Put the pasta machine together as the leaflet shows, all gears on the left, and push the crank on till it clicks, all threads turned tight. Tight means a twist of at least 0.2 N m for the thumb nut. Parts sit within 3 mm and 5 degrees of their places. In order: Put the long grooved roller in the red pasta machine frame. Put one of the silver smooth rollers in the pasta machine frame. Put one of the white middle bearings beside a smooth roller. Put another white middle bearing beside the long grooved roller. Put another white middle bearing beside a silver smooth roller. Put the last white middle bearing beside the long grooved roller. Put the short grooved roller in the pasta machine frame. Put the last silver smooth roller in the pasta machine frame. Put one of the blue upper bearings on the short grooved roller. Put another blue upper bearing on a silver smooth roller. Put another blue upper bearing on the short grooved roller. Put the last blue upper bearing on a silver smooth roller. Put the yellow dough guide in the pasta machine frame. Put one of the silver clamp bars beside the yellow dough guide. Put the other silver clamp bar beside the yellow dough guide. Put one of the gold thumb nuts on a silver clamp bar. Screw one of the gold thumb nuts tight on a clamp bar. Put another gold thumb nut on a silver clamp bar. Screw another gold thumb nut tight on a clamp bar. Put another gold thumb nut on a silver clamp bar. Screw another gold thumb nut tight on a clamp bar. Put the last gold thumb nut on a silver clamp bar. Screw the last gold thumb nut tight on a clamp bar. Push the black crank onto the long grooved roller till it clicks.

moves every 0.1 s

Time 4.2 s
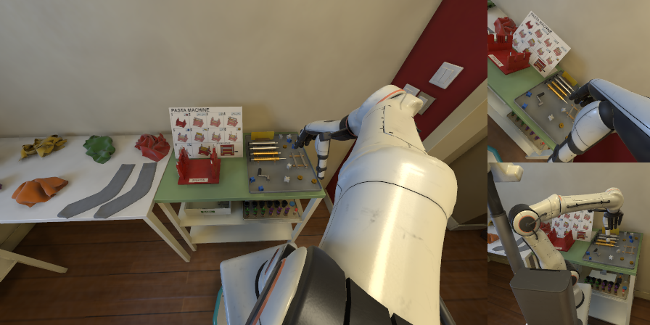C546 R559607357500600500476500597136t521485675i530648677m506649678r482650673l460647646e512537243

hold
hold
Ri501500500m501500500r500485502l500497502
Ri503500500m502500500r501441491l502469509
Ri503500500m503500500r502417458l509424494
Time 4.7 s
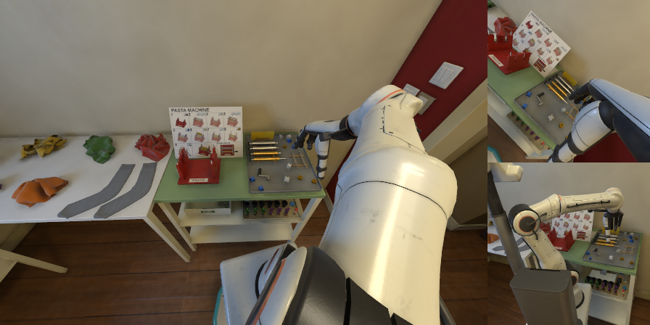C546 R559607357500600500476500597136t521485675i532648677m507649678r483606670l462625654e512537243

Rr503431425l510415454
Rr502470436l506447436
Rl501486452
Rr501500492l500500482
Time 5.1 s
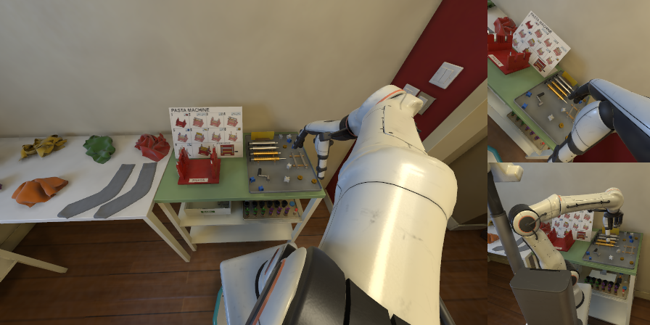C546 R559607357500600500476500597136t521484675i533648677m509649678r485557596l469554591e512537243

Rr501500497l501500496
R500502500l501500497
R500506500e500506500
R500512500l501501498e500513500
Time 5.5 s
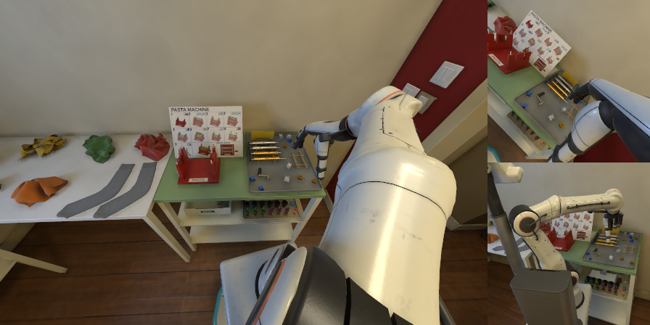C546 R559607357500600500476500597136t521484675i533648677m509649678r486557594l470554587e512536243

R500517500i501500500l501501498e500519500
R500521500e500521500
R500526500e500521500
R500525500l500501499e500520500
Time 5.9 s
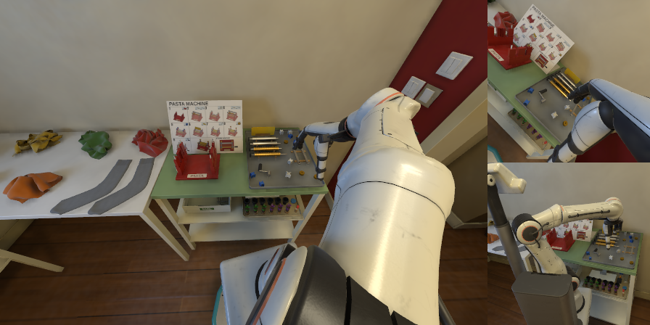C546 R559609357500600500476500597136t521484675i534648677m509649678r486557594l470555585e512537243

R500521500e500520500
R500520500e500520500
R500519500e500520500
R500519500e500520500
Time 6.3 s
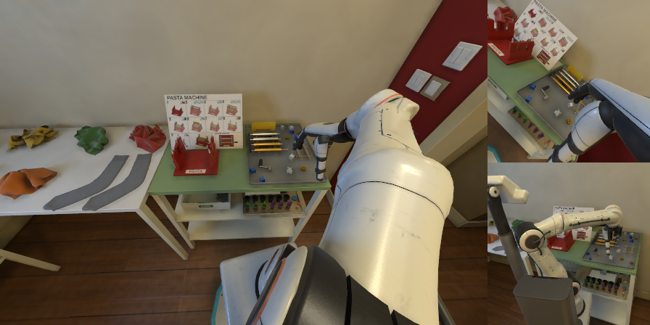C546 R559609357500600500476500597136t521484675i534648677m509649678r486557594l470556585e512536243

R501518500e500520500
R501519500e500521500
R500520500e500521500
R500520500e500521500
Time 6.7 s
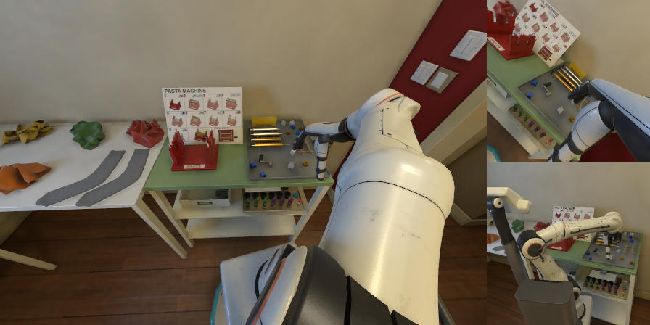C546 R559608357500600500476500597136t521484675i534648677m509649678r486557594l470556585e512536243

R500520500e500521500
R500521500e500521500
R500521500e500521500
R500519500e500521500
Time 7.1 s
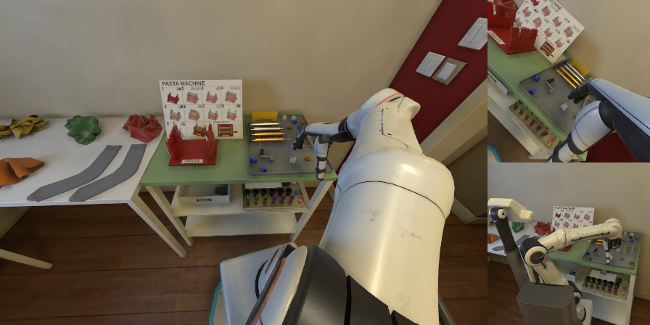C546 R559608357500600500476500597136t521484675i534648677m509649678r486557594l470556585e512536243

R500516500e500521500
R500512500e500518500
R500506500e500510500
R500501500
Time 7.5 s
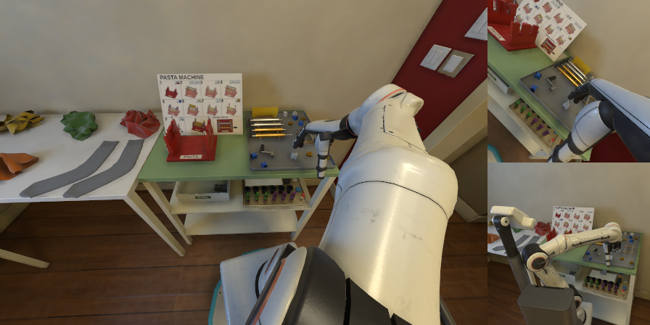C546 R559606357500600500476500597136t521484675i534648677m509649678r486557594l470556585e512537243

hold
hold
hold
R497493507501501500500t500504501i500493501m500496500
R494486515501502500500t500509501i500488501m500491500
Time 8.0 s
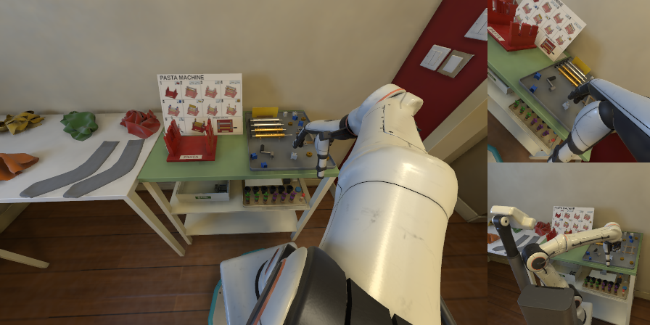C546 R558605358500600501476499597136t521485675i534646678m509648678r486557594l470556585e512537243

R490485526501502500500t500511501i500486500m500488500
R486488534502503501500t500513500i500489500m500488500
R484491540503504501500t500512500i500488500m500488500
R483493543504504500500t500512500i500487500m500488500
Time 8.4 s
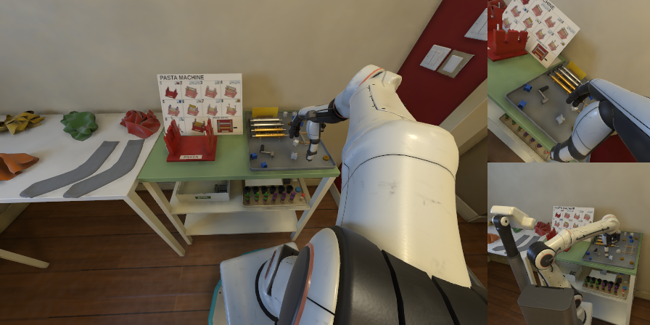C546 R553600372499600502481498598108t522501677i534629678m509633678r486557594l470556585e519535247

R482495544504504500500t500513500i500488500m500488500
R482497544504504501500t500512500i500488500m500488500
R482498544505503501500t500511500i500488500m500488500
R482500544505503500500t500510500i500488500m500488500
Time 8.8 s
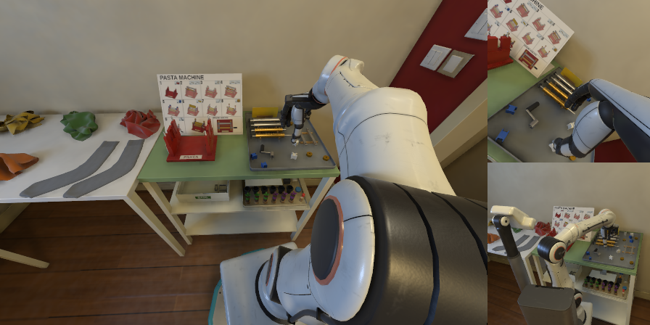C546 R545598392499600505486494599077t522516677i534612678m509617678r486557594l470556585e526533258

R482501544504504500500t500510500i500488500m500488500
R482503544504504500500t500510500i500488500m500488500
R482505543505504500500t500509500i500488500m500488500
R483508541505504501500t500510500i500495500m500488500
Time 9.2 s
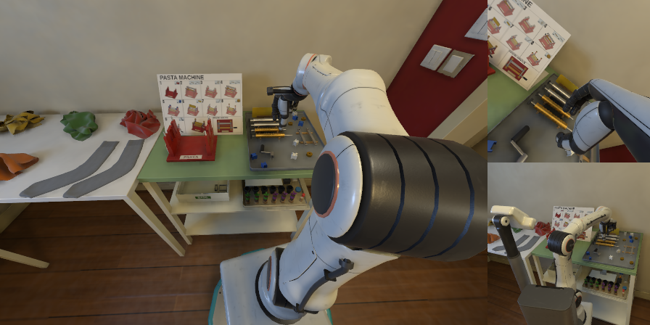C546 R537600411500600509492491599049t522529677i534596678m509601678r486557594l470556585e530532271

R486512533504503501500t500510500i500494500m500490500
R490515524504503500500t500510500m500495500
R496510512t500503499i500496499m500498499r500500499
R499503503t501516495i499490497m500490496r500501497l500500497
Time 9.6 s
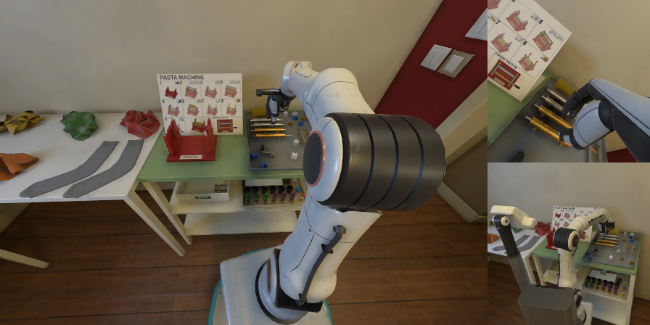C546 R532605423500599512496488599029t522540676i534590678m509591677r486557594l470556585e530533280

Rt500503500i499500500m500499500r499500500l500499500
Rt500510498i499496499m500496499r500500499l500500499
Rt502520494i499491497m500492497r500500496l500501497
Rt500497501i501502501m500501501r500500501l500500501
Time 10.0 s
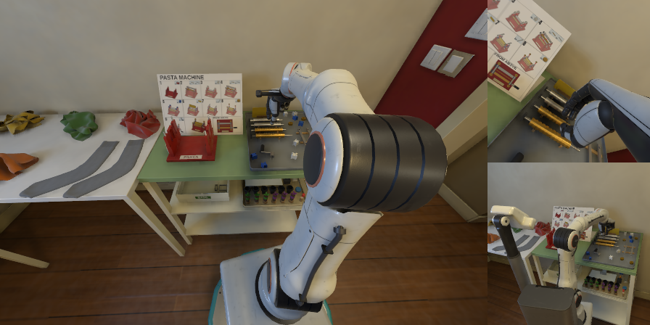C546 R532605423500599513496487599009t522554673i533583676m509584675r486557591l469556582e530533280

R501499499t499489504i501507503m500506503
Ri501509503l501500502
R501499499l501500501
hold
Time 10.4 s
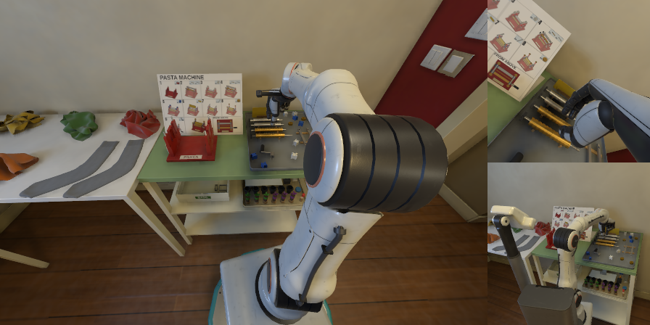C546 R532605423500599513496487599026t521543677i534590678m509590678r486557594l470555585e530533279

hold
hold
R500509498
R500519498
R500523498
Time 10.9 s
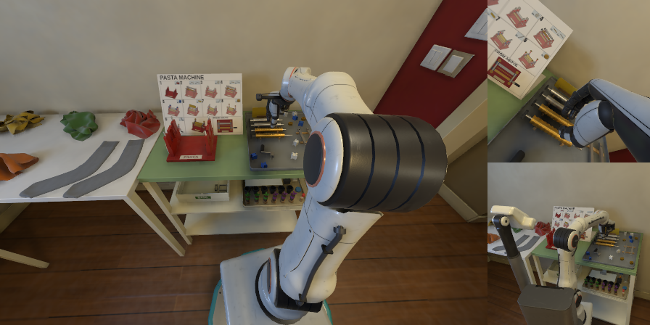C546 R532609422500599513496487599026t521543677i534590678m509590678r486557594l470555585e530533280

R500520498
R500518498
R500514499
R500507499
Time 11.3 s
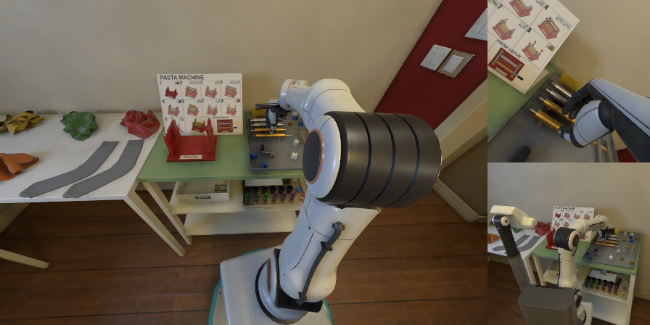C546 R532617422500599513496487599026t521543677i534590678m509590678r486557594l470555585e530533281

hold
R500499499
hold
hold
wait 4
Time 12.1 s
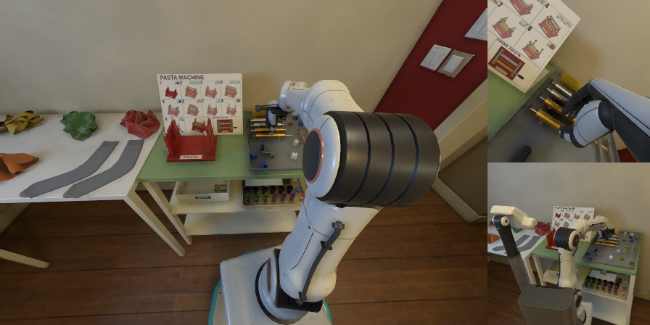C546 R532618422500599513496487599026t521543677i534590678m509590678r486557594l470555585e530533281

R500509500
R500519500
R500521499
R500514499
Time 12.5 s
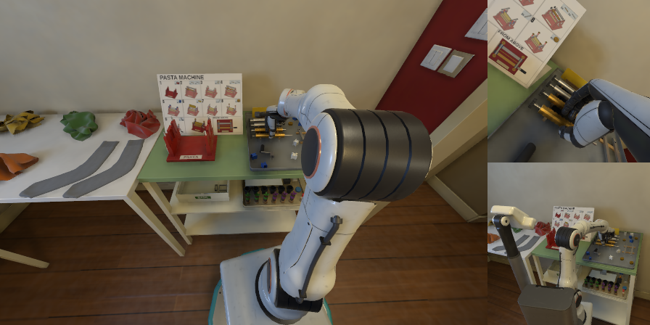C546 R532625422500599513496487599026t521543677i534590678m509590678r486557594l470555585e530534283

R500509499
R500505500
R500502499
hold
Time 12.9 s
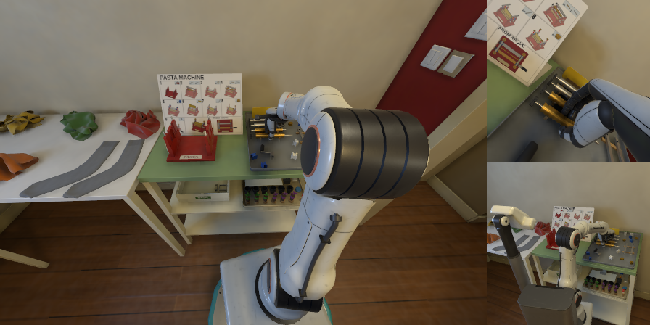C546 R532627422500599514496486599026t521543677i534590678m509590678r486557594l470555585e531534284

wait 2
Rt500507500i500494500m500495500
hold
Rt500502500i500494500m500495500
Rt501511497i499495498m500496498r500500499l500500499
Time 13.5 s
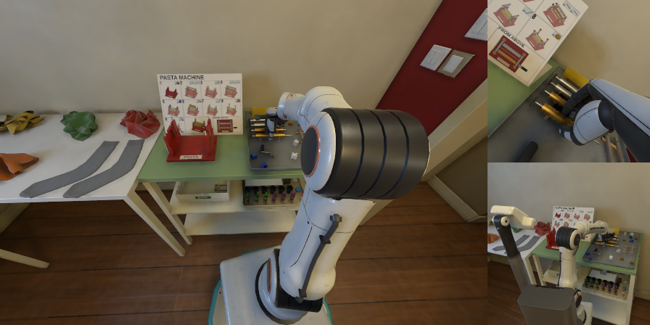C546 R532627422500599514496486599021t521544678i534587679m509587679r486557594l470555585e531534284

Rt503528490i497487495m500488494r500500496l500501497
Rt505544481i496480491m499481490l501500496
R500499499t505547479i496477491m499479490r500500496l501501496
R500495500i496476491r500500496l501501496
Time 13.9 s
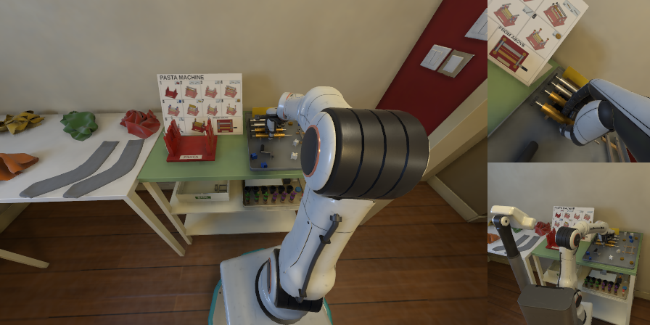C546 R532627422500599513496487599018t521547677i533586678m509586678r486557589l470556580e531534284

R500489500m498478490r500500496
R500480499r500501496l501501497
R501473499r500501496l500501497
R501467499
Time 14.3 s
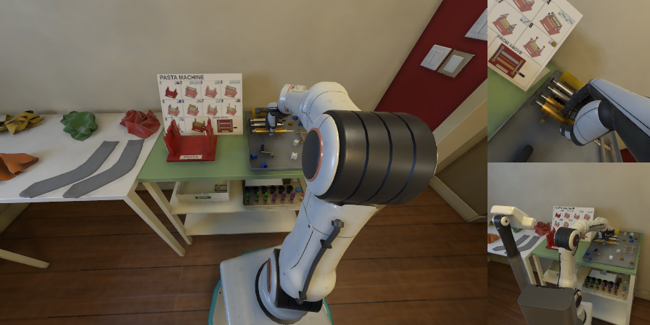C546 R532619422500599513496487599018t521547677i532586678m508586678r486558584l470558576e530533282

R500472499t506546479r499501496l500501497
R500484499
Rr500501497l500501497
Rr500502498
hold
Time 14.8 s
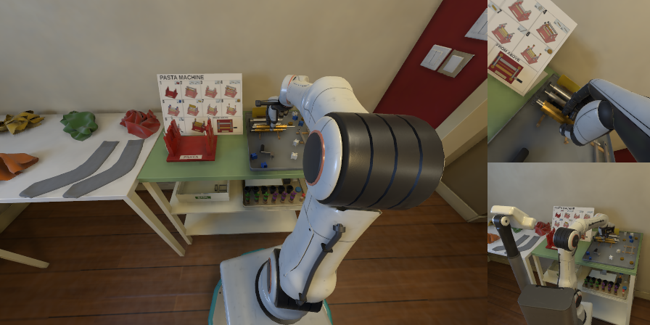C546 R532613422500599513496487599018t521547677i532586678m507586678r486559580l469559572e530533280

R496493498
R488485496
R476477493499500500500
R465475490498500500500
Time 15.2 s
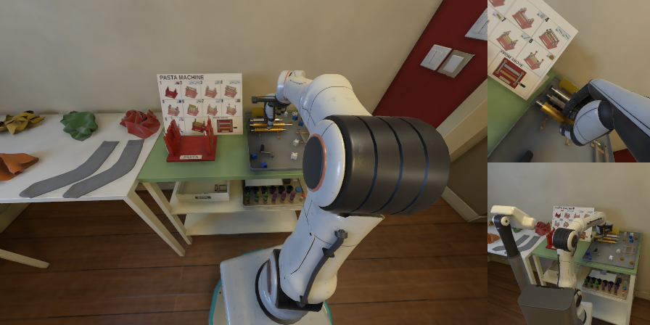C546 R527608421500599513496487599017t521547677i532586678m507586678r486560580l469559572e529533278

R458475488498500500500
R454477487
R452478486498499500500
R451479486
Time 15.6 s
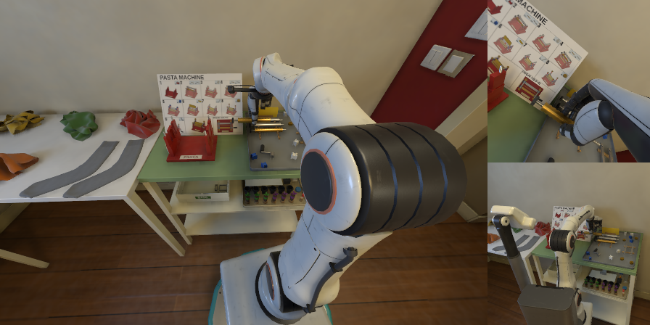C546 R507599415500599510496490599017t521547677i532586678m507586678r486560580l469559572e528532274

R451481486498500501500
R451482486497500501500t505546479r499502499
R451484486
R449484486498499500500
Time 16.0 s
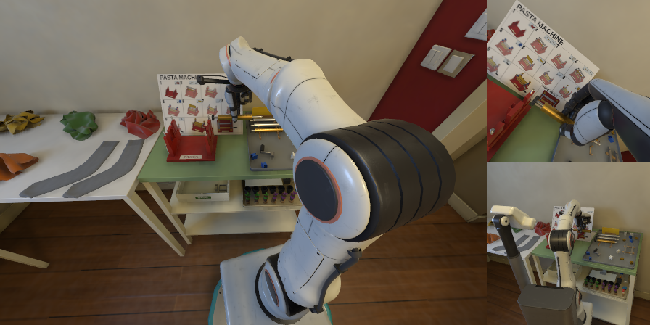C546 R485592409500600508497492600017t521547677i532586678m507586678r485561579l469559572e527532274

R449486486497499500500
R450488486
R449489485498500501500
R449490485498500501500
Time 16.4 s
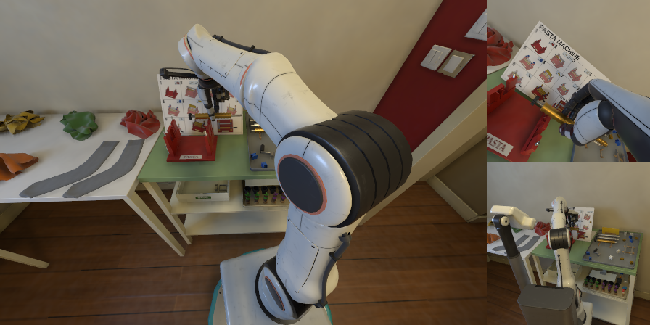C546 R463587403501600505496495600017t521547677i532586678m507586678r485561579l469559572e522533279

R450493486497500500500
R452498486
R457504488498499501500
R468510491
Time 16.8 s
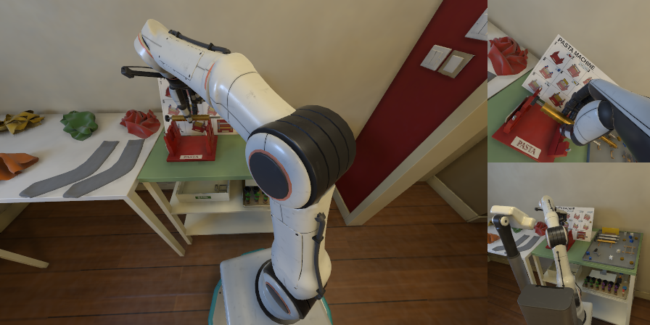C546 R440587396501600501497499600017t521547677i532586678m507586678r485561579l469559572e513536286

R482514494t504546479
R494516497499500501500
R500512499
hold
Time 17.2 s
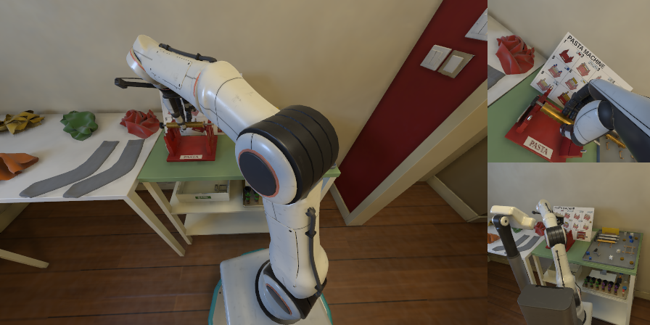C546 R436594395501600500497500600017t521547677i532586678m507586678r485561579l469559572e512536286

hold
hold
hold
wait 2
R503497499
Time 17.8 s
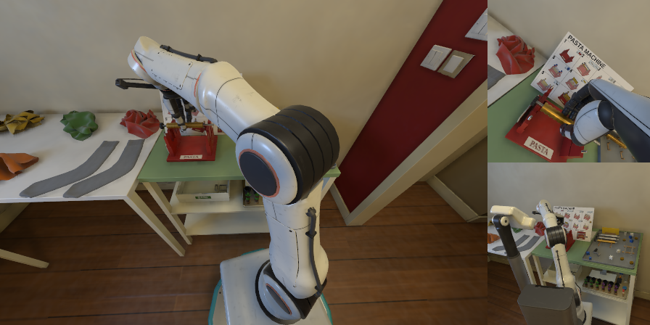C546 R436594395501600500496500600017t521547677i532586678m507586678r485561579l469559572e512536286

hold
hold
hold
R502504498500499500500
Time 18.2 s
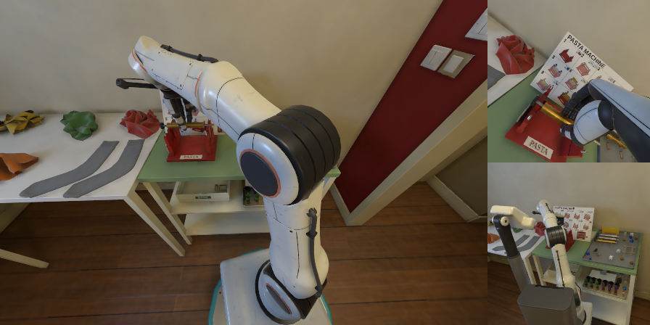C546 R436594395501600500496500600017t521547677i532586678m507586678r485561579l469559572e512536286

R503510498
R502517498
R502520499
R501524499
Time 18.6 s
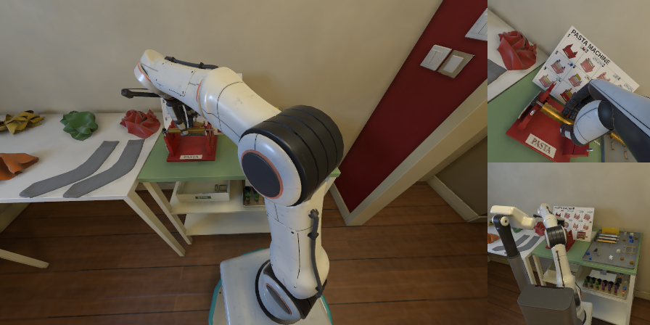C546 R437601395501600500495500600017t521547677i532586678m507586678r485561579l469559572e512536285

R501523499
R501516499
R502507499
R502500499
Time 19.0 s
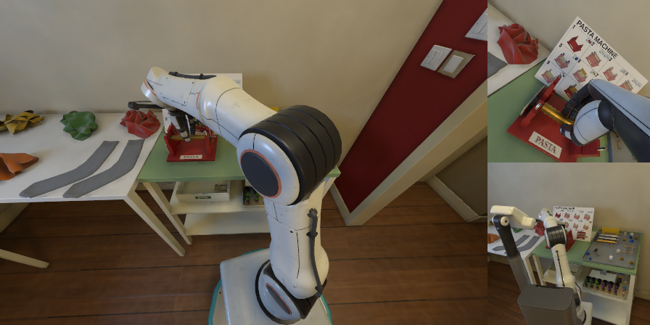C546 R437610395501600500496500600017t521547677i532586678m507586678r485561579l469559572e512536286

Rt503545479
hold
hold
R501498500
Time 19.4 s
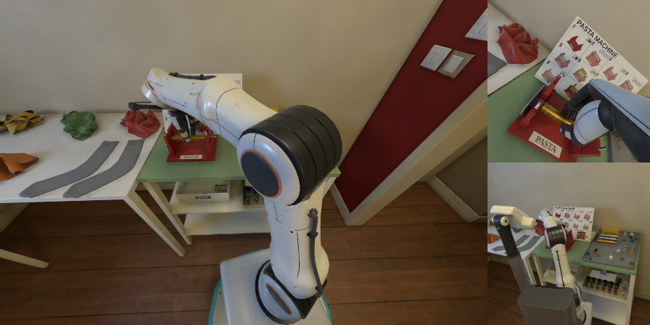C546 R437610395501600500496500600017t520547677i532586678m507586678r485561579l469559572e512536286

R501500500
R501501500500499501500
R501502499
R502503499
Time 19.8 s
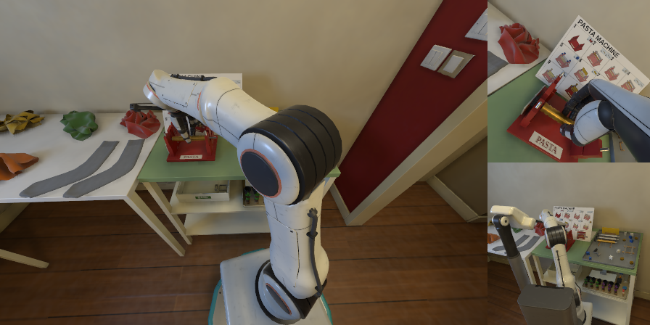C546 R436611395500600500495500600017t520548677i532586678m507586678r485561579l469559572e512536286

R502505499
R501504499
R501503499
hold
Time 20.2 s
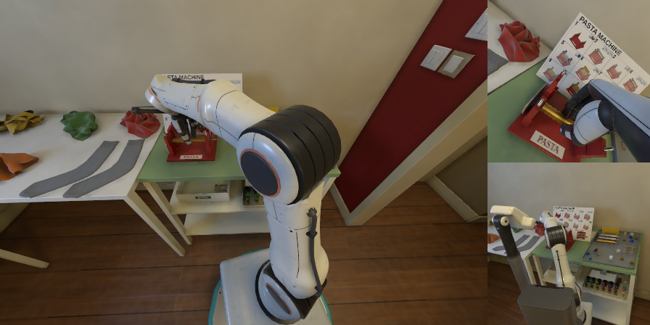C546 R436614395500600500495500600017t520547677i532586678m507586678r485561579l469559572e512536286

hold
R502500499t502535486i498482493m500484492
Rt500512497i500494498m500494498
Rt500499500i500501500m500501500
Rt500499500
Rt500499500i499502500m500501500
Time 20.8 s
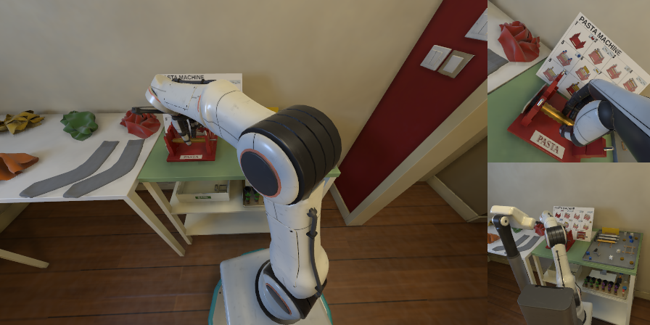C546 R437614395500600500495500600022t521545677i533589679m508588678r485561579l469559572e512536286

Rt500498500m500502500
Rt500495500i500504500m500504500r500499502l500499502
Rt500495499m501505499
Rt501498500i501502500m501502500r500497508l500499506
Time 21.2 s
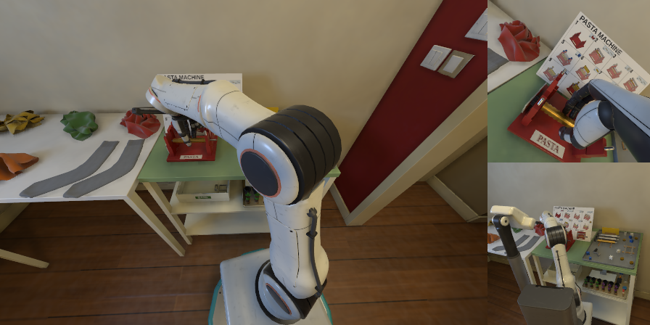C546 R437614395500600500495500600031t521540676i532592679m508593678r486560581l468558574e512536286

Ri501499500m501499500r500498505l502496506
R501496500r500498509l502498508
R501487499t500501500r500499507
R501477499r500499506l500501504
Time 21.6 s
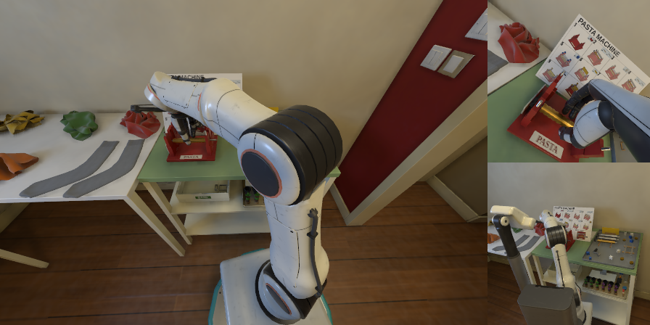C546 R437610395500600500495500600029t521541677i533591679m509591678r486557592l470556583e512536286

R501470499l500500502
R501468500
R501466500l501500501
R501465499
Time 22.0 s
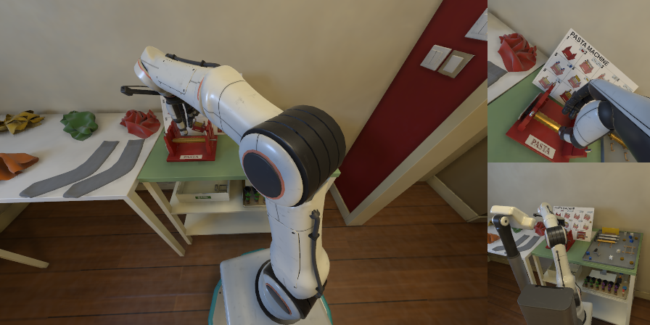C546 R436596395500600500495500600029t521541677i533591679m509591678r486557594l470556584e513535285

R501464499
R501465499
R502478500
R501493500
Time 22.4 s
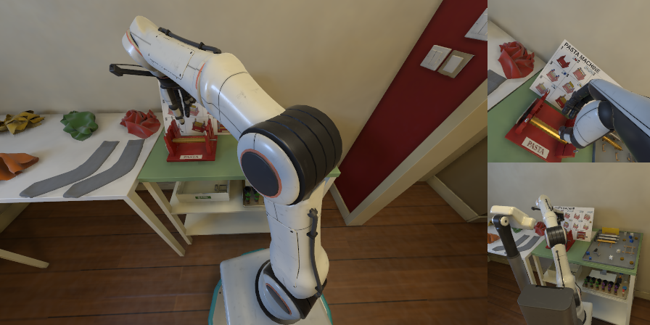C546 R437585395500600500495500600028t521541677i533591679m509591678r486557594l470556584e512536286

hold
hold
B500501500
B504508500
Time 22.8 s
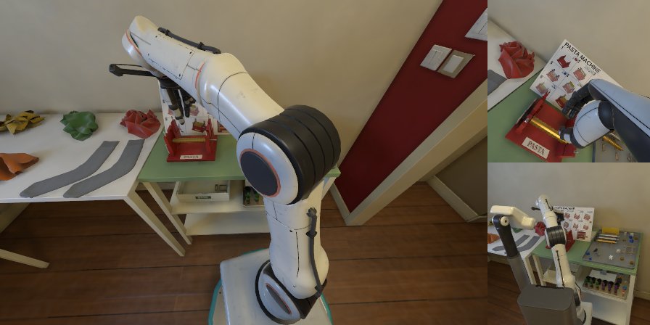C546 R436585395500600500495500600028t521541677i533591679m509591678r486557594l470556584e512536286

B511520500
B517533500
B522543500
B525548500
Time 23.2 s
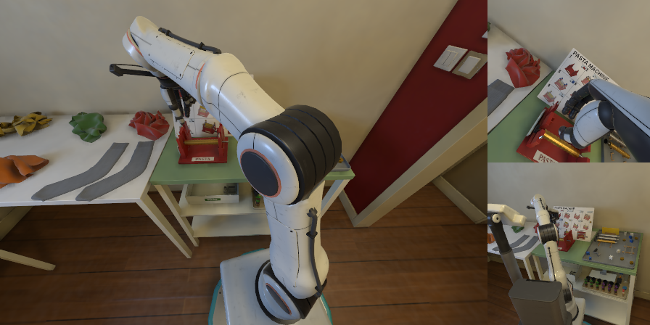C546 R436585395500600500495500600028t521541677i533591679m509591678r486557594l470556584e515536285

B525548500
B523544500
B518535500
B512523500
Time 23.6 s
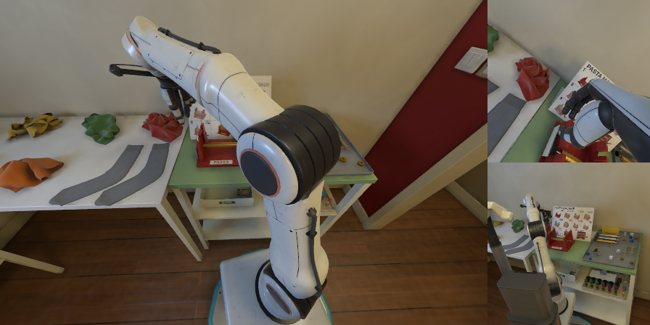C546 R437585395500600500495500600028t521541677i533591679m509591678r486557594l470556584e514536285

B505510500
hold
hold
hold
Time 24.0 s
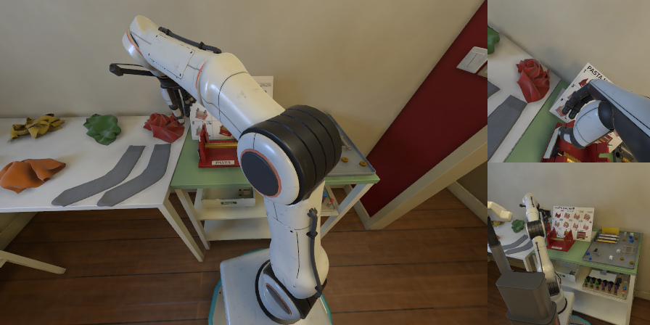C546 R437585395500600500495500600028t521541677i533591679m509591678r486557594l470556584e512536286

hold
hold
hold
R509491502t500501500i500499500m500499500
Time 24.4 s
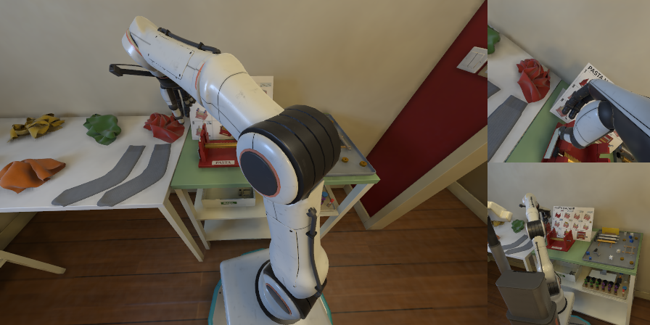C546 R438584395500600500495500600028t521542677i533591679m509591678r486557594l470556584e513536286

R518483505501500500500
R531483508
R541490511501500500500
R548496514
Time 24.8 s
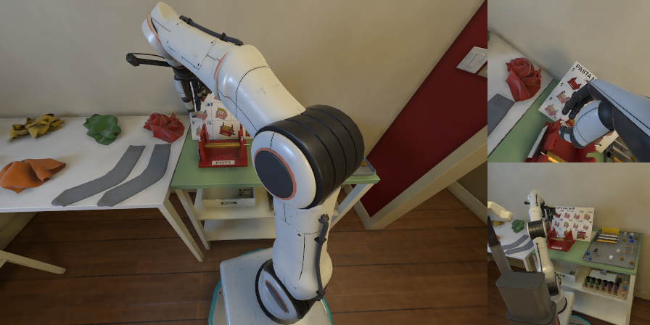C546 R451579400500600502494498600027t521542677i533590679m509590678r486557594l470556584e516535284

R551498515501500500500
R552501515502500500500
R550503515502501500500
R550505515502501500500
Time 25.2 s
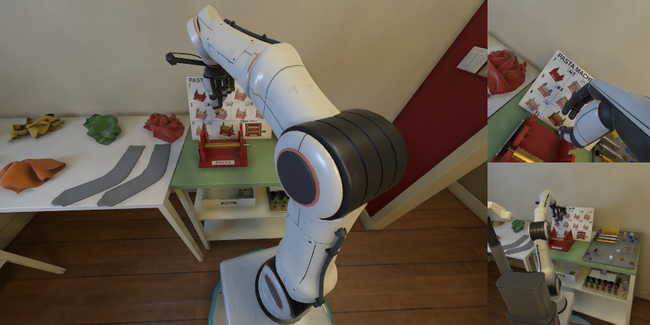C546 R473581407499600503495497600027t521542677i533590679m509590678r486557594l470556584e523533280

R550506514
R550507514502500500500
R550507515
R549508514502501499500
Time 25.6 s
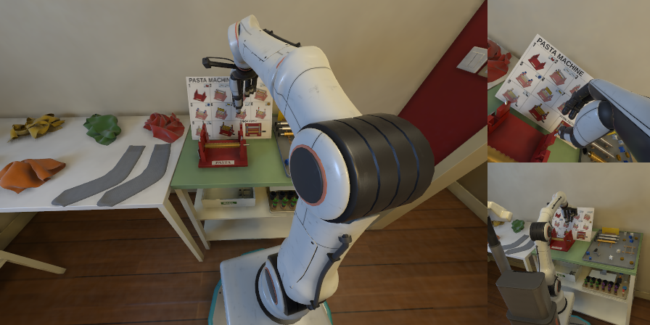C546 R495584414499600505494495600027t521542677i533590679m509590678r486557594l470556584e526533278

R549510514502501499500
R549511514
R550511515502501500500
R550511515
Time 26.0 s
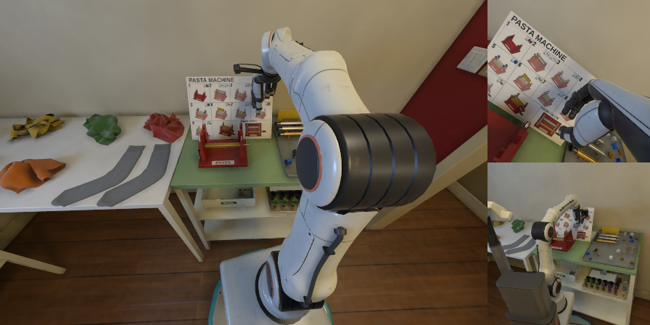C546 R516589421499600507495493600027t521542677i533590679m509590678r486557594l470556584e528533280

R548512514502500499500
R548513514502500499500
R548514514
R548515514502501500500
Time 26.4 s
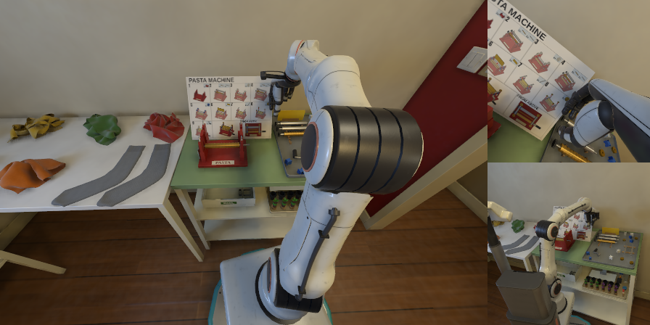C546 R537595428499600509495491599027t521542677i533590679m509590678r486557594l470556584e531534286

R547516514
R546518513502501500500
R546520514
R543521512502500499500
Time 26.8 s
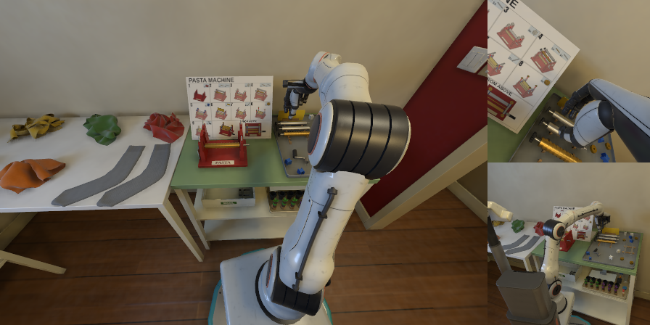C546 R557604434499599511495489599027t521542677i533590679m509590678r486557594l470556584e536537295

R539523511503500499500
R529523508
R519522505
R509520502
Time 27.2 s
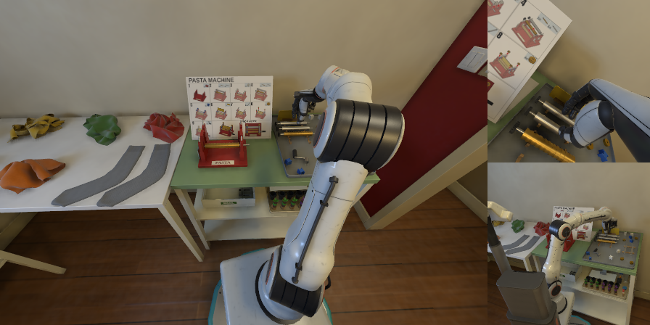C546 R569614438499599513495487599027t521542677i533590679m509590678r486557594l470556584e541540301

R502516499501501500500
R499509499
hold
hold
hold
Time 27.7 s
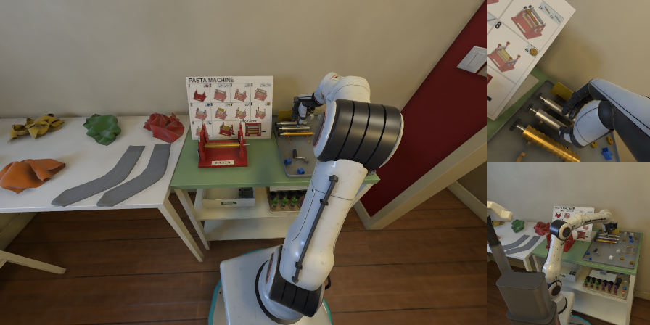C546 R569618438499599513496487599027t521542677i533590679m509590678r486557594l470556584e542540302

hold
hold
R498499499
hold
hold
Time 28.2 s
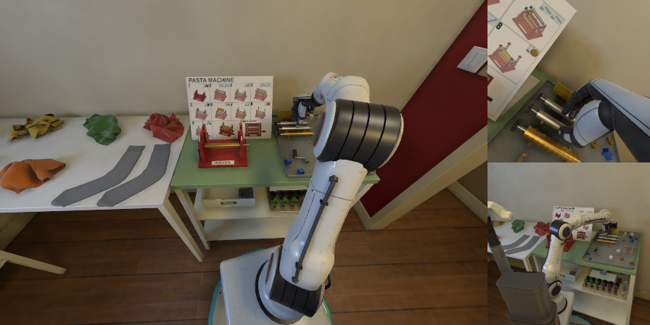C546 R569618438499599513496487599027t521542677i533590679m509590678r486557594l470556584e542540302

R500498498
hold
hold
R500509500
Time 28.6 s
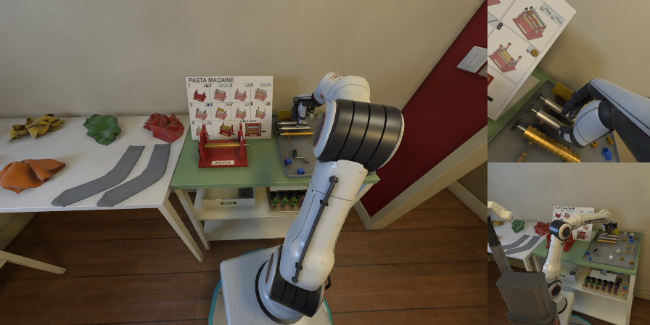C546 R569618438499599513496486599027t521542677i533590679m509590678r486557594l470556584e541540301

R501519500
R500521500
R500515499
R500508499
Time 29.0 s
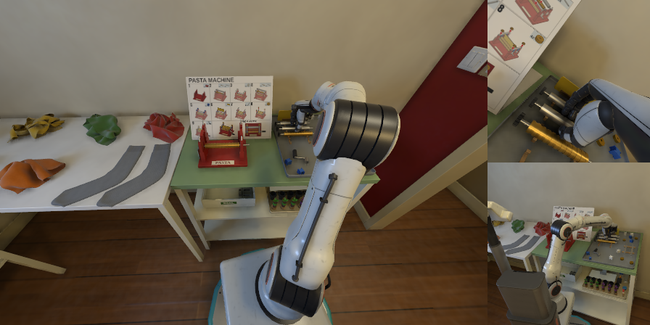C546 R569626438499599513496487599026t521543677i533590679m509590678r486557594l470556584e542541303

R500504498
R500502498
hold
hold
Rt500499500i500495499m500497500
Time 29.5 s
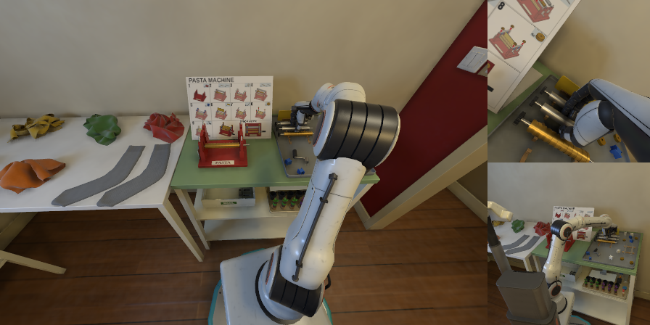C546 R569626439499599514496486599025t521544677i533590679m509590678r486557594l470556584e542541303

Ri500493499m500495500
Rm500495500
Rt500506499i500497499m500497499
Rt502524492i498489496m499490495r500501497l500500497
Rt504540484i497481493m499483491r500500496l501500496
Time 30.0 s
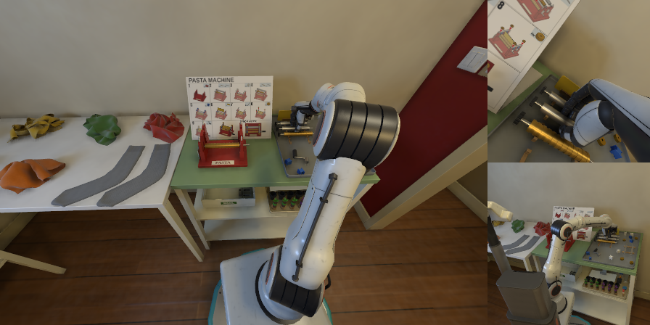C546 R569627439499599514496486599019t521546676i534586678m509586678r486557593l470556584e542541303

Rt505544481i496478492m499480490r500500496
R499497499i496477491m499479490r500500496l501501496
R499492499r500500496
R500484499r500501496l501501497
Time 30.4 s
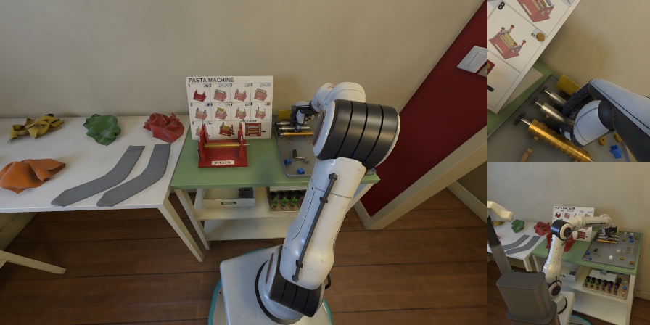C546 R569626438499599513496487599017t521547676i533586678m509586677r486557587l470557579e542541303

R500476499r500501496l500501497
R500468499
R500467499r500501496l500501497
R500478499
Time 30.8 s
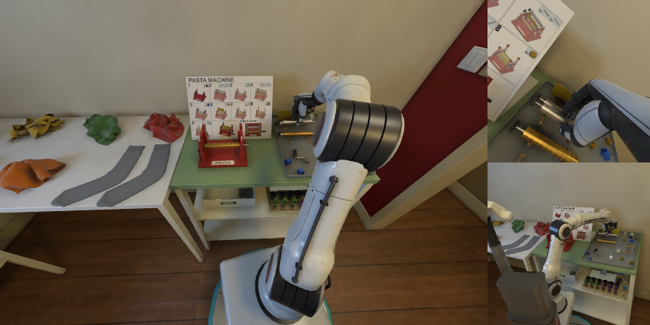C546 R569615438499599513496487599017t521547676i533586678m509586677r486558583l469558575e541540301

Rr500501497l500501497
hold
Rr499502498l500501499
R499495498
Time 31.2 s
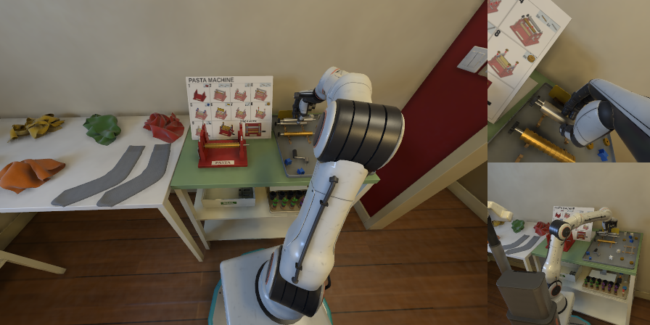C546 R569613438499599513496487599017t521547676i533586678m509586677r486559580l469559572e541540301

R496486494
R491476489500500499500
R482469483499500499500
R473468477498500500500
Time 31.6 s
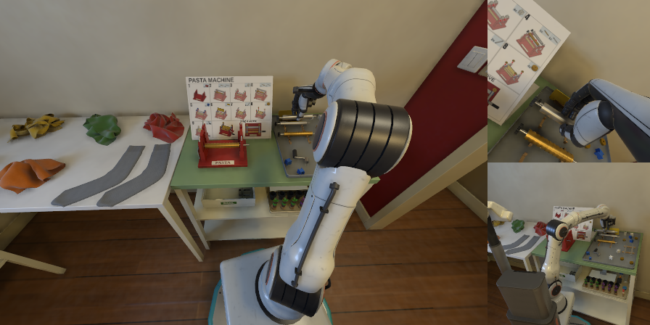C546 R565605434500599513496487599017t521547676i533586678m509586677r486560580l469560572e539537295

R467469475498500500500
R462471475498500500500
R458474477497500500500
R456476478
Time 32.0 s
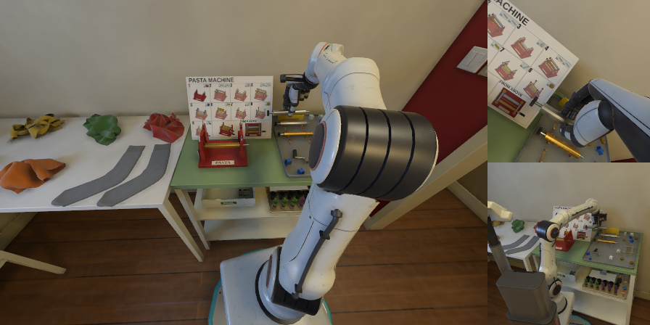C546 R549593424500599511496489599017t521547676i533586678m509586677r486560580l469560572e533534283

R455479479497500500500
R453480479
R451482481497499500500
R450484482
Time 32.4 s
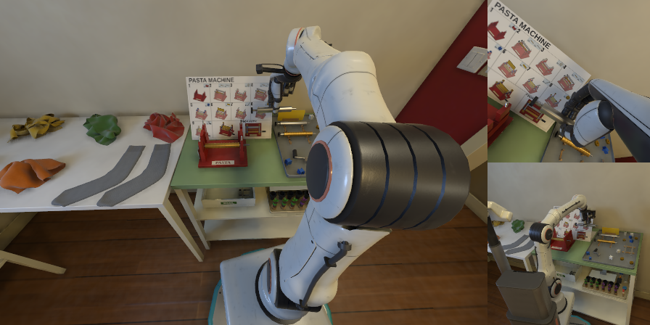C546 R529585415501600508496492600017t521547676i533586678m509586677r486560580l469560572e529532274

R450486483498500501500
R450489484498500501500
R449491485497500501500
R449493486
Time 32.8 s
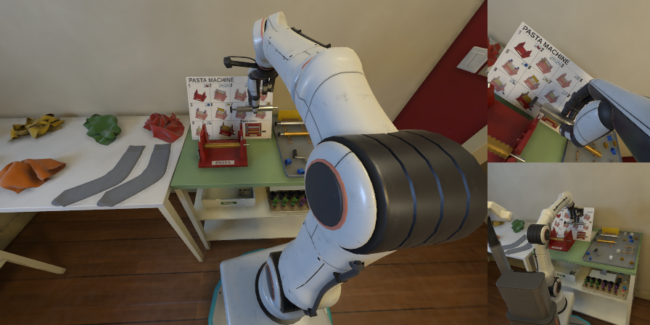C546 R506581408501600505497495600017t521547676i533586678m509586677r486560580l469560572e528532270

R449497487498500500500
R449500488498500500500
R451506490498499501500
R456512491498499501500
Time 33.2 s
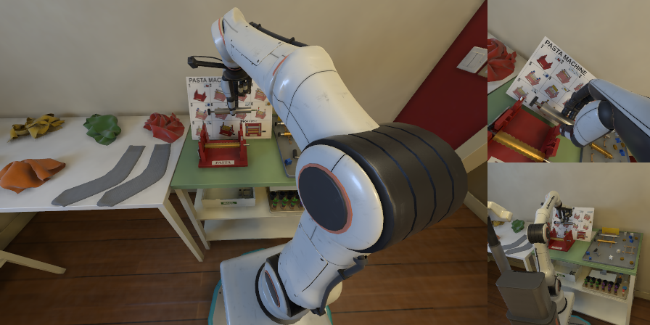C546 R484582403501600503497497600017t521547676i533586678m509586677r486560580l469560572e527532273

R467518493498500501500
R480520496498500501500
R491519498
R498516499
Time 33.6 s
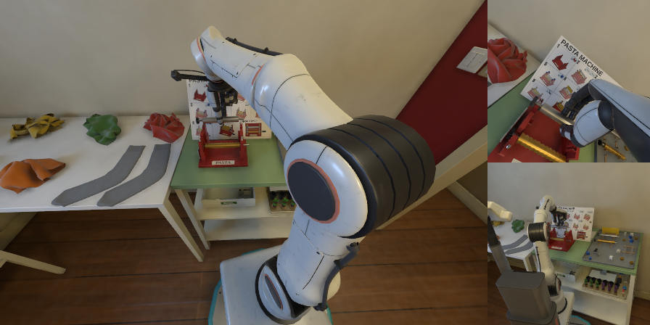C546 R473591401501600500497500600017t521547676i533586678m509586677r486560580l469560572e525532275

R501508499
hold
hold
hold
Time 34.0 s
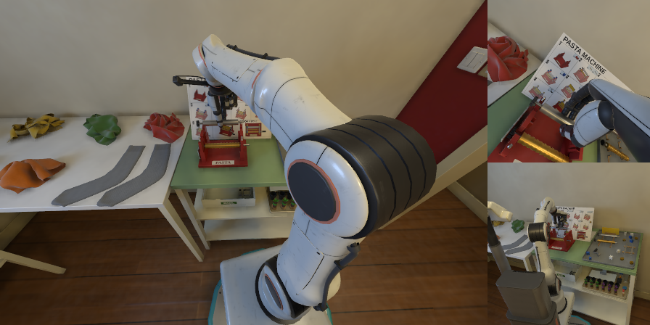C546 R473593401501600500497500600017t521547676i533586678m509586677r486560580l469560572e525532275

hold
R502498499
hold
R502498499
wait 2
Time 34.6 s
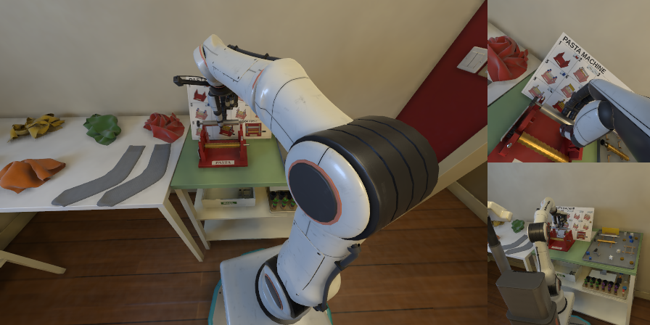C546 R474594401501600500497500600017t521547676i533586678m509586677r486560580l469560572e525532275

hold
R501503500
R501510501500501500500
R501518501
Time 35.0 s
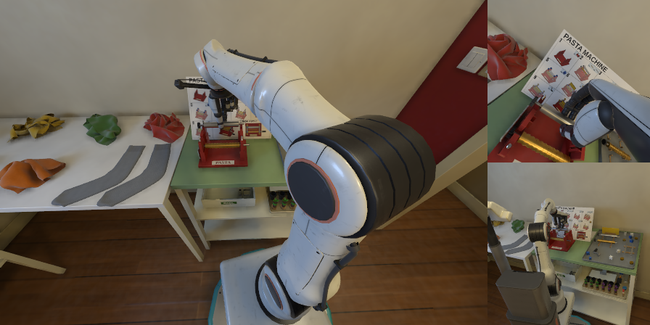C546 R474597401501600500498500600017t521547676i533586678m509586677r486560580l469560572e525532275

R501522500
R501524499
R501522499
R501515499
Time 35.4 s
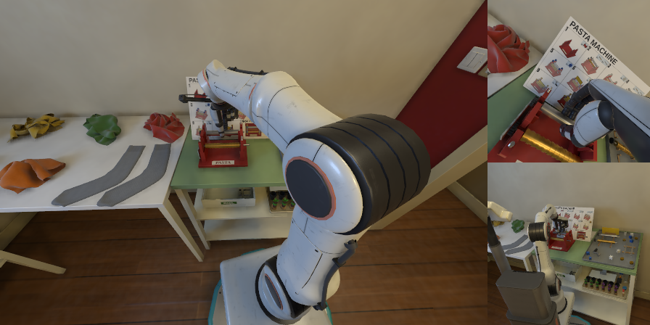C546 R474608401501600500498500600017t521547676i533586678m509586677r486560580l469560572e525533276

R501507499
R501501499
hold
hold
R501499499
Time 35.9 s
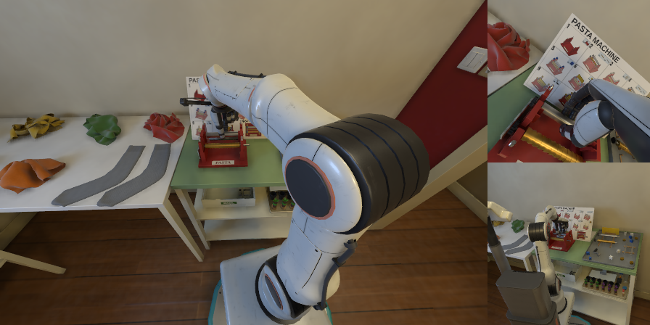C546 R474610401501600500498500600017t521547676i533586678m509586677r486560580l469560572e525533276

R501500499
R501501499
R501502500
R501504500
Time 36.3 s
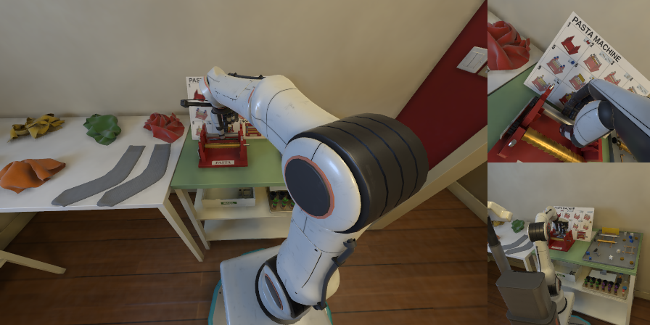C546 R474611401501600500498500600017t521547676i533586678m509586677r486560580l469560572e524533276

R501506499500500501500
R501505499
R501502499
hold
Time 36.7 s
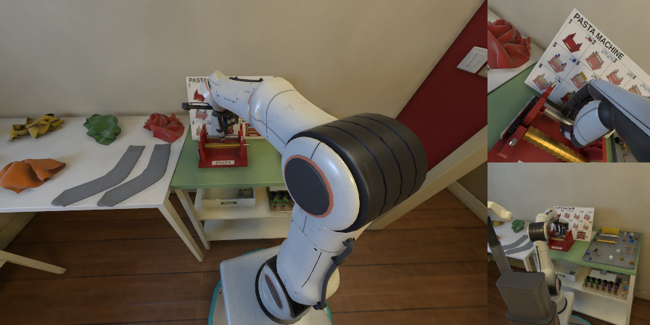C546 R474614401500600500498500600017t521547676i533586678m509586677r486560580l469560572e524533277

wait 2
R501500499t503523493i498488496m499490496
Rt500499500i500499500m500499500
Ri500501500m500501500
Rt500499500i500502500m500501500
Rt500499500i500502500m500502500
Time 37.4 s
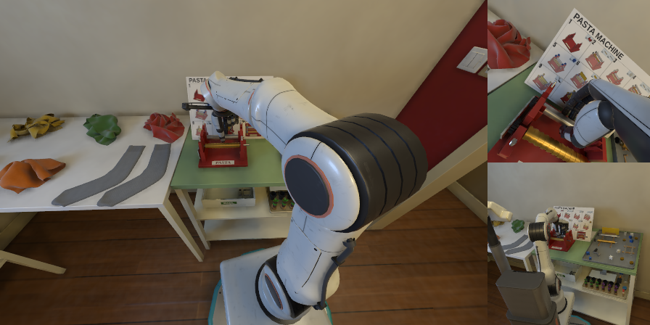C546 R474614401500600500498500600022t521545676i534588678m509588678r486560580l469560572e524533277

Rt500498500i500502500m500502500
Rt500497499i500503499m500503499
hold
R501492499t500499500i500501500m500501500
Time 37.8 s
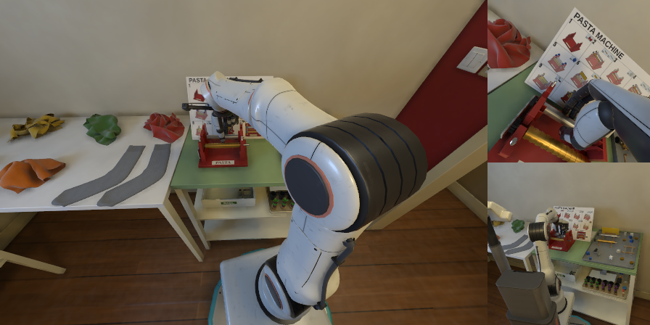C546 R474614401500600500498500600028t521542675i533591677m509591677r486560580l469560572e524533277

R501479500r500500504l501497504
R501466500r501498505l500498504
R501456499t501500501r500500507l500497508
R508452499500498500500r500498511l501498509
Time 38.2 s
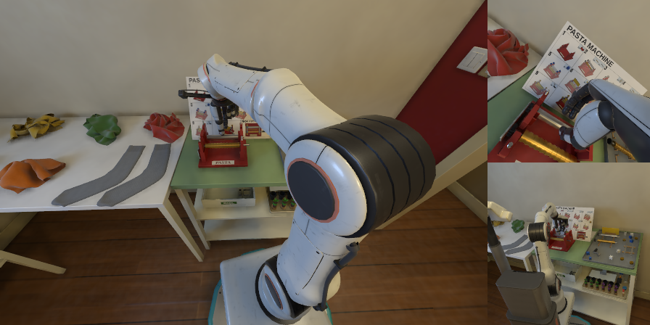C546 R474601401500600500498500600028t521542676i533591678m509591678r486559585l469557577e525532275

R521456499500494500500t501506499i500497499m500497499r500499507l501499506
R535466499500492500500t500501500i500499500m500499500r500499505l501500504
R546478499500491500500t500507498i500498499m500497499r500499500l501500500
R552489499499491500500t500498501i500501501m500501501r500500501l501500501
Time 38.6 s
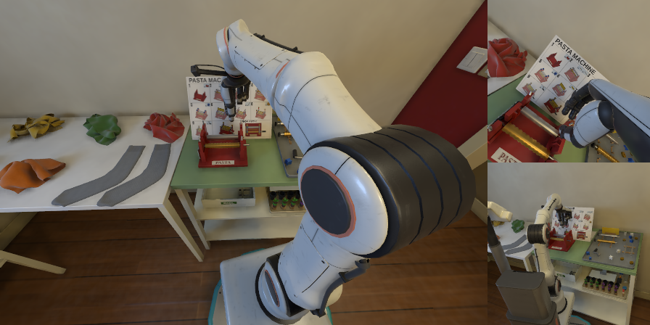C546 R488586401500600501487499599023t522545676i534589677m509589677r486557593l470555584e528532270

R554496499499491500500r500500501
R555500499500491500500
R554503499500491500500
R554505498500491499500
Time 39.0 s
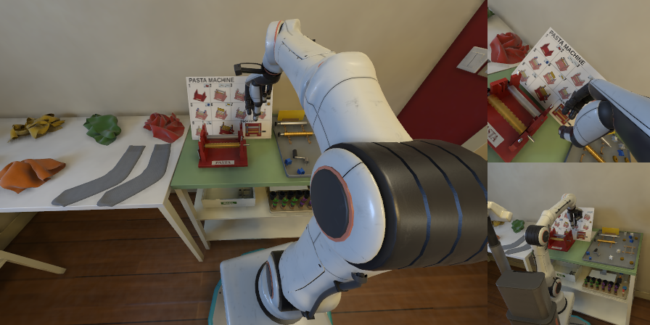C546 R511585401499600501473499596026t522543677i534590678m509590678r486557594l470555585e529532268

R554507498500492499500
R555508499500492499500
R554509499499491499500
R553511499499491499500
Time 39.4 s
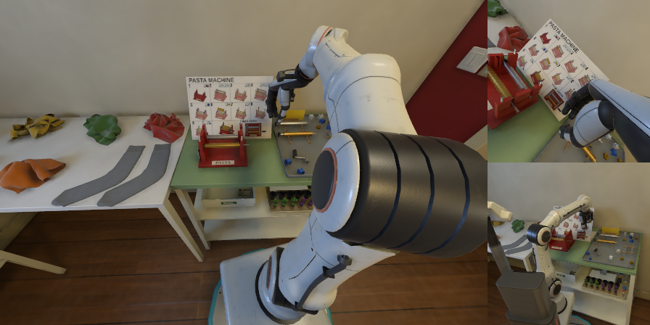C546 R535589401500600501460499592026t522543677i534590678m509590678r486557594l470555585e530532272

R554512499500491500500
R553513499499491500500
R552513499499491499500
R551514499499491499500
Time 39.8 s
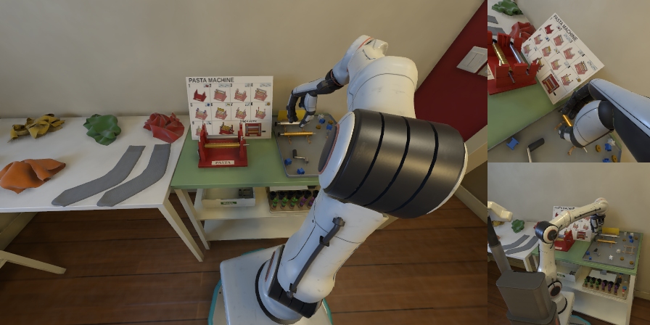C546 R558594401499600501447499585026t522543677i534590678m509590678r486557594l470555585e536534281

R552516498499491499500
R552517499499492499500
R551517499499492499500
R548518499500491500500
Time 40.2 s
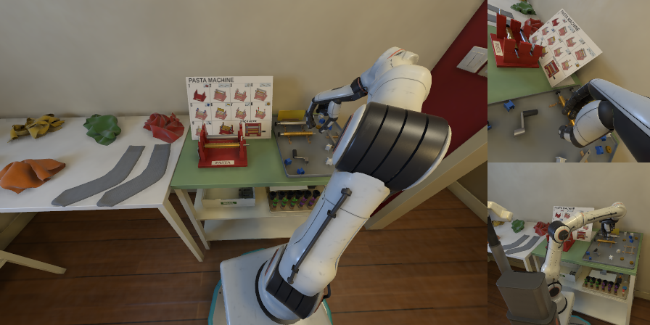C546 R581601400500600501436499577026t522543677i534590678m509590678r486557594l470555585e547538293

R548521499500491500500
R541520499499493499500
R532519499499494499500
R520518499499496499500
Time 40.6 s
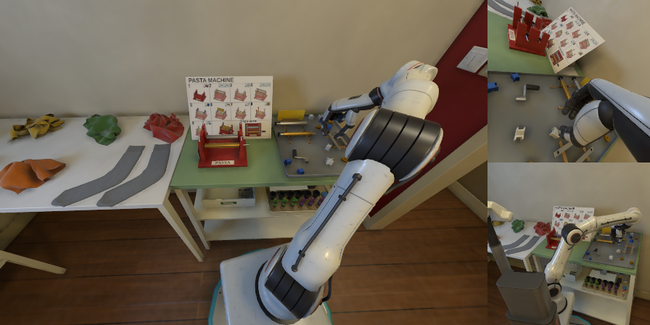C546 R599610400499600501428499569026t522543677i534590678m509590678r486557594l470555585e560546302

R508517499500498499500
R502513499500499499500
hold
hold
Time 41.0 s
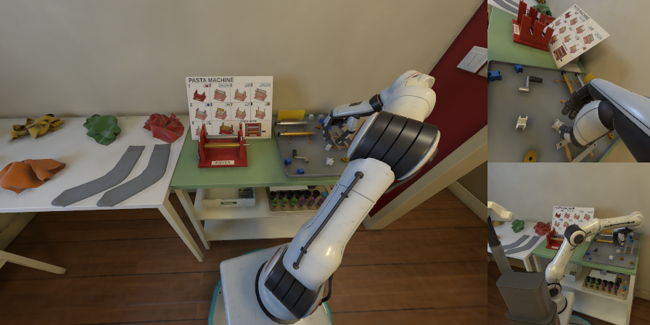C546 R602616400500600500426499567026t522543677i534590678m509590678r486557594l470555585e562547304

hold
hold
R498499499
R497499499
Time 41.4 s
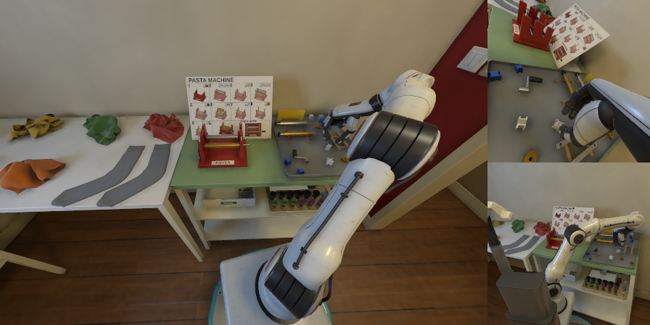C546 R601616400500600500426500567026t522543677i534590678m509590678r486557594l470555585e562547304

hold
hold
hold
R500509499
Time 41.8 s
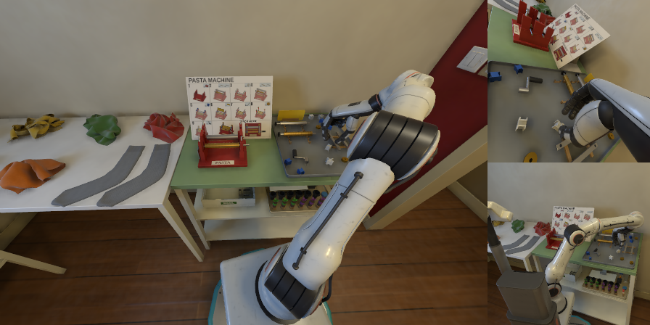C546 R601616400500600500426500567026t522543677i534590678m509590678r486557594l470555585e561547304

R500519499
R499520499
R499515499
R499509499
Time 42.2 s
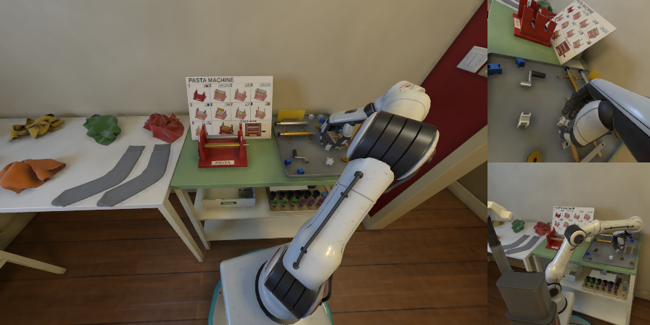C546 R601625400500600500426500567026t522543677i534590678m509590678r486557594l470555585e562548304

R499505499
hold
hold
Rt500504500i500496500m500497500
Rt500506500i500494500m500494500
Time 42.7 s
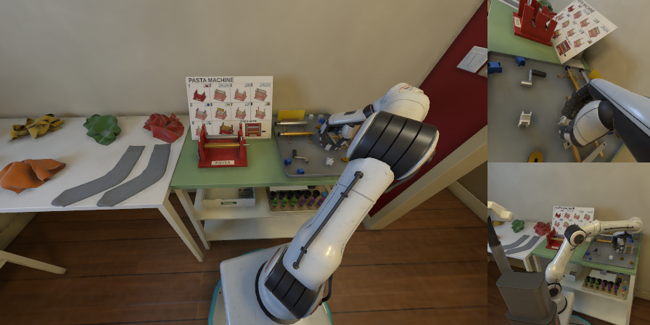C546 R601626400500600500426500567025t522544677i534589678m509590678r486557594l470555585e562548304

Rt500506500i500494500
Rt500505500i500494500m500494500
Rt500501499i500498499m500499499
Rt500506498i499497499m500497499r500500499l500500499
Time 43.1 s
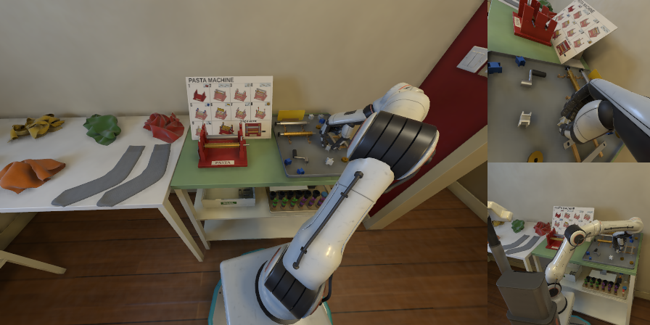C546 R601625400500600500426500567015t522547677i534584679m509584679r486557594l470555585e562548304

Rt501511496i499496498m500496497r500500496l500500496
Rt501514496i499494498m500494498l501500496
Rr500500496l501501496
R499496500m500495498r500500496l501501496
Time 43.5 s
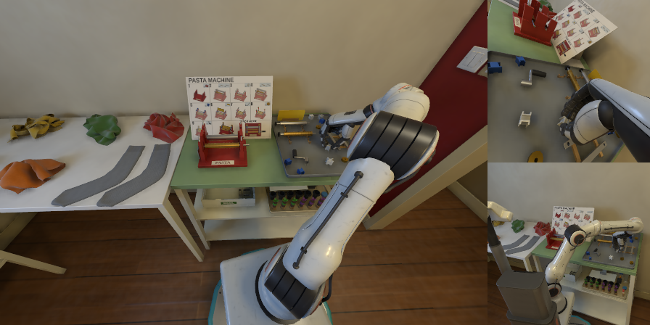C546 R601626400500600500426500567014t522549676i534584678m509584678r486557590l470556581e562548304

R499492500r500500496
R500485499r500501496l500501497
R500479499r500501496l500501497
R499473499
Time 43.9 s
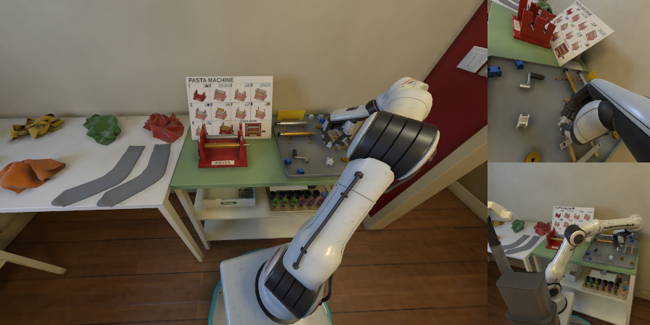C546 R601620400500600501426500567013t522549676i534584678m509584678r486558584l470557576e562547304

R499471499r499501496l500501497
R499480499
R499493499
Rr500502498l500501499
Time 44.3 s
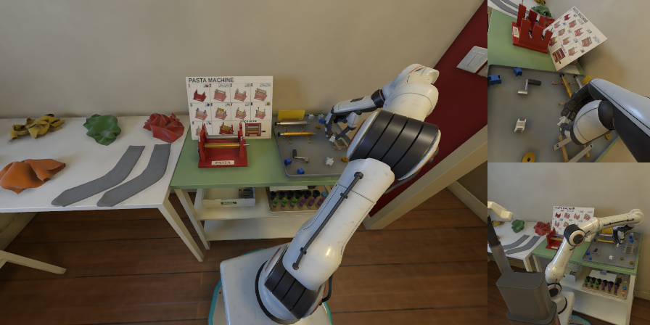C546 R601612400500600500426500567013t522549676i534584678m509584678r486559581l469558573e561547304

hold
R498498499500499500500
R491491499500497500500
R482484500500495500500
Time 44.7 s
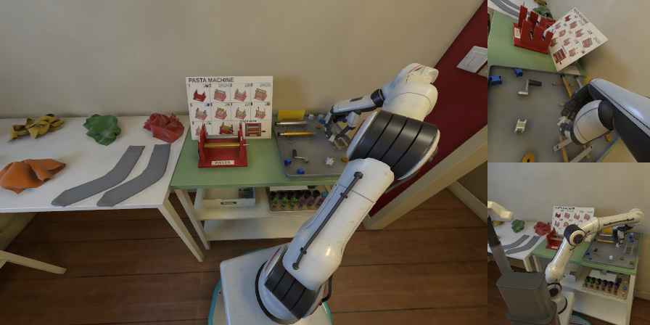C546 R600611400500600500425500566013t522549676i534584678m509584678r486560580l469559573e561547304

R471481500500493499500
R462482500500492500500
R454482500500491500500
R452484499499490500500
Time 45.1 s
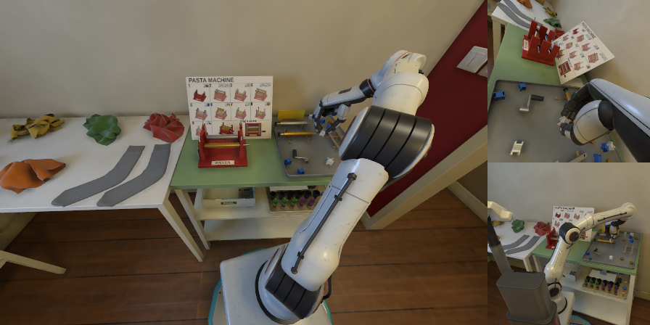C546 R584603400501600501418500557013t522549676i534584678m509584678r486560580l469559573e554543302

R451485500499490501500
R451486500500490501500
R450486500500490501500
R450487500499490501500
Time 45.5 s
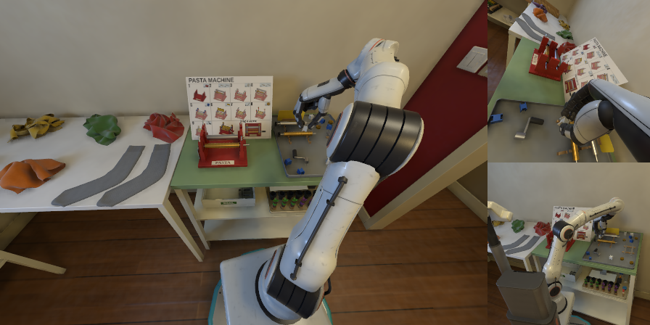C546 R563597400501600501410501543013t522549676i534584678m509584678r486560580l469559573e546540300

R450489500499490501500
R450489500500490501500
R451490499500491501500
R450491500500490501500
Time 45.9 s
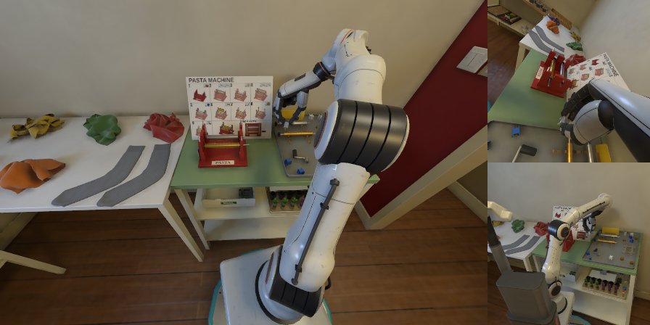C546 R541593401501600500404501529013t522549676i534584678m509584678r486560580l469559573e540539299

R450491500500490501500
R450491500500490501500
R450493500500490501500
R451495500500491502500
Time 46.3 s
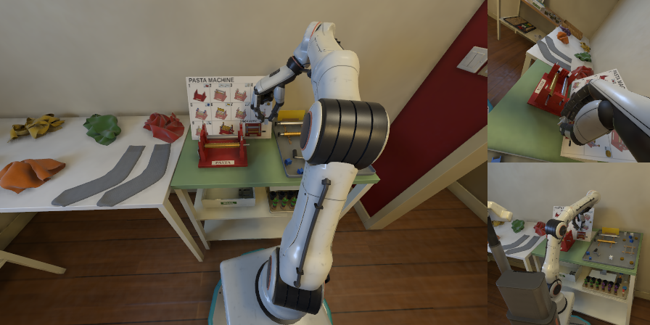C546 R519589401502600500401502514013t522549676i534584678m509584678r486560580l469559573e535539301

R453496500500491502500
R457498500500491501500
R463502500500493501500
R473506499500495501500
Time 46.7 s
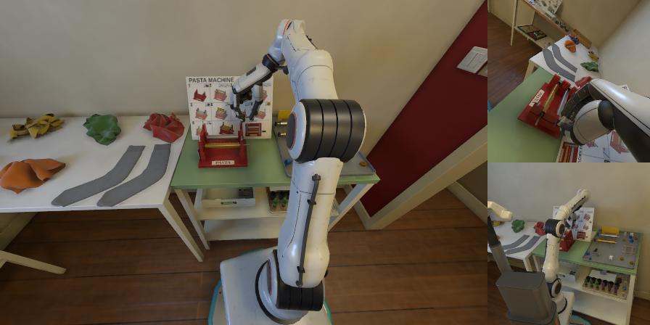C546 R500589401501600499400501501013t522549676i534584678m509584678r486560580l469559573e530540305

R485510499500497501500
R495512499500498501500
R500508499
hold
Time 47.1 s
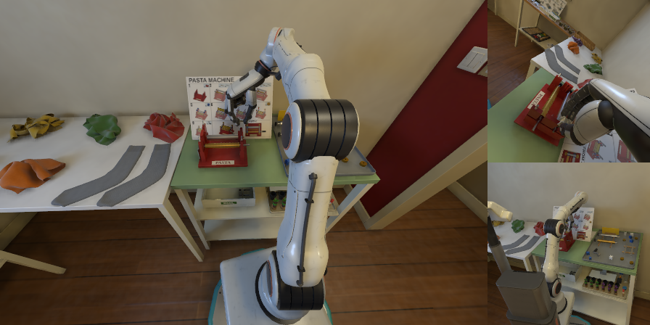C546 R495594401501600499400501497013t522549676i534584678m509584678r486560580l469559573e529541305

hold
hold
hold
hold
R502499499
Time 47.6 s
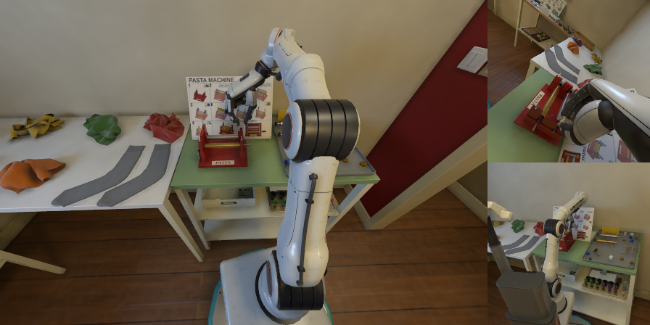C546 R495593401501600499400500497013t522549676i534584678m509584678r486560580l469559573e529541305

hold
hold
hold
R499502500501500500500
R498504501
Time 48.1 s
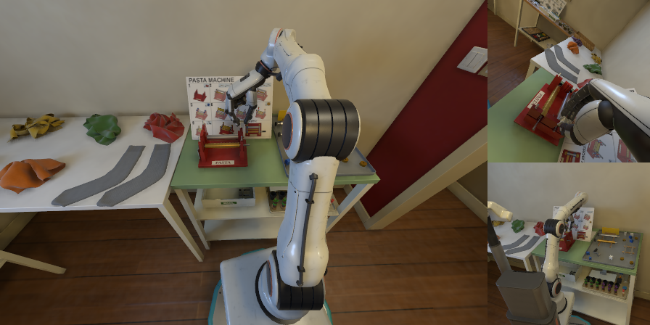C546 R496594401501600500400500497013t522549676i534584678m509584678r486560580l469559573e529541305

R498504501
R499503500
R499502500
R500502500
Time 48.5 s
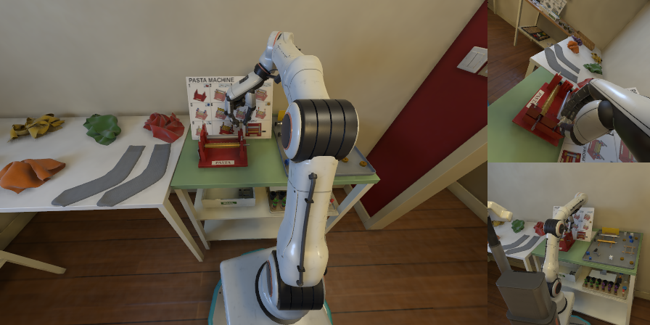C546 R495596402500600500400500497013t522549676i534584678m509584678r486560580l469559573e529541306

R500503499
R501502499
R501501499
hold
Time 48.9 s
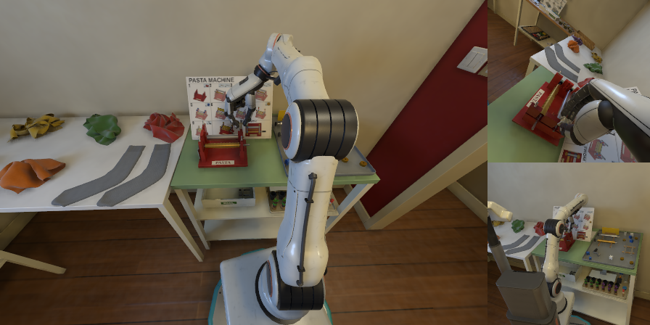C546 R495597402501600500400501497013t522549676i534584678m509584678r486560580l469559573e529541306

hold
R501503499
R501508499
R501512499
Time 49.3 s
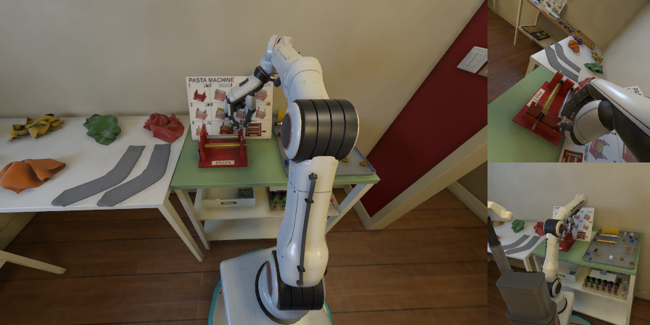C546 R495599402501600500400501497013t522549676i534584678m509584678r486560580l469559573e529541305

R501514499
R501514499t502512497r499501499
R501514499
R500512499501501500500
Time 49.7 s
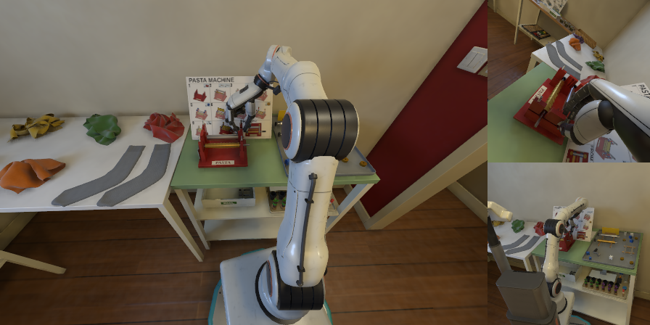C546 R495605402501600500400501497013t522549677i534584678m509584678r485561579l469559572e529541305

R500510498
hold
hold
R501499499
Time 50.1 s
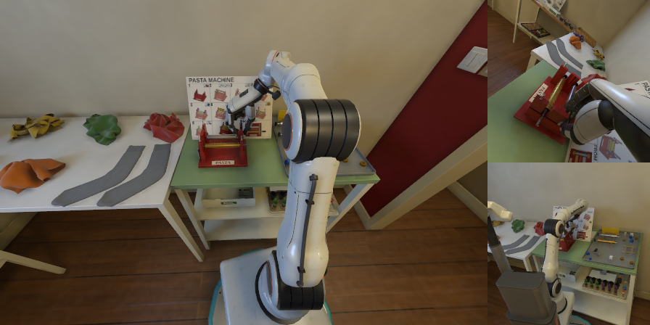C546 R495608402501600500400501498013t522549677i534584678m509584678r485561579l469559572e529541305

hold
Rt501509497i499495498m499496498
Rt500503499i500498499m500499499
Rt500499500i500501500m500501500
Rt500499500i500501500
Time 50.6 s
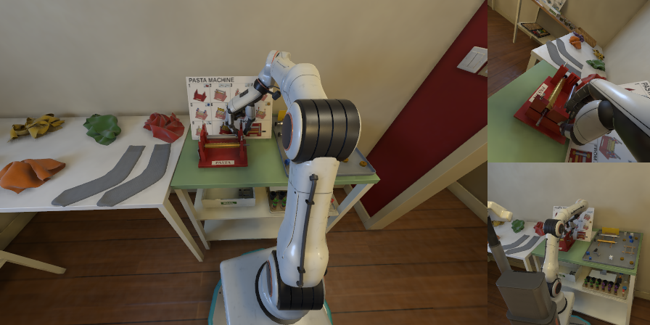C546 R495608402501600500400501498015t522548677i534584678m509585678r485561579l469559572e529540305

Rt500498500i500502500m500502500
Rt500498500i500502500m500502500
Rt500496500i500504500m500504500
R500499499m500503500r500499502l500499502
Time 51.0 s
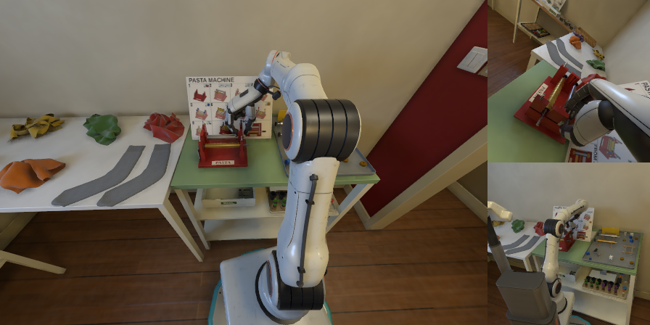C546 R495608402501600500400501498021t522545677i534587678m509588678r485561579l469559572e529540305

Rt500498500l500500504
Rr500497509l500499505
R500497499r500498506l502497508
R501487499
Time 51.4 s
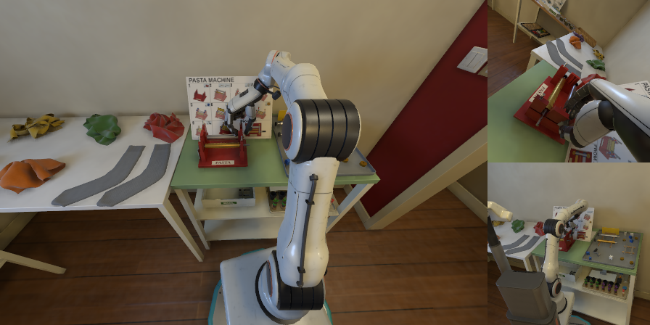C546 R495608402501600500400501498025t522543677i534589678m509590678r486558587l469557579e529541305

R501474499t500499500i500501500r501498504l501499503
R501464499500503500500r500498504l500500503
R503460498499508500500r500500503
R510461496499513500500r500500502
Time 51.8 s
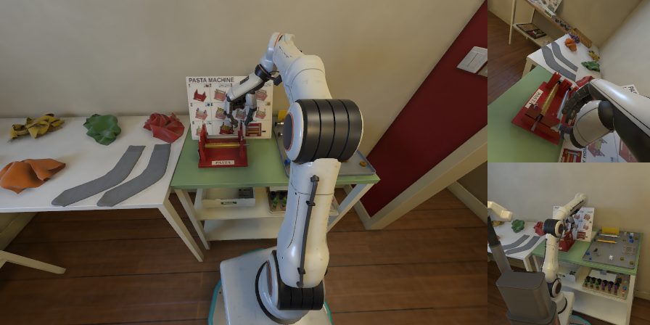C546 R495594402501600500400501504026t521543677i534590678m509590678r486556591l469556584e529540303

R517463494500517500500r500501502l501499501
R525471492501518500500r500501502
R533479491501518500500
R538487489500518500500
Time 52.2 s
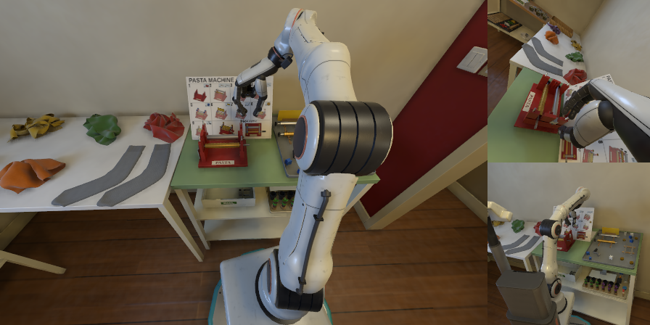C546 R506581399500600500405500530026t521543677i534590678m509590678r486557593l470555585e531536293

R539493488500518500500
R539499489500517500500
R540502489500518499500
R540505489500518499500
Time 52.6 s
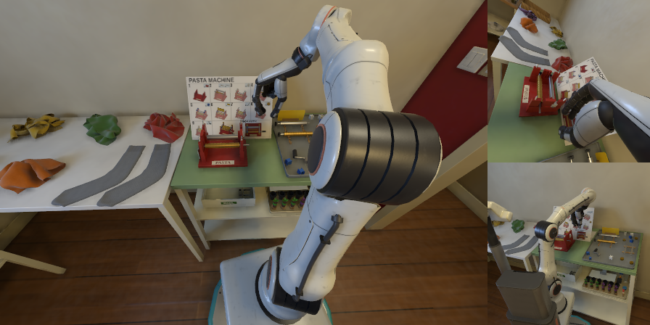C546 R523580395499600500417499556026t521543677i534590678m509590678r486557593l470555585e532533281

R538506488500517499500
R539508489500518499500
R539509489500518499500
R538511489500518499500
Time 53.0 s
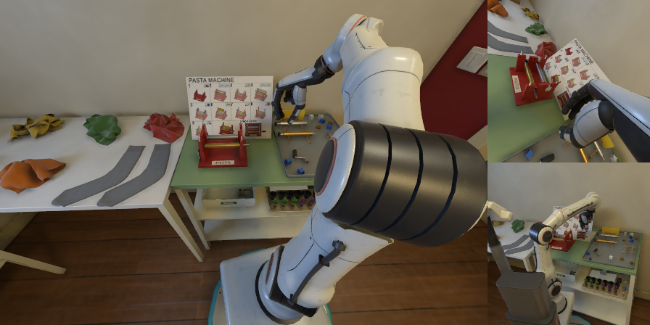C546 R541584390498600500435499576026t521543677i534590678m509590678r486557593l470555585e531532272

R537513489500518498500
R537513489500518498500
R537514490500518499500
R536515490500517499500
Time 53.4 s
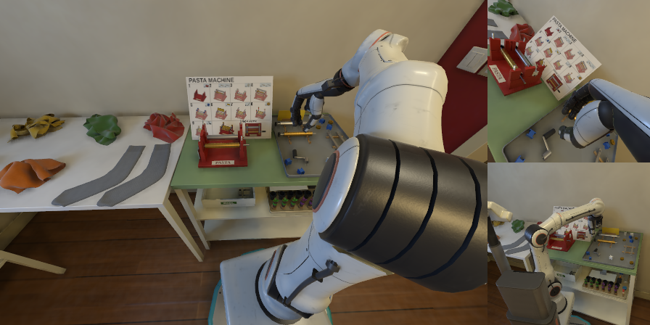C546 R557590386498600500459499591026t521543677i534590678m509590678r486557593l470555585e529532266

R536516490500518498500
R536516490500518498500
R535517490500518498500
R535519490500518498500
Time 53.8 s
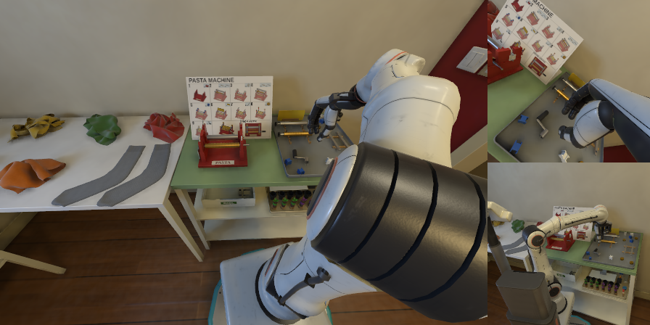C546 R573597381499600501486499599026t521543677i534590678m509590678r486557593l470555585e527532263

R535520490500518499500
R533521491500517499500
R531522492499517498500
R527522493499516498500
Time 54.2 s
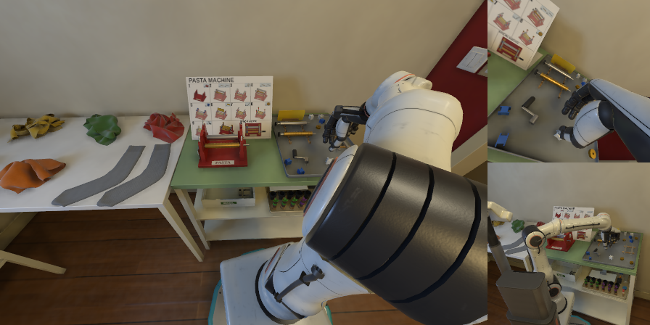C546 R588607377499600500514500599026t521543677i534590678m509590678r486557593l470555585e526532263

R520521495500513498500
R511519497500508498500
R504516499500504498500
R500510500
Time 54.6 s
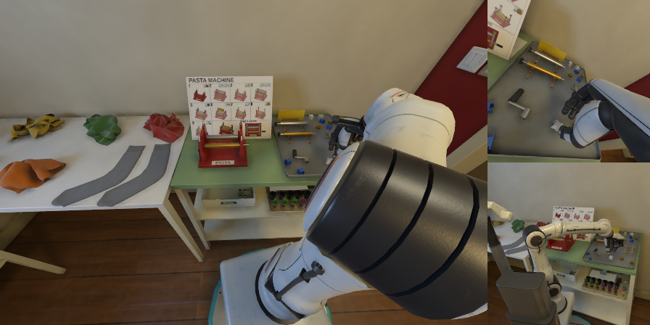C546 R594615376499600500527500596026t521543677i534590678m509590678r486557593l470555585e526532264

hold
hold
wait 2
R499500500
hold
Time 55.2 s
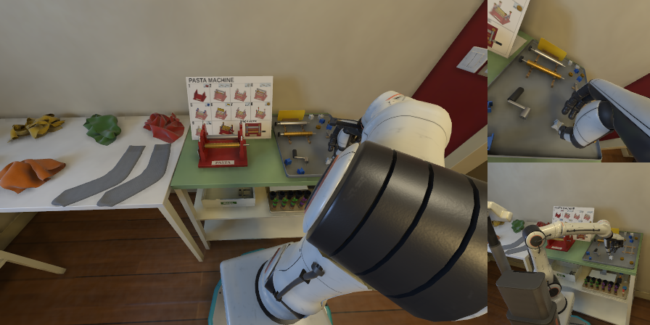C546 R594616376500600500527499596026t521543677i534590678m509590678r486557593l470555585e526532264

R499500500
hold
hold
R500510500
R500519500
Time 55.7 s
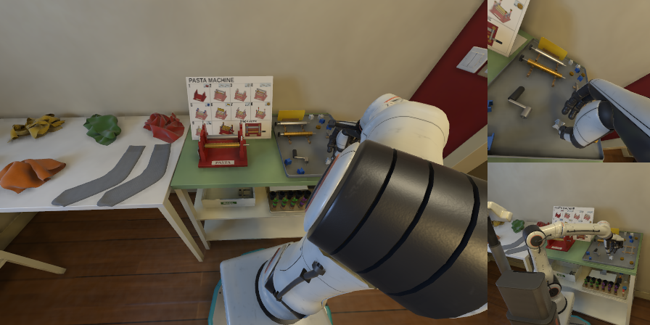C546 R594619376500600500527500596026t521543677i534590678m509590678r486557593l470555585e527532264

R500520500500499501500
R500515500
R500510500
R499506500
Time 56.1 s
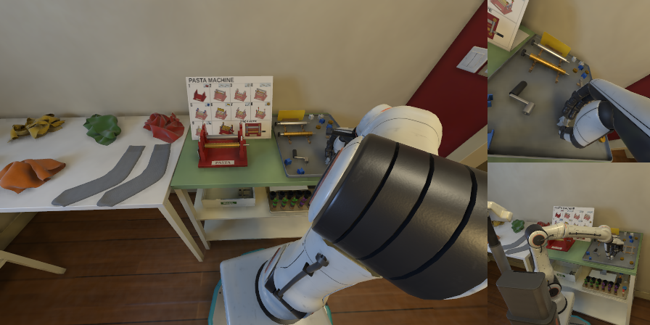C546 R594625376499600500527500596026t521543677i534590678m509590678r486557593l470555585e528532266

hold
hold
hold
R500500499t500505500i500495500m500495500
hold
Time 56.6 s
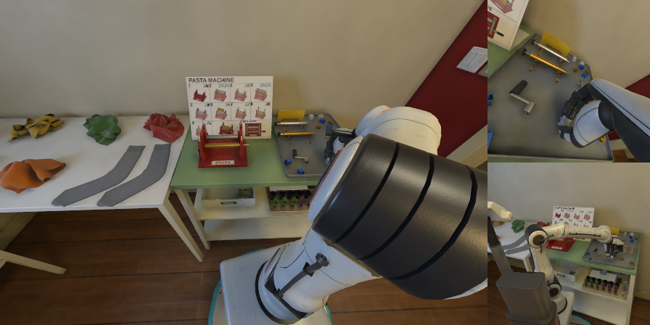C546 R594626376500600500527500596021t522545677i534588678m509587678r486557593l470555585e528532266

Rt500505500i500495500m500495500
Rt500505500i500495500m500495500
Rt499500500i500494500m500495500
Rt500503499i499499499m500499499
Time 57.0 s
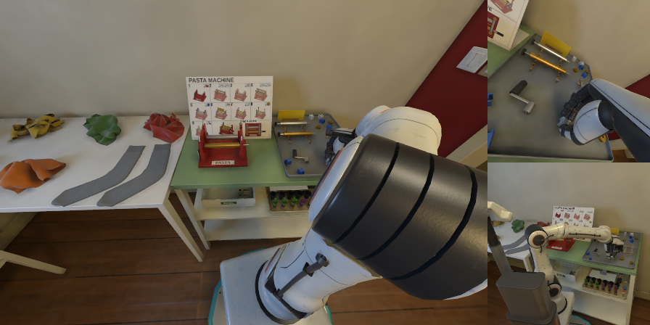C546 R594626376500600501527500596015t521546677i534583679m509583679r486557593l470555585e528532266

Rt501508497i499498498m500498498r500500498l500501498
Rt502514496i499497499m499497498r500500496l501500496
R500497500t501513496i499495498m499495497r500500496l501501496
R500494500i499494498m499494498r500500496l501501496
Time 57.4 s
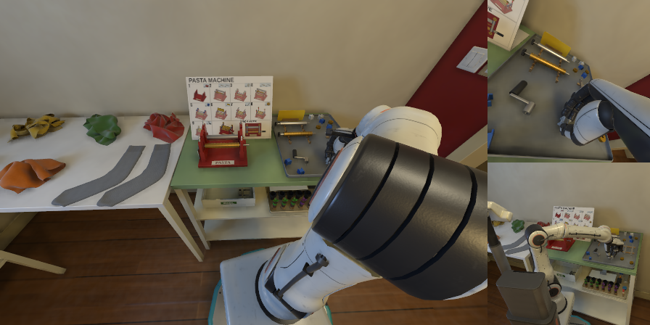C546 R594625376500600501527500596014t522549676i534584678m509583677r486557589l470556581e528532266

R500489500i499493498r500500496l501501496
R500483500r500501496
R500476500r500501496l500501497
R500470500r499501496l500501497
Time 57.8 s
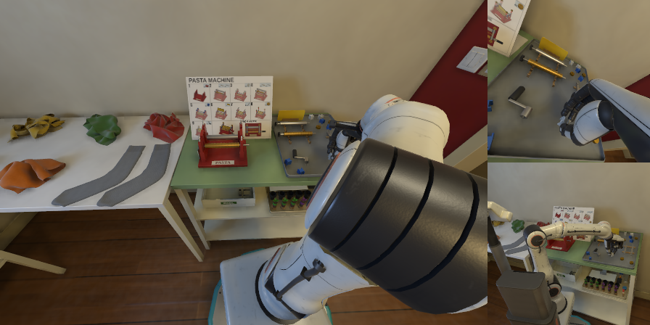C546 R594617376500600501527499596013t521549676i534584678m508583678r486558584l470557576e527532264

R499476499
R500488499r499501497l500501497
R500497500
hold
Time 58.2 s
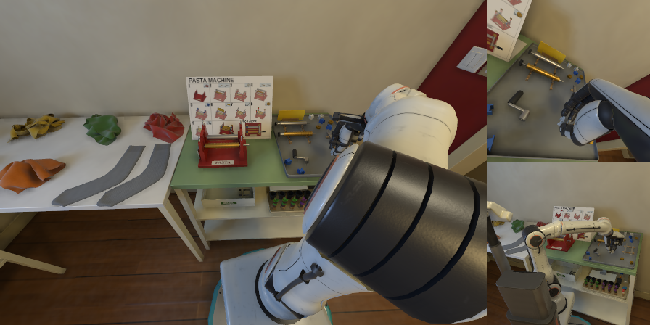C546 R594612376500600501527500596013t521549676i534584678m508583678r486558581l469559573e526532263

Rr500502498l500501499
R496495500500502500500
R489486501500506500500
R478479503500510500500
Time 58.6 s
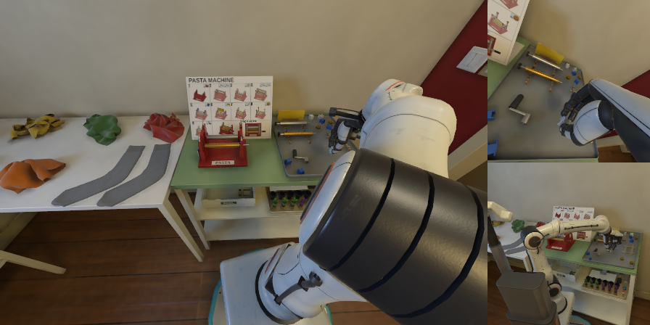C546 R591608377499600501533500594013t521549676i534584678m508583678r486560579l469560572e525532262

R468476504500512499500
R460476505500514499500
R455476506500516500500
R454478506499516500500
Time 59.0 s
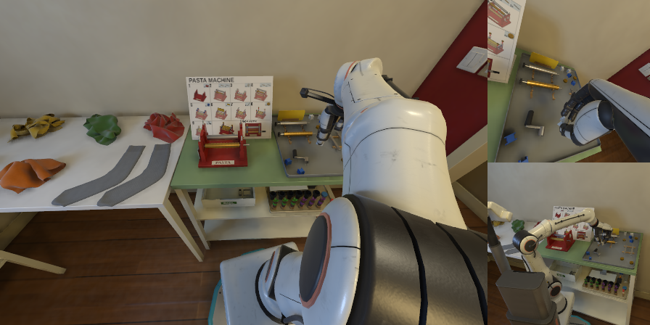C546 R573598379500600501553499584013t521549676i534584678m508583678r486560579l469560572e523533252

R453478506499516500500
R452480506499516501500
R451481506499515501500
R452483507499515501500
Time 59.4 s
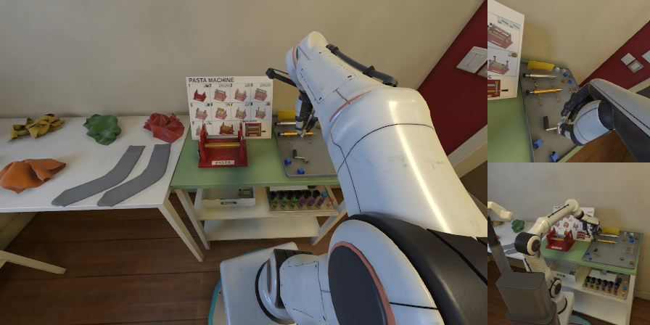C546 R552589381501600502573498569013t521549676i534584678m508583678r486560579l469560572e528534250

R451485507499516501500
R450487507499516501500
R449488507498515501500
R449490507498515502500
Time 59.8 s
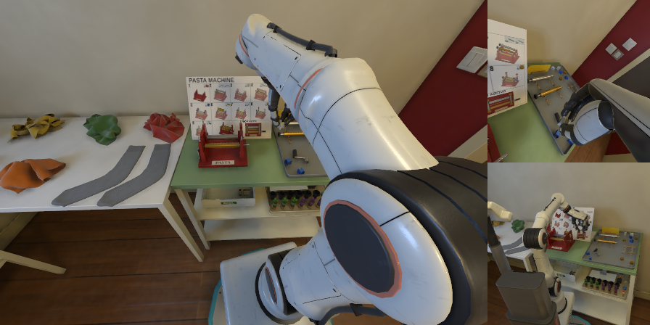C546 R530582384501600502587498548013t521549676i534584678m508583678r486560579l469560572e530532261

R450493507498515502500
R449496507498516502500
R448499507498516502500
R450505506498515502500
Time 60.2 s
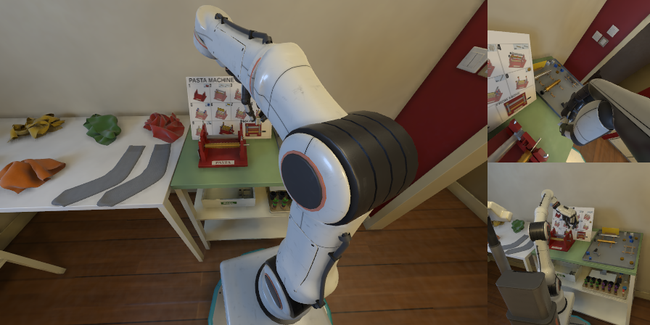C546 R508580387501600502597499525013t521549676i534584678m508583678r486560579l469560572e524533278

R453513505498514501500
R464520504498513501500
R477524503498511502500
R490524501498507502500
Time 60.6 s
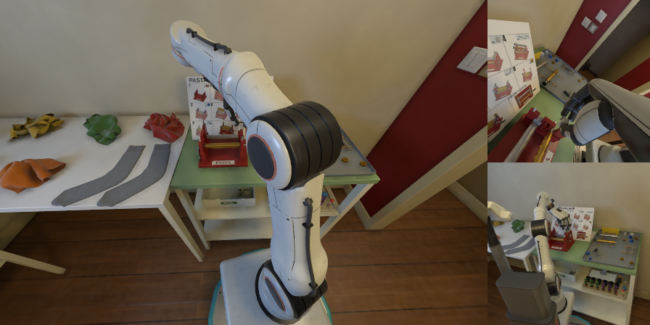C546 R495589388501600501600499507013t521549676i534584678m508583678r486560579l469560572e515537291

R497521500498504502500
R500514500
R501506499500500501500
hold
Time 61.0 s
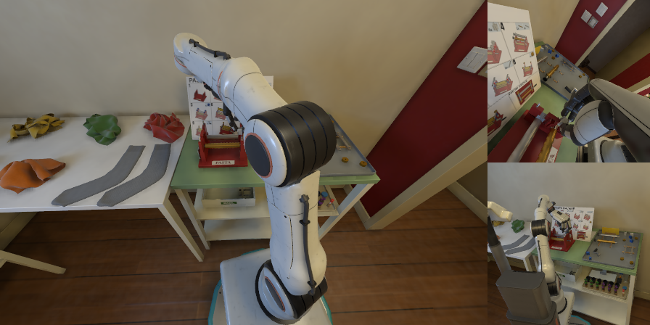C546 R494594388500600500600500504013t521549676i534584678m508583678r486560579l469560572e514537293

hold
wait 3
R502499499
hold
hold
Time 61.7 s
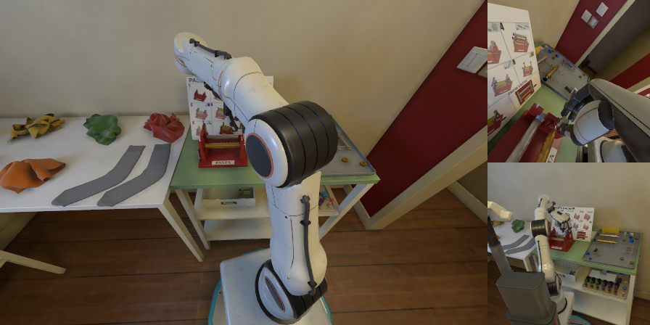C546 R494594388500600500600500505013t521549676i534584678m508583678r486560579l469560572e514537293

hold
R503502498
R504504497500499500500
R504504498
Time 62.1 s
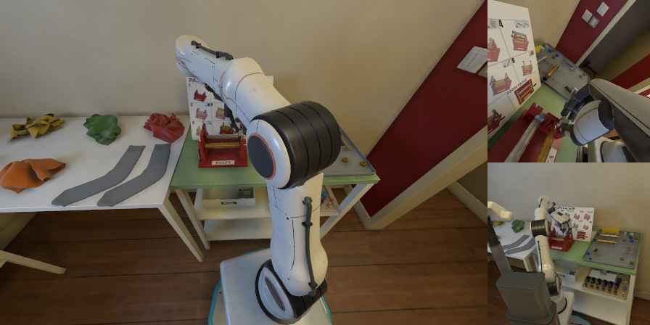C546 R495595388500600500600500506013t521549676i534584678m508583678r486560579l469560572e514537292

R503502498
R503502498
R502501498
R501502499
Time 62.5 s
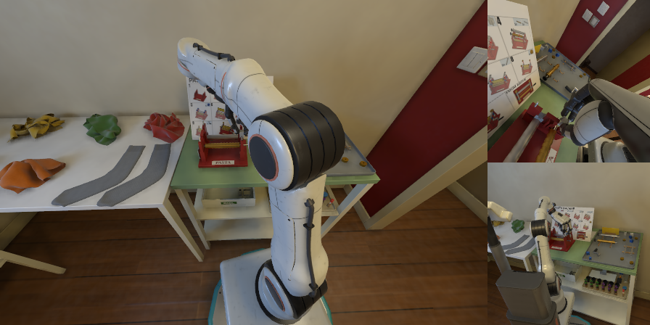C546 R496596387500600500600500505013t521549676i534584678m508583678r486560579l469560572e515537291

R501502499
hold
R501500499
hold
Rt500511497m500494497r500501500
R501500500
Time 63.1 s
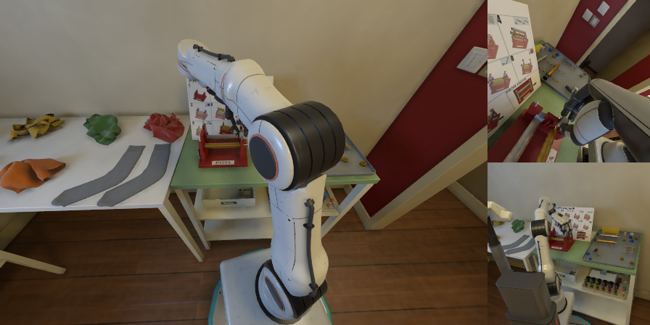C546 R496597387500600500600500505013t521549676i534584678m509583678r486560579l469560572e515537291

R501504500
R502508499
R502511499
R501513499
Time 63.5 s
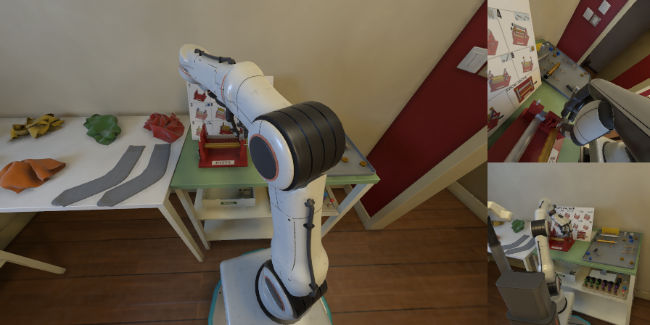C546 R496601387500600500600500505013t521548676i534583678m509583677r486561580l469560572e515537291

R501514499
R501513499
R501512499
R500510499
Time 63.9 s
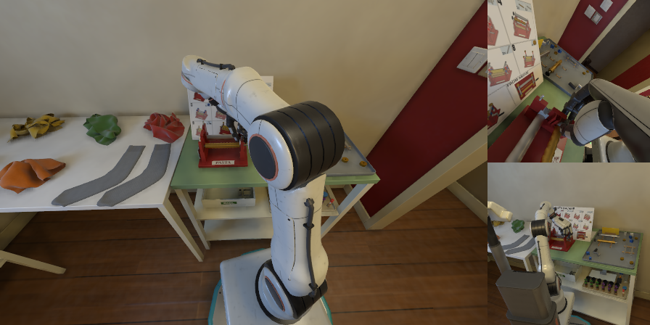C546 R496607387500600500600500505013t521548676i534583678m509583677r486561580l469560572e515537291

R501505499
hold
hold
Rt500506499i499497499m500497499
Rt500501500i500500501m500499500
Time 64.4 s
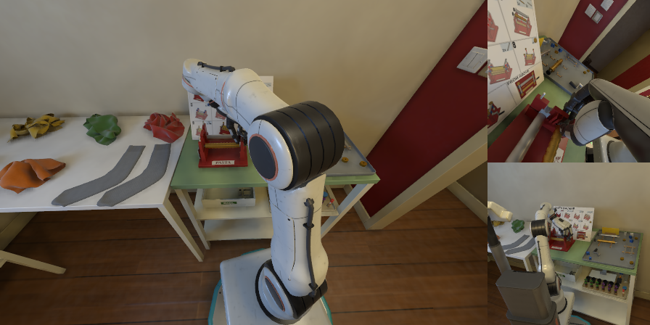C546 R496608387500600500600500505014t521548676i534583678m509583678r486561580l469560572e515537291

Rt500499500i500501500m500501500
Rt500498500i500502500m500502500
Ri500502499m500502499
Rt500497500i500503500m500503500
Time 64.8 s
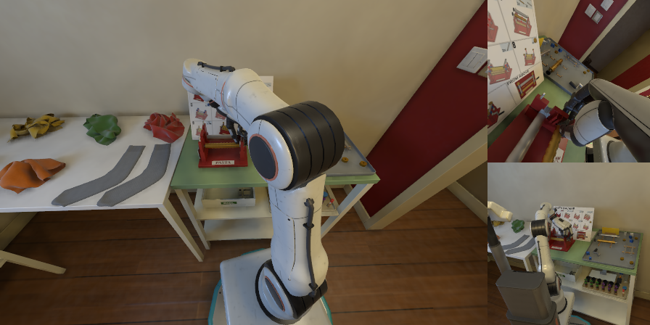C546 R496608387500600500600500505018t521546677i534585678m509585678r486561580l469560572e515537291

Rt500496500i500503500m500503500
hold
Rt500497500
hold
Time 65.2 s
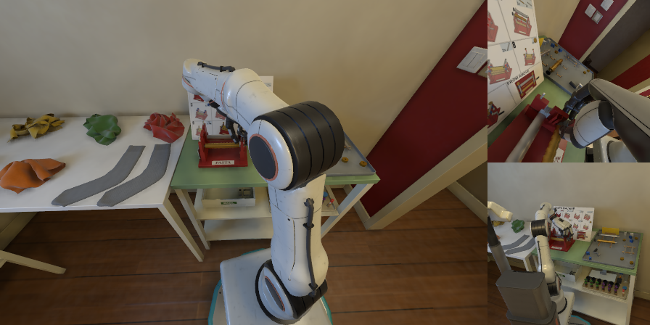C546 R496608387500600500600500505024t521543676i534588678m509588678r486561580l469560572e515537291

R500494499
R500485499
R501476500t500501500i500501500m500501500r500500504l501497503
R501472500r500499506l500498504
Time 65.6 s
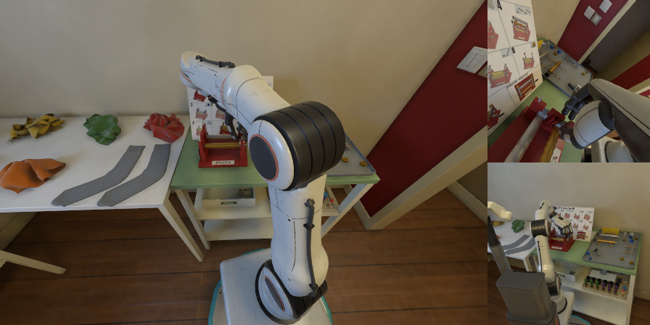C546 R496602387500600500600500505025t521542676i534588678m509588678r486561581l469559573e515536291

R501478499t500502500m500501500r500495507l501497508
R501490499r500497507l500500505
Rr499501505l501500503
Rr500501505l501500502
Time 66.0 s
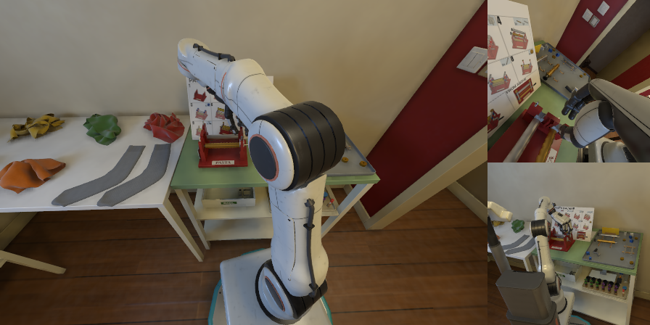C546 R496597387500600500600500506024t521544676i534589678m509589678r486557590l469557580e515537291

Rr500500503l501500502
R501497499l500500502
R501492499r500499502l500500502e500493500
R501484499e500484500
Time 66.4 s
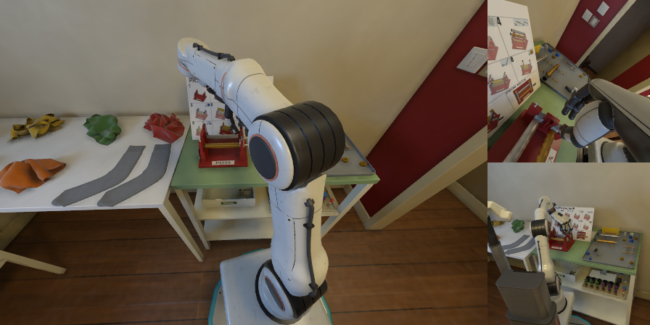C546 R496596387500600500600500505024t521544676i534589678m509589678r486557593l469557583e515537291

R501478500r500500501e500479501
R501474500l501499501e500479501
R501474499e500479501
R501478499e500480500
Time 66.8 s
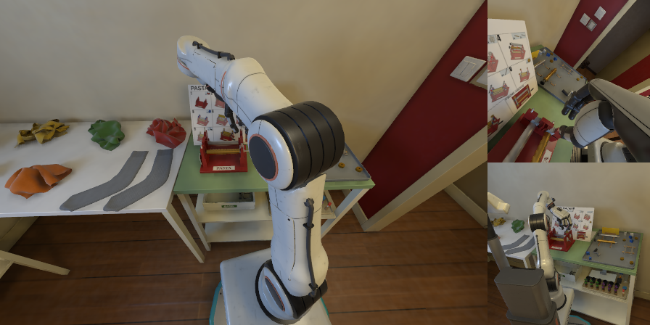C546 R496595387500600500600500505024t521544676i534589678m509589678r486557594l470556584e515537291

R501479499e500480500
R501479499e500480500
R501480499e500480500
R501480499e500480500
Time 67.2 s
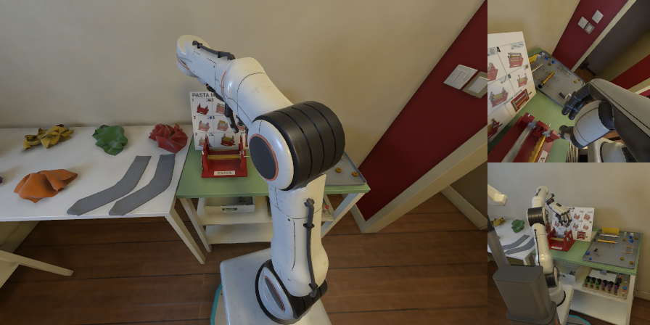C546 R496595387500600500600500505024t521544676i534589678m509589678r486557594l470555584e515537291

R501481499e500480500
R500486500e500480500
hold
R501499499
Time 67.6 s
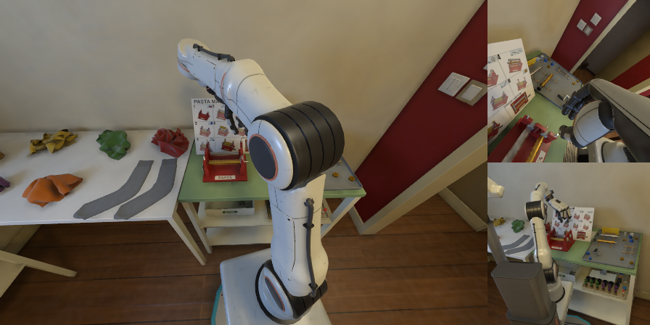C546 R496597388500600500600500506024t521544676i534589678m509589678r486557594l470555584e515537291

hold
hold
hold
R510496505500497500500t500499500i500501500m500501500
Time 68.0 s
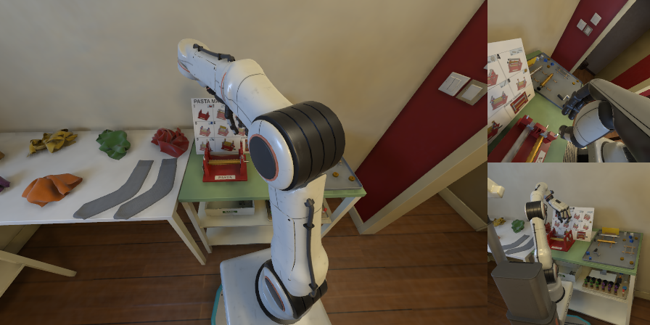C546 R496597387500600500600500505024t521544676i534589678m509589678r486557594l470555584e515537291

R521494512500494500500
R532498518500491501500
R538504522500489501500
R542507524501488500500
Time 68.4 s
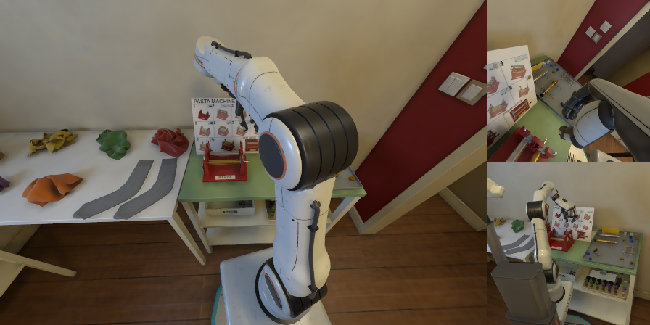C546 R508597395499600499598501518026t521543677i534590678m509590678r486557594l470555584e519536290

R544509525501487500500
R544510525501487500500
R544511526502488499500
R543512526502488499500
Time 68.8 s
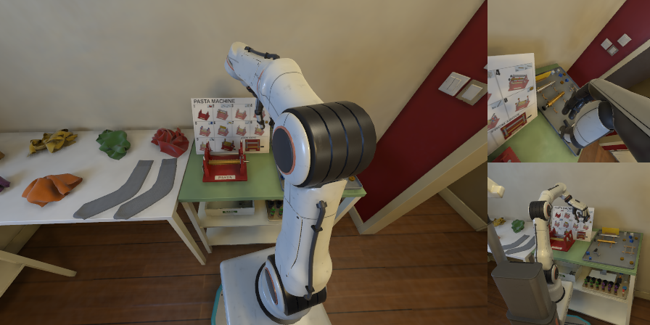C546 R527602407499600498593501537026t521543677i534590678m509590678r486557594l470555584e523535290

R543513525502487500500
R544513526502487500500
R544513526503488500500
R544514526503487500500
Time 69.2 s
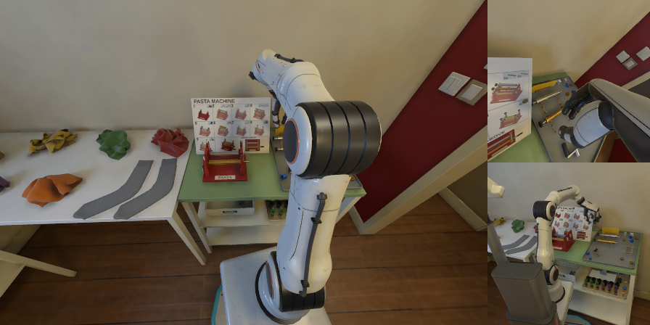C546 R545608419499600498584502554026t521543677i534590678m509590678r486557594l470555584e527536294

R544514525502487499500
R543513525502488499500
R542515525502488500500
R543515526502487500500
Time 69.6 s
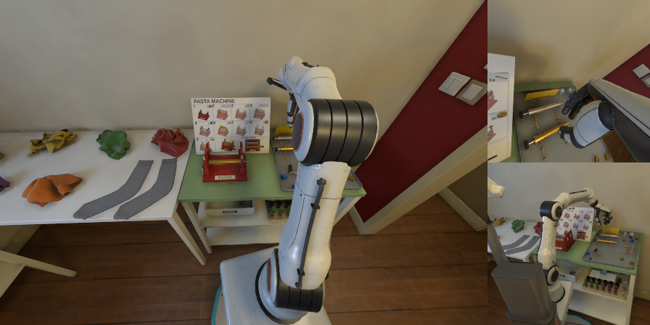C546 R564615430499600498571502570026t521543677i534590678m509590678r486557594l470555584e533540302

R543515525503487499500
R543516525503488499500
R543516525502488500500
R543517525502488500500
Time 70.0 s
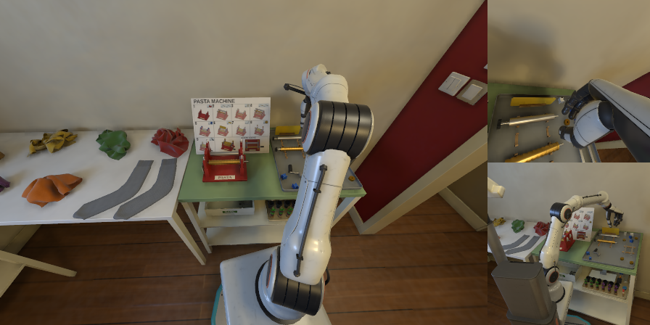C546 R582622442499600498556502583026t521543677i534590678m509590678r486557594l470555584e542546313

R543518525503487500500
R542518525503487500500
R542518525502488500500
R540519524502488500500
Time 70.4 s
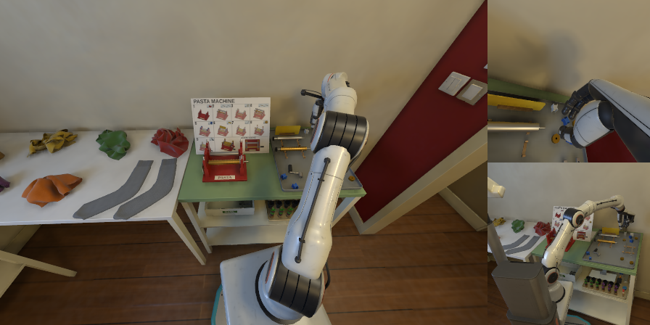C546 R600630453499600498539502592026t521543677i534590678m509590678r486557594l470555584e553560326

R538521523502488500500
R532522519502490500500
R525521515502491500500
R514513508
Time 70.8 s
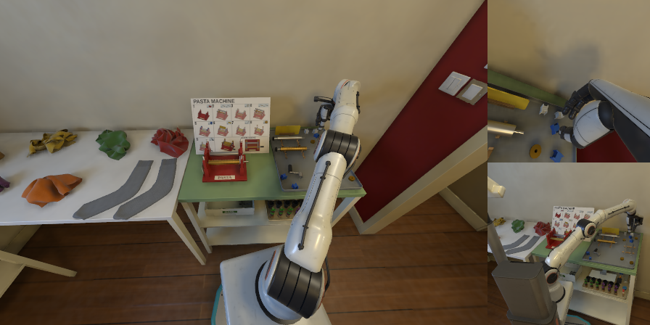C546 R615640462500600498523502597026t521543677i534590678m509590678r486557594l470555584e565582337

R505504503
hold
R499498499501500499500
hold
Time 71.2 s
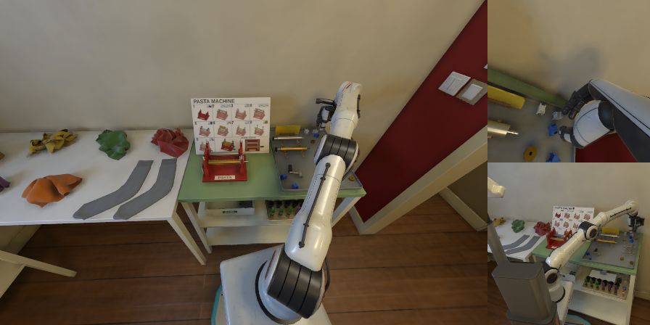C546 R616641463500600500522500598026t521543677i534590678m509590678r486557594l470555584e566583338

hold
hold
hold
R498499499
R497498499
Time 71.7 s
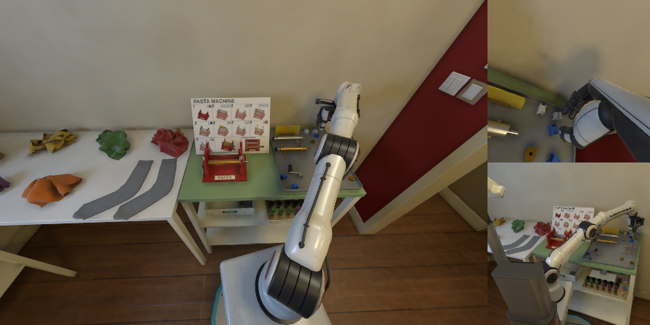C546 R616641463500600500522500598026t521543677i534590678m509590678r486557594l470555584e566583338

hold
hold
hold
R500499492
R500499485
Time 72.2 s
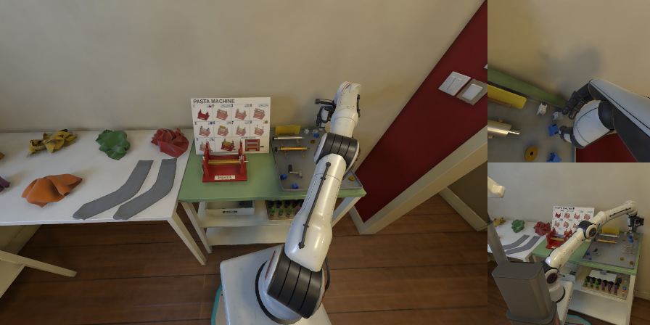C546 R615641462500600500522500598026t521543677i534590678m509590678r486557594l470555584e565581336

R500497481
R500498482
R500499488
hold
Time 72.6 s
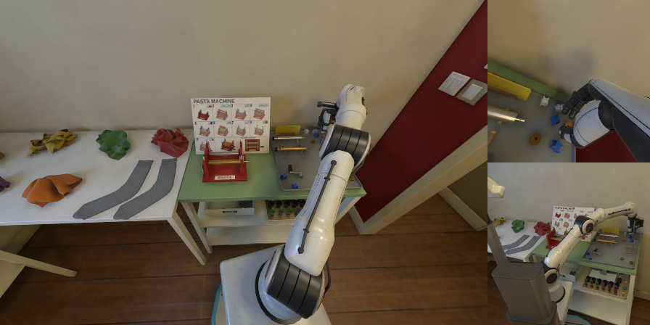C546 R616641455500600500522499598026t521543677i534590678m509590678r486557594l470555584e564571331

hold
hold
R499498498 B500499500
B504492500
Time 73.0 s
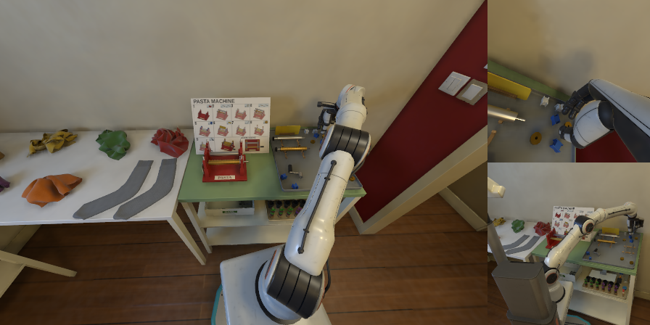C546 R616641455500600500522500598026t521543677i534590678m509590678r486557594l470555584e564571331

B510481500
B514473500
B513476500
B507487500
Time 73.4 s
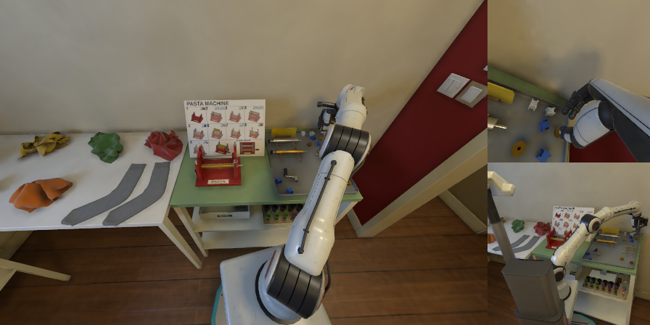C546 R616642455500600500522500598026t521543677i534590678m509590678r486557594l470555584e563571331

hold
hold
hold
hold
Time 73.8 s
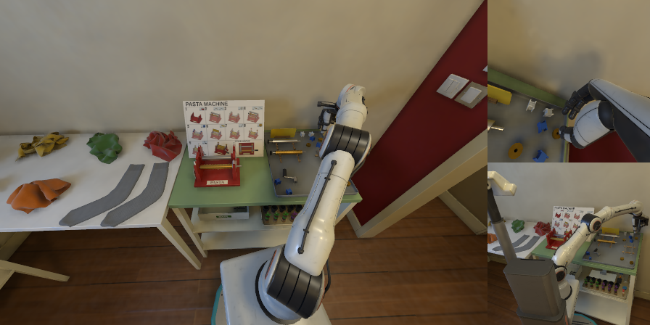C546 R616641455500600500522500598026t521543677i534590678m509590678r486557594l470555584e564571331

hold
hold
hold
R494494501500493498500t501502500i500498500m500499500
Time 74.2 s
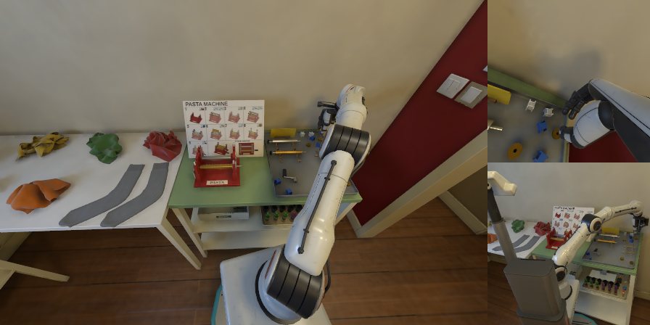C546 R616641455501600500520500598026t521543677i534590678m509590678r486557594l470555584e564571331

R489490504500485495500t501506499i499496499m500497499r500500498l500500498
R486490506500482494500t500501500i500499500m500499500r499500500l500500501
R484493506500482495500r499500500l500500501
R484496506500483495500r500500501
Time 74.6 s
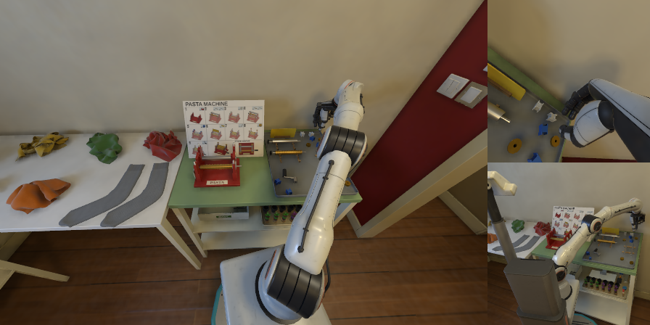C546 R610638458509600501494500600022t521545676i534588678m509589678r485557594l470555585e563573333

R483498506500483495500
R483501506501483496500
R485504505502484496500
R492509502501489497500
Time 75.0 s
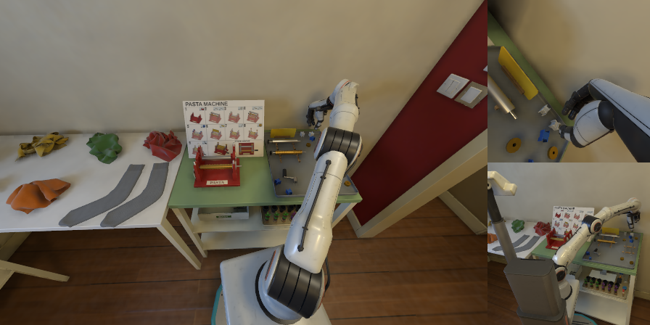C546 R604639461517598506469500595023t521544677i534589678m509589678r486557594l470555585e563575335

R497513499500494499500
R500509498
hold
R499498499
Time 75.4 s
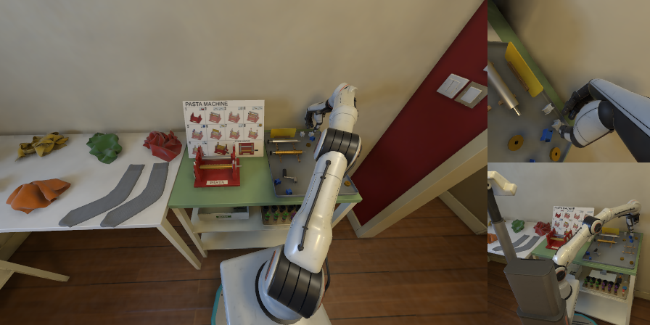C546 R604642461517598506466500594023t521544677i534589678m509589678r486557594l470555585e563577335

hold
hold
R502502500
R504506501501500500500
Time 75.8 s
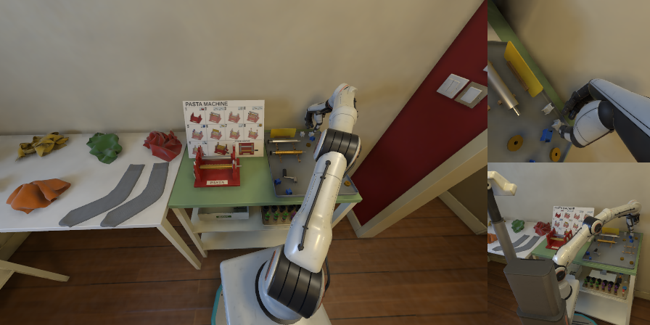C546 R604644462517598506467500594023t521544677i534589678m509589678r486557594l470555585e563577336

R504511501
R502513500
R500513499
R500512499
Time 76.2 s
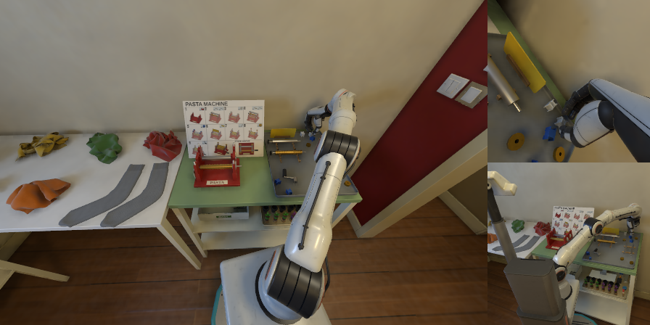C546 R605650462516598506467499594023t521544677i534589678m509589678r486557594l470555585e564579336

R499508499
R499505499
R499501499
hold
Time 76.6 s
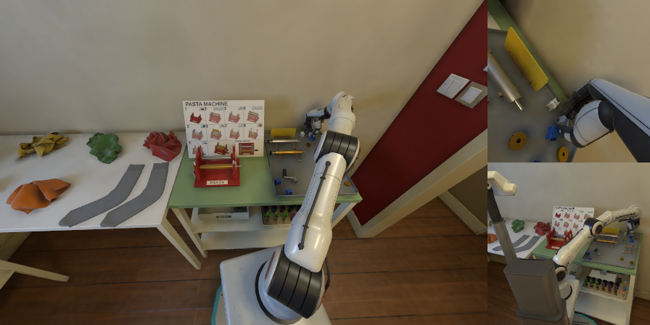C546 R605652462516598506467499594023t521544677i534589678m509589678r486557594l470555585e564580337

hold
Rt500503500i500497500m500498500
Rt500505500i500495500m500496500
Ri500494500m500495500
Rt500504500i500494500m500495500
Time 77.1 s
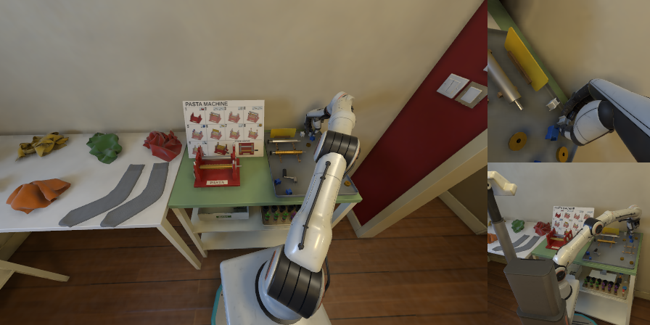C546 R605652462516598507467499594016t521547677i534585678m509585678r486557594l470555585e564580336

Rt500501500i500499500m500500499
Rt501506498i499498499m500499499r500500498l501500499
Rt501512496i499496498m500497498r500500496l501500496
Rt501513496i499494498m500495498r500500496
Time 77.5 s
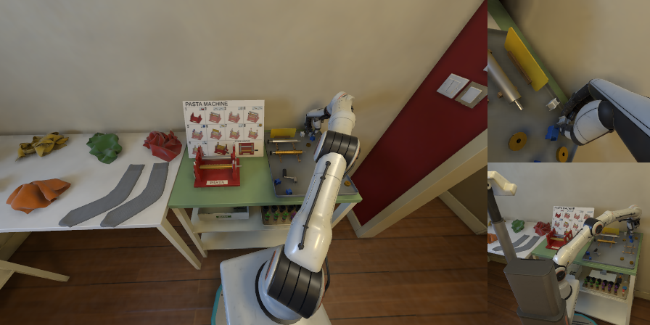C546 R605652462516598506467499594014t521549676i534584678m509585677r486557592l470556583e564580336

R499498499r500500496l501501496
R499495499i499493498m499494498r500500496l501501496
R499491499r500500496
R500484498r500501496l500501497
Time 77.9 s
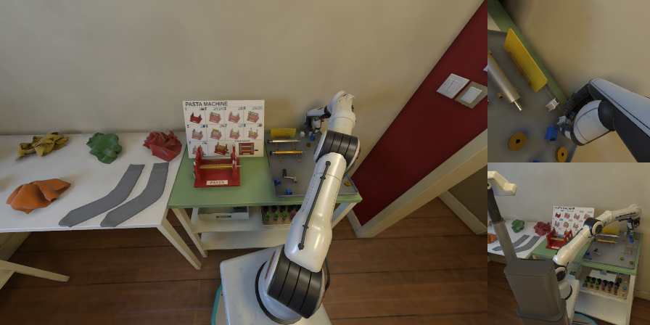C546 R605651462516598507467499594014t521549676i534584678m509585677r486557587l470557578e564579336

R500478498r500501496l500501497
R499472499
R499471499r499501496l500501497
R499481499
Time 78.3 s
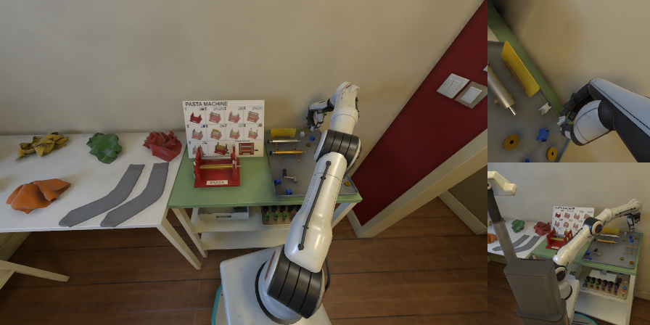C546 R605640462517598507466499594014t521549676i534583678m509585677r486558583l470558575e564578336

R499493499
Rr500502499l500501499
hold
R499497497
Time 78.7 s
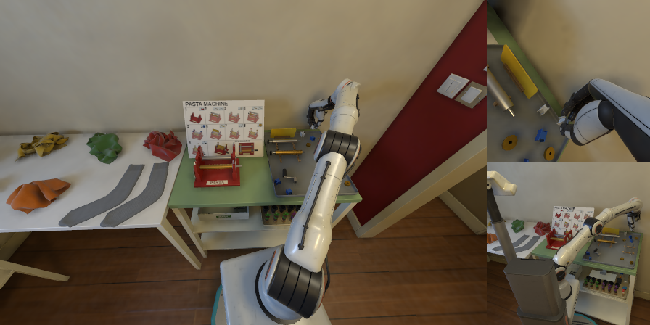C546 R605638462516598507466499594014t521549676i534583678m509584677r486559580l469559573e564579336

R494489493500498500500r499502499
R488480488500496500500
R478475481500493500500
R469475476500491500500
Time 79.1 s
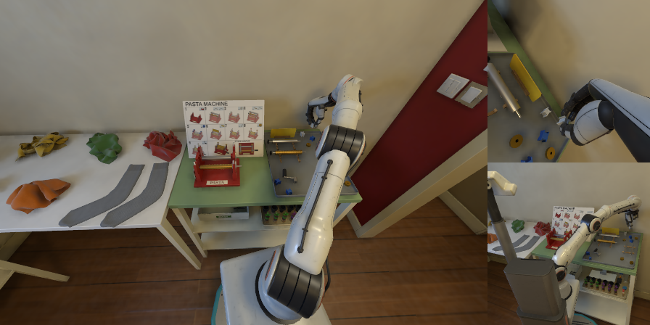C546 R600632458516598508461499592014t521549676i534583678m509584677r485561580l469559573e561570331

R463476473500491500500
R460479473499490501500
R456481473499490501500
R455483474499490501500
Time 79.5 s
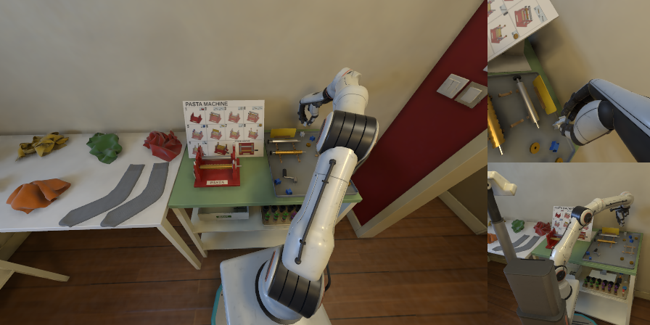C546 R583623447515598511448498585014t521549676i534583678m509584677r485561580l469559573e553554320

R454484474499490501500
R454486475498490501500
R454487476498490501500
R453487476499489501500
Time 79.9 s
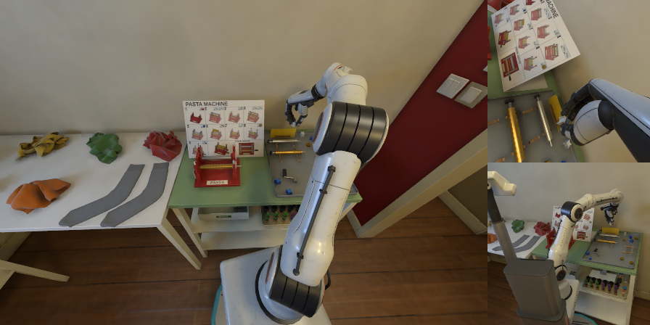C546 R563617436514598513436499576014t521549676i534583678m509584677r485561580l469559573e545544309

R453488477499489501500
R452489477498490501500
R452490478498490501500
R451490478499489501500
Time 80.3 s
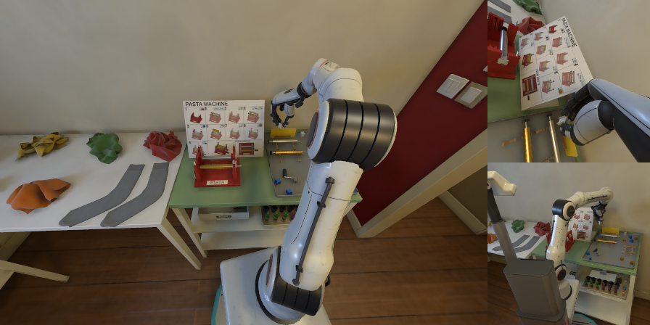C546 R543612426512598515424499565014t521549676i534583678m509584677r485561580l469559573e538539300

R452491478499490501500
R451492478499490501500
R451493480499490501500
R450494480499489501500
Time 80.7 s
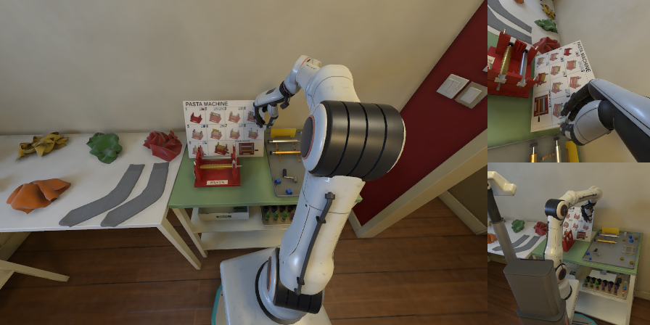C546 R521609417509598516415499553014t521549676i534583678m509584677r485561580l469559573e532536292

R452495480499490501500
R451495480499490501500
R451495481499490501500
R450497481500489501500
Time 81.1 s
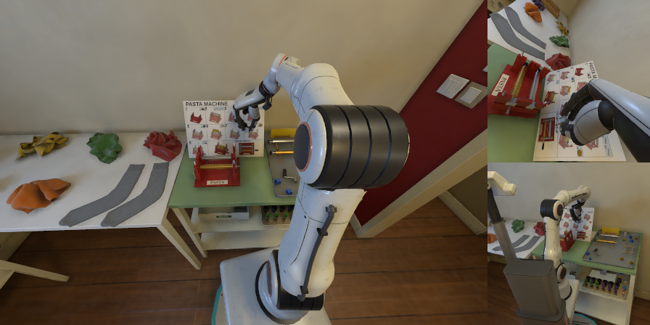C546 R499607409507598517408500539014t521549676i534583678m509584677r485561580l469559573e529534287

R451498481500490502500
R451498481499490502500t502511497i498493497
R452500482499490501500
R451502483500490501500
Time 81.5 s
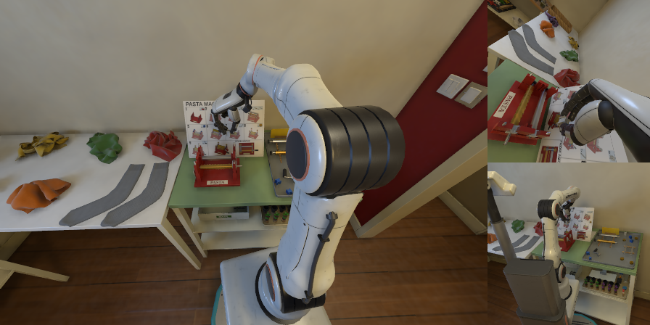C546 R478607401504598517403500525014t521549676i533583678m509584677r485561580l469559573e526534285

R451504483500490501500
R451505483499490501500
R454508484499490502500
R457512486500490502500
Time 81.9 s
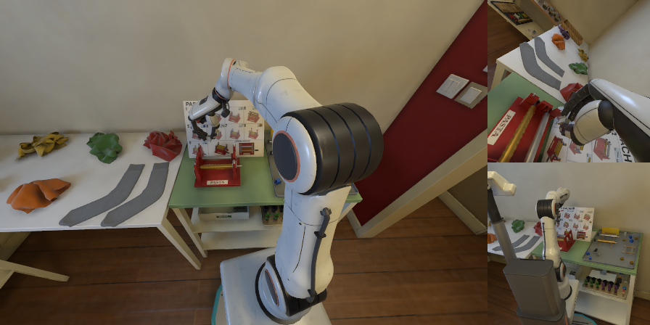C546 R456609394502599517400500510014t521549676i533583678m509584677r485561580l469559573e522535288

R467516490500492501500
R478518492500494501500
R490518496
R498516499500498502500
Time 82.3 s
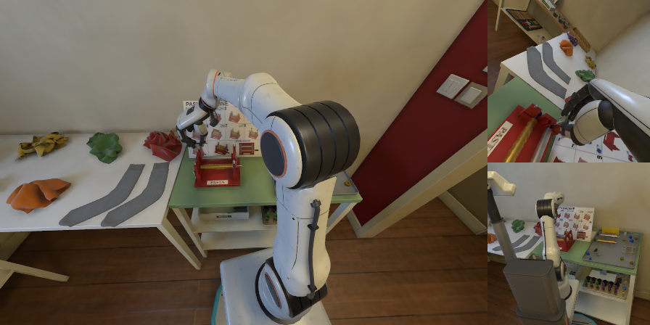C546 R445617390500598517400500501014t521549676i533583678m509584677r485561580l469559573e519536291

R501509499
R501502500
hold
hold
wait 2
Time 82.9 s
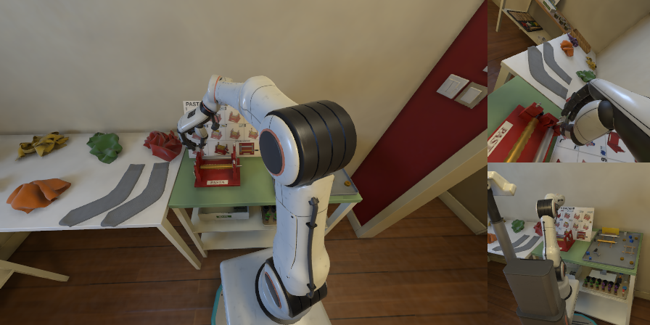C546 R445620390499599517400499499014t521549676i533583678m509584677r485561580l469559573e519536292

R502499499
R503499499
Rt501512496i499493498
hold
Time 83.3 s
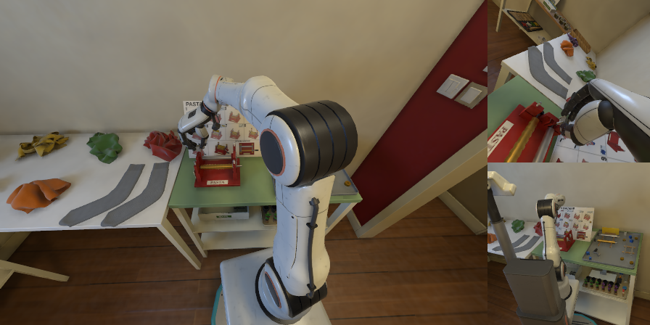C546 R445620390499599517400499499014t521549676i533583678m509584677r485561580l469559573e519536292

hold
R500502501501500499500
R498505503
R498505503500499499500
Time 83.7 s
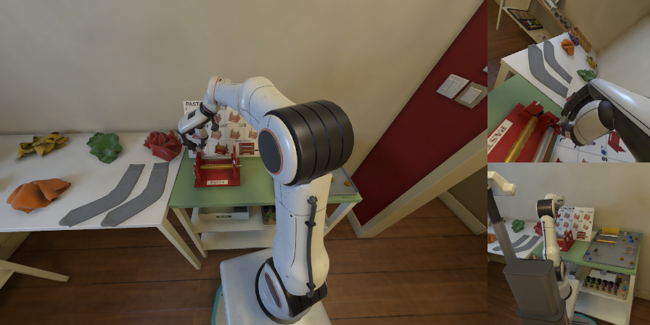C546 R445622391500598518400500499014t521549676i533583678m509584677r485561580l469559573e518536292

R499503502
R499501501
R499501500
R500502500
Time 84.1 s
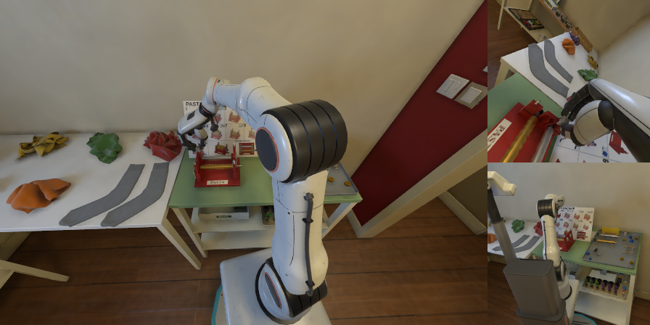C546 R444623392500598518400500498014t521549676i533583678m509584677r485561580l469559573e517537294

R501502499
R502501499
hold
hold
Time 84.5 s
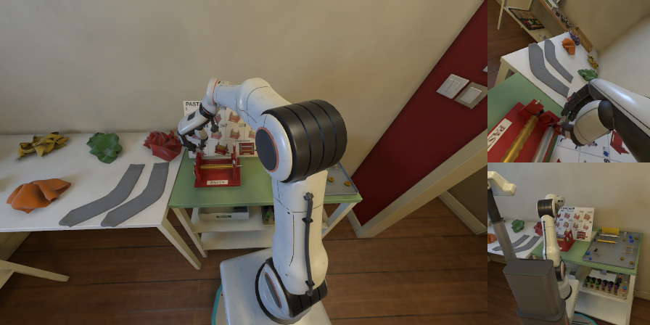C546 R444623392500598518400500498013t521549676i533583678m509584677r485561580l469559573e517537294

R501503499t500511497
R500508499501501500500
R500512499
R501513499500500500500
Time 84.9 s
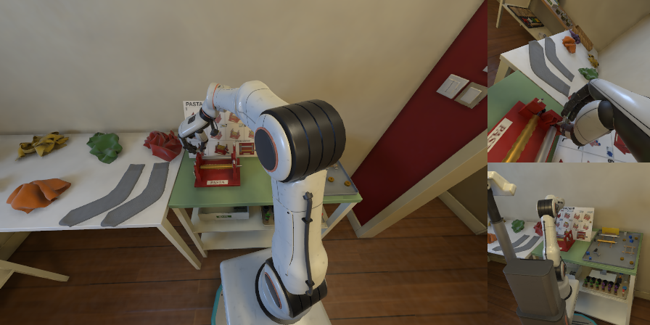C546 R444628392500598518400500499014t520549676i533583678m509584677r485561580l469559573e517537294

R501514499
R501514499
R501512499
R502509499
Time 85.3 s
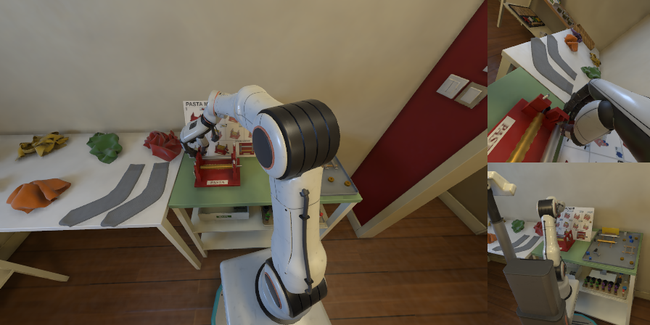C546 R444634392500598518400501499014t520549676i533583678m509584677r485561580l469559573e516538296

R502504499
hold
hold
Rt501506498i500497499m500498499
Rt501500500i500500501m500499500
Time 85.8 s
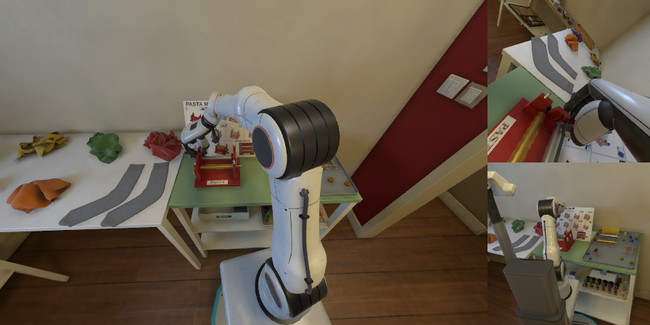C546 R444634392500598518400500499014t521548676i534583678m509584677r485561580l469559573e516538296

Rt500499500i500501500m500501500
Rt500498500i500501500m500502500
Rt500498500i500502499m500502500
Rt500497500i500503500m500503500
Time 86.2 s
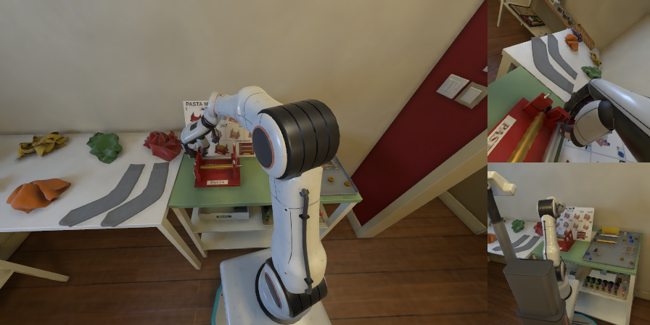C546 R444634392500598518400501499018t521546676i534585678m509587678r485561580l469559573e516538296

Rm500502500
Rt500497500
R501493499
R501481499
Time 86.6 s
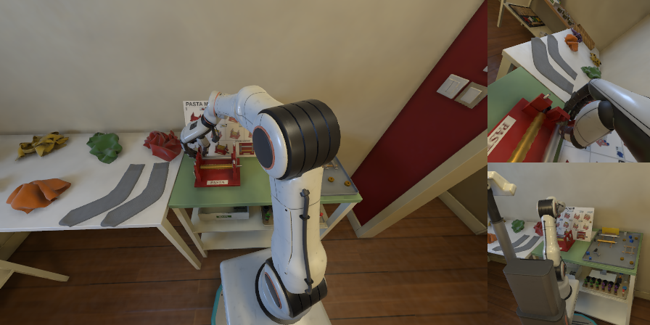C546 R444633392500598518400500499023t520543676i534587678m509588678r485561580l469559573e517538296

R501467500500503500500t500501500i500501500r501499502l500498503
R502458500499507500500r501497509
R506453501499512500500t501501500i500501500m500501500r501499507l500497508
R514452504498518500500r500499504l500499504
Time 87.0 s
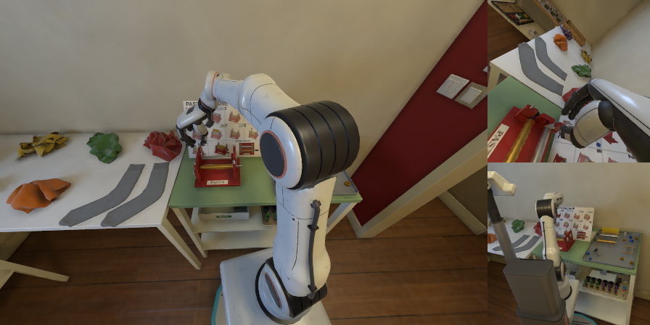C546 R446614393502599516401500513023t521544676i534588678m509589678r486559587l468556579e519536291

R523455507497522500500r499500503l501500502
R531460510497524501500l501500502
R537467512498523501500r500500503
R543473514498523501500r500500503l501500502
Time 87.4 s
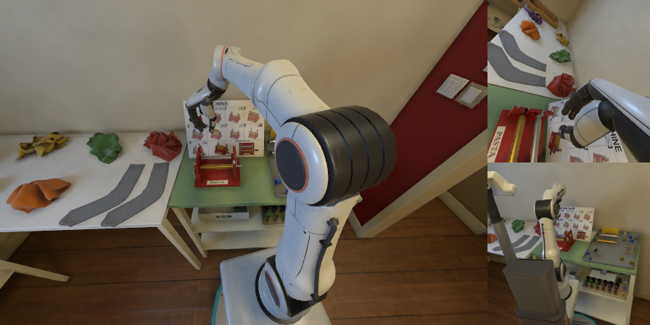C546 R460598397505599510412500547023t521544676i534589678m509589678r486558590l469556581e523534283

R546480515498523501500r500500503l501500502
R548485516498523500500r500499502l501500502
R549489517499523500500r500499502l500500502
R550492518499523501500l500499502
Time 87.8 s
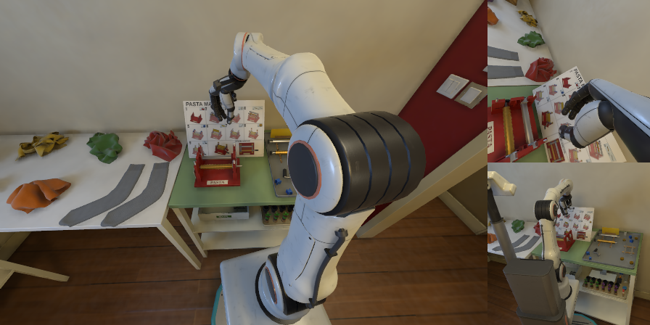C546 R481592405505600505434500575023t521544676i534589678m509589678r486557593l469556584e526533280

R549497517499523501500
R549499518499523501500
R550501518499523501500
R551504519499523501500
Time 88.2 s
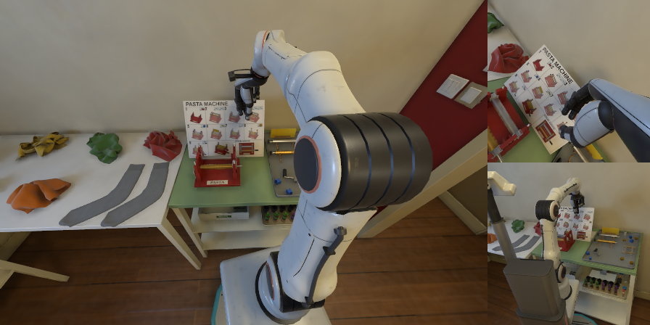C546 R502592413502600501465500594023t521544676i534589678m509589678r486557594l469555585e528533280

R549506519500523501500
R549507519500523501500
R549508519500523501500
R548511519500523501500
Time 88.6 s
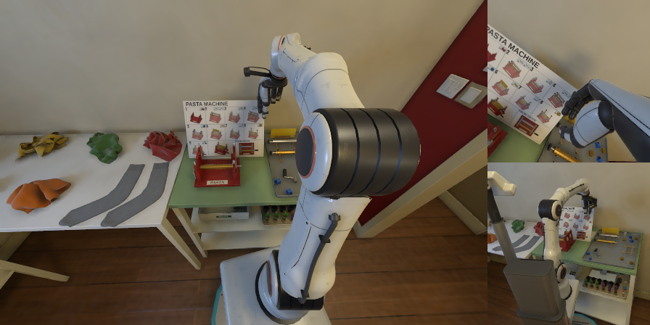C546 R523595421497600499500501600023t521544676i534589678m509589678r486557594l469555585e529534285

R548513519501523500500
R547514519501523500500
R546515519501524501500
R545517520501523501500
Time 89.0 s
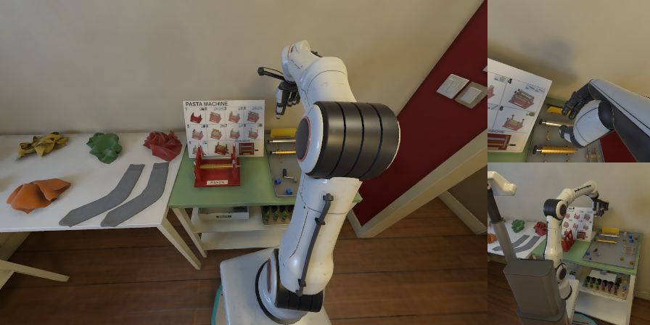C546 R544601430494600501535501594023t521544676i534589678m509589678r486557594l469555585e531536292

R544518520502523501500
R544520520502523500500
R543522520502523500500
R541523521502523501500
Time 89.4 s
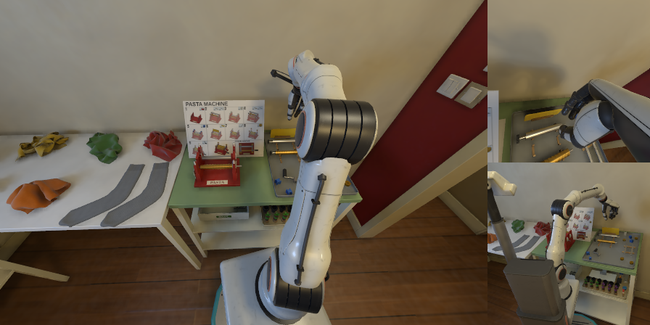C546 R562610440492599506565501576023t521544676i534589678m509589678r486557594l469555585e534540304

R540524521502523500500
R540526521502523500500
R537529521502523500500
R535531521503523500500
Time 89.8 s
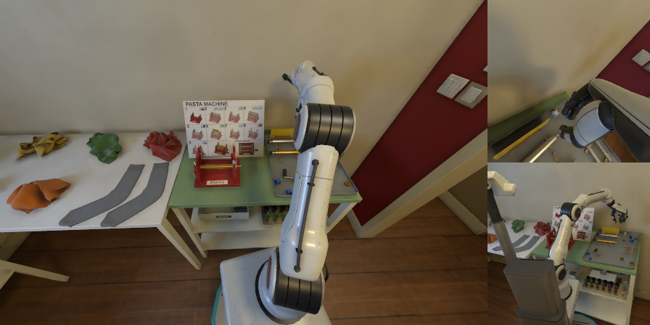C546 R580621450492599511588501548023t521544676i534589678m509589678r486557594l469555585e538550319

R531533521503523499500
R528534520502522499500
R521533517502519499500
R515530513502516499500
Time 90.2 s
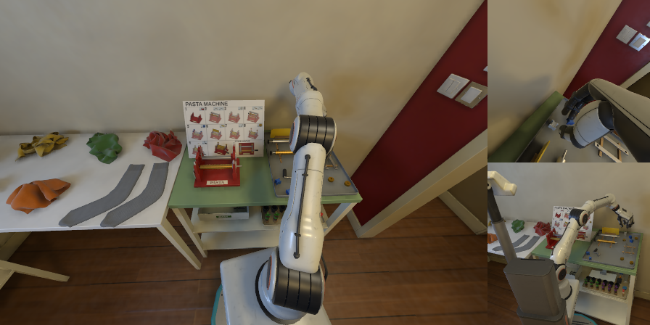C546 R591635458496599516598501518023t521544676i534589678m509589678r486557594l469555585e542565334

R507524508501511499500
R502520503501506499500
R500513500
R499505499500500500500
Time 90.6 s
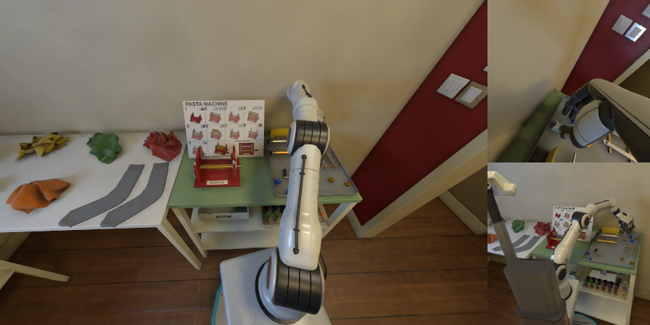C546 R593642460498598518600500510023t521544676i534589678m509589678r486557594l469555585e542572339

hold
hold
R500499499
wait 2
R499499498
hold
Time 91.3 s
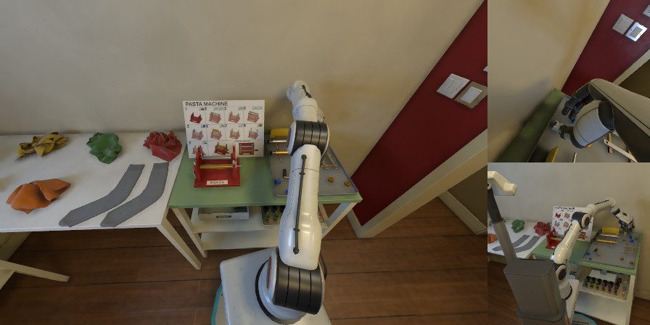C546 R593643460498598517600500510023t521544676i534589678m509589678r486557594l469555585e542572339

R499498499
hold
R499499499
R499500499
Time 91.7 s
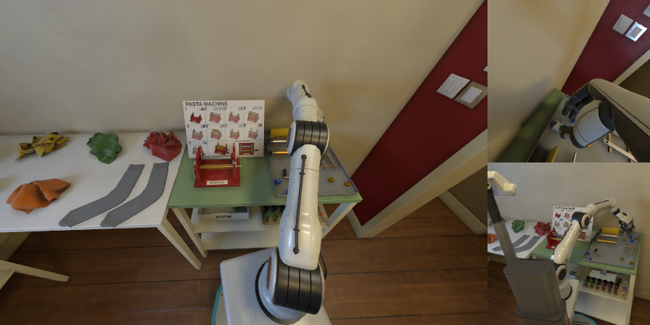C546 R592643460498598517600500510023t521544676i534589678m509589678r486557594l469555585e542572339

R499503501
R499506503
R499510503
R499513502
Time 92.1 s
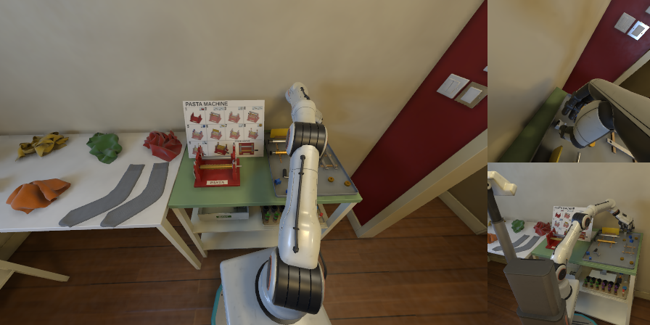C546 R592646462498598517600500510023t521544676i534589678m509589678r486557594l469555585e542574341

R499514500
R500512499501499500500
R500509499
R500505499
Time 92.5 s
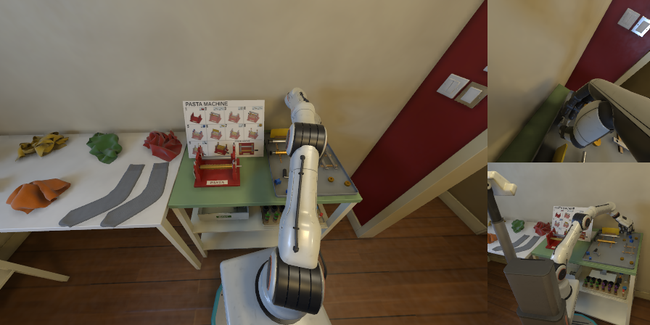C546 R592652462498598518599500511023t521544676i534589678m509589678r486557594l469555585e543575341

hold
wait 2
Rt500503500i500494499m500495500
Ri500494499
Rt500503500i500495500m500495500
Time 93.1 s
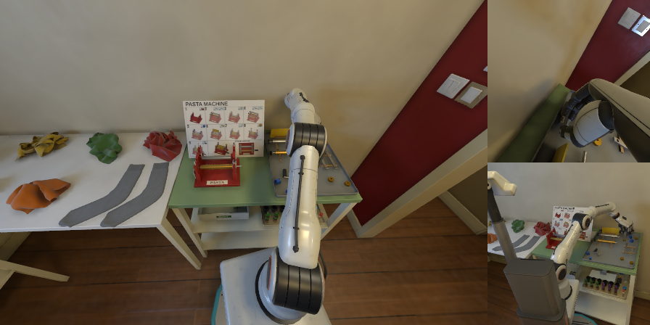C546 R592652462498598518599500511017t521546676i534584678m509585678r486557594l469555585e543575341

Rt500500501i500497500m500495500
Rt500499500i500501500m501500500
Rt500505499i499499500m500499499r500500499l501500499
Rt501511497i499497499m500498498r500500496l501501496
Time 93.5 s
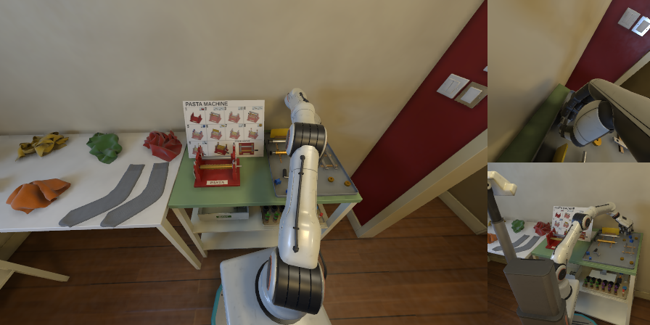C546 R592652462498598518599500511017t522546677i534583678m509584678r486557594l470555584e543575341

Rt501513496i499495498m499495497
R500497499t501510497r500500496l501501496
R500494499t501511497i499494498m500494498r500500496l501501496
R499488498r500500496
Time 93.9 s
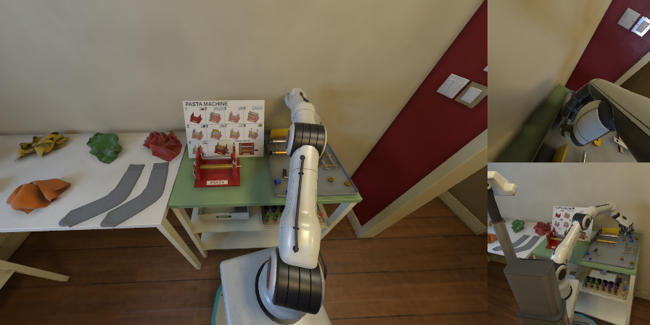C546 R592651462498598518599500511014t522548676i533583677m509584677r486557588l470557579e543575341

R499482498r500501496l500501497
R500475499r500501496l500501497
R500470499
R500474499r500501496l500501497
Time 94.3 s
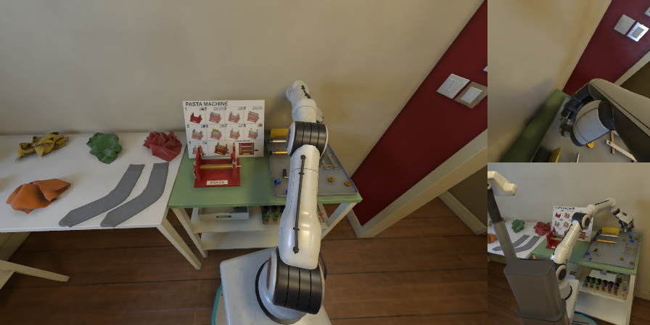C546 R592641462498598518599500511014t522548676i533582677m509583677r486558583l470558575e542573340

R499487499
hold
Rr499502498l500501499
hold
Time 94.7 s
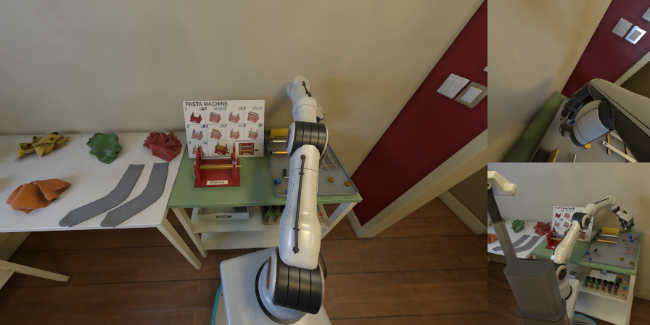C546 R592639462498598518599500511014t522548676i533582677m509583677r486559581l469559573e542573340

R497493496
R493485491
R485477484
R477475477499501500500
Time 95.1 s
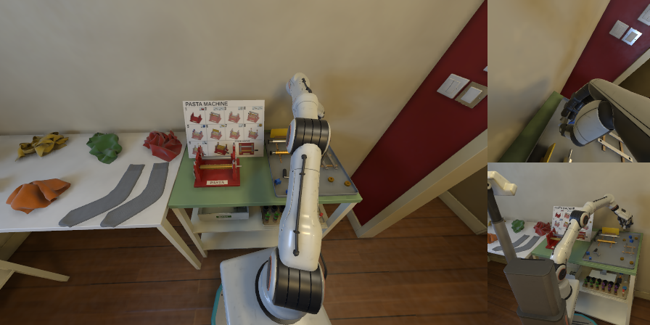C546 R589633458498598518599500511014t522548676i533582677m509583677r486560580l469560572e540567336

R469476472
R464479470
R461480470499501500500
R460482471
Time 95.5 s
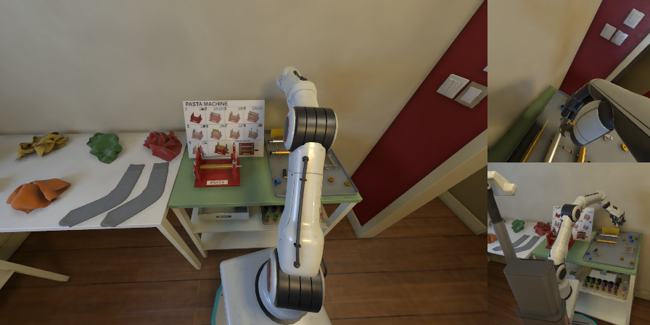C546 R574624447498598519600500509014t522548676i533582677m509583677r486560580l469560572e534553324

R458484471499501500500
R458485471
R458486472499501501500
R457487472
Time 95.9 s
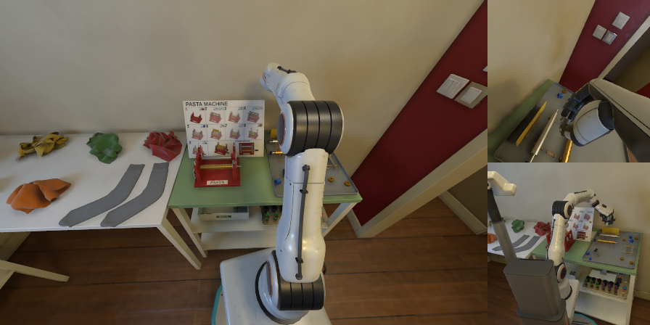C546 R556617434499598519600500508014t522548676i533582677m509583677r486560580l469560572e528544311

R456489473
R456489474498501501500
R455490474
R455491474
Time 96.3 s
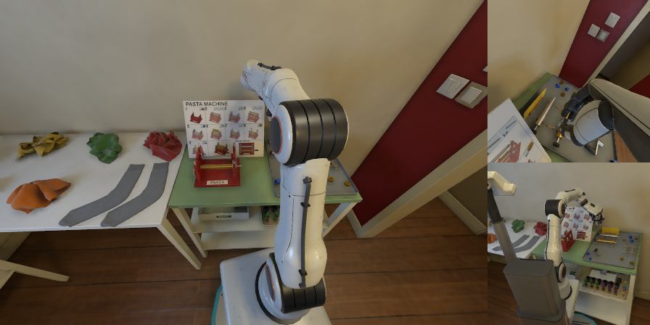C546 R537613423499598519600500507014t522548676i533582677m509583677r486560580l469560572e523540302

R455492474
R454492474499501501500
R455492475
R453494475
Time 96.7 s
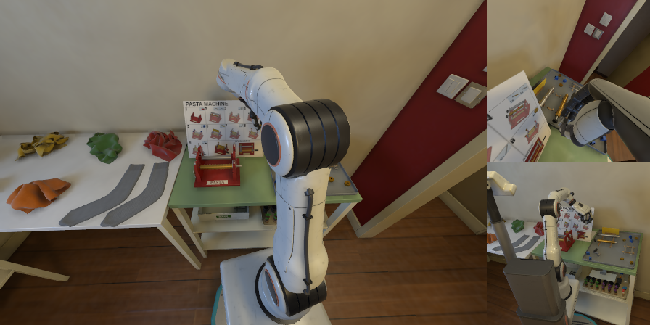C546 R517609412499598519600500506014t522548676i533582677m509583677r486560580l469560572e519537296

R455495476499501501500
R454495477
R453496477
R453497476
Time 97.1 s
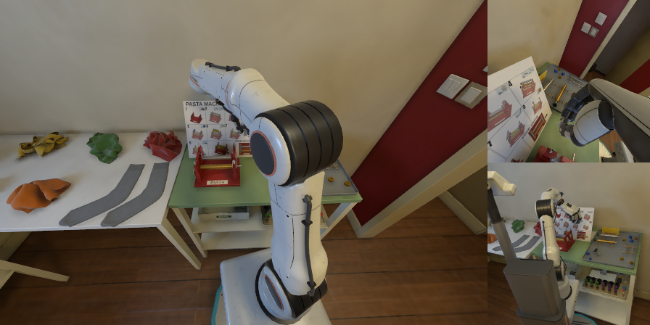C546 R497607402499598519600500505014t522548676i533582677m509583677r486560580l469560572e515537293

R453498477499501501500
R453499478
R452500477
R453501478499501501500
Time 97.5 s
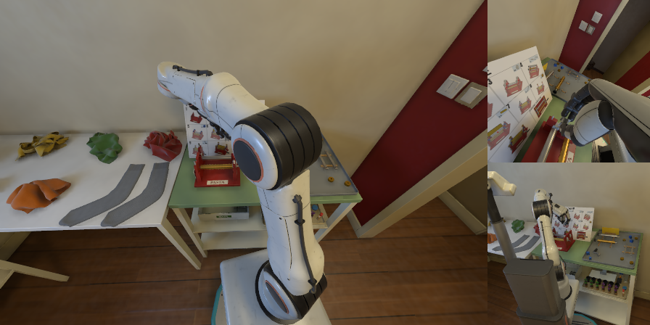C546 R477607392499598519600500504014t522548676i533582677m509583677r486560580l469560572e509538293

R453503478
R453506478
R455508479499500501500i500496499r500501499
R457512481
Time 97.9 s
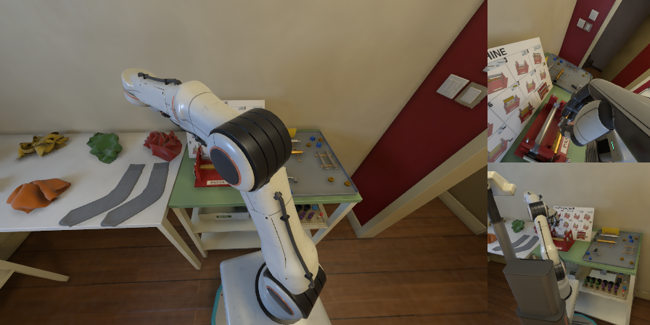C546 R457609382499598518600500503014t522548676i533583678m509583677r486560580l469560572e500542294

R464515484
R475517489
R485518493500501502500
R494518497
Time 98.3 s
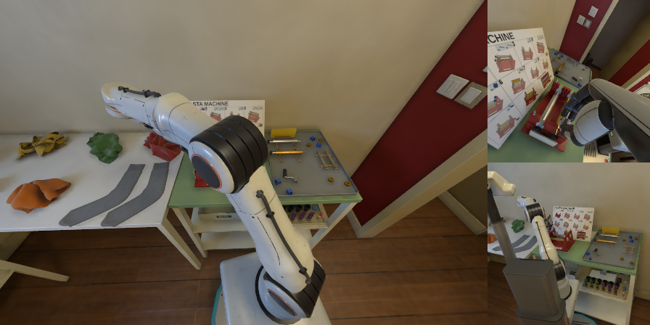C546 R445616378499598518600501502014t522548676i534583678m509583677r486561579l469560572e493545296

R499513498499500501500
hold
hold
hold
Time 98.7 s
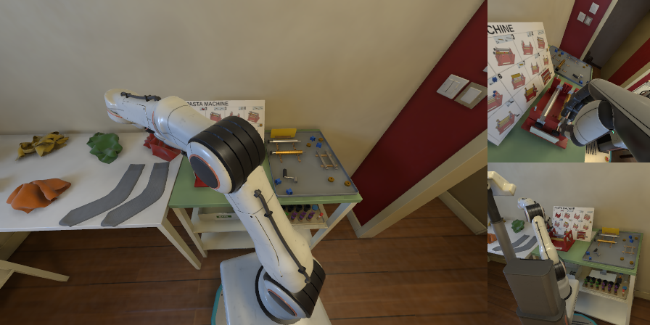C546 R444620377499598517600501502014t522548676i534583678m509583677r486561579l469560572e492546296

hold
hold
R502500500
hold
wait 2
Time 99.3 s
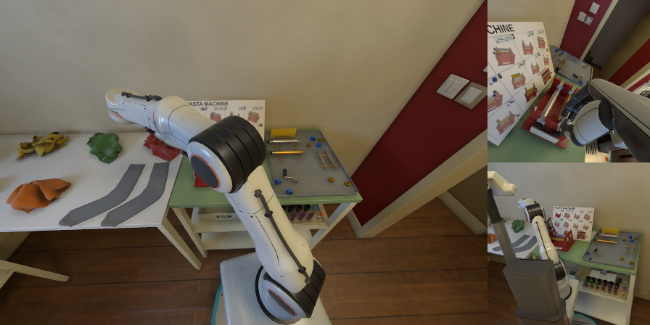C546 R444620377498598517600501502014t522548676i534583678m509583677r486561579l469560572e492546296

R503501499
R504504499501499501500
R504504499
R503502498
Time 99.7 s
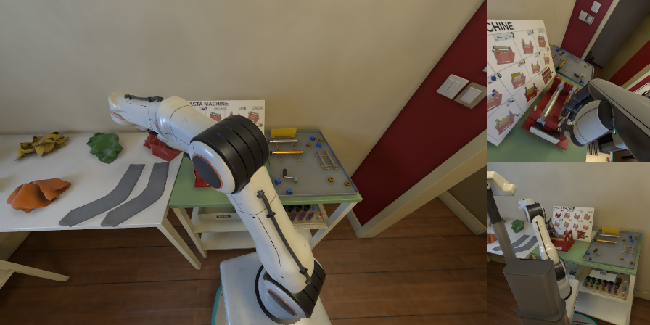C546 R445622377498598518600502503014t522548676i534583678m509583677r486561579l469560572e493545296

R502501499
R502501499
R502502499
R501502499
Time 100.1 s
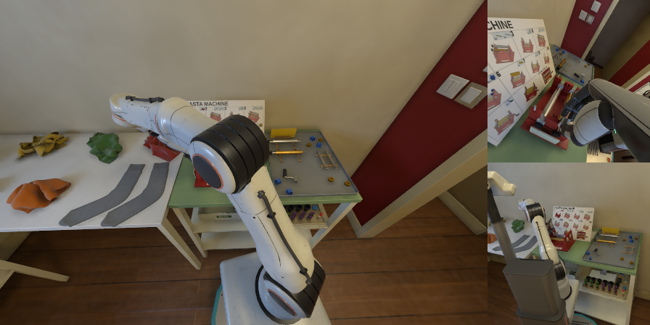C546 R445623377497598518600502503014t522548676i534583678m509583677r486561579l469560572e493545295

R501501499
hold
hold
hold
R501503499
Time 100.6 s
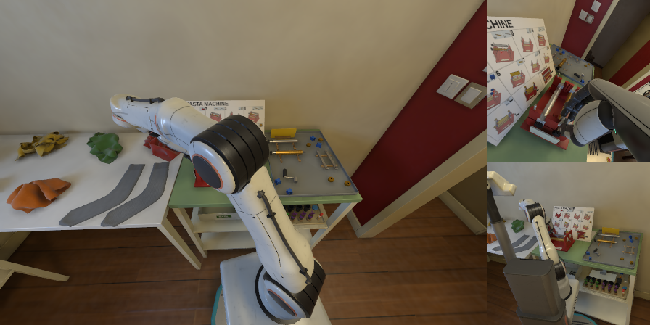C546 R445624377498598518600502502014t522548676i534583678m509583677r486561579l469560572e493545296

R500508499
R500512499
R501513500
R501514499
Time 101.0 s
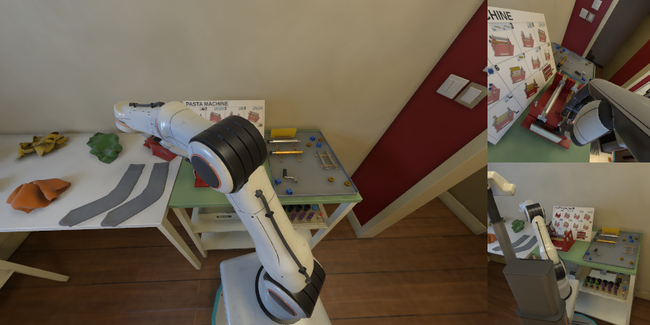C546 R445629377498598518600502502013t522548676i534583678m509583678r486561579l469560572e492546296

R501514499
R501512500
R501510500
R501505499
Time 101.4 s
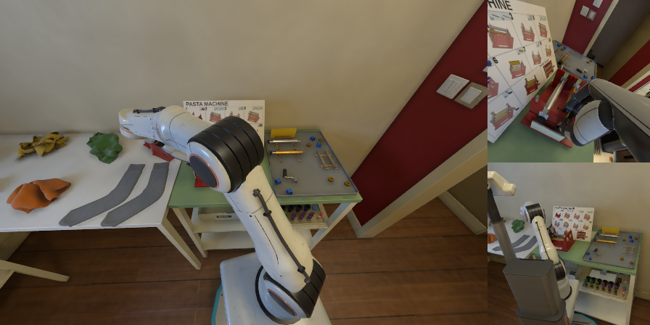C546 R445635377498598518600502502013t522548676i534583678m509583678r486561579l469560572e492546297

hold
hold
Rt500508498i499496499m499496499
Rt500503500i500499500m500499500
Rt500499500i500501500m500501500
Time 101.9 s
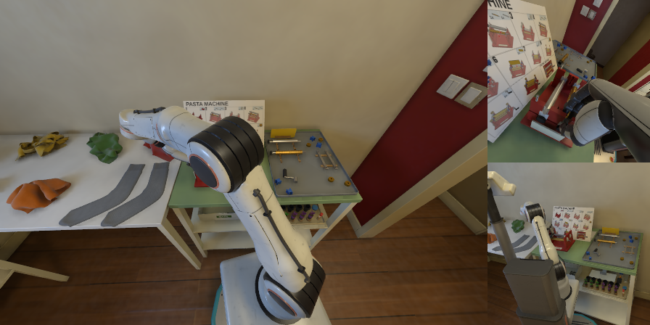C546 R445635377498598518600502502014t522548676i534583678m509584678r486561579l469560572e492546297

Rt500499500i500501500
Rt500498499i500502499m500502499
Rt500498500i500502500m500502500
Rt500497500i500503500m500503500
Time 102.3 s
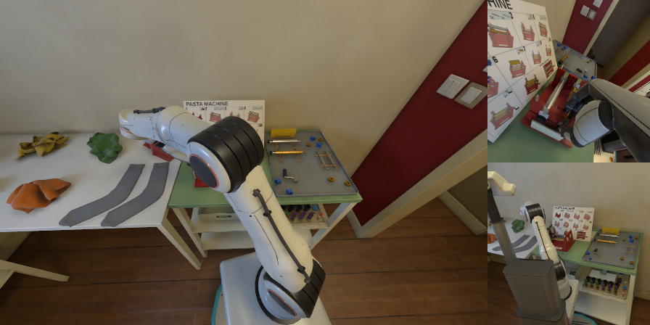C546 R445635377498598518600502502019t522546676i534586678m509586678r486561579l469560572e492546297

Rt500499500i500503500m500503500r500499502l500499502
R502497500t500499500l500500504
R502487500r500497509l500498505
R502475499500499500500t500498500i500502500m500501500r500498506l501497508
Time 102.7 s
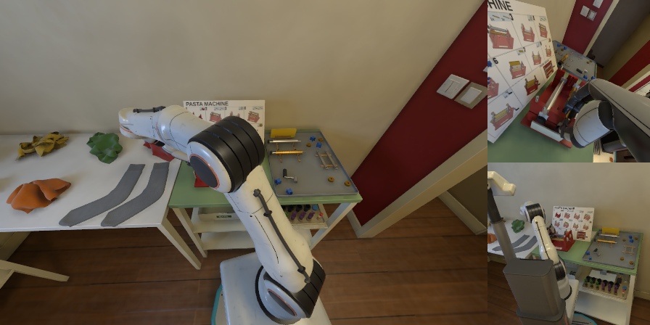C546 R445633377498598518600502503023t522545676i534589678m509589678r486559583l468559576e492546296

R503464500500497500500l501498505
R507459502499494499500r500500503
R522464507499489499500l501500502
R536472512499485498500r500500503
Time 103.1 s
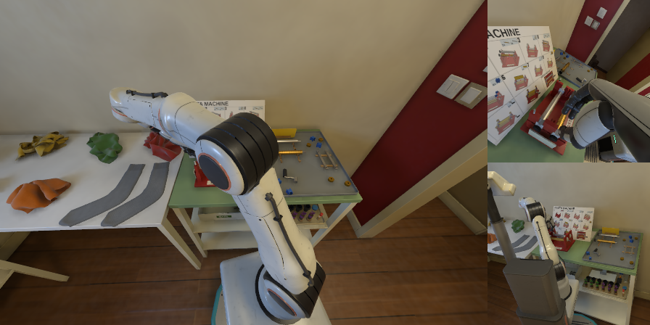C546 R449617379496598517599501513026t522543676i534590678m509590678r486558589l469557581e499542293

R545482515498483498500r500500503l500500502
R547491516499483498500r500500503l500499502
R549497516499483497500r500500503
R550500516500483497500l501499501
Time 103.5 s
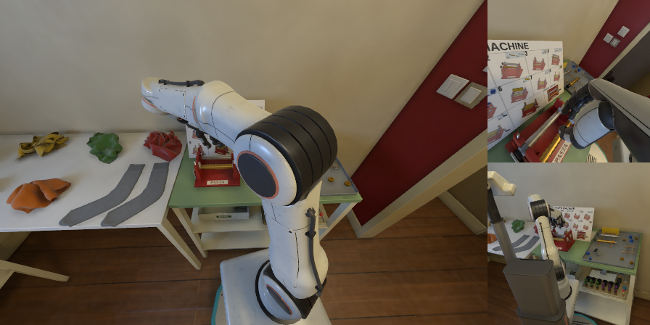C546 R469612386495599513592499538026t522543676i534590678m509590678r486557593l469556584e513535285

R550503516500483497500
R551505516500483497500
R550506516500483497500
R548508515501483497500
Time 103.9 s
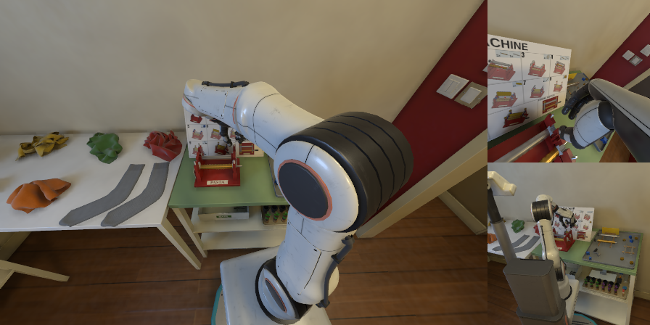C546 R490614393496599510579497562026t522543676i534590678m509590678r486557594l470555585e523533276

R548509515501484497500
R548510515501484497500
R549511516502483497500
R547512516502483497500
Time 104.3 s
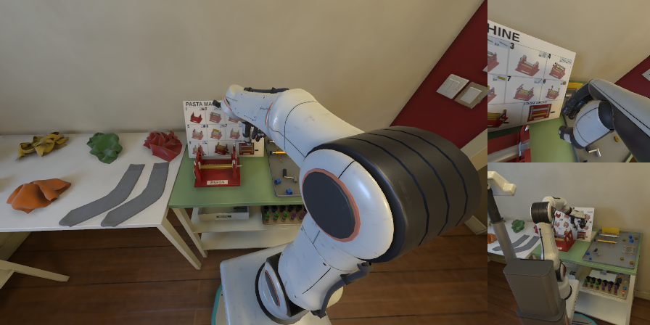C546 R511619401497600509560494580026t522543676i534590678m509590678r486557594l470555585e528532270

R547513515502484497500
R546514515502484498500
R544514514502485498500
R541513513502486497500
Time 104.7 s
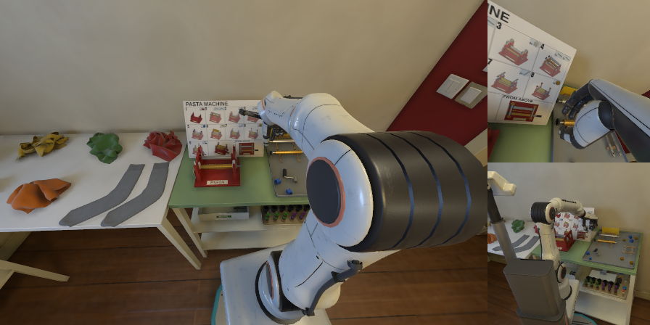C546 R530625408498600509537493593026t522543676i534590678m509590678r486557594l470555585e529532271

R536512511503487498500
R531511509503489498500
R528510508502491498500
R526510508502492499500
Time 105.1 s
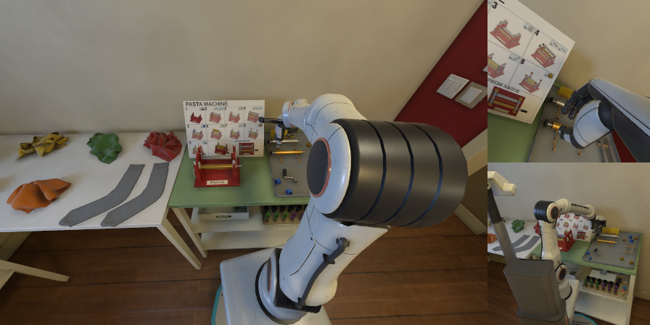C546 R544630412499599511519490598026t522543676i534590678m509590678r486557594l470555585e530533277

R526511508502492499500
R525512507501491499500
R524512508501491499500
R523513507502491499500
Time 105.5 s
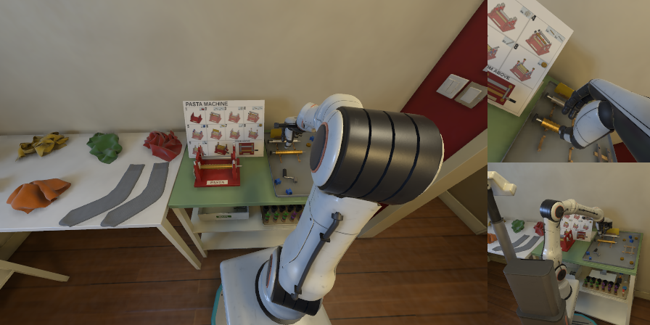C546 R555635416499599511506489599026t522543676i534590678m509590678r486557594l470555585e534534284

R521515506502491499500
R514517504502494499500
R506516502501497499500
R501511499
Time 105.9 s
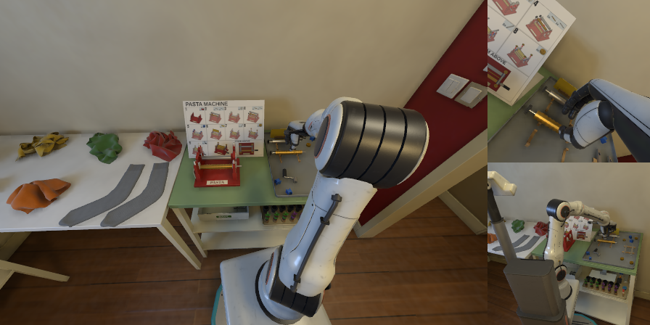C546 R561643418499599513496487599026t522543676i534590678m509590678r486557594l470555585e538536291

hold
hold
R500499499
hold
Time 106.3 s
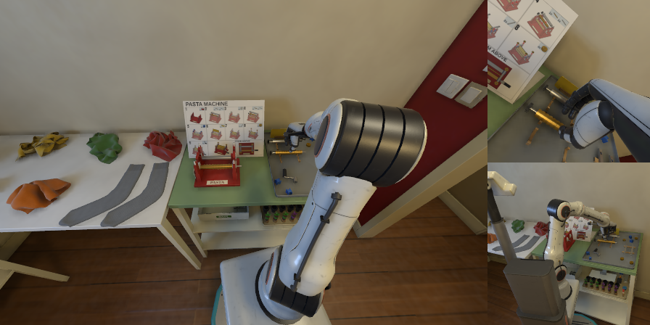C546 R561644418499599513496487599026t522543676i534590678m509590678r486557594l470555585e538536291

R500502499
R499511499500499500500
R499519500
R499520500
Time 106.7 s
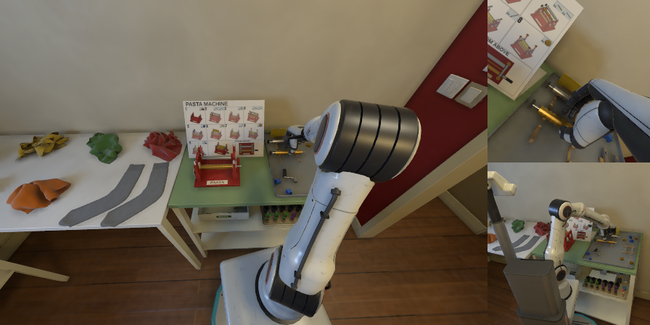C546 R561650418499599513495487599026t522543676i534590678m509590678r486557594l470555585e539537294

R500515499
R500509499
R500504499
hold
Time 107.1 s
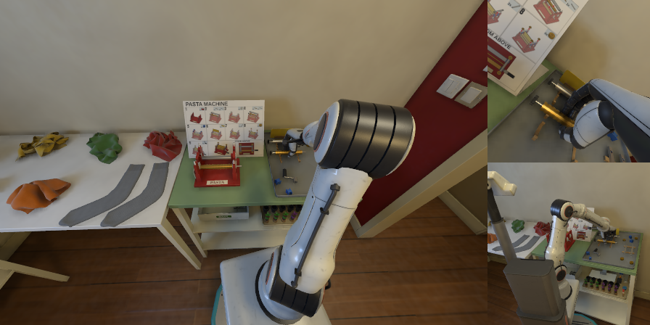C546 R561654418499599513495487599026t522543676i534590678m509590678r486557594l470555585e540538296

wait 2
Rt500502500i499497500m500497500
Rt500503500i499496500m500495500
Ri500496500
Rt499499501i500501500m500501500
Rt500510497i499495498m499495497r500500499l500500499
Rt502528491i498487496m499486494r500500496l501501497
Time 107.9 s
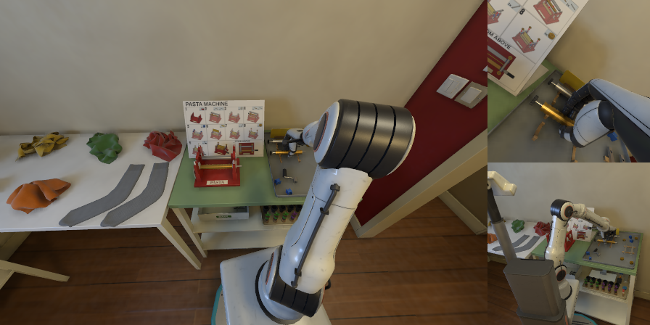C546 R561653418499599513495487599022t521545676i534588678m509588678r486557593l470555584e539538296

Rt505542482i497479492m498479490l501501496
Rt505542482i497478492m499479490r500500496l501501496
R500498499i496478492m499478490r500500496l501501496
R500495499r500500496
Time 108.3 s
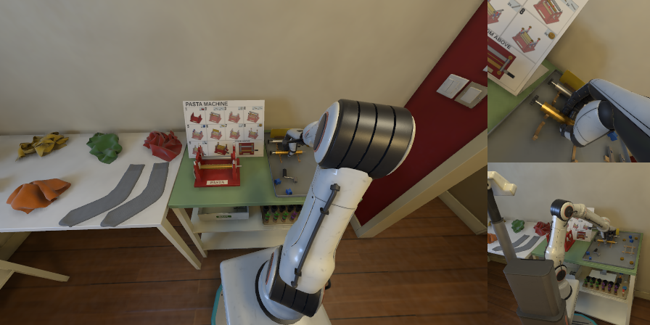C546 R561653418499599513495487599018t522547676i534587677m510587677r486557588l470557579e539538296

R500490499r500501496l500501497
R500482499r500501496l500500497
R500476499t505542481r499501496l500501497
R500469499
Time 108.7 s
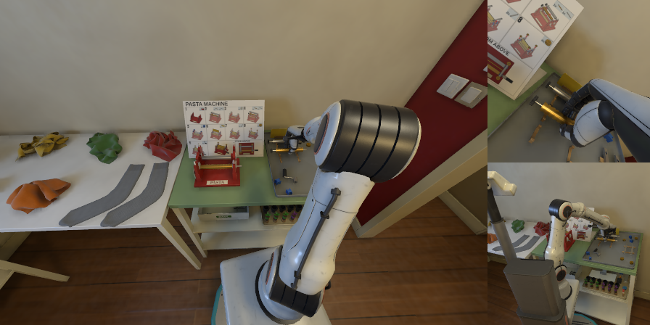C546 R561647418499599513495487599018t521547676i533586678m510586677r486558583l470558575e538537293

R500470499r499501497l500501497
R500481499
hold
Rr500502499l500501499
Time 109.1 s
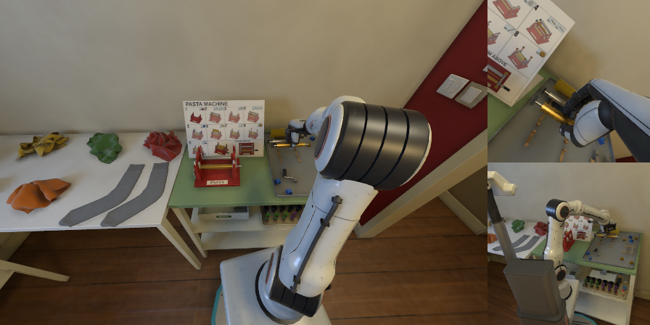C546 R561640418499599513495487599018t521547676i533586678m510586677r486559580l469559573e537535290

hold
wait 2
R499498499
R498498499
hold
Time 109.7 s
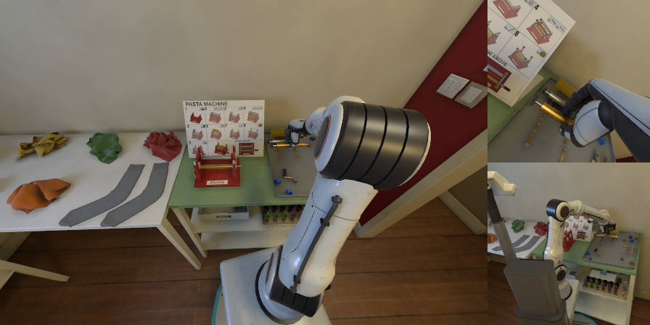C546 R561640418499599513495487599018t521547676i533586678m510586677r486560580l469560572e537535290

hold
R496487494
R491477488
R482471481499500500500
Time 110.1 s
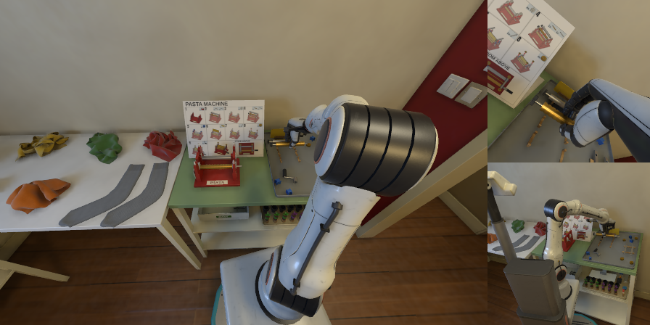C546 R559635416499599513495487599018t521547676i533586678m510586677r486561580l469560572e535534285

R474473477498500500500
R466474475498500500500
R461475474498500500500
R458478475497500500500
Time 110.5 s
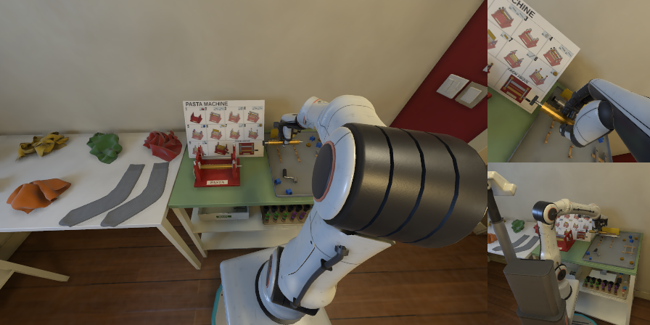C546 R545625406500599512496488599018t521547676i533586678m510586677r486561580l469560572e530532270

R456480477
R456483479497499501500
R454483480497499501500
R453485481
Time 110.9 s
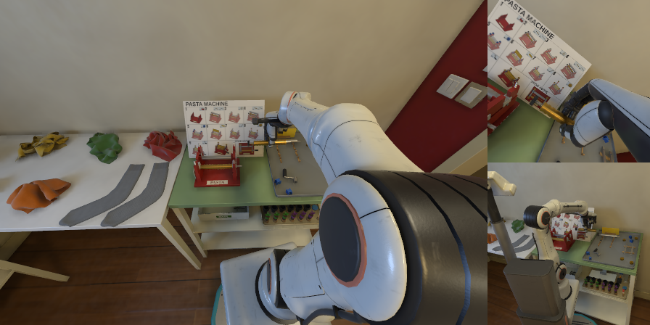C546 R526618396500600509495491600018t521547676i533586678m510586677r486561580l469560572e529532257

R453487482497500501500
R451488483
R450489484498499501500
R450491485497499500500
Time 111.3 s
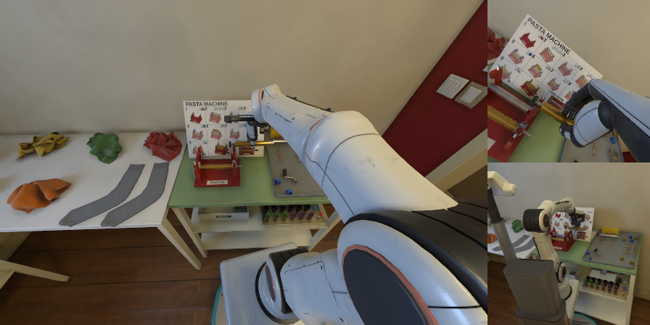C546 R505613388500600506496494600018t521547676i533586678m510586677r486561580l469560572e532533252

R450493486
R450495486498500501500
R450497487497500502500
R452500489
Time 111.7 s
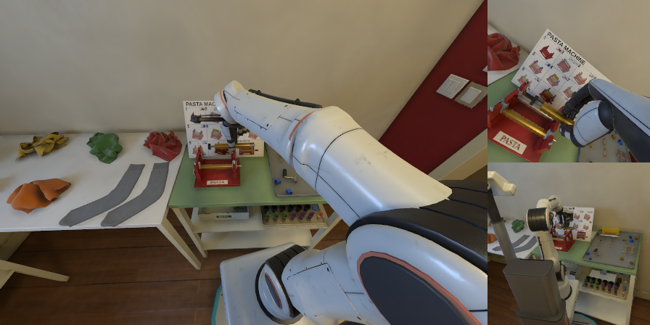C546 R483611382500600503496497600018t521547676i533586678m510586677r486561580l469560572e535533256

R455505490498499501500
R464509492498499501500
R474512495
R487514497
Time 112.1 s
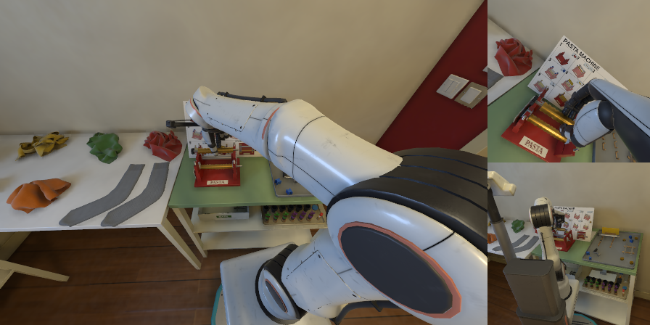C546 R467615379500600501496499600018t521547676i533586678m510586677r486561580l469560572e532532262

R496514499499500501500
R501508500
hold
hold
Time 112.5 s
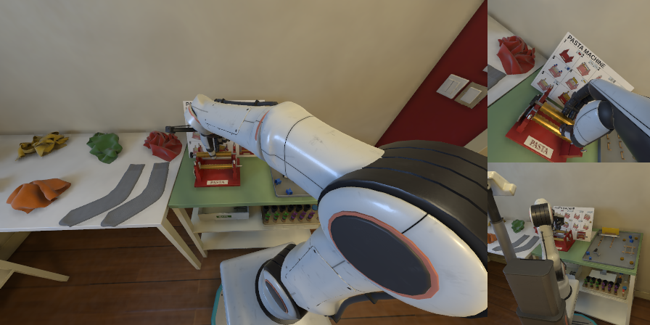C546 R466620379500600500496500600018t522547676i533586678m510586677r486561580l469560572e531532264

hold
hold
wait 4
R502504500
R502509500500499500500
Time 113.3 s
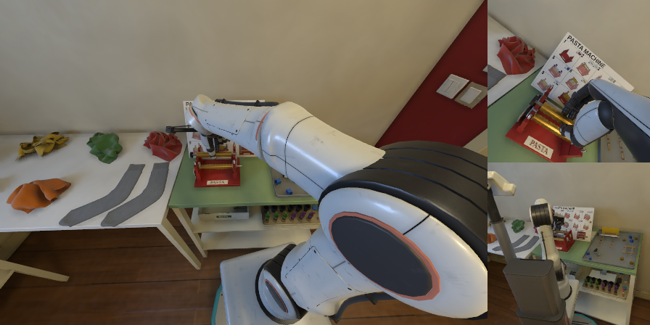C546 R466621379500600500496500600018t522547676i533586678m510586677r486561580l469560572e531532264

R502511500
R501509500
R501510499
R501511499
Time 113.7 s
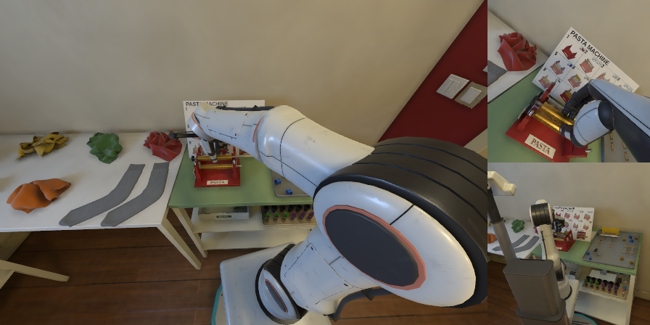C546 R466626379500600500495500600018t522547676i533586678m510586677r486561580l469560572e530532265

R501508500
R501504500
Rt504541482
hold
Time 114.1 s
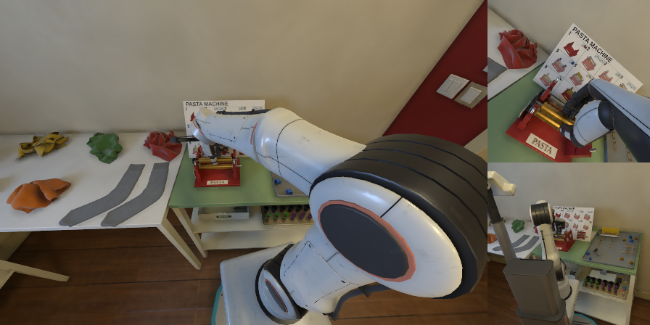C546 R466629379500600500495500600018t521547676i533586678m510586677r486561580l469560572e530532266

R501498499
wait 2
R500499500
R500501500
R501502499
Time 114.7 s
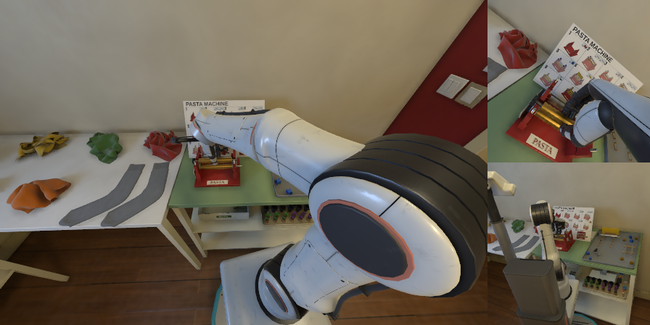C546 R466630379500600500495500600018t521547676i533586678m510586677r486561580l469560572e530532266

R501503499
R501504499
R501505500
R501504500
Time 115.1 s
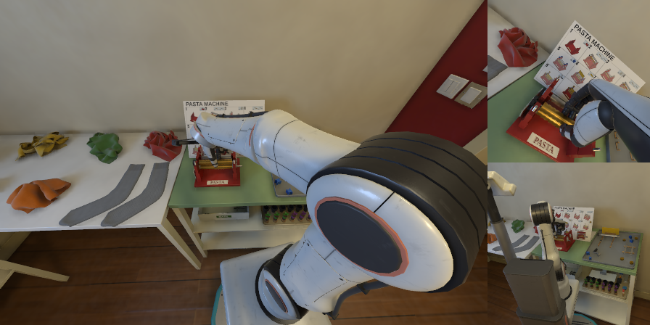C546 R466632379500600500495500600018t521547676i533586678m510586677r486561580l469560572e529532267

R501503499
R501500499
hold
hold
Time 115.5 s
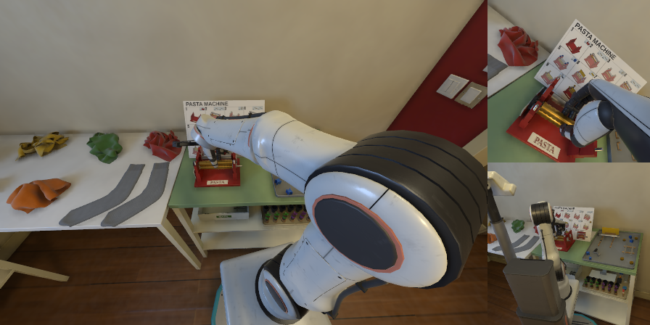C546 R466634379500600500495500600018t521547676i533586678m510586677r486561580l469560572e529532267

hold
R501499500t502522493i499489496m498488495
Rt499500500i500499500m500499500
R501499499t500499500i500501500m500501500
Rt500499500i500502500m501502500
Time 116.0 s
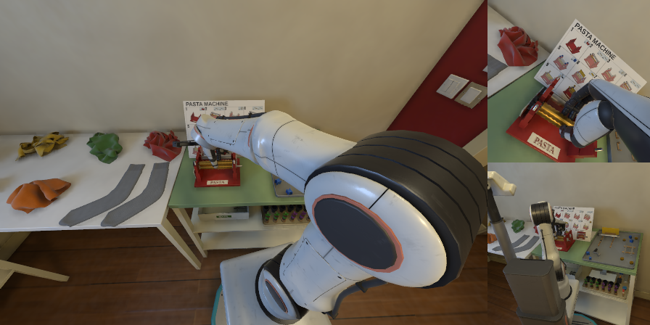C546 R466634379500600500495500600022t521544676i533588678m510588678r486561580l469560572e529532267

Rt500499500i500502500m500502500
Rt500498500i500503500m500502500
Rm500502500
Rt500498500i500501500r500499502l500499502
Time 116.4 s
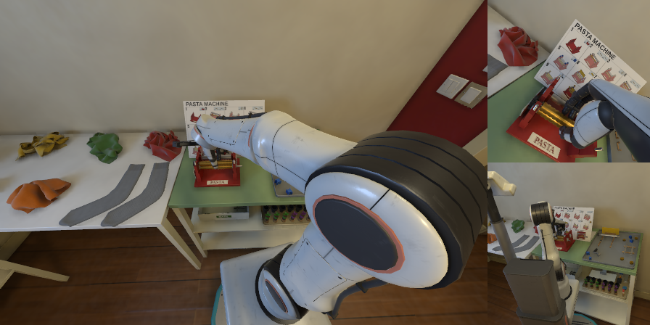C546 R466634379500600500495500600027t521543676i533591678m510590678r486560580l469560572e529532267

R501493500r500496505
R501481500m499501500r500498508l501497507
R503469501t500501500m499500500r500499506l502496506
R506461502r500500504l501498507
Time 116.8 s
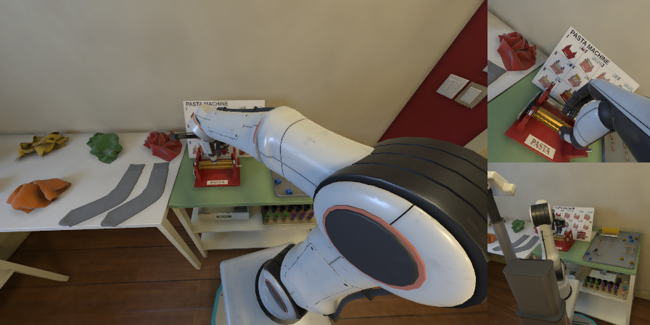C546 R467624379499600500495500600027t521542676i533591678m509591678r486558588l470555579e530532265

R517461507501500500500r500500503l501499505
R532469514r500500503l500501504
R543480519501500500500r500500503l501500503
R546489521502500500500r500500503
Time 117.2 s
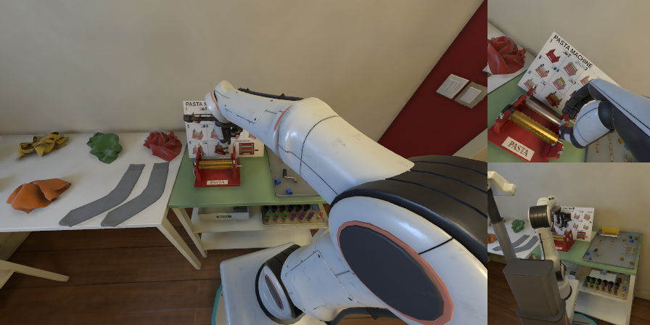C546 R481612386499600502495498600026t521543676i533591678m509591678r486557592l470555584e533532260

R547493523r500500503
R547498524502501499500
R546502524502501499500
R546504524
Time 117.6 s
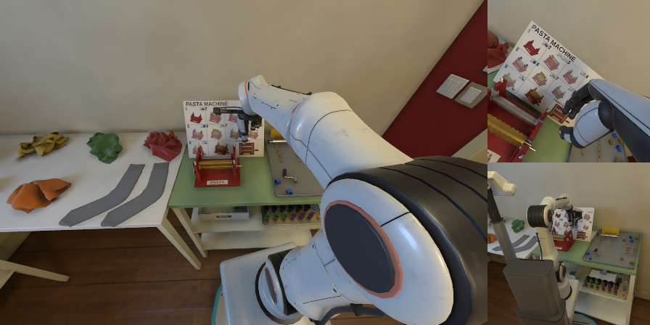C546 R501612397499600504495496600026t521543676i533591678m509591678r486557594l470555585e531532261

R547505526502500500500
R546507526503500500500
R544509526503501499500
R543510527503501499500
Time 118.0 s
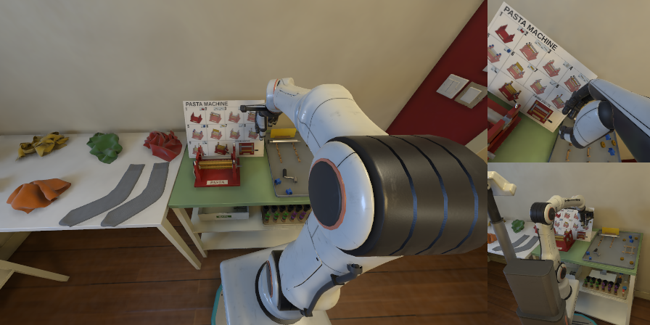C546 R520615409499600507495493600026t521543676i533591678m509591678r486557594l470555585e529532269

R543512528
R543514528503501499500
R540516528
R539517529503500499500
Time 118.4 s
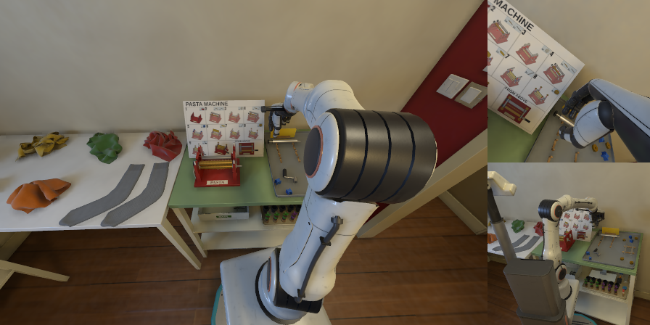C546 R539622422499600509495491599026t521543676i533591678m509591678r486557594l470555585e531533283

R538519530
R536521530503501500500
R532523530
R529525529503501499500
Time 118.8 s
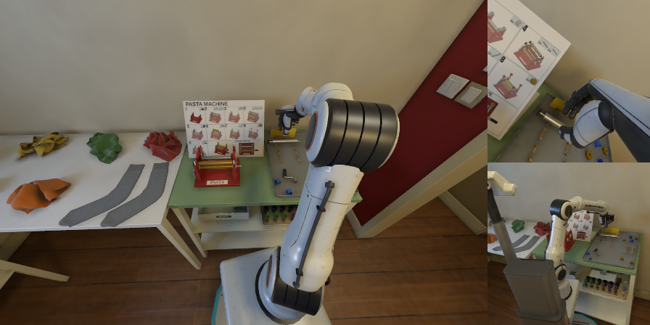C546 R554631435499599511495489599026t521543676i533591678m509591678r486557594l470555585e537538298

R522525525
R514524519503500500500
R507521512
R502519505
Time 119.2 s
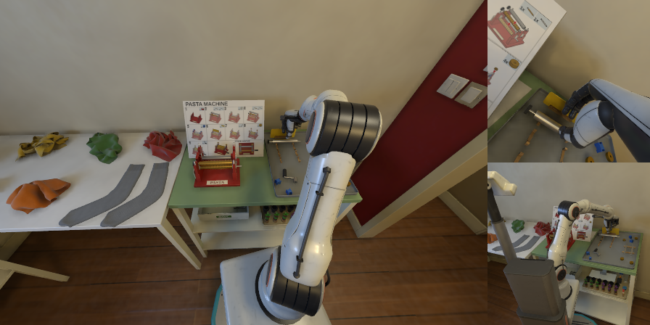C546 R560641443499599513495487599026t521543676i533591678m509591678r486557594l470555585e541544309

R499513500
hold
R498500499
hold
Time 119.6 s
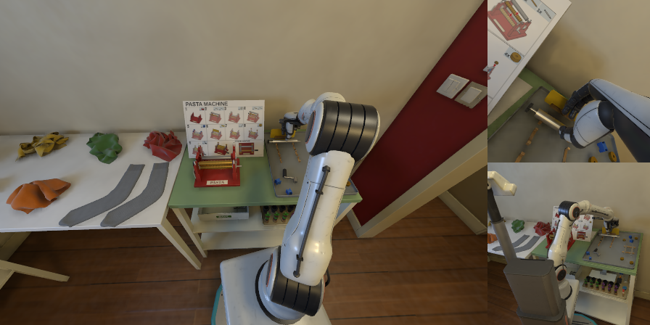C546 R560644443499599514495486599026t521543676i533591678m509591678r486557594l470555585e542545310

hold
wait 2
R499499498
hold
hold
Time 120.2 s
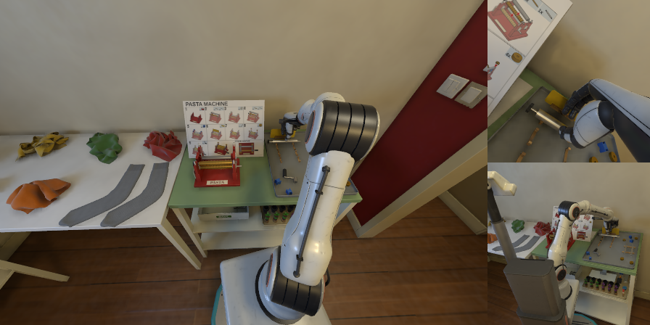C546 R560644443499599514495486599026t521543676i533591678m509591678r486557594l470555585e541544310

hold
R499509499
R500518499
R500520499
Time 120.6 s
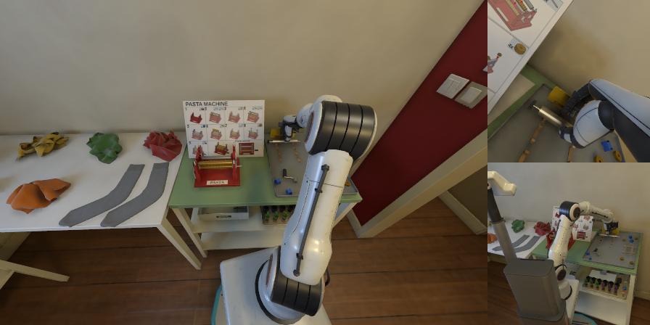C546 R560649443499599513495487599026t521543676i533591678m509591678r486557594l470555585e542545312

R500514499
R500509498
R500505499
hold
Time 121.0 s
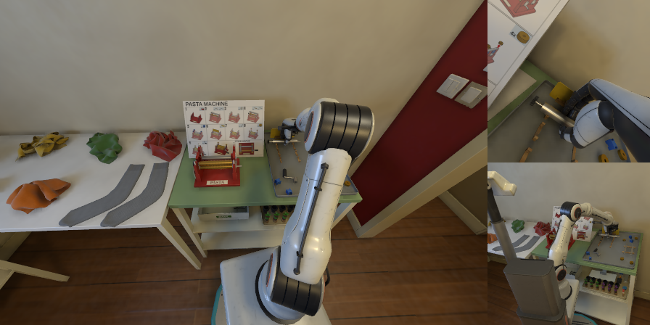C546 R560653443499599514495486599026t521543676i533591678m509590678r486557594l470555585e542547313

R500500499
hold
hold
Rt500502500i500498500m500497500
Rt500504500i500496500m500495500
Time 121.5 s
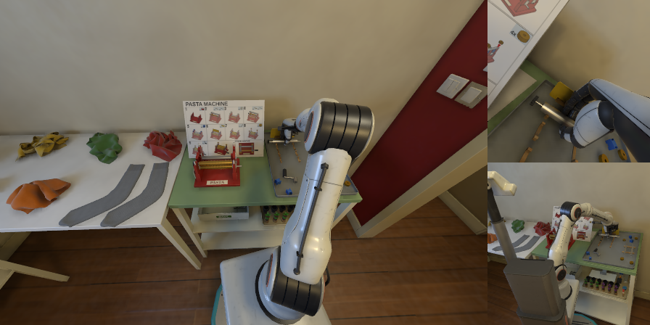C546 R560653443499599514495486599024t521544676i533590678m509589678r486557594l470555585e542547313

Rt500504500i500495500m500495500
Rt500499500i500495500m500500499
Rt502516495i499493497m500492496r500500498l500500498
Rt504533488i498486495m499484493r500500496l500500496
Rt505545480i496479491m499478490r500500496l501500496
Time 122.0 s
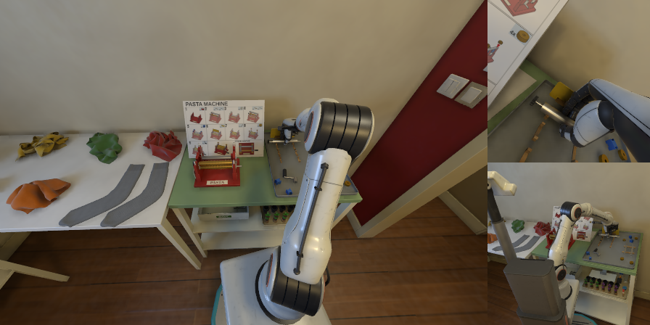C546 R560653443499599514495486599019t521547676i534587678m509587677r486557592l470555583e542547313

R499496499t505543481r500500496l501501496
R499491499i497478492m498478490r500500496l501501496
R500483499r500500496
R500476499r500501496l500501497
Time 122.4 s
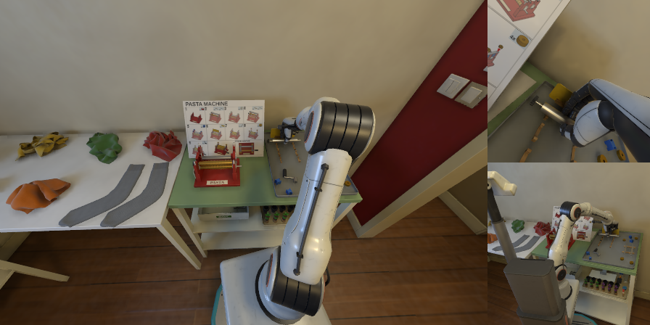C546 R560650443499599514495486599018t521547676i534586678m509586678r486557587l470556578e542546312

R500469499t505543481r500501496l500501497
R500468499
R500477499r499501496l500501497
hold
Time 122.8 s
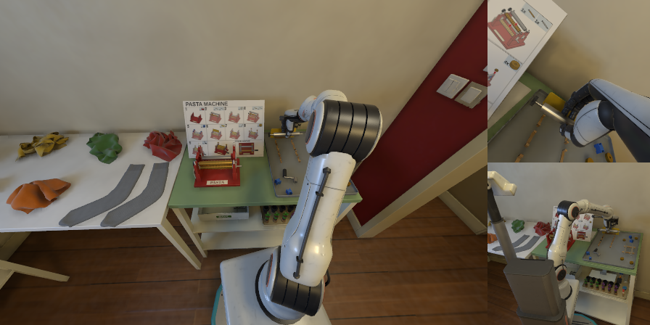C546 R560639443499599514495486599018t521547676i534586678m508586678r486558582l470558574e541544309

hold
Rr500502499l500501499
R500495498
R501486494
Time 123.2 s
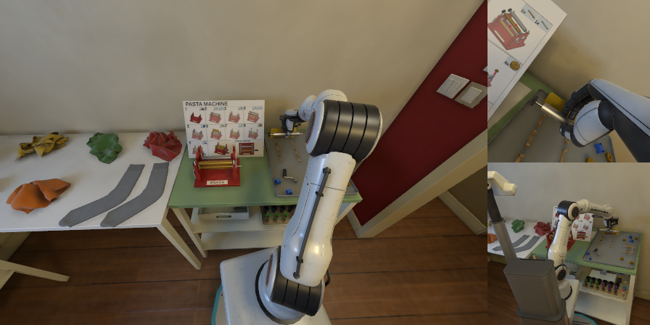C546 R560639443499599513495486599018t521547676i534586678m508586678r486560580l469559573e541544308

R501476487499500500500
R500470475r499501499
R496469465498500500500
R489470460
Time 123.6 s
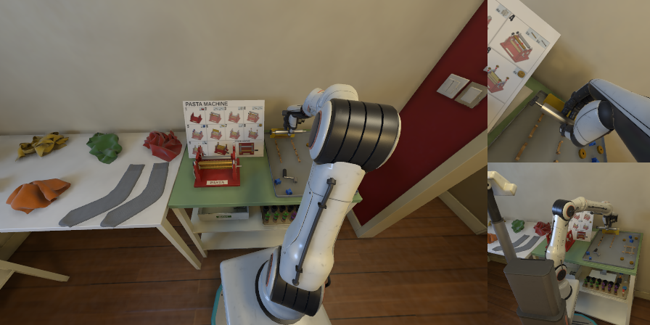C546 R559628433499599513495487599018t521547676i534586678m508586678r485561580l469559572e538538298

R481473458498500500500
R473476459497500500500
R467478462497500500500
R462481465497500500500
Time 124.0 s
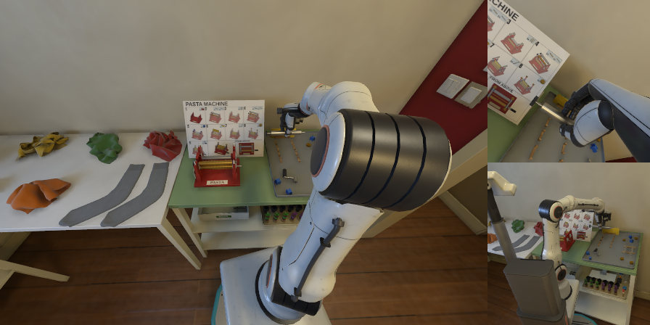C546 R549618416499599511496489599018t521547676i534586678m508586678r485561580l469559572e532533279

R458484470497499500500
R454487474496499500500
R452489477
R450490480497500501500
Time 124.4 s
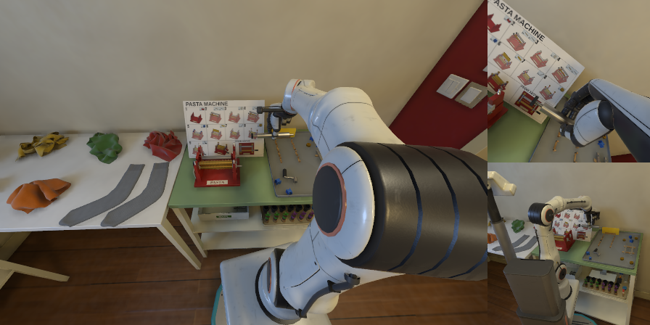C546 R530613404500600508496492600018t521547676i534586678m508586678r485561580l469559572e529532265

R449491482
R448493485497499501500
R448495488
R447496490498499501500
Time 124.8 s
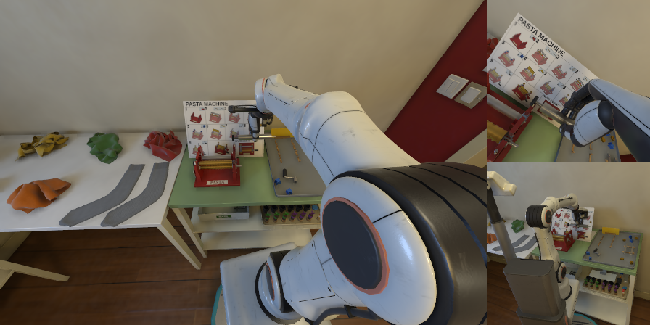C546 R507610397500600505496495600018t521547676i534586678m508586678r485561580l469559572e530532260

R447497492498500501500
R447499493498500501500
R448501495498499501500
R449504497498499501500
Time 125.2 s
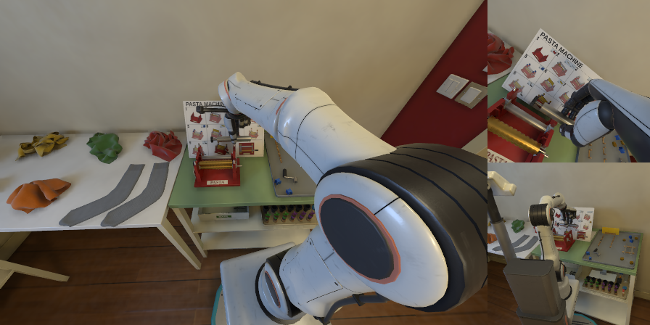C546 R484611394500600503496497600018t521547676i534586678m508586678r485561580l469559572e530532265

R453507498
R461510499498500502500
R472511499
R486513500
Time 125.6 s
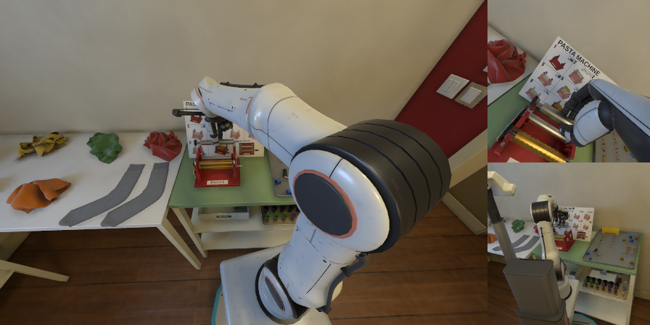C546 R467615393500600500496500600018t521547676i534586678m508586678r485561580l469559572e526532273

R495513499
R501508499
R502501499
hold
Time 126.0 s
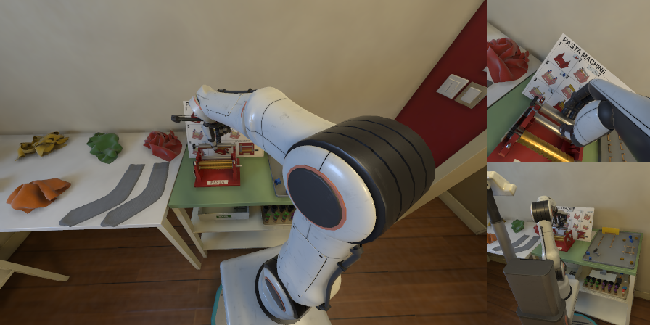C546 R465620393499600500496500600018t521547676i534586678m508586678r485561580l469559572e525532274

hold
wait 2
R502498500
hold
hold
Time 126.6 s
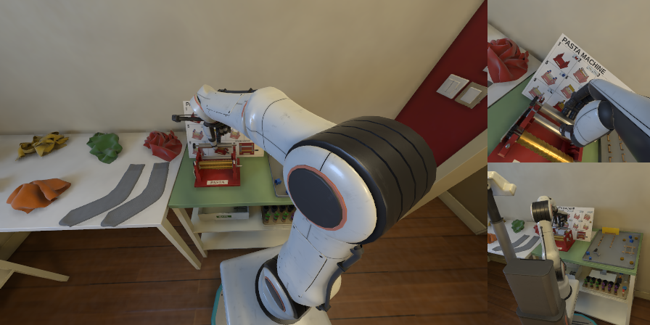C546 R465620394499600500496500600018t521547676i534586678m508586678r485561580l469559572e525532274

hold
R501504499500499500500
R501509499i496478491
R502511499
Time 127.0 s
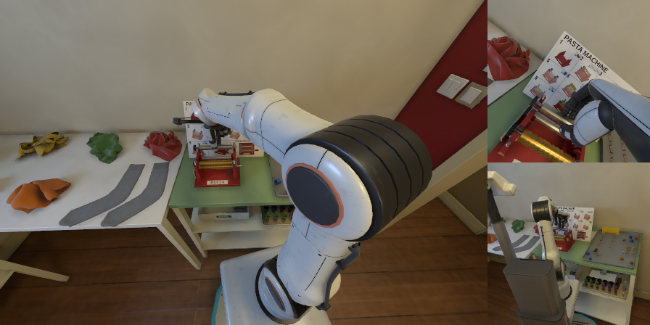C546 R465623394499600500495500600018t521547676i534586678m508586678r485561580l469559572e524532275

R501509499
R501510499
R501510500
R501508500
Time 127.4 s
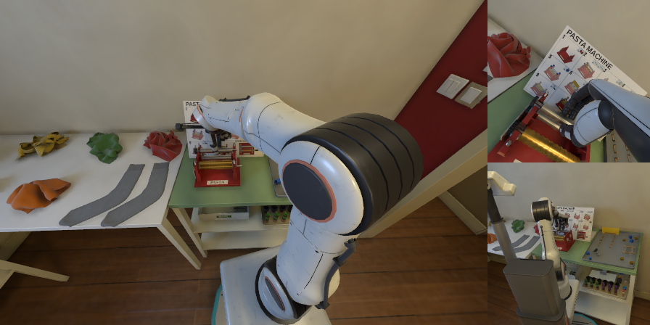C546 R465628394499600500495500600018t521547676i534586678m508586678r485561580l469559572e524533276

R501505499
hold
hold
hold
R501499499
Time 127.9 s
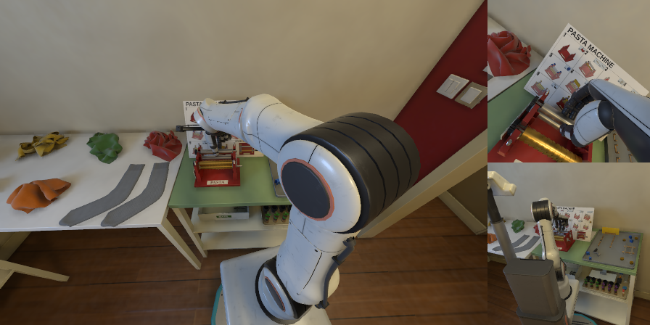C546 R465629394499600500495500600018t521547676i534586678m508586678r485561580l469559572e523533277

R501501499500501499500
R501502499m499480491
R500502500
R501504500
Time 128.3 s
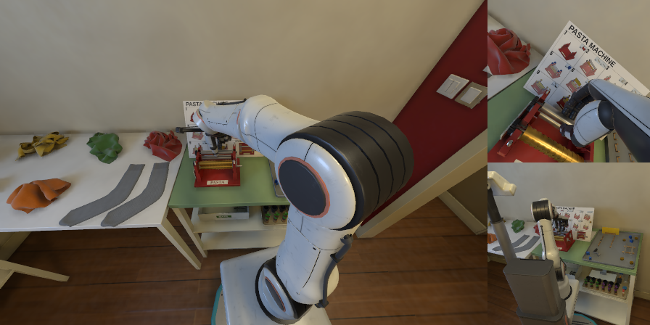C546 R465631394500600500496500600018t521547676i533586678m508586678r485561580l469559572e523533277

R501505499
R501504499
R501502499
hold
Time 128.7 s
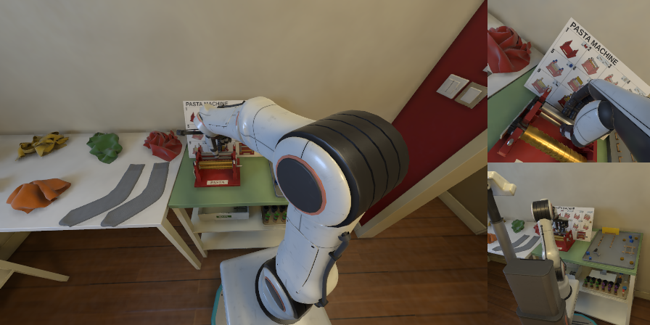C546 R465634394500600500496500600018t521547676i533586678m508586678r485561580l469559572e522533278

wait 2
R501499499t502523492i498489496m500489495
Rt499500500i500499500m500499500
Rt500499500i500501500m500501500
Rt500499500i500502500m500502500
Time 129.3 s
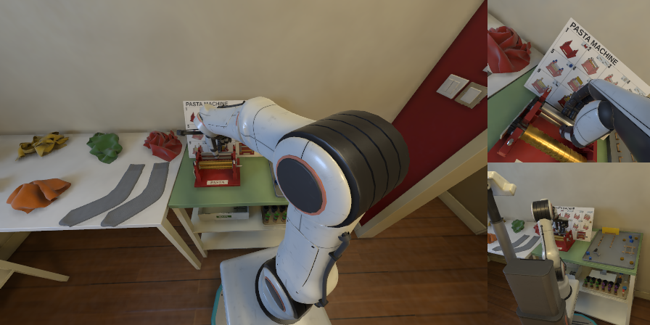C546 R465633394500600500496500600022t521545676i534588678m508588678r485561580l469559572e522533278

R501500499t500499500i500502500m500502500
Rt500498500i500502500m500502500
Ri500502500m500502500
Ri500501500
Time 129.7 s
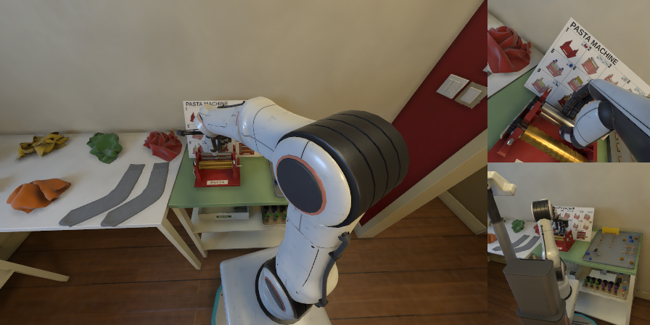C546 R465634394500600500496500600026t520543676i533590678m508590678r485561580l469559572e522533278

R501492499t501499500r500497504l500500504
R501480500r500497509l500499505
R502467499500502500500t501502500m501499500r500497513l502496511
R505458497500506499500t501509498i500496499m500495498r500499507l502497507
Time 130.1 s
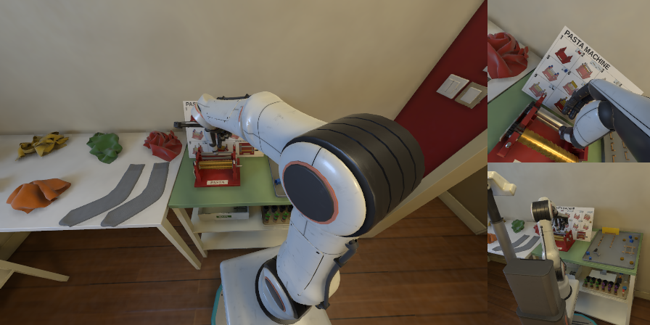C546 R466624393500600500499500600025t521543676i533590678m509590678r486557591l470556581e524533276

R515459493500511498500t500503499i500499499m500498499r500500505l501498506
R529467486500515498500t501509498i499495499m500495498r500501499l500500499
R540479481499518498500t500498501i500501501m500500501r500500501l500500501
R546491478499519497500t500506499i500497500m500497500r500500498l501501498
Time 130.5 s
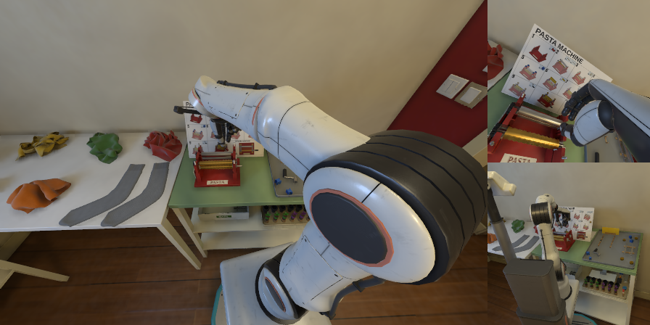C546 R479611387501600500522499598016t522549675i533587678m509586677r486557592l469555583e529532268

R548500477498519496500t499494502i501502501m500503502r500500502l501500502
R548506477498519496500
R547509479498519496500
R547512479498519496500i500501500m500501500
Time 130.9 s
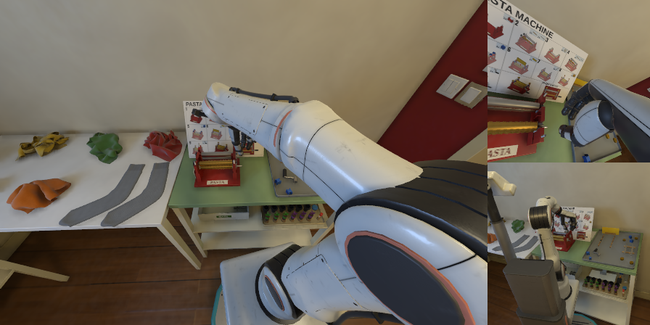C546 R500614378505600498549500587022t521545677i534588678m509589678r486557594l470555585e533532259

R546514479497518496500t500499500
R547516478497519497500
R546517479497519497500
R546518479497519496500
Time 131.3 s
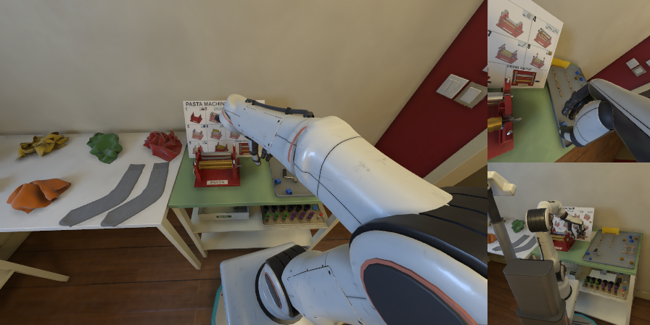C546 R520621368506600493571501570023t521544677i534589678m509589678r486557594l470555585e535533254

R545520480497519496500
R545522480497519497500
R544523481497519497500
R541524481497518497500
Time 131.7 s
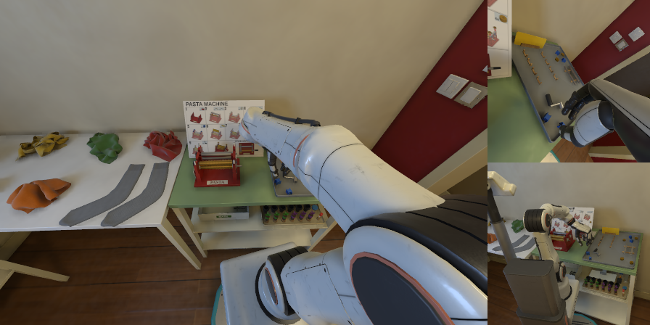C546 R539631360505599488588501547023t521544677i534589678m509589678r486557594l470555585e533533252

R535524484498516497500
R527523488498513497500
R517521492498509498500
R509520496499505498500
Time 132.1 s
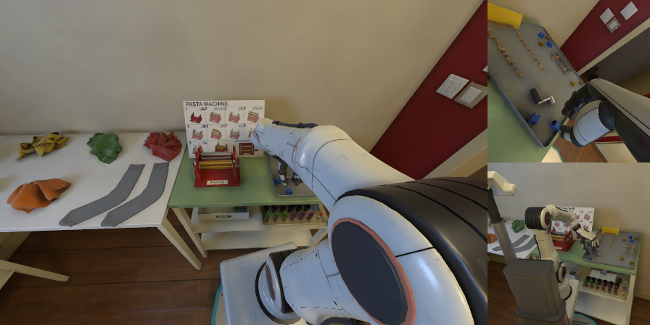C546 R549640355504599484595501531023t521544677i534589678m509589678r486557594l470555585e531533257

R503515498
R500507499500501499500
R500501500
hold
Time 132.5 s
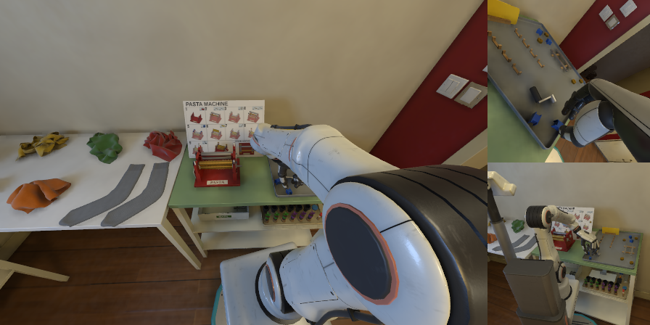C546 R549643355505599484595500530023t521544677i534589678m509589678r486557594l470555585e530532260

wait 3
R500500500
hold
hold
R501503496505500502500
R502507492510500503500
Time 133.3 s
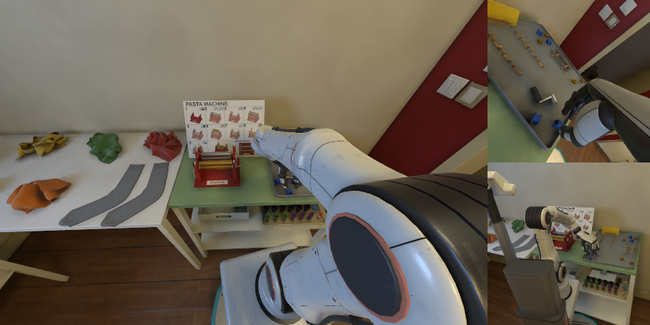C546 R549645354503599489595500530023t521544677i534589678m509589678r486557594l470555585e531532257

R502511492511500504500
R502513494510500503500
R501514497506500502500
R500513499
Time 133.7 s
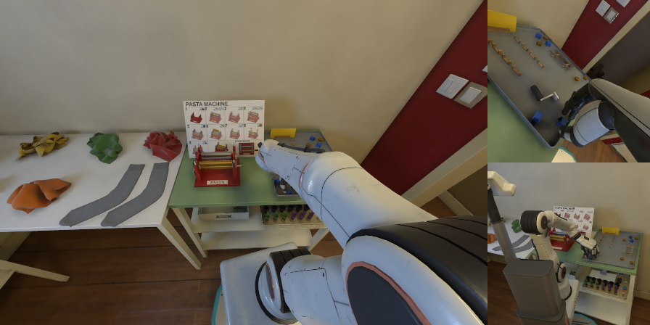C546 R549650353499600500595501531023t521544677i534589678m509589678r486557594l470555585e531534250

R500510500
R500506500
hold
hold
Rt500503500i500497500m500497500
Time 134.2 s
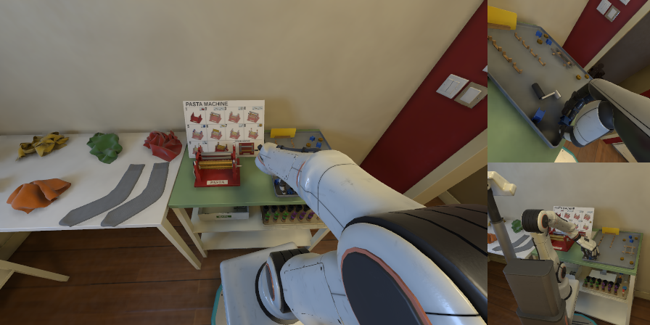C546 R549653353499600500595501530023t522544677i534589678m509589678r486557594l470555585e531533251

Rt500505500i500495500m500494500
Rt500505500i500495500
Rt500505500i500495500m500494500
Rt500503499i500499500m500498499
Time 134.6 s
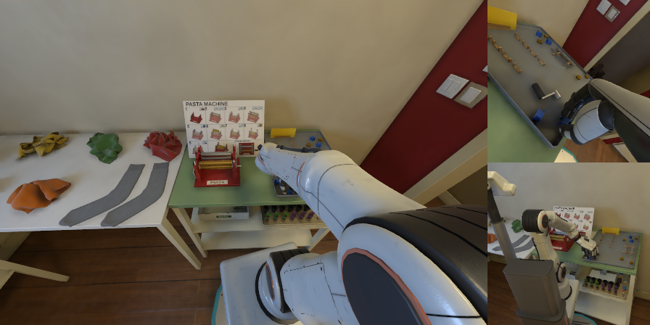C546 R549653353499600500595500531016t522548677i534584678m509584679r486557594l470555585e531533251

Rt500508498i499497499m500496498r500500498l500500498
Rt501512496i499496498m500495497r500500496l501500496
Rt500509497r500500496
Rt500510497i499495498m500494497r500500496l501501496
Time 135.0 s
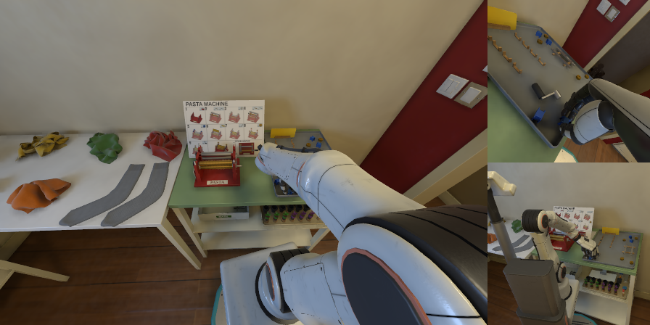C546 R549653353499600500595500531014t522549677i534584678m509584678r486557590l470555581e531533251

R501496500m499494498r500500496l501501496
R501492500i499495499r500501496
R500486500r500501496l500501497
R500480500r500501496l500501497
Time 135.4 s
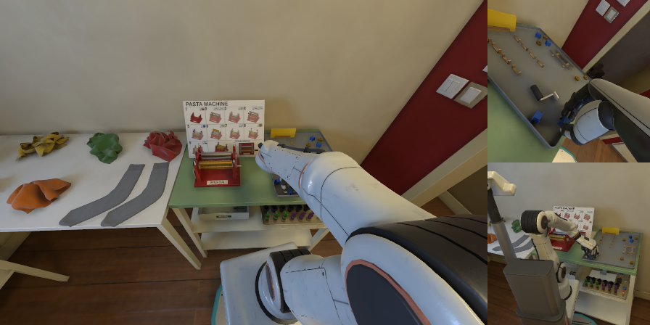C546 R550649353499600500595500530014t522549677i534584678m509584678r486558586l470557577e531534249

R500473500
R500472500t501510497r500501496l500501497
R500482500t501512497i499494498m500494497
R500494500t501513497m500493497r499502498l500501498
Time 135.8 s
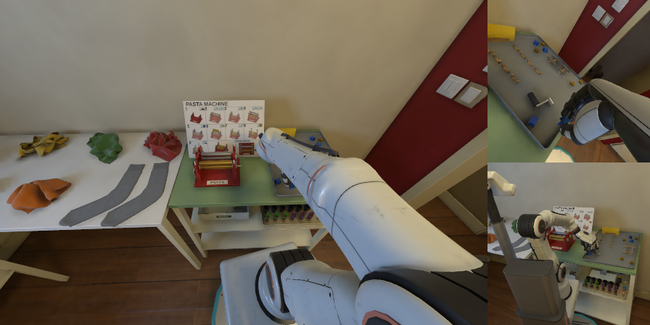C546 R549639353499600501595500530014t522549677i534584678m509584678r486559581l469558573e532535243

Rt501514496i499493498r499502498l500501499
Rt501510497i499495498m500495498
R500499501r500502499
R495490503500501500500
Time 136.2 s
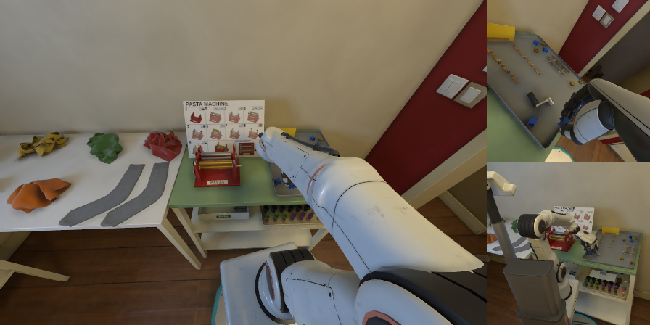C546 R549639353499600500595501530014t522548677i533584678m509584678r486561579l469559572e532535243

R489481505500502500500
R481475509500503500500
R473473513500503500500t501512497m499494498
R466473515499504500500t501513496i499494498m499493497
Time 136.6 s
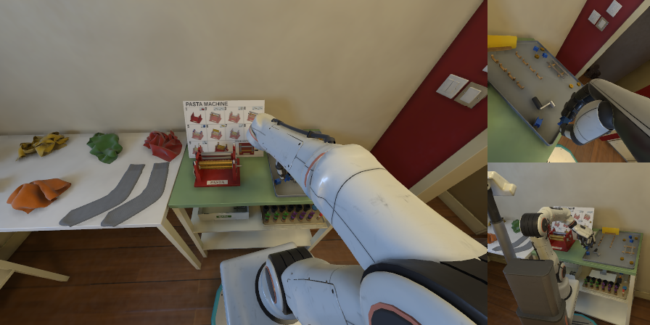C546 R541629357500600501596500527014t522549677i533584678m509584678r486561579l469559572e534535246

R463473516499504500500t501514496
R462475517499504501500m500493497
R460476518499504501500
R459479518499504501500
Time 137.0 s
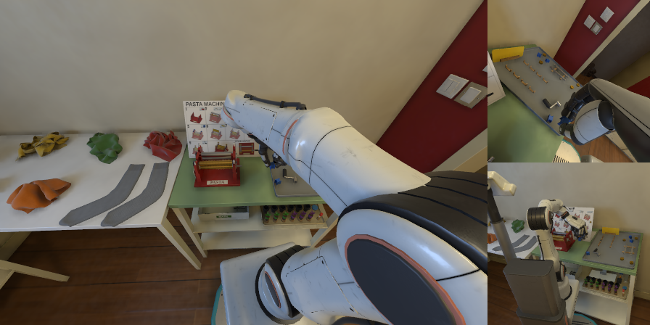C546 R525617363501600500598499520013t522549677i533584678m509583678r486561579l469559572e533532259

R459480519500504501500
R458482519500504502500
R457485519500504502500
R457490519500504501500
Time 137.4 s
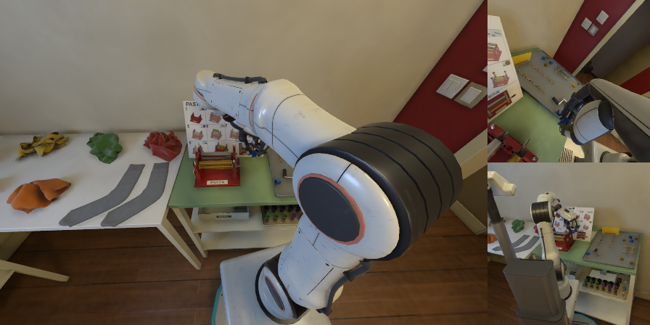C546 R506609372501600501599499513013t522549677i533584678m509583678r486561579l469559572e525532273

R457496519500504501500
R460506518500504501500
R466515515500504502500
R478522509500503502500
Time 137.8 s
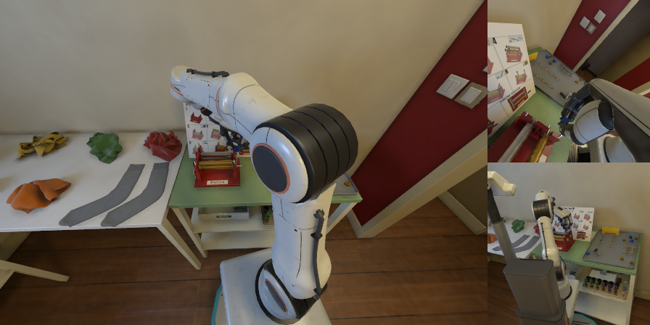C546 R489611379501600500600499507013t522549677i533584678m509583678r486561579l469559572e515536287

R489523504500502501500
R497521502501501501500
R500516500
R501508499
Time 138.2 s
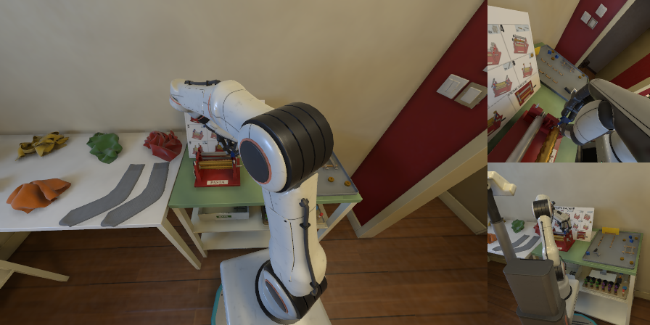C546 R486620380500600501600500505013t522549677i533584678m509583678r486561579l469559572e512537291

R501502499500500501500
Rt501511497i499495499m500494498
Rt501510498m500495498
hold
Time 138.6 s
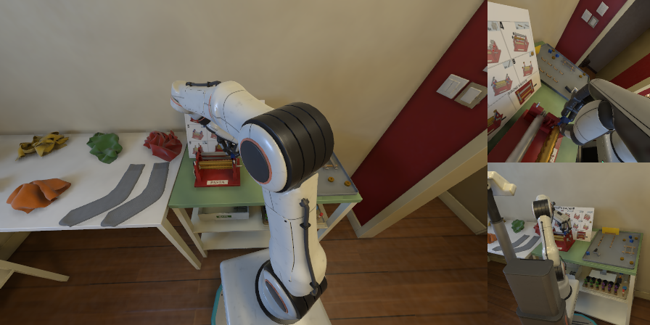C546 R486621380500600500600500505014t522549677i533584678m509584678r486561579l469559572e512537291

hold
hold
R502499499
hold
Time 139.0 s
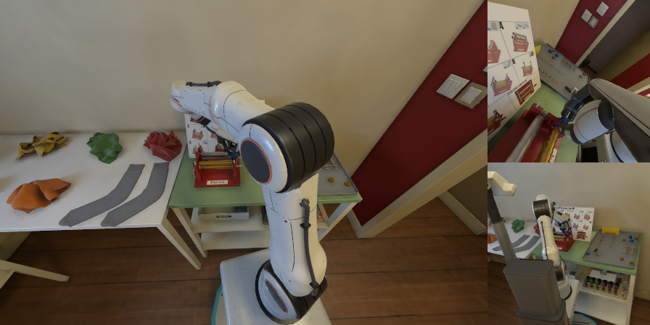C546 R486621380500600500600500505014t522549677i533584678m509584678r486561579l469559572e512537291

hold
hold
R502501499
R503504498
R504504497
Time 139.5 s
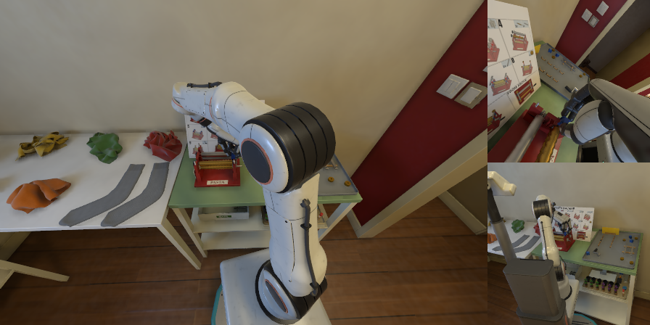C546 R487622380500600500600500505014t522549677i533584678m509584678r486561579l469559572e512537290

R503503498
R502502498
R502502498
R502502499
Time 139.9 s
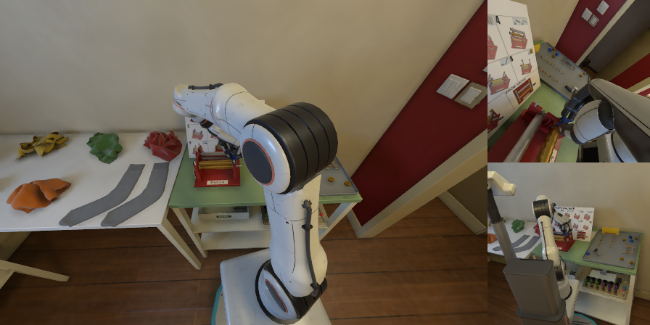C546 R487623379500600501600500505014t522549677i533584678m509584678r486561579l469559572e513537290

R501502500
hold
R501500499
hold
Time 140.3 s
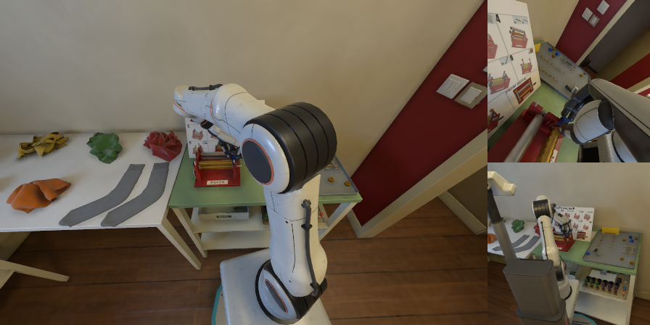C546 R487624379500600500600500505014t522549677i533584678m509584678r486561579l469559572e513537290

hold
R501504499
R502509499
R502510500
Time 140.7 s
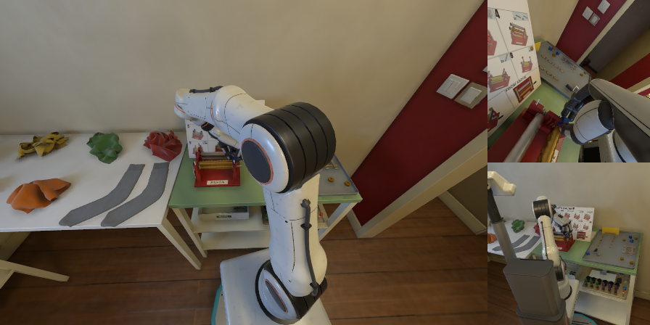C546 R487627379500600500600500505014t522548677i533584678m509584678r486561579l469559572e512537290

R501507500
hold
R501501499
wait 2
Rt500505498i500498499m500497499
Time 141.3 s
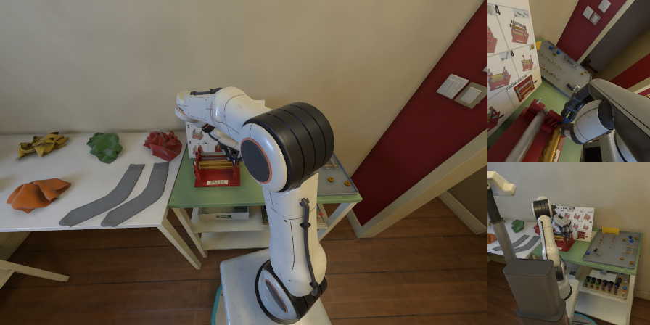C546 R487628380499600501600501505014t522549677i533584678m509584678r486561579l469559572e512537291

Rt499500500i500499500m500499500
Rt500499500i500501500m500501500
Rt500498500i500502500m500502500
Rt500498500i500503500m500503500
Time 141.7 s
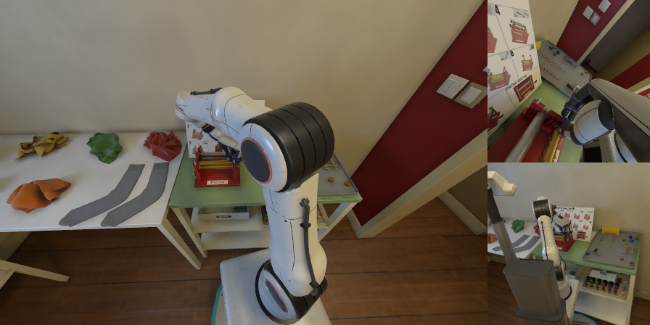C546 R487628380499600501600501505017t522547677i534585678m509585679r486561579l469559572e512537291

Rt500497500i500503500m500503500
Rt500495500i500503500m500504499r500497504l501498504
Rt500495500r500498504l500498504
Rr500497509l501497508
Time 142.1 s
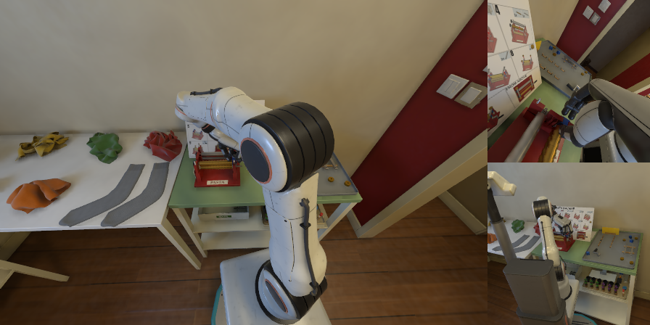C546 R487628380499600501600501505024t522544677i534589678m509589678r486559583l469558575e512537291

Rt499497500r500499506l500499505
R501493499l501500505
R501482499500501500500r500500503l501500502
R505474499500505500500t500501500i500501500r500500503l501500502
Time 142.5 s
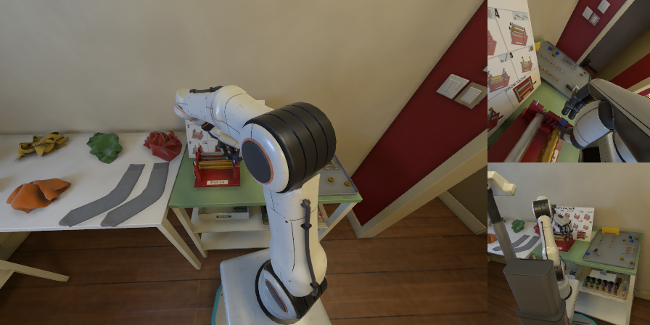C546 R487625379499600500600501504027t521541677i534589678m509590678r486558589l469556582e513537290

R513472497500512500500r500500503l500500502
R522477495500516500500r500500503l500500502
R529486493499518500500r500499502
R533494492499518500500l501499501
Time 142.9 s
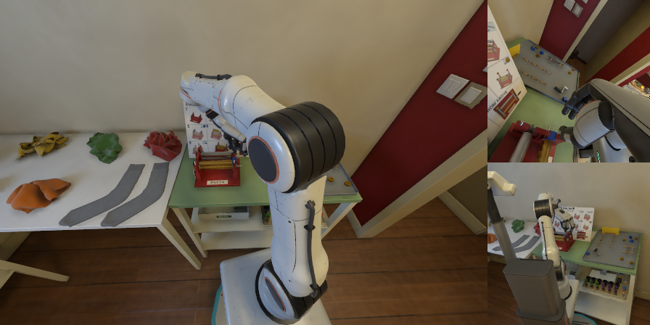C546 R496615378499600501598501483026t521542677i534590678m509590678r486558593l469556584e515536290

R534500492500518499500
R535503492500518499500
R535506492499518499500
R534509492499518499500
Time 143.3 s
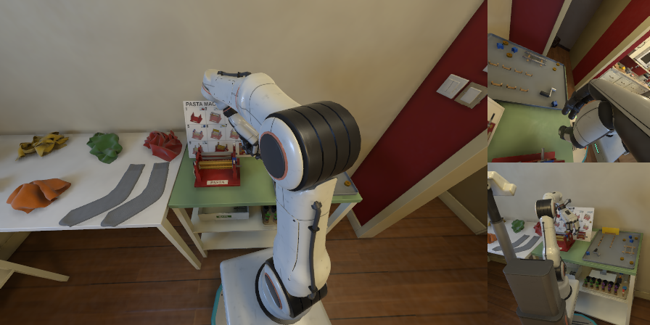C546 R510616374499600501590501457026t521542677i534590678m509590678r486557594l470555584e519536290

R532511492499518500500
R532512492500518500500
R531513492500517499500
R531516492499517499500
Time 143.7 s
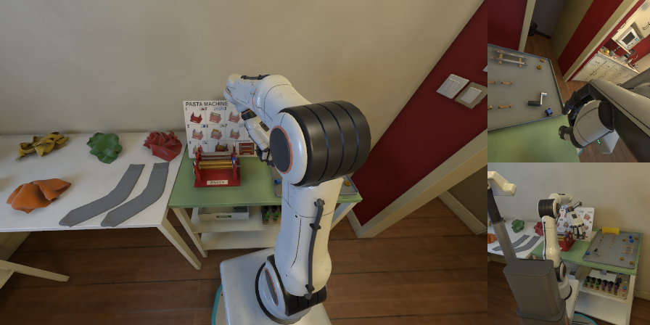C546 R524622371499600501575501434026t521542677i534590678m509590678r486557594l470555584e522536291

R529518492499518499500
R526520493500517499500
R524522494500517500500
R519525495500517500500
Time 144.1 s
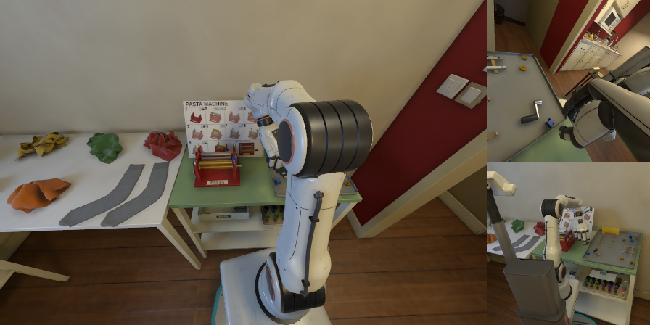C546 R535631368499600500555501416026t521542677i534590678m509590678r486557594l470555584e525537296

R513525496500515500500
R508522497500511499500
R504518499500505500500
R501512499500501500500
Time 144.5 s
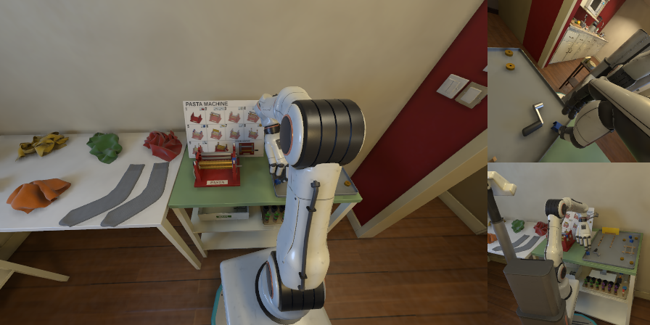C546 R539642368500600500540500408026t521542677i534590678m509590678r486557594l470555584e527539301

hold
hold
R500499499
hold
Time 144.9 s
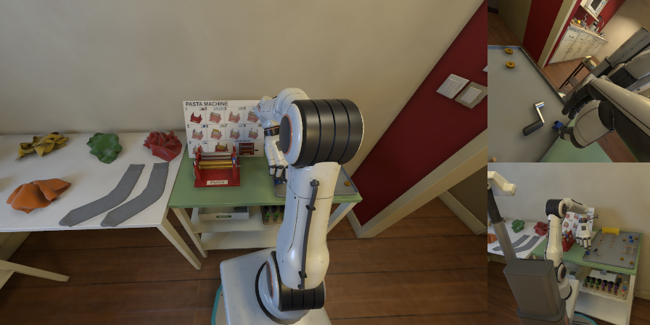C546 R539643368500600500540500408026t521542677i534590678m509590678r486557594l470555584e527539301

R500505500
R500515500
R500520499500501501500
R500518499
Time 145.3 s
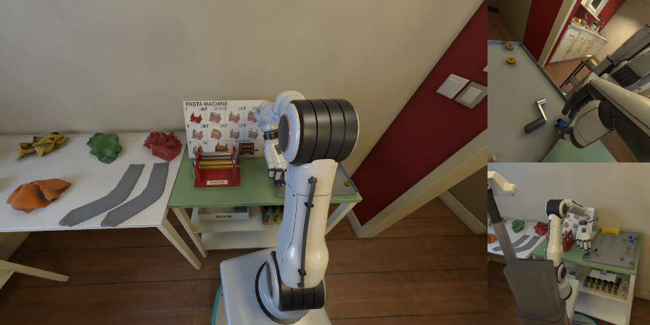C546 R539649368500600500539500408026t521542677i534590678m509590678r486557594l470555584e527540303

R500512499
R500507499
hold
R500500499
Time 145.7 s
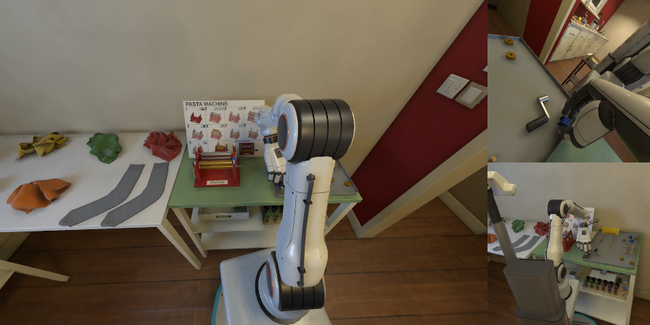C546 R539653368499600500539500408026t521542677i534590678m509590678r486557594l470555584e527541305

Rt500503500i500496500m500497500
Rt500505500i500494500m500495500
Rt500505500i500494500m500495500
Rt500505500i500494500m500495500
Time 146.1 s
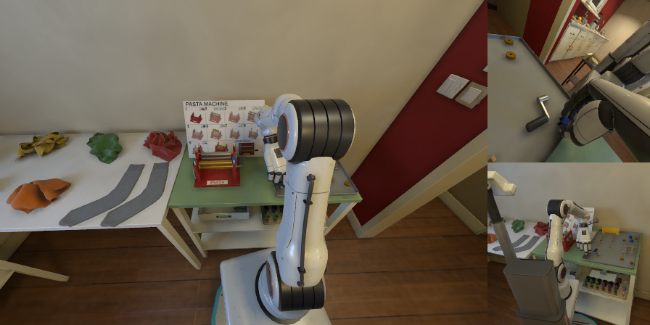C546 R539653368499600500539500408017t521547677i534584679m509585678r486557594l470555584e527541305

Rt500501500i500494500m500495500
Rt500502499i500498499m499499499
Rt501508497i499497498m499498498r500500498l500501498
Rt501514496i499496498m499497498r500500496l501500496
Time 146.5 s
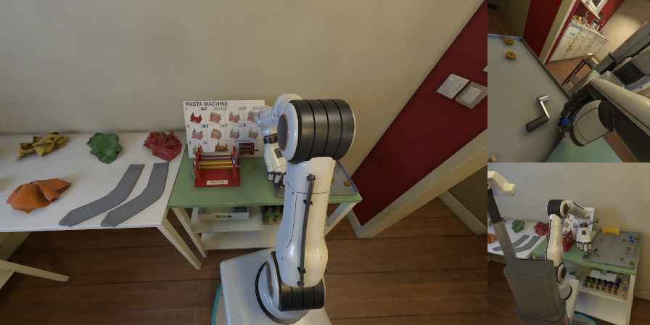C546 R539653368499600500539500408015t521548676i534583678m509584678r486557592l470556583e527541305

Rt501514496i499494498m500495498r500500496l501501496
R500496500t501512497r500500496l501501496
R500492500r500500496l501501496
R501485499i498493498r500501496
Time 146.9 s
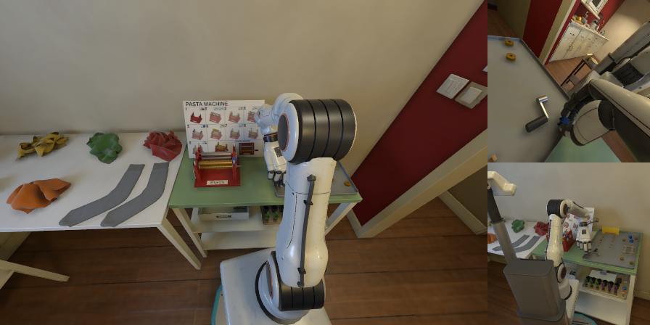C546 R539650368499600500539500408013t521549676i534583678m509584678r486557587l470557578e527540304

R501480499r500501496l500501497
R500473499r500501496l500501497
R500471499
R500481499r499501497l500501497
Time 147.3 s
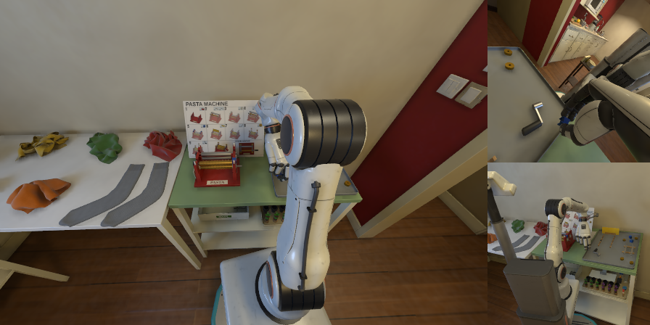C546 R539639368499600501539501408014t521548676i533583678m509584678r486558583l470558575e527538300

hold
Rr499502498
hold
hold
Rr500502499l500501499
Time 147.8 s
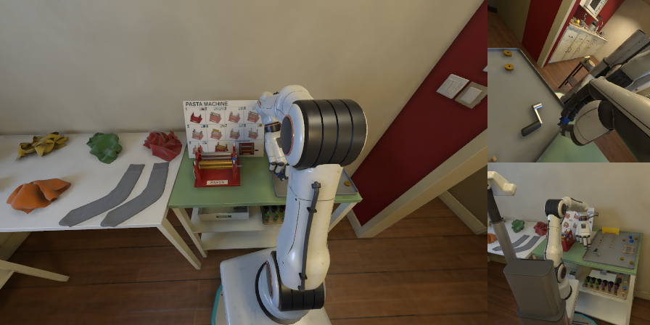C546 R539639368499600500539500408014t521548676i533583678m509584678r486560580l469559573e527538300

R498494501500496500500
R492485504500491500500
R485480508500487499500
R478480511500484499500
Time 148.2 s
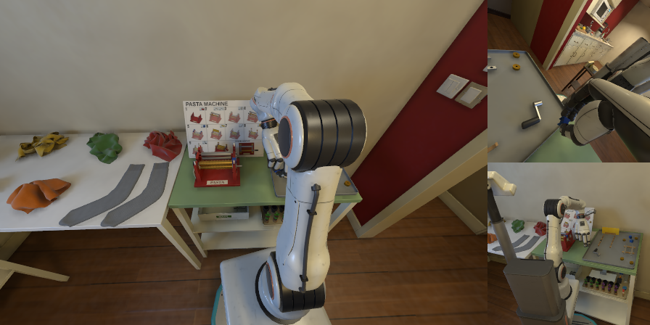C546 R535634370500600500550500413014t521548676i533583678m509584678r486561580l469560572e525538298

R474481512500483500500
R473483513500483500500
R472484514500483500500
R471486515500483500500
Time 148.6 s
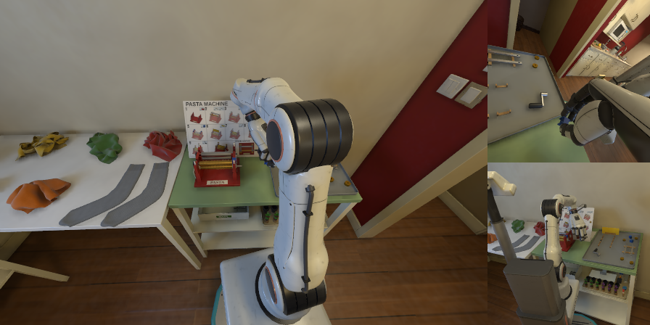C546 R523626376500600500571500430014t521548676i533583678m509584678r486561580l469560572e521538298

R472487515501482500500
R471487514501482500500
R471487514501483500500
R471489515500483500500
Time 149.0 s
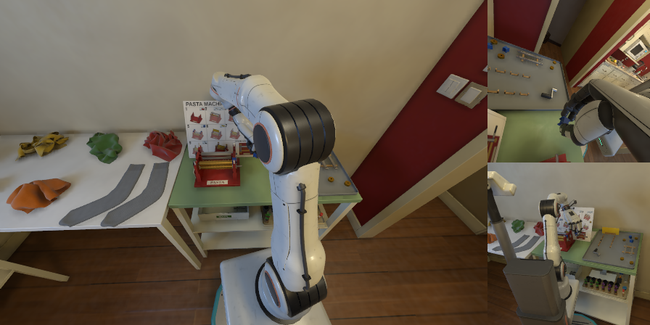C546 R510620382501600500587499451014t521548676i533583678m509584678r486561580l469560572e516539300

R471490515500482500500
R470490515501482501500
R470492515501483501500
R471493515501483501500
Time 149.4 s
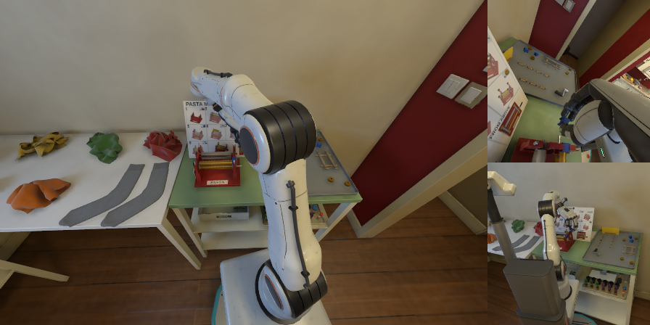C546 R497616389501600499597499476014t521548676i533583678m509584678r486561580l469560572e511541302

R472497514501484501500
R475502513501485501500
R482508509501488501500
R493512504501494501500
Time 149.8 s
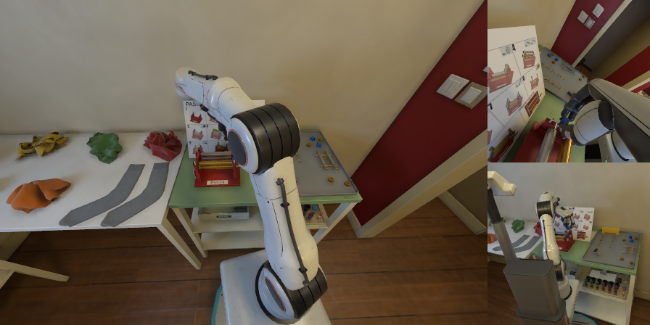C546 R486617395501600499600499498014t521548676i533583678m509584678r486561580l469560572e506543304

R499511500502497501500
R501505499
hold
hold
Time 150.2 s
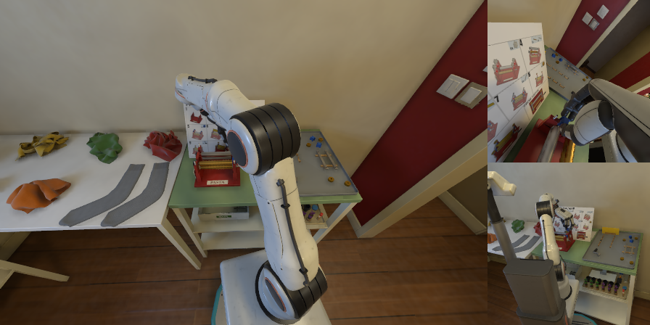C546 R485621395501600501600499501014t521548676i533583678m509584678r486561580l469560572e506543303

R503502499499501500500
R505504498
R505504498
R503502497
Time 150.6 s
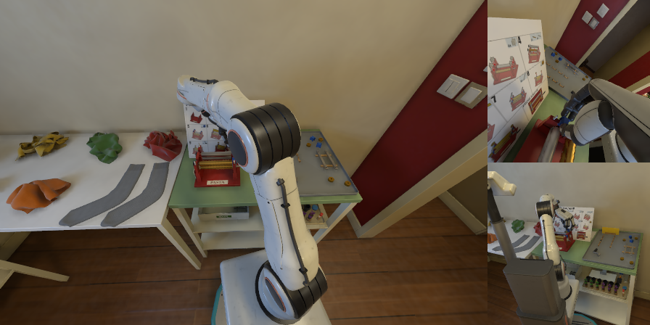C546 R486622395501600500600499500014t521548676i533583678m509584678r486561580l469560572e507543303

R502502497
R502502498
R502502499
R501502499
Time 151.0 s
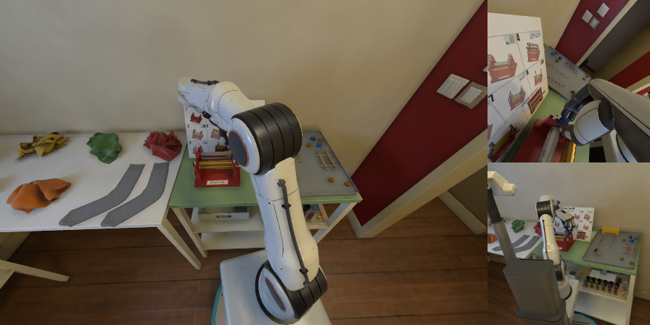C546 R487623395501600500600499500014t521548676i533583678m509584678r486561580l469560572e507543303

hold
hold
hold
R502504499
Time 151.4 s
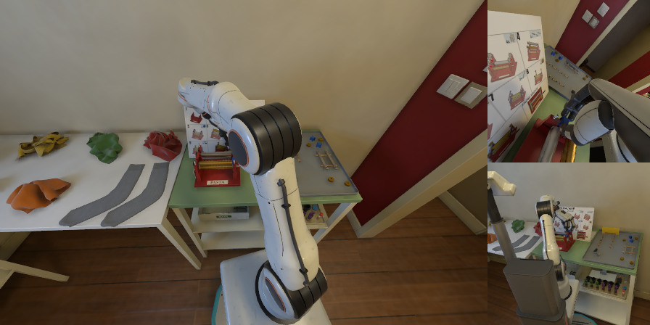C546 R487624394501600500600499500014t521548676i533583678m509584678r486561580l469560572e507543303

R502510500500501500500
R502510500
R501506499
R501503499
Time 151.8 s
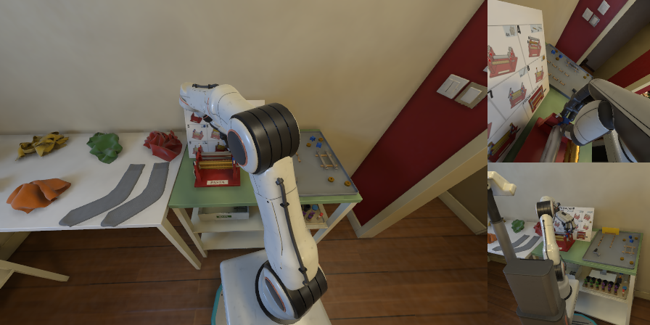C546 R487628395501600499600499499014t521548676i533583678m509584678r486561580l469560572e506543304

hold
hold
Rt502509498i499495498m500496498
Rt501503499i500498499m500499499
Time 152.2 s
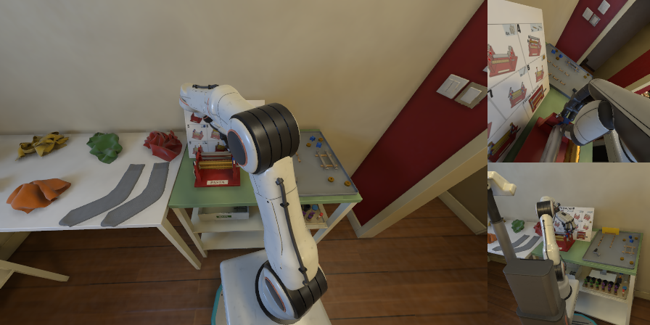C546 R487628395501600500600499499014t521548676i533583678m509584678r486561580l469560572e506543304

Rt500499500i500501500m500501500
Rt500499500i500501500m500501500
Rt500498500i500502500m500502500
Rt500498500i500503500m500503500
Rt500496500i500504500m500504500
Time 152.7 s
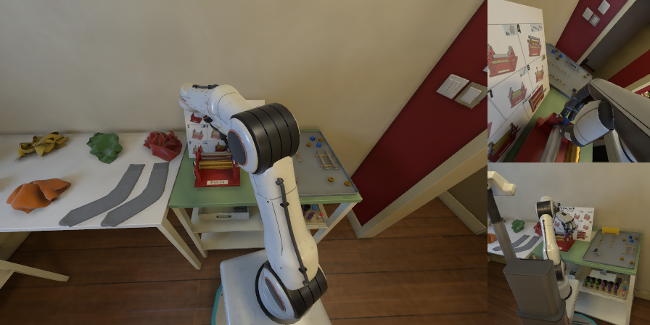C546 R487628395501600500600499499019t520546676i533585678m509587678r486561580l469560572e506543304

Rt500496500m500502500
Rt500496500i500501500
hold
R501497499t501497500i500503500m500501500r500499502l500499502
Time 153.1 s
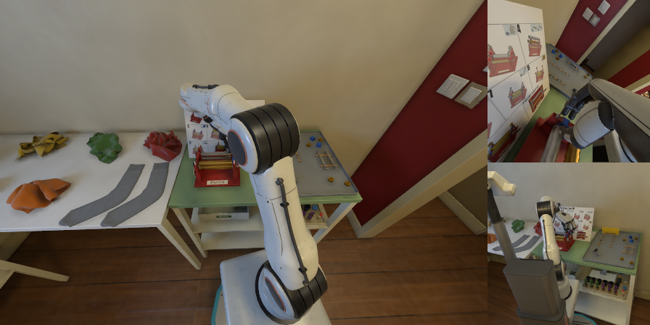C546 R487628395501600500600499499024t520543676i533588678m509589678r486561580l469560572e506543304

R501487499500499500500t501497501r501496505l500498505
R503475500500498500500t501500501i500502500r501497509l501495506
R512467503500495500500t500502500r499500506l501499505
R524468507500491500500r499499504l500500505
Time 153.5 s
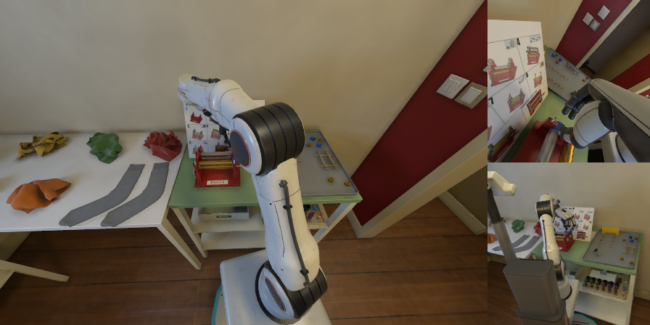C546 R489619395501600500600499504027t521541677i533591678m509590678r487558588l469556578e508542301

R536473511500489500500r499500503l500500504
R545481513500488500500r500500503l500500502
R549489514501488500500r500500503l501500502
R550493515501488500500r500500503l501500502
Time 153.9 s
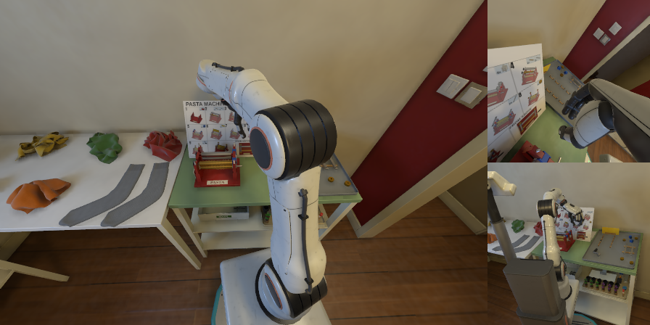C546 R506611401500600499598500521026t521543676i533590678m509590678r486558591l469557582e516538295

R551497515501488500500
R551500515501488500500l501499501
R549502515502488499500l501499501
R550504515502488499500
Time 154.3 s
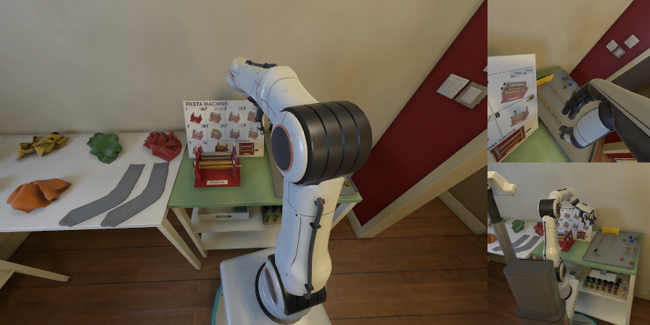C546 R528610409500600499592500540026t521543676i533590678m509590678r486558593l470556584e523536291

R550505515501488500500
R550507515501489500500
R548508515502489499500
R549509515502488499500
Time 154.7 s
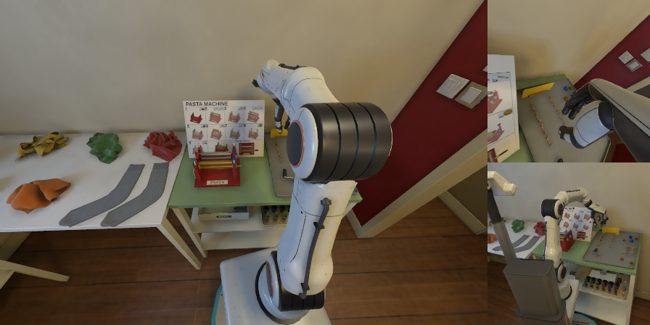C546 R550613416500600499583501556026t521543676i533590678m509590678r486558593l470555584e528535291

R549510515502488500500
R549511515502488500500
R548512515502489500500
R548513515502489500500
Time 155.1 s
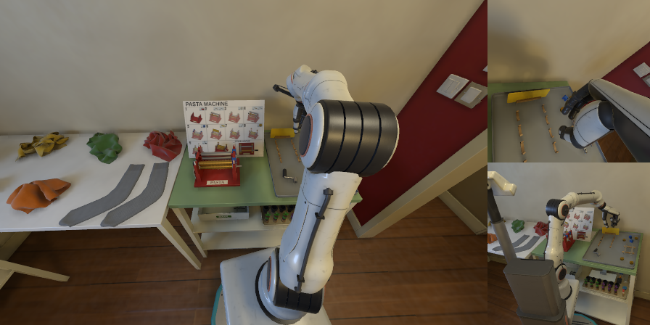C546 R571618423499600499571501570026t521543676i533590678m509590678r486558593l470555584e534537296

R549515515502488499500
R548516515502488499500
R547518514502488500500
R545520514502489500500
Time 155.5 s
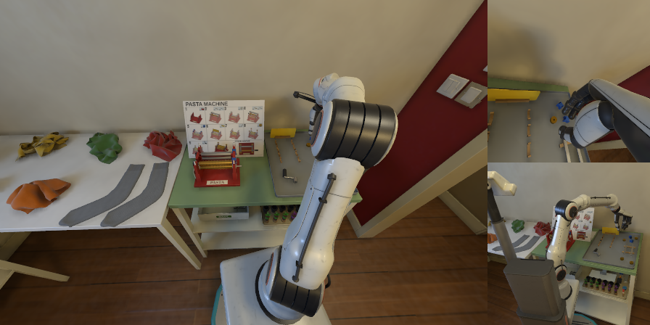C546 R591625430500600499556501583026t521543676i533590678m509590678r486558593l470555584e543542304

R543522513502489500500
R538524511502490500500
R529524508502492500500
R518523506502493500500
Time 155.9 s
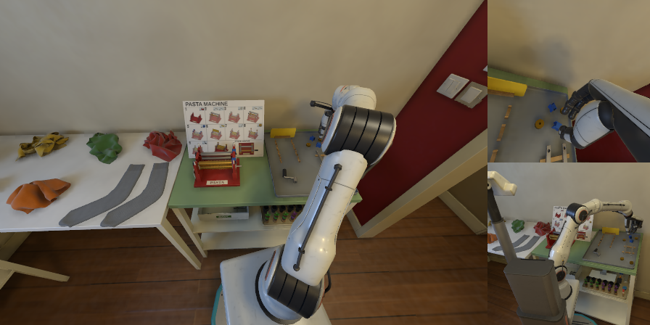C546 R607636435499600499543501590026t521543676i533590678m509590678r486558593l470555584e552549313

R509520503
R502517500501499500500
R499510498
hold
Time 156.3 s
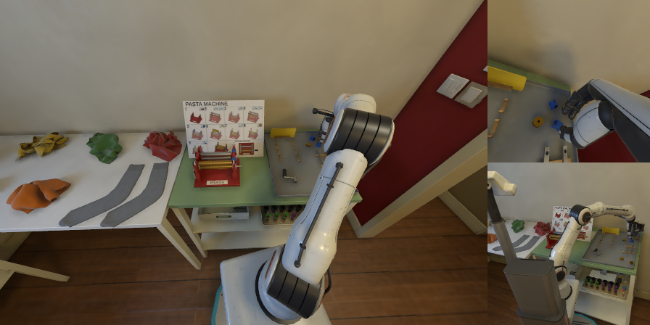C546 R610643436499600500539500592026t521543676i533590678m509590678r486558593l470555584e555552315

R499498499
hold
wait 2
R498499499
R497498499
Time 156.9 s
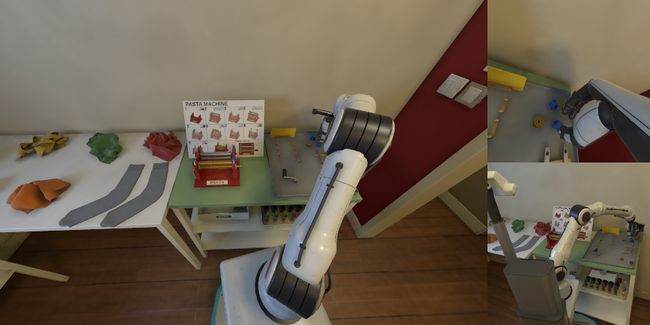C546 R610643436499600500539500592026t521543676i533590678m509590678r486558593l470555584e555551315

hold
hold
hold
R500510498
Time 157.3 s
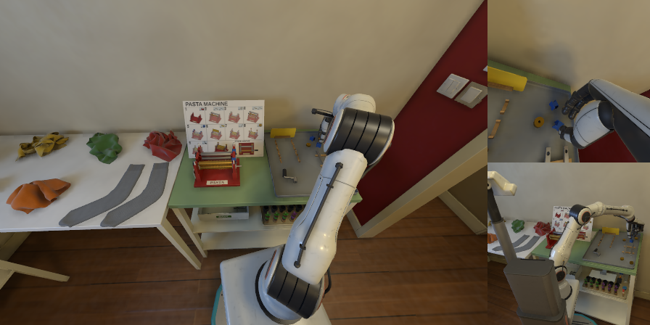C546 R610643436500600501539500592026t521543676i533590678m509590678r486558593l470555584e555551315

R500519498500499499500
R500521498
R500514499
R500509499
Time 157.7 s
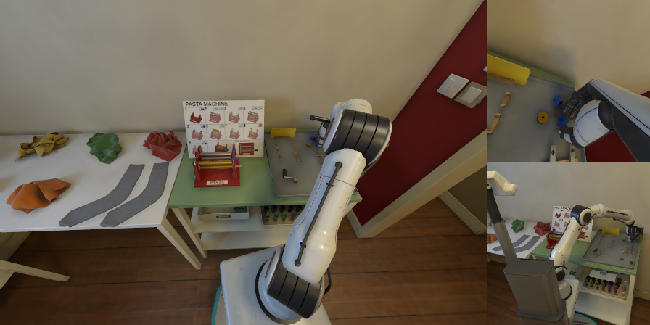C546 R610652436500600500538500592026t521543676i533590678m509590678r486558593l470555584e556553317

R499505499
hold
hold
hold
R500499499t500504500i500494500m500495500
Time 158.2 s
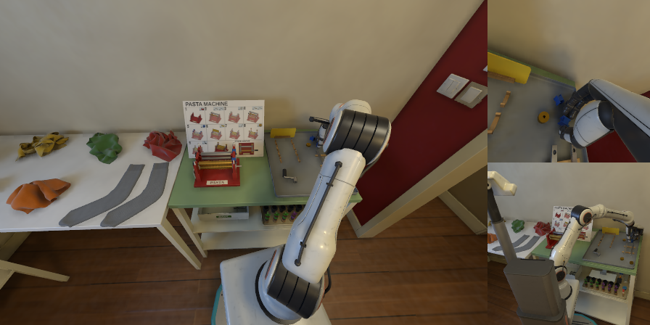C546 R610652436500600500538500592026t521543676i533590678m509590678r486558593l470555584e556553317

hold
Rt500504500i500494499m500495500
Rt500503500i500494499m500495500
Rt500499500i500495500m500495500
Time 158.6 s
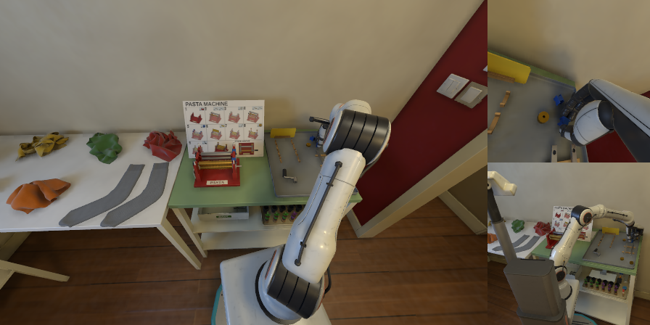C546 R610652436500600500538500592016t521546677i534583678m509583678r486558593l470555584e556553317

Rt500501500i500501500m500500499
R499499498t501508498i499500499m499499499r500500498l500500498
Rt501513496i499498498m499498498r500500496l501500496
R499497499t501512496i499495498m500495498r500500496
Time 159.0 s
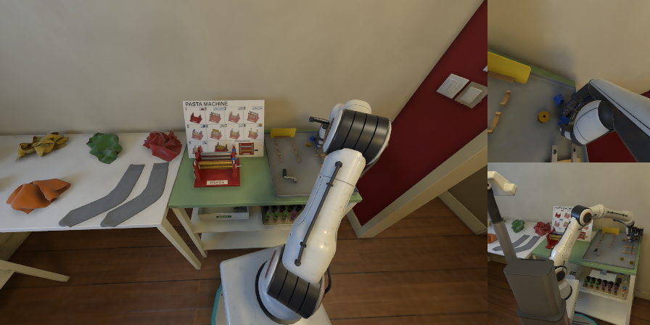C546 R610653436500600500538500592014t522549676i533584678m509584678r486557591l470555582e556553317

R500493499t501510497i499493498m500494498r500500496l501501496
R500488499r500500496l501501496
R500482499r500501496
R499475499r500501496l500501497
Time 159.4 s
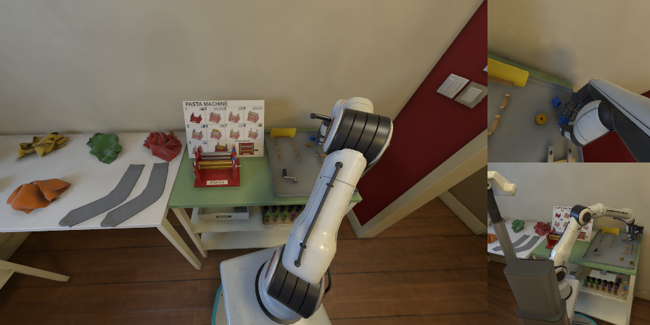C546 R610647436500600500539499592014t522548676i533583678m509583678r486558586l470557577e555552316

R499469499r500501496l500501497
R499474499
R499487499r499501497l500501497
hold
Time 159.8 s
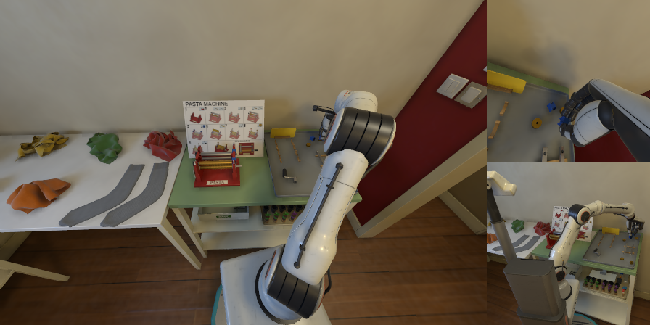C546 R610638436500600501539499592014t522548676i533583678m509583678r486558582l469558574e554550314

Rt500510497r499502498l500501498
hold
hold
R494490493500503500500i499495499r500502499l500501500
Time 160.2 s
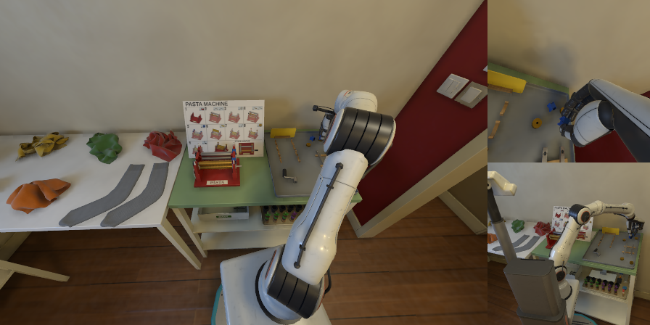C546 R609638436500600500539500592014t521548676i533583678m509583678r485560580l469559572e554550314

R486481488500505500500
R475476483500506500500
R467479479500508500500
R461481477500509500500
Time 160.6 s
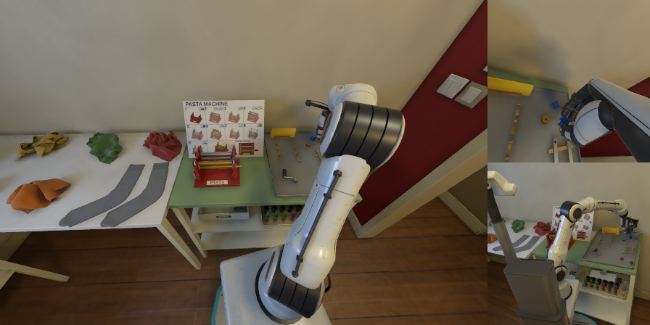C546 R598630428500600502549499587014t521548676i533583678m509583678r486561580l469560572e547543305

R456482477499509500500
R454484478498509500500
R453486478498509500500
R451487479498509500500
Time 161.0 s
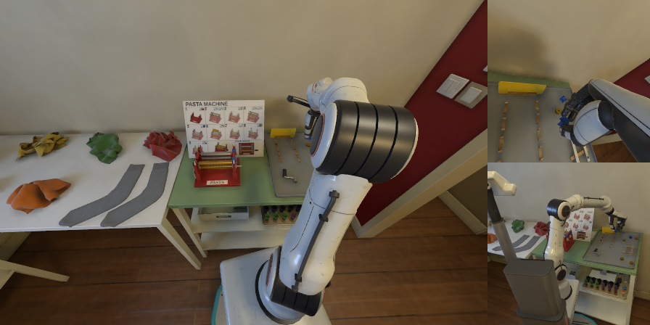C546 R578623419501600501561499579014t521548676i533583678m509583678r486561580l469560572e537536293

R452488480499509500500
R452489481499509501500
R451490481498508501500
R450491482498508501500
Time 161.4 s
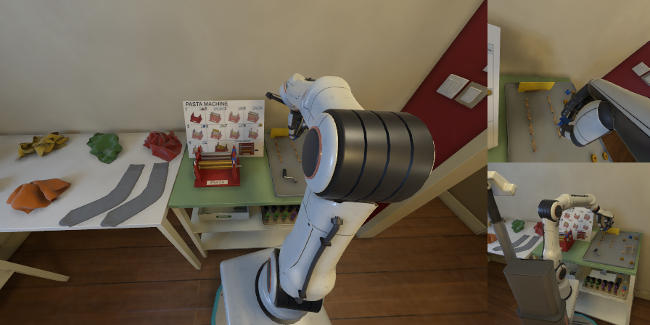C546 R557619410501600501571499570014t521548676i533583678m509583678r486561580l469560572e531533283

R450492483498509501500
R451493483498509501500
R450493483498509501500
R449493484498509501500
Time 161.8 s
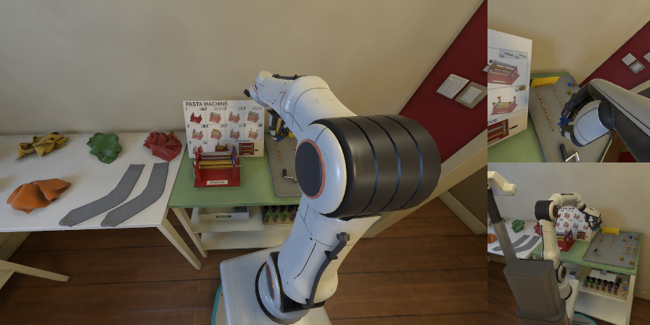C546 R536616403500600501581499559014t521548676i533583678m509583678r486561580l469560572e528533278

R449494485498509501500
R450495485498509501500
R449495485499509501500
R450496485499509501500
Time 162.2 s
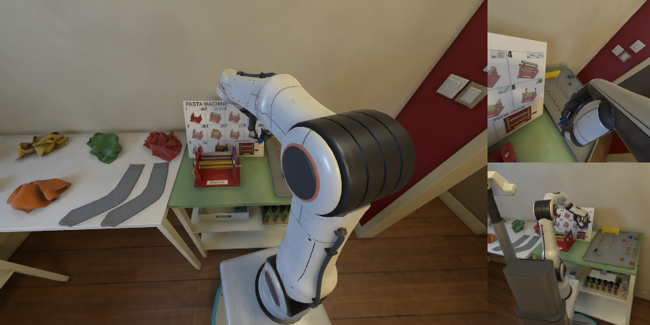C546 R514613396501600501588499547014t521548676i533583678m509583678r486561580l469560572e524533280

R450497486498509501500
R449497486498509501500
R448497486498509501500
R448498486498509501500
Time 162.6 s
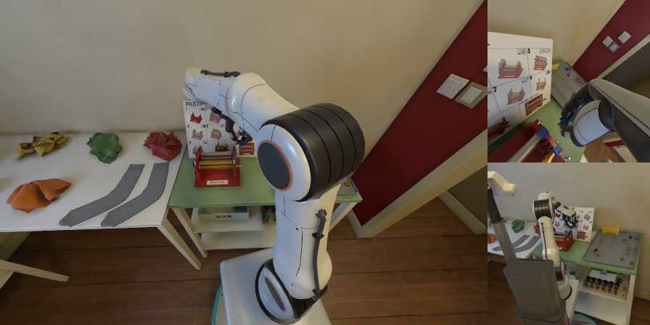C546 R492612390501600500594499534014t521548676i533583678m509583678r486561580l469560572e518535286

R449499487499509501500
R450500487499509502500
R450500487499509502500
R449501487499509501500
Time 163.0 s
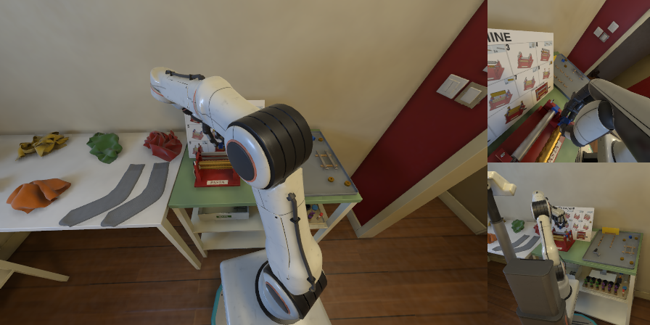C546 R470612385500600500598500520014t521548676i533583678m509583678r486561580l469560572e507539294

R449503487499509501500
R452506489499508501500
R455507490499507502500
R462509491499507502500
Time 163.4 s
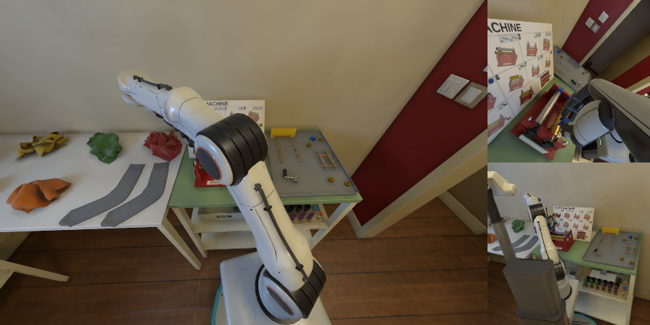C546 R449614380500600500600500508014t521548676i533583678m509583678r486561580l469560572e494547301

R473511493499505501500
R485514496499503501500
R495515498
R500509499
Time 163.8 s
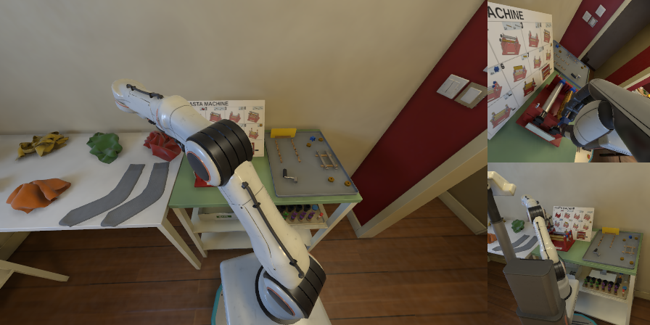C546 R444621379500600499600500503014t521548676i533583678m509583678r486561580l469560572e488552304

hold
R501498499500500501500
Rt500509498i499494498m500494497
hold
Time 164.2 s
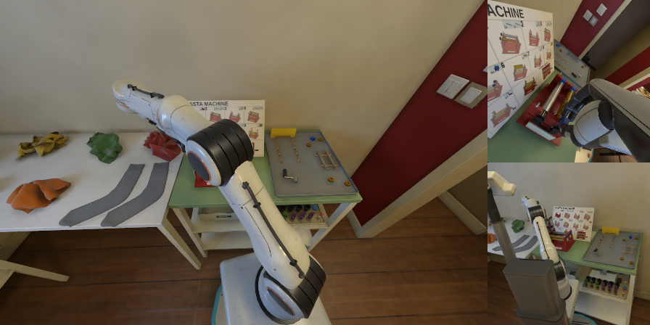C546 R443620379499600499600501503014t521548676i533583678m509583677r486561580l469560572e488552304

hold
R502499499
R503499500
hold
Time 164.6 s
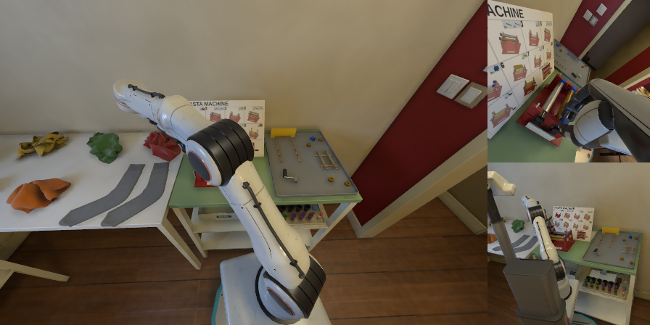C546 R444620379499600499600501503014t521547676i533582678m509583677r486561580l469560572e488552304

hold
R501499499
hold
R502501498
R503504497500501500500
R504504497
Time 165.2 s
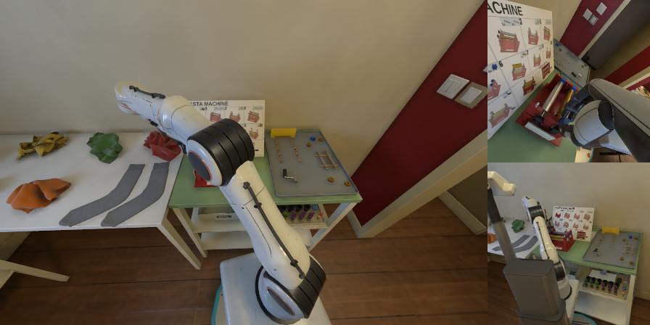C546 R444622378499600499600501502014t521547676i533582678m509583677r486561580l469560572e488551304

R504503498
R504502498
R503502498t501511497m499495498
R502501499
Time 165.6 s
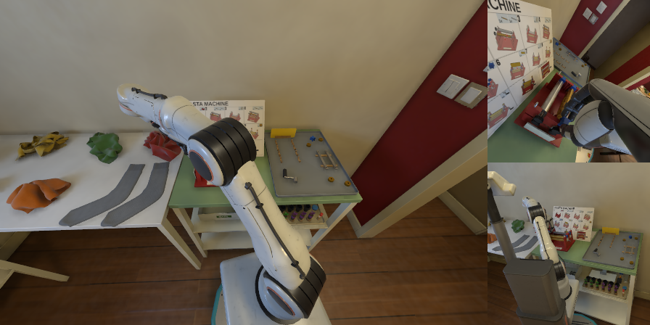C546 R445623378499600499600501502014t521547676i533582678m509583677r486561580l469560572e489551303

R501502499
R501502500
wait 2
R501499499
hold
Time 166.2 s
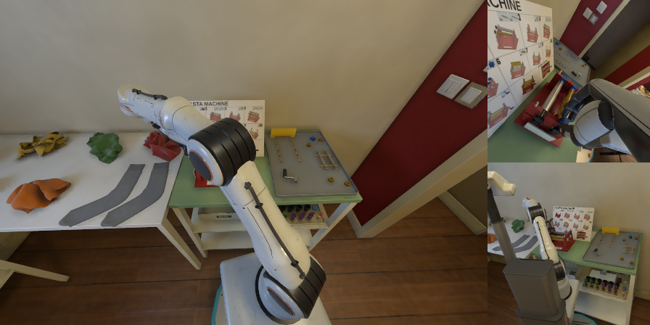C546 R445624378499600499600501502014t521547676i533582678m509583677r486561580l469560572e489551303

R501502499
R500508499
R500511499
R501509499
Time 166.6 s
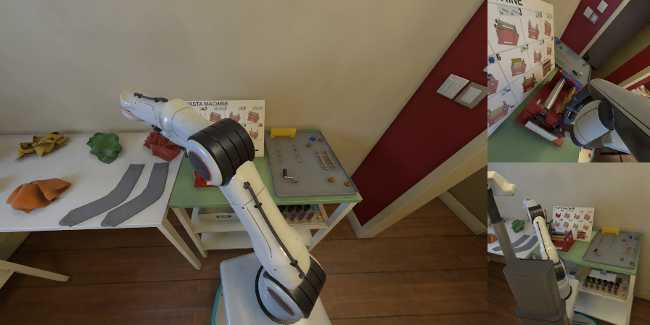C546 R445628378499600499600501502014t521548676i533583678m509583677r486561580l469560572e488551304

R501505499
hold
hold
hold
Rt501508498i500496498m500496498
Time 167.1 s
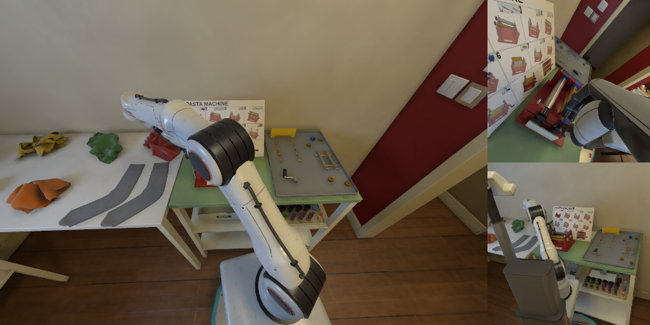C546 R445629378499600499600501502014t521548676i533583678m509583677r486561580l469560572e488551304

Rt500503499i500499499m500499499
Rt500499500i500501500m500501500
Rt500498500m500501500
Rt500498500i500502500m500501500
Rt500497500i500502500m500502500
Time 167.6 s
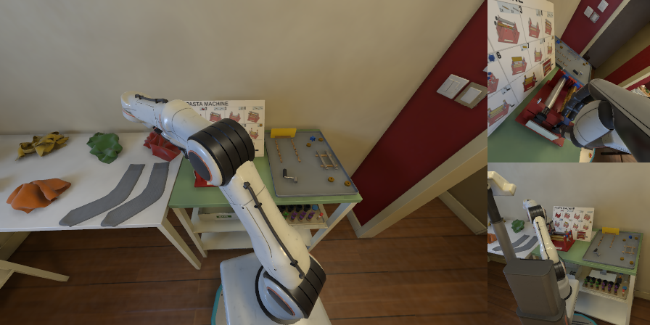C546 R445629378499600499600501502018t521546676i533585678m509586678r486561580l469560572e488551304

Rt500498500i500503500m500503500
Rt500499500m500502500
R501497499t500501500i499502501
R502486499i499502501m500499500
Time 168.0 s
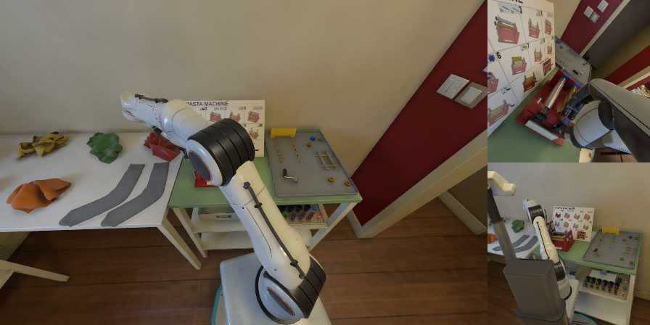C546 R445628378499600499600501502022t520544676i533588678m509588678r486561580l469560572e488551304

R504475501501499500500i500502500m500501500r500499502l500499502
R515468506501498500500t501500500r500500505l500500504
R528469511501497500500t501499500r500499506l501498505
R541476516501496500500r500499504l502497508
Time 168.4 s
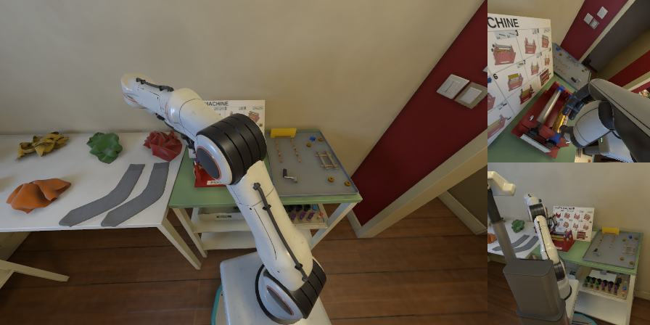C546 R453615381499600500600501506023t521544676i533589678m509589678r486560585l469558577e493548302

R546486518501496500500r500496506
R550492520502496500500r500497505l500500504
R550495520502496499500r500498505l500500503
R550497520502496499500r500500503
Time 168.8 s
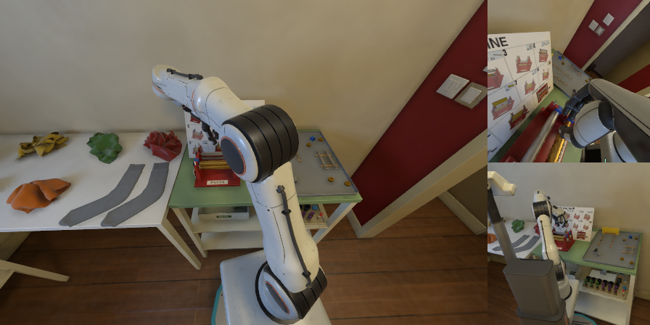C546 R474612391499600502599501513024t521544676i533589678m509589678r486557592l469556583e504542298

R551499521502495500500r500500503
R550501520503495500500l501499501
R551502520503496499500
R550503520502496499500
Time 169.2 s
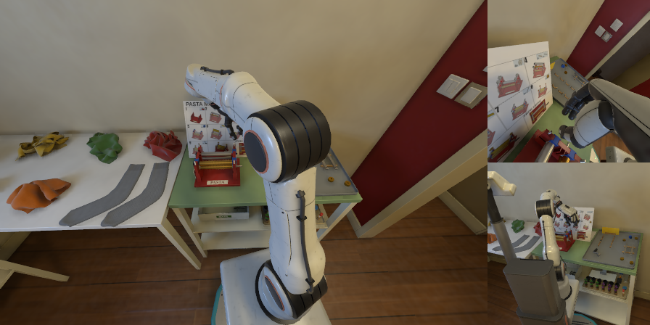C546 R496613401498600504598501520024t521544676i533589678m509589678r486557594l470555585e513538295

R550504521502496500500
R550505521503496500500
R550505520503496499500
R550507520503496499500
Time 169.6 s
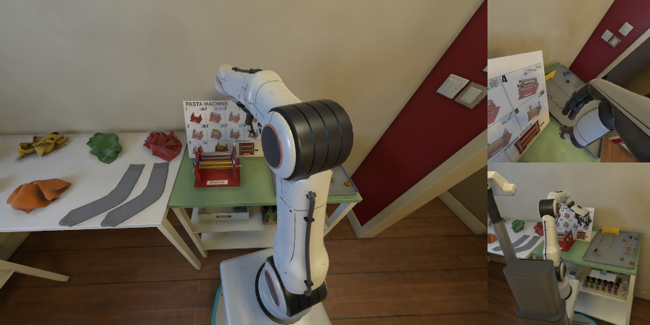C546 R518616410497600506596501527024t521544676i533589678m509589678r486557594l470555585e519537295

R549507520503496500500
R549508520503496500500
R550508521503496500500
R550509521503496500500
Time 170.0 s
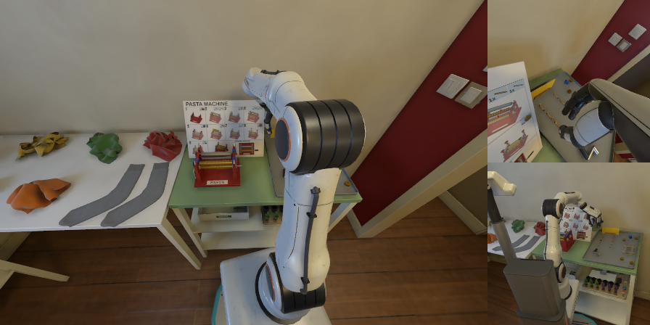C546 R539619420495600508594502533024t521544676i533589678m509589678r486557594l470555585e524537297

R550509521503496499500
R550509520503496499500
R549510520503496500500
R549510520503496500500
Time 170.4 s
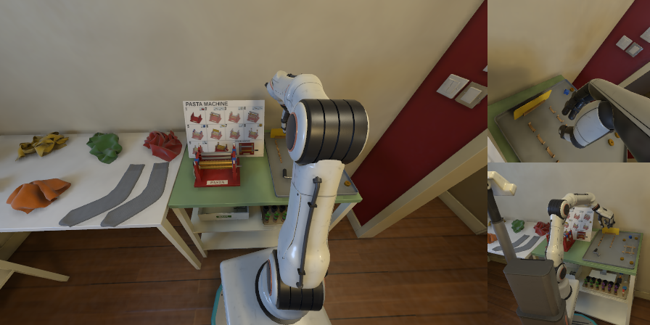C546 R560624429494599510592501540024t521544676i533589678m509589678r486557594l470555585e530540303

R549511521503496500500
R548512520503496500500
R548512520503496500500
R549513520503496500500
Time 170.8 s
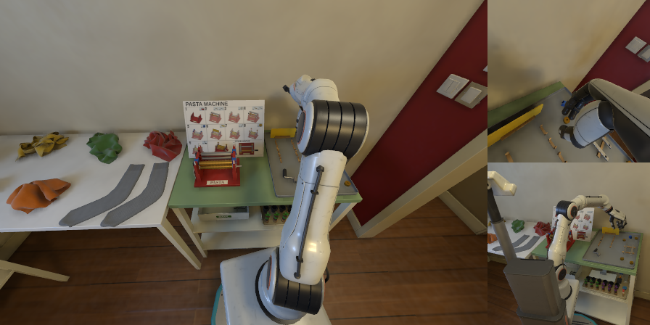C546 R581629439492599512589501546024t521544676i533589678m509589678r486557594l470555585e537544311

R548514520503496500500
R546515519503496500500
R544516518503496500500
R535516515503497500500
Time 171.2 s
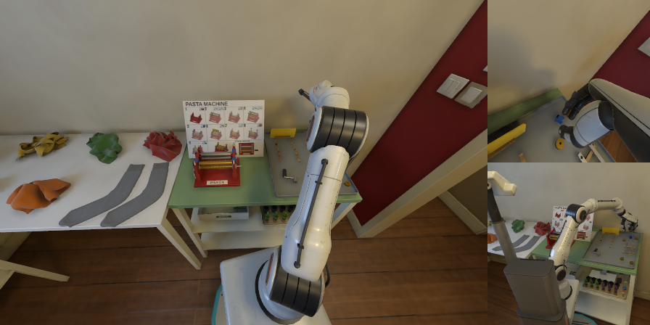C546 R601636447490599513586502552024t521544676i533589678m509589678r486557594l470555585e547552320

R527515511503498499500
R515515506503499499500
R504515502
R500510500
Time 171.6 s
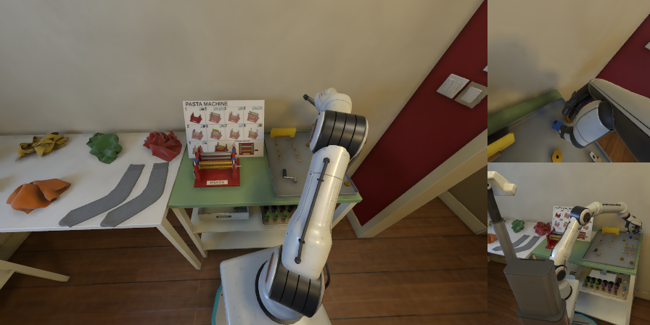C546 R606643450490598515585500553024t521544676i533589678m509589678r486557594l470555585e551557324

hold
hold
hold
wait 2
R498499499
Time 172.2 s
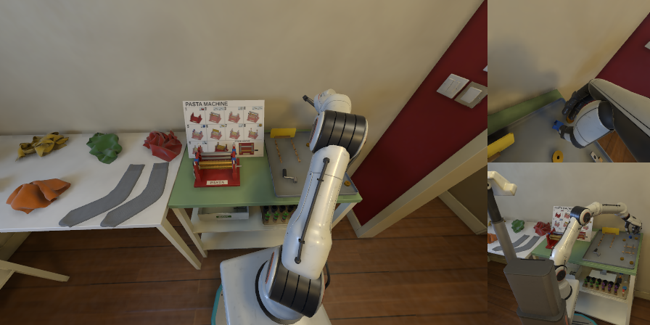C546 R606643450491598515585500553024t521544676i533589678m509589678r486557594l470555585e551557324

hold
hold
hold
R498502501
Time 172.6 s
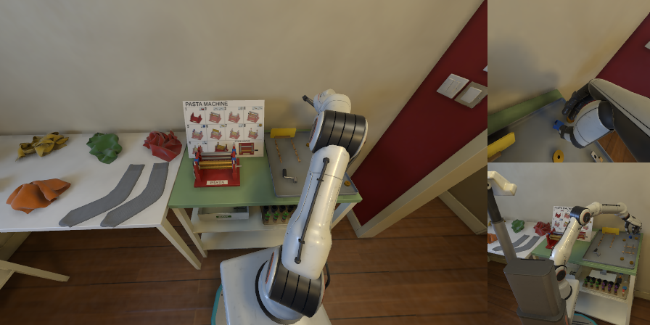C546 R606643450491598515585500553024t521544676i533589678m509589678r486557594l470555585e551557324

R497506502
R497511502500499500500
R498512501
R498513500
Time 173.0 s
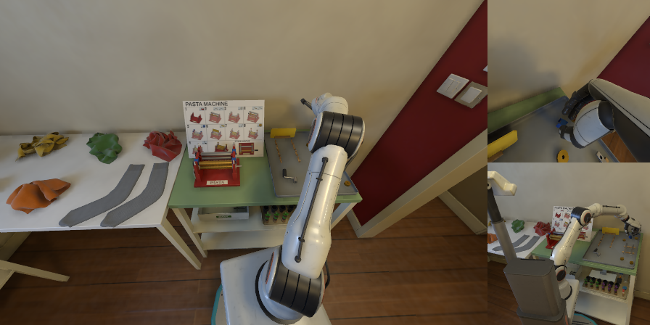C546 R605648451491598515584500554024t521544676i533589678m509589678r486557594l470555585e551558326

R499513500
R499509499
R500505498
hold
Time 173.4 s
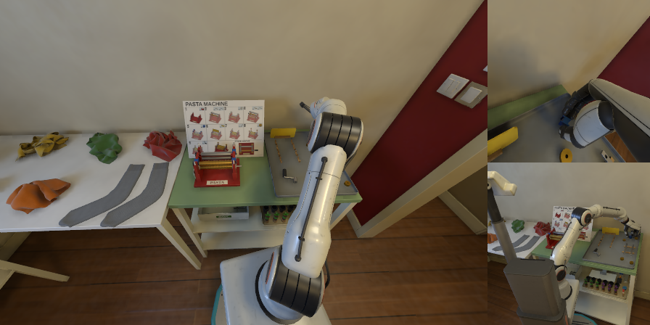C546 R605653451491598515584500554024t521544676i533589678m509589678r486557594l470555585e551559327

hold
hold
Rt500504500i501496500m500496500
hold
Ri500496500m500495500
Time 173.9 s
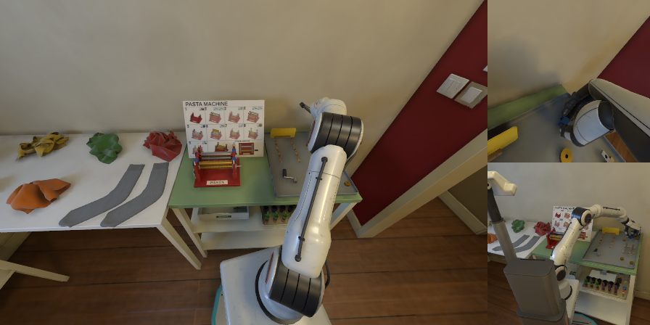C546 R605653451491598515584500554017t522547676i534586678m509585678r486557594l470555585e551559327

Rt500503500i500495500m500495500
Rt500499500m500501500
R499499499t500502499i500500499m500500499
Rt501507498i499499499m500497499r500501497l500501498
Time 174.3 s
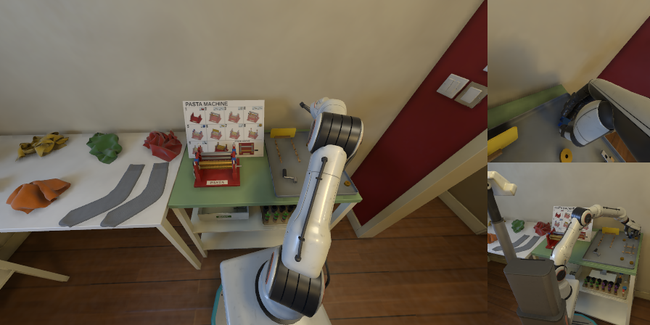C546 R605653451491598515584500554016t521547676i534584678m509585678r486557594l470555585e551559327

Rt501513497i499497499m500494498r500500496l501500496
R499497499t501512497i499495499r500500496l501501496
R500494499i499494498m499494497r500500496l501501496
R500488499i499493498r500500496l501501496
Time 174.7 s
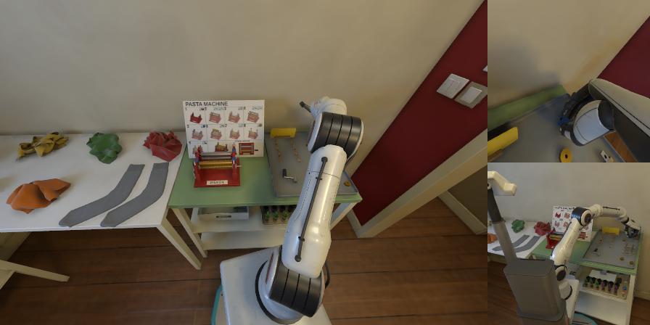C546 R605651451491598515584500554014t522549676i534584678m509584678r486557588l470557580e551559326

R500481499r500501496
R499474499t501511497i499494498m500494498r500501496l500501497
R499470499r500501496l500501497
R499475499
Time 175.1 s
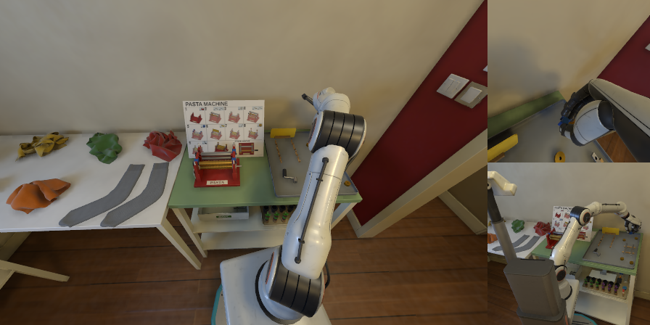C546 R605640451491598516584499554014t522549676i534584678m509583678r486558583l470558575e550557324

R499487499r499501497l500501497
hold
Rr499502498l500501498
hold
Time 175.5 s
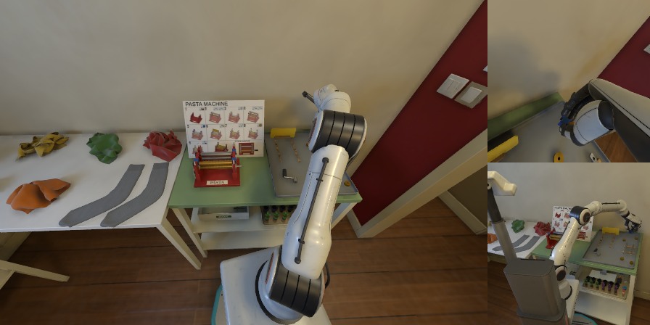C546 R605639451491598515584500554014t522549676i534584678m509583678r486559581l469559573e550557324

R495495497500501500500
R487488494r500502499
R476482491500502500500
R466481487500503500500
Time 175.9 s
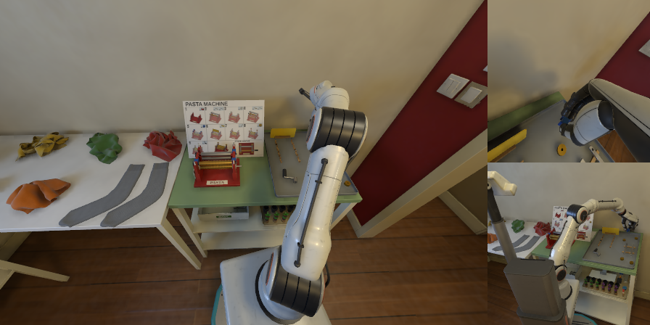C546 R598634449491598516586500552014t522549676i534584678m509583678r486561580l469559573e547553321

R459482484500504500500
R455483483499504500500
R453483483499504500500
R452484482499504501500
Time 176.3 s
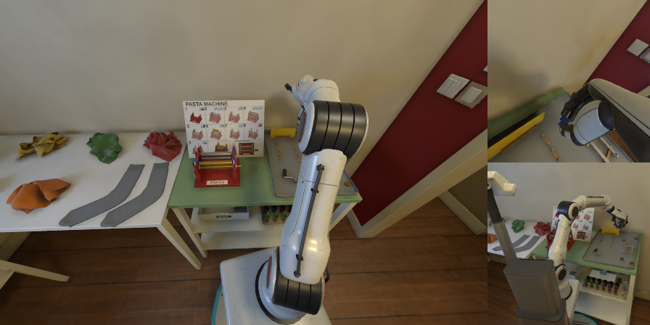C546 R578626442492598517589499546014t522549676i534584678m509583678r486561580l469559572e538545312

R453486482499504501500
R452486482499504500500
R452487482498504500500
R452487482498503501500
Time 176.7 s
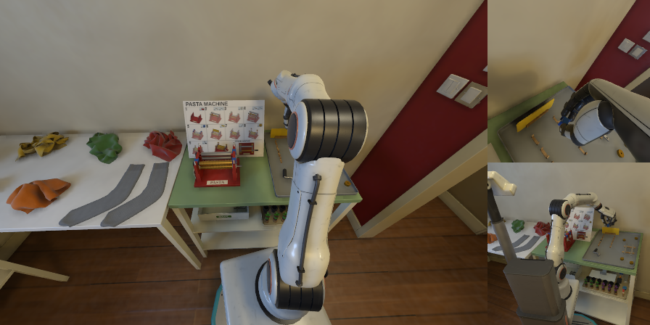C546 R558621434494598517592499540014t522549676i534584678m509583678r486561580l469559572e531540304

R452488482499503501500
R452488482499504501500
R451489482499504501500
R452489482499504501500
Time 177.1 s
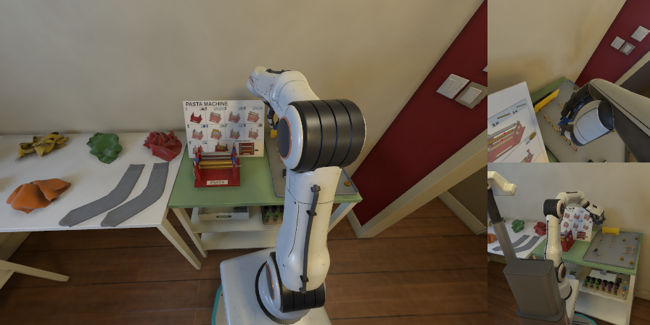C546 R537616426494598518594499534014t522549676i534584678m509583678r486561580l469559572e525538298

R453490482498504501500
R451490482498503501500
R452492482499503501500
R452492482499504501500
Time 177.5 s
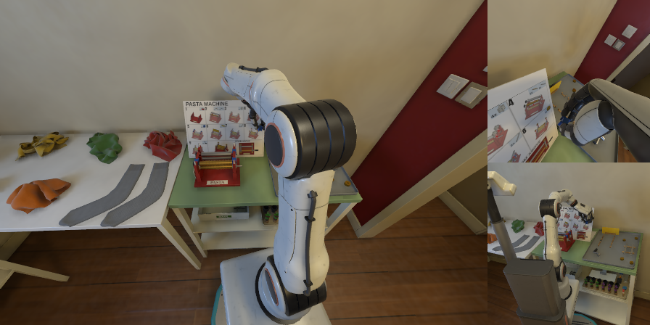C546 R516612419495598518596499529014t522549676i534584678m509583678r486561580l469559572e521537295

R452492483499504501500
R452493483499504501500
R451494482499504501500
R451494482499503500500
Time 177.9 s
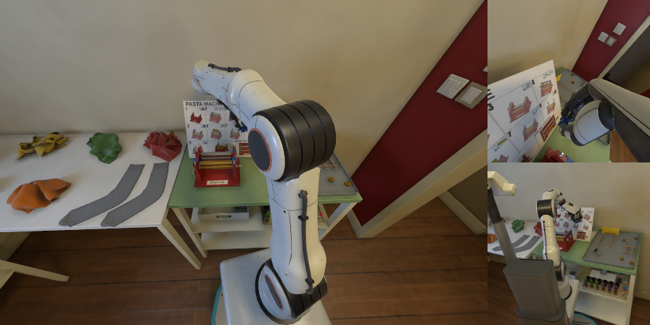C546 R495609411496598519597500522014t522549676i534584678m509583678r486561580l469559572e515538295

R451495482499503501500
R451496482499504501500
R451497482499504501500
R451500482499504501500
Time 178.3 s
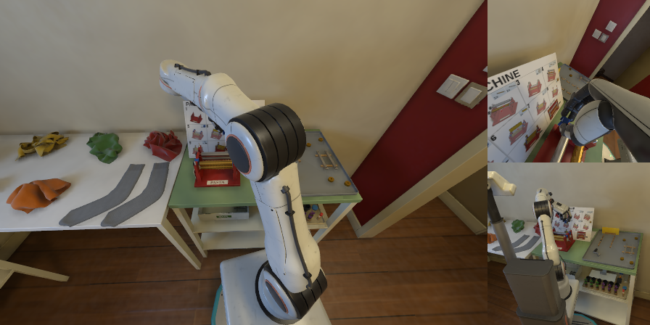C546 R473607403497598519599500516014t522549676i534584678m509583678r486561580l469559572e507541298

R451501482499504501500
R451503482499503501500
R454507483499503501500
R457512484499504501500
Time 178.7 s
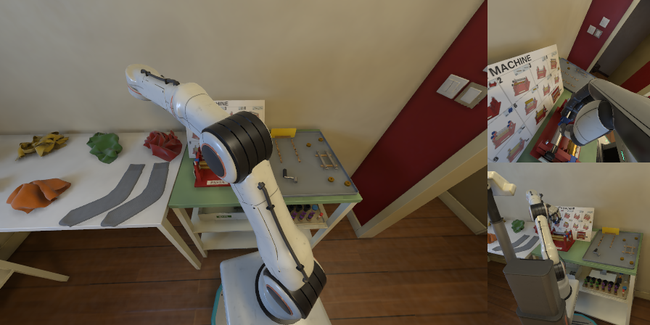C546 R452609396498598518599500510014t522549676i534584678m509583678r486561580l469559572e495547302

R464517487499503501500
R477521491500502501500
R488521494500502501500
R495519497
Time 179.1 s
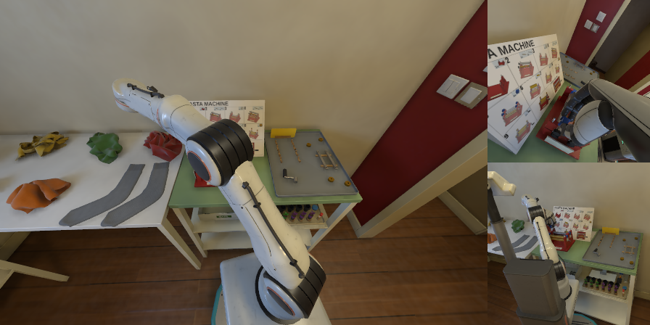C546 R443618392499598519600499506014t522549676i534584678m509583678r486561580l469559572e488552304

R499513499
hold
hold
hold
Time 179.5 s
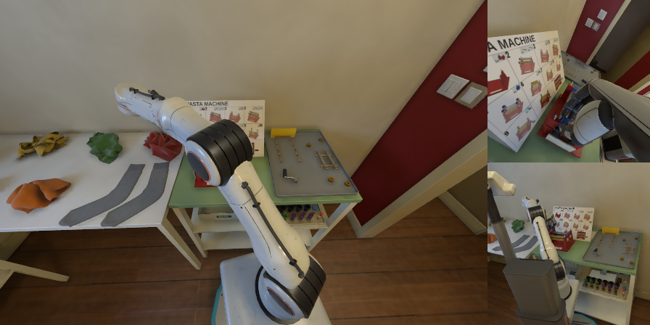C546 R443621392499598518600500507014t522549676i534584678m509583678r486561580l469559572e488552304

hold
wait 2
R503499499
hold
hold
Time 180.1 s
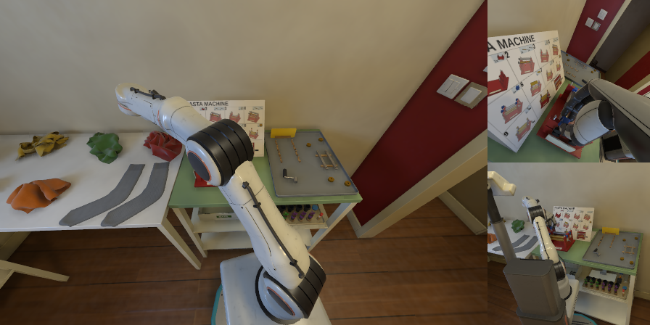C546 R443621392499598518600500507014t522549676i534584678m509583678r486561580l469559572e488552304

hold
R503502499
R504504499499500501500
R504504499
R504502499
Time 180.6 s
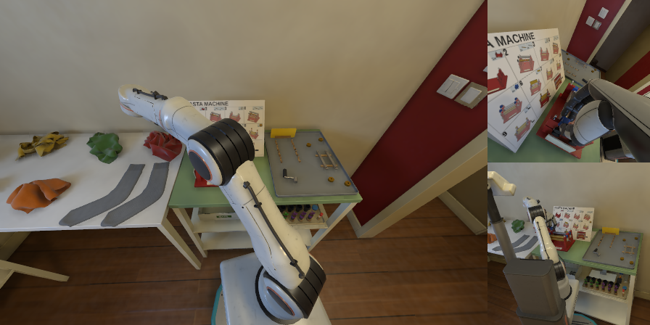C546 R444622392498598517600501507014t522549676i534584678m509583678r486561580l469559572e489551304

R503502498
R503501499t500511497i499495499m500493497
R502502499
R501502500
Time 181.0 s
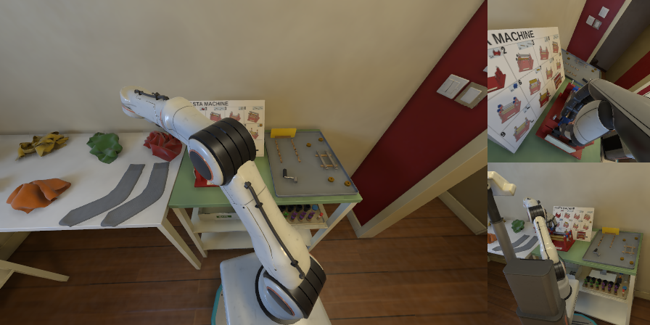C546 R445623392498598517600501507014t522548676i534584678m509583678r486561580l469559572e489551304

hold
R501500499
hold
hold
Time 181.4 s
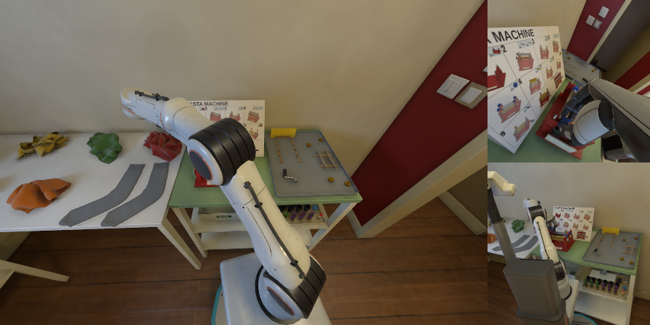C546 R444624392498598517600501507014t521548676i534584678m509583678r486561580l469559572e489551304

R501504499
R500510499501501499500
R500511499
R501508499500500500500
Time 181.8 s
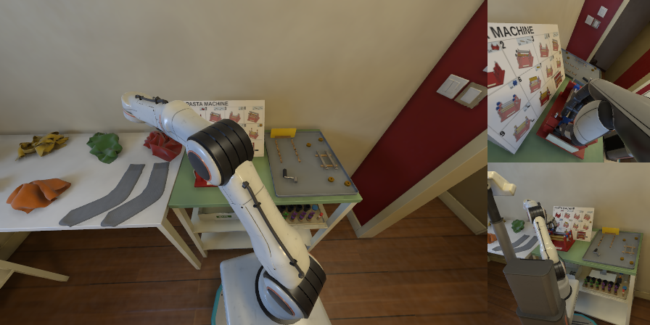C546 R444627392499598518600500506013t521549676i534584678m509583678r486561580l469559572e488552304

R501506499
hold
hold
hold
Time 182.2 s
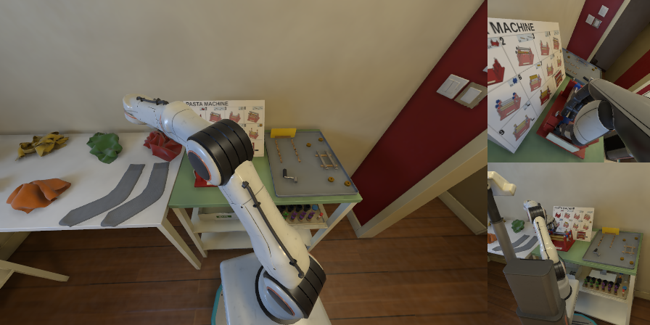C546 R444629392499598518600500506014t521548676i534584678m509583677r486561580l469559572e488552304

Rt500508498i499496499m499495499
Rt500503499i500499499m500498499
Rt500499500i500501500m500501500
Rt500499500
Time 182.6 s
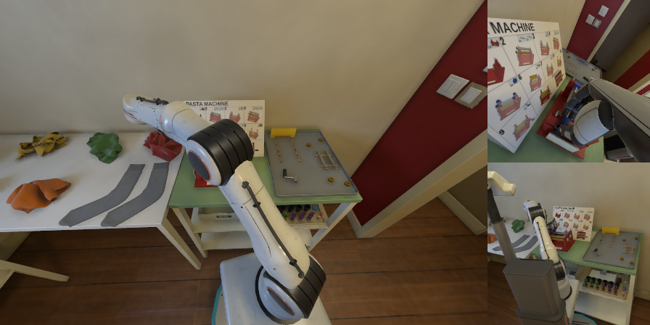C546 R444629392499598518600500506016t521547676i534585678m509583677r486561580l469559572e488552304

Rt500498500i500502500m500502500
Rt500498500i500503500m500503500
Rt500497500i500504500m500504500
Rt500499500i500502500m500504500
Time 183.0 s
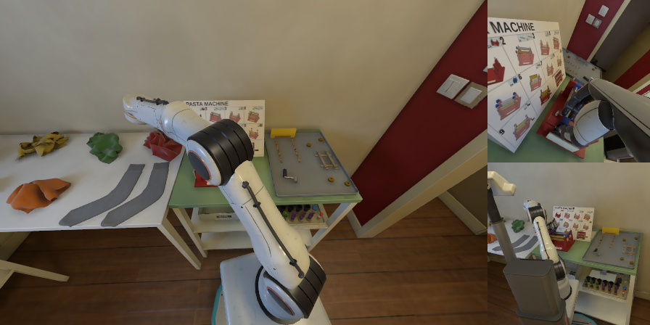C546 R444629392499598518600500506021t521545676i534588678m509586677r486561580l469559572e488552304

Ri500501500
Rm500502501
R502497500t500503500i500497500m500500501r500496514l501496512
R502487500500499500500i500496500m500497501r501496514
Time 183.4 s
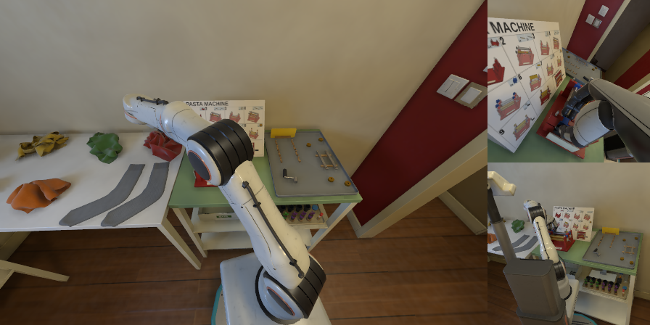C546 R444628392499598518600500506022t521545676i534588678m509589677r486559583l469558575e488552304

R504475500500497500500i500498499m499500500l500498509
R515467502499493500500t501507499i499496499m499497499r500501500l500501500
R530466506499488500500t500501500i500499500m500498500r499500501l500500501
R542473509498485500500t500502499i500498500m500498500r499500500l501500500
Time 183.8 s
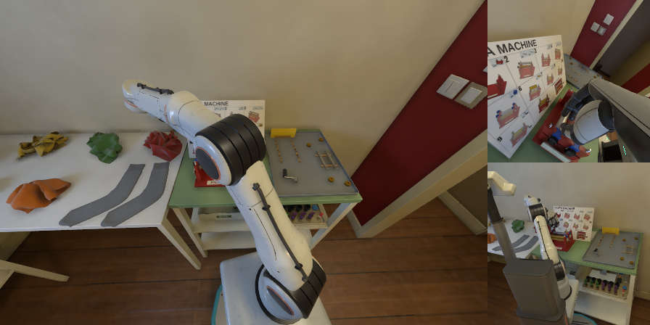C546 R451616393497599516599500517013t522550676i533584678m509586677r486558592l469556583e495546300

R548479510498484500500t499497501i500501501r500500502l501500501
R550486512499485500500i500501500
R551489514499485499500
R553492516499484499500
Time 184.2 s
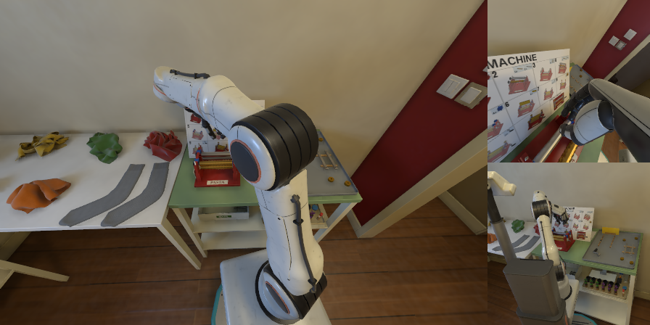C546 R472610399494599512592501540016t521547677i533585678m509585677r486558594l470556584e510538292

R553493517499484499500
R551495518500485498500
R552497520500484498500
R551499521500484499500
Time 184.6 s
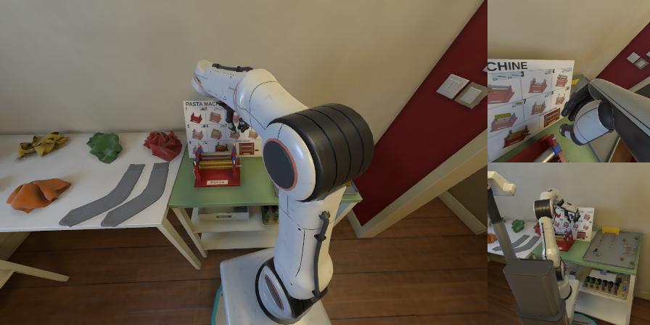C546 R494608407493599508579501562016t521547677i534585678m509585677r486558594l470556584e520534285

R550500522500485499500
R549501523500485498500
R548503524500485498500
R547504526501485498500
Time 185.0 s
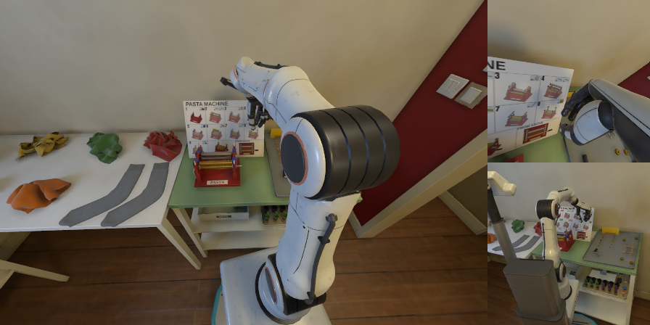C546 R515609418493600504561502579016t521547677i534585678m509585677r486558594l470556584e525534285

R546505527501485498500
R546507529501484498500
R544509531501484498500
R542510533501485498500
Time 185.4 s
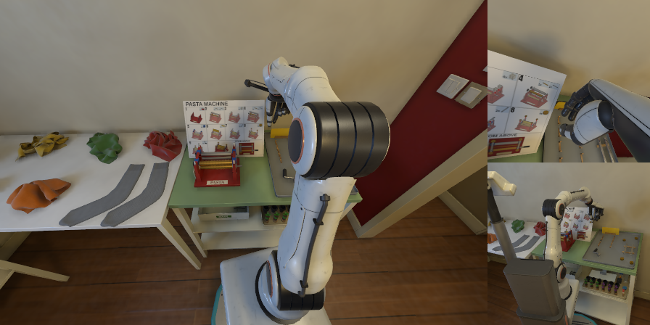C546 R534612430495600501540501592016t521547677i534585678m509585677r486558594l470556584e529536294

R541512534501485499500
R538515535501485499500
R535517536502485498500
R530521536502485498500
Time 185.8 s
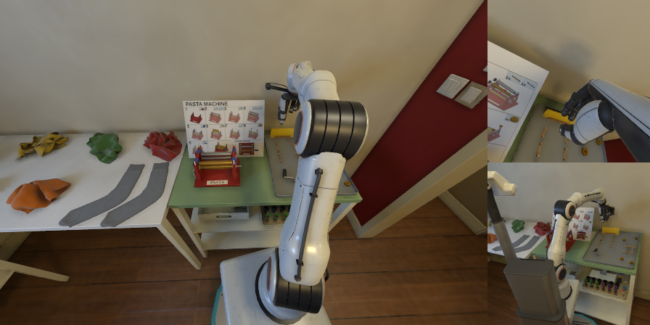C546 R551618446498600499517501599016t521547677i534585678m509585677r486558594l470556584e536544311

R525524534502486499500
R517525527502488499500
R510525518502490499500
R503522509502494500500
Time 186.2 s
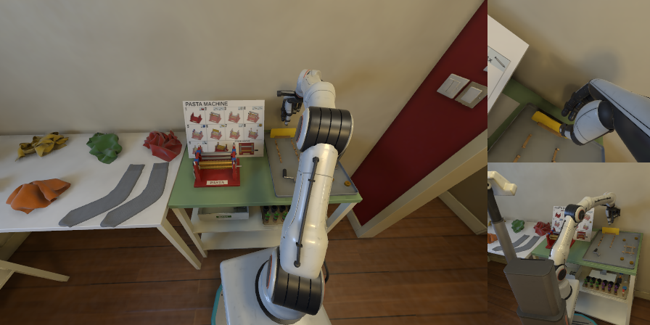C546 R559629457500600499498501600016t521547677i534585678m509585677r486558594l470556584e542555324

R500518503
R499510500501500500500
hold
hold
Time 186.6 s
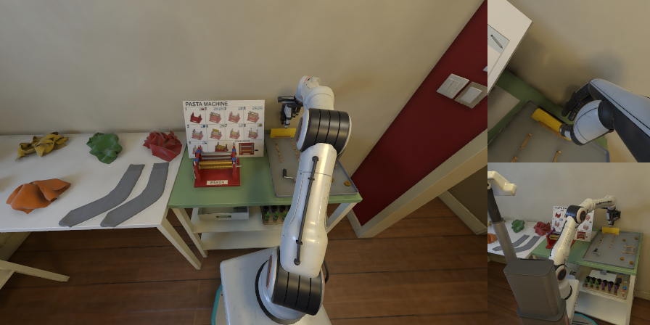C546 R560634459500600500496500600016t521547677i534585678m509585677r486558594l470556584e543556326

hold
hold
R499499499
R497499499
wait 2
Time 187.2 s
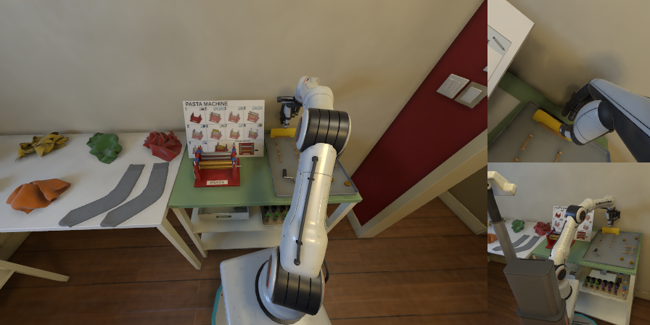C546 R559634459500600500496500600016t521547677i534585678m509585677r486558594l470556584e543556326

hold
R500509498
R500519498
R501521499
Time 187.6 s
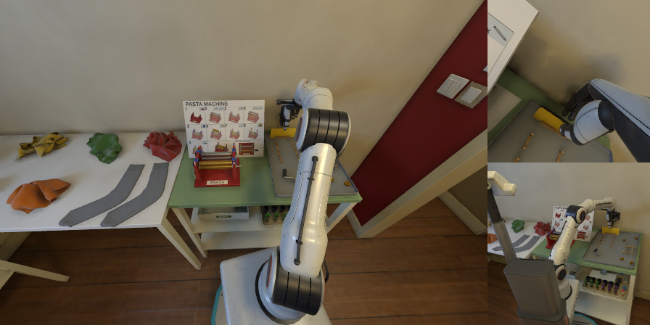C546 R559638459500600500496500600016t521547677i534585678m509585677r486558594l470556584e543557326

R501514499
R500508499
R499504499
R499502499
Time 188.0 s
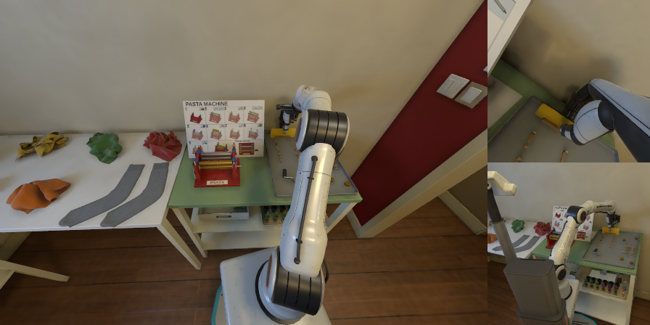C546 R559643459500600500496500600016t521547677i534585678m509585677r486558594l470556584e543557327

hold
hold
R500498499t500504499i500498500m500498500
Rt500507499i500496500m500496500
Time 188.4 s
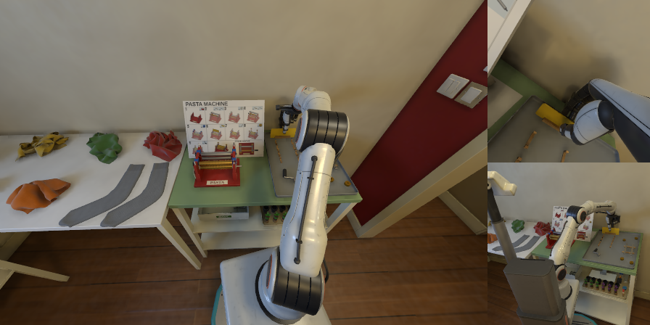C546 R559643459500600500496500600013t521549677i534584678m509584677r486558594l470556584e543557327

Ri500496500
Rt500504500i500496500m500496500
Rt500503500i500496500m500496500
Ri500495500m500496500
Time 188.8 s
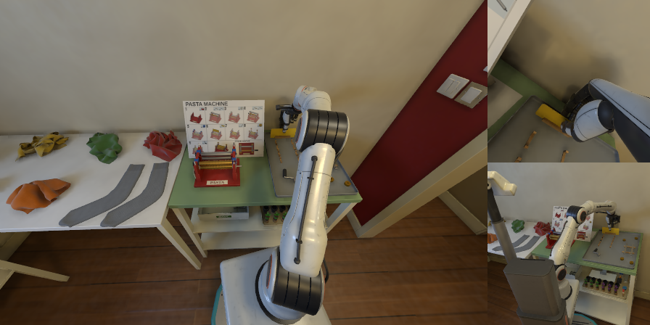C546 R559643459500600500496500600002t521555676i534579678m509579678r486558594l470556584e543557327

Rt500503500i500495500m500496500
Rt500499500i500499500m500496500
Rt500501500i500499500m501500500
Rt501508497i499496498m500498498r500500498l500500499
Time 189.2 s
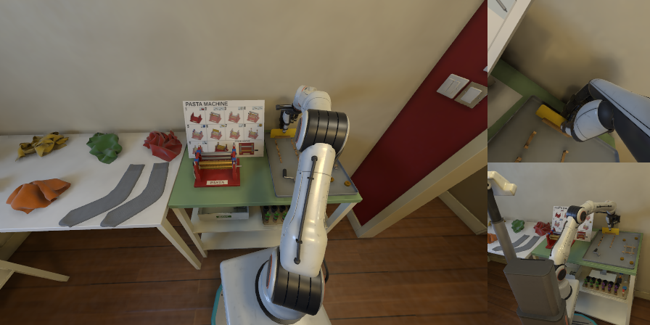C546 R559643459500600500496500600001t521554677i534577678m509577678r486558594l470556584e543557327

Rt502516495i498493497m500496497r500500496l500500496
Rt502519493i498491496m499493496r500500496l501500496
Rt502517494r500500496l501501496
R500495499m499493497r499500496l501501496
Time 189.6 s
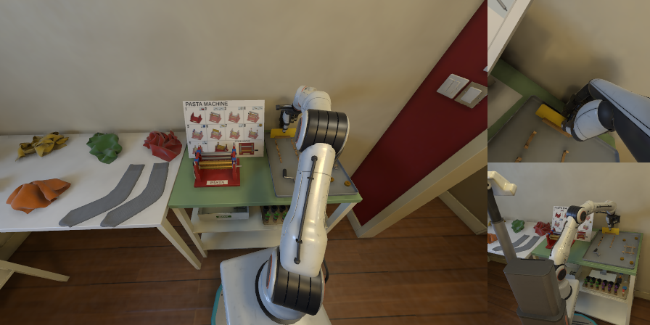C546 R559643459500600500496500600000t521557676i534576678m509576677r486557589l470556579e543557327

R500491499r499500496
R500484499r500501496l500501497
R500479497r500501496l500501497
R500474489
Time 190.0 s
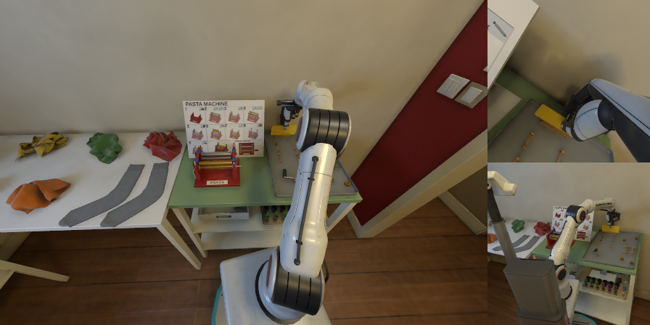C546 R559636458500600501496499600000t521557676i534576678m509577677r486558584l470558575e543556326

R500472480r500501496l500501497
R501475471
R501481469
R501490479r499502498l500501499
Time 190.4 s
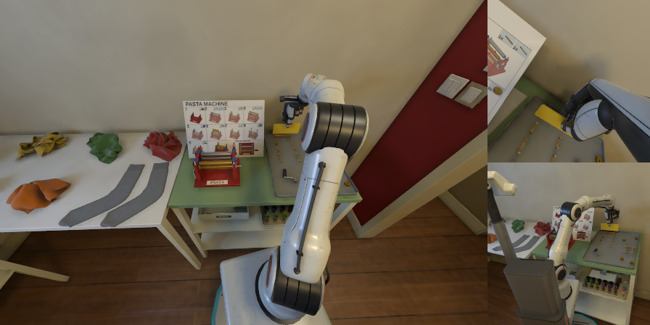C546 R560627446500600502496498600000t521557676i534576678m509577677r486559580l469559573e541546314

hold
hold
hold
R497491489
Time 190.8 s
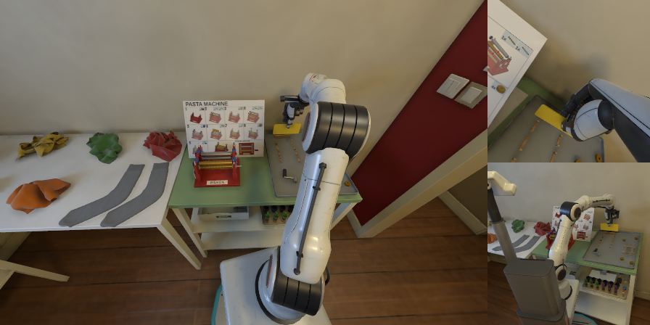C546 R560627446500600500496500600000t521557676i534576678m509577677r486560579l469560572e541547314

R494484479
R490480469
R485484462
R479485457
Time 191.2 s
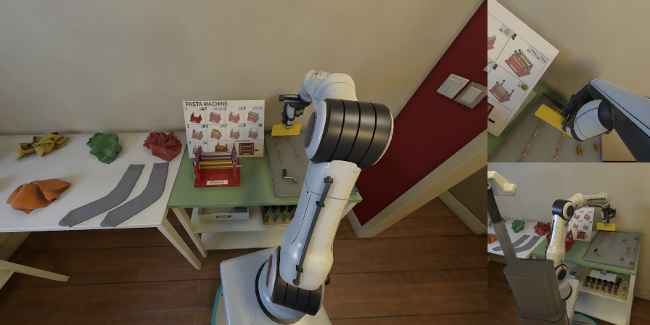C546 R554620432500600501496499600000t521557676i534576678m509577677r486560579l469560572e538540301

R475485457
R472486458
R468488459
R466489461
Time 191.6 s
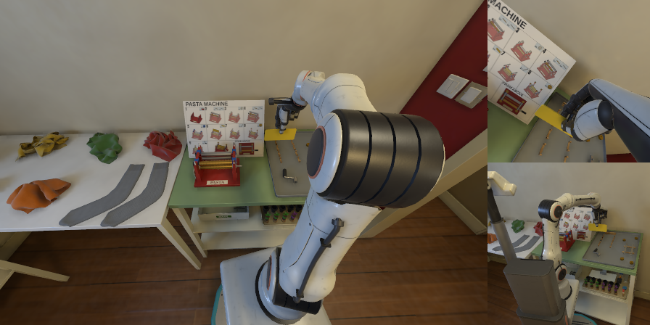C546 R542614414500600502496498600000t521557676i534576678m509577677r486560579l469560572e532533282

R464489464499500501500
R461489467
R458490469
R456492473498500500500
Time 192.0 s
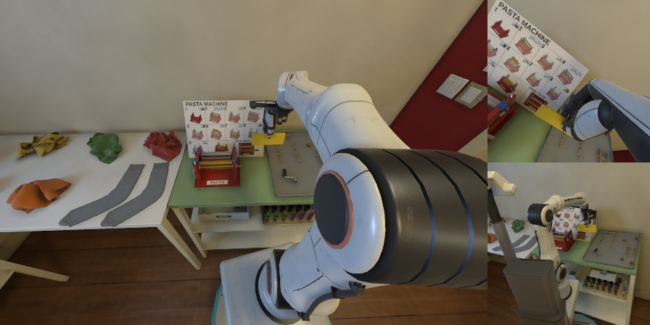C546 R524610400500600502497498600000t521557676i534576678m509577677r486560579l469560572e529532265

R455492476
R453493478499500501500
R453493481
R450494483
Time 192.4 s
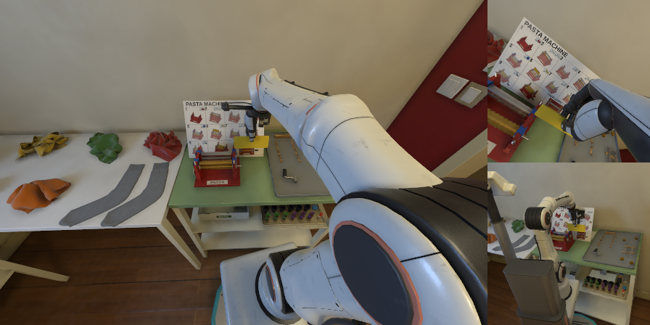C546 R504607391500600502497498600000t521557676i534576678m509577677r486560579l469560572e531533256

R450495486499500500500
R450497490
R449498492500500501500
R451500495
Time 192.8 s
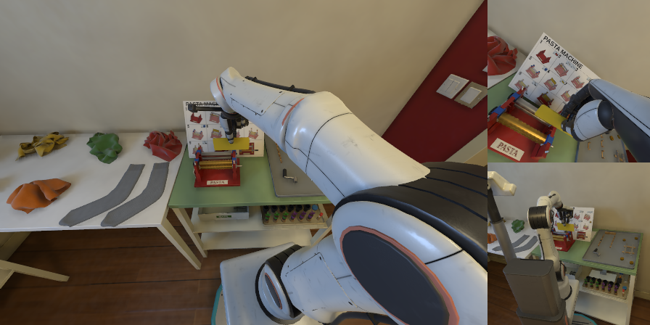C546 R482606386501600502498498600000t521557676i534576678m509577677r486560579l469560572e533532259

R454501497
R461504500
R471506501
R484510501
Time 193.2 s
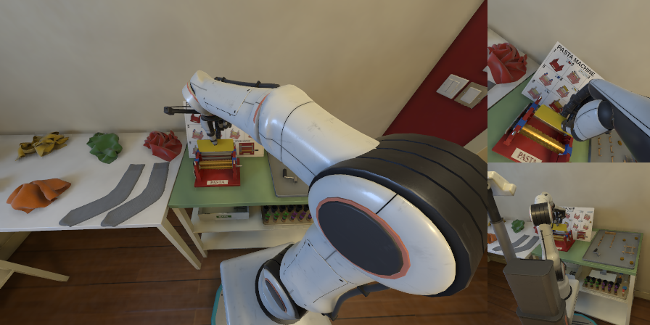C546 R466608386500600502498498600000t521557676i534576678m509577677r486560579l469560572e530532266

R494512500
R499509499
hold
hold
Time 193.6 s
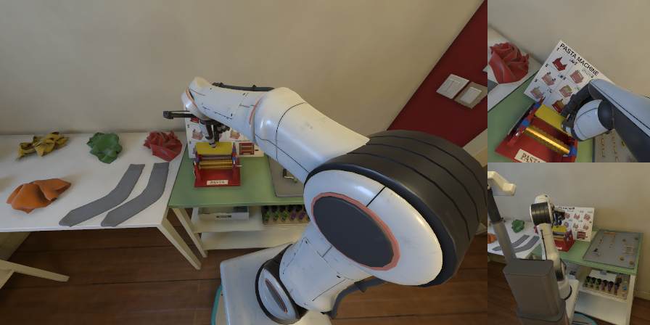C546 R465611386500600502498498600000t521557676i534576678m509577677r486560579l469560572e529532268

hold
Ri498492497m500492496r500501500
hold
R502500500
R503500500
R502499500
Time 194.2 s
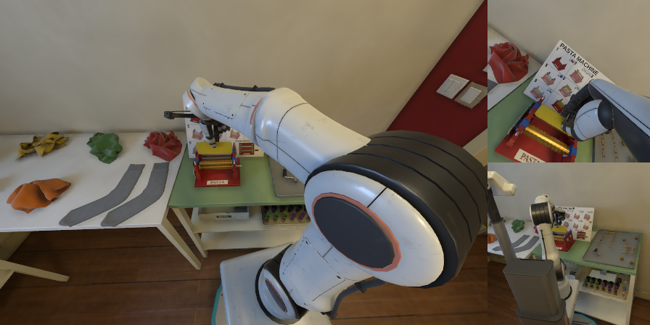C546 R466612386500600502498498600000t521557676i534576678m509576677r486561580l469560572e529532267

hold
hold
hold
R501502499501501500500
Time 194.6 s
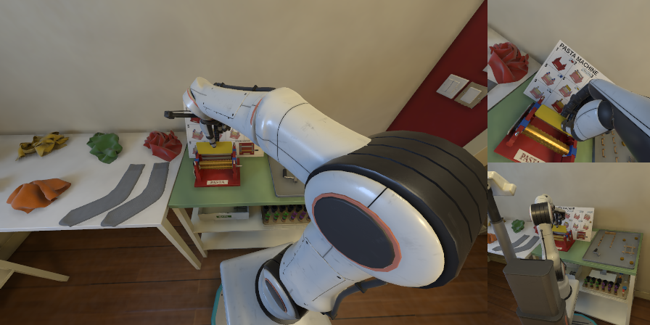C546 R466612386500600502498498600000t521557676i534576678m509576677r486561580l469560572e529532267

R501505499
R500504499501500500500
R501503500501500500500
R501502499
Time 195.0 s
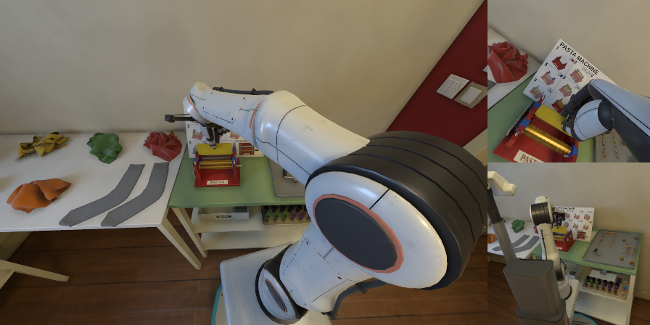C546 R466614386500600503499497600000t521557676i534576678m509576677r486561580l469560572e529532267

R501502499
R501504500
R501506500
R501504500
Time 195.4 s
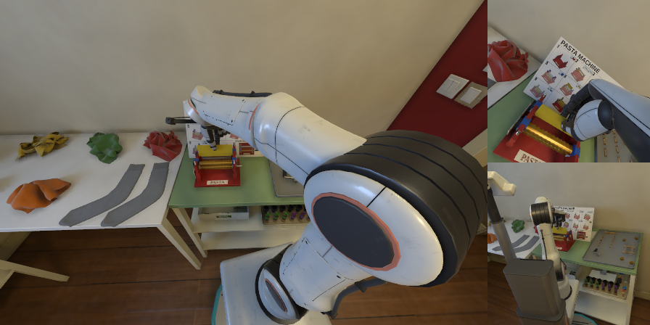C546 R466616386500600503499497600000t521557676i534576678m509576677r486561580l469560572e529532268

hold
hold
R501503499
R501508499
R501512499
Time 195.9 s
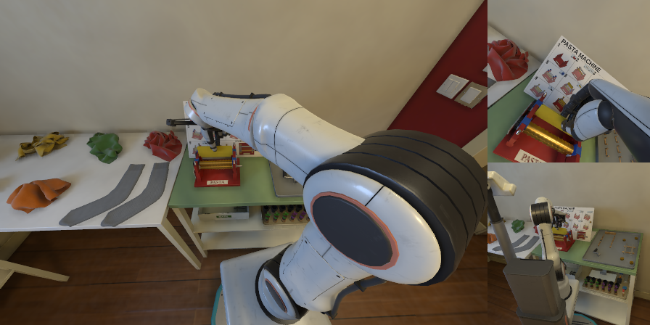C546 R466618386500600503499497600000t521557676i534576678m509576677r486561580l469560572e528532268

R501513499501500500500
R501514499
R501514500
R501512500
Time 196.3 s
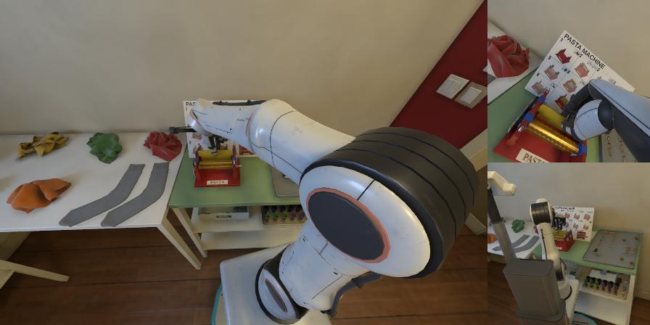C546 R466624386500600504499496600000t521557676i534576678m509576677r486561580l469560572e528532269

R501509500
hold
R501501499
hold
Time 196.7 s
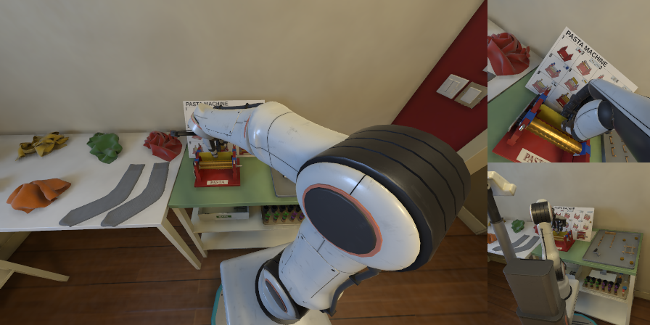C546 R466627386500600504499496600000t521557676i534576678m509576677r486561580l469560572e527532270

hold
Rt501512496i499495498m499494497
Rt500504499i499498500m500498499
Rt500499500i500501500m500501500
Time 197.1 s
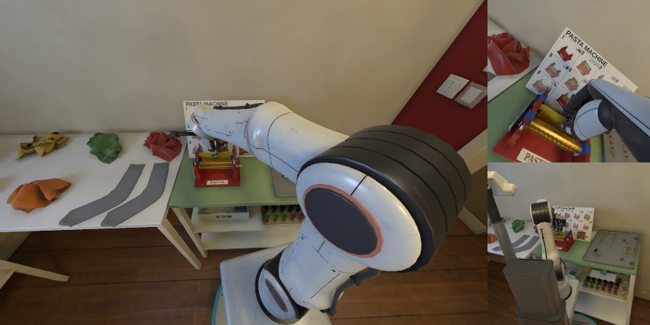C546 R466627386500600504499496600000t521556676i534577678m509577677r486561580l469560572e527532270

Rt500499500i500501500m500501500
Rt500498500i500502500m500502500
Rt500498500i500502500m500502500
Rt500494500i500506500m500506500r500499502l500499502
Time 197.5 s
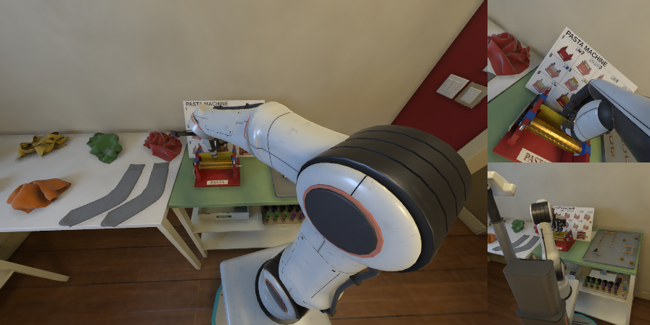C546 R466627386500600504499496600004t521554676i534579678m509580677r486561580l469560572e527532270

Rt500493500i500508500m500508500r500498506
Rt500494500i500507500r500498505l501497507
Rr500498509l502496506
R501497500t500498500l501498507
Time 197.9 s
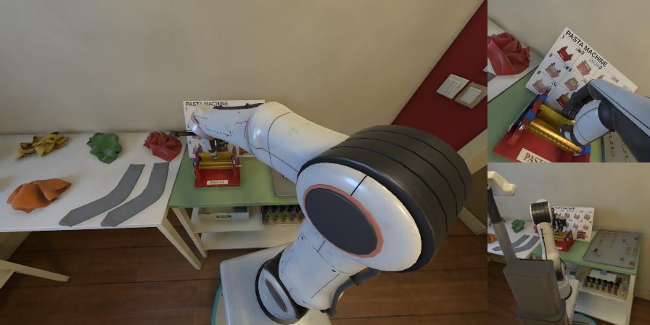C546 R466627386500600504499496600019t521547676i534587678m509587677r486558589l470555579e527532270

R501486500r500499507l501499506
R503475500500501500500i500501500r500500503l500501504
R516470501499506500500r500500502l500500502
R531472503499512500500
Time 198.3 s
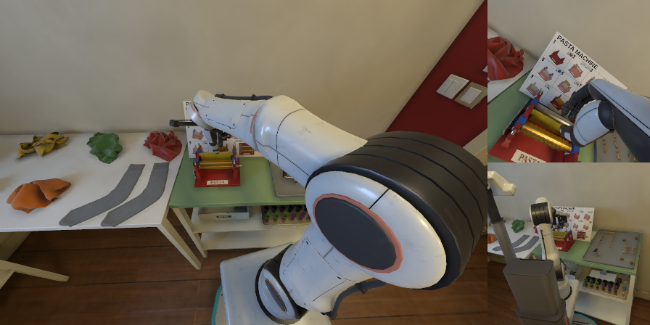C546 R470616387500600504505496600020t521546676i534587678m509587677r486557593l469556584e529532267

R544481504500515500500
R551490505500516500500l501500500
R555497506499516500500
R556499506499516499500
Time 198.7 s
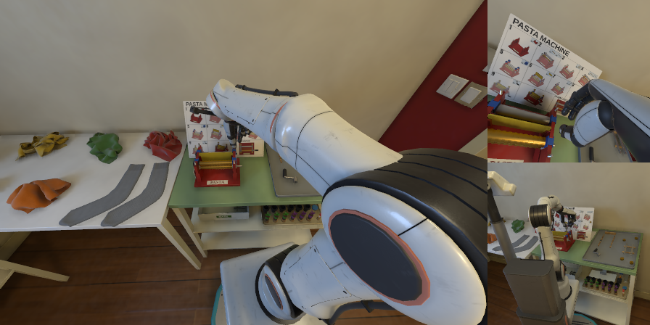C546 R492613389499600503528497596020t521546676i534588678m509587677r486557593l470556584e531532262

R555501506499516499500
R555503506500517498500
R556505506500517498500
R555506505499516499500
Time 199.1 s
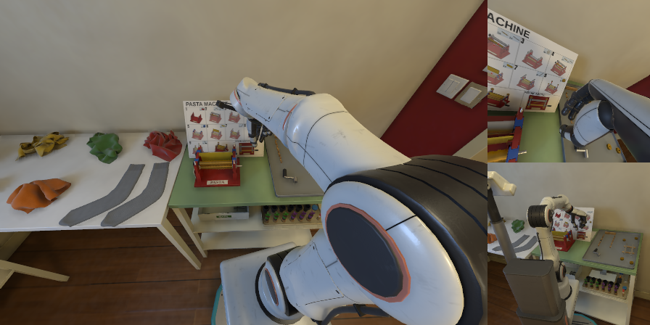C546 R516614392499600502551498586020t521546676i534588678m509587677r486557593l470556584e531532261

R555507505499517499500
R554508506500517498500
R554508506500516498500
R555509505500516498500
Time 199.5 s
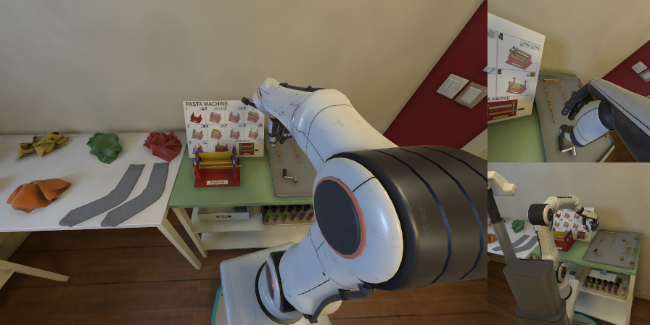C546 R539617395500600501570499571020t521546676i534588678m509587677r486557593l470556584e529532265

R555510505500517499500
R554511506500517499500
R554511506500517498500
R554512505500517498500
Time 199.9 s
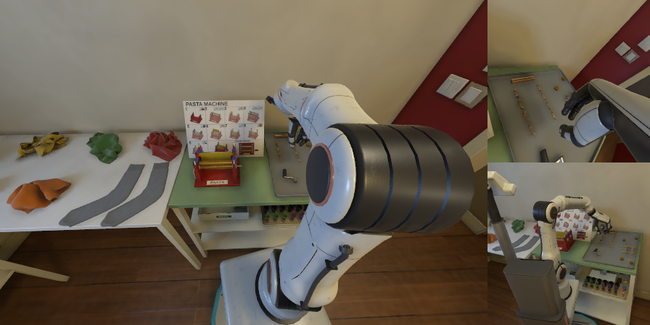C546 R563622397499600501586500551020t521546676i534588678m509587677r486557593l470556584e529532274

R553514505500516499500
R552515505500516499500
R552516505500516499500
R552518505500517498500
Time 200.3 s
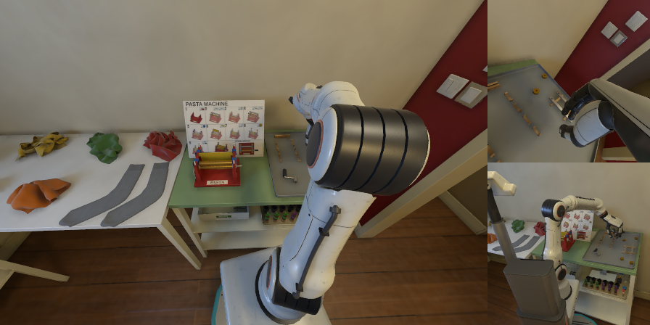C546 R585628400499600501596501529020t521546676i534588678m509587677r486557593l470556584e533534286

R550521505500516498500
R544523505500515499500
R535524503500513499500
R524523502500510498500
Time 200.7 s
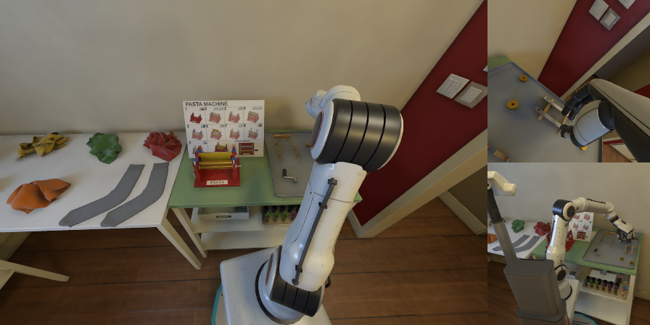C546 R602638402499600500600501509020t521546676i534588678m509587677r486557593l470556584e539539300

R512521500501506498500
R503518500501503499500
R500510499
hold
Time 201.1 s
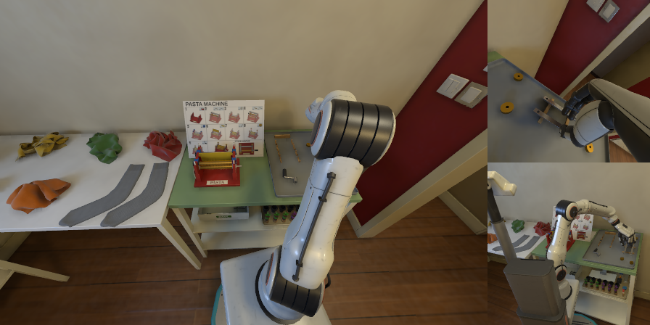C546 R605644402499600501600501504020t521546676i534588678m509587677r486557593l470556584e541541304

hold
hold
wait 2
R498499499
hold
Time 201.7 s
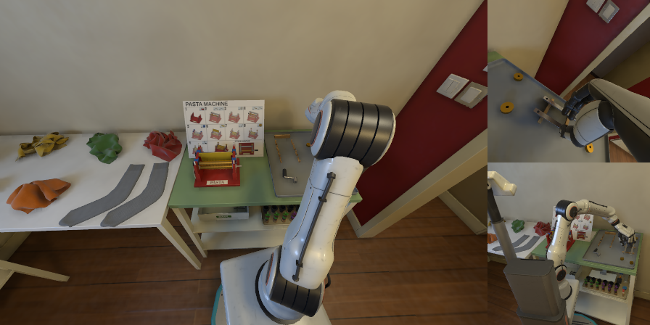C546 R604644402500600501600500505020t521546676i534588678m509587677r486557593l470556584e541541304

hold
hold
R500510499
R500519499
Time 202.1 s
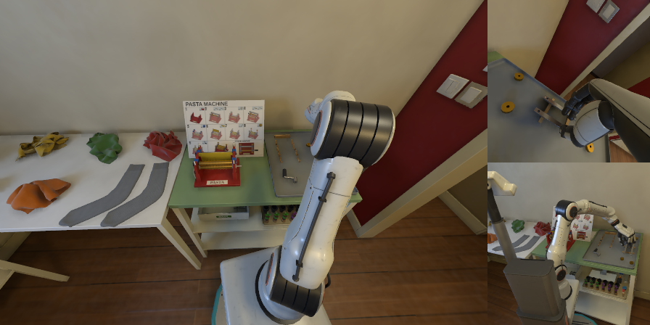C546 R604646402500600501600500505020t521546676i534588678m509587677r486557593l470556584e541542305

R500521498
R500514499
R499509499
R499505499
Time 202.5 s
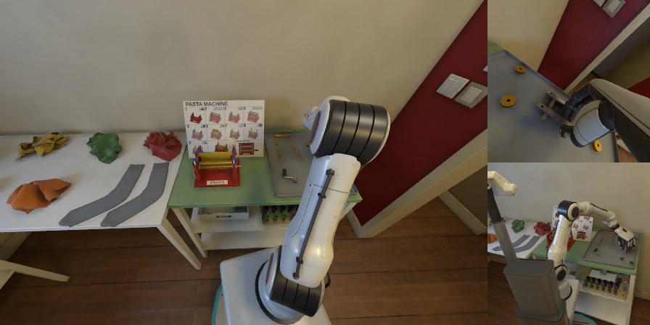C546 R604653402500600501600500505020t521546676i534588678m509587677r486557593l470556584e542543307

R500502499
R500500499
hold
Rt500501500i500498500m499498500
Rt500504500i500495500m499496500
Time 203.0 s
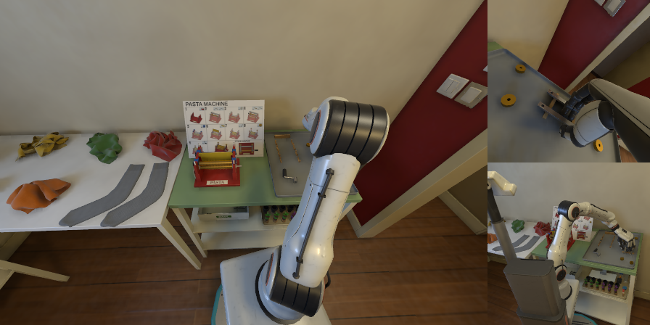C546 R604654402500600501600500505020t521546676i534587678m509587677r486557593l470556584e542543307

Rm500496500
Rt500503500i500495500m500496500
Rt500503500i500495500m500496500
Rt500503500i500495500m500496500
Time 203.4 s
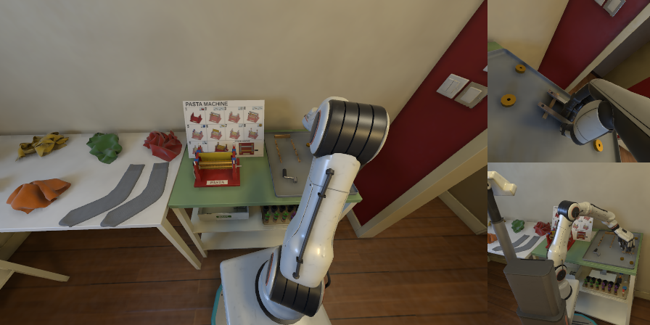C546 R604654402500600501600500505010t521550676i534581678m509582678r486557593l470556584e542543307

Rt500499500i499500500m500499500
Rt501508497i499496498m500497498r500500499l500500499
Rt502518494i498492496m499493496r500500496l500500496
Rt503525491i498488495m499490495l501500496
Rt502523492r500500496l501501496
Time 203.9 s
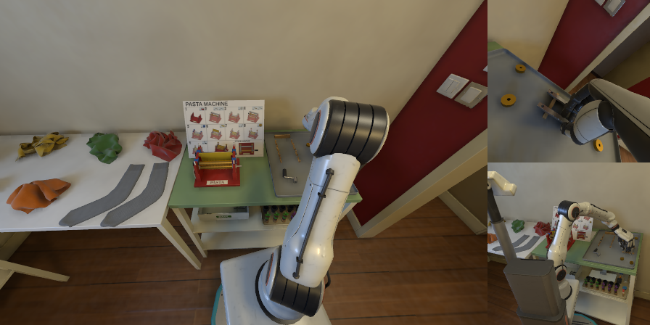C546 R604654402500600501600500504007t521552676i534580677m508580677r486557590l470556581e542543307

R500495499r500500496l501501496
R500491499r500500496
R500485499r500501496l500501497
R499479499r500501496l500501497
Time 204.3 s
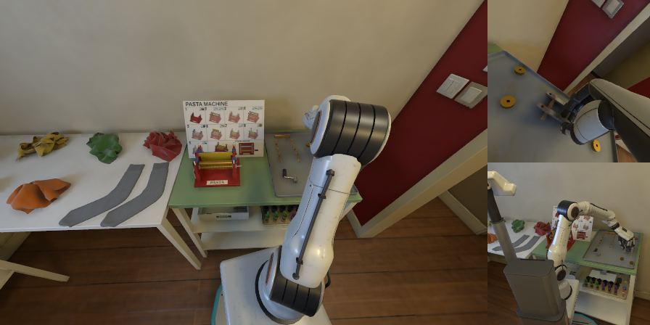C546 R604651402500600501600500504006t521552676i534580677m508580677r486557585l470557577e542542306

R499472499
R500470499r499501496l500501497
R500480499
hold
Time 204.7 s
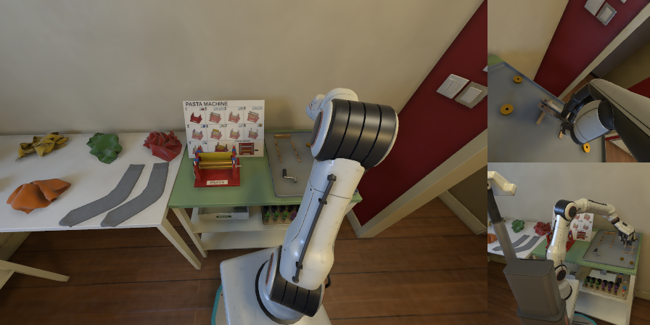C546 R604640402500600501600500504006t521552676i534580677m508580677r486559581l469558573e541541303

Rm500490495r500502499l500501499
R500499500
R498497499
R491491498
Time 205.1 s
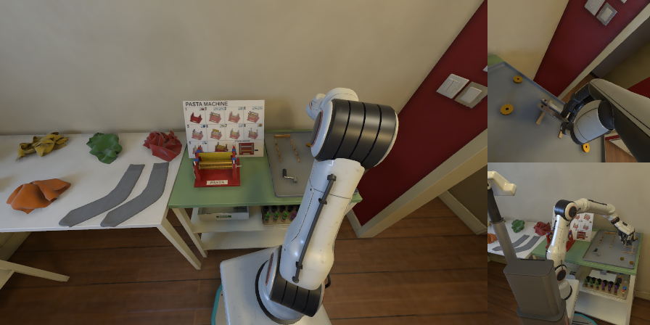C546 R604640402500600501600500505006t521552676i534579677m509580677r486560580l469559572e541541303

R482484497
R470481495500501500500
R461481493
R455483492
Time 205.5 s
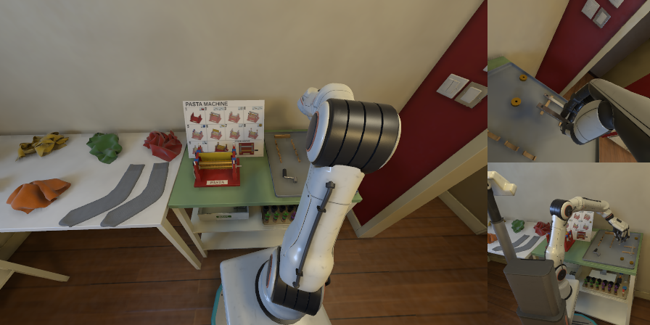C546 R592633400500600501600500504006t521552676i534579677m509580677r486560580l469559572e536538297

R452484492
R450485492
R449485492
R450487492499501501500
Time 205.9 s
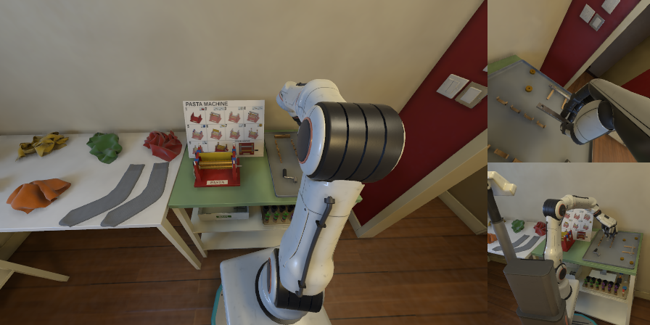C546 R571626397501600501600499504006t521552676i534579677m509580677r486560580l469559572e531535290

R450487492
R450488492
R449488492
R450489493
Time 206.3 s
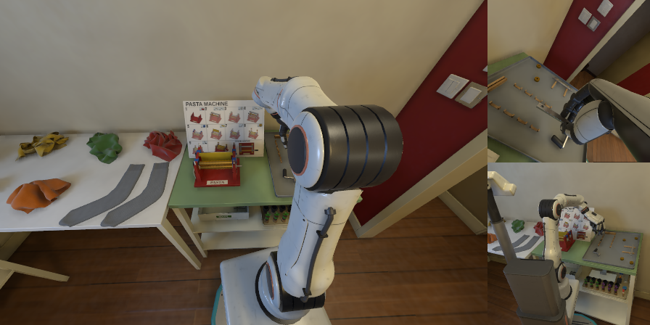C546 R549621394501600501600499503006t521552676i534579677m509580677r486560580l469559572e527534287

R449489492
R449490492
R449490492500501502500
R450492492
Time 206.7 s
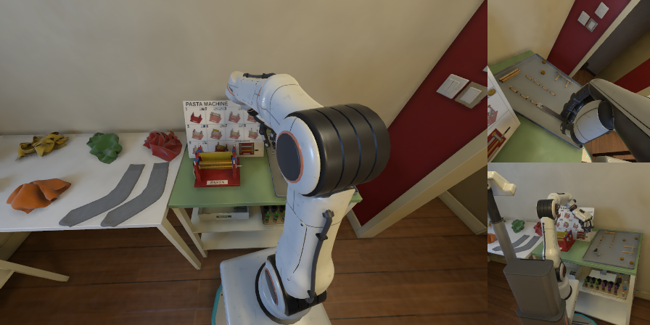C546 R526617390501600502600499502006t521552676i534579677m509580677r486560580l469559572e523534286

R450493492
R449493493499500501500
R449494492
R451496492
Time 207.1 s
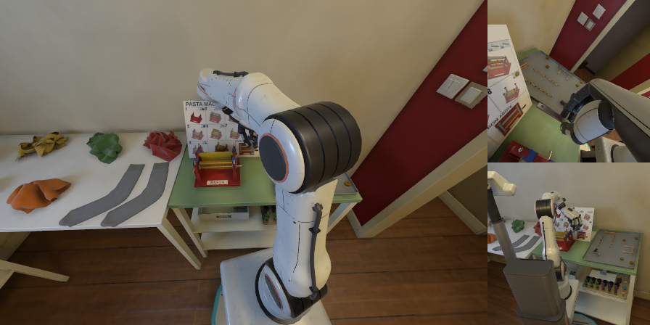C546 R504614387501600501600499501006t521552676i534579677m509580677r486560580l469559572e517536289

R454498493
R462501494
R472505495
R484510497500501502500
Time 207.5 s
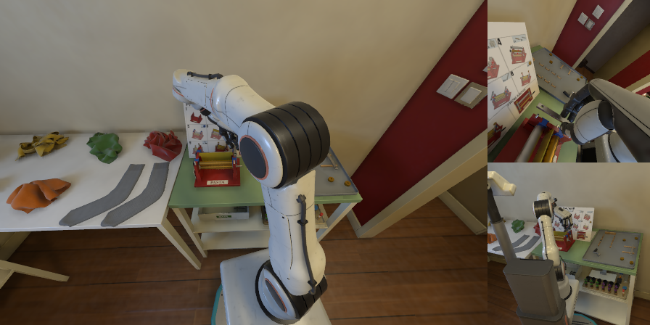C546 R487614384501600501600499502006t521552676i534579677m509580677r486560580l469559572e511538293

R494513499
R500508500
R501502499
hold
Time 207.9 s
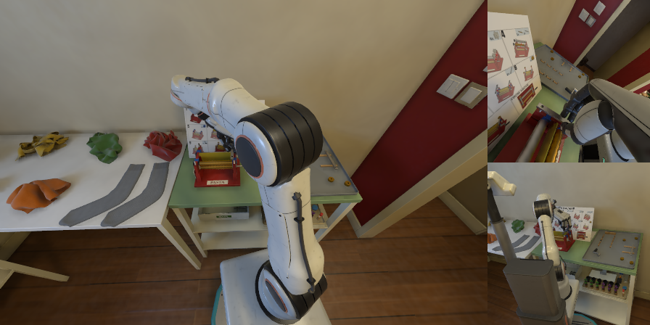C546 R485618384500600501600500501006t521552676i534579677m509580677r486560580l469559572e510538294

hold
Rt504522492i498490496r499501499
hold
R502499500
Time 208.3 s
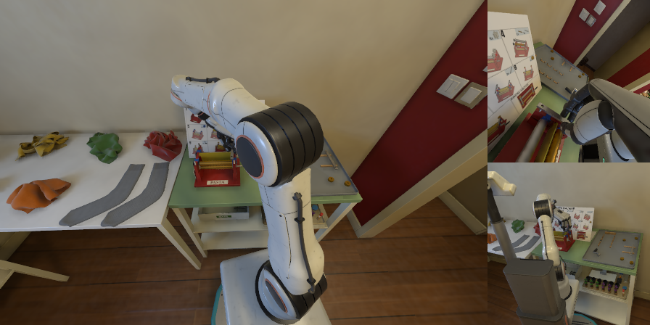C546 R485618384499600501600501501006t522552676i534580677m509580677r485561579l469559572e510538294

R503499500
hold
hold
hold
R502501497500498500500
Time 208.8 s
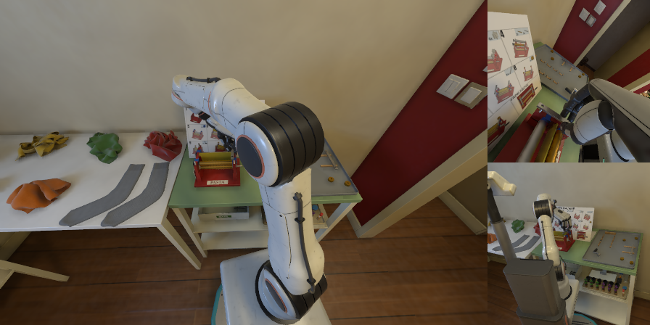C546 R486618384499600501600501501006t522552676i534580677m509580677r485561579l469559572e511538294

R503504496
R503504497501499500500
R503502498
R503501498
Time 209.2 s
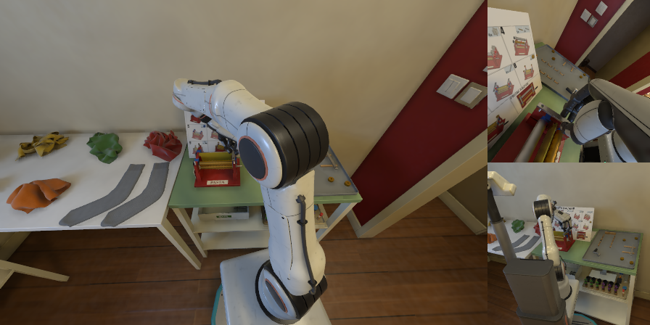C546 R487620383499600502600501503006t522552676i534580677m509580677r485561579l469559572e512538292

R503501498500500500500
R502502499
R501502499
hold
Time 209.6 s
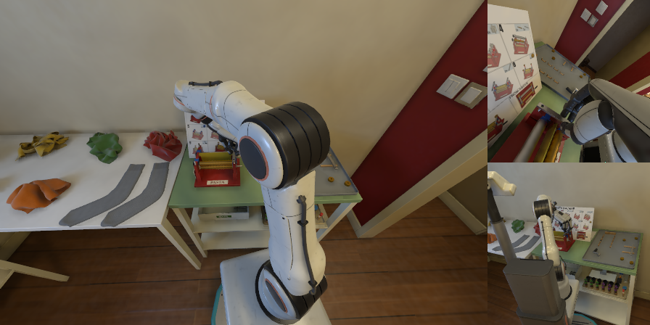C546 R487622383499600501600500503006t522552676i534580677m509580677r485561579l469559572e512538292

hold
hold
R501503500
R501508499500499500500
R501508499
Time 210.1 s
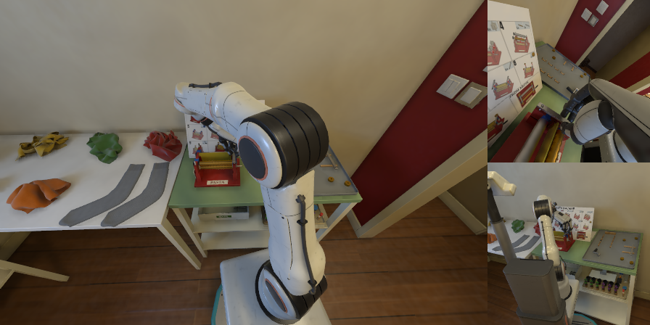C546 R487624383500600501600500503006t522552676i534580677m509580677r485561579l469559572e511538293

R501505499
R501502499
hold
hold
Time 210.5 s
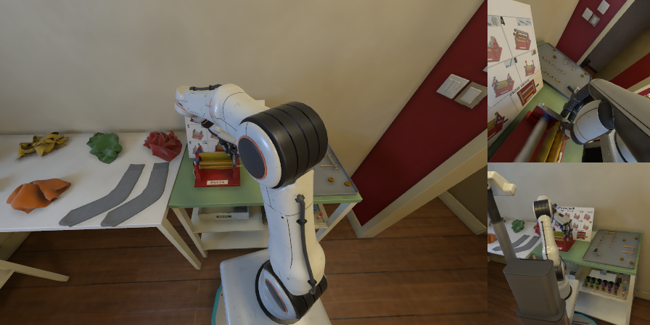C546 R487625383500600501600500504006t522552676i534580677m509580677r485561579l469559572e511538293

R501499499t501511497i499495499m499495498
Rt501500500i500499500m500499500
Rt500499500i500501500m500501500
Rt500499500i500502500m500502500
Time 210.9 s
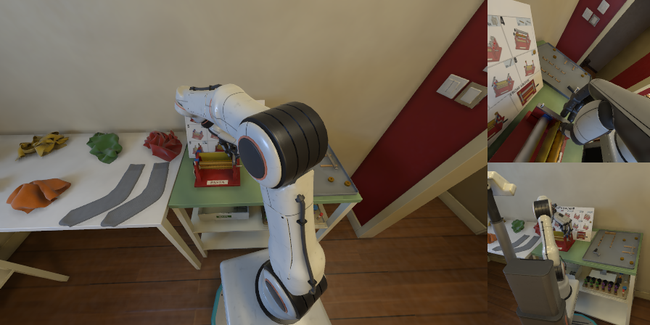C546 R487625383500600501600500504010t522550676i535581678m509581677r485561579l469559572e511538293

Rt500499499i500502499m500502499
Rt500498500i500503500m500503500
Rt500497500i500504500m500504500r500499502l500499502
hold
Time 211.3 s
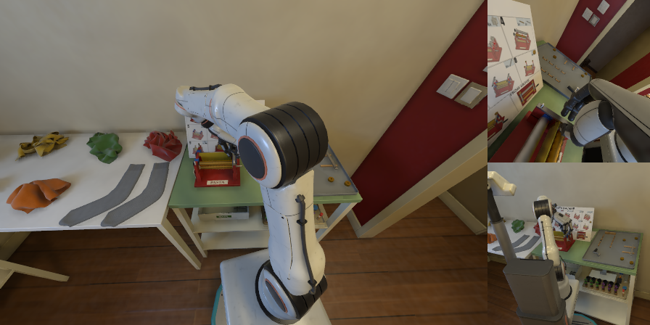C546 R487625383500600501600500504017t522548676i535585678m509586677r485560581l468559574e511538293

R502493500t500497501i499503501m500503501r500497508l501497507
R505482500r500498506l502496506
R516479501i499501500l501498507
R533486504r500500503l501500505
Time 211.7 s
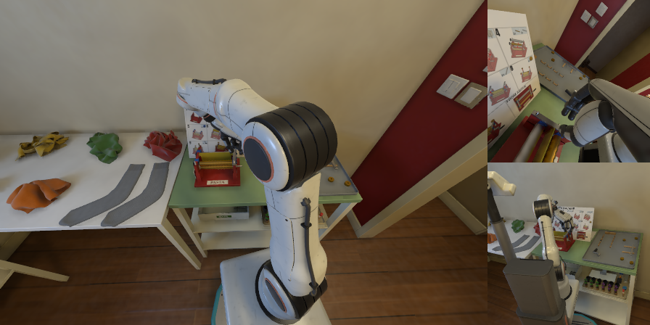C546 R492619384500600501600500504020t522545677i533587678m509587678r486558587l469555581e513537291

R546495506r500500503
R552498507r500500503l501500503
R553501507r500500503
R553503507r500500503
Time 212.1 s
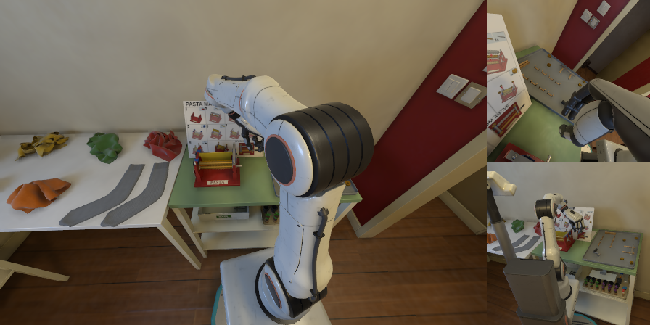C546 R517619388498600501600501504020t522546677i533587678m509587678r486558592l470555585e521535286

R553504506
R553505506
R553506507
R552506507r500499501
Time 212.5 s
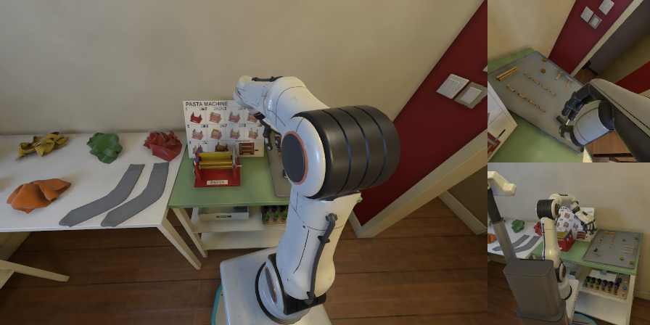C546 R537622391498600501600502504020t522546677i533587678m509587678r486558593l470555585e525534285

R553506507
R553507507
R552509507
R552509507500500498500
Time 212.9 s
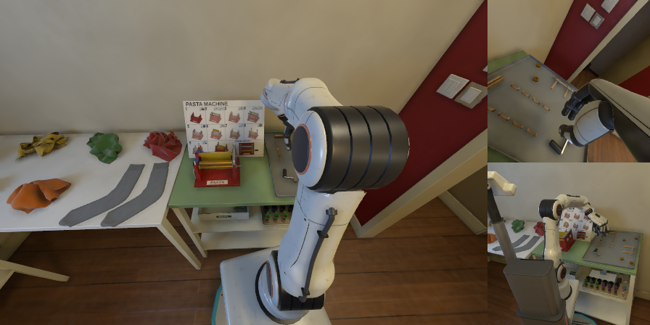C546 R560625394498600501600502504020t522546677i533587678m509587678r486557594l470555585e528534287

R551509507
R552509507
R551510507501500499500
R552510507
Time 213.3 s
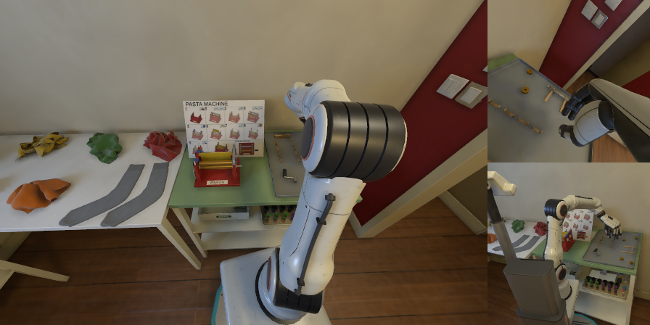C546 R582629397499600500600501504020t522546677i533587678m509587678r486557594l470555585e533536292

R552511506
R551512507
R549513507
R548514507
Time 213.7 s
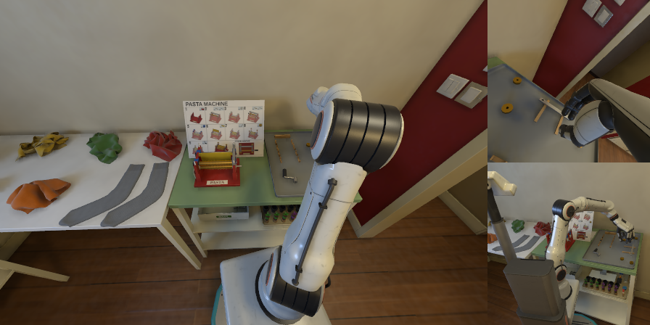C546 R605635401499600500600501504020t522546677i533587678m509587678r486557594l470555585e540539300

R541515506
R532515504
R521515502
R510516501
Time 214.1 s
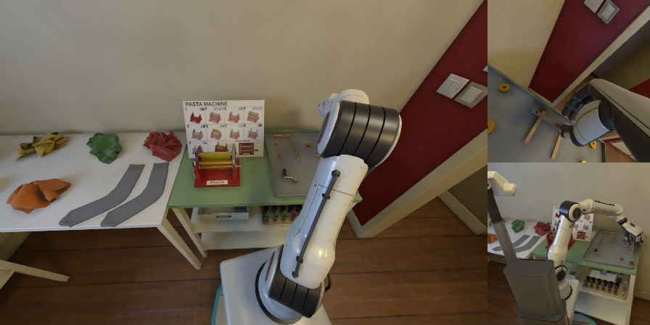C546 R617642402499600500600501504020t522546677i533587678m509587678r486557594l470555585e546543306

R501513500
R498506500500500499500
R499500500
hold
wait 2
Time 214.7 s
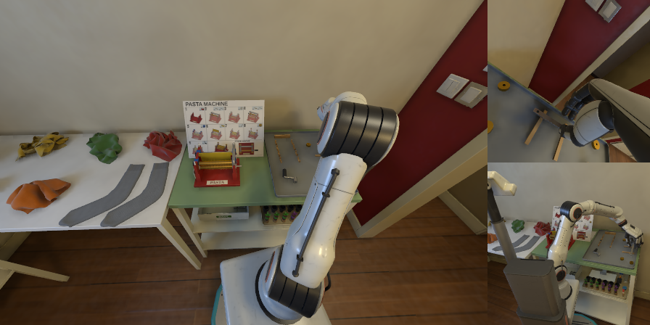C546 R617645403500600500600500504020t522546677i533587678m509587678r486557594l470555585e546544307

hold
R498499499
hold
hold
hold
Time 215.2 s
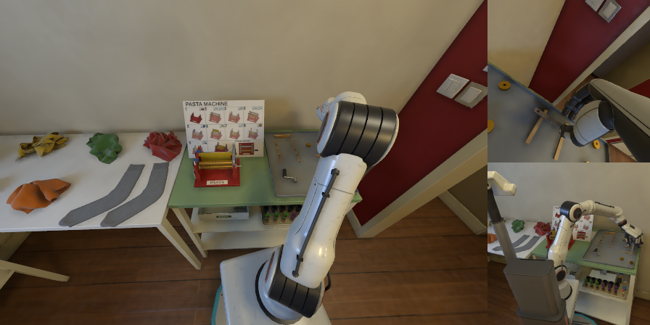C546 R617645403500600500600500504020t522546677i533587678m509587678r486557594l470555585e546544307

R499509499
R499518499
R499520499
R499515499
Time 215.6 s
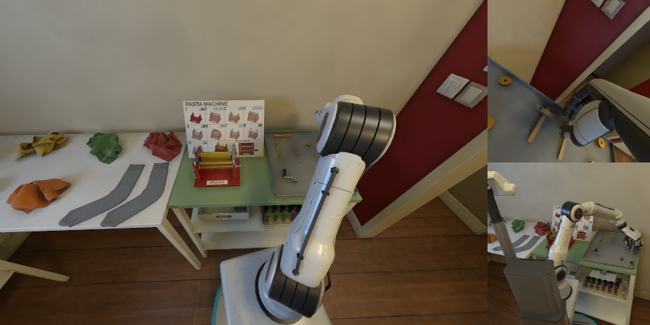C546 R617651403500600500600500504020t522546677i533587678m509587678r486557594l470555585e547545309

R500509499
R500504499
R500502499
hold
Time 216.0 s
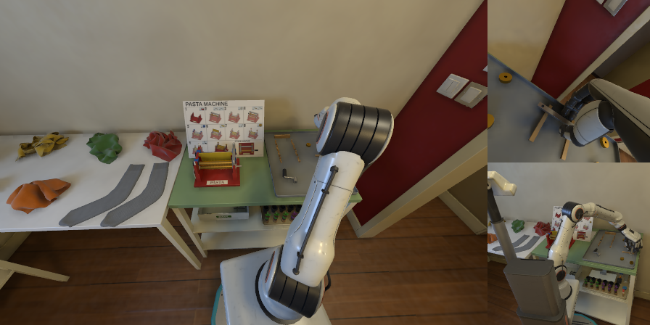C546 R617654403500600500600500504020t522546677i533587678m509587678r486557594l470555585e547546310

hold
Rt500503500i500498500m500498500
Rt500505500i500495500m500495500
Rt500505500
Rt500505500i500495500m500495500
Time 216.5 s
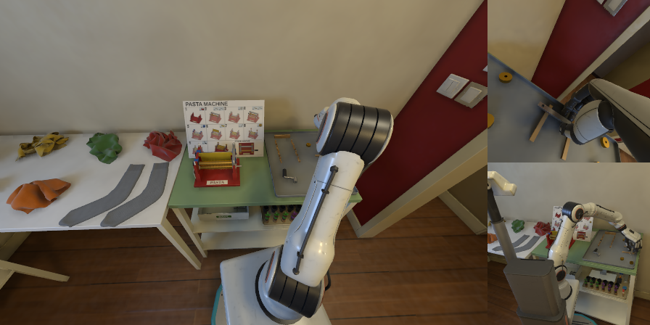C546 R617654403500600500600500504012t522550677i533583678m509583678r486557594l470555585e547546310

Rt499505500i500495500m500495500
Rt499500500i500495500m499500500
R499499499t500509497i499497499m499496498r500501498l500500499
Rt502519493i498493497m499492496r500500496l501500496
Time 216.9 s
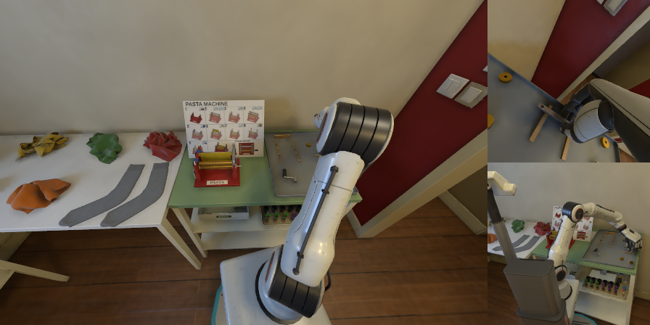C546 R617654403500600500600500504009t521550677i534580679m509581678r486557593l470555585e547546310

Rt503527490i498490495m500489494r500500496
R500495499t503524491m500488494r500500496l501501496
R500491499t502524491i498488495r500500496l501501496
R500484499r500501496
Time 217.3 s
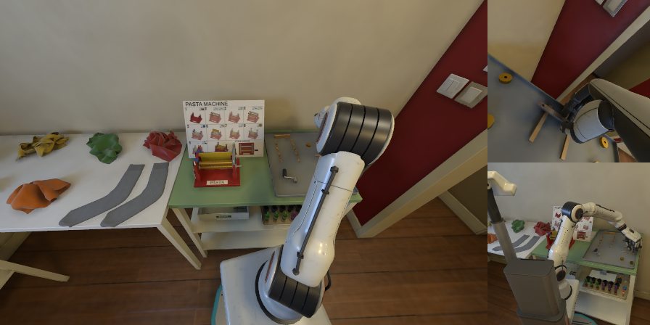C546 R617653403500600500600500504006t522553676i534581678m510581677r486557588l470556579e547545309

R499478499r500501496l500501497
R499471499r500501496l500501497
R499471499
R500481499m498488495r500501496l500501497
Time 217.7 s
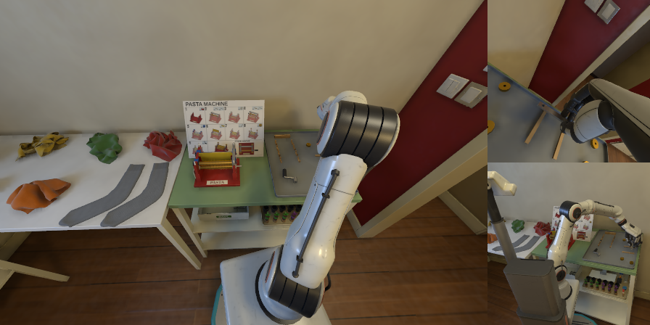C546 R616642402500600500600500504006t522553676i534581678m510581677r486558583l470558575e545543306

R500493500
hold
Rr499502499l500501499
R498497499501499500500
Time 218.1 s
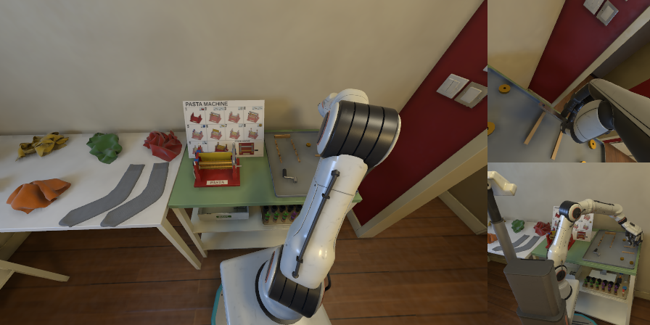C546 R617640403500600500600500504006t522553676i533581678m508580678r486559580l469559573e545543306

R492489498501493500500
R484480497500487499500i498488496r500502499
R475478497500484499500
R469482496500482500500
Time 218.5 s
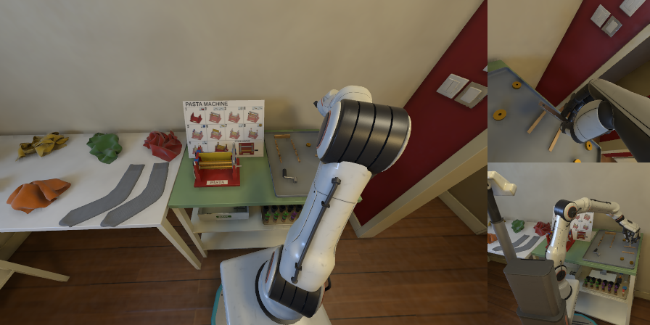C546 R610634402501600500598499521006t522553676i534581678m508581678r486561580l469559573e542539298

R466485496500481501500
R465486496500481501500
R464488497500481501500
R464489497501481501500
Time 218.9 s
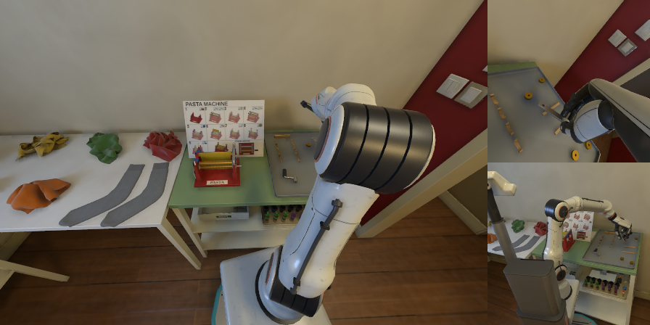C546 R595628401501600500588499548006t522553676i534581678m508581678r486561579l469559573e536535287

R465490496501482501500
R464490496500482501500
R463491496500481501500
R464492496500481501500
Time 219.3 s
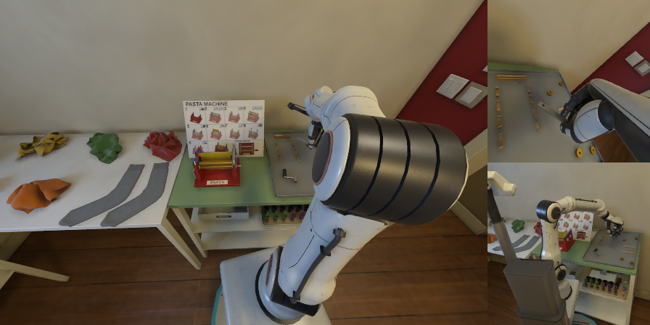C546 R579624399501600501570499571006t522553676i534581678m508581678r486561579l469559573e532533276

R464492497500481502500
R464492497500481502500
R464493497500482501500
R463494496500482501500
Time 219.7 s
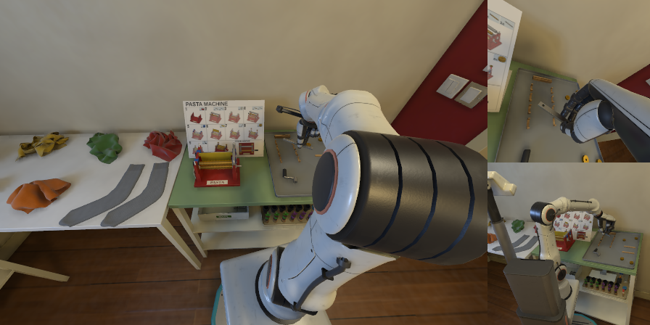C546 R564622398502600500548499588006t522553676i534581678m508581678r486561579l469559573e529532269

R463493497500481502500
R464493497500481502500
R463494497500481502500
R464494496500481502500
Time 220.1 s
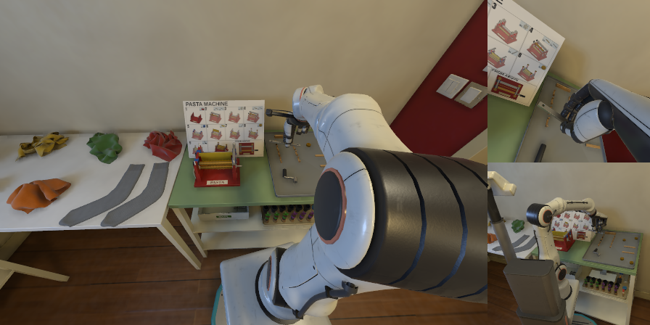C546 R547619397501600501520499598006t522553676i534581678m508581678r486561579l469559573e529532264

R463495496500481502500
R463495497500481502500
R463495497499481502500i497487495
R463495497499482502500
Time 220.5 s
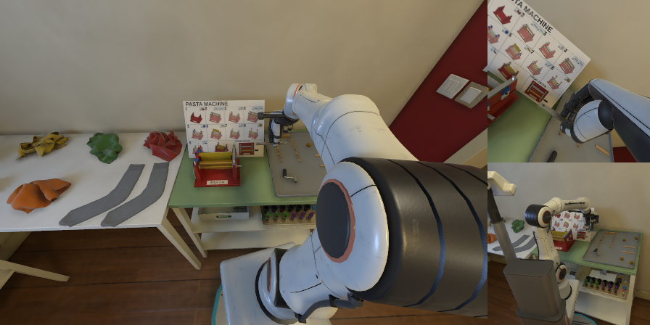C546 R531617395501600500492500600006t522553676i534581678m508581678r486561579l469559573e529532262

R463495497500481502500
R463495497500481502500
R463495497500481502500
R463496497500481501500
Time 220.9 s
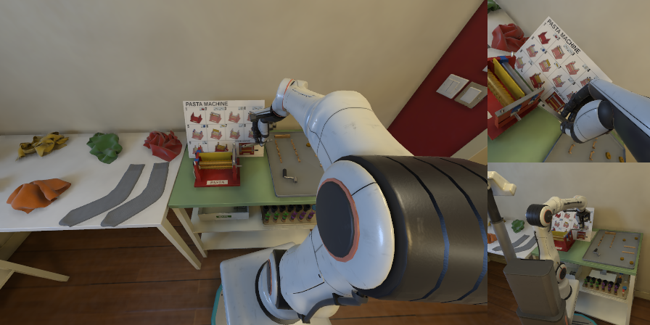C546 R513615394501600501460500592006t522553676i533581678m508580678r486561579l469559573e529532264

R463496497499481502500
R463496497499481502500
R463496497500481502500
R463496497500481502500
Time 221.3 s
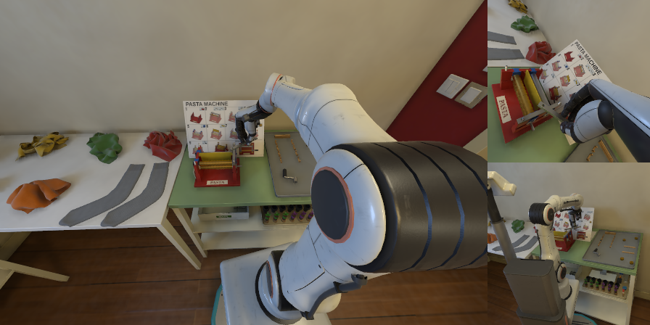C546 R499614393501600501438500579006t522553676i533581678m508580678r486561579l469559573e529532268

R463497497499481502500
R463497497499482501500
R463497497499482501500
R463498496499481502500
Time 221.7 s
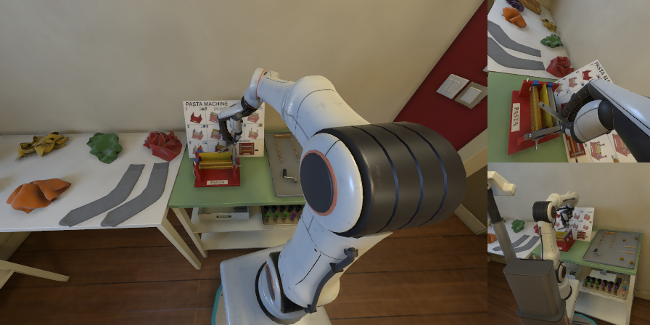C546 R483613391501600501419501558006t522553676i533581678m508580678r486561579l469559573e528532275

R463498496499481502500
R464498497500482501500
R463499497500481501500
R464500497499481502500
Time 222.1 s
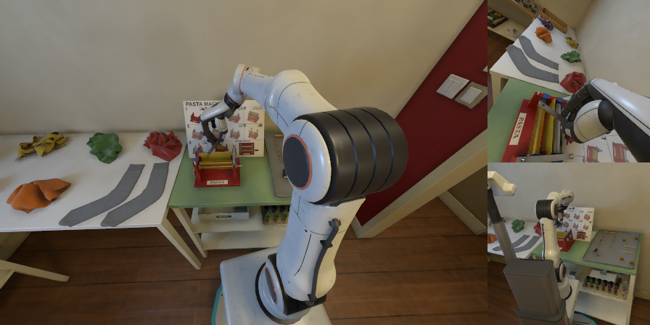C546 R466612390501600501405501532006t522553676i533581678m508580678r486561579l469559573e525534284

R464500497499482502500
R464501496499482501500
R466504496499482501500
R471506497499485501500t502523492m500488494
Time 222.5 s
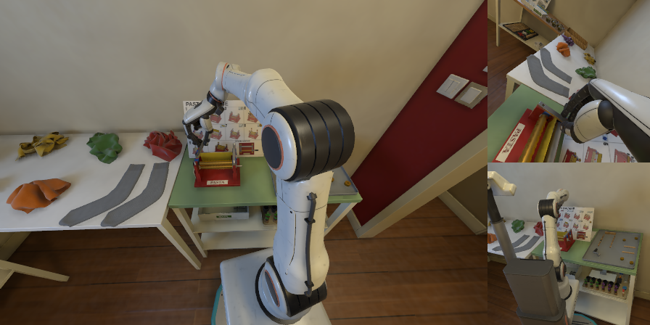C546 R451613388501600501400501504006t522553676i533581678m508580678r486561579l469559573e519537296

R483510498500490501500
R493512499500495501500
R499508499
hold
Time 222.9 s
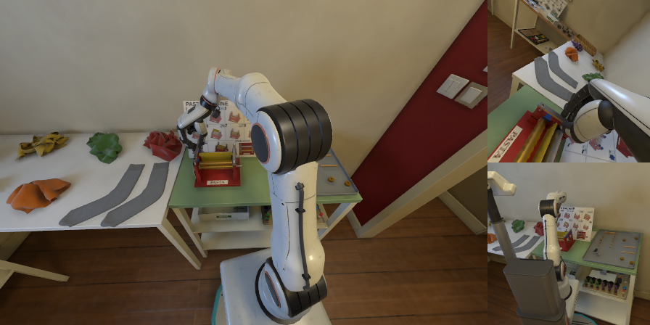C546 R445618388501600500400501494006t522553676i533581678m509580678r486561579l469559573e516540300

R501498499500500501500
hold
R501500499
R500502500
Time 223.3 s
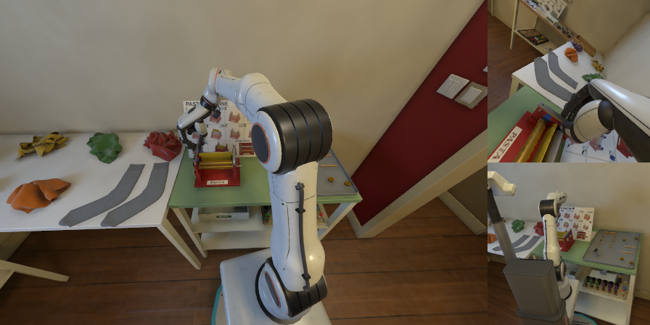C546 R445618388500600500400500494006t522553676i533581678m509580678r486561579l469559573e516540300

R499504501499500501500
R498504502
R499502501
R499501500
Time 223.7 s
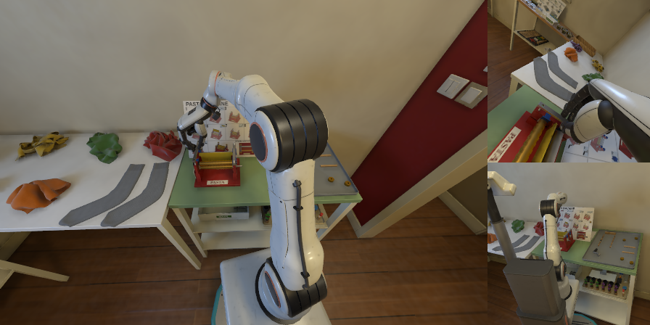C546 R444620389499600499400499494006t522553676i533581678m509580678r486561579l469559573e515540302

R500501499
R501502500
R501502499
R501501499
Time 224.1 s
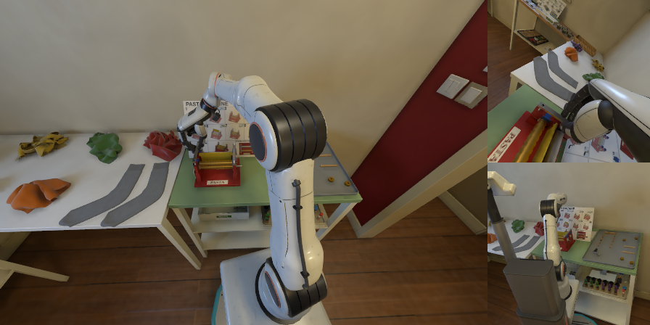C546 R444621389499600499400499494006t522553676i533581678m509580678r486561579l469559573e515541302

hold
hold
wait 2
R503499499
hold
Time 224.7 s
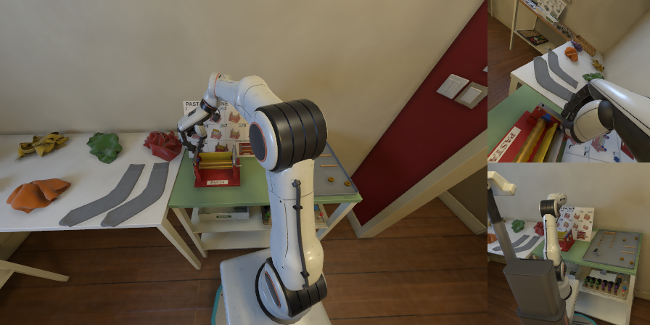C546 R444622389499600499400499494006t522553676i533581678m509580678r486561579l469559573e515540302

hold
hold
R501503499
R501507499
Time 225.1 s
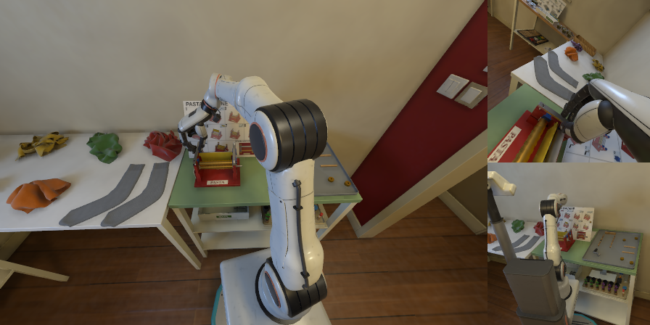C546 R444623389499600499400499494006t522553676i533581678m509580678r486561579l469559573e515540302

R501508499500499500500
R501505499
R501502499500500500500
hold
hold
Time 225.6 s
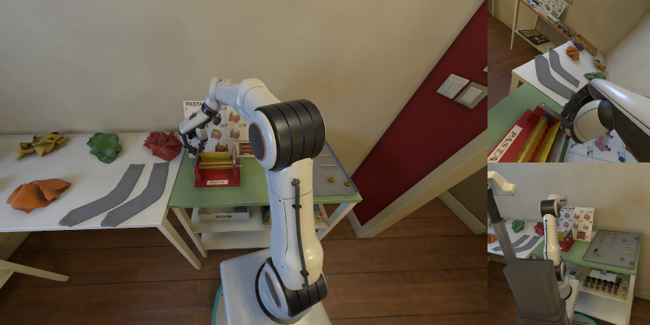C546 R444625389499600499400499494006t522553676i533581678m509580677r486561579l469559573e515541303

Rt501512497i499493498m499494498
Rt501500500i500499500m500499500
Rt500499500i500501500m500501500
Rt500499500i500502500m500502500
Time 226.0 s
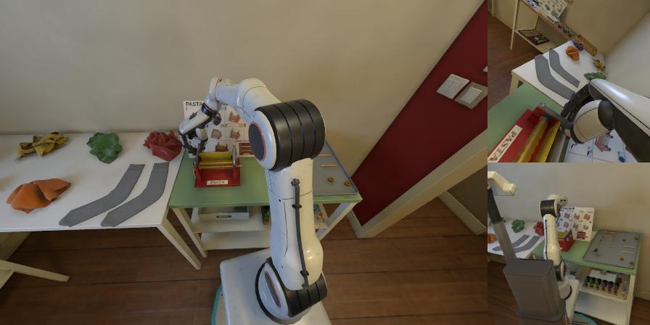C546 R444625389499600499400499494010t522550677i533582678m509581678r486561579l469559573e515541303

Rt500499499i500502499m500502499
Rt500498500i500503500m500503500
Rt500496500i500504500m500505500r500497504l501498503
Rt499496500r500496505l500498504
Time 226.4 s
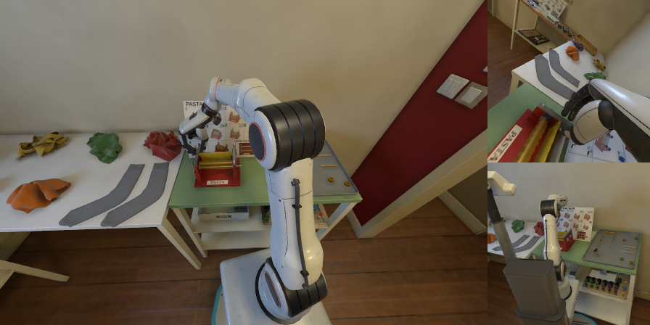C546 R444625389499600499400499494017t522548677i533586678m509586678r486559582l469558574e515541303

Rr500498508l501497508
Rr500499506l500499505
R502492499t500495500i500505500m500505500l501500503
R502481499500501500500t500492500i500508500m500508500r500500503l501500502
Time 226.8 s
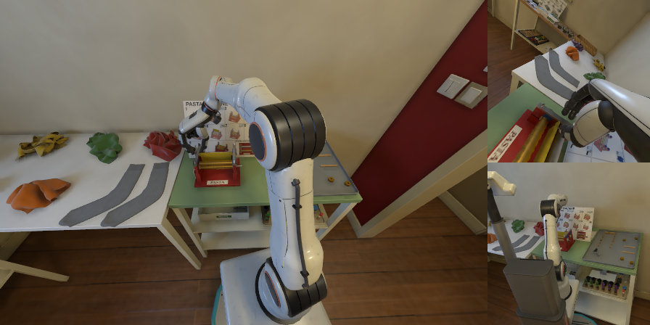C546 R445623389499600499400499494025t521543677i533589678m509590678r486557589l469556580e515541302

R509472502500502500500r500500503l501500502
R522469506500504500500r500500503l500500502
R535474510500505500500t500499500r500500503l500500502
R544482512500506500500
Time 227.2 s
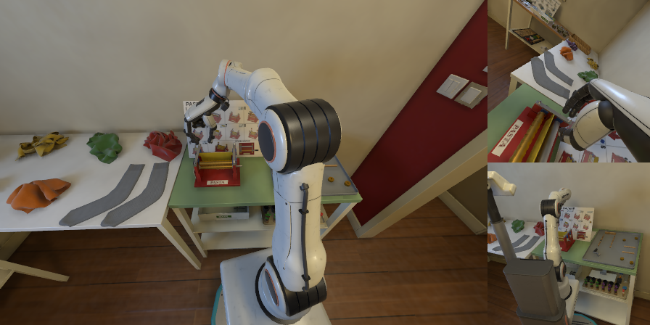C546 R458611393499600500400499502035t521538677i533595678m509595678r486558593l469556584e520539299

R549491514500506500500l501499502
R551496515500506499500
R550500515499506499500
R550502515499506499500
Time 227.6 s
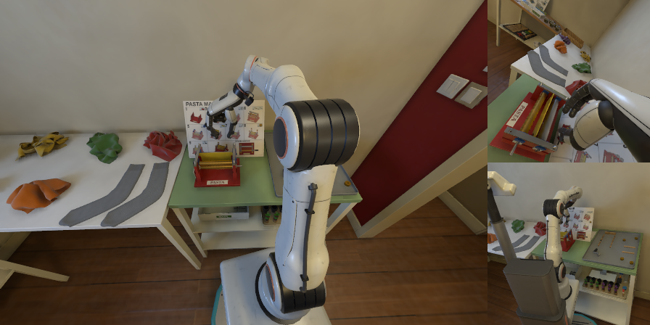C546 R477610399498600500400498510035t521538677i533595678m509595678r486558594l470555585e524538299

R551504515500506499500
R550505515500506499500
R550506515500506499500
R551507515500506499500
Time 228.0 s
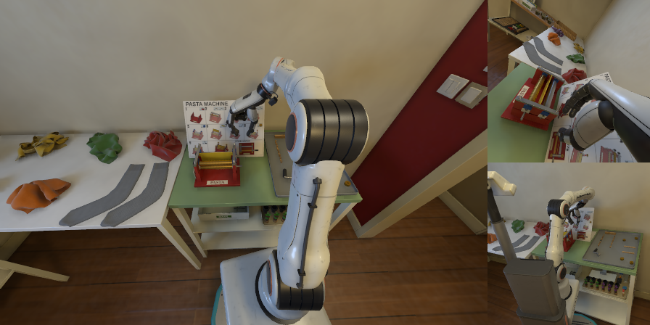C546 R499612406498600500402498519035t521538677i533595678m509595678r486558594l470555585e530539302

R550508514500506499500
R550509514500506499500
R548509514500506499500
R549509515500506498500
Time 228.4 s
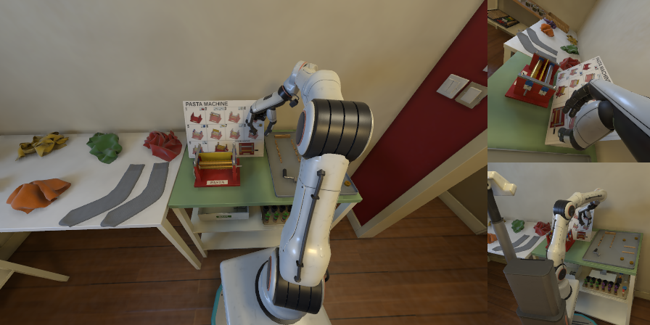C546 R521616413499600500404499528035t521538677i533595678m509595678r486558594l470555585e536542307

R549510515500506499500
R549511514500506499500
R549511514501506499500
R548511514501506499500
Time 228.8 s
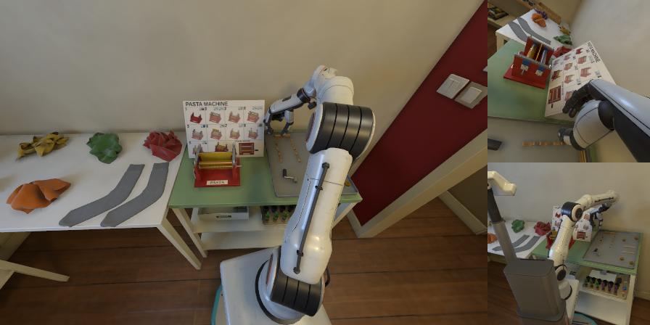C546 R542621420499600500407499537035t521538677i533595678m509595678r486558594l470555585e544547314

R548512514501506499500
R548513514500506499500
R548513515500506499500
R548514515501507499500
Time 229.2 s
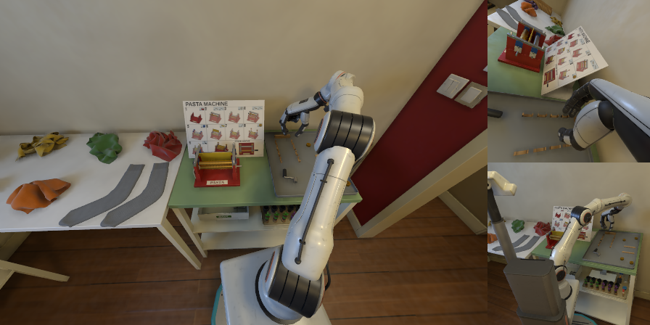C546 R564627427499600499411499545035t521538677i533595678m509595678r486558594l470555585e553556322

R547515514501507499500
R547516513501506499500
R544517514501506499500
R542517513501506499500
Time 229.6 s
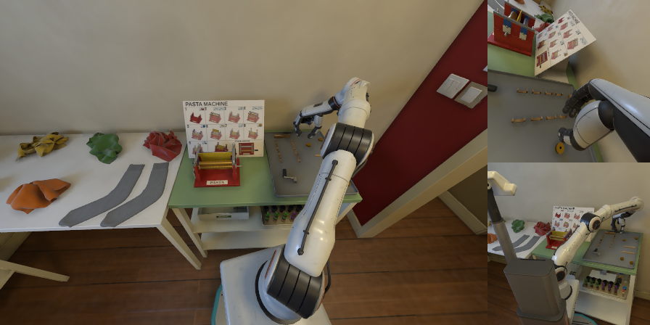C546 R584635433498600499416499554035t521538677i533595678m509595678r486558594l470555585e564569329

R537517511501505498500
R529516509501504498500
R518515506501503499500
R508516503
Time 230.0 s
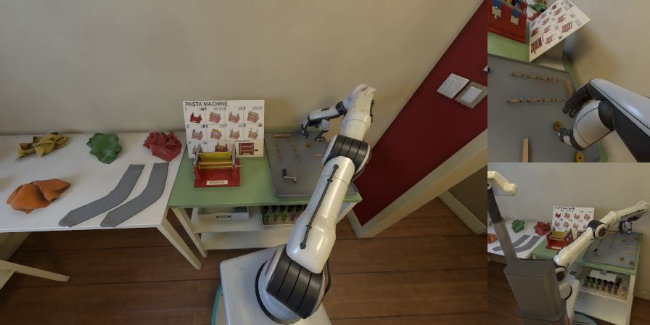C546 R595642437499600500419500558035t521538677i533595678m509595678r486558594l470555585e571582334

R501512501
hold
R499499499
hold
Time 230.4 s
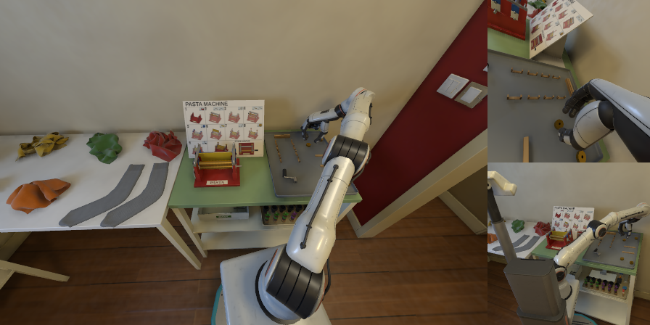C546 R595645437500600500419500558035t521538677i533595678m509595678r486558594l470555585e571582334

hold
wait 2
R497498499
hold
hold
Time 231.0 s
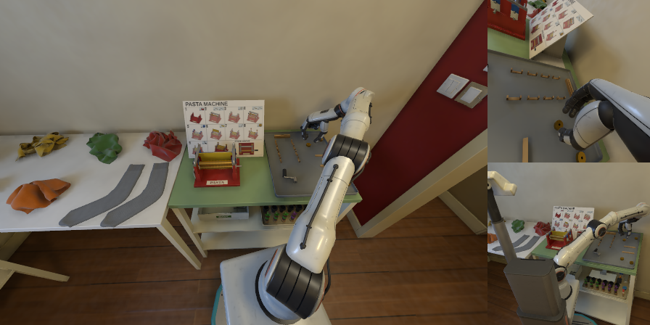C546 R595645437500600500419500558035t521538677i533595678m509595678r486558594l470555585e571581334

hold
R499509498
R499519498
R500521499
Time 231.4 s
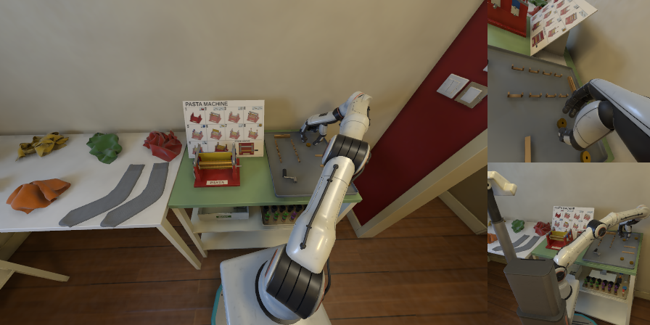C546 R595650437500600500419500558035t521538677i533595678m509595678r486558594l470555585e571581334

R499515499
R499509499
R499504499
R500501499
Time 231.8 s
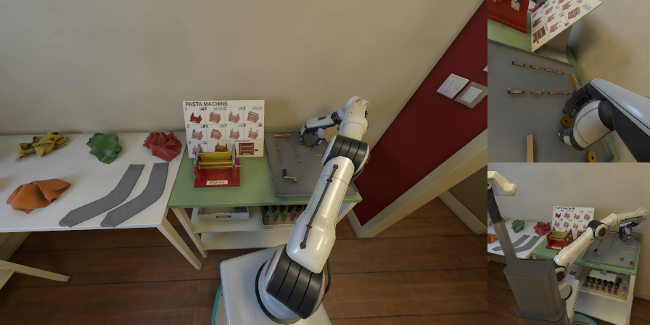C546 R595654437500600500419500558035t521538677i533595678m509595678r486558594l470555585e571582334

hold
Rt500503500i500498500m500498500
Rt500505500i500495500m500495500
hold
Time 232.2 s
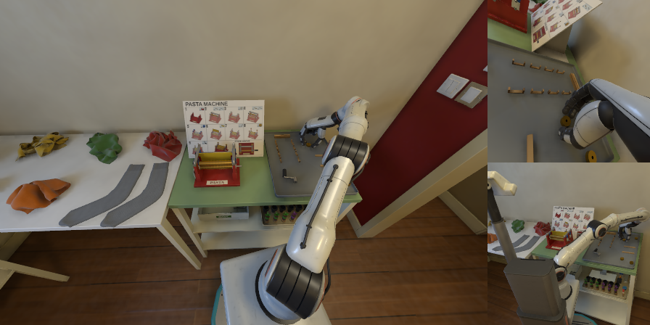C546 R595655437500600500419500558029t521542677i533591678m509592678r486558594l470555585e571582334

Rt500504500i500495500m500495500
Rt500504500i500495500m500495500
Rt500504500i500495500m500495500
Rt500504500i500495500m500495500
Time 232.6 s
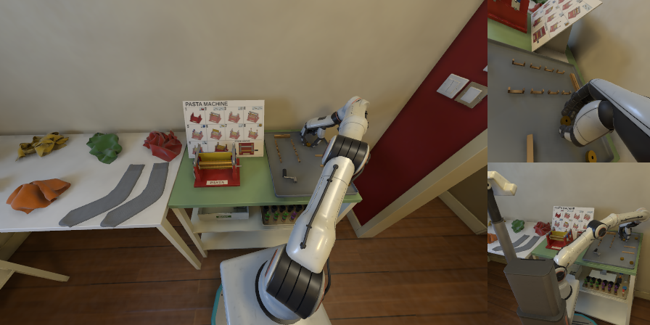C546 R595654437500600500419500558020t521545677i534586678m509586678r486558594l470555585e571582334

Rt500501500i500499500m499500500
Rt501507498i500497499m499497499r500500499l500500499
Rt501515495i499494497m499495497r500500496l501500496
R499498499t502519494i498491497m500492496
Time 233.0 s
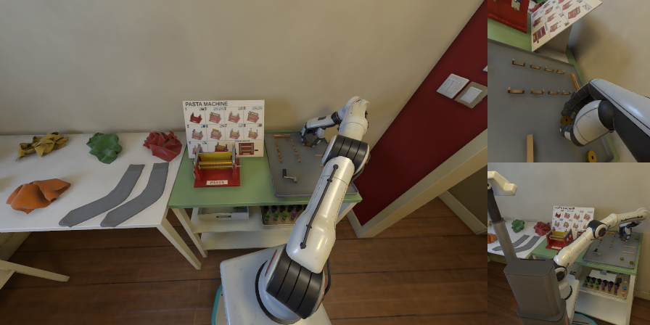C546 R595655437500600500419500558016t521548676i534585678m508585677r486557591l470555582e571582334

R499495499t501511497i499493498m500495498r500500496l501501496
R499491499t501509497r500500496l501501496
R499485499t501510497r500500496
R500479499i498493498r500501496l500501497
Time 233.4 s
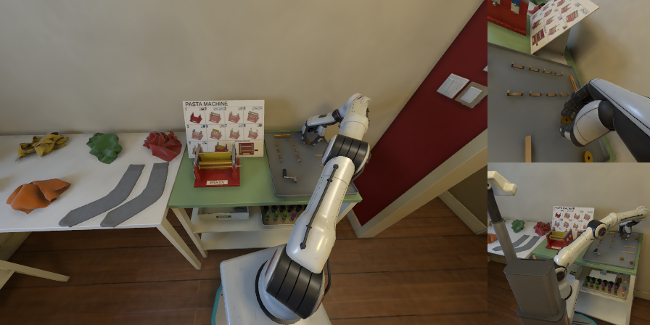C546 R595650437500600500419500558016t521548676i534585678m509585677r486557586l471556578e571581334

R500472498t501511497r499501496l500501497
R499470498t501512497m500495498r499501496l500501497
R499480499r499501496l500501497
R499493499t501514496i498492497m500494497
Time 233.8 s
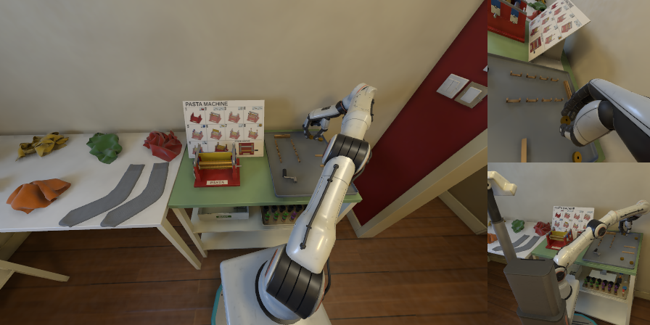C546 R595640437500600501419500558016t521548676i534585678m509585677r486558581l469558574e571581334

Rt501516495i498491497m500493497r500502498l500501498
Rl500501499
R498497498t502516495r500502499
R491490496500497500500
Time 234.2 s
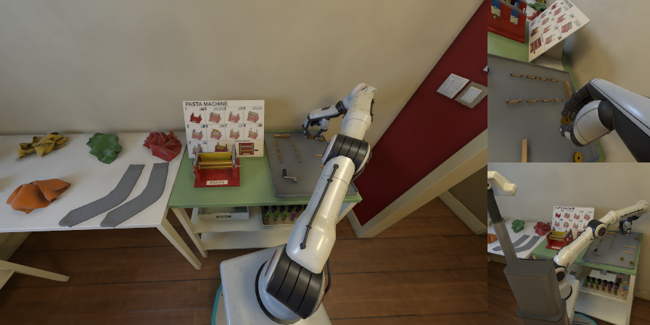C546 R594640437500600500418500558016t521548676i533585678m509585677r486560580l469559572e570581334

R481483493500494500500
R470480489500491500500
R460479486500489500500
R454480485500487500500
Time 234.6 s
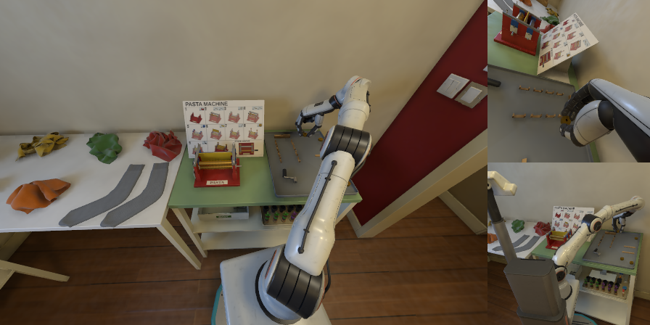C546 R580632432500600501411500545016t521548676i533585678m509585677r486561580l469559572e564571331

R451481483499486500500
R451482483499487500500
R450483483499487501500
R451484483499487501500
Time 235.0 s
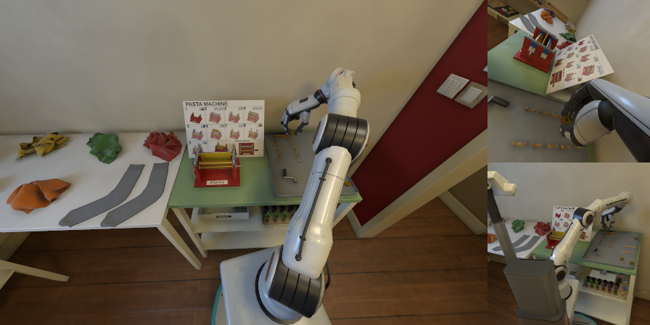C546 R559625425500600501403500526016t521548676i533585678m509585677r486561580l469559572e554560326

R449485483499486501500
R450485483499486501500
R449486482498486501500
R449487482498487501500
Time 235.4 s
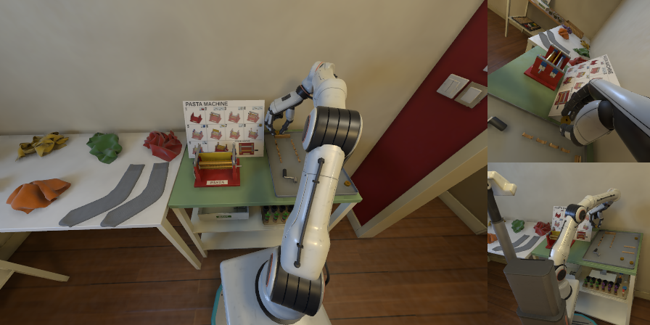C546 R537619418500600501400500506016t521548676i533585678m509585677r486561580l469559572e545553322

R449487483499487501500
R449488483499486501500
R449489483499486501500
R449490483499487501500
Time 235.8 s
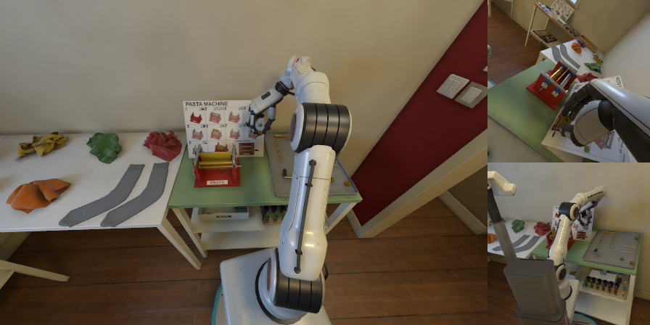C546 R515614411500600501401500485016t521548676i533585678m509585677r486561580l469559572e536549318

R450491482499487501500
R451493483499487501500
R454495485499488501500
R461499486499490501500
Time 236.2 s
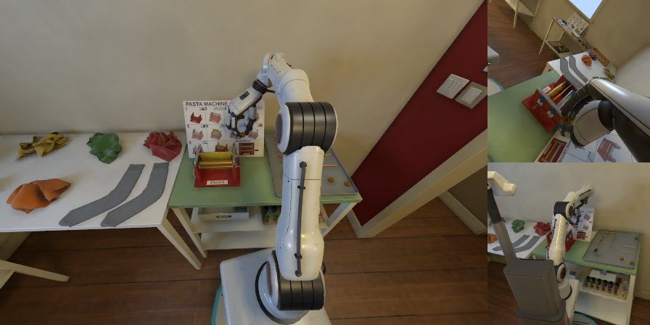C546 R494612404500600500406500467016t521548676i533585678m509585677r486561580l469559572e528547317

R471504489500492501500
R483509494500495501500
R493513497i498490497m500494498
R499509499499499501500
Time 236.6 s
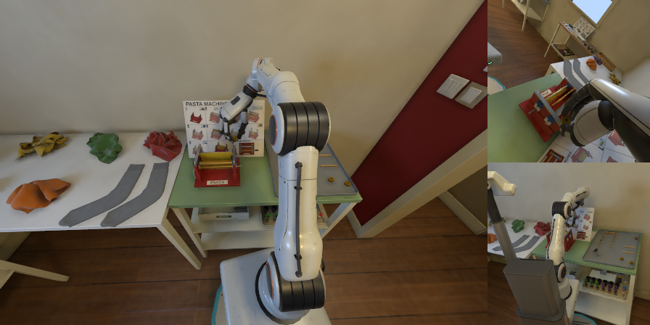C546 R488617401500600500408500461016t521548676i533585678m509585677r486561580l469559572e525548317

R500502499
hold
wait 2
Rt501515495
R502499499
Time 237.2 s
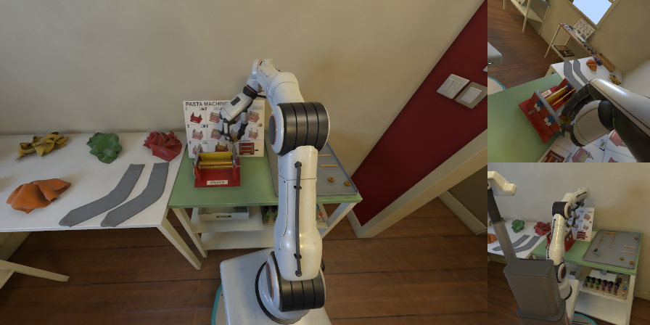C546 R488617401499600499408499460016t521548676i533585678m509585677r486561580l469559572e525548317

hold
hold
hold
R499502500
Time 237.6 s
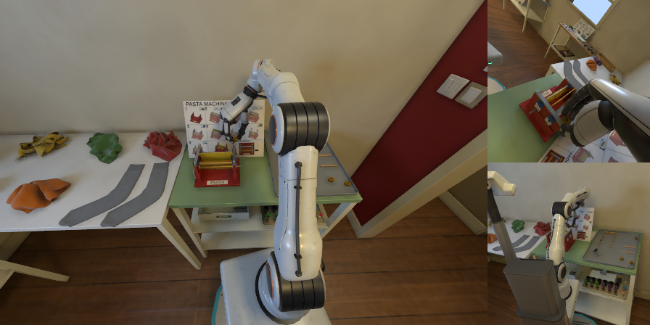C546 R488617401499600500408499460016t521548676i533585678m509585677r486561580l469559572e525548317

R497505501501501500500
R497505500
R498503499
R499502500
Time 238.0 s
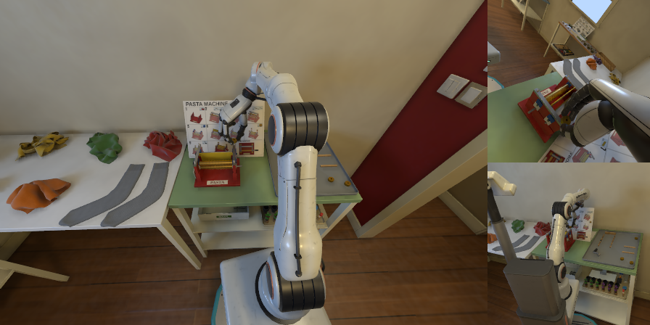C546 R487619402499600500408500461016t521548676i533585678m509585677r486561580l469559572e525548317

R499501500
R500501499
R501502499
R501502499
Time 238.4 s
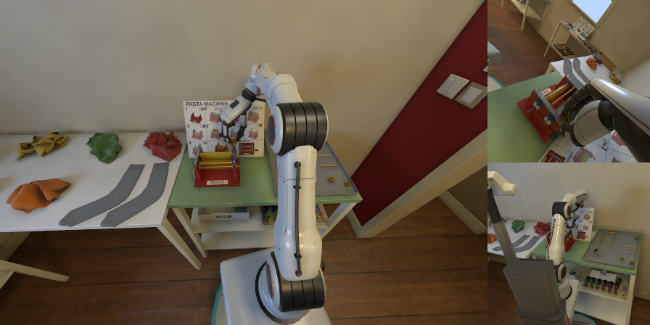C546 R487620402499600500408500461016t521548676i533585678m509585678r486561580l469559572e525548317

R501500499
hold
hold
R501501499
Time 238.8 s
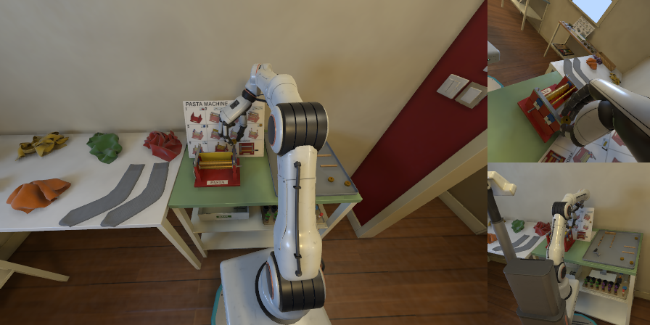C546 R487620402499600500408499461016t521548676i533585678m509585678r486561580l469559572e525548317

R501504499
R501504499
R501502499500503501500
R501501499500518501500
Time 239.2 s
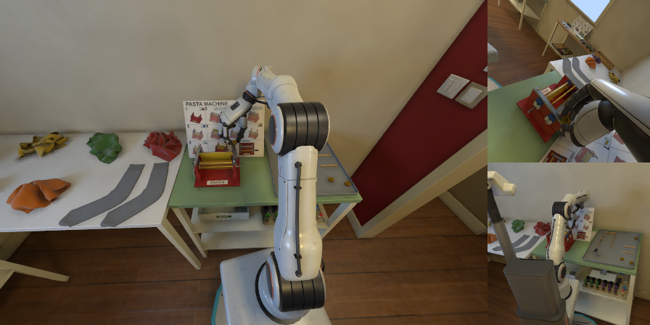C546 R487622402498600500406499466016t520548676i533585678m509585677r486561580l469559572e525548317

R501500499500534500500t502514496i498490496
R501500498501531500500t501507499i499495499m500497499
R501500499502515500500t501500500i500501500m500501500
R501500499501504500500t500499500
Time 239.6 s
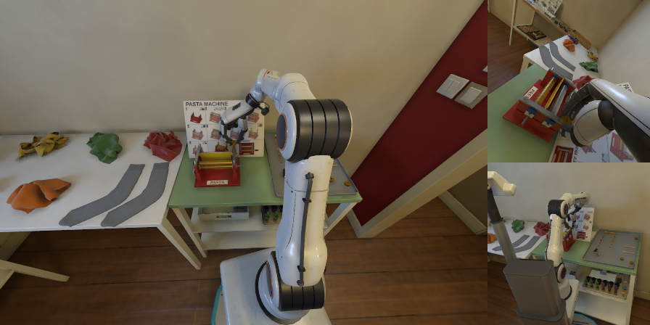C546 R486622402499600500400499500018t520547676i534586678m509586678r486561580l469559572e527541306

Rt500499500i500502500m500502500
Rt500498500i500502500m500502500
Rt500497500i500503500m500503500
Rt501494500i500507500m500507500r500498505l500499502
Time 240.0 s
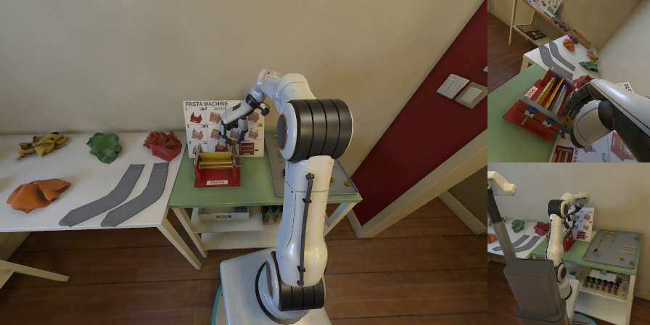C546 R487622402499600500400499500024t520544676i534589678m509589678r486560580l469559572e527541306

Rl501497507
Ri500503500m500503500r500496507l501498505
Rr500499508l502497505
R498497494500500502500l501498504
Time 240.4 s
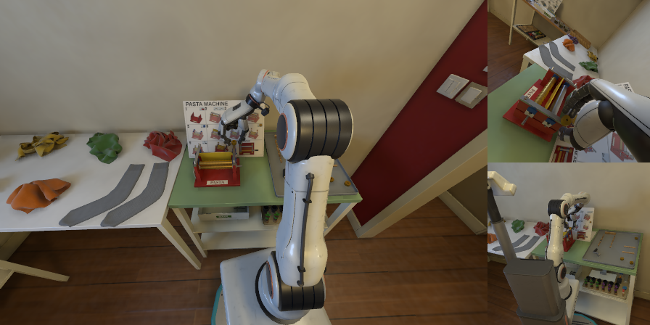C546 R486622402498600500400498500032t521540676i534594678m509593678r486557590l470555580e527541306

R494494485500500506500r500501505l501498504
R482493485500500506500r500500503
R466496492500500503500l500500502
R467499509l500501502
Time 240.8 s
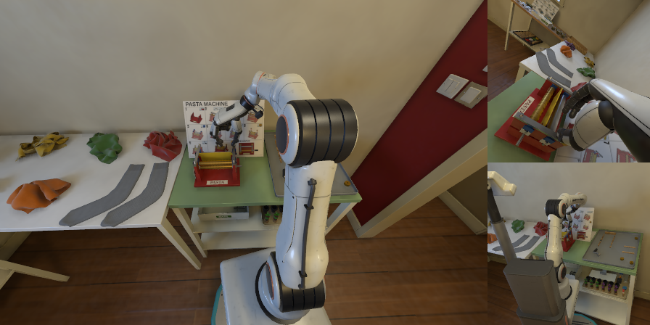C546 R476620398492600500400492500035t524537677i534594678m509593678r486557593l470554583e526539302

R484501528
R510501530t495502500
R533501514
R535499491t498495501
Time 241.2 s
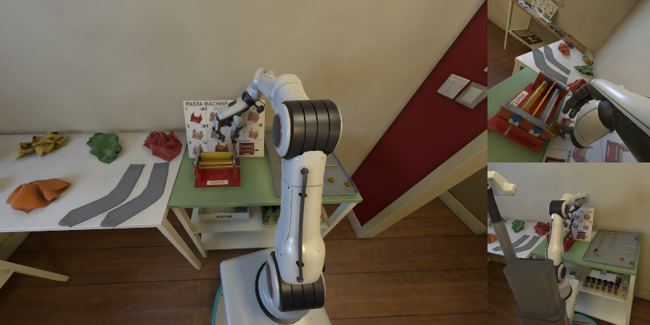C546 R482620406492600500400492499027t518545675i534594678m509593678r486557594l470555584e526544310

R520499471t501492502
R493500470t504494502
R468501484t506499501
R467501507t503503500
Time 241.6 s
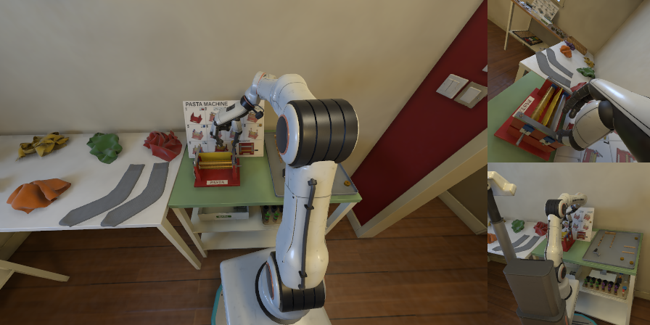C546 R476620398492600500400492500039t525533678i534594678m509593678r486557594l470555584e526539302

R484501528t499507499
R510500530t495505499
R533500516t493501499
R535500492t494495500
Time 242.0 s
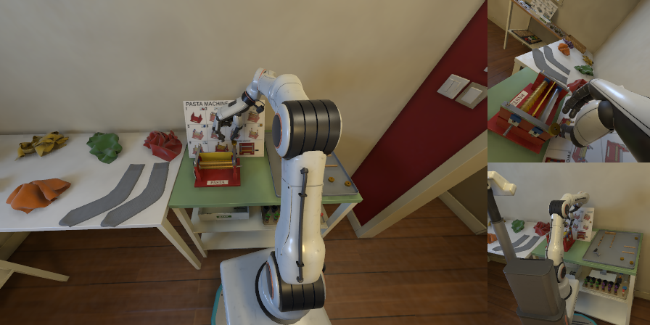C546 R481620406492600500400492500025t519547675i534594678m509593678r486557594l470555584e526544310

R521499470t499491501
R493500470t504492502
R468501483t506497501
R467502507t504502500
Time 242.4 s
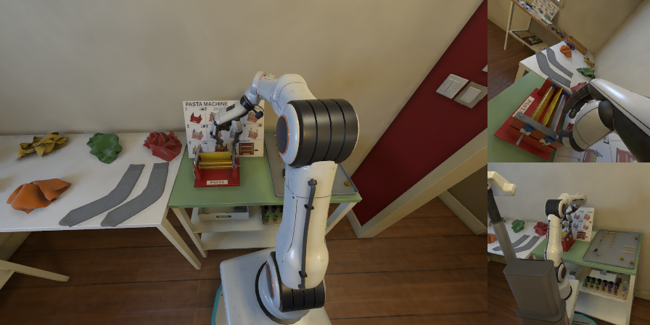C546 R476620398492600500400492500040t524533678i534594678m509593678r486557594l470555584e526539302

R484502528t499507499
R510501530t495505499
R534500516t494500500
R535500492t495495501
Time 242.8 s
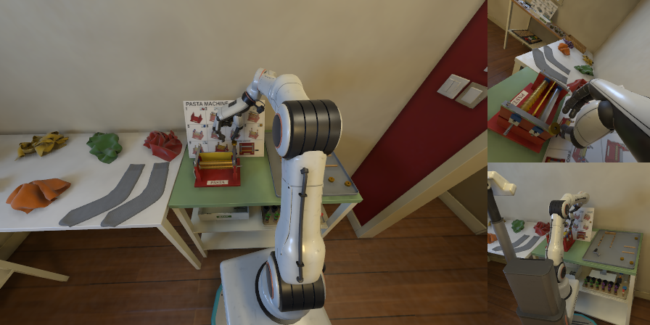C546 R482621406492600500400492500027t519545675i534593678m509593678r486557594l470555584e526544310

R519500470t499491502
R493501469t503494502
R468500484t505499501
R467500507t503503500
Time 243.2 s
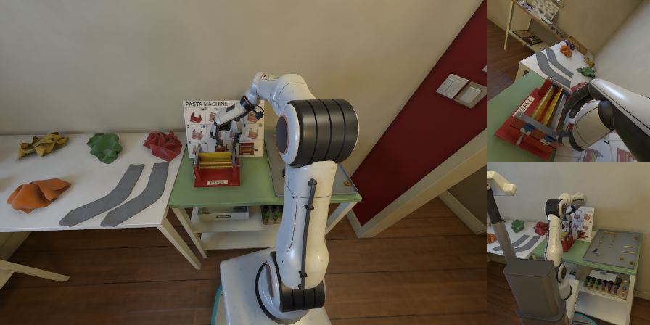C546 R476620398492600500400492500040t524532678i534594678m509593678r486557594l470555584e526539302

R483501528t499508499
R510501530t495506499
R534501516t494501499
R535499492t496496500
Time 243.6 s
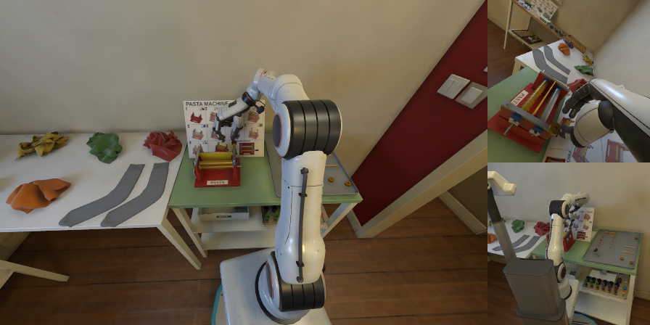C546 R482621406492600500400492500027t518546675i534593678m509593678r486557594l470555584e526544310

R519499470t500492501
R492500470t504494501
R468501485
R467501507t503502500
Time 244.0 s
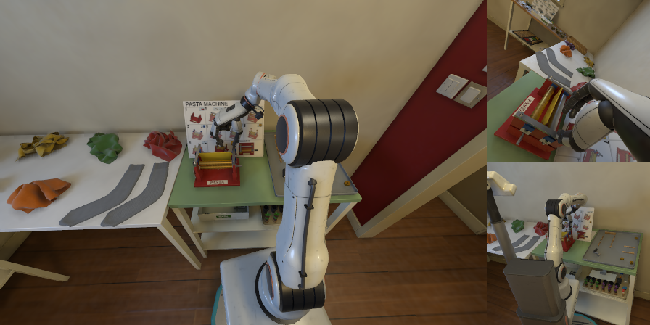C546 R476621398492600500400492500039t525533677i534594678m509593678r486557594l470555584e526539302

R483502527t499507499
R512501529t495505499
R538502515t495501500
R540500503
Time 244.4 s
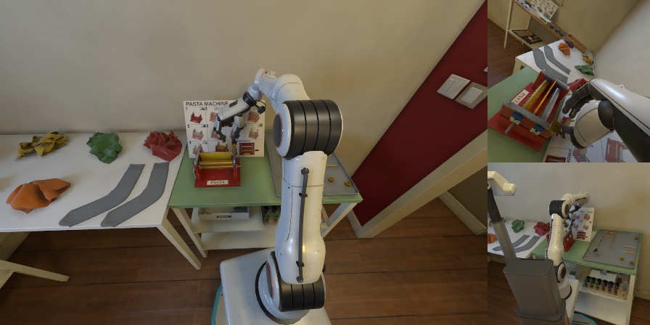C546 R483621406492600500400492500027t519545675i534593678m509593678r486557594l470555584e526544310

R522500498t500491503
Rt501496501
Rt501499500
hold
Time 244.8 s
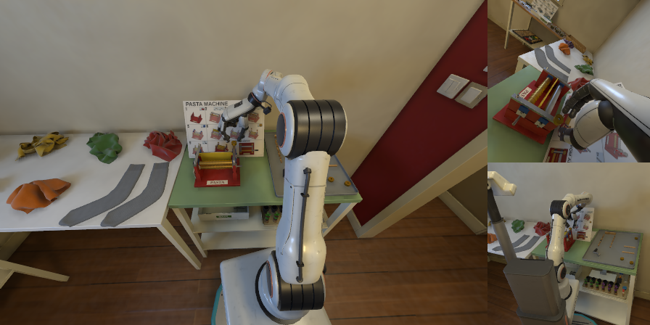C546 R485621406492600500400492500033t521539677i534594678m509593678r486557594l470555584e528543310

R499499486
R496498467
R484498467501499500500
R468499483500497500500t501501500
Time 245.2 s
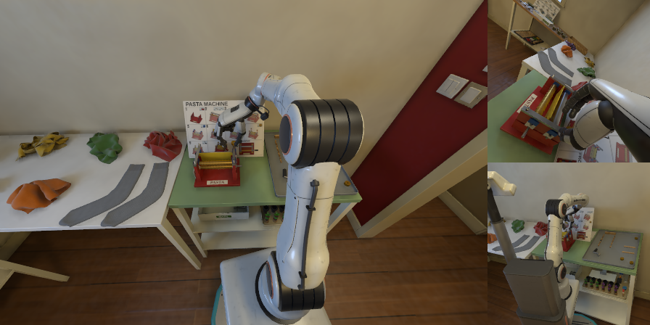C546 R480621396492600501400492499033t521539677i534594678m509593678r486557594l470555584e527539301

R469501508499496500500
R483500530499496500500
R509500531500497500500
R533500516500497501500
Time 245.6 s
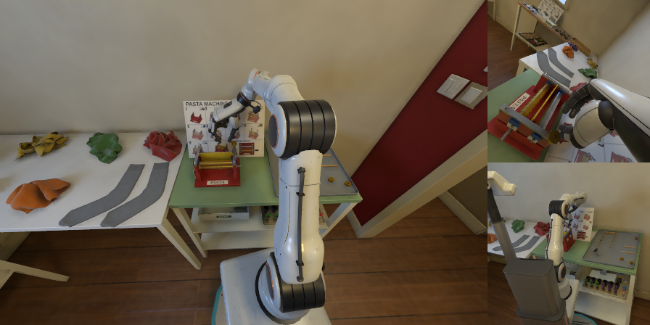C546 R477621405493600499401493493027t521545675i534594678m509593678r486557594l470555584e525544311

R536499492501497501500t498494501
R522500468500497500500t502491502
R496500464500497500500t504493502
R471500477500496500500t505499501
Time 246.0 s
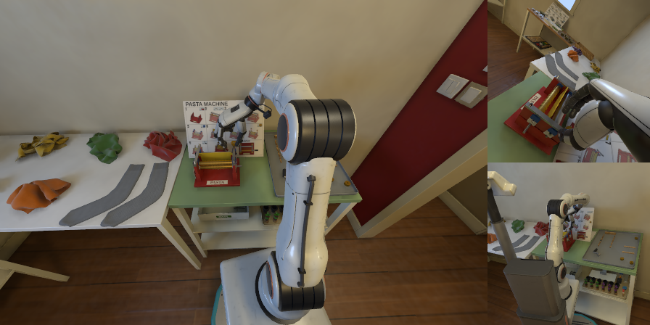C546 R481621396492600501401492488036t521536677i534593678m509593678r486557594l470555584e527540305

R468500504499496499500t501502500
R481500528499496499500t500503499
R507500532499497501500
R531500520500497501500
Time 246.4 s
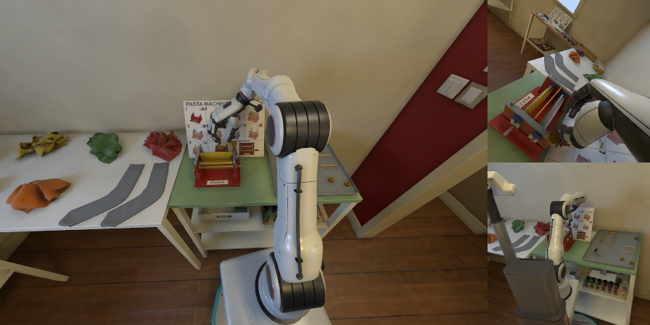C546 R477621404492600498402492482025t523547675i534593678m509593678r486557594l470555584e524546314

R537500496501497501500t497495501
R528499471501497500500t498487503
R503501464500496499500t504485504
R476504474498496499500t512487504
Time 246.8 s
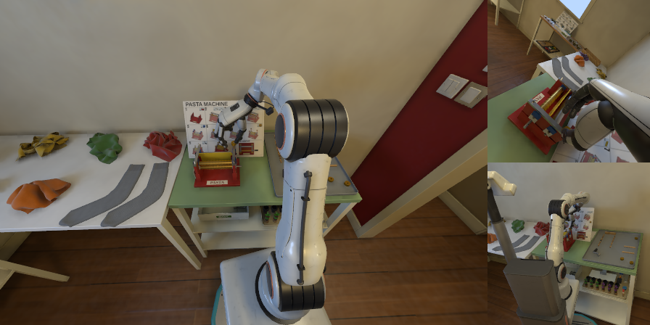C546 R481620396492600500403493477037t517535677i534593678m509593678r486557594l470555584e526542308

R468506499498497499500t512493502
R477503525499497500500t504500500
R502500532499496501500t498502500
R528500526500496501500t486505500
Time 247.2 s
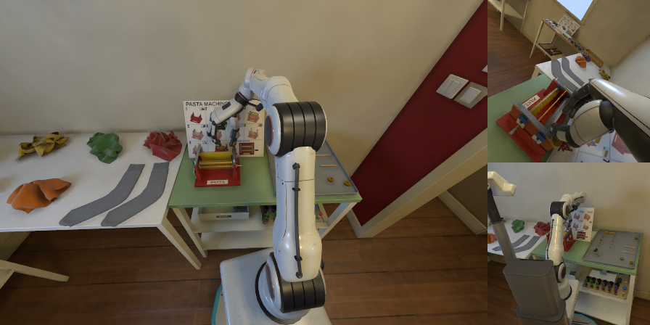C546 R476621402493600496404492474030t545542676i534594678m509593678r486557594l470555584e523547316

R537500506502495501500t475501500
R531499481503494501500t475489503
R508501471502494500500t475481504
R478501476500495499500t484486501
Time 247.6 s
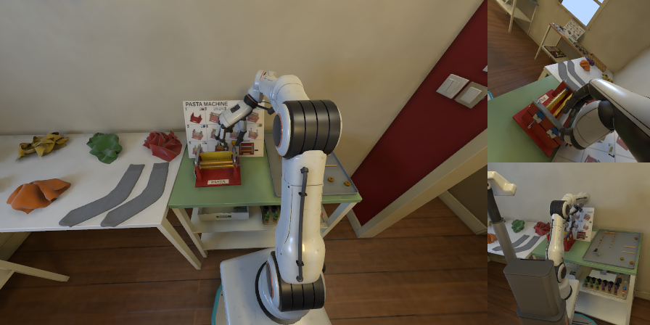C546 R482622395492600498406492468035t517537677i534593678m509593678r486557594l470555584e526544311

R468499497500496499500t499499500
R475498522500496500500t505503500
R501499534500496501500t503506499
R528501530501495501500t490508498
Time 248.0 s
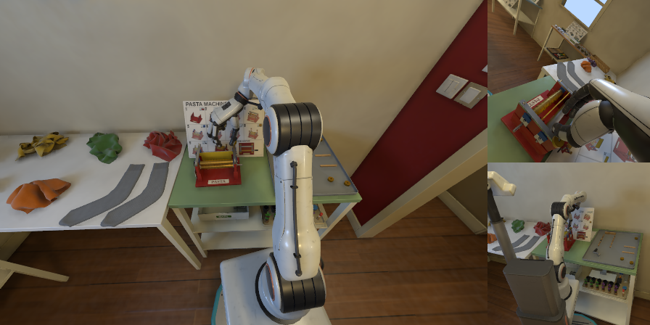C546 R477621402493600496407492464027t540546675i534593678m509593678r486557594l470555584e522549319

R533500522t482501500
R521499513502497500500t478489503
Rt474481505
Rt471476505
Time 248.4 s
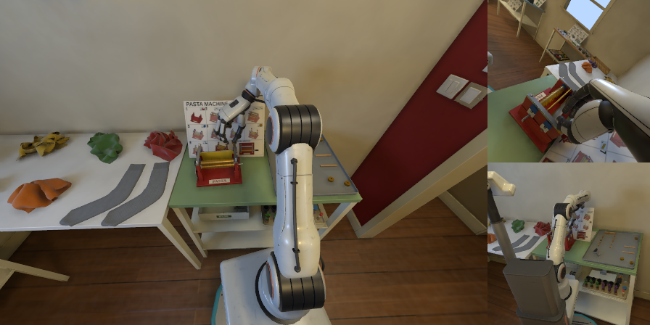C546 R483621404493600495408491462014t539558671i534593678m509593678r486557594l470555584e525552323

Rt472471506
R508505508503496499500t469468505
R512510509504492497500t466470504i500499500
R513512509504492497500t481485505i500495500m500496500
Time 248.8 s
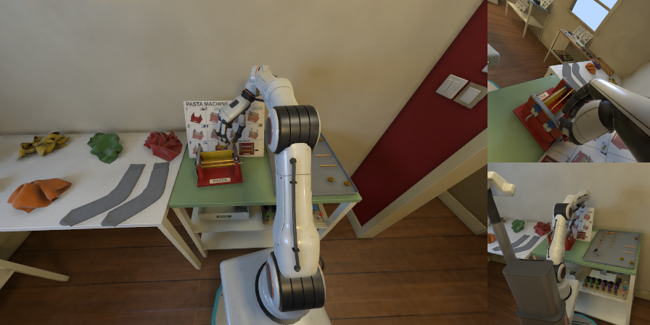C546 R485621405495600497410494456013t532559671i534593678m509593678r486557594l470555584e524552324

R510511509t487485506i500495500
Rt491491504i500494500m500496501
R501502501501499500500t502498500i500494500m500501500
Rt502498500i500494500m500501500
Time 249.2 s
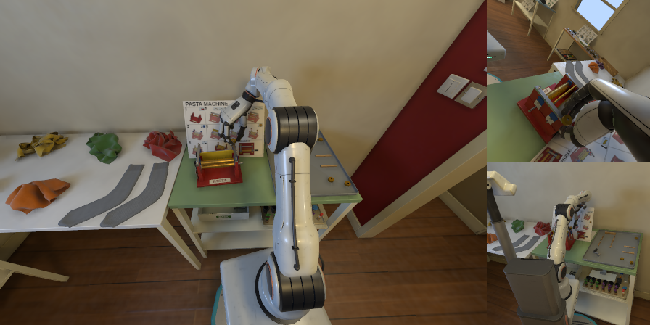C546 R486624406496600499411496454024t521543677i534586679m509591678r486557594l470555584e524554324

R502498498t501508498i499497498m500496498
Rt502524493i498491496m500489496r500500497l500501497
Rt504538486i497485494m499482493r500500496l501501496
Rt504537485i497483494m499481492r500500496
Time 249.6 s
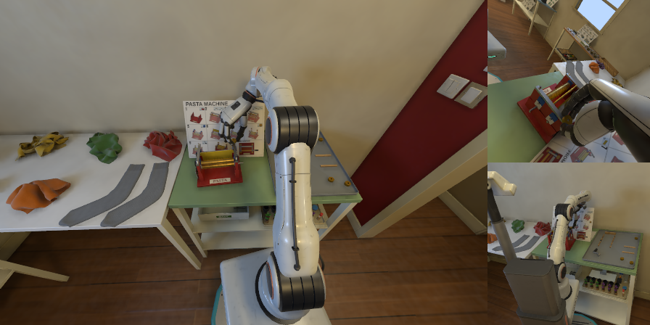C546 R487624406496600499412496454015t522550675i533585677m509588677r486557590l470556581e524553324

Rt504537485i497481493m499481492r500500496l501501496
R501499498500511500500t505541481i497479491m499479490r500500496
R501499498500527500500r500500496l501501497
R500499498501538500500r499501496l500501497
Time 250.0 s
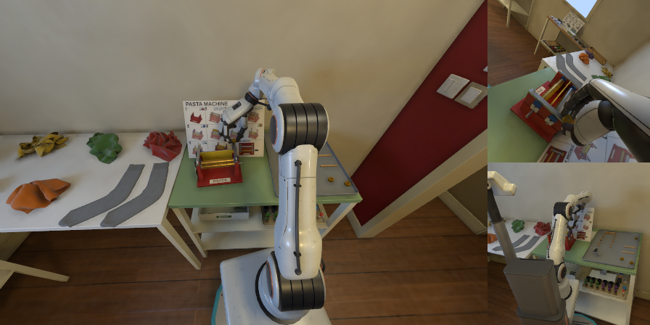C546 R487624406496600499402496478012t519552675i535583677m508588677r486557586l470557577e526549319

R500498498501543501500i495481492r499501496l500501497
R500498498502545501500
R500498499502544501500t509539482r500501497l500501497
R500498500503541500500
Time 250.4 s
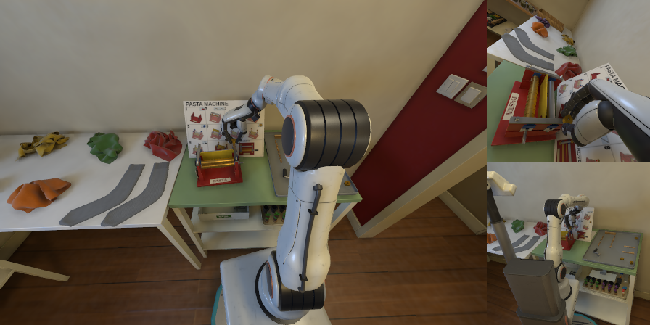C546 R486624406496600501409496542013t516552675i534583677m508589677r486558582l469559574e527538299

R501498501503531500500
R501498502503514500500t513539482m500478490r500502498l500501499
R502498503
Rt516539482m499476489r499502499
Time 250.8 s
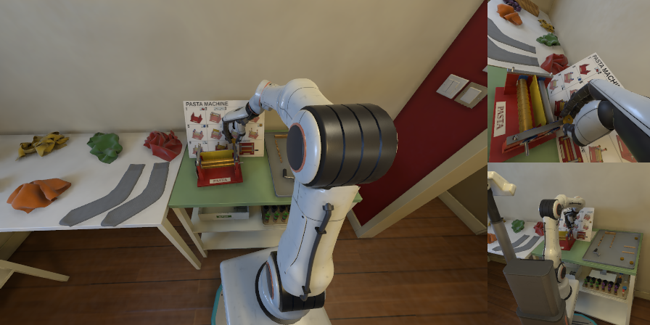C546 R486624405496600503419495559013t514552675i534582676m509590678r486560580l469560572e527535289

R503498503501501500500
Rt508521493i498491497m500488495
Rt499500500i500499500m501500500r501499500
Rt499499500i500501500m501501500
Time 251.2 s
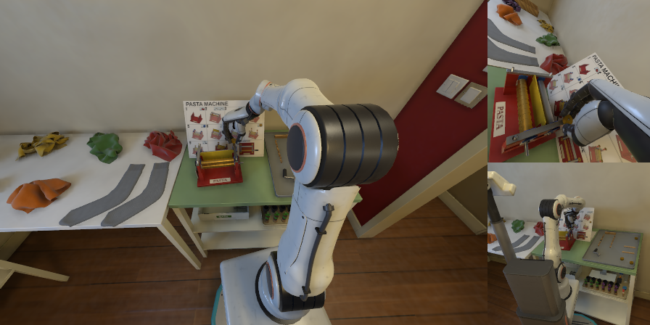C546 R486624405496600503419495559015t514550675i535583677m509591678r486560580l469560572e527535289

Rt500499500i499502500m500501500
Rt500499500m500502500
Rt500498500i499501500m500502500
Rt503490500i499505499m500505500r500499505l501498505
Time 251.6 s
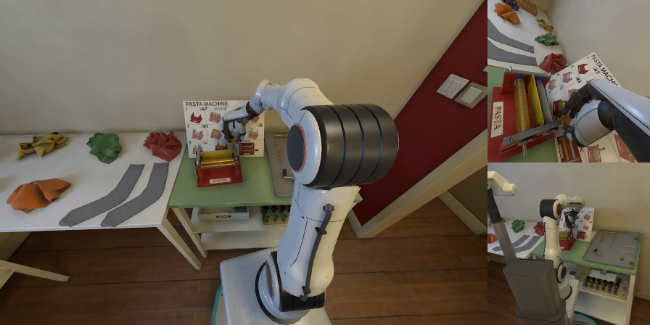C546 R486623406496600504420494560022t514548675i535588678m509593678r487560580l469560572e527535288

Rt505491501i499507500m500503500l500498504
Rt505494501i499507500m500501500r500496506l501497508
Rt504498501i499503501m500498500r499499508l500499505
R500499500500491500500i500500501l500501504
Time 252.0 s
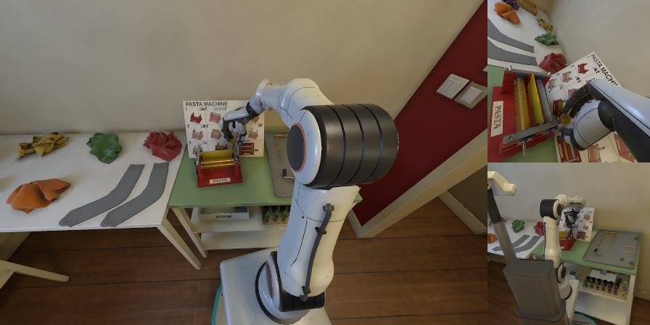C546 R487623406496600504419494558034t520539676i533595678m509594678r486557589l469557580e527535289

R499499503500475499500i500498500r499501505l500500502
R500499506500464499500t501500500r500500503l501500502
R500499504499458500500
R500499501498456500500l501499502
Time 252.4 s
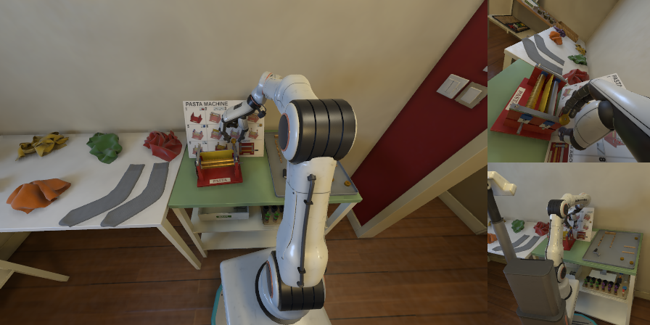C546 R486623407496600503400496506033t521539676i533593678m509594678r486557593l469557583e527541305

R501500501498458500500
R500501500498460499500
R500501500498464499500t500502500i500498500m500497500
R499501500498479500500t500504500i500496500m500495500l500500501
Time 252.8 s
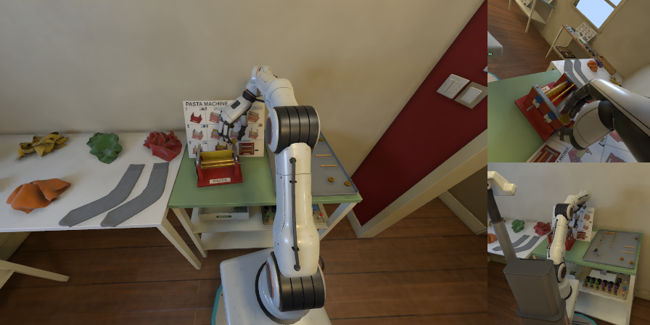C546 R486623408496600501412497452031t521540676i533593678m509592678r486557594l470556584e525553324

R500500499498494500500i500499500m500495500
Rt500504500i500501500m500495500
Rt500503500m500495500
Rt500503500m500495500
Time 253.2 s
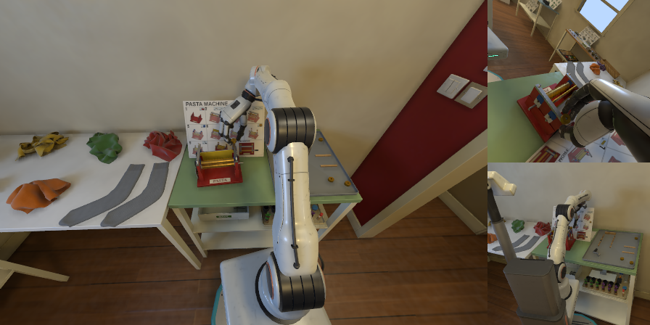C546 R486623408496600499413496451023t521545676i534593678m509586678r486557594l469556585e524555326

Rt500503500m501500500
Rt500503500
Rt500503500m500501499
Rt500503500
Rt500503500
Rt499500500i500499500m500499500
Rt501513496i499492498m500493497r500500497l501500498
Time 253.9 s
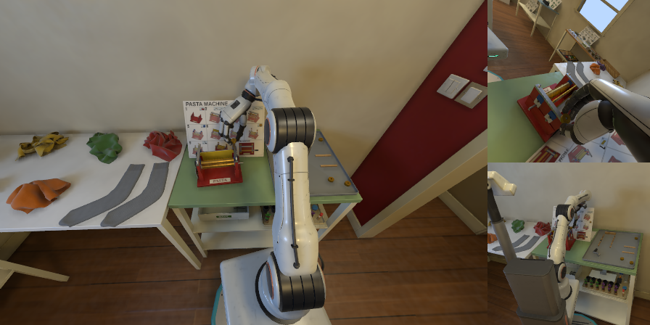C546 R486623408496600499413496451019t521549677i533593678m509587678r486557594l469556585e524555326

Rt502520493i499489497m499489496r500500496l501501496
R500499499500504500500r500500496
R501499499500518500500t502523492i498489497m499489496r500500496l501501496
R501499498500532500500t503527490i498487496m500488495r500500496l501501497
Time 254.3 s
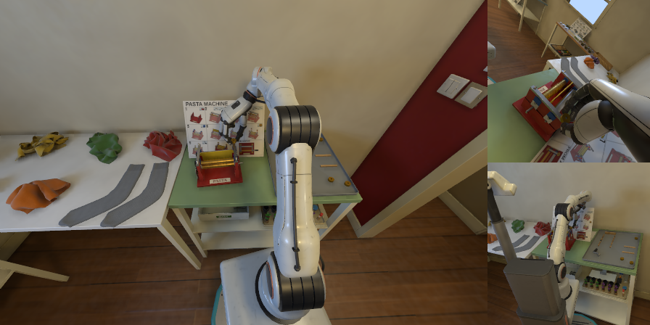C546 R486624408497600499405496468013t520552676i534591677m508583677r486557588l470557580e525553323

R501499498501539501500t504531487i497485495m500487494r500501496l501501497
R500498497502543501500t506534485i497482494m500488494r500501496l500501497
R499498497502544501500t509539481i496478492m500487493r500501496l500500497
R499498498502543501500t512538482r500501496l500501497
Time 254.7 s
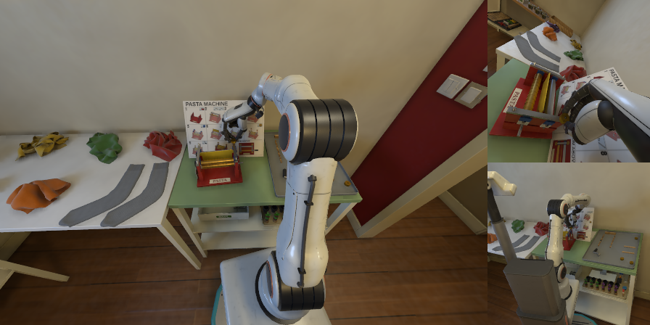C546 R487624408497600501405496531002t514558673i534590677m509575673r486558583l470558576e527540304

R498498497502539501500t512537483m499487494r499501497l500501497
R497497495502524501500i497479493r499501497l500501497
Ri497479493m499488495r499502498
Rt514536483
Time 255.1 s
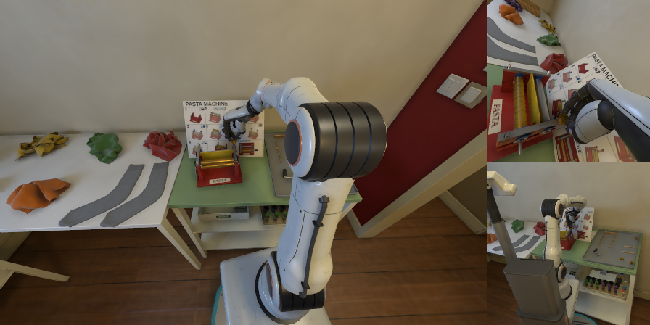C546 R487624408496600503418495557000t512560673i534587677m509575674r486560580l469559572e527536292

Ri496479493m499487494r500502499
R498498497501500500500t514536484
Rt512523491i497486495m499494497r500500502l501499502
Rt511498500i499498498m501508501r500497509l501499505
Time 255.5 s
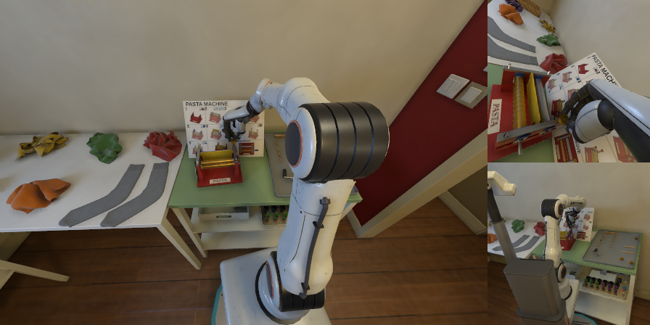C546 R487624408496600504418494557001t511559673i534587677m508575674r486560581l469559573e527536291

Rt509481503i500506500m501518503r500498508l502496509
Rt510478504i500507501m501518504r500498510l501497509
Rt512479504i500507502
Rt505491501i500503501r500499504
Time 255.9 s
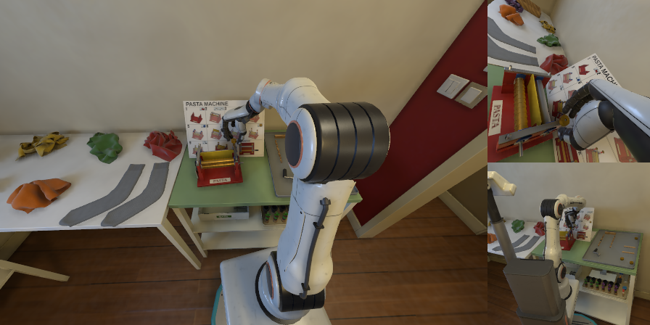C546 R486624408496600504418494557037t523536677i534595678m509594678r486557592l470555583e527535291

Rt500499500r500500502l500500502
R501497499t498503500i500499500
R501487499t498503500
R504477498
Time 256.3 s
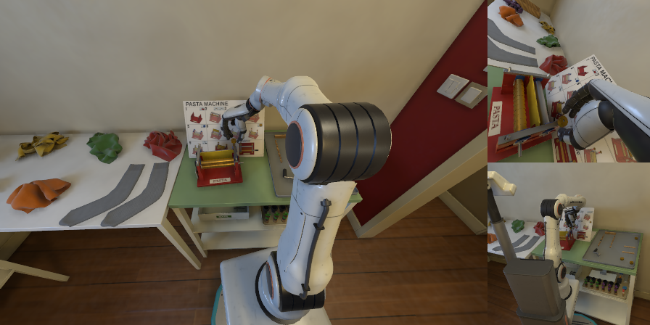C546 R486620408496600504418494557035t522538677i533594678m509594678r486557594l470555585e527535291

R520479493
R536486489i500501500
R546493486499500499500
R549498484
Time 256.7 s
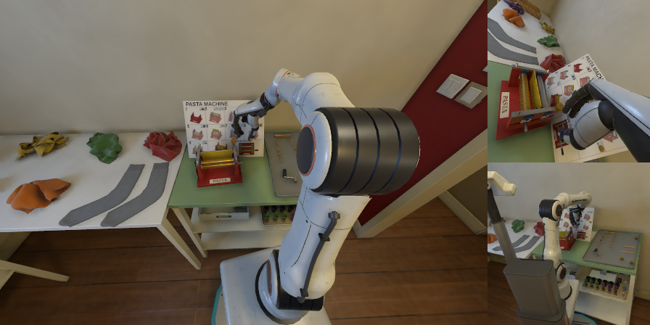C546 R502615403497600504418495557035t522538677i534595679m509594678r486557594l470555585e530534285

R550501484
R550503484
R550504484498500499500
R550505484
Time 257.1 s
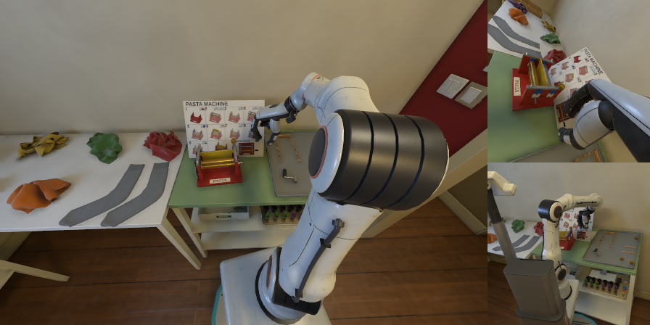C546 R524616396496600504418495557035t522538677i534595679m509594678r486557594l470555585e532533281

R550506484498501499500
R550507484
R550508484498500498500
R550508484
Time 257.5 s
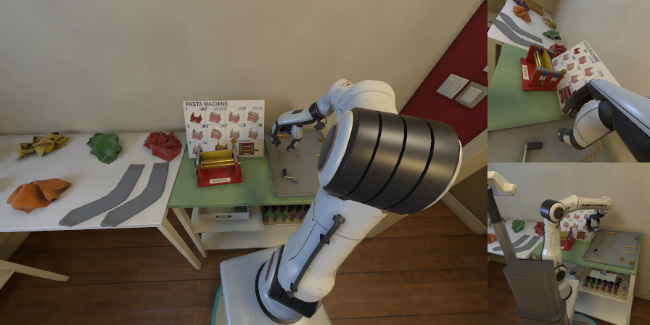C546 R545619390497600503418496557035t522538677i534595679m509594678r486557594l470555585e535533281

R550509484
R549510485498500499500
R549511485
R549511484498500498500
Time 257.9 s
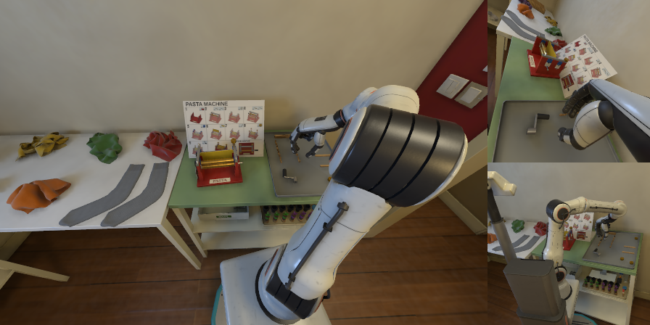C546 R567623383497600503418497558035t522538677i534595679m509594678r486557594l470555585e541535284

R550513484
R549514484
R548516484498501499500
R545517485
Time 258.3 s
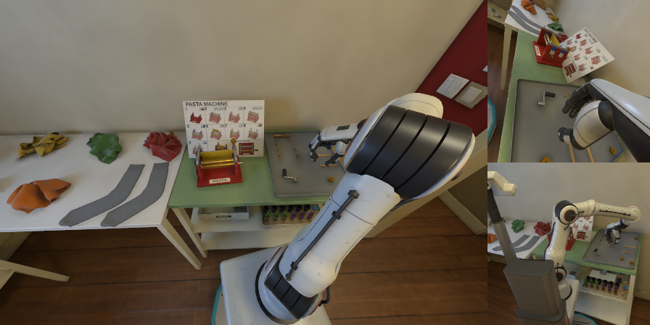C546 R588629377498600501419498558035t522538677i534595679m509594678r486557594l470555585e549537289

R543519486
R539521487499500498500
R529523491
R518522494
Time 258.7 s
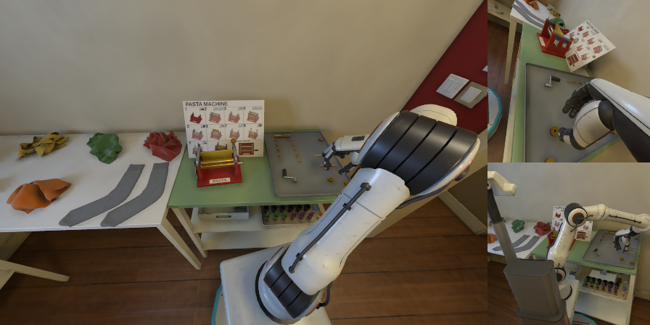C546 R603639372499600500419499559035t522538677i534595679m509594678r486557594l470555585e559542293

R509520497
R503516499
R499509499
R499503499
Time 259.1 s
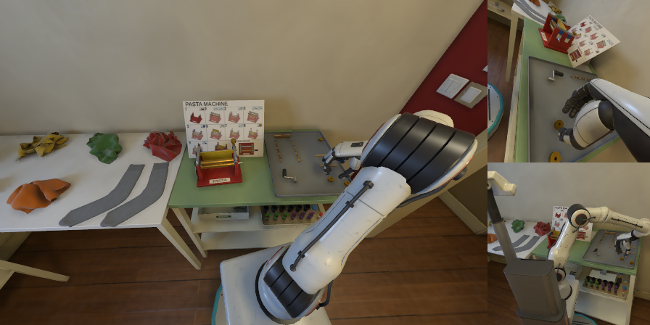C546 R605645372500600500419500558035t522538677i534595679m509594678r486557594l470555585e562543295

hold
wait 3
R498499499
hold
hold
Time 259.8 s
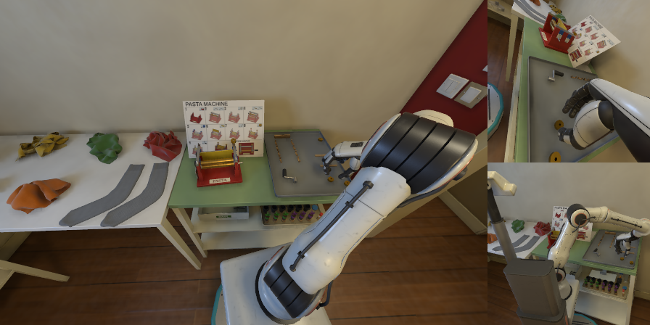C546 R604645372500600500419500558035t522538677i534595679m509594678r486557594l470555585e561543294

hold
R499510500
R499520500
R499521500
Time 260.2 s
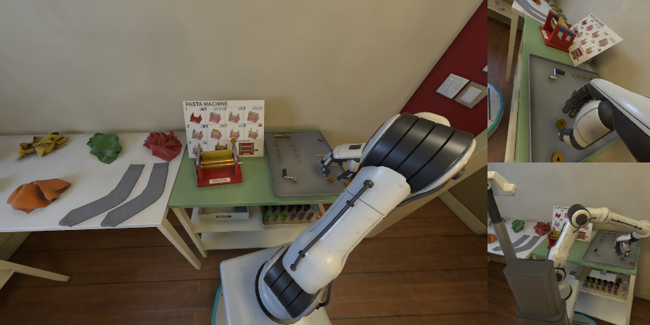C546 R604649372500600500419500558035t522538677i534595679m509594678r486557594l470555585e563544296

R499515500
R499509499
R499505499
hold
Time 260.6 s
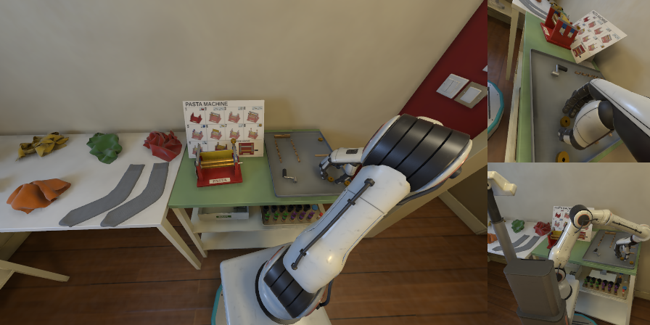C546 R604655372500600500419500558035t522538677i534595679m509594678r486557594l470555585e564545297

hold
Rt500504500i500496500m500497500
Rt500506500i500493500m500495500
Rt500506500m500495500
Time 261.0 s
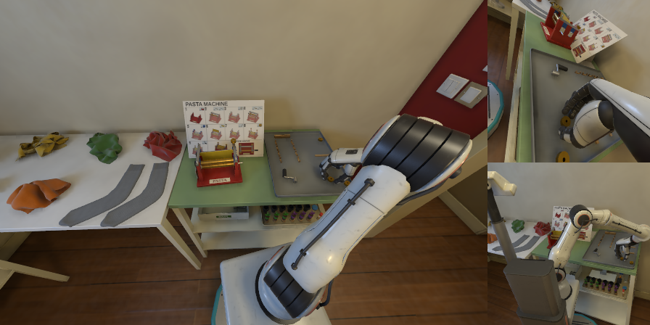C546 R604655372500600500419500558026t522543677i534590679m509591678r486557594l470555585e564545297

Rt500505500i500493500m500495500
Rt500505500i500493500m500495500
Rt500505500i500493500m500494500
Rt500500499i500498499m500494499
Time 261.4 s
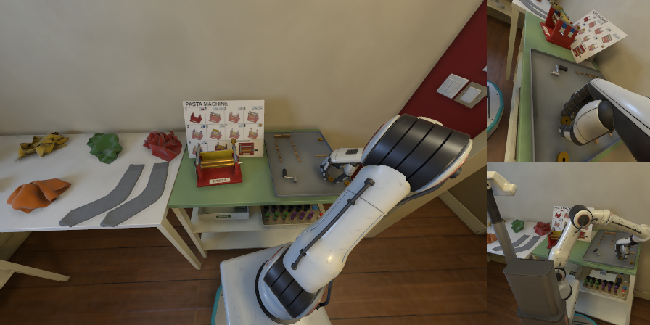C546 R604655372500600500419500558018t522545678i534584679m509585679r486557594l470555585e564545297

Rt500506498i499496498m500498498l500500499
Rt501514496i499493498m500496498r500500496l501501497
Rt501517496i499493498m500496498l501501496
Rm500495498r500500496l501501496
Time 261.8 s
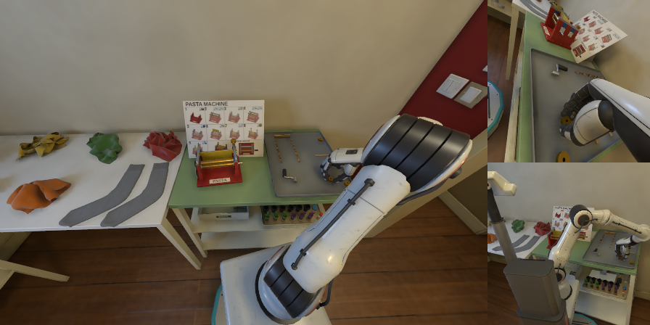C546 R604655372500600500419500558016t521547677i534583679m509585678r486557590l470556581e564545297

R499496500i498492497m500494497r500500496l501501496
R499492500m500493497r500500496
R500485500r500501496l500501497
R500479499r500501496l500501497
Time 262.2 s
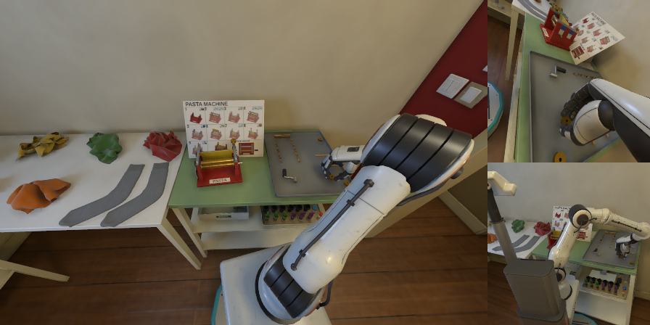C546 R604650372500600500419500558016t521547677i534583678m509585678r486558585l470557577e563544296

R499473499
R499471499r499501496l500501497
R499480500t502516495l500501497
R499493500t502518495i498491497m499492497r499501497
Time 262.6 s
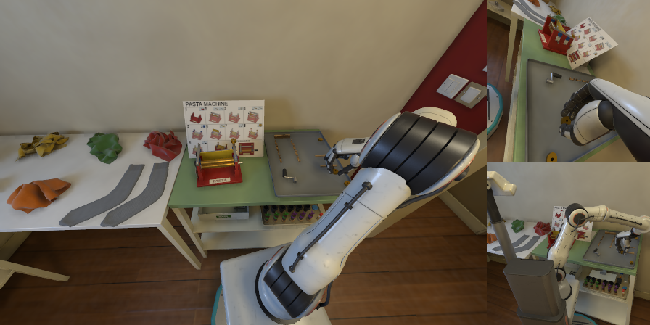C546 R604641372500600501419500558016t521547677i534583678m509585678r486559581l469559573e560542294

Rt502519494i498490497r500502498l500501498
Rm499491496
R498498499r500502499
R492489500500498500500i498489496
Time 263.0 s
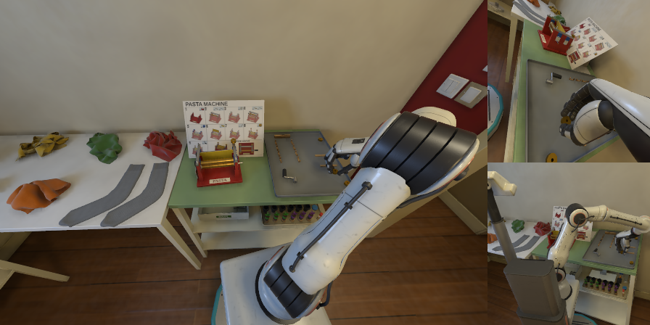C546 R604640372500600500419500558015t521548677i534583679m508585678r486561579l469560572e560542294

R483480502500495500500
R471477505500492500500
R460479507500491500500
R453481508500490500500
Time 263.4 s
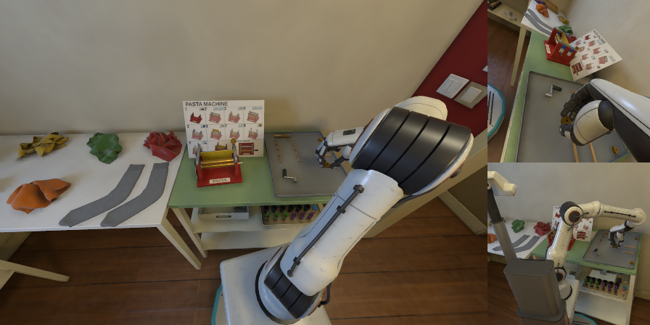C546 R590631375500600501412500548015t521548677i534583678m508585678r486561579l469560572e554539292

R449482508499490500500
R449484509499490501500
R448486509500490501500
R449488509500490501500
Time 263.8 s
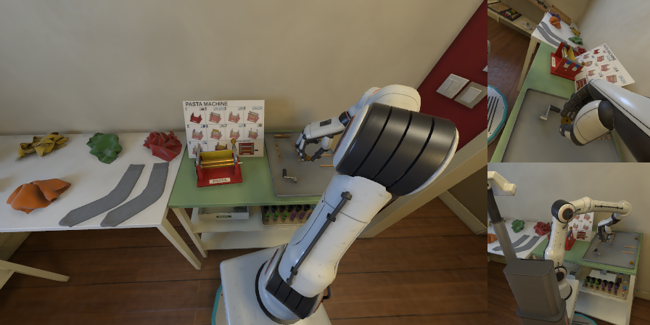C546 R567624379501600500406501534015t521548677i534583678m508585678r486561579l469560572e545536289

R448488509500489502500
R447489509500489502500
R448490509500490501500
R448491509500490501500
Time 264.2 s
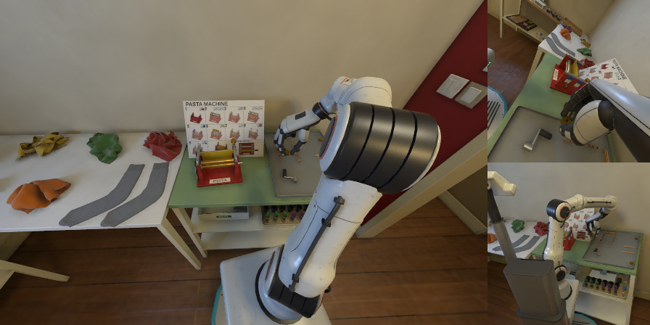C546 R544620383501600500402501517015t521548677i534583678m508585678r486561579l469560572e539535289

R448491509501490502500
R448491509501490502500
R448492509500490501500
R446493509500490501500
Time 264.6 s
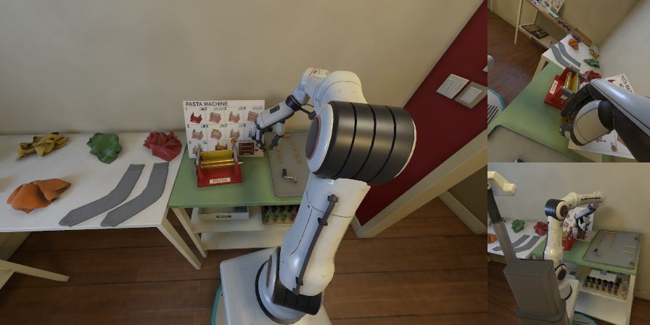C546 R521616387501600500400501502015t521548677i534583678m508585678r486561579l469560572e535536291

R448493509501490501500
R448493509501490502500
R447493510500490502500
R447494510500489502500
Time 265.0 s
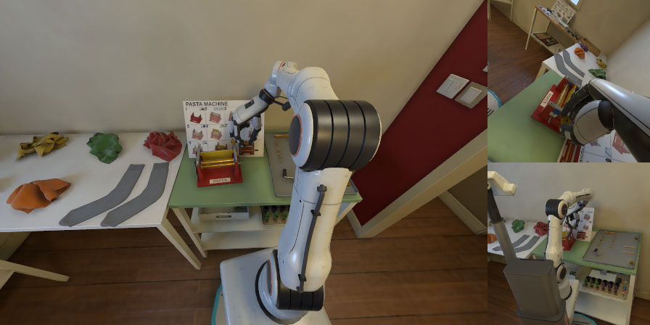C546 R498613391501600500401501486015t521548677i534583678m508585678r486561579l469560572e530538297

R447495509501489501500
R448496509501490501500
R446496509501490502500
R447497510500490502500
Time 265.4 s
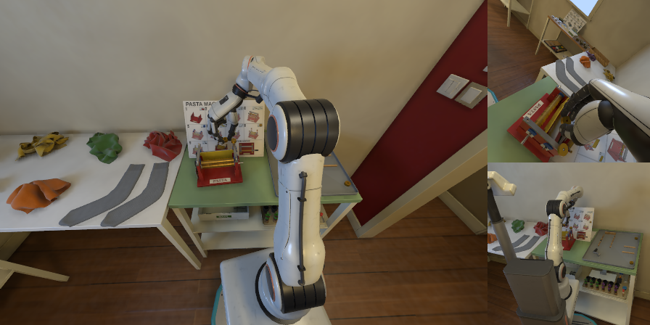C546 R474612395501600500405500470015t521548677i534583678m508585678r486561579l469560572e523542307

R449497509500490501500
R449499509501490501500
R451501508501491502500
R460504507501492502500
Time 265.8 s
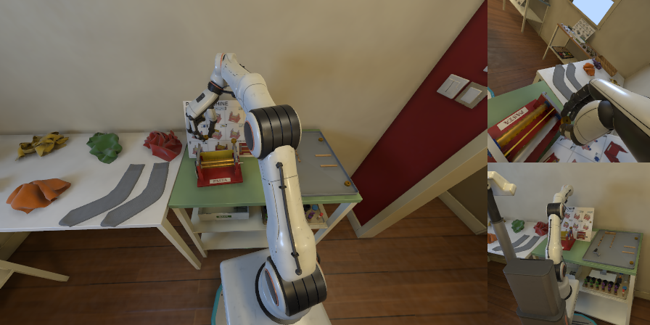C546 R452612399500600500410500456015t521548677i534583678m508585678r486561579l469560572e513551319

R470506506501494501500
R483510504501497501500
R493512501500498502500
R499508500
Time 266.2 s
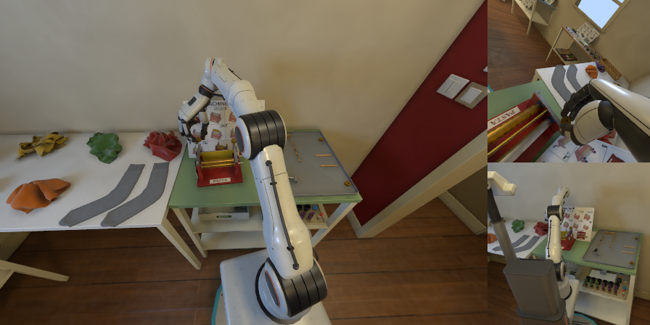C546 R445617400500600499413500451015t521548677i534583678m508585678r486561579l469560572e508557324

R502502500501500501500
Rt503519494
hold
hold
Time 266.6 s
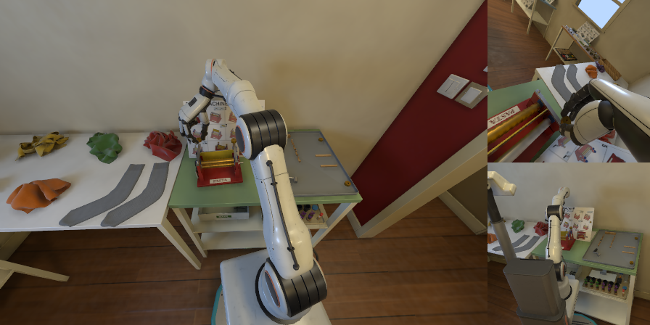C546 R445617400500600500413500451015t522548677i534583678m508585678r486561579l469560572e508556324

hold
R502499499
R503499499
hold
hold
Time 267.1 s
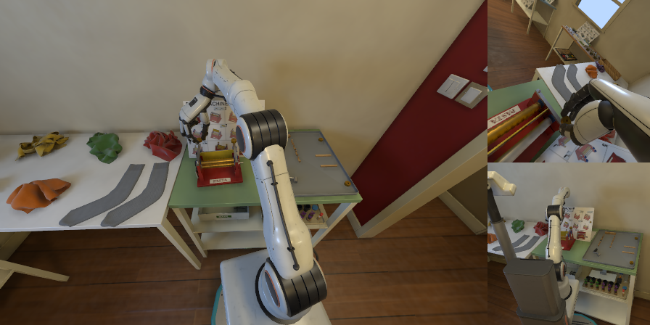C546 R446617400499600500413500451015t522548677i534583678m508585678r486561579l469560572e508556324

hold
R499502500
R497504500
R497504500
R498502499
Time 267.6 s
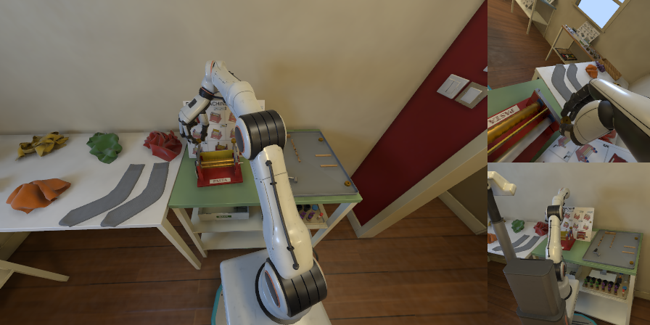C546 R445619400500600500413500451015t522548677i534583678m508585678r486561579l469560572e508557324

R499501499
R499501499
R500502499
R501502499
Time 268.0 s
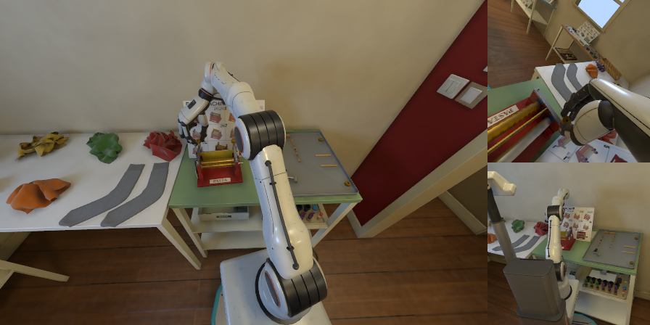C546 R444620400500600500413500451015t522548677i534583678m508585678r486561579l469560572e507557324

hold
hold
R502502499
R502504499
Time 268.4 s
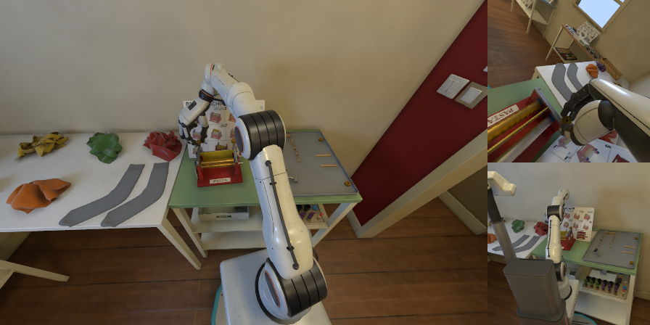C546 R444621400499600500413500451015t522548677i534583678m508585678r486561579l469560572e507557324

R501504500
R501502499500503500500
R501500499500516500500
R501500499500530500500
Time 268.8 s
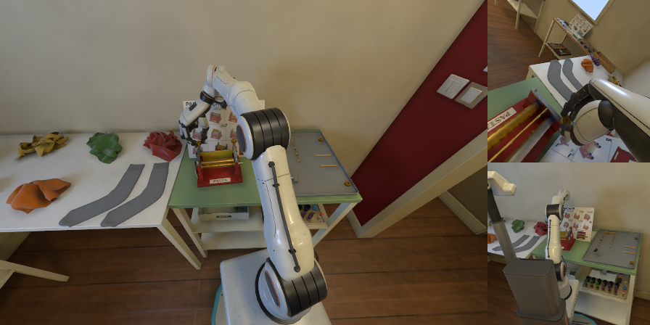C546 R444622400500600500406500466015t522548677i534583678m508585677r486561579l469560572e509554322

R501500499500532500500t501512496i498493497m500495498
R501500499501520501500t500503499i499498499m500499499
Rt500499500i500501500m500501500
Rt501499500i500502500m500501500
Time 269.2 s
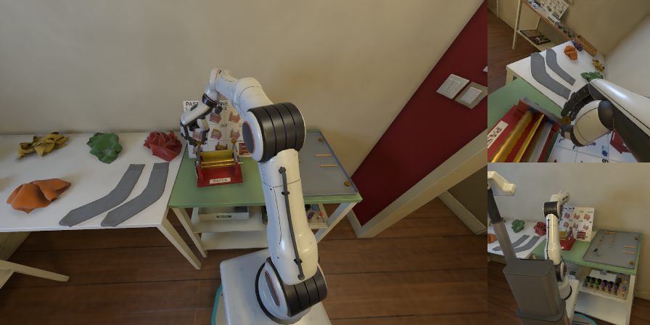C546 R444622400499600500401499490018t521546677i535584678m508586677r486561579l469560572e512547313

Rt501499500i500502500m500502500
Rt500498500i500502500m500503500
Rt500494500i500509500m500508500r500499502l500499502
Rt500493500i499510500r500496505l501496504
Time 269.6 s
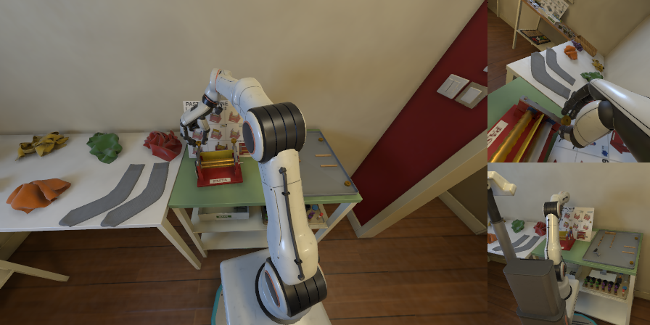C546 R444622400499600500401499490028t522542677i534590678m508592677r486560581l469559573e512547313

Rt500496500i499507500m501504501r500497508l500498506
Ri499501500r500499505l502497506
R500498497500500501500i500499500r500500503l501499508
R498495489499500505500r500500503
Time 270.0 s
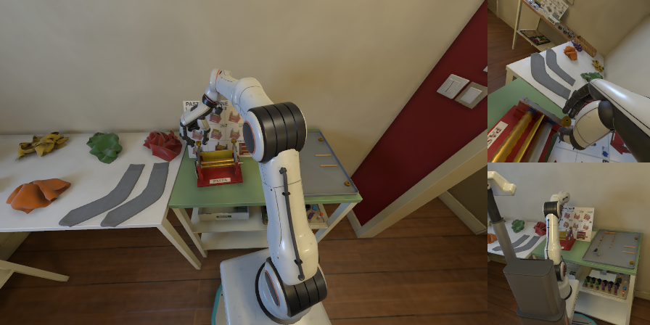C546 R443622399498600500401498490034t522539677i534594678m509594678r486557588l470555582e513547312

R491493483499500507500
R474495486500500505500r500500503
R465498498r500500503
R474500518t498504499r500500503l501500501
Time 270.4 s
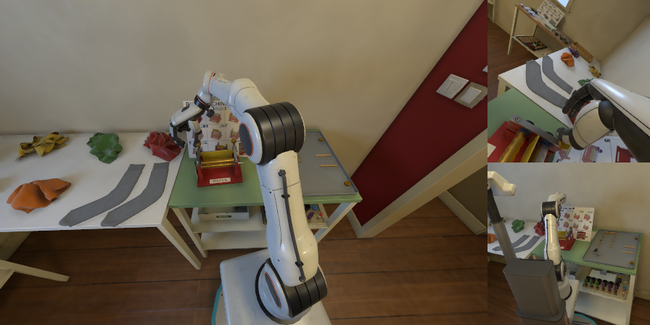C546 R432620396492600499401492490035t526538677i534594678m509594678r486557592l470555584e511546311

R496500531t495504499r500500503
R523500524
R537500505
R528499481t501495501
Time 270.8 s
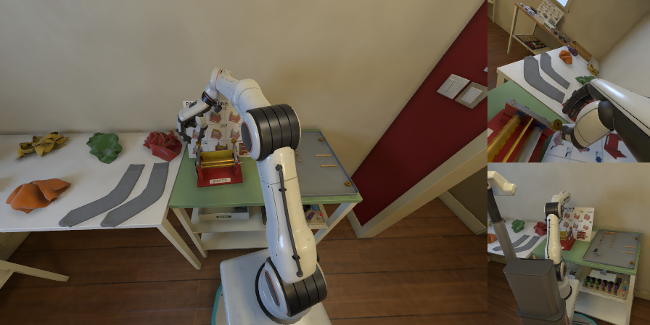C546 R441620403492600500401492490029t517543675i534594678m509594678r486557594l470555585e511549316

R507500468t503494502
R479500475t506497501
R465501493
R474501517t502507499
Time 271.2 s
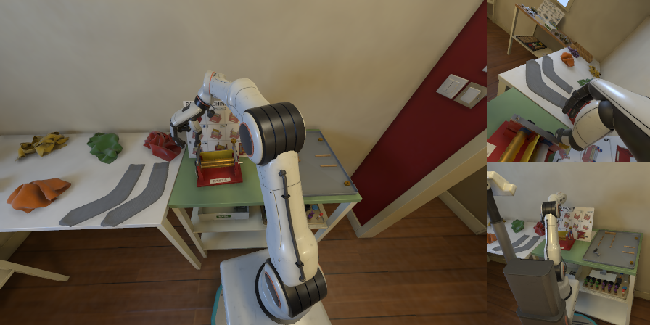C546 R432620396492600499401492490037t527536677i534594678m509594678r486557594l470555585e511546311

R495501531t497507499
R523500525t493503500
R537500506t494498500
R530499482t496491502
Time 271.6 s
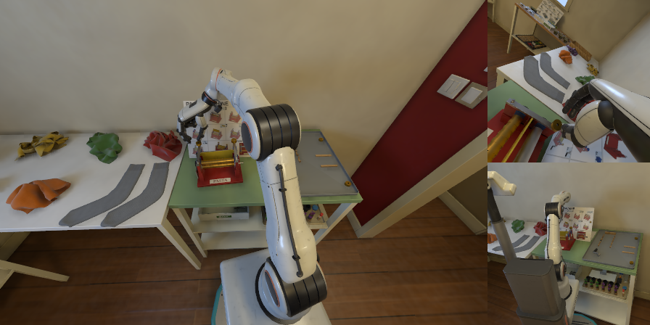C546 R441620403492600500401492490027t517546675i534594678m509594678r486557594l470555585e512549316

R507500468t502489502
R479501474t505494501
R465502493t506500500
R473502517t503506499
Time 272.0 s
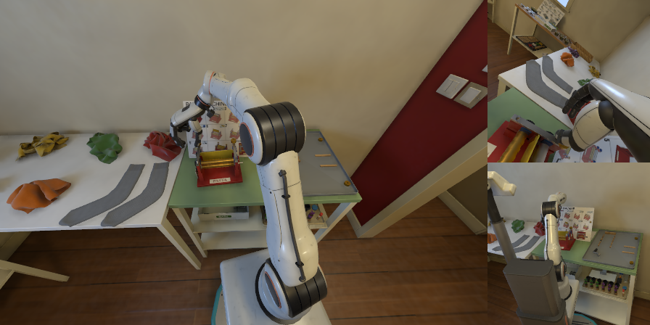C546 R432620396492600499401492490039t527534677i534594678m509594678r486557594l470555585e511546311

R494502531t497508499
R523502526t492503500
R537501506t493498501
R530501482t496491502
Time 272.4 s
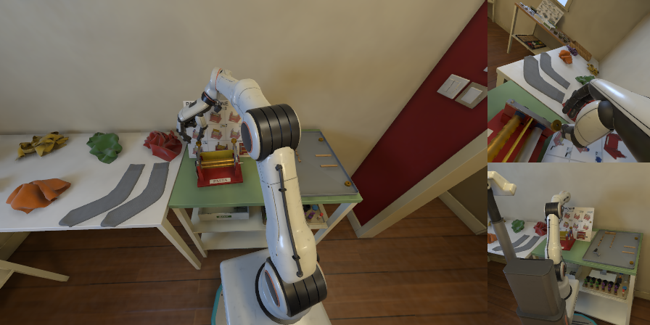C546 R440620403492600500401492490027t517545675i534594678m509594678r486557594l470555585e511549316

R507501468t501490502
R479502475t504493502
R465503493t506499501
R473503517t503506499
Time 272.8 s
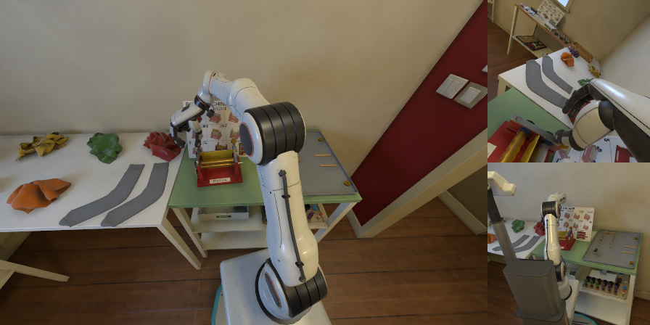C546 R432620396493600499401492490040t527533678i534594678m509594678r486557594l470555585e511546311

R495503531t497509498
R523502526t492503499
R537501506t494498500
R530501482t496491502
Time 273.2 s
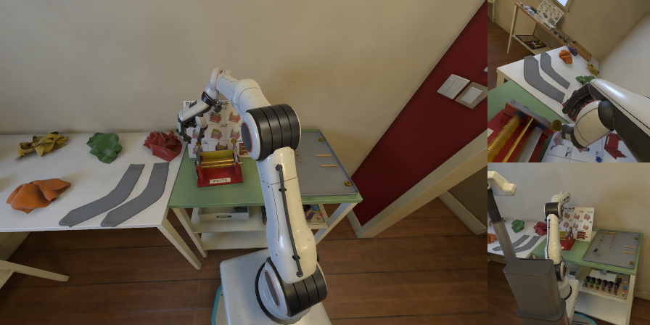C546 R441620403492600500401492490028t518544675i534594678m509594678r486557594l470555585e511549316

R507501468t501491502
R479501475t503496501
R465501493t505500501
R473502517t502506500
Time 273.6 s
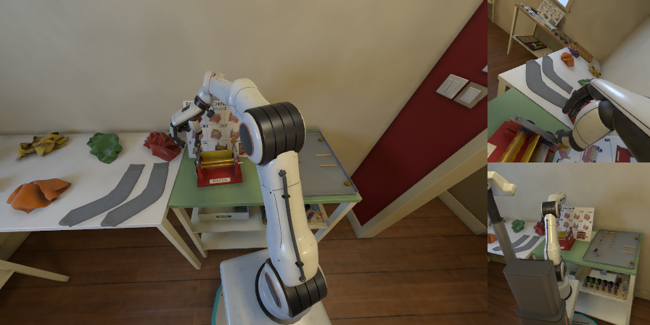C546 R432620396492600499401492490038t527534678i534594678m509594678r486557594l470555585e511546311

R496502531t496508499
R527502526t493503499
R542501512t494498500
R531501502t498493501
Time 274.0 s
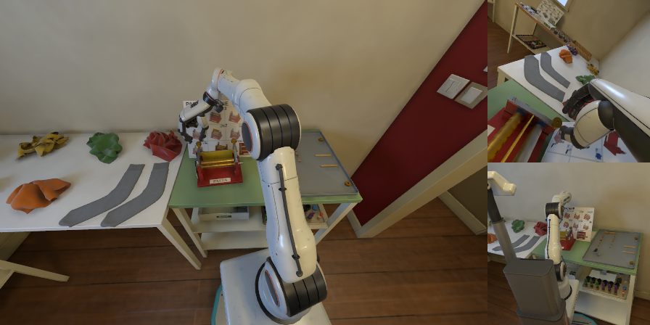C546 R442621405492600499401492490031t520542676i534594678m509594678r486557594l470555585e512550317

R510500499t501495501
Rt502498500
hold
R501500494t501500500
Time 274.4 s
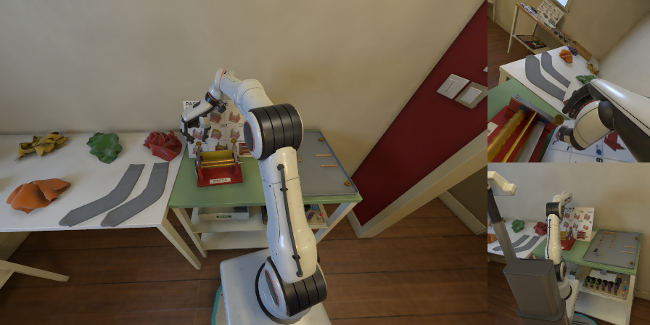C546 R442621404492600499401492490033t521539676i534594678m509594678r486557594l470555585e513549316

R500499476
R494499463500499500500
R477498472500497500500
R466500494500496499500
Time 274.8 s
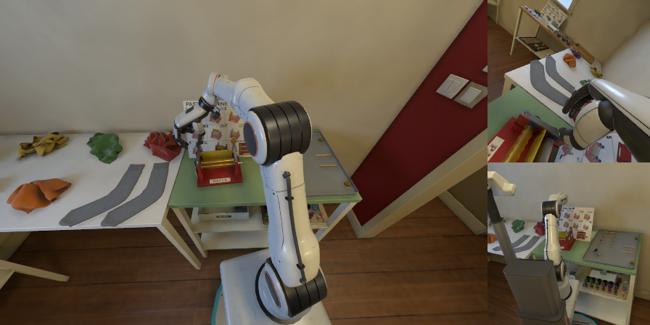C546 R436621394492600499401492487034t521539677i534594678m509594678r486557594l470555585e513544309

R475501520499495499500
R495500532499495500500
R522500527500495501500
R537499508501495501500
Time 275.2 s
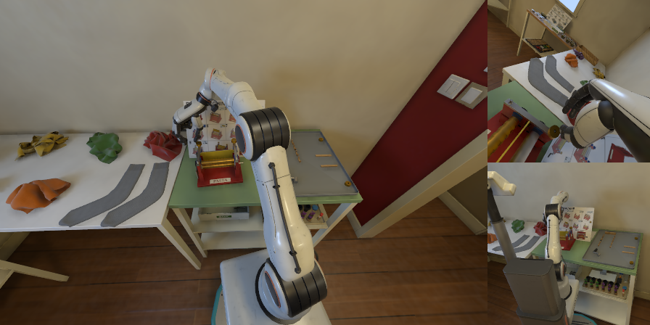C546 R437621403493600498402493479026t519546675i534594678m509594678r486557594l470555585e509553320

R532498481500496501500t500493502
R512500464500496500500t504491502
R484500468500495500500t504498501
R468499487499495499500t502501500
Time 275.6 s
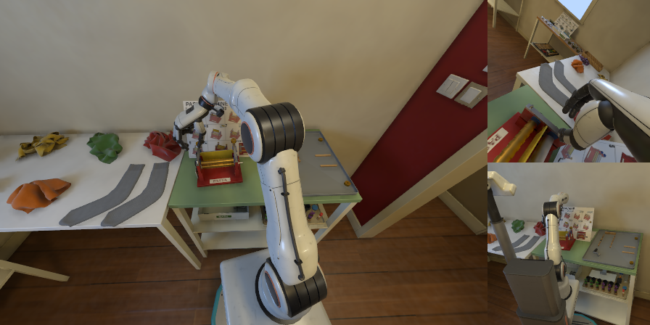C546 R437621393492600499404492473036t522537677i534594678m509594678r486557594l470555585e511547313

R473500516499495499500t500502500
R491500532499495500500t499503499
R518500528500496501500
R536500512500496501500
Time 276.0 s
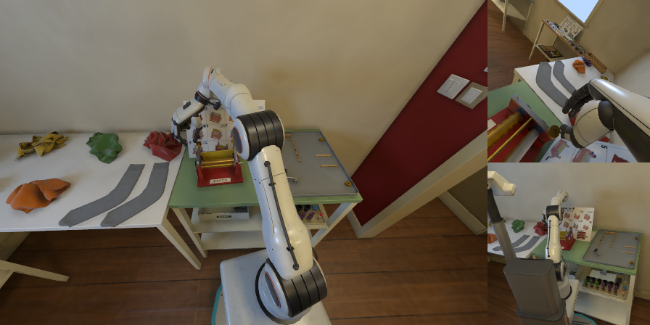C546 R436621402493600497406493466027t519545675i534594678m509594678r486557594l470555585e507557323

R535498485500495501500t500493502
R518500466500495500500t504492502
R488499466500496499500t505498501
R470499482500496499500t502501500
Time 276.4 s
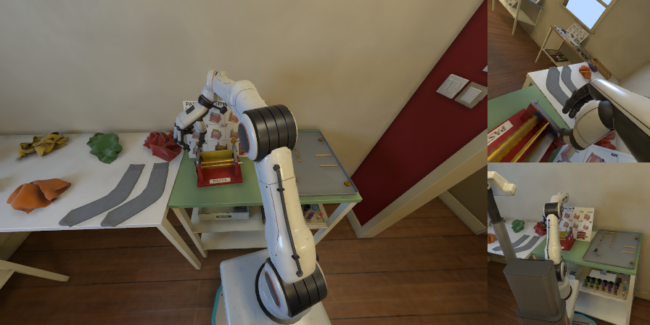C546 R438621392493600498409492459036t522537677i534594678m509594678r486557594l470555585e510550317

R472500508499495499500t500502500
R484499527499495500500t499502499
R510500531500496501500
R534500526500496501500
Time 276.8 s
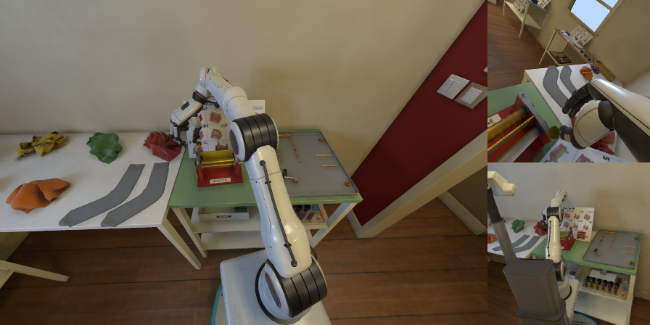C546 R436621401493600496412492453027t519546675i534594678m509594678r486557594l470555585e505561327

R531499515
R514500505t502495502
Rt501499501
hold
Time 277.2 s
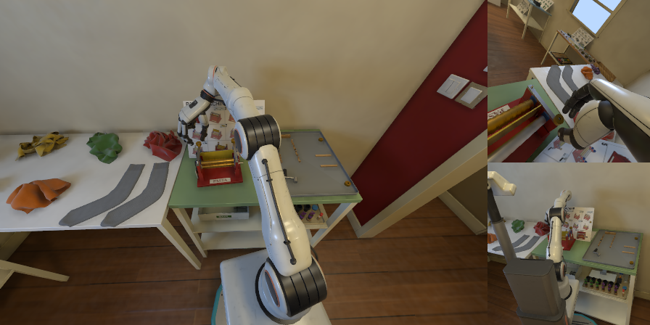C546 R441622404493600496413492452034t521538677i534594678m509594678r486557594l470555585e507563330

R502499498
R506501493501499498500
R510503487502499497500
R508503488
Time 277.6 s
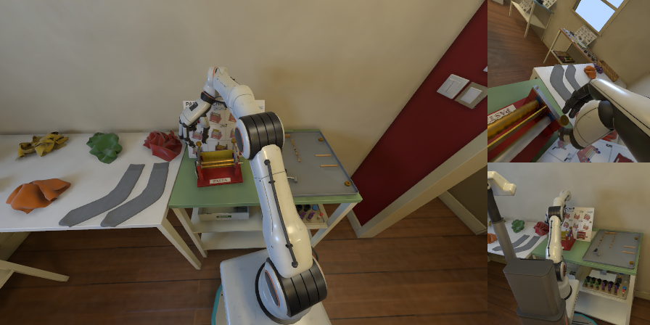C546 R443623401496600498413495451034t522539677i534594678m509594678r486557594l470555585e508559327

R504500495501500499500
hold
Rt500504500i500498500m500497500
Rt500507500i500495500m500494500
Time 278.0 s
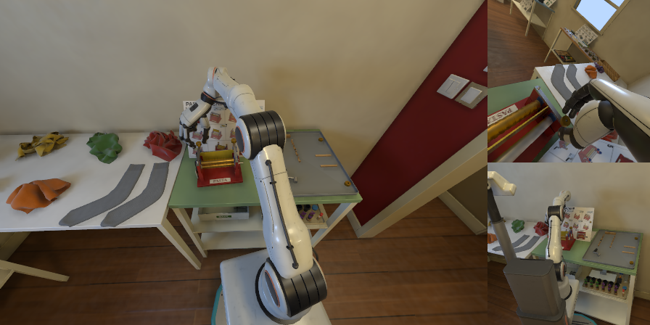C546 R444623400496600498413496451030t522541677i534593678m509592678r486557594l470555585e508558325

Ri500495500
Rt500506500i500495500m500494500
Rt500501500i500495500m500494500
Rt500501499i500495500m500494500
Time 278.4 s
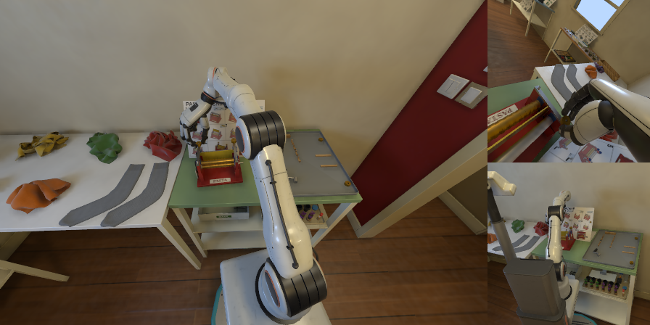C546 R444623401496600498413496451020t522545677i534586678m509585679r486557594l470555585e508558325

Ri500494500m500499499
Rt500509498i499497499m500496498
Rt502527492i498490496m499488494r500500497l500501497
Rt503536487i497485494m499483492r500500496l501500496
R501499499500502500500r500500496l501500496
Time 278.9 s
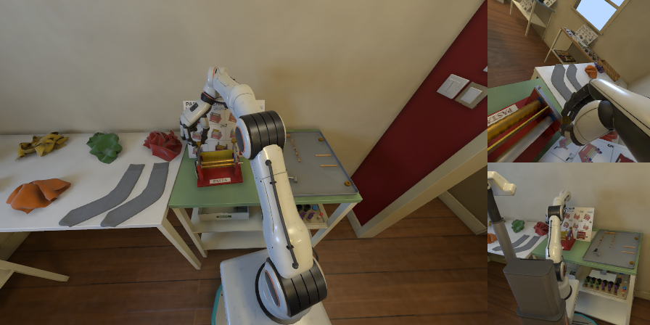C546 R444623401496600498413496451015t522548677i534584678m509584678r486557591l470556582e508558325

R501499499500514500500r500500496l501501496
R501499499500528500500t503535486i497483493m499482492r500500496l501501496
R501498498501535501500t505540483i496480492m498480490r500500496
R501498498502539501500t508544480i495479491m498477489r499501496l500501497
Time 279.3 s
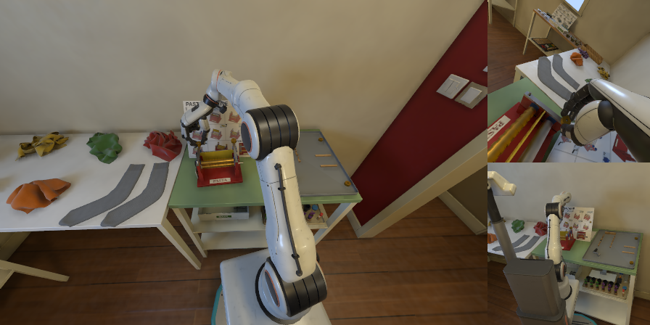C546 R444623400497600498401496485013t518548676i535582677m509584678r486557586l471557578e512548315

R500498499502541501500t510545480r499501496l500500497
R500498499502538501500r500501496l500501497
R500498500502534500500t512545480r500501497l500501497
R500498500502531500500t513544480r500502498
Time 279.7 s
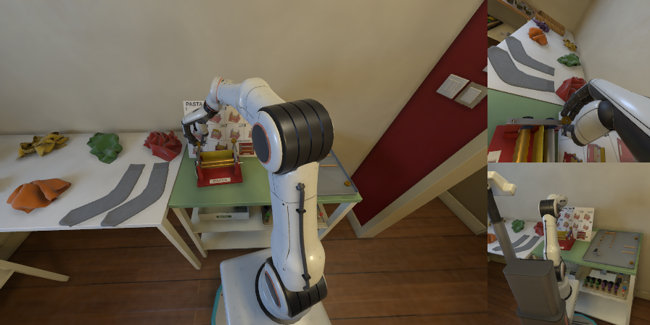C546 R444623400496600500409496540013t515549676i534582677m509584678r486558582l470558574e516539298

R500498500502521500500t514542482i496482493m498477489r499502498l500501498
R501498501502509500500t516545479i495481492m498475487l500501499
Rt518545479r499502499
hold
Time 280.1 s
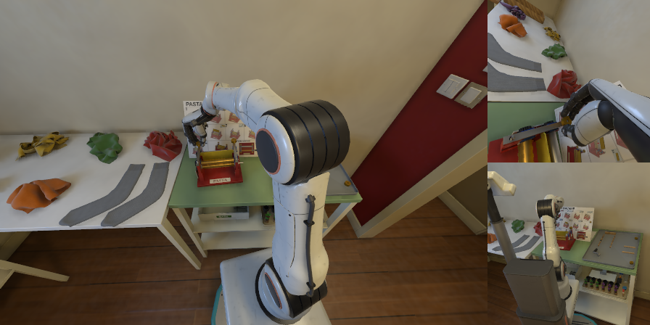C546 R443623400496600502417496556013t514549676i534581677m511585678r486560580l469559572e518537293

R501498501501501500500t517541483i496483493m497477489
Rt508520494i498492497m498489495r500500499
Rt499500500i500499500m499500500r500499500
Rt500499500i500501500m500501500
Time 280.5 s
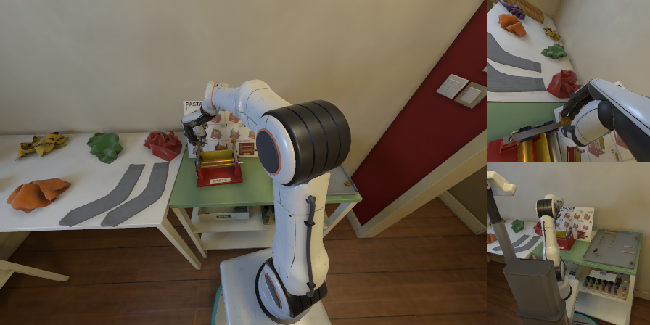C546 R443623400496600503418495557015t513547676i535581677m510585679r486560579l469559572e518537293

Rt500499500i500502500m501502500
Rt501499499i499502499m501502499
R502499500t500498500i499503500m501504500
Rt504492500i500511500m499508500r500498506l501498505
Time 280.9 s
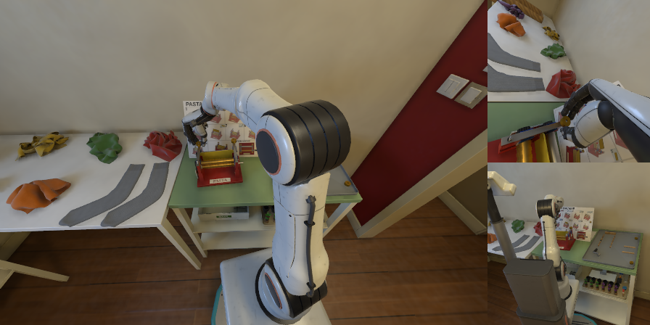C546 R444623401496600503418495557021t513545676i534585677m511588678r486560580l469559572e518537293

Rt506493501i499512501r500498505l500498504
Rt506496501i499507501r500498510l501497508
R501498499t504500500i499501500l500499505
R501490499i500498500m499500500r500500506l501500504
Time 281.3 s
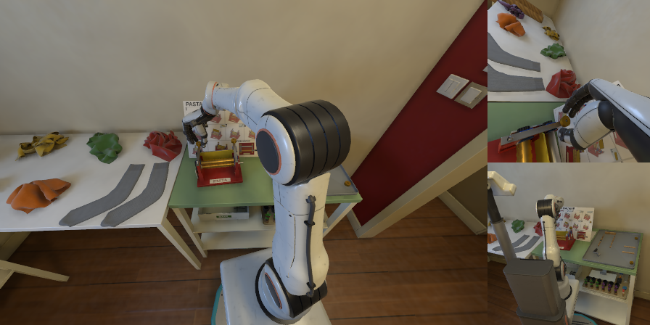C546 R444623401496600503418495557035t520538677i534595678m510595678r486557590l469556580e518537293

R502479499t501500500i500499500r500500503l501500502
R514474496500502500500r500500503l501500502
R530478493500504500500l500500502
R542484491500505500500l500500502
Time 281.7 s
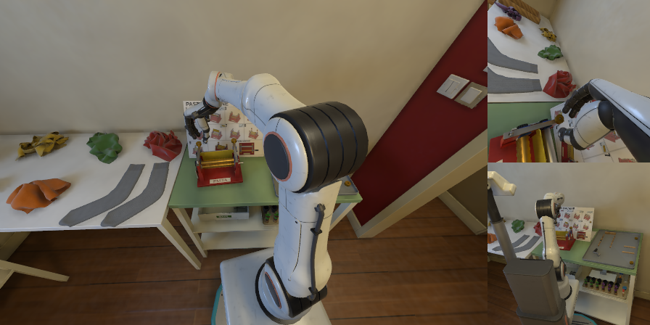C546 R450614399496600503420495560035t521538677i534594678m509595678r486557594l470556583e521535287

R548492490499505499500t501500500
R551497489499505499500l501499501
R552500489499506499500
R552502489499506499500
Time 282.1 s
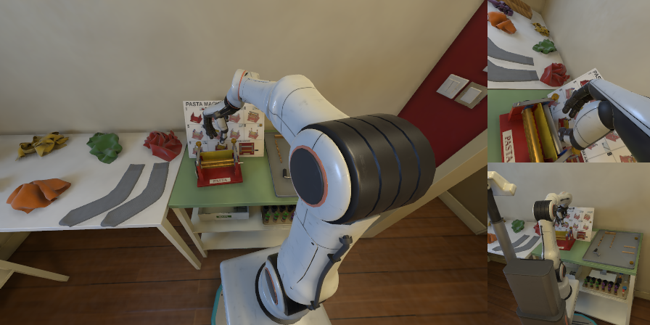C546 R471612395496600504425495566035t521538677i534594678m509595678r486557594l470555585e527533276

R551503489499505499500
R551504489499505499500
R552505489498506498500
R552506489498506498500
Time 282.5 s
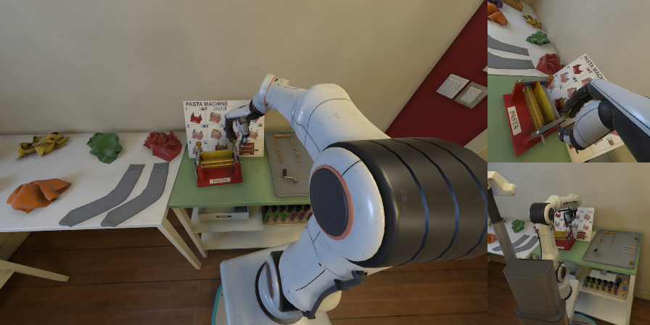C546 R493613391496600503431495573035t521538677i534594678m509595678r486557594l470555585e529532267

R551506490499505498500
R551507490499505498500
R550507490499505499500
R550507489498506499500
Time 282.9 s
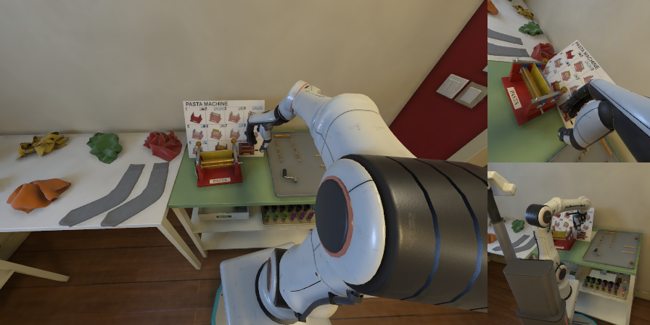C546 R516616387497600504437495578035t521538677i534594678m509595678r486557594l470555585e528532262

R551507490498506498500
R551509490499505498500
R551509490499505498500
R551509489499506499500
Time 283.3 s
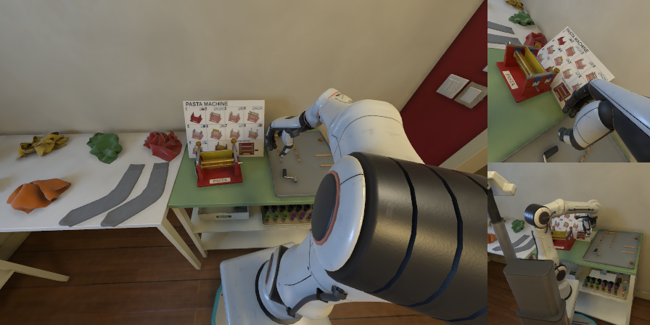C546 R538619382498600503444496583035t521538677i534594678m509595678r486557594l470555585e527532262

R551510490498506499500
R550510490498506498500
R551510490499506498500
R551510490499505499500
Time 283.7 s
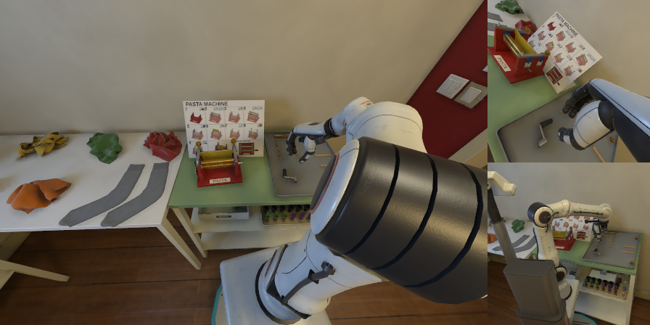C546 R560623378498600503452497588035t521538677i534594678m509595678r486557594l470555585e529532266

R551511490499505499500
R550512490499506498500
R550512489499506498500
R550511490499506499500
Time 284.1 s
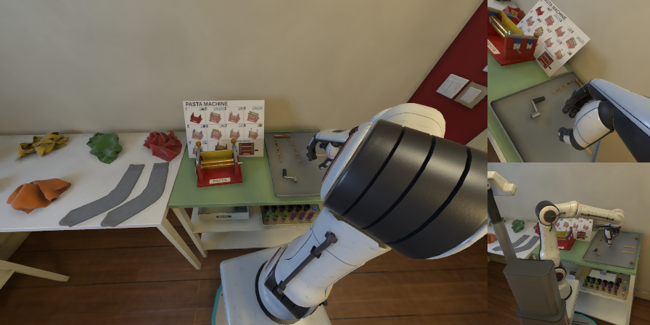C546 R582628374499600502460497592035t521538677i534594678m509595678r486557594l470555585e534532273

R550512490499506499500
R549513490499505498500
R549514490499505498500
R547514491499506499500
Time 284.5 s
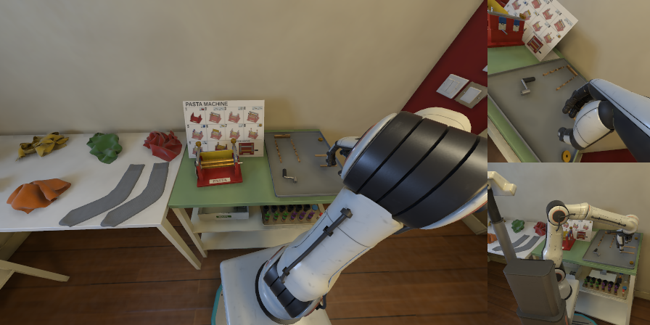C546 R604634370499600501468498595035t521538677i534594678m509595678r486557594l470555585e544534279

R544515491499506499500
R537515492499504498500
R529515494500503498500
R517515497500502499500
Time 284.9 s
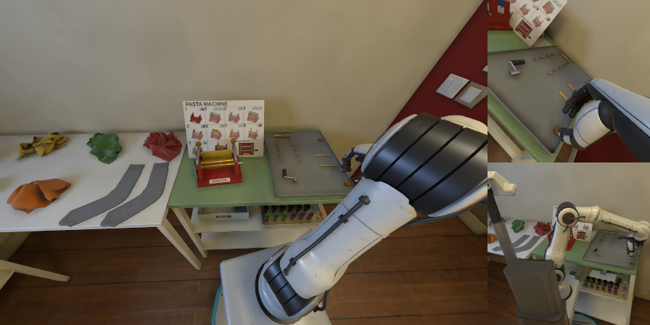C546 R620640366499600501474499597035t521538677i534594678m509595678r486557594l470555585e554537283

R507516498
R501510500500501498500
R499504500
hold
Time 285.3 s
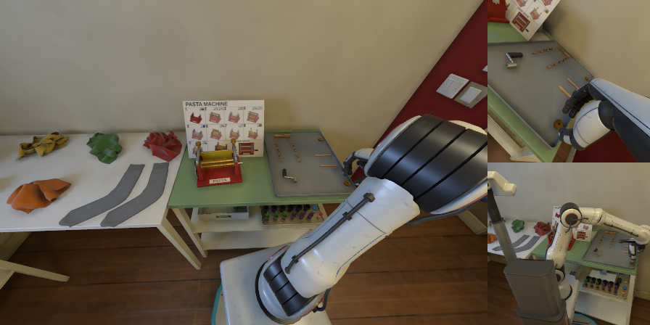C546 R623645366500600500476500597035t521538677i534594678m509595678r486557594l470555585e557538284

hold
hold
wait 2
R497499500
hold
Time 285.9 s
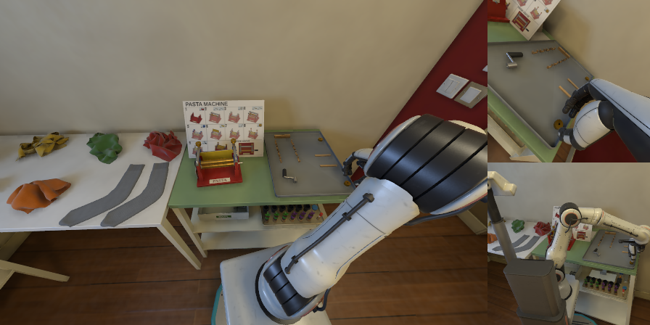C546 R622645366500600500476500597035t521538677i534594678m509595678r486557594l470555585e556538284

hold
hold
R499510499
R500519499
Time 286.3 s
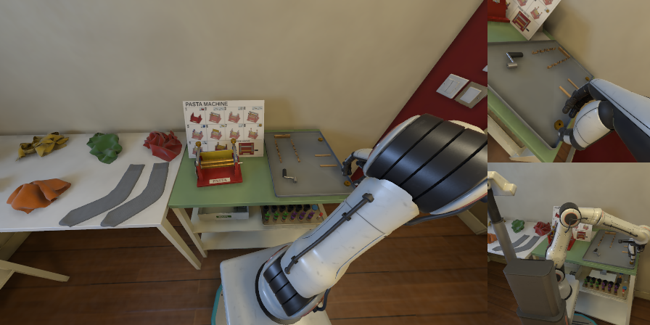C546 R622647366500600500476500597035t521538677i534594678m509595678r486557594l470555585e557538285

R500521500500500501500
R500515500
R499509499
R498505499
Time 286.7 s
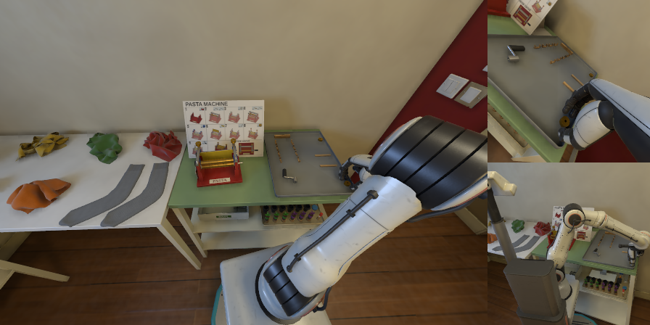C546 R622654366499600500476500597035t521538677i534594678m509595678r486557594l470555585e560540286

hold
R499500500
hold
Rt500505500i500495500m500494500
hold
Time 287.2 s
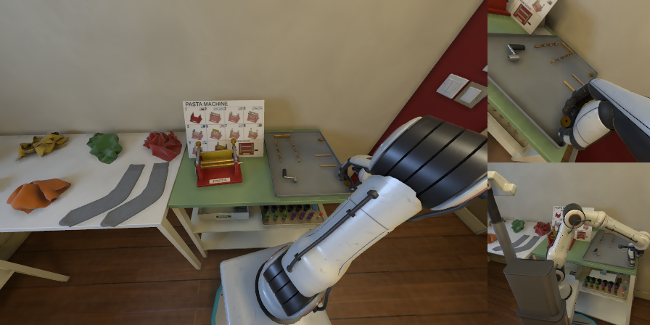C546 R622655366499600500476500597033t522539677i534593678m509593678r486557594l470555585e560540287

Rt500505500i500495500m500494500
Rt500505500i500495500m500494500
Rt500505500i500495500m500494500
Rt500501500i500495500m500494499
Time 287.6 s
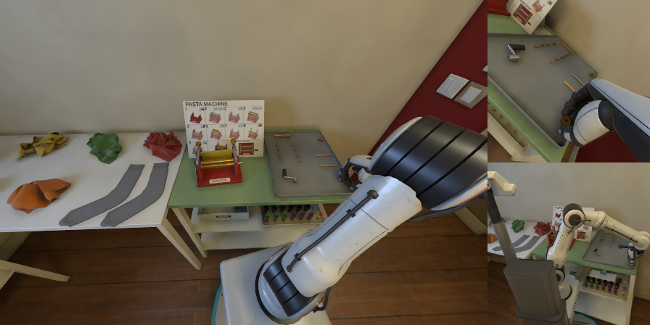C546 R622655366500600500476500597020t522545677i534586678m509586679r486557594l470555585e560540287

Ri500494500m500499499
Rt500507498i500498499m500496498r500500499
Rt501515496i499497498m500494497r500500496l500501497
Rt501517495i499496498m500493497l501500496
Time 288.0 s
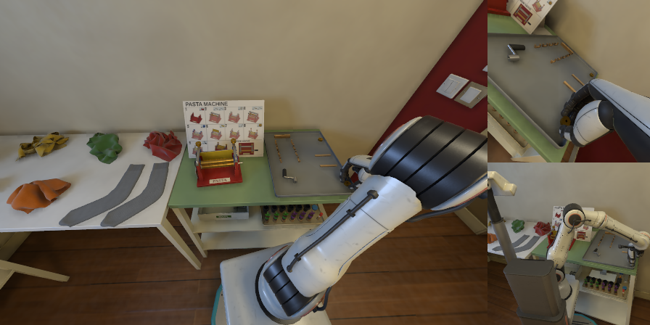C546 R622655366500600500476500597018t522545677i534584678m509585678r486557593l470556584e560540287

R499497500t501515496m499492497r500500496l501501496
R499494500r500500496l501501496
R500489500i499494498r500500496
R500482499r500501496l500501497
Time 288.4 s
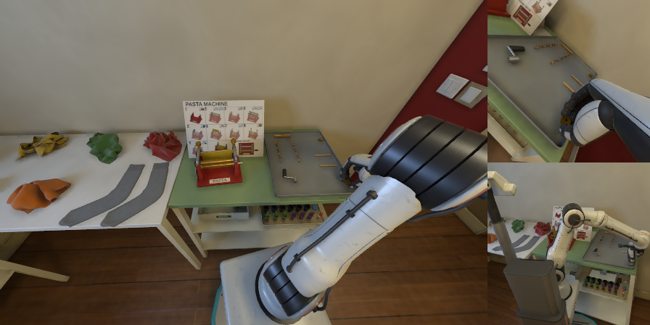C546 R622652366500600500476500597016t521547676i534585678m508584678r486557587l470557578e559540286

R499475499r500501496l500501497
R499470500
R499475500r500501496l500501497
R499488500t502515496i498493498m500492497l500501497
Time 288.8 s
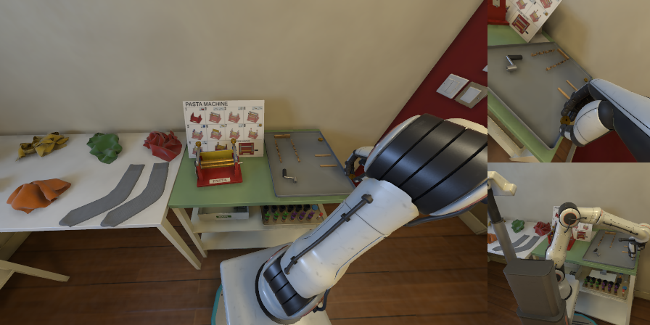C546 R622641366500600501476499597016t521547676i534584678m508584678r486558583l470558575e555538284

Rt502517495i498492497m500491496r499501497
Rr499502498
Rt502517495i498491497l500501499
R494495500500501500500r500502499
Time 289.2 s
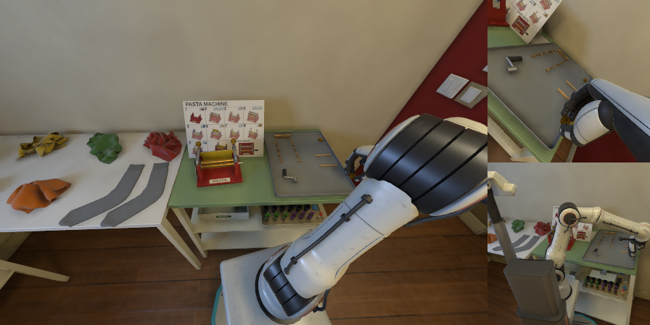C546 R622641366500600500476500597016t521547676i534584678m508584678r486560580l469559573e555538284

R486487501500504500500r500502499
R474482502500508499500t503518495
R462482502500511499500
R454482503500513500500
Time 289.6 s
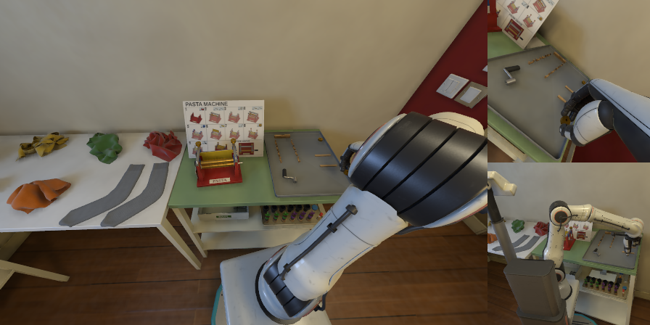C546 R609634367500600500489500599016t521547676i534584678m508584678r486561579l469560572e539533275

R452483504500513500500
R449484504500513500500
R449485504500513500500
R450486504500513500500
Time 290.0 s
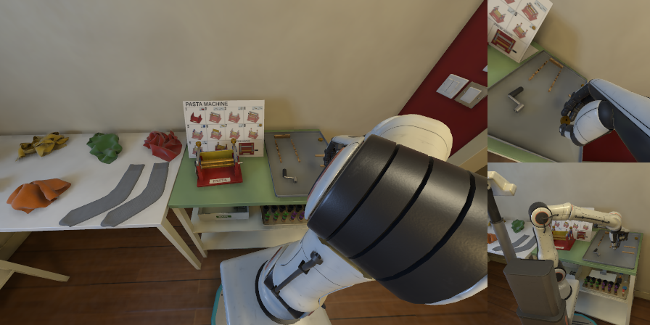C546 R587627369501600500510500599016t522548676i534585678m508584678r486561579l469560572e523533259

R452487504501513501500
R455489504501512501500
R457490503500511501500
R460491503499511501500
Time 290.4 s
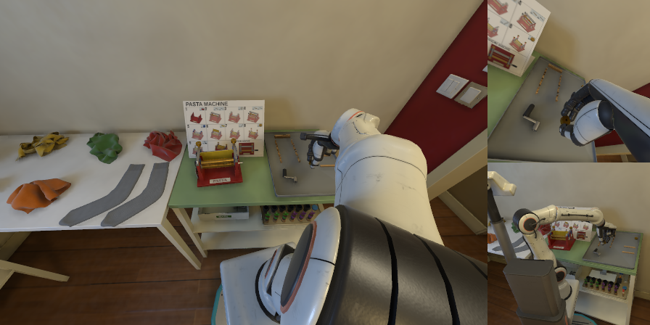C546 R570623370501600501526499597016t522548676i534585678m508584678r486561579l469560572e519535248

R461491504500511501500
R460491504500511501500
R460491504500510501500
R458492504500511501500
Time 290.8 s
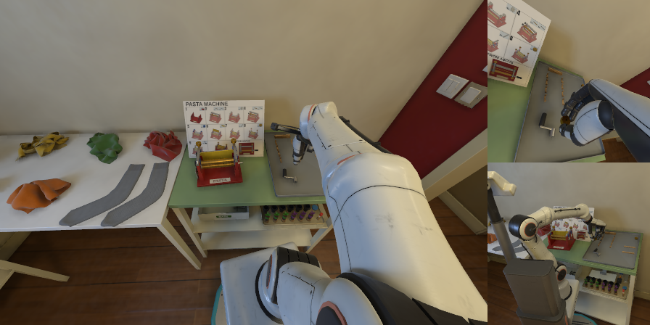C546 R552620372500600501542499591016t522548676i534585678m508584678r486561579l469560572e524536239

R455492504500512501500
R452491505500513501500
R449491506499514501500
R448493506499514501500
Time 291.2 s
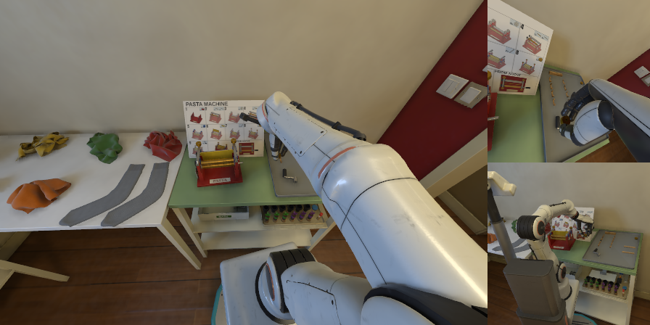C546 R531616373501600502559498580016t521548676i534585678m508584678r486561579l469560572e533535243

R448493505499513501500i497490496
R448494504498513501500
R449496505498513501500
R449498505498513502500
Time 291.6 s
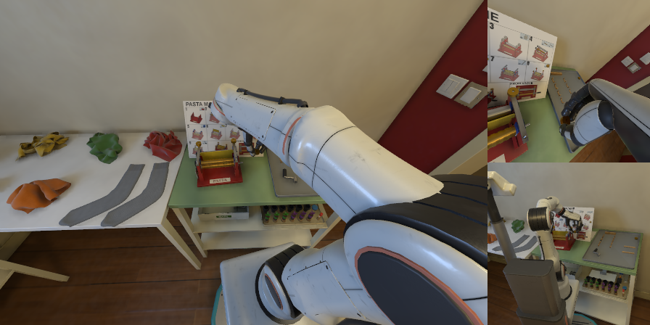C546 R509612375502600502575497566016t521547677i533584677m508584678r486561579l469560572e534533258

R451499504498513502500
R460502503498511502500
R467505503498509501500
R481510502498505501500
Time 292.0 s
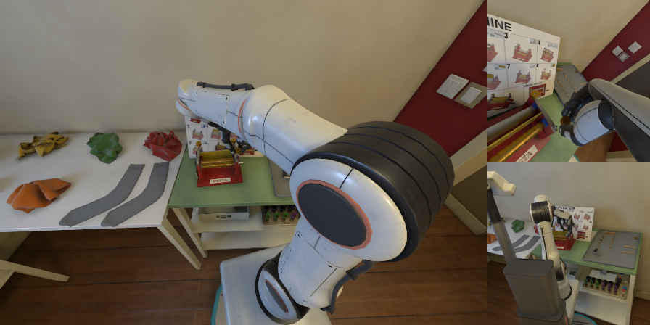C546 R490613377501600501585498552016t521547677i533584677m508584678r486561579l469560572e525532273

R491514501499503502500
R499510500
hold
R502500499
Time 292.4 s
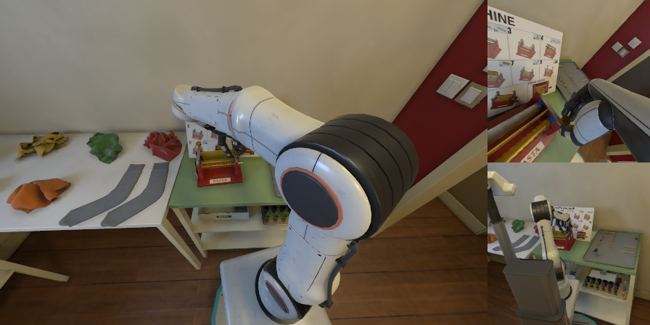C546 R487617377500600501587500550016t521547677i533584677m508584678r486561579l469560572e523533275

hold
hold
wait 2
R502500499
hold
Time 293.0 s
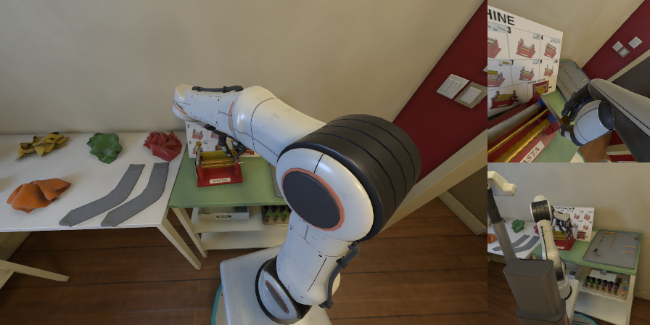C546 R488617377500600500587500550016t521547677i533584677m508584678r486561579l469560572e523533275

R502499500
hold
hold
R502502499500500499500
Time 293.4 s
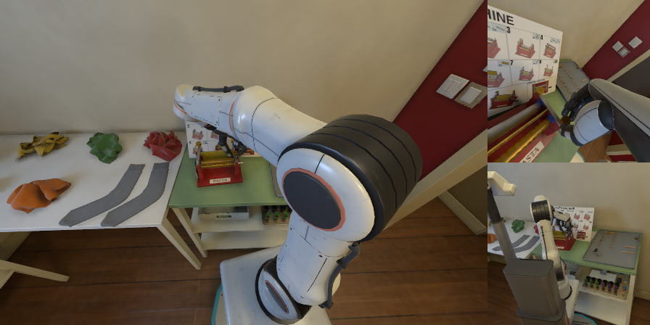C546 R488617377500600500587500550016t521547677i533584677m508584678r486561579l469560572e523533275

R504504499499500499500
R504504499
R503503499
R503502499
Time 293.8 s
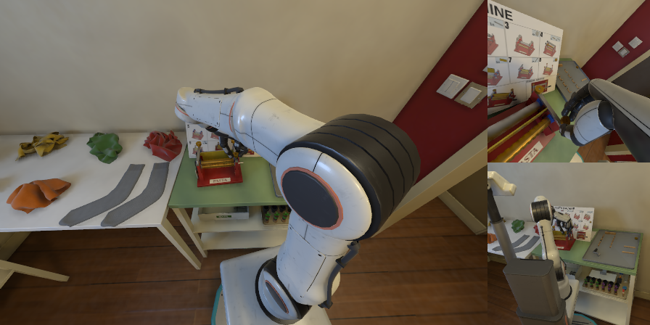C546 R489619377501600499587500550016t521547677i533584677m508584678r486561579l469560572e523533275

R503502500
R502502500
R500503499
R500502499
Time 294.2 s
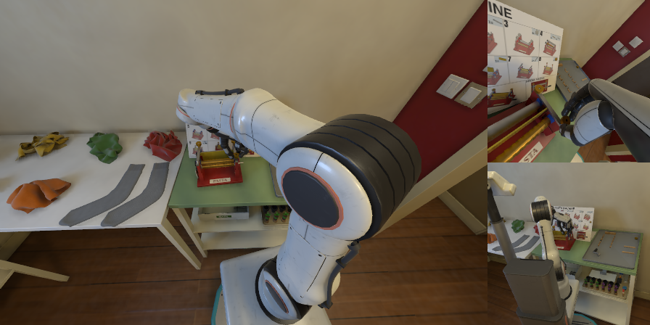C546 R489620377501600499587500550016t521547677i533584677m508584678r486561579l469560572e523533275

hold
hold
R501502500
R501504500
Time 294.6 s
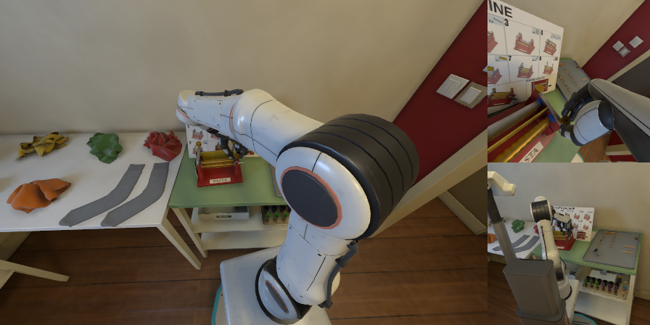C546 R489621377501600499587500550016t521547677i533584677m508584678r486561579l469560572e523533276

R501504499
R501502499500504500500
R501500500500522500500
R501500501500538500500t502514496i499493498m500494498
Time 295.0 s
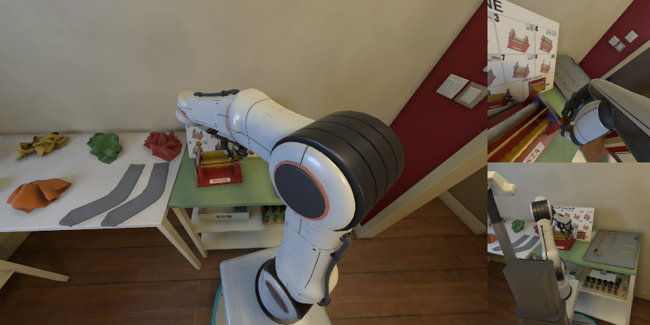C546 R489622377500600500593500537016t522547677i533584677m508584678r486561579l469560572e520533280

R500500501500529499500t500505498i500498499m500498499
Rt500499500i500501500m500501500
Ri500502500m500501500
Rt501498500i499502500m500501500
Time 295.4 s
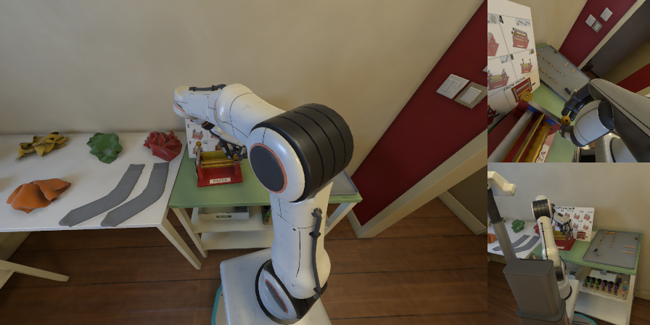C546 R489622377501600499599499512020t521545677i533587677m508586678r486561579l469560572e515535287

R501500500t501498500i500502500m500502500
Rt501494500i500506500m500507500r500499502l500499502
Ri500507500m500509499
Ri500504501m501506500r500497508l500498505
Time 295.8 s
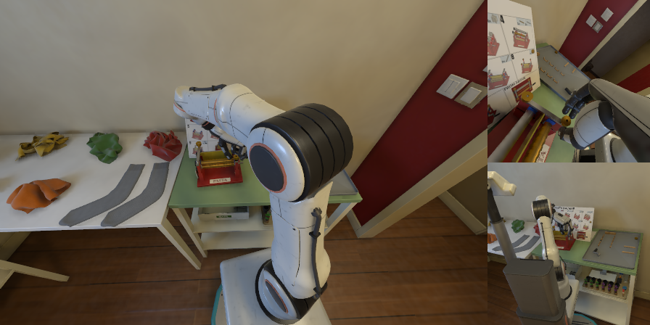C546 R489622377501600499599499513032t521540677i533593677m508594678r486560581l468559574e515535286

Ri500502501m501502500r500498505l501497508
R501499500m500499500r500496506l501498505
R504496508501500497500m500499500r500497505
R509494515502500493500r500498504l501500502
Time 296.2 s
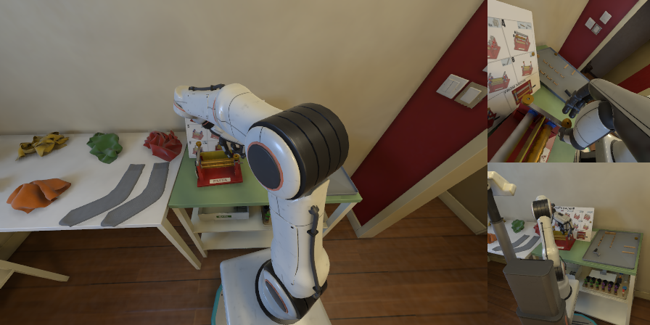C546 R491621380504600500599496513033t521539677i533593678m509594678r486555590l469556580e514536288

R524496514r500500503
R537498505r500501502l501500502
R532499485r500501502l500500502
R512499468t496504499r500501502l500500502
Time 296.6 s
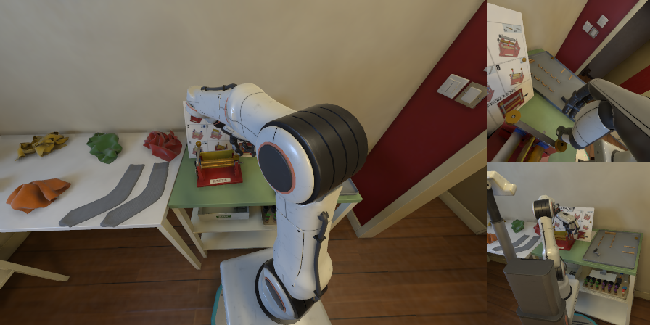C546 R502621378507600501599493512032t525541676i533594678m509594678r486556593l469556583e518535285

R485499471
R466500488r500501501l501499501
R471501513t500497501
R489501530t502494502
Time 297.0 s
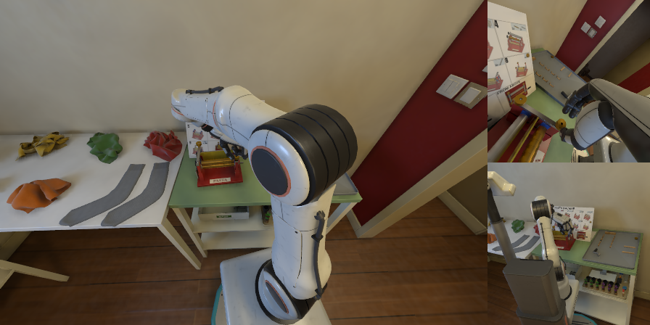C546 R492620378508600501599492513034t517538677i533594678m509594678r486557594l470555584e516535285

R517501526t504498501
R537501511t505502500
R532500485t501505499
R512499468501500500500t498506499
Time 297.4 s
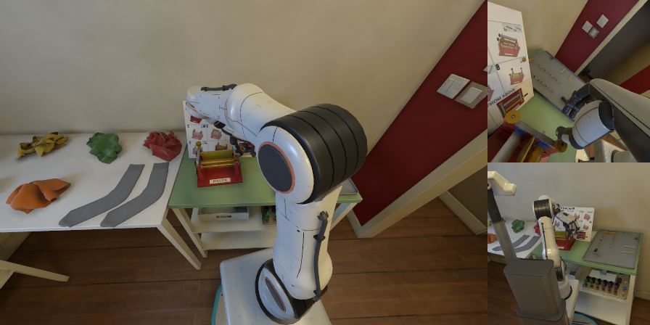C546 R502621378507600501599493512032t526540677i533594678m509594678r486557594l470555584e517535285

R484498471t495503499
R466500488t495499500
R470501513t498495501
R489501530t502492502
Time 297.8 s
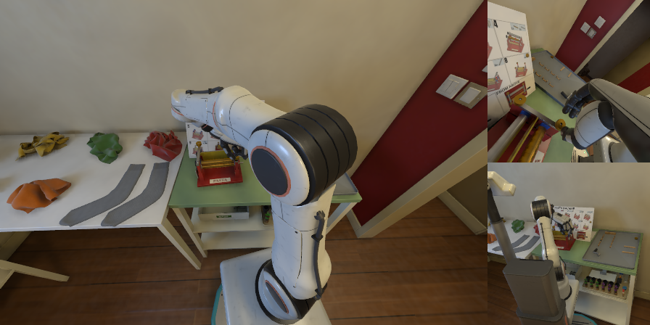C546 R492620378508600501599492513032t515540676i533594678m509594678r486557594l470555584e516535286

R517502527t506494501
R536502511t507500500
R532500486t503505499
R512499468t498507499
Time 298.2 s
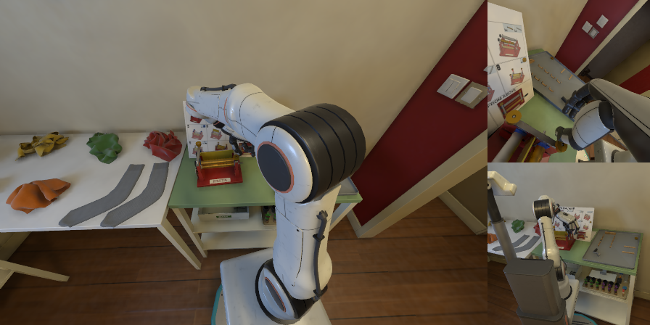C546 R502621378507600501599493512033t527539676i533594678m509594678r486557594l470555584e517535285

R485499470t494504500
R466500487t494499501
R470500512t496492502
R488501530t501490502
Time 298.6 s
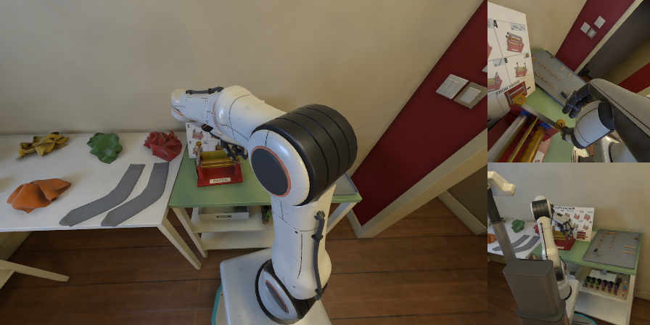C546 R492620378508600502599492512032t515540676i533594678m509594678r486557594l470555584e516535286

R517503527t505493501
R536503511t506499501
R532501486t503505500
R512499468t498507499
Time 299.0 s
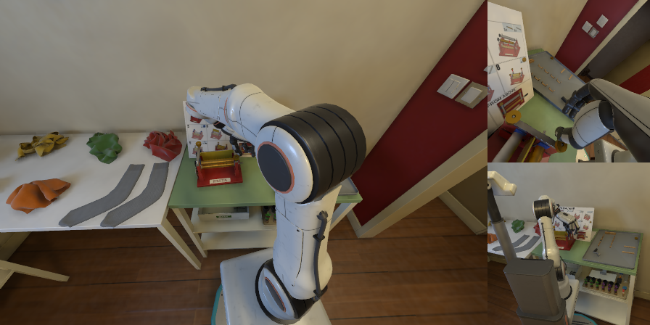C546 R502621378507600501599493512033t527539677i533594678m509594678r486557594l470555584e517535285

R484499471t493503499
R466500488t494498500
R470501512t496492501
R488502530t501490502
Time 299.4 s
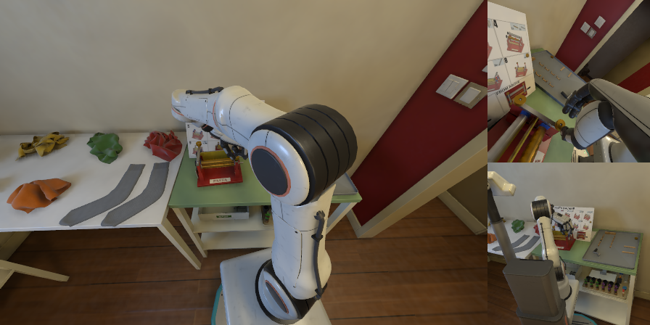C546 R492620378508600502599492512032t516541676i533594678m509594678r486557594l470555584e516535286

R516503527t504493502
R536503510t506498501
R532501485t503504500
R513500468t498507499
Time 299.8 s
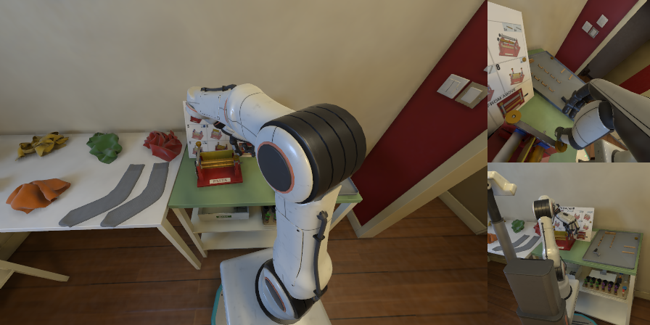C546 R502621378507600501599493512034t528539677i533594678m509594678r486557594l470555584e517535285

R482499471t493503499
R460499484t494499500
R467500494t497491501
Rt500491502
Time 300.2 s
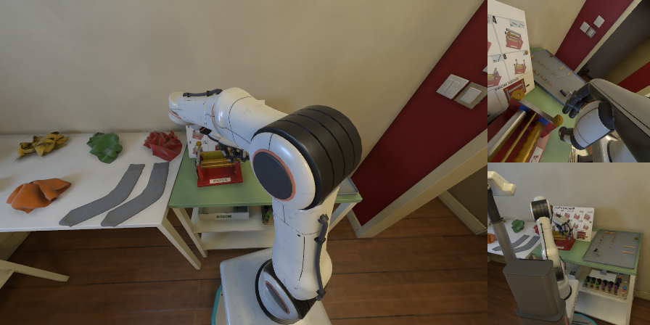C546 R491621372508600502599491512033t520539676i533594678m509594678r486557594l470555584e516535284

Rt501498501
Rt501501500
R501499503
R501499520t501501500
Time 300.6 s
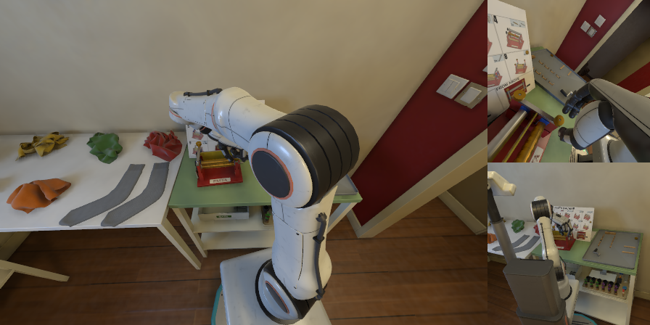C546 R491621374508600501599492512033t521539677i533594678m509594678r486557594l470555584e515535284

R504500535
R520501530500498501500
R536500511500496501500
R531497484501495501500
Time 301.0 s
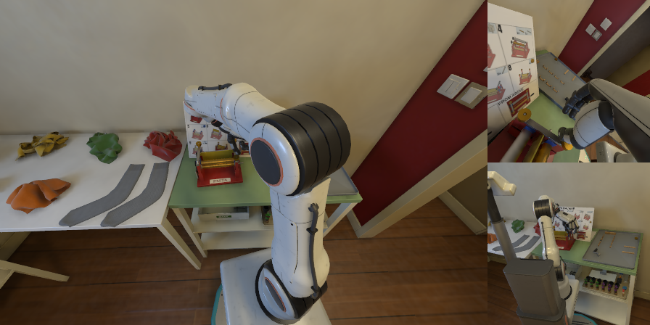C546 R501622383507600500598493516033t521539677i533594678m509594678r486557594l470555584e515536288

R513498466502495500500
R485499470502496499500
R467500486500496499500t499498500
R468500513499495499500t501495501
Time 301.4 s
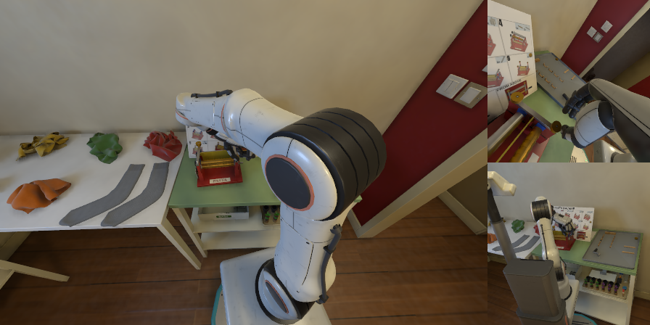C546 R493621375507600502597492523028t517544676i533594678m509594678r486557594l470555584e519534281

R483501533499495500500t504491502
R511502532499495501500t507495501
R533502518500495501500t504499500
R533499490501495501500t500501500
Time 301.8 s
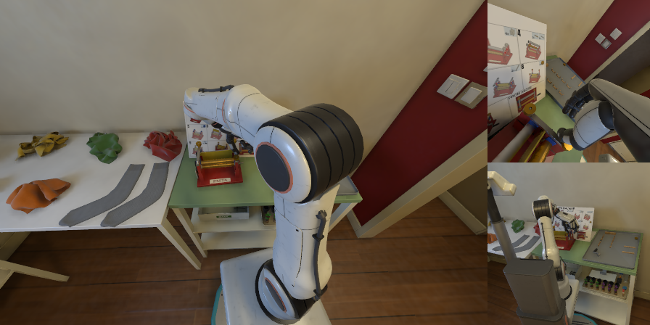C546 R499622385507600501595493530035t523537677i533594678m509594678r486557594l470555584e517535285

R517498468502495500500t499502500
R491498467502495500500
R469500481500495500500
R466500508499495499500t499493501
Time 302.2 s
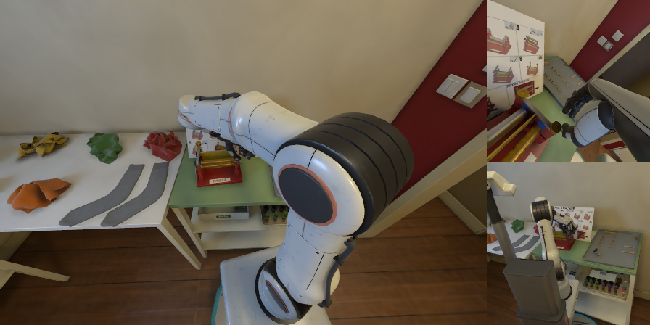C546 R494621376506600503593493537026t517546675i533594678m509594678r486557594l470555584e522533277

R477501529499495500500t503487503
R505503534500495501500t507491502
R530503522500496501500t505497501
R533499494501495501500t501501500
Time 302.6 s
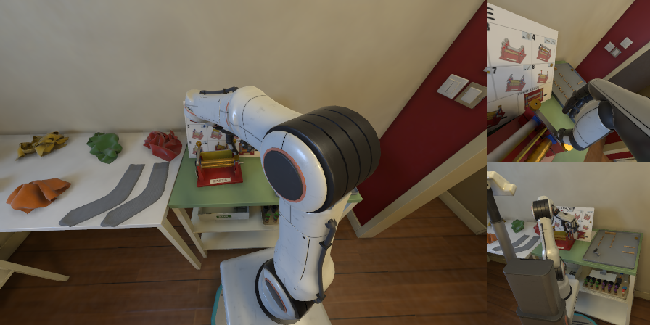C546 R498622386506600502590493543037t522536677i533594678m509594678r486557594l470555584e519534282

R521498470501495500500t500503500
R493498464501495500500
R469500471501495500500t496498500
R471500482t496489502
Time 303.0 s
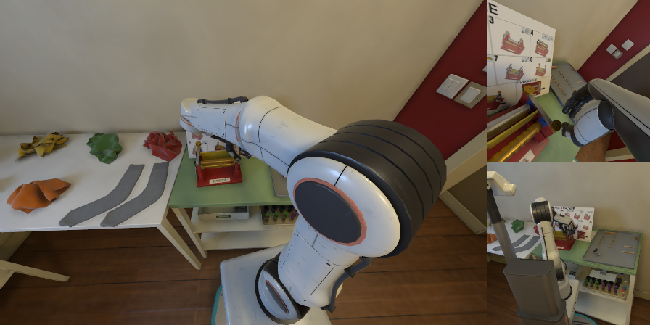C546 R494621374506600505587492550026t520546675i533594678m509594678r486557594l470555584e525532272

Rt500484503
Rt501495501
Rt501500500
R500500500
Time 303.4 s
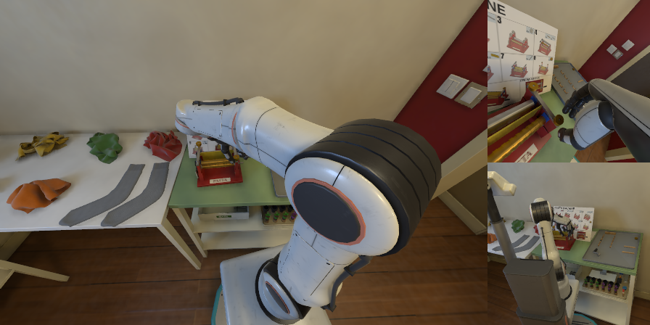C546 R492621374506600504586493550034t521538677i533594678m509594678r486557594l470555584e525532272

R495503506498500502500
R492505511498500503500
R495504508498500502500
hold
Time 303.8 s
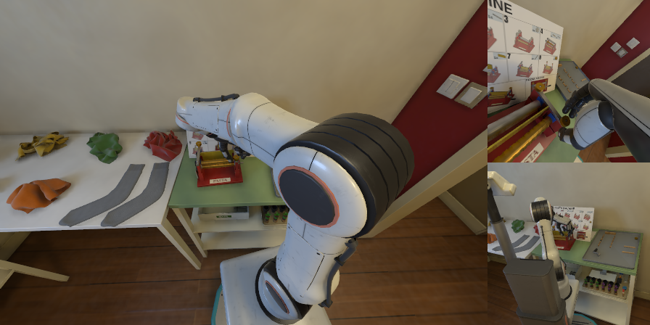C546 R490623377503600501587496550034t521539677i533594678m509594678r486557594l470555584e522533276

hold
Rt500504500i500496500m500497500
R500500500t500506500i500494500m500495500
Rt500506500i500494500m500495500
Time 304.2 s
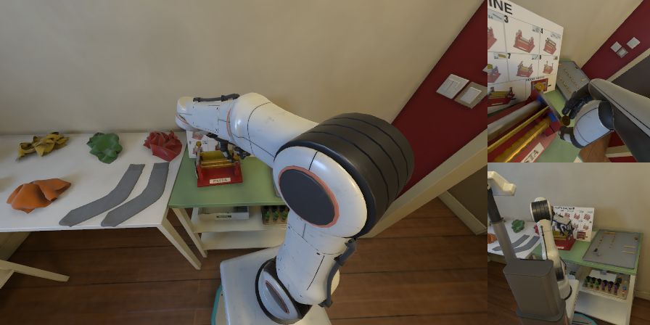C546 R490623377503600501587497550025t521543677i533589678m509590678r486557594l470555584e522533276

Rt500505500i500494500m500495500
Rt500501500i500494500m500495500
Ri500493500m500495500
Ri500499499m500494499
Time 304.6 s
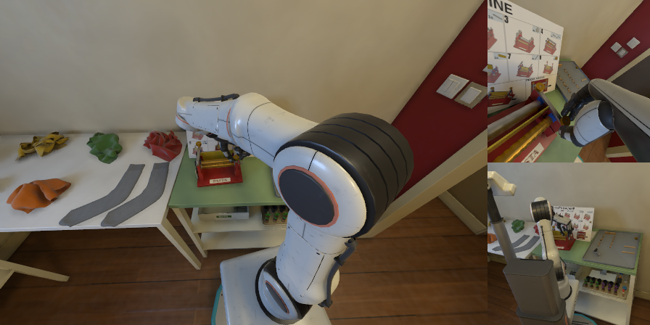C546 R490623377503600502587496550020t521543677i534584679m509585678r486557594l470555584e522533276

Rt501512497i499494498m500496498r500500499
Rt503529490i497486494m499490494r500500496l500501497
Rt505542483i496479492m499483491l501500496
R501499499501503500500t504534487i497482493m499486493r500500496l501501496
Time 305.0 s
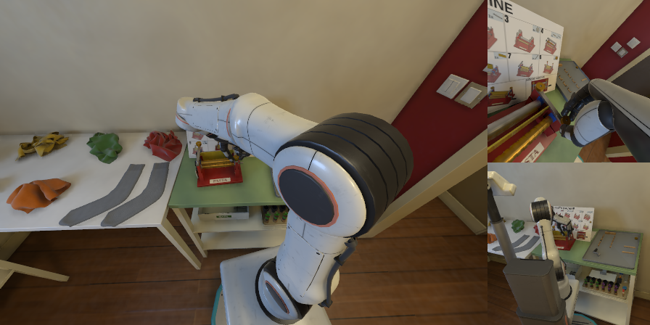C546 R490623377503600502587496549016t520547676i534584678m509584677r486557590l470556581e522533276

R501498500500520500500t505533488r500500496l501501496
R501498501500539500500r500500496
R501499501500548500500t506537486i495480493m499485493r500501496l500501497
R502499501499550500500t509541483i495479492m499483492r499501496l500501497
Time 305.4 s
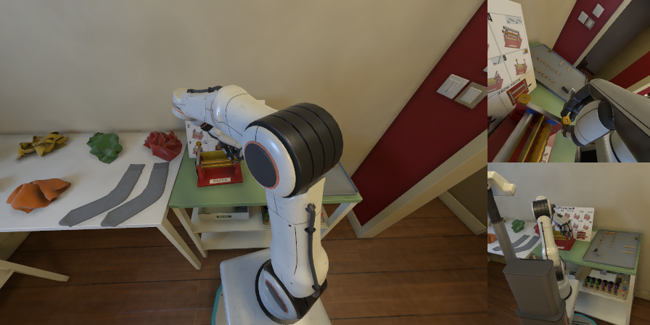C546 R490623377504600501600497494013t516548676i535582678m508583677r486557585l470557577e514536288

R502499500498550500500t513544480i495478491m499480490r499501496l500501497
R502499499499546500500i495479491r499501496l500501497
R502499498499528500500t516543480l500501497
R502499498499511500500t517543481r500502498
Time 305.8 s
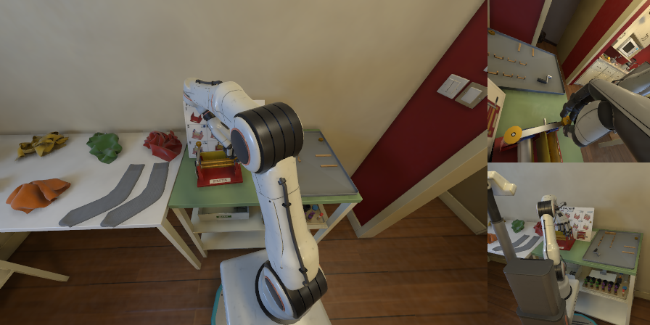C546 R490623377504600498583496445011t512550675i535579677m509584677r486558581l469559573e508543303

hold
Rt519543480m499478489r500502499
Rt515533488i495485494m499483493
Rt505512497i498495498m500494498r499500500
Rt500499500i500501500m500501500r500499500
Rt500499500i500501500
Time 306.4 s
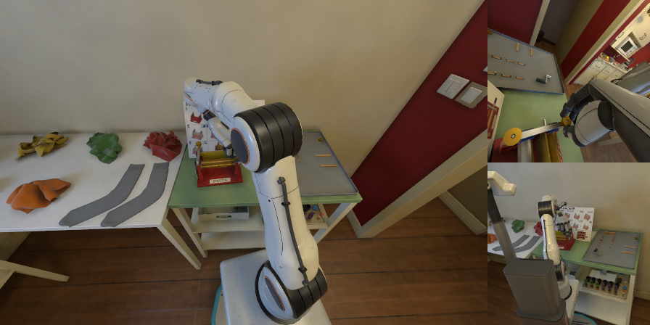C546 R490623377504600498583496445013t511548675i535580677m509585678r486559580l469559572e508543304

Rt501499500i500502500m500502500
Rt501499500i500502500m500502500
Rt503496500i500507500m500506500r500499502l500499502
Rt507491500i500512499m500509500
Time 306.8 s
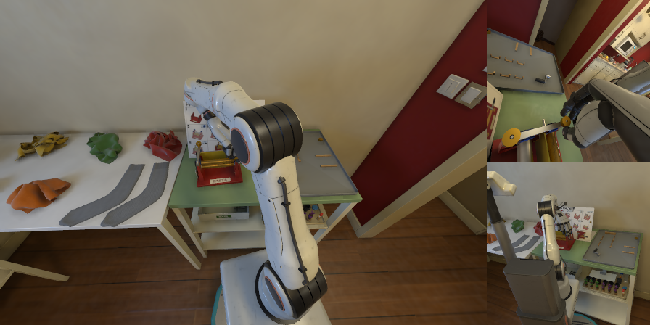C546 R490623377504600497583496444020t512545676i536585678m509588678r486559581l469559573e508543304

Rt508493501i498511500m500506500r500499508l501498507
Ri498506501r500499506l501499505
R501497499t503500501i499501501
R502487499500499501500r500500503l501498504
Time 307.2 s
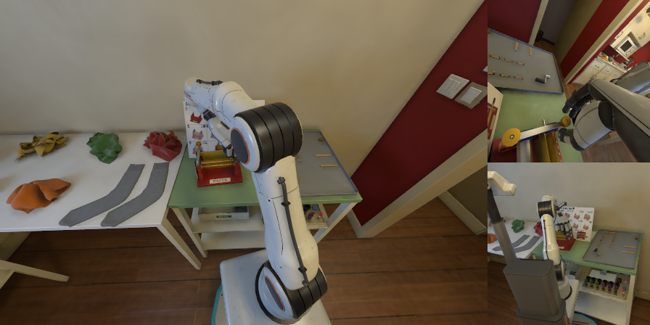C546 R490623377504600497583496444036t520538677i534595678m509594678r486557588l469557579e508543304

R505477501500497501500i500499500r500500503l501498504
R517480508500491500500r500500503l501499504
R529489516500485500500r500500503
R536496519500482500500r500500503l500500502
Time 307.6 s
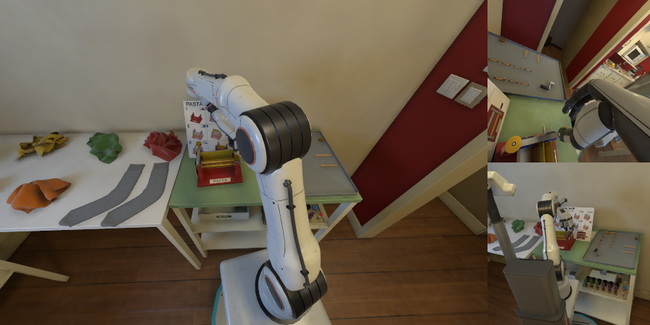C546 R496616381503600498589496455035t521538677i534594678m509594678r486557592l470555583e511541302

R536499518501481500500l500500501
R536501519501481500500
R536502519501481500500
R536502519501482500500
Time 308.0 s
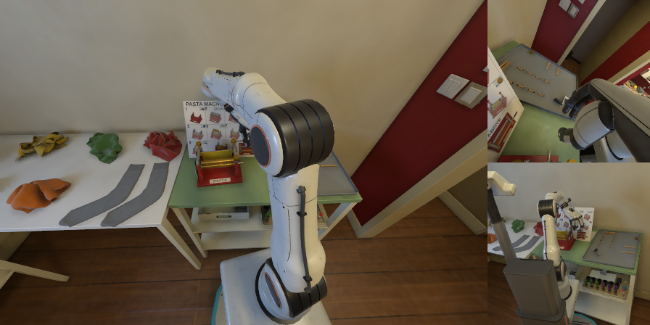C546 R512617389502600498598497483034t521538677i534594678m509594678r486557594l470555584e516538297

R537502519502482500500
R537503519502481500500
R536504518502481500500
R535504518502482499500
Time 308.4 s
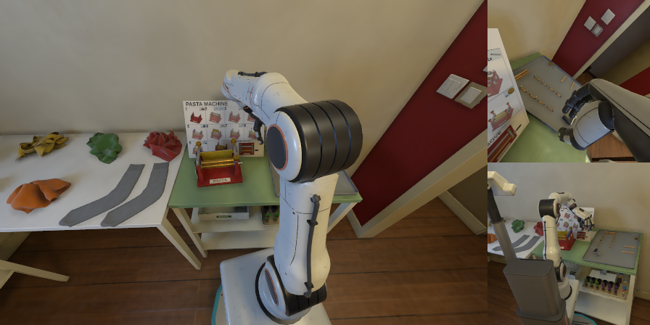C546 R527618398502600499599499511034t521538677i534594678m509594678r486557594l470555584e522536292

R536504519502482499500
R535504519502482500500
R536505519501481500500
R536506518501481500500
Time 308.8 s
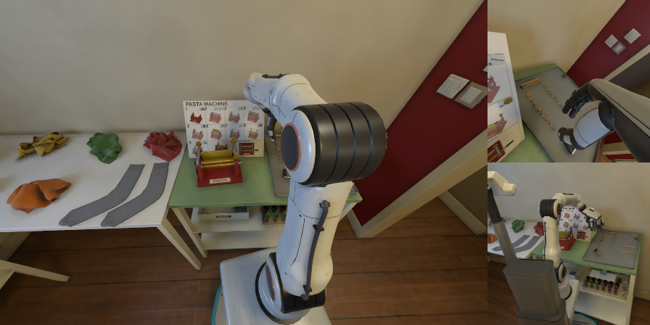C546 R543621407502600499592499538034t521538677i534594678m509594678r486557594l470555584e526535290

R536505519502481500500
R536505518503482500500
R536506518502482500500
R536506519502482500500
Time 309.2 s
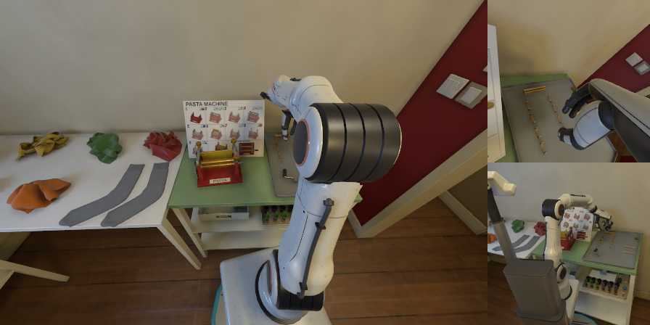C546 R558623416501600500578500563034t521538677i534594678m509594678r486557594l470555584e530535291

R535506519502482500500
R535507519502482500500
R536507519502482500500
R536507519502482500500
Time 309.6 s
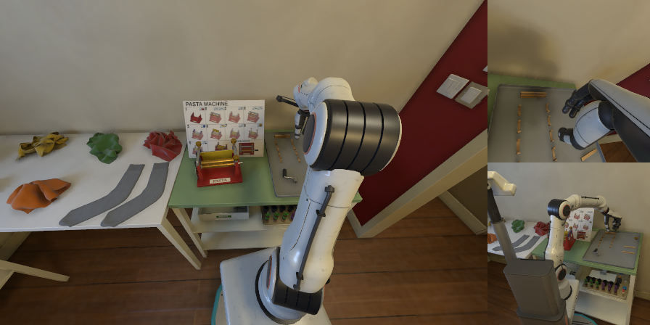C546 R573627425500600500557500582034t521538677i534594678m509594678r486557594l470555584e536538297

R536507519502482500500
R537507519502481500500
R537508519502482500500
R536508519502482501500
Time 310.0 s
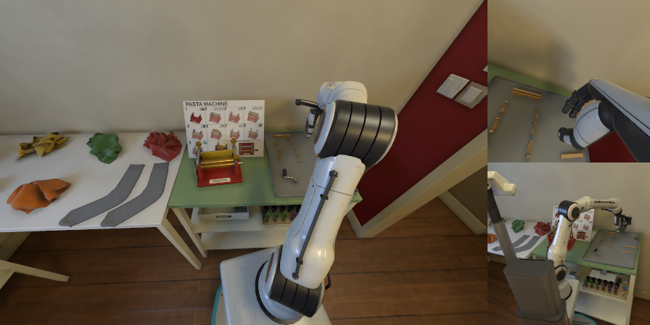C546 R589630434501600500531500595034t521538677i534594678m509594678r486557594l470555584e545543307

R534509519501482501500
R535510519502482500500
R535511519502482500500
R532511517501483501500
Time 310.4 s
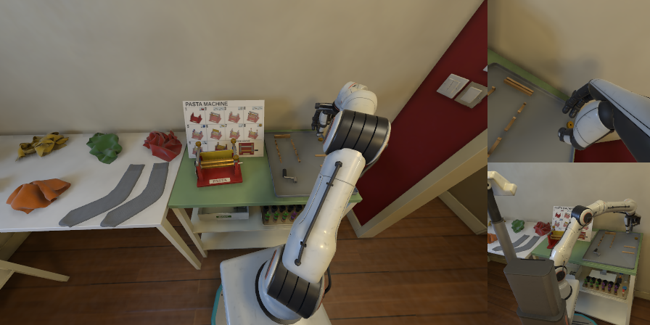C546 R604634442500600500504500600034t521538677i534594678m509594678r486557594l470555584e558556319

R531511517501484501500
R526511515501486501500
R521511511501488500500
R516512508501490500500
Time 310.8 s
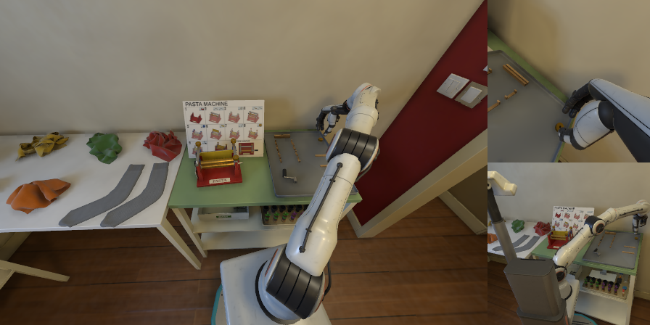C546 R616640449500600500479500598034t521538677i534594678m509594678r486557594l470555584e572580332

R508515504501494501500
R503515501501498500500
R500507500501499500500
hold
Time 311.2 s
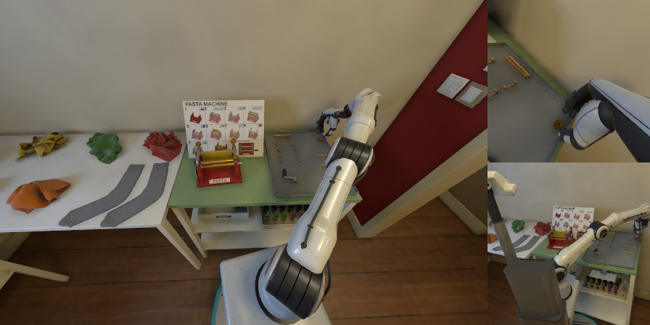C546 R618645450500600500475500597034t521538677i534594678m509594678r486557594l470555584e574584333

hold
hold
hold
hold
R498498498
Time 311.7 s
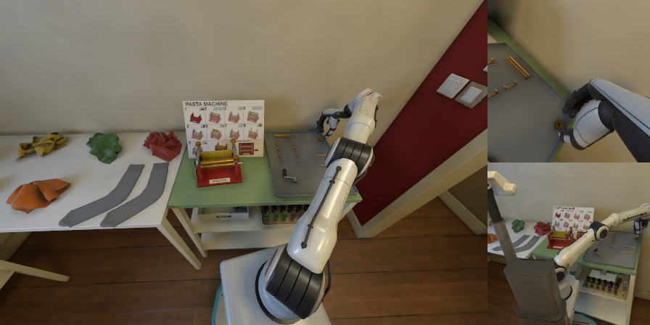C546 R617645450500600500475499597034t521538677i534594678m509594678r486557594l470555584e574584333

hold
hold
hold
R499509498
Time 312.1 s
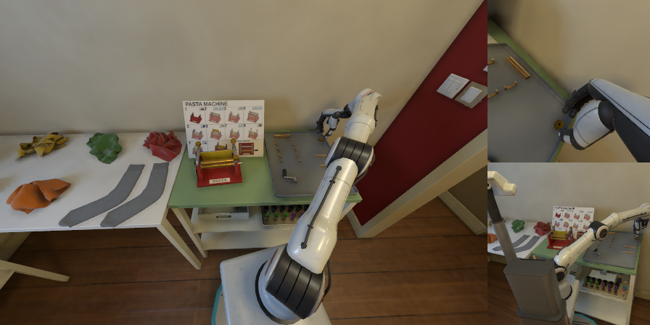C546 R617645450500600501475499597034t521538677i534594678m509594678r486557594l470555584e573583333

R499518498
R499520499
R499514499
R499508499
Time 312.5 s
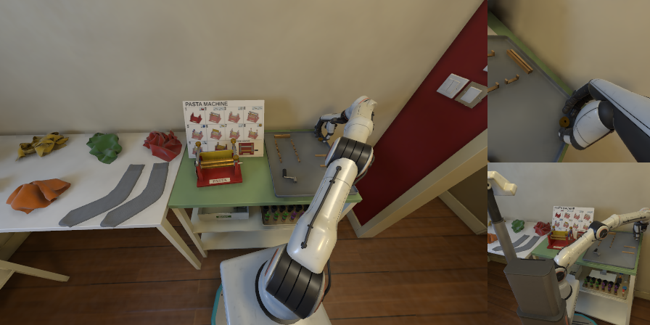C546 R617653450499600500475500597034t521538677i534594678m509594678r486557594l470555584e573583333

R499504499
hold
R499500499
hold
Rt500506500i500494500m500496501
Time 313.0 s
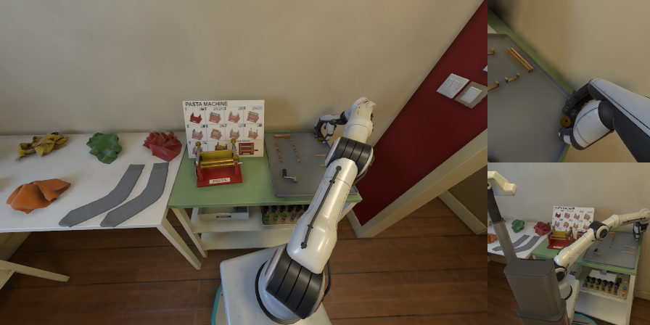C546 R617654450500600500475499597034t521538677i534594678m509594678r486557594l470555584e573583333

hold
Rt500506500i500494500m500495500
Rt500506500i500494500m500494500
Rt500506500i500494500m500494500
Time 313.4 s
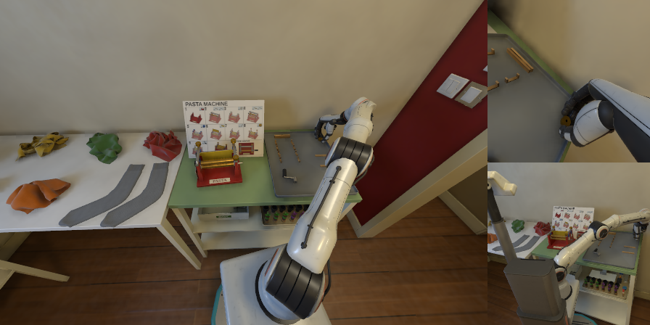C546 R617654450500600500475500597021t521545677i534587678m509588678r486557594l470555584e573583333

Rt500506500i500494500m500494500
Rt501505499i499497499m500498499
Rt501512496i498495498m500495497r500500497l500501497
Rt502519493i498492496m500492495r500500496l501501496
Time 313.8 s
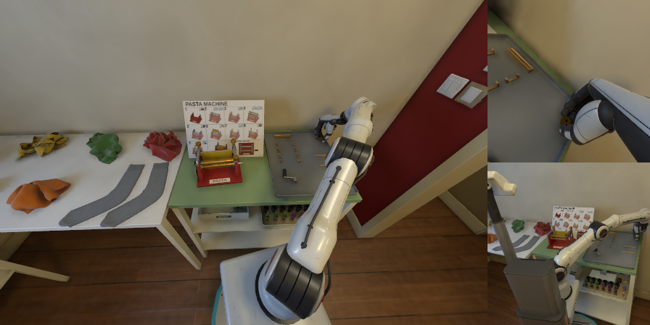C546 R617654450500600500475500597017t521546677i534584679m509586678r486557593l470555584e573583333

Rt502520493i498491497r500500496
R500497499t502520494i498489497m499490496r500500496l501501496
R500493499r500500496
R499487499r500500496l501501497
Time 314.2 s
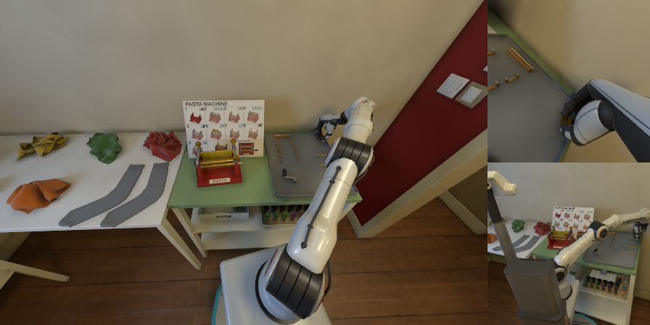C546 R617654450499600500475500597015t520548676i534584679m508585678r486557587l470557578e573583333

R499481499i498489496r499501496l500501497
R499474499
R499469498m500492497r500501496l500501497
R499473498
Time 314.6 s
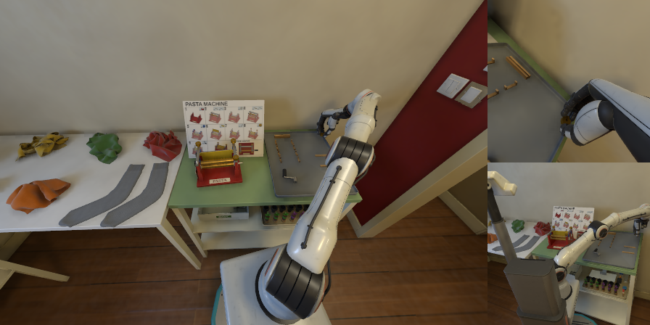C546 R617644450500600501475499597015t520548676i534584678m508584678r486558583l470558575e573582333

R499486499t503519494r500501497l500501497
hold
R499500499r499502499
hold
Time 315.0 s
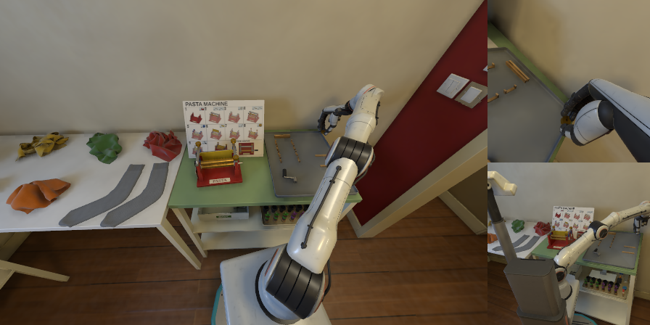C546 R617641450500600500475499597015t520548676i534584678m508585678r486559580l469559572e573583333

R496493497500498500500
R489484494500494500500r500502499
R478478489500490499500
R467478483500486500500
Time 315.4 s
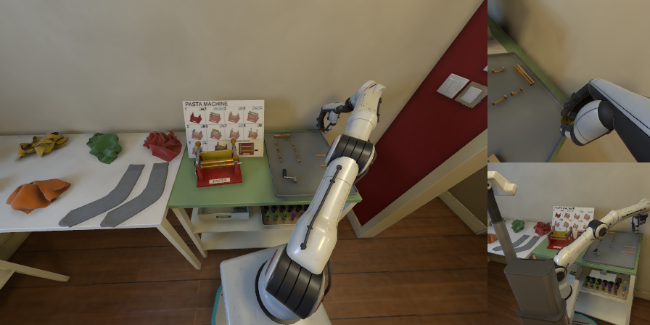C546 R612636448500600501467500594015t520548676i534584678m508585678r486561580l469559572e571579332

R458479479500483500500
R455482478499482500500
R451483477499482501500
R451486477499482501500
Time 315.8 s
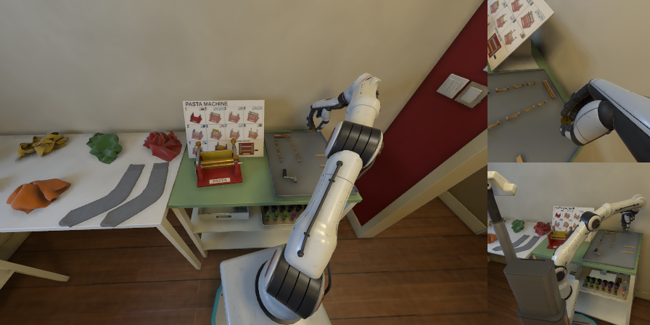C546 R594628439501600501444499583015t520548676i534584678m508585678r486561579l469559572e563564325

R450487476498481501500
R451488477498481501500
R451488477498482501500
R451489476499482501500
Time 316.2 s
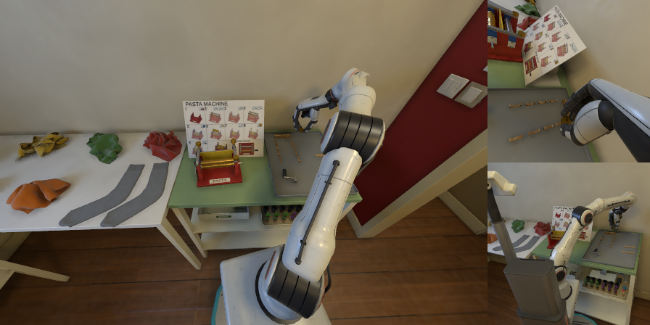C546 R572623429501600501423500564015t520548676i534584678m508585678r486561579l469559572e555554319

R451490476499481502500
R450491476498481502500
R451491477498482501500
R451491477498482501500
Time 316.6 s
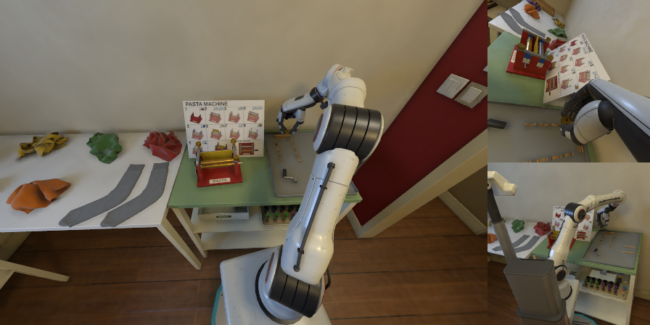C546 R551619419501600502408500540015t520548676i534584678m508585678r486561579l469559572e547548314

R450492477498482501500
R450493476498482501500
R451492476499482501500
R451492476499481501500t504519494i497488496
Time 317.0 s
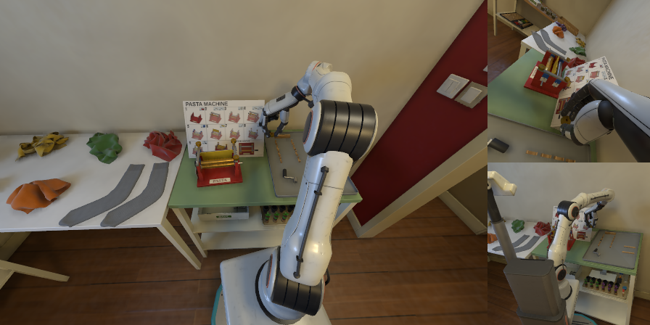C546 R530616409501600501401500513015t520548676i534584678m508585678r486561579l469559572e539544309

R451493477498481501500
R451495477498482501500
R450495476499482501500
R451494477499482501500
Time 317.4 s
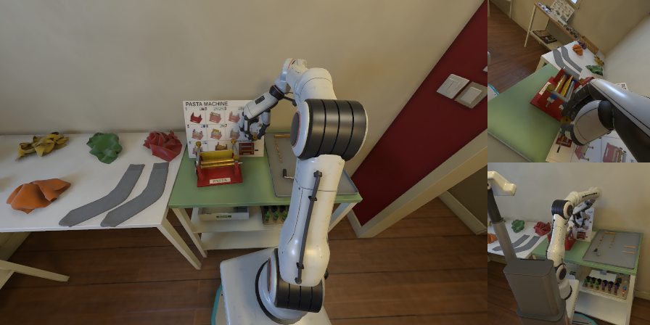C546 R508614399500600501401501485015t521548676i534584678m508584678r486561579l469559572e532541306

R451495477498482501500
R450495477498482501500
R451495476499482500500
R451496476499481500500
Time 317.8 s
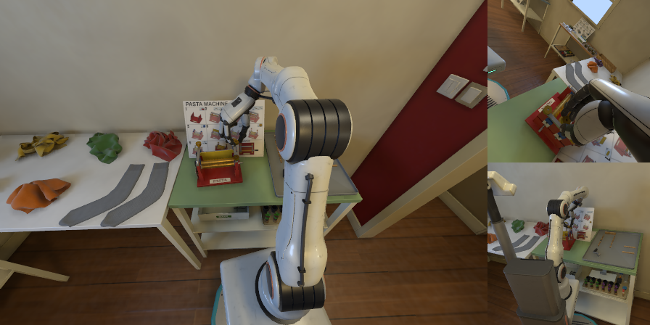C546 R487612389501600501409501459015t521548676i534584678m508584678r486561579l469559572e525541305

R451497476499481501500
R450498477499482501500
R451498477499482501500
R455500478499483501500
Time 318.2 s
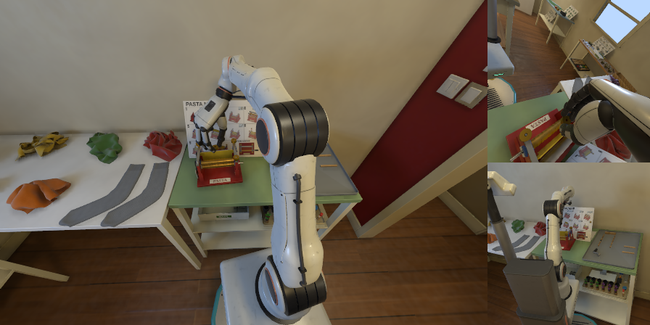C546 R465611379501600500424501435015t521548676i534584678m508584678r486561579l469559572e517542306

R459502480499485501500
R466505483499488501500
R478508488500491501500
R490512494500495501500
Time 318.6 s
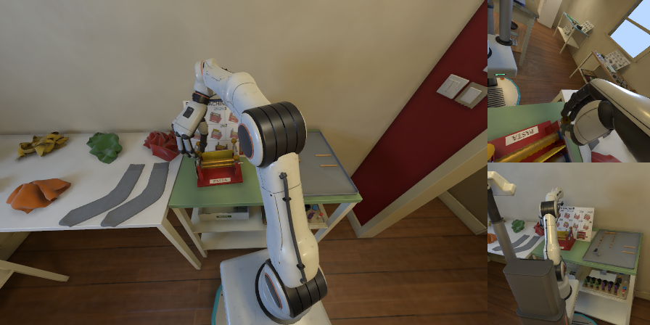C546 R451614372501600500439501421015t521548676i534584678m508584678r486561579l469559572e510545308

R497511498
hold
hold
hold
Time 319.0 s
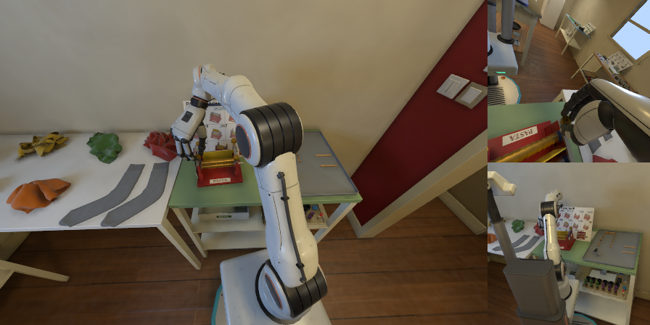C546 R449617372500600500440500420015t521548676i534584678m508584678r486561579l469559572e509545309

R501499499
hold
R500501498500499500500
R499504498
R498504498i497487495m501493497
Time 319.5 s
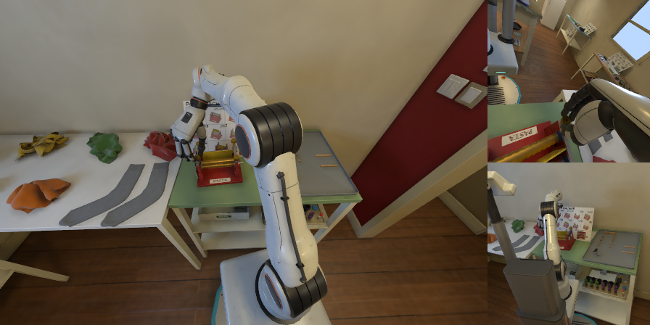C546 R449618371500600500440500420015t521548676i534584678m508584678r486561579l469559572e509545309

R499502498
R499502498
R500502499
R501502499
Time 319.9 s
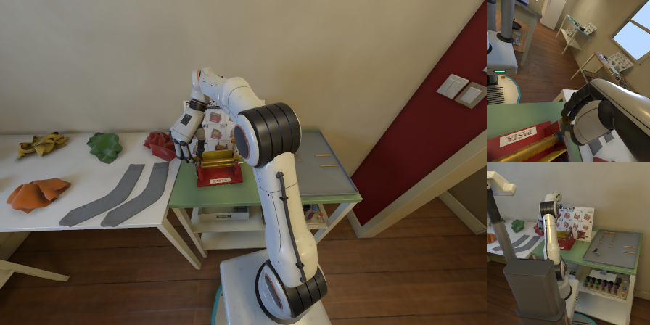C546 R448619371500600500440500420015t521548677i534584678m509585678r486561579l469559572e509545309

R502502499
hold
hold
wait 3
R502499500
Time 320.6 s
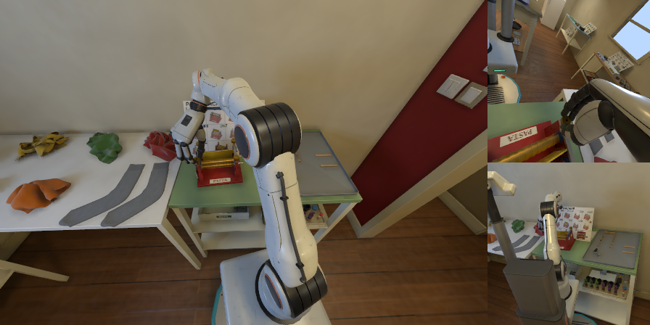C546 R448620371500600500440500420015t521548677i534584678m509585678r486561579l469559572e509545309

R503499500
hold
hold
R502502499
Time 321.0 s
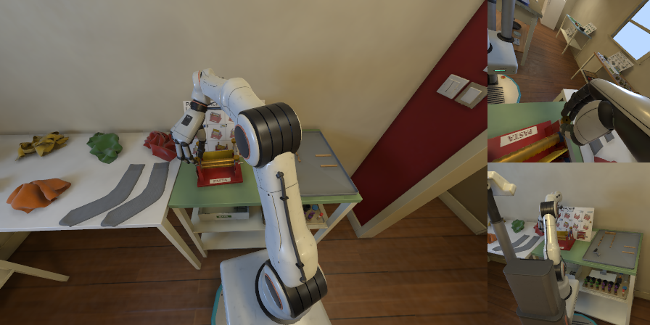C546 R448620371500600500440500420015t521548676i534584678m509585678r486561579l469559572e509545309

R502504499
R502504499
R502502499499503499500
R502501499499519499500
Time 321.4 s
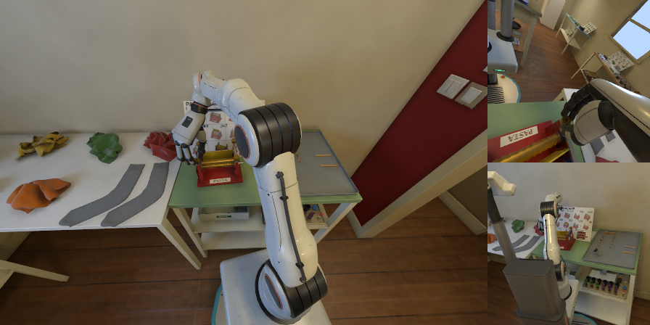C546 R448622371500600499439499421015t520548676i534584678m509585678r486561579l469559572e509545309

R503501499500535500500t504518495i498488496
R503500499501532501500t502508498i499494498m500497499
R503500499501515501500t501500500i499500500m500500501
R502500499501504501500t501499500i499501500m500501500
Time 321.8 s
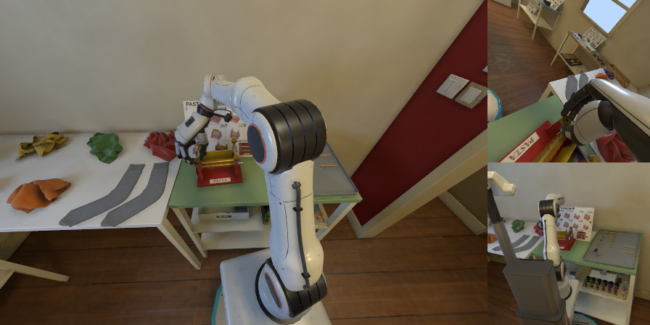C546 R448622371500600498414499449016t519548677i534584678m509586678r486561579l469559572e515540301

Rt501498500i500502500m500501500
Rt500498500i500502500m500502499
Rt500497500i500503500m500503500
Rt501493500i499508500m500507500r500500504l500499502
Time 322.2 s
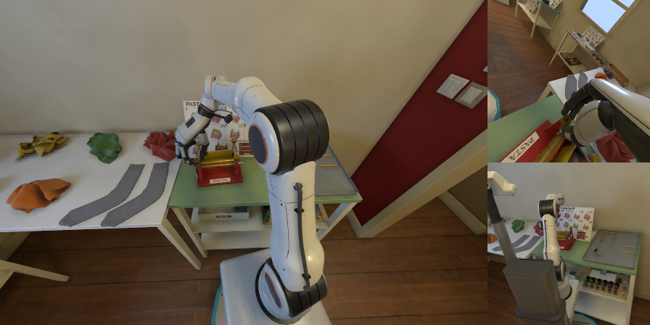C546 R448622371500600499413499450022t520545677i534588678m509589678r486561579l469559572e515540300

Ri499509499m500508500r500497508l501497508
Rt501496500i500505500m500504500r500498505l501498506
Ri501500500m500499500r500497507l501497505
R502497493499500502500i500498500m500498500r500498507l501498504
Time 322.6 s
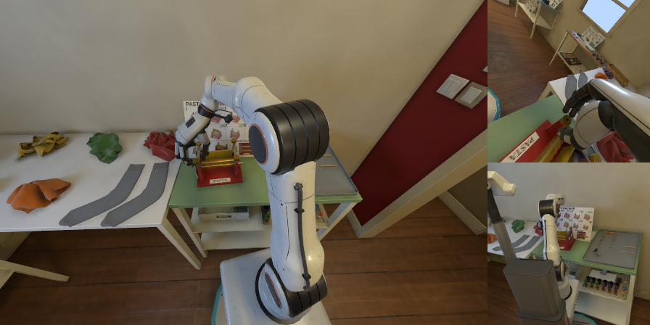C546 R448622371499600499413499450034t521539677i534594678m509594678r486558588l470555580e516539299

R502494484498500506500
R492494478498500506500l501500503
R475496476r500500502
R468499492l500501502
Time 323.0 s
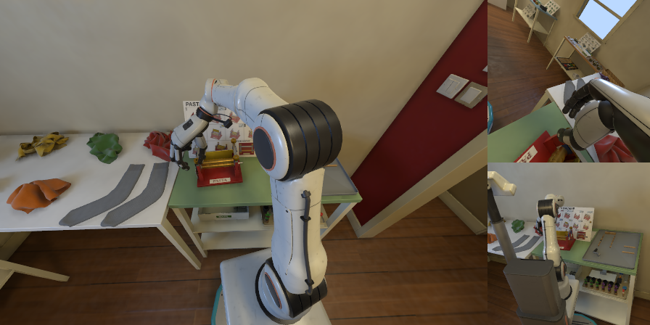C546 R443620363493600496414493450037t523535677i533593678m509594678r486557593l470554583e516538295

R472499516t498505499
R494500531t495503499
R521501530t494499500
R535500510t496495501
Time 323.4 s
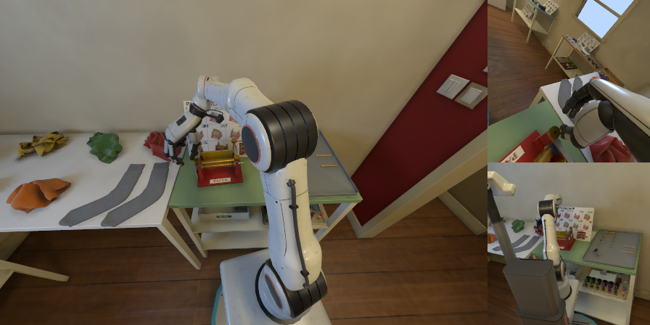C546 R440620371494600496414493450026t519547675i533594678m509594678r486557594l470555584e513541303

R532500484500500501500t500492502
R507500470t503495501
R480499471t504499501
R469500490t503503500
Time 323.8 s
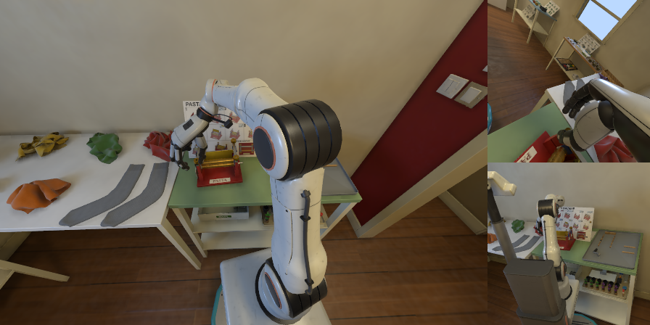C546 R443621363493600496414492450041t523531678i533593678m509594678r486557594l470555584e516538295

R472500516t499507499
R493500531t495505499
R522500530t493500500
R535500511t495494501
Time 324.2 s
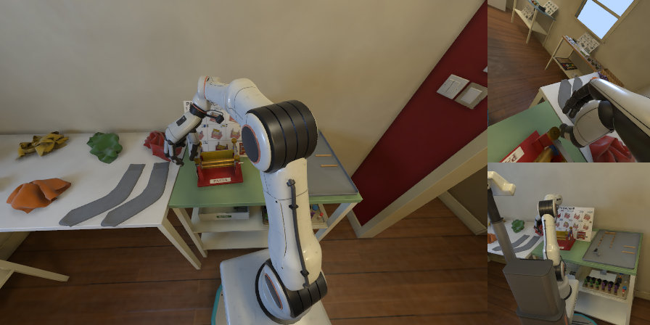C546 R440620371493600496414492450024t519548675i533593678m509594678r486557594l470555584e513541303

R532500484t500490502
R508500469t503492501
R481500471t505498500
R469501491t503502500
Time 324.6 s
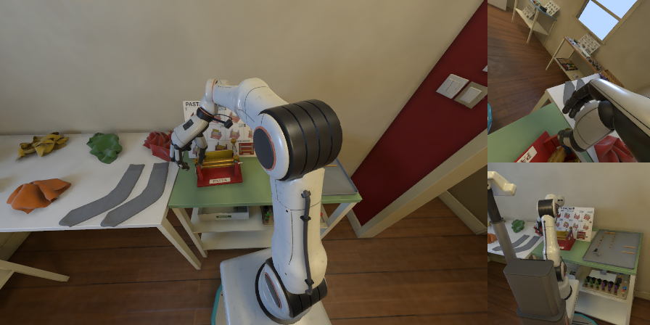C546 R443621363493600496414492450041t522531677i533593678m509594678r486557594l470555584e516538295

R472500516t500507499
R493500530t493507499
R520500532t488501500
R535501512t492495501
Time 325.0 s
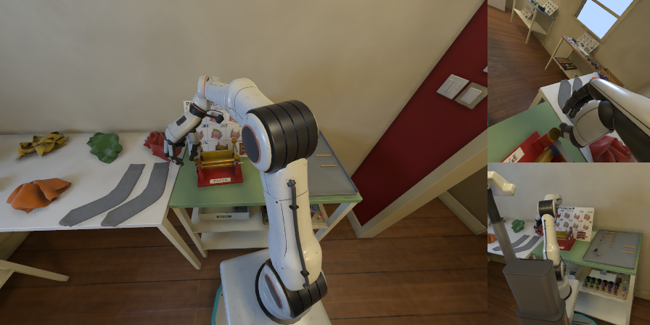C546 R440620371493600496414492450024t521548674i533593678m509594678r486557594l470555584e513541303

R532502485t497490502
R508501470t501491502
R481501470t505496501
R469501489t505502500
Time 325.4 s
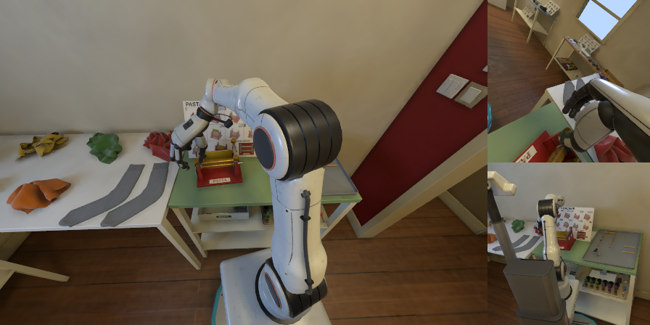C546 R443620363493600497414492450044t521528678i533593678m509594678r486557594l470555584e516538295

R471502515t501510499
R493501531t494510499
R520501532
R534501512t491496501
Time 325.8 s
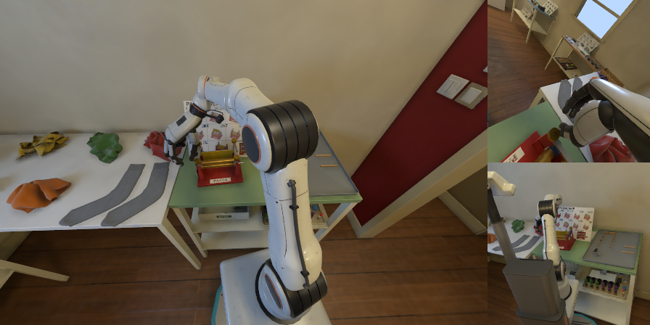C546 R440620371493600496414492450023t521550675i533593678m509594678r486557594l470555584e513541303

R532502486t496489502
R509502470t501490502
R482502470t506493502
R469503489t507500501
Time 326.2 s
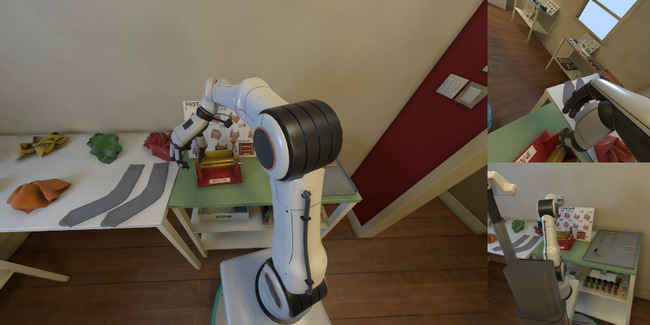C546 R443620363493600497414492450043t519530678i533593678m509594678r486557594l470555584e516538295

R471505515t503508499
R493504531t494511498
R523504534t488505499
R534503524t490496501
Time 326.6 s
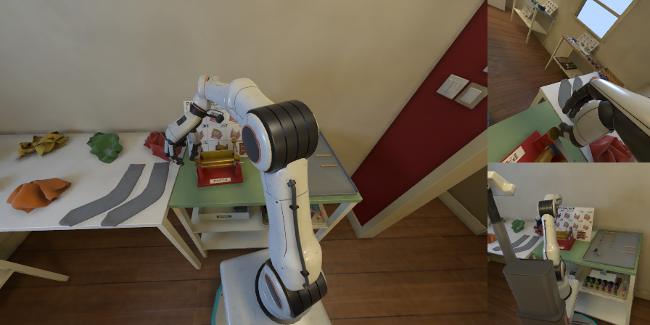C546 R441620371494600495414492450018t523554673i533593678m509594678r486557594l470555584e513541303

R522502511t494485504
R506501502t498490502
Rt502497500
Rt503500500
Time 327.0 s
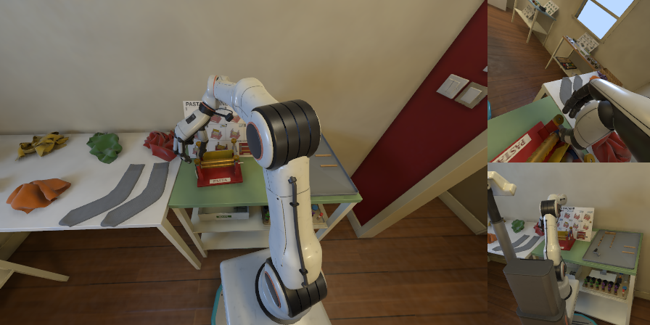C546 R445621374493600496414492450034t518538677i533593678m509594678r486557594l470555584e514542304

R506500488t503501500
R513500470
R503498462501499500500
R481498468501497500500
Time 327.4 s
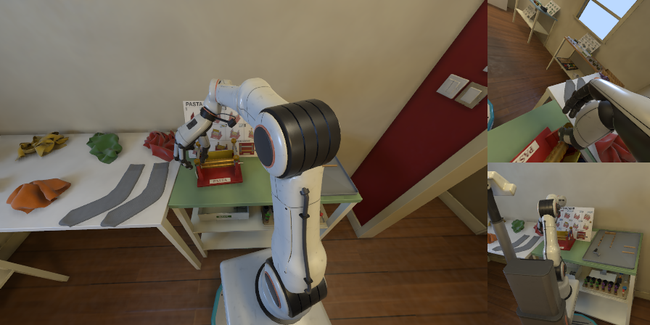C546 R447621364493600497414492450033t521539677i533593678m509594678r486557594l470555584e517538295

R469500491500495499500
R471500518499495499500
R492500531499495500500
R519500531499495501500
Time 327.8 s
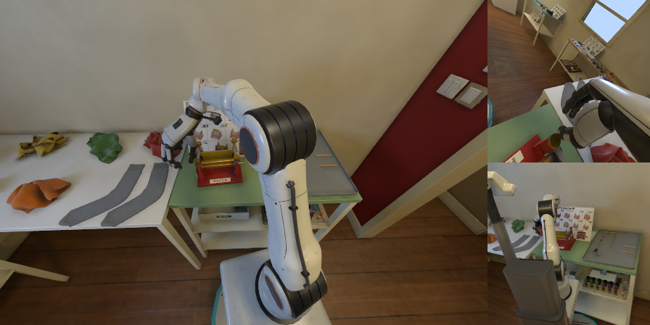C546 R437621368495600496418493443028t523544676i533593678m509594678r486557594l470555584e511542303

R535499511500496501500t498494501
R537501485501496500500t501488502
R516501467500495500500t505492502
R488500465500495500500t504498500
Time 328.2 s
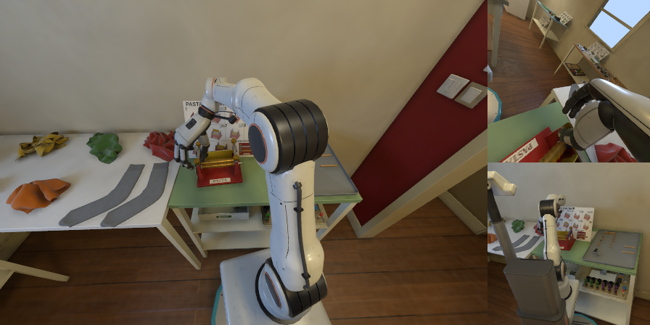C546 R448621364493600496422492438035t521537677i533593678m509594678r486557594l470555584e515539299

R471500486500495499500t501501500
R469500513499495499500t500503500
R488500530499495500500
R515500534500495500500t496500500
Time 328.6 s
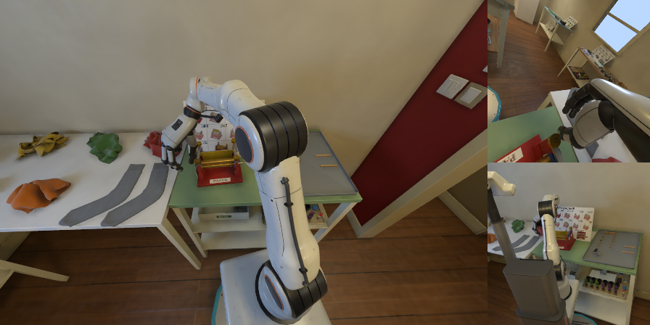C546 R438621366495600494427493432027t524545676i533593678m509594678r486557594l470555584e509544306

R534499517501495501500t496494501
R539500489500496500500t500489502
R521500469500496500500t505493501
R492499464500495500500t504499500
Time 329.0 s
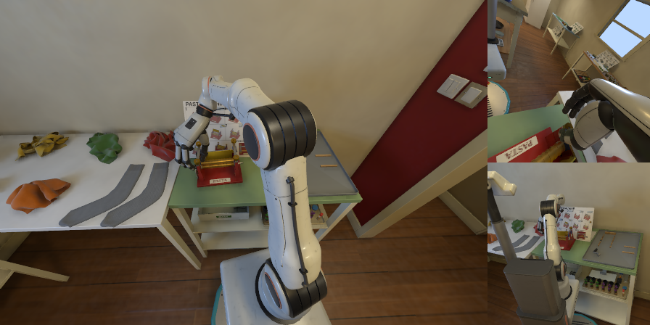C546 R449621364494600495432492427035t520537677i533593678m509594678r486557594l470555584e513541303

R474500482500495499500t502501500
R468500509499495499500t501502500
R484500529499495500500t497503500
R513500539500495500500t496499500
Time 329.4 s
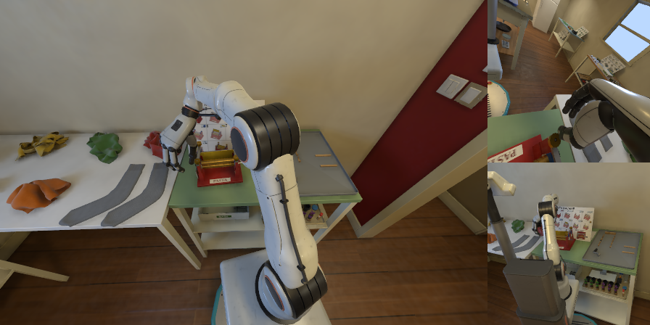C546 R438621365496600494438492422027t524545676i533593678m509594678r486557594l470555584e507546308

R524499532
R516501515500499500500t501490502
Rt500497500
Rt501499500
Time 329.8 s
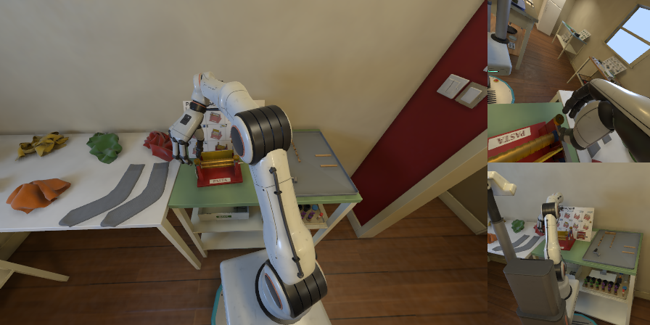C546 R444622373495600494440492420034t520538677i533593678m509594678r486557594l470555584e507549314

Rt501501500
hold
R502499500
R502498501
hold
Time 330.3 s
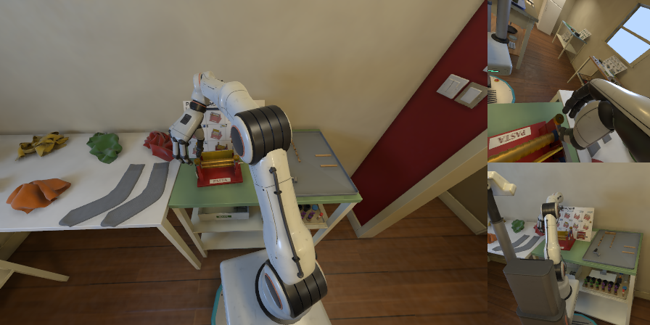C546 R444621373496600494440493420033t521539677i533593678m509594678r486557594l470555584e507549314

hold
R503500498
R509503494502500499500
R514505491503500499500
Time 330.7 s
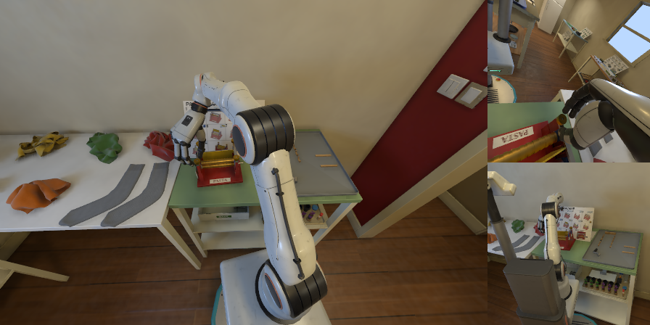C546 R446623372497600496440495420033t521539677i533593678m509594678r486557594l470555584e508548313

R510502493502500499500
R504500497
hold
Rt500503500i500498500m500497500
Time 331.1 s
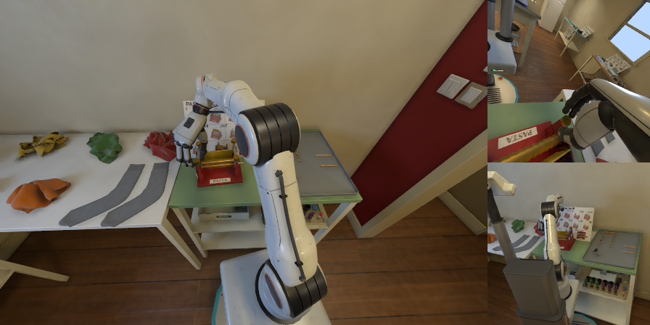C546 R448623371497600497440496420033t521539677i533593678m509594678r486557594l470555584e509546310

Rt500505500i500496500m500495500
Rt500505500i500496500m500495500
Rt500504500i500495500m500495500
Rt500504500i500496500m500495500
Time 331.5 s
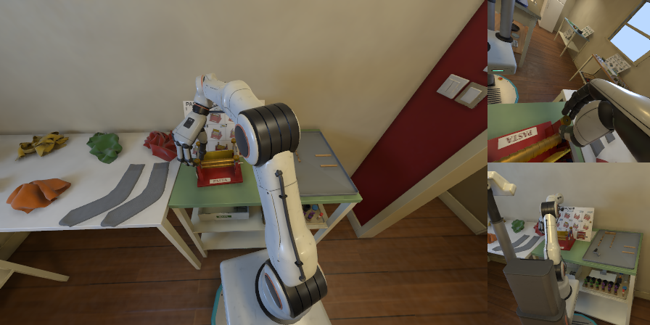C546 R448623371497600497440496420022t521545677i533588678m509588678r486557594l470555584e509546310

Rt500501500i500495500m500495500
Rt500499500i500495500m500500499
Ri500498500
Rt501519495i499494498m499491497r500500498l500500498
Rt503532489i498488495m499484494r500500496l501500496
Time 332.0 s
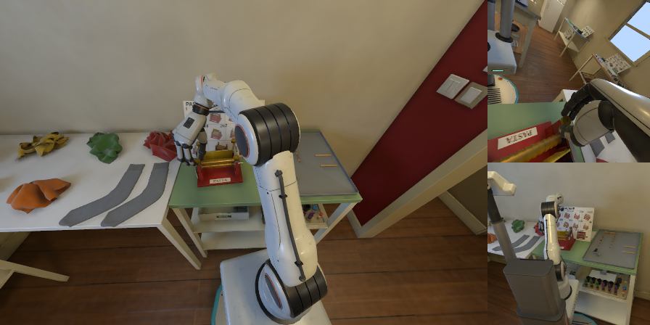C546 R448623371497600497440496420017t522547677i534584678m509585678r486557593l470555583e509546310

R501499499500504500500t503529490i498487495r500500496l501501496
R501499499500519500500t503532488i497485494m499484493r500500496l501501496
R501499498501535501500t503535486i497483494m499482492r500500496l501501496
R502498498501544501500t505539483i496481492m499481491r500500496
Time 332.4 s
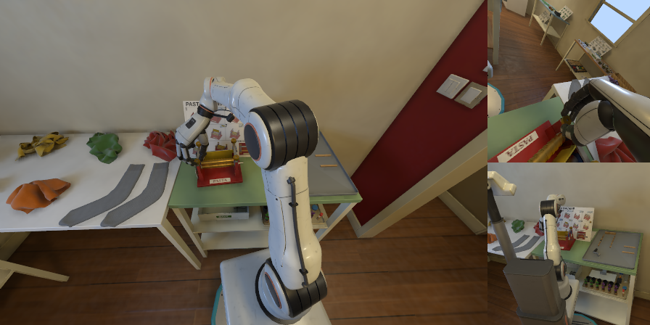C546 R448624371497600497416496446013t518549676i534583677m508584677r486557587l470556578e513542304

R501498499501548501500t508543481i496480492m500479490r500501496l500501497
R500498499502547501500t511542481m500479489r499501496l500501497
R500498499502544501500t512542481r499501496l500501497
R501498500502533502500t514542481m498478489r499501496l500501497
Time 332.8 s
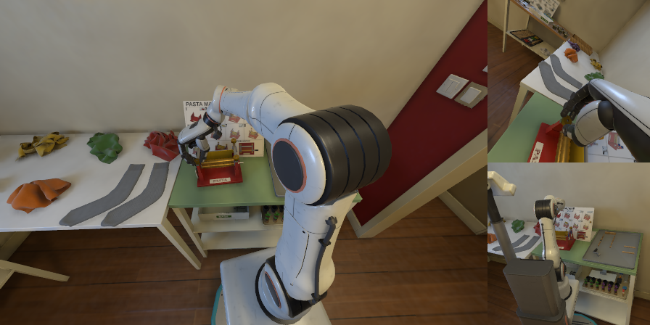C546 R448624371496600499401496511012t513550675i535580677m509585678r486558583l470558574e522534284

R501498501503517502500
Rt517542481m499476488r500502498l500501499
hold
Rt519542481r500502499
Rt511524492i497490496m500486494r500501500
Rt501502500i500499500m500499500r500499500
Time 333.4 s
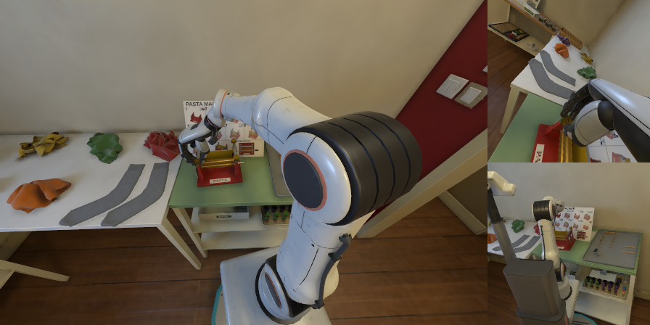C546 R448624371495600501402495518012t513550675i535580677m508585678r486560580l469559573e524533278

R500498502t500499500i500501500m499501500
Rt500499500i500502500m499502500
Rt500499499i499502499m499502499
Rt500499499i499501499m500503500
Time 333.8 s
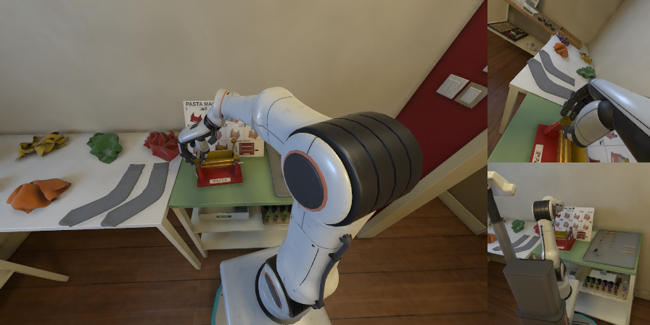C546 R448623371495600502402494519018t513546675i536584677m507587678r486559580l469559573e524533278

Rt503492500i499507500m501507500r500499503l500499502
Rt507491501i499510501r500498509l500499505
Rt507494501i498510501m502504500l500498504
Ri499504501r500499504l501498508
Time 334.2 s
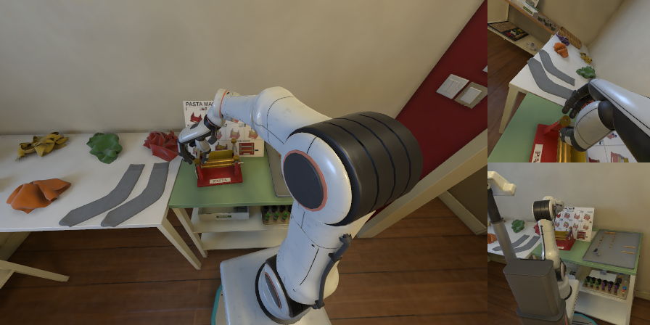C546 R448623371495600502402495519034t519538676i534594678m508594678r486557588l469557577e524533278

R501494499t502500501r500500503
R501482499i500498500r500500503l501499506
R508473500i500499500m500499500r500501505
R521471502t501506499i500497499m500496499r500501502l501500500
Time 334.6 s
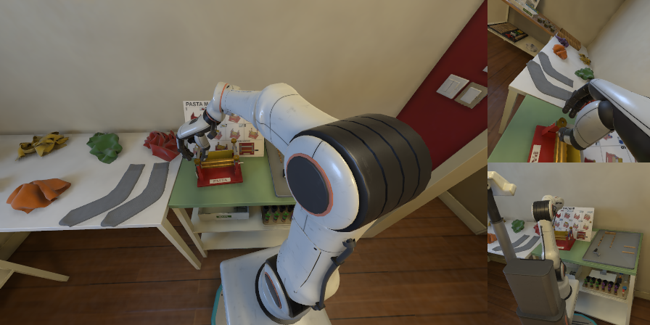C546 R449617371495600502402495519034t521538677i534594678m509594678r486557592l470555584e526533276

R534476503t501502500i500498500m500499500r500500502l500500501
R545483504i500499500
R550492504499499499500l500500501
R553497505
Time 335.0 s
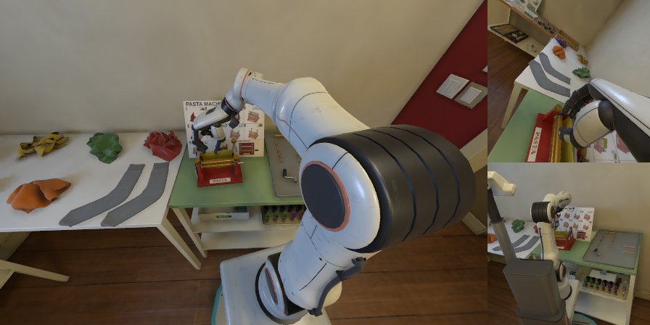C546 R467609373494600502402494518031t521541677i534593678m509592678r486557594l469555585e528532271

R552500505
R553503505
R551505505499499499500
R552507505
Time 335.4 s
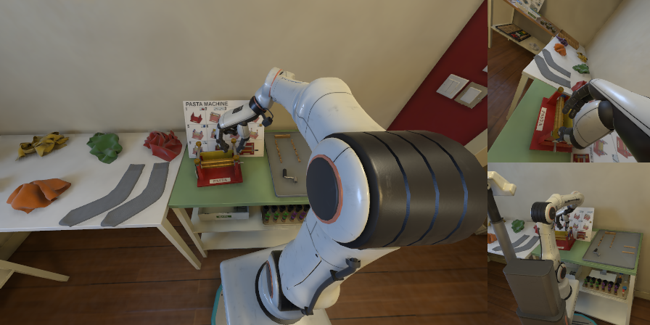C546 R489610375494600502402493518031t521540677i534593678m509593678r486557594l470555585e529532271

R552509505
R552511505
R551512505
R550514505499499498500
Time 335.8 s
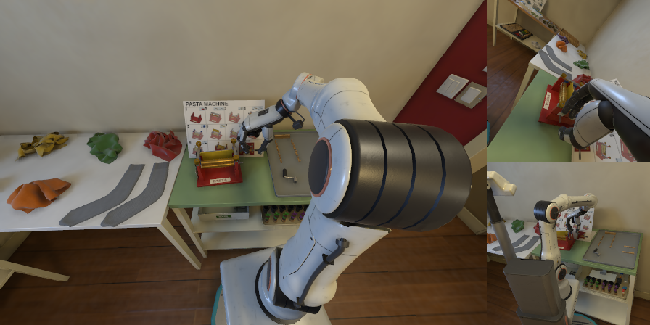C546 R511614378494600502402493517031t521540677i534593678m509593678r486557594l470555585e531532276

R549517504
R549519504499499499500
R547521504
R546525504
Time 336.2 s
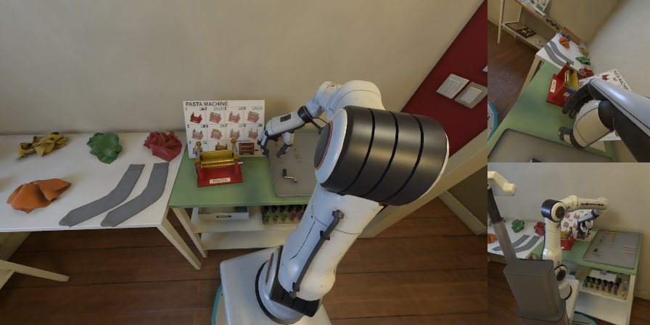C546 R532622380494600502402493516031t521540677i534593678m509593678r486557594l470555585e536534285

R541528504499499499500
R536532503
R527533502
R517530501
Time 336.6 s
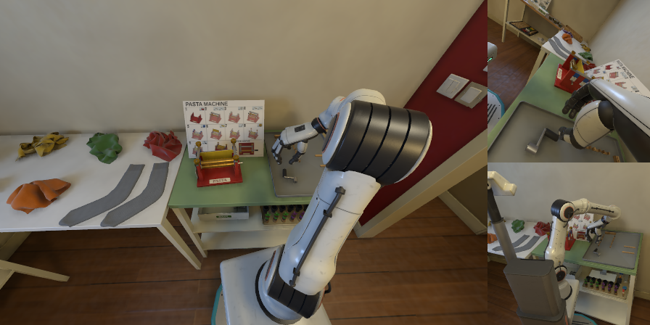C546 R548635381493600501401493515031t521540677i534593678m509593678r486557594l470555585e543538294

R509526500
R503520499
R500514499
hold
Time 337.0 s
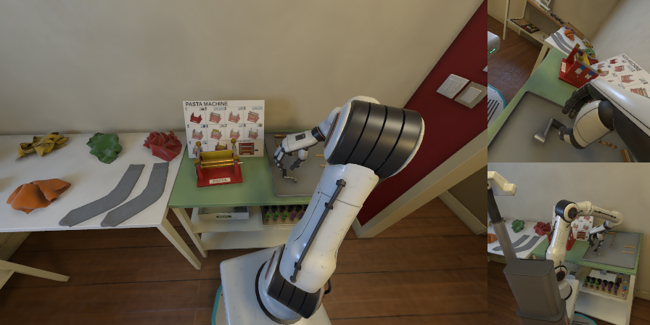C546 R550645382494600501401494515031t521540677i534593678m509593678r486557594l470555585e545539298

hold
hold
hold
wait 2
R499500499
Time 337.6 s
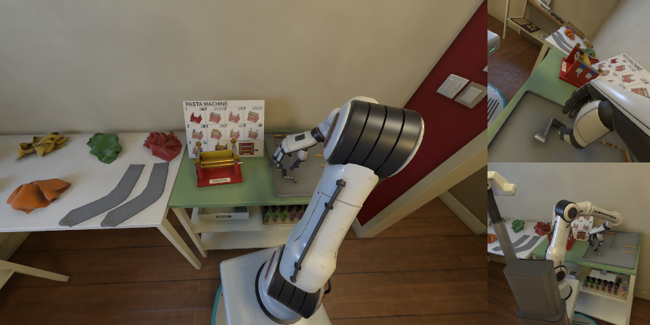C546 R550645382495600501401494515031t521540677i534593678m509593678r486557594l470555585e545539298

hold
R499500499
hold
hold
R500509499
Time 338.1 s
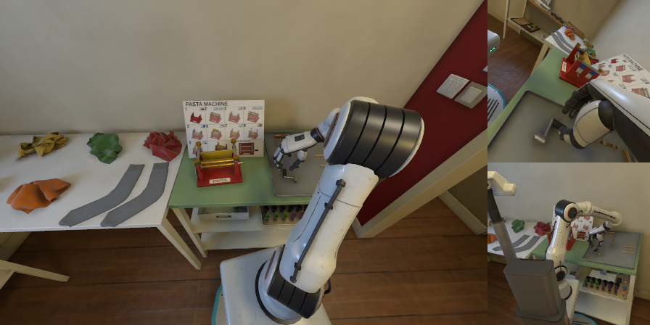C546 R550646382495600501401494515031t521540677i534593678m509593678r486557594l470555585e545539298

R500519500
R500520500
R499514499
R499509498
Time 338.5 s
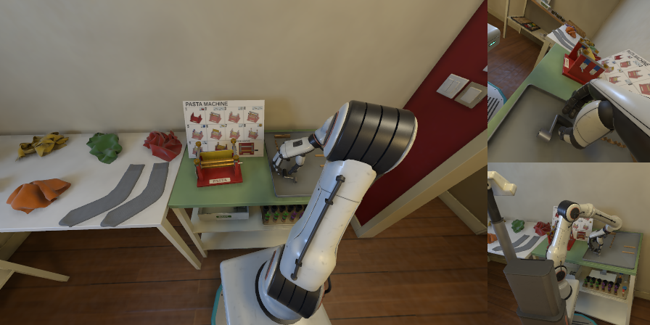C546 R550654382494600501401494515031t521540677i534593678m509593678r486557594l470555585e546541301

R500505499
hold
hold
Rt500503500i500498500m500497500
Rt500505500i500495500m500495500
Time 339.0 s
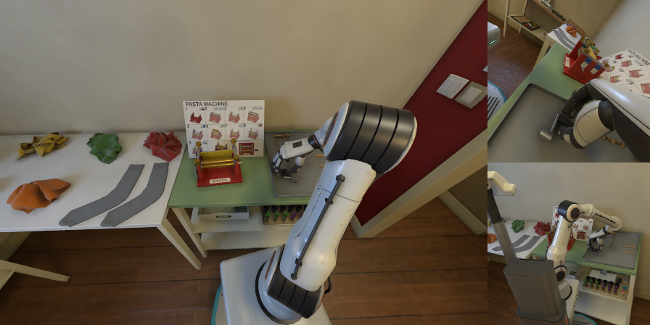C546 R550654382495600501401495515028t522542677i534592678m509591678r486557594l470555585e546541301

Rm500495500
Rt500505500i500495500m500495500
Rt500505500i500495500m500495500
Ri500495500m500495500
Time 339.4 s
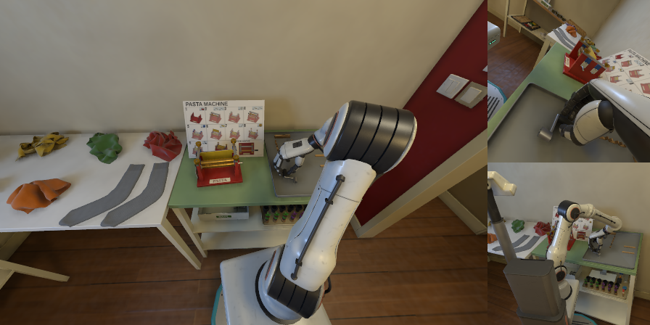C546 R550654382495600501401495515017t522547677i534585678m509585678r486557594l470555585e546541301

Rt499505500i500495500m500499500
R500501499t500507498i499498499m500497498r500500499l500500499
Rt501518494i498493497m499492496r500500496l501500496
Rt503529489i497487495m499486494
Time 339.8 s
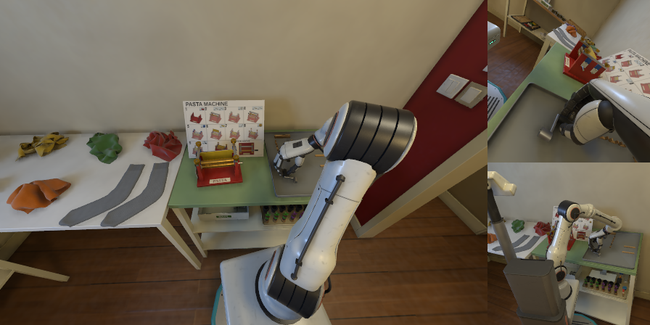C546 R550654382495600501401495515014t522549677i533584678m509584678r486557591l470556582e546541301

R499500499t503530488i498486494m499486493r500500496l501501496
R499497499t503530489i498485495m499485494r500500496l501501496
R499492500r500500496
R500485500r499501496l500501497
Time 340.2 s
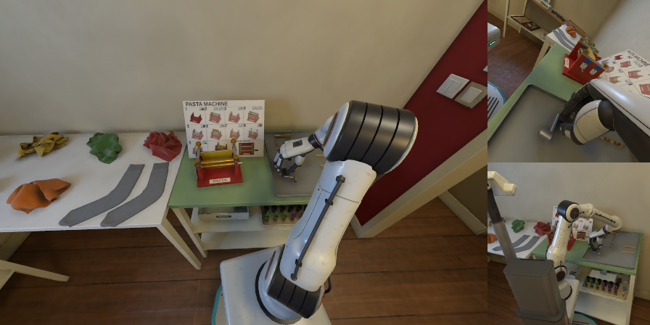C546 R550652382495600501401494515013t522549676i534584678m508583678r487557586l470557578e546541301

R500479499r499501496l500501497
R500473499
R500470499r500501496l500501497
R500481499
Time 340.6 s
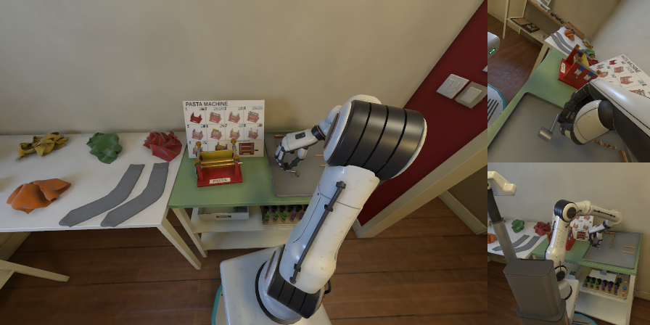C546 R550641382495600502401495515013t522549676i534583678m508583678r486558582l469558574e544539297

R500493500
Rr500502498l500501498
hold
R498499499500501500500
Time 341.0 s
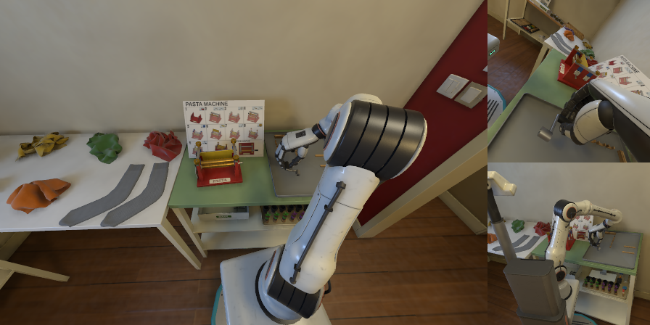C546 R550641382495600501401494516013t522549676i534583678m508583678r486560580l469559572e544539296

R492495502500507500500r499502499
R486490506500514500500
R483489507500517499500
R482491507501518499500
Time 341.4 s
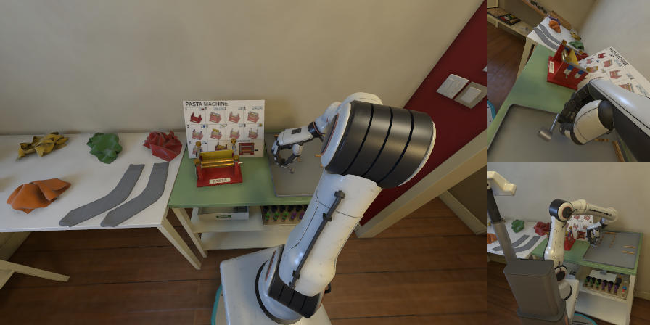C546 R544638385495600501407495536013t522549676i534583678m508583678r486561579l469559572e541536291

R480492508501518500500
R480492508501518500500
R480493508501518500500
R481493508502518500500
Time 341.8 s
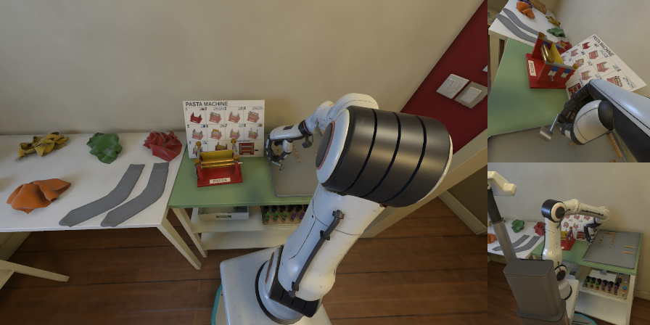C546 R535635388496600502420496559013t522549676i534583678m508583678r486561579l469559572e535534283

R481494508502517500500
R480494508502518500500
R480494509501518500500
R480494509501518500500
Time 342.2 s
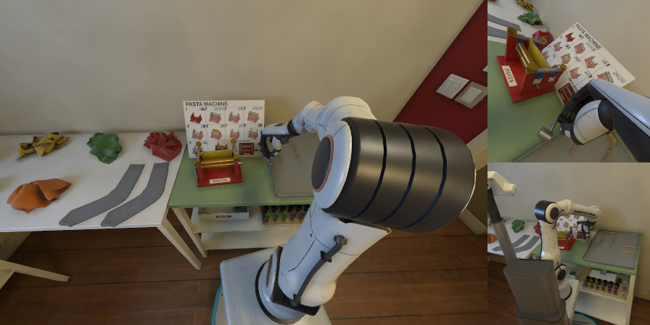C546 R527633393497600503439496579013t522549676i534583678m508583678r486561579l469559572e531532276

R480495508501518500500
R480495508502517500500
R481496508502517499500
R480496509501518500500
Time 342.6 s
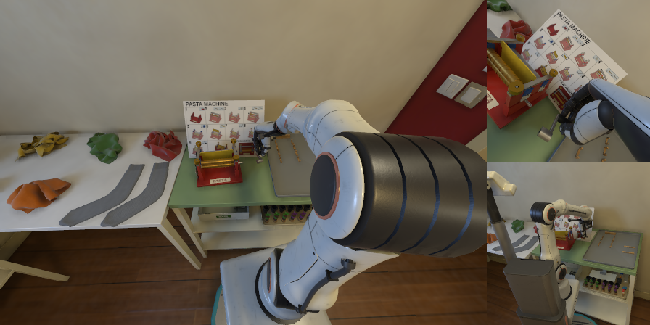C546 R518632396498600504462496592013t522549676i534583678m508583678r486561579l469559572e529532270

R481497508501516500500
R483498507501515500500
R486503506501512500500
R490511505502508500500
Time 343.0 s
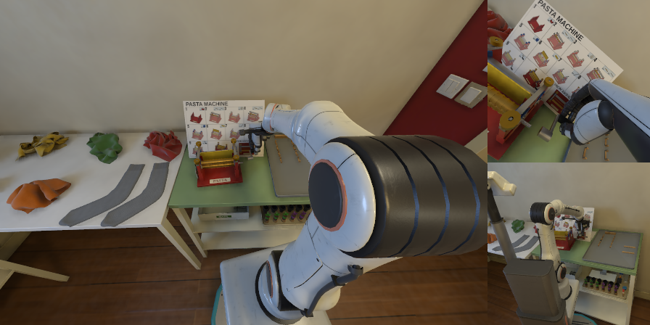C546 R512633400498600505482495598013t522549676i534583678m508583678r486561579l469559572e529532269

R495517502501505500500
R499518500
R500513499
R501505499
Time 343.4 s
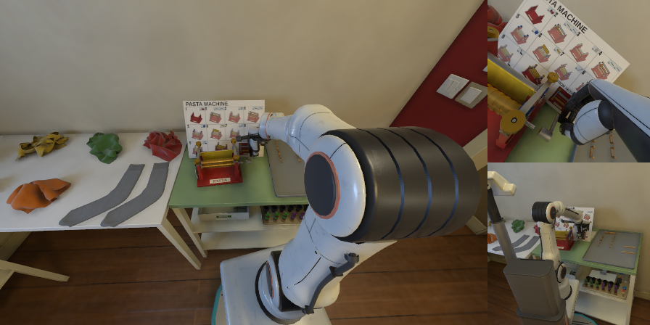C546 R511640400498600505485495599013t522549676i534583678m508583678r486561579l469559572e529532272

hold
hold
hold
R496499499501499499500
R493499499501499498500
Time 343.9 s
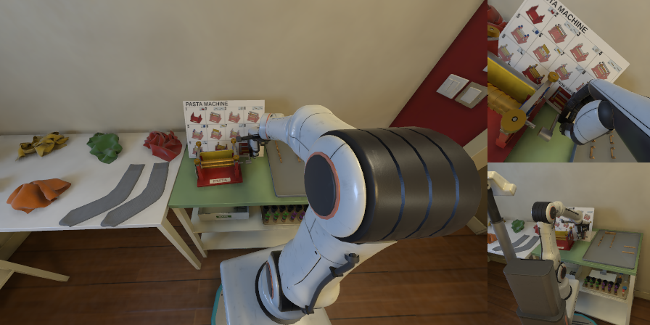C546 R510640400499600506484494599013t522549676i534583678m508583678r486561579l469559572e529532272

R494499499
R496499500
hold
R500500499
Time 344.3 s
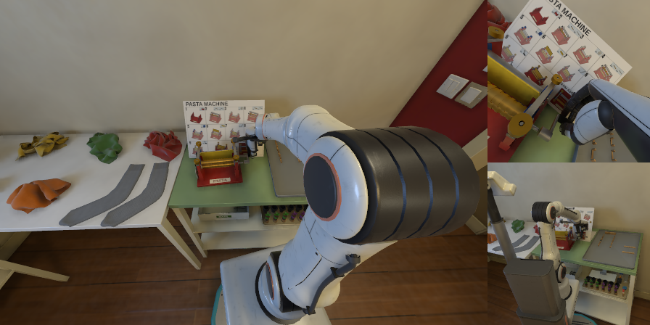C546 R508640400500600506484494599013t522549676i534583678m508583678r486561579l469559572e529532272

hold
hold
R499498499
R498498499500500499500
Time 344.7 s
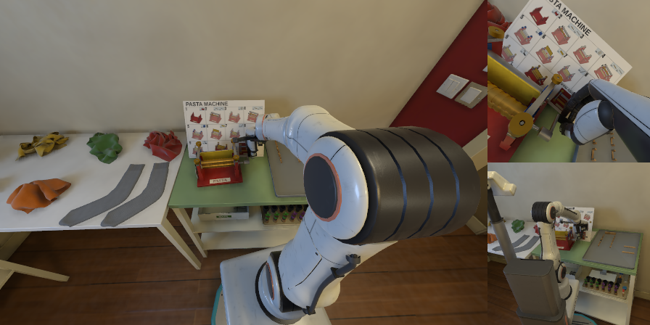C546 R508640400500600506484494599013t522549676i534583678m508583678r486561579l469559572e529532272

R497498499
R497498499
R498499499
R499501499
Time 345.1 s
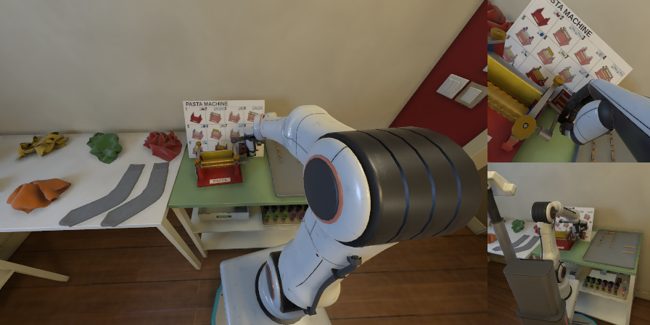C546 R507639400501600506484494599013t522549676i534583678m508583678r486561579l469559572e528532272

R500502499
R500502500
R499500500
R498498499
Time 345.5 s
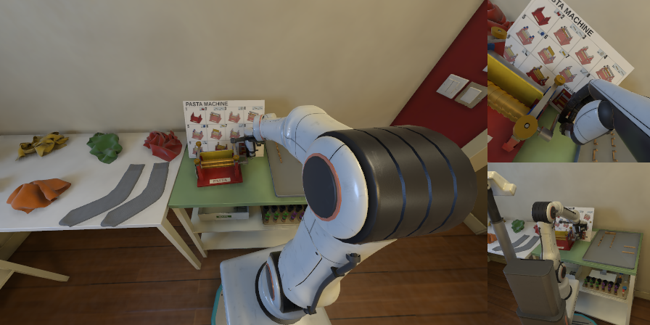C546 R507640400501600506484494599013t521549676i534583678m508583678r486561579l469559572e528532272

hold
hold
hold
hold
R497499499500501500500
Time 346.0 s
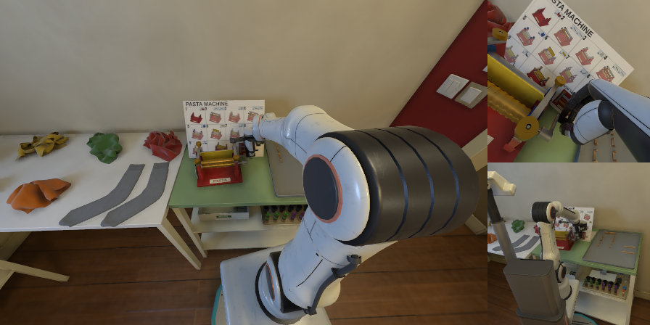C546 R506640400501600506484494599013t522549676i534583678m508583678r486561579l469559572e528532272

R492499499500501499500
R491499498
R492500498
R494500499
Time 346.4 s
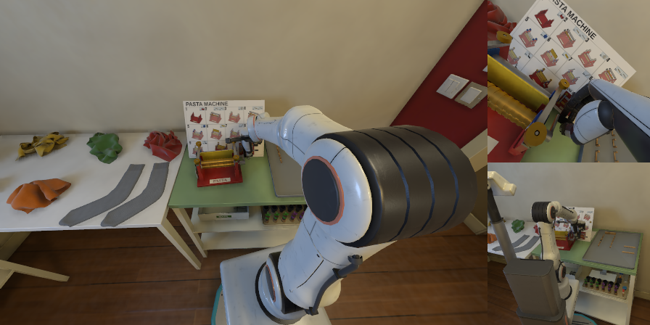C546 R503640399502600506485494599013t521549676i534583678m508583678r486561579l469559572e528532272

R496499499
R497499499
R497499499
hold
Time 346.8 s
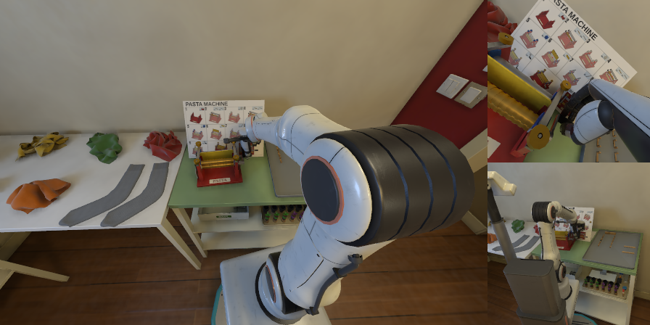C546 R502640399502600506485494599013t521549676i533583678m508583678r486561579l469559572e528532272

hold
R501499499
R503499499
R505499500
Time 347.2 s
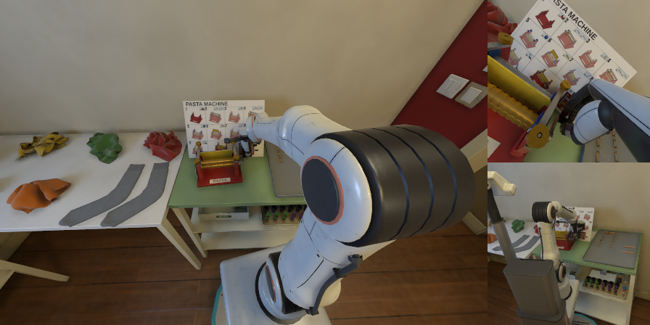C546 R502640399502600506485494599013t521549676i534583678m508583678r486561579l469559572e528532272

R506499500t502529489i497485494m500485493
hold
hold
R501499500
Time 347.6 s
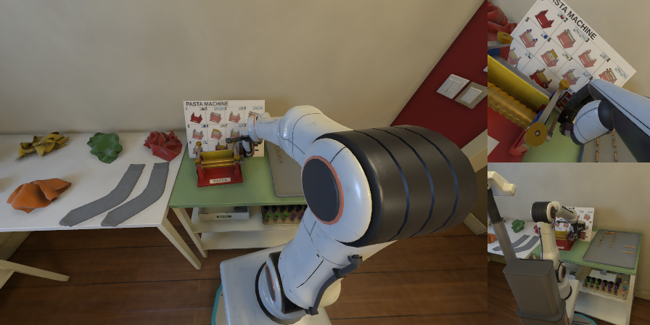C546 R503640399502600506485494599013t522549677i533583678m510583678r486561579l469559572e528532272

R499500499t501523492i498489496m499489495
R499500499t500508498i499496499m500496499
Rt500499500i500501500m500501500
Rt500499500i500501500m500501500
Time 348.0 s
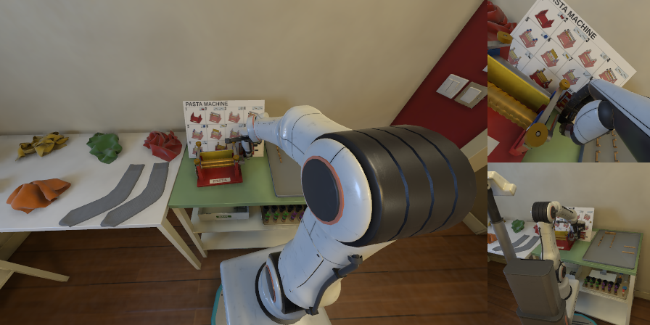C546 R503640399502600506485494599015t522548677i533584678m510584679r486561579l469559572e528532272

Rt500498500i500502500m500502500
Rt500498500i500502500m500502500
Rt500495500i500505500m500506500r500499502l500499502
Rt500492500i500508500m500509499
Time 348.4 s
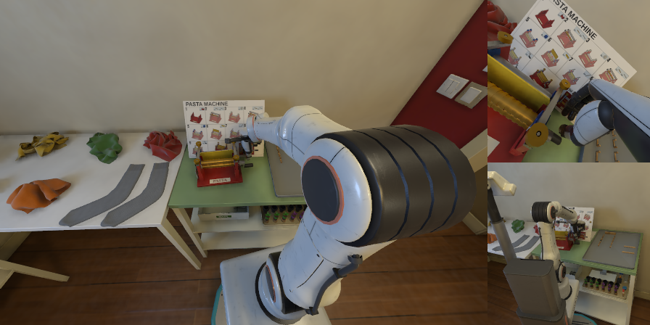C546 R503640399502600506485494599021t521545677i533588678m510587679r486561579l469559572e528532272

Rt500494500m499507499r500497509l501497507
Rr500498506l501498504
Rr500496506l501498507
Rr500498505l501499506
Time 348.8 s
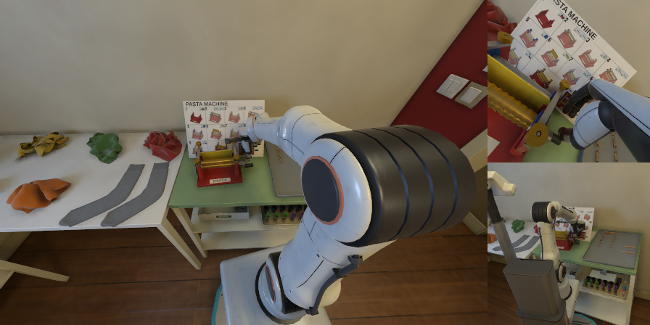C546 R503640399502600506485494599034t521539677i533594678m509594678r486557587l469556579e528532272

R500497500l501499506
R500488500l501500503
R501478499r500501502
R502469497r500501502
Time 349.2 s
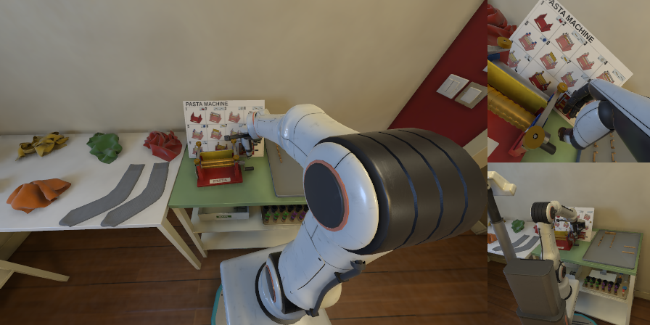C546 R503635399502600506485494599034t521539677i533594678m509594678r486556592l470555584e529532270

R504462495r500501502
R508459491
R512458487
R514459483
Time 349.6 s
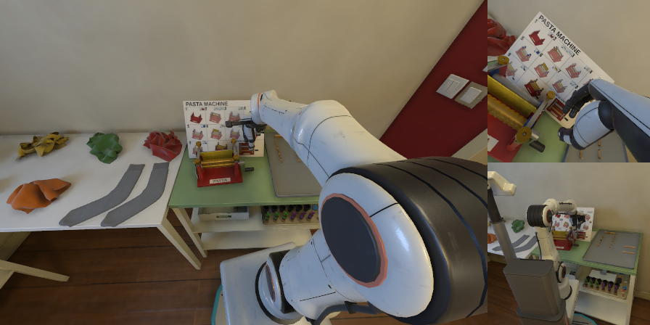C546 R506618395502600507485494599034t521539677i533594678m509594678r486557594l470556585e530532260

R514461482
R513466483
R512474487
R507485493
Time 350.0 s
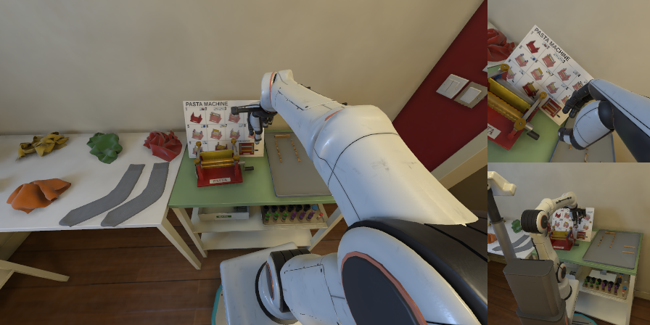C546 R511603388502600507485493599034t521539677i533594678m509594678r486557594l470556585e531534250

hold
hold
R500500500
hold
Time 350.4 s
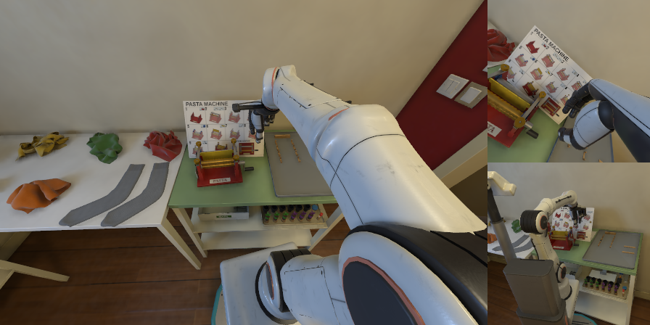C546 R512602388502600506485494599034t521539677i533594678m509594678r486557594l470556585e531534250

hold
hold
hold
hold
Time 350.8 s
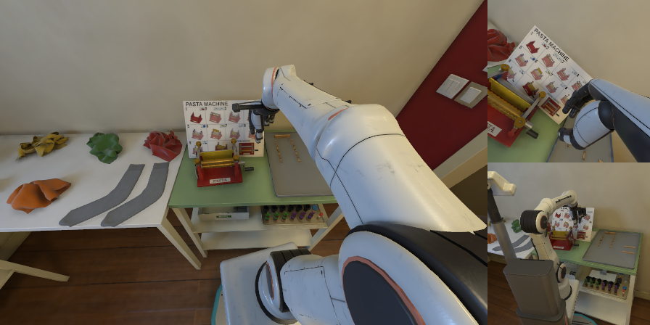C546 R512602388502600506485494599034t521539677i533594678m509594678r486557594l470556585e531534250

hold
hold
hold
hold
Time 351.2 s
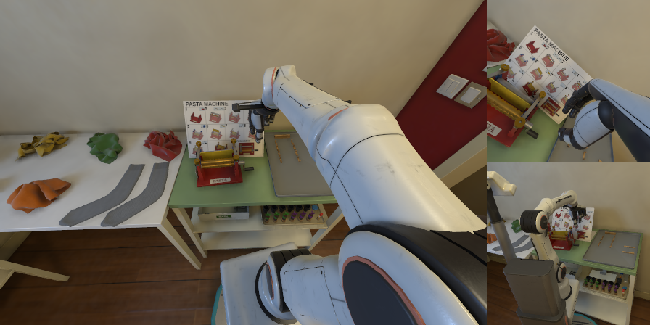C546 R512602388502600506485494599034t521539677i533594678m509594678r486557594l470556585e531534250

done
